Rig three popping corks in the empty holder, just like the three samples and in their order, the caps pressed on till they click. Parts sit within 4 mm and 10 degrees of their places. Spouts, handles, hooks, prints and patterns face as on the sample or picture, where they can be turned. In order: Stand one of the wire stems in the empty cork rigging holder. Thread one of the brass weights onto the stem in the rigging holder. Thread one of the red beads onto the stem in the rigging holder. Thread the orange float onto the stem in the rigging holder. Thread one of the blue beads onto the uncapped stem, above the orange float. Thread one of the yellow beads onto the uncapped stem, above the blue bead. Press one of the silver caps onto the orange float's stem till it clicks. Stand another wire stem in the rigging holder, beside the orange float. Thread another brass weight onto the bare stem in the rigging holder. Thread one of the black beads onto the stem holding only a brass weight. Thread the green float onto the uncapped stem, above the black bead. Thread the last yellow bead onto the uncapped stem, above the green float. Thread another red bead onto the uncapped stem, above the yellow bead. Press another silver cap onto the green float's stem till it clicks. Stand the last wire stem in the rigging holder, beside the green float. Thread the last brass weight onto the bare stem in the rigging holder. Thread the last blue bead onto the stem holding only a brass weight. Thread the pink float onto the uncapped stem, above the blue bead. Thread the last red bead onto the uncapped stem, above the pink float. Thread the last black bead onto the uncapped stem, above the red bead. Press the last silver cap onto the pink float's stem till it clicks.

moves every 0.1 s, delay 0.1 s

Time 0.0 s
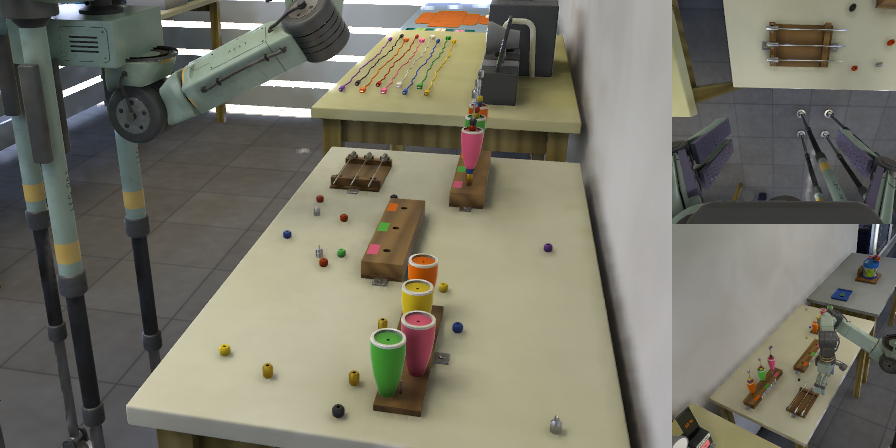C523 R483583675500600500479500402120e492555591

hold
R500497500
R500490500e500491500
R500483500e500482500
R500480500e501479499
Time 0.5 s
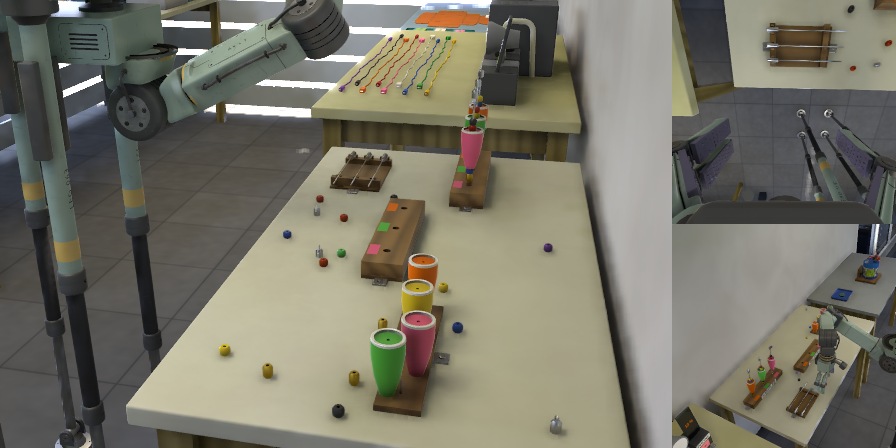C523 R483579675500600500479500402120e492551591

R500484500e501483499
R500491500e500490500
hold
hold
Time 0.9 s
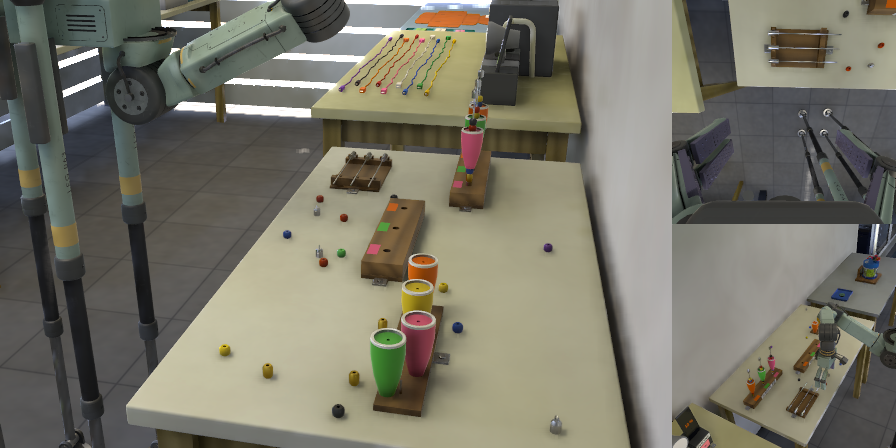C523 R483575675500600500479500402120e492547591

hold
B500496500
B499489500
B498482500
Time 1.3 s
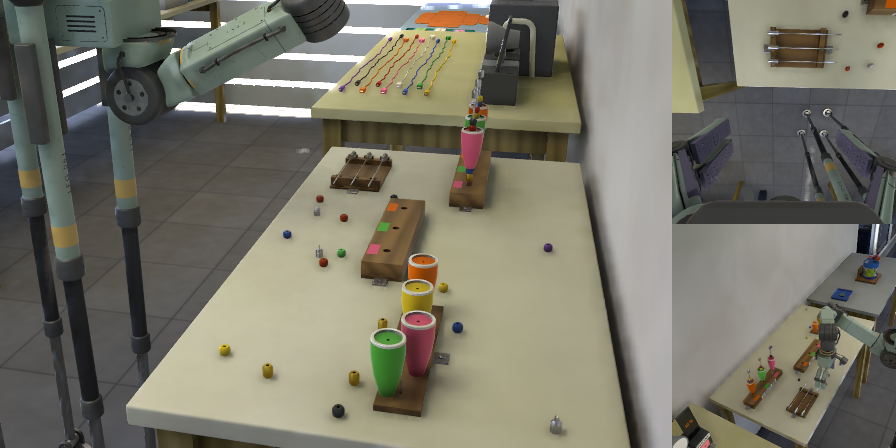C523 R483575673500600500479500402120e492547590

B497476500
B497470500
B497466500
B497462500
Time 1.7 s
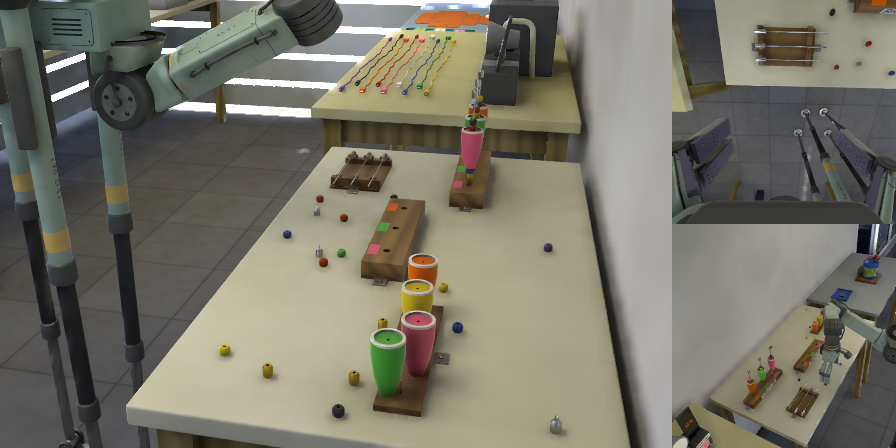C523 R479575662500600500479500402120e488547578

B496460500
B496459500
B496459500
B496460500
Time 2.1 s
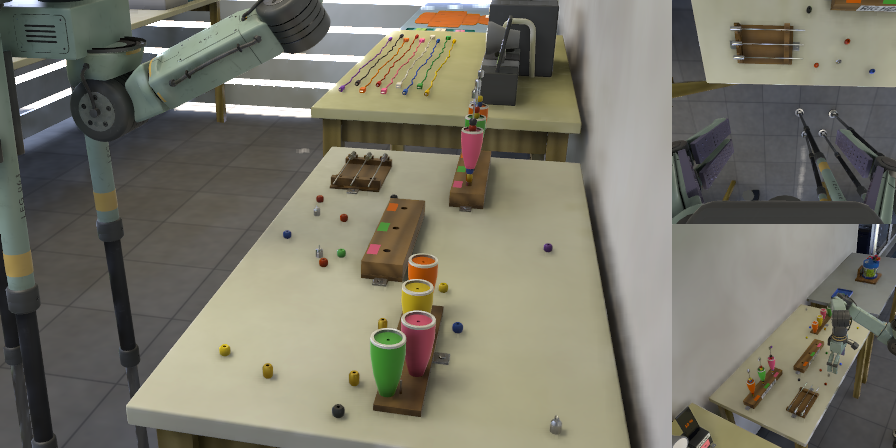C523 R473575645500600500479500402120e483547562

B496461499
B497463499
B497467500
B497473500
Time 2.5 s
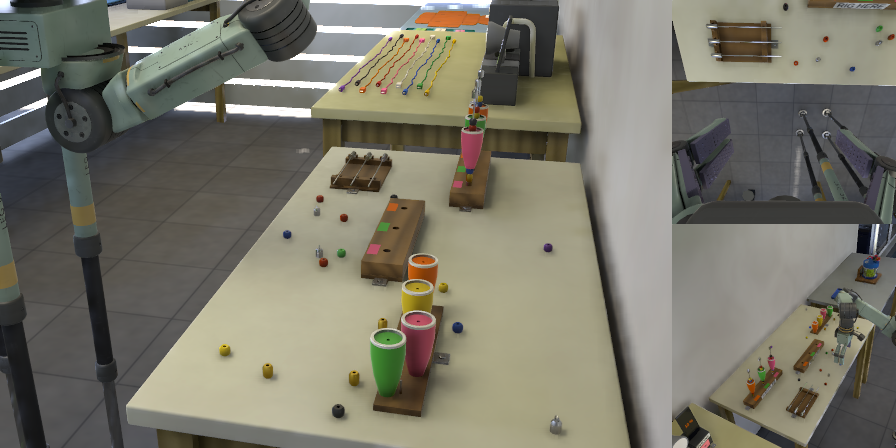C523 R469575630500600500479500402120e478547546

B498479500
B499486500
B499492500
hold
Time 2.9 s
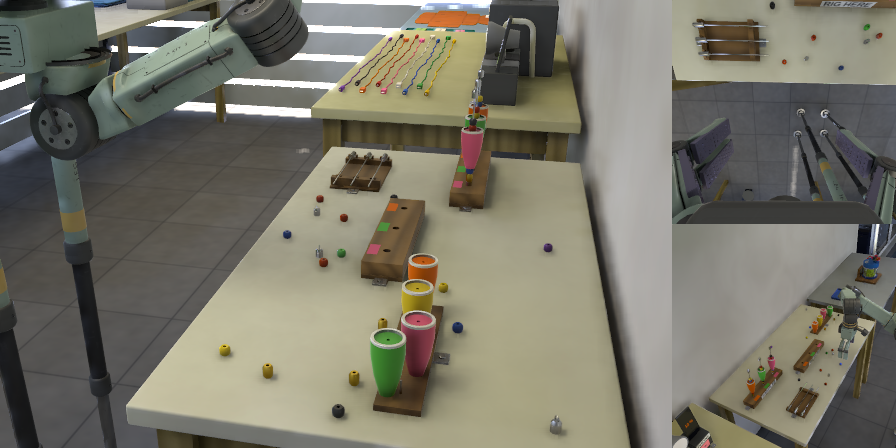C523 R467575623500600500479500402120e476547540

hold
hold
hold
hold
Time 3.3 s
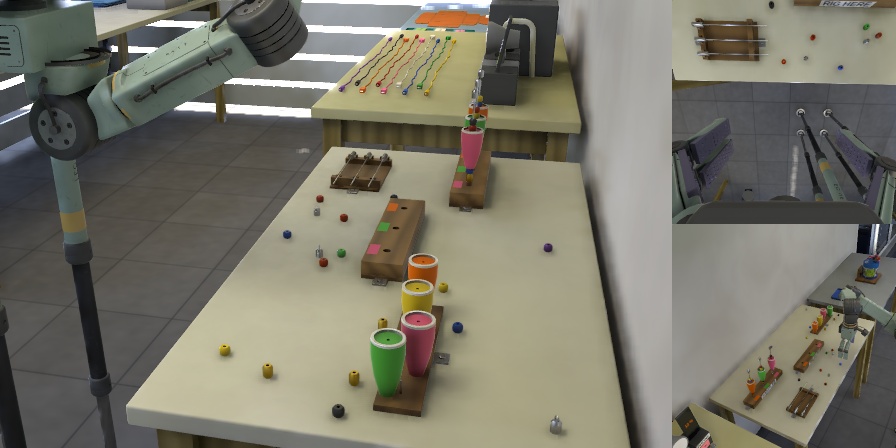C523 R467575623500600500479500402120e476547540

R505504503500504502460
R511510507501509504460
R517515511502513505460
R521517513502516506460
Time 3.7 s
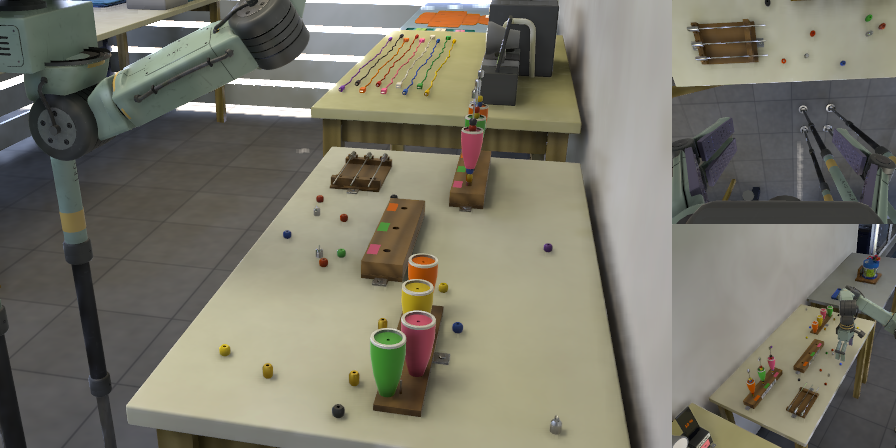C523 R471578626495600502468500405107e477549540

R522519514503518506460
R523520514504518506460
R522519514504517506460
R522518515505517506460
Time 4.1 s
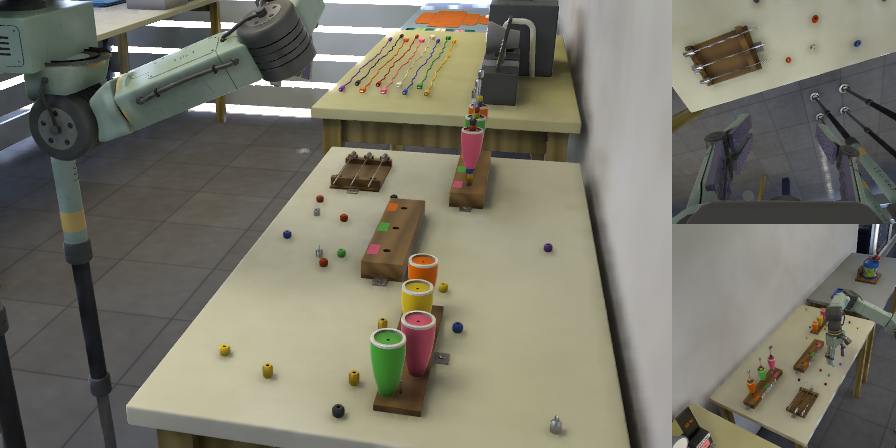C523 R480586632487599508445500417071e480554541

R522518515505518505460
R523519514505518505460
R522519514506518505500
R522519514506517505500
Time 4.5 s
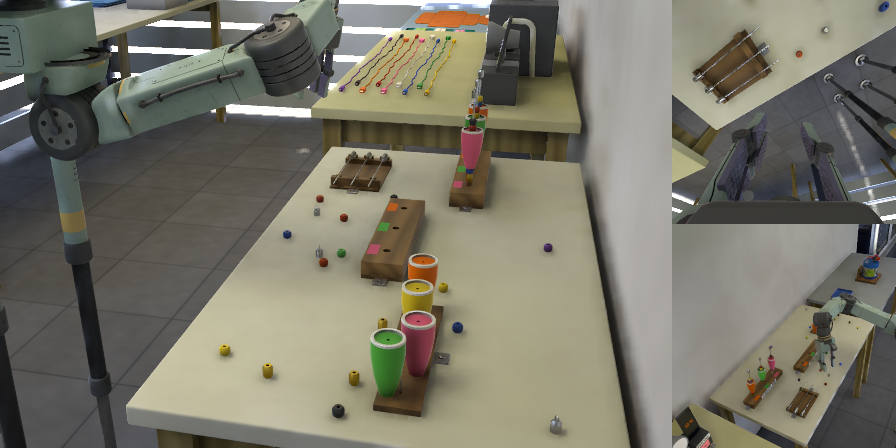C523 R490594638482596520425500434034e482560541

R523519514506517504500
R523518515506518503500
R523518514507518503500
R523518514507518503500
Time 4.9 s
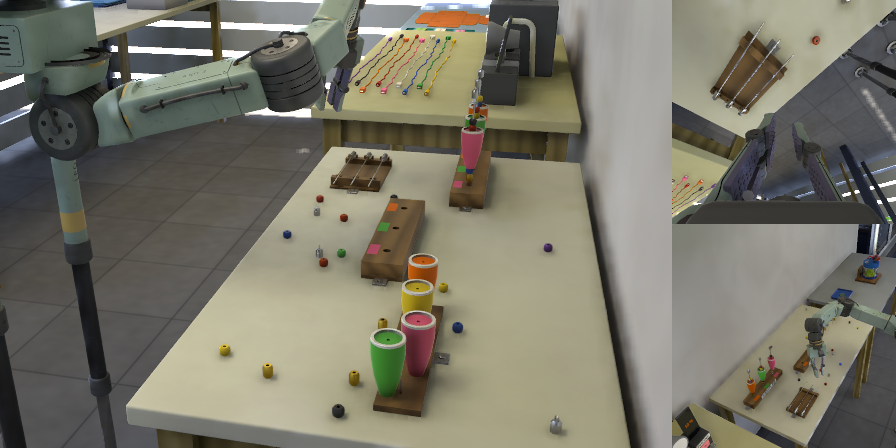C523 R499602644483593532411500455022e483566541

R524519514508518502500
R523519515507518502500
R523519515507518502500
R523519515508518501500
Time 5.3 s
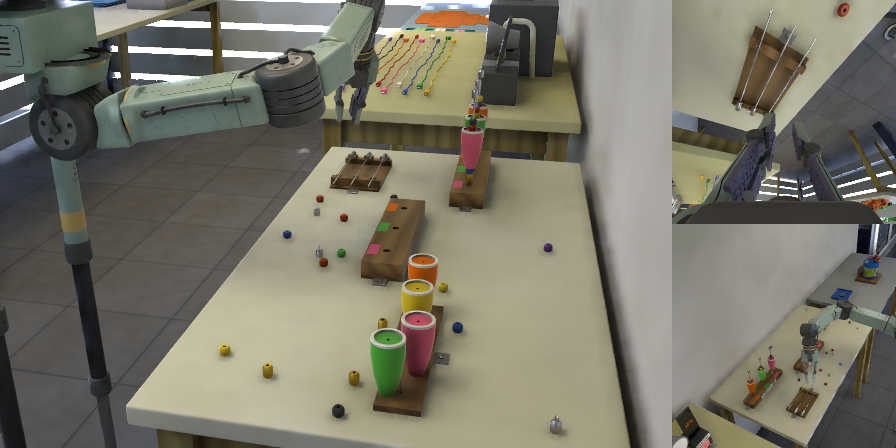C523 R510610650490589545402499480022e484573540

R523518514508517500500
R523518514508517500500
R523518514508518499500
R523519513507517499500
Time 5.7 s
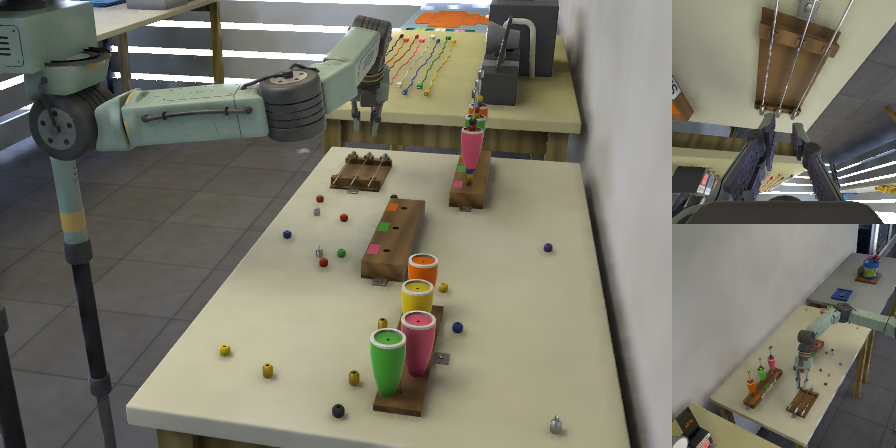C523 R519618657503583556400499506022e485578539

R520522511506515499500
R515523509505512499500
R508518505503507499500
R503511502
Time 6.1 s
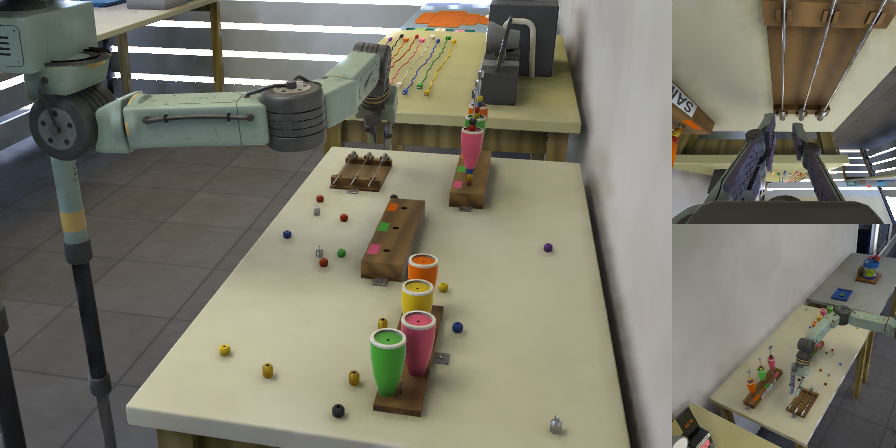C523 R526627660513579560403499522022e485582539

R500505500
R500502500500500499500
hold
R500500500
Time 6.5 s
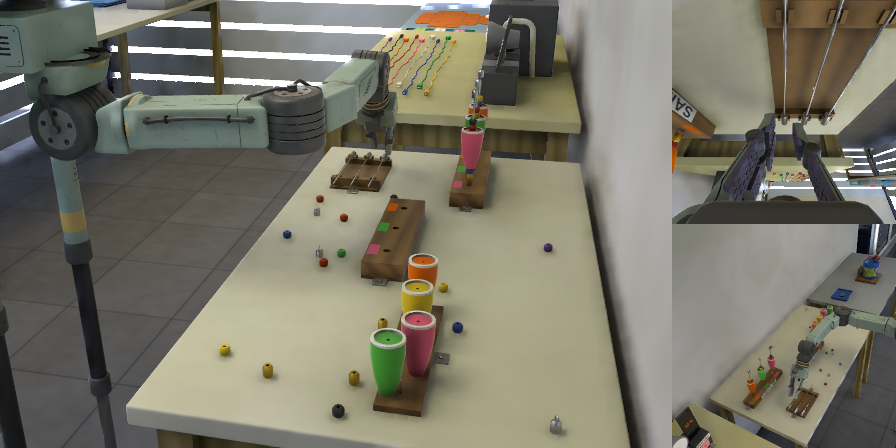C523 R526629660514579560403500523022e485583539

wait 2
R500505500
R499510500
R499516500
R500519500
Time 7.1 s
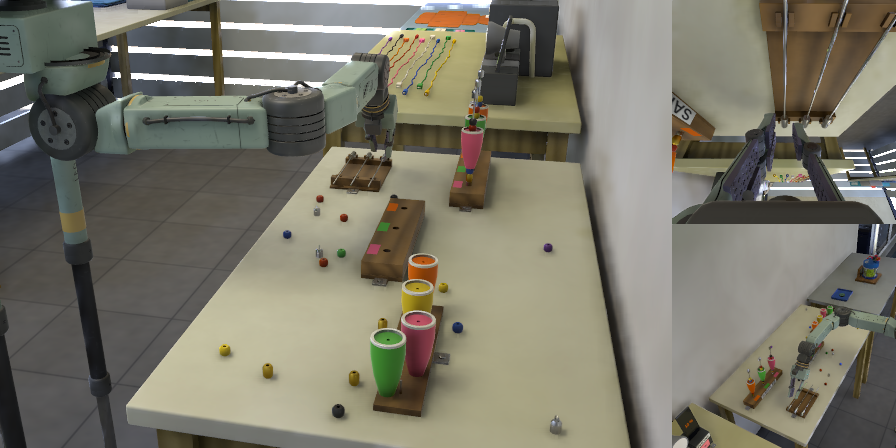C523 R526631660514579560403500523022e485584539

R500518500
R500513500
R499507500
hold
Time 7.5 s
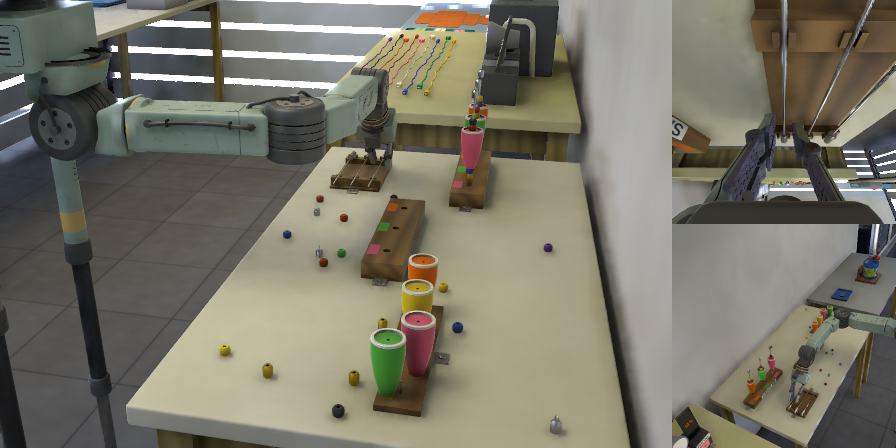C523 R526638660514579560403500523022e485587539

R500500500
R500500500500501500478
hold
R500500500500500500500
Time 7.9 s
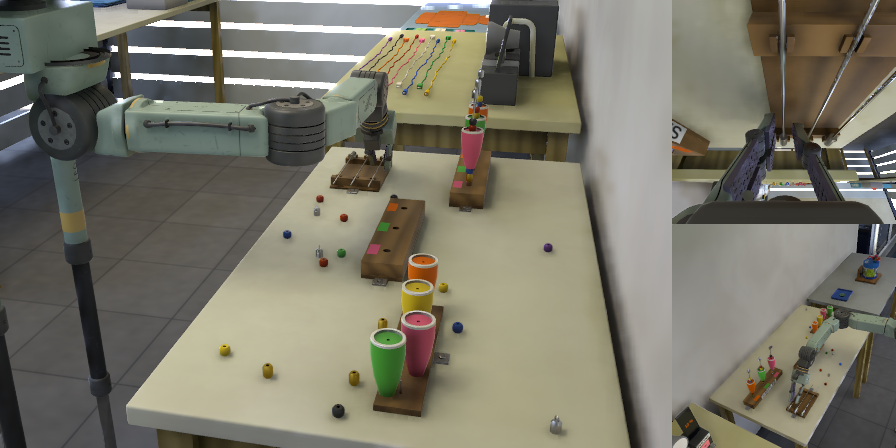C523 R526638660515579560403500524019e485587539

hold
hold
hold
hold
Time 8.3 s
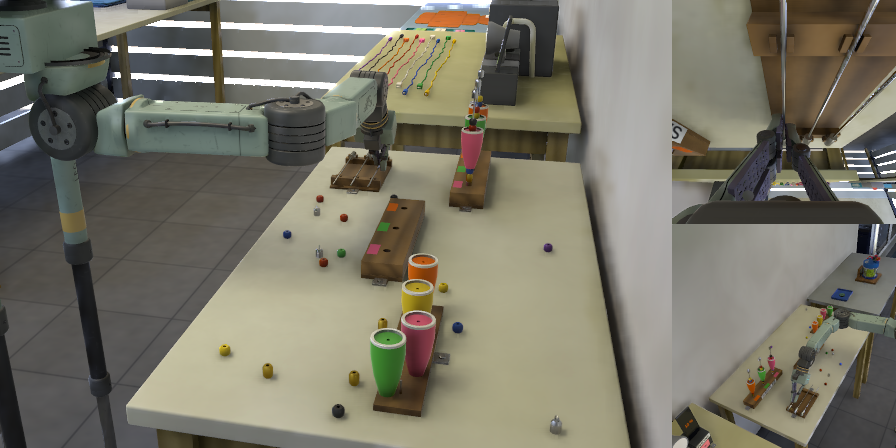C523 R526638660514579560403500523002e485587539

hold
hold
hold
hold
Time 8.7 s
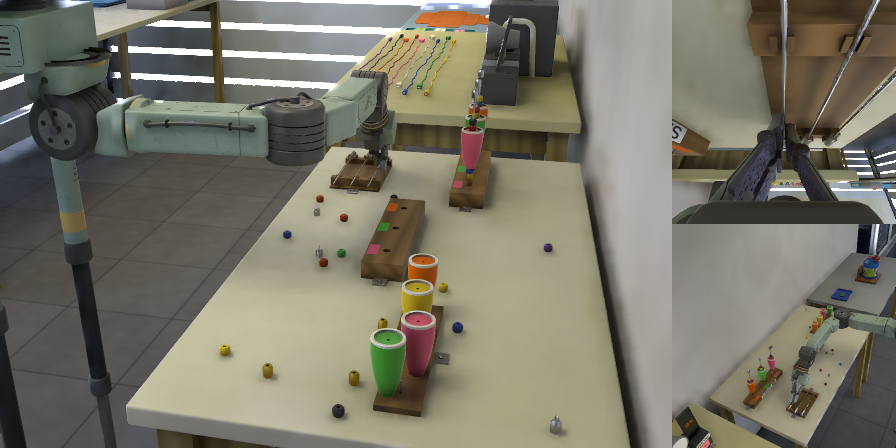C523 R526638660514579560403500523002e485587539

hold
R500492500
R500484499
R500476496496496501500
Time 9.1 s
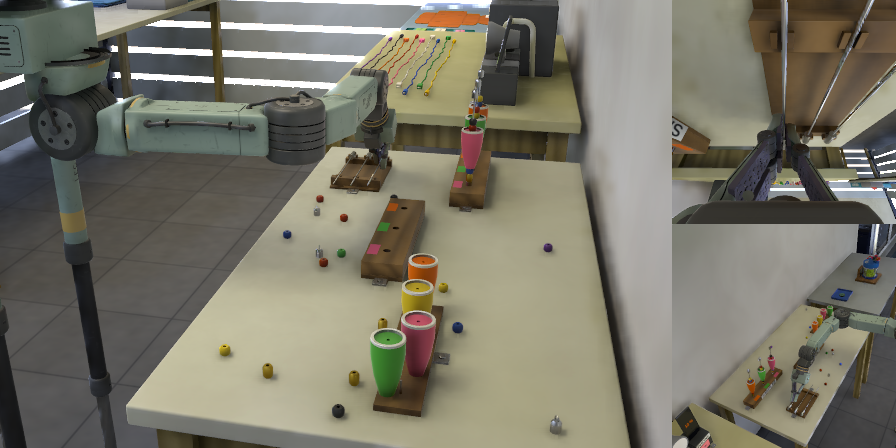C523 R526635660514579560403500523002e485586539

R500475492492492502500
R500482488489489502500
R500491486488488501500
R501496485487487501500
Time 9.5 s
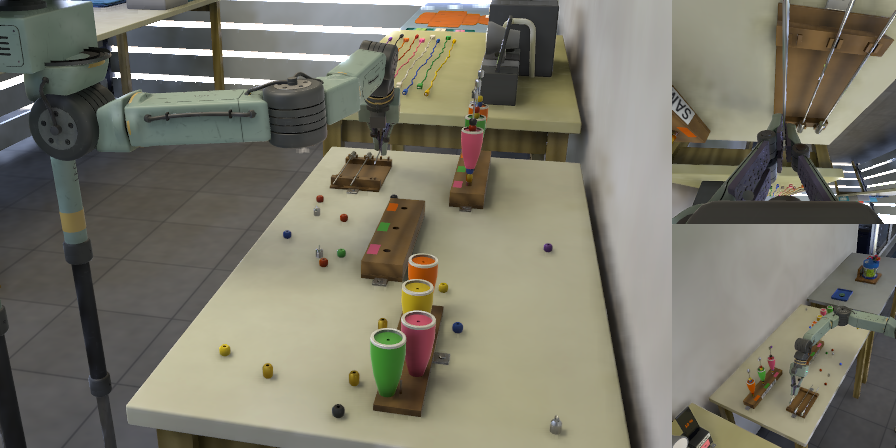C523 R526628656505587550400500509002e485579543

R500497485486487500500
R500497485486487500500
R500497485487486499500
R501497485487486498500
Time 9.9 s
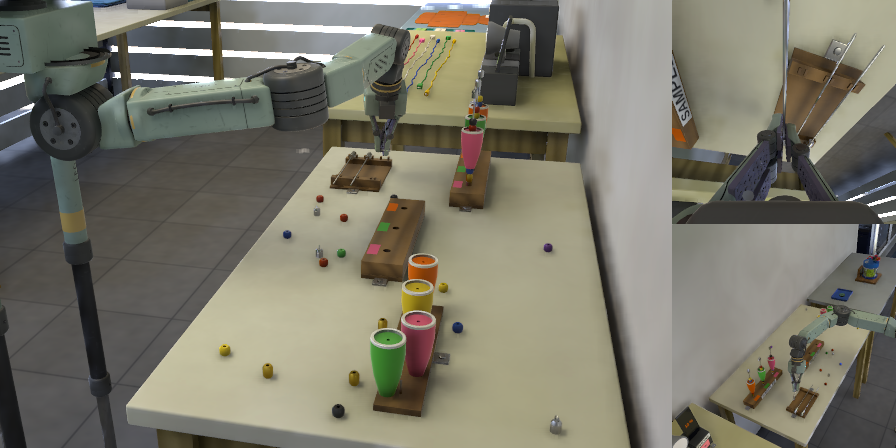C523 R526626649497595532401500489002e486575550

R500497485486487498500
R500497485486487497500
R501497484487487496500
R501497484487486496500
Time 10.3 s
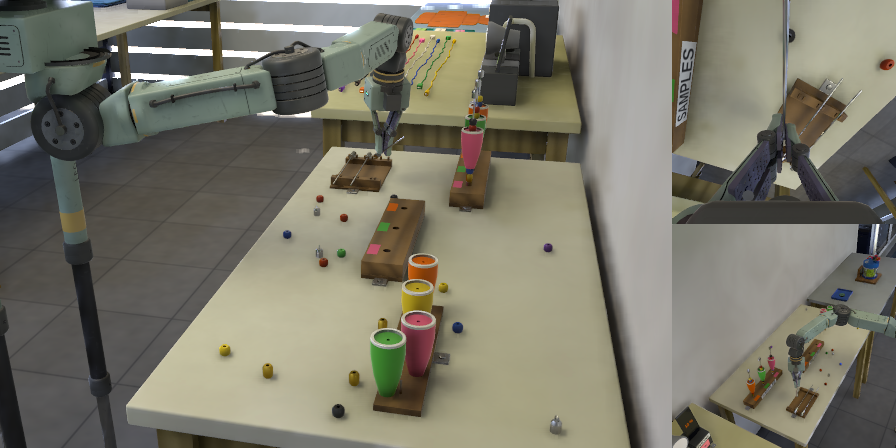C523 R526625643496599512405500470002e485570556

R501497485487487495500
R501496486488487494500
R501496485488487494500
R502497484488487494500
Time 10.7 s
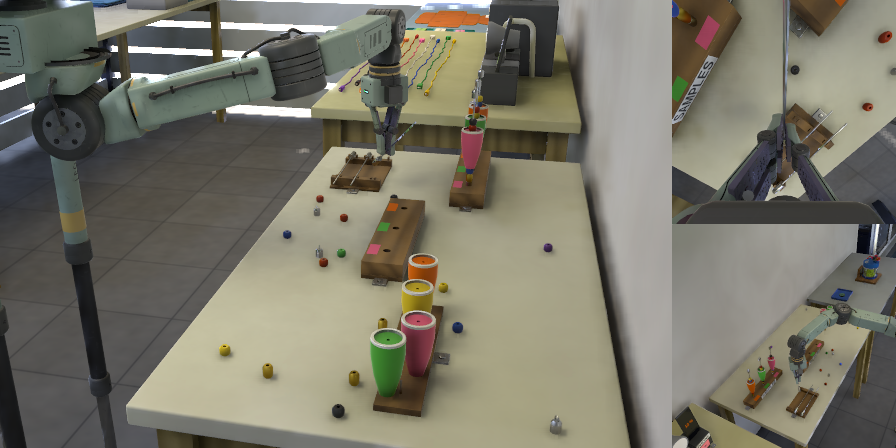C523 R526623636504600494412500452002e484565559

R502497485488487493500
R501497485489487492500
R501496485490487492500
R502496485490487492500
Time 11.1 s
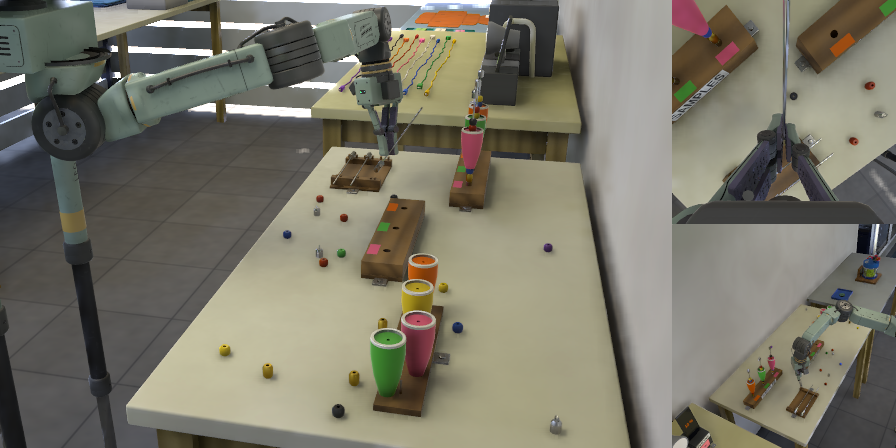C523 R527622630517596480424501435002e482560558

R502496485490487491500
R501496486490486490500
R501496486491487490500
R502497485492487490500e498494486
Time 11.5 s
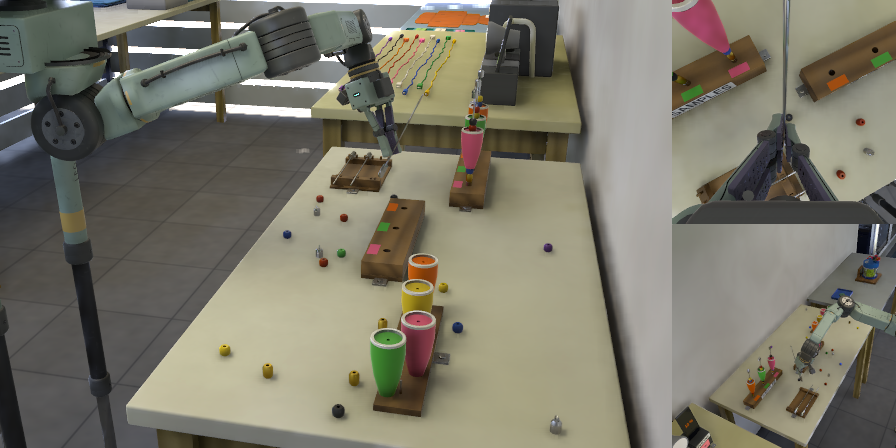C523 R528621624535589472438500422002e481555555

R502497485492487490500e500501483
R502496486493487489500e499499482
R502496487494487488500e499500481
R502496486494487488500e499502478
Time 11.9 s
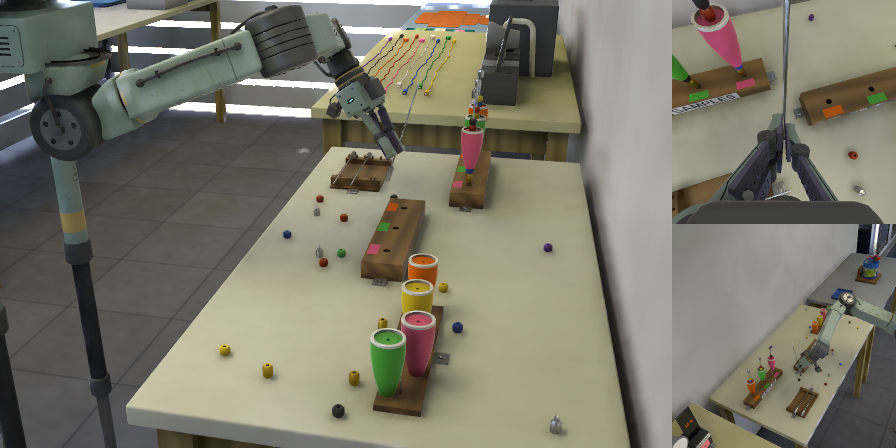C523 R529619618554579472454500411002e480554547

R502496484494487488500e497499476
R502497481495487488500e496501472
R502498477496487488500e495504465
R502502467497490491500e493508457
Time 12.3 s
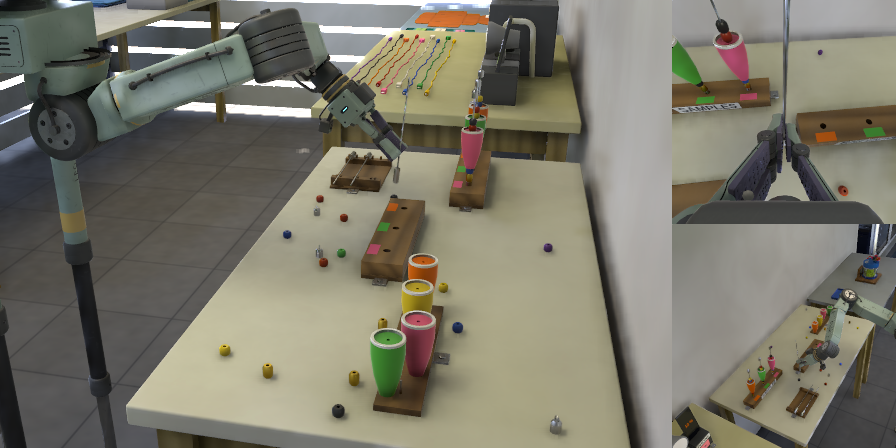C523 R529618610572566479472500404002e479555535

R502505458498494494500e491516451
R502506459e490516456
R502506467
R501504478
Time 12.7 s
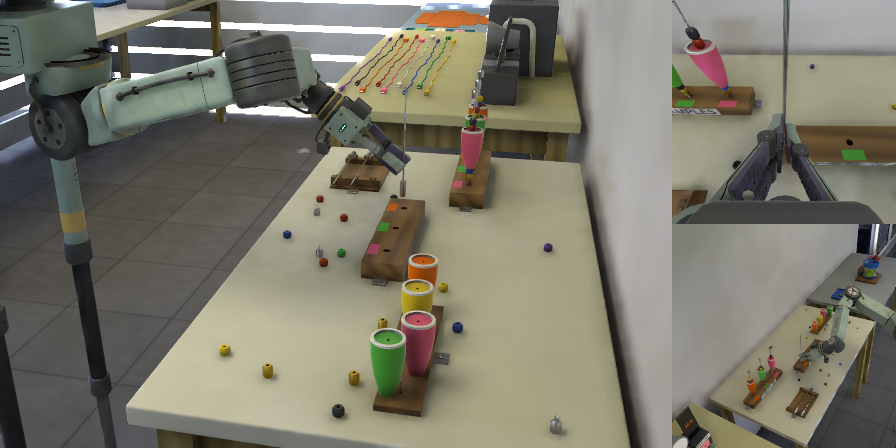C523 R530620593577562482478500403002e474560517

R500503488
R501502494
hold
R500500500
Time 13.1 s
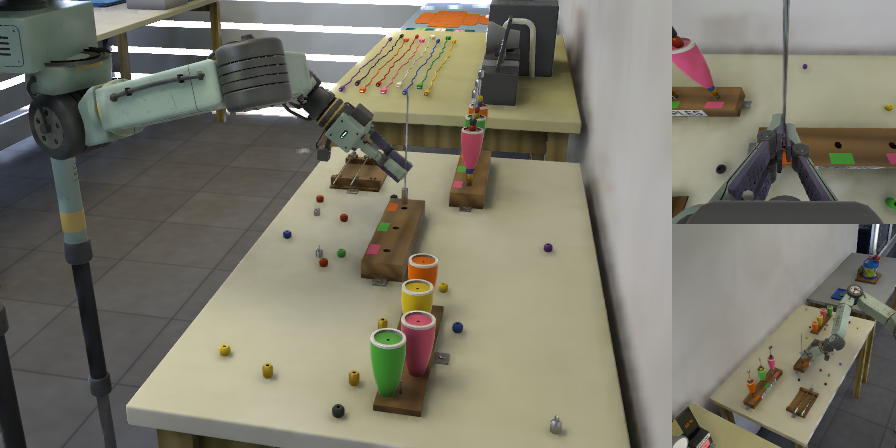C523 R530621590577562482477500403002e473560514

hold
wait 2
R499503500
R499506500
R499508500
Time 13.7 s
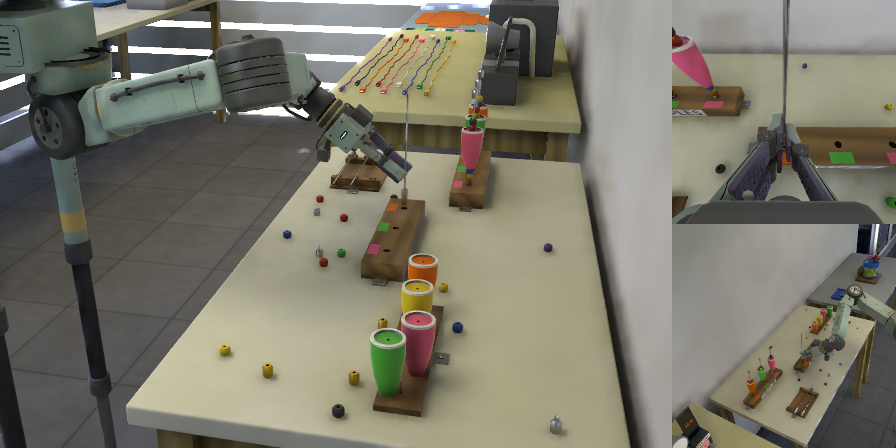C523 R530622590577562482477500403002e473560515

R500507500
R500504501
hold
hold
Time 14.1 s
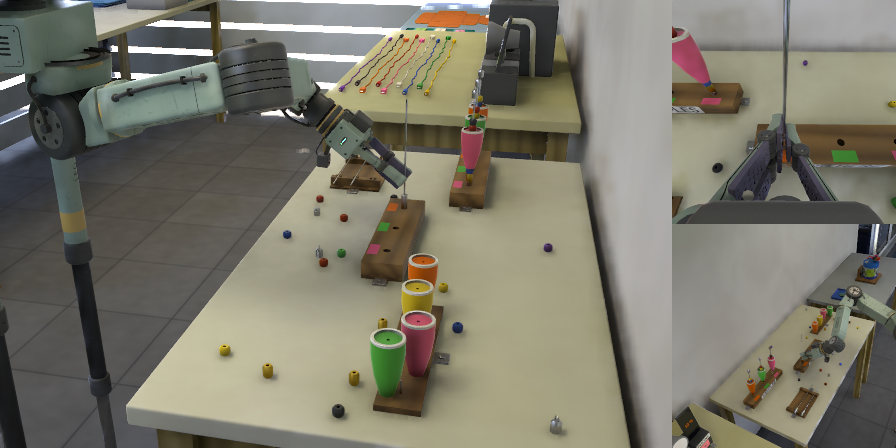C523 R530624590577562482477500403002e474561515

hold
R500504500
R500509500
R500511500
R499510500500500500513
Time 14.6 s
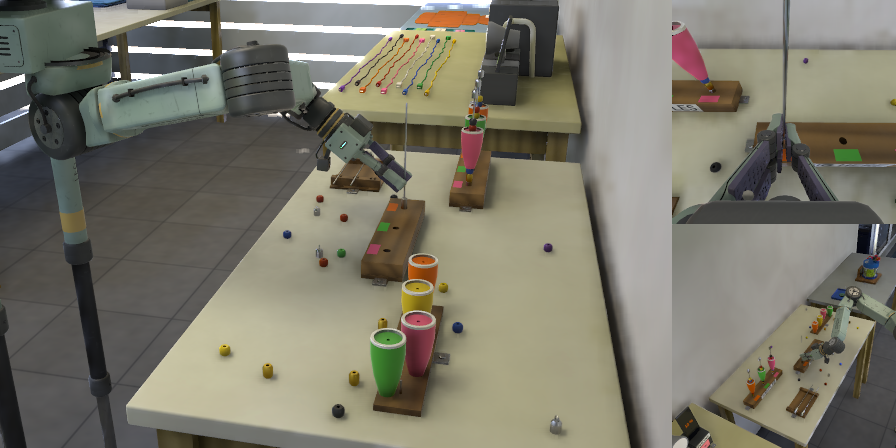C523 R530627590577562482477500403002e474563515

R499506500
hold
hold
hold
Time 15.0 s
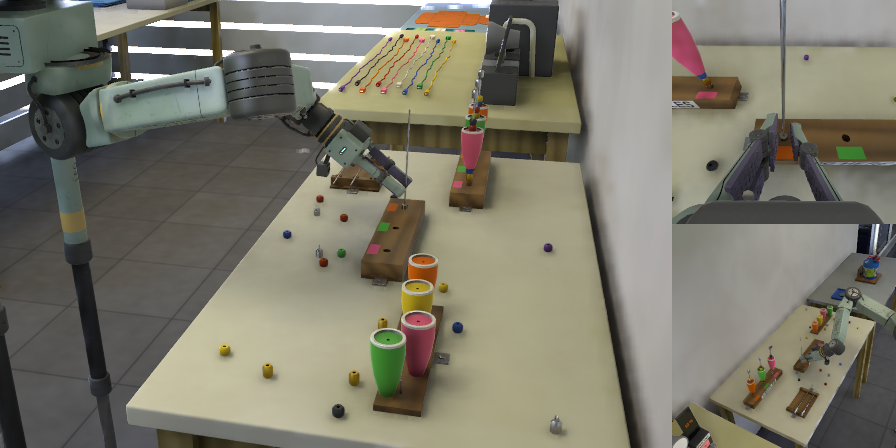C523 R530628591577561482477500403019e475564516

hold
hold
hold
hold
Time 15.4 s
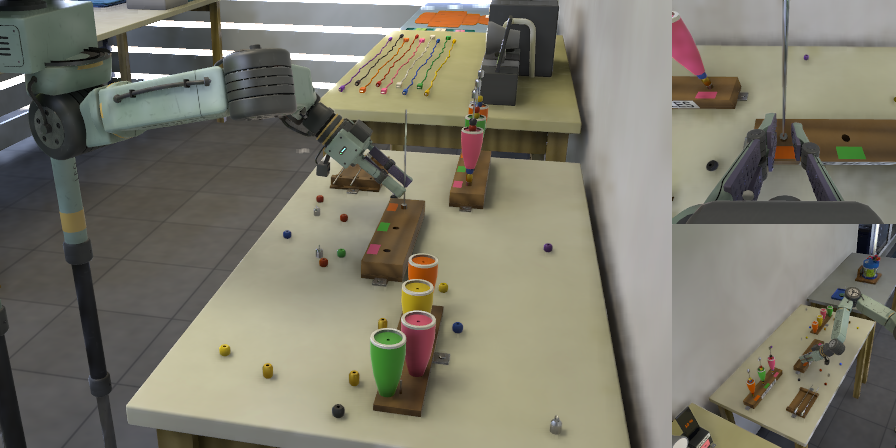C523 R530628590577562482477500403019e475564516

hold
hold
R494495501
R486489502500500500509
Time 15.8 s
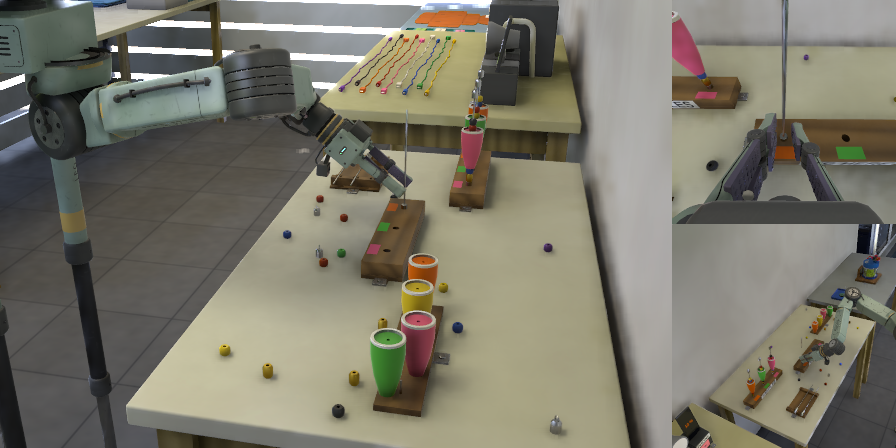C523 R529628591577562482477500403019e475563516

R475481501501500501500
R467476496501501502500e492488492
R470484477501503505500e484492476
R478497458502505509500e475499459
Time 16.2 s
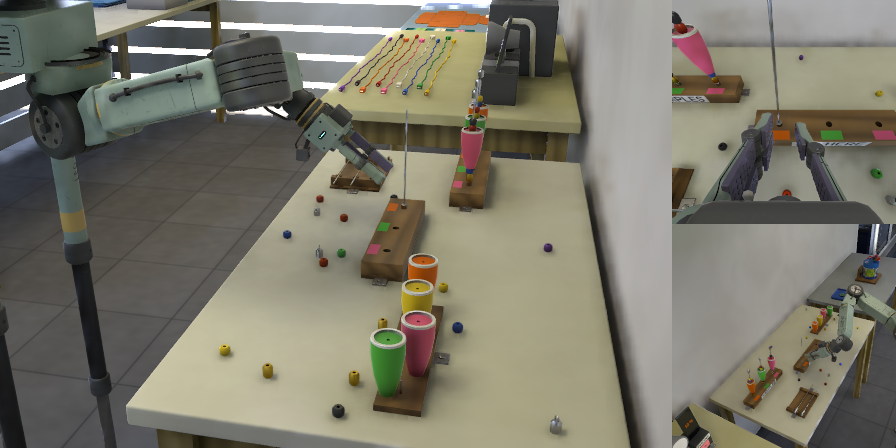C523 R517620587574564482476500403028e471559511

R484504447503505510500
R484505445503505510500
R484505445503505511500
R485505447503505511500e454506457
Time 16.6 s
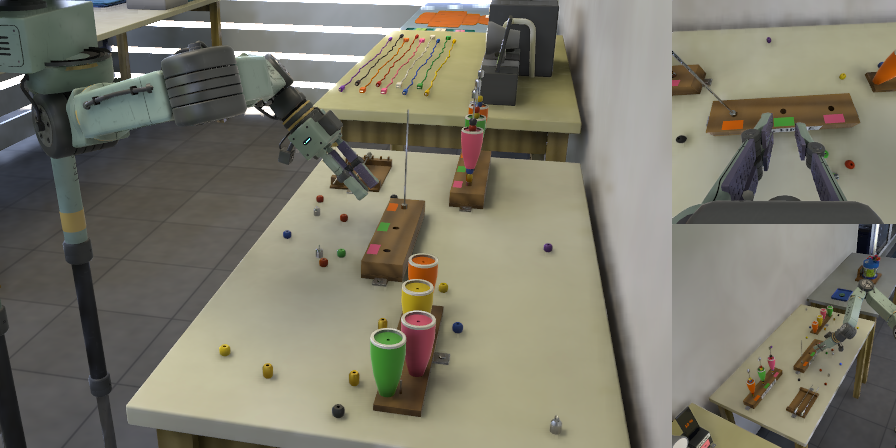C523 R510621565562576480469501405028e454559490

R485505446503506510500e452509460
R484505445503506510500e448509462
R485504446504505510500e447508469
R485504446504505510500e447509474
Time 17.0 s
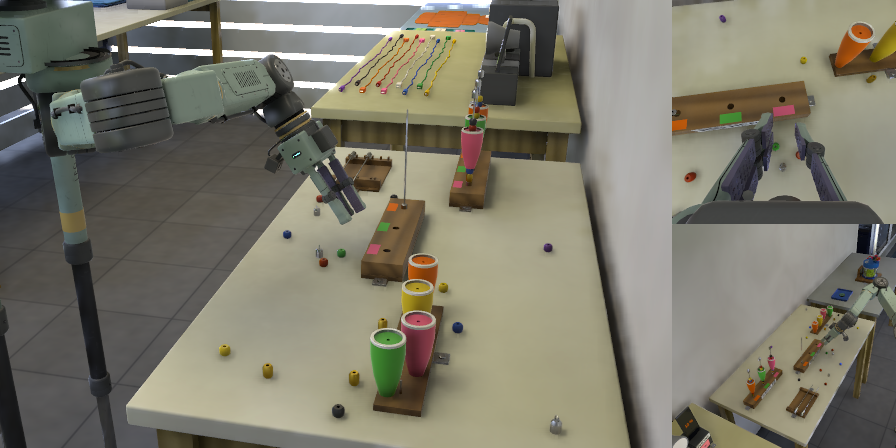C523 R503623542549585480462501408028e432563474

R485504446504506510500e449509479
R485505446504506510500e452509484
R485505447504505510500e456510488
R484505446504505510500
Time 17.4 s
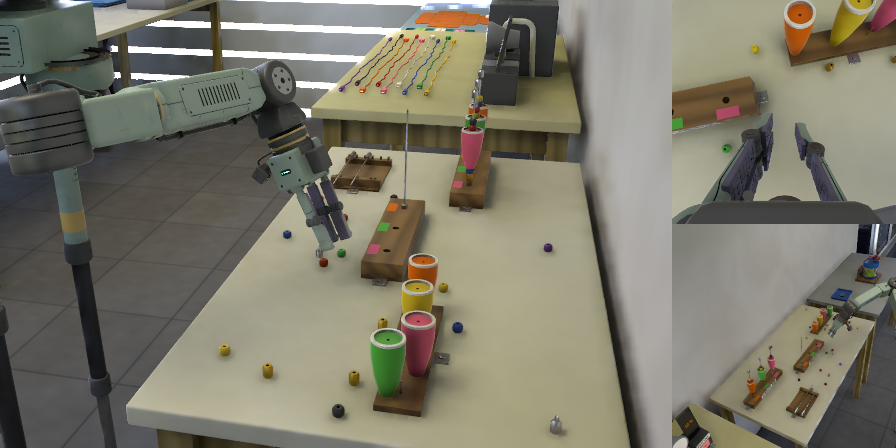C523 R497625519535592483455500411028e411568466

R485504447504505509500
R485504447505505509500
R485504447505505509500
R485504447505506509500
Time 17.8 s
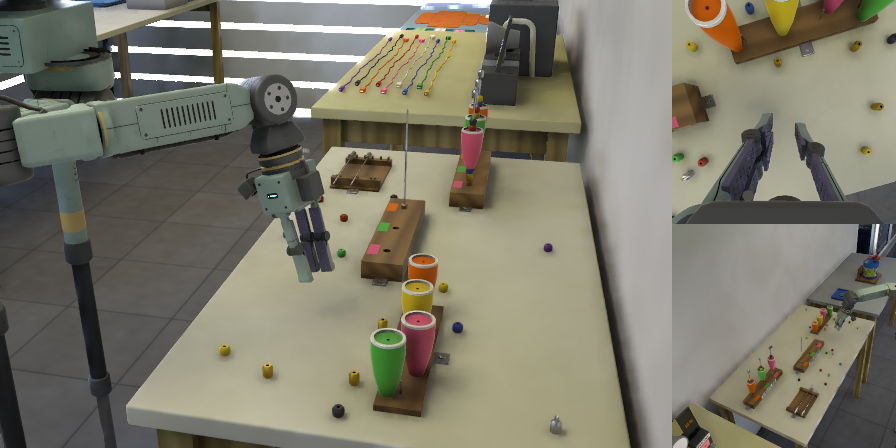C523 R490627497521597488449501414028e396571465

R485504447505506509500
R485505448505505509500
R485505447505505509500
R485505449505505508500
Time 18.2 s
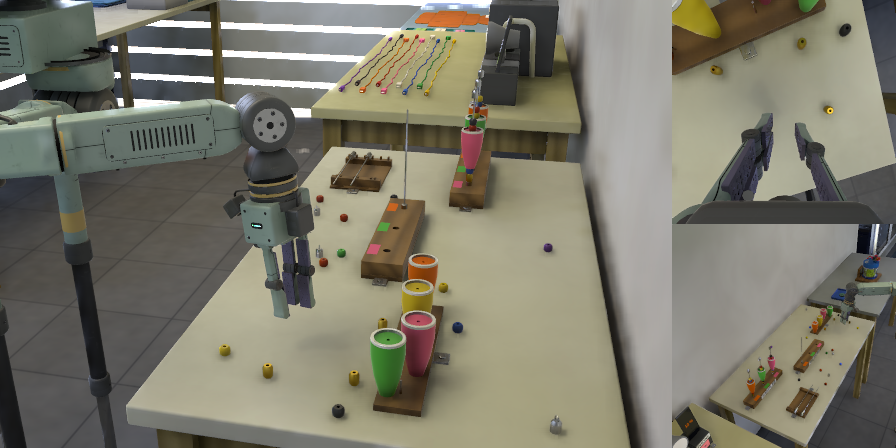C523 R484629474508600496442501419028e390573464

R488509459504504507500
R491513470503503505500
R496513484
R499510494
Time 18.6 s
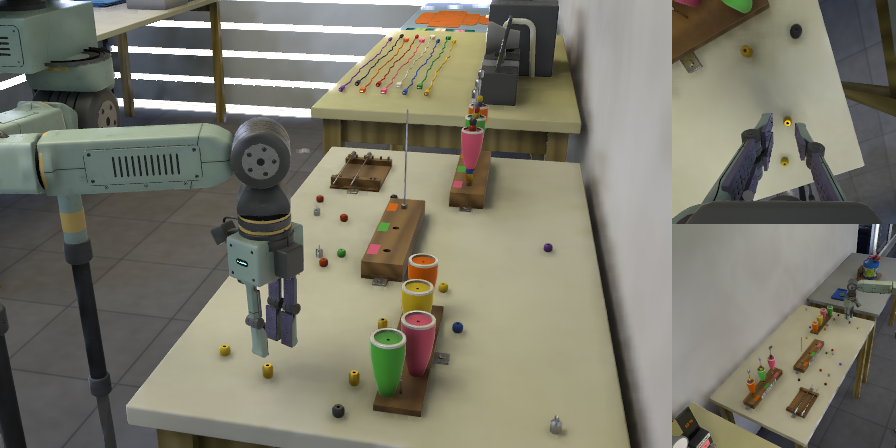C523 R480633461500600501438501421028e389575464

hold
R500502501
R500500501
hold
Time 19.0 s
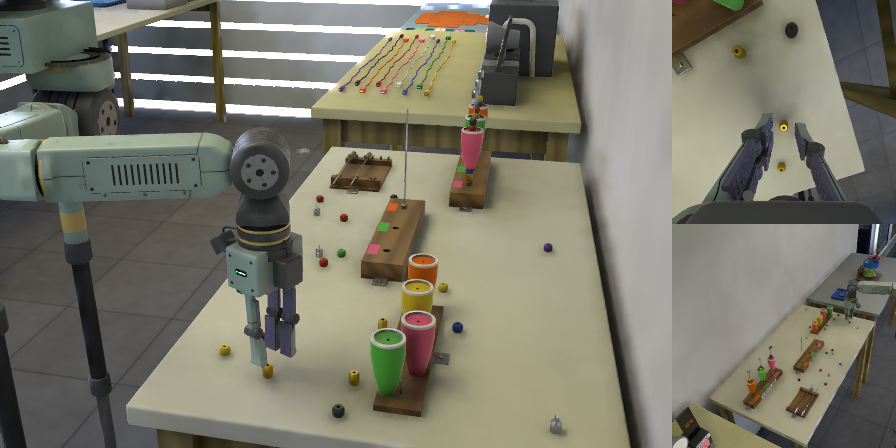C523 R480635461501600500438500421028e389576464

hold
R500500500500500501500
R500501500
R501507500
R501514500
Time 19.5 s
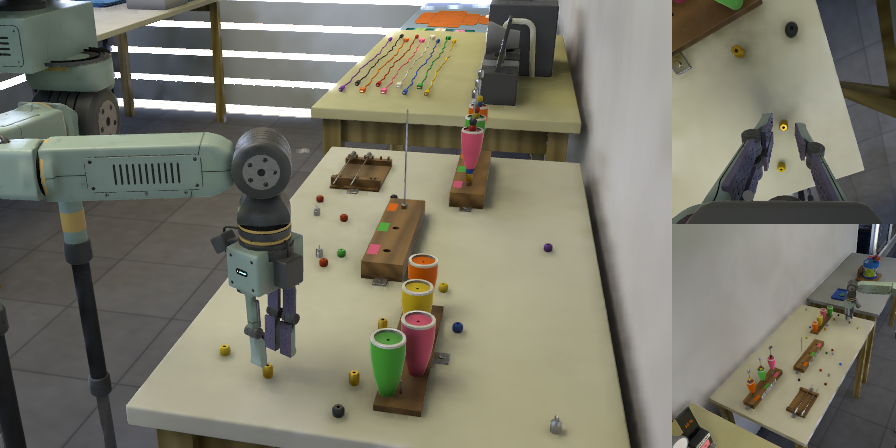C523 R480635461500600500438500421028e390576464

R501518500
R500517500
R500510500
hold
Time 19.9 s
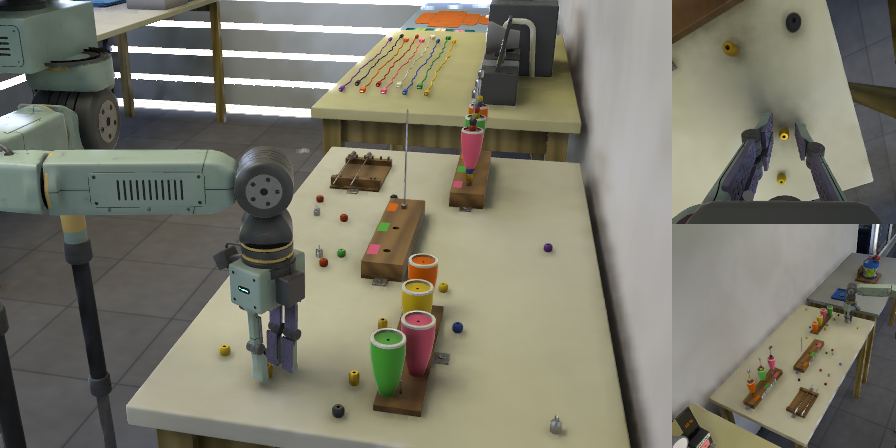C523 R480642461500600500438500421028e390579464

hold
R500500500500500500483
hold
hold
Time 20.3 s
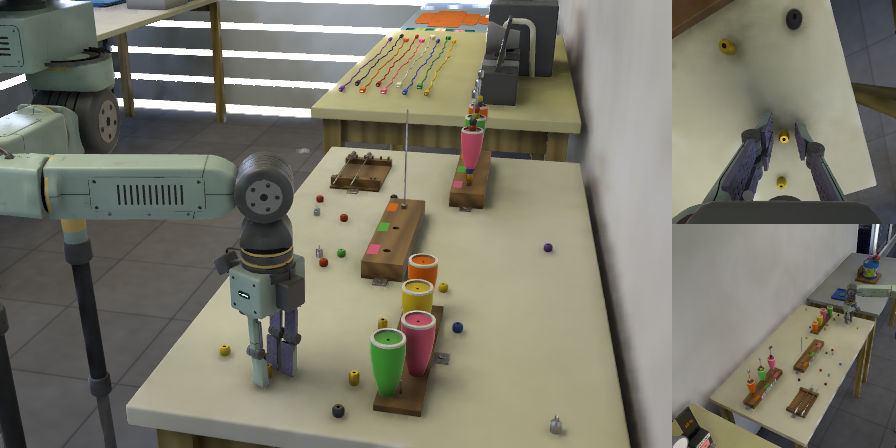C523 R480642461500600500438500421024e390579464

hold
hold
hold
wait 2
R500491500
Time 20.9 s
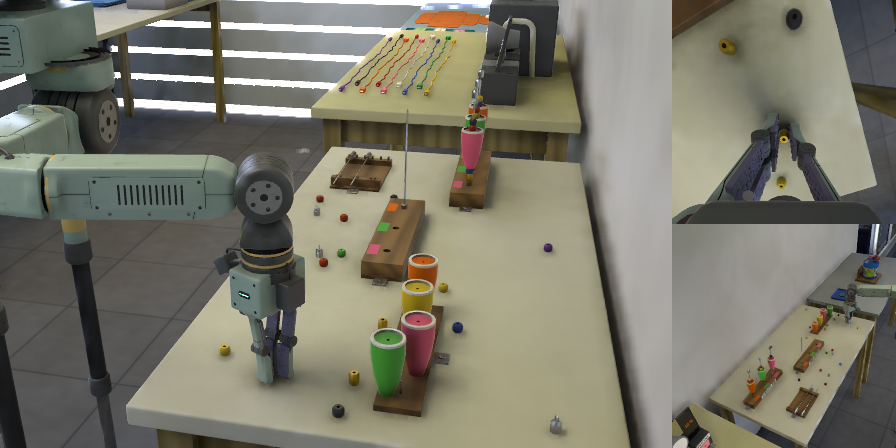C523 R480642461500600500438500421012e390579464

R501482503
R506474515
R512471530
R518471541
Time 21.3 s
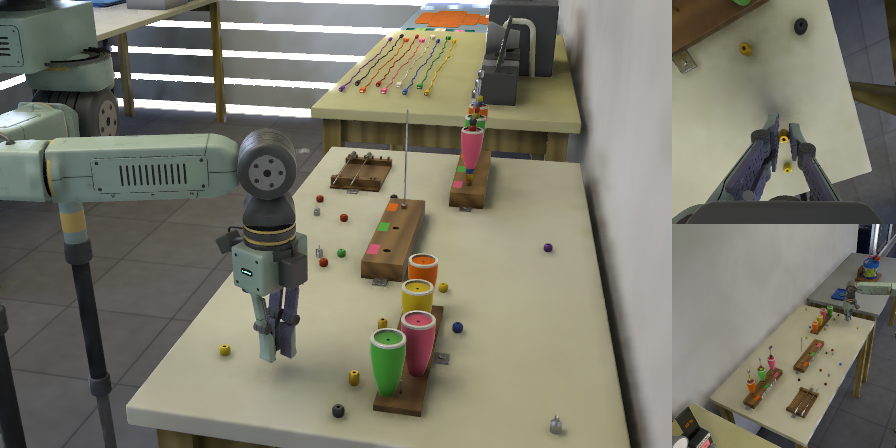C523 R483633467500600500438500421012e392574464

R520475546
R520477548
R520477548
R520477547
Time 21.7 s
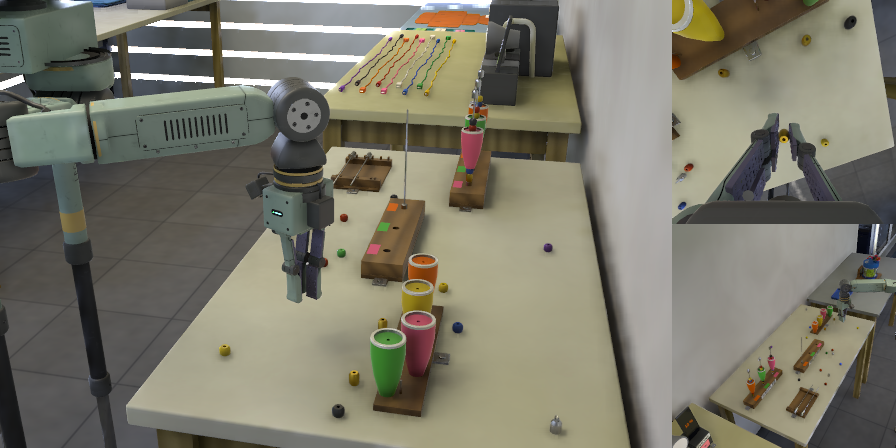C523 R491622487500600500438500421012e404567466

R520478548
R521478548
R521477547
R521477548
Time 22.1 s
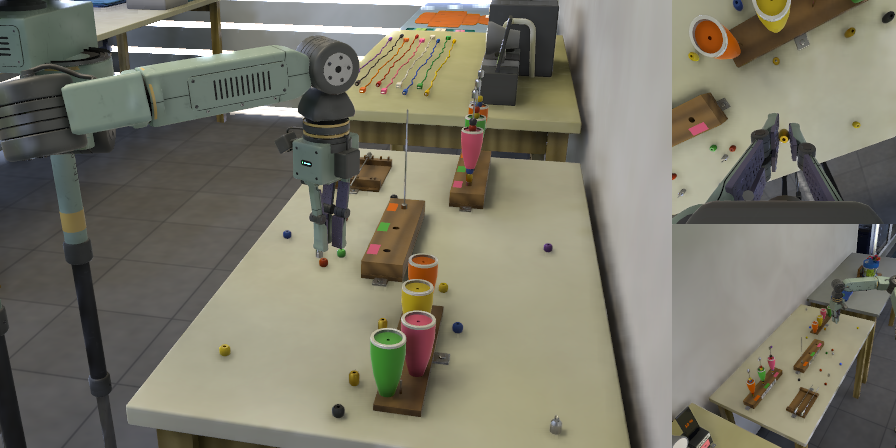C523 R500612507499600500438500421012e418561470

R520477547
R519478547
R520477547
R521477549
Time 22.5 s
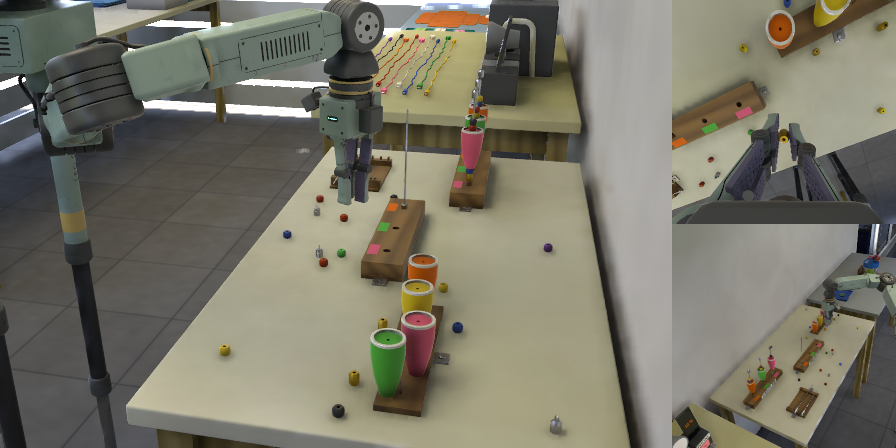C523 R508603527499600500438500421012e434554478

R521477549
R520477548
R520477548
R520478547
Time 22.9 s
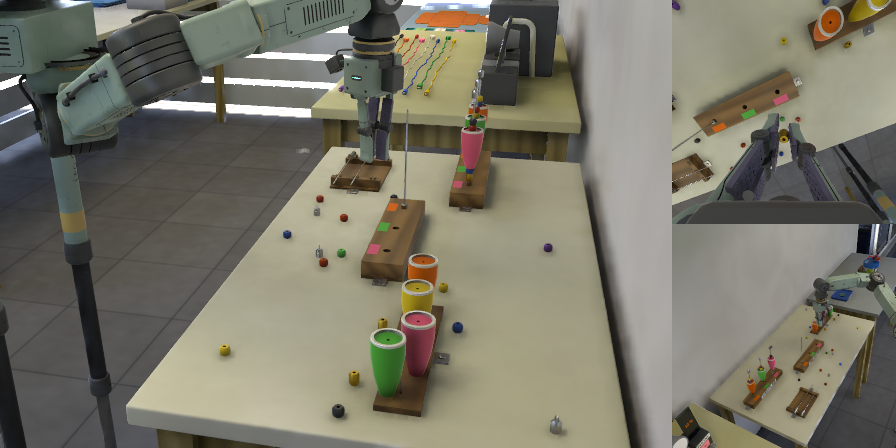C523 R517593548499600500438500421012e449548491

R520478547
R520477547500500499500
R520478548
R521481548
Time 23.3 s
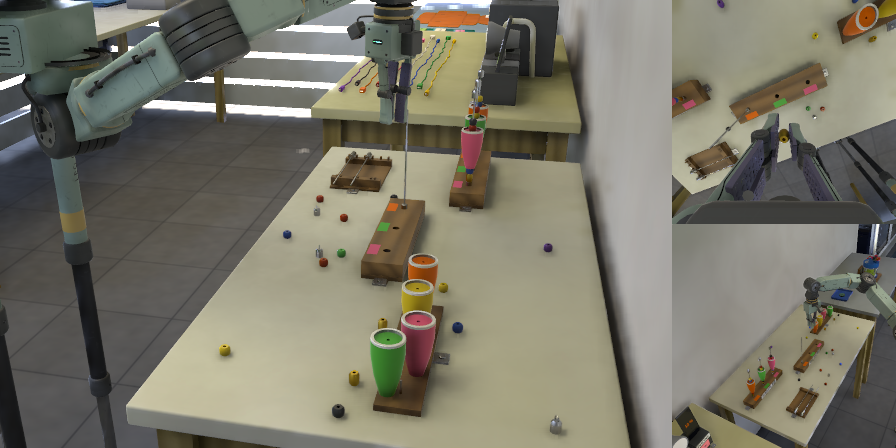C523 R526583568499600500438499421012e462544508

R521485548
R517495541
R513503532
R509506520
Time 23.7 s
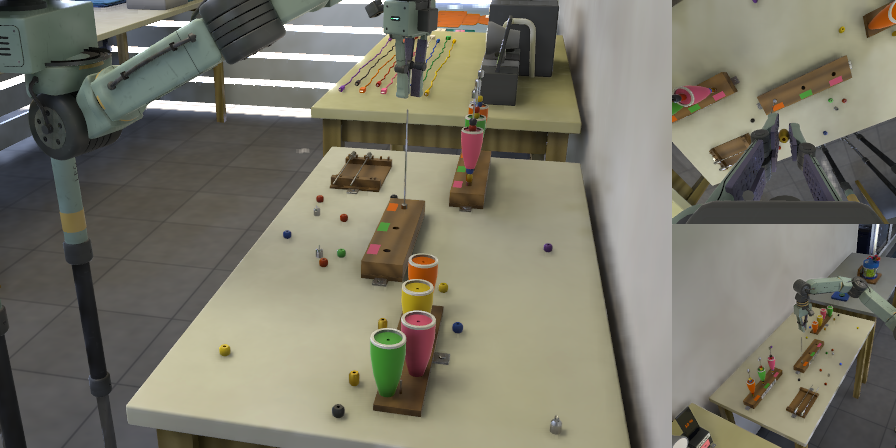C523 R533580585499600500438499421012e471544526

R505505511
R502503505
hold
hold
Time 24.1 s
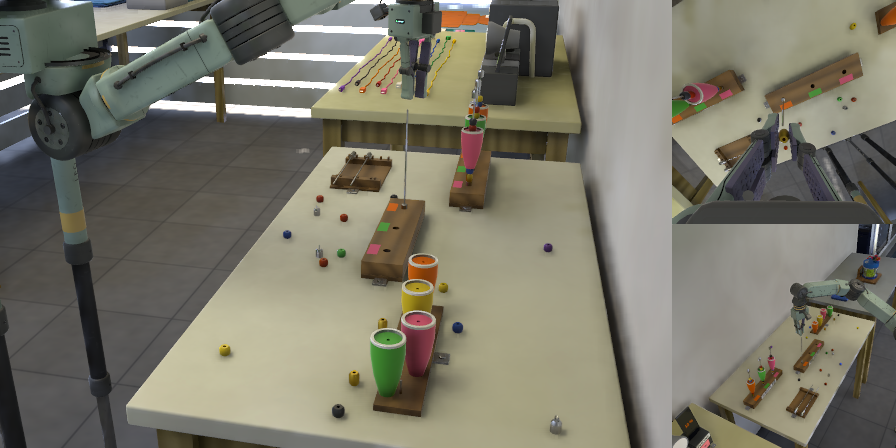C523 R535582588500600500438500421012e472544528

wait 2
R500504500
R500509501
R501512501
R500511500
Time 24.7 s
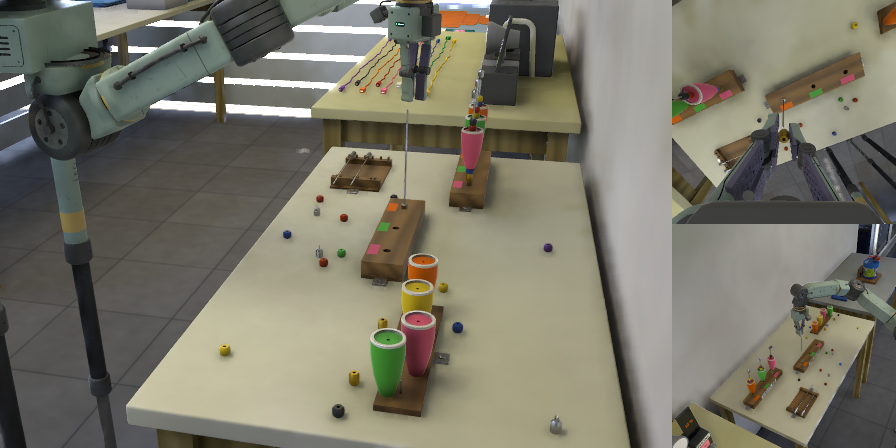C523 R535584589500600500439500421012e472546527

R500509500
R500507500
R500504500
hold
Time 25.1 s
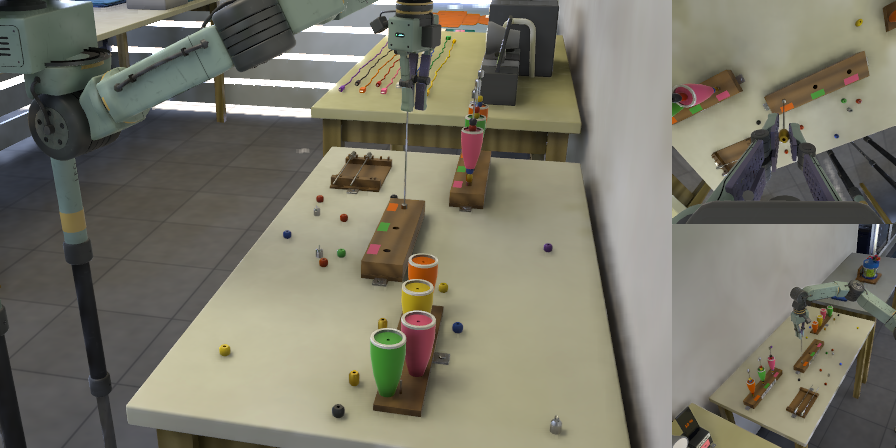C523 R535588589500600500438500421012e473547526

hold
R500507500499500499500
R500514500498500497500
R499520500495500493500
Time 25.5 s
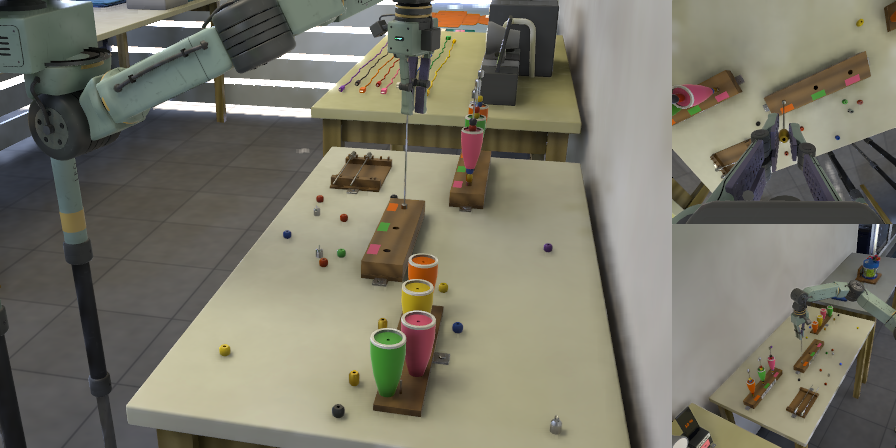C523 R535591589502600498438500421012e473547525

R498521500492500489500e500505493
R498521501490500487500e503510494
R499522501489500486500e504511497
R499521501489500486500e502504500
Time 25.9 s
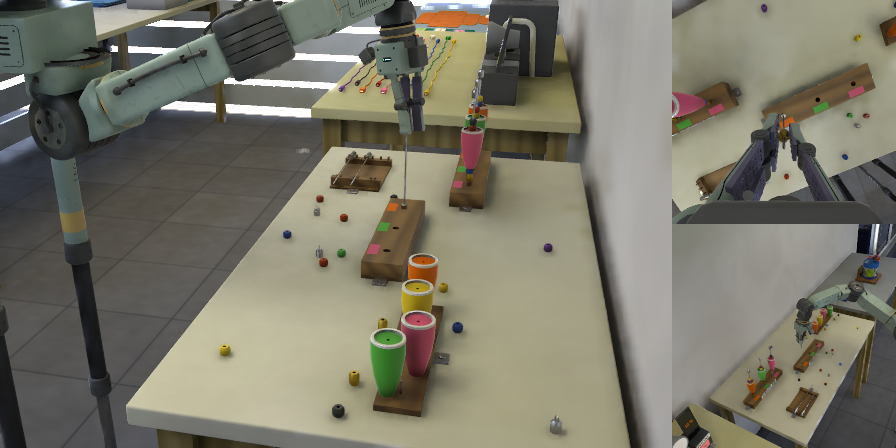C523 R534600589520597485438500421013e473550523

R498521502489500486500e501500503
R498523502490500487500e504505504
R499527501491500488500e508515504
R500533500494500493500e509520502
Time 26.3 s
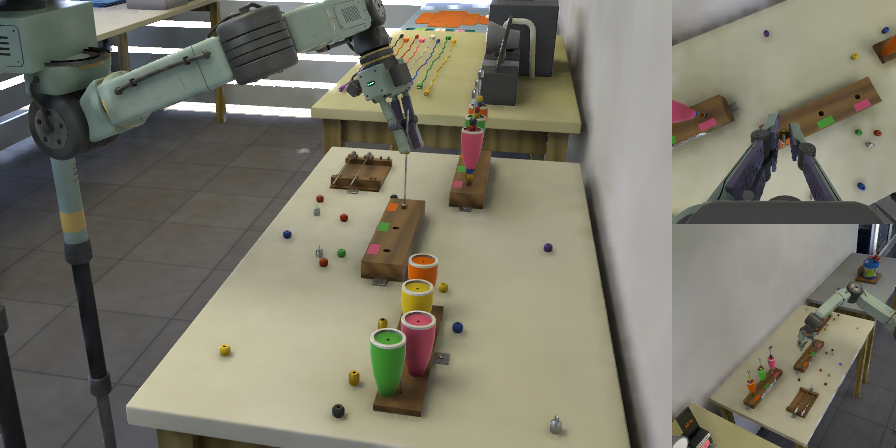C523 R533610589537588471438500421013e475553524

R500539501
R500540500
R499538500
R499531500
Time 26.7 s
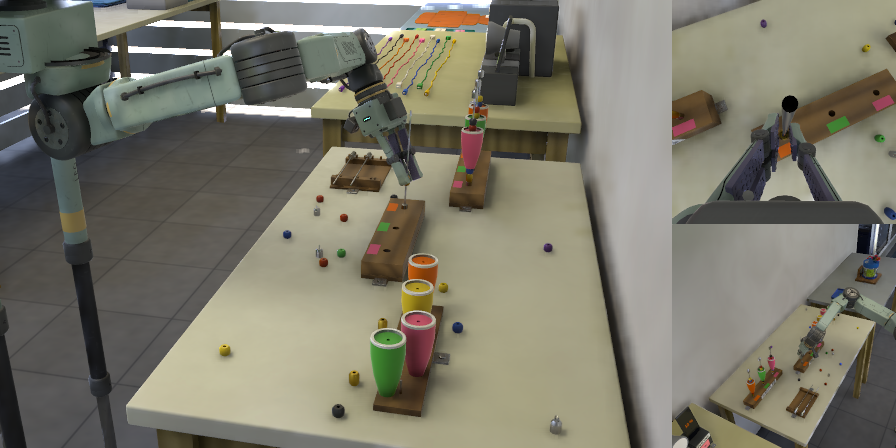C523 R533626589539587469438500421012e478561525

R500521500500500500512
R500509500
R500503500
hold
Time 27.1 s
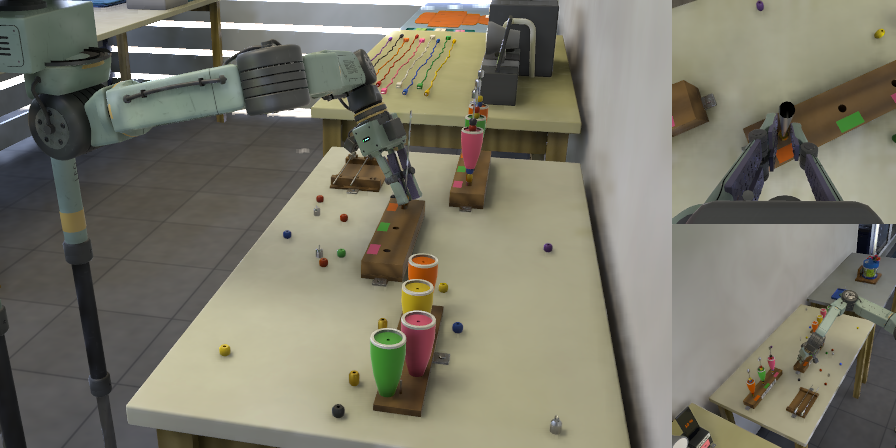C523 R533632589539586469438500421024e479564525

hold
hold
R500499500
hold
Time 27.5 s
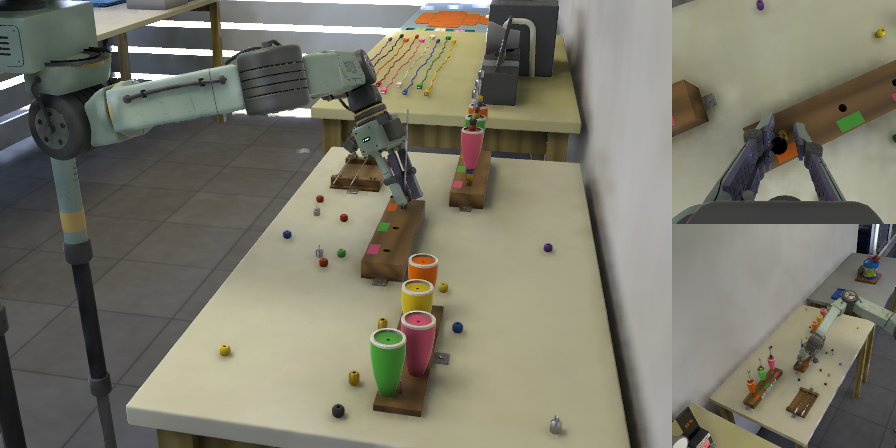C523 R533632590539587469438500421025e479564525

hold
hold
R495496504
R488493508501500500503
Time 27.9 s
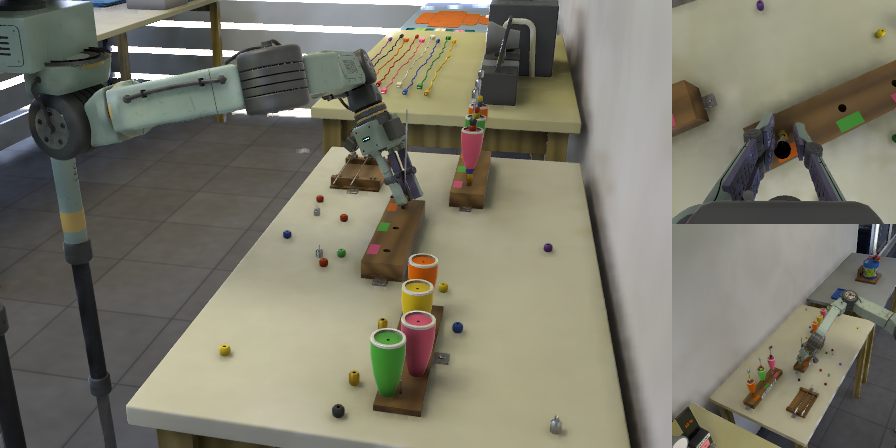C523 R533631590539587469438500421025e479564525

R478491511503500503500
R471493511506500508500
R470500506508500511500
R473506499510500514500
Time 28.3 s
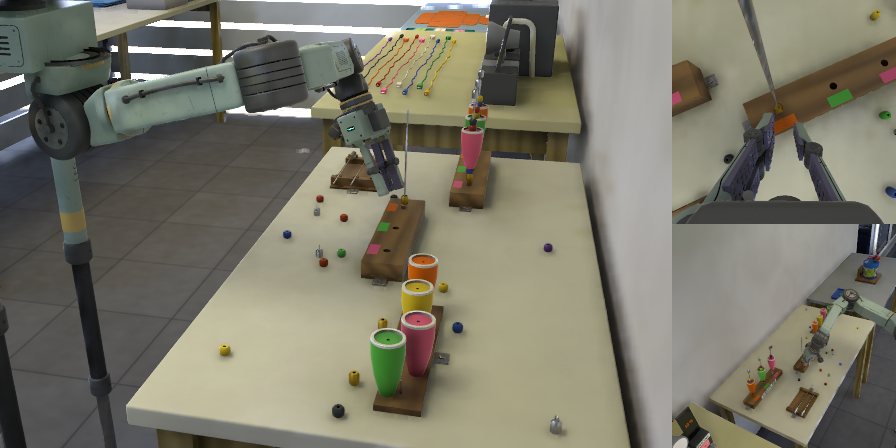C523 R522629594531592476439500421025e478563523

R475509496511500515500
R475510495512500515500
R476510496511501515500
R478509496510501514500
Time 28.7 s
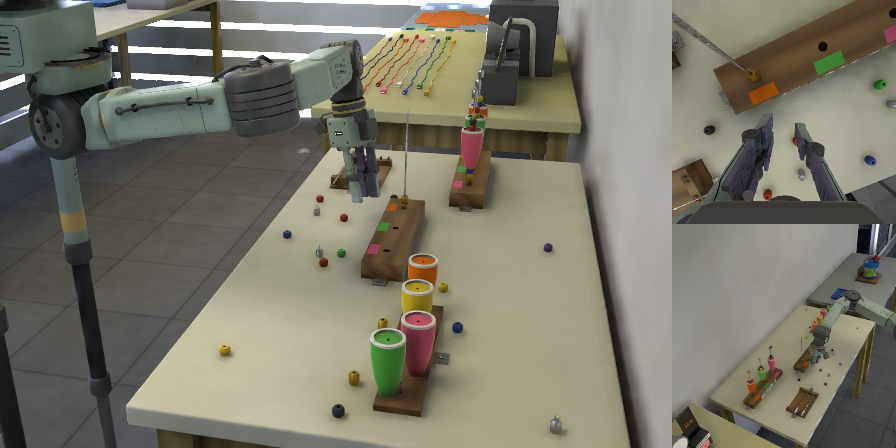C523 R511633592511599492438500421028e475570512

R483507498508500510500
R489504499505500506500
R495501500502500503500
R499501500501500502500
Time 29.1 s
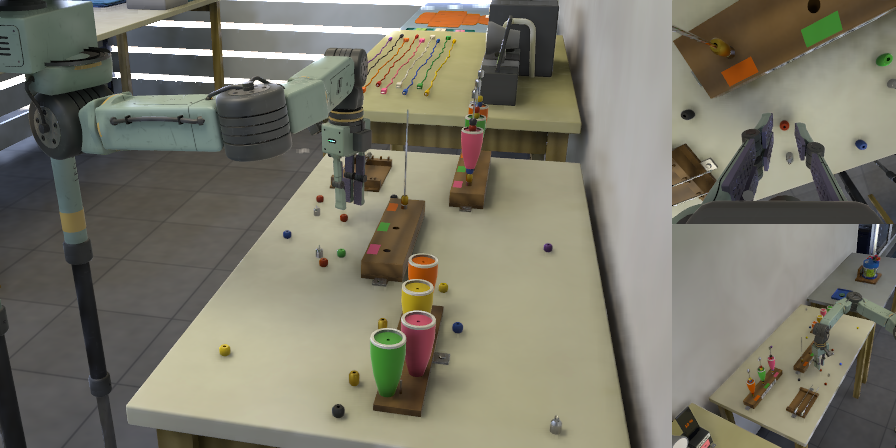C523 R506635592501600500438500421028e473575508

hold
R500500499
hold
hold
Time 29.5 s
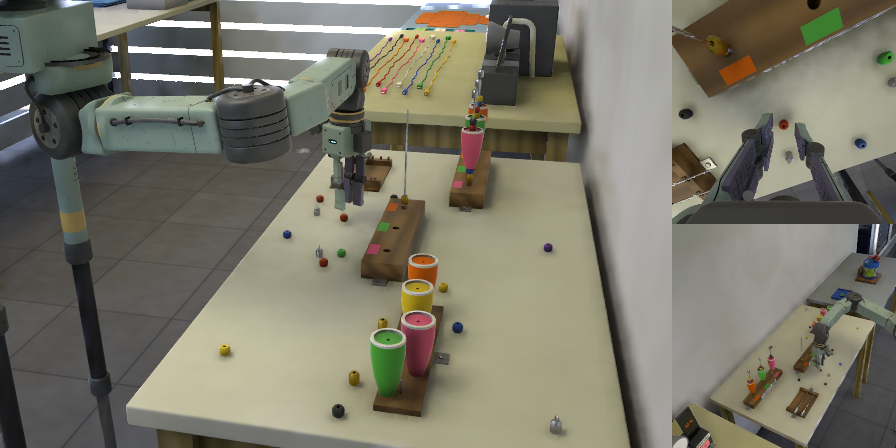C523 R506635592500600500438500421028e473575507

hold
R500508500
R500515500
R500518500
R500516500
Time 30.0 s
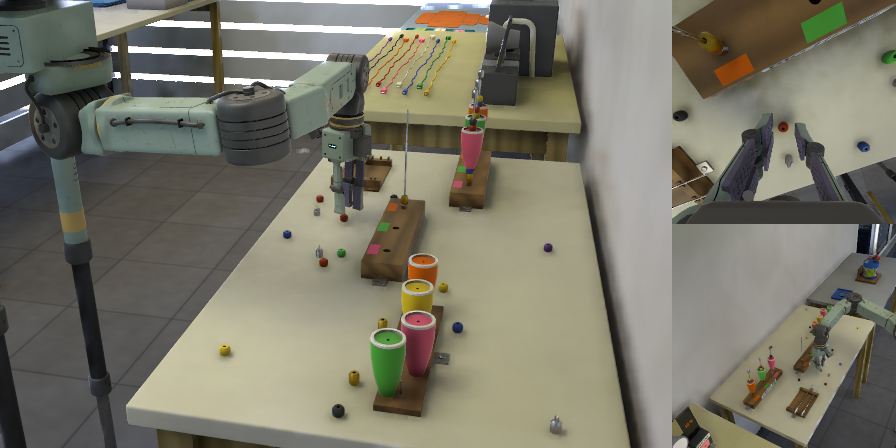C523 R506639592500600500438500421028e473578507

R499511500
hold
hold
R501499500500500500486
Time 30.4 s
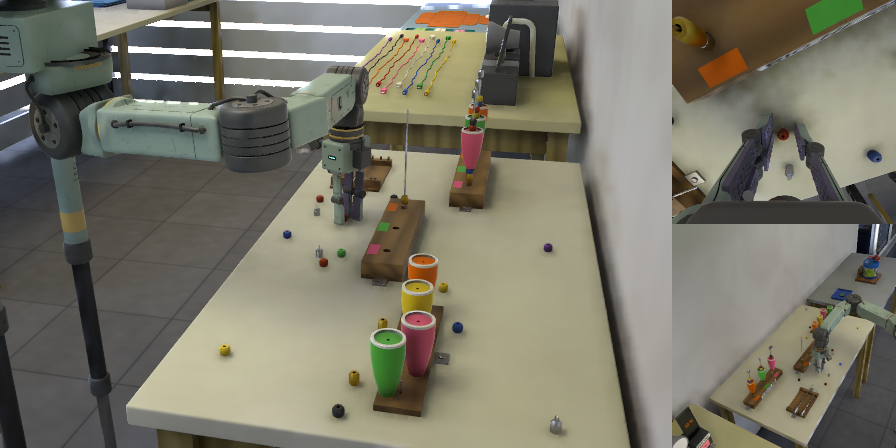C523 R506642592500600500438500421028e473579507

hold
R500500500
hold
hold
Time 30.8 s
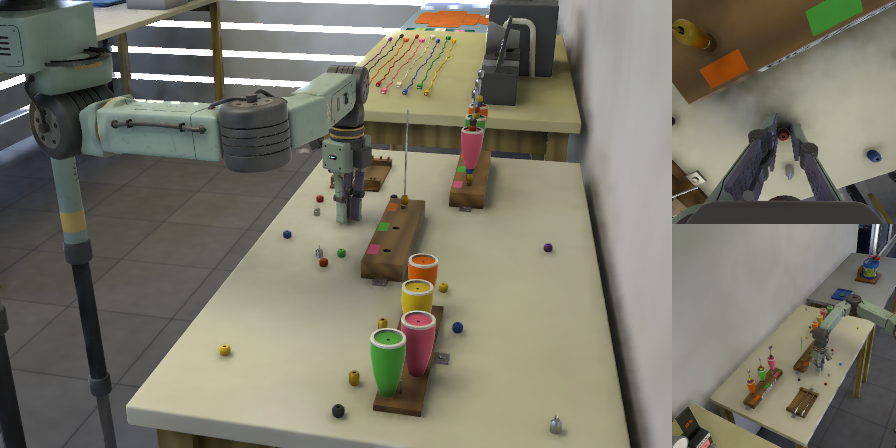C523 R506642592500600500438500421014e473579507

hold
R500493500e500500500
R501483500
R504469499
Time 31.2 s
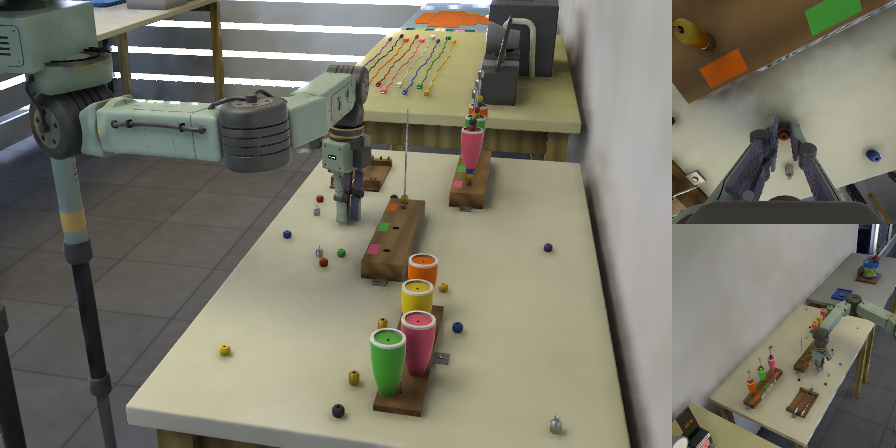C523 R506640592500600500438500421014e473578507

R507458499
R511451499
R514449499
R514450499
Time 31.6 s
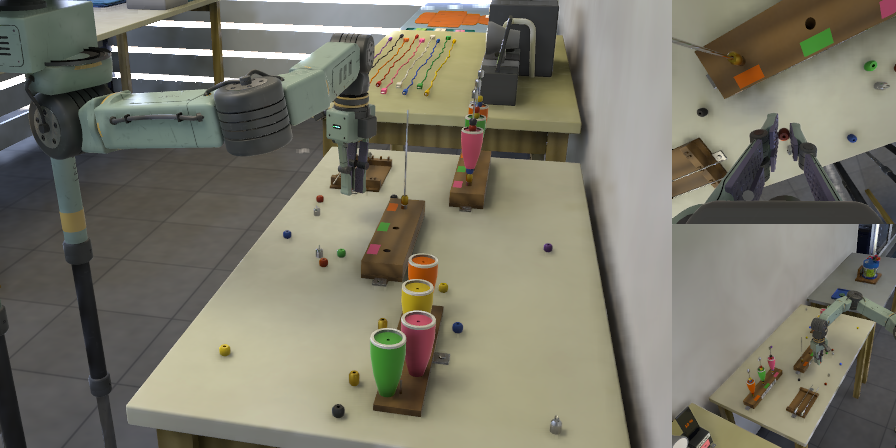C523 R509622591500600500438500421014e473569509

R514449499
R515449498
R515449498
R515450499
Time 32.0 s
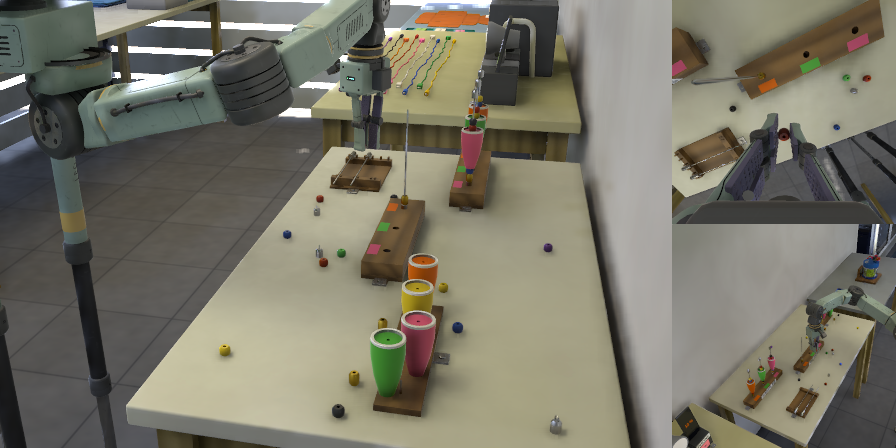C523 R516600590499600500438500421014e473558514

R517453498
R524458498
R529470497
R530488497
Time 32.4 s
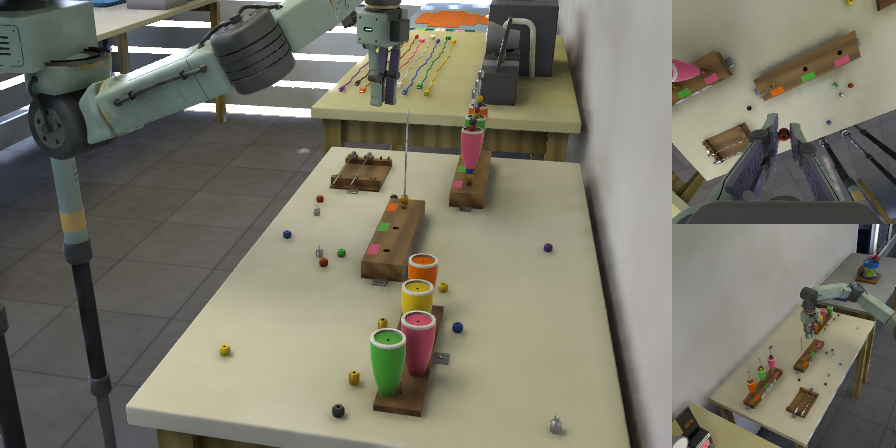C523 R524582590499600501438500421014e473551523

R528502496
R520507497
R511506499
R505503500
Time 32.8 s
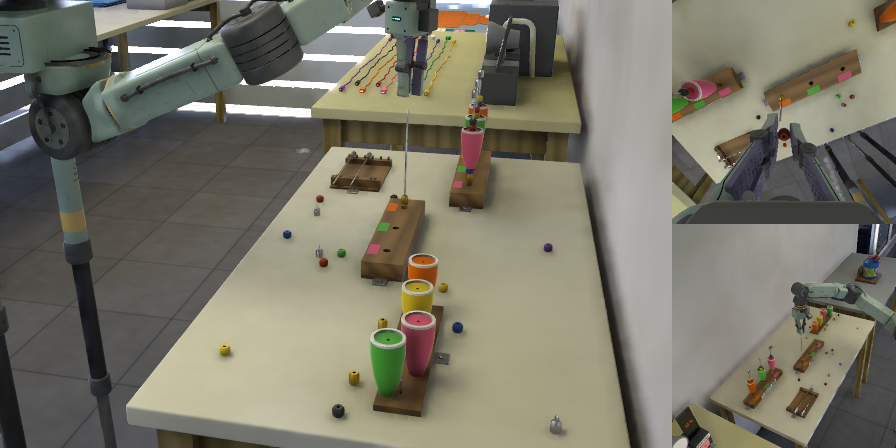C523 R534581588499600500438500421014e475552528

hold
hold
hold
hold
R500505500
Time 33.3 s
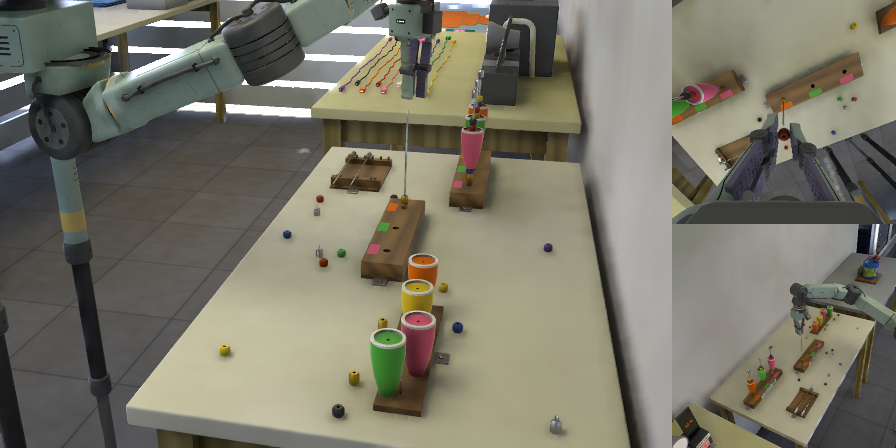C523 R535582588500600500438500421014e475552528

R500509501
R500512501
R500511500
R500510500
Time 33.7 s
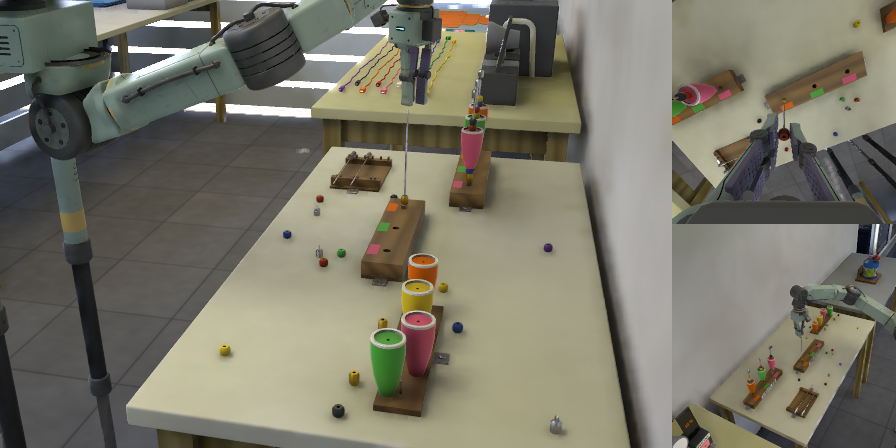C523 R535586589500600500438500421014e476554527

R500508500
hold
hold
R500500500
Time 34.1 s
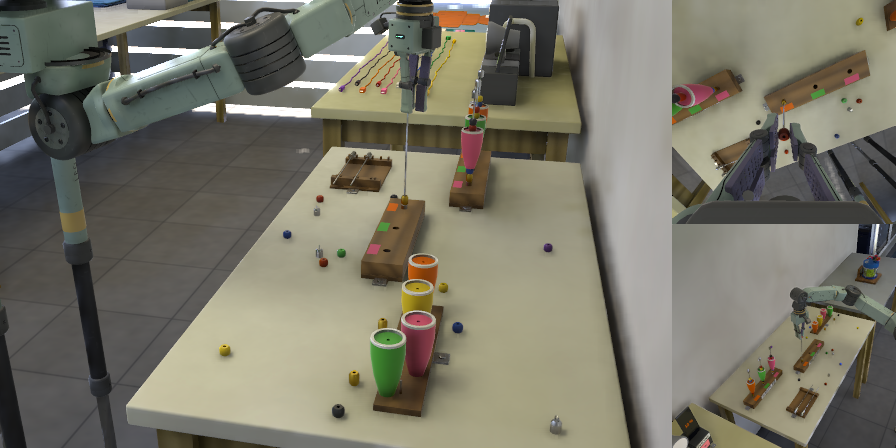C523 R535588589500600500438500421014e476555526

hold
R500501500500500499500
R499507500498500498500
R498514500496500496500
R498520501493500491500
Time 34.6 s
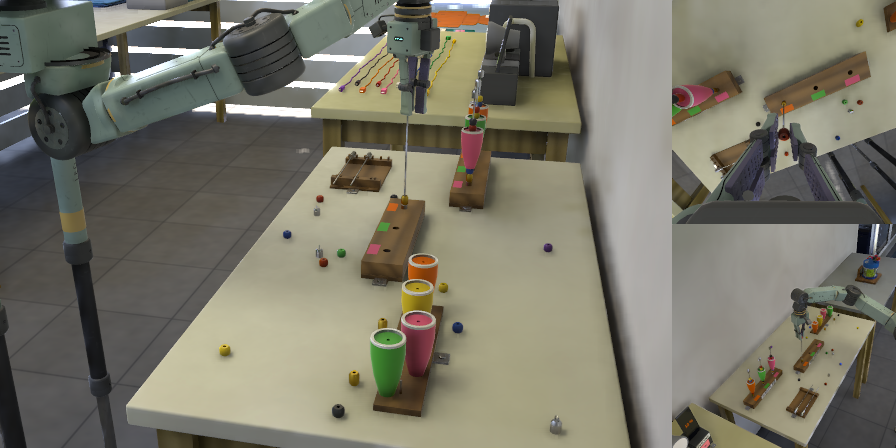C523 R534591589503600497438500421014e476555525

R498522501491500487500
R498522501489500486500
R498522502489500486500
R498524502489500485500
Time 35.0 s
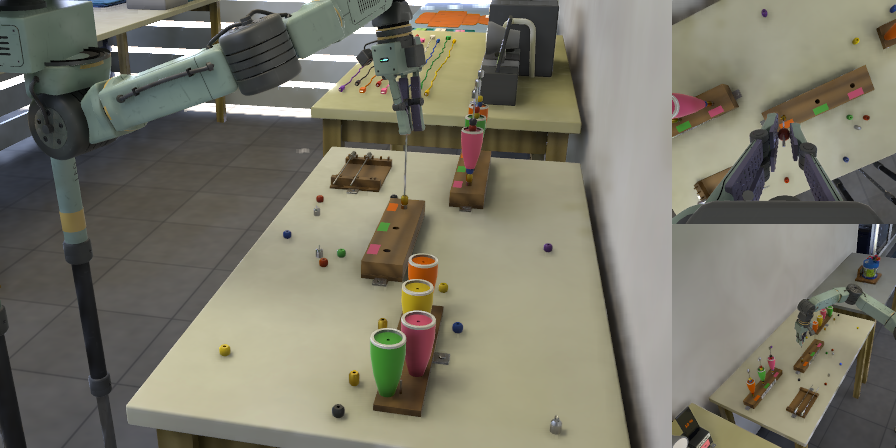C523 R534600589522596482438500421014e475554523

R498525501489500485500
R499529501491500488500
R499534501493500492500
R500540501
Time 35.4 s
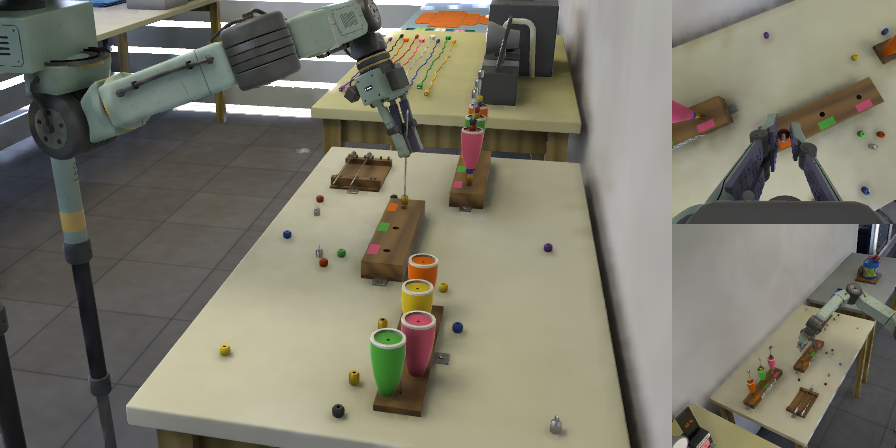C523 R533612590538587470438500421014e475554525

R500542500e508521501
R500534500500500500500e506519498
R500522500500500500511
R499510500
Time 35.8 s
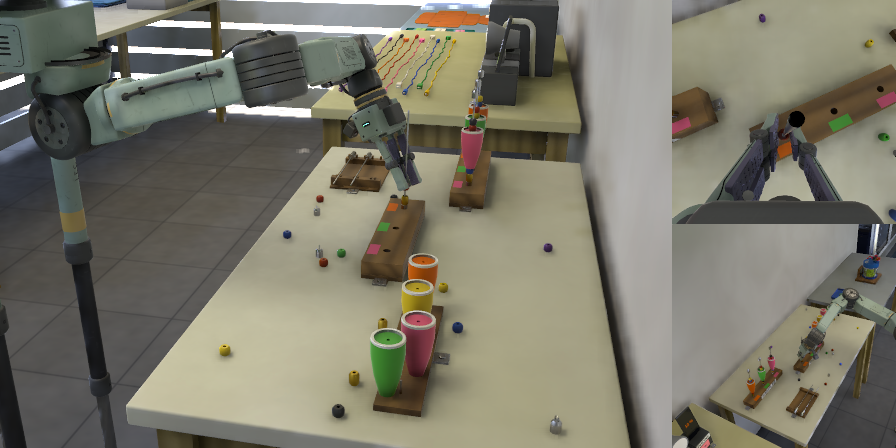C523 R533627590539587469438500421014e478561525

R499503500
hold
hold
hold
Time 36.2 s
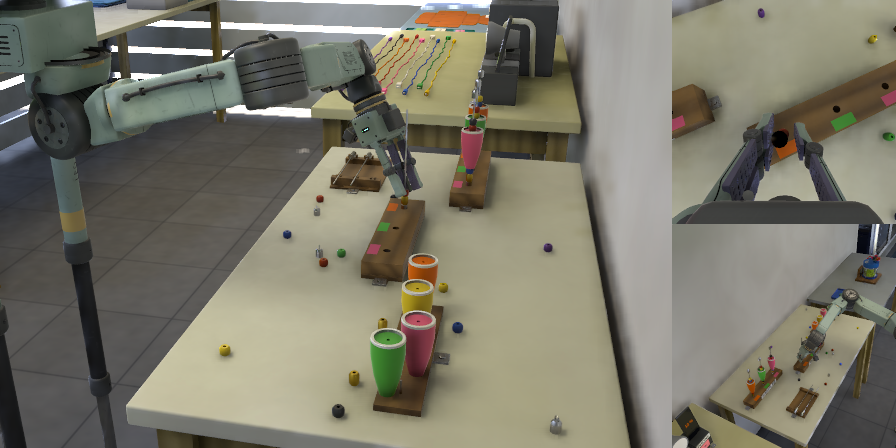C523 R533628590539587469438500422025e478562525

hold
R495497504
R488492509
R477485517
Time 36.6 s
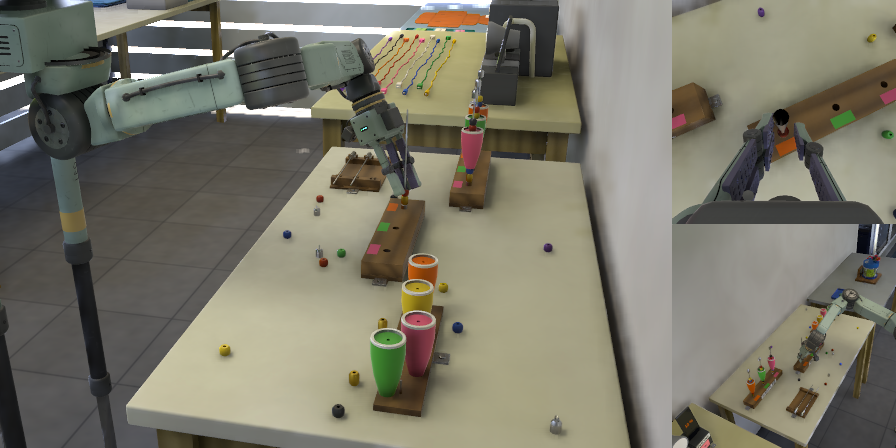C523 R531626592539587469438500421025e478561526

R472480517501500500533
R480483493503502503500
R493488465504505506500
R503493448505506507500
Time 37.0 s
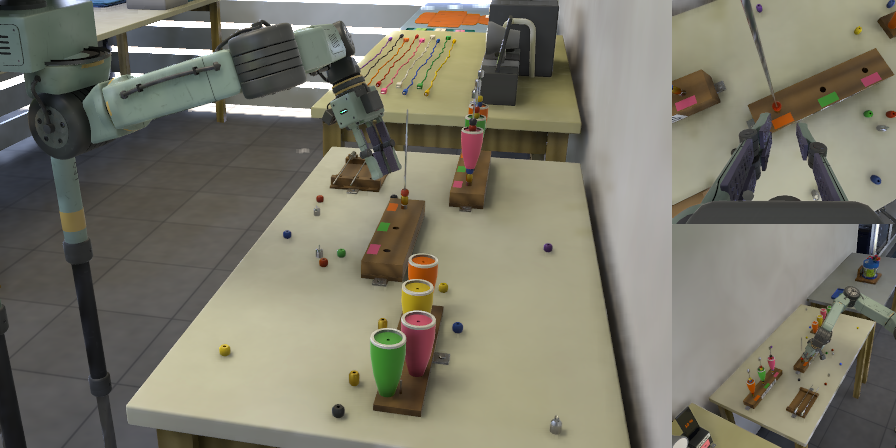C523 R523619589535589471436500423040e475557521

R506494446506506507500
R506495446506506506500e478509457
R506495446505506506500
R507496448505506506500
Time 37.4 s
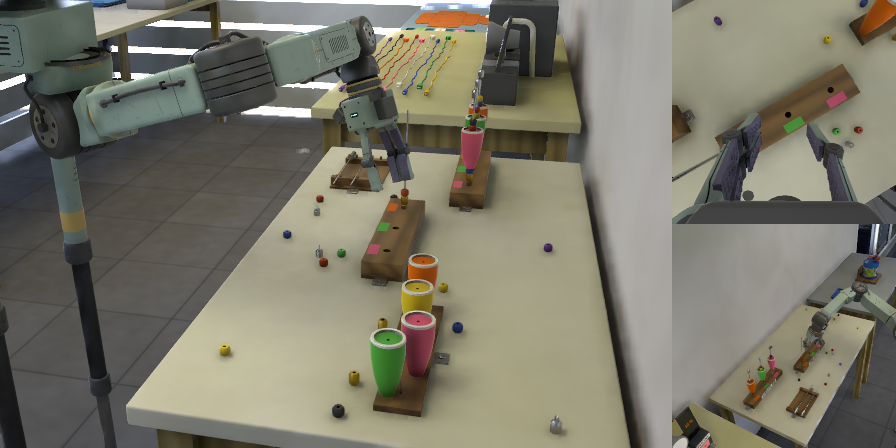C523 R525617566524594476430500429058e465560502

R507495448506506506500
R507495446506506506500
R506496447506505506500
R506495448506505505500
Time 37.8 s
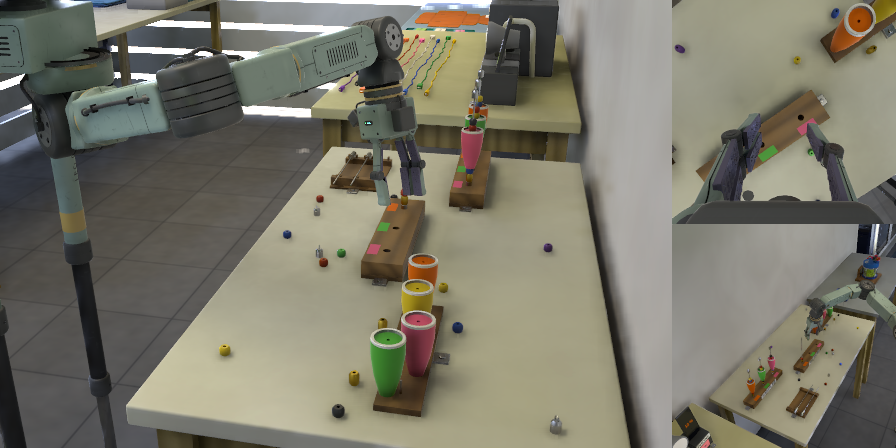C523 R528615544514598484424500435058e456562490

R507495447506506505500
R507495447506506505500
R507495447506506505500
R506495448506505505500
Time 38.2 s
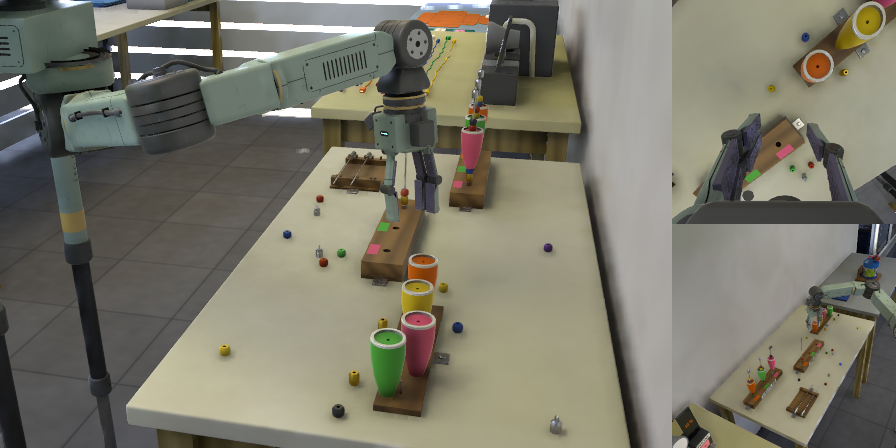C523 R530613522506600492419500442058e449565483

R506496449506505504500
R505503460504504503500
R503509472503503502500
R502511485501502501500
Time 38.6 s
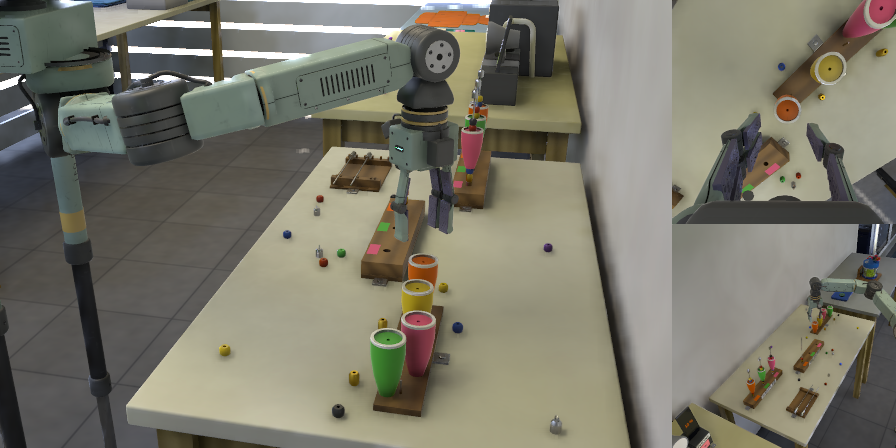C523 R532614504500600500416500446058e446568481

R501509494
hold
R500502501
R500500500500500500500
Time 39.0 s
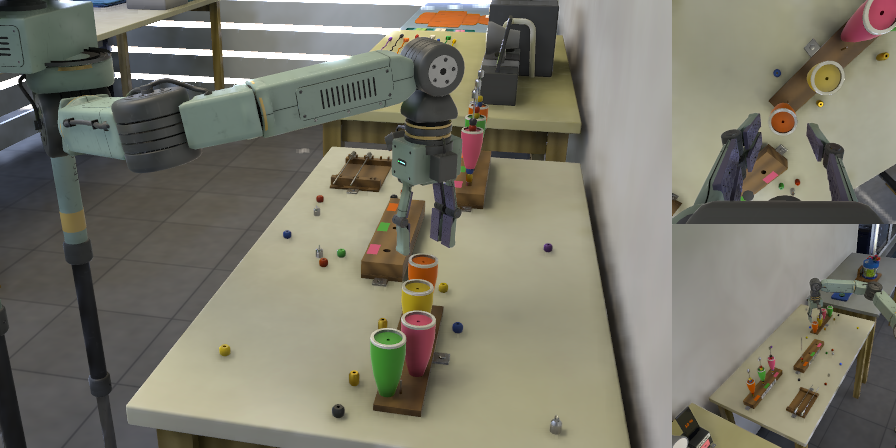C523 R532616503500600500415500447058e446569480

R500500500
hold
hold
R501505501
R501511501
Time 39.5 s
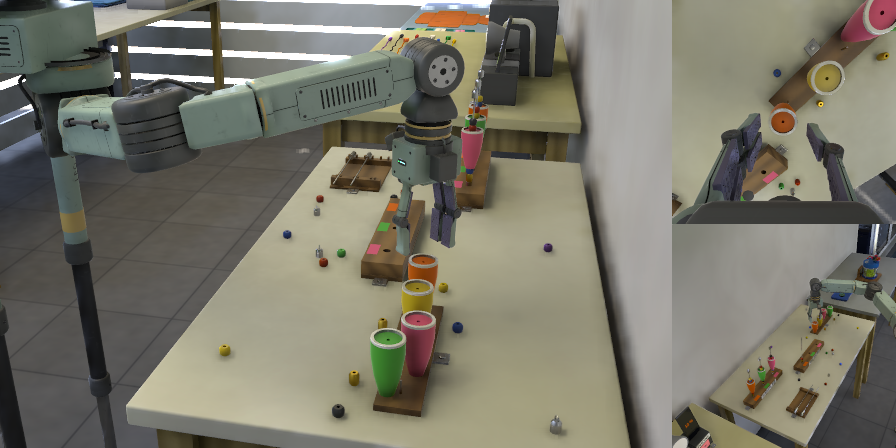C523 R533617503500600500415500447058e446570480

R501517500
R500518500
R500517500
R500513500
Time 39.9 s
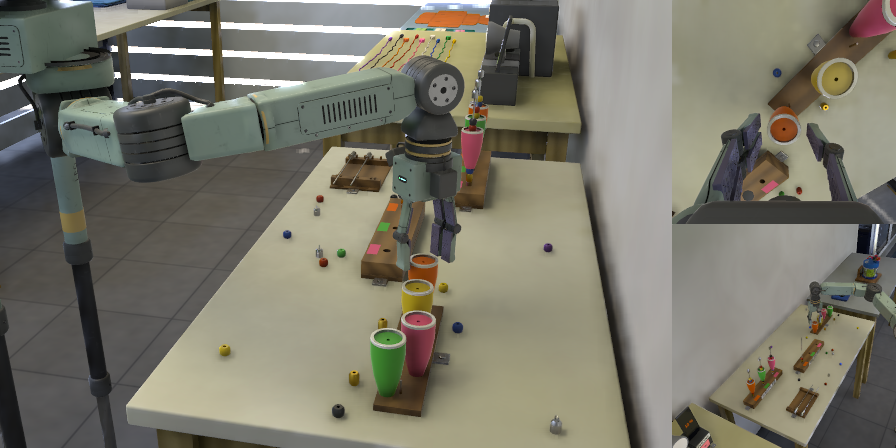C523 R533624503500600500415500447058e446573480

R500507500
hold
hold
R500500500500500500480
hold
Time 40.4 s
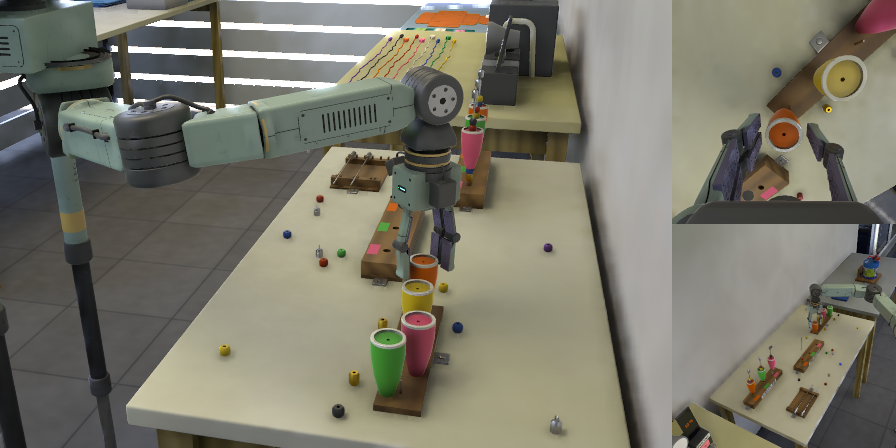C523 R533626503500600500415500447058e446574479

hold
hold
hold
hold
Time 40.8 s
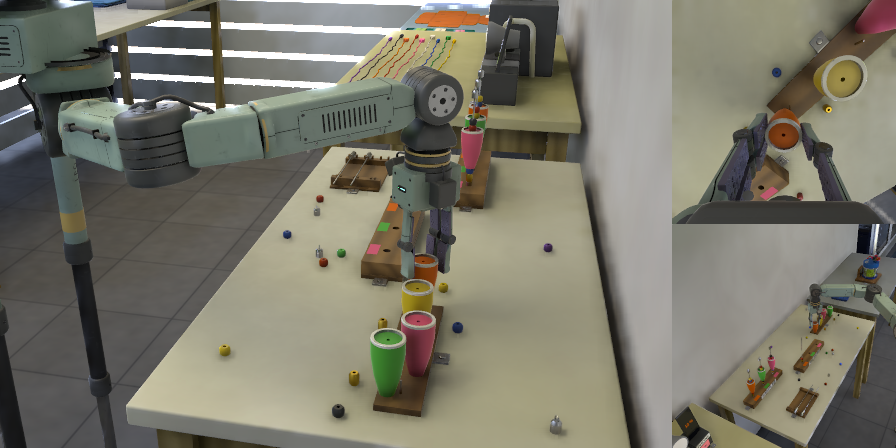C523 R533626503500600500415500447041e446574479

hold
hold
R500491500
R500481501
R500467507
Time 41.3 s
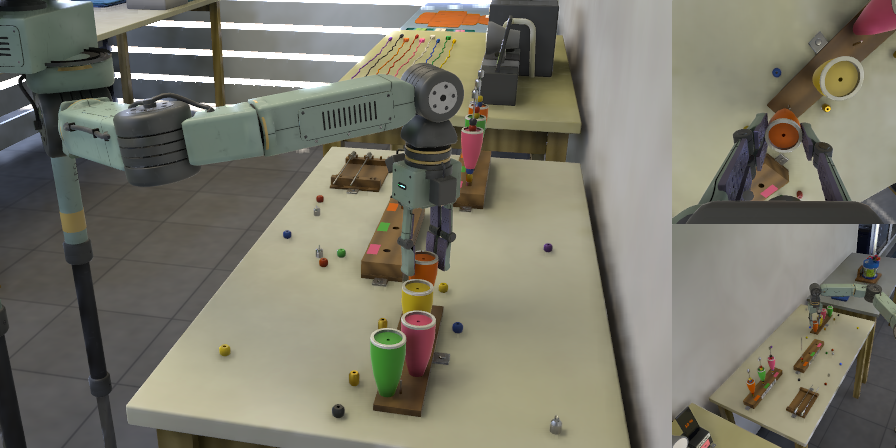C523 R533622503500600500415500447041e446572480

R500458515500501500500
R501458529500503500500
R501465541500504501500
R501469548500504501500
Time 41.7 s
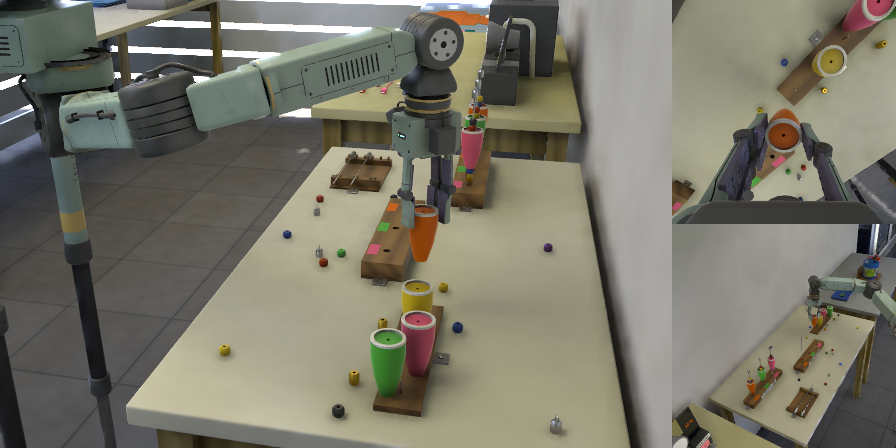C523 R533605515500600500413500450041e450563485

R500469547500503500500
R500468548500504500500
R500469547500504500500
R501468549500504500500
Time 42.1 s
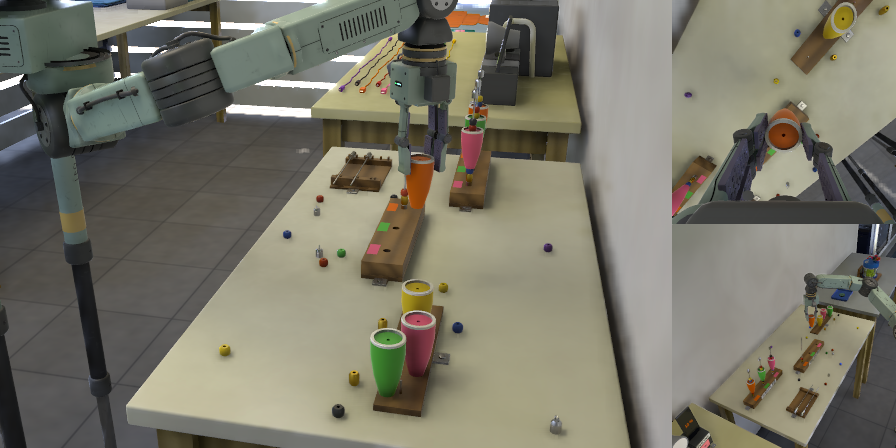C523 R533592535500600500411500455041e456555494

R501468548500504500500
R501469548501504500500
R501470547501504500500
R501469548500503500500
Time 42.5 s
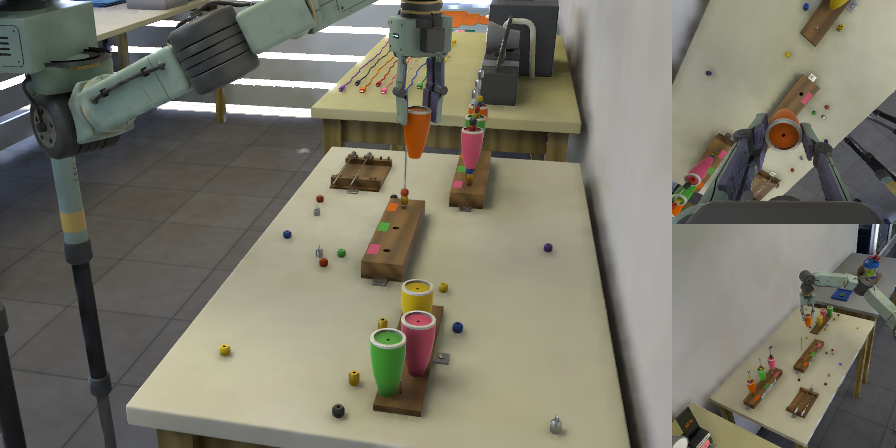C523 R534579555500600500408500461041e463548507

R500469548500503500500
R500472549500504500500
R501477548500504500500
R501490543
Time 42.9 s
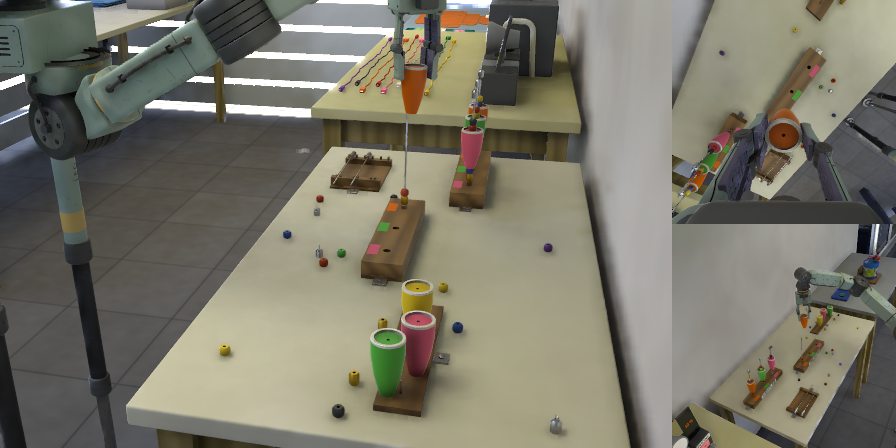C523 R534567576499600500406499465041e469541525

R500501536
R501506523
R501505512
hold
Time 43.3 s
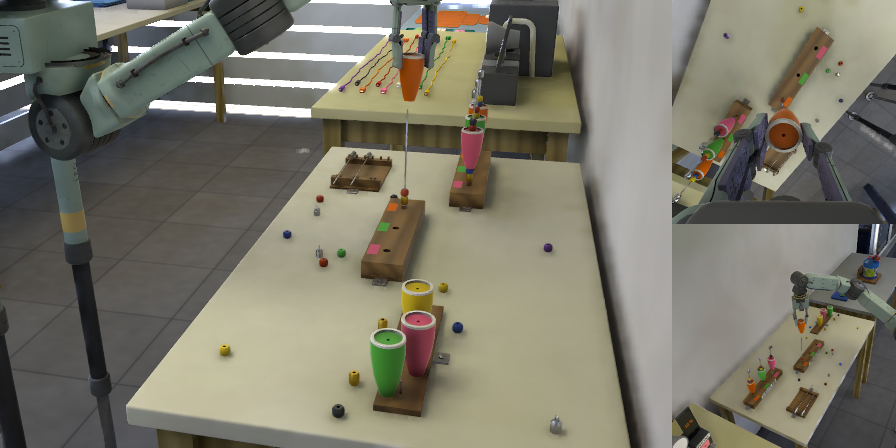C523 R534568587499600500406499466041e472541532

R500501501
R500500500
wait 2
R500504503
R499507507
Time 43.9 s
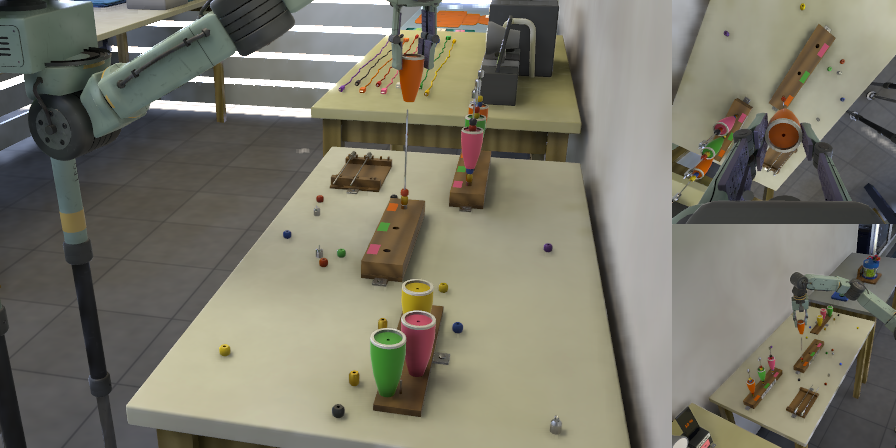C523 R534568587500600500406500466041e472542532

R499510508
R499510506
R499509503
R500507501
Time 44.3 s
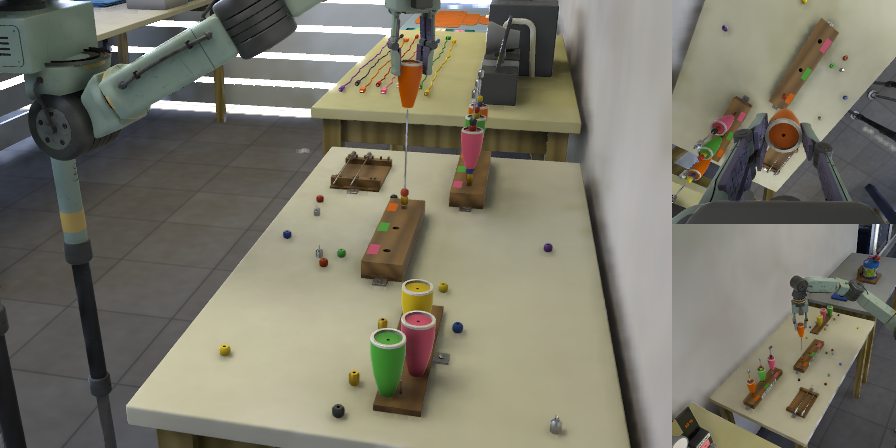C523 R534572590500600500406500466041e473543532

R500504500
R500502500
hold
hold
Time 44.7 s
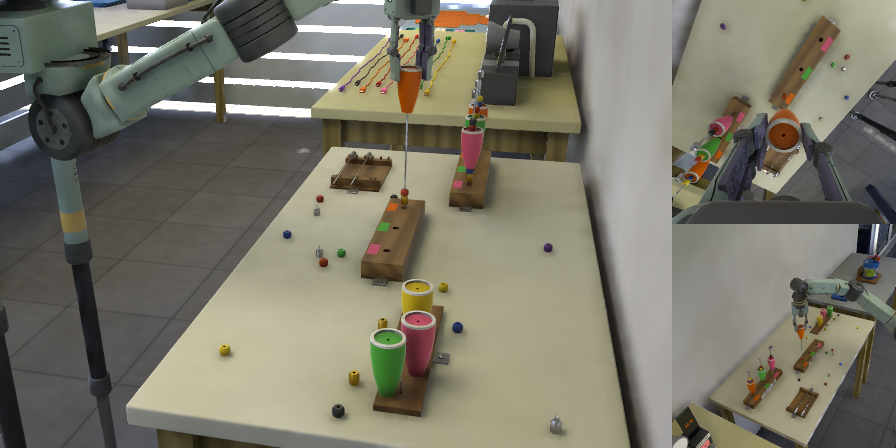C523 R534574590500600500406500466041e473544532

R500508500
R500518500
R500531499
R500539500
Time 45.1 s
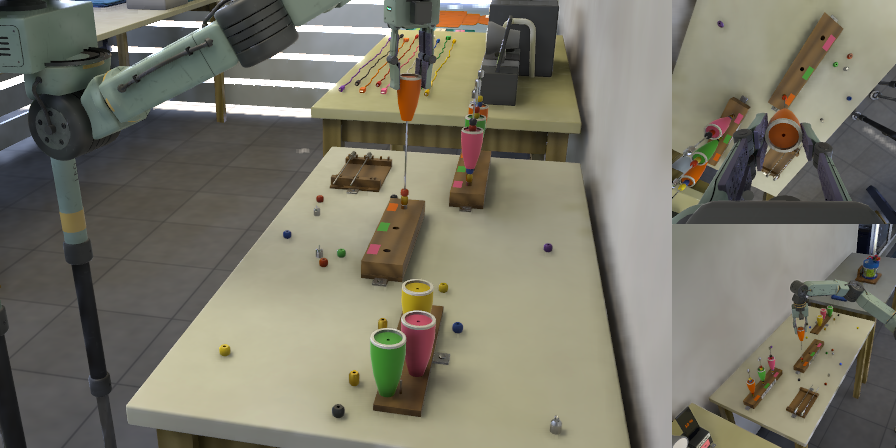C523 R534581590500600500406500466041e473547529

R500544500
R500544500
R500545500
R500543500
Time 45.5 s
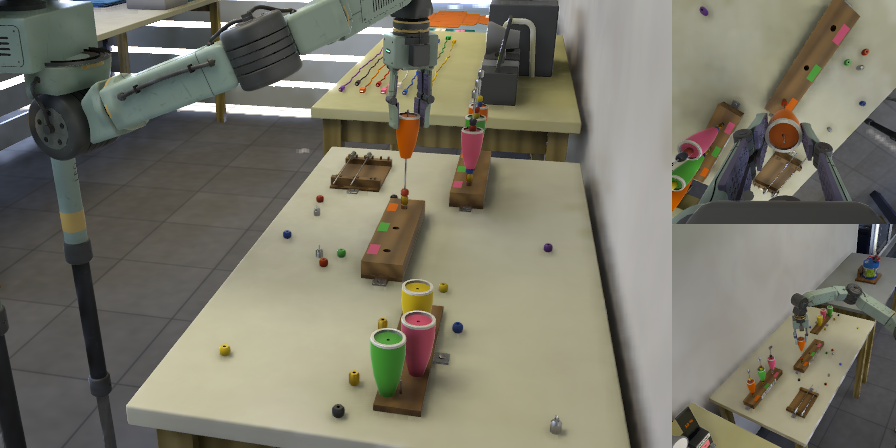C523 R534600590500600500406500466041e475555523

R500534500
R500522500500500500514
R500511499
hold
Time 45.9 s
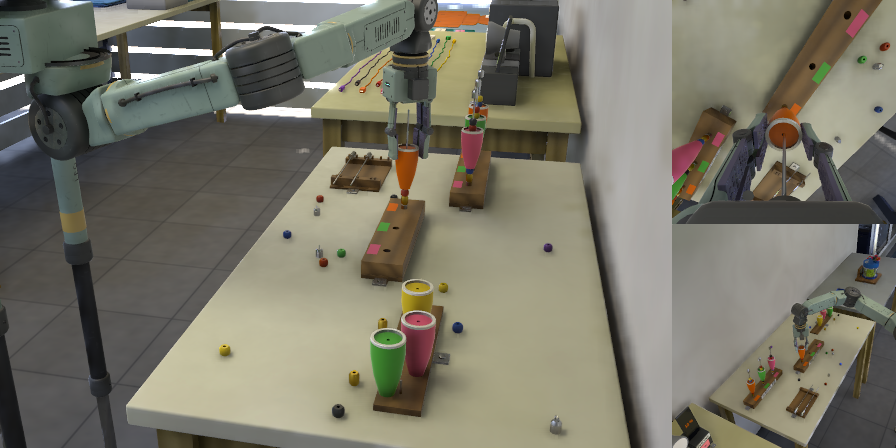C523 R534611590500600500406499466047e476560521

R500500500
hold
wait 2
R502497494
R505492486
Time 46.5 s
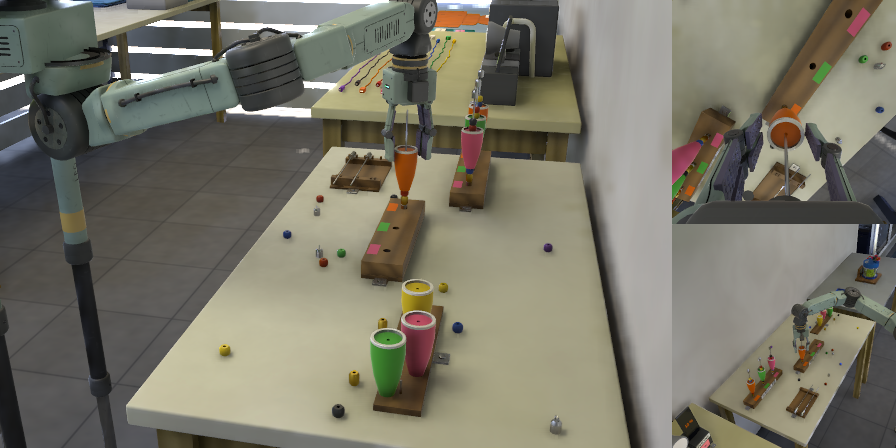C523 R534611590500600500406500466055e476560521

R510486473
R513482463500500500473
R513486455500498500500
R510495452500495500500
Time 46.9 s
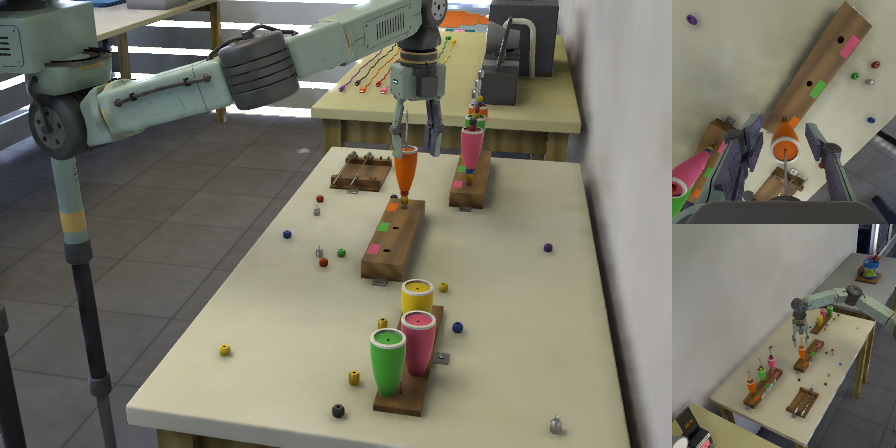C523 R538605577500600500406500466053e473558515

R507506449500493500500
R505514449500491500500
R504517449500490500500
R504517449500490500500
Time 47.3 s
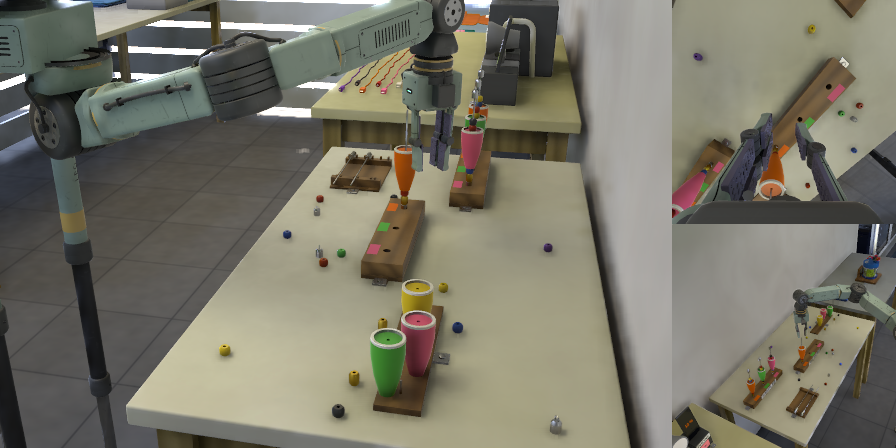C523 R541608556500600500411500455028e467562503

R504516450500491500500
R504517450499491500500
R504517450499491500500
R504517450500491499500
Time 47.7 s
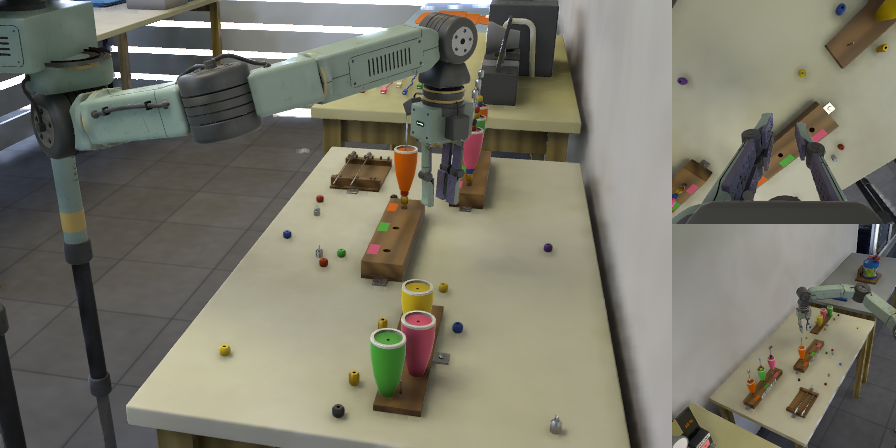C523 R542615535499600500418500443028e462567495

R504516450500491499500
R504516449499490500500
R504516450499490500500
R504517450500491500500
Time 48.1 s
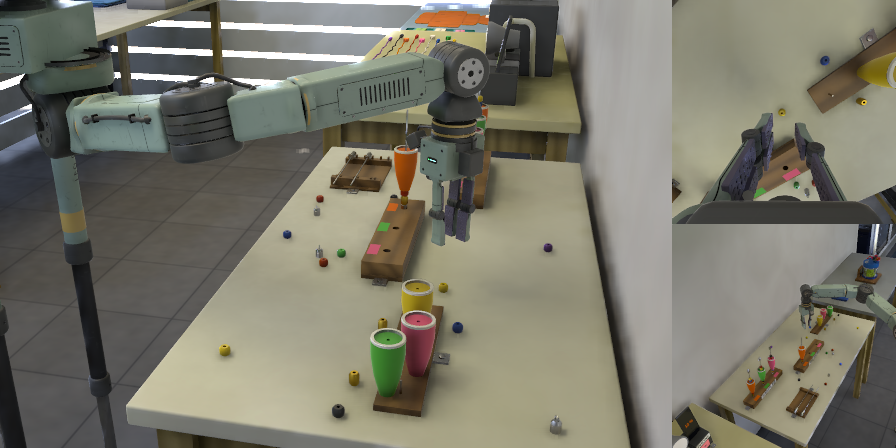C523 R544622513500600500426500432028e457571489

R504517450500491500500
R503517454500491500500
R502518465499493499500
R502519477499495499500
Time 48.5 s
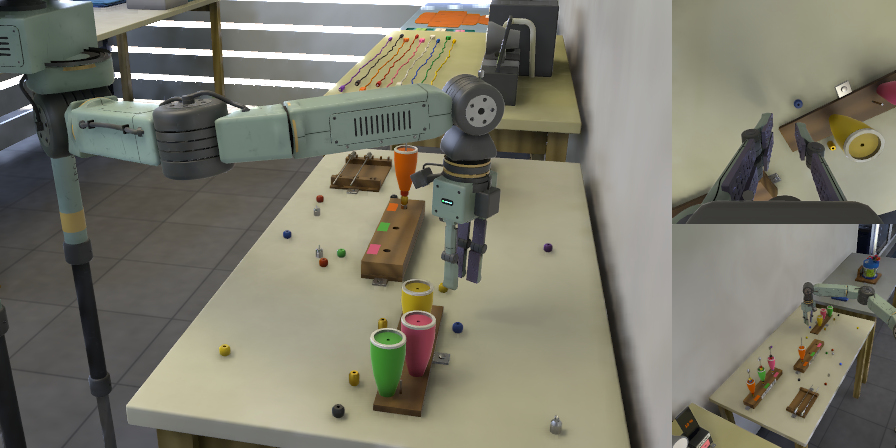C523 R545629493500600501436500423028e455576486

R502516488
R501510496
R500504500
hold
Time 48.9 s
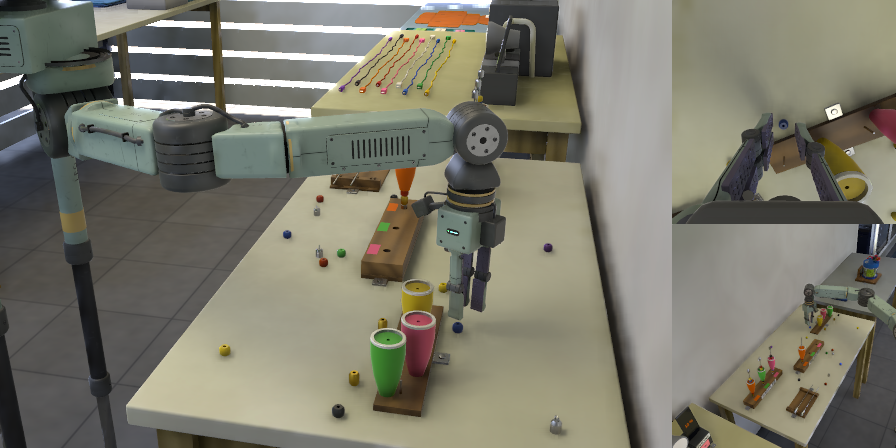C523 R546635489500600500438500421028e455578486

R500501500
hold
hold
hold
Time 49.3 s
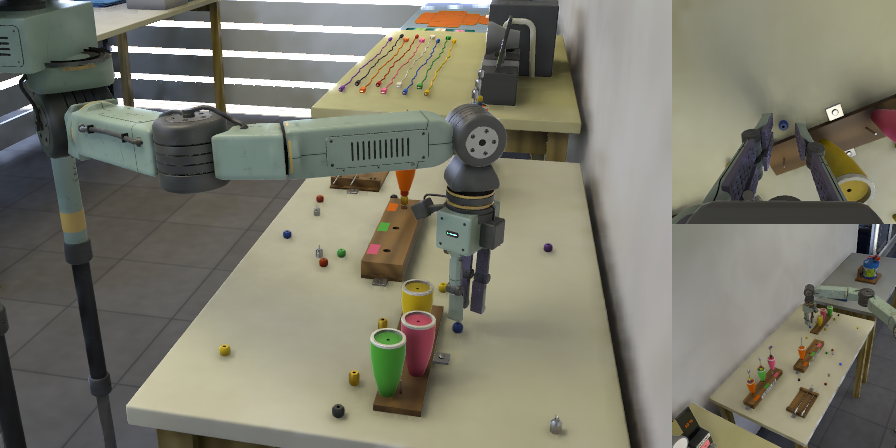C523 R546635489500600500438500421028e455578486

R500507500
R500514501
R500518500
R500516500
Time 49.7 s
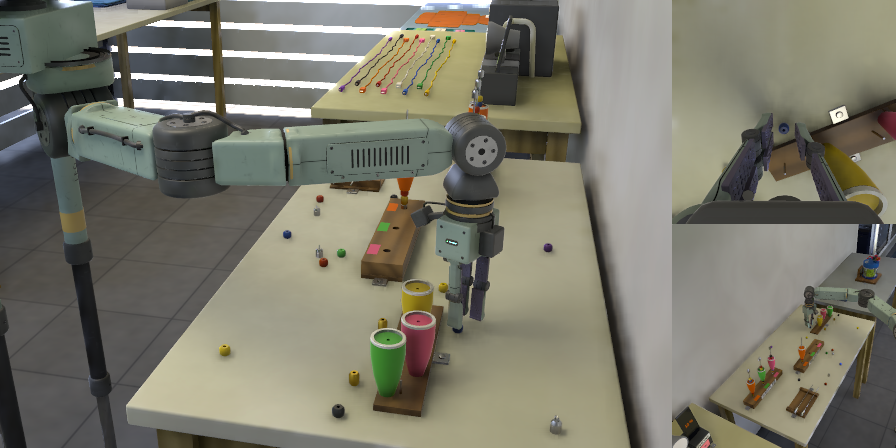C523 R546640489500600500438500421028e455581486

R500510500
hold
hold
R500499500500500500485
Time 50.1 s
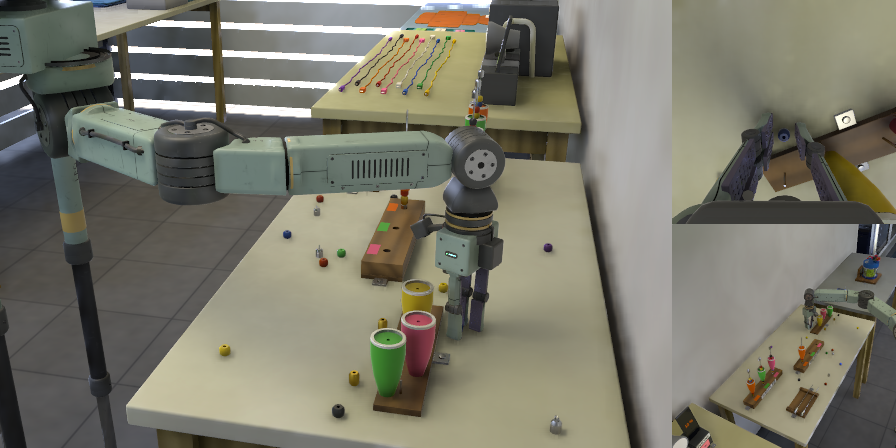C523 R546642489500600500438500421028e455582486

hold
R500500500
hold
hold
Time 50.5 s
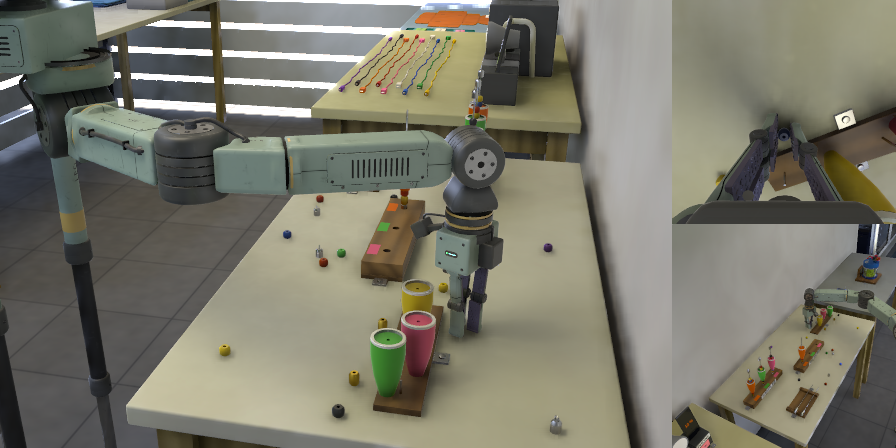C523 R546642489500600500438500421015e455582486

hold
R500492500
R500482503
R498470516
R496466530
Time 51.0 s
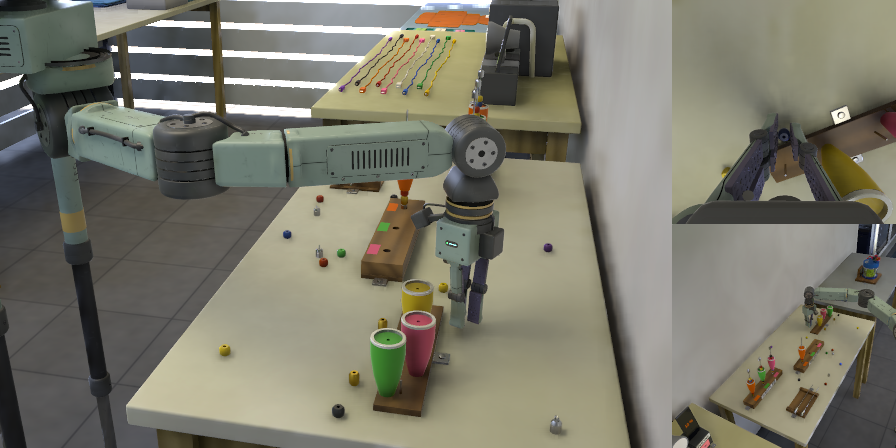C523 R546636491500600500438500421015e455578486

R495465541
R495468546
R495470548
R495470548
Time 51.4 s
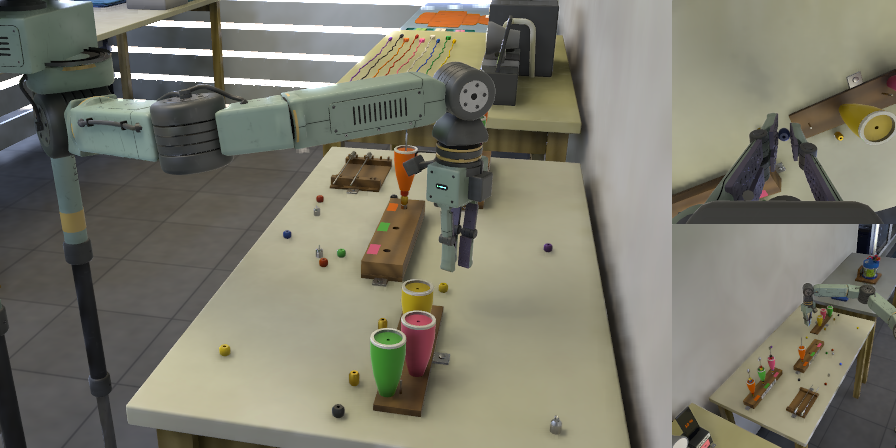C523 R543622510501600500438500421015e456571488

R495469549
R495469548
R494469548
R494470549
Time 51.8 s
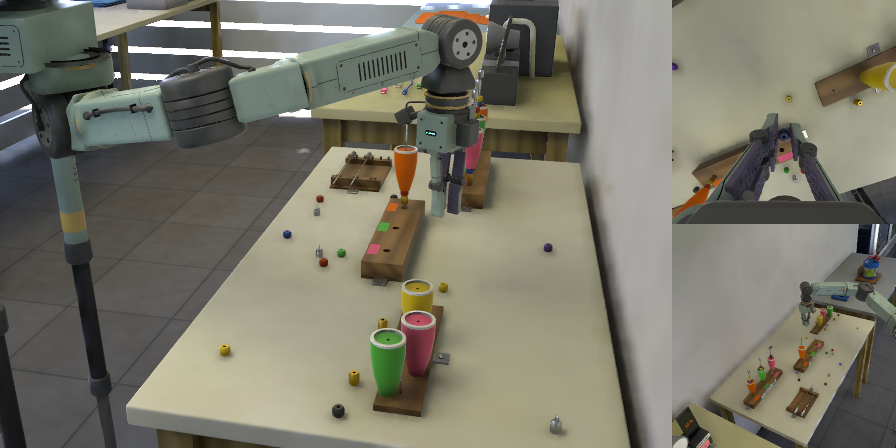C523 R541608530501600500438500421015e460563494

R495469549
R495470549
R494469549
R495470547
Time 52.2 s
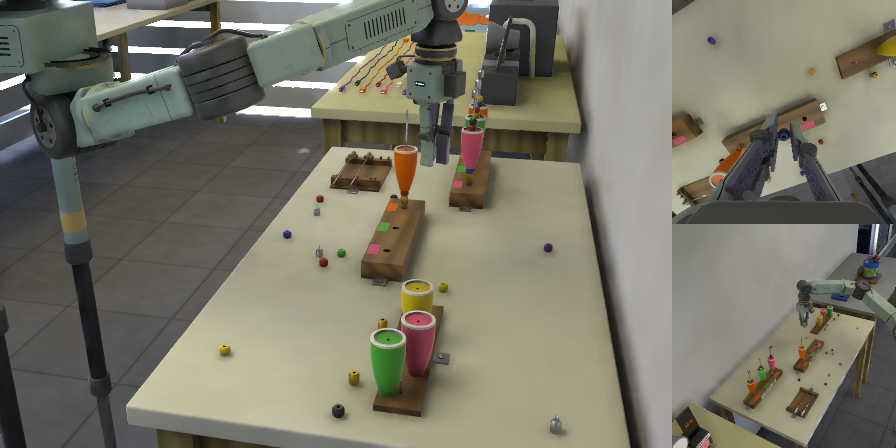C523 R539595551500600500438500421015e465556504

R495470547
R495470548
R494472549
R494478549
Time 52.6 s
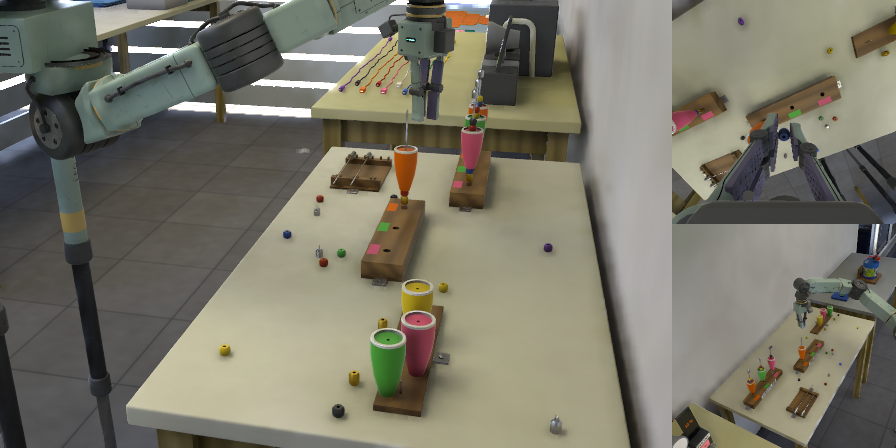C523 R537582572500600500438500421015e470549517

R495490544
R496502535
R498506524
R499505513
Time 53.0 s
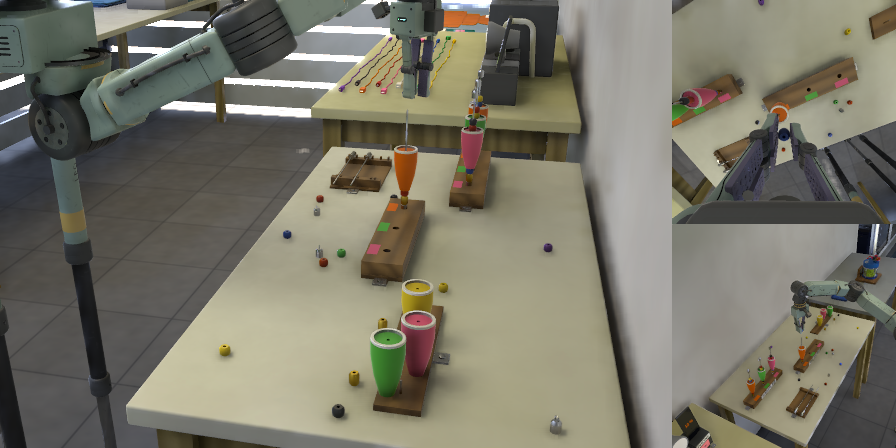C523 R535581587500600500438500421015e473548527

R500502505
hold
R500500500
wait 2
R499505501
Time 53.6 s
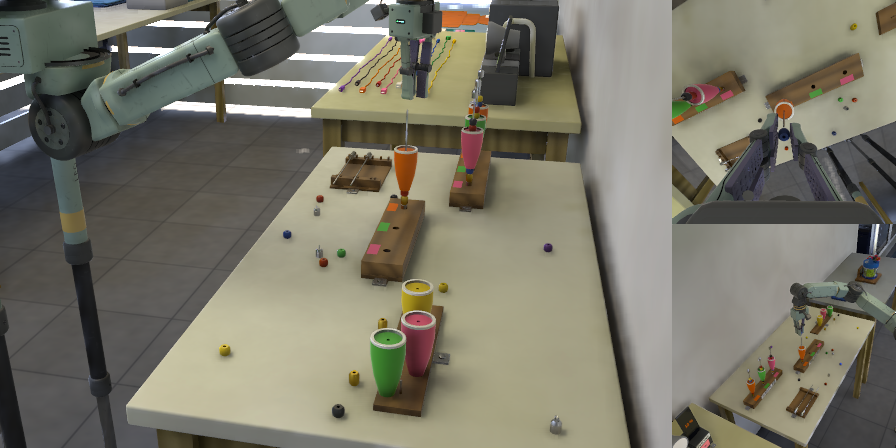C523 R535582588500600500438500421015e474548528

R499509501
R499511501
R499511501
R499510501
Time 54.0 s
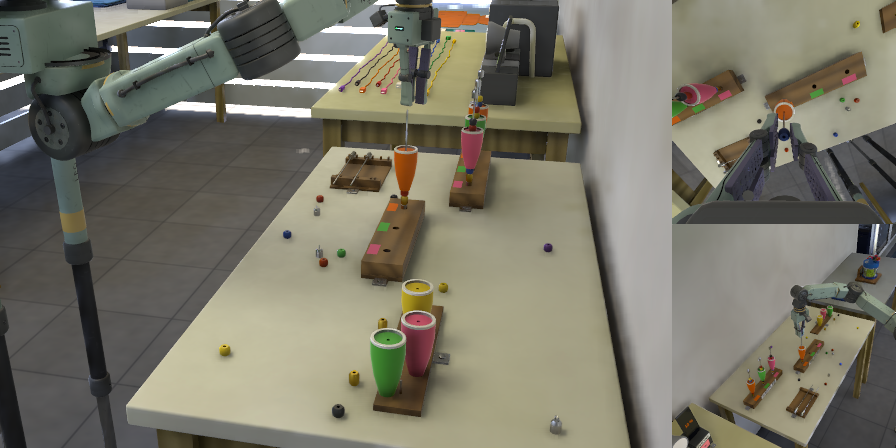C523 R534586589500600500438500421015e474550526

R500508500
hold
hold
hold
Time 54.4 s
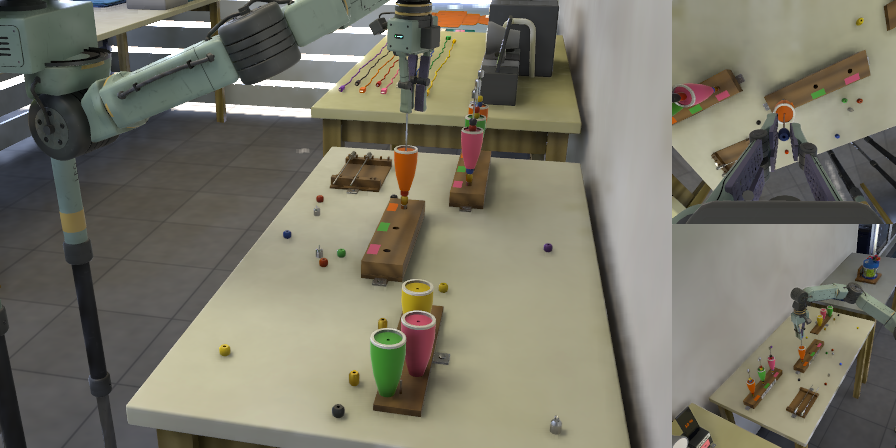C523 R534588589500600500438500421015e474551526

R500508500
R500517500
R500530500
R500537500
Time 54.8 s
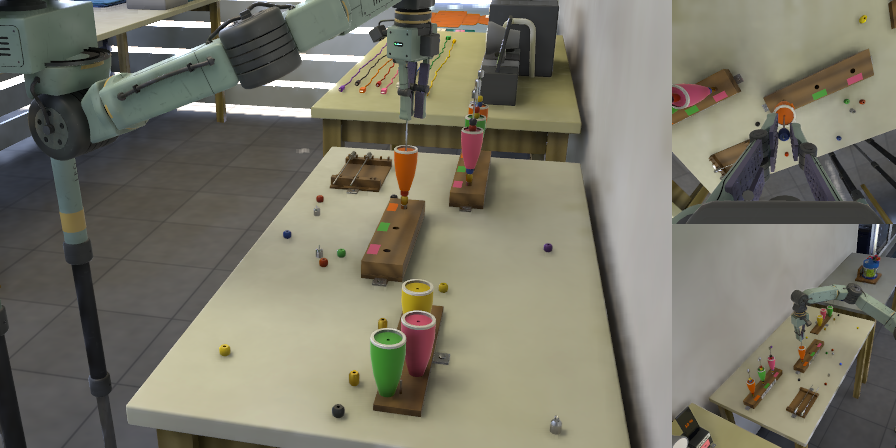C523 R534594589500600500438500421015e475554524

R500533500
R500522500500500500510
R500511500
hold
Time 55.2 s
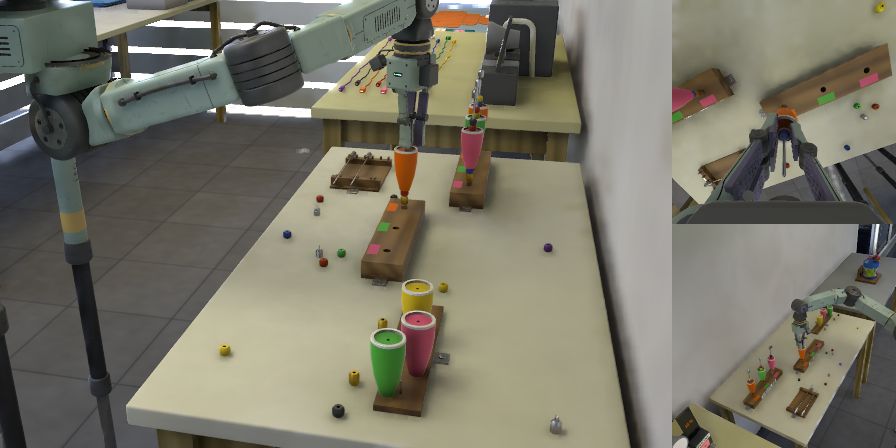C523 R534605589500600500438500421020e476559522

hold
hold
hold
R506497495
R512495488500500500503
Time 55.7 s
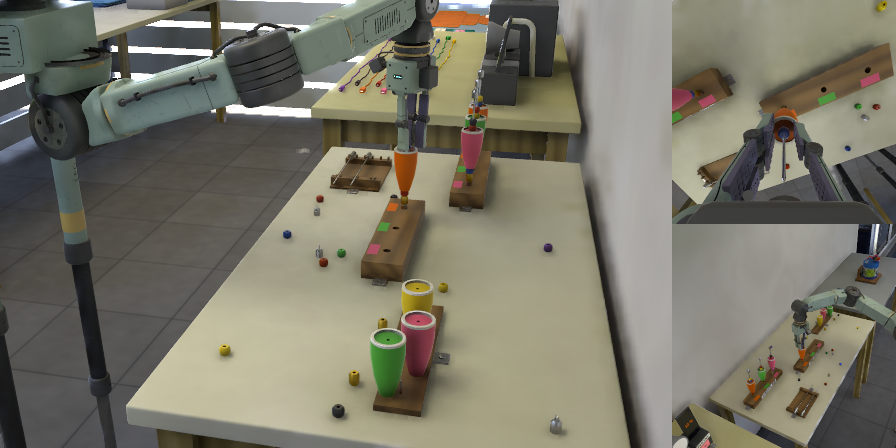C523 R535605589500600500438500421025e476559522

R518496476
R520500464
R515509454
R507518452
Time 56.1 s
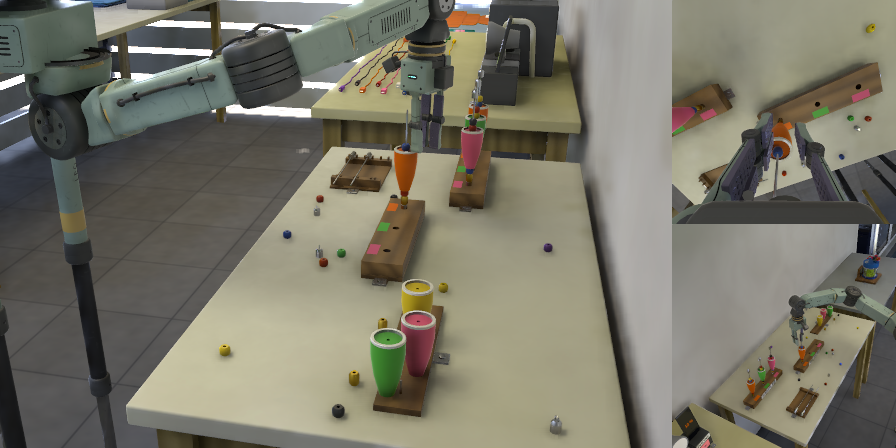C523 R542604577500600500438500421028e474560517

R503524449
R502523450
R502523449
R501523449
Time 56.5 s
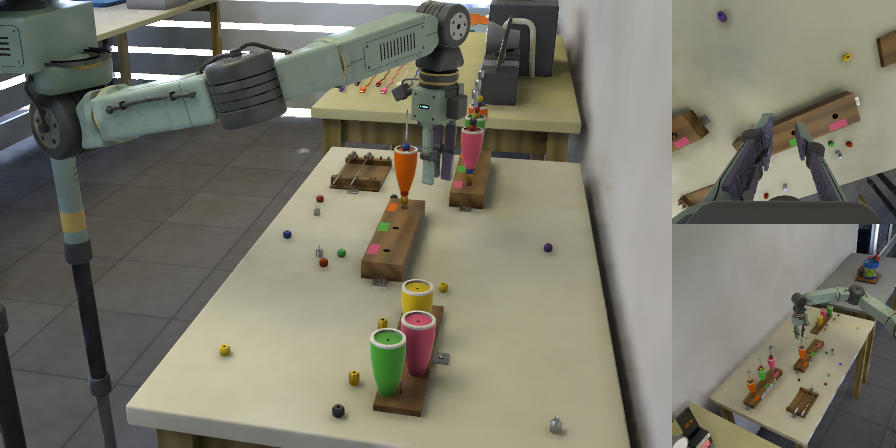C523 R543613556500600500438500421028e468565504

R502523450
R502523449
R502523449
R502523452
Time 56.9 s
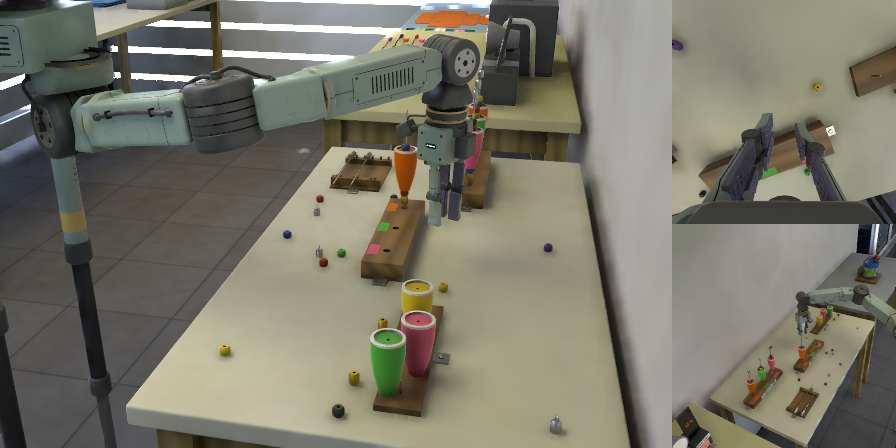C523 R544623534500600500438500421028e462571494

R502524462
R501523476
R500517488
R500510496
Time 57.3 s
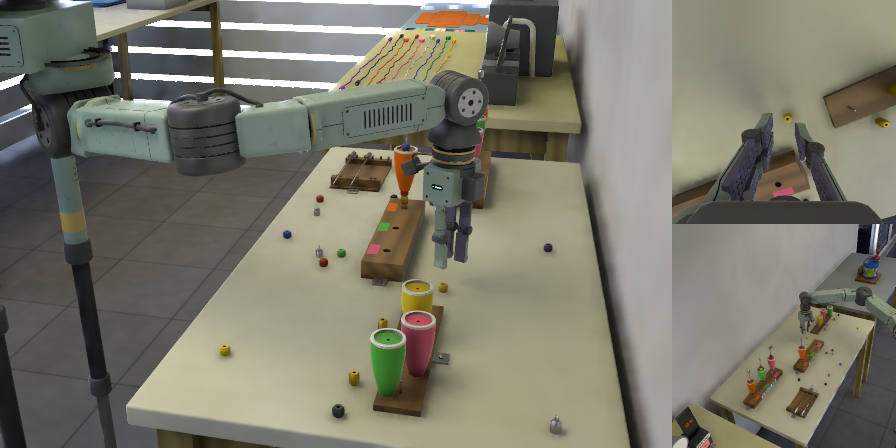C523 R545633520500600500438500421028e459576490

R500505499
hold
hold
hold
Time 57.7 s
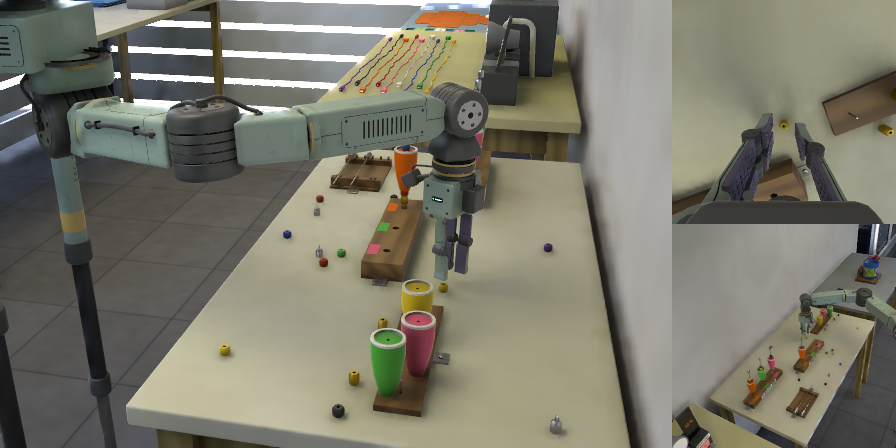C523 R545635520500600500438500421028e459576490

hold
R500507500
R500515500
R500519500
R500516500
R500510500
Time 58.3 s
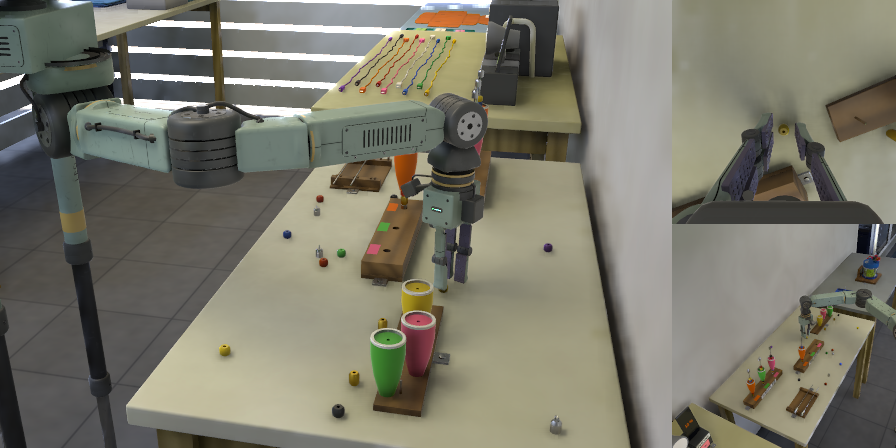C523 R545641520500600500438500421028e459579489

R500504500
hold
R500500500500500500485
hold
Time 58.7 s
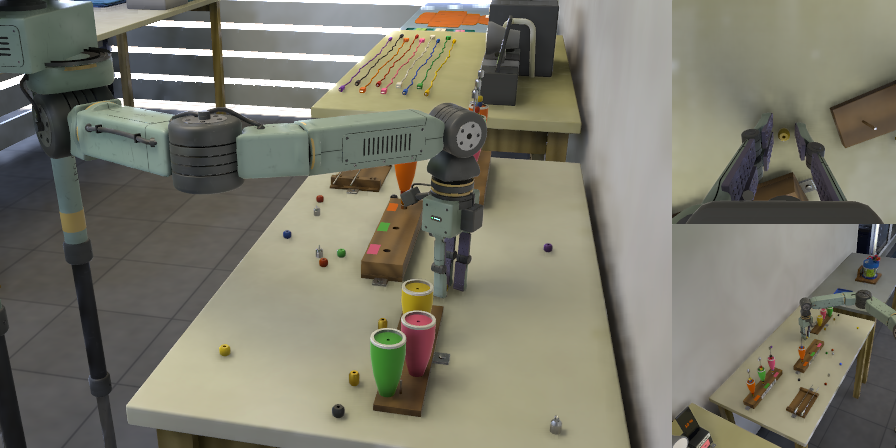C523 R545642520500600500438500421028e459580489

hold
hold
hold
hold
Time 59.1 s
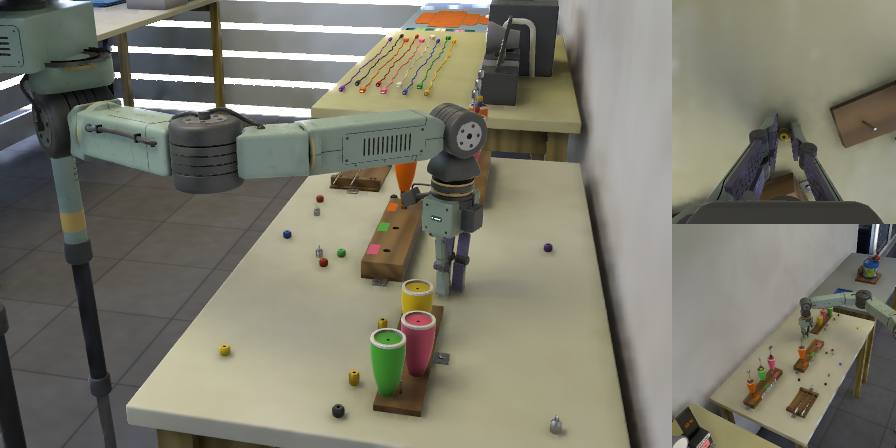C523 R545642520500600500438500421015e459580489

R500491500
R499481502
R498468513
R496461525
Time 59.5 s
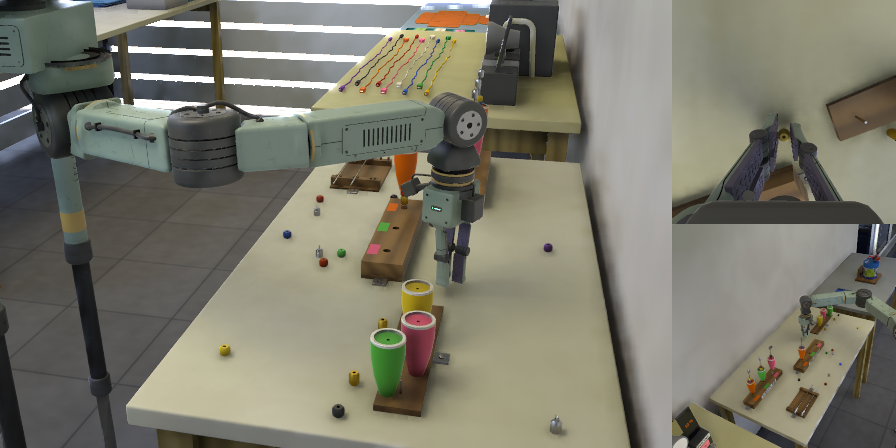C523 R544635521500600500438500421015e459576490

R496458535
R494459540
R494461541
R494459542
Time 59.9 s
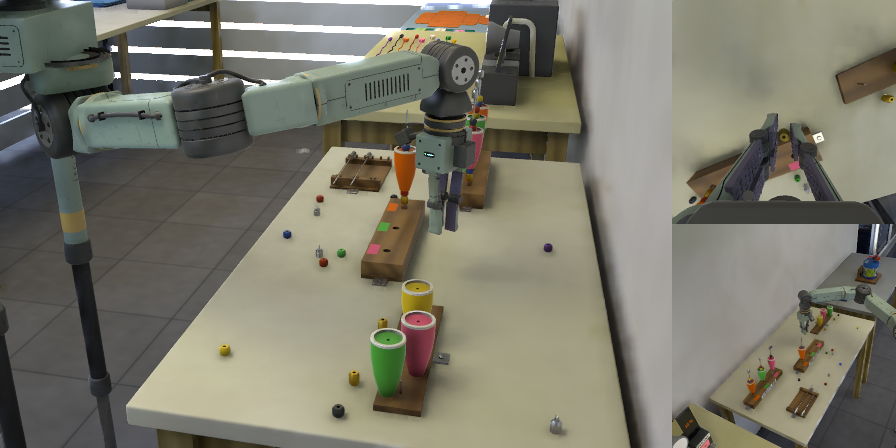C523 R542618537501600500438500421015e462567495

R494460541
R494461541
R494462541
R494461541
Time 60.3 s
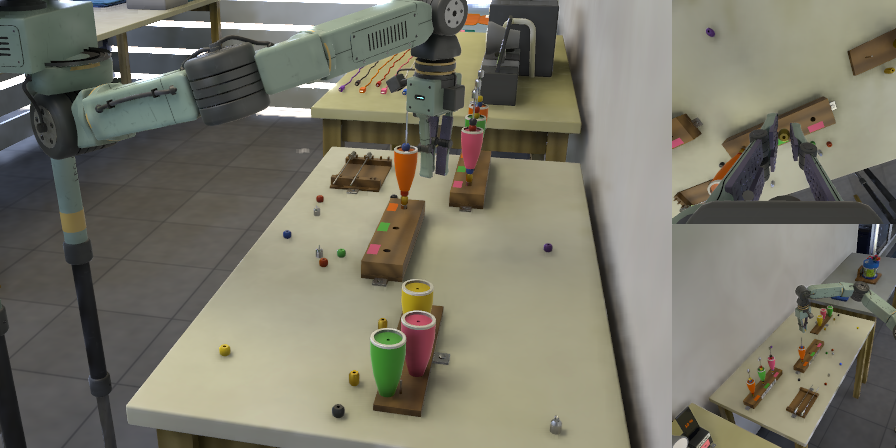C523 R539601555500600500438500421015e466558505

R495460541
R495460542
R494464542
R493469543
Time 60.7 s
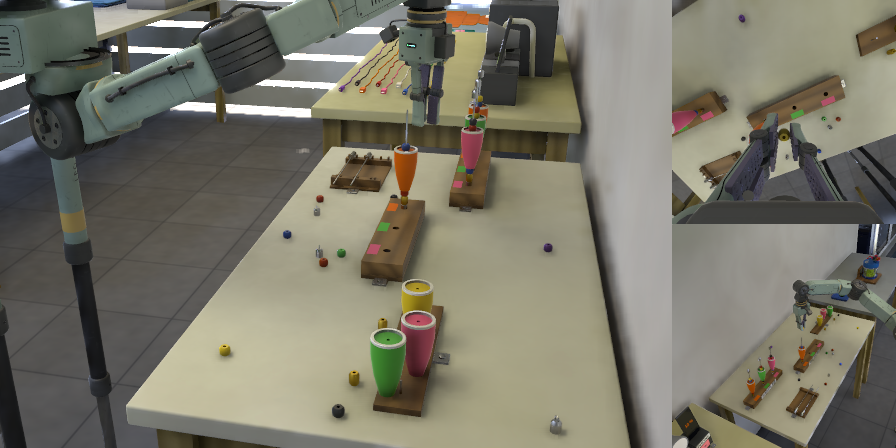C523 R537584572500600500438500421015e470550518

R494484541
R495499535
R498506522
R499505512
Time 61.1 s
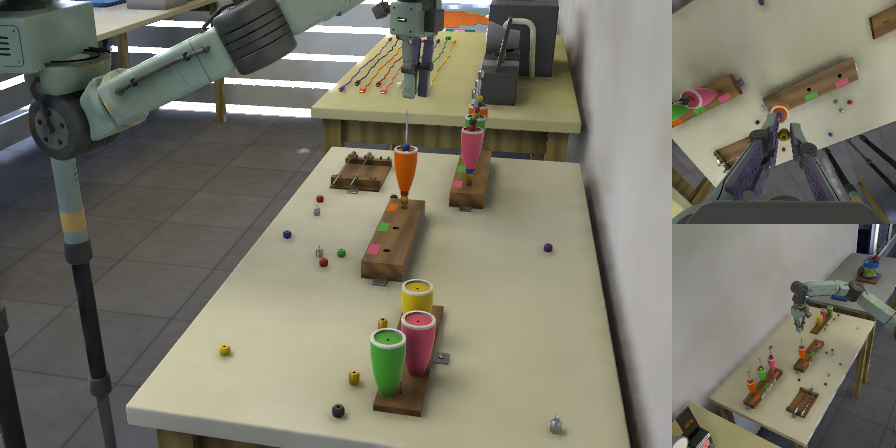C523 R535581587500600500438500421015e473548527

R499502505
R499501502
hold
hold
hold
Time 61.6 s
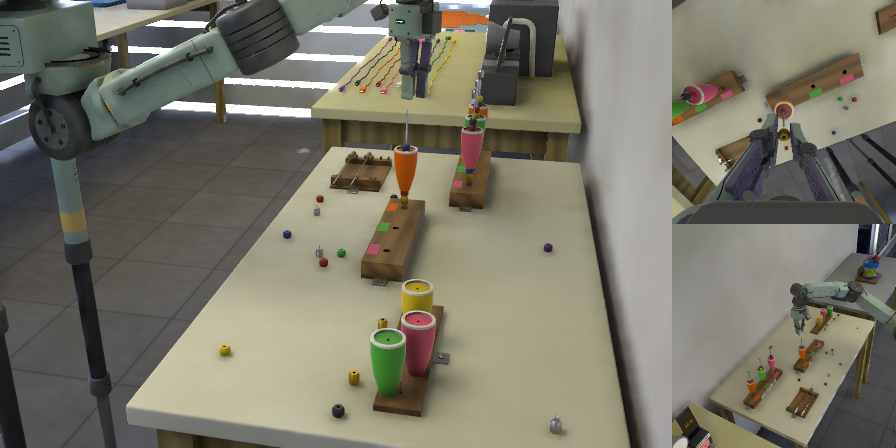C523 R535582588500600500438500421015e474548528

R500505500
R499509501
R499511501
R499511501
R500510501
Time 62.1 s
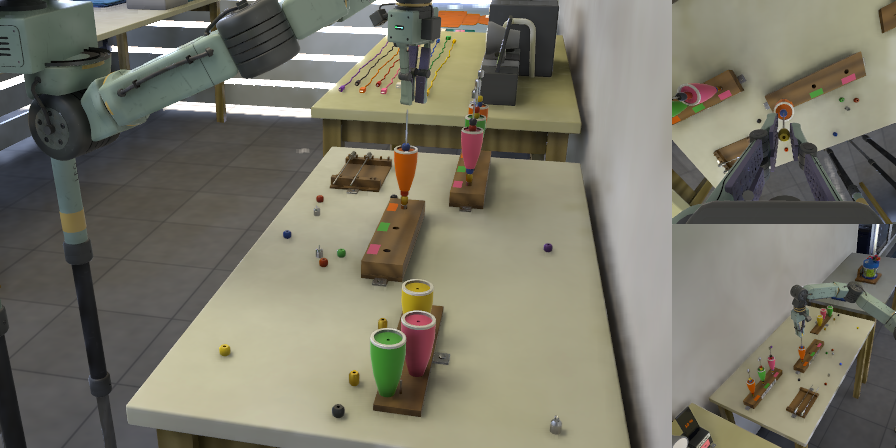C523 R534585589500600500438500421015e474550526

R500508501
R500504500
hold
hold
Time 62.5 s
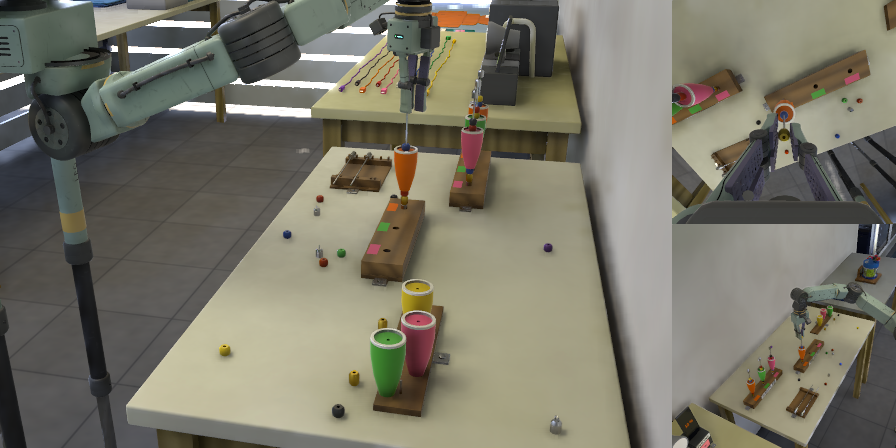C523 R534588589500600500438500421015e474551526

hold
R500506500
R500514500
R500526500
R500532500
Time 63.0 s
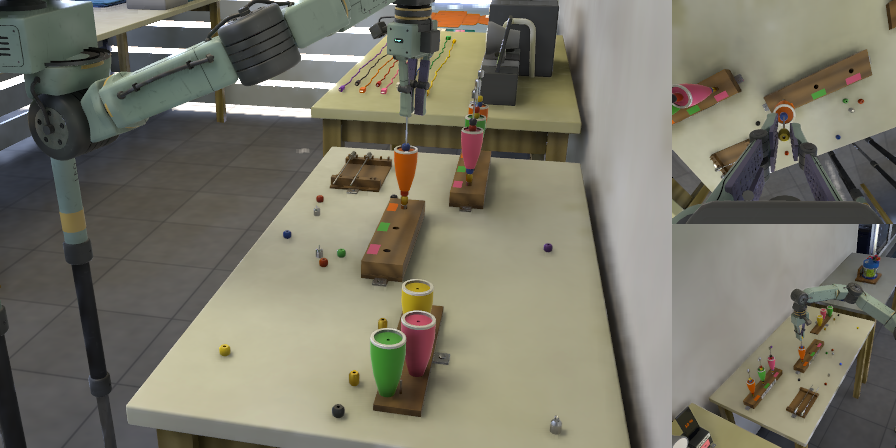C523 R534592589500600500438500421015e475553524

R500528499
R500520500500500500510
R500509500
hold
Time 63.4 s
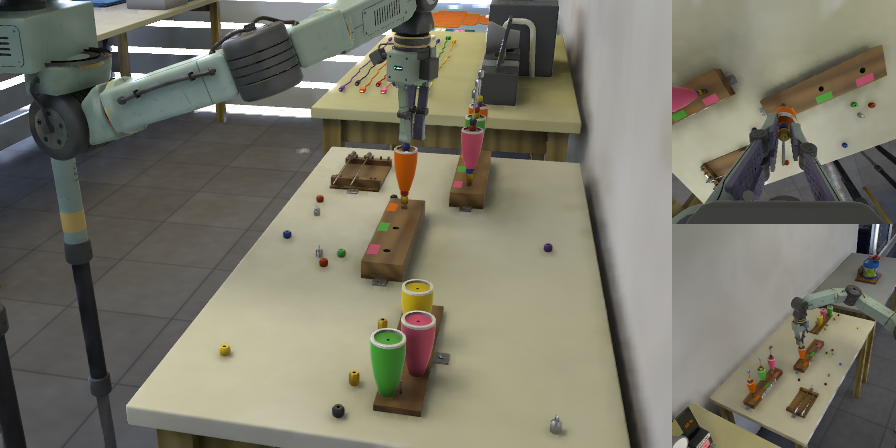C523 R534603589500600500438500421018e476557522

hold
hold
hold
R494497505
R486495510500500500503
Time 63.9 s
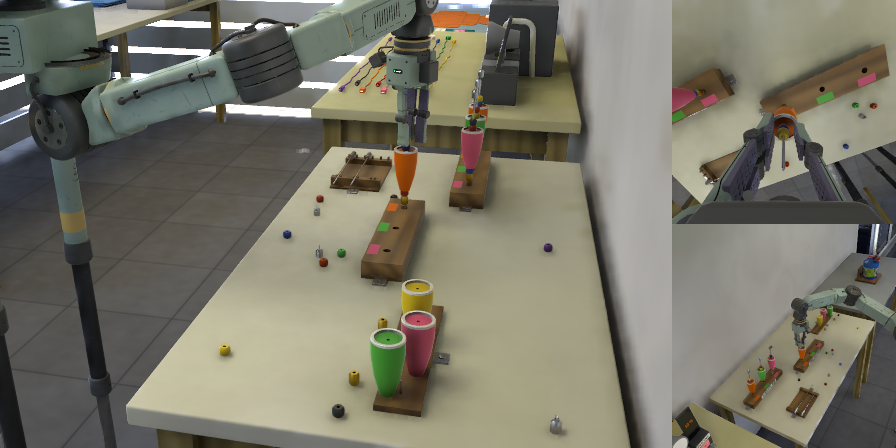C523 R534603589500600500438500421025e475557522

R474499515
R464507517
R458520514
R458531509
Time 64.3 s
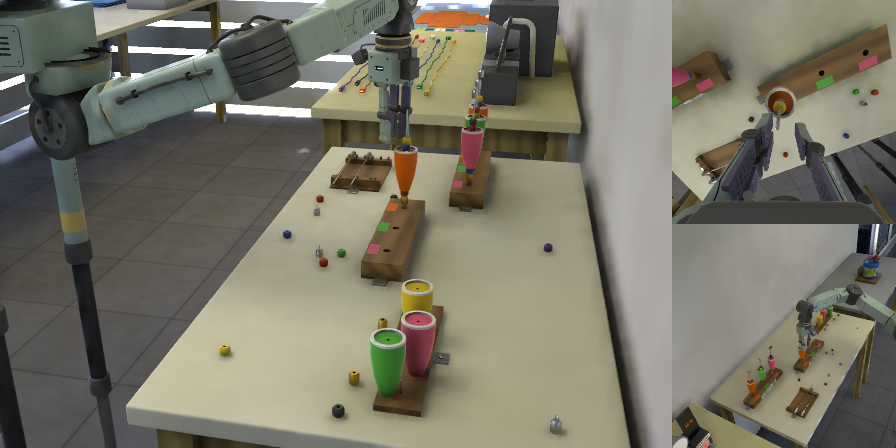C523 R522604595501600500438500421028e474556519

R460537504
R459539504
R460537504
R462536504
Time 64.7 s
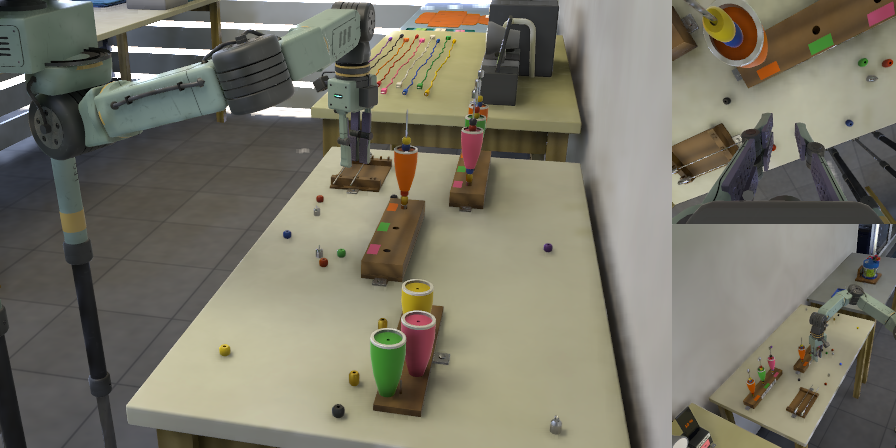C523 R505619597501600500438500421028e473561513

R470534503
R481529502
R491520501
R497512501
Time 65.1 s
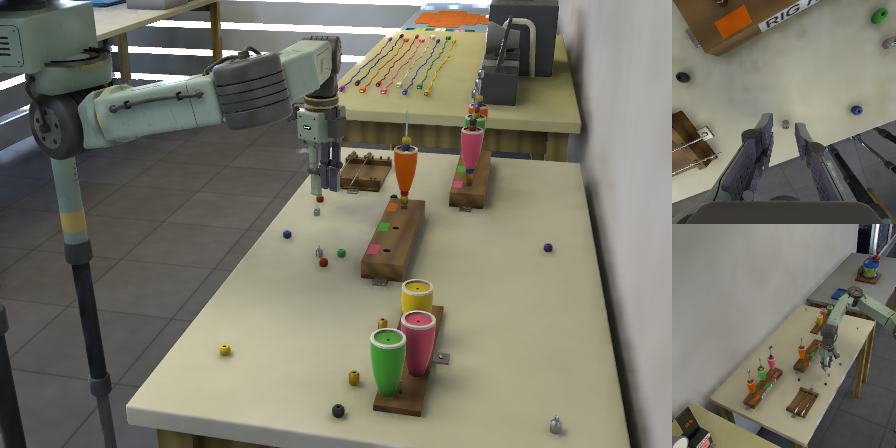C523 R494633599500600500438500421028e473566511

hold
R500501500
R500500500
hold
hold
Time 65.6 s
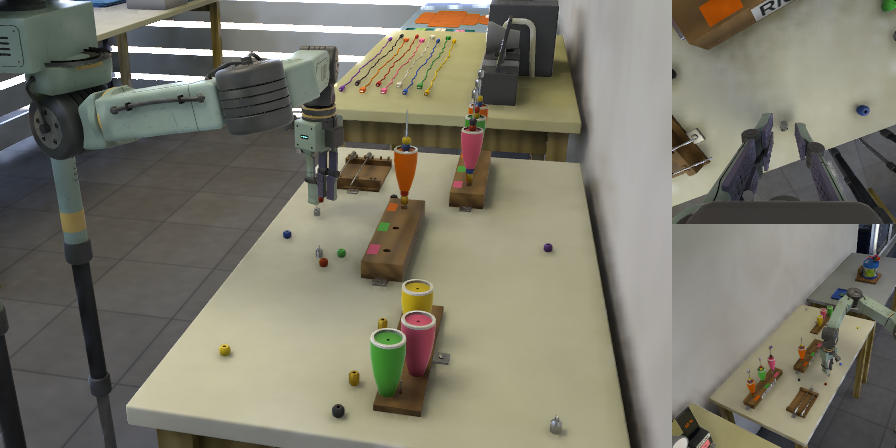C523 R493635599500600500438500421028e473567511

R500500500500522500500
R500500500500544500500
R500500500500553500500
R500500500500553500500
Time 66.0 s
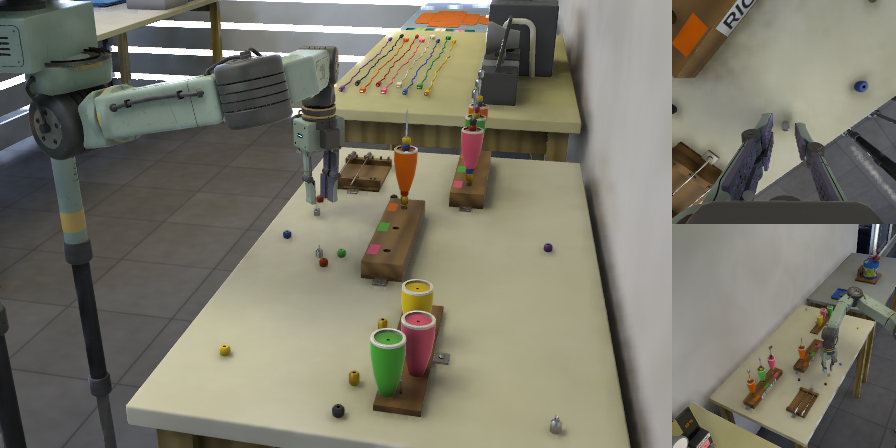C523 R493635599500600500408500461028e473564512

R500500500500554500500
R500500500500551500500
R498501499500536500500
R495503499501522500500
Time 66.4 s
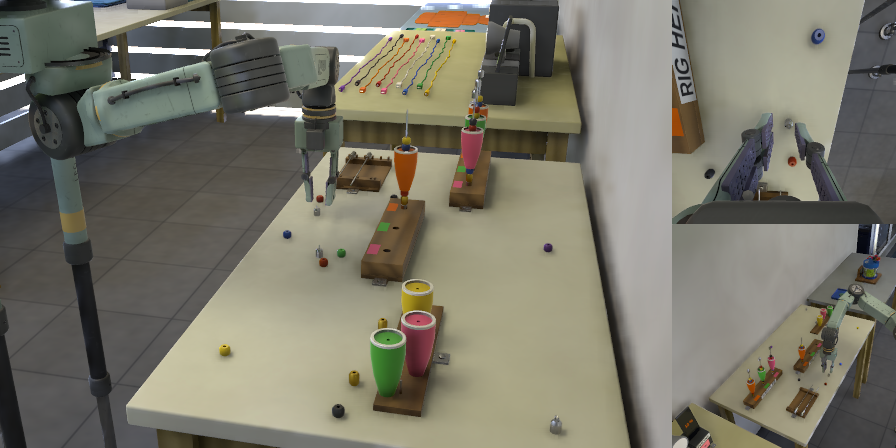C523 R493635599500600500404500528028e472559512

R494508499501513500500
R495514499500511500500
R497516500500507500500
R499515500
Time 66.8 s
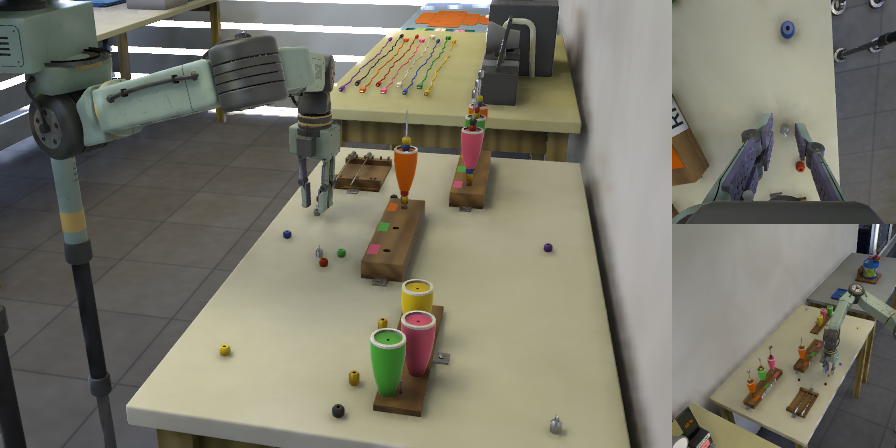C523 R491640599500600500410500543028e472560512

R500509500
hold
hold
R500500500500500500472
hold
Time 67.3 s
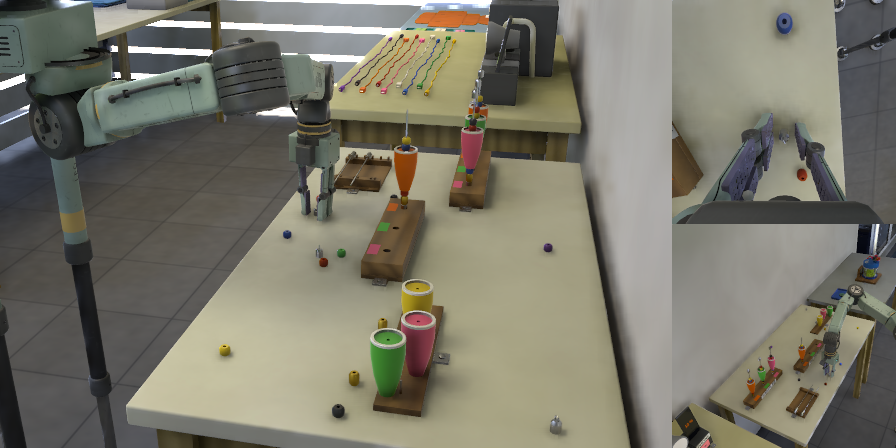C523 R491642599500600500410500544028e472561512

hold
hold
hold
hold
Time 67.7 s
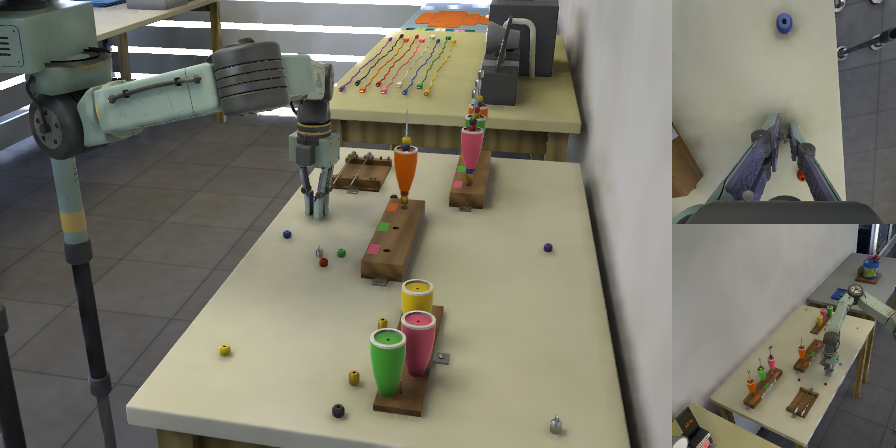C523 R491642599500600500410500544012e472561512

hold
hold
hold
hold
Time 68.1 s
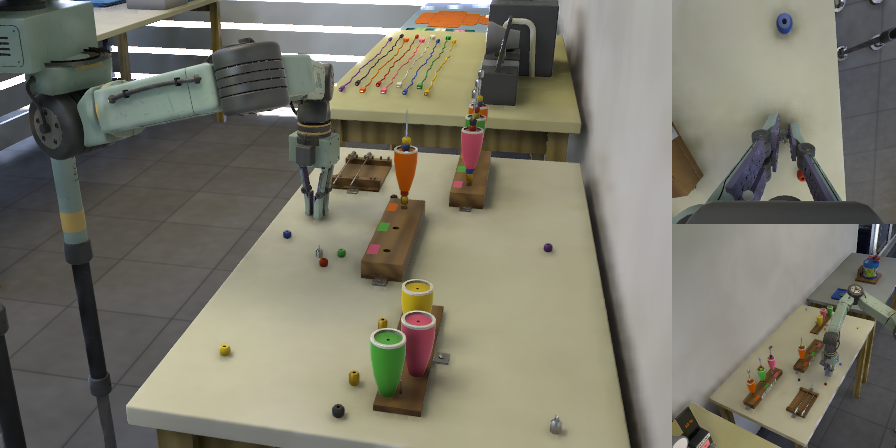C523 R491642599500600500410500544011e472561512

R500492500
R501483500
R507470498500499500500
R514460496500498500500e496496496
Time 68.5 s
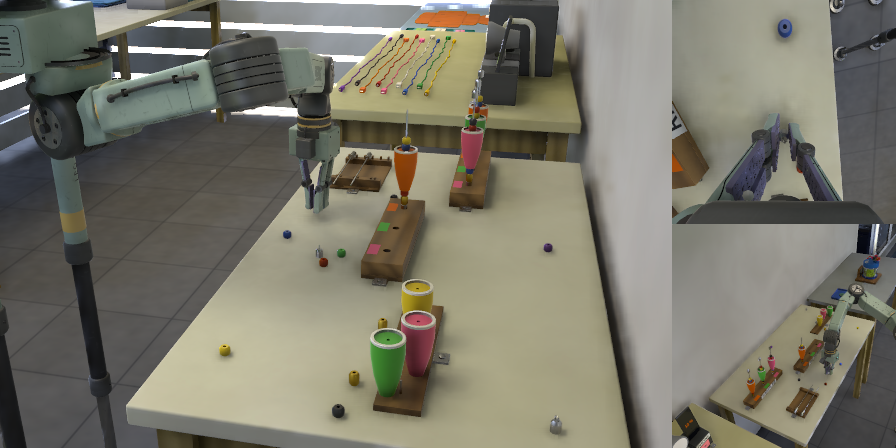C523 R492635598500600500410500543011e471558512

R520455494499496500500e498499497
R524455494499495500500
R527455494500495500500
R528454493500495500500
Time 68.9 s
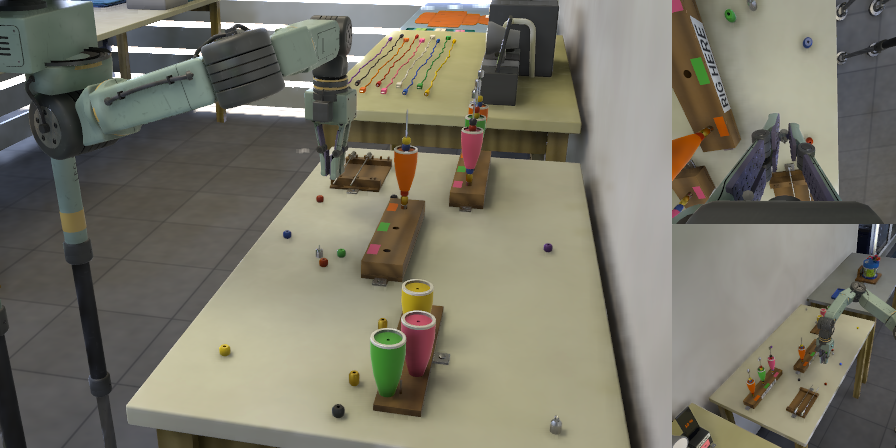C523 R502616596500600500407500537011e469555511

R529455492500495500500
R529457493499496500500
R531459492499496500500
R533460492500495500500
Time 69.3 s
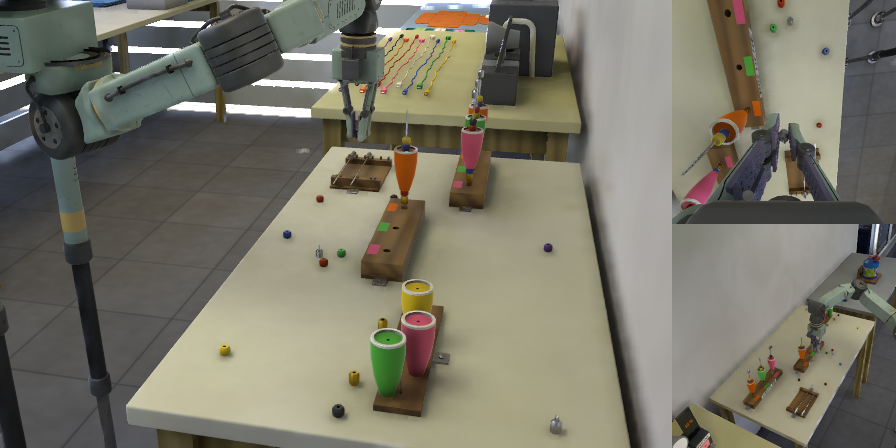C523 R514598592500600500405500531011e469550515

R536460491500495500500
R536463491500495499500
R531472492499496499500
R524482493499497499500
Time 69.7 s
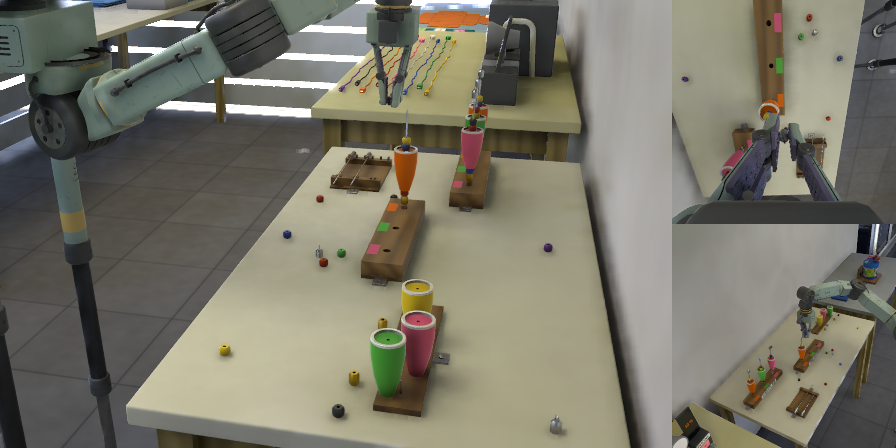C523 R528582589499600500403499524011e471546524

R515494496
R508503498500499499500
hold
R501503500
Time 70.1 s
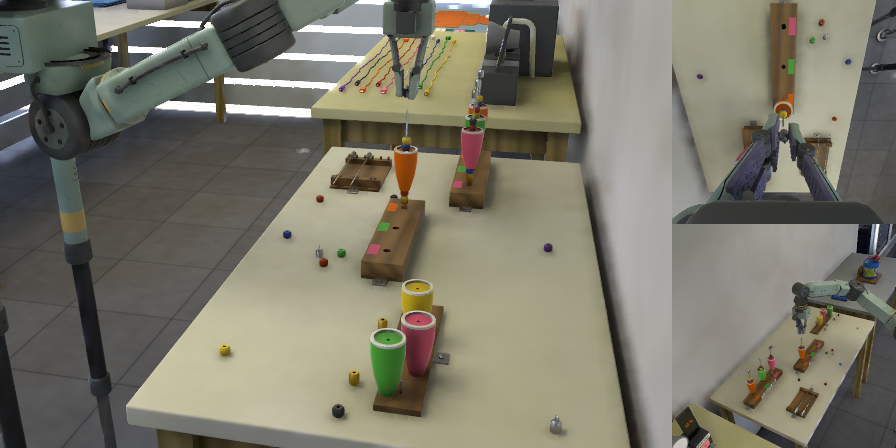C523 R533581587500600500403500522011e472547526

hold
hold
R500500500
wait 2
R500501500500505500500
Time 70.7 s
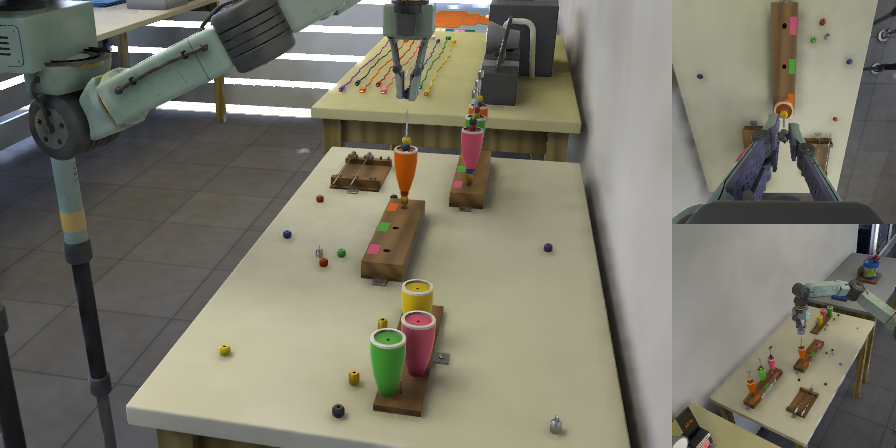C523 R533582588500600500403500523011e472547526

R499503501500511500500
R499504501500515500500
R499505501500517500500
R500505501500518500500
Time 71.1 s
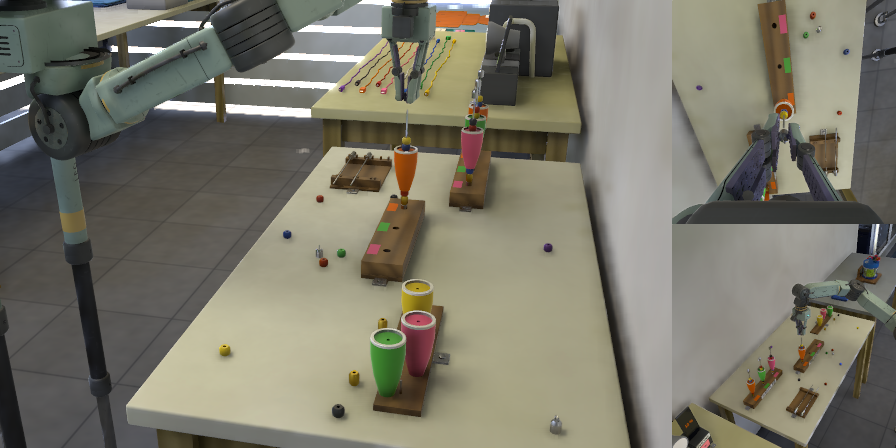C523 R532583588500600500409500541011e472546525

R500505501500518500500
R499506501500515500500
R499507501500511500500
R499507501
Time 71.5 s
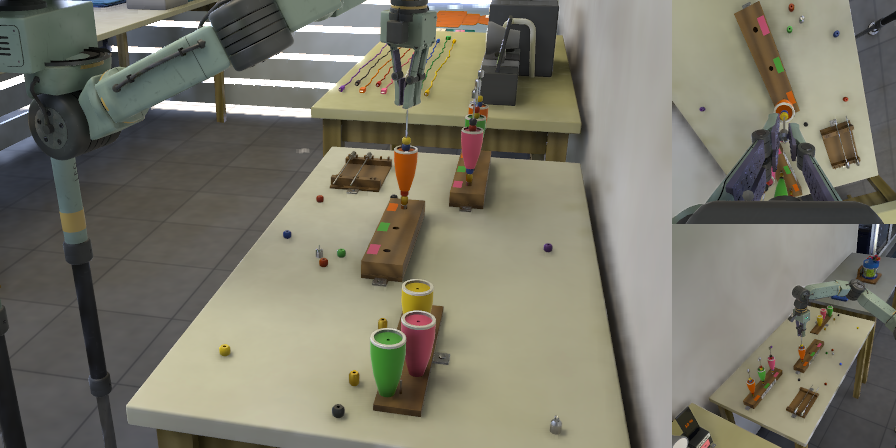C523 R532586588500600500420500560011e472546525

R500507500
R500505500
hold
R500500500
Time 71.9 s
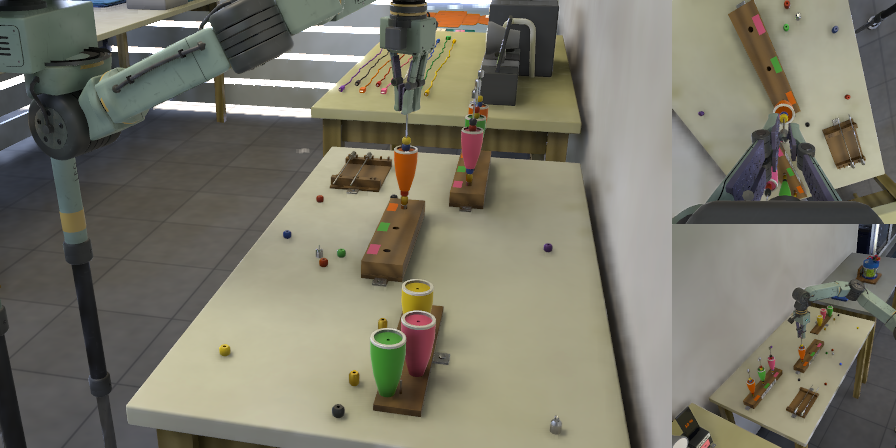C523 R532588588500600500421500561011e472547524

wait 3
R500504500
R500508500
R500510500
R500510500
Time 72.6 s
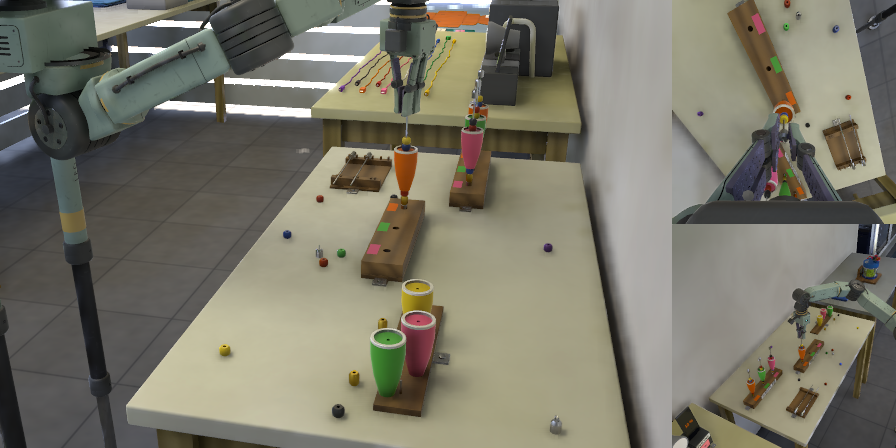C523 R532589589500600500421500561011e472547524

hold
R501509499500501501500
R501504499
R501499499
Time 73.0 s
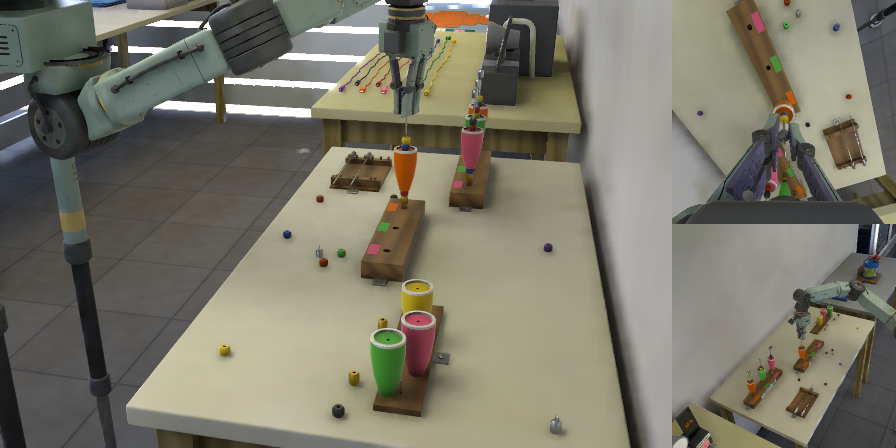C523 R532589589501600500421500562011e472547523

R501496500
R500493500
hold
R500497500
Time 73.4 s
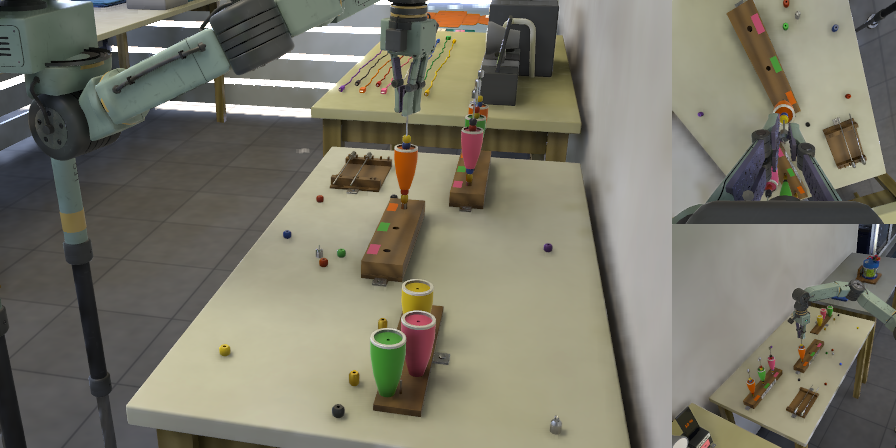C523 R532588588500600500421500562011e472547524

hold
hold
hold
R500503500
R500506500500500500515
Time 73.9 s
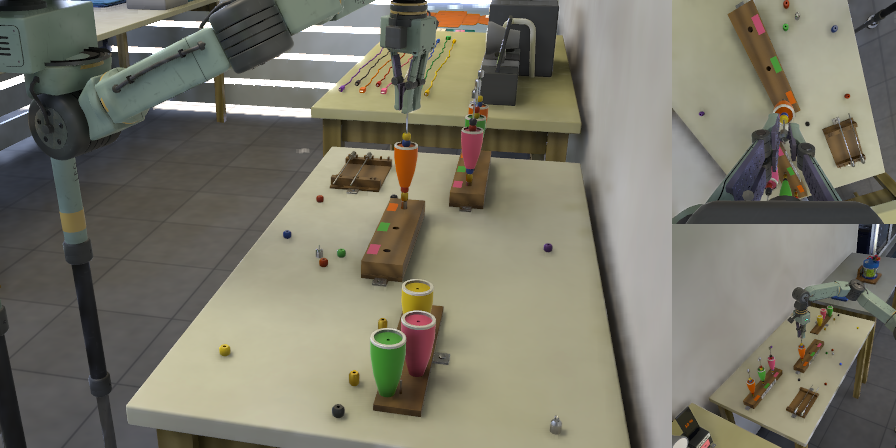C523 R532587588500600500421500562011e472547524

R500506500
hold
hold
hold
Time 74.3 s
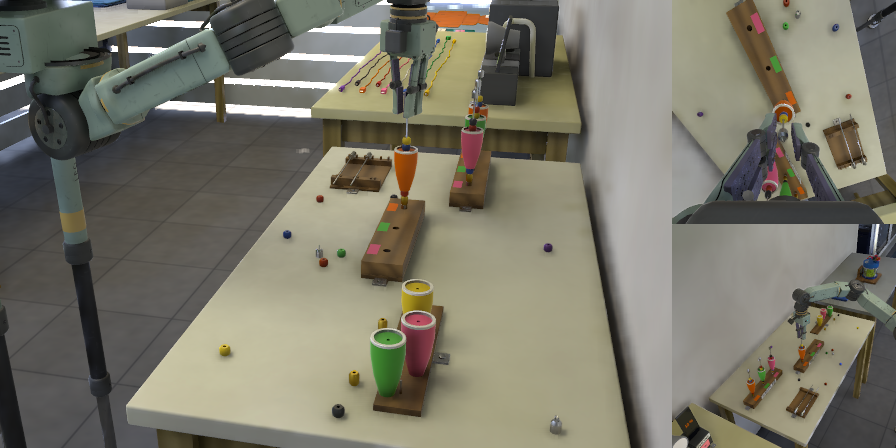C523 R532589589500600500421500562026e472547524

hold
hold
hold
R500492500
R499484502500499500496
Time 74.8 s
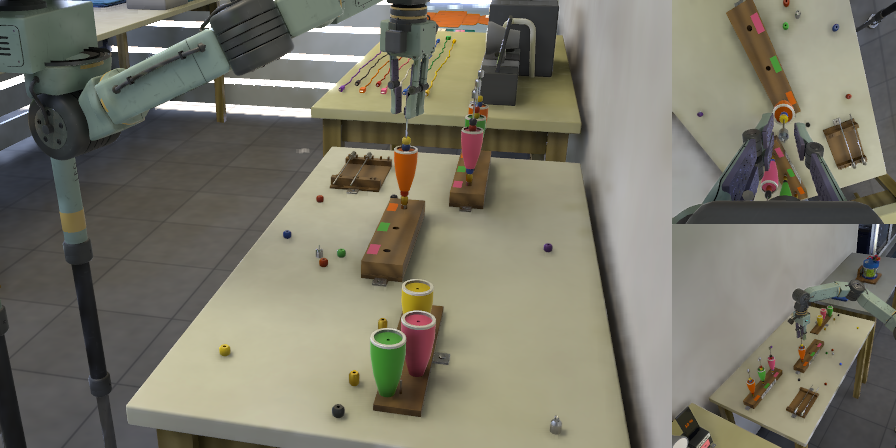C523 R532588588500600500421500562026e472547524

R496476515502497498500
R494474530505496496500
R491483543508494494500
R490496550510493494500e509512509
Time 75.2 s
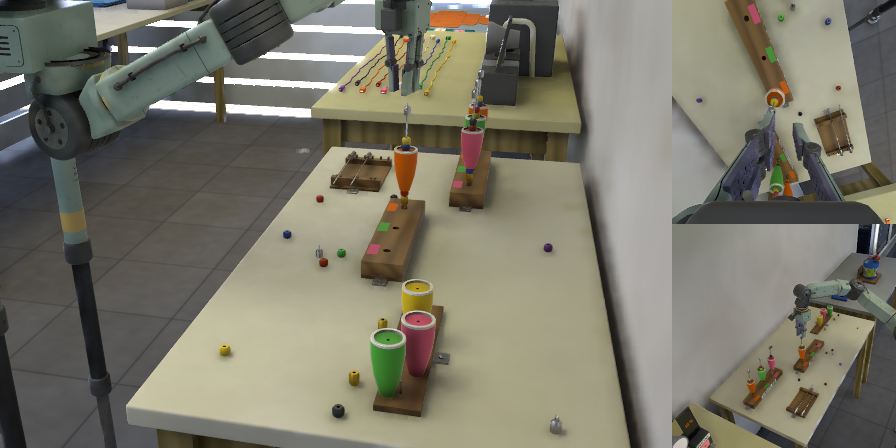C523 R530579599505600507418500557022e472544528

R489509553510492494500e513521508
R490518550510493494500
R489523548510493494500
R490524546510493495500
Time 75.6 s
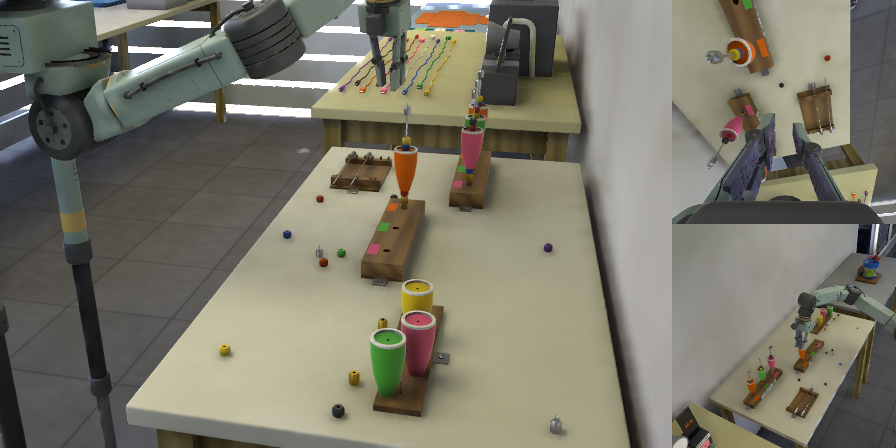C523 R525585621512597522412500548022e476552532

R491527547511493495500
R490529547511493495500
R490531545511493496500
R491534543511492496500
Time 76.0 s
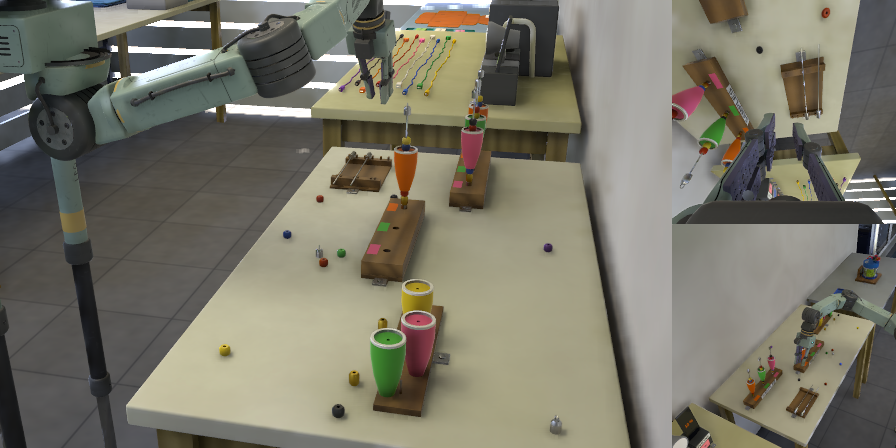C523 R521597641515592537408500539022e481560535

R492538539511492496500
R492541536511493496500
R493543533511493497500
R494544529511493497500
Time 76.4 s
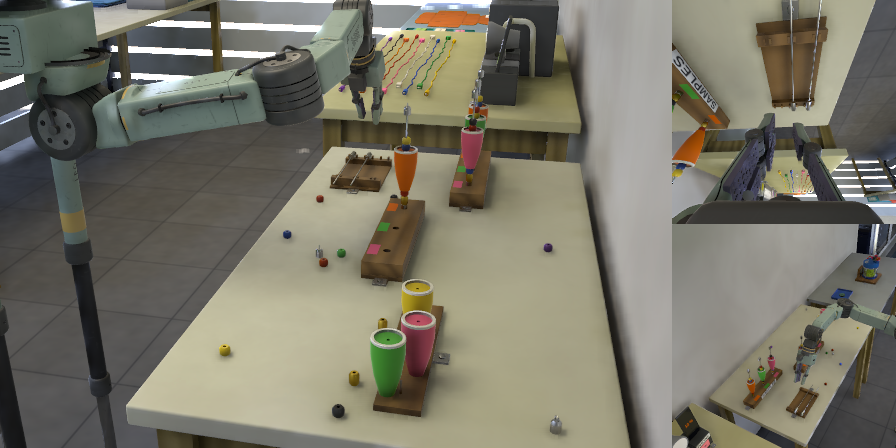C523 R518613656515584552404500528022e484573538

R496540520508495498500
R498533512505497498500
R499520505
R499512501
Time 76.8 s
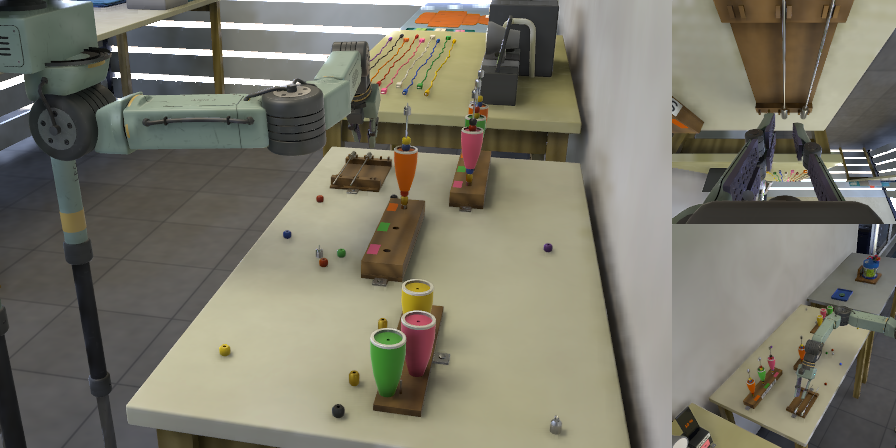C523 R517627663514579560403500523022e485583539

R501506499
hold
hold
R500500500
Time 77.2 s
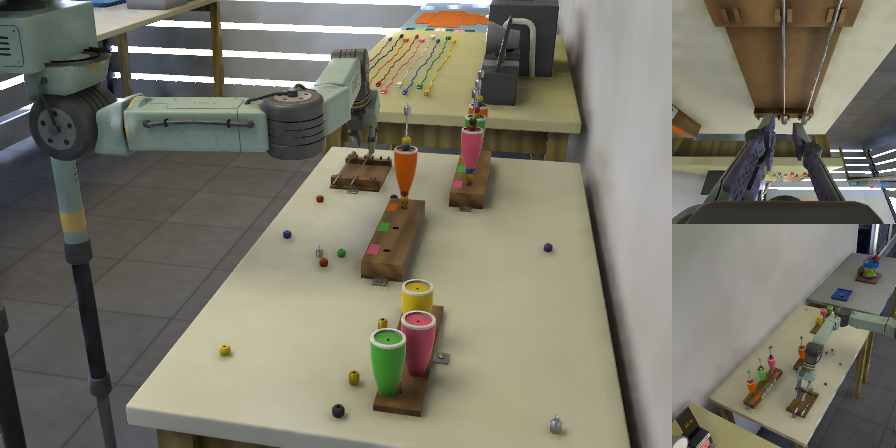C523 R517628663514579560403500523022e485584539

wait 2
R500505501
R500511501
R500517501
R500520501
R500518501
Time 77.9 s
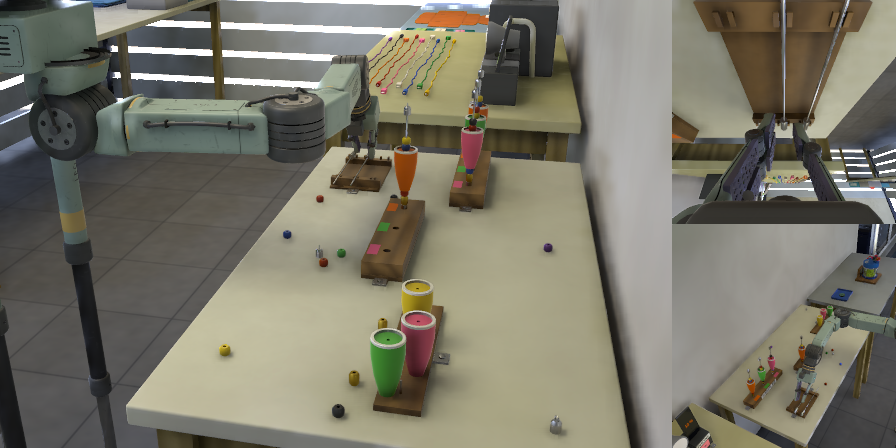C523 R517633663514579560403500523022e485587539

R500514500
R500507500
hold
hold
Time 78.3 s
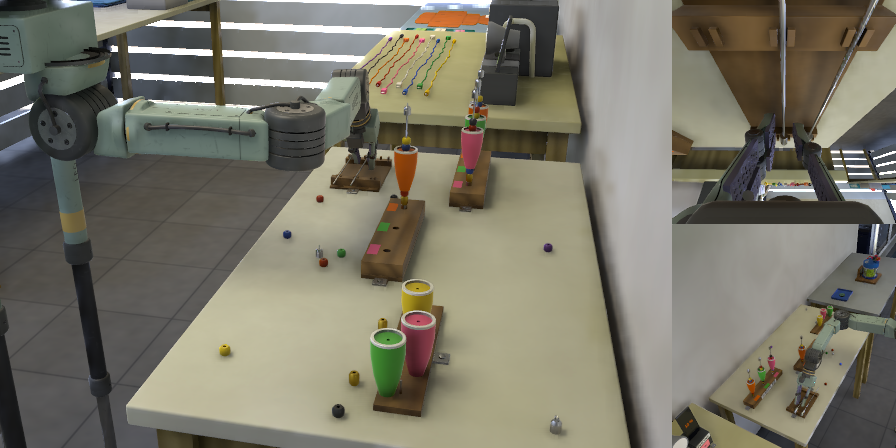C523 R517638663514579560403500523022e485589539

R500500500500500500478
hold
hold
hold
hold
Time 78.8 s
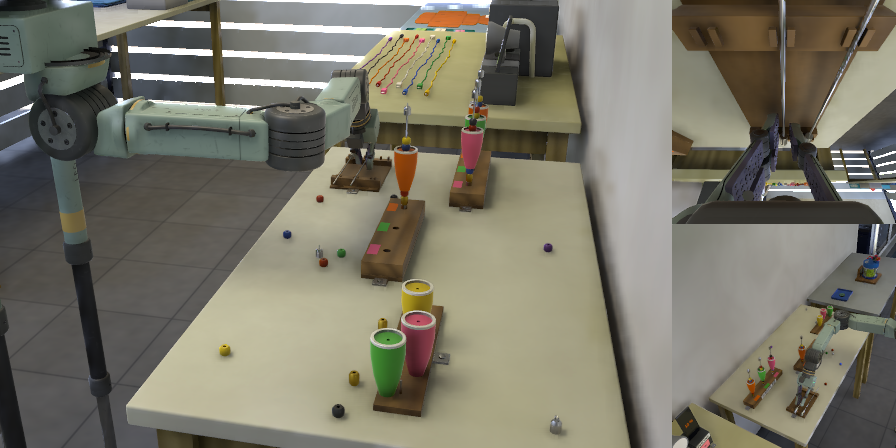C523 R517638663514579560403500523006e485589539

hold
hold
hold
hold
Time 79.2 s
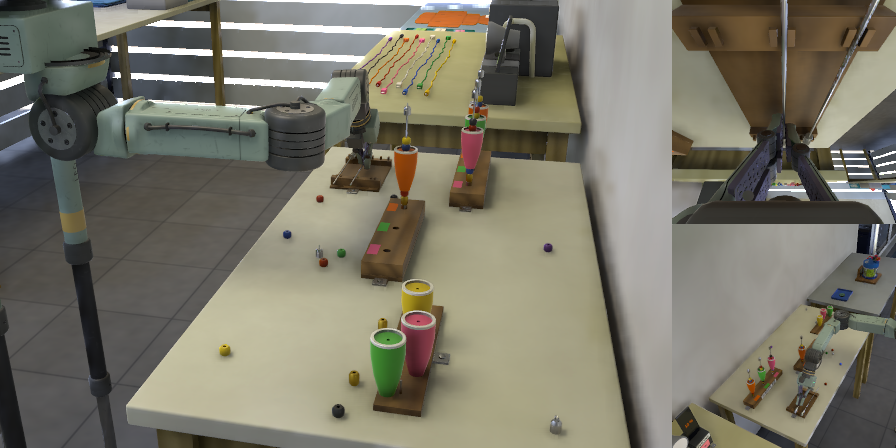C523 R517638663514579560403500523002e485589539

hold
hold
hold
R499492500
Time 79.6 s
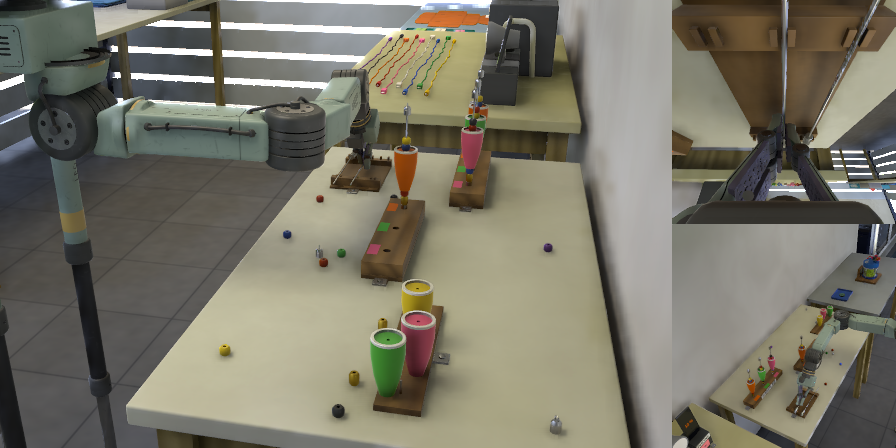C523 R517638663514579560403500523002e485589539

R499482499
R496472492497497501500
R494469485493493502500
R491475479489489502500
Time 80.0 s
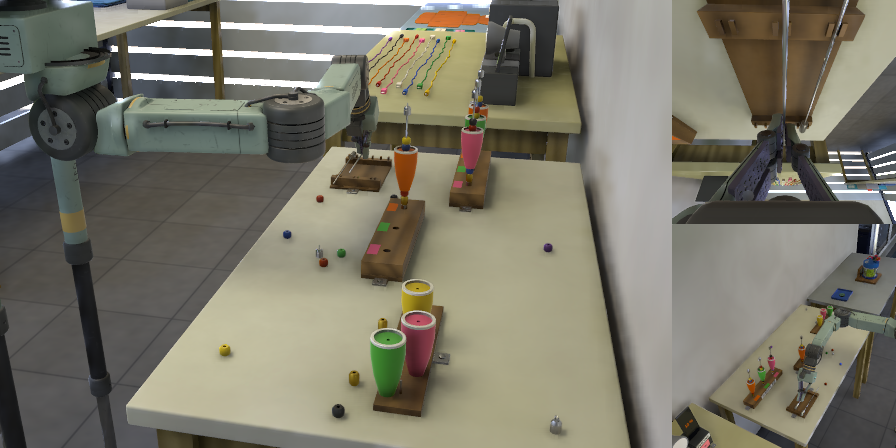C523 R515628660511582557402500519002e485583538

R490483475487487502500
R490488473486486501500
R491490471486486501500
R492491471486486500500
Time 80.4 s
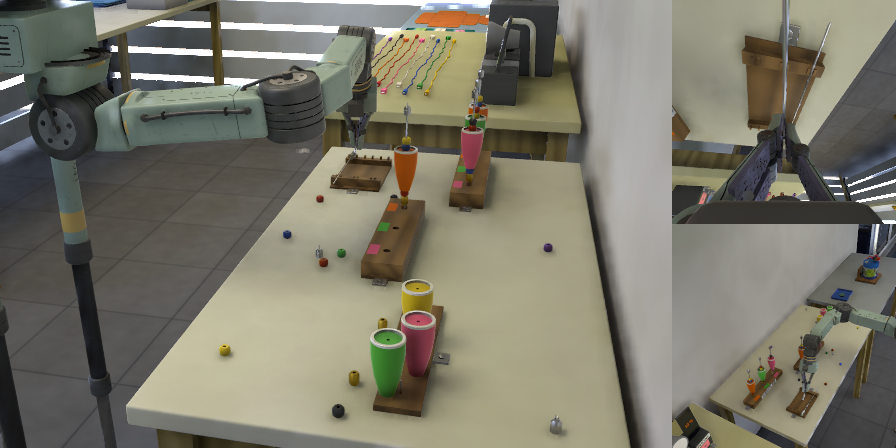C523 R511622649500591541400500499002e484576538

R494491471485486499500
R495492471485486498500
R497493470486486498500
R499494469486486497500
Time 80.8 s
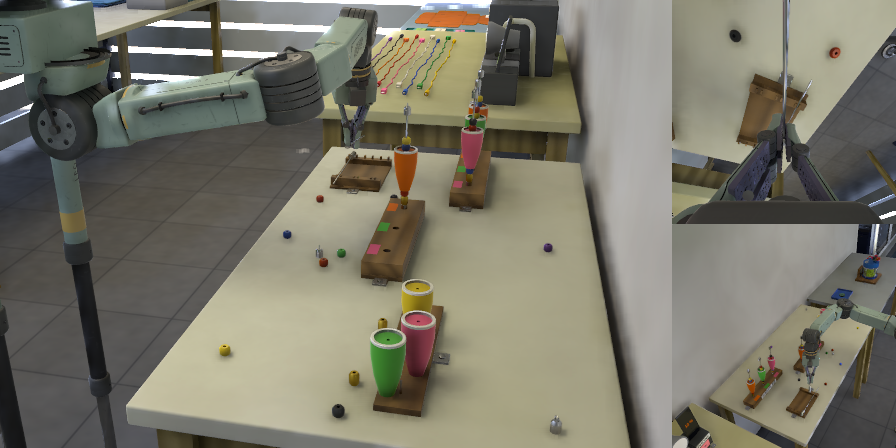C523 R509619637496598521402501479002e483569538

R499495468486486497500
R500496468486486496500
R502496468487486495500
R503496468487486494500
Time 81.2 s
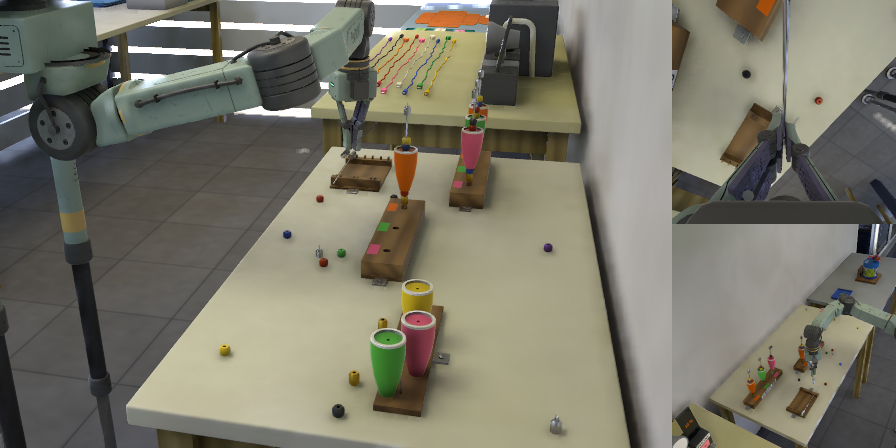C523 R509617623500600502409501460002e481562536

R503496468487486494500
R503496468487486493500
R503496468488486493500
R502496469489487492500
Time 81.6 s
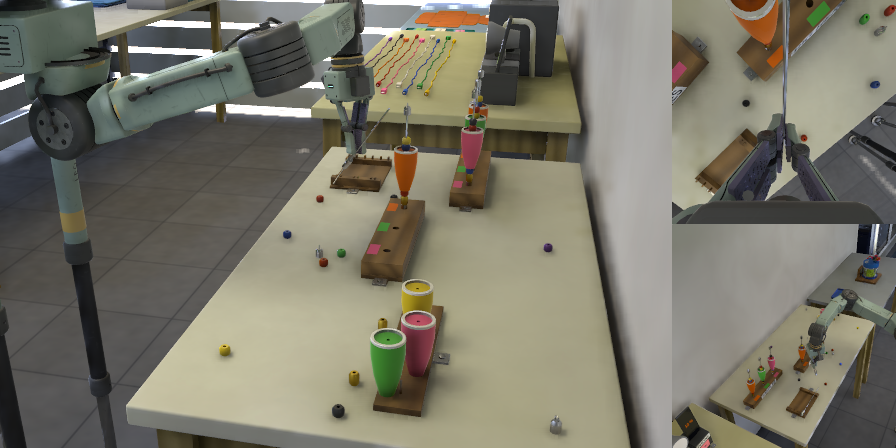C523 R510615609511598485419500441002e479557532

R503496469489487491500
R504497468489486491500
R505497469490487491500
R506498470491487490500e488492478
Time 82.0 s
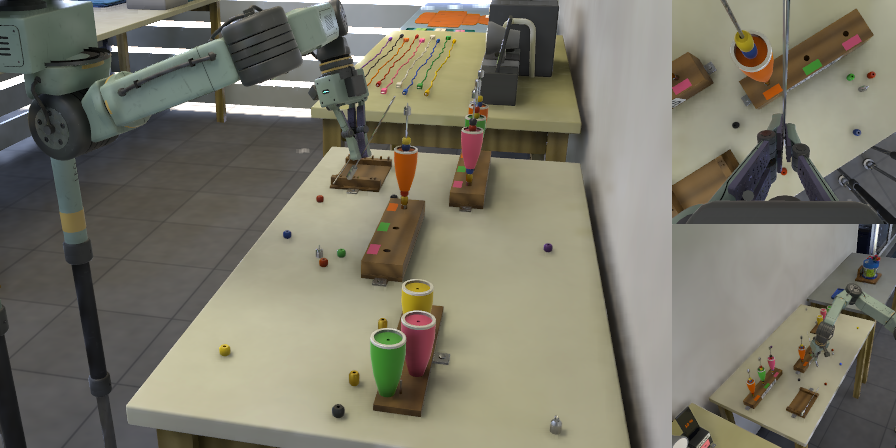C523 R512614596528592474432500426002e474551524

R506498471492486490500e488496477
R508500471492486489500e491506474
R510501472492487489500e491509473
R511502473493487488500e487505472
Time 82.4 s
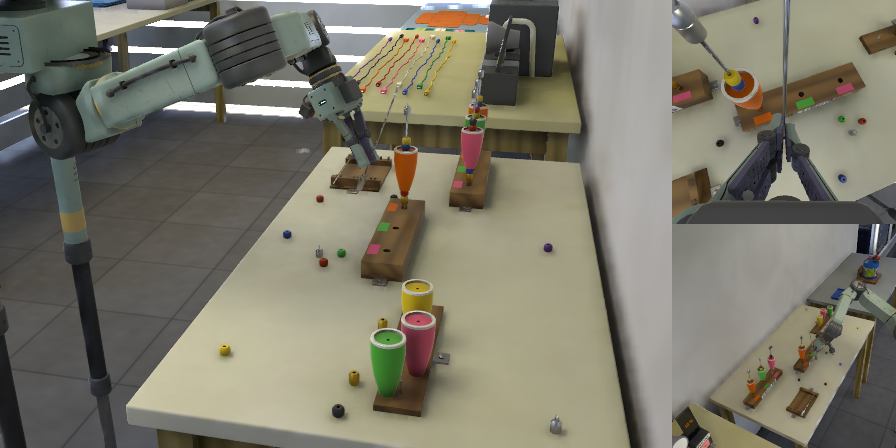C523 R515614584548583471448500414002e469552513

R512503473493486488500e485509470
R514504473494486487500e485517467
R515506474496487488500e482515467
R515509476496488488500e480509470
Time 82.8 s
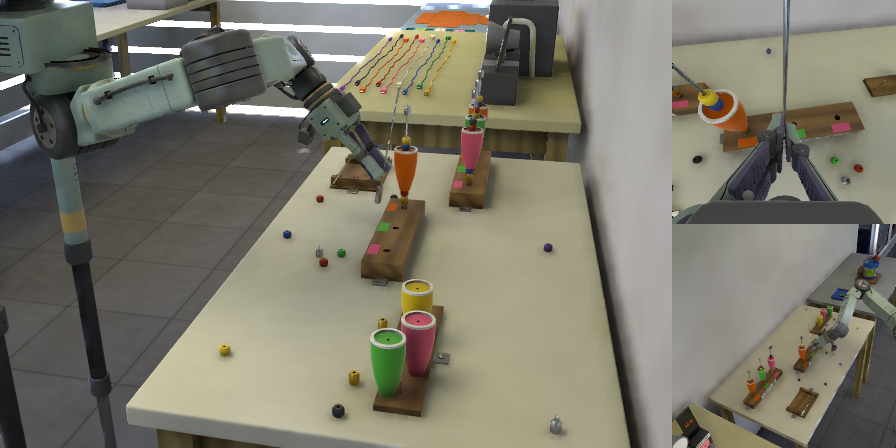C523 R521615573567570476466500406002e462557500

R513511480497489489500
R508512488498492493500
R503510495499496497500
hold
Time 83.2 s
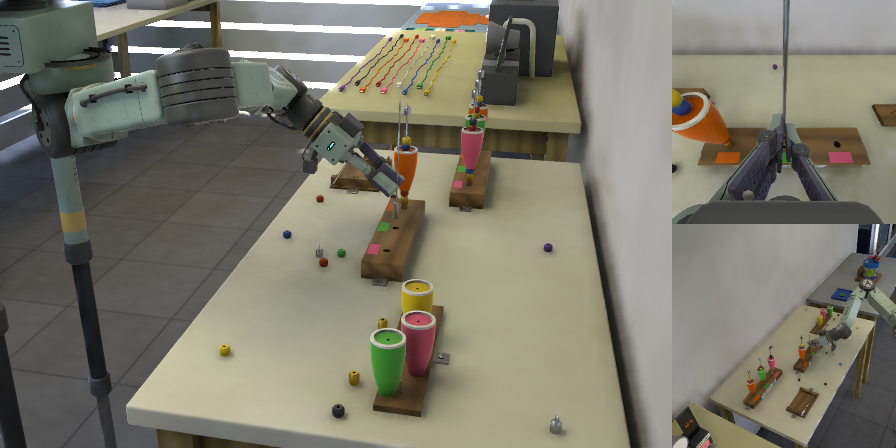C523 R525620567577562482478500403002e457560492

R500502499
hold
hold
hold
R500504500
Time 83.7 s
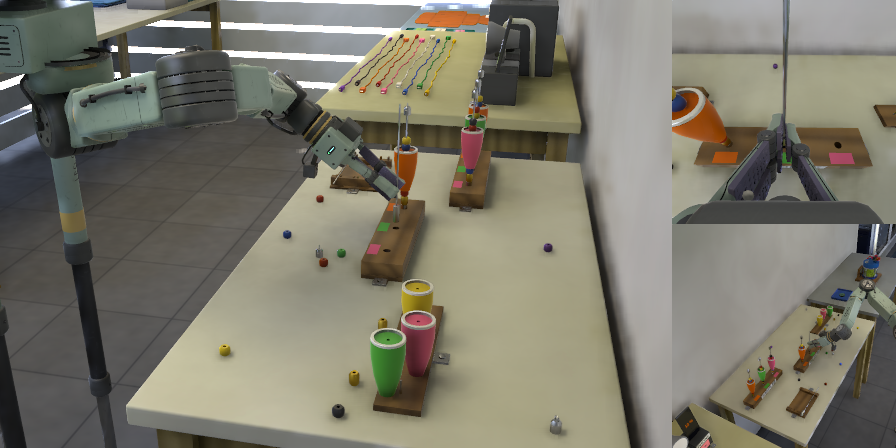C523 R525621567577562482478500403002e457560492

R500508500
R500510500
R500509500
R500506500
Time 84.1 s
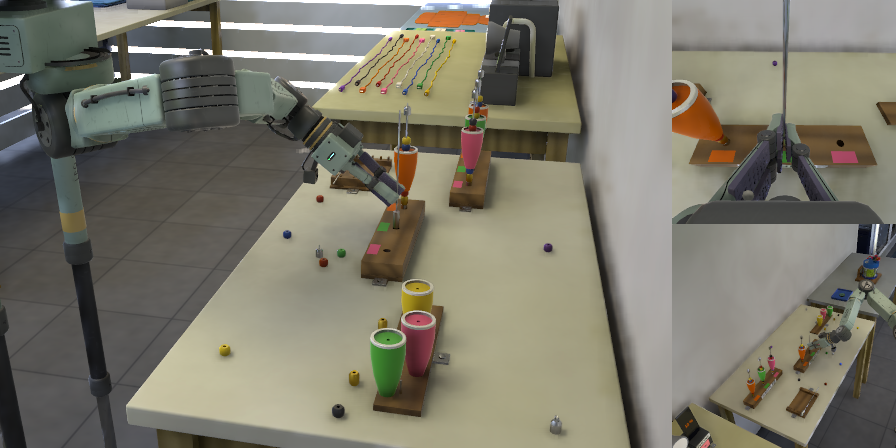C523 R525624566577562482478500403002e458562493

hold
hold
hold
R500504500
R500508500
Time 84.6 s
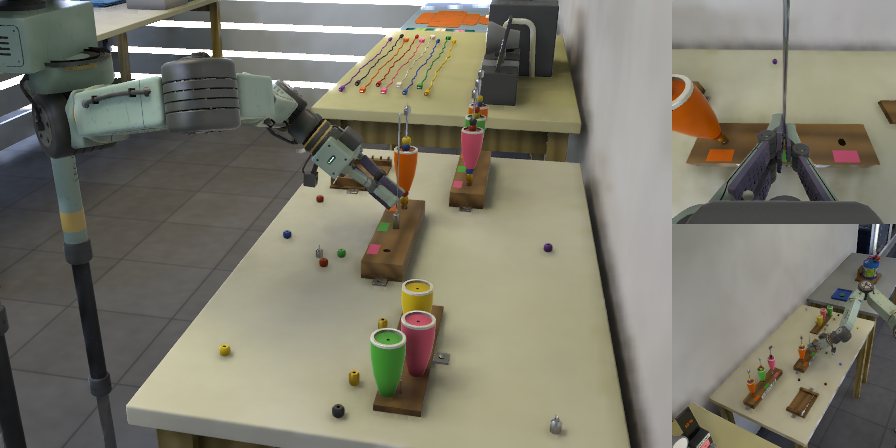C523 R525625566577562482478500403002e458562493

R500511500
R500510500500500500513
R499506500
hold
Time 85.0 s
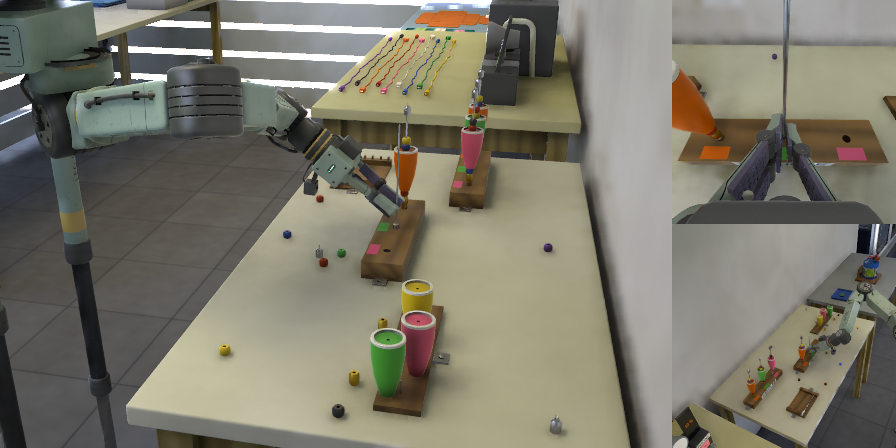C523 R524629566577562482478500403011e459564493

R500500500
hold
hold
hold
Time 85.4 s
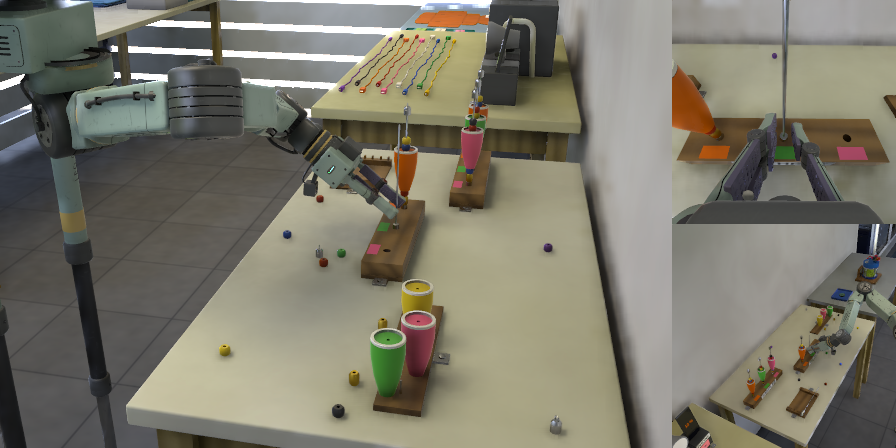C523 R524629566577562482478500403019e459564493

hold
R494495501
R486489502500500500509
R476481501500500501500
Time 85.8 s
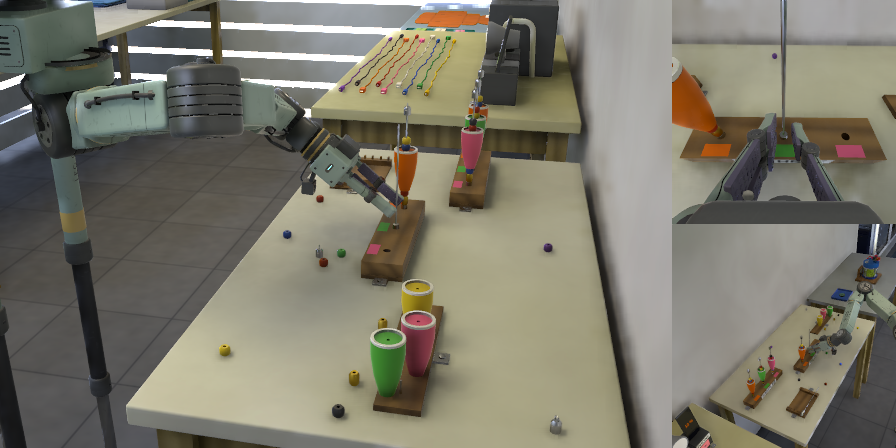C523 R522627567577562482478500403019e459563493

R470477495501500503500e483487490
R477485476502501506500e467492473
R488497456502500510500e450499461
R496504446503500513500e442503460
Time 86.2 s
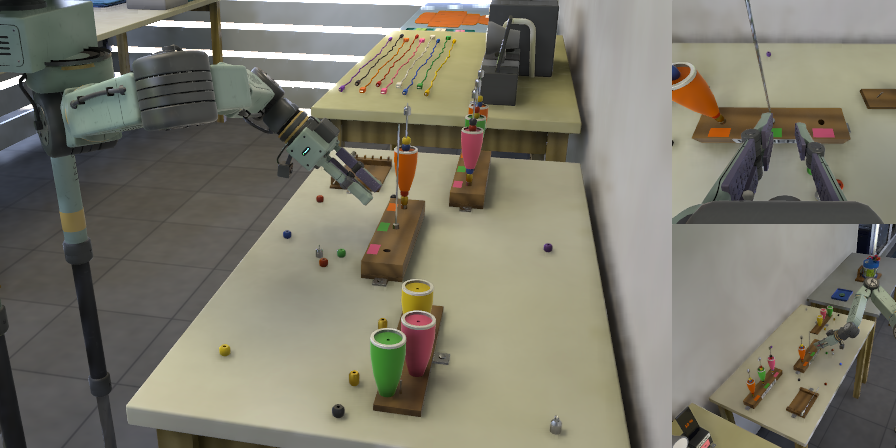C523 R513621557571568483477500403028e445559483

R498505445503500513500
R499505445503500512500
R498505445503500512500
R498505444503500513500
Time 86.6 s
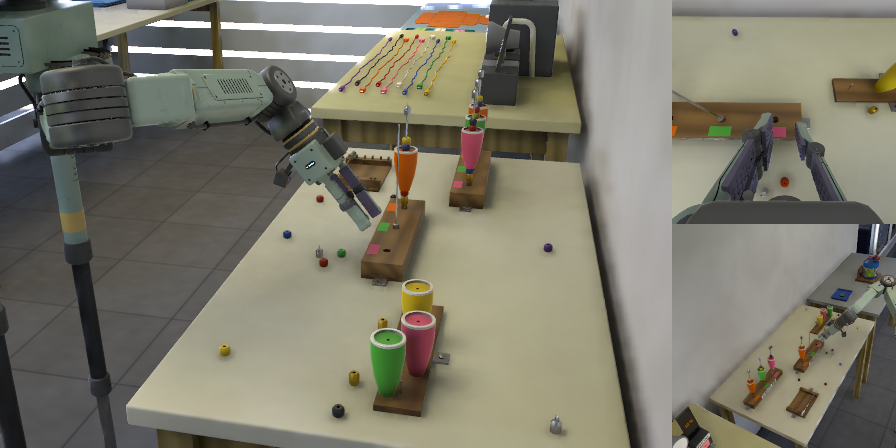C523 R512623534557581487478500403028e422560471

R498505446502500512500e467505490
R498505445502500512500e473507492
R498505444503500513500e479507494
R498505444503500513500e487505497
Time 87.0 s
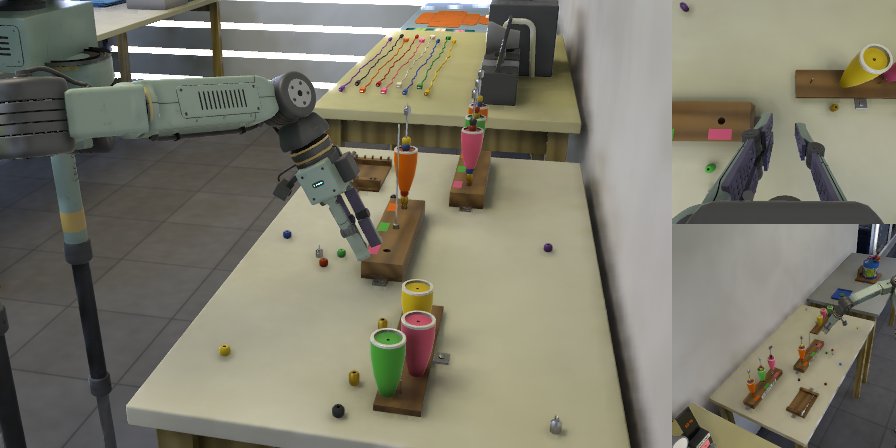C523 R511625511541591491478501403028e410563467

R498505447502500512500e493505498
R497505446502500512500
R498505445502500513500
R498505444502500513500
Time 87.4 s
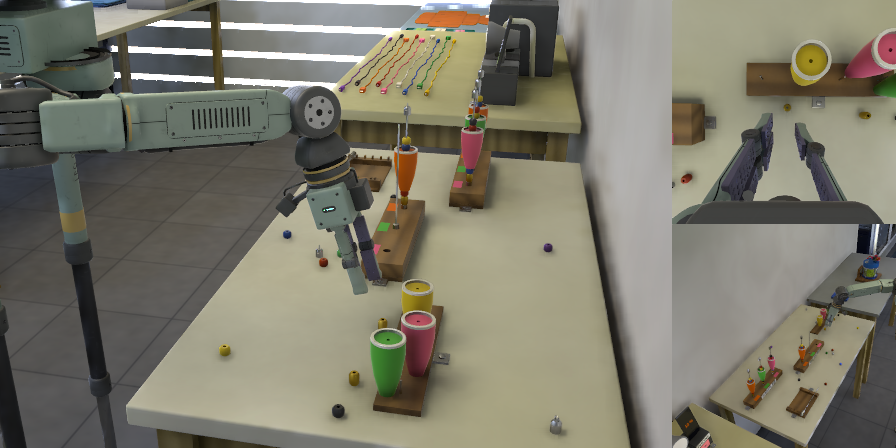C523 R510627488524597495478501403028e408565466

R498505446502500512500
R498505446502501512500
R498505449502501512500
R499509458501500510500
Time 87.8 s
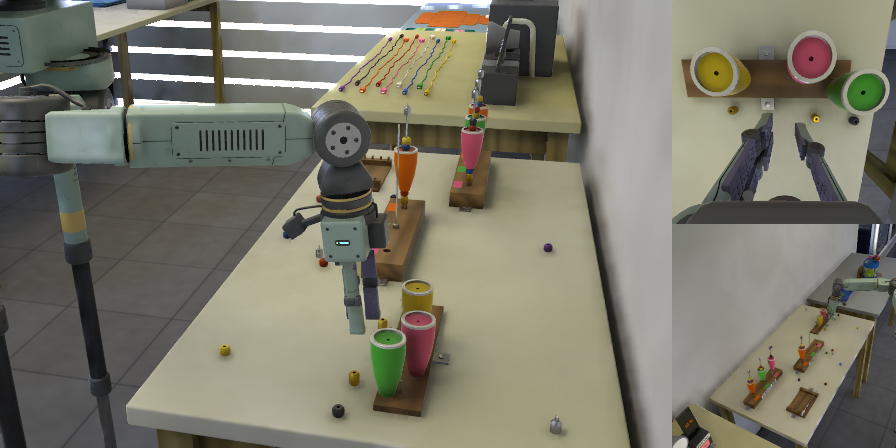C523 R509629465506600500477501403028e414568467

R499514471500500507500
R499513485
R500509495499500501500
R500505499
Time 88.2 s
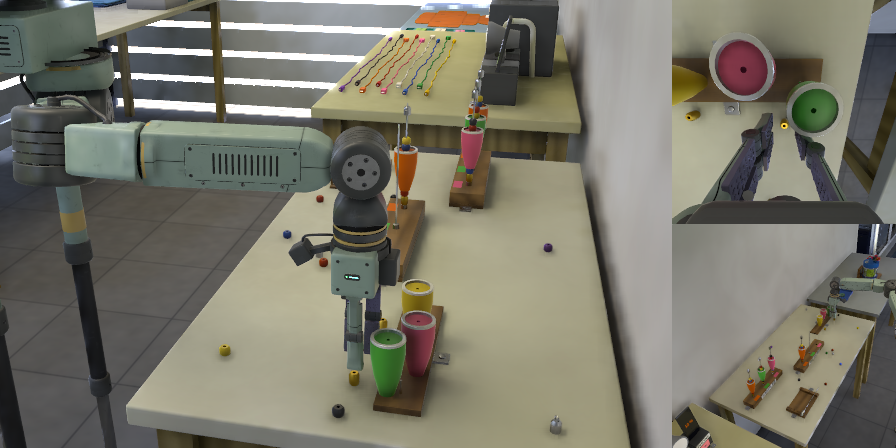C523 R508634457500600500477500403028e419570467

hold
hold
hold
hold
R501508500
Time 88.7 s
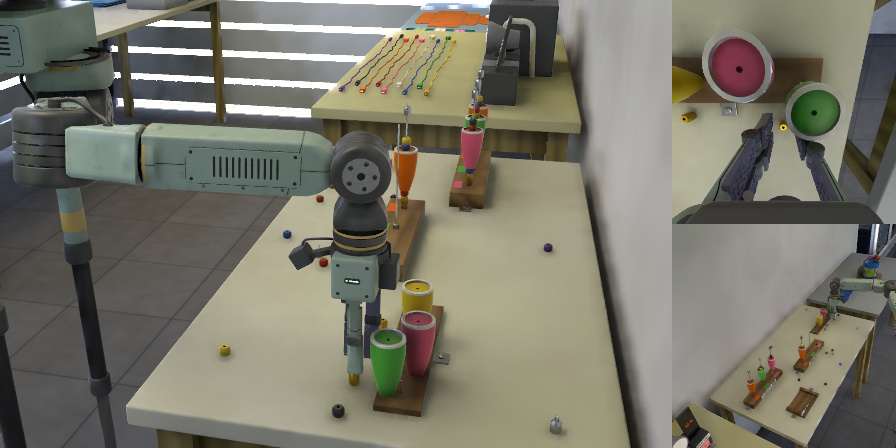C523 R508635457500600500477500403028e418571467

R501515500
R501519501
R500516501
R500510500
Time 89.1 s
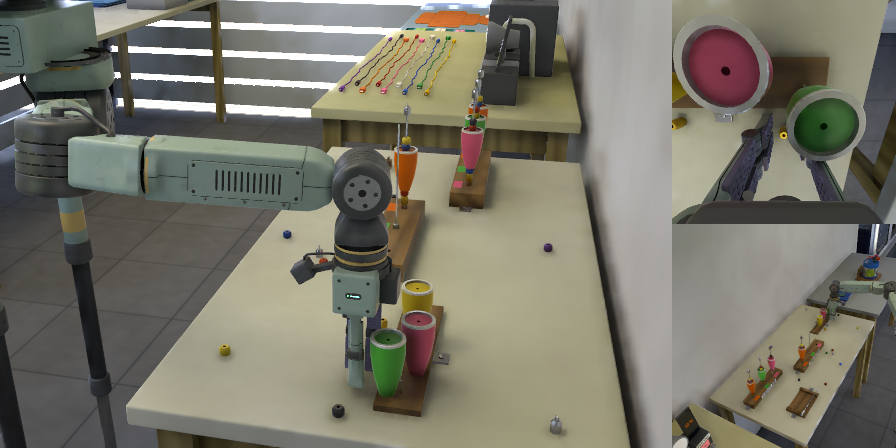C523 R508642457500600500477500403028e419574467

hold
hold
R500500500500500500483
hold
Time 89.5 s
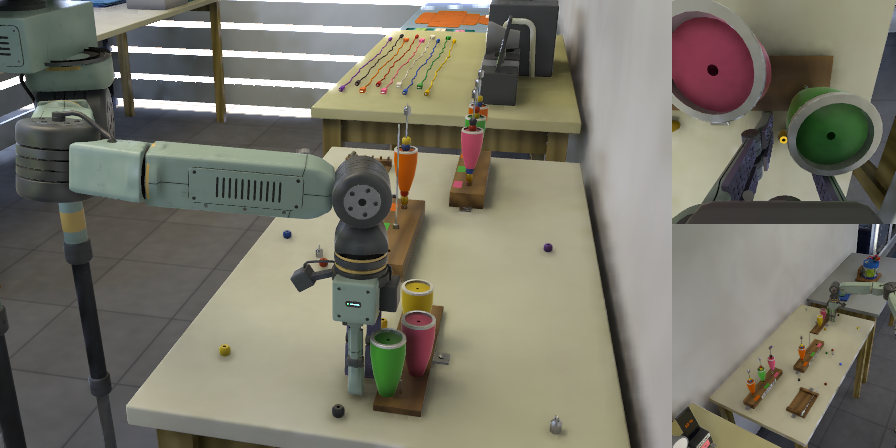C523 R508642457500600500477500403026e419574467

hold
hold
hold
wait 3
R500491501
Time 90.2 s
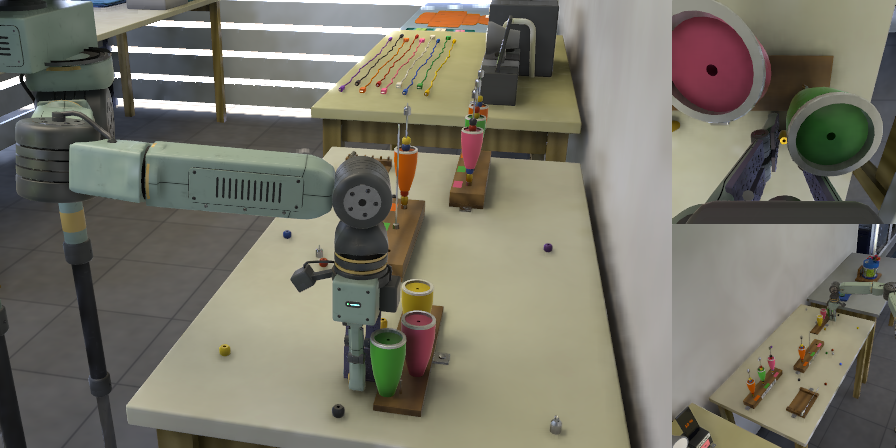C523 R508643457500600500477500403012e419574467

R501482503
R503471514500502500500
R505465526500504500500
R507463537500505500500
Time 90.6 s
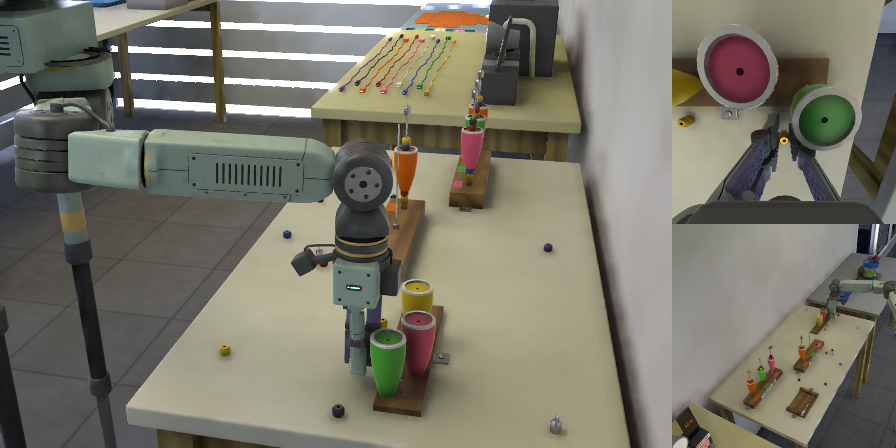C523 R509634461500600500475500403012e419569468

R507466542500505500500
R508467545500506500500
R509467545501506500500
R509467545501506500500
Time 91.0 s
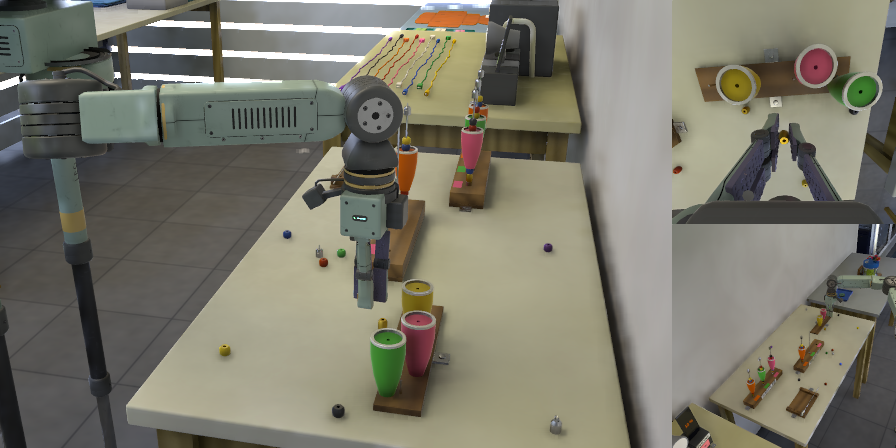C523 R513619479500600499467499405012e423560472

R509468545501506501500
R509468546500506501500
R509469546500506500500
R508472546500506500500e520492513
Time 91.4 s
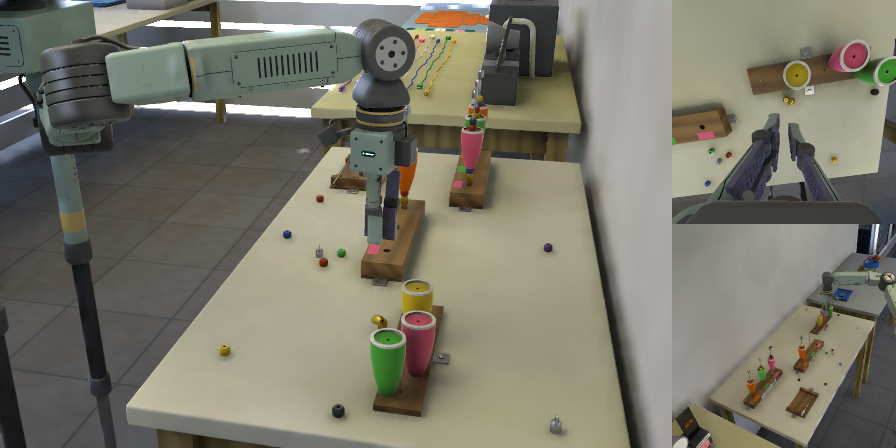C523 R516605498500600499459499409011e430552477

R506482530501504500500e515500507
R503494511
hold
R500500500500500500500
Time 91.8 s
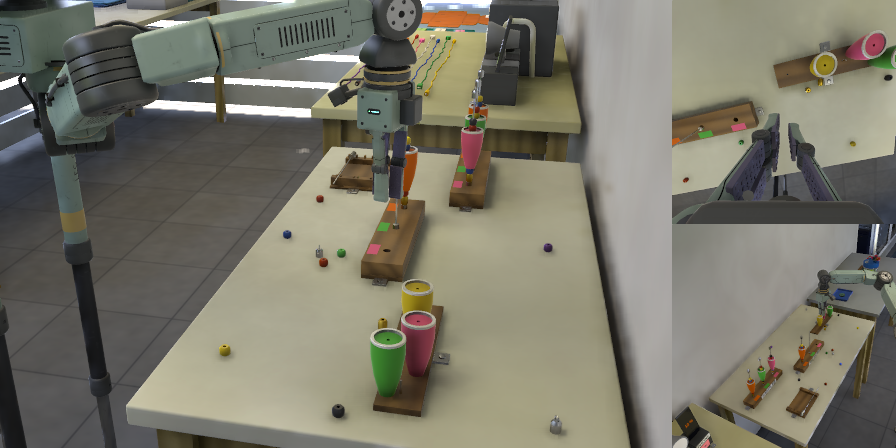C523 R518599508500600500455500411011e434551479

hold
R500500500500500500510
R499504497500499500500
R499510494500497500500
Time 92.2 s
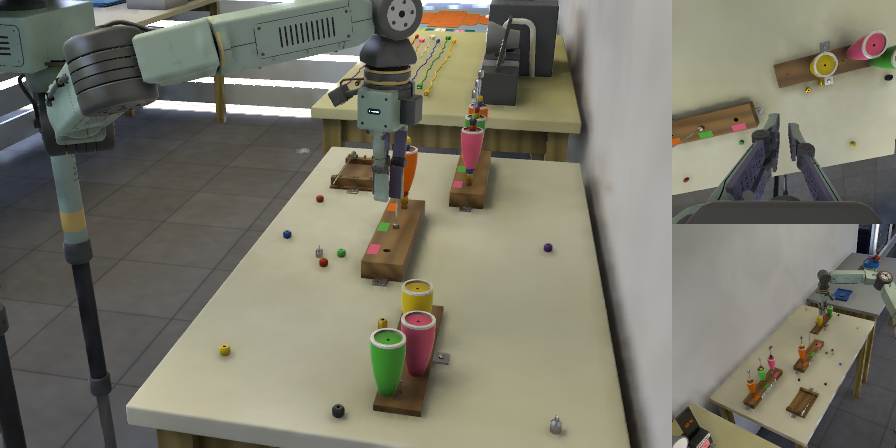C523 R518599508500600500455500411014e434552479

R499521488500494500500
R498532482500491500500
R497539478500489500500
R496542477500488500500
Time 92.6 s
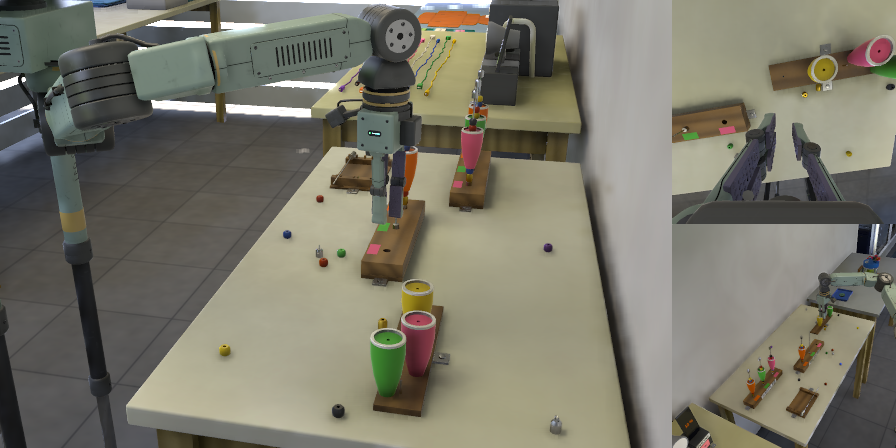C523 R518609502500600500464500407021e432559475

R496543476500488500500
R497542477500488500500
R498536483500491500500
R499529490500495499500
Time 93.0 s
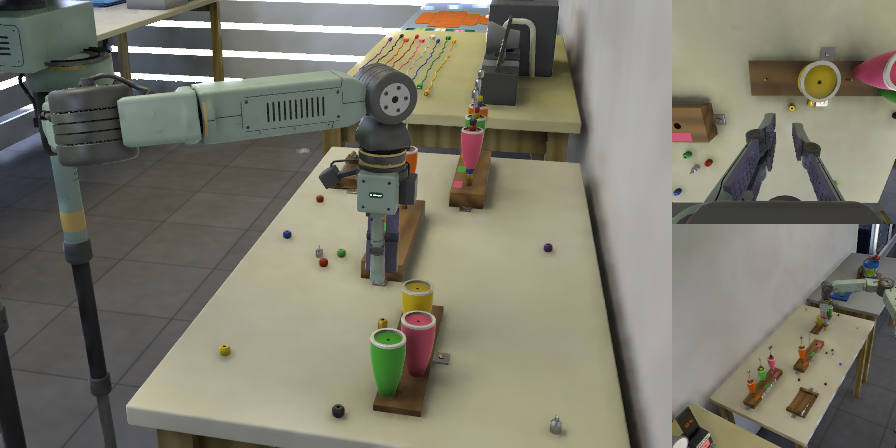C523 R516627493499600500481500402021e429569471

R499519495500498499500
R499512498
R500505500
hold
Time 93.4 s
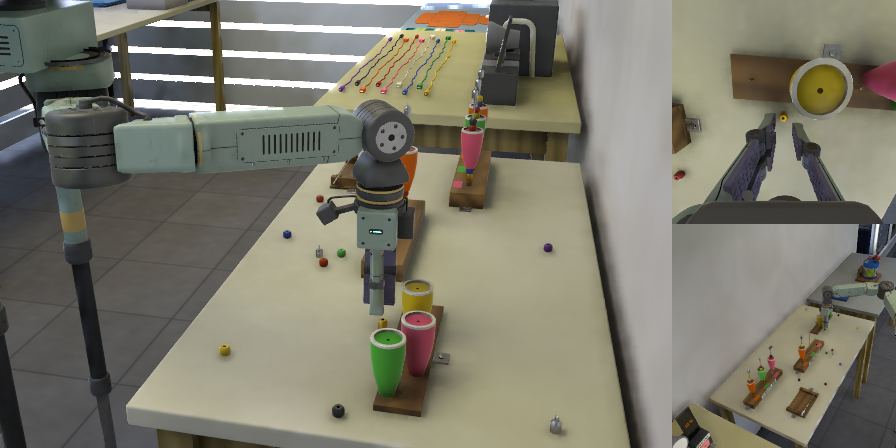C523 R516635491500600500484500401021e428572470

R500500500
hold
hold
R500508500
R501515501
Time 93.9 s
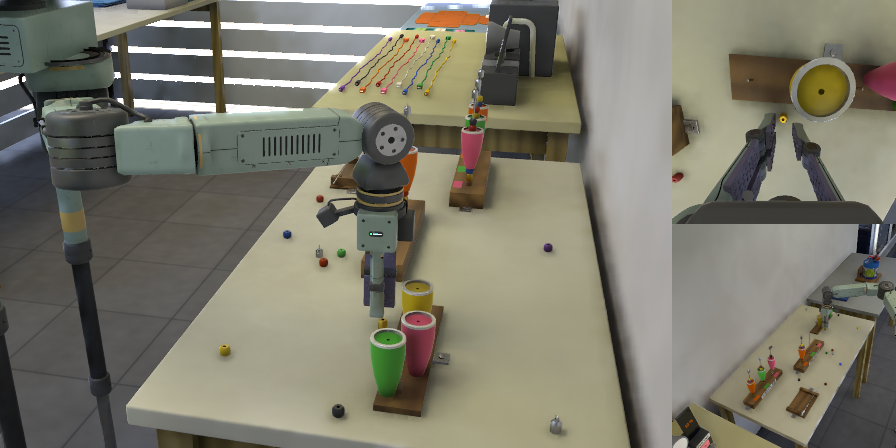C523 R516636491500600500484500401021e428572470

R501519501
R500516500
R500510500
hold
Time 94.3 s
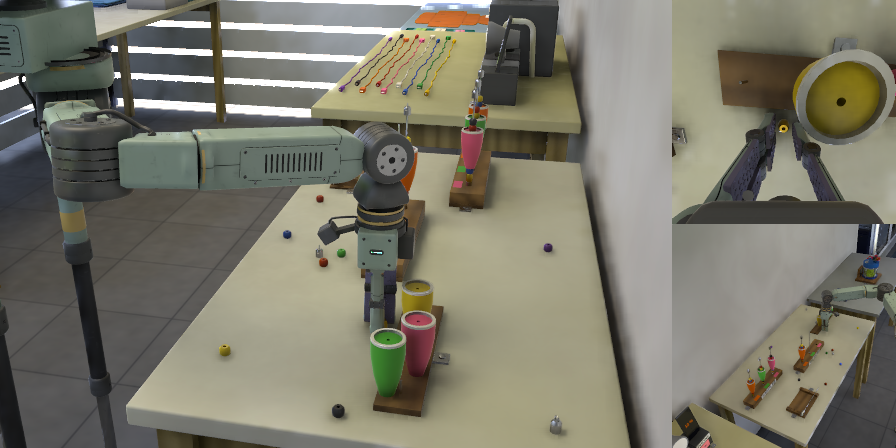C523 R516642491500600500484500401021e428576470

hold
R500500500500500500490
hold
hold
hold
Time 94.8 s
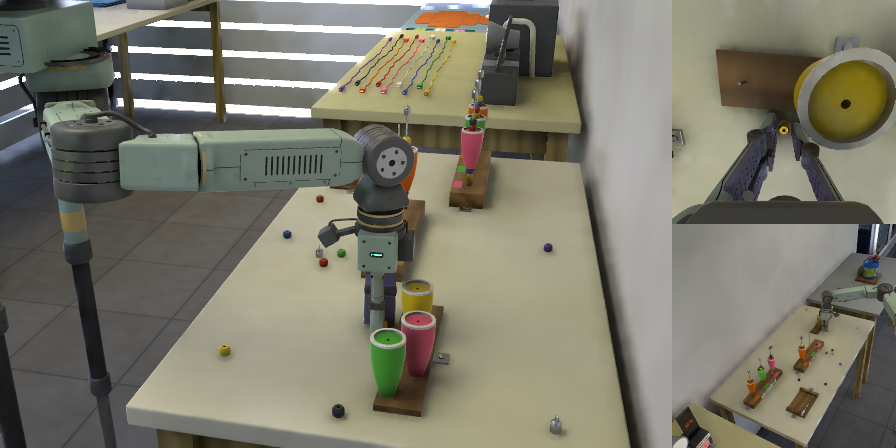C523 R516643491500600500484500401013e428576470

hold
hold
R500492500
R500483502
R501471511500502500500
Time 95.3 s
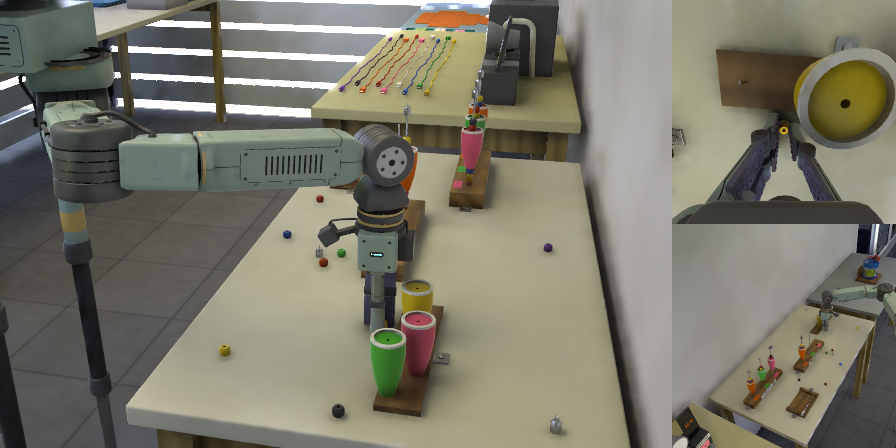C523 R516640491500600500484500401012e428574470

R503464523500505500500
R505461534500507500500
R505463539500509500500
R505465540500509501500
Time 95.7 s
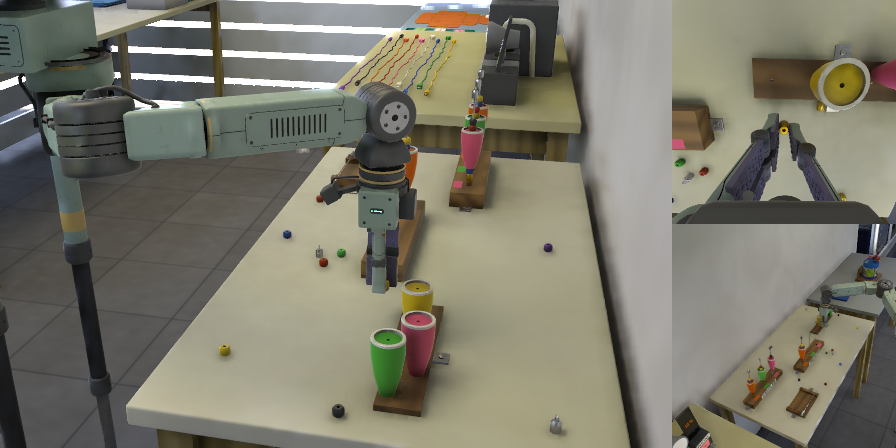C523 R518626502501600500477500403012e432566473

R506464542500509501500
R506465541500509500500
R506464542500509500500
R505465541500509500500
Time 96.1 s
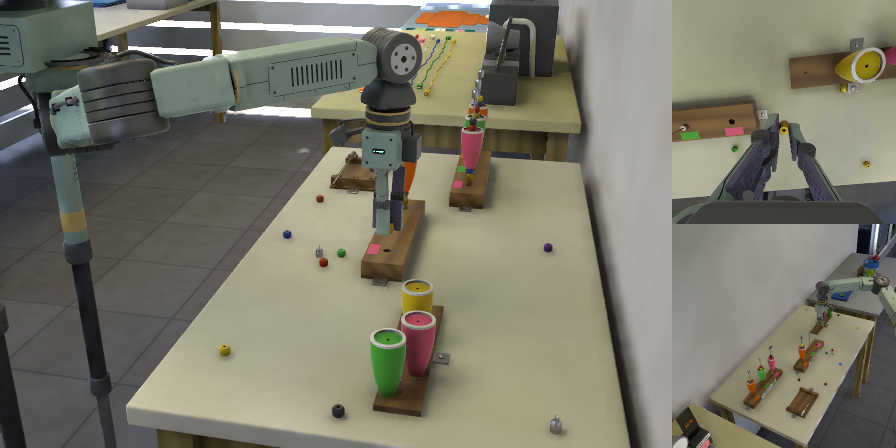C523 R520611519500600500463500407012e440556481

R506464541501509500500e518476523
R506464541501509500500
R506464541500509500500e521486524
R506464542500509500500e524493524
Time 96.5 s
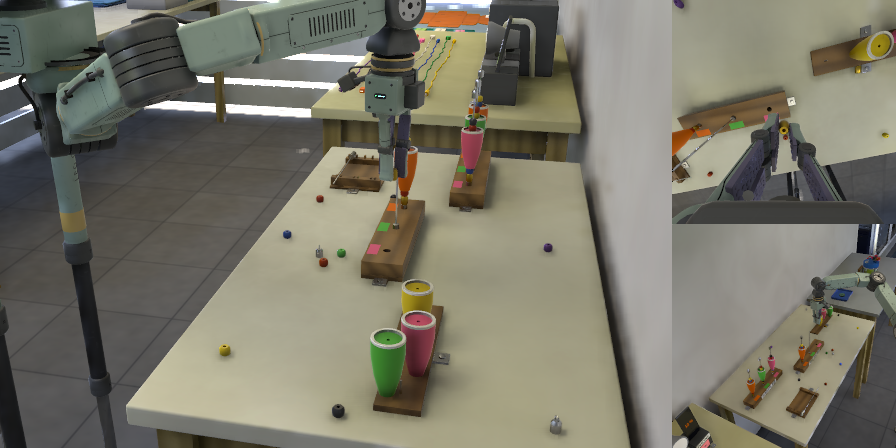C523 R522596536500600500452500413012e448548490

R506466542500509500500
R506470543500509500500
R505475544500507500500
R505489539500504500500
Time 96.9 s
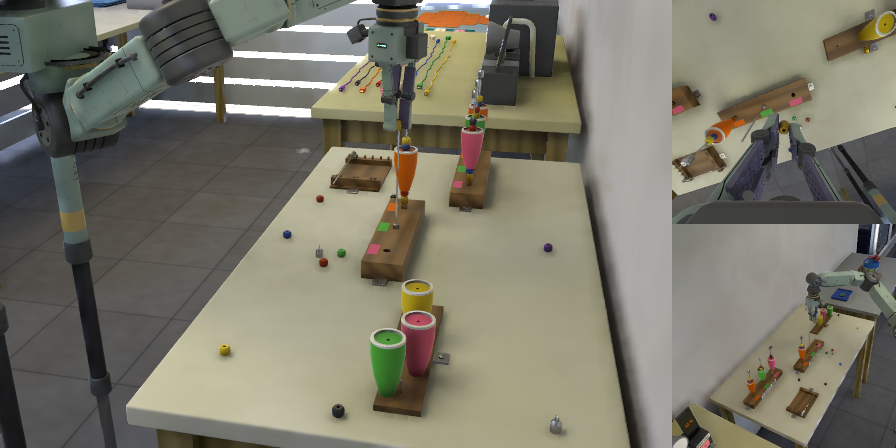C523 R525582554500600500441500420012e457543503

R504501531501502500500
R503506520
R502505511
R501502504
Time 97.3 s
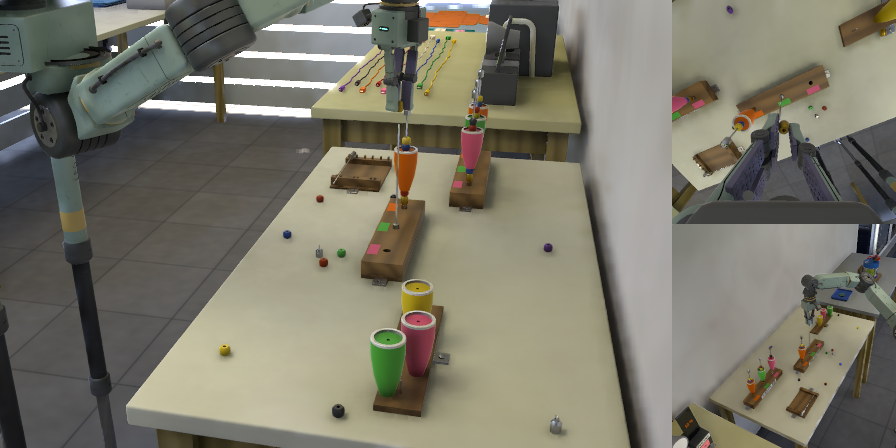C523 R527581566500600500438500421012e461543508

R500501502
hold
hold
hold
R500504501
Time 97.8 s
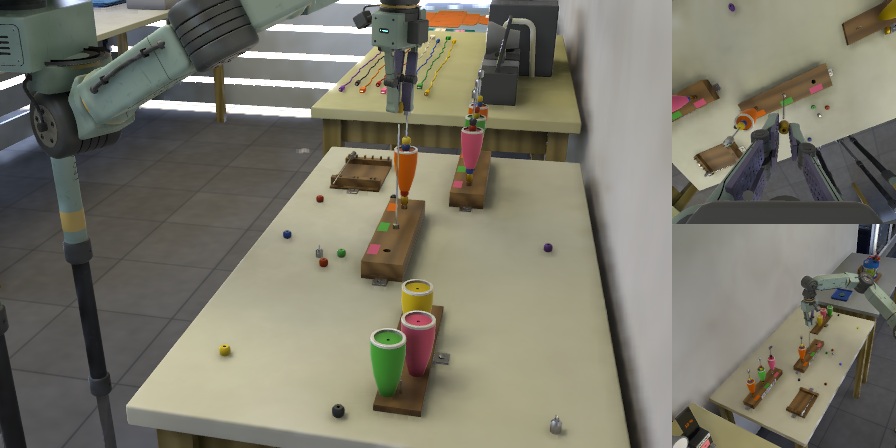C523 R527582567500600500438500421012e461543508

R500509501
R499511501
R499511500
R500509500
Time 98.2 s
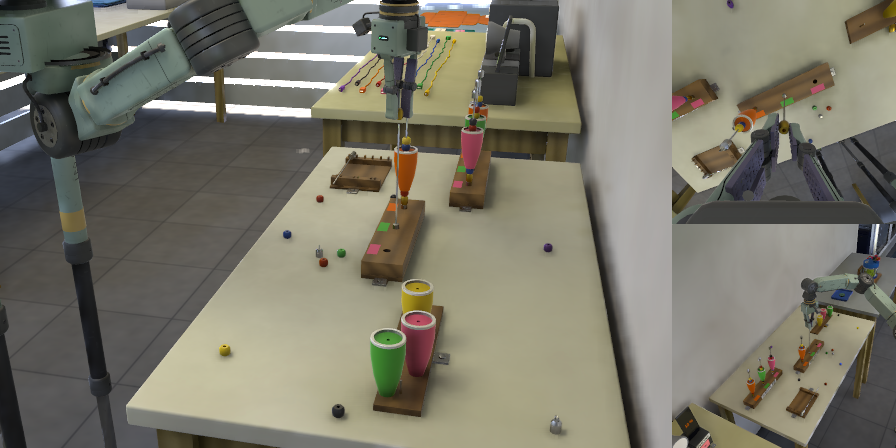C523 R526586567500600500439500421012e461544507

R500508500
hold
hold
hold
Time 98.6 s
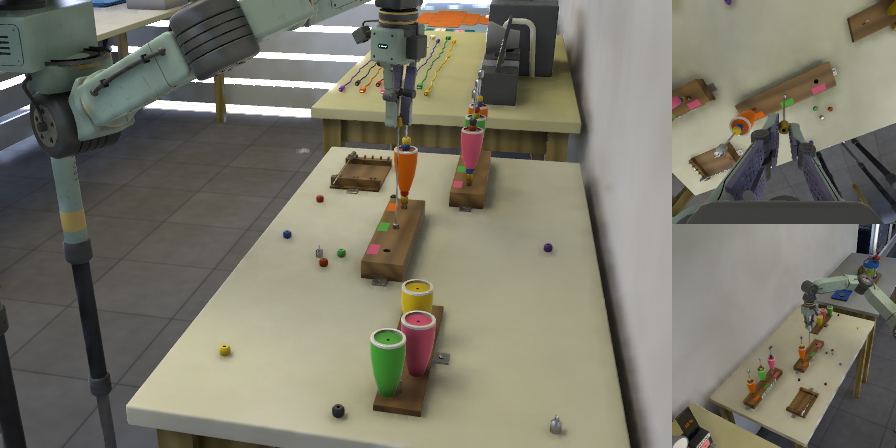C523 R526588567500600500438500421012e462545507

R500507500499500499500e502507498
R500514500498500497500e504514495
R500521500494500493500e501511493
R499522500491500489500e497502494
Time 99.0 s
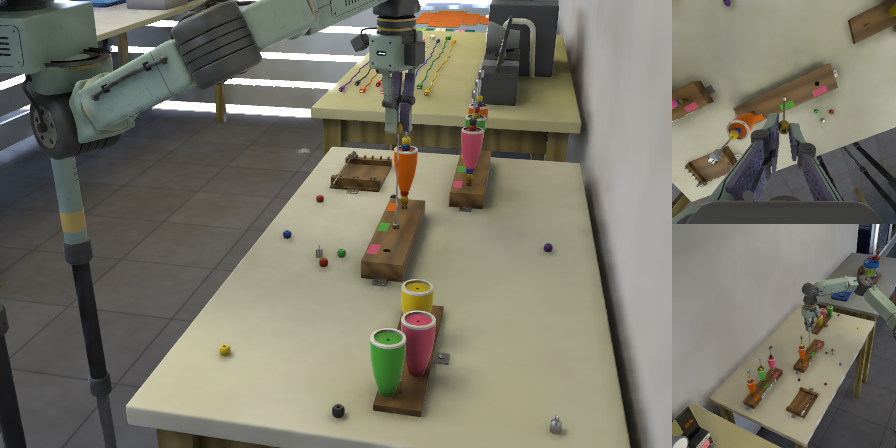C523 R526593567505600496438500421012e462549505

R498523501490500487500e498503494
R499523501490500486500e501508495
R499525501489500486500e502507498
R499524501489500486500e504508500
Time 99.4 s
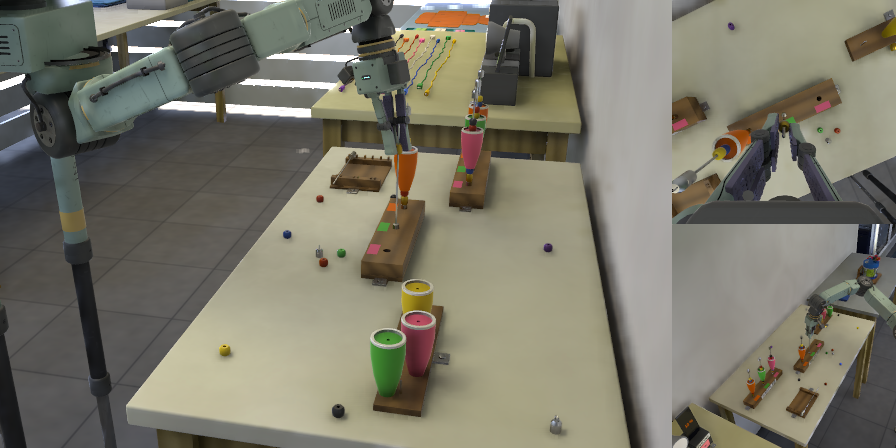C523 R526603567524595481438500421013e462551503

R499525501489500486500e507512501
R500527501491500488500e508512503
R500534501495500493500
R499539500
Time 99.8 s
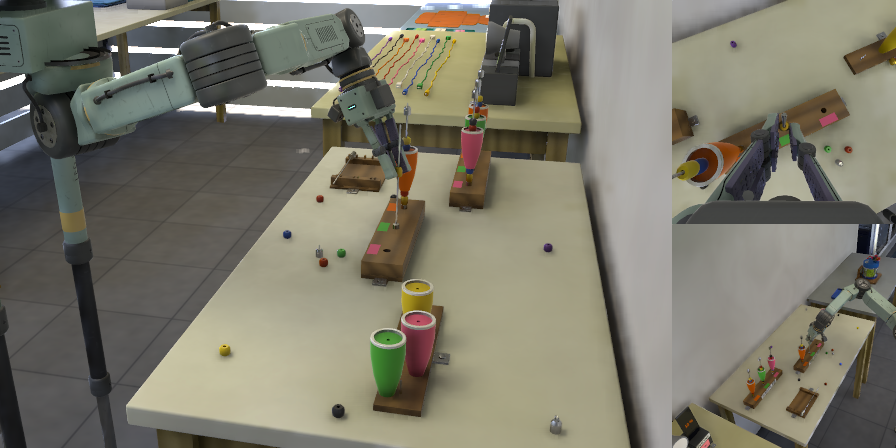C523 R526615568539587469438500421013e465556504

R499542500
R500539500
R500530500
R499520500500500500512
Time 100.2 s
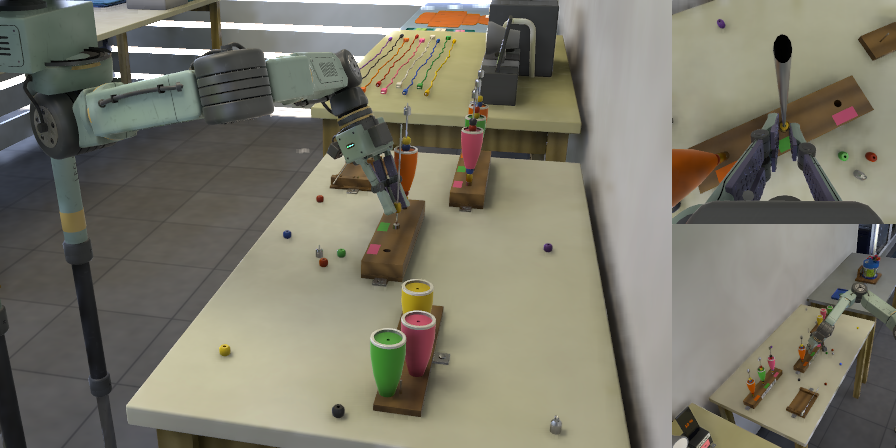C523 R526631568539587469438500421012e468563504

R500510500
R500503500
hold
hold
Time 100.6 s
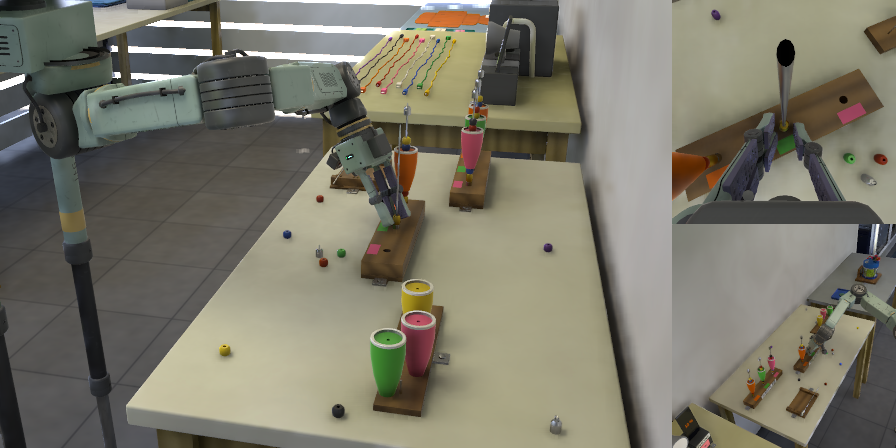C523 R526633568540587469438500421023e468564504

hold
hold
hold
hold
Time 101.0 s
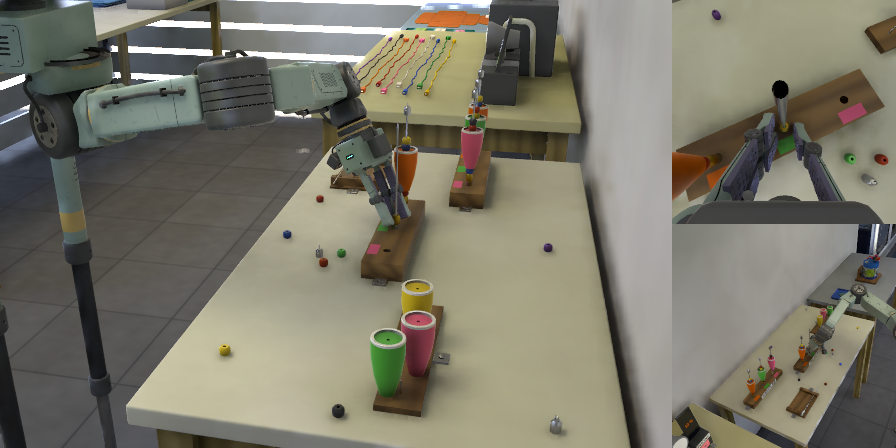C523 R526633568540587469438501421023e468564504

hold
hold
hold
hold
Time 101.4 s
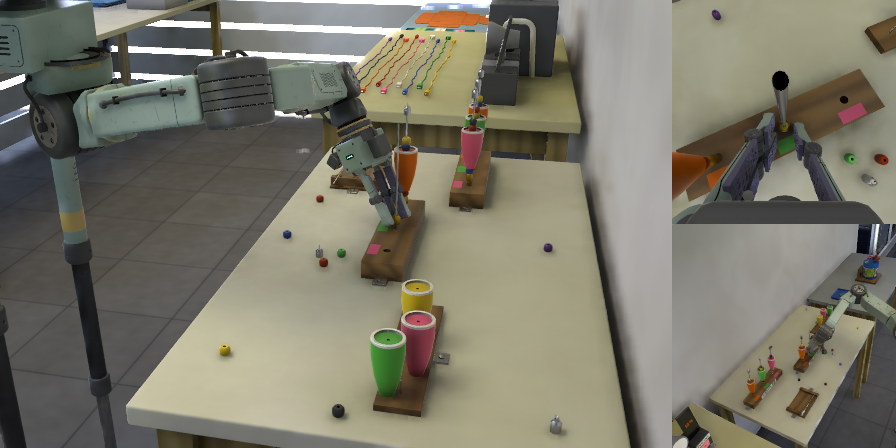C523 R526633568540587469438501421023e468564504

hold
hold
hold
hold
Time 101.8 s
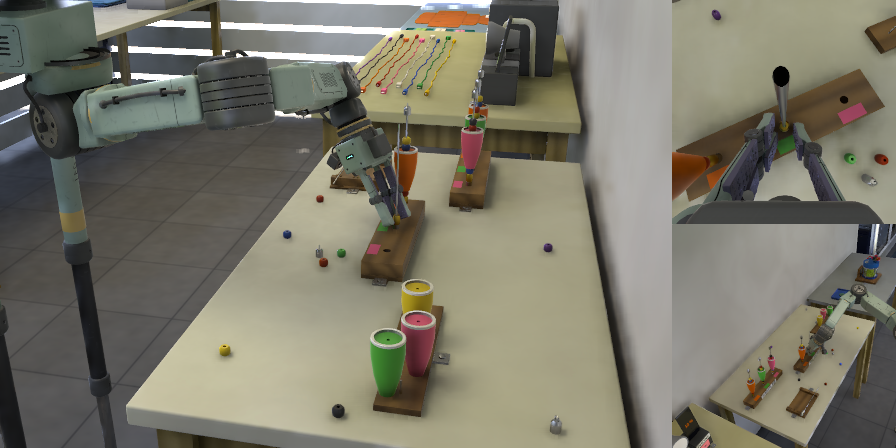C523 R526633568540587469438501421023e468564504

hold
hold
R495499504
R489495509500500501503
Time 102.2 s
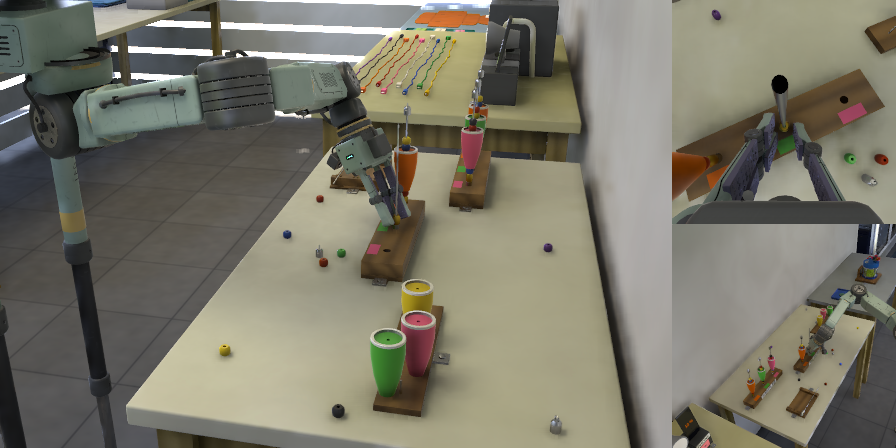C523 R525633568540587470438501421024e468564504

R480489519501500502500
R475487529503500504500
R478492540505500508500e514504520
R485498548508500511500e518512525
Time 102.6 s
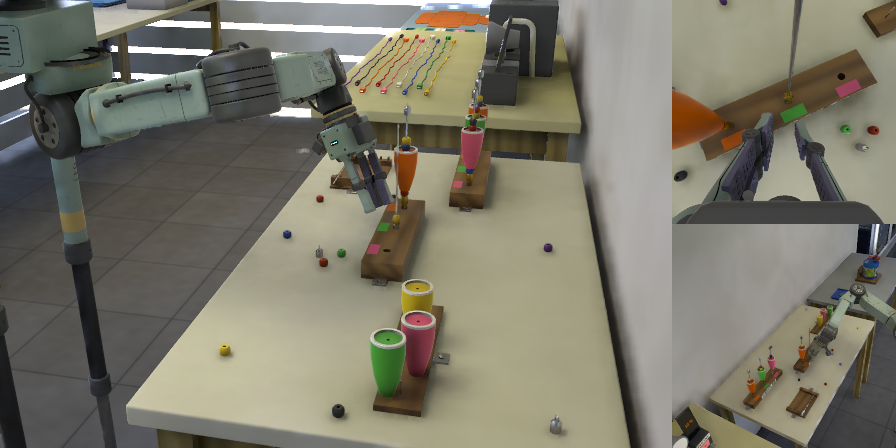C523 R516629580534590473438500421028e471563510

R496501552509500512500e520515531
R505502552509500512500
R513502550509500512500
R519502549510500512500
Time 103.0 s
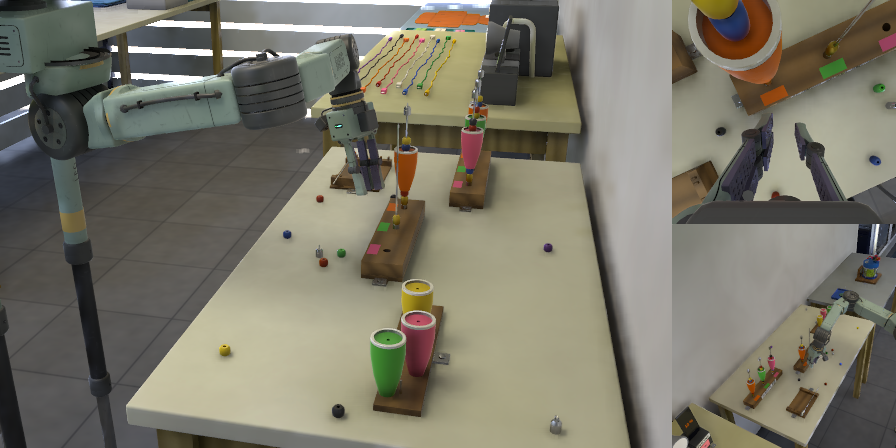C523 R517629601518597485438499421028e480569524

R528501543510500512500
R533502535510500511500
R529507524508500508500
R520512513505500504500
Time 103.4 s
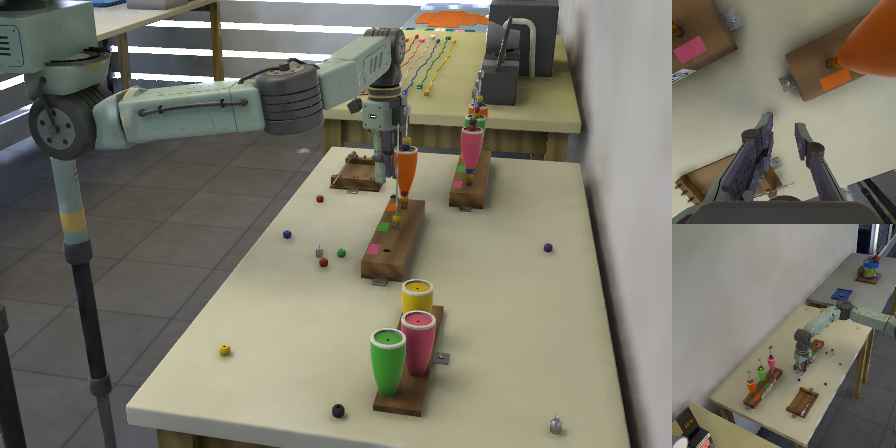C523 R529631617501600498438499421028e484575539

R511512505
R505509501
R502505499
hold
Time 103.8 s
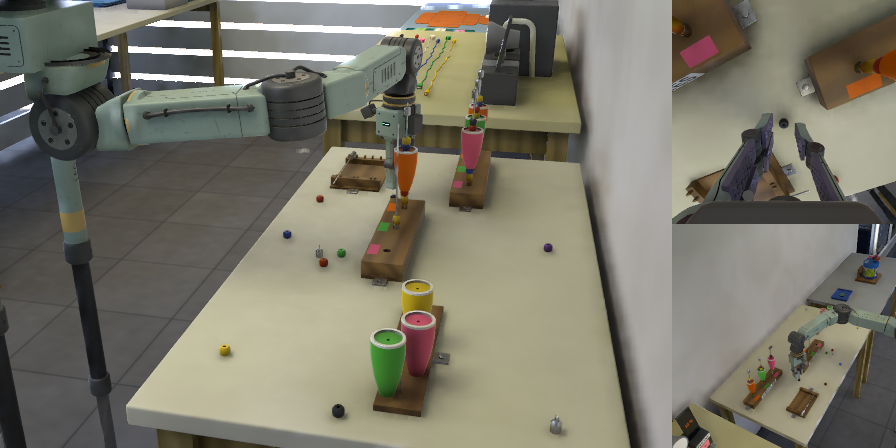C523 R532635618500600500438500421028e485578541

R500500499500500500500
R500500500
hold
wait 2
R500508500
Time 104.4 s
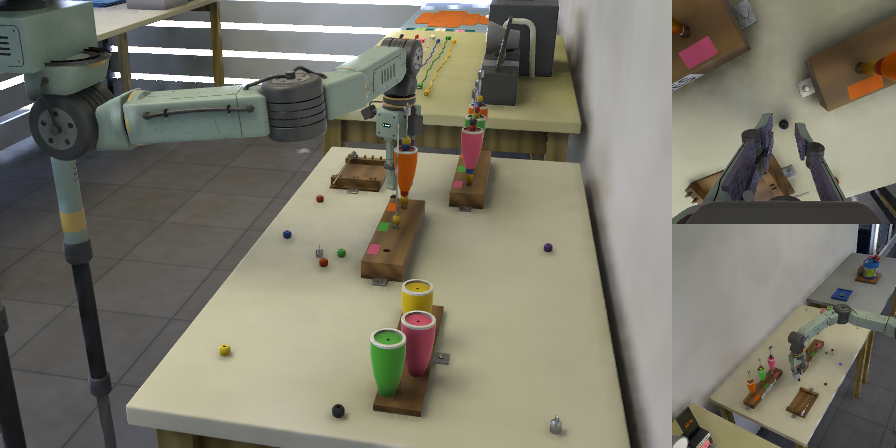C523 R532635618500600500438500421028e485578541

R500515500
R500519500
R500516500
R500510500
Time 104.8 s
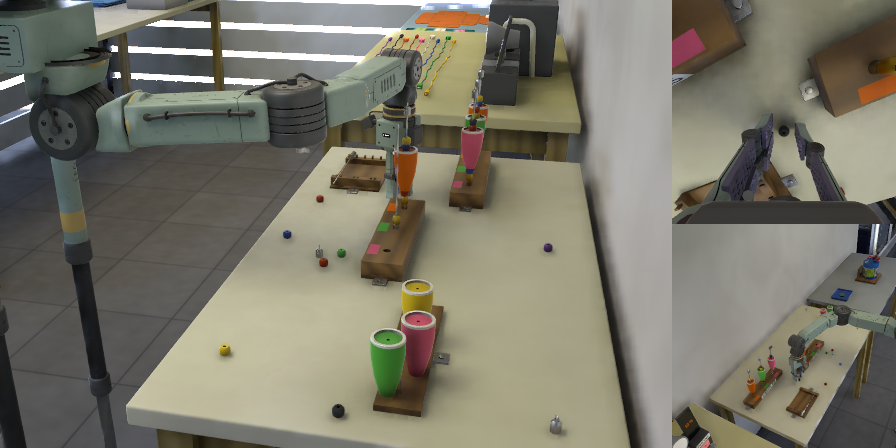C523 R532641618500600500438500421028e485581541

hold
hold
R500500500500500500485
hold
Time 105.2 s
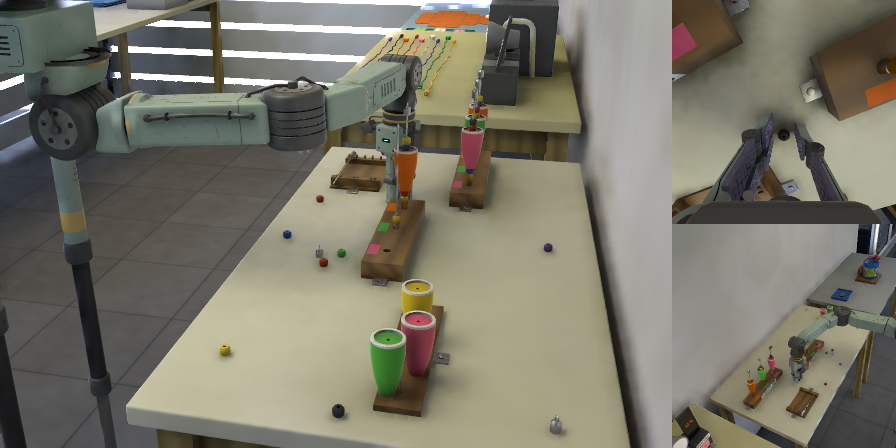C523 R532642618500600500438500421027e485582541

hold
hold
hold
hold
R500492500
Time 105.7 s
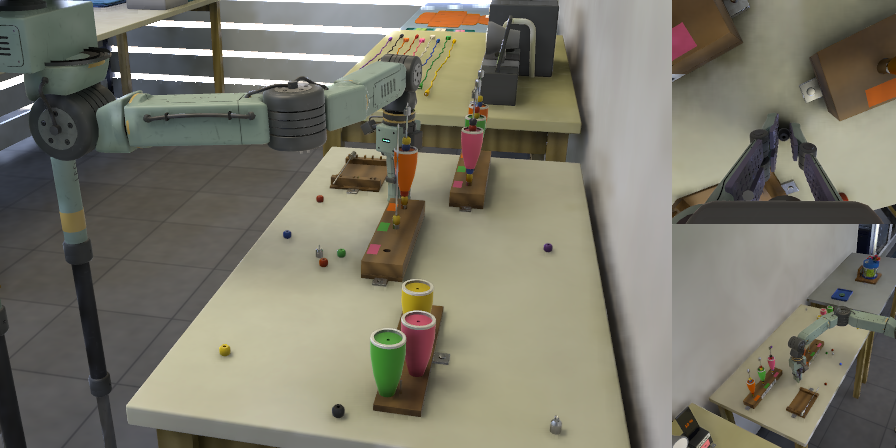C523 R532642618500600500438500421014e485582541

R499483498
R493472491
R485465482
R479461474
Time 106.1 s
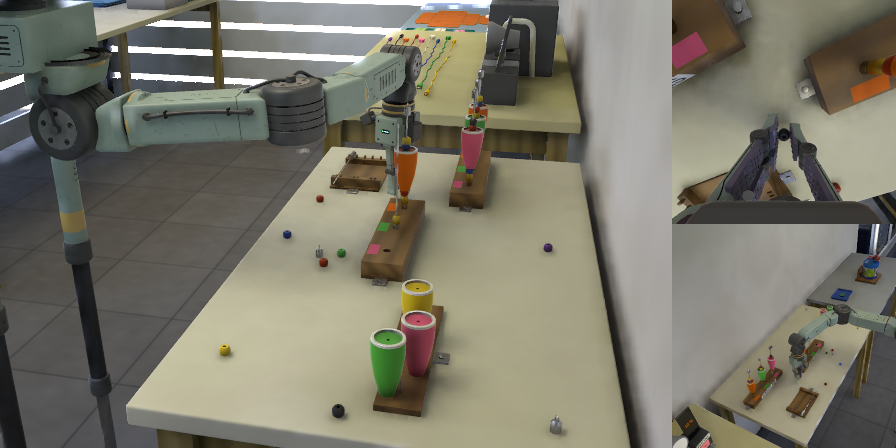C523 R530634616500600500438500421014e484576536

R475463470
R474464468
R476465467
R480463466e485487469
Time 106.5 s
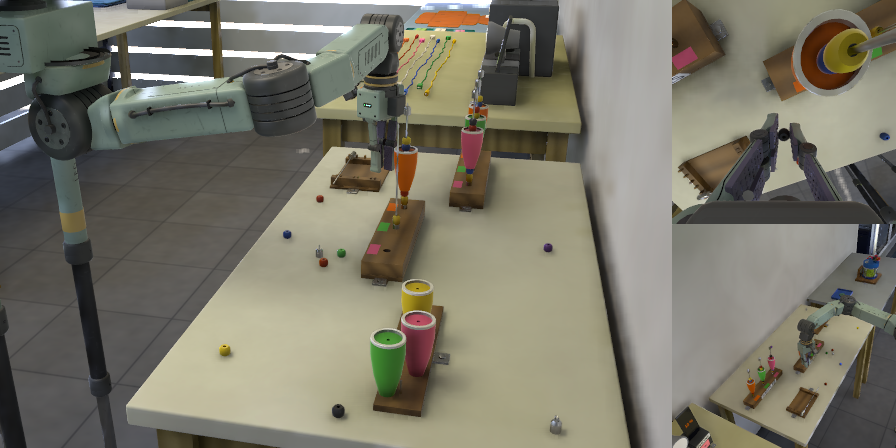C523 R520618603501600500438501421014e478568521

R486462464e483484471
R496462463e480471476
R505462464e480470481
R514462464
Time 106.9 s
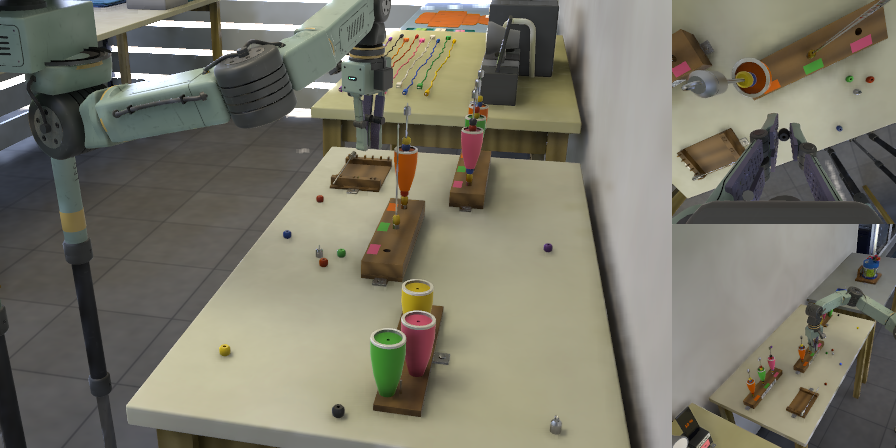C523 R516602588501600500438500421014e470558510

R519464465
R522465466
R522466467
R520473471
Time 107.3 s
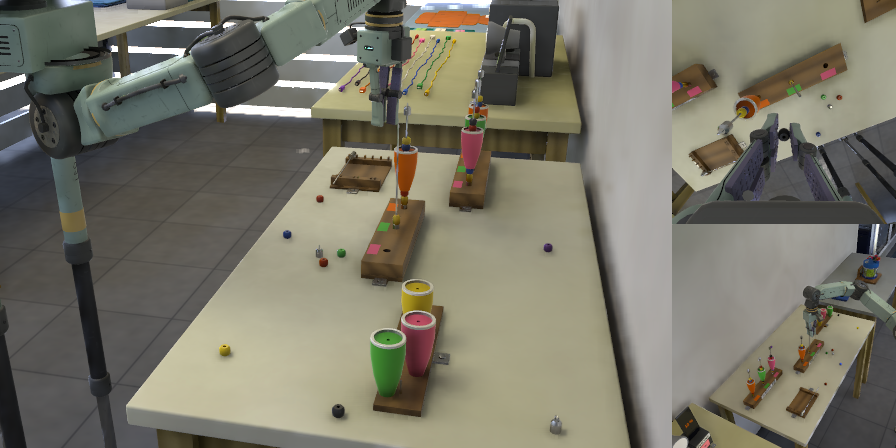C523 R524587573500600500438500421014e467553508

R516483477
R510494486
R504503494
R502505498
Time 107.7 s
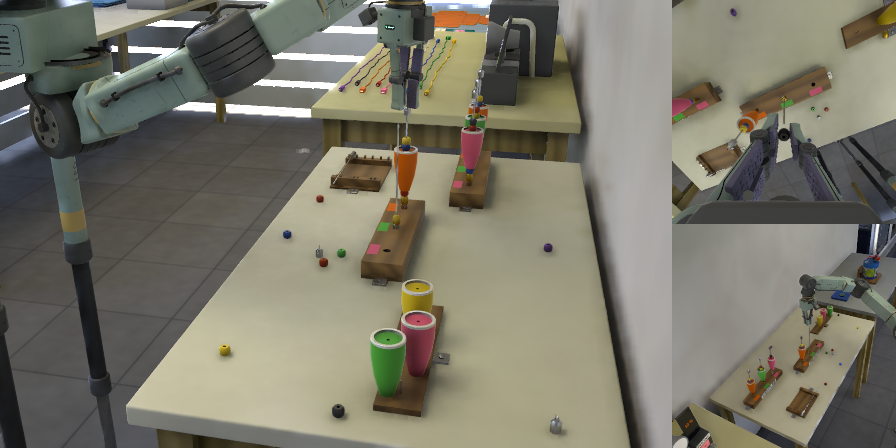C523 R529581565500600500438500421014e466552508

hold
hold
hold
hold
R499505501
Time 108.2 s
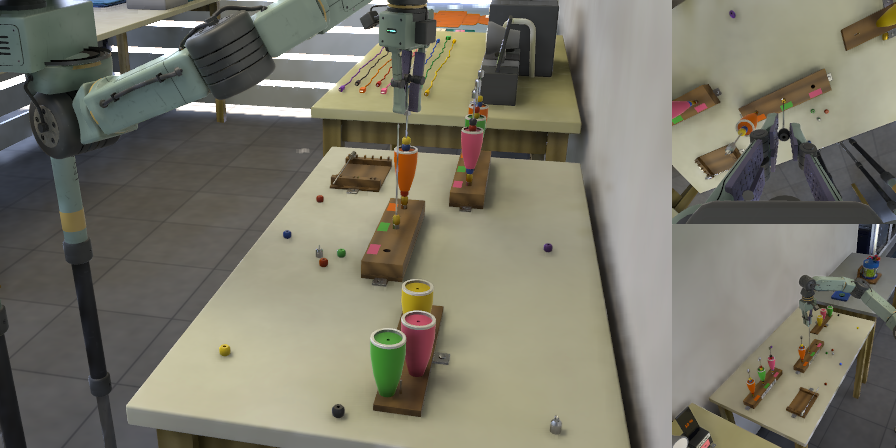C523 R529582565500600500438500421014e466552508

R498509502
R498511502
R499511501
R499510500
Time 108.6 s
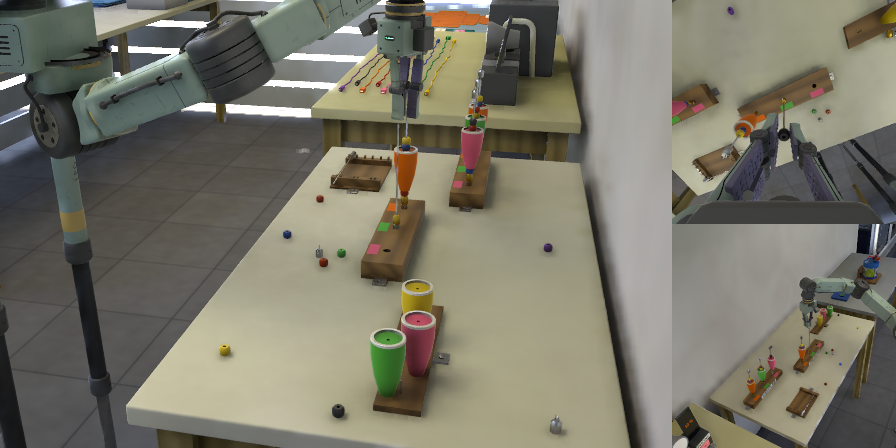C523 R529586565500600500438500421014e466554507

R500508500
hold
hold
hold
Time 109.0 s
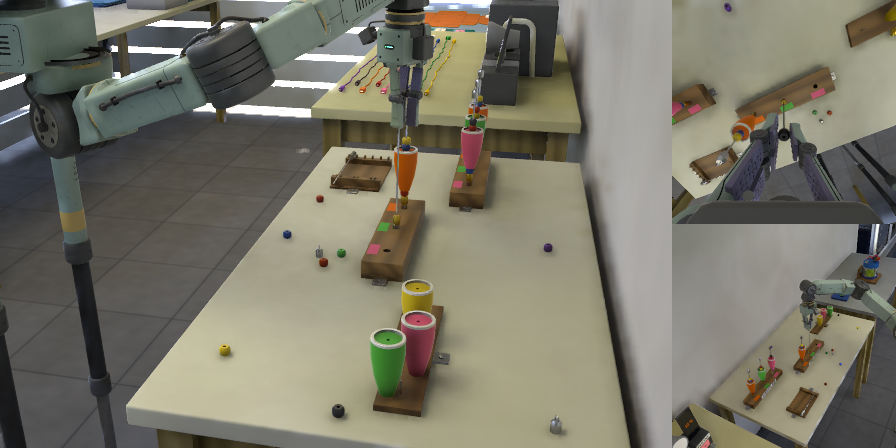C523 R529588565500600500438500421014e466555506

R500507500499500498500
R500515500497500495500
R499521500493500491500
R498522500490500488500
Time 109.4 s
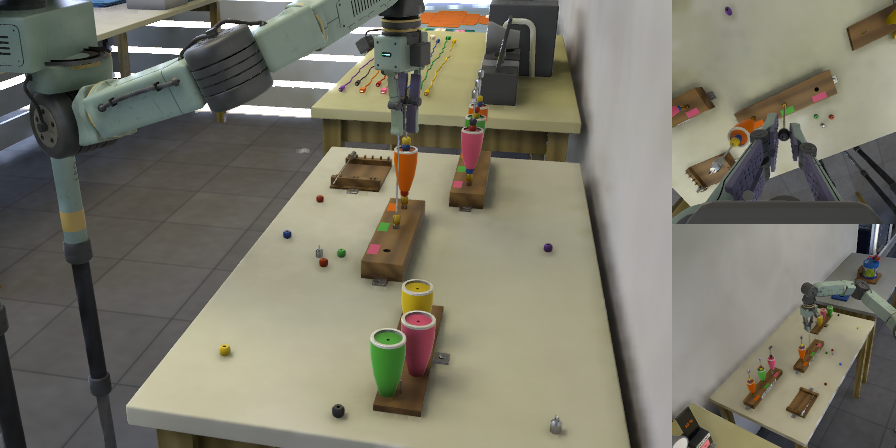C523 R529593565507600495438500421014e465555504

R498523501488500486500
R499522501488500485500
R498523501489500485500
R498525501489500486500
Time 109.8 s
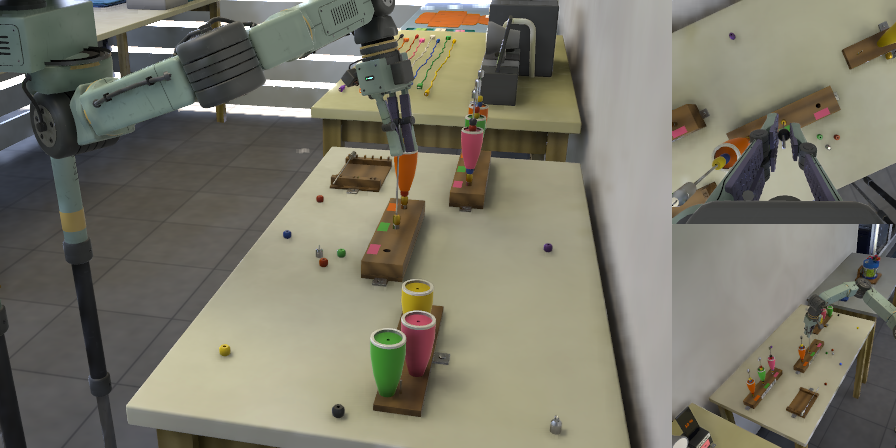C523 R528603566528594478438500421014e463554503

R498529502491500488500
R499534502494500492500
R499540500497500496500
R500541500
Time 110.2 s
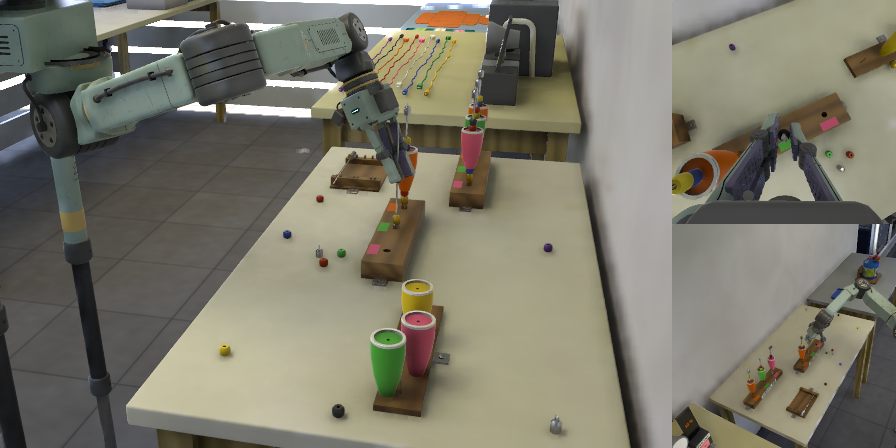C523 R527617566539587469438500422014e465556504

R500534500
R500523500500499500511
R499512500
hold
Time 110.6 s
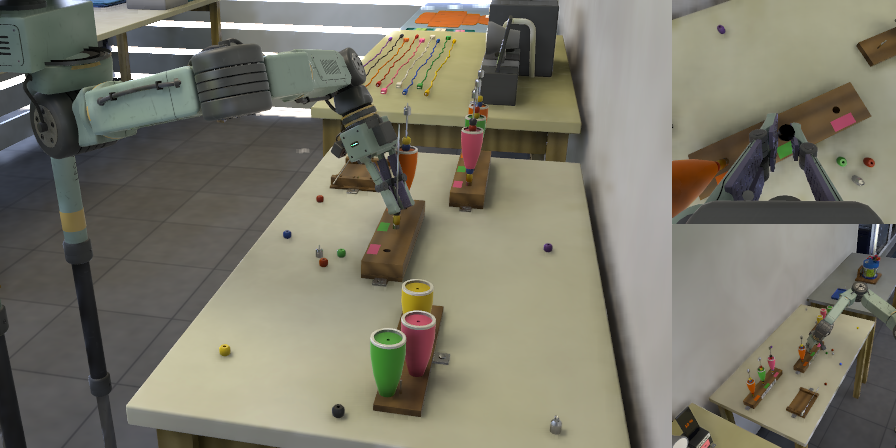C523 R527628566540586469438500421021e467560504

hold
hold
hold
R495496504
R487491510501500500533
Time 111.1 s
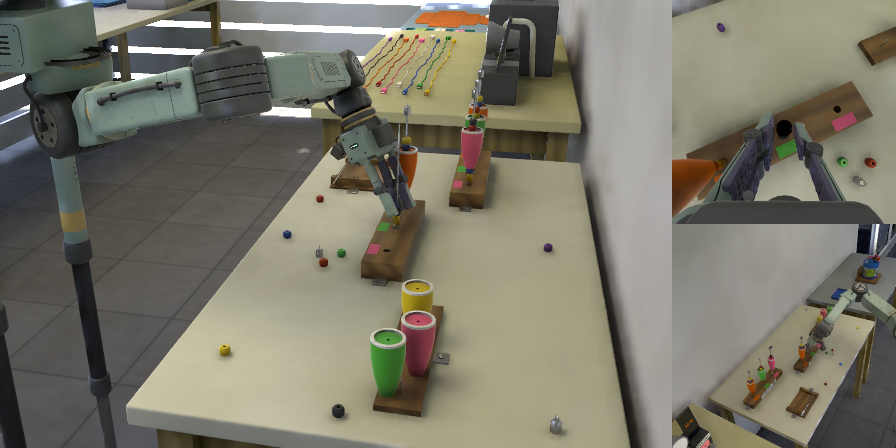C523 R527627566539587469438500421025e467560504

R475484517501501500500
R468479515501503501500
R477483490502507503500e490494490
R490490461503512505500e479501472
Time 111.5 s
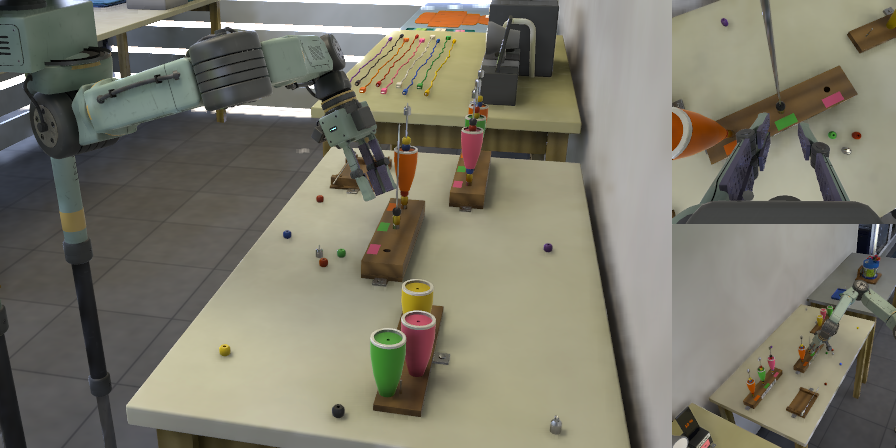C523 R516620570537588469435500424045e465556504

R498495444505515505500e472505464
R500496443505515505500e471505466
R500496444505515505500
R501496444505515504500
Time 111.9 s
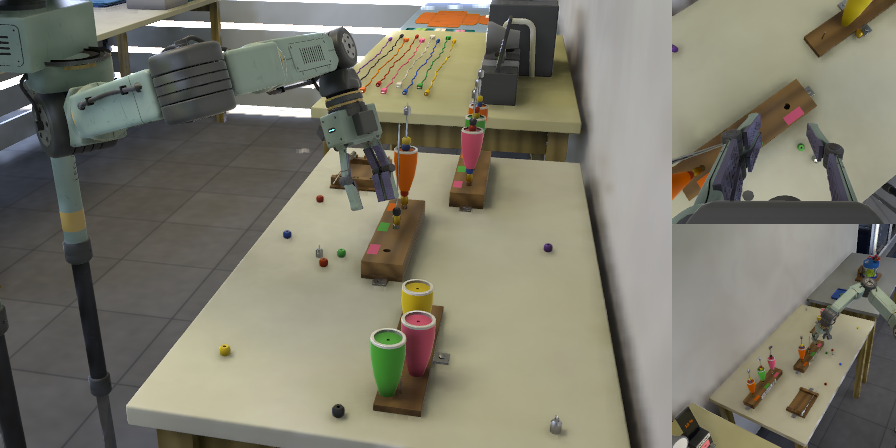C523 R516618546524592469420500440058e452558489

R501496445505514504500
R500496445505514503500
R500496444505515503500
R501496444505515503500
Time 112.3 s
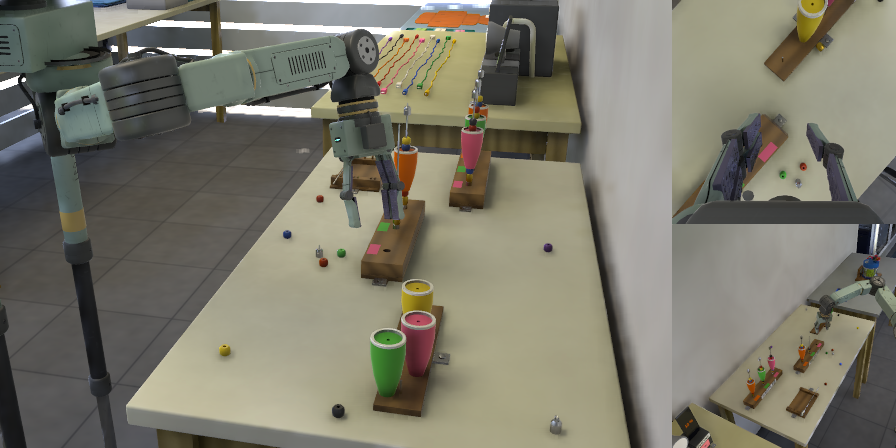C523 R516616523513595473409500458058e440560479

R501496443506515503500
R501496446506514502500
R501496445506514501500e482509489
R501496446506514501500e486510491
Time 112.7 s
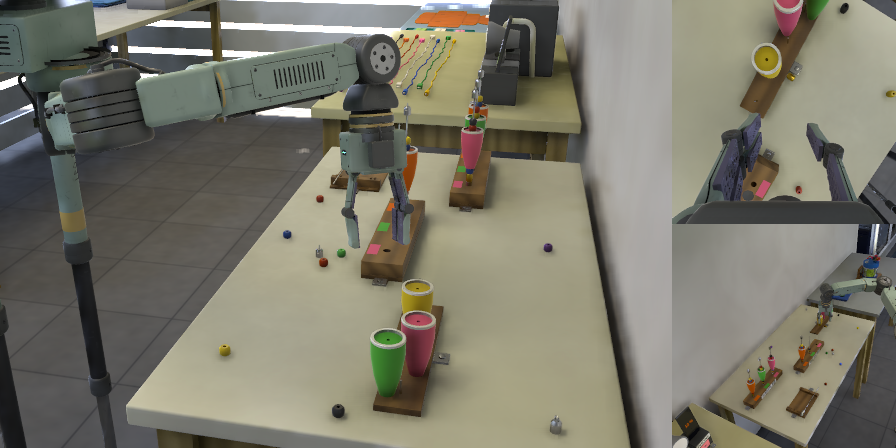C523 R516615499505598481402500479058e431563474

R500497445506514501500
R501496445505514501500
R501496444505514500500
R501496446506514500500
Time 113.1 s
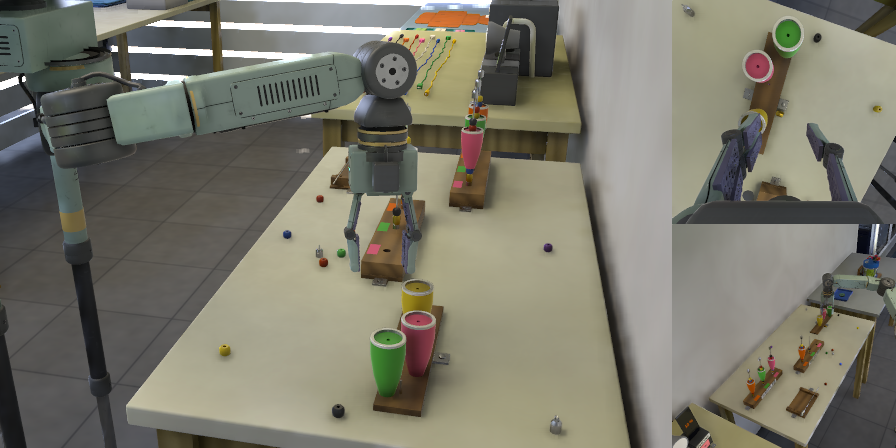C523 R516613475500599490400500499058e428566471

R501496445506515500500
R501497446506514499500
R501503458504511499500
R501508469502508499500
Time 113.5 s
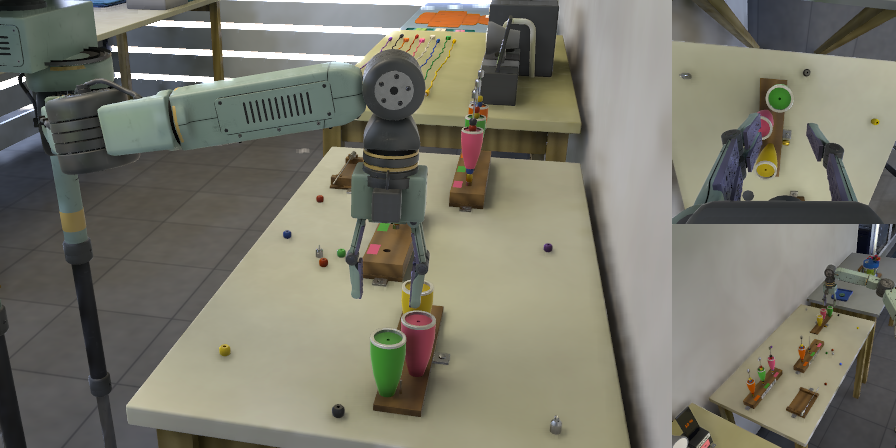C523 R516612454499600499402499519058e430568472

R502510483501504499500
R501509494
R501506499
hold
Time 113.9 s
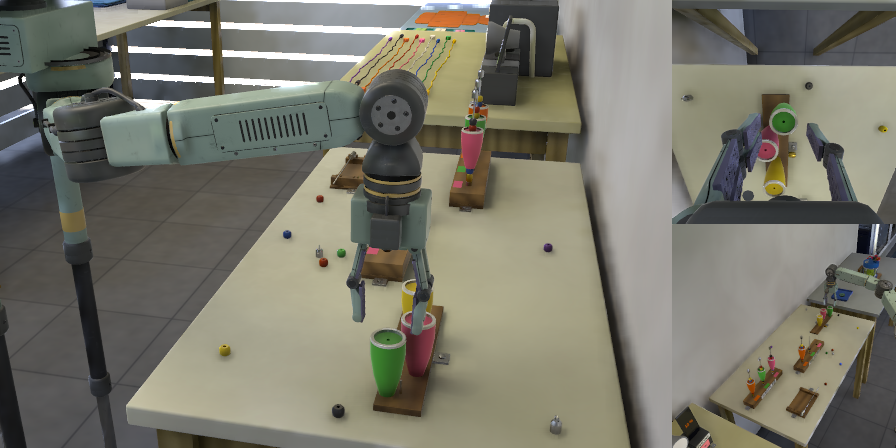C523 R517616449500600501403500522058e431570472

hold
hold
hold
R500505501
R500510501
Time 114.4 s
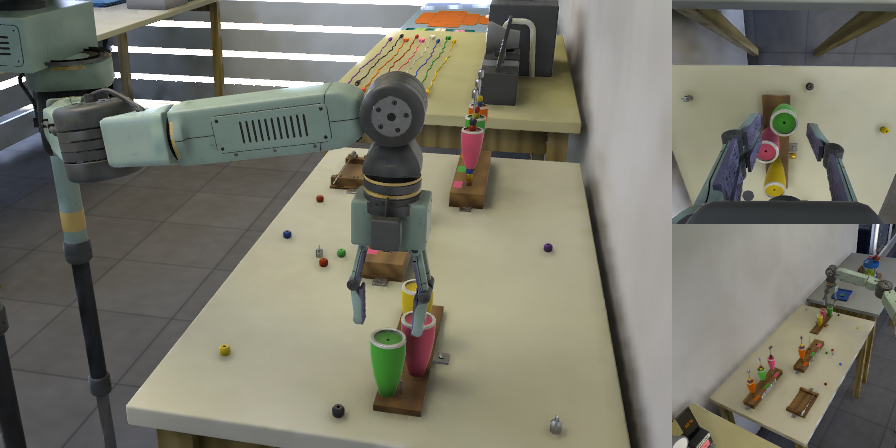C523 R517617449500600500403500522058e430570472

R500516501
R500519501
R500518501
R500513500
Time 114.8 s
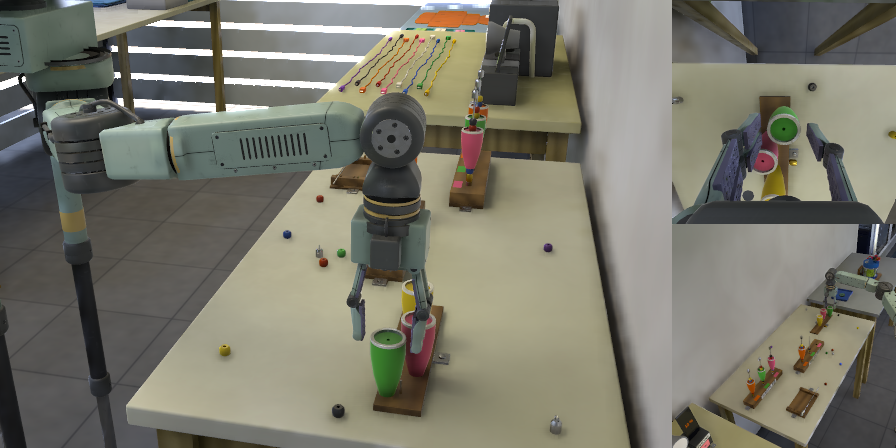C523 R517624449500600500403500522058e430574471

R500506500
hold
hold
R500500501500500500480
hold
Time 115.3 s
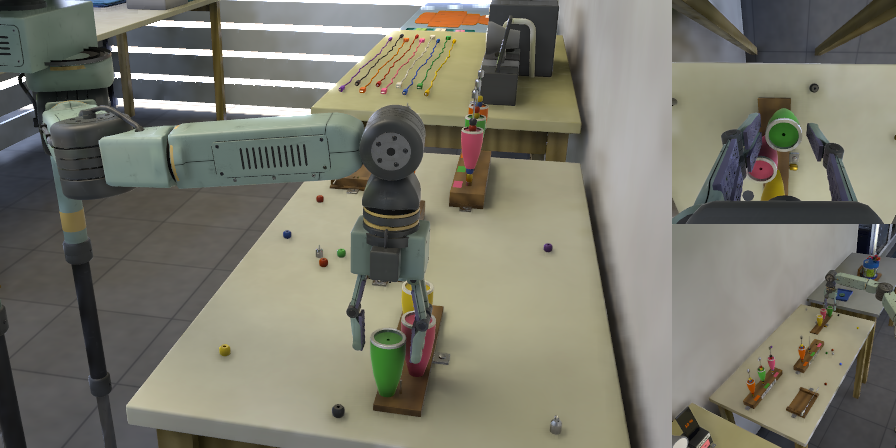C523 R517625449500600500403500522058e429574470

hold
hold
hold
hold
hold
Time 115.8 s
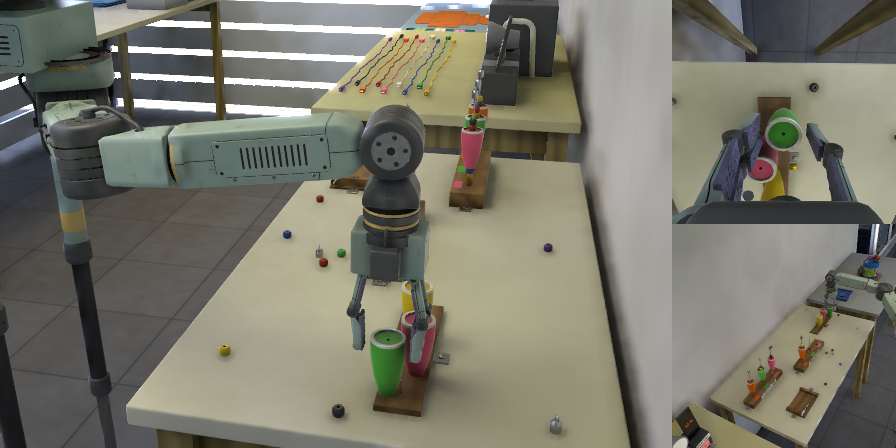C523 R517625450500600500403500522052e429574470

hold
hold
hold
hold
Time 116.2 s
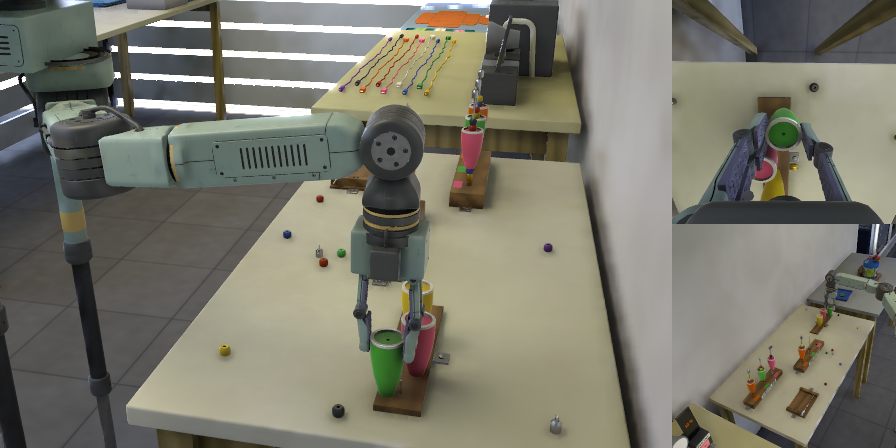C523 R517625450500600500403500522041e429574470

hold
R500492500
R500481500
R500465500
R500453501
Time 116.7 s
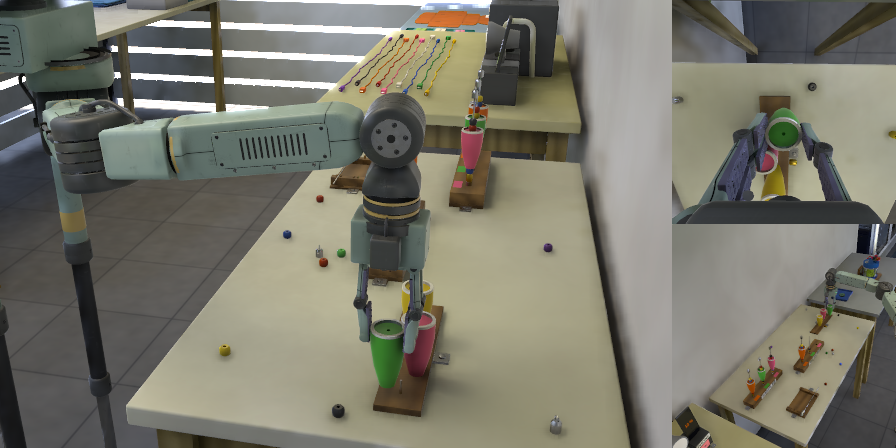C523 R517618450500600500403500522041e430571471

R501448507
R502452516500498500500
R503464532500495500500
R505474546500492501500
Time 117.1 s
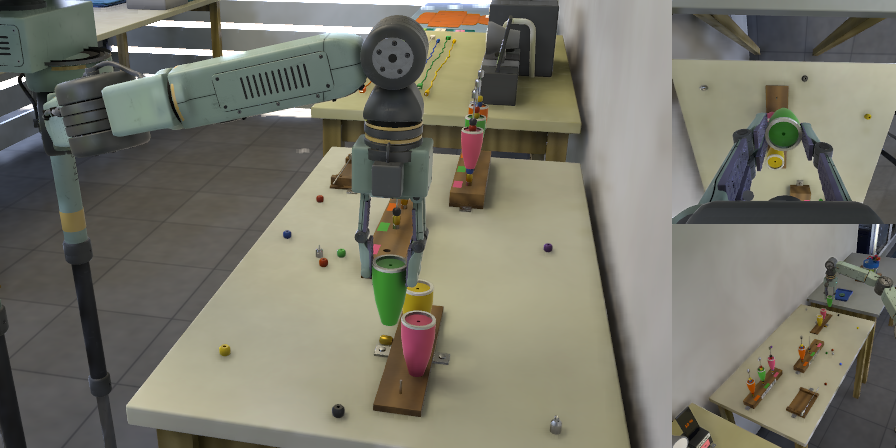C523 R518598456501600500402501519041e432561475

R505480553500491501500
R505482553500492500500
R505482554501492500500
R505482554501491500500
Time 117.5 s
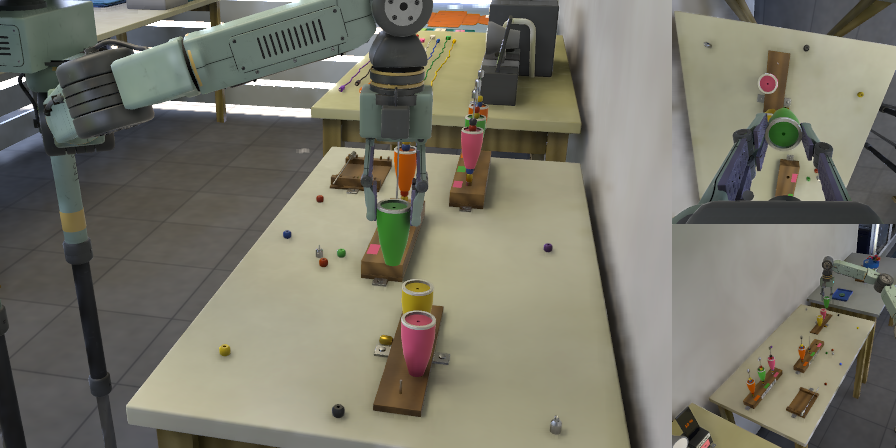C523 R520590479500600499400500507041e433556477

R506482554501491500500
R506481553500492500500
R506481553501492501500
R505481553501491501500
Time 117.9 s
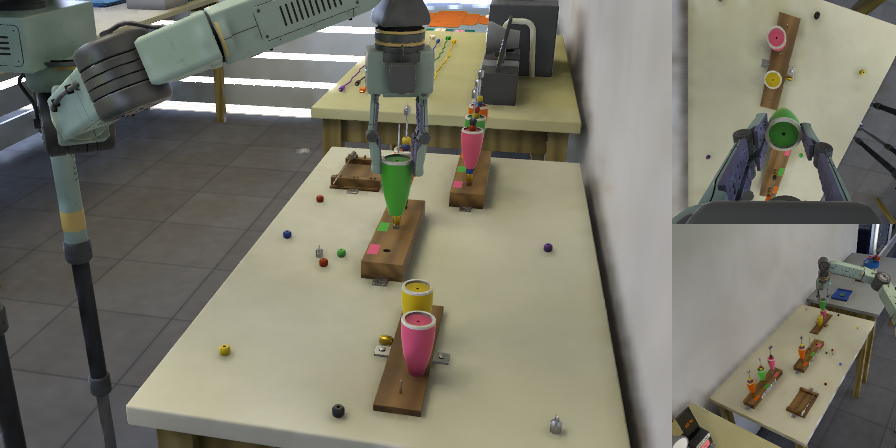C523 R522582501500600500400500494041e439551482

R505481554500491500500
R505481554500492499500
R505481554500492500500
R506482552501491500500
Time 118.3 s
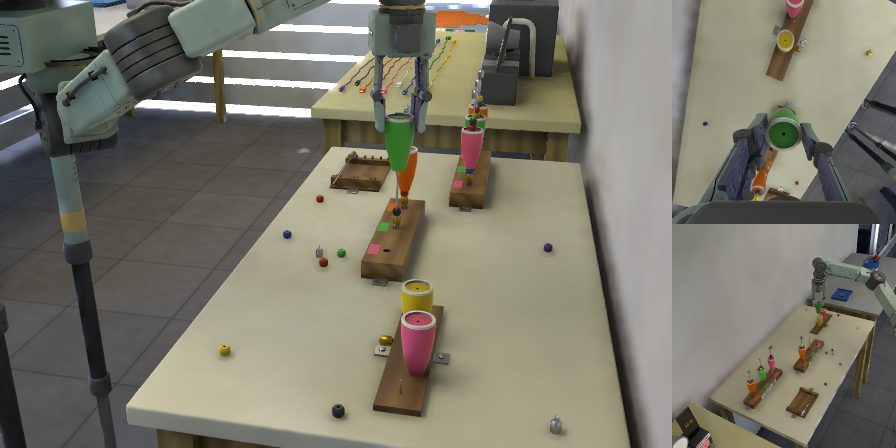C523 R524574524500600499402500482041e447546491

R506482552501491500500
R505482552500492500500
R505485553500493500500
R505489553500493500500
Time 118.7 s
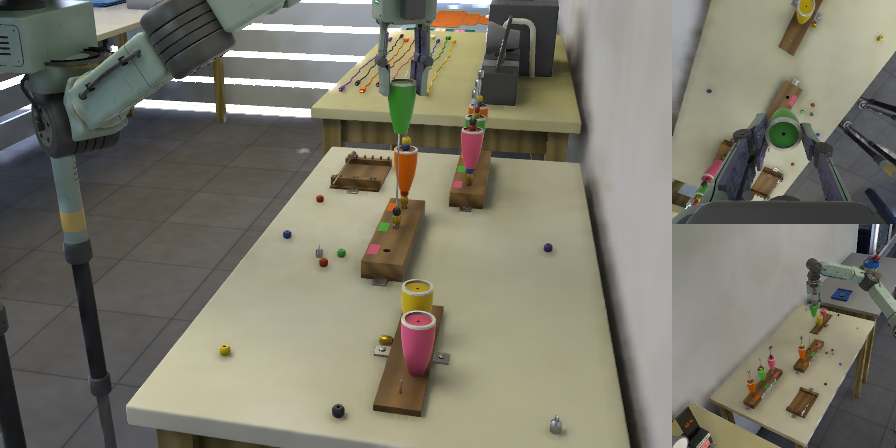C523 R527567547500600500405500470041e457542503

R505497545
R504504535501498500500
R503507522
R501505512
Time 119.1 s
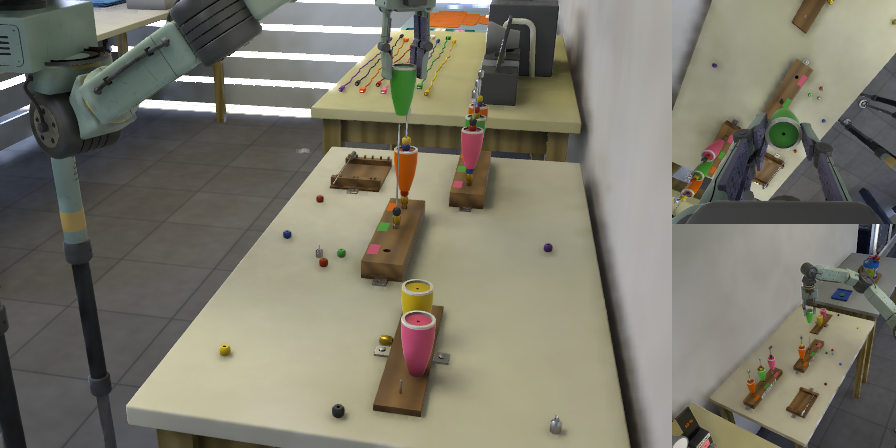C523 R528567562499600500406499466041e463541512

R500502505500500499500
hold
hold
hold
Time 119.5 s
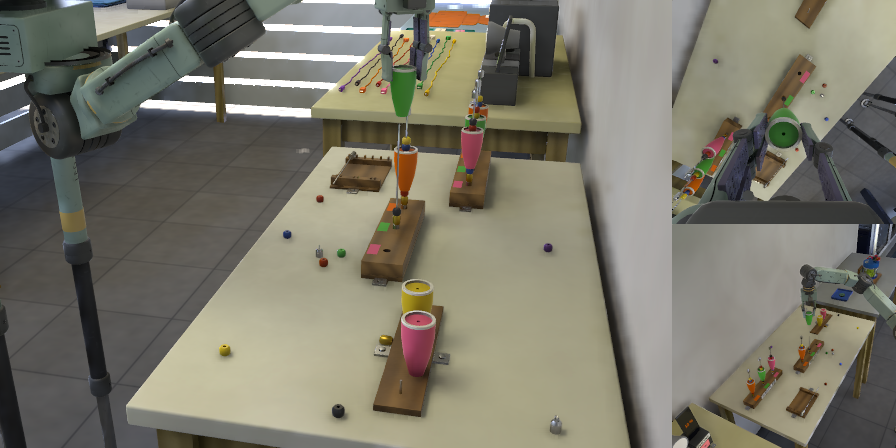C523 R528568563500600500406500466041e463542512

hold
R499503504
R498507507
R498510507
R498510505
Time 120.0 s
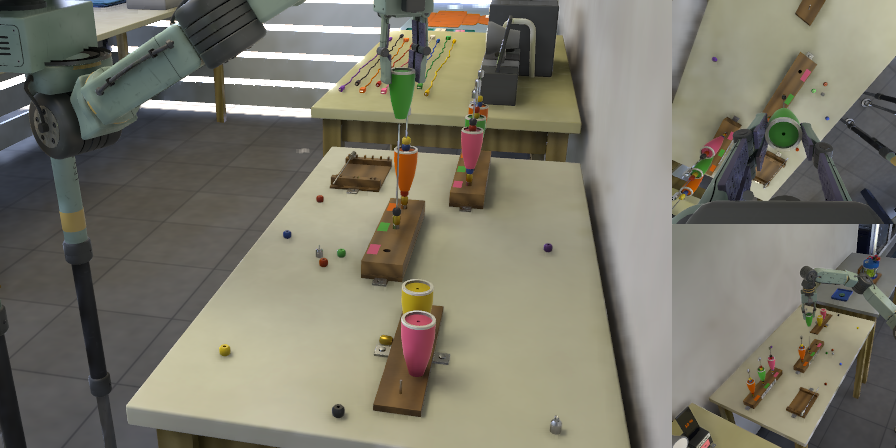C523 R528570565500600500406500466041e463542512

R499509503
R500508501
hold
hold
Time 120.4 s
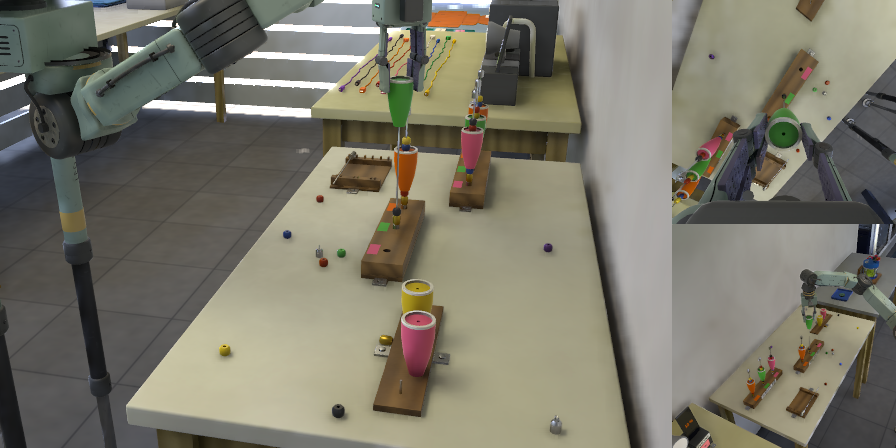C523 R528573566500600500406500466041e463544511

hold
R500508500
R500518500
R500531500
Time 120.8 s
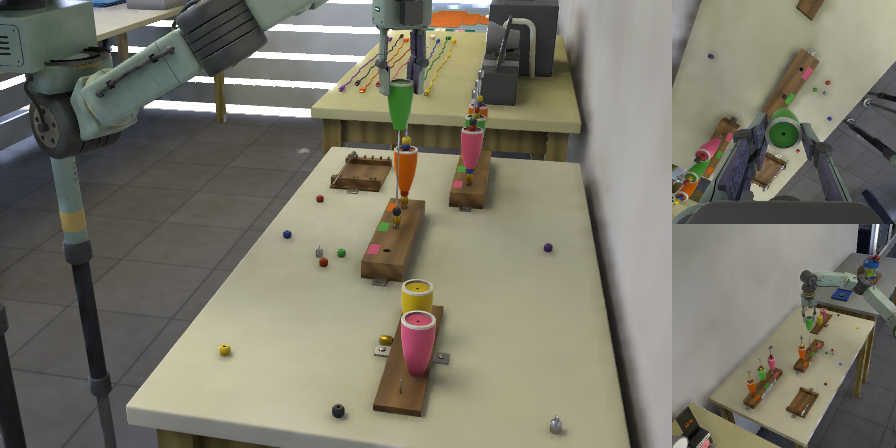C523 R528577566500600500406500466041e464545510

R500539500
R500545500
R500546500
R500545500
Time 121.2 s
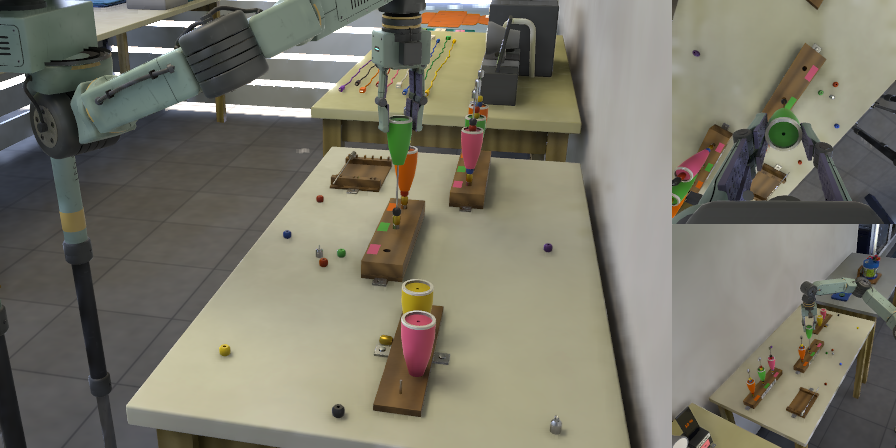C523 R528595566500600500406500466041e465553505

R500543500
R500535500
R500523500500500500514
R500511500
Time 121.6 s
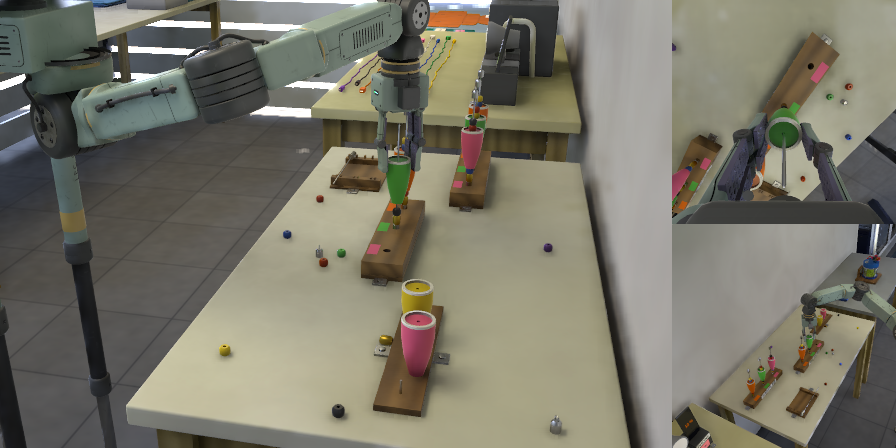C523 R528609566500600500406500466042e465560502

hold
hold
hold
hold
R502496493
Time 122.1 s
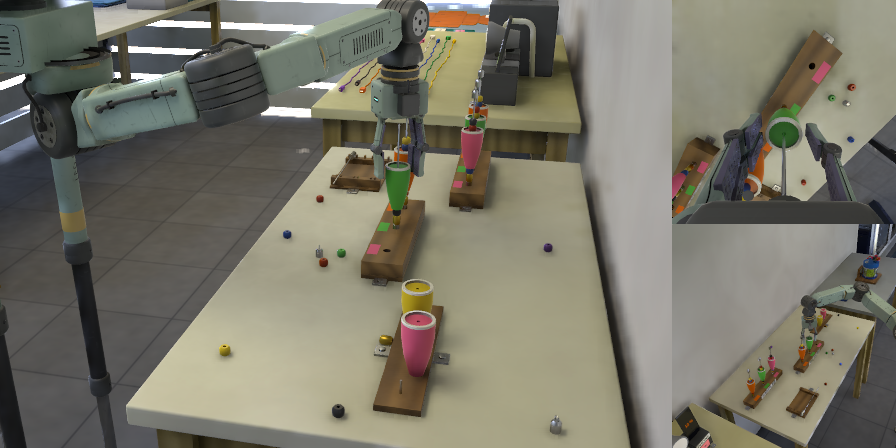C523 R528610566500600500406500466055e465561502

R505492485
R510485472
R511482462500500500473
R502487456500498500500
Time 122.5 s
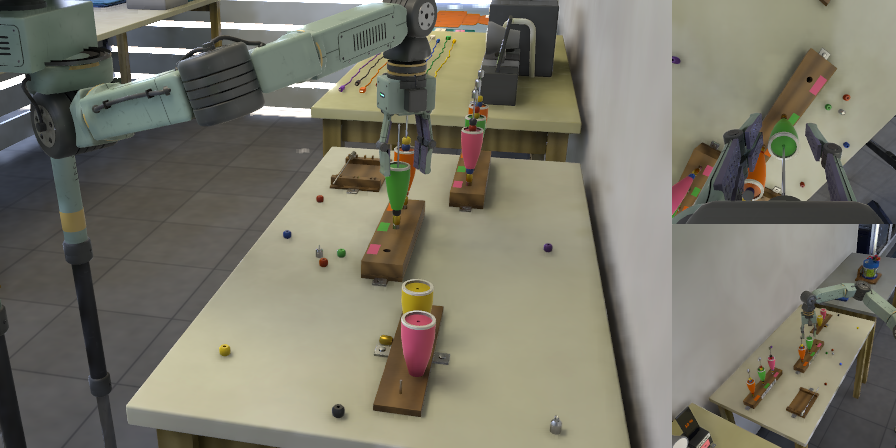C523 R531605556500600500406500466055e462559499

R488496455500495500500
R475506456500493500500
R468512459500492500500
R464515461500492501500
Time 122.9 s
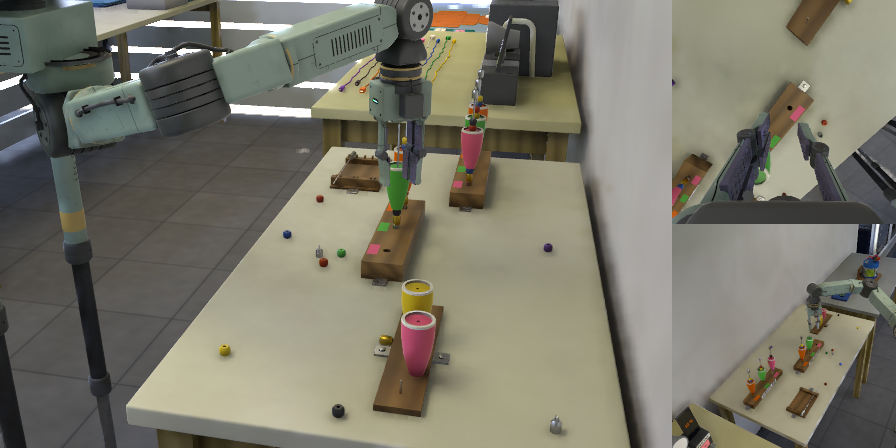C523 R522606537501600500409501458028e450561485

R464514461500492501500
R464514461500491501500
R465515461499491501500
R465515462499492501500
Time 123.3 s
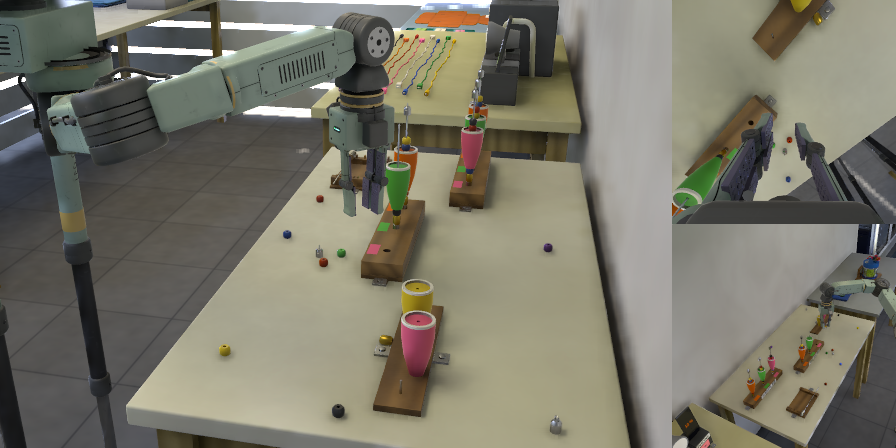C523 R507612521500600500415500447028e432566473

R464515461500492500500
R465514461500492500500
R465515461500492501500
R465515462500492501500
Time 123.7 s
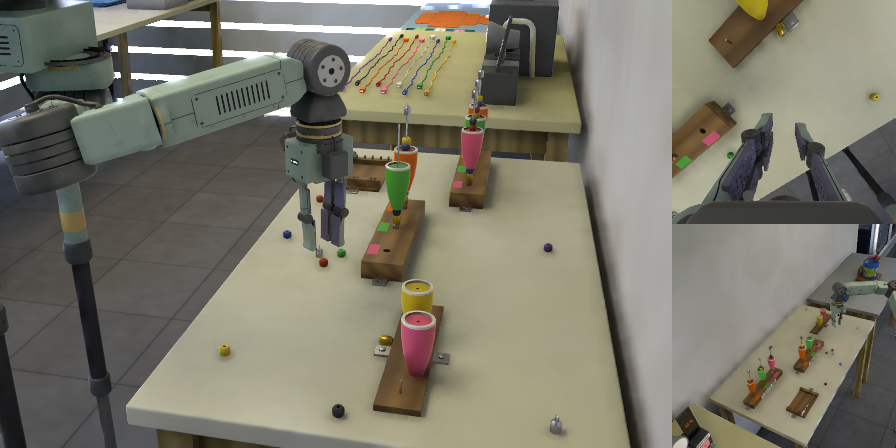C523 R492619504501600500422501437028e411573466

R465514461500492501500
R465514461499492501500e451497498
R465514462500492501500e451494501
R465514462500492500500
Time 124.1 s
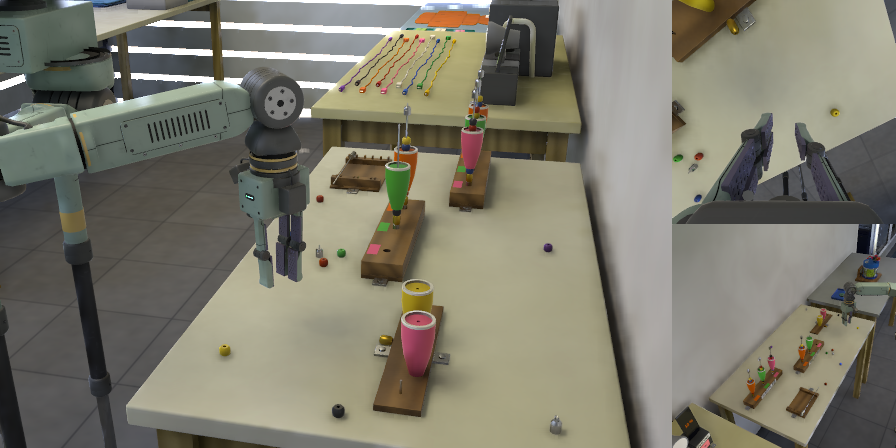C523 R477625488500600500431500428028e390575464

R467515464500492500500
R473518471499493500500
R482518481499496501500
R491515490500498501500
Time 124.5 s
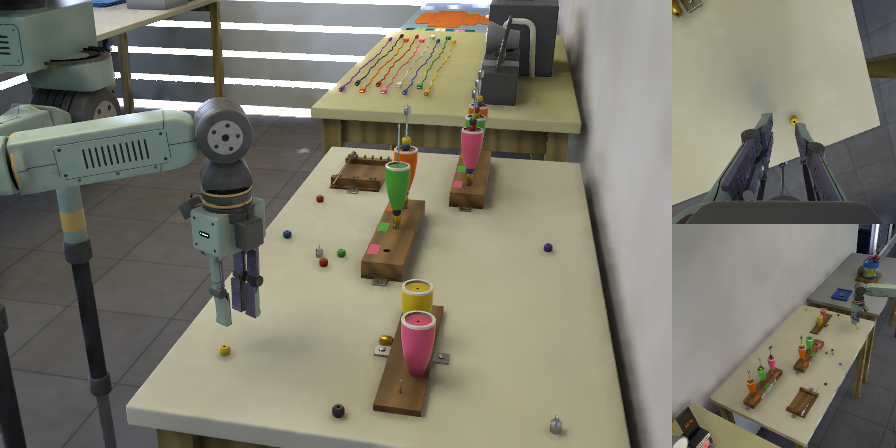C523 R465632476500600500438500422028e376580466

R497510496
R500505499
R500502500
hold
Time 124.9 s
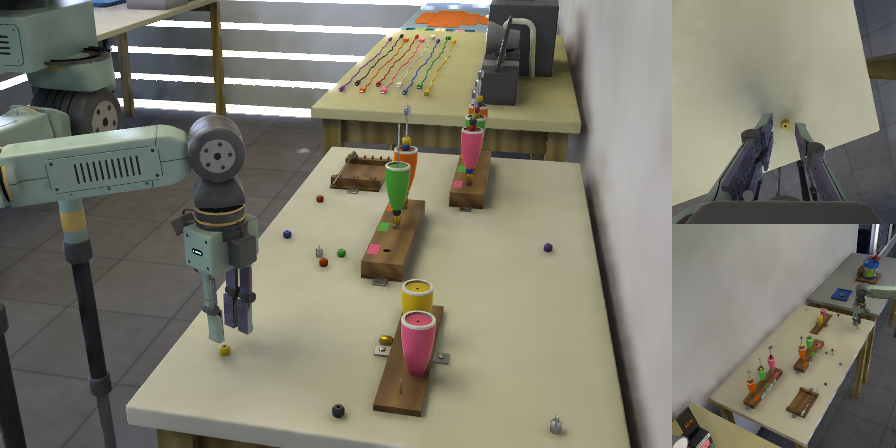C523 R465635475500600500438500421028e375581466

hold
hold
R500508499
R499515498
R499518498
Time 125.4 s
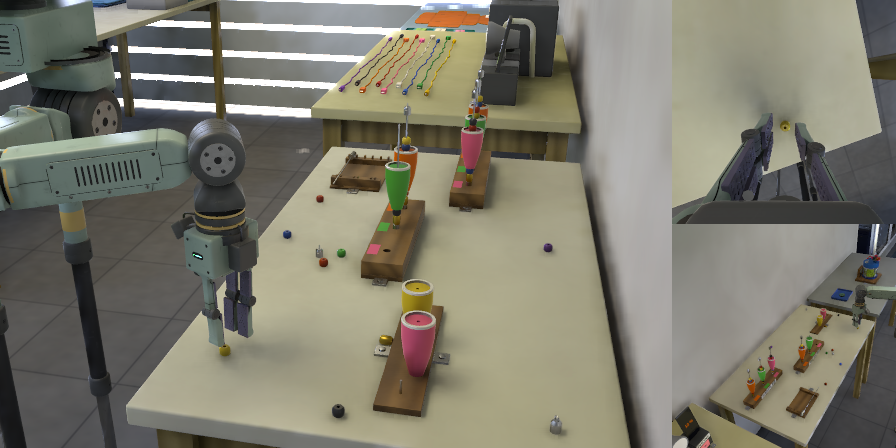C523 R464638474500600500438500421028e375583466

R499517499
R500510500
R500503500
hold
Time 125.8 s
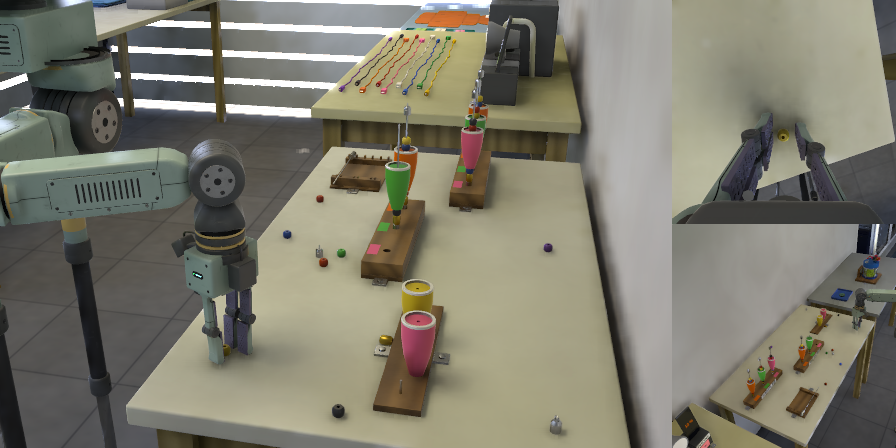C523 R464642474500600500438500421028e374585466

R500500500500500500485
hold
hold
hold
hold
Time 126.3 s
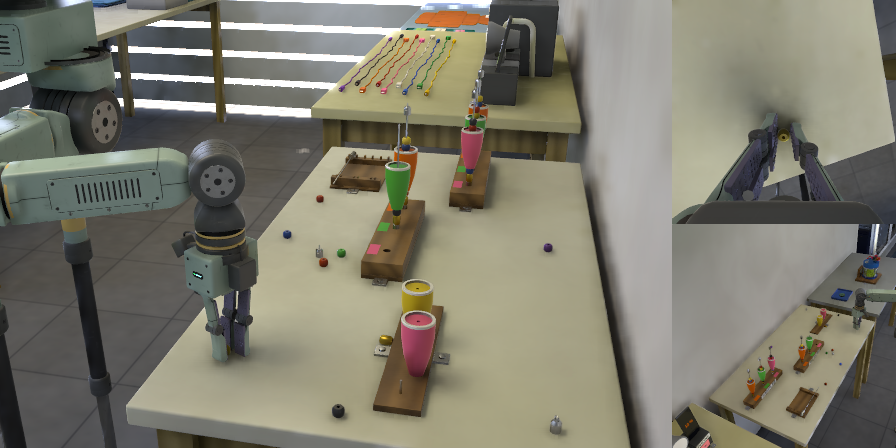C523 R464642474500600500438500421015e374585466

hold
R500492501
R502482503
R509473513
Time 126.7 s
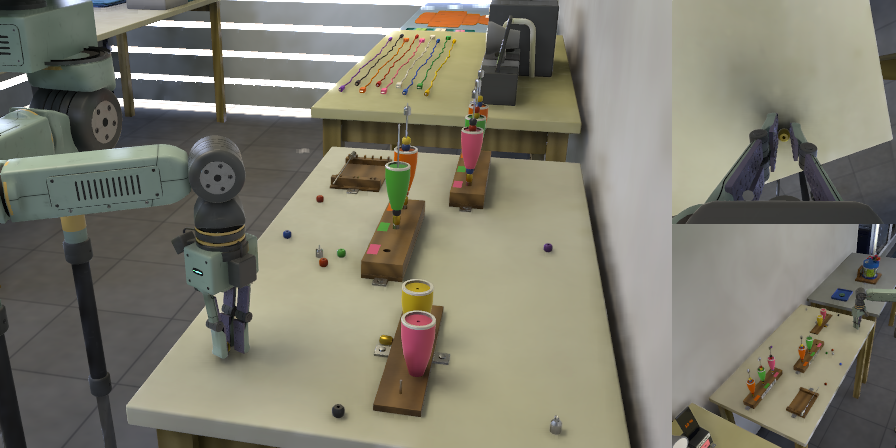C523 R464639474500600500438500421015e375583466

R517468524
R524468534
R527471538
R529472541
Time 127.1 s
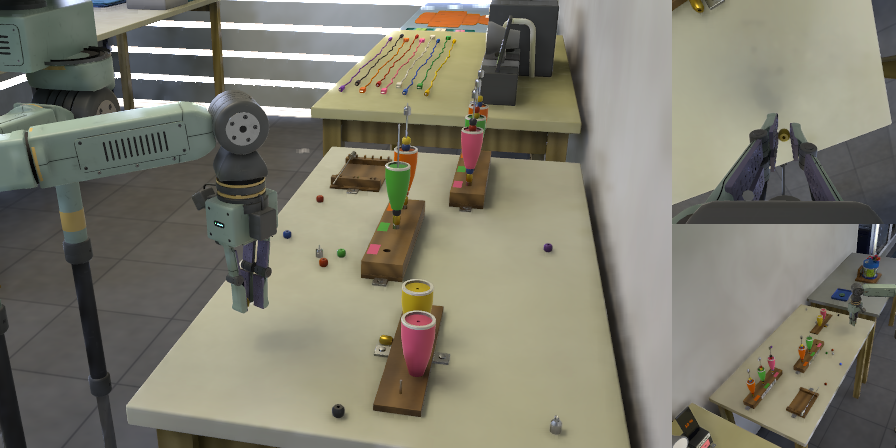C523 R474626487500600500438500421015e387575464

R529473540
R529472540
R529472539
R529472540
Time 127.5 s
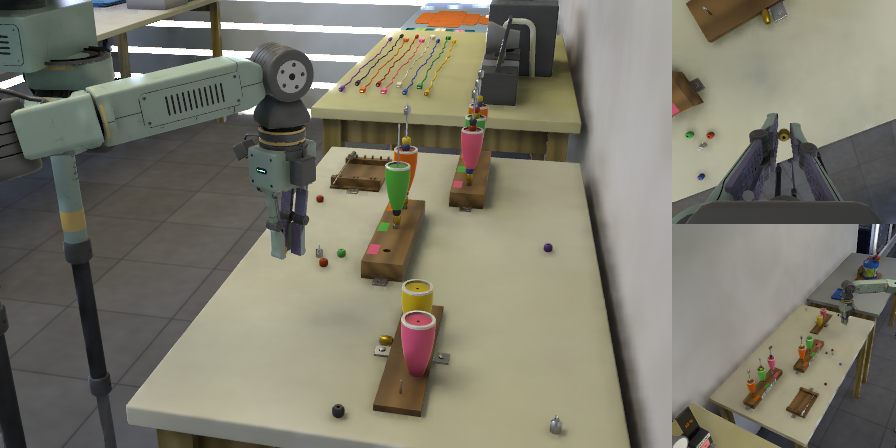C523 R486614504499600500438500421014e406567466

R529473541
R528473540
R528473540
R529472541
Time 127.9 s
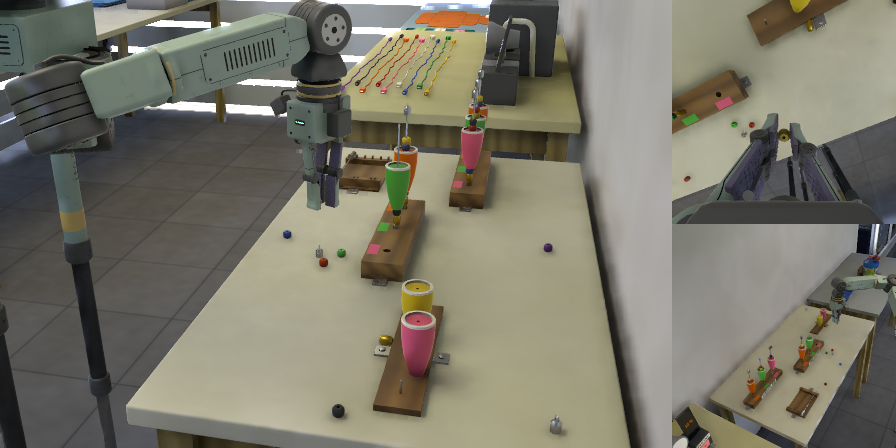C523 R498602521499600500438500421014e425558473

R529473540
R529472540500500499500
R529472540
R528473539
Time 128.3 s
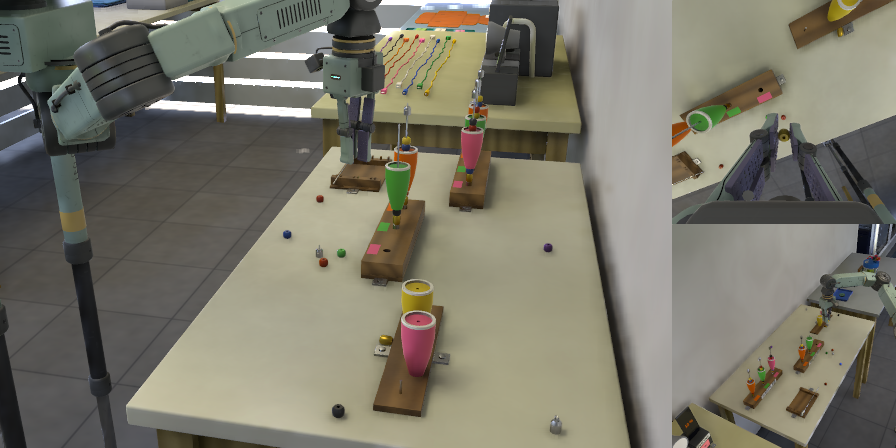C523 R510590538499600500438499421014e442550484

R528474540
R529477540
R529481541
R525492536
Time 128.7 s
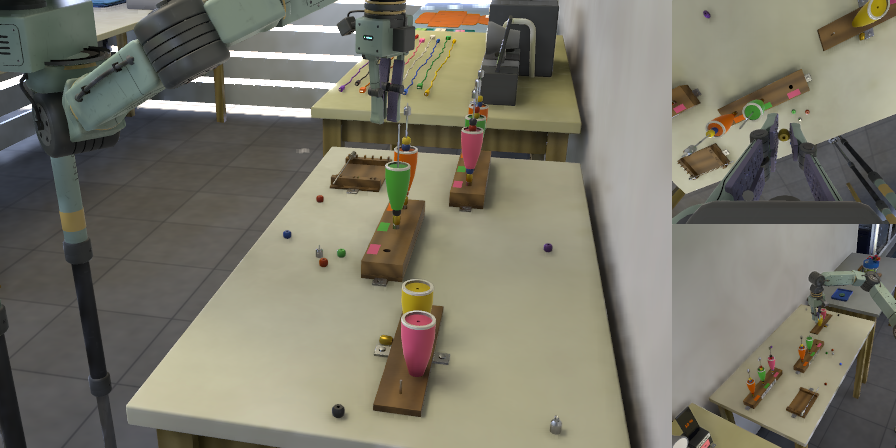C523 R523580556499600500438500421014e456545501

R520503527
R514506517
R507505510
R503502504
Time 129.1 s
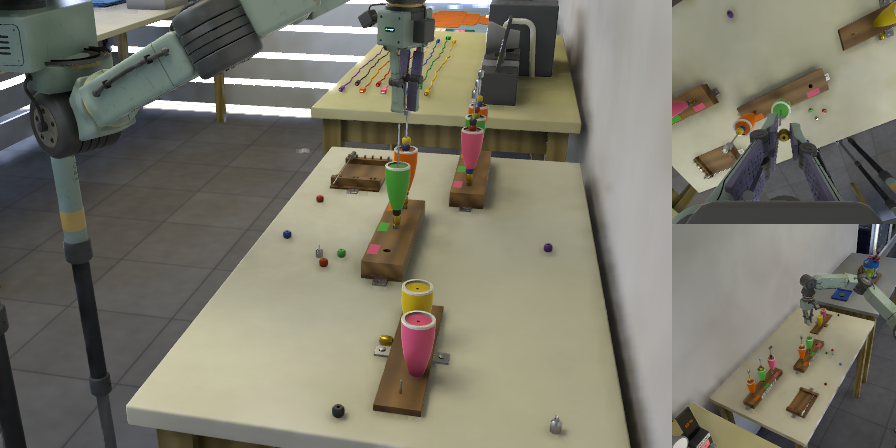C523 R529581564500600500438500421014e463545508

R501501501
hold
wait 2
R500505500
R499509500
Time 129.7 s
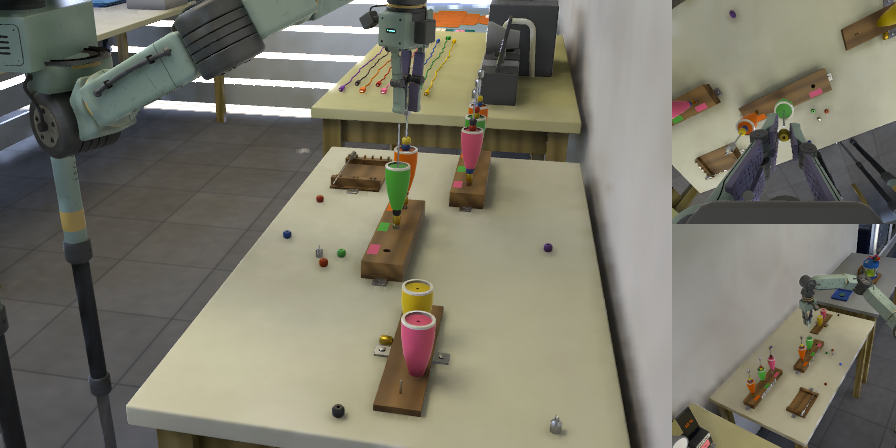C523 R529582565500600500438500421014e463546508

R499512501
R499511501
R500509500
R500507500
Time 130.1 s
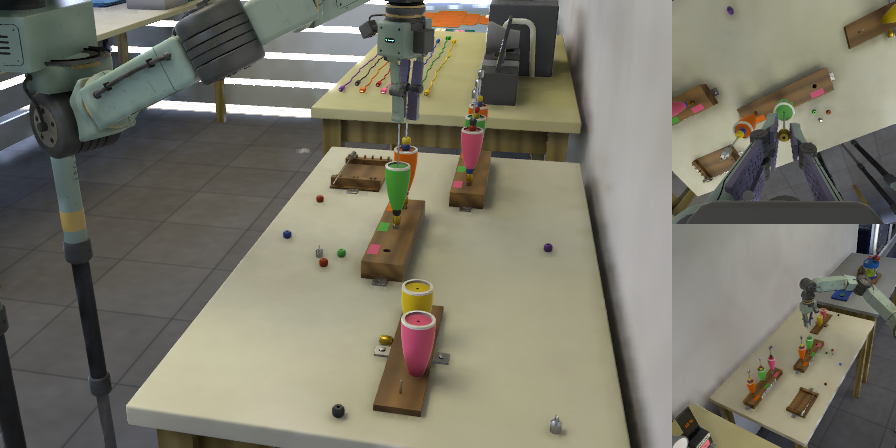C523 R529586565500600500438500421014e463548507

R500504500
hold
R500500500
hold
R500501500
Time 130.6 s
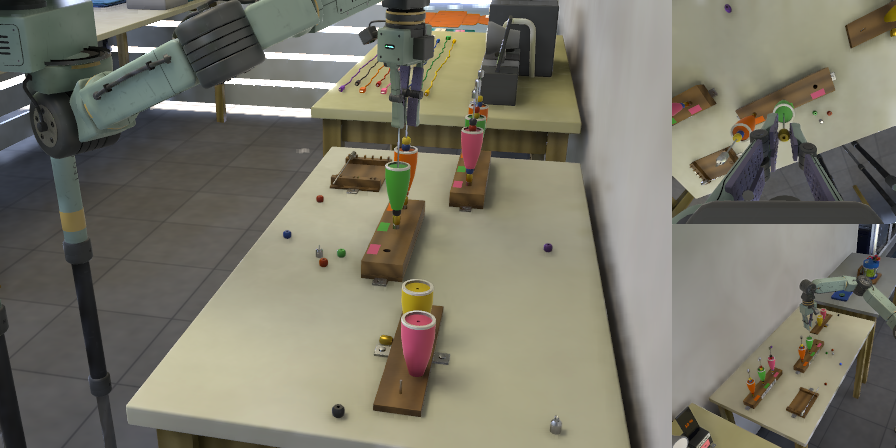C523 R529588565500600500438500421014e463548507

R500508500
R500517500
R500529500e500509494
R500537500
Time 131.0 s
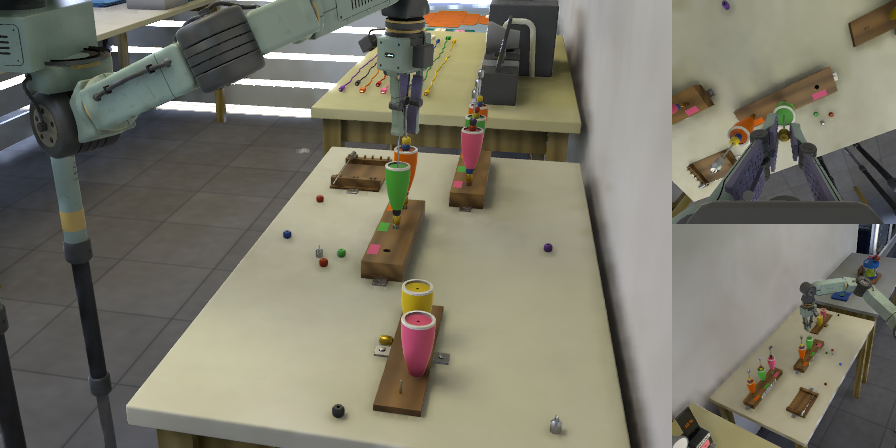C523 R529595565500600500438500421014e463551505

R500532500
R500523500500500500511
R500510499
hold
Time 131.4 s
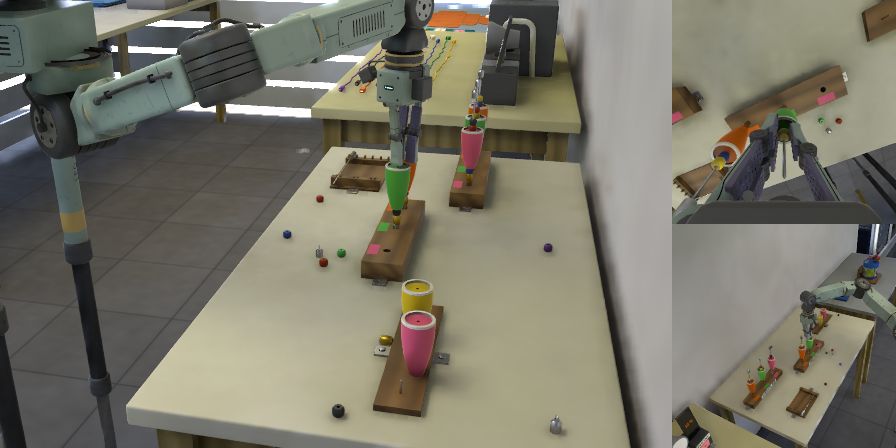C523 R529605565500600500438500421020e464555503

R499500500
hold
R500500500
hold
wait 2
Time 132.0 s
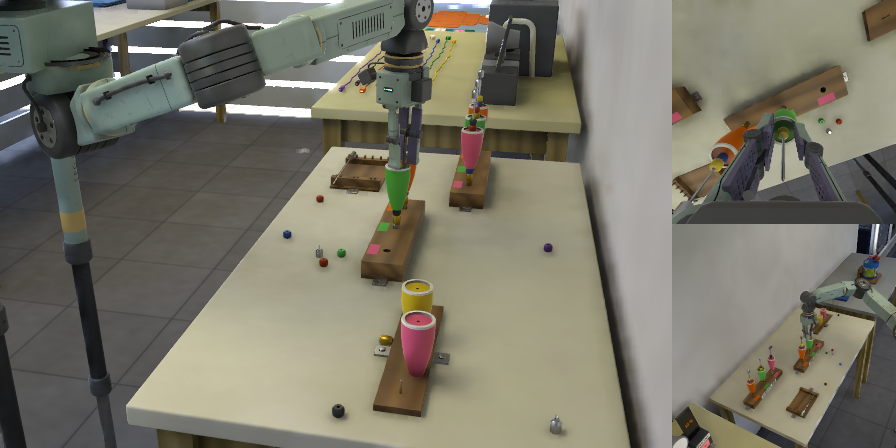C523 R529605565500600500438500421025e464555503

R495498504
R488495508500500500503
R478490509500501500500
R470489505500503500500
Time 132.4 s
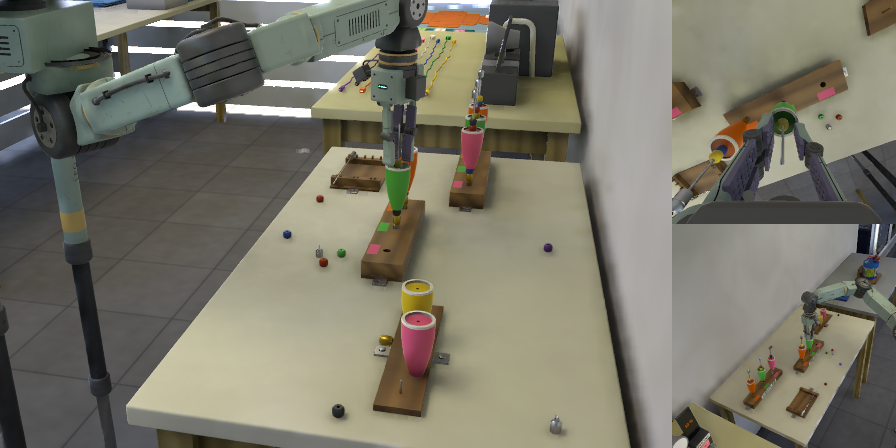C523 R524603567500600500438500422028e462553502

R468501490500507500500
R469516474500510500500
R473528468501511501500
R475532470501510501500
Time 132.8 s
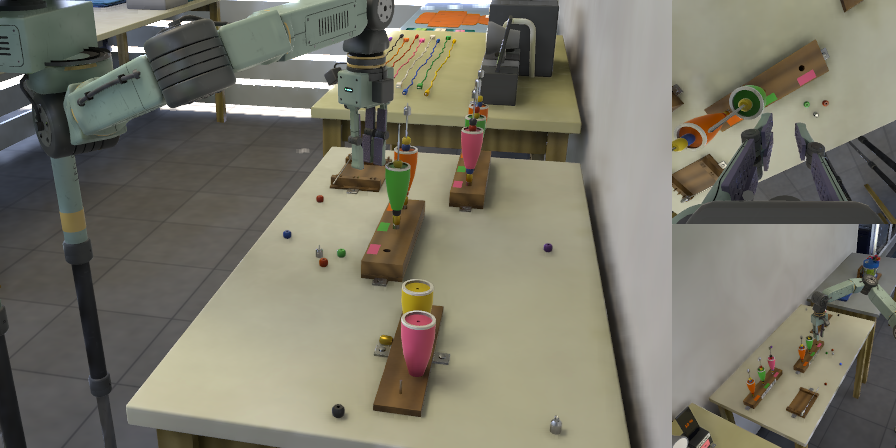C523 R511608559501600500429500430028e452553491

R476535471500510501500
R477536472500510501500
R478536473500510500500
R479535475500509500500
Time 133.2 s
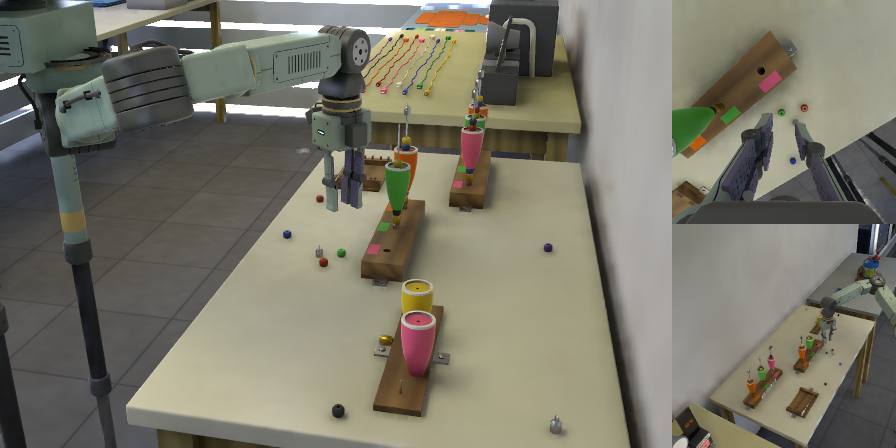C523 R501623548500600500419500441028e441559480

R484531482500507500500
R491524490500504501500
R496517495
R499510498
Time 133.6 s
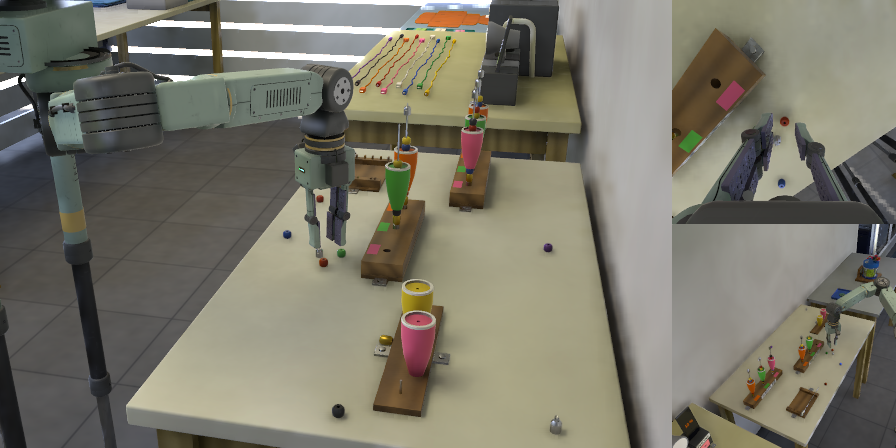C523 R496634542500600500415500447028e436563476

R500505500
hold
R500500500
hold
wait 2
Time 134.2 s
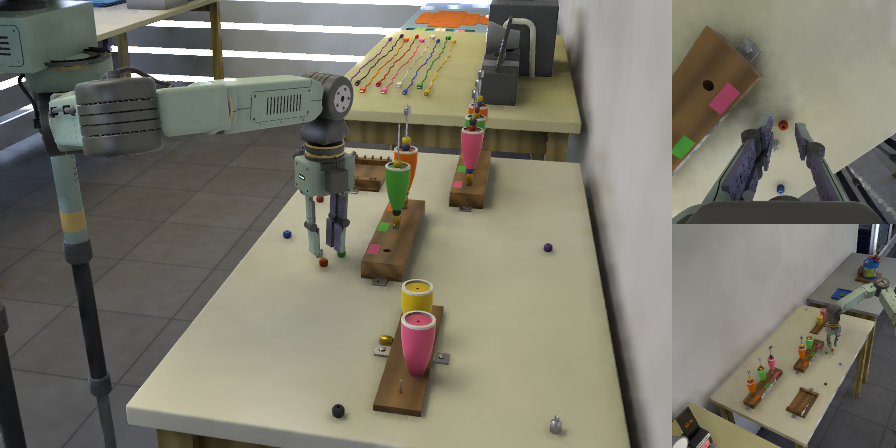C523 R496635542500600500415500447028e436564476

R500507500
R500515501
R500518501
R500516500
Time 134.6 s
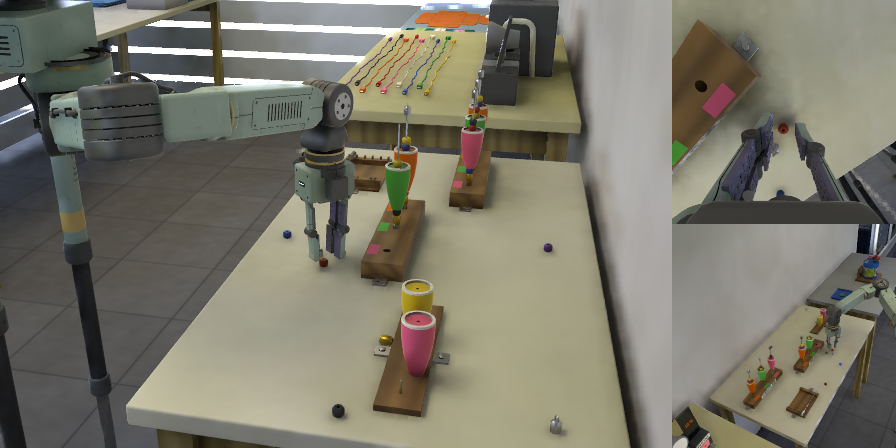C523 R496640542499600500415500447028e437566476

R500510500
R500504500
hold
R500500500500500499485
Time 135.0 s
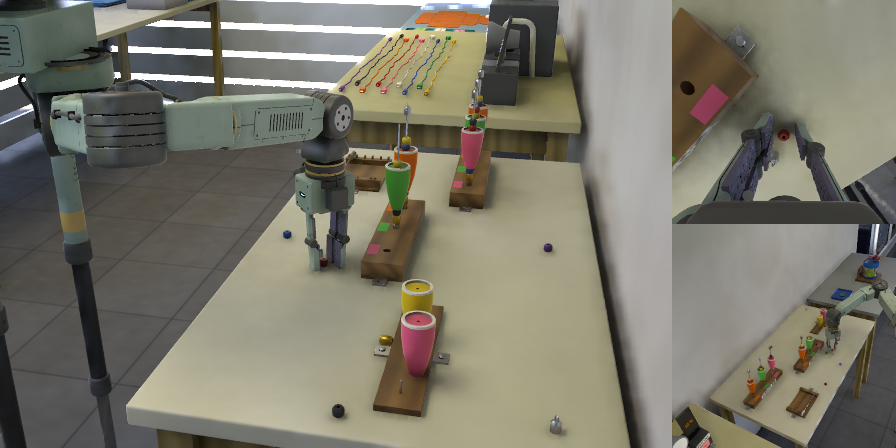C523 R496643542500600500415500447028e437568475

hold
hold
hold
hold
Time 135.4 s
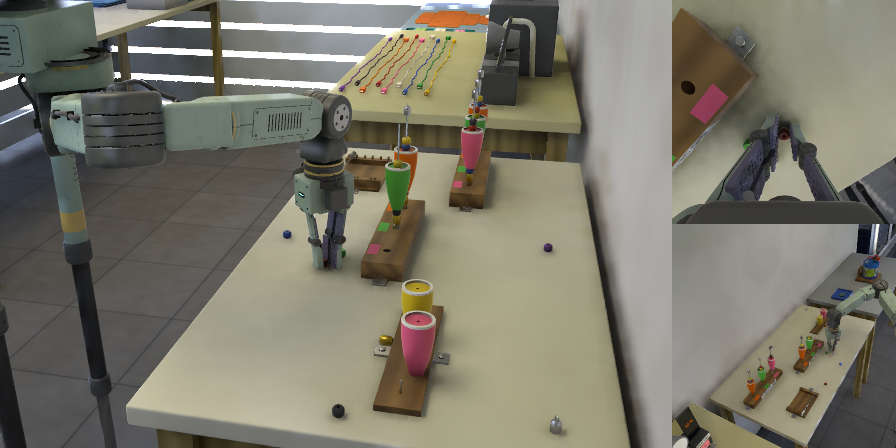C523 R496643542500600500415500447014e437568475

hold
R500492500
R501483500
R504469503500498500500
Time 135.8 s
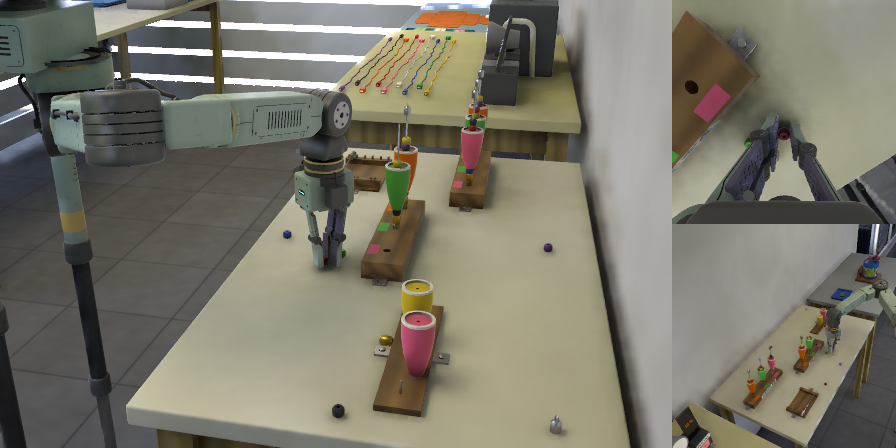C523 R497639542501600500415501447014e437566475

R509459506500496501500
R514452510500495501500
R518451512500493500500
R520453514500492500500
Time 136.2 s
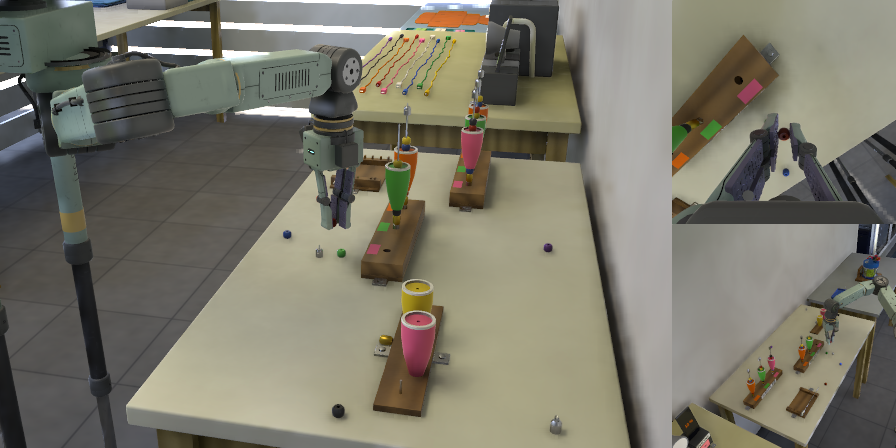C523 R502620546500600500420500441014e440558480

R522454515500492500500
R524455517500493500500
R525456517500493500500
R526456518499492500500
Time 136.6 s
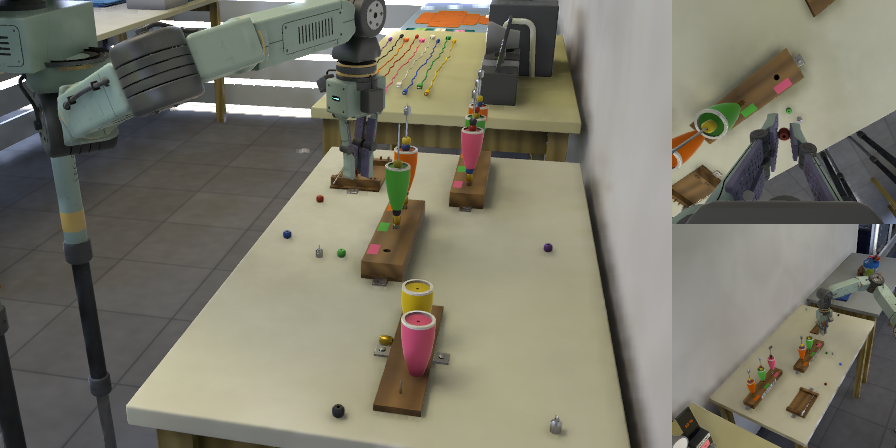C523 R512600553500600500427500432014e449551489

R526458518499492500500
R528458519500492500500
R528463519500493500500
R526475518500494499500
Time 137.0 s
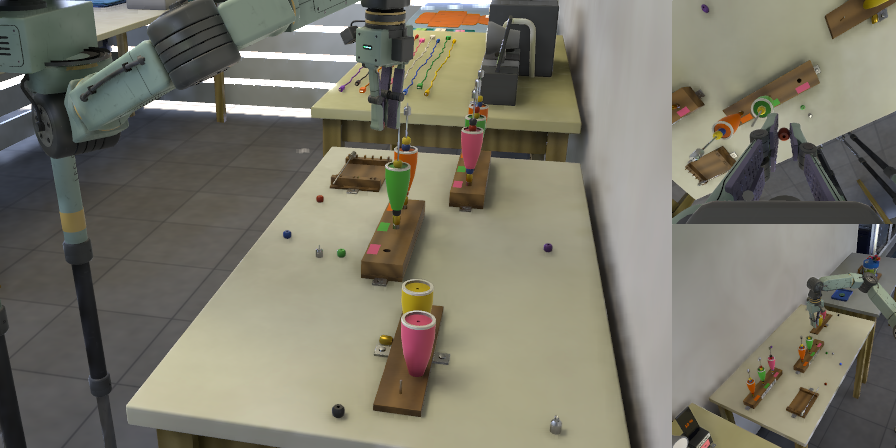C523 R523583561499600500435500424014e459545503

R521489514500496499500
R513500508
R505505503500499499500
R501505500
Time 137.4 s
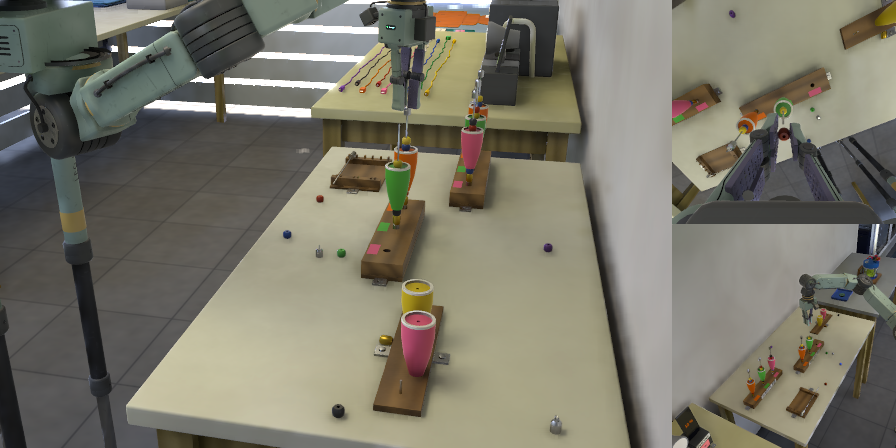C523 R529581565500600500438500422014e463545509

hold
hold
R500501500
hold
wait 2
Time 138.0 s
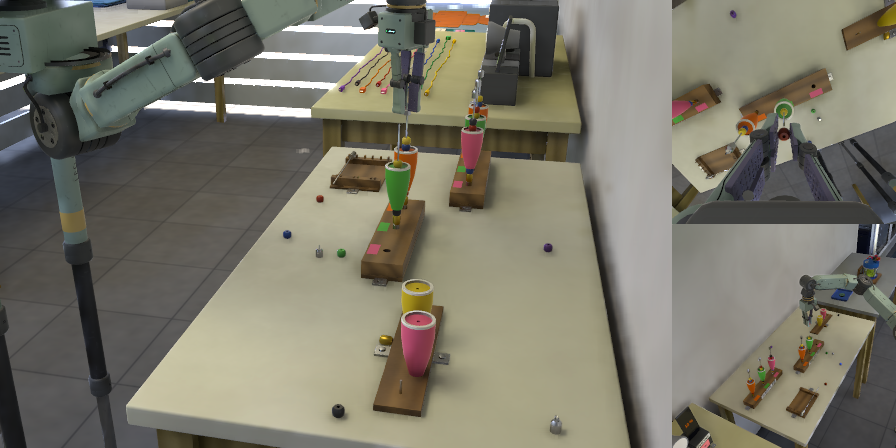C523 R529582565500600500438500421014e463546508

R499504500
R498509501
R499512501e500501498
R499511501
R499509501
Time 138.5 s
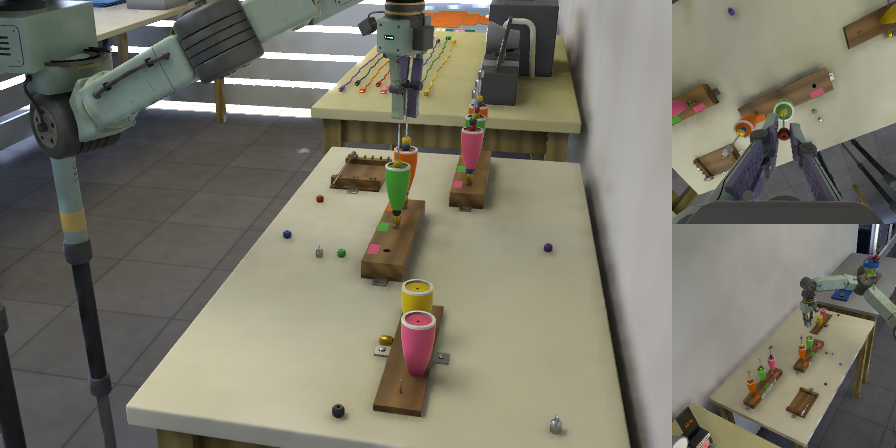C523 R529585565500600500438500421014e462546507

R500508501
hold
hold
hold
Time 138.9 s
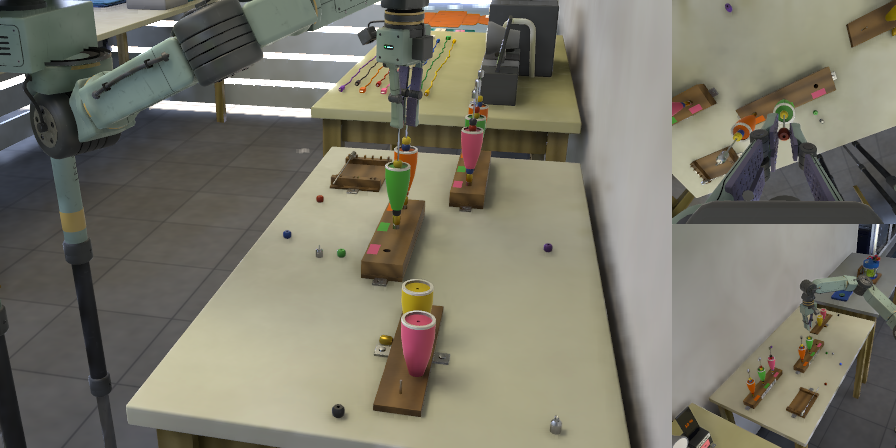C523 R529588565500600500438500421014e463547507

R500506500
R500515500
R500526500
R499532500
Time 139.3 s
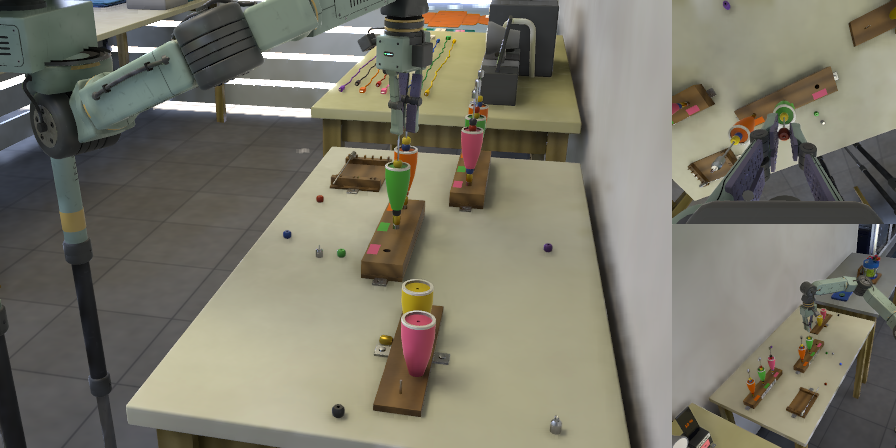C523 R529594565500600500438500421014e463550505

R499528499
R500520500500500500511
R500509500
hold
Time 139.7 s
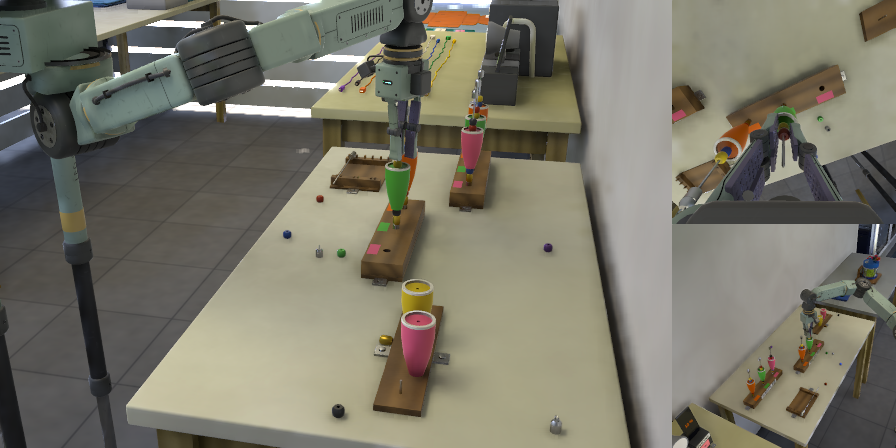C523 R529603565500600500438500421018e464554503

hold
R500500500
hold
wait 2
R494497505
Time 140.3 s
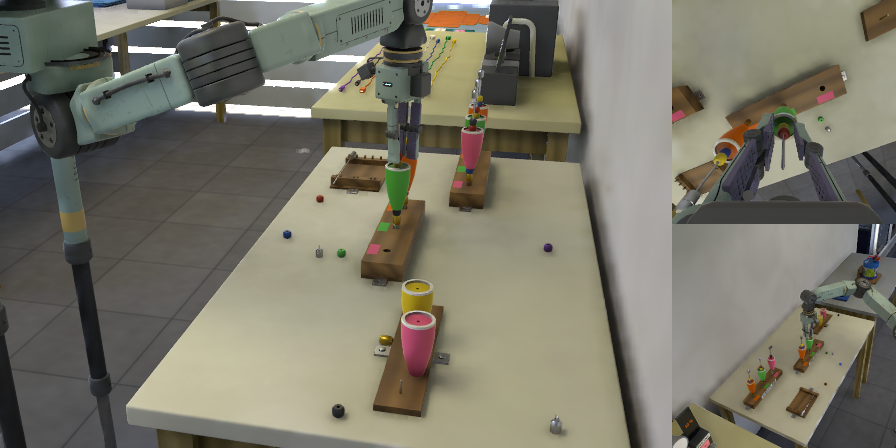C523 R528603565500600500438500421025e464554503

R486493509500499500503
R476490510500496500500
R470491507500492500500
R471501499500487500500
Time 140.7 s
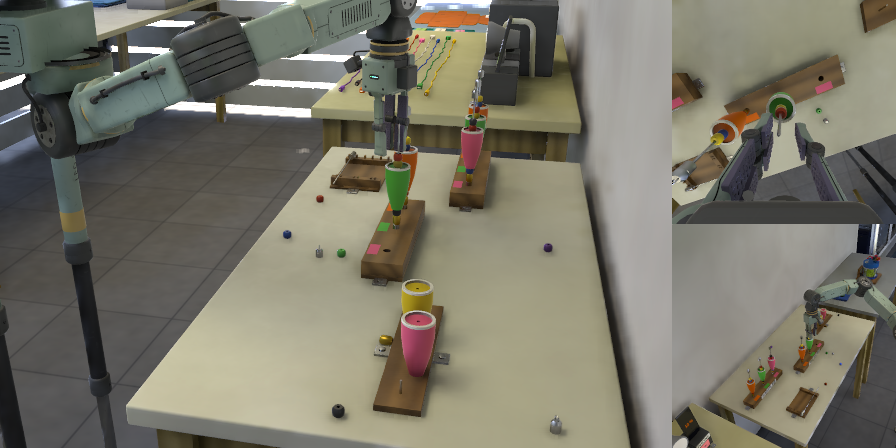C523 R520599569501600500443500418028e461551501

R476512490500483501500
R479521485500481501500
R480524485500481501500
R480527486500480501500
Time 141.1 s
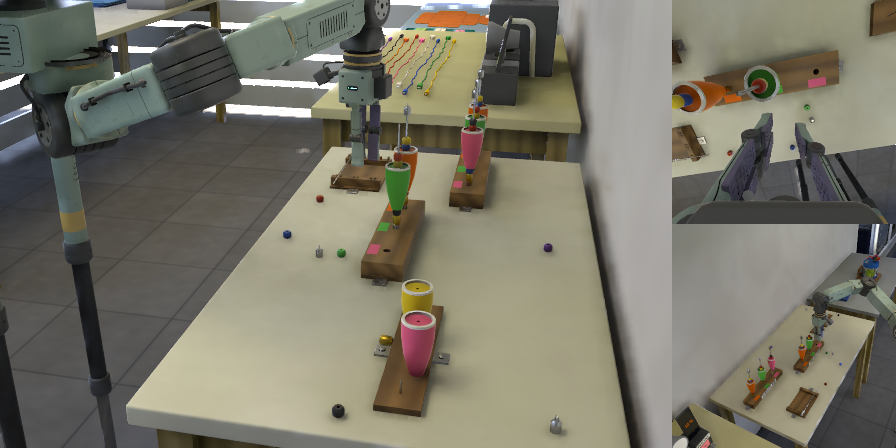C523 R510607564500600500466500406028e455557492

R482528486500480500500
R482529487500480500500
R482529487500481501500
R481529487500481501500
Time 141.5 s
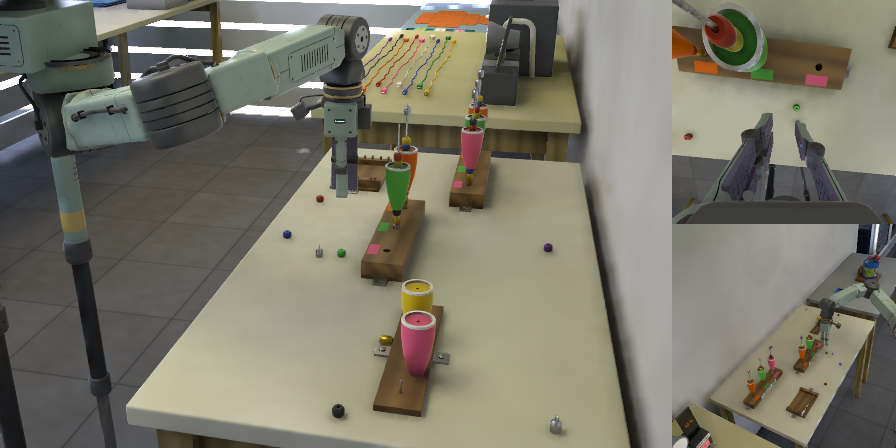C523 R502619558500600500495500400028e450565484

R482529487500481500500
R485529489500484500500
R489529491500488500500
R494522495500493500500
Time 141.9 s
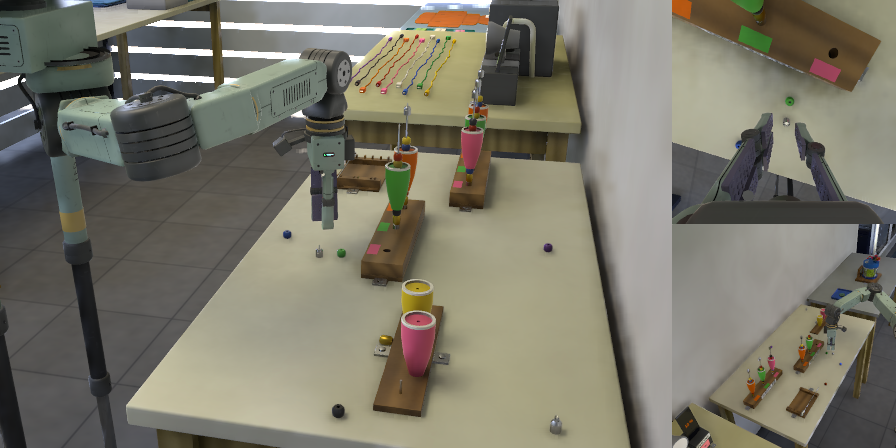C523 R496631553500600500518500402028e445573479

R497513498
R499506500
hold
hold
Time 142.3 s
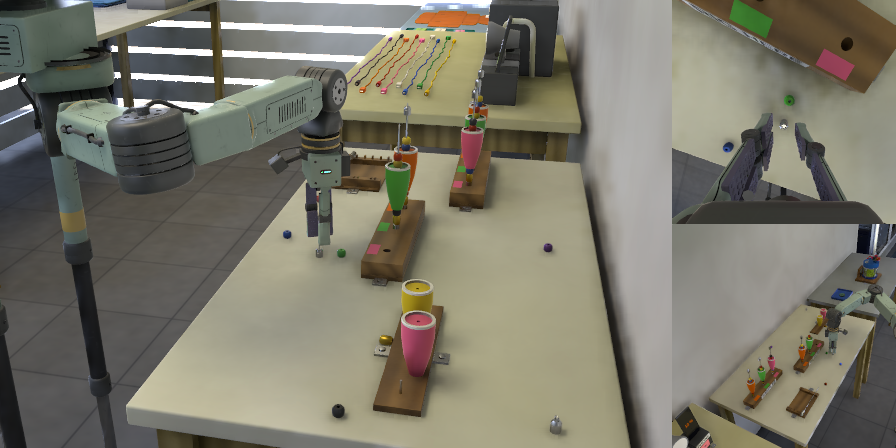C523 R495635553500600500520500402028e444575478

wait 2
R501507500
R501514501
R501518501
R500516500
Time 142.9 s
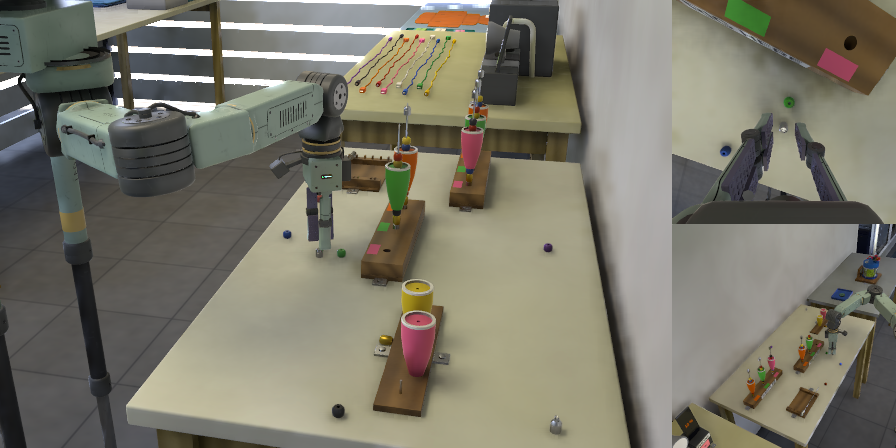C523 R495639553500600500520500402028e445578478

R500510500
hold
hold
R500500500499500500472
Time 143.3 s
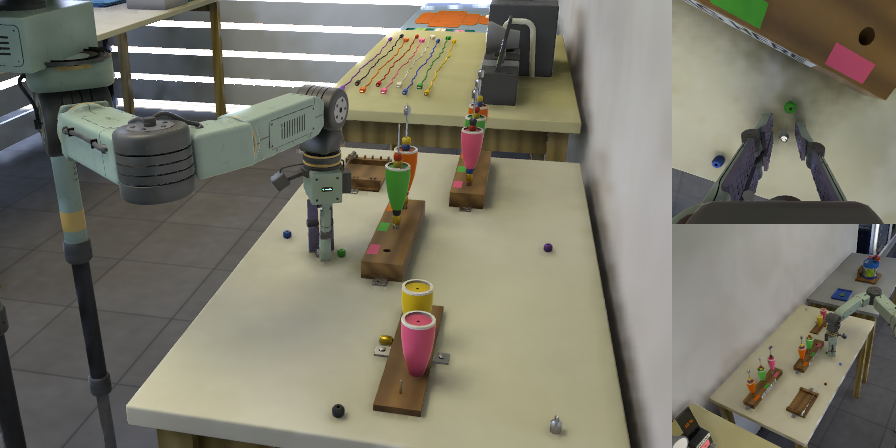C523 R495642553500600500520500402028e445579478

hold
hold
hold
hold
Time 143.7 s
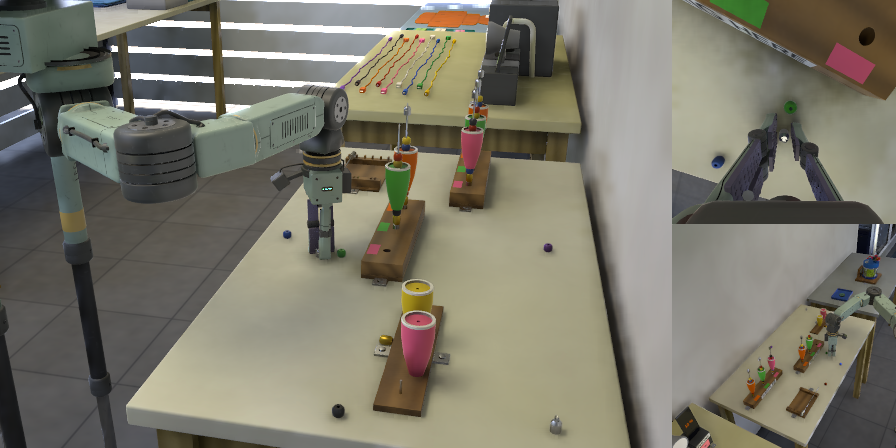C523 R495643553500600500520500402012e445579478

hold
hold
hold
hold
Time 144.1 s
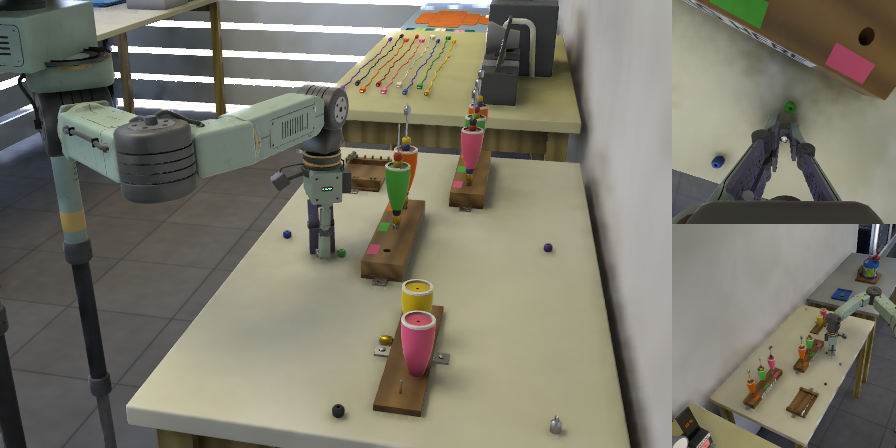C523 R495643553500600500520500402011e445578478

hold
R500492500
R500483500500501500500
R501476501500508500500
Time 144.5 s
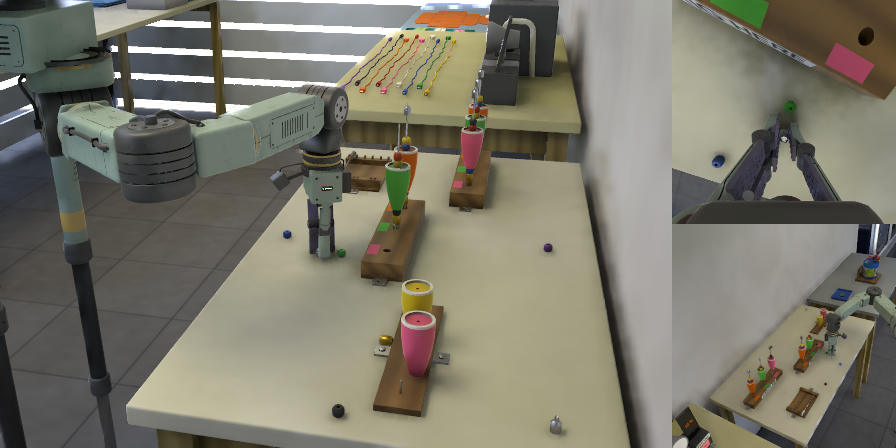C523 R495640553500600500520499402011e445577478

R503475502501514500500
R504478502500518500500
R505483501500519500500
R505486502500519500500
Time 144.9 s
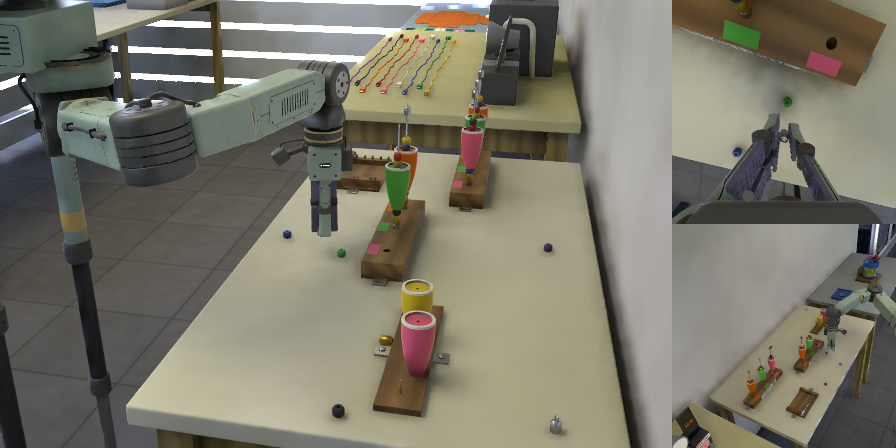C523 R497631554500600500499500400011e445571479

R505487502500519501500
R505487502500519500500
R505486502500519500500
R504486502500519500500
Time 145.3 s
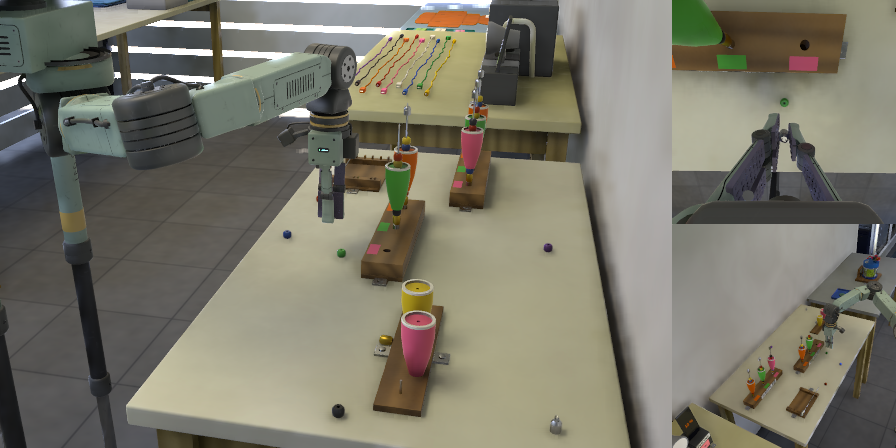C523 R499625555500600500472500404011e446567481

R505487502500519500500
R505488502500519500500
R505487502500519500500
R505487502500519500500
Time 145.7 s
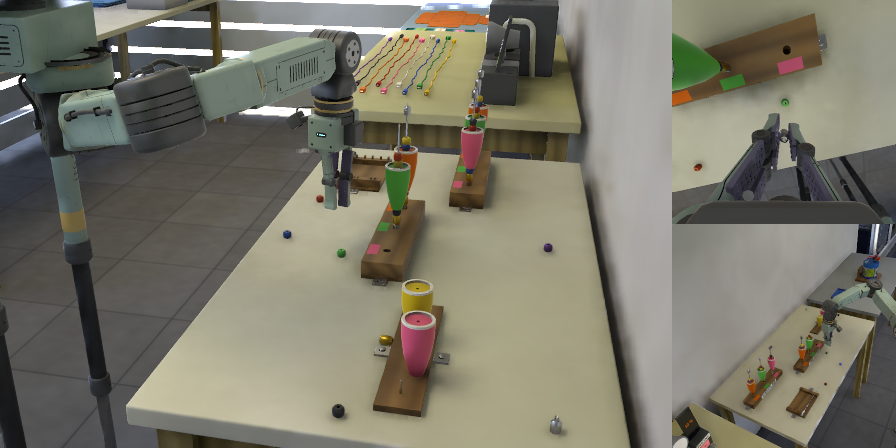C523 R501619555500600500446500416011e447562483

R506487502500519500500
R506487502500518500500
R506487502500519500500
R505487502500519499500e499485506
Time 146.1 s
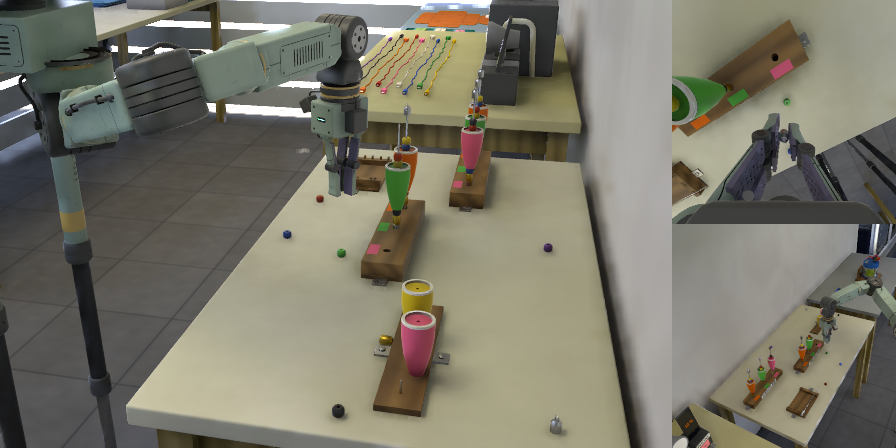C523 R503614556500600500425500434011e448557486

R505488503500519499500e500487506
R506487503500519500500e505499504
R507487503501519500500e507504504
R506488502500519500500e504497505
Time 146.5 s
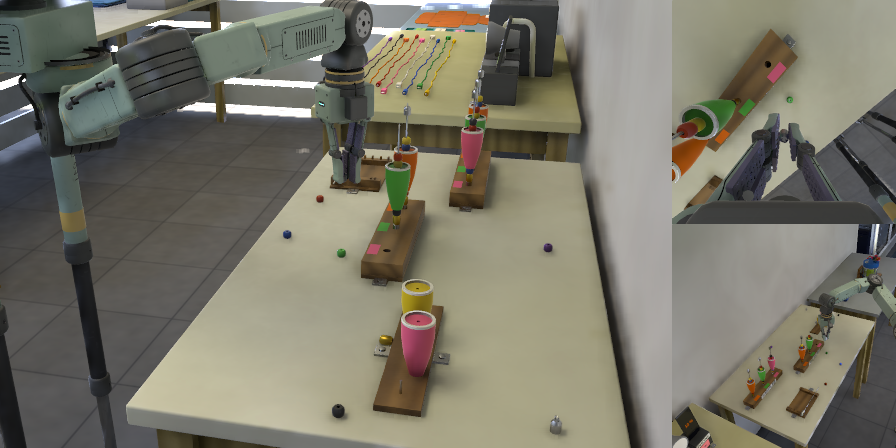C523 R506608557500600500409500457011e449555488

R506488502500519500500
R506487503500519500500
R507488503500519500500
R507487503500519500500e507501505
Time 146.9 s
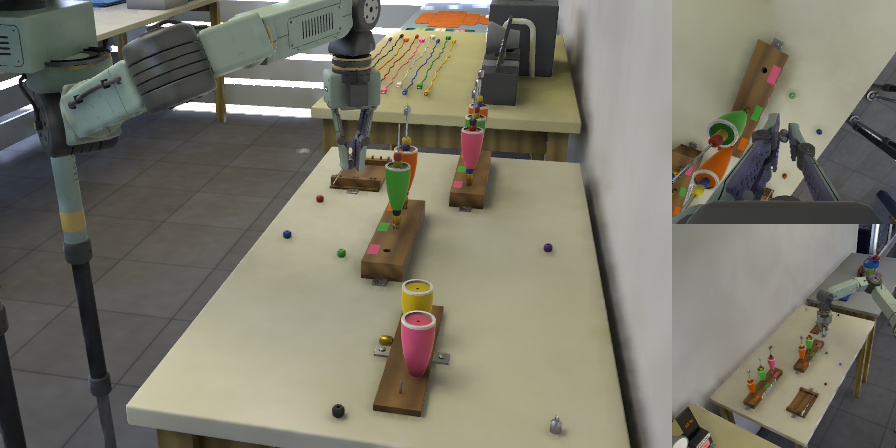C523 R508603558500600500401500484011e450550491

R507488502500519500500e508505504
R507488502500519500500e505498506
R506488503500519500500
R506487503500519500500
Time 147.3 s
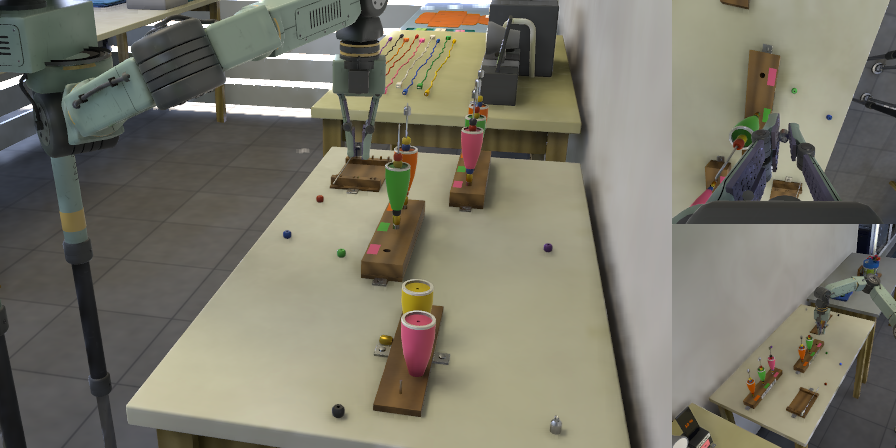C523 R511598559500600500401500513011e452550493

R506488503500519500500
R507488502500519500500e506500506
R507488503500519499500e509504506
R507488503500519500500
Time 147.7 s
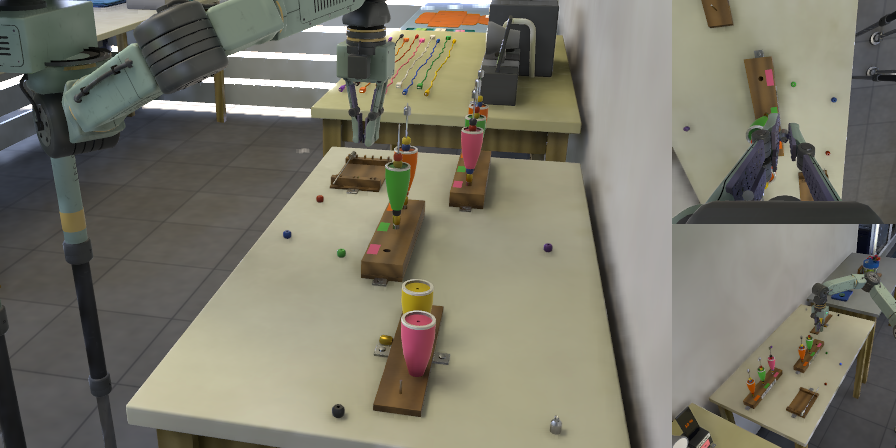C523 R514592561500600500408500540011e454548496

R507488503500519500500
R507488503500519500500
R508488503500519499500e505497508
R508489503500519500500e509504507
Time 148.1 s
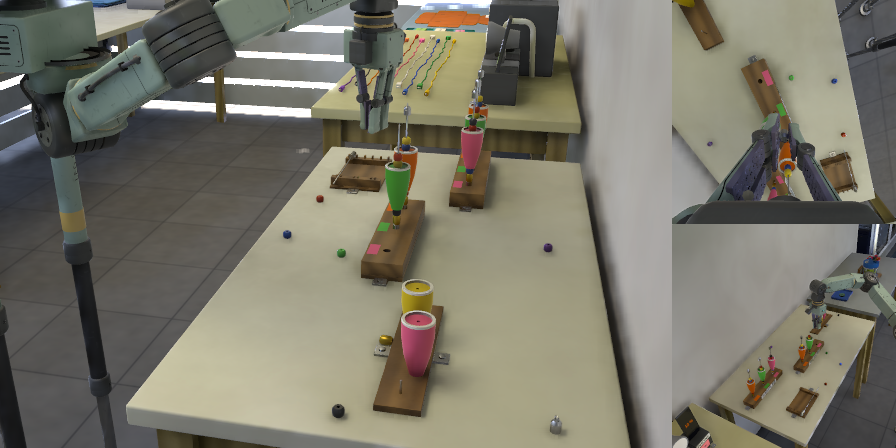C523 R517587562500600500423500564011e455545499

R507489503500519500500e507500508
R508490503500519500500
R508489503500519500500
R509490504500519500500
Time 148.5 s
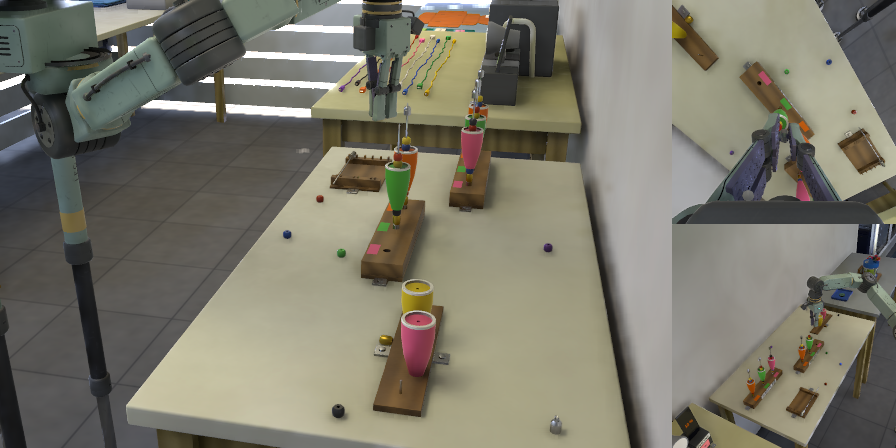C523 R520583563500600500444500583011e458544503

R509491504500519500500
R510495504500518499500e508500509
R510499504499517499500e511508507
R507504503500511500500
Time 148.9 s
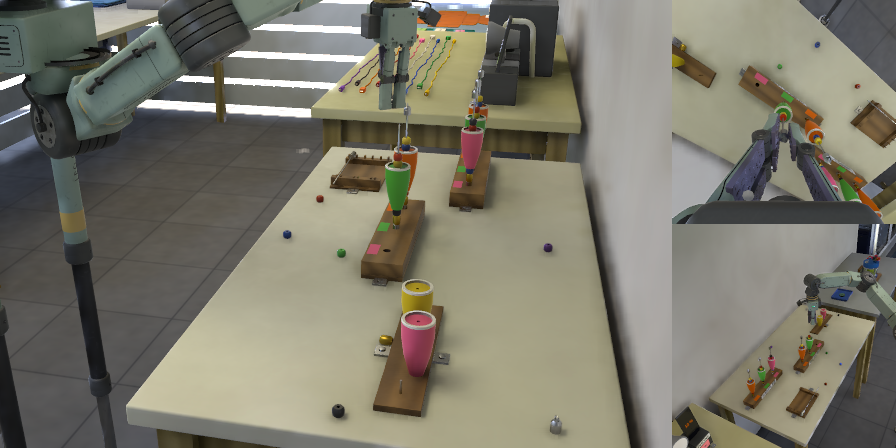C523 R524580565500600500468500595011e460544507

R503507501500505500500
R500505500
R500503500
hold
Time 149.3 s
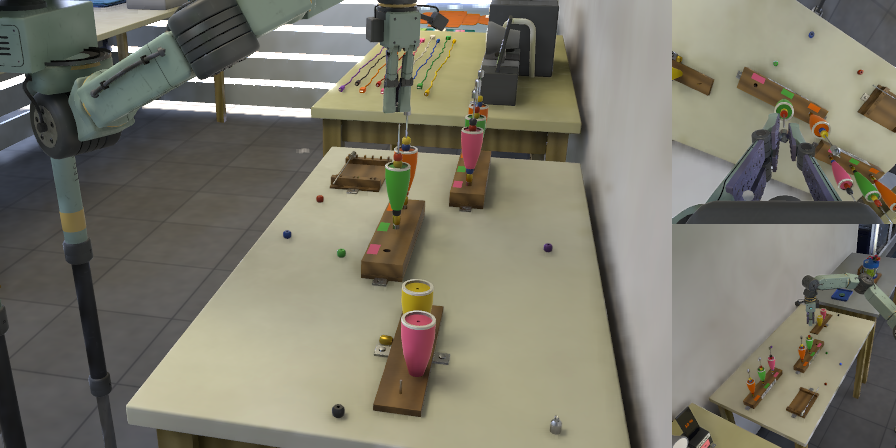C523 R526582565500600500475500597011e461545507

R500500500
hold
hold
hold
R501505500500504500500
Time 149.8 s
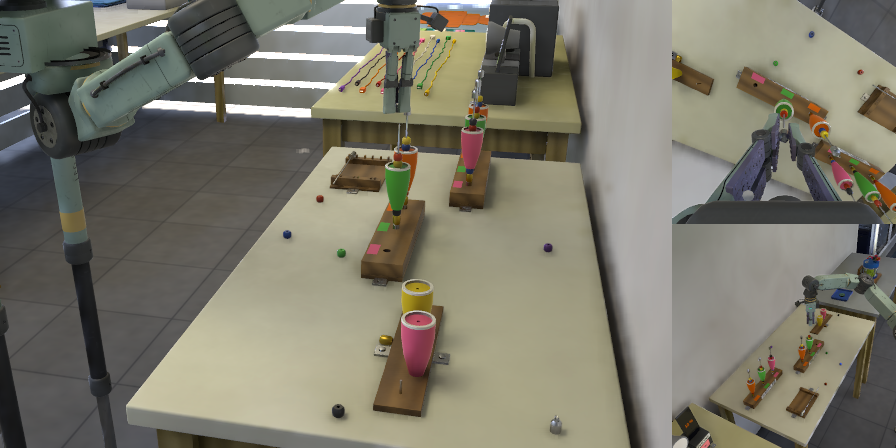C523 R526582565500600500475500597011e461545507

R502510501500508500500
R502512501500508500500
R501511501500505500500
R500509500500503500500
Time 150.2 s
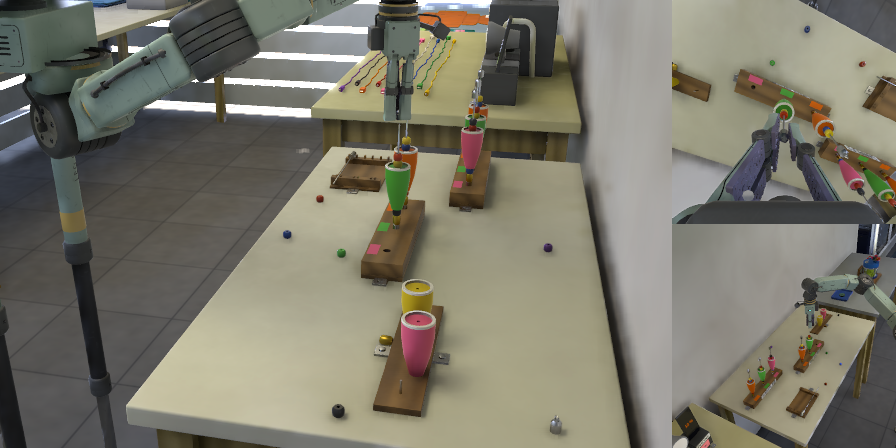C523 R526586566500600500485500599011e462546506

R500507500
hold
hold
hold
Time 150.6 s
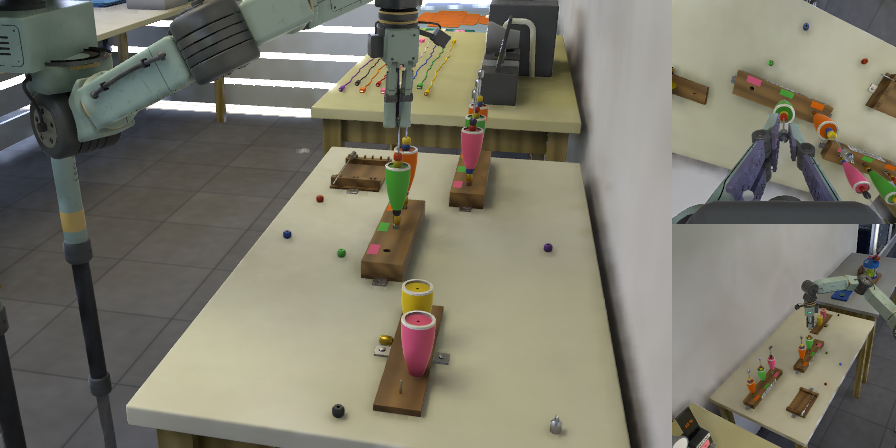C523 R526588566500600500486500599011e462547506

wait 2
R500504500
R500508500
R500510499
R500510500
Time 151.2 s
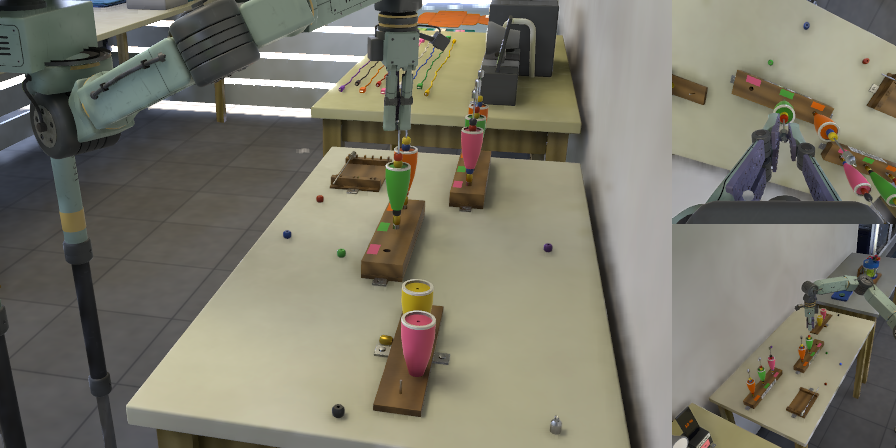C523 R526589566500600500486500599011e462547505

R500510500
R501509500
R501503499
R500498500
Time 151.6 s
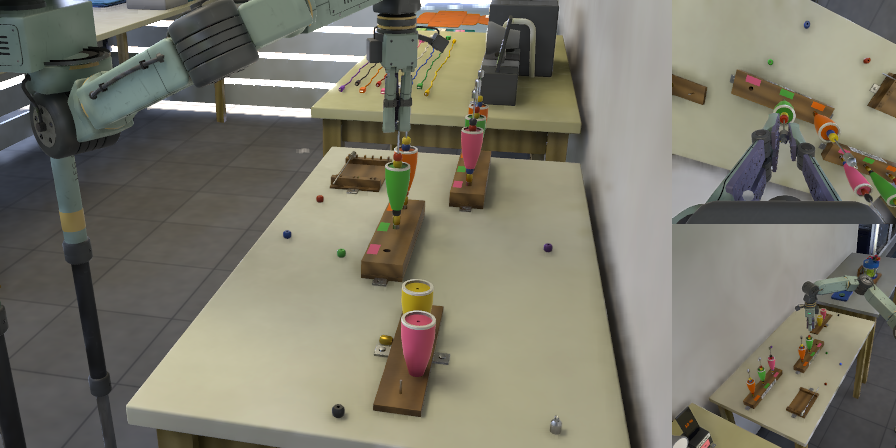C523 R526590566501600500486500599011e462547505

R500494500
R500491500
hold
R500498500
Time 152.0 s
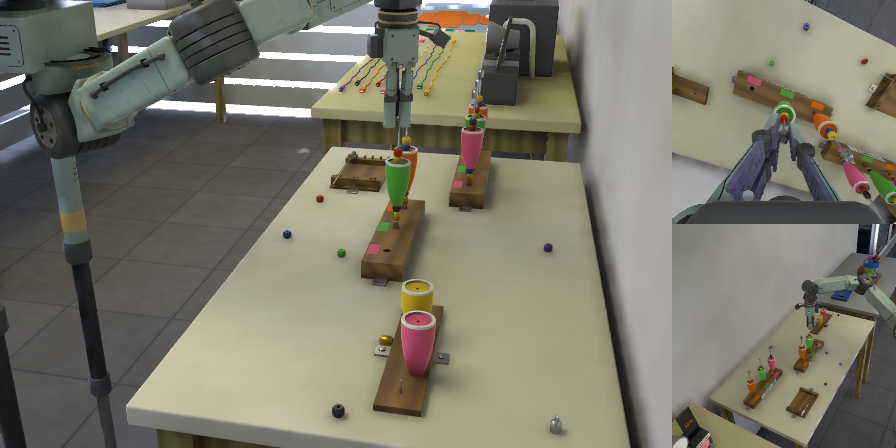C523 R526587566500600500486500599011e461546506

hold
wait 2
R500502500
R500504500
R500505500
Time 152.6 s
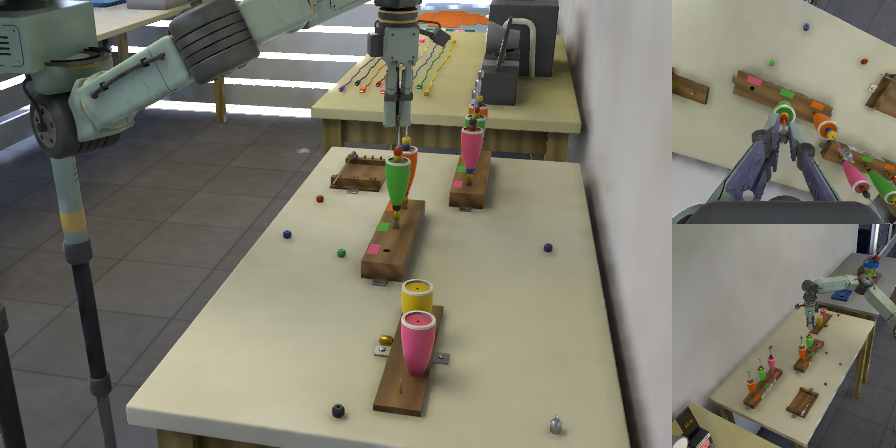C523 R526588566500600500486500599011e462547505

R500505500500500500515
hold
hold
hold
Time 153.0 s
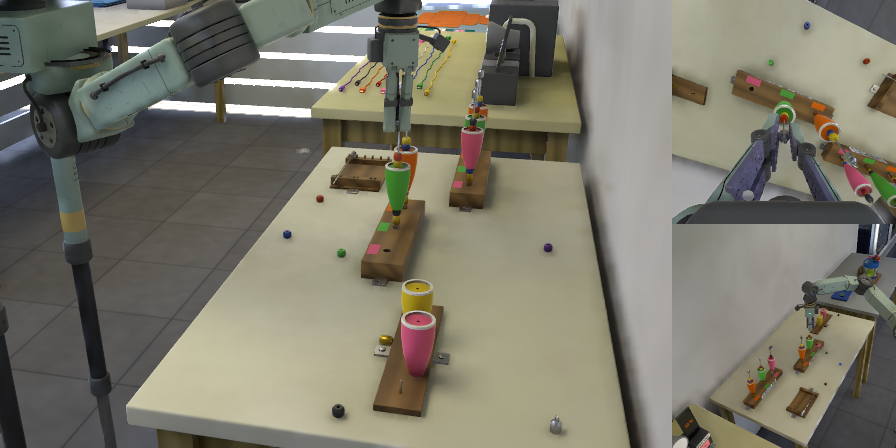C523 R526590566500600500486500599018e462547505

hold
hold
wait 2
R492498499
R483497499500499500496
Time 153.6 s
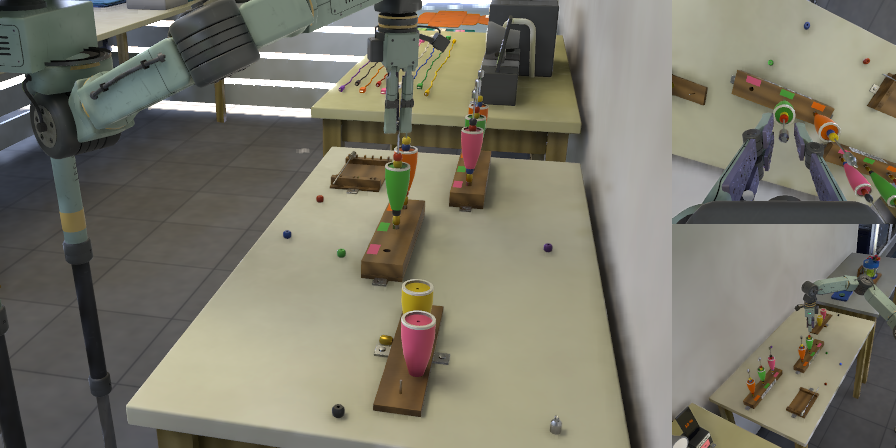C523 R526590566500600500486500599026e461547505

R469497503501497498500
R459500510501494497500e483500480
R457505521501489495500e494514483
R460511532502485493500e501518489
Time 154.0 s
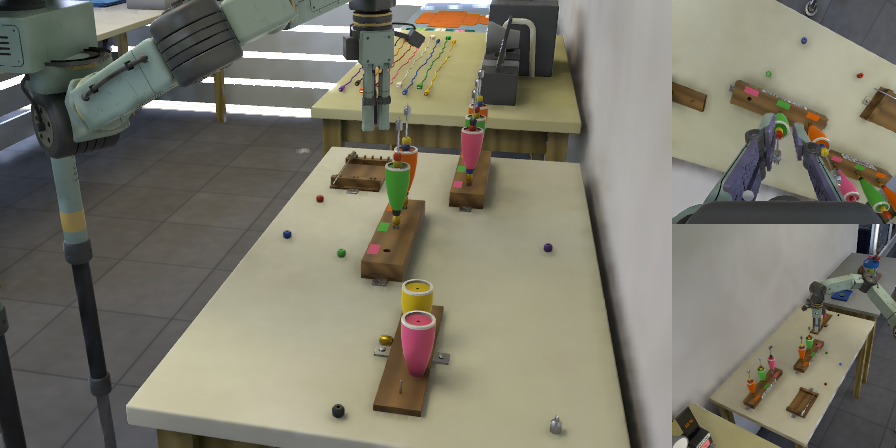C523 R512589568504600501480500598022e456548497

R467515538503484492500e505514496
R473516541504483492500
R481517545504483492500
R490517547504483493500
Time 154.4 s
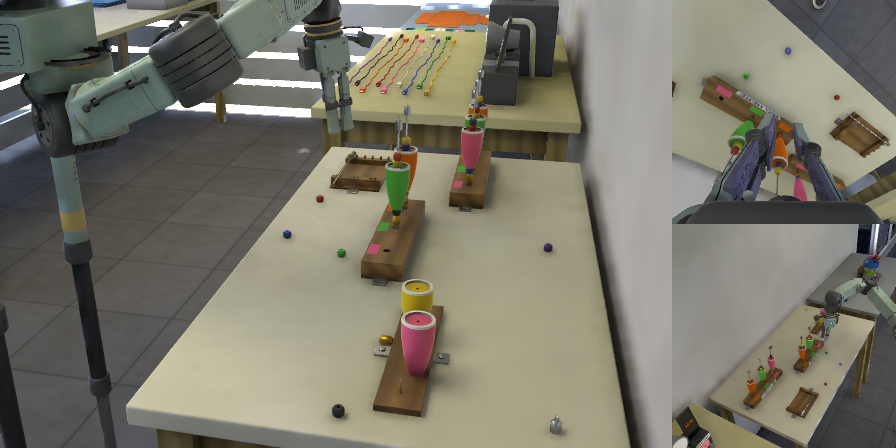C523 R499595584516599507457500590022e459552498

R498518551505483493500
R504518552506483493500
R507519552507484493500
R509519554507483493500
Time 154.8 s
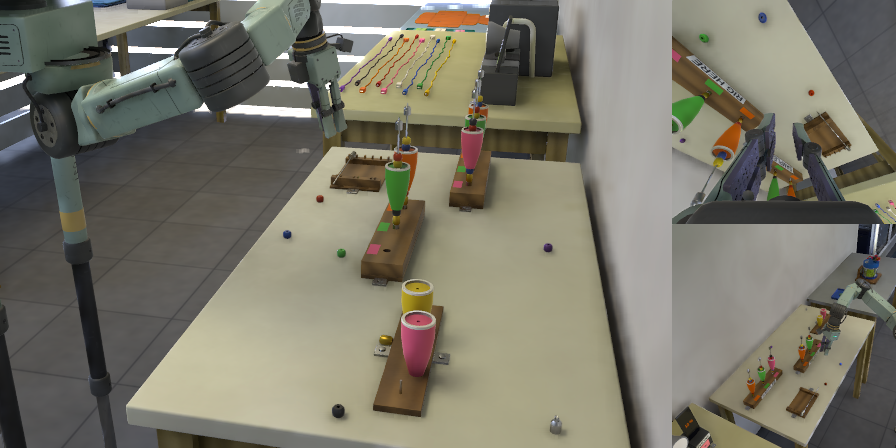C523 R499602605523596518436500577022e468557508

R509518554507483493500
R509518553508484494500
R509518551508484494500
R509519552508484494500
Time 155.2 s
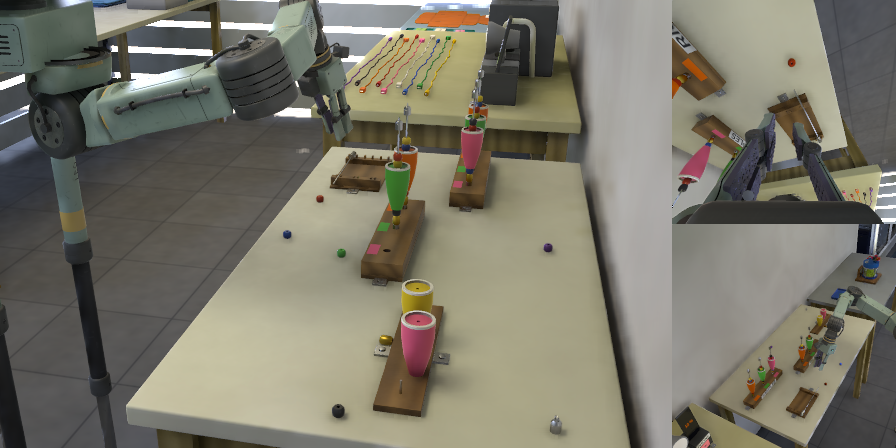C523 R502610628525591534420500560022e477565520

R508518552509484495500e516529528
R508518552509484496500
R509519552509484496500
R509518550509485496500
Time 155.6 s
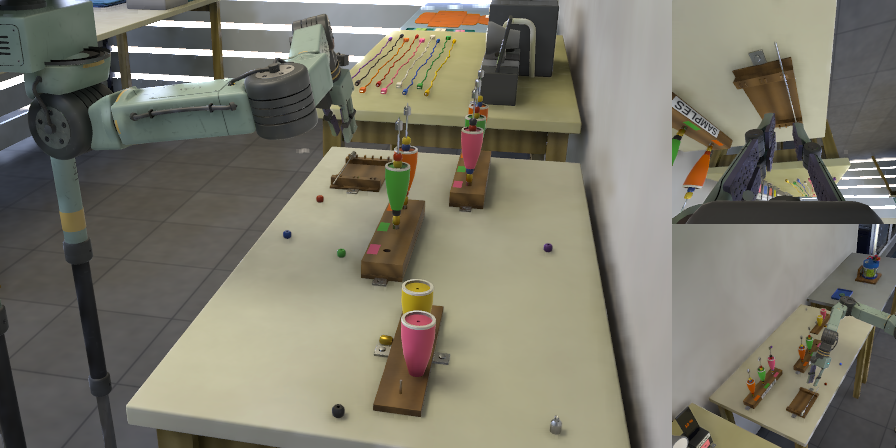C523 R505618650521585549408500539022e483576532

R507520539507488497500
R505521527505492498500
R503517513503496499500
R502512505
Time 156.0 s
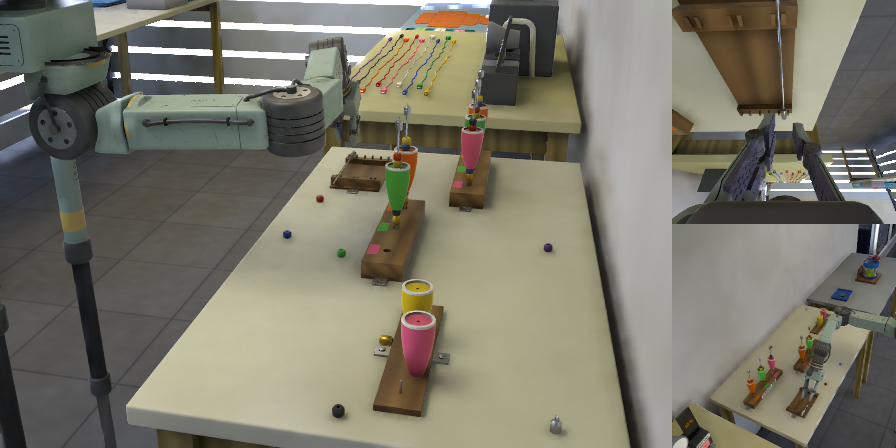C523 R507626665515579559403500524022e485585540

hold
R501502500
hold
hold
hold
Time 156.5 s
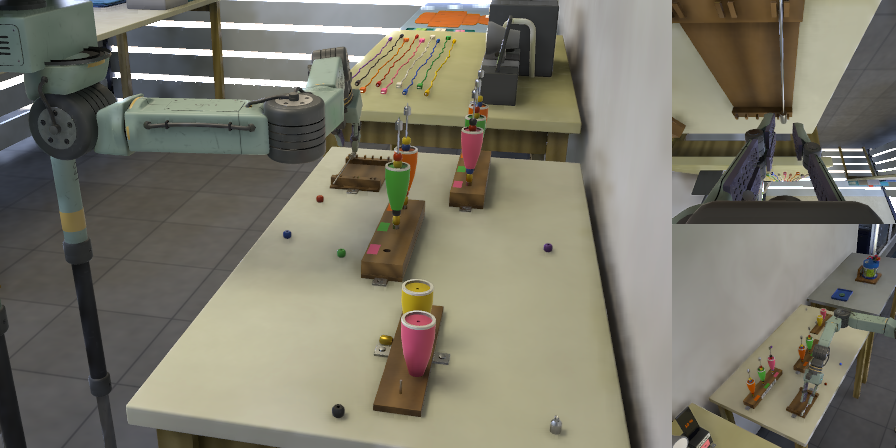C523 R508628665515579560403500524022e485586540

R500505499500499500500
R500511498
R500517498500499500500
R500520499500499500500
R500518499
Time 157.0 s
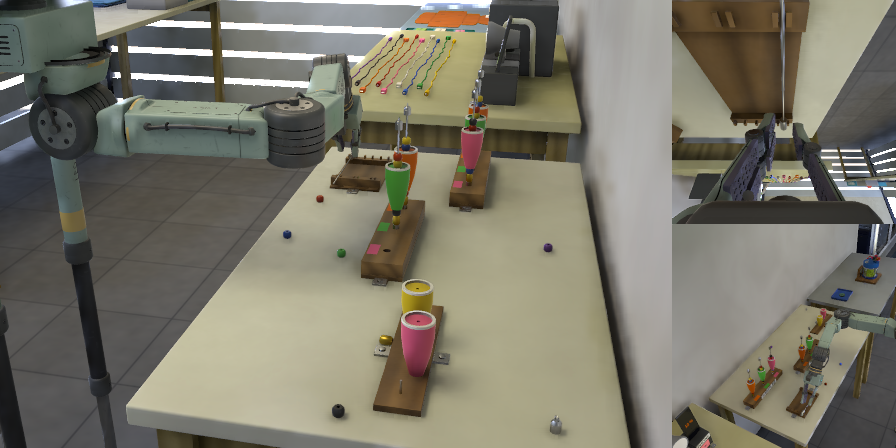C523 R508633665514579560403500522022e485589539

R500514499
R500507499
R500502500
hold
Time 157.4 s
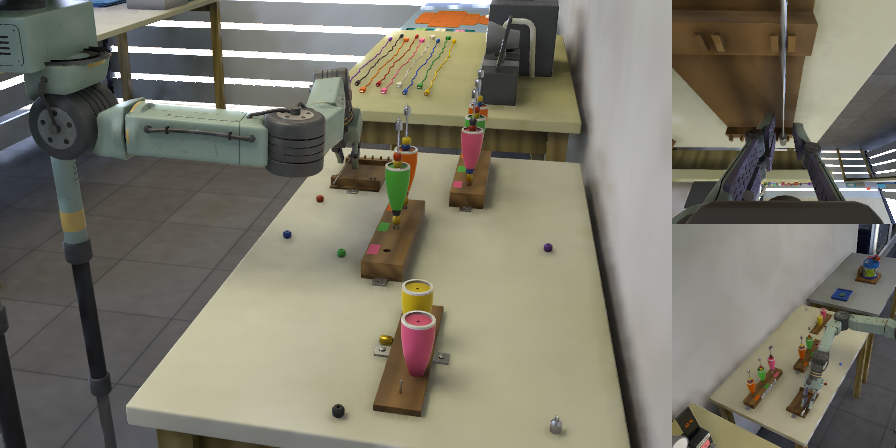C523 R508638665514579560402500522022e485591539

R500500500500500500478
hold
hold
hold
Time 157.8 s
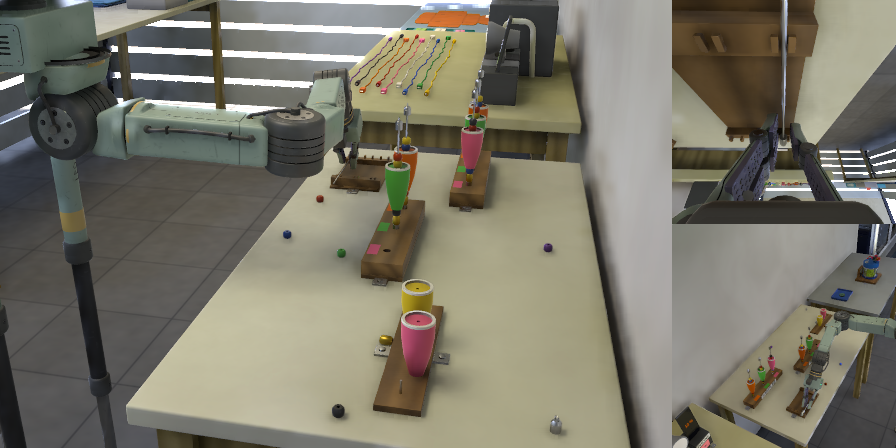C523 R508638665514579560402500522007e485591539

hold
hold
hold
hold
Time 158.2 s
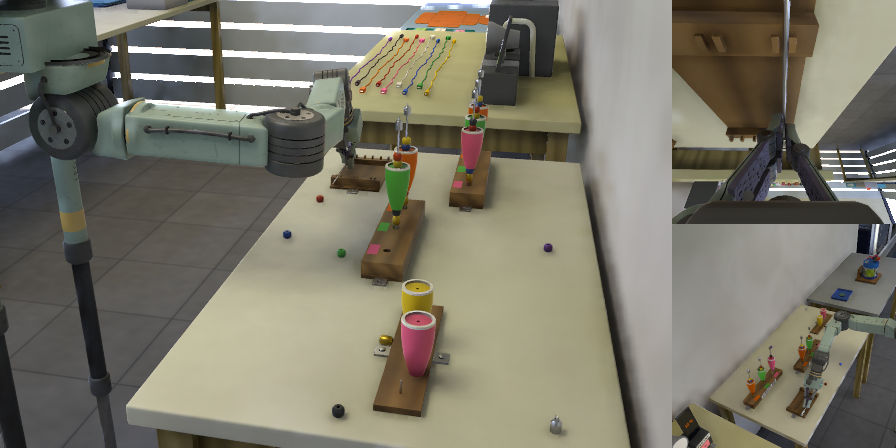C523 R508638665514579560402500522002e485591539

hold
hold
R500492500
R500482499499499500500
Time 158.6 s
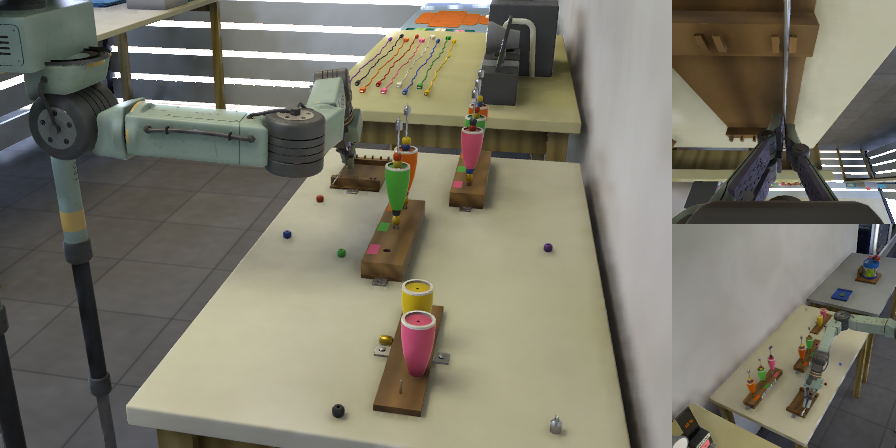C523 R508637665514579560402500522001e485591539

R497473491496496501500
R494469481493493501500
R491473471490489502500
R489483467487487502500
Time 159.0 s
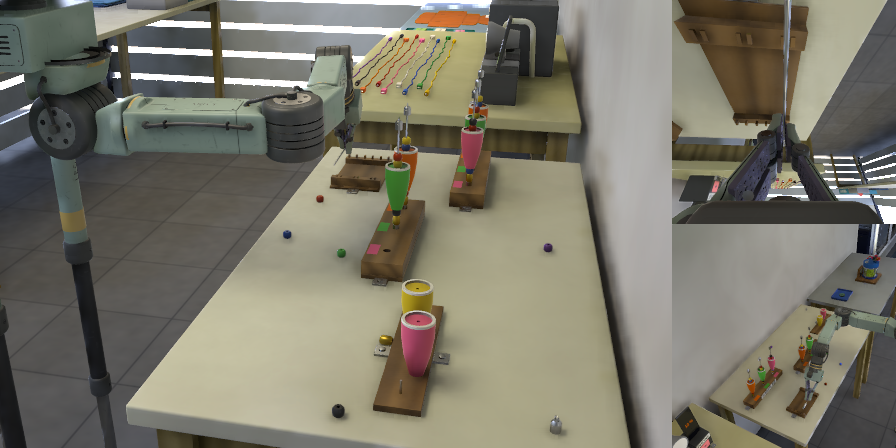C523 R505626658507584554401500513001e485583536

R490488464485486501500
R491489463485486500500
R492490463486486500500
R494491462486486500500
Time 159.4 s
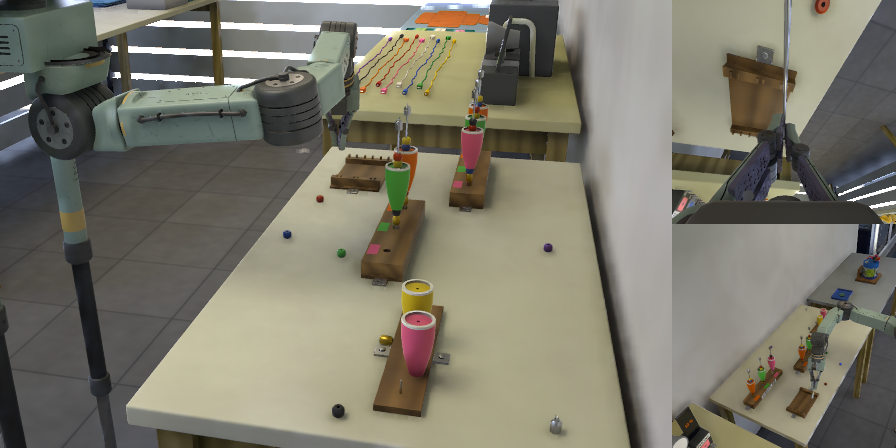C523 R501621642498593536400501493001e483575533

R497493462485486499500
R498494461485486498500
R500495460485486497500
R502495459486486496500
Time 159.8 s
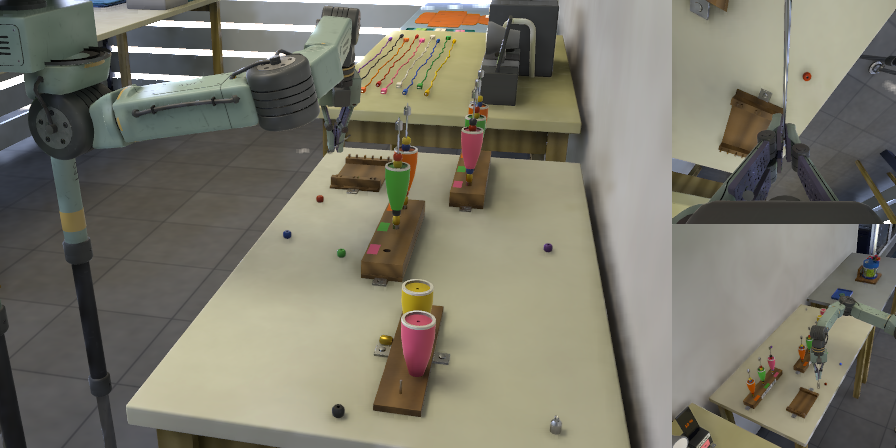C523 R500618626496599516404500473001e481568529

R503496460486486495500
R504497460486486495500
R504497460487486494500
R504496460488486494500
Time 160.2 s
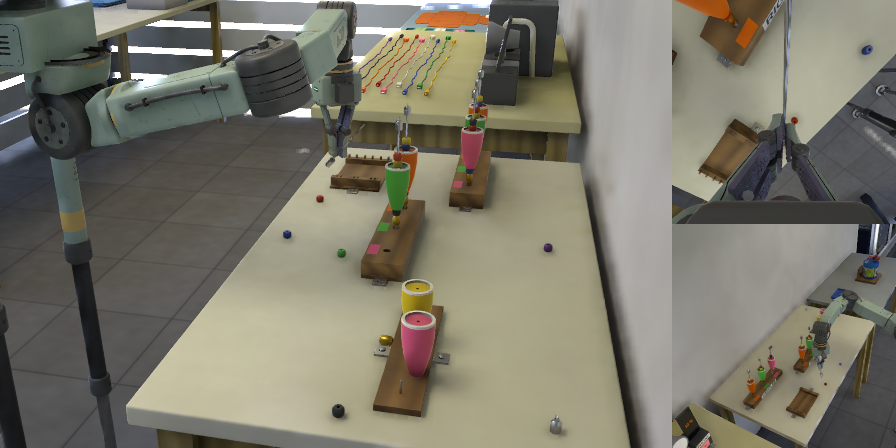C523 R502616609502600497411501454001e478562524

R504496461488487493500
R504496461488487492500e489490483
R504497461488486492500
R504496460488486491500
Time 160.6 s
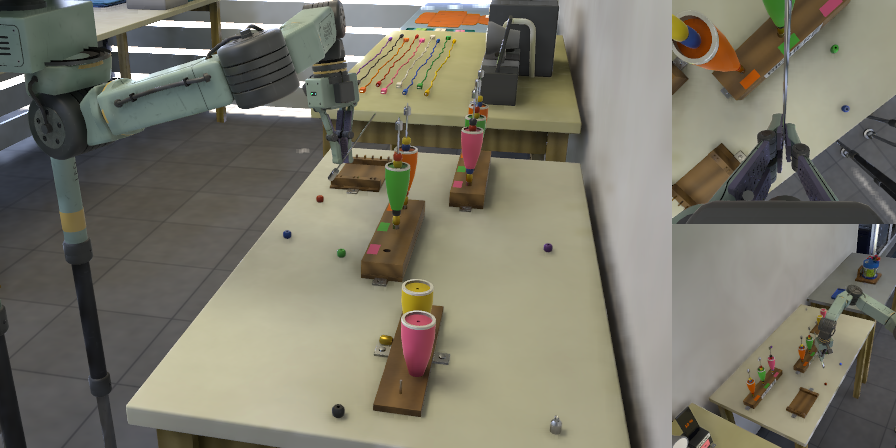C523 R503615593515597482423501437001e473558516

R504496461489487491500
R505496461490487490500
R506498461491486490500
R508498463491486490500
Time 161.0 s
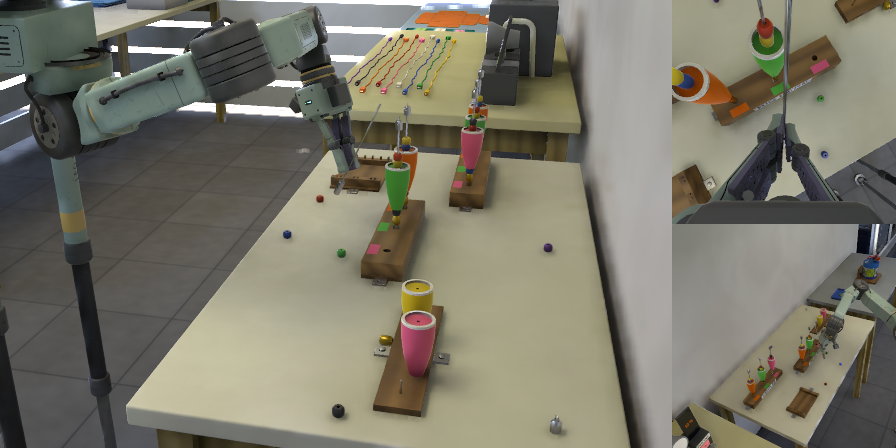C523 R506614576534590473437500422001e464553505

R509499464492487489500
R511501464492487488500
R513503465493486488500e472509466
R514504466494486488500e473524463
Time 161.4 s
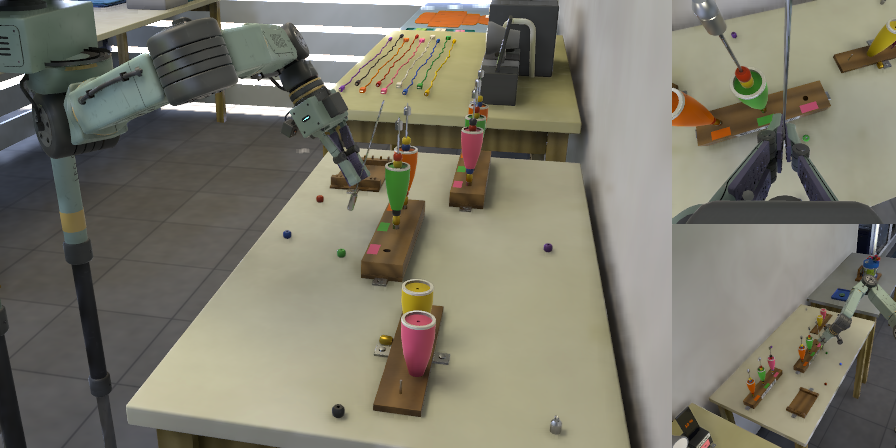C523 R510614561554579472454500411001e453553492

R515505466495487488500e469525464
R516506467495487487500e463518467
R515508471496488488500e463515472
R513511476497490490500
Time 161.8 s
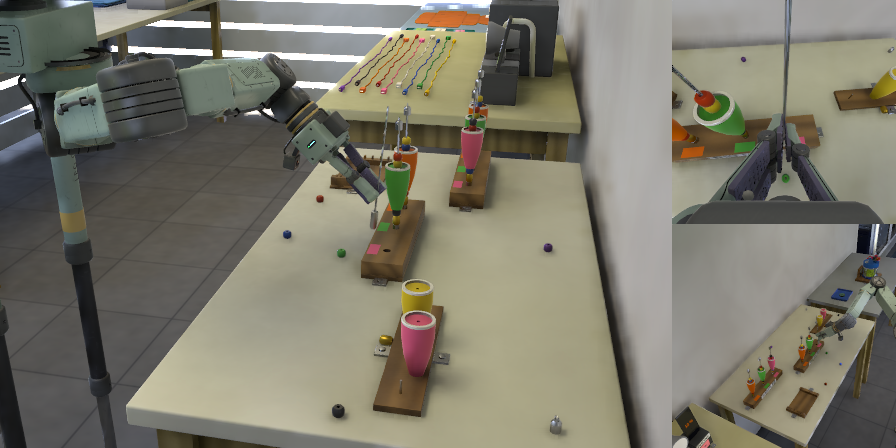C523 R517617547572566479472500404001e438562478

R509511485498494494500
R504510493499497497500
R501506499
hold
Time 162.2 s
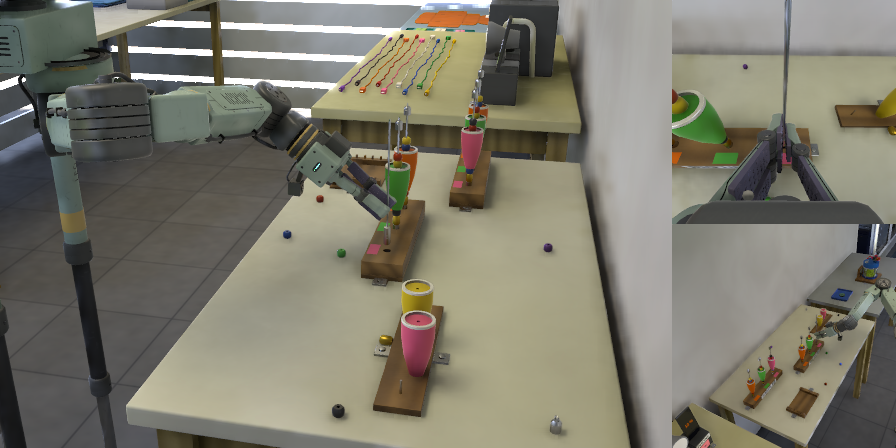C523 R519621543577561482477500403001e433566474

hold
R500500499
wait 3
R500503500
R499506500
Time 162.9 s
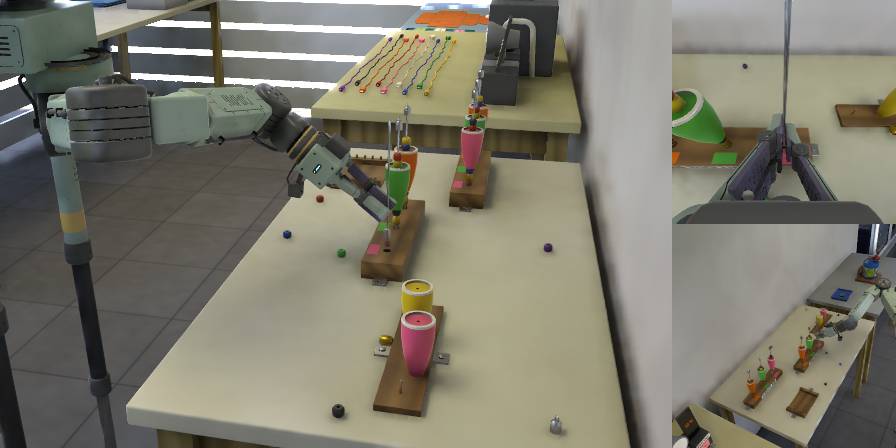C523 R519621543577562482477500403001e433566474

R499508500
R500508500
hold
hold
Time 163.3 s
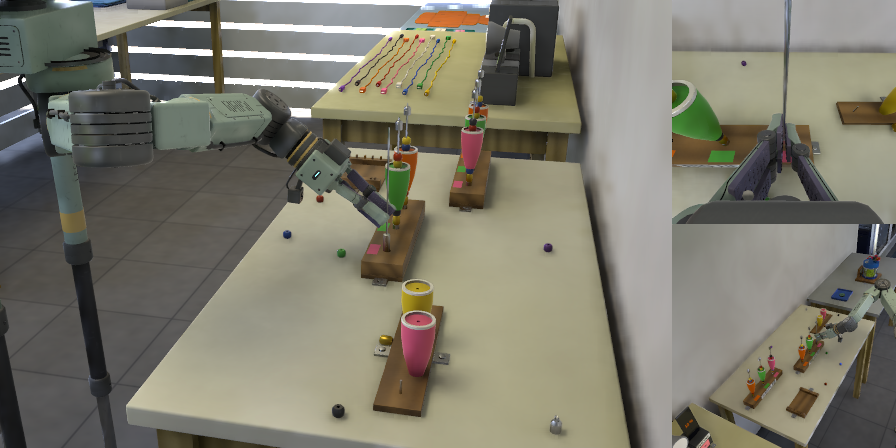C523 R519624543577561482477500403001e434567474

hold
R499504500
R500509500
R500511500
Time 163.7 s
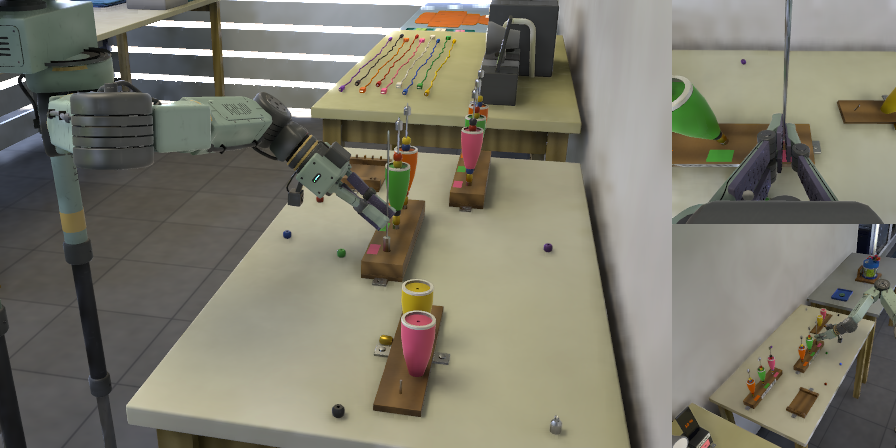C523 R519626543577561482477500403001e434568474

R500510500500500500513
R500506500
R500502500
hold
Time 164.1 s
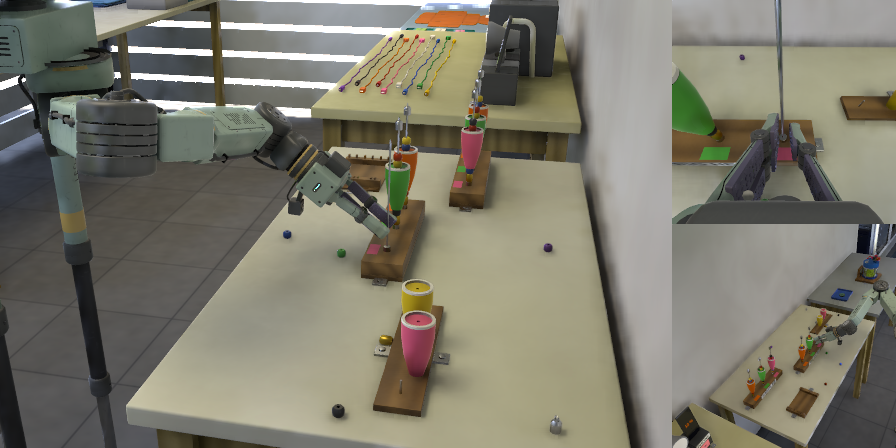C523 R519628543577561482477500403019e435570474

hold
hold
hold
hold
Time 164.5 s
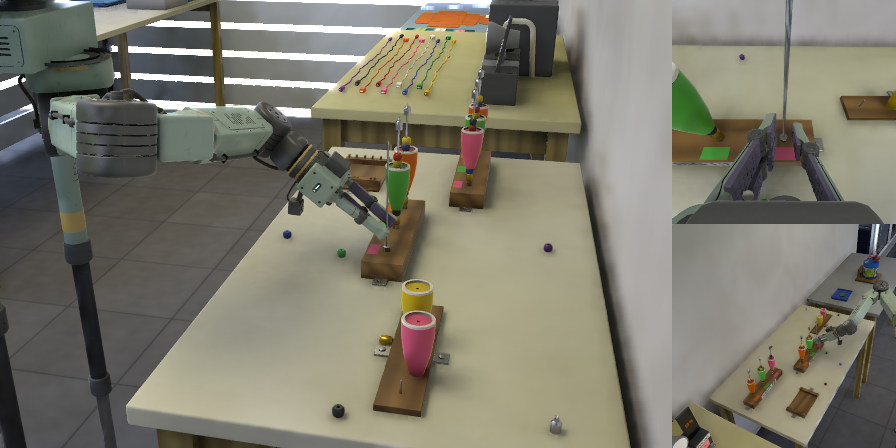C523 R519628543577561482477500403019e435570474

hold
hold
hold
R492497502501500503500
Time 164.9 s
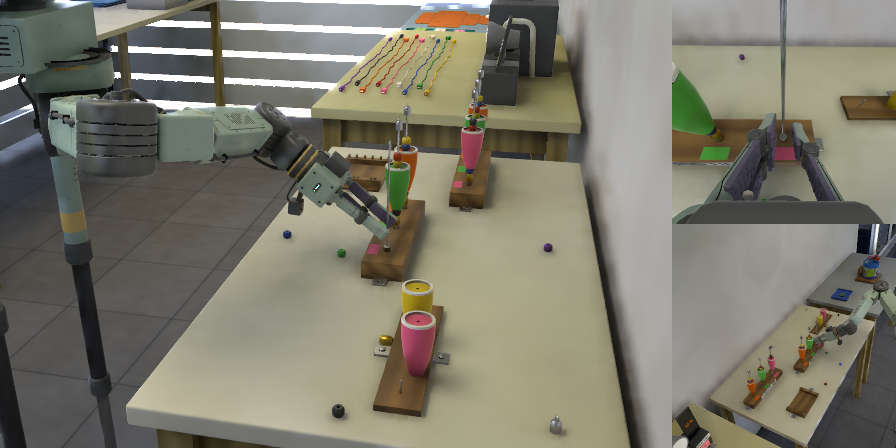C523 R519628543577561482477500403019e435570474

R484494503502500508503
R475490503503500512500
R471489499503500516500e482484495
R480494482503499518500
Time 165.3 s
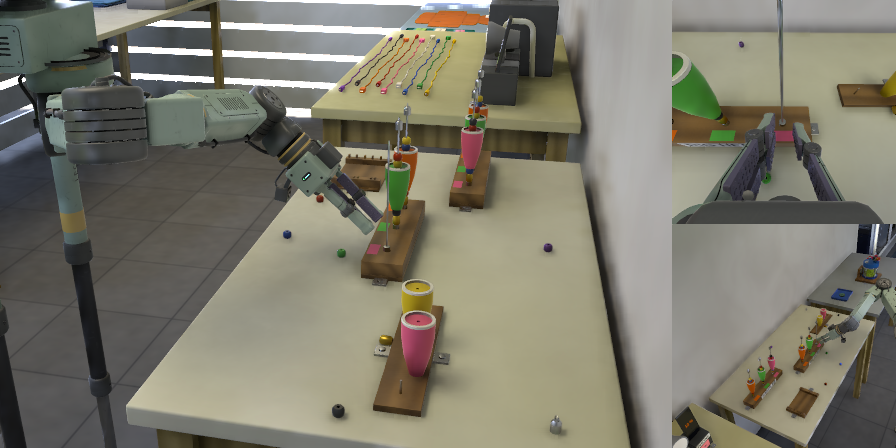C523 R510625543566574484477500403022e430564473

R494501463502499518500
R503506451502499518500
R505507447501499518500e477501493
R505507444501500518500e485503495
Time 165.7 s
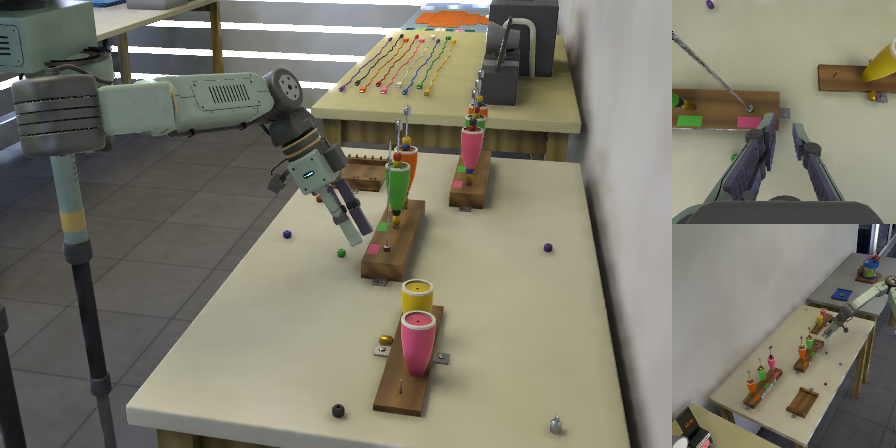C523 R509626525544589487479496402022e418562469

R504507446501500518500e495503498
R504506445501500519500
R505506446501500519500
R505506446500500518500
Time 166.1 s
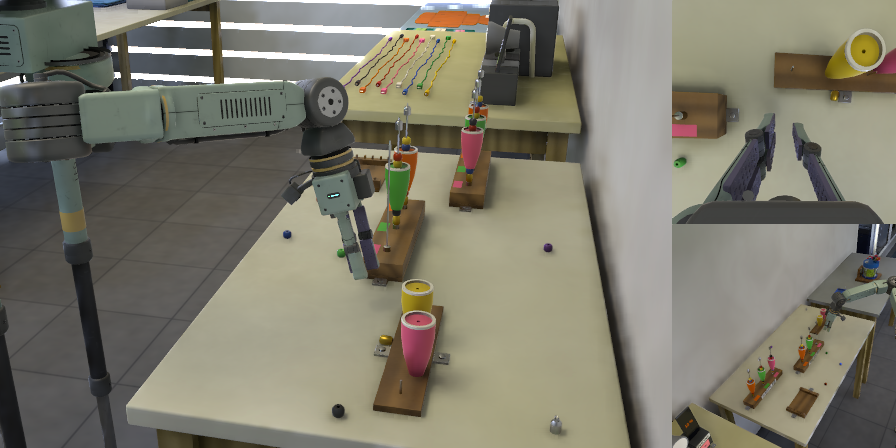C523 R511629502519598490481494402022e418564469

R505508448500500517500
R507512459499500513500
R509515473499500509500
R508513486
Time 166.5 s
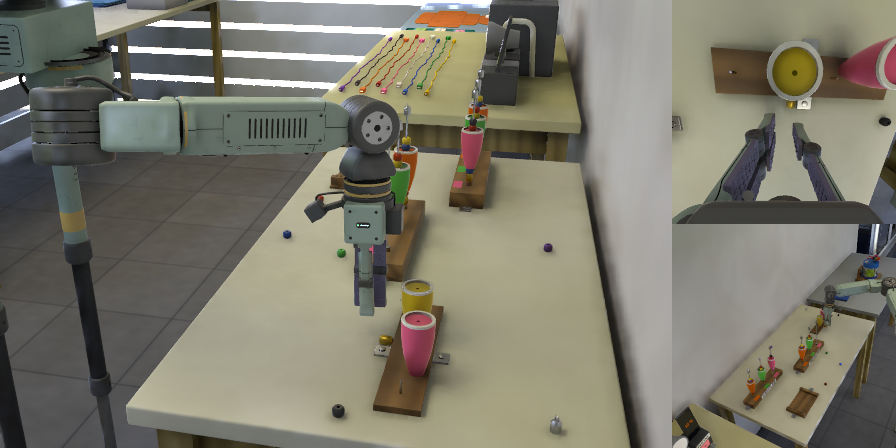C523 R513634484499600491483491402022e426566471

R506509494
hold
hold
hold
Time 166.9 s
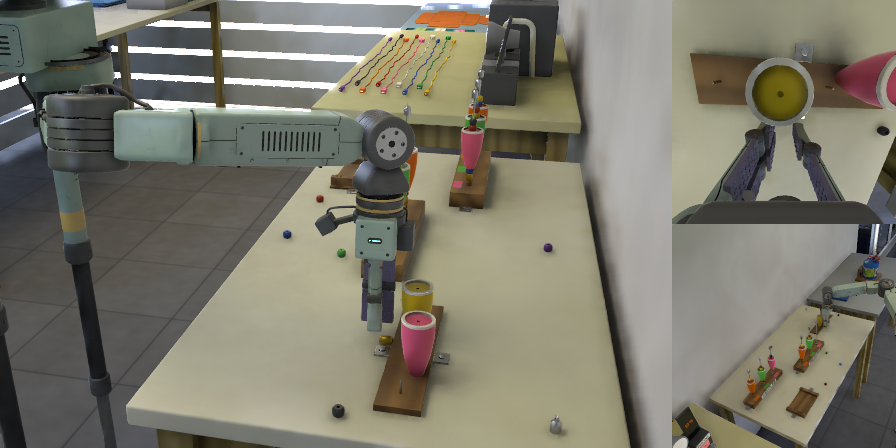C523 R515636483498599490483490402022e428567471

R500500500
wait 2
R501505499
R502509499
R502511499
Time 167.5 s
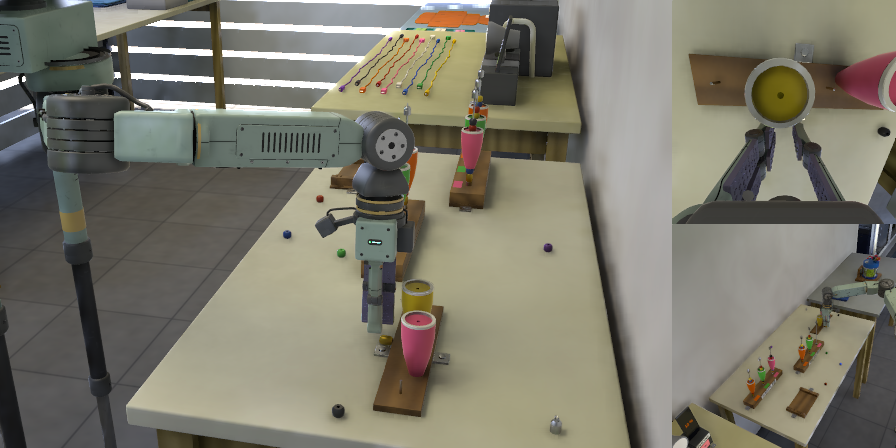C523 R515638483498599490483490402022e428568471

R501510499
R500508499
R500507499
R500504500
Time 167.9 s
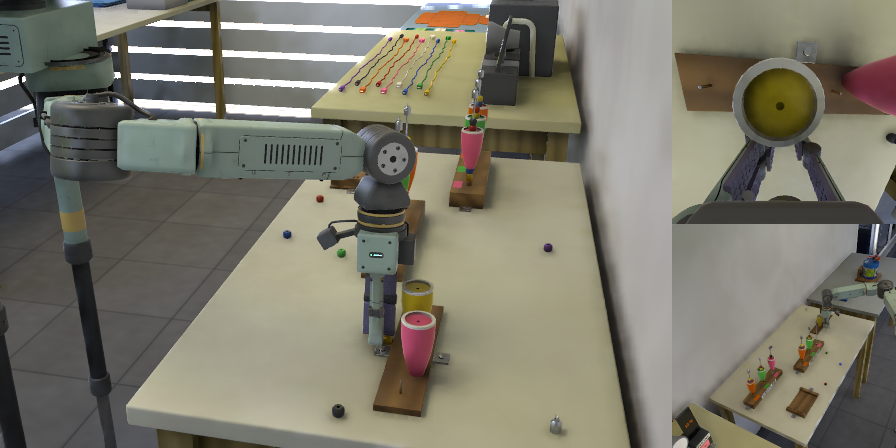C523 R516642482498599490483490402022e428570471

R500502500
R500502500500500500489
hold
hold
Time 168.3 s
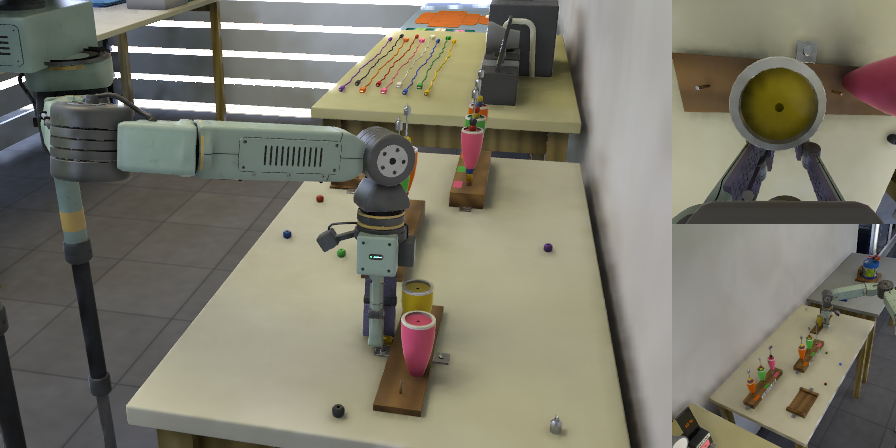C523 R515642482499599489482489402016e428570471

hold
hold
hold
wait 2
R496499502501502500500
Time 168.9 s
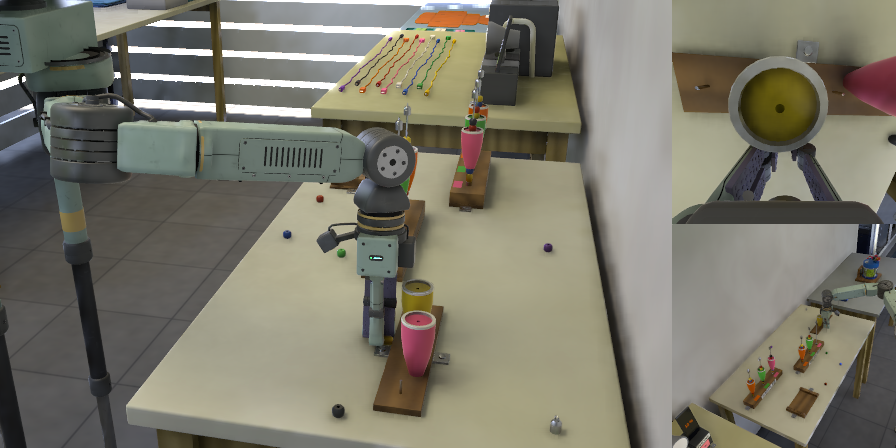C523 R516642482499599489482489402012e428570471

R492498504503505500500
R488498507505511499500
R486499509507514498500
R488501508506512498500
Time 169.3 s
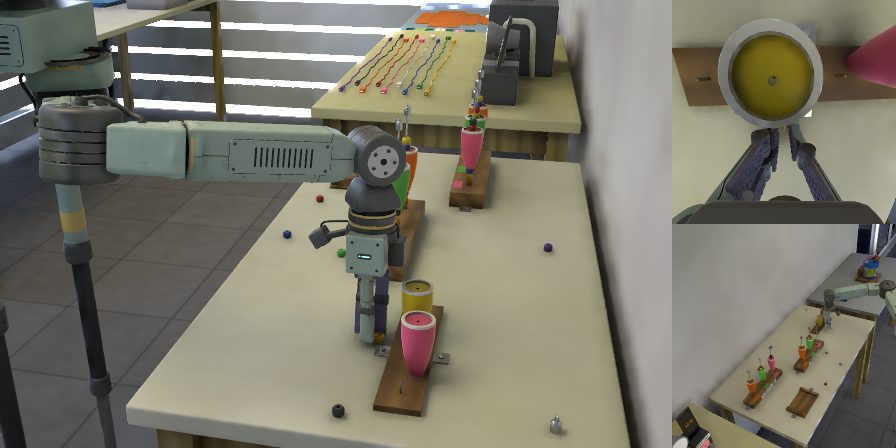C523 R511642485499600496469496405012e423571469

R491502505504508499509
R495501502502504500500
hold
R500500500
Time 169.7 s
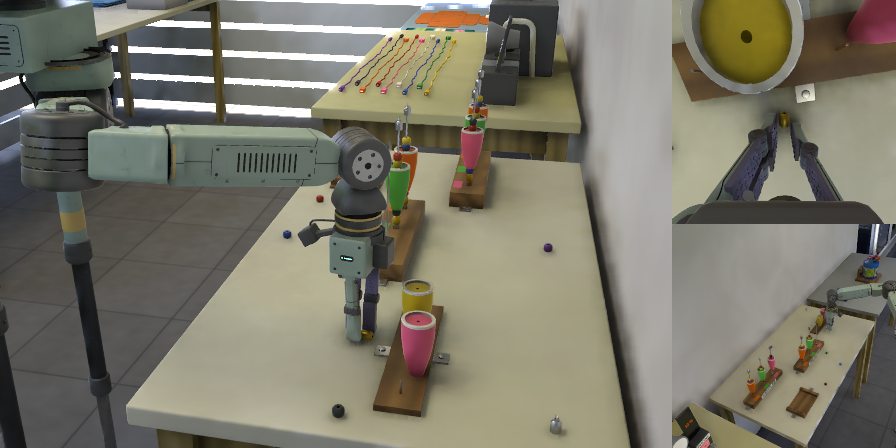C523 R508642486500600500462500407022e420572468

hold
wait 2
R503501499
R505502497500500500490
R504502498
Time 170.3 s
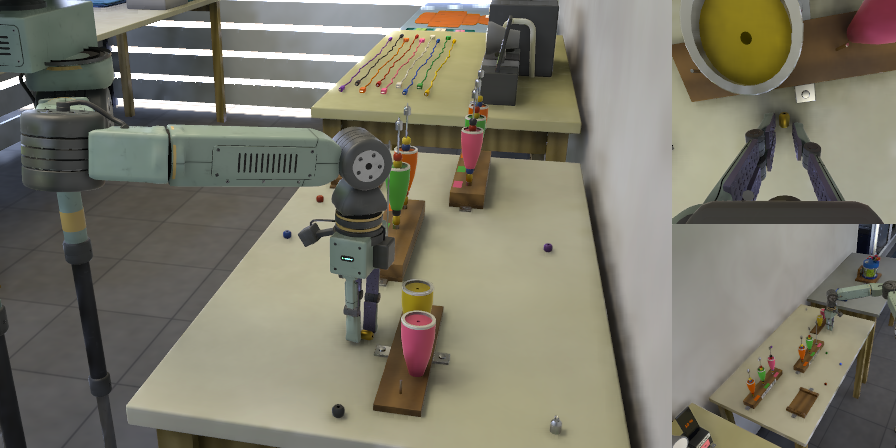C523 R509642486500600500462500407021e422572468

hold
hold
hold
hold
R501491500
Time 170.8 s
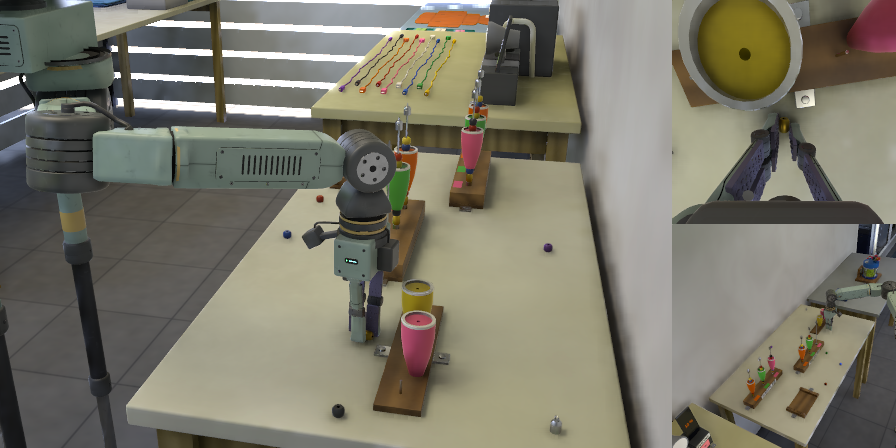C523 R510643486500600500462500407012e422572468

R501482501500501500500
R502472508500507500500
R502468515501513501500
R503470521502517503500
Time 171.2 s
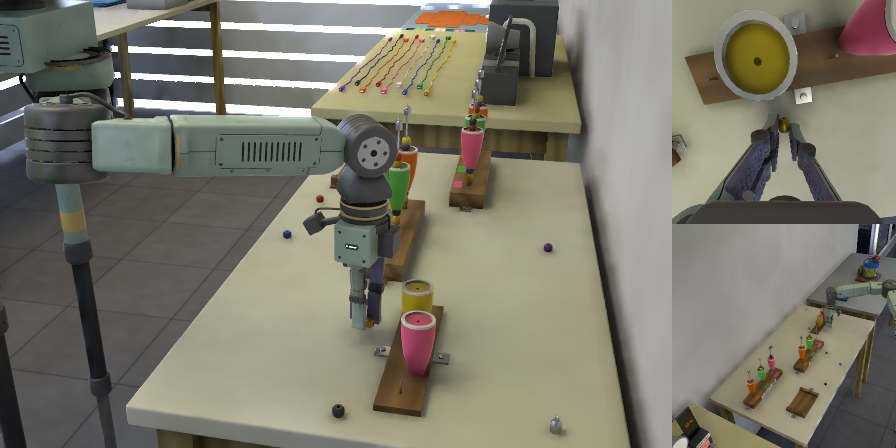C523 R511634488500600500456500410012e423567469

R504476521502518504500
R504479521503518505500
R504478522505518506500
R504478521506518506500
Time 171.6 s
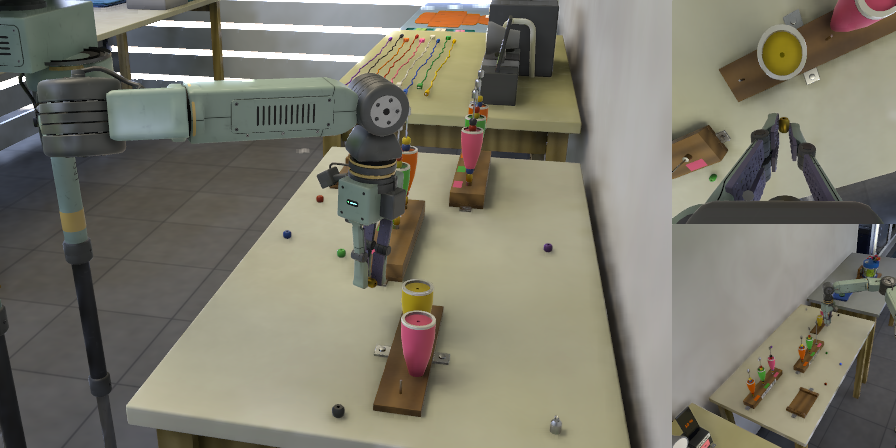C523 R512624497494600505434500425012e429561473

R503480520507517506500
R503481520509516507500
R503481519510516507500
R504482519510515507500
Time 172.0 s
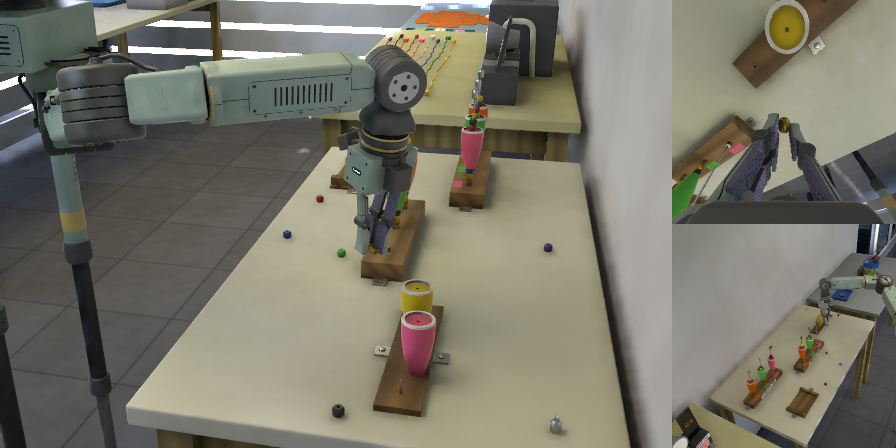C523 R514615505488598518418500443012e433560476

R503483518511514506500
R503483518512514506500
R503483516513514506500
R503484516514513505500
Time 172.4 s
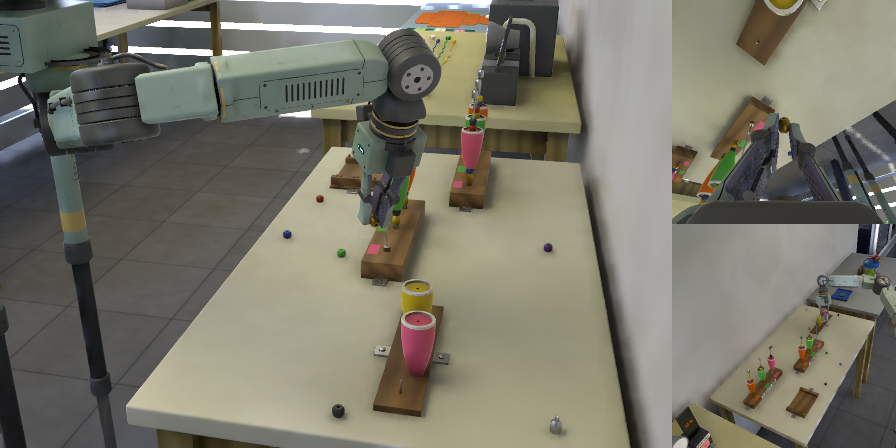C523 R515607513485592537408500462012e436561476

R503485516514513504500
R503485516514513504500
R503484515515512503500
R503485514516511503500
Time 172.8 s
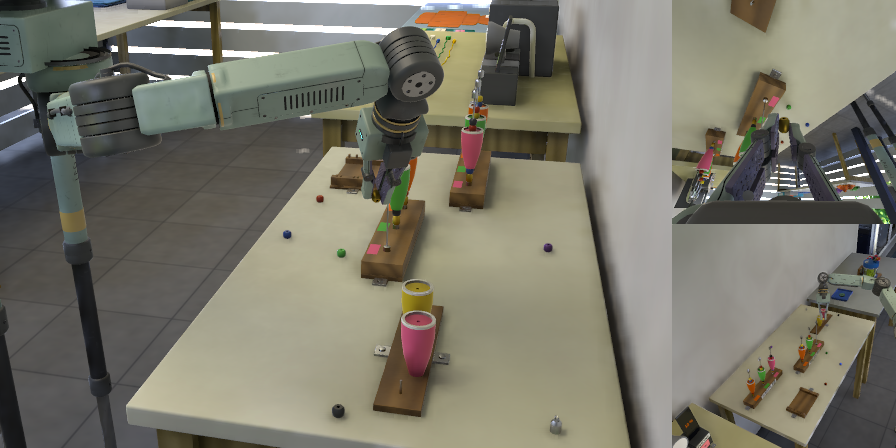C523 R516601520488581557402500480012e434565474

R503486514516511502500e490511493
R503486514516512501500
R503486513516511501500
R503486513517510500500
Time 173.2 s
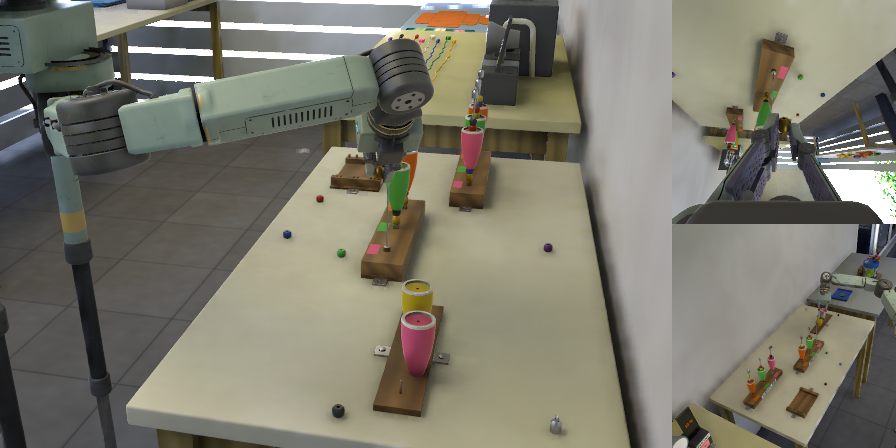C523 R518594526498566575400500497012e430570471

R503486513518510499500
R503487513517510499500
R503487512517510499500
R503487511517510498500
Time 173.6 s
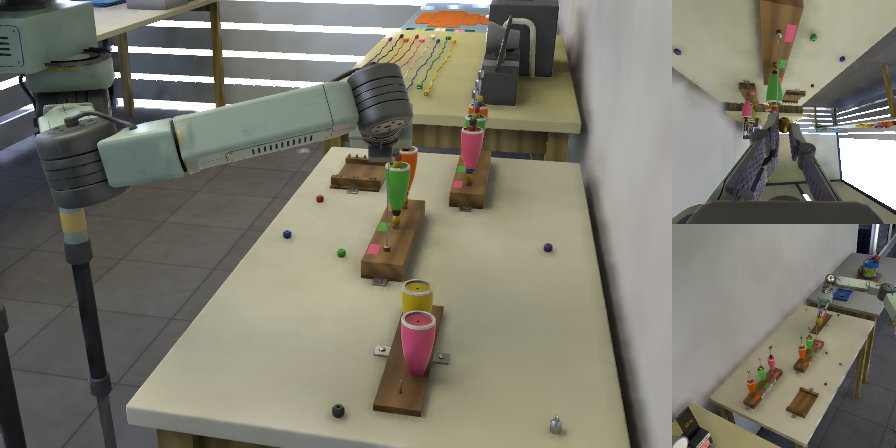C523 R519589531510545589401500511012e424579468

R503487511517510497500e482526493
R502487511517510496500e483526495
R502489511517509495500e485531497
R503492511517509495500e486535499
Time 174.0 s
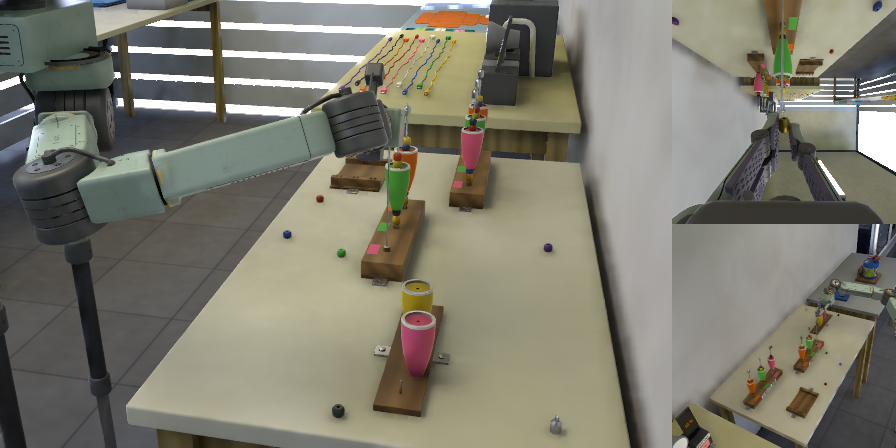C523 R520583536525522594403500526012e417591466

R503494509516508495500
R501500507511506496500
R501504503507504498500
R501504501
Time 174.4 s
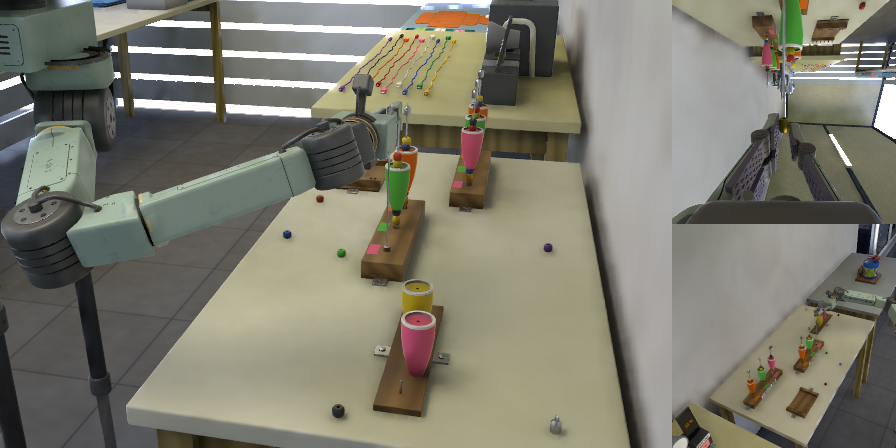C523 R521582539535502593407500535012e413603466

hold
hold
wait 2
R500505500
R499509500
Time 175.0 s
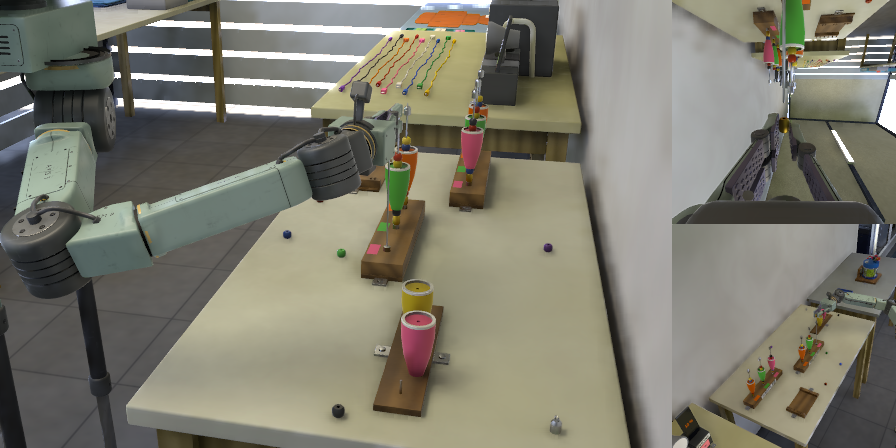C523 R521583539536500593407500536012e413604467

R499511499
R500510499
R500509499
R500508500
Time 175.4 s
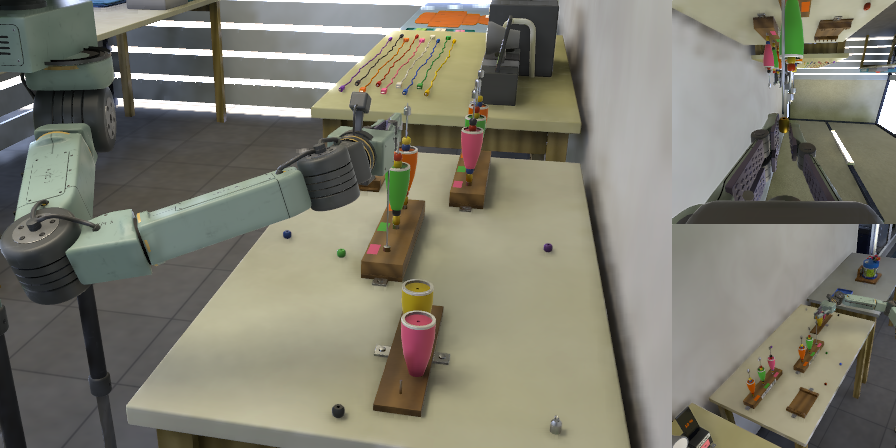C523 R521587539536500593407500536012e412607467

hold
hold
hold
R500508500498500500500
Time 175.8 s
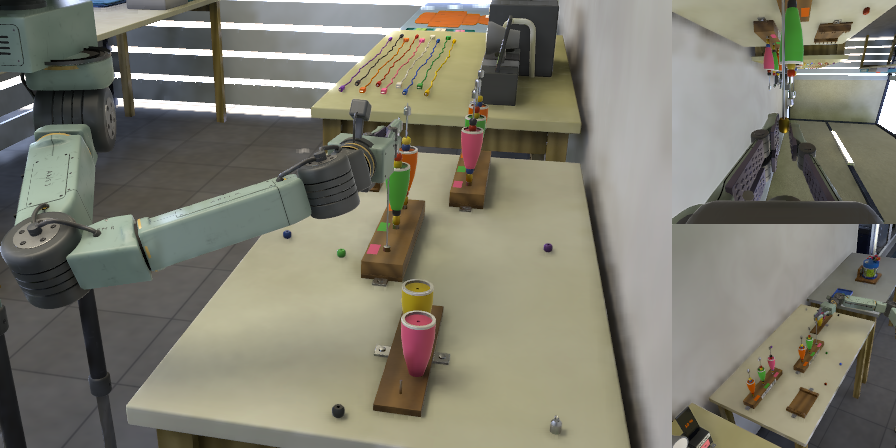C523 R521589539536500593407500536012e412608467

R500515499495500502500
R500519500490500504500
R500518501485500506500e499465493
R500519502482500507500
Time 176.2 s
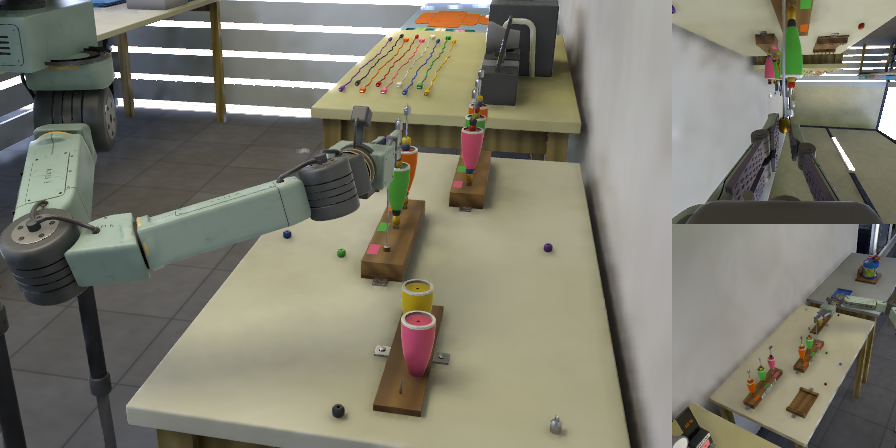C523 R521595539536511593407500536012e411601466

R500519501481500507500
R501519501482500507500
R501518502482500507500
R501519502482500507500
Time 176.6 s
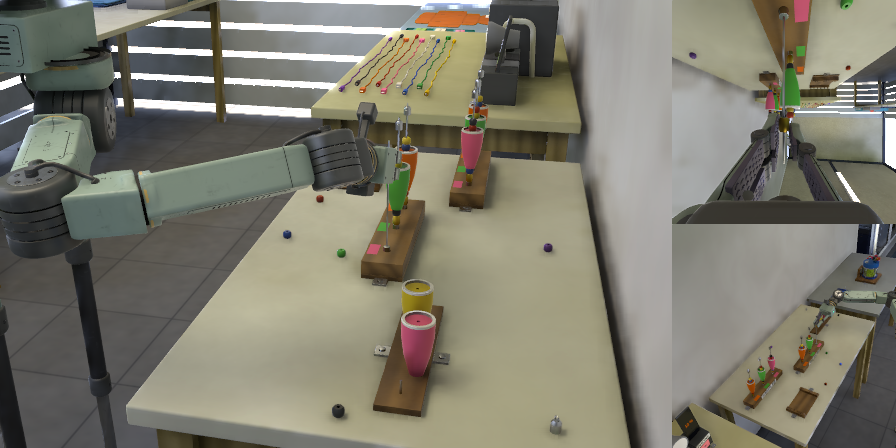C523 R521603540533538586407500536013e414584465

R501521502482500506500
R500529501488500504500
R500537501494500503500e507498502
R500543500498500501500
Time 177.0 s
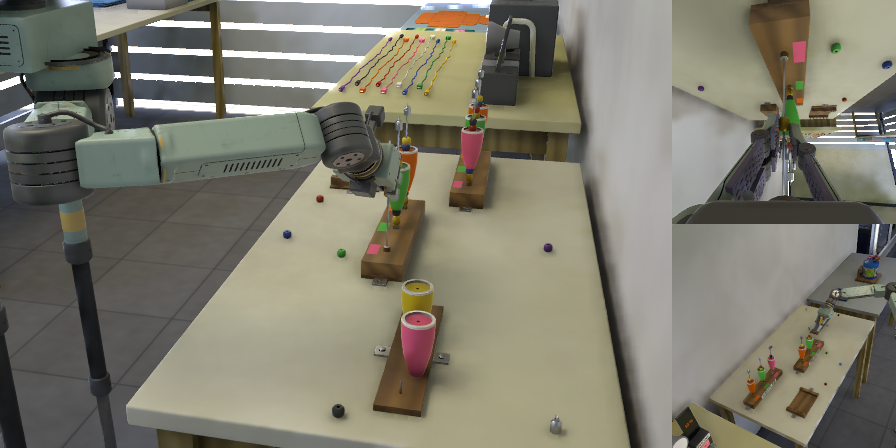C523 R521614541529558576407500536013e418576466

R500542500
R500534500
R500524500499500500512
R500512500
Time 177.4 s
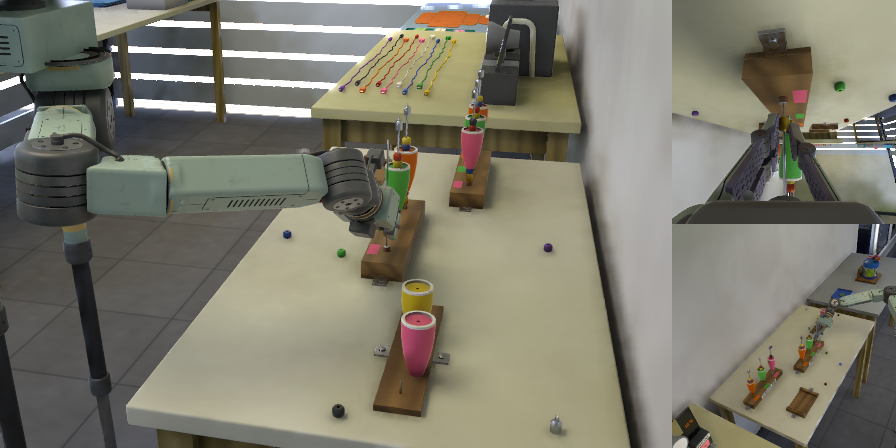C523 R522630541529558576407500536013e419583466

hold
R500500500
hold
hold
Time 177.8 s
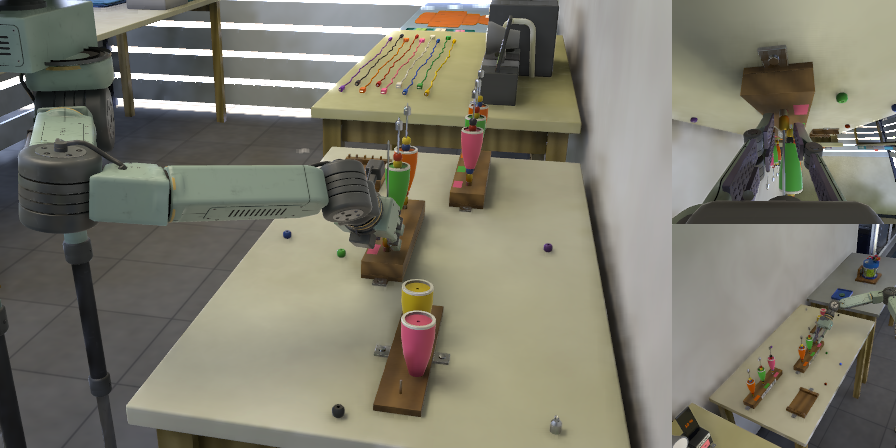C523 R522631541529559575407500536025e419583466

hold
hold
hold
hold
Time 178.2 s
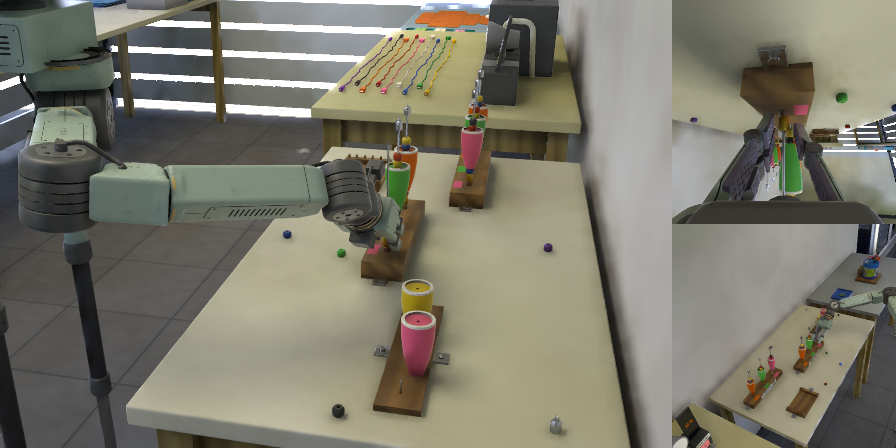C523 R522631541529559575407500536025e419583466

hold
R498496494
R495490488500500500503
R488483480498499501500
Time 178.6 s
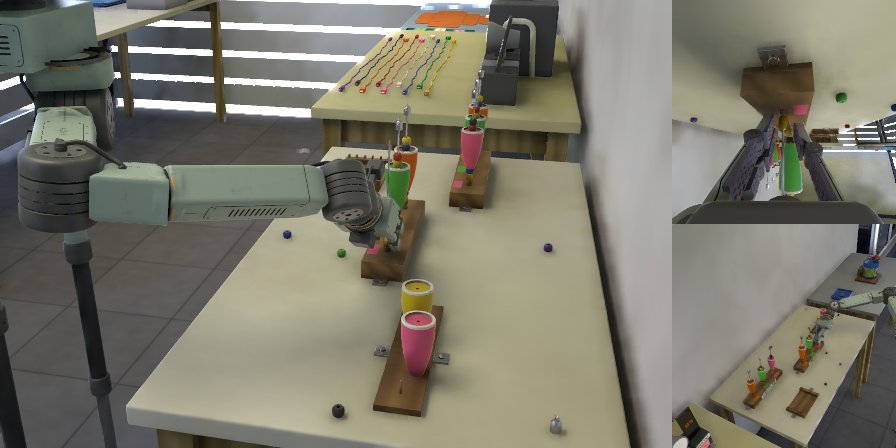C523 R521630539529559575407500536025e417582466

R482481478496498502500
R476486488491495503500
R472494502487493504500
R472500514485491505500e503459508
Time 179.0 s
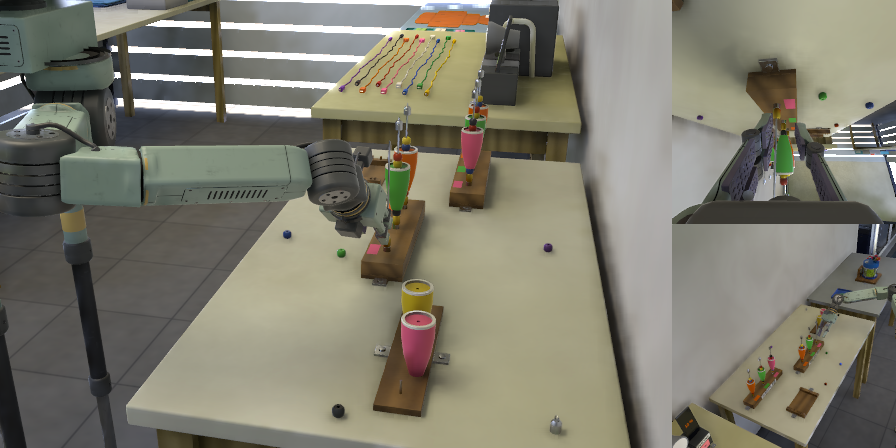C523 R513624533524567571405501531028e411572466

R474502518484491505500
R476503523484491504500
R477504526484491504500e514471512
R477505528484492503500e517483510
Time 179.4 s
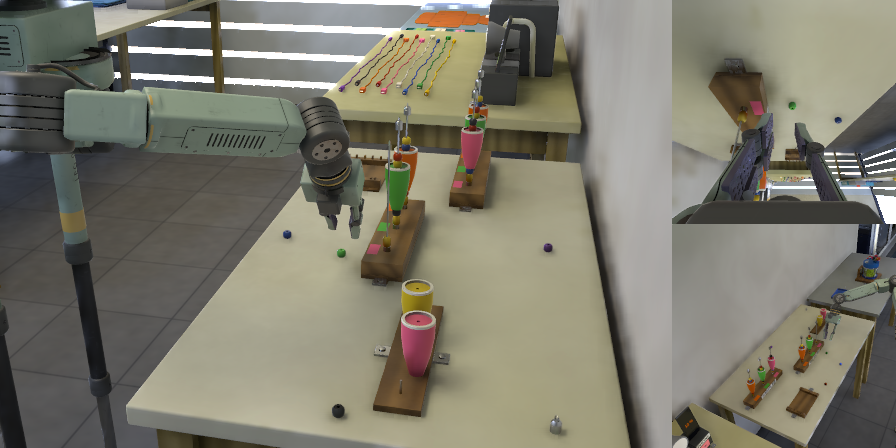C523 R502625541511582556402500519028e415556471

R478505528484492502500e520491509
R478505528484491502500e524496509
R479505528484491502500e528499510
R478505529484491501500e532500512
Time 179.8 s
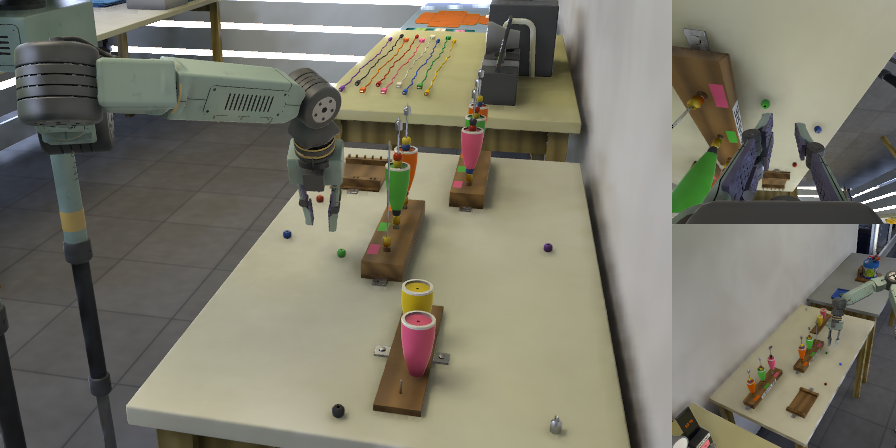C523 R492627553502594535400500507028e425554474

R478504529484492500500e535501515
R478505528484492500500e539504518
R480506527485492500500e542507521
R483510523487493499500e540509522
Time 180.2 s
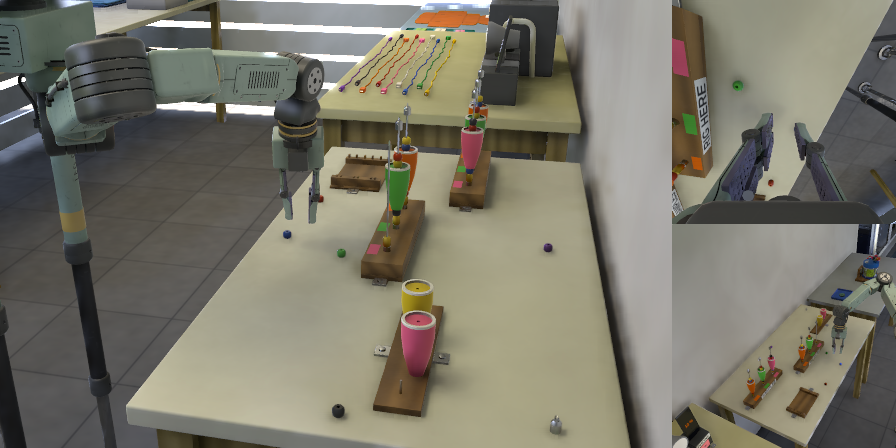C523 R483629565499599512400500495028e441555482

R487514517490495499500e531504520
R492513510495497500500
R497509504498498500500
R500504501
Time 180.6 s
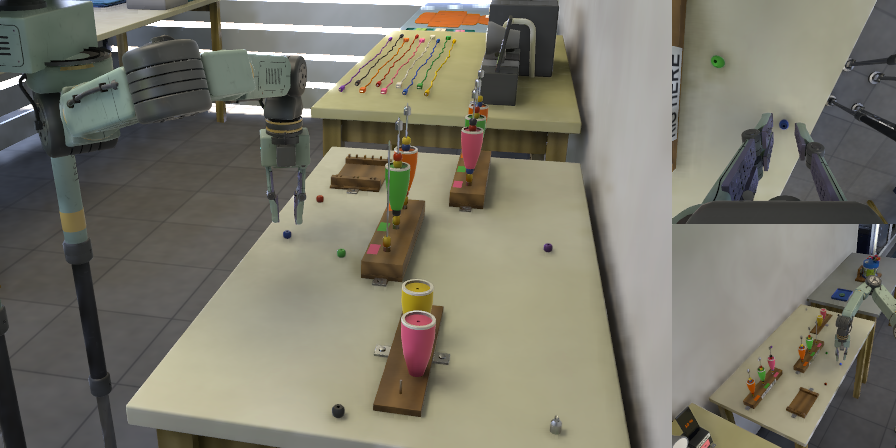C523 R479634571500600500401500488028e450556487

R500502500
hold
hold
hold
R500507500
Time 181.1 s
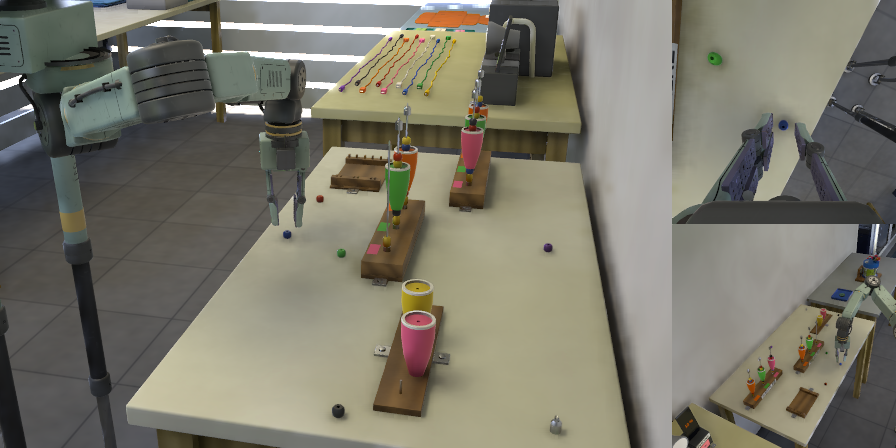C523 R479635571500600500401500488028e450556488

R500515500
R500519501
R500516501
R500510500
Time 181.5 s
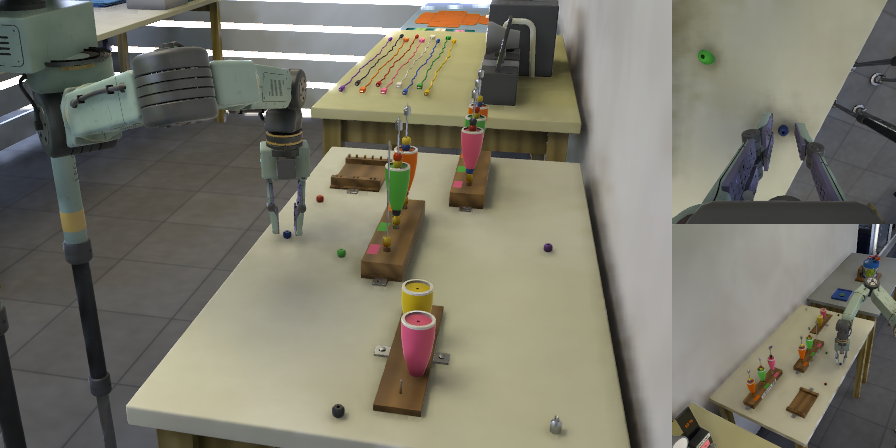C523 R479641572500600500401500488028e452559488

hold
R500500500
R500499500500500500485
hold
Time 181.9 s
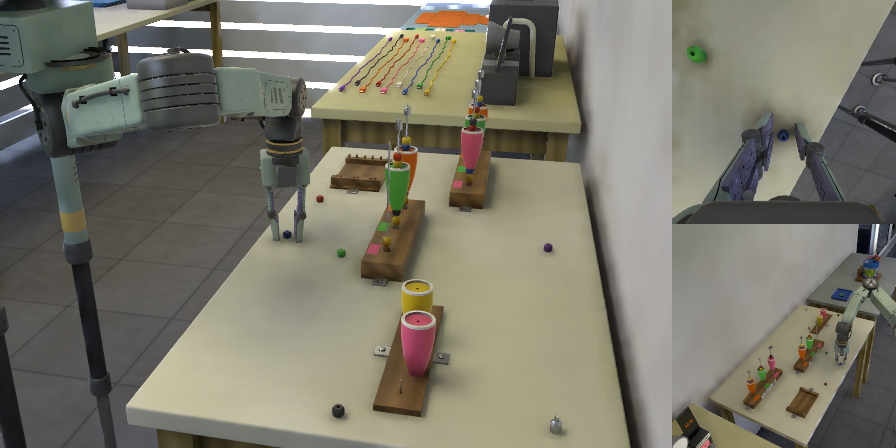C523 R479643572500600500401500488028e452560488

hold
hold
hold
hold
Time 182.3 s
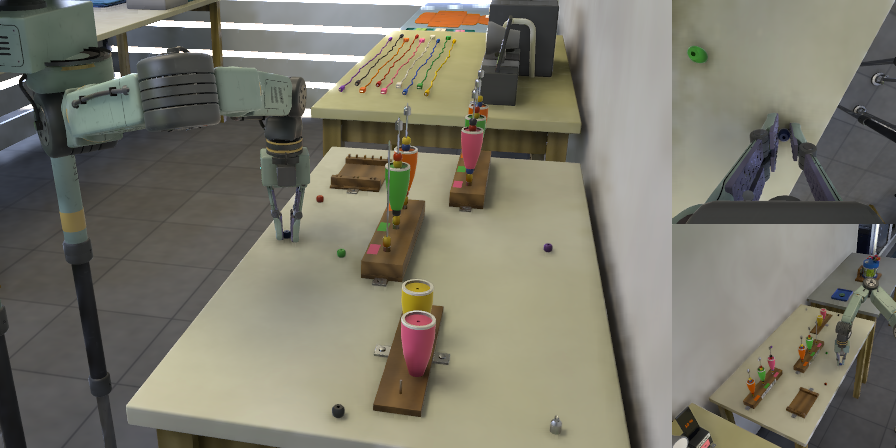C523 R479642572500600500401500488014e452560488

R500493500
R502484500
R507471496500496500500
R514462491500492500500
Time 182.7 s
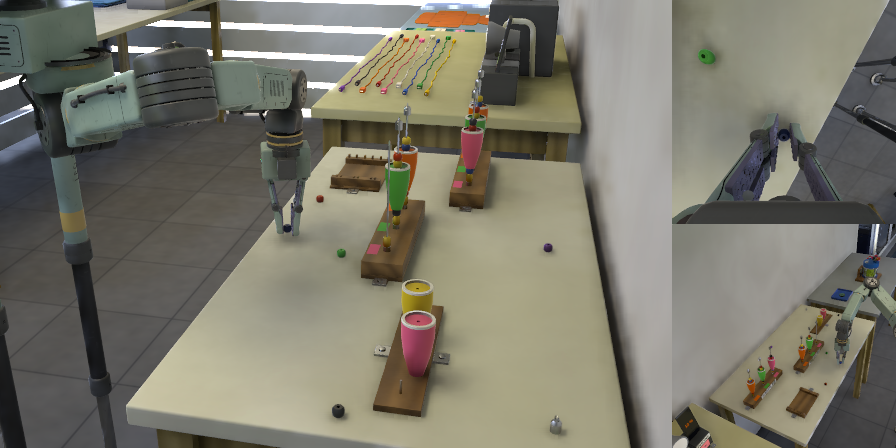C523 R480636571500600500401500486014e450557487

R521458485500488500500e488495493
R525458483500485500500e495511491
R526459482500483500500e499513494
R527459481500483500500
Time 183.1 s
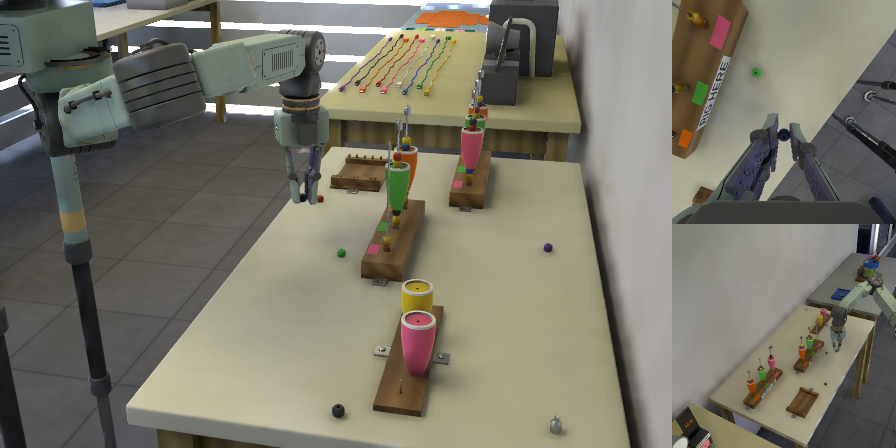C523 R489618564500600501406501466014e447559484

R527459481499483500500
R528459482499484500500
R528459482499484500500e501486507
R528458481500483500500e501483509
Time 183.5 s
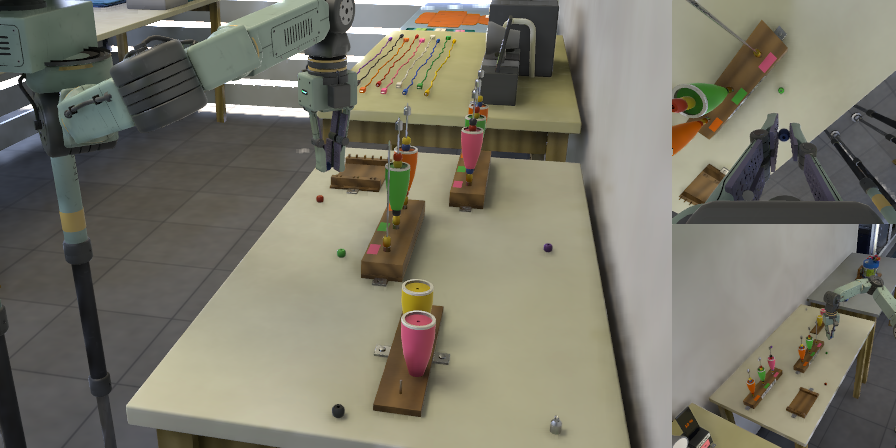C523 R501600556500600500417500444014e447555486

R526459482500483500500
R527460482499484500500
R530465480499485500500
R531472479499487500500
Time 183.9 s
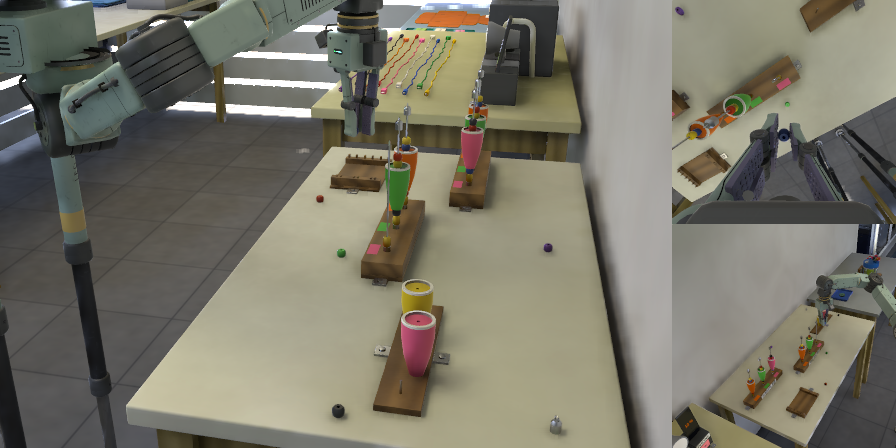C523 R513584548500600500432500426014e450551490

R529487480500492499500
R525501483500496499500
R517507489
R509505494
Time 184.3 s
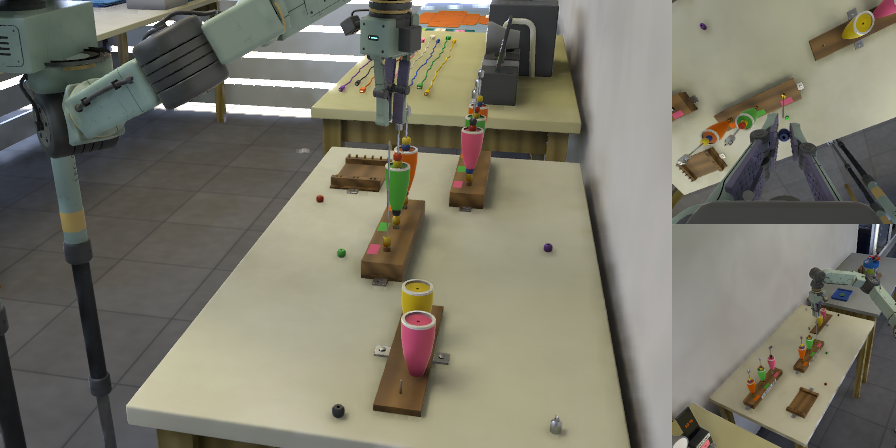C523 R523581541499600501439500421014e453552493

R504502498
hold
hold
R500500500
hold
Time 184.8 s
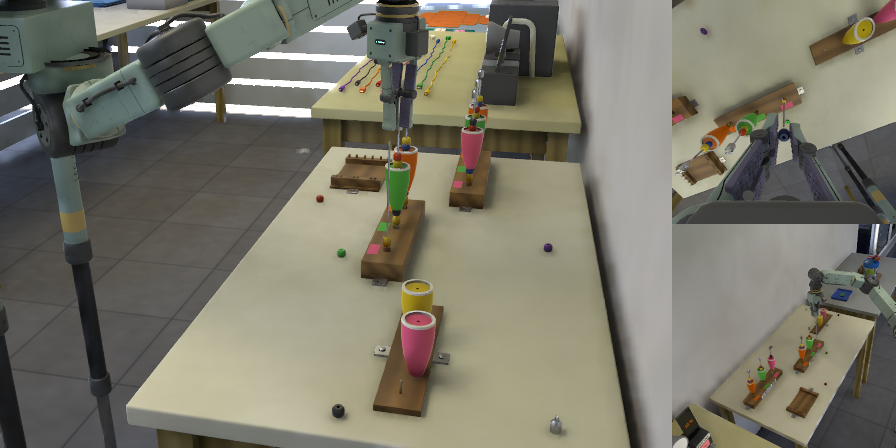C523 R524582541500600500439500421014e454552493

hold
R499505500
R499509501
R499511501
R499511501
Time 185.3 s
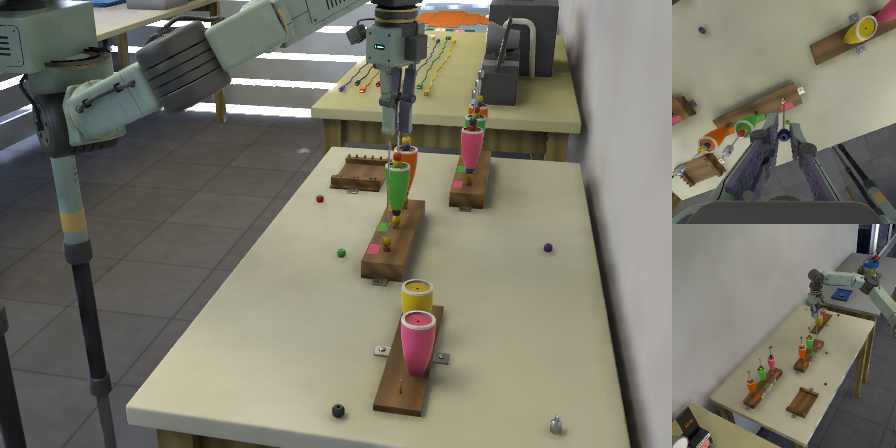C523 R523585541500600500439500421014e453553492

R499510500
R500508500
hold
hold
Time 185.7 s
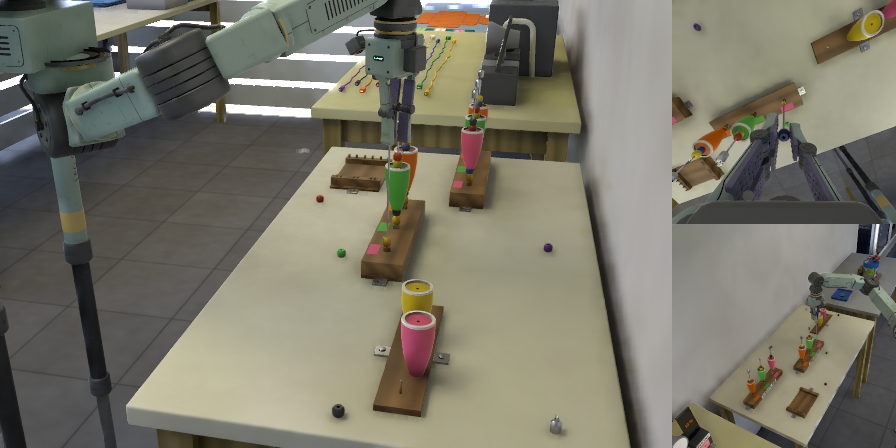C523 R523588541500600500439500421014e453555491

hold
R500507500498500498500
R499515500496500496500
R499520500493500492500
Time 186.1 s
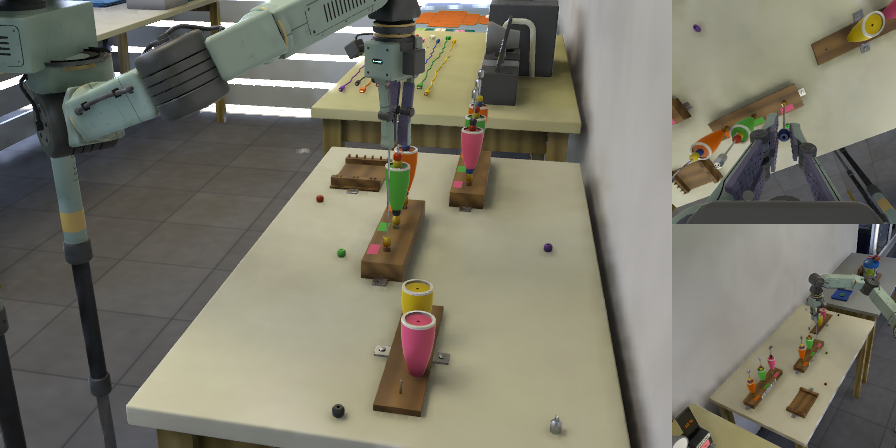C523 R523591541503600497439500421014e453555490

R499522501490500487500
R498523501489500485500
R498523502489500485500
R498524501488500485500
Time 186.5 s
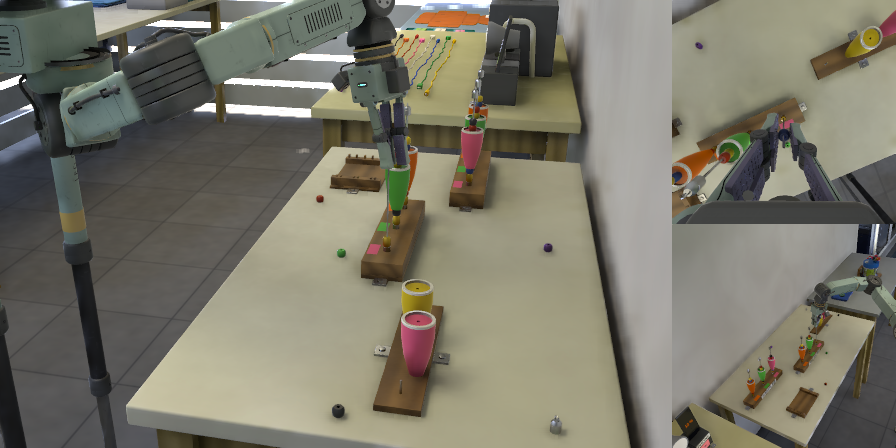C523 R523601542522596482438500421014e448555487

R498525502489500485500
R498529501492500488500
R498535501494500492500
R499539501497500496500
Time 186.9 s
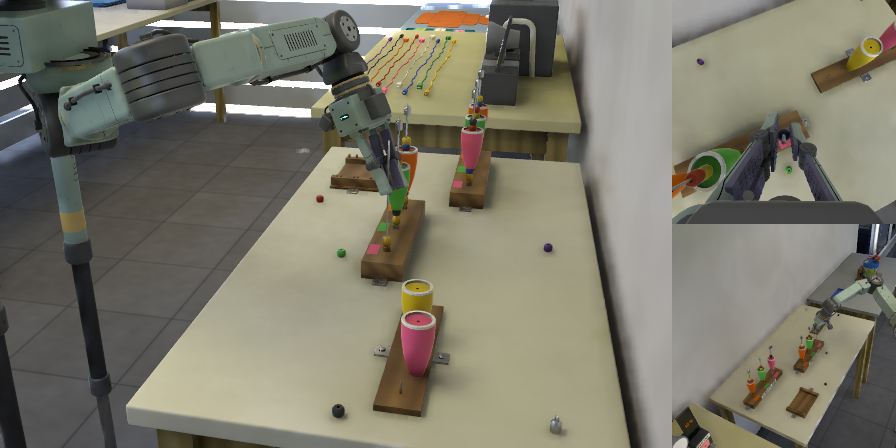C523 R522613542538587470438500421014e447556486

R500541501
R500534499
R500522500500500500511
R500511500
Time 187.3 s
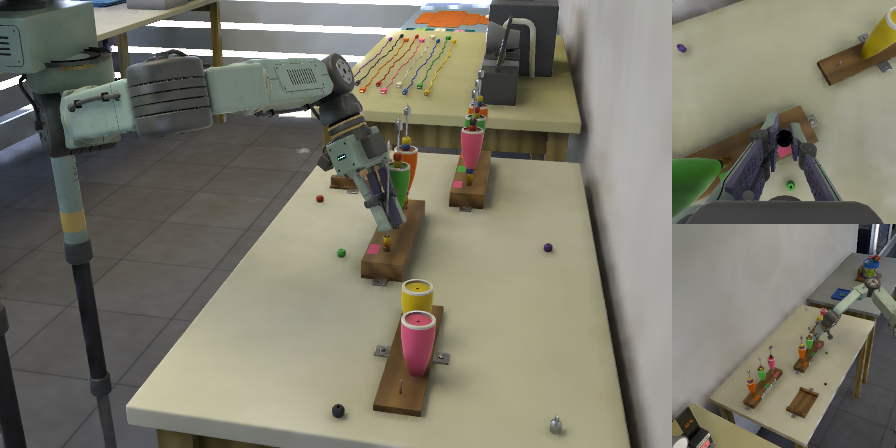C523 R522627542540586469438500421015e450561485

hold
hold
hold
hold
R495497504
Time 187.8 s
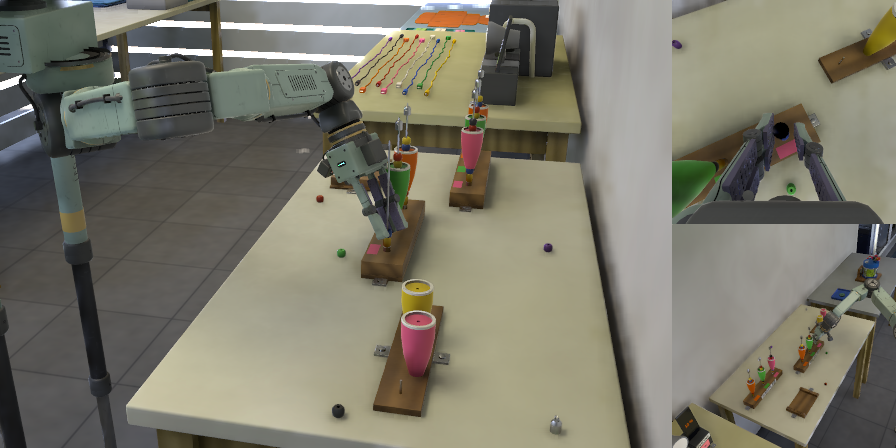C523 R522628542540586469438500421025e450562485

R488492509
R477485517
R471481517501500501533
R476483496502502503500
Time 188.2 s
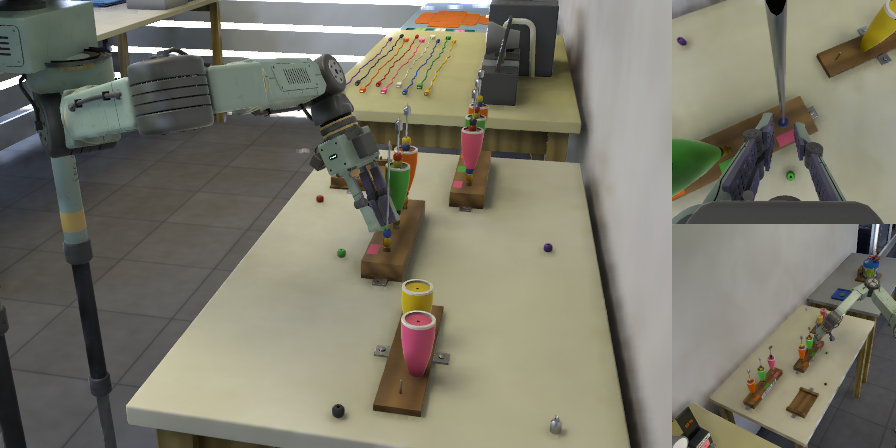C523 R515624547540586469438500421025e449558486

R485488468504505506500e471503478
R493492450506506507500
R497495447506506507500
R499495446505506507500
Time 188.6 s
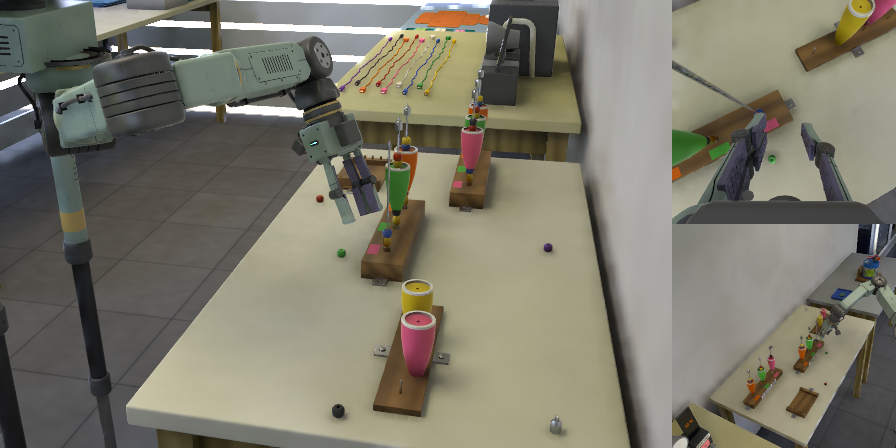C523 R509619534531591473434501425053e435560476

R500495447505506506500
R501495448506506506500
R504495448506506506500
R508495447506506506500
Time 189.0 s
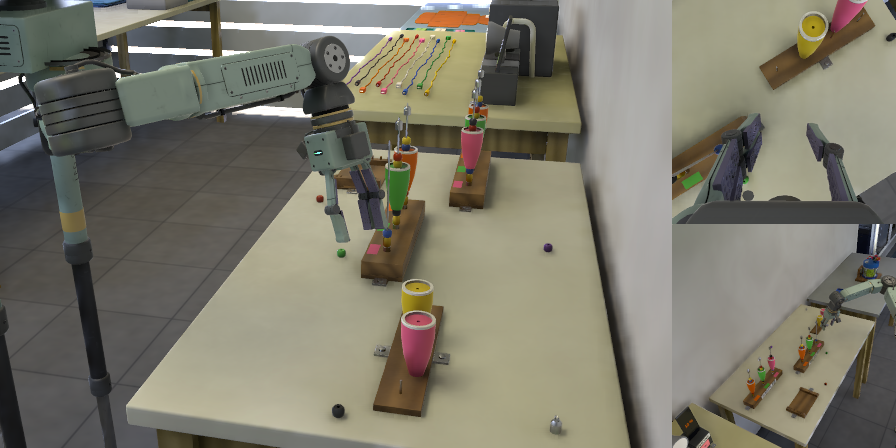C523 R509616511520596479427500431058e423563471

R511495449506505505500
R514495449506506505500
R517495450505506505500
R519495452505505505500
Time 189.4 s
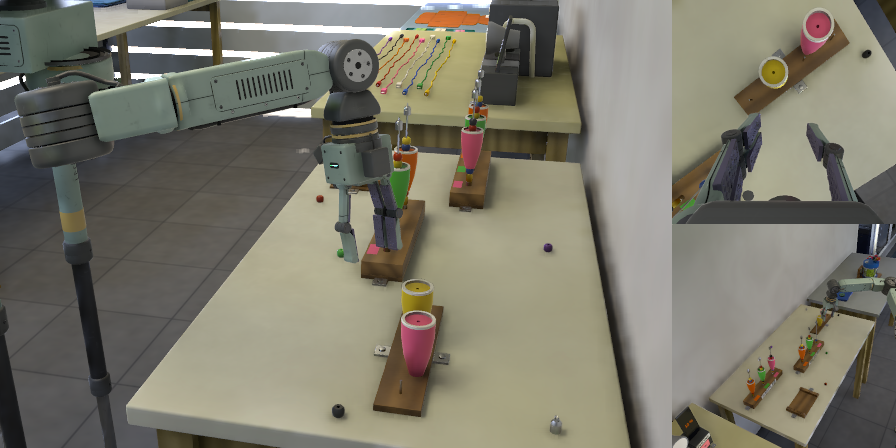C523 R514614489511599487422501438058e423565470

R520495453506505505500
R521495453506506505500
R520497455505506504500
R516503464504504503500
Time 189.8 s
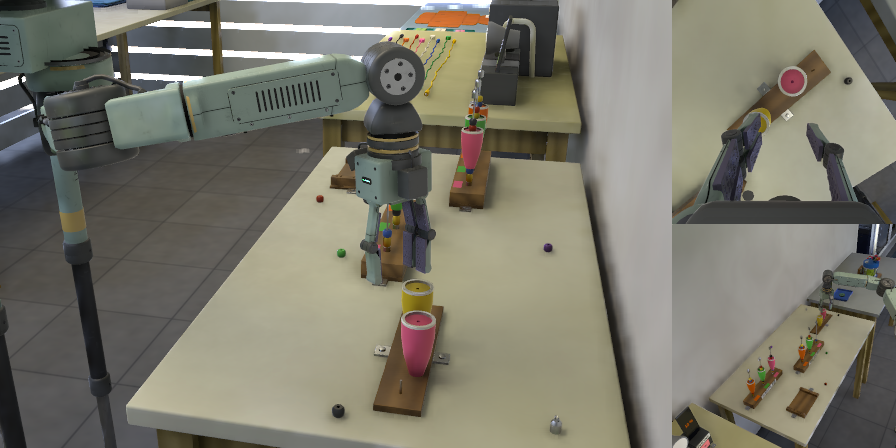C523 R523612469502600496417500444058e434567474

R511509475503503502500
R507510487
R504508495
R501504500
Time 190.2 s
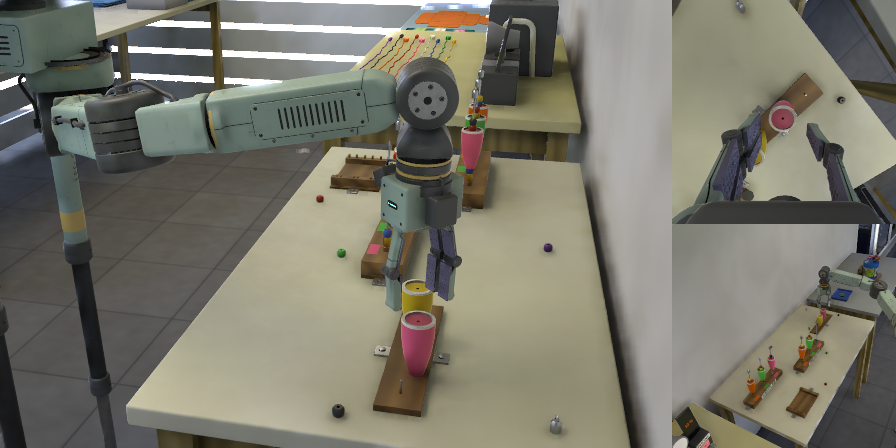C523 R527615460500600501415500447058e439569476

R500502500
hold
hold
hold
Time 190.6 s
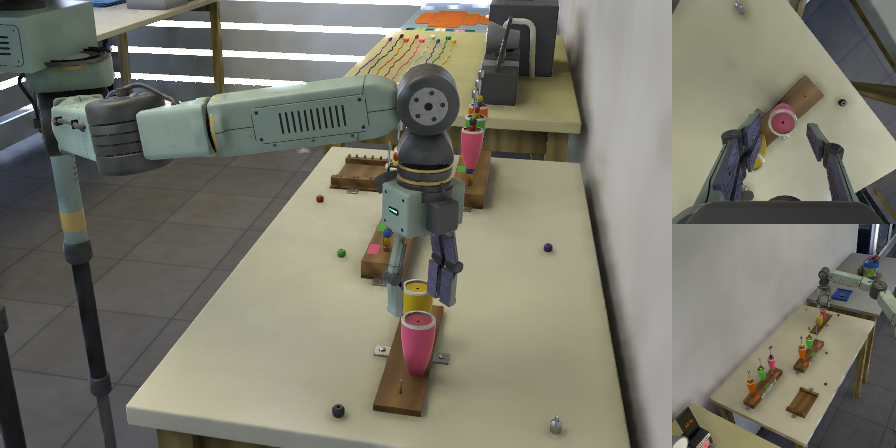C523 R527616460500600500415500447058e439569476

R500504501
R501510501
R501516501
R500519501
R499518500
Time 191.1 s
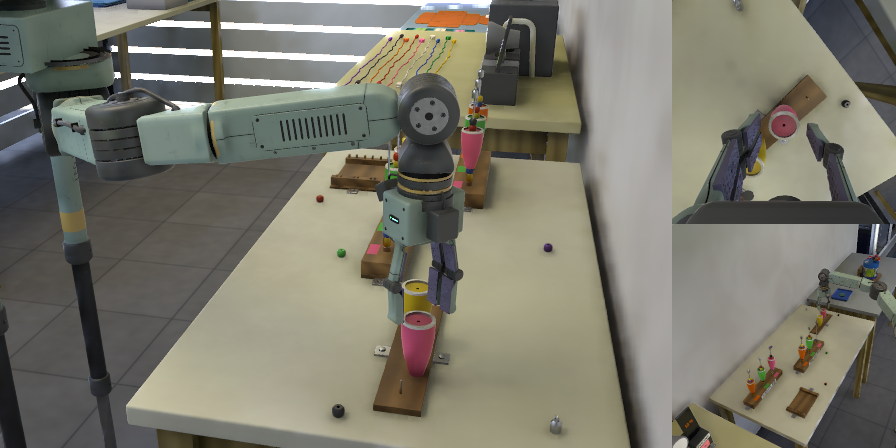C523 R527621460500600500415500447058e438572475

R500513499
R500507500
hold
R500500500
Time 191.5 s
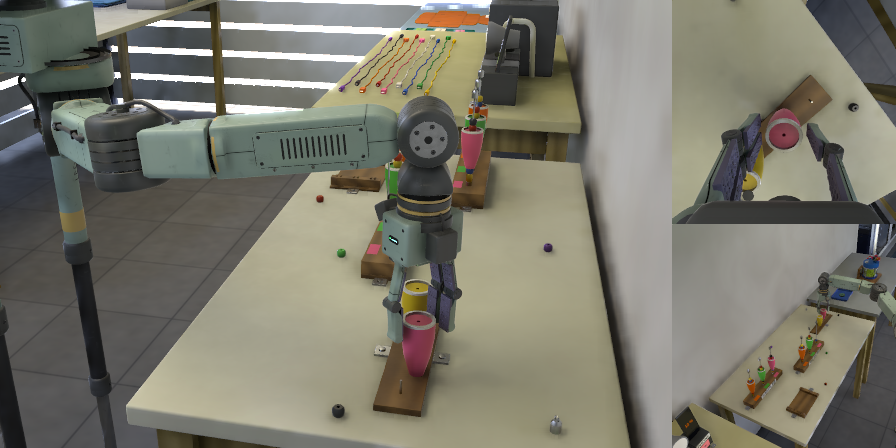C523 R527626460500600500415500447058e438574475

R500499500500500500480
R500500500
hold
hold
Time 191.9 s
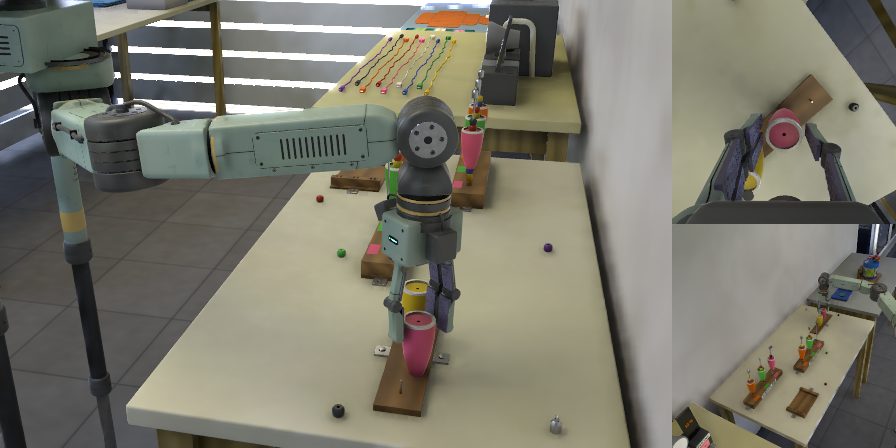C523 R527626460500600500415500447047e438574475

hold
hold
hold
hold
R500491500
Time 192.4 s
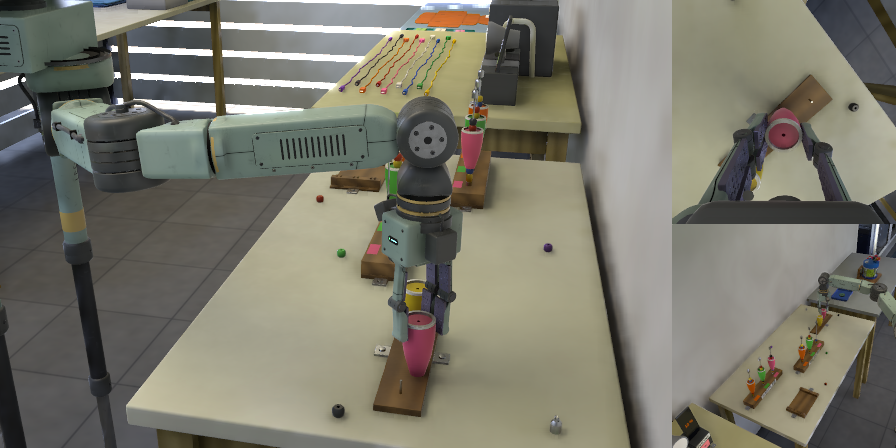C523 R527626460500600500415500447041e438574475

R500481501
R500466504
R500456510500501500500
R499454521500503500500
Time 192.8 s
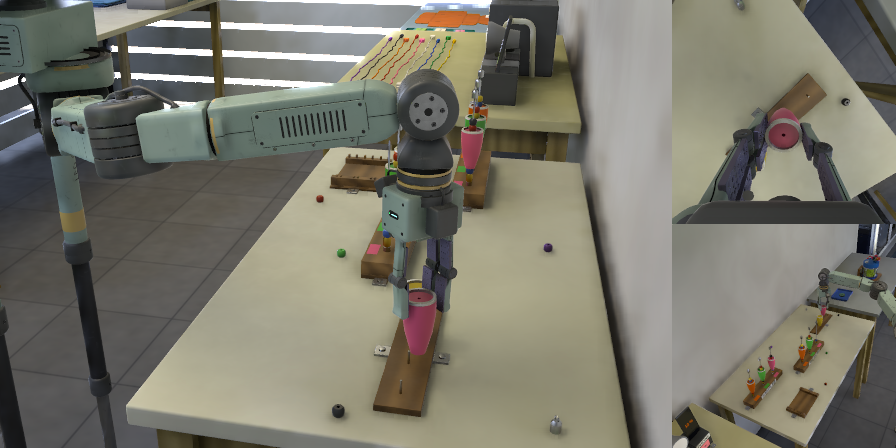C523 R527613462500600500415500448041e439567476

R498456532500504500500
R498460539500504500500
R498462542500504500500
R498465545500504501500
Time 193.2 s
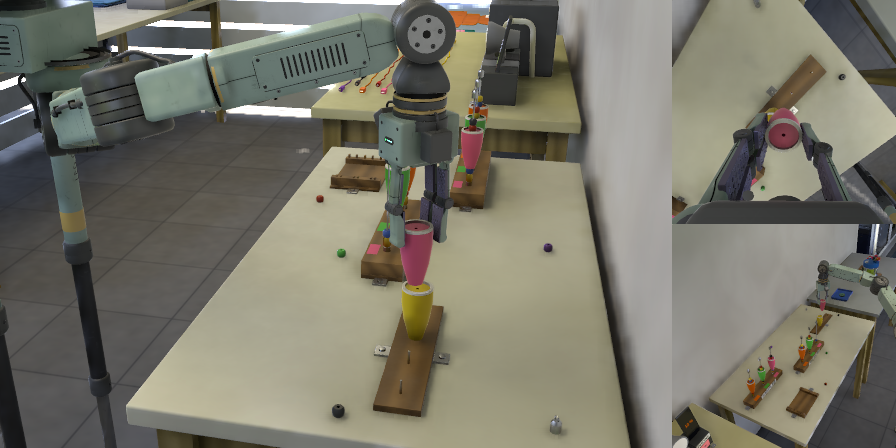C523 R526595477501600499412500453041e438558479

R498469546501504501500
R498470548501504500500
R497472548500504500500
R497472550500504500500
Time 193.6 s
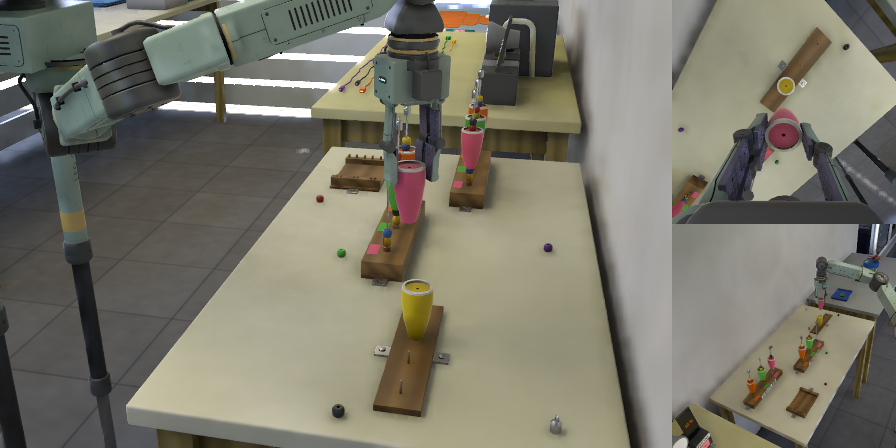C523 R525582497501600499409500458041e440550483

R498473548501504501500
R498472549501503501500
R498472549501504500500
R497476550500504500500
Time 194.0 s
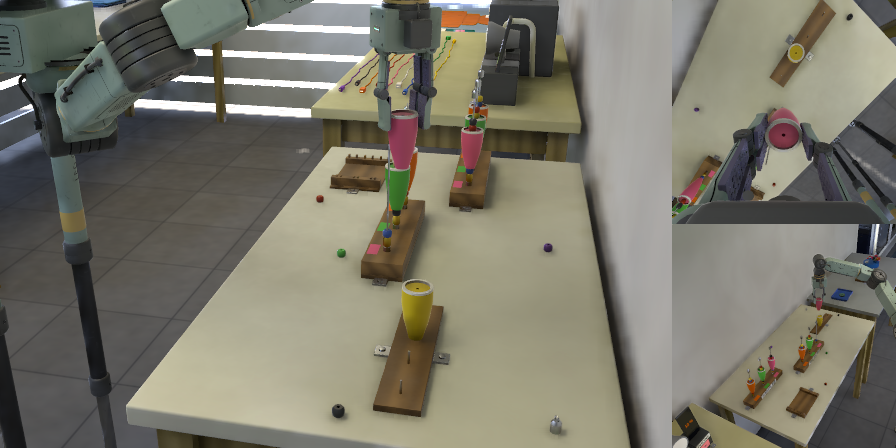C523 R524571518500600500407500463041e445543491

R497481550500503500500
R498492544
R498502534501501500500
R499506521
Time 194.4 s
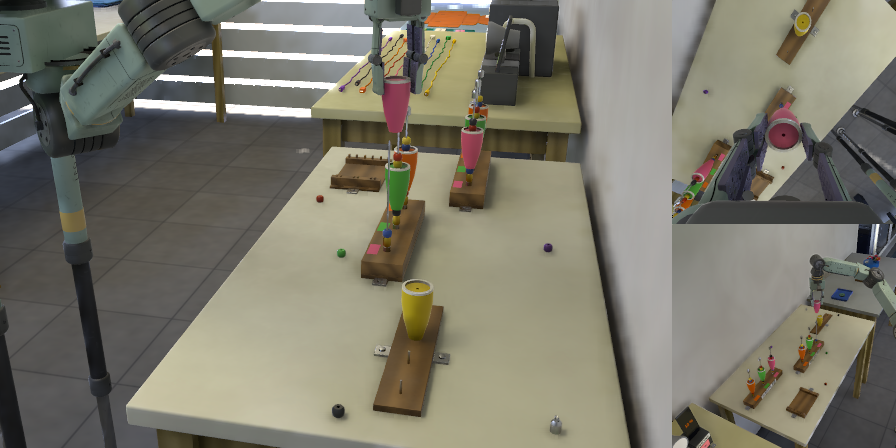C523 R523567536500600499406500466041e449539497

R500505511
R500503505
R500501502
hold
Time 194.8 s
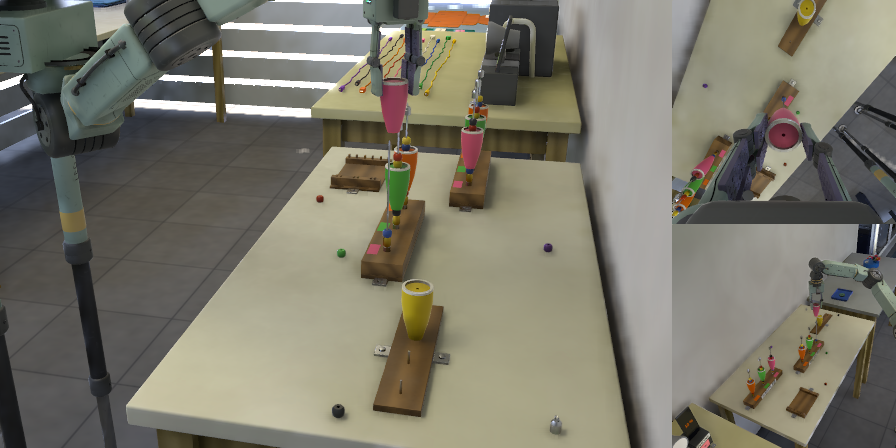C523 R523568540500600500406500466041e450540498

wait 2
R499503503
R497507507
R497510508
R498510506
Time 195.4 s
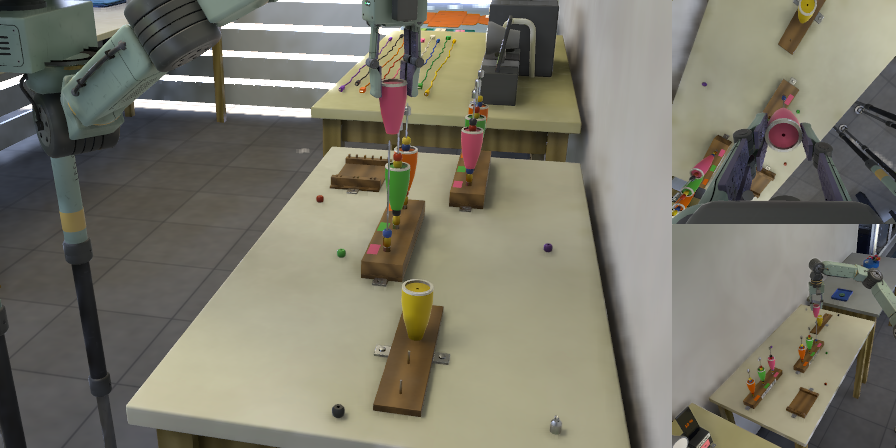C523 R522570541500600500406500466041e450541497

R499510502
R500508500
R500505500
hold
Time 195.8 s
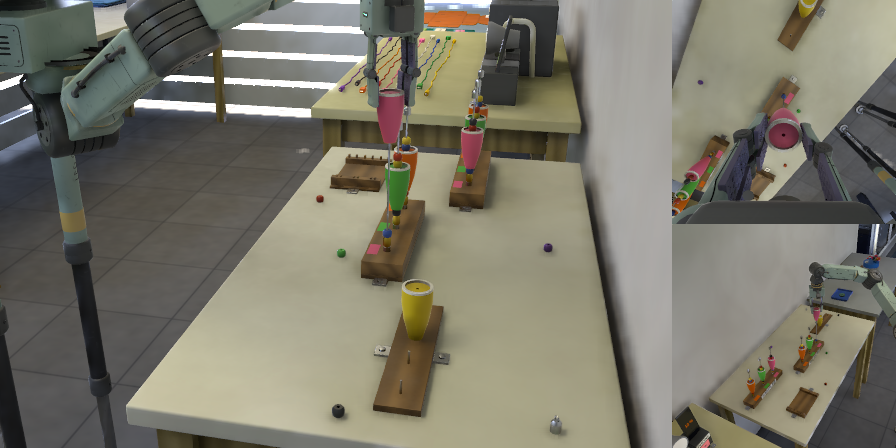C523 R522574542500600500406500466041e450542496

hold
hold
R500507500
R500517500
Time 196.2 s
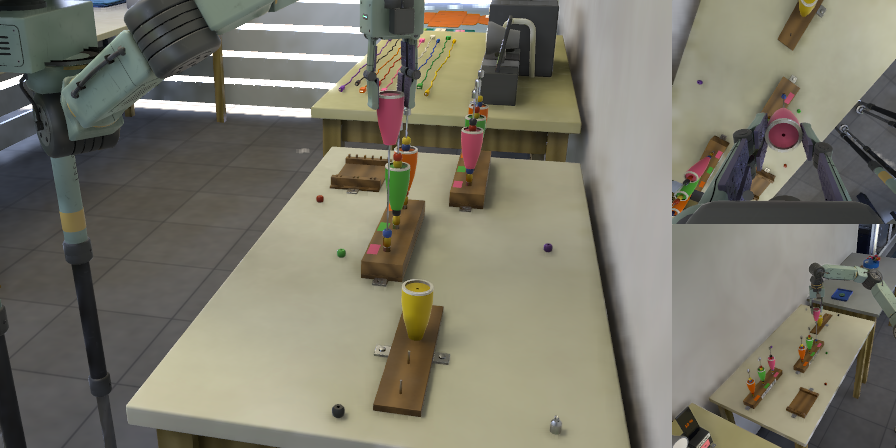C523 R522575543500600500406500466041e450542496

R500531499
R500540500
R500544500
R500546500
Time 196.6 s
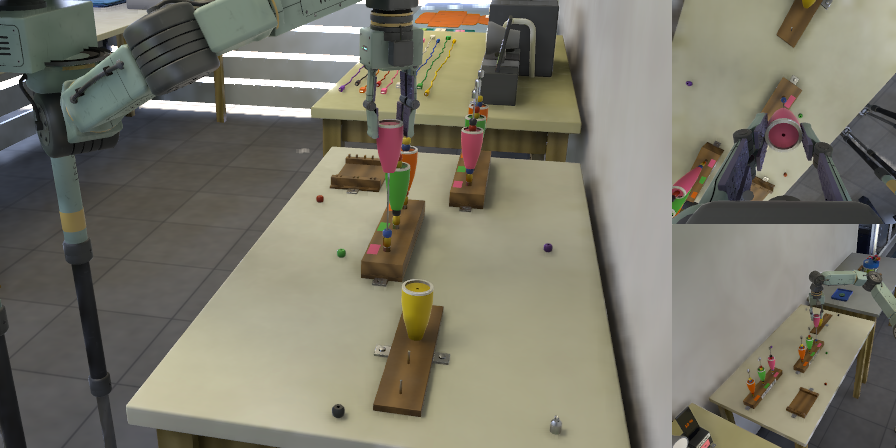C523 R522590543500600500406500466041e450549491

R500545500
R500543500
R500534500
R500524500500500500514
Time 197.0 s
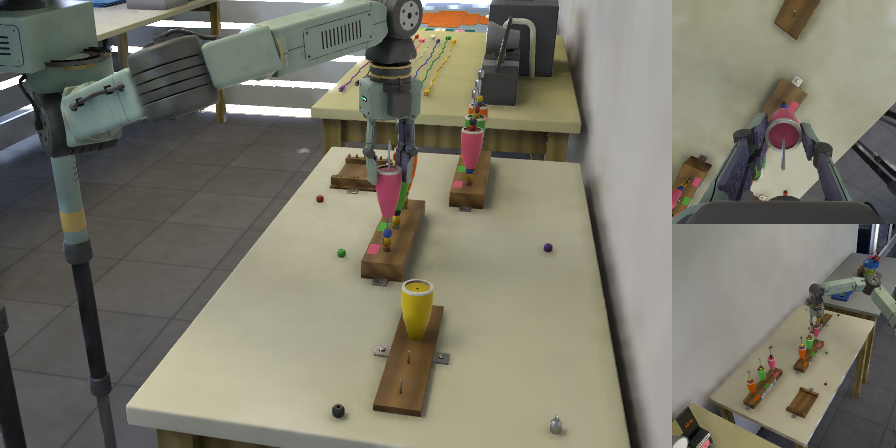C523 R522608542500600500406500466041e451557488

R500512500
hold
hold
hold
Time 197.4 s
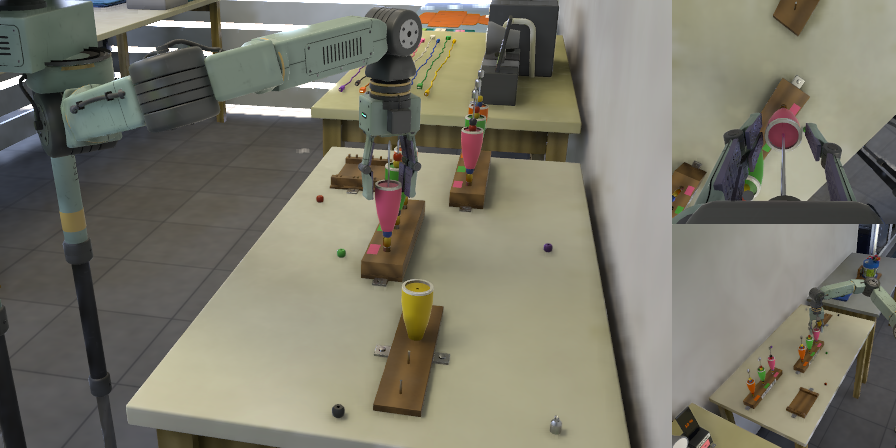C523 R522611542500600500406500466055e451559487

hold
R498495506
R494488513500500500473
R487478522500499500500
R479472528500498500500
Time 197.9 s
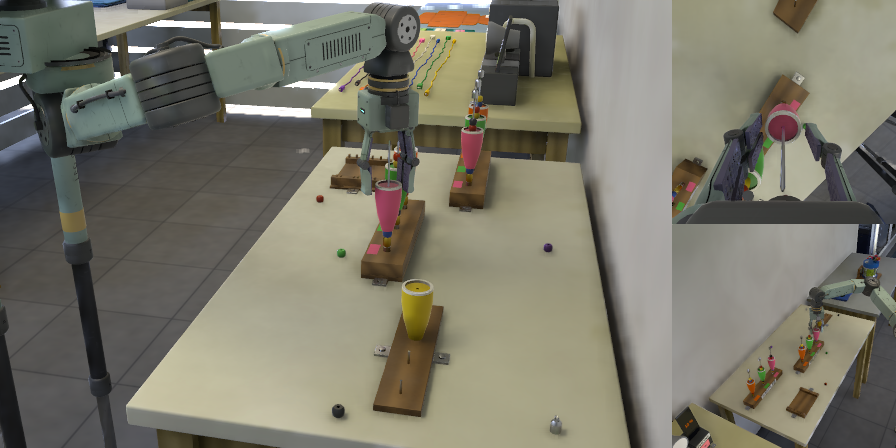C523 R520607546500600500406500466051e451556489

R467474525500495500500
R456479521500491500500
R455489523500489500500
R459498532500488501500
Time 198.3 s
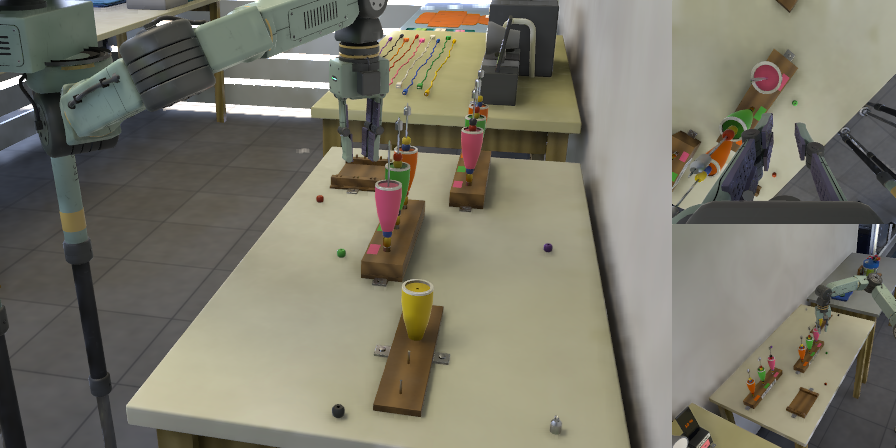C523 R505597556501600500410501457028e447550488

R471511541500488501500
R483520546500489501500
R492527547501490501500
R497529547501490501500e537523526
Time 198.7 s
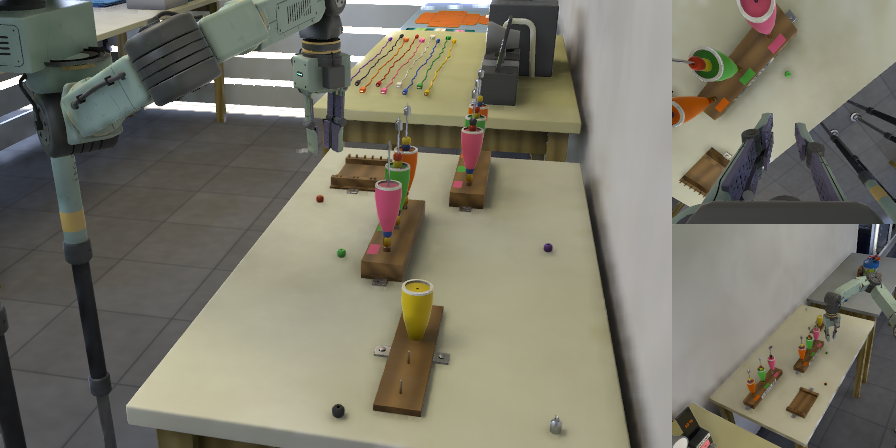C523 R495602574500600499418500443028e455551495

R499530548501491500500e539528530
R500530547500491500500
R499530548500491500500
R499529547501491500500
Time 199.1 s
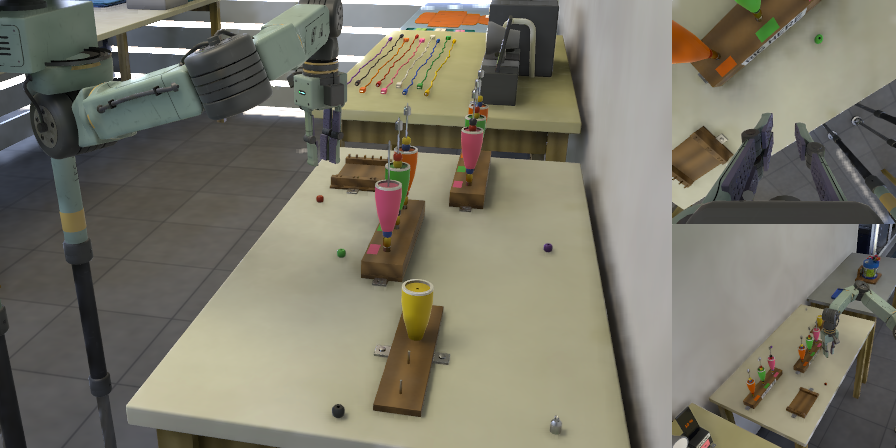C523 R494615594500600499426499432028e471560510

R500529546501491500500
R500529545501491499500
R500528535501493499500
R500525522501495500500
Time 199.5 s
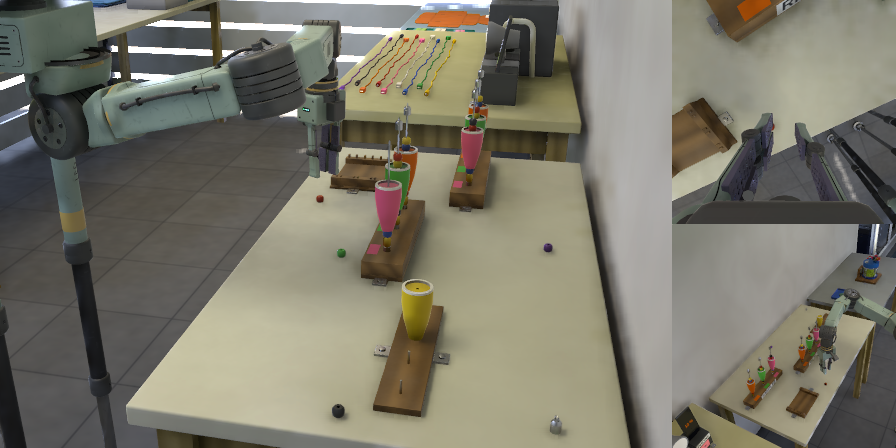C523 R494628613500600499436499423028e479565525

R500518511
R500511504
R500505500
hold
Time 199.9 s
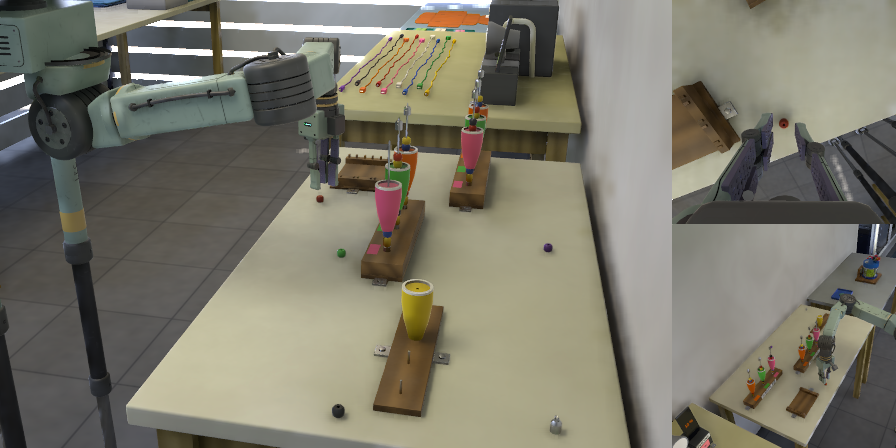C523 R494635617500600500438500421028e481568528

hold
hold
hold
R501507500
R501515500
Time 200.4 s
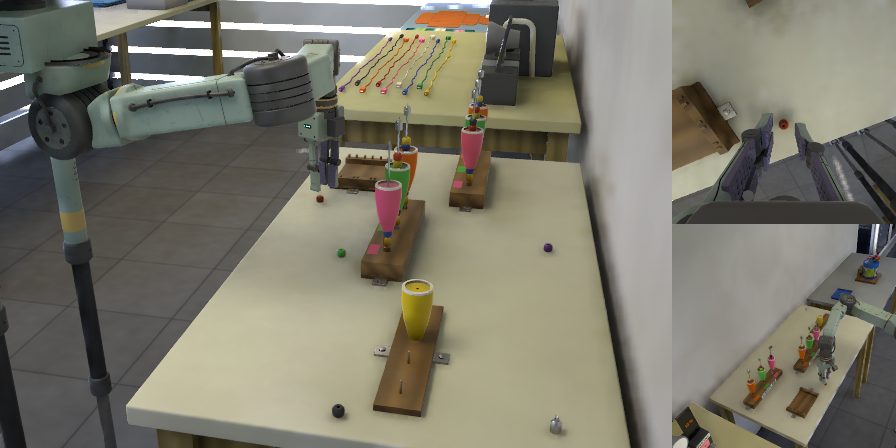C523 R494635617500600500438500421028e481569528

R500519500
R500517500
R500510499
hold
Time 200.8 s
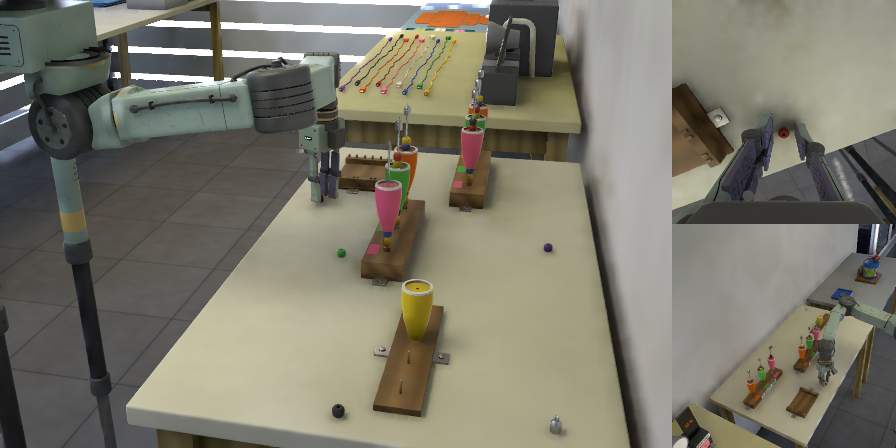C523 R494642617499600500438500421028e482572528

hold
R500500500500500499485
hold
R500500500500500500500
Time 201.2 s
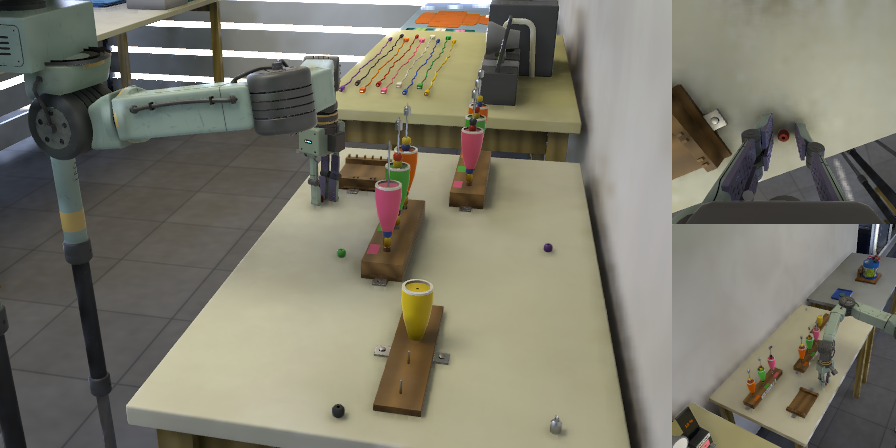C523 R494643617500600500438500421027e481572528

hold
hold
hold
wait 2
R500491500
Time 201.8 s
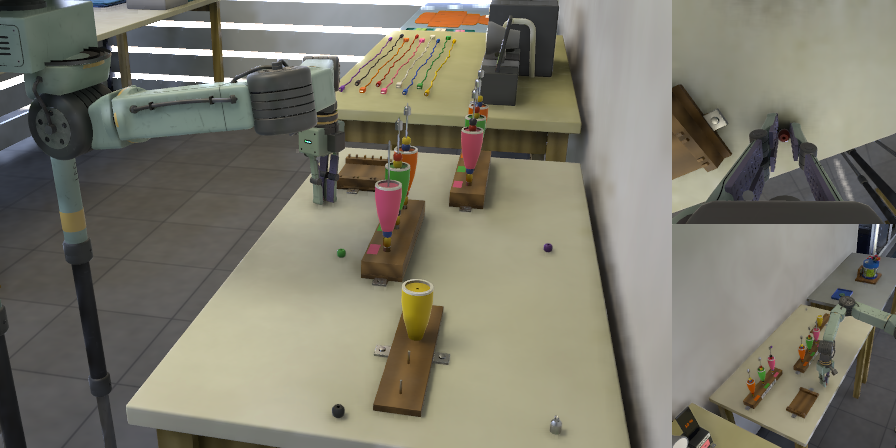C523 R494643617500600500438500421015e481572528

R501481498
R505469489
R509461478
R512458469
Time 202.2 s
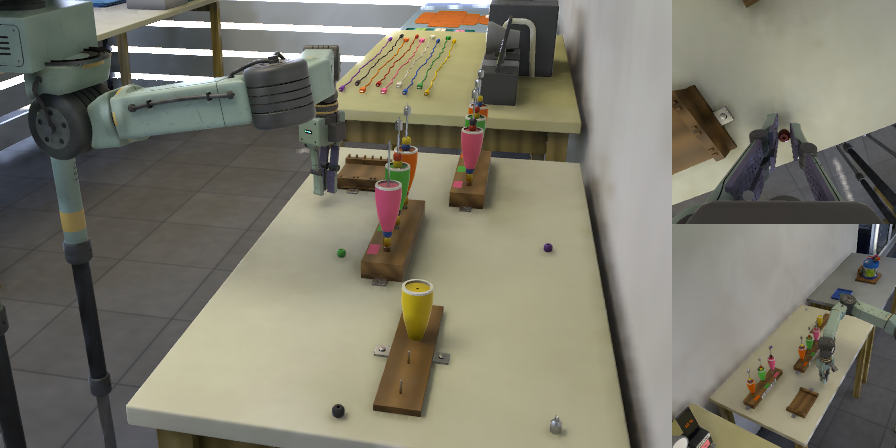C523 R495633614500600500438500421015e479566524

R514459464
R514460463
R515460463
R515462463
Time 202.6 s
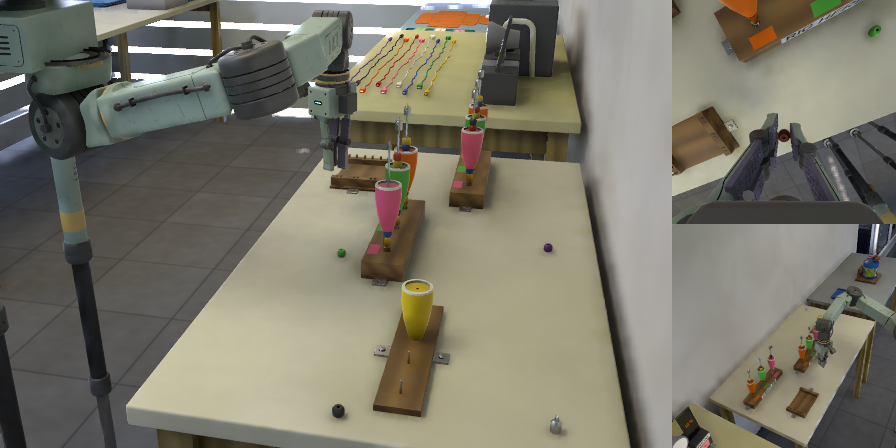C523 R501615599500600501438501421015e472559512

R515462461
R516464460
R517465459
R517467457
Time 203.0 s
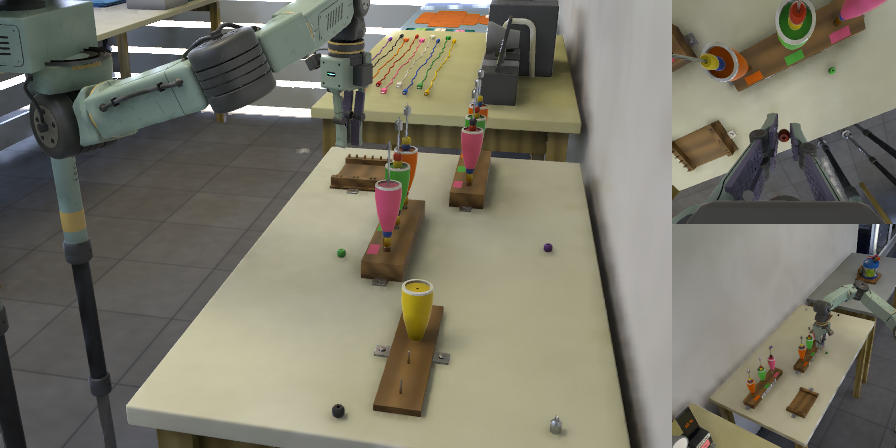C523 R508599582500600501438501421015e464555503

R517470456
R518471455
R518472454
R518475454
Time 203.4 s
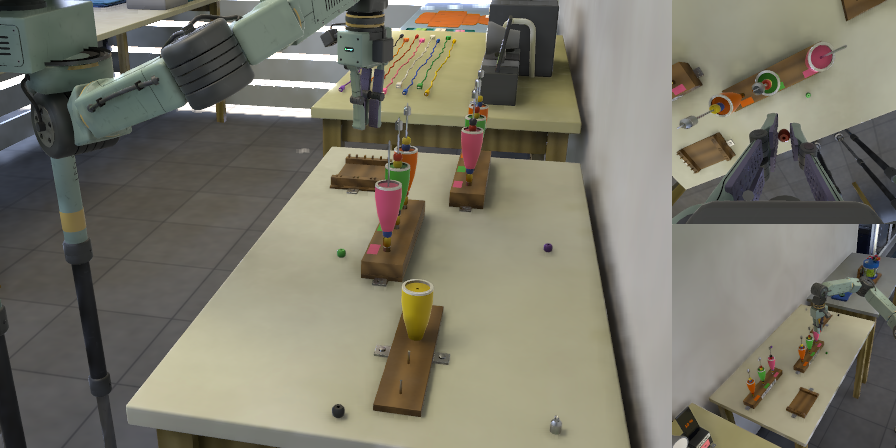C523 R515586564500600501438500421015e458552497

R518480454
R516492459
R513502467
R509506480
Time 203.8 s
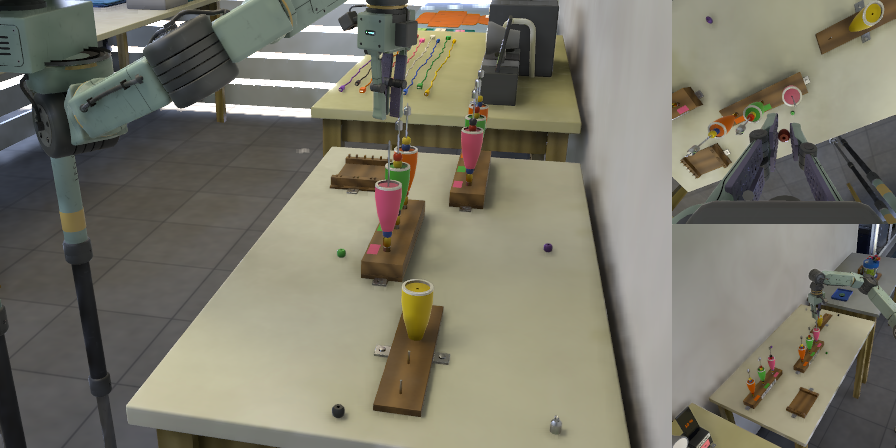C523 R522580545500600501438501421015e455552494

R505505489
R502503495
hold
hold
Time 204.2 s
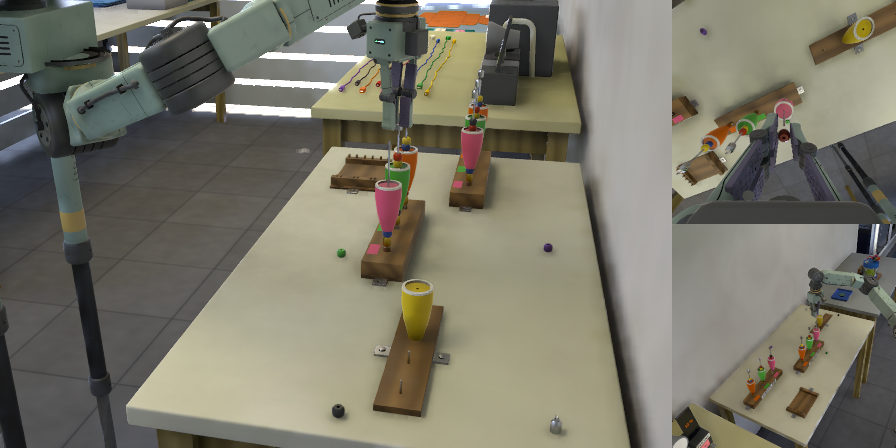C523 R524582541500600500438500421015e454553493

hold
hold
R500505500
R500509501
R500512500
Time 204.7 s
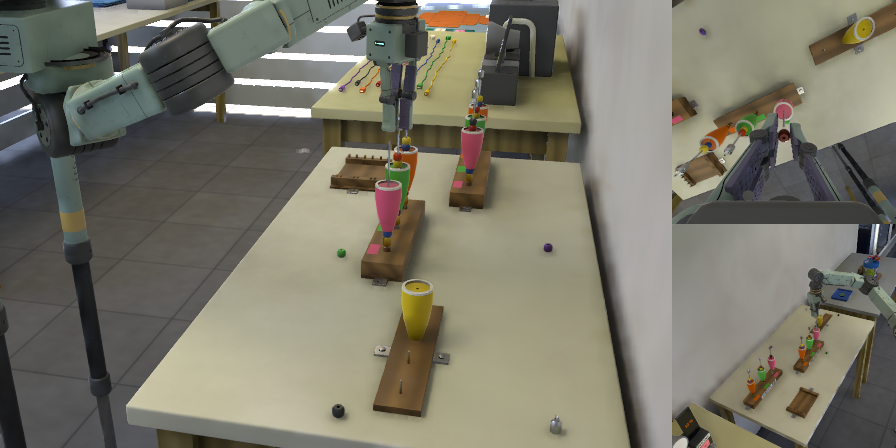C523 R524584541500600500438500421015e454554492

R499510500
R499509500
R500507500
R500505500
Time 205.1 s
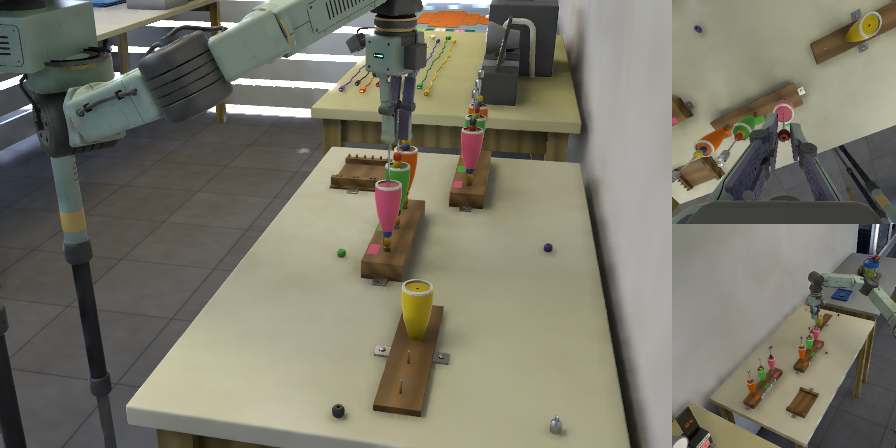C523 R524588541500600500438500421015e454556491

R500502500
hold
hold
R500508500
R500517500
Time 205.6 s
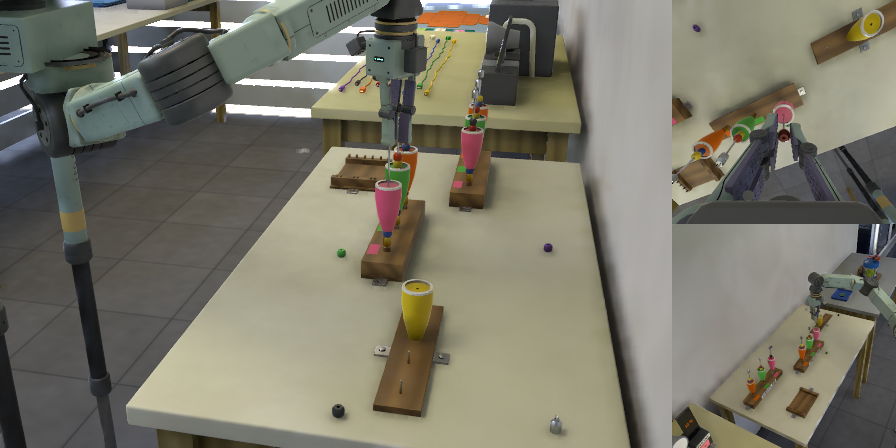C523 R524588541500600500438500421015e454557491

R500529500e498509494
R500536500e494503493
R500532500e495503494
R500522500500500500510e498505496
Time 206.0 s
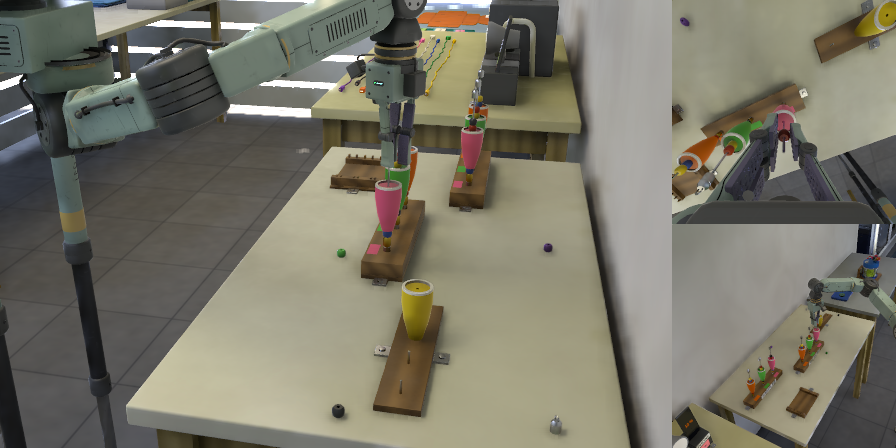C523 R523601541500600500438500421015e452559488

R500511500
hold
hold
hold
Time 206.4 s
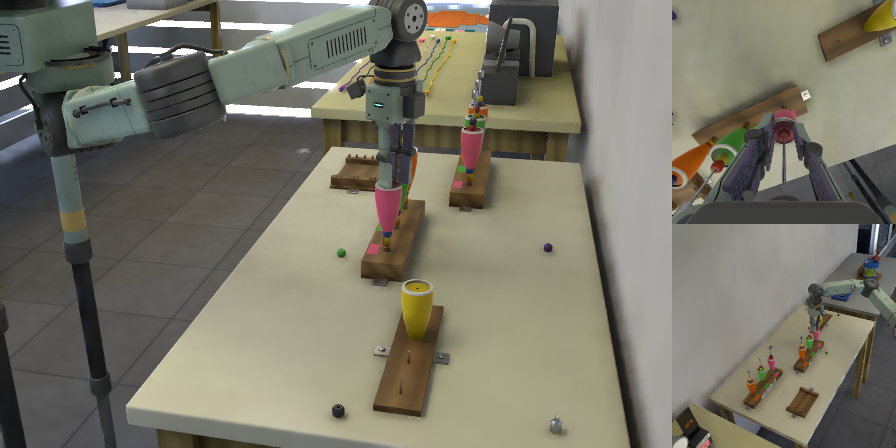C523 R524605541500600500438500421025e452560488

R500500500
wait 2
R506497495
R512495488500500500503
R515493475500501500500
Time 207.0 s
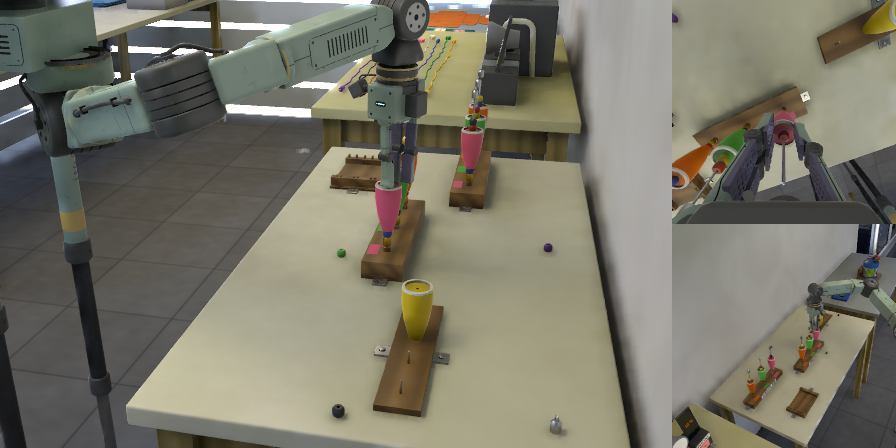C523 R526604539500600500438500421025e453560488

R513494463500502500500
R502499453500504500500
R491505448500505500500
R485507447500505499500
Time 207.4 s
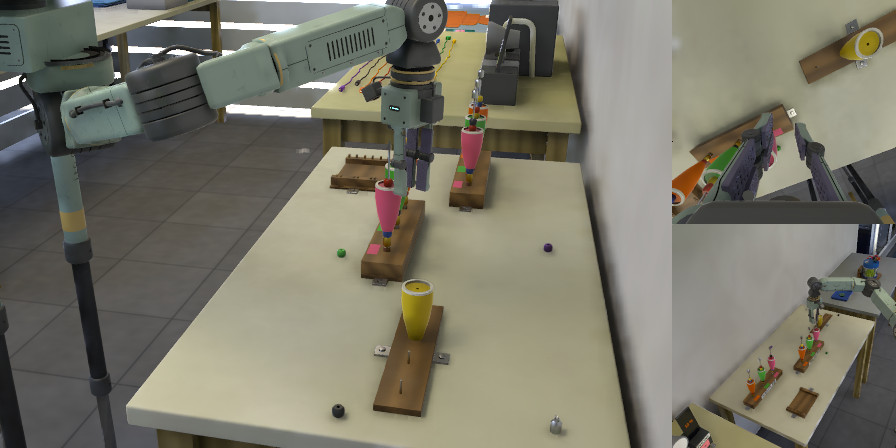C523 R527604520500600500434500425028e447561483

R484507448500505500500
R484508447499505500500
R484509449499505500500
R484511448500506500500
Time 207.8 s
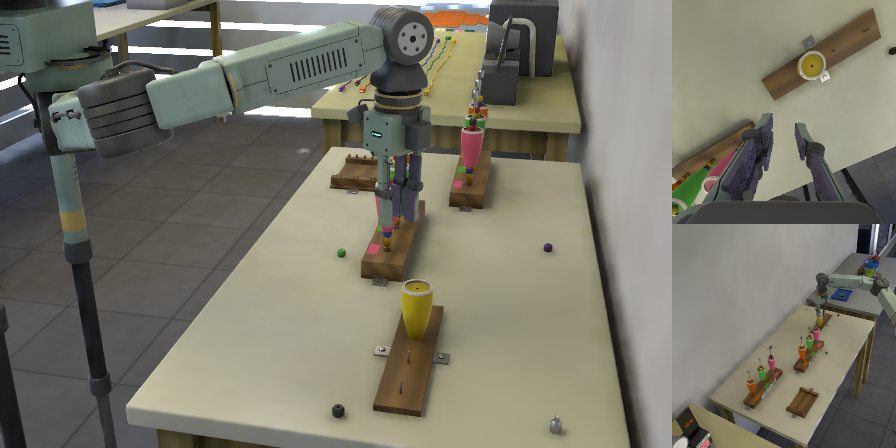C523 R520607498500600500429500430028e435564475

R484513448500506500500
R485516449500505500500
R486517451499505500500
R486519451499505500500
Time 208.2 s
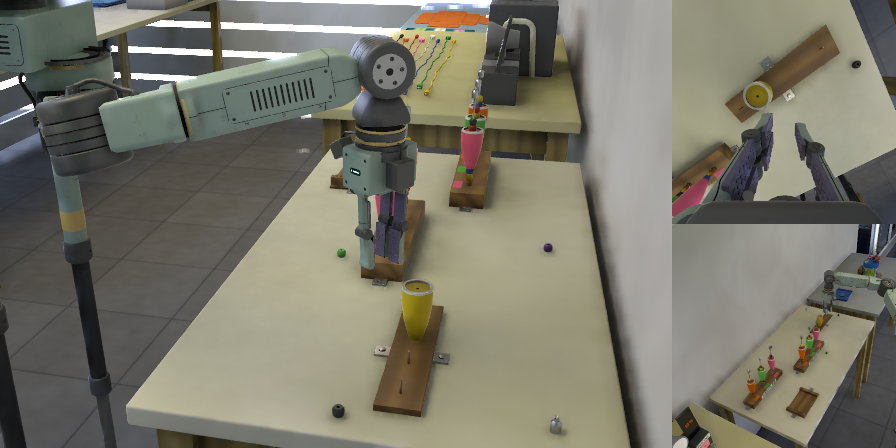C523 R514613477500600500423501436028e425568470

R485521451500505500500
R485522451500505500500
R485523451499506500500
R486522453499506500500
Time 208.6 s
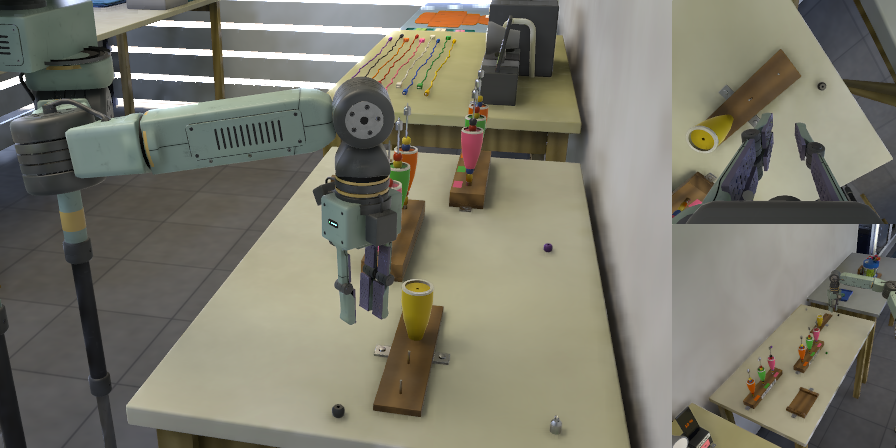C523 R507623456500600500419500442028e418573467

R487521455500505500500
R490522465500504500500
R493522477
R497517488499501500500
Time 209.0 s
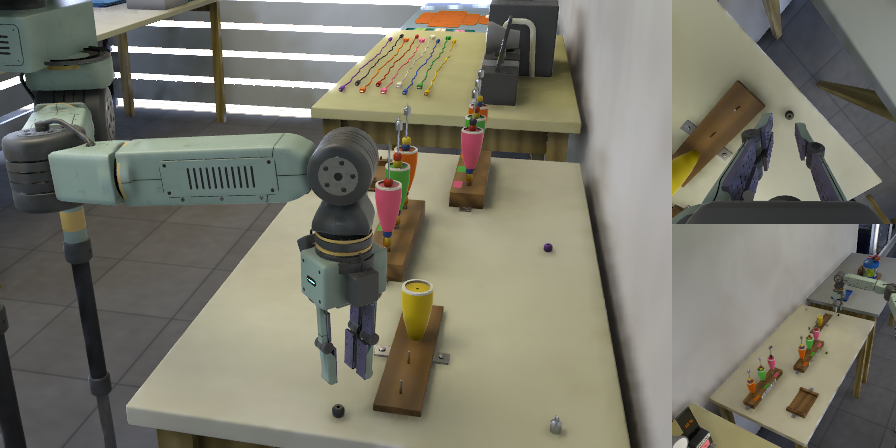C523 R503632441500600501415501447028e416578466

R499511495
R500505500
R500502501
hold
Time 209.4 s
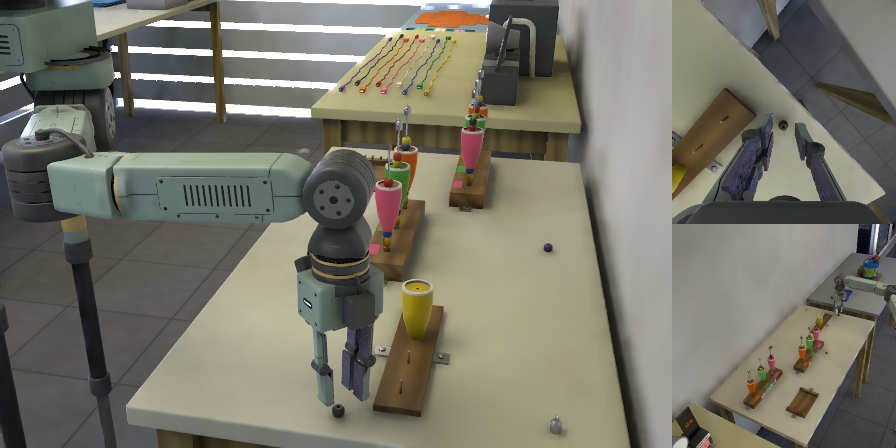C523 R502635439500600500415500447028e416579466

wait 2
R500507500
R500515501
R500519501
R500517500
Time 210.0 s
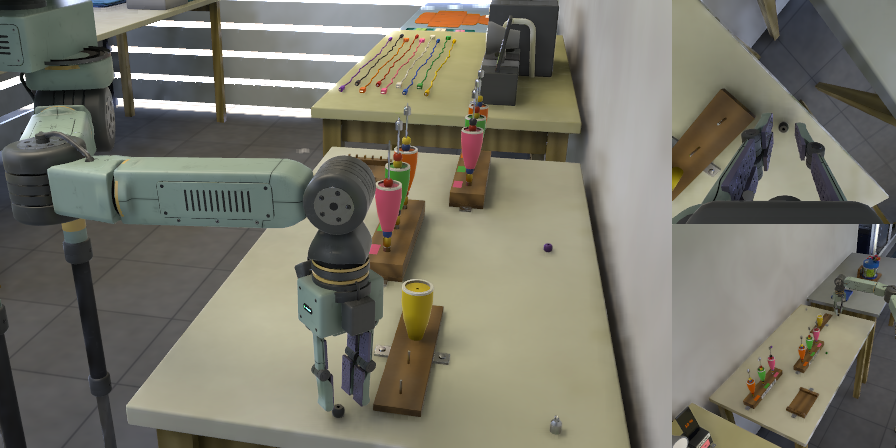C523 R502639440500600500415500447028e416582466

R500510500
hold
hold
R500499500500500500485
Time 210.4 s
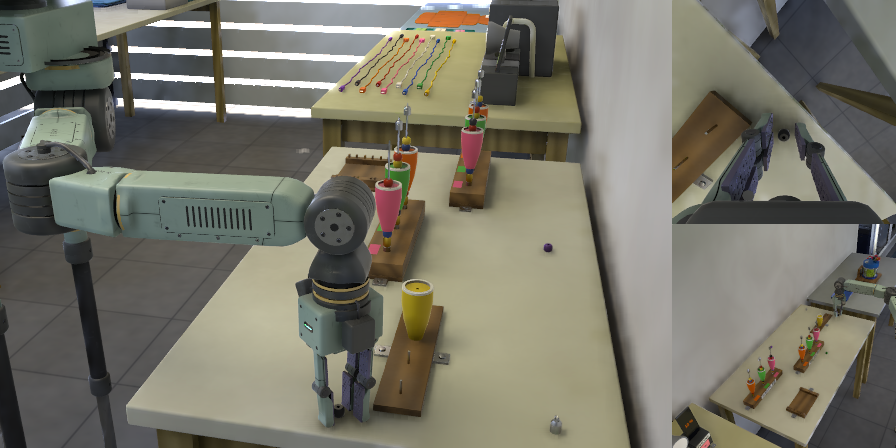C523 R502643440500600500415500447028e416583465

hold
hold
hold
hold
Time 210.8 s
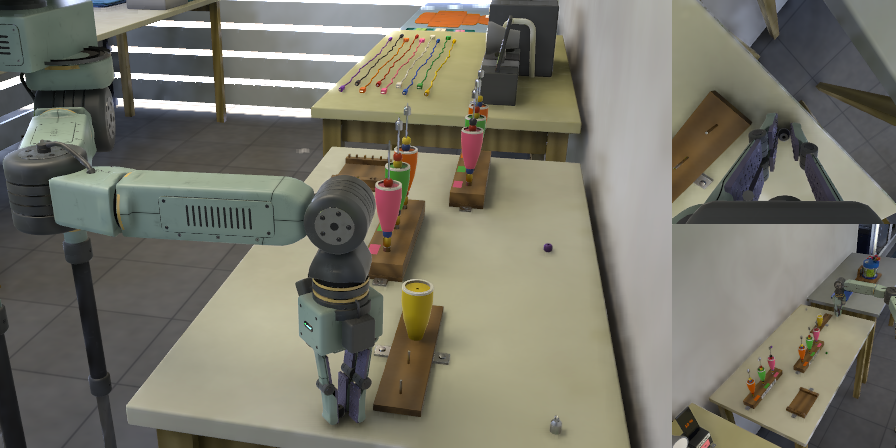C523 R502642440500600500415500447015e416583465

hold
R500493500
R501484502
R503474513500499500500
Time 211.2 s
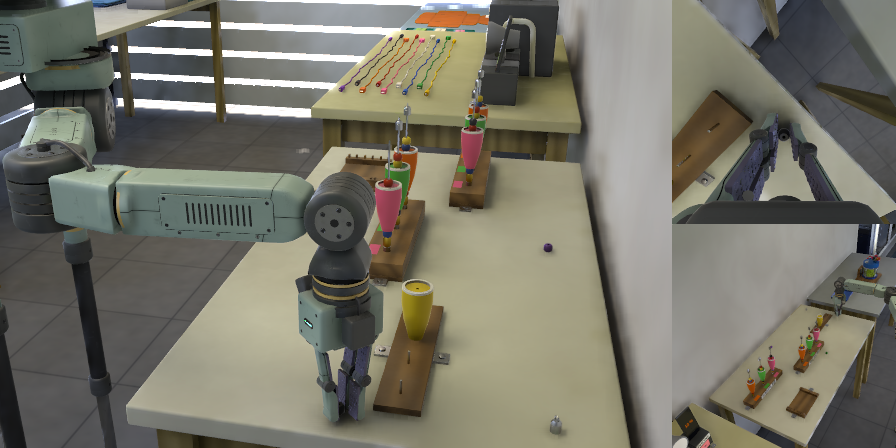C523 R503639440500600500415500447015e416581466

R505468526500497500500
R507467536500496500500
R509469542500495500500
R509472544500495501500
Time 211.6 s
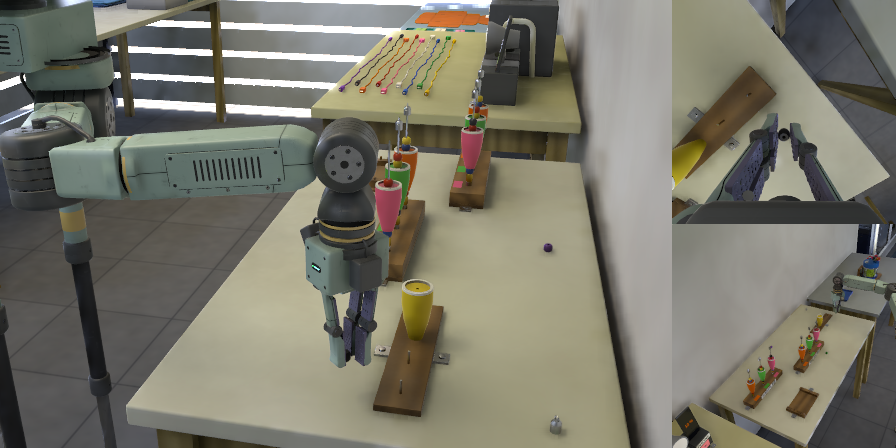C523 R505626454501600500418500443015e416574466

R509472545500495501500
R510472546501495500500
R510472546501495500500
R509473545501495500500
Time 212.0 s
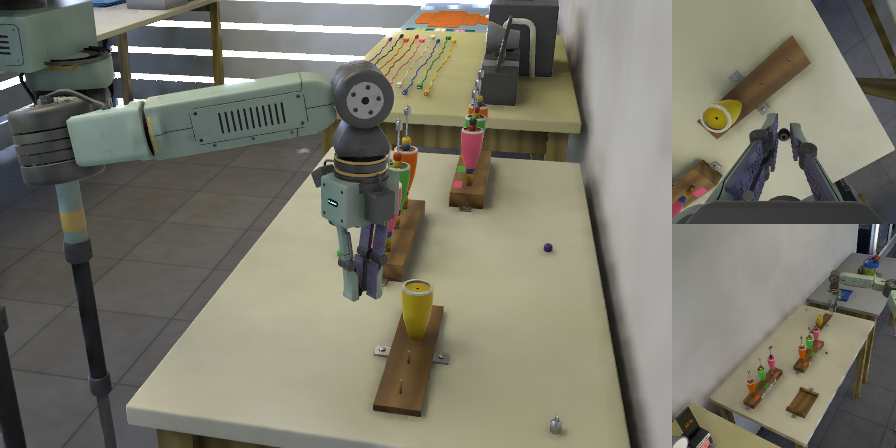C523 R510614473500600500422500437013e420568468

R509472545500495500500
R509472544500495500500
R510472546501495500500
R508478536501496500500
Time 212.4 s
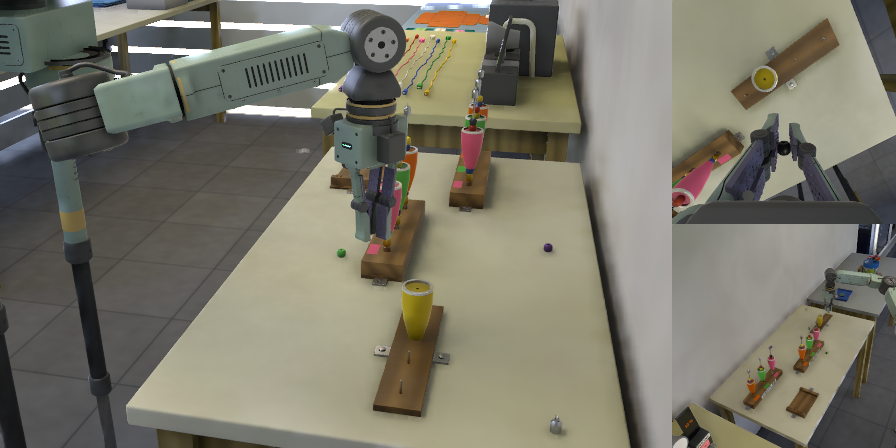C523 R513602492500600500427500431013e427561473

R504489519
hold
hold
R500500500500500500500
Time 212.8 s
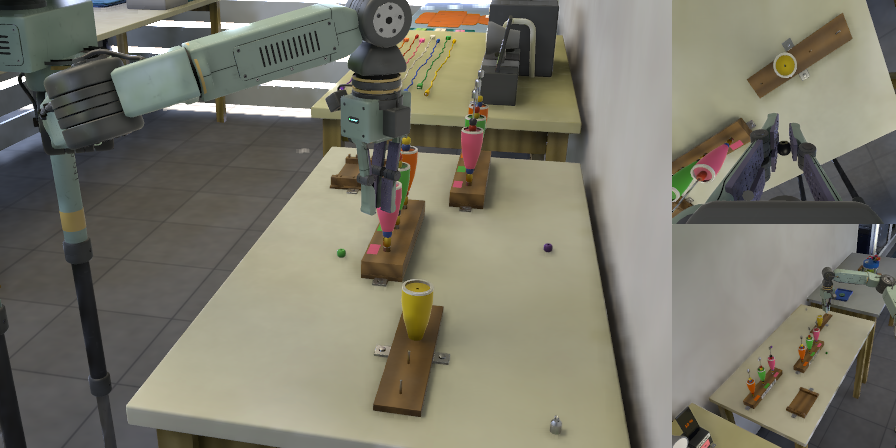C523 R514599497500600500429500430013e430560474

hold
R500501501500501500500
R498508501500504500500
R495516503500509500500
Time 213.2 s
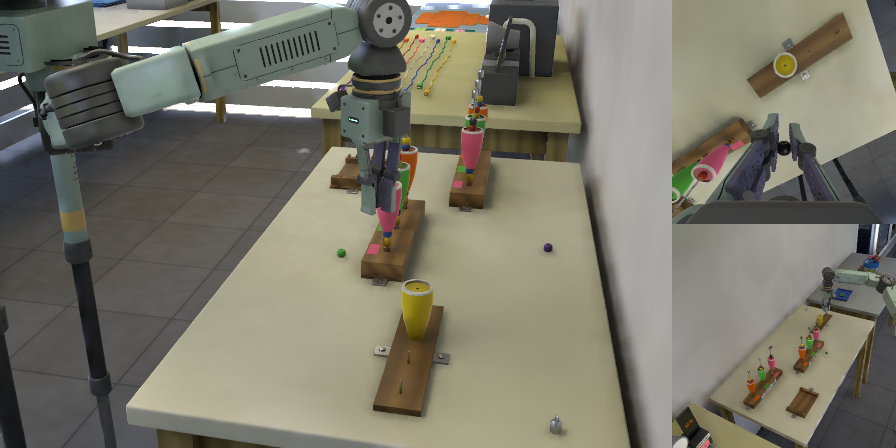C523 R514600497500600500427500432013e429560474

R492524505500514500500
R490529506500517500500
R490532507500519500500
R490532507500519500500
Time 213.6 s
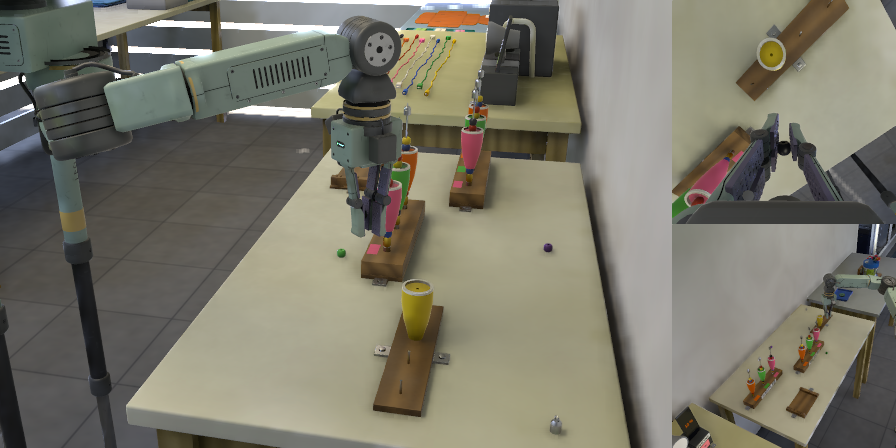C523 R511612500500600499413500450013e426564471

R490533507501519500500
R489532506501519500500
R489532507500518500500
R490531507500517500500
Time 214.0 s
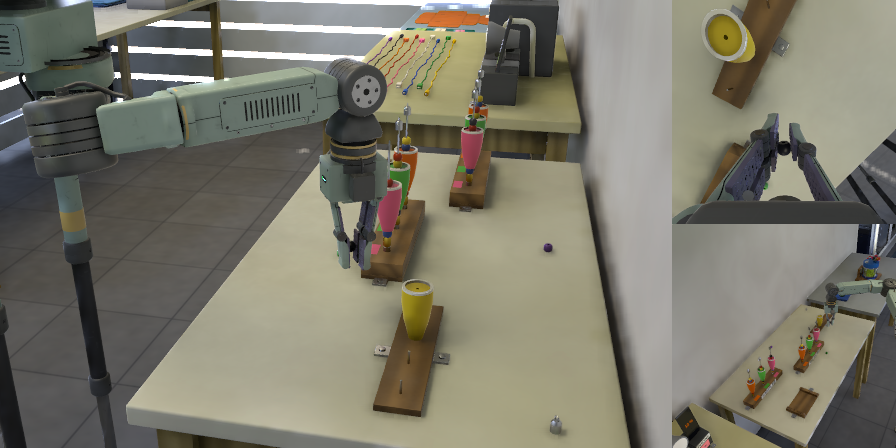C523 R506626503500600500403500476013e422568469

R492530506500515500500
R494528504501512500500
R496522503500507500500
R497518501500504500500
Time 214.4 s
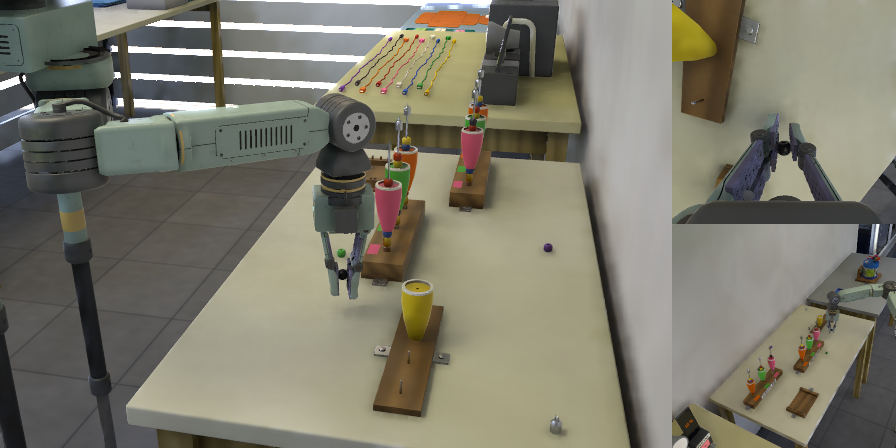C523 R503637505500600500400500493013e421573468

R499515501
R500513500500500500506
R500507500
hold
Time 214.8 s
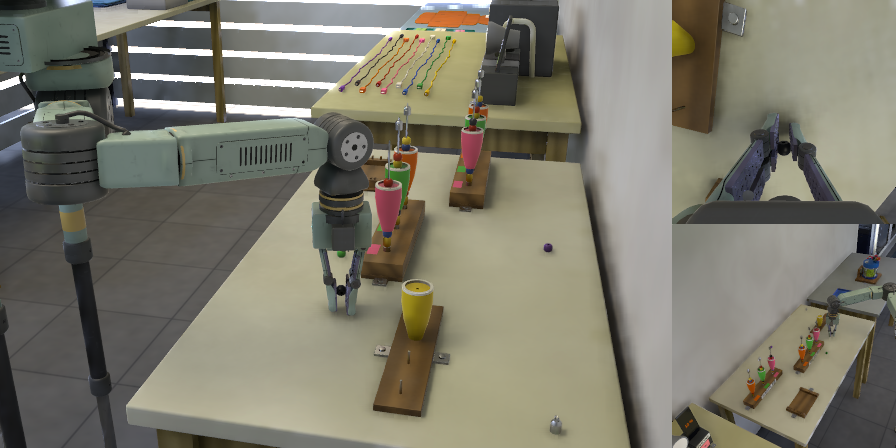C523 R503643505500600500400500495018e421575467

hold
R500500500
hold
hold
R500499506500500500507
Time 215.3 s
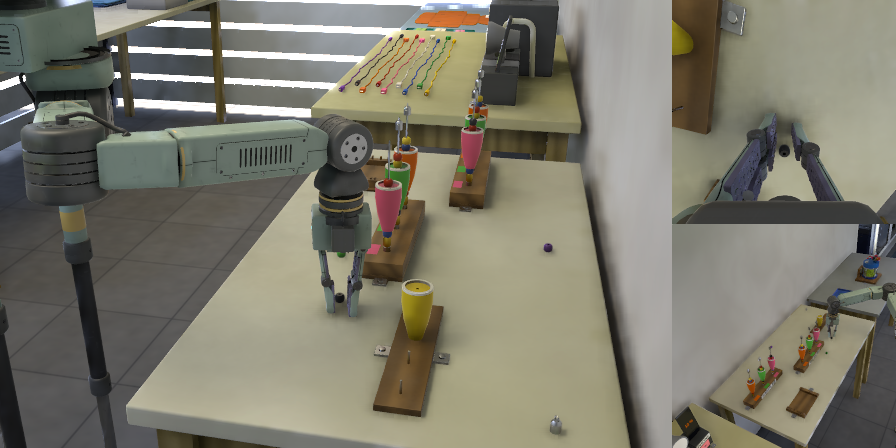C523 R503643505500600500400500495019e421575467

R499499512
R499499515
R499500513
R499500508
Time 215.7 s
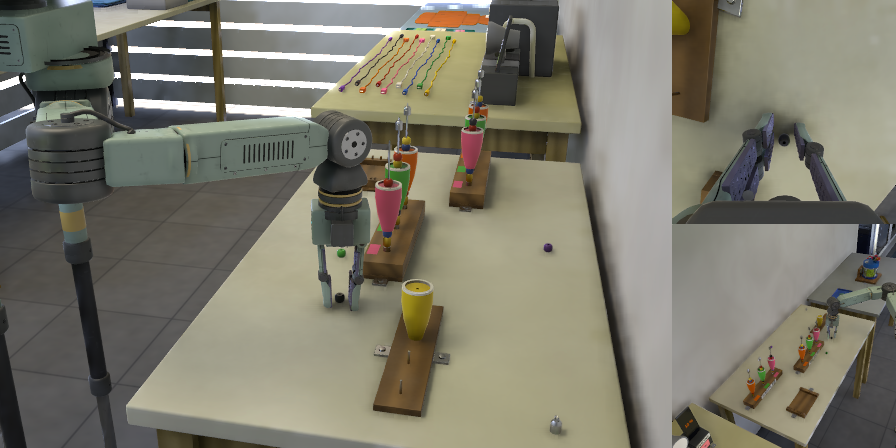C523 R503642510500600500400500495026e423575468

hold
hold
R500500500501500500487
hold
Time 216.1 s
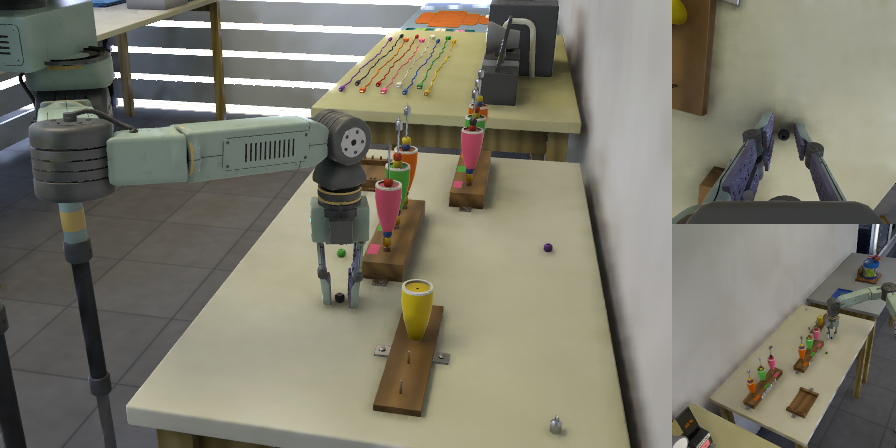C523 R502642511500600500400500495025e423575468

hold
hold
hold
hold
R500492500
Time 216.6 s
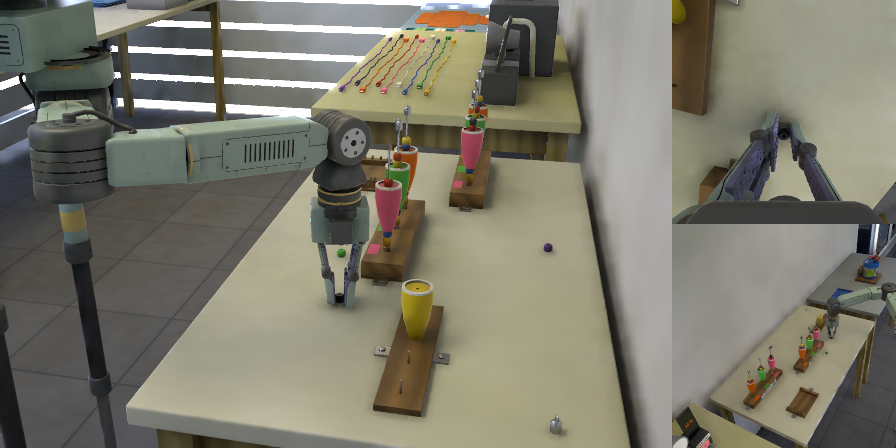C523 R502642511500600500400500495014e423575468

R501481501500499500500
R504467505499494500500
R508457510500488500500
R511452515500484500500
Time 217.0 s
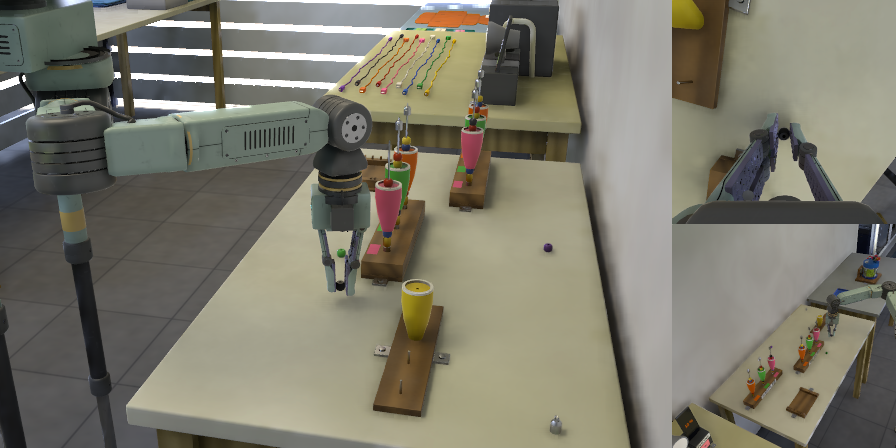C523 R504633512500600500401500489015e425569469

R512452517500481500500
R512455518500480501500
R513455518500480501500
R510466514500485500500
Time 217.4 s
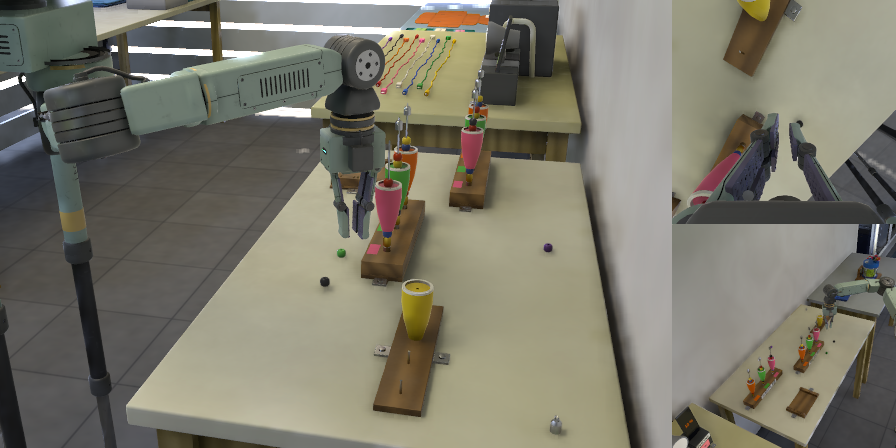C523 R509612519500600500407500462013e432561475

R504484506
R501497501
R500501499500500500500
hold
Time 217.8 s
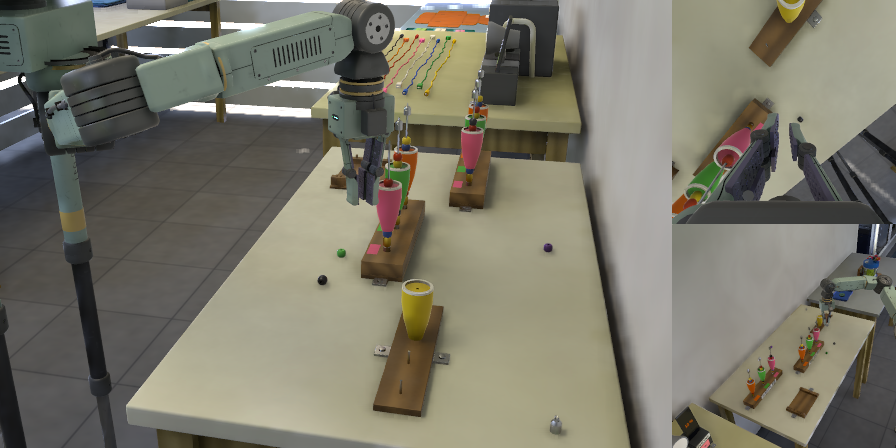C523 R510606522500600500412500453013e434559476

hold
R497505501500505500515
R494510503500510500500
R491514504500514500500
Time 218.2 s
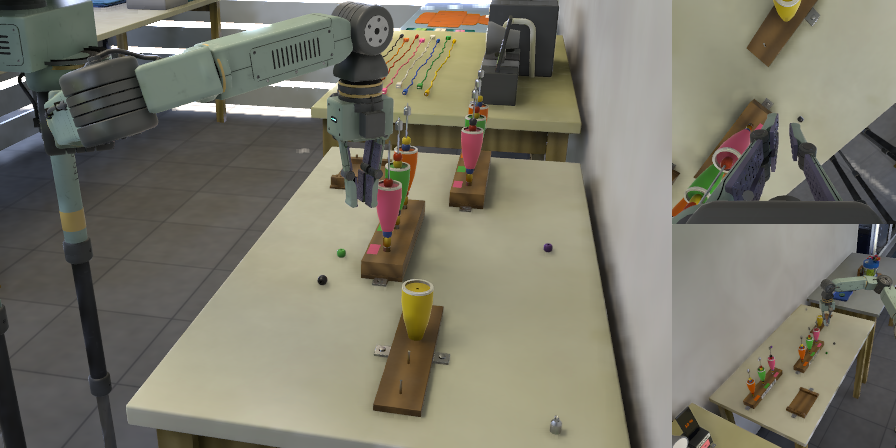C523 R509608522500600500409500459019e433560475

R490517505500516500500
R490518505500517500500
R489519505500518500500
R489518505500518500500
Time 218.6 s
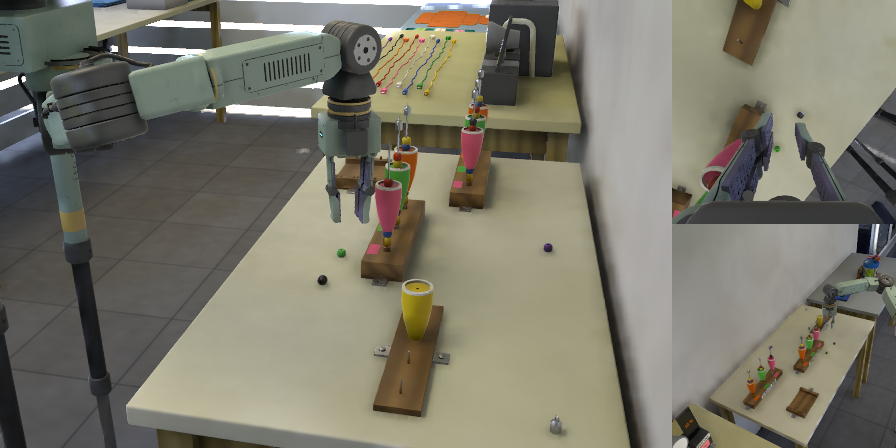C523 R505615525500600500401500483028e430561474

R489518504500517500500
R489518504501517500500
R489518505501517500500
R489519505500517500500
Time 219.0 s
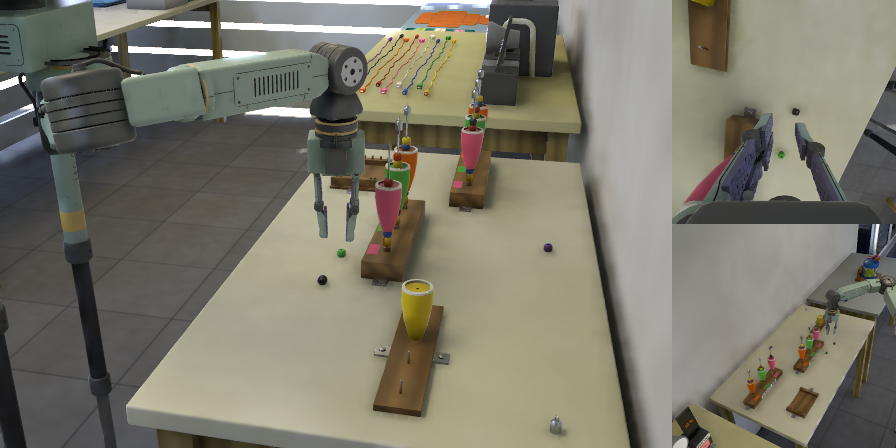C523 R500623526500600500400500508028e428562472

R489520505500517500500
R491522504500515500500
R494522503500511500500
R496517502
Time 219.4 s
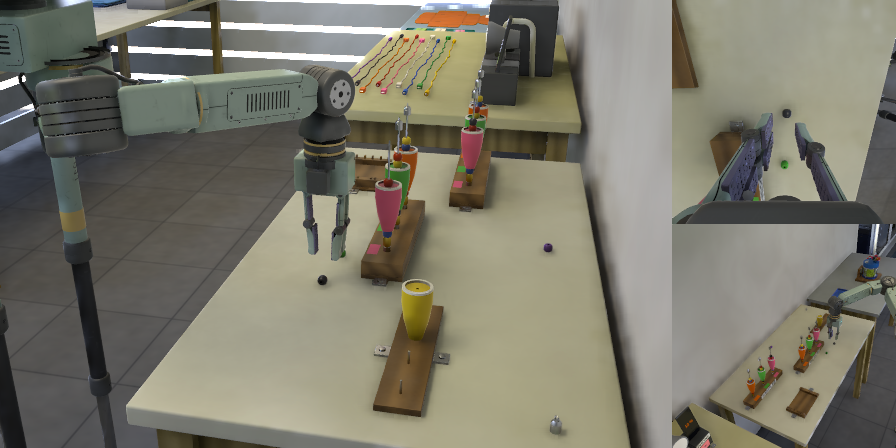C523 R496632528500600500404500530028e426563472

R498510501500502500500
R500504500
hold
hold
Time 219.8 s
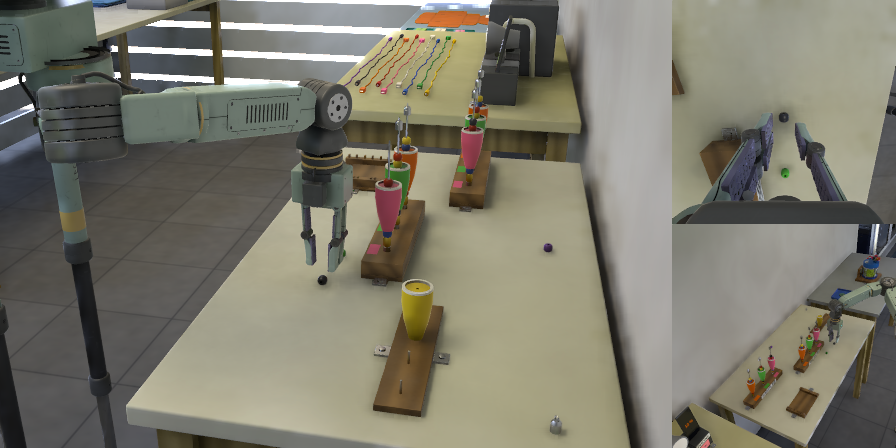C523 R496635528500600500405500531028e427565471

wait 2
R499507500500498500500
R499515500500496500500
R500519500
R500516500
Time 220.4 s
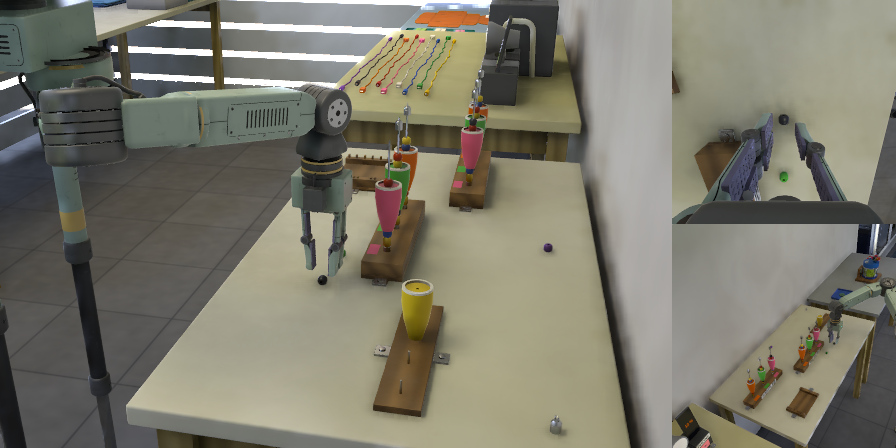C523 R496639528500600500404500528028e427567471

R500510500500499500500
hold
R500500500500500500500
R500499500500500500485
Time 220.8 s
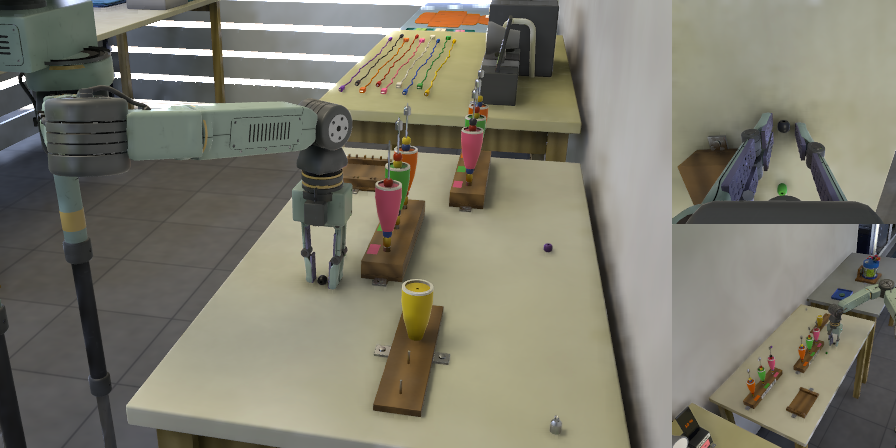C523 R496643528500600500404500527028e428568471

hold
hold
hold
hold
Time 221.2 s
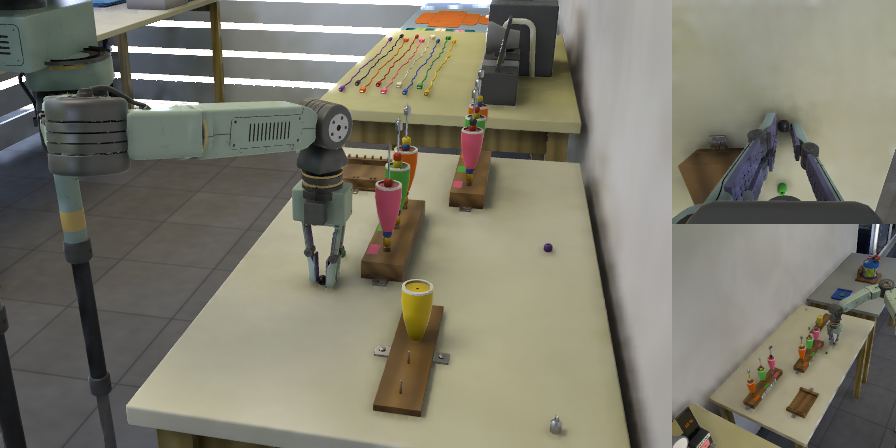C523 R496642528500600500404500527014e428568471

hold
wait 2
R500492500
R500483500502500500500
R503473501507500498500
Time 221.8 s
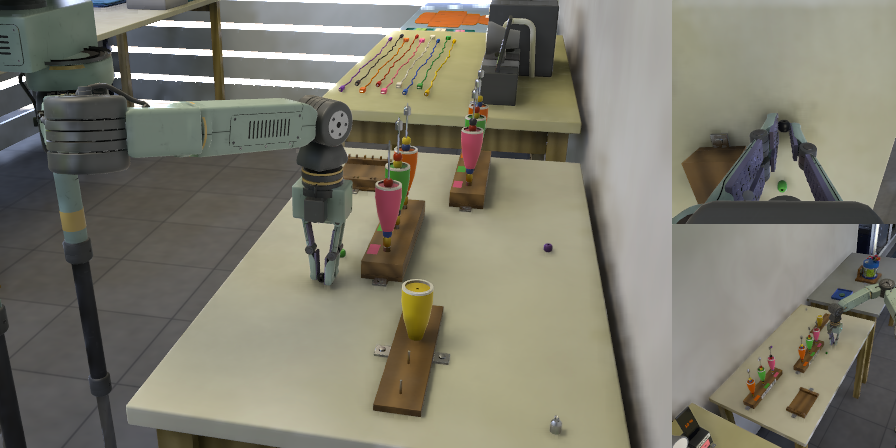C523 R496639528500600501404500527014e427567471

R505469503513500496500
R506471504517500495500
R507475504519500495500
R507477504519500495500
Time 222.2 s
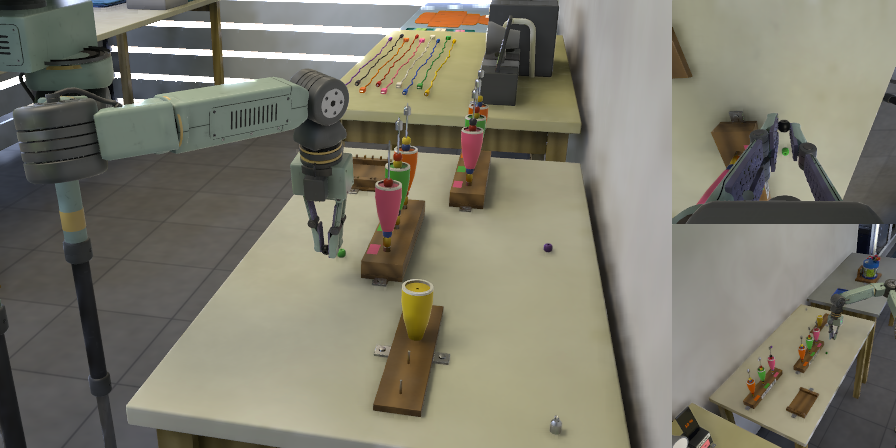C523 R498627530507597523404500527014e418571467

R507477504519500495500
R507477504519500495500
R507477504519500495500
R507478504518500495500
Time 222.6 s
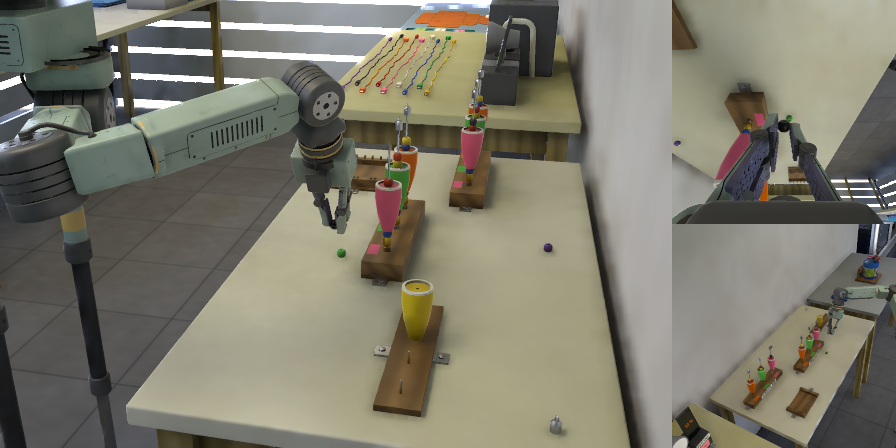C523 R501617531514587548404500527014e412582465

R507477504519500495500
R507477503519499495500
R507477503519499495500
R507477504519500495500
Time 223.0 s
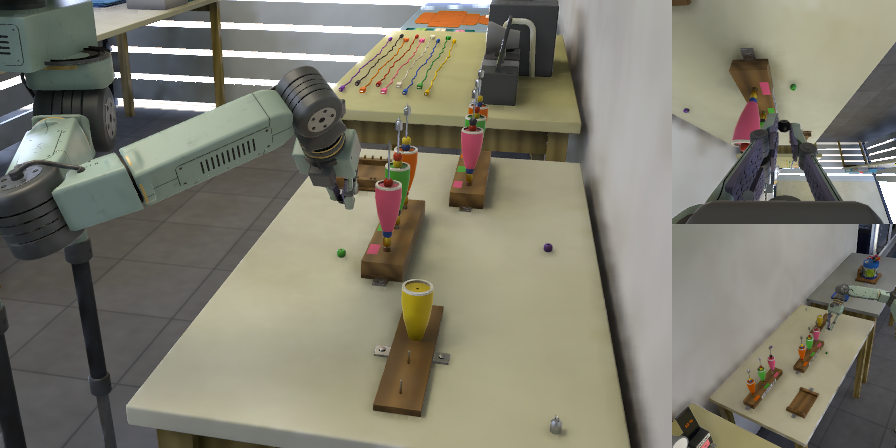C523 R504607533519569570404500526014e411593465

R507477504519500495500
R507476504519500495500
R507477503518500495500
R507477503518500495500
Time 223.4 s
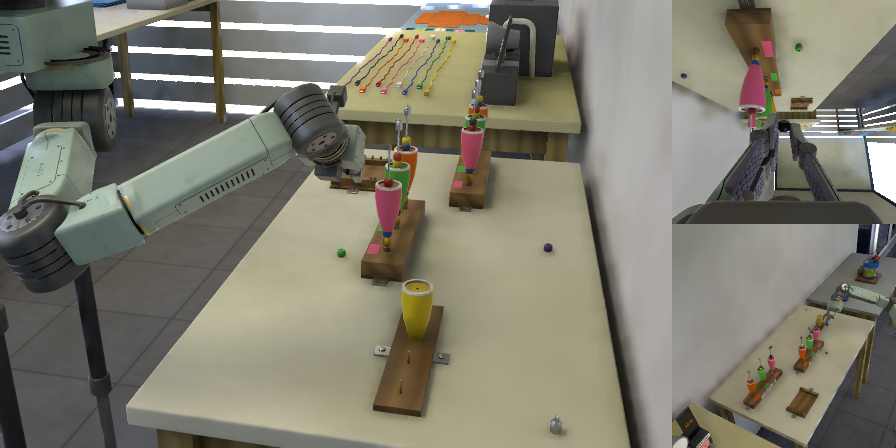C523 R507597534523546585404500526014e411604466

R507477503519500495500
R507476503519500495500
R507476503519500495500
R510478505518500495500
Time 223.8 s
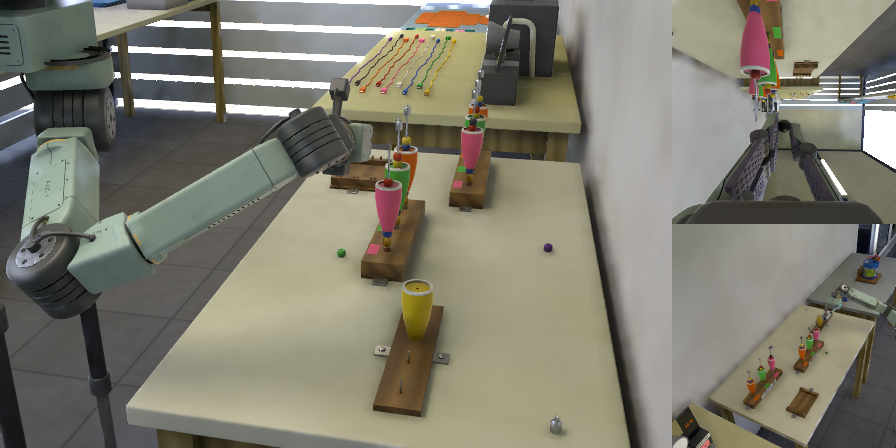C523 R510587536526520595404500526014e414615470

R515482506517500495500
R521491508513499497500
R525500509508500498500
R519504507
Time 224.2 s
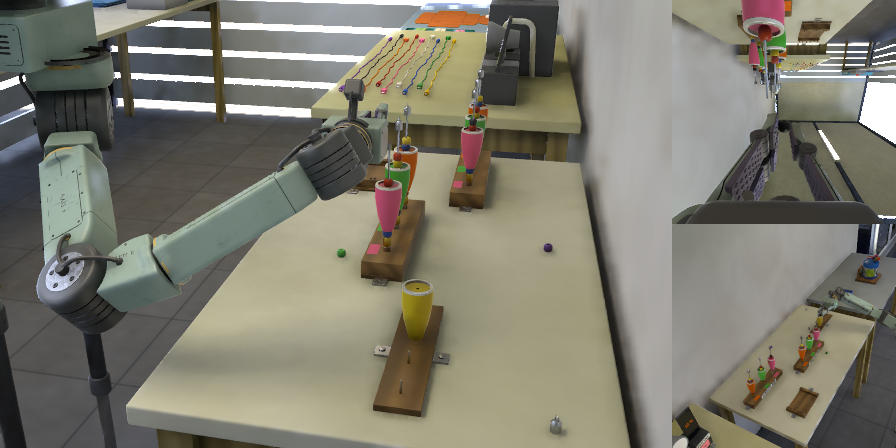C523 R518582539526500597403500526014e422622475

R511504504
R505502501
hold
hold
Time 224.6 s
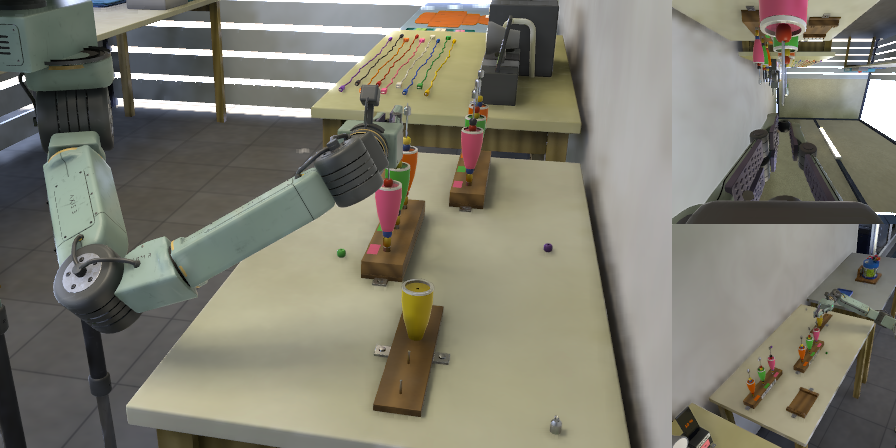C523 R521583539526500597403500526014e424622476

R500500501
hold
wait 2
R500505499
R500509498
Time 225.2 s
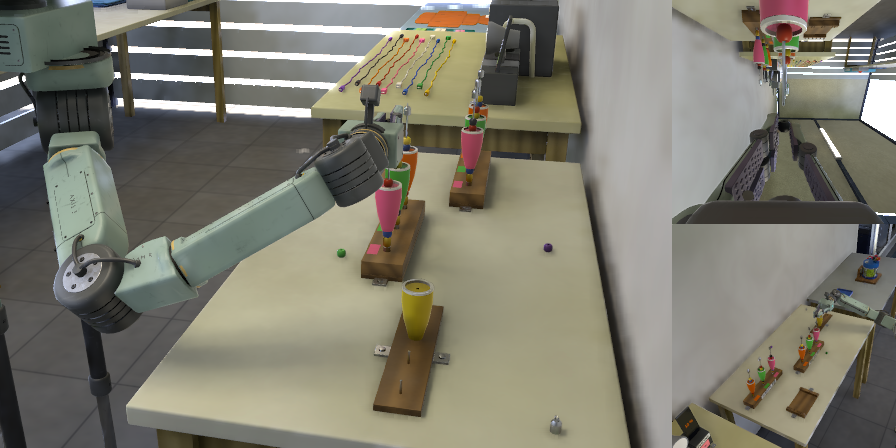C523 R521584540526500596404500526014e424623476

R500511498e497503500
R500511499
R500509500
R500508500
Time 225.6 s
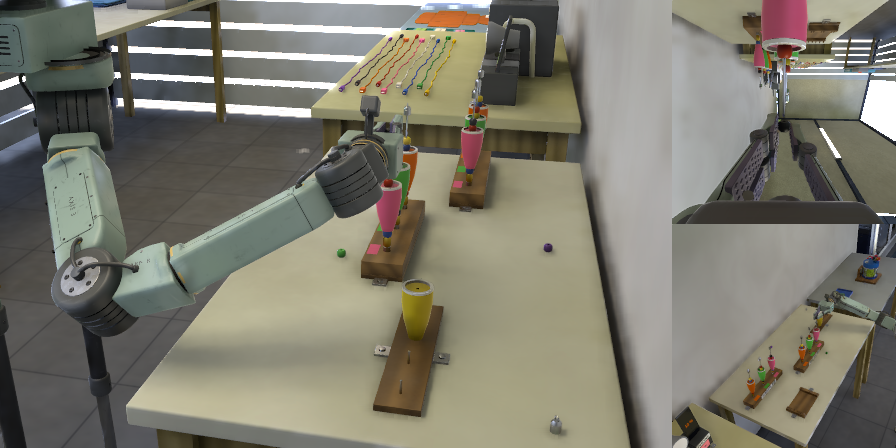C523 R521588539526500596404500526014e422625476

hold
hold
hold
R500507500499500501500
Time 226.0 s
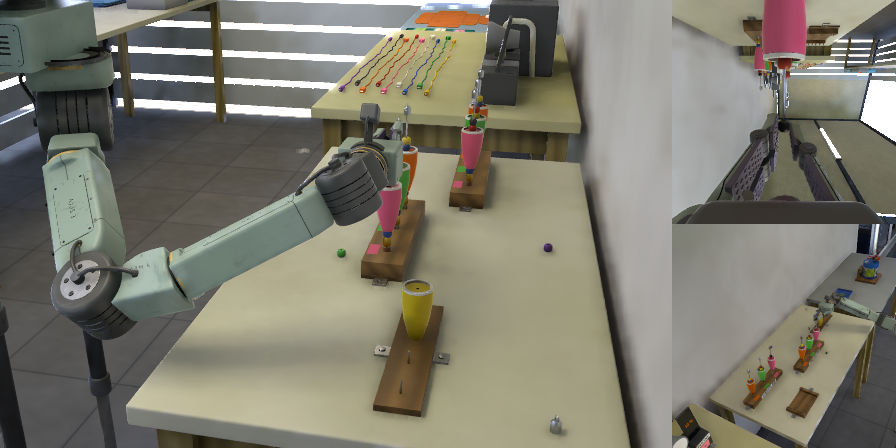C523 R521590539526500596404500526014e422625476

R499514500497500501500
R499513500491500502500
R500507501485500504500
R500502502482500505500
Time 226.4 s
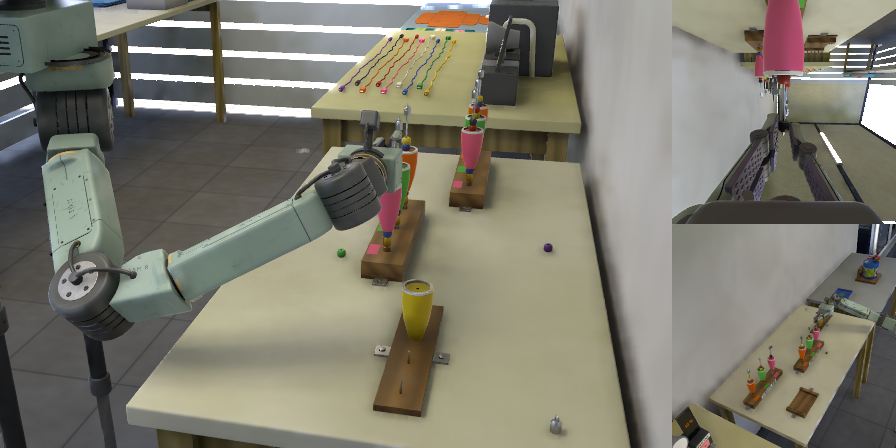C523 R521594539526509596404500526014e422621474

R500501502482500505500
R501501501481500505500
R501501501481500505500
R501501502482500505500
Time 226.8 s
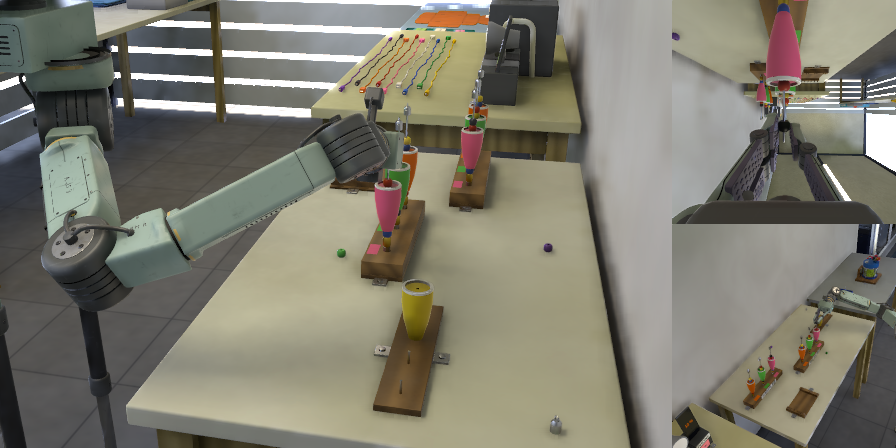C523 R521595540524536590403500526014e424604470

R500501502482500505500
R500501501481500505500
R500501502481500505500
R501502502482500505500e511458504
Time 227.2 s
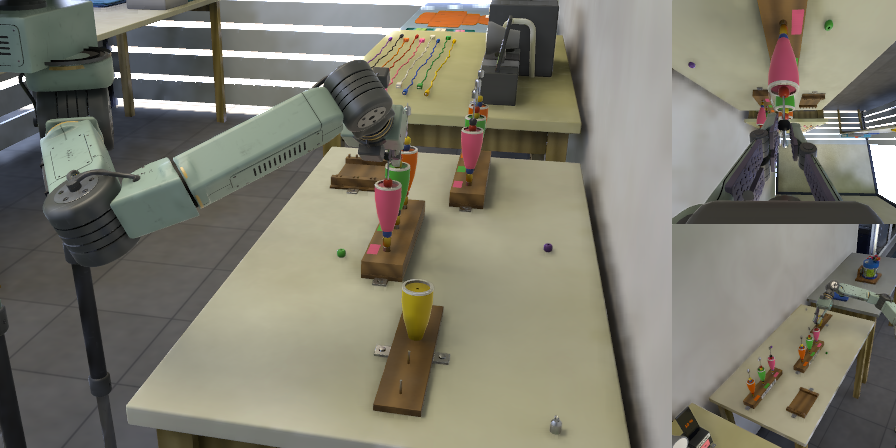C523 R522595541521560577403500526014e428588469

R501502502482500505500
R500502502482500505500
R500502503481500504500
R501503503481500505500
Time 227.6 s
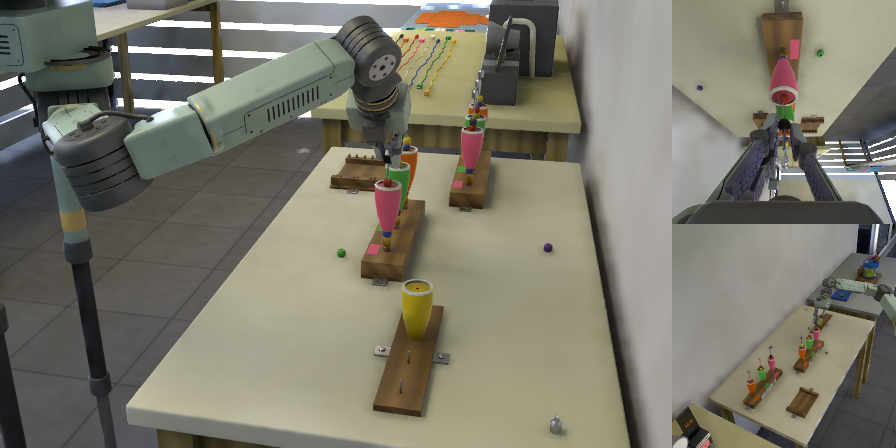C523 R522596541515580558404500526014e433571473

R501503502481500505500
R501503502482500505500
R500502502482500505500
R500503502482500505500
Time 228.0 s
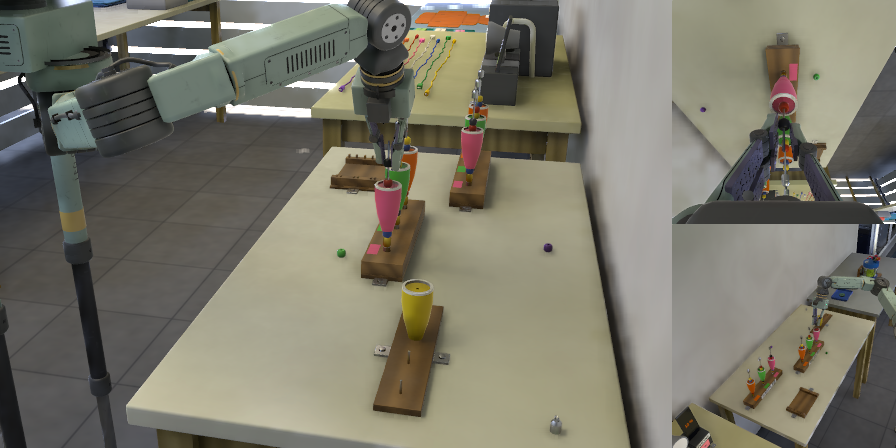C523 R522597542509593535403499526014e440558480

R501503502481500504500e519480521
R501504502481500504500e521489520
R501506502483500505500e520491520
R500510501488500503500
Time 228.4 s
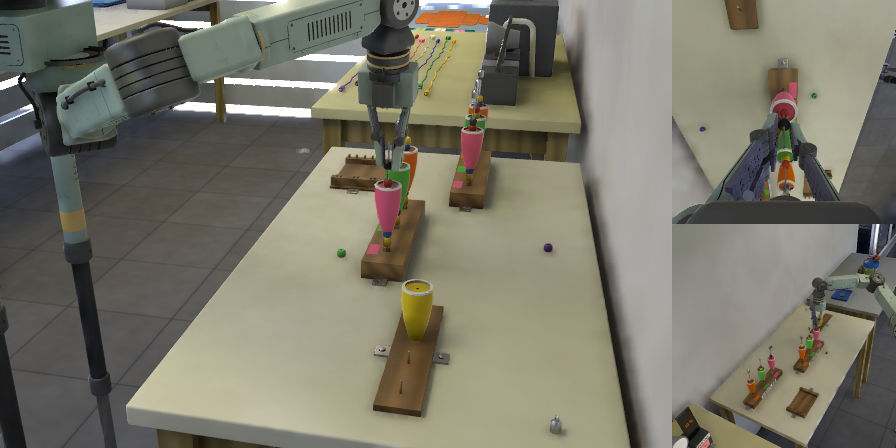C523 R522599543502600509403500526014e449552489

R500513501494500501510
R500510500
R500504500
hold
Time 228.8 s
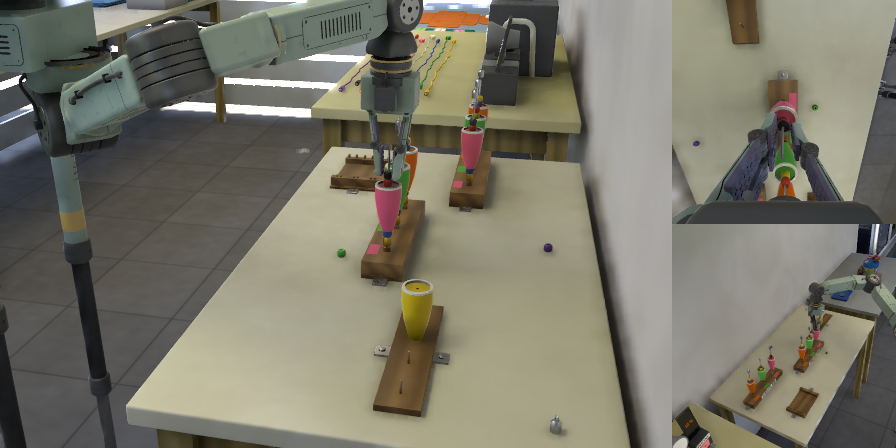C523 R522603543500600500404500526024e450552490

hold
hold
R499498494
R498495486500499500503
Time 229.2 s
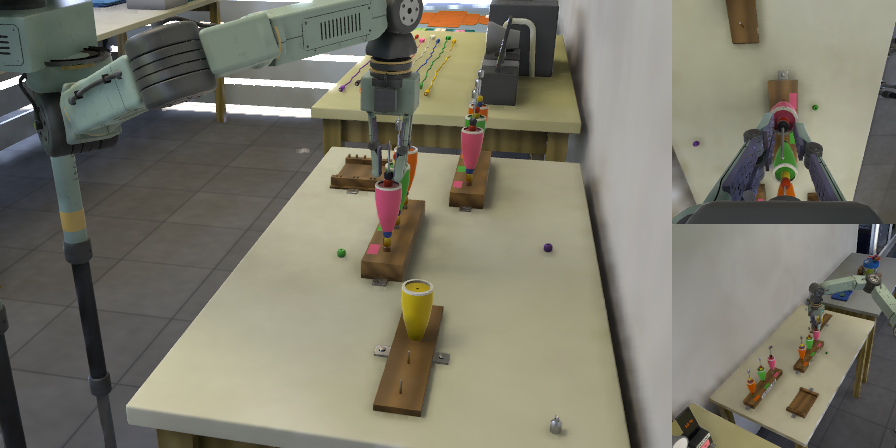C523 R522603543500600500403500526025e450552489

R499495472500497500500
R504499463500493500500
R514508463500488501500
R523517468500484501500
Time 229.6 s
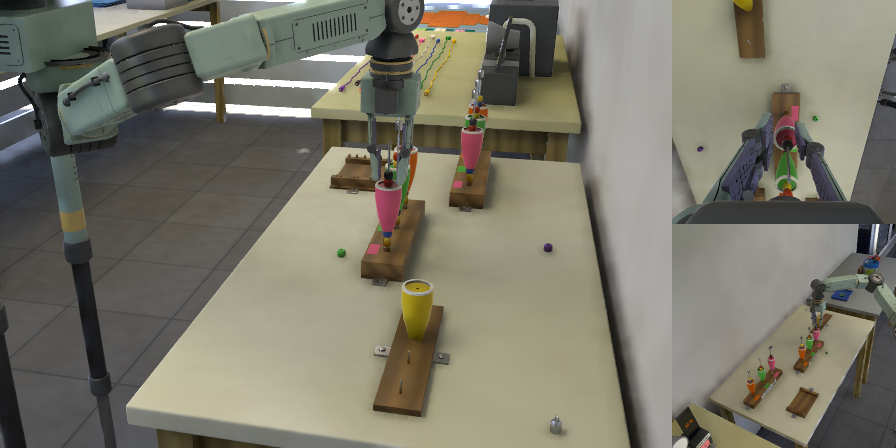C523 R523602531500600501402500519028e446554485

R528522470499482500500
R528523470499482499500
R528522470500482499500
R528521472500482500500
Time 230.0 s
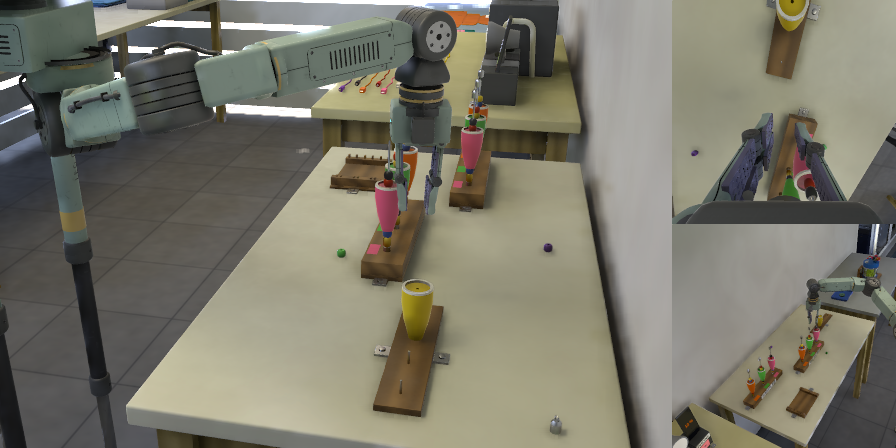C523 R534610518500600501400500494028e452562486

R529522471499482499500
R529522471499482499500
R529522471500482499500
R528521472500482499500
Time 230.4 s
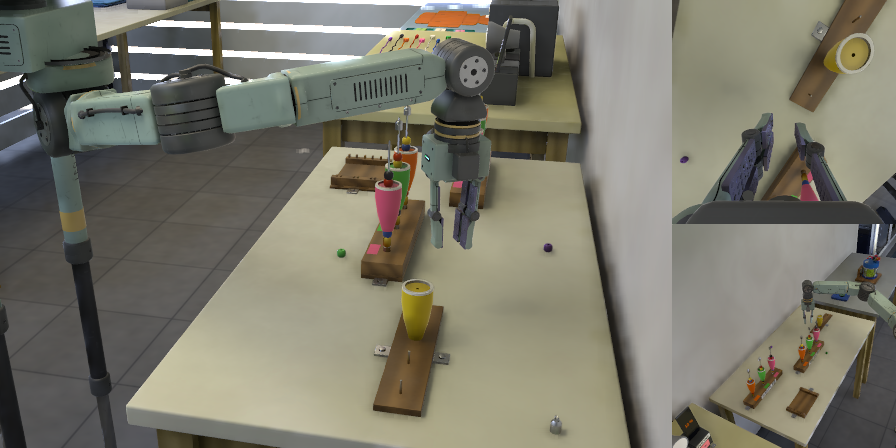C523 R546619506499600501405499468028e459569491

R524518476499485499500
R519514481499488499500
R513509488499492499500
R507505493499495499500
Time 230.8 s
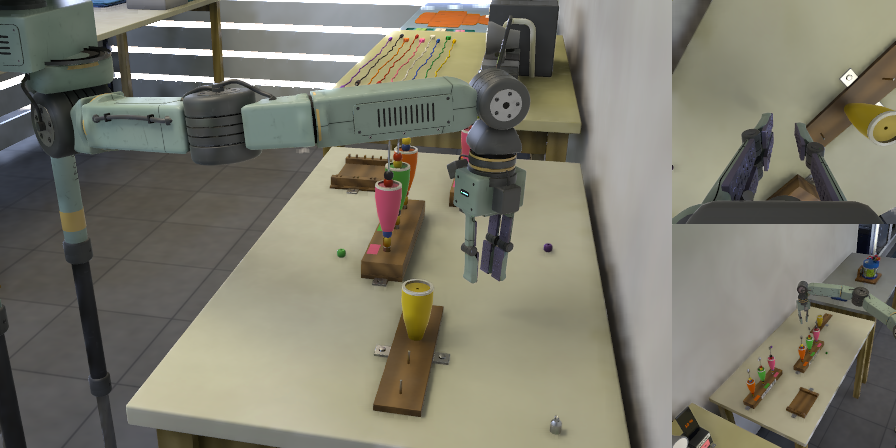C523 R555627496499600501414500450028e466574498

R504502497
hold
hold
hold
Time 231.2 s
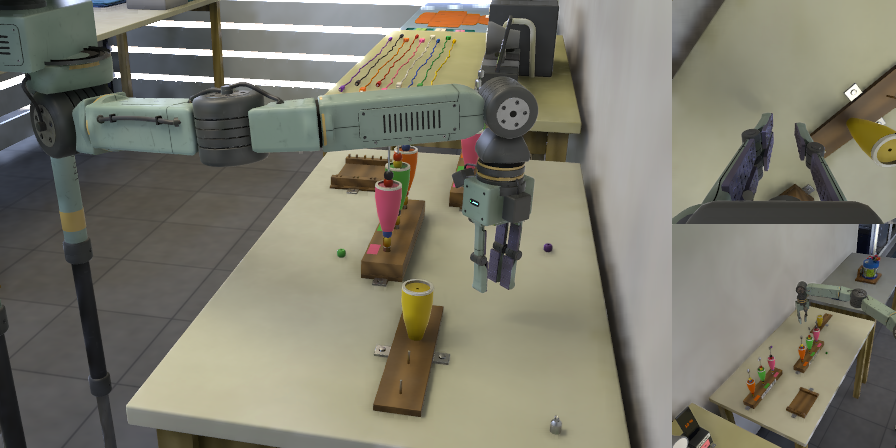C523 R556628495500600500415500447028e466574498

hold
B501499500
B502494500
B504488500
B507481500
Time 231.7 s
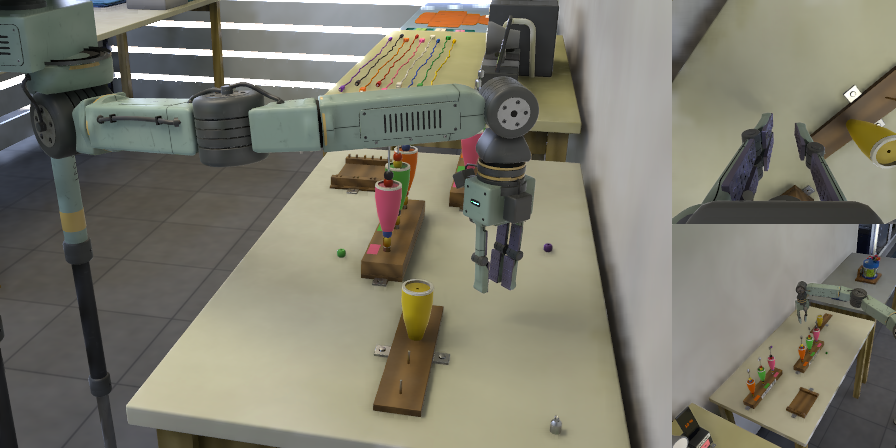C523 R557628493500600500415500447028e467574496

B510476500
B512471500
B513466500
B514463501
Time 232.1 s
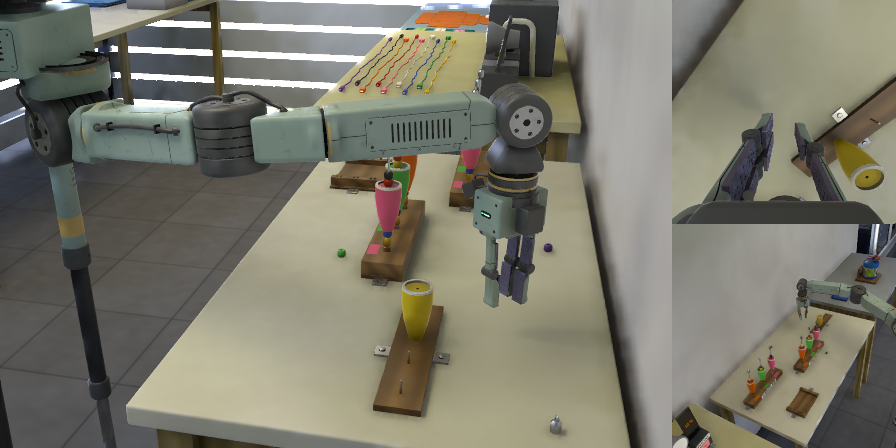C523 R559628480500600500415500447028e469574483

B515460501
B516458500
B516458500
B516458500
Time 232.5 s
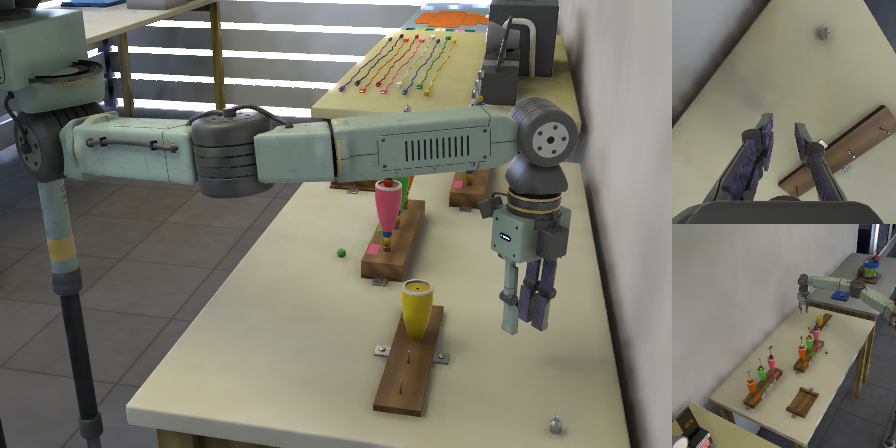C523 R562628462500600500415500447028e472574465

B516459501
B515462500
B514464500
B512469500
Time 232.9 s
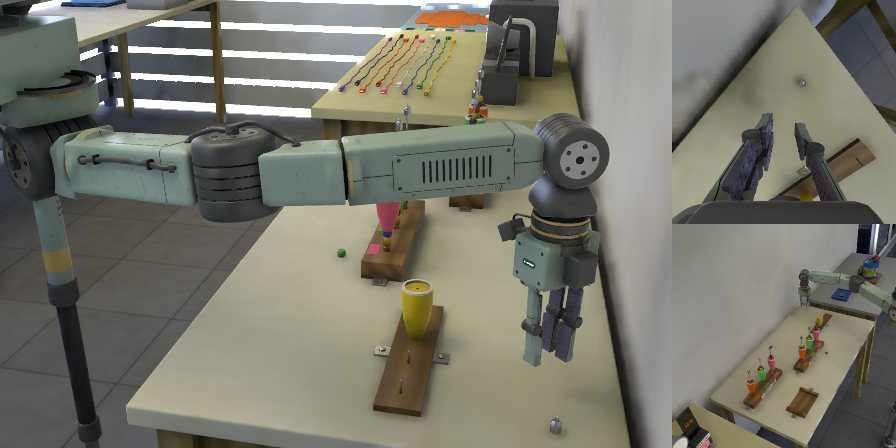C523 R565628444500600500415500447028e475574447

B511473500
B509478500
B506484500
B503491500
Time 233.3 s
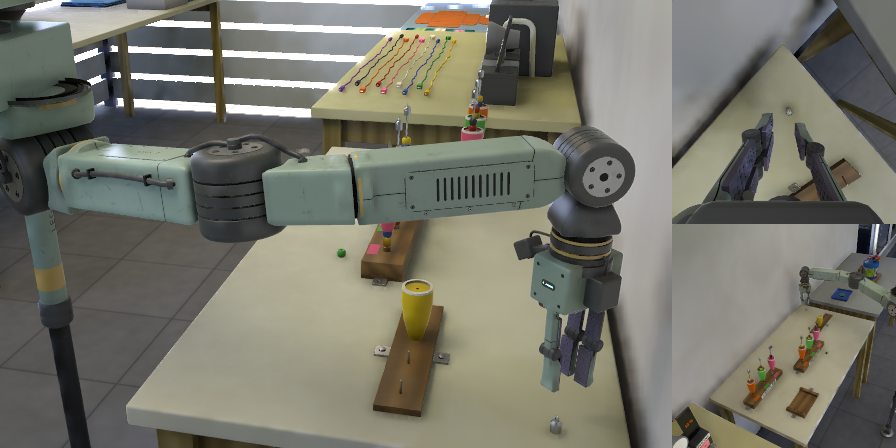C523 R566628434500600500415500447028e476574437

hold
hold
R500505499
R499510498
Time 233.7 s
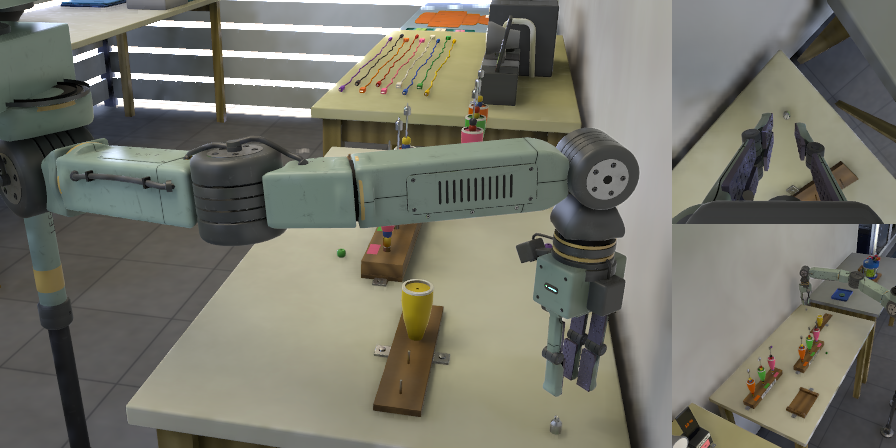C523 R566628434500600500415500447028e476574436

R499515496
R499516496
R499513497
R499507499
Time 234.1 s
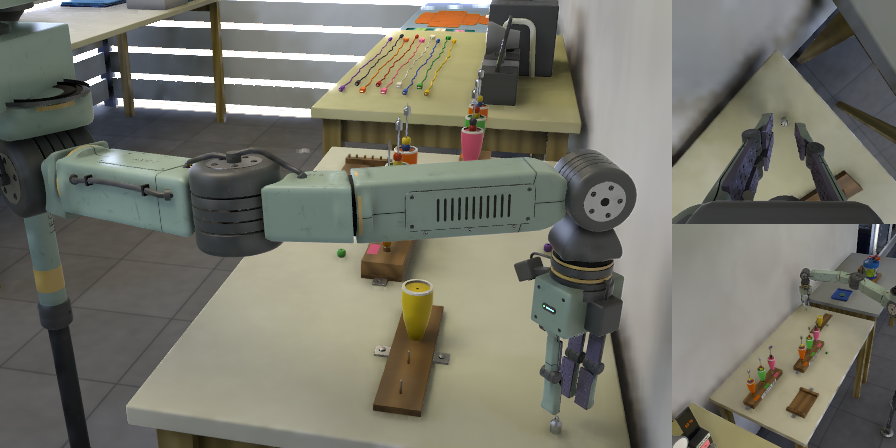C523 R566634432500600500415500447028e476577435

R500503500
R500501500
hold
hold
R500500500
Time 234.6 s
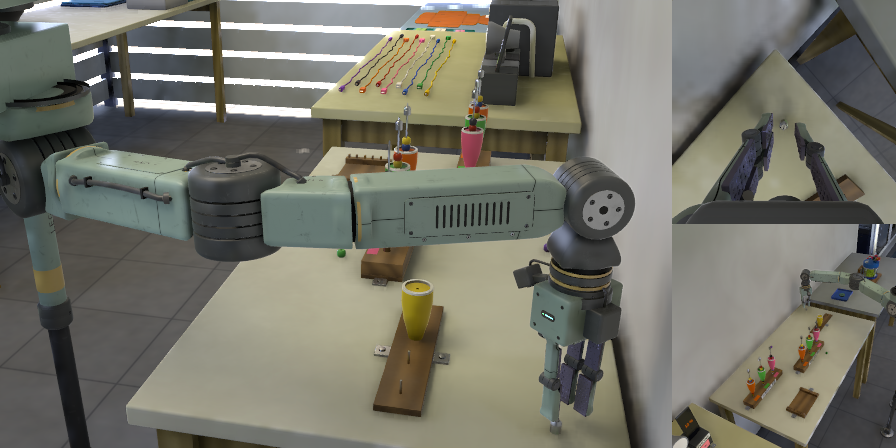C523 R566635432500600500415500447028e476577435

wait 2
R500508500500504500500
R500515499500507500500
R500518499500506500500
R500516500500503500500
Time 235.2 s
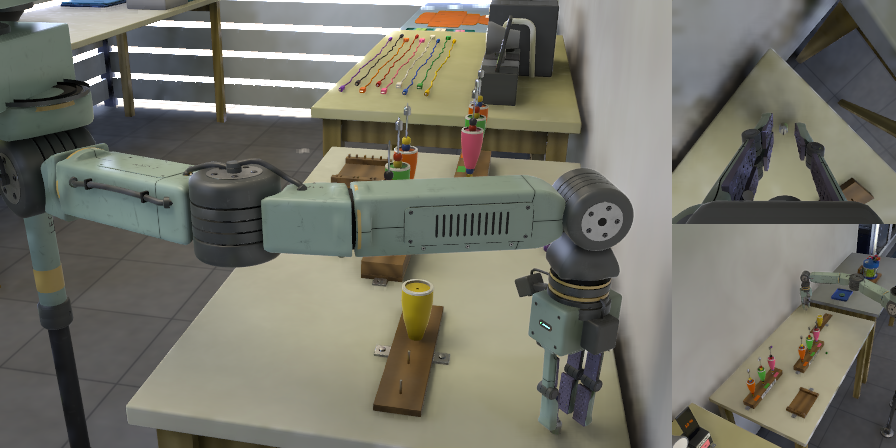C523 R566640432500600500412500453028e476580434

R500510500
hold
hold
R500499500500500500472
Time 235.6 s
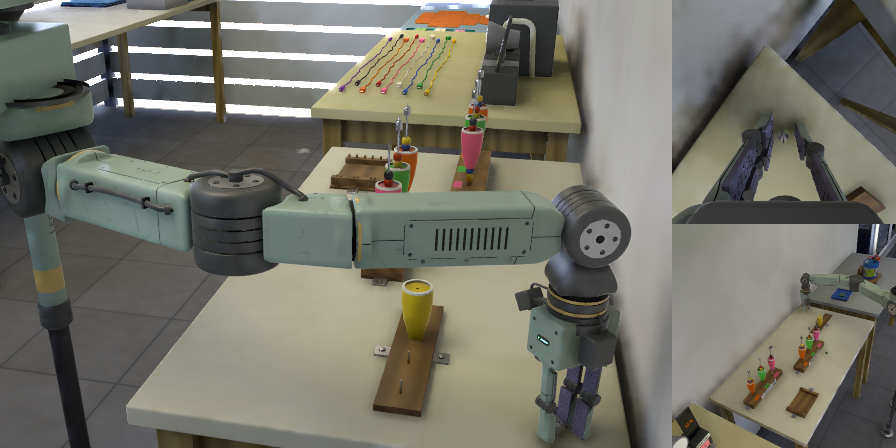C523 R566643432500600500411500454028e476581434

hold
R500500500
hold
hold
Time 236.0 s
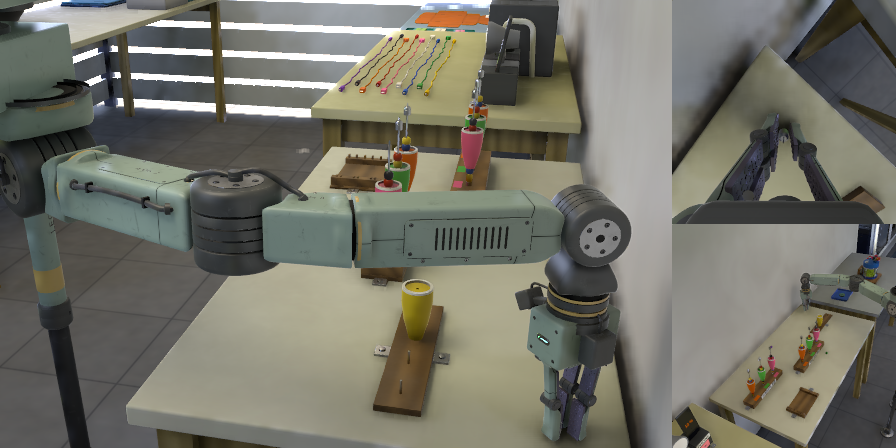C523 R566642432500600500411500454012e476581434

hold
hold
hold
hold
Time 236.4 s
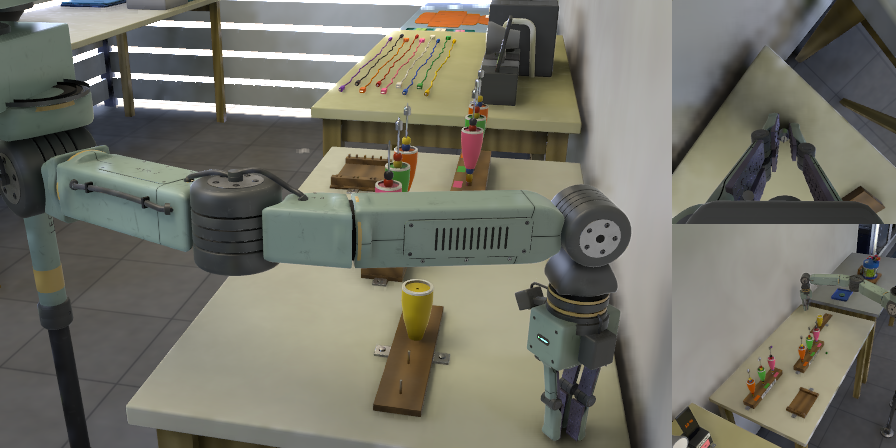C523 R566642432500600500411500454012e476581434

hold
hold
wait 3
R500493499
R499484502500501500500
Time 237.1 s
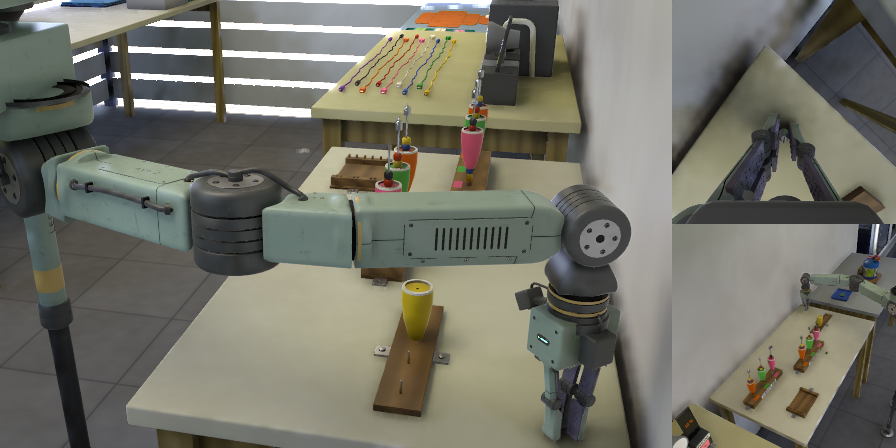C523 R566642432500600500411500454012e476581434

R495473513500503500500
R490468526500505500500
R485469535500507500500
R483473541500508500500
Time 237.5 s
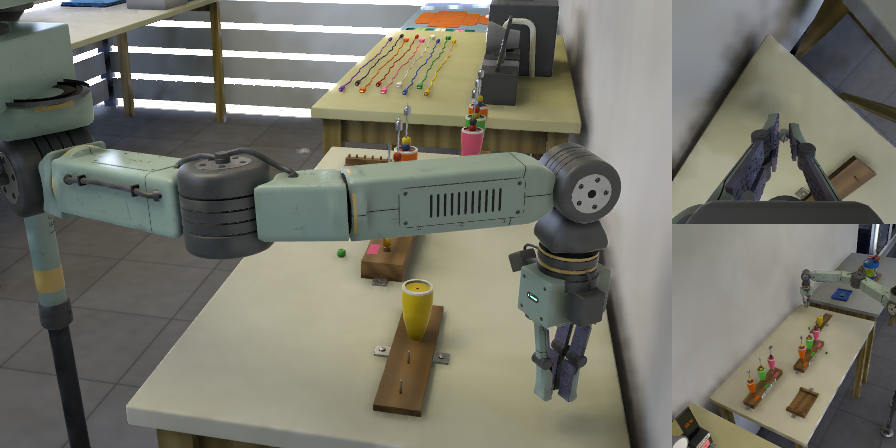C523 R562630441501600499408500460013e472574431

R482474545501509501500
R481474546501509501500
R481474545501509501500
R482475543500508500500
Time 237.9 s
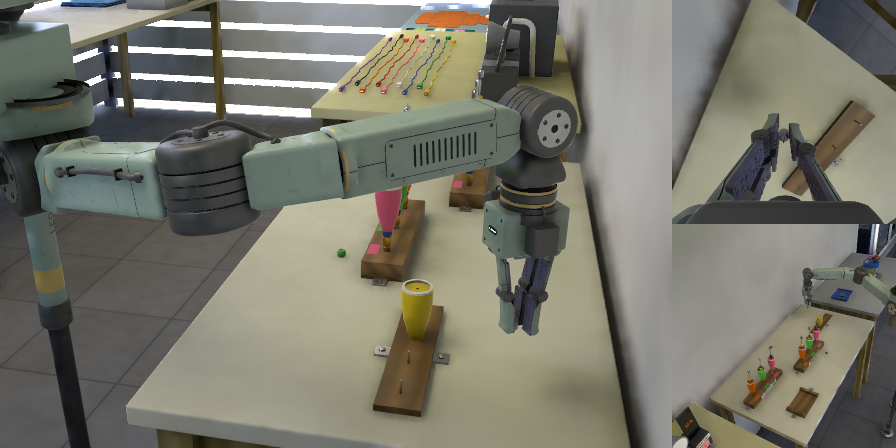C523 R554619460500600500404500472012e469567430

R482475544500509501500
R482474546501509501500
R483475544501509500500
R482475544501509500500
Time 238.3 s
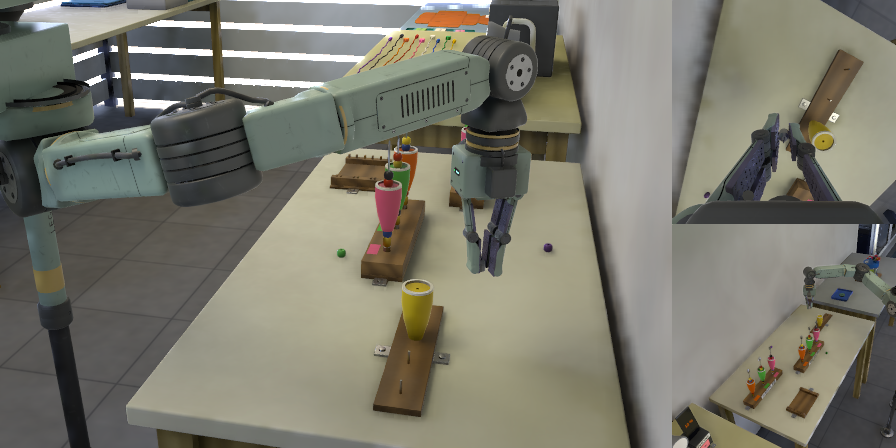C523 R547608478500600500401500484012e470560433

R481474546500509501500
R482474545500508501500
R482475544501508500500
R482475543501509500500
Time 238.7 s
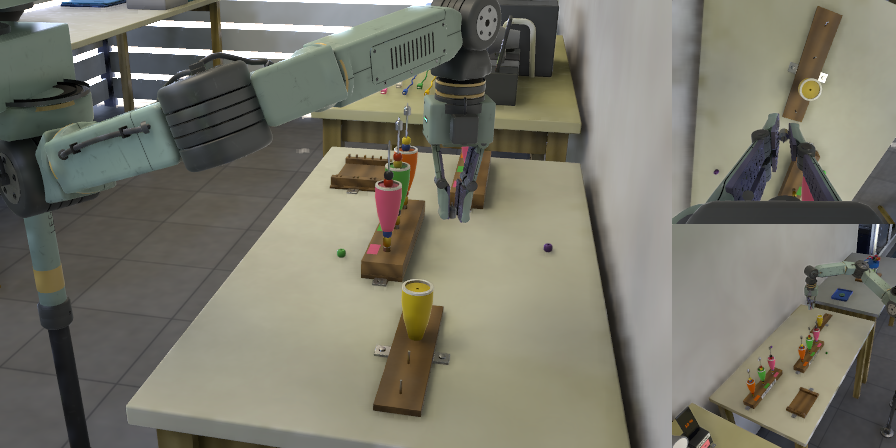C523 R539597497500600500400500497011e471552440

R482474545500509500500
R482474546500509501500
R482475546500509501500
R482475544501508500500e511494524
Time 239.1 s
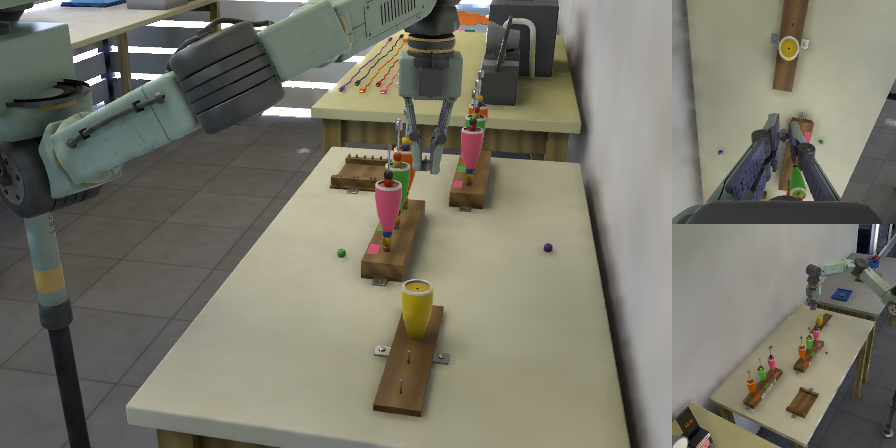C523 R532587516500600499401500510011e474544450

R481478545501508500500e512497525
R482485544500507500500
R485495538500504500500
R488504529
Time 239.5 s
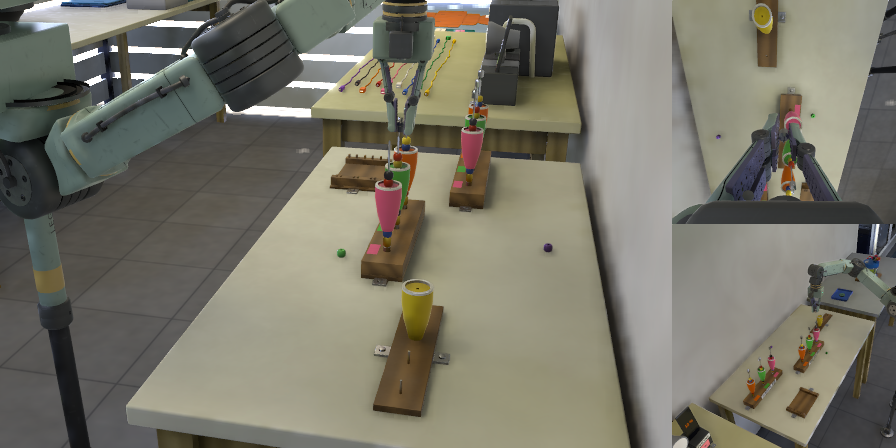C523 R524580535500600499402500520011e478542460

R493506518
R496505510
R498502505
hold
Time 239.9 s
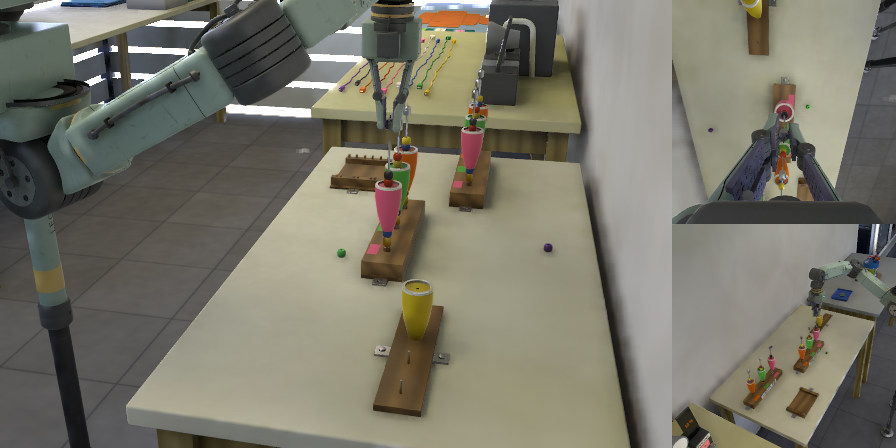C523 R522582540500600500402500520011e480542463

hold
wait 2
R501505500500499500500
R501510501500497500500
R500512501500497500500
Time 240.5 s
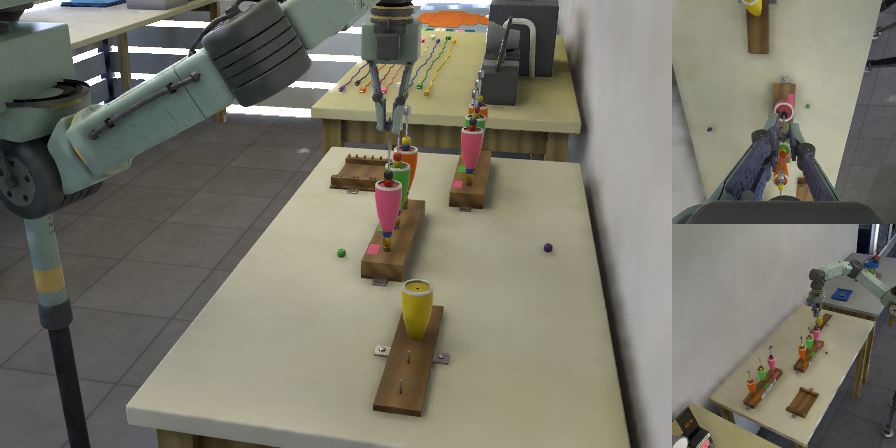C523 R522584540500600500402500518011e480543463

R500511501500498500500
R500508500
R500506500
R500504500
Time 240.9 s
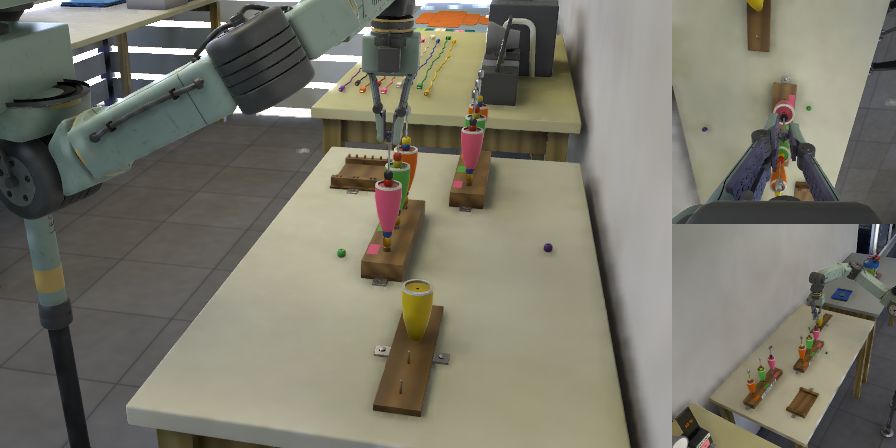C523 R522588540500600500401500516011e481545462

hold
hold
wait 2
R500504500
R500507500
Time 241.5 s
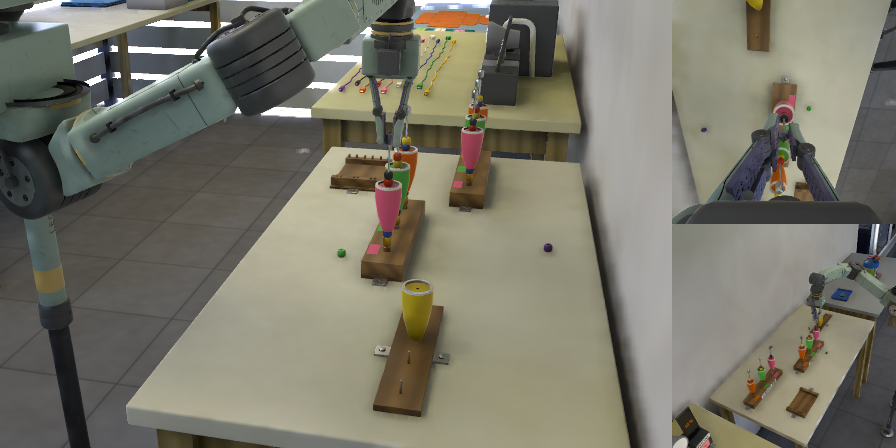C523 R522588540500600500401500516011e481545462

R500510500
R500510500
R501511499
R501509499
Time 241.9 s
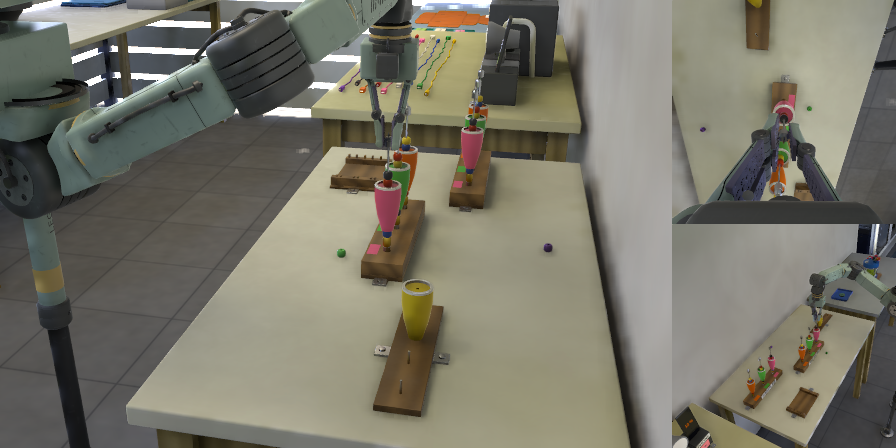C523 R522590541501600501401500516012e481546461

R501503499
R501498500
R500494500
R500492500
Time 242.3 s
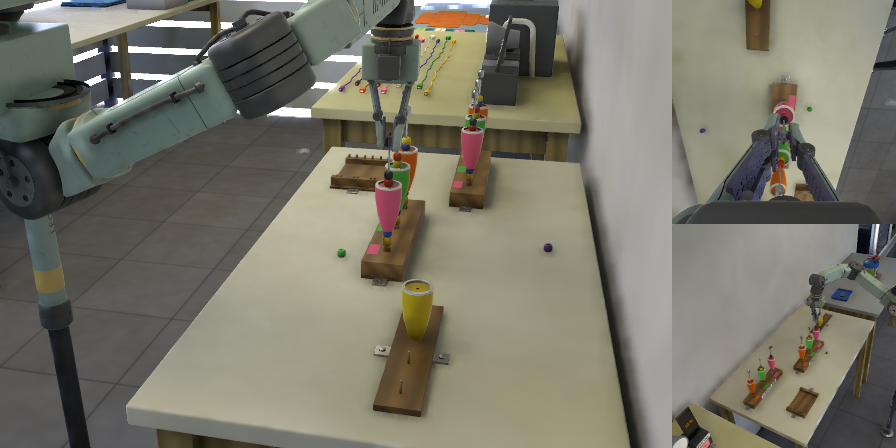C523 R522589540500600500401500516011e481546462

R500494500
R500497500
hold
hold
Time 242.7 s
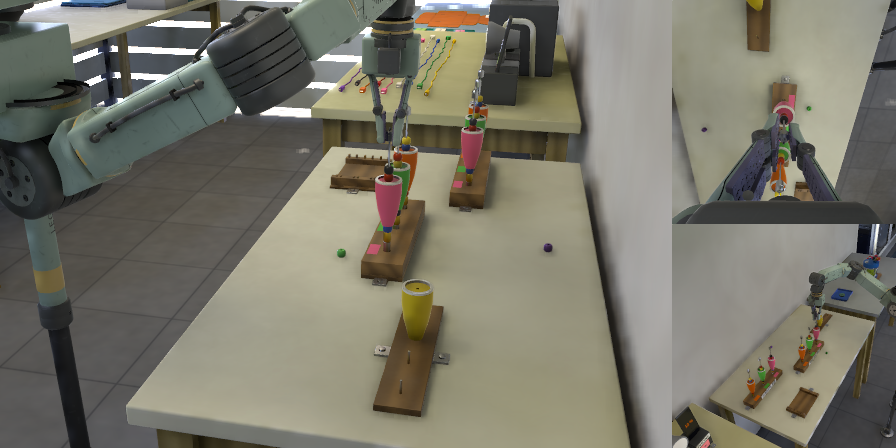C523 R522587540500600500401500516011e481545462

hold
R500502500
R500505500
R500506500
R500505500500500500515
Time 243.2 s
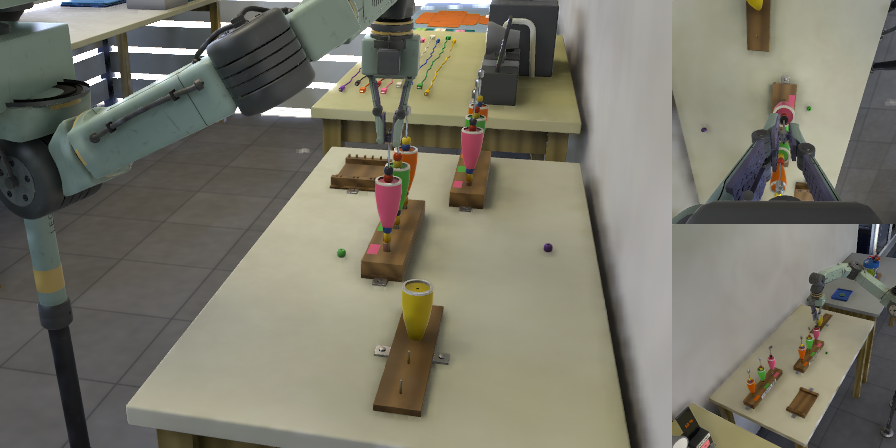C523 R522589540500600500401500516011e481545462

R500503500
hold
hold
hold
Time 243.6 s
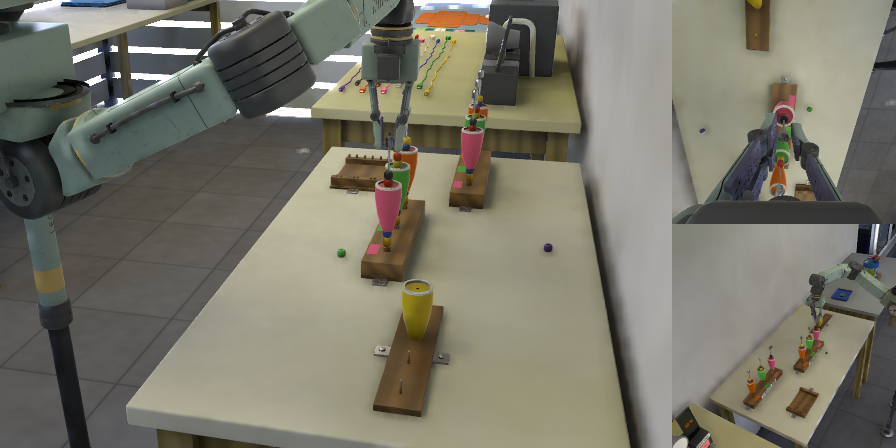C523 R522590540500600500401500516026e481546462

hold
hold
hold
R500500500500500500483
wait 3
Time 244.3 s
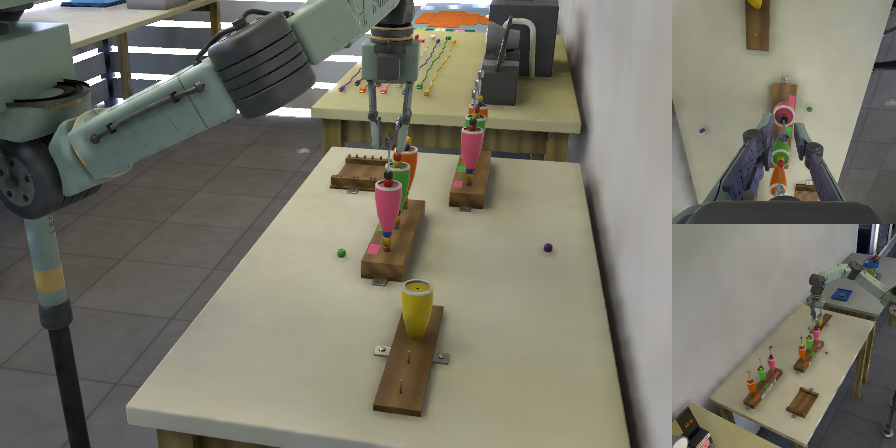C523 R522590540500600500401500516020e481546462

hold
hold
R500500500500498500500
R500500500500496500500
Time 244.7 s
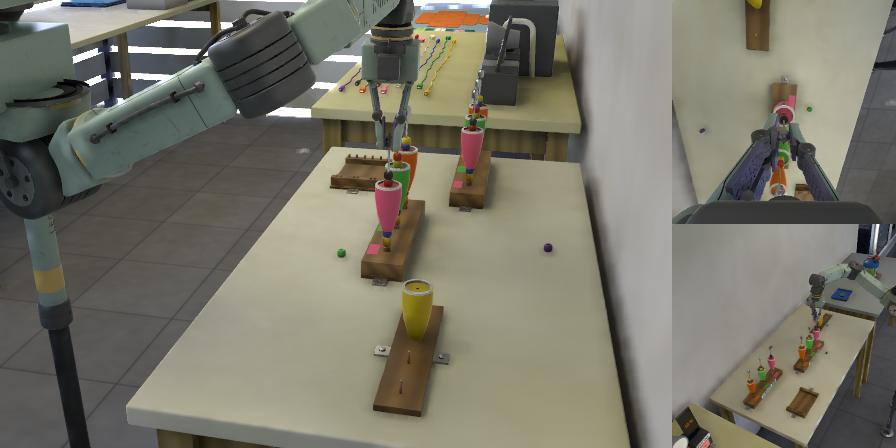C523 R522590540500600500401500516012e481546462

R501500500500494500500
R501500500500493500500
R500500500500494500514
hold
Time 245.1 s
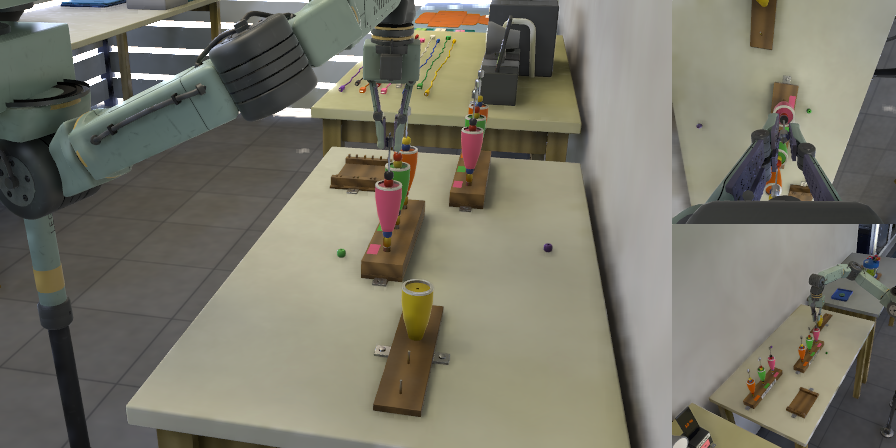C523 R522590540500600500400500507012e482547462

hold
hold
hold
hold
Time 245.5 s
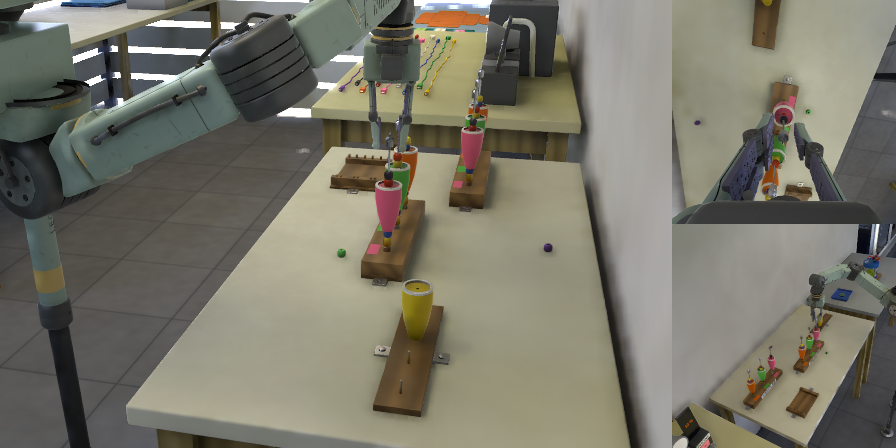C523 R522590540500600500400500505026e482547462

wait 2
R500493500
R498485500500500500534
R486477503
R472476506
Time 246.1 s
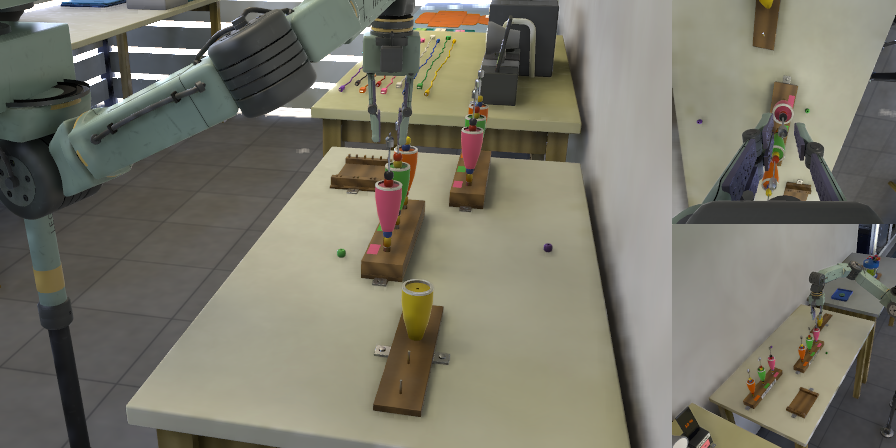C523 R520584541500600500400500506032e480544462

R459481509e498497499
R453490511e501503498
R451495512
R454495511
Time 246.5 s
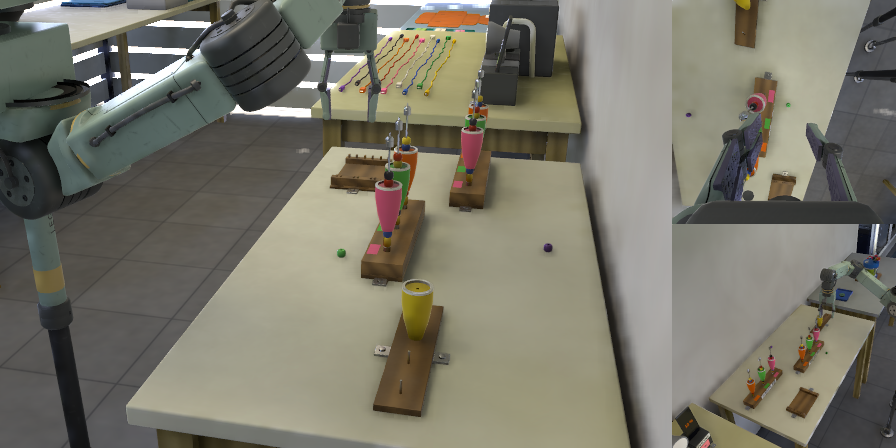C523 R501579545501600500400501506060e479542461

R464495508
R477497505e502502503
R490499503e505506503
R497501501e504505502
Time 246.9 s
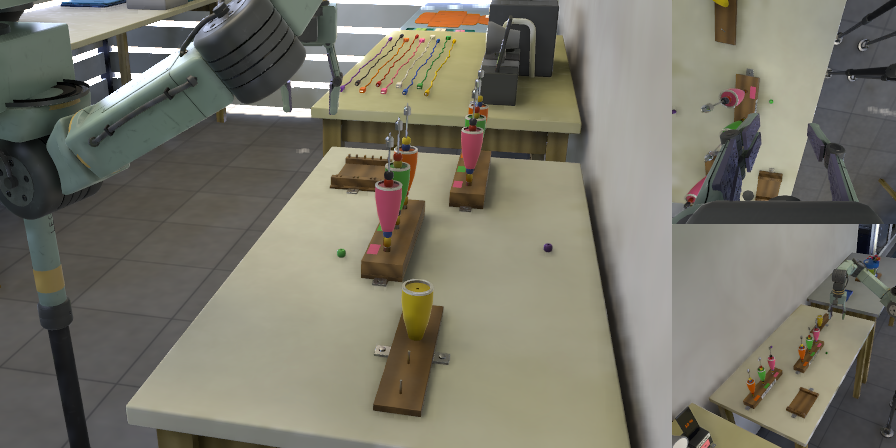C523 R491577548500600500400500506060e479542462

Re501501501
hold
R501500500
hold
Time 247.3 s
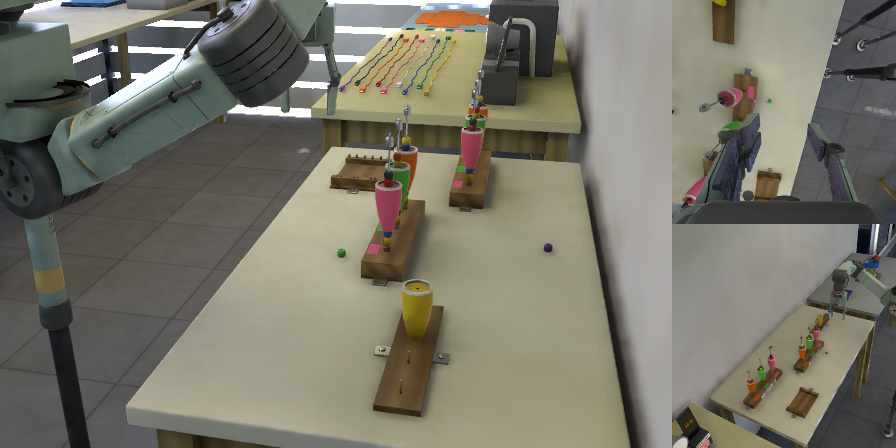C523 R490577548500600500400500506060e479542462

hold
hold
hold
hold
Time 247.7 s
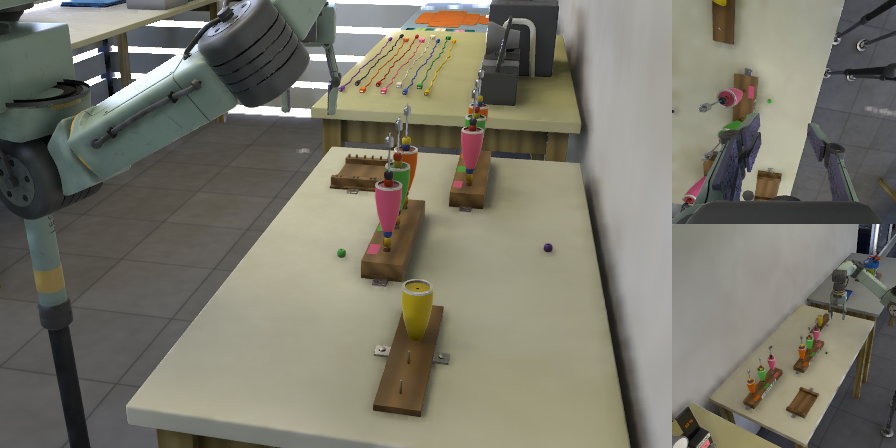C523 R491577548500600500400500506060e479542462

hold
hold
hold
hold
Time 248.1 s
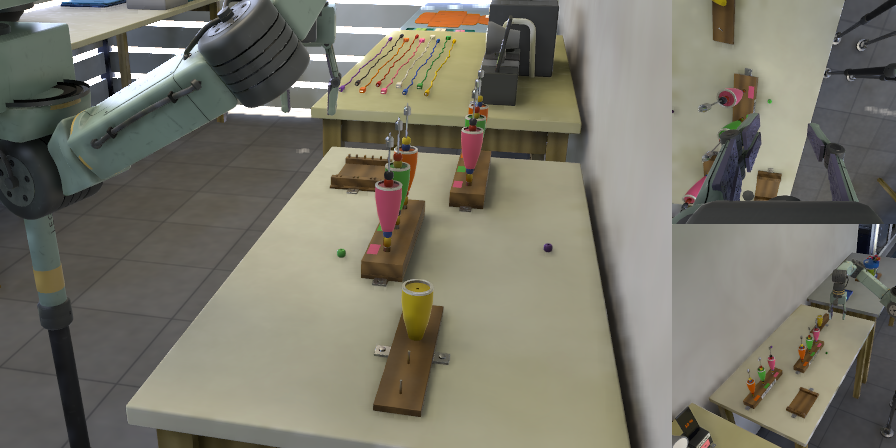C523 R491577548500600500400500506060e479542462

done
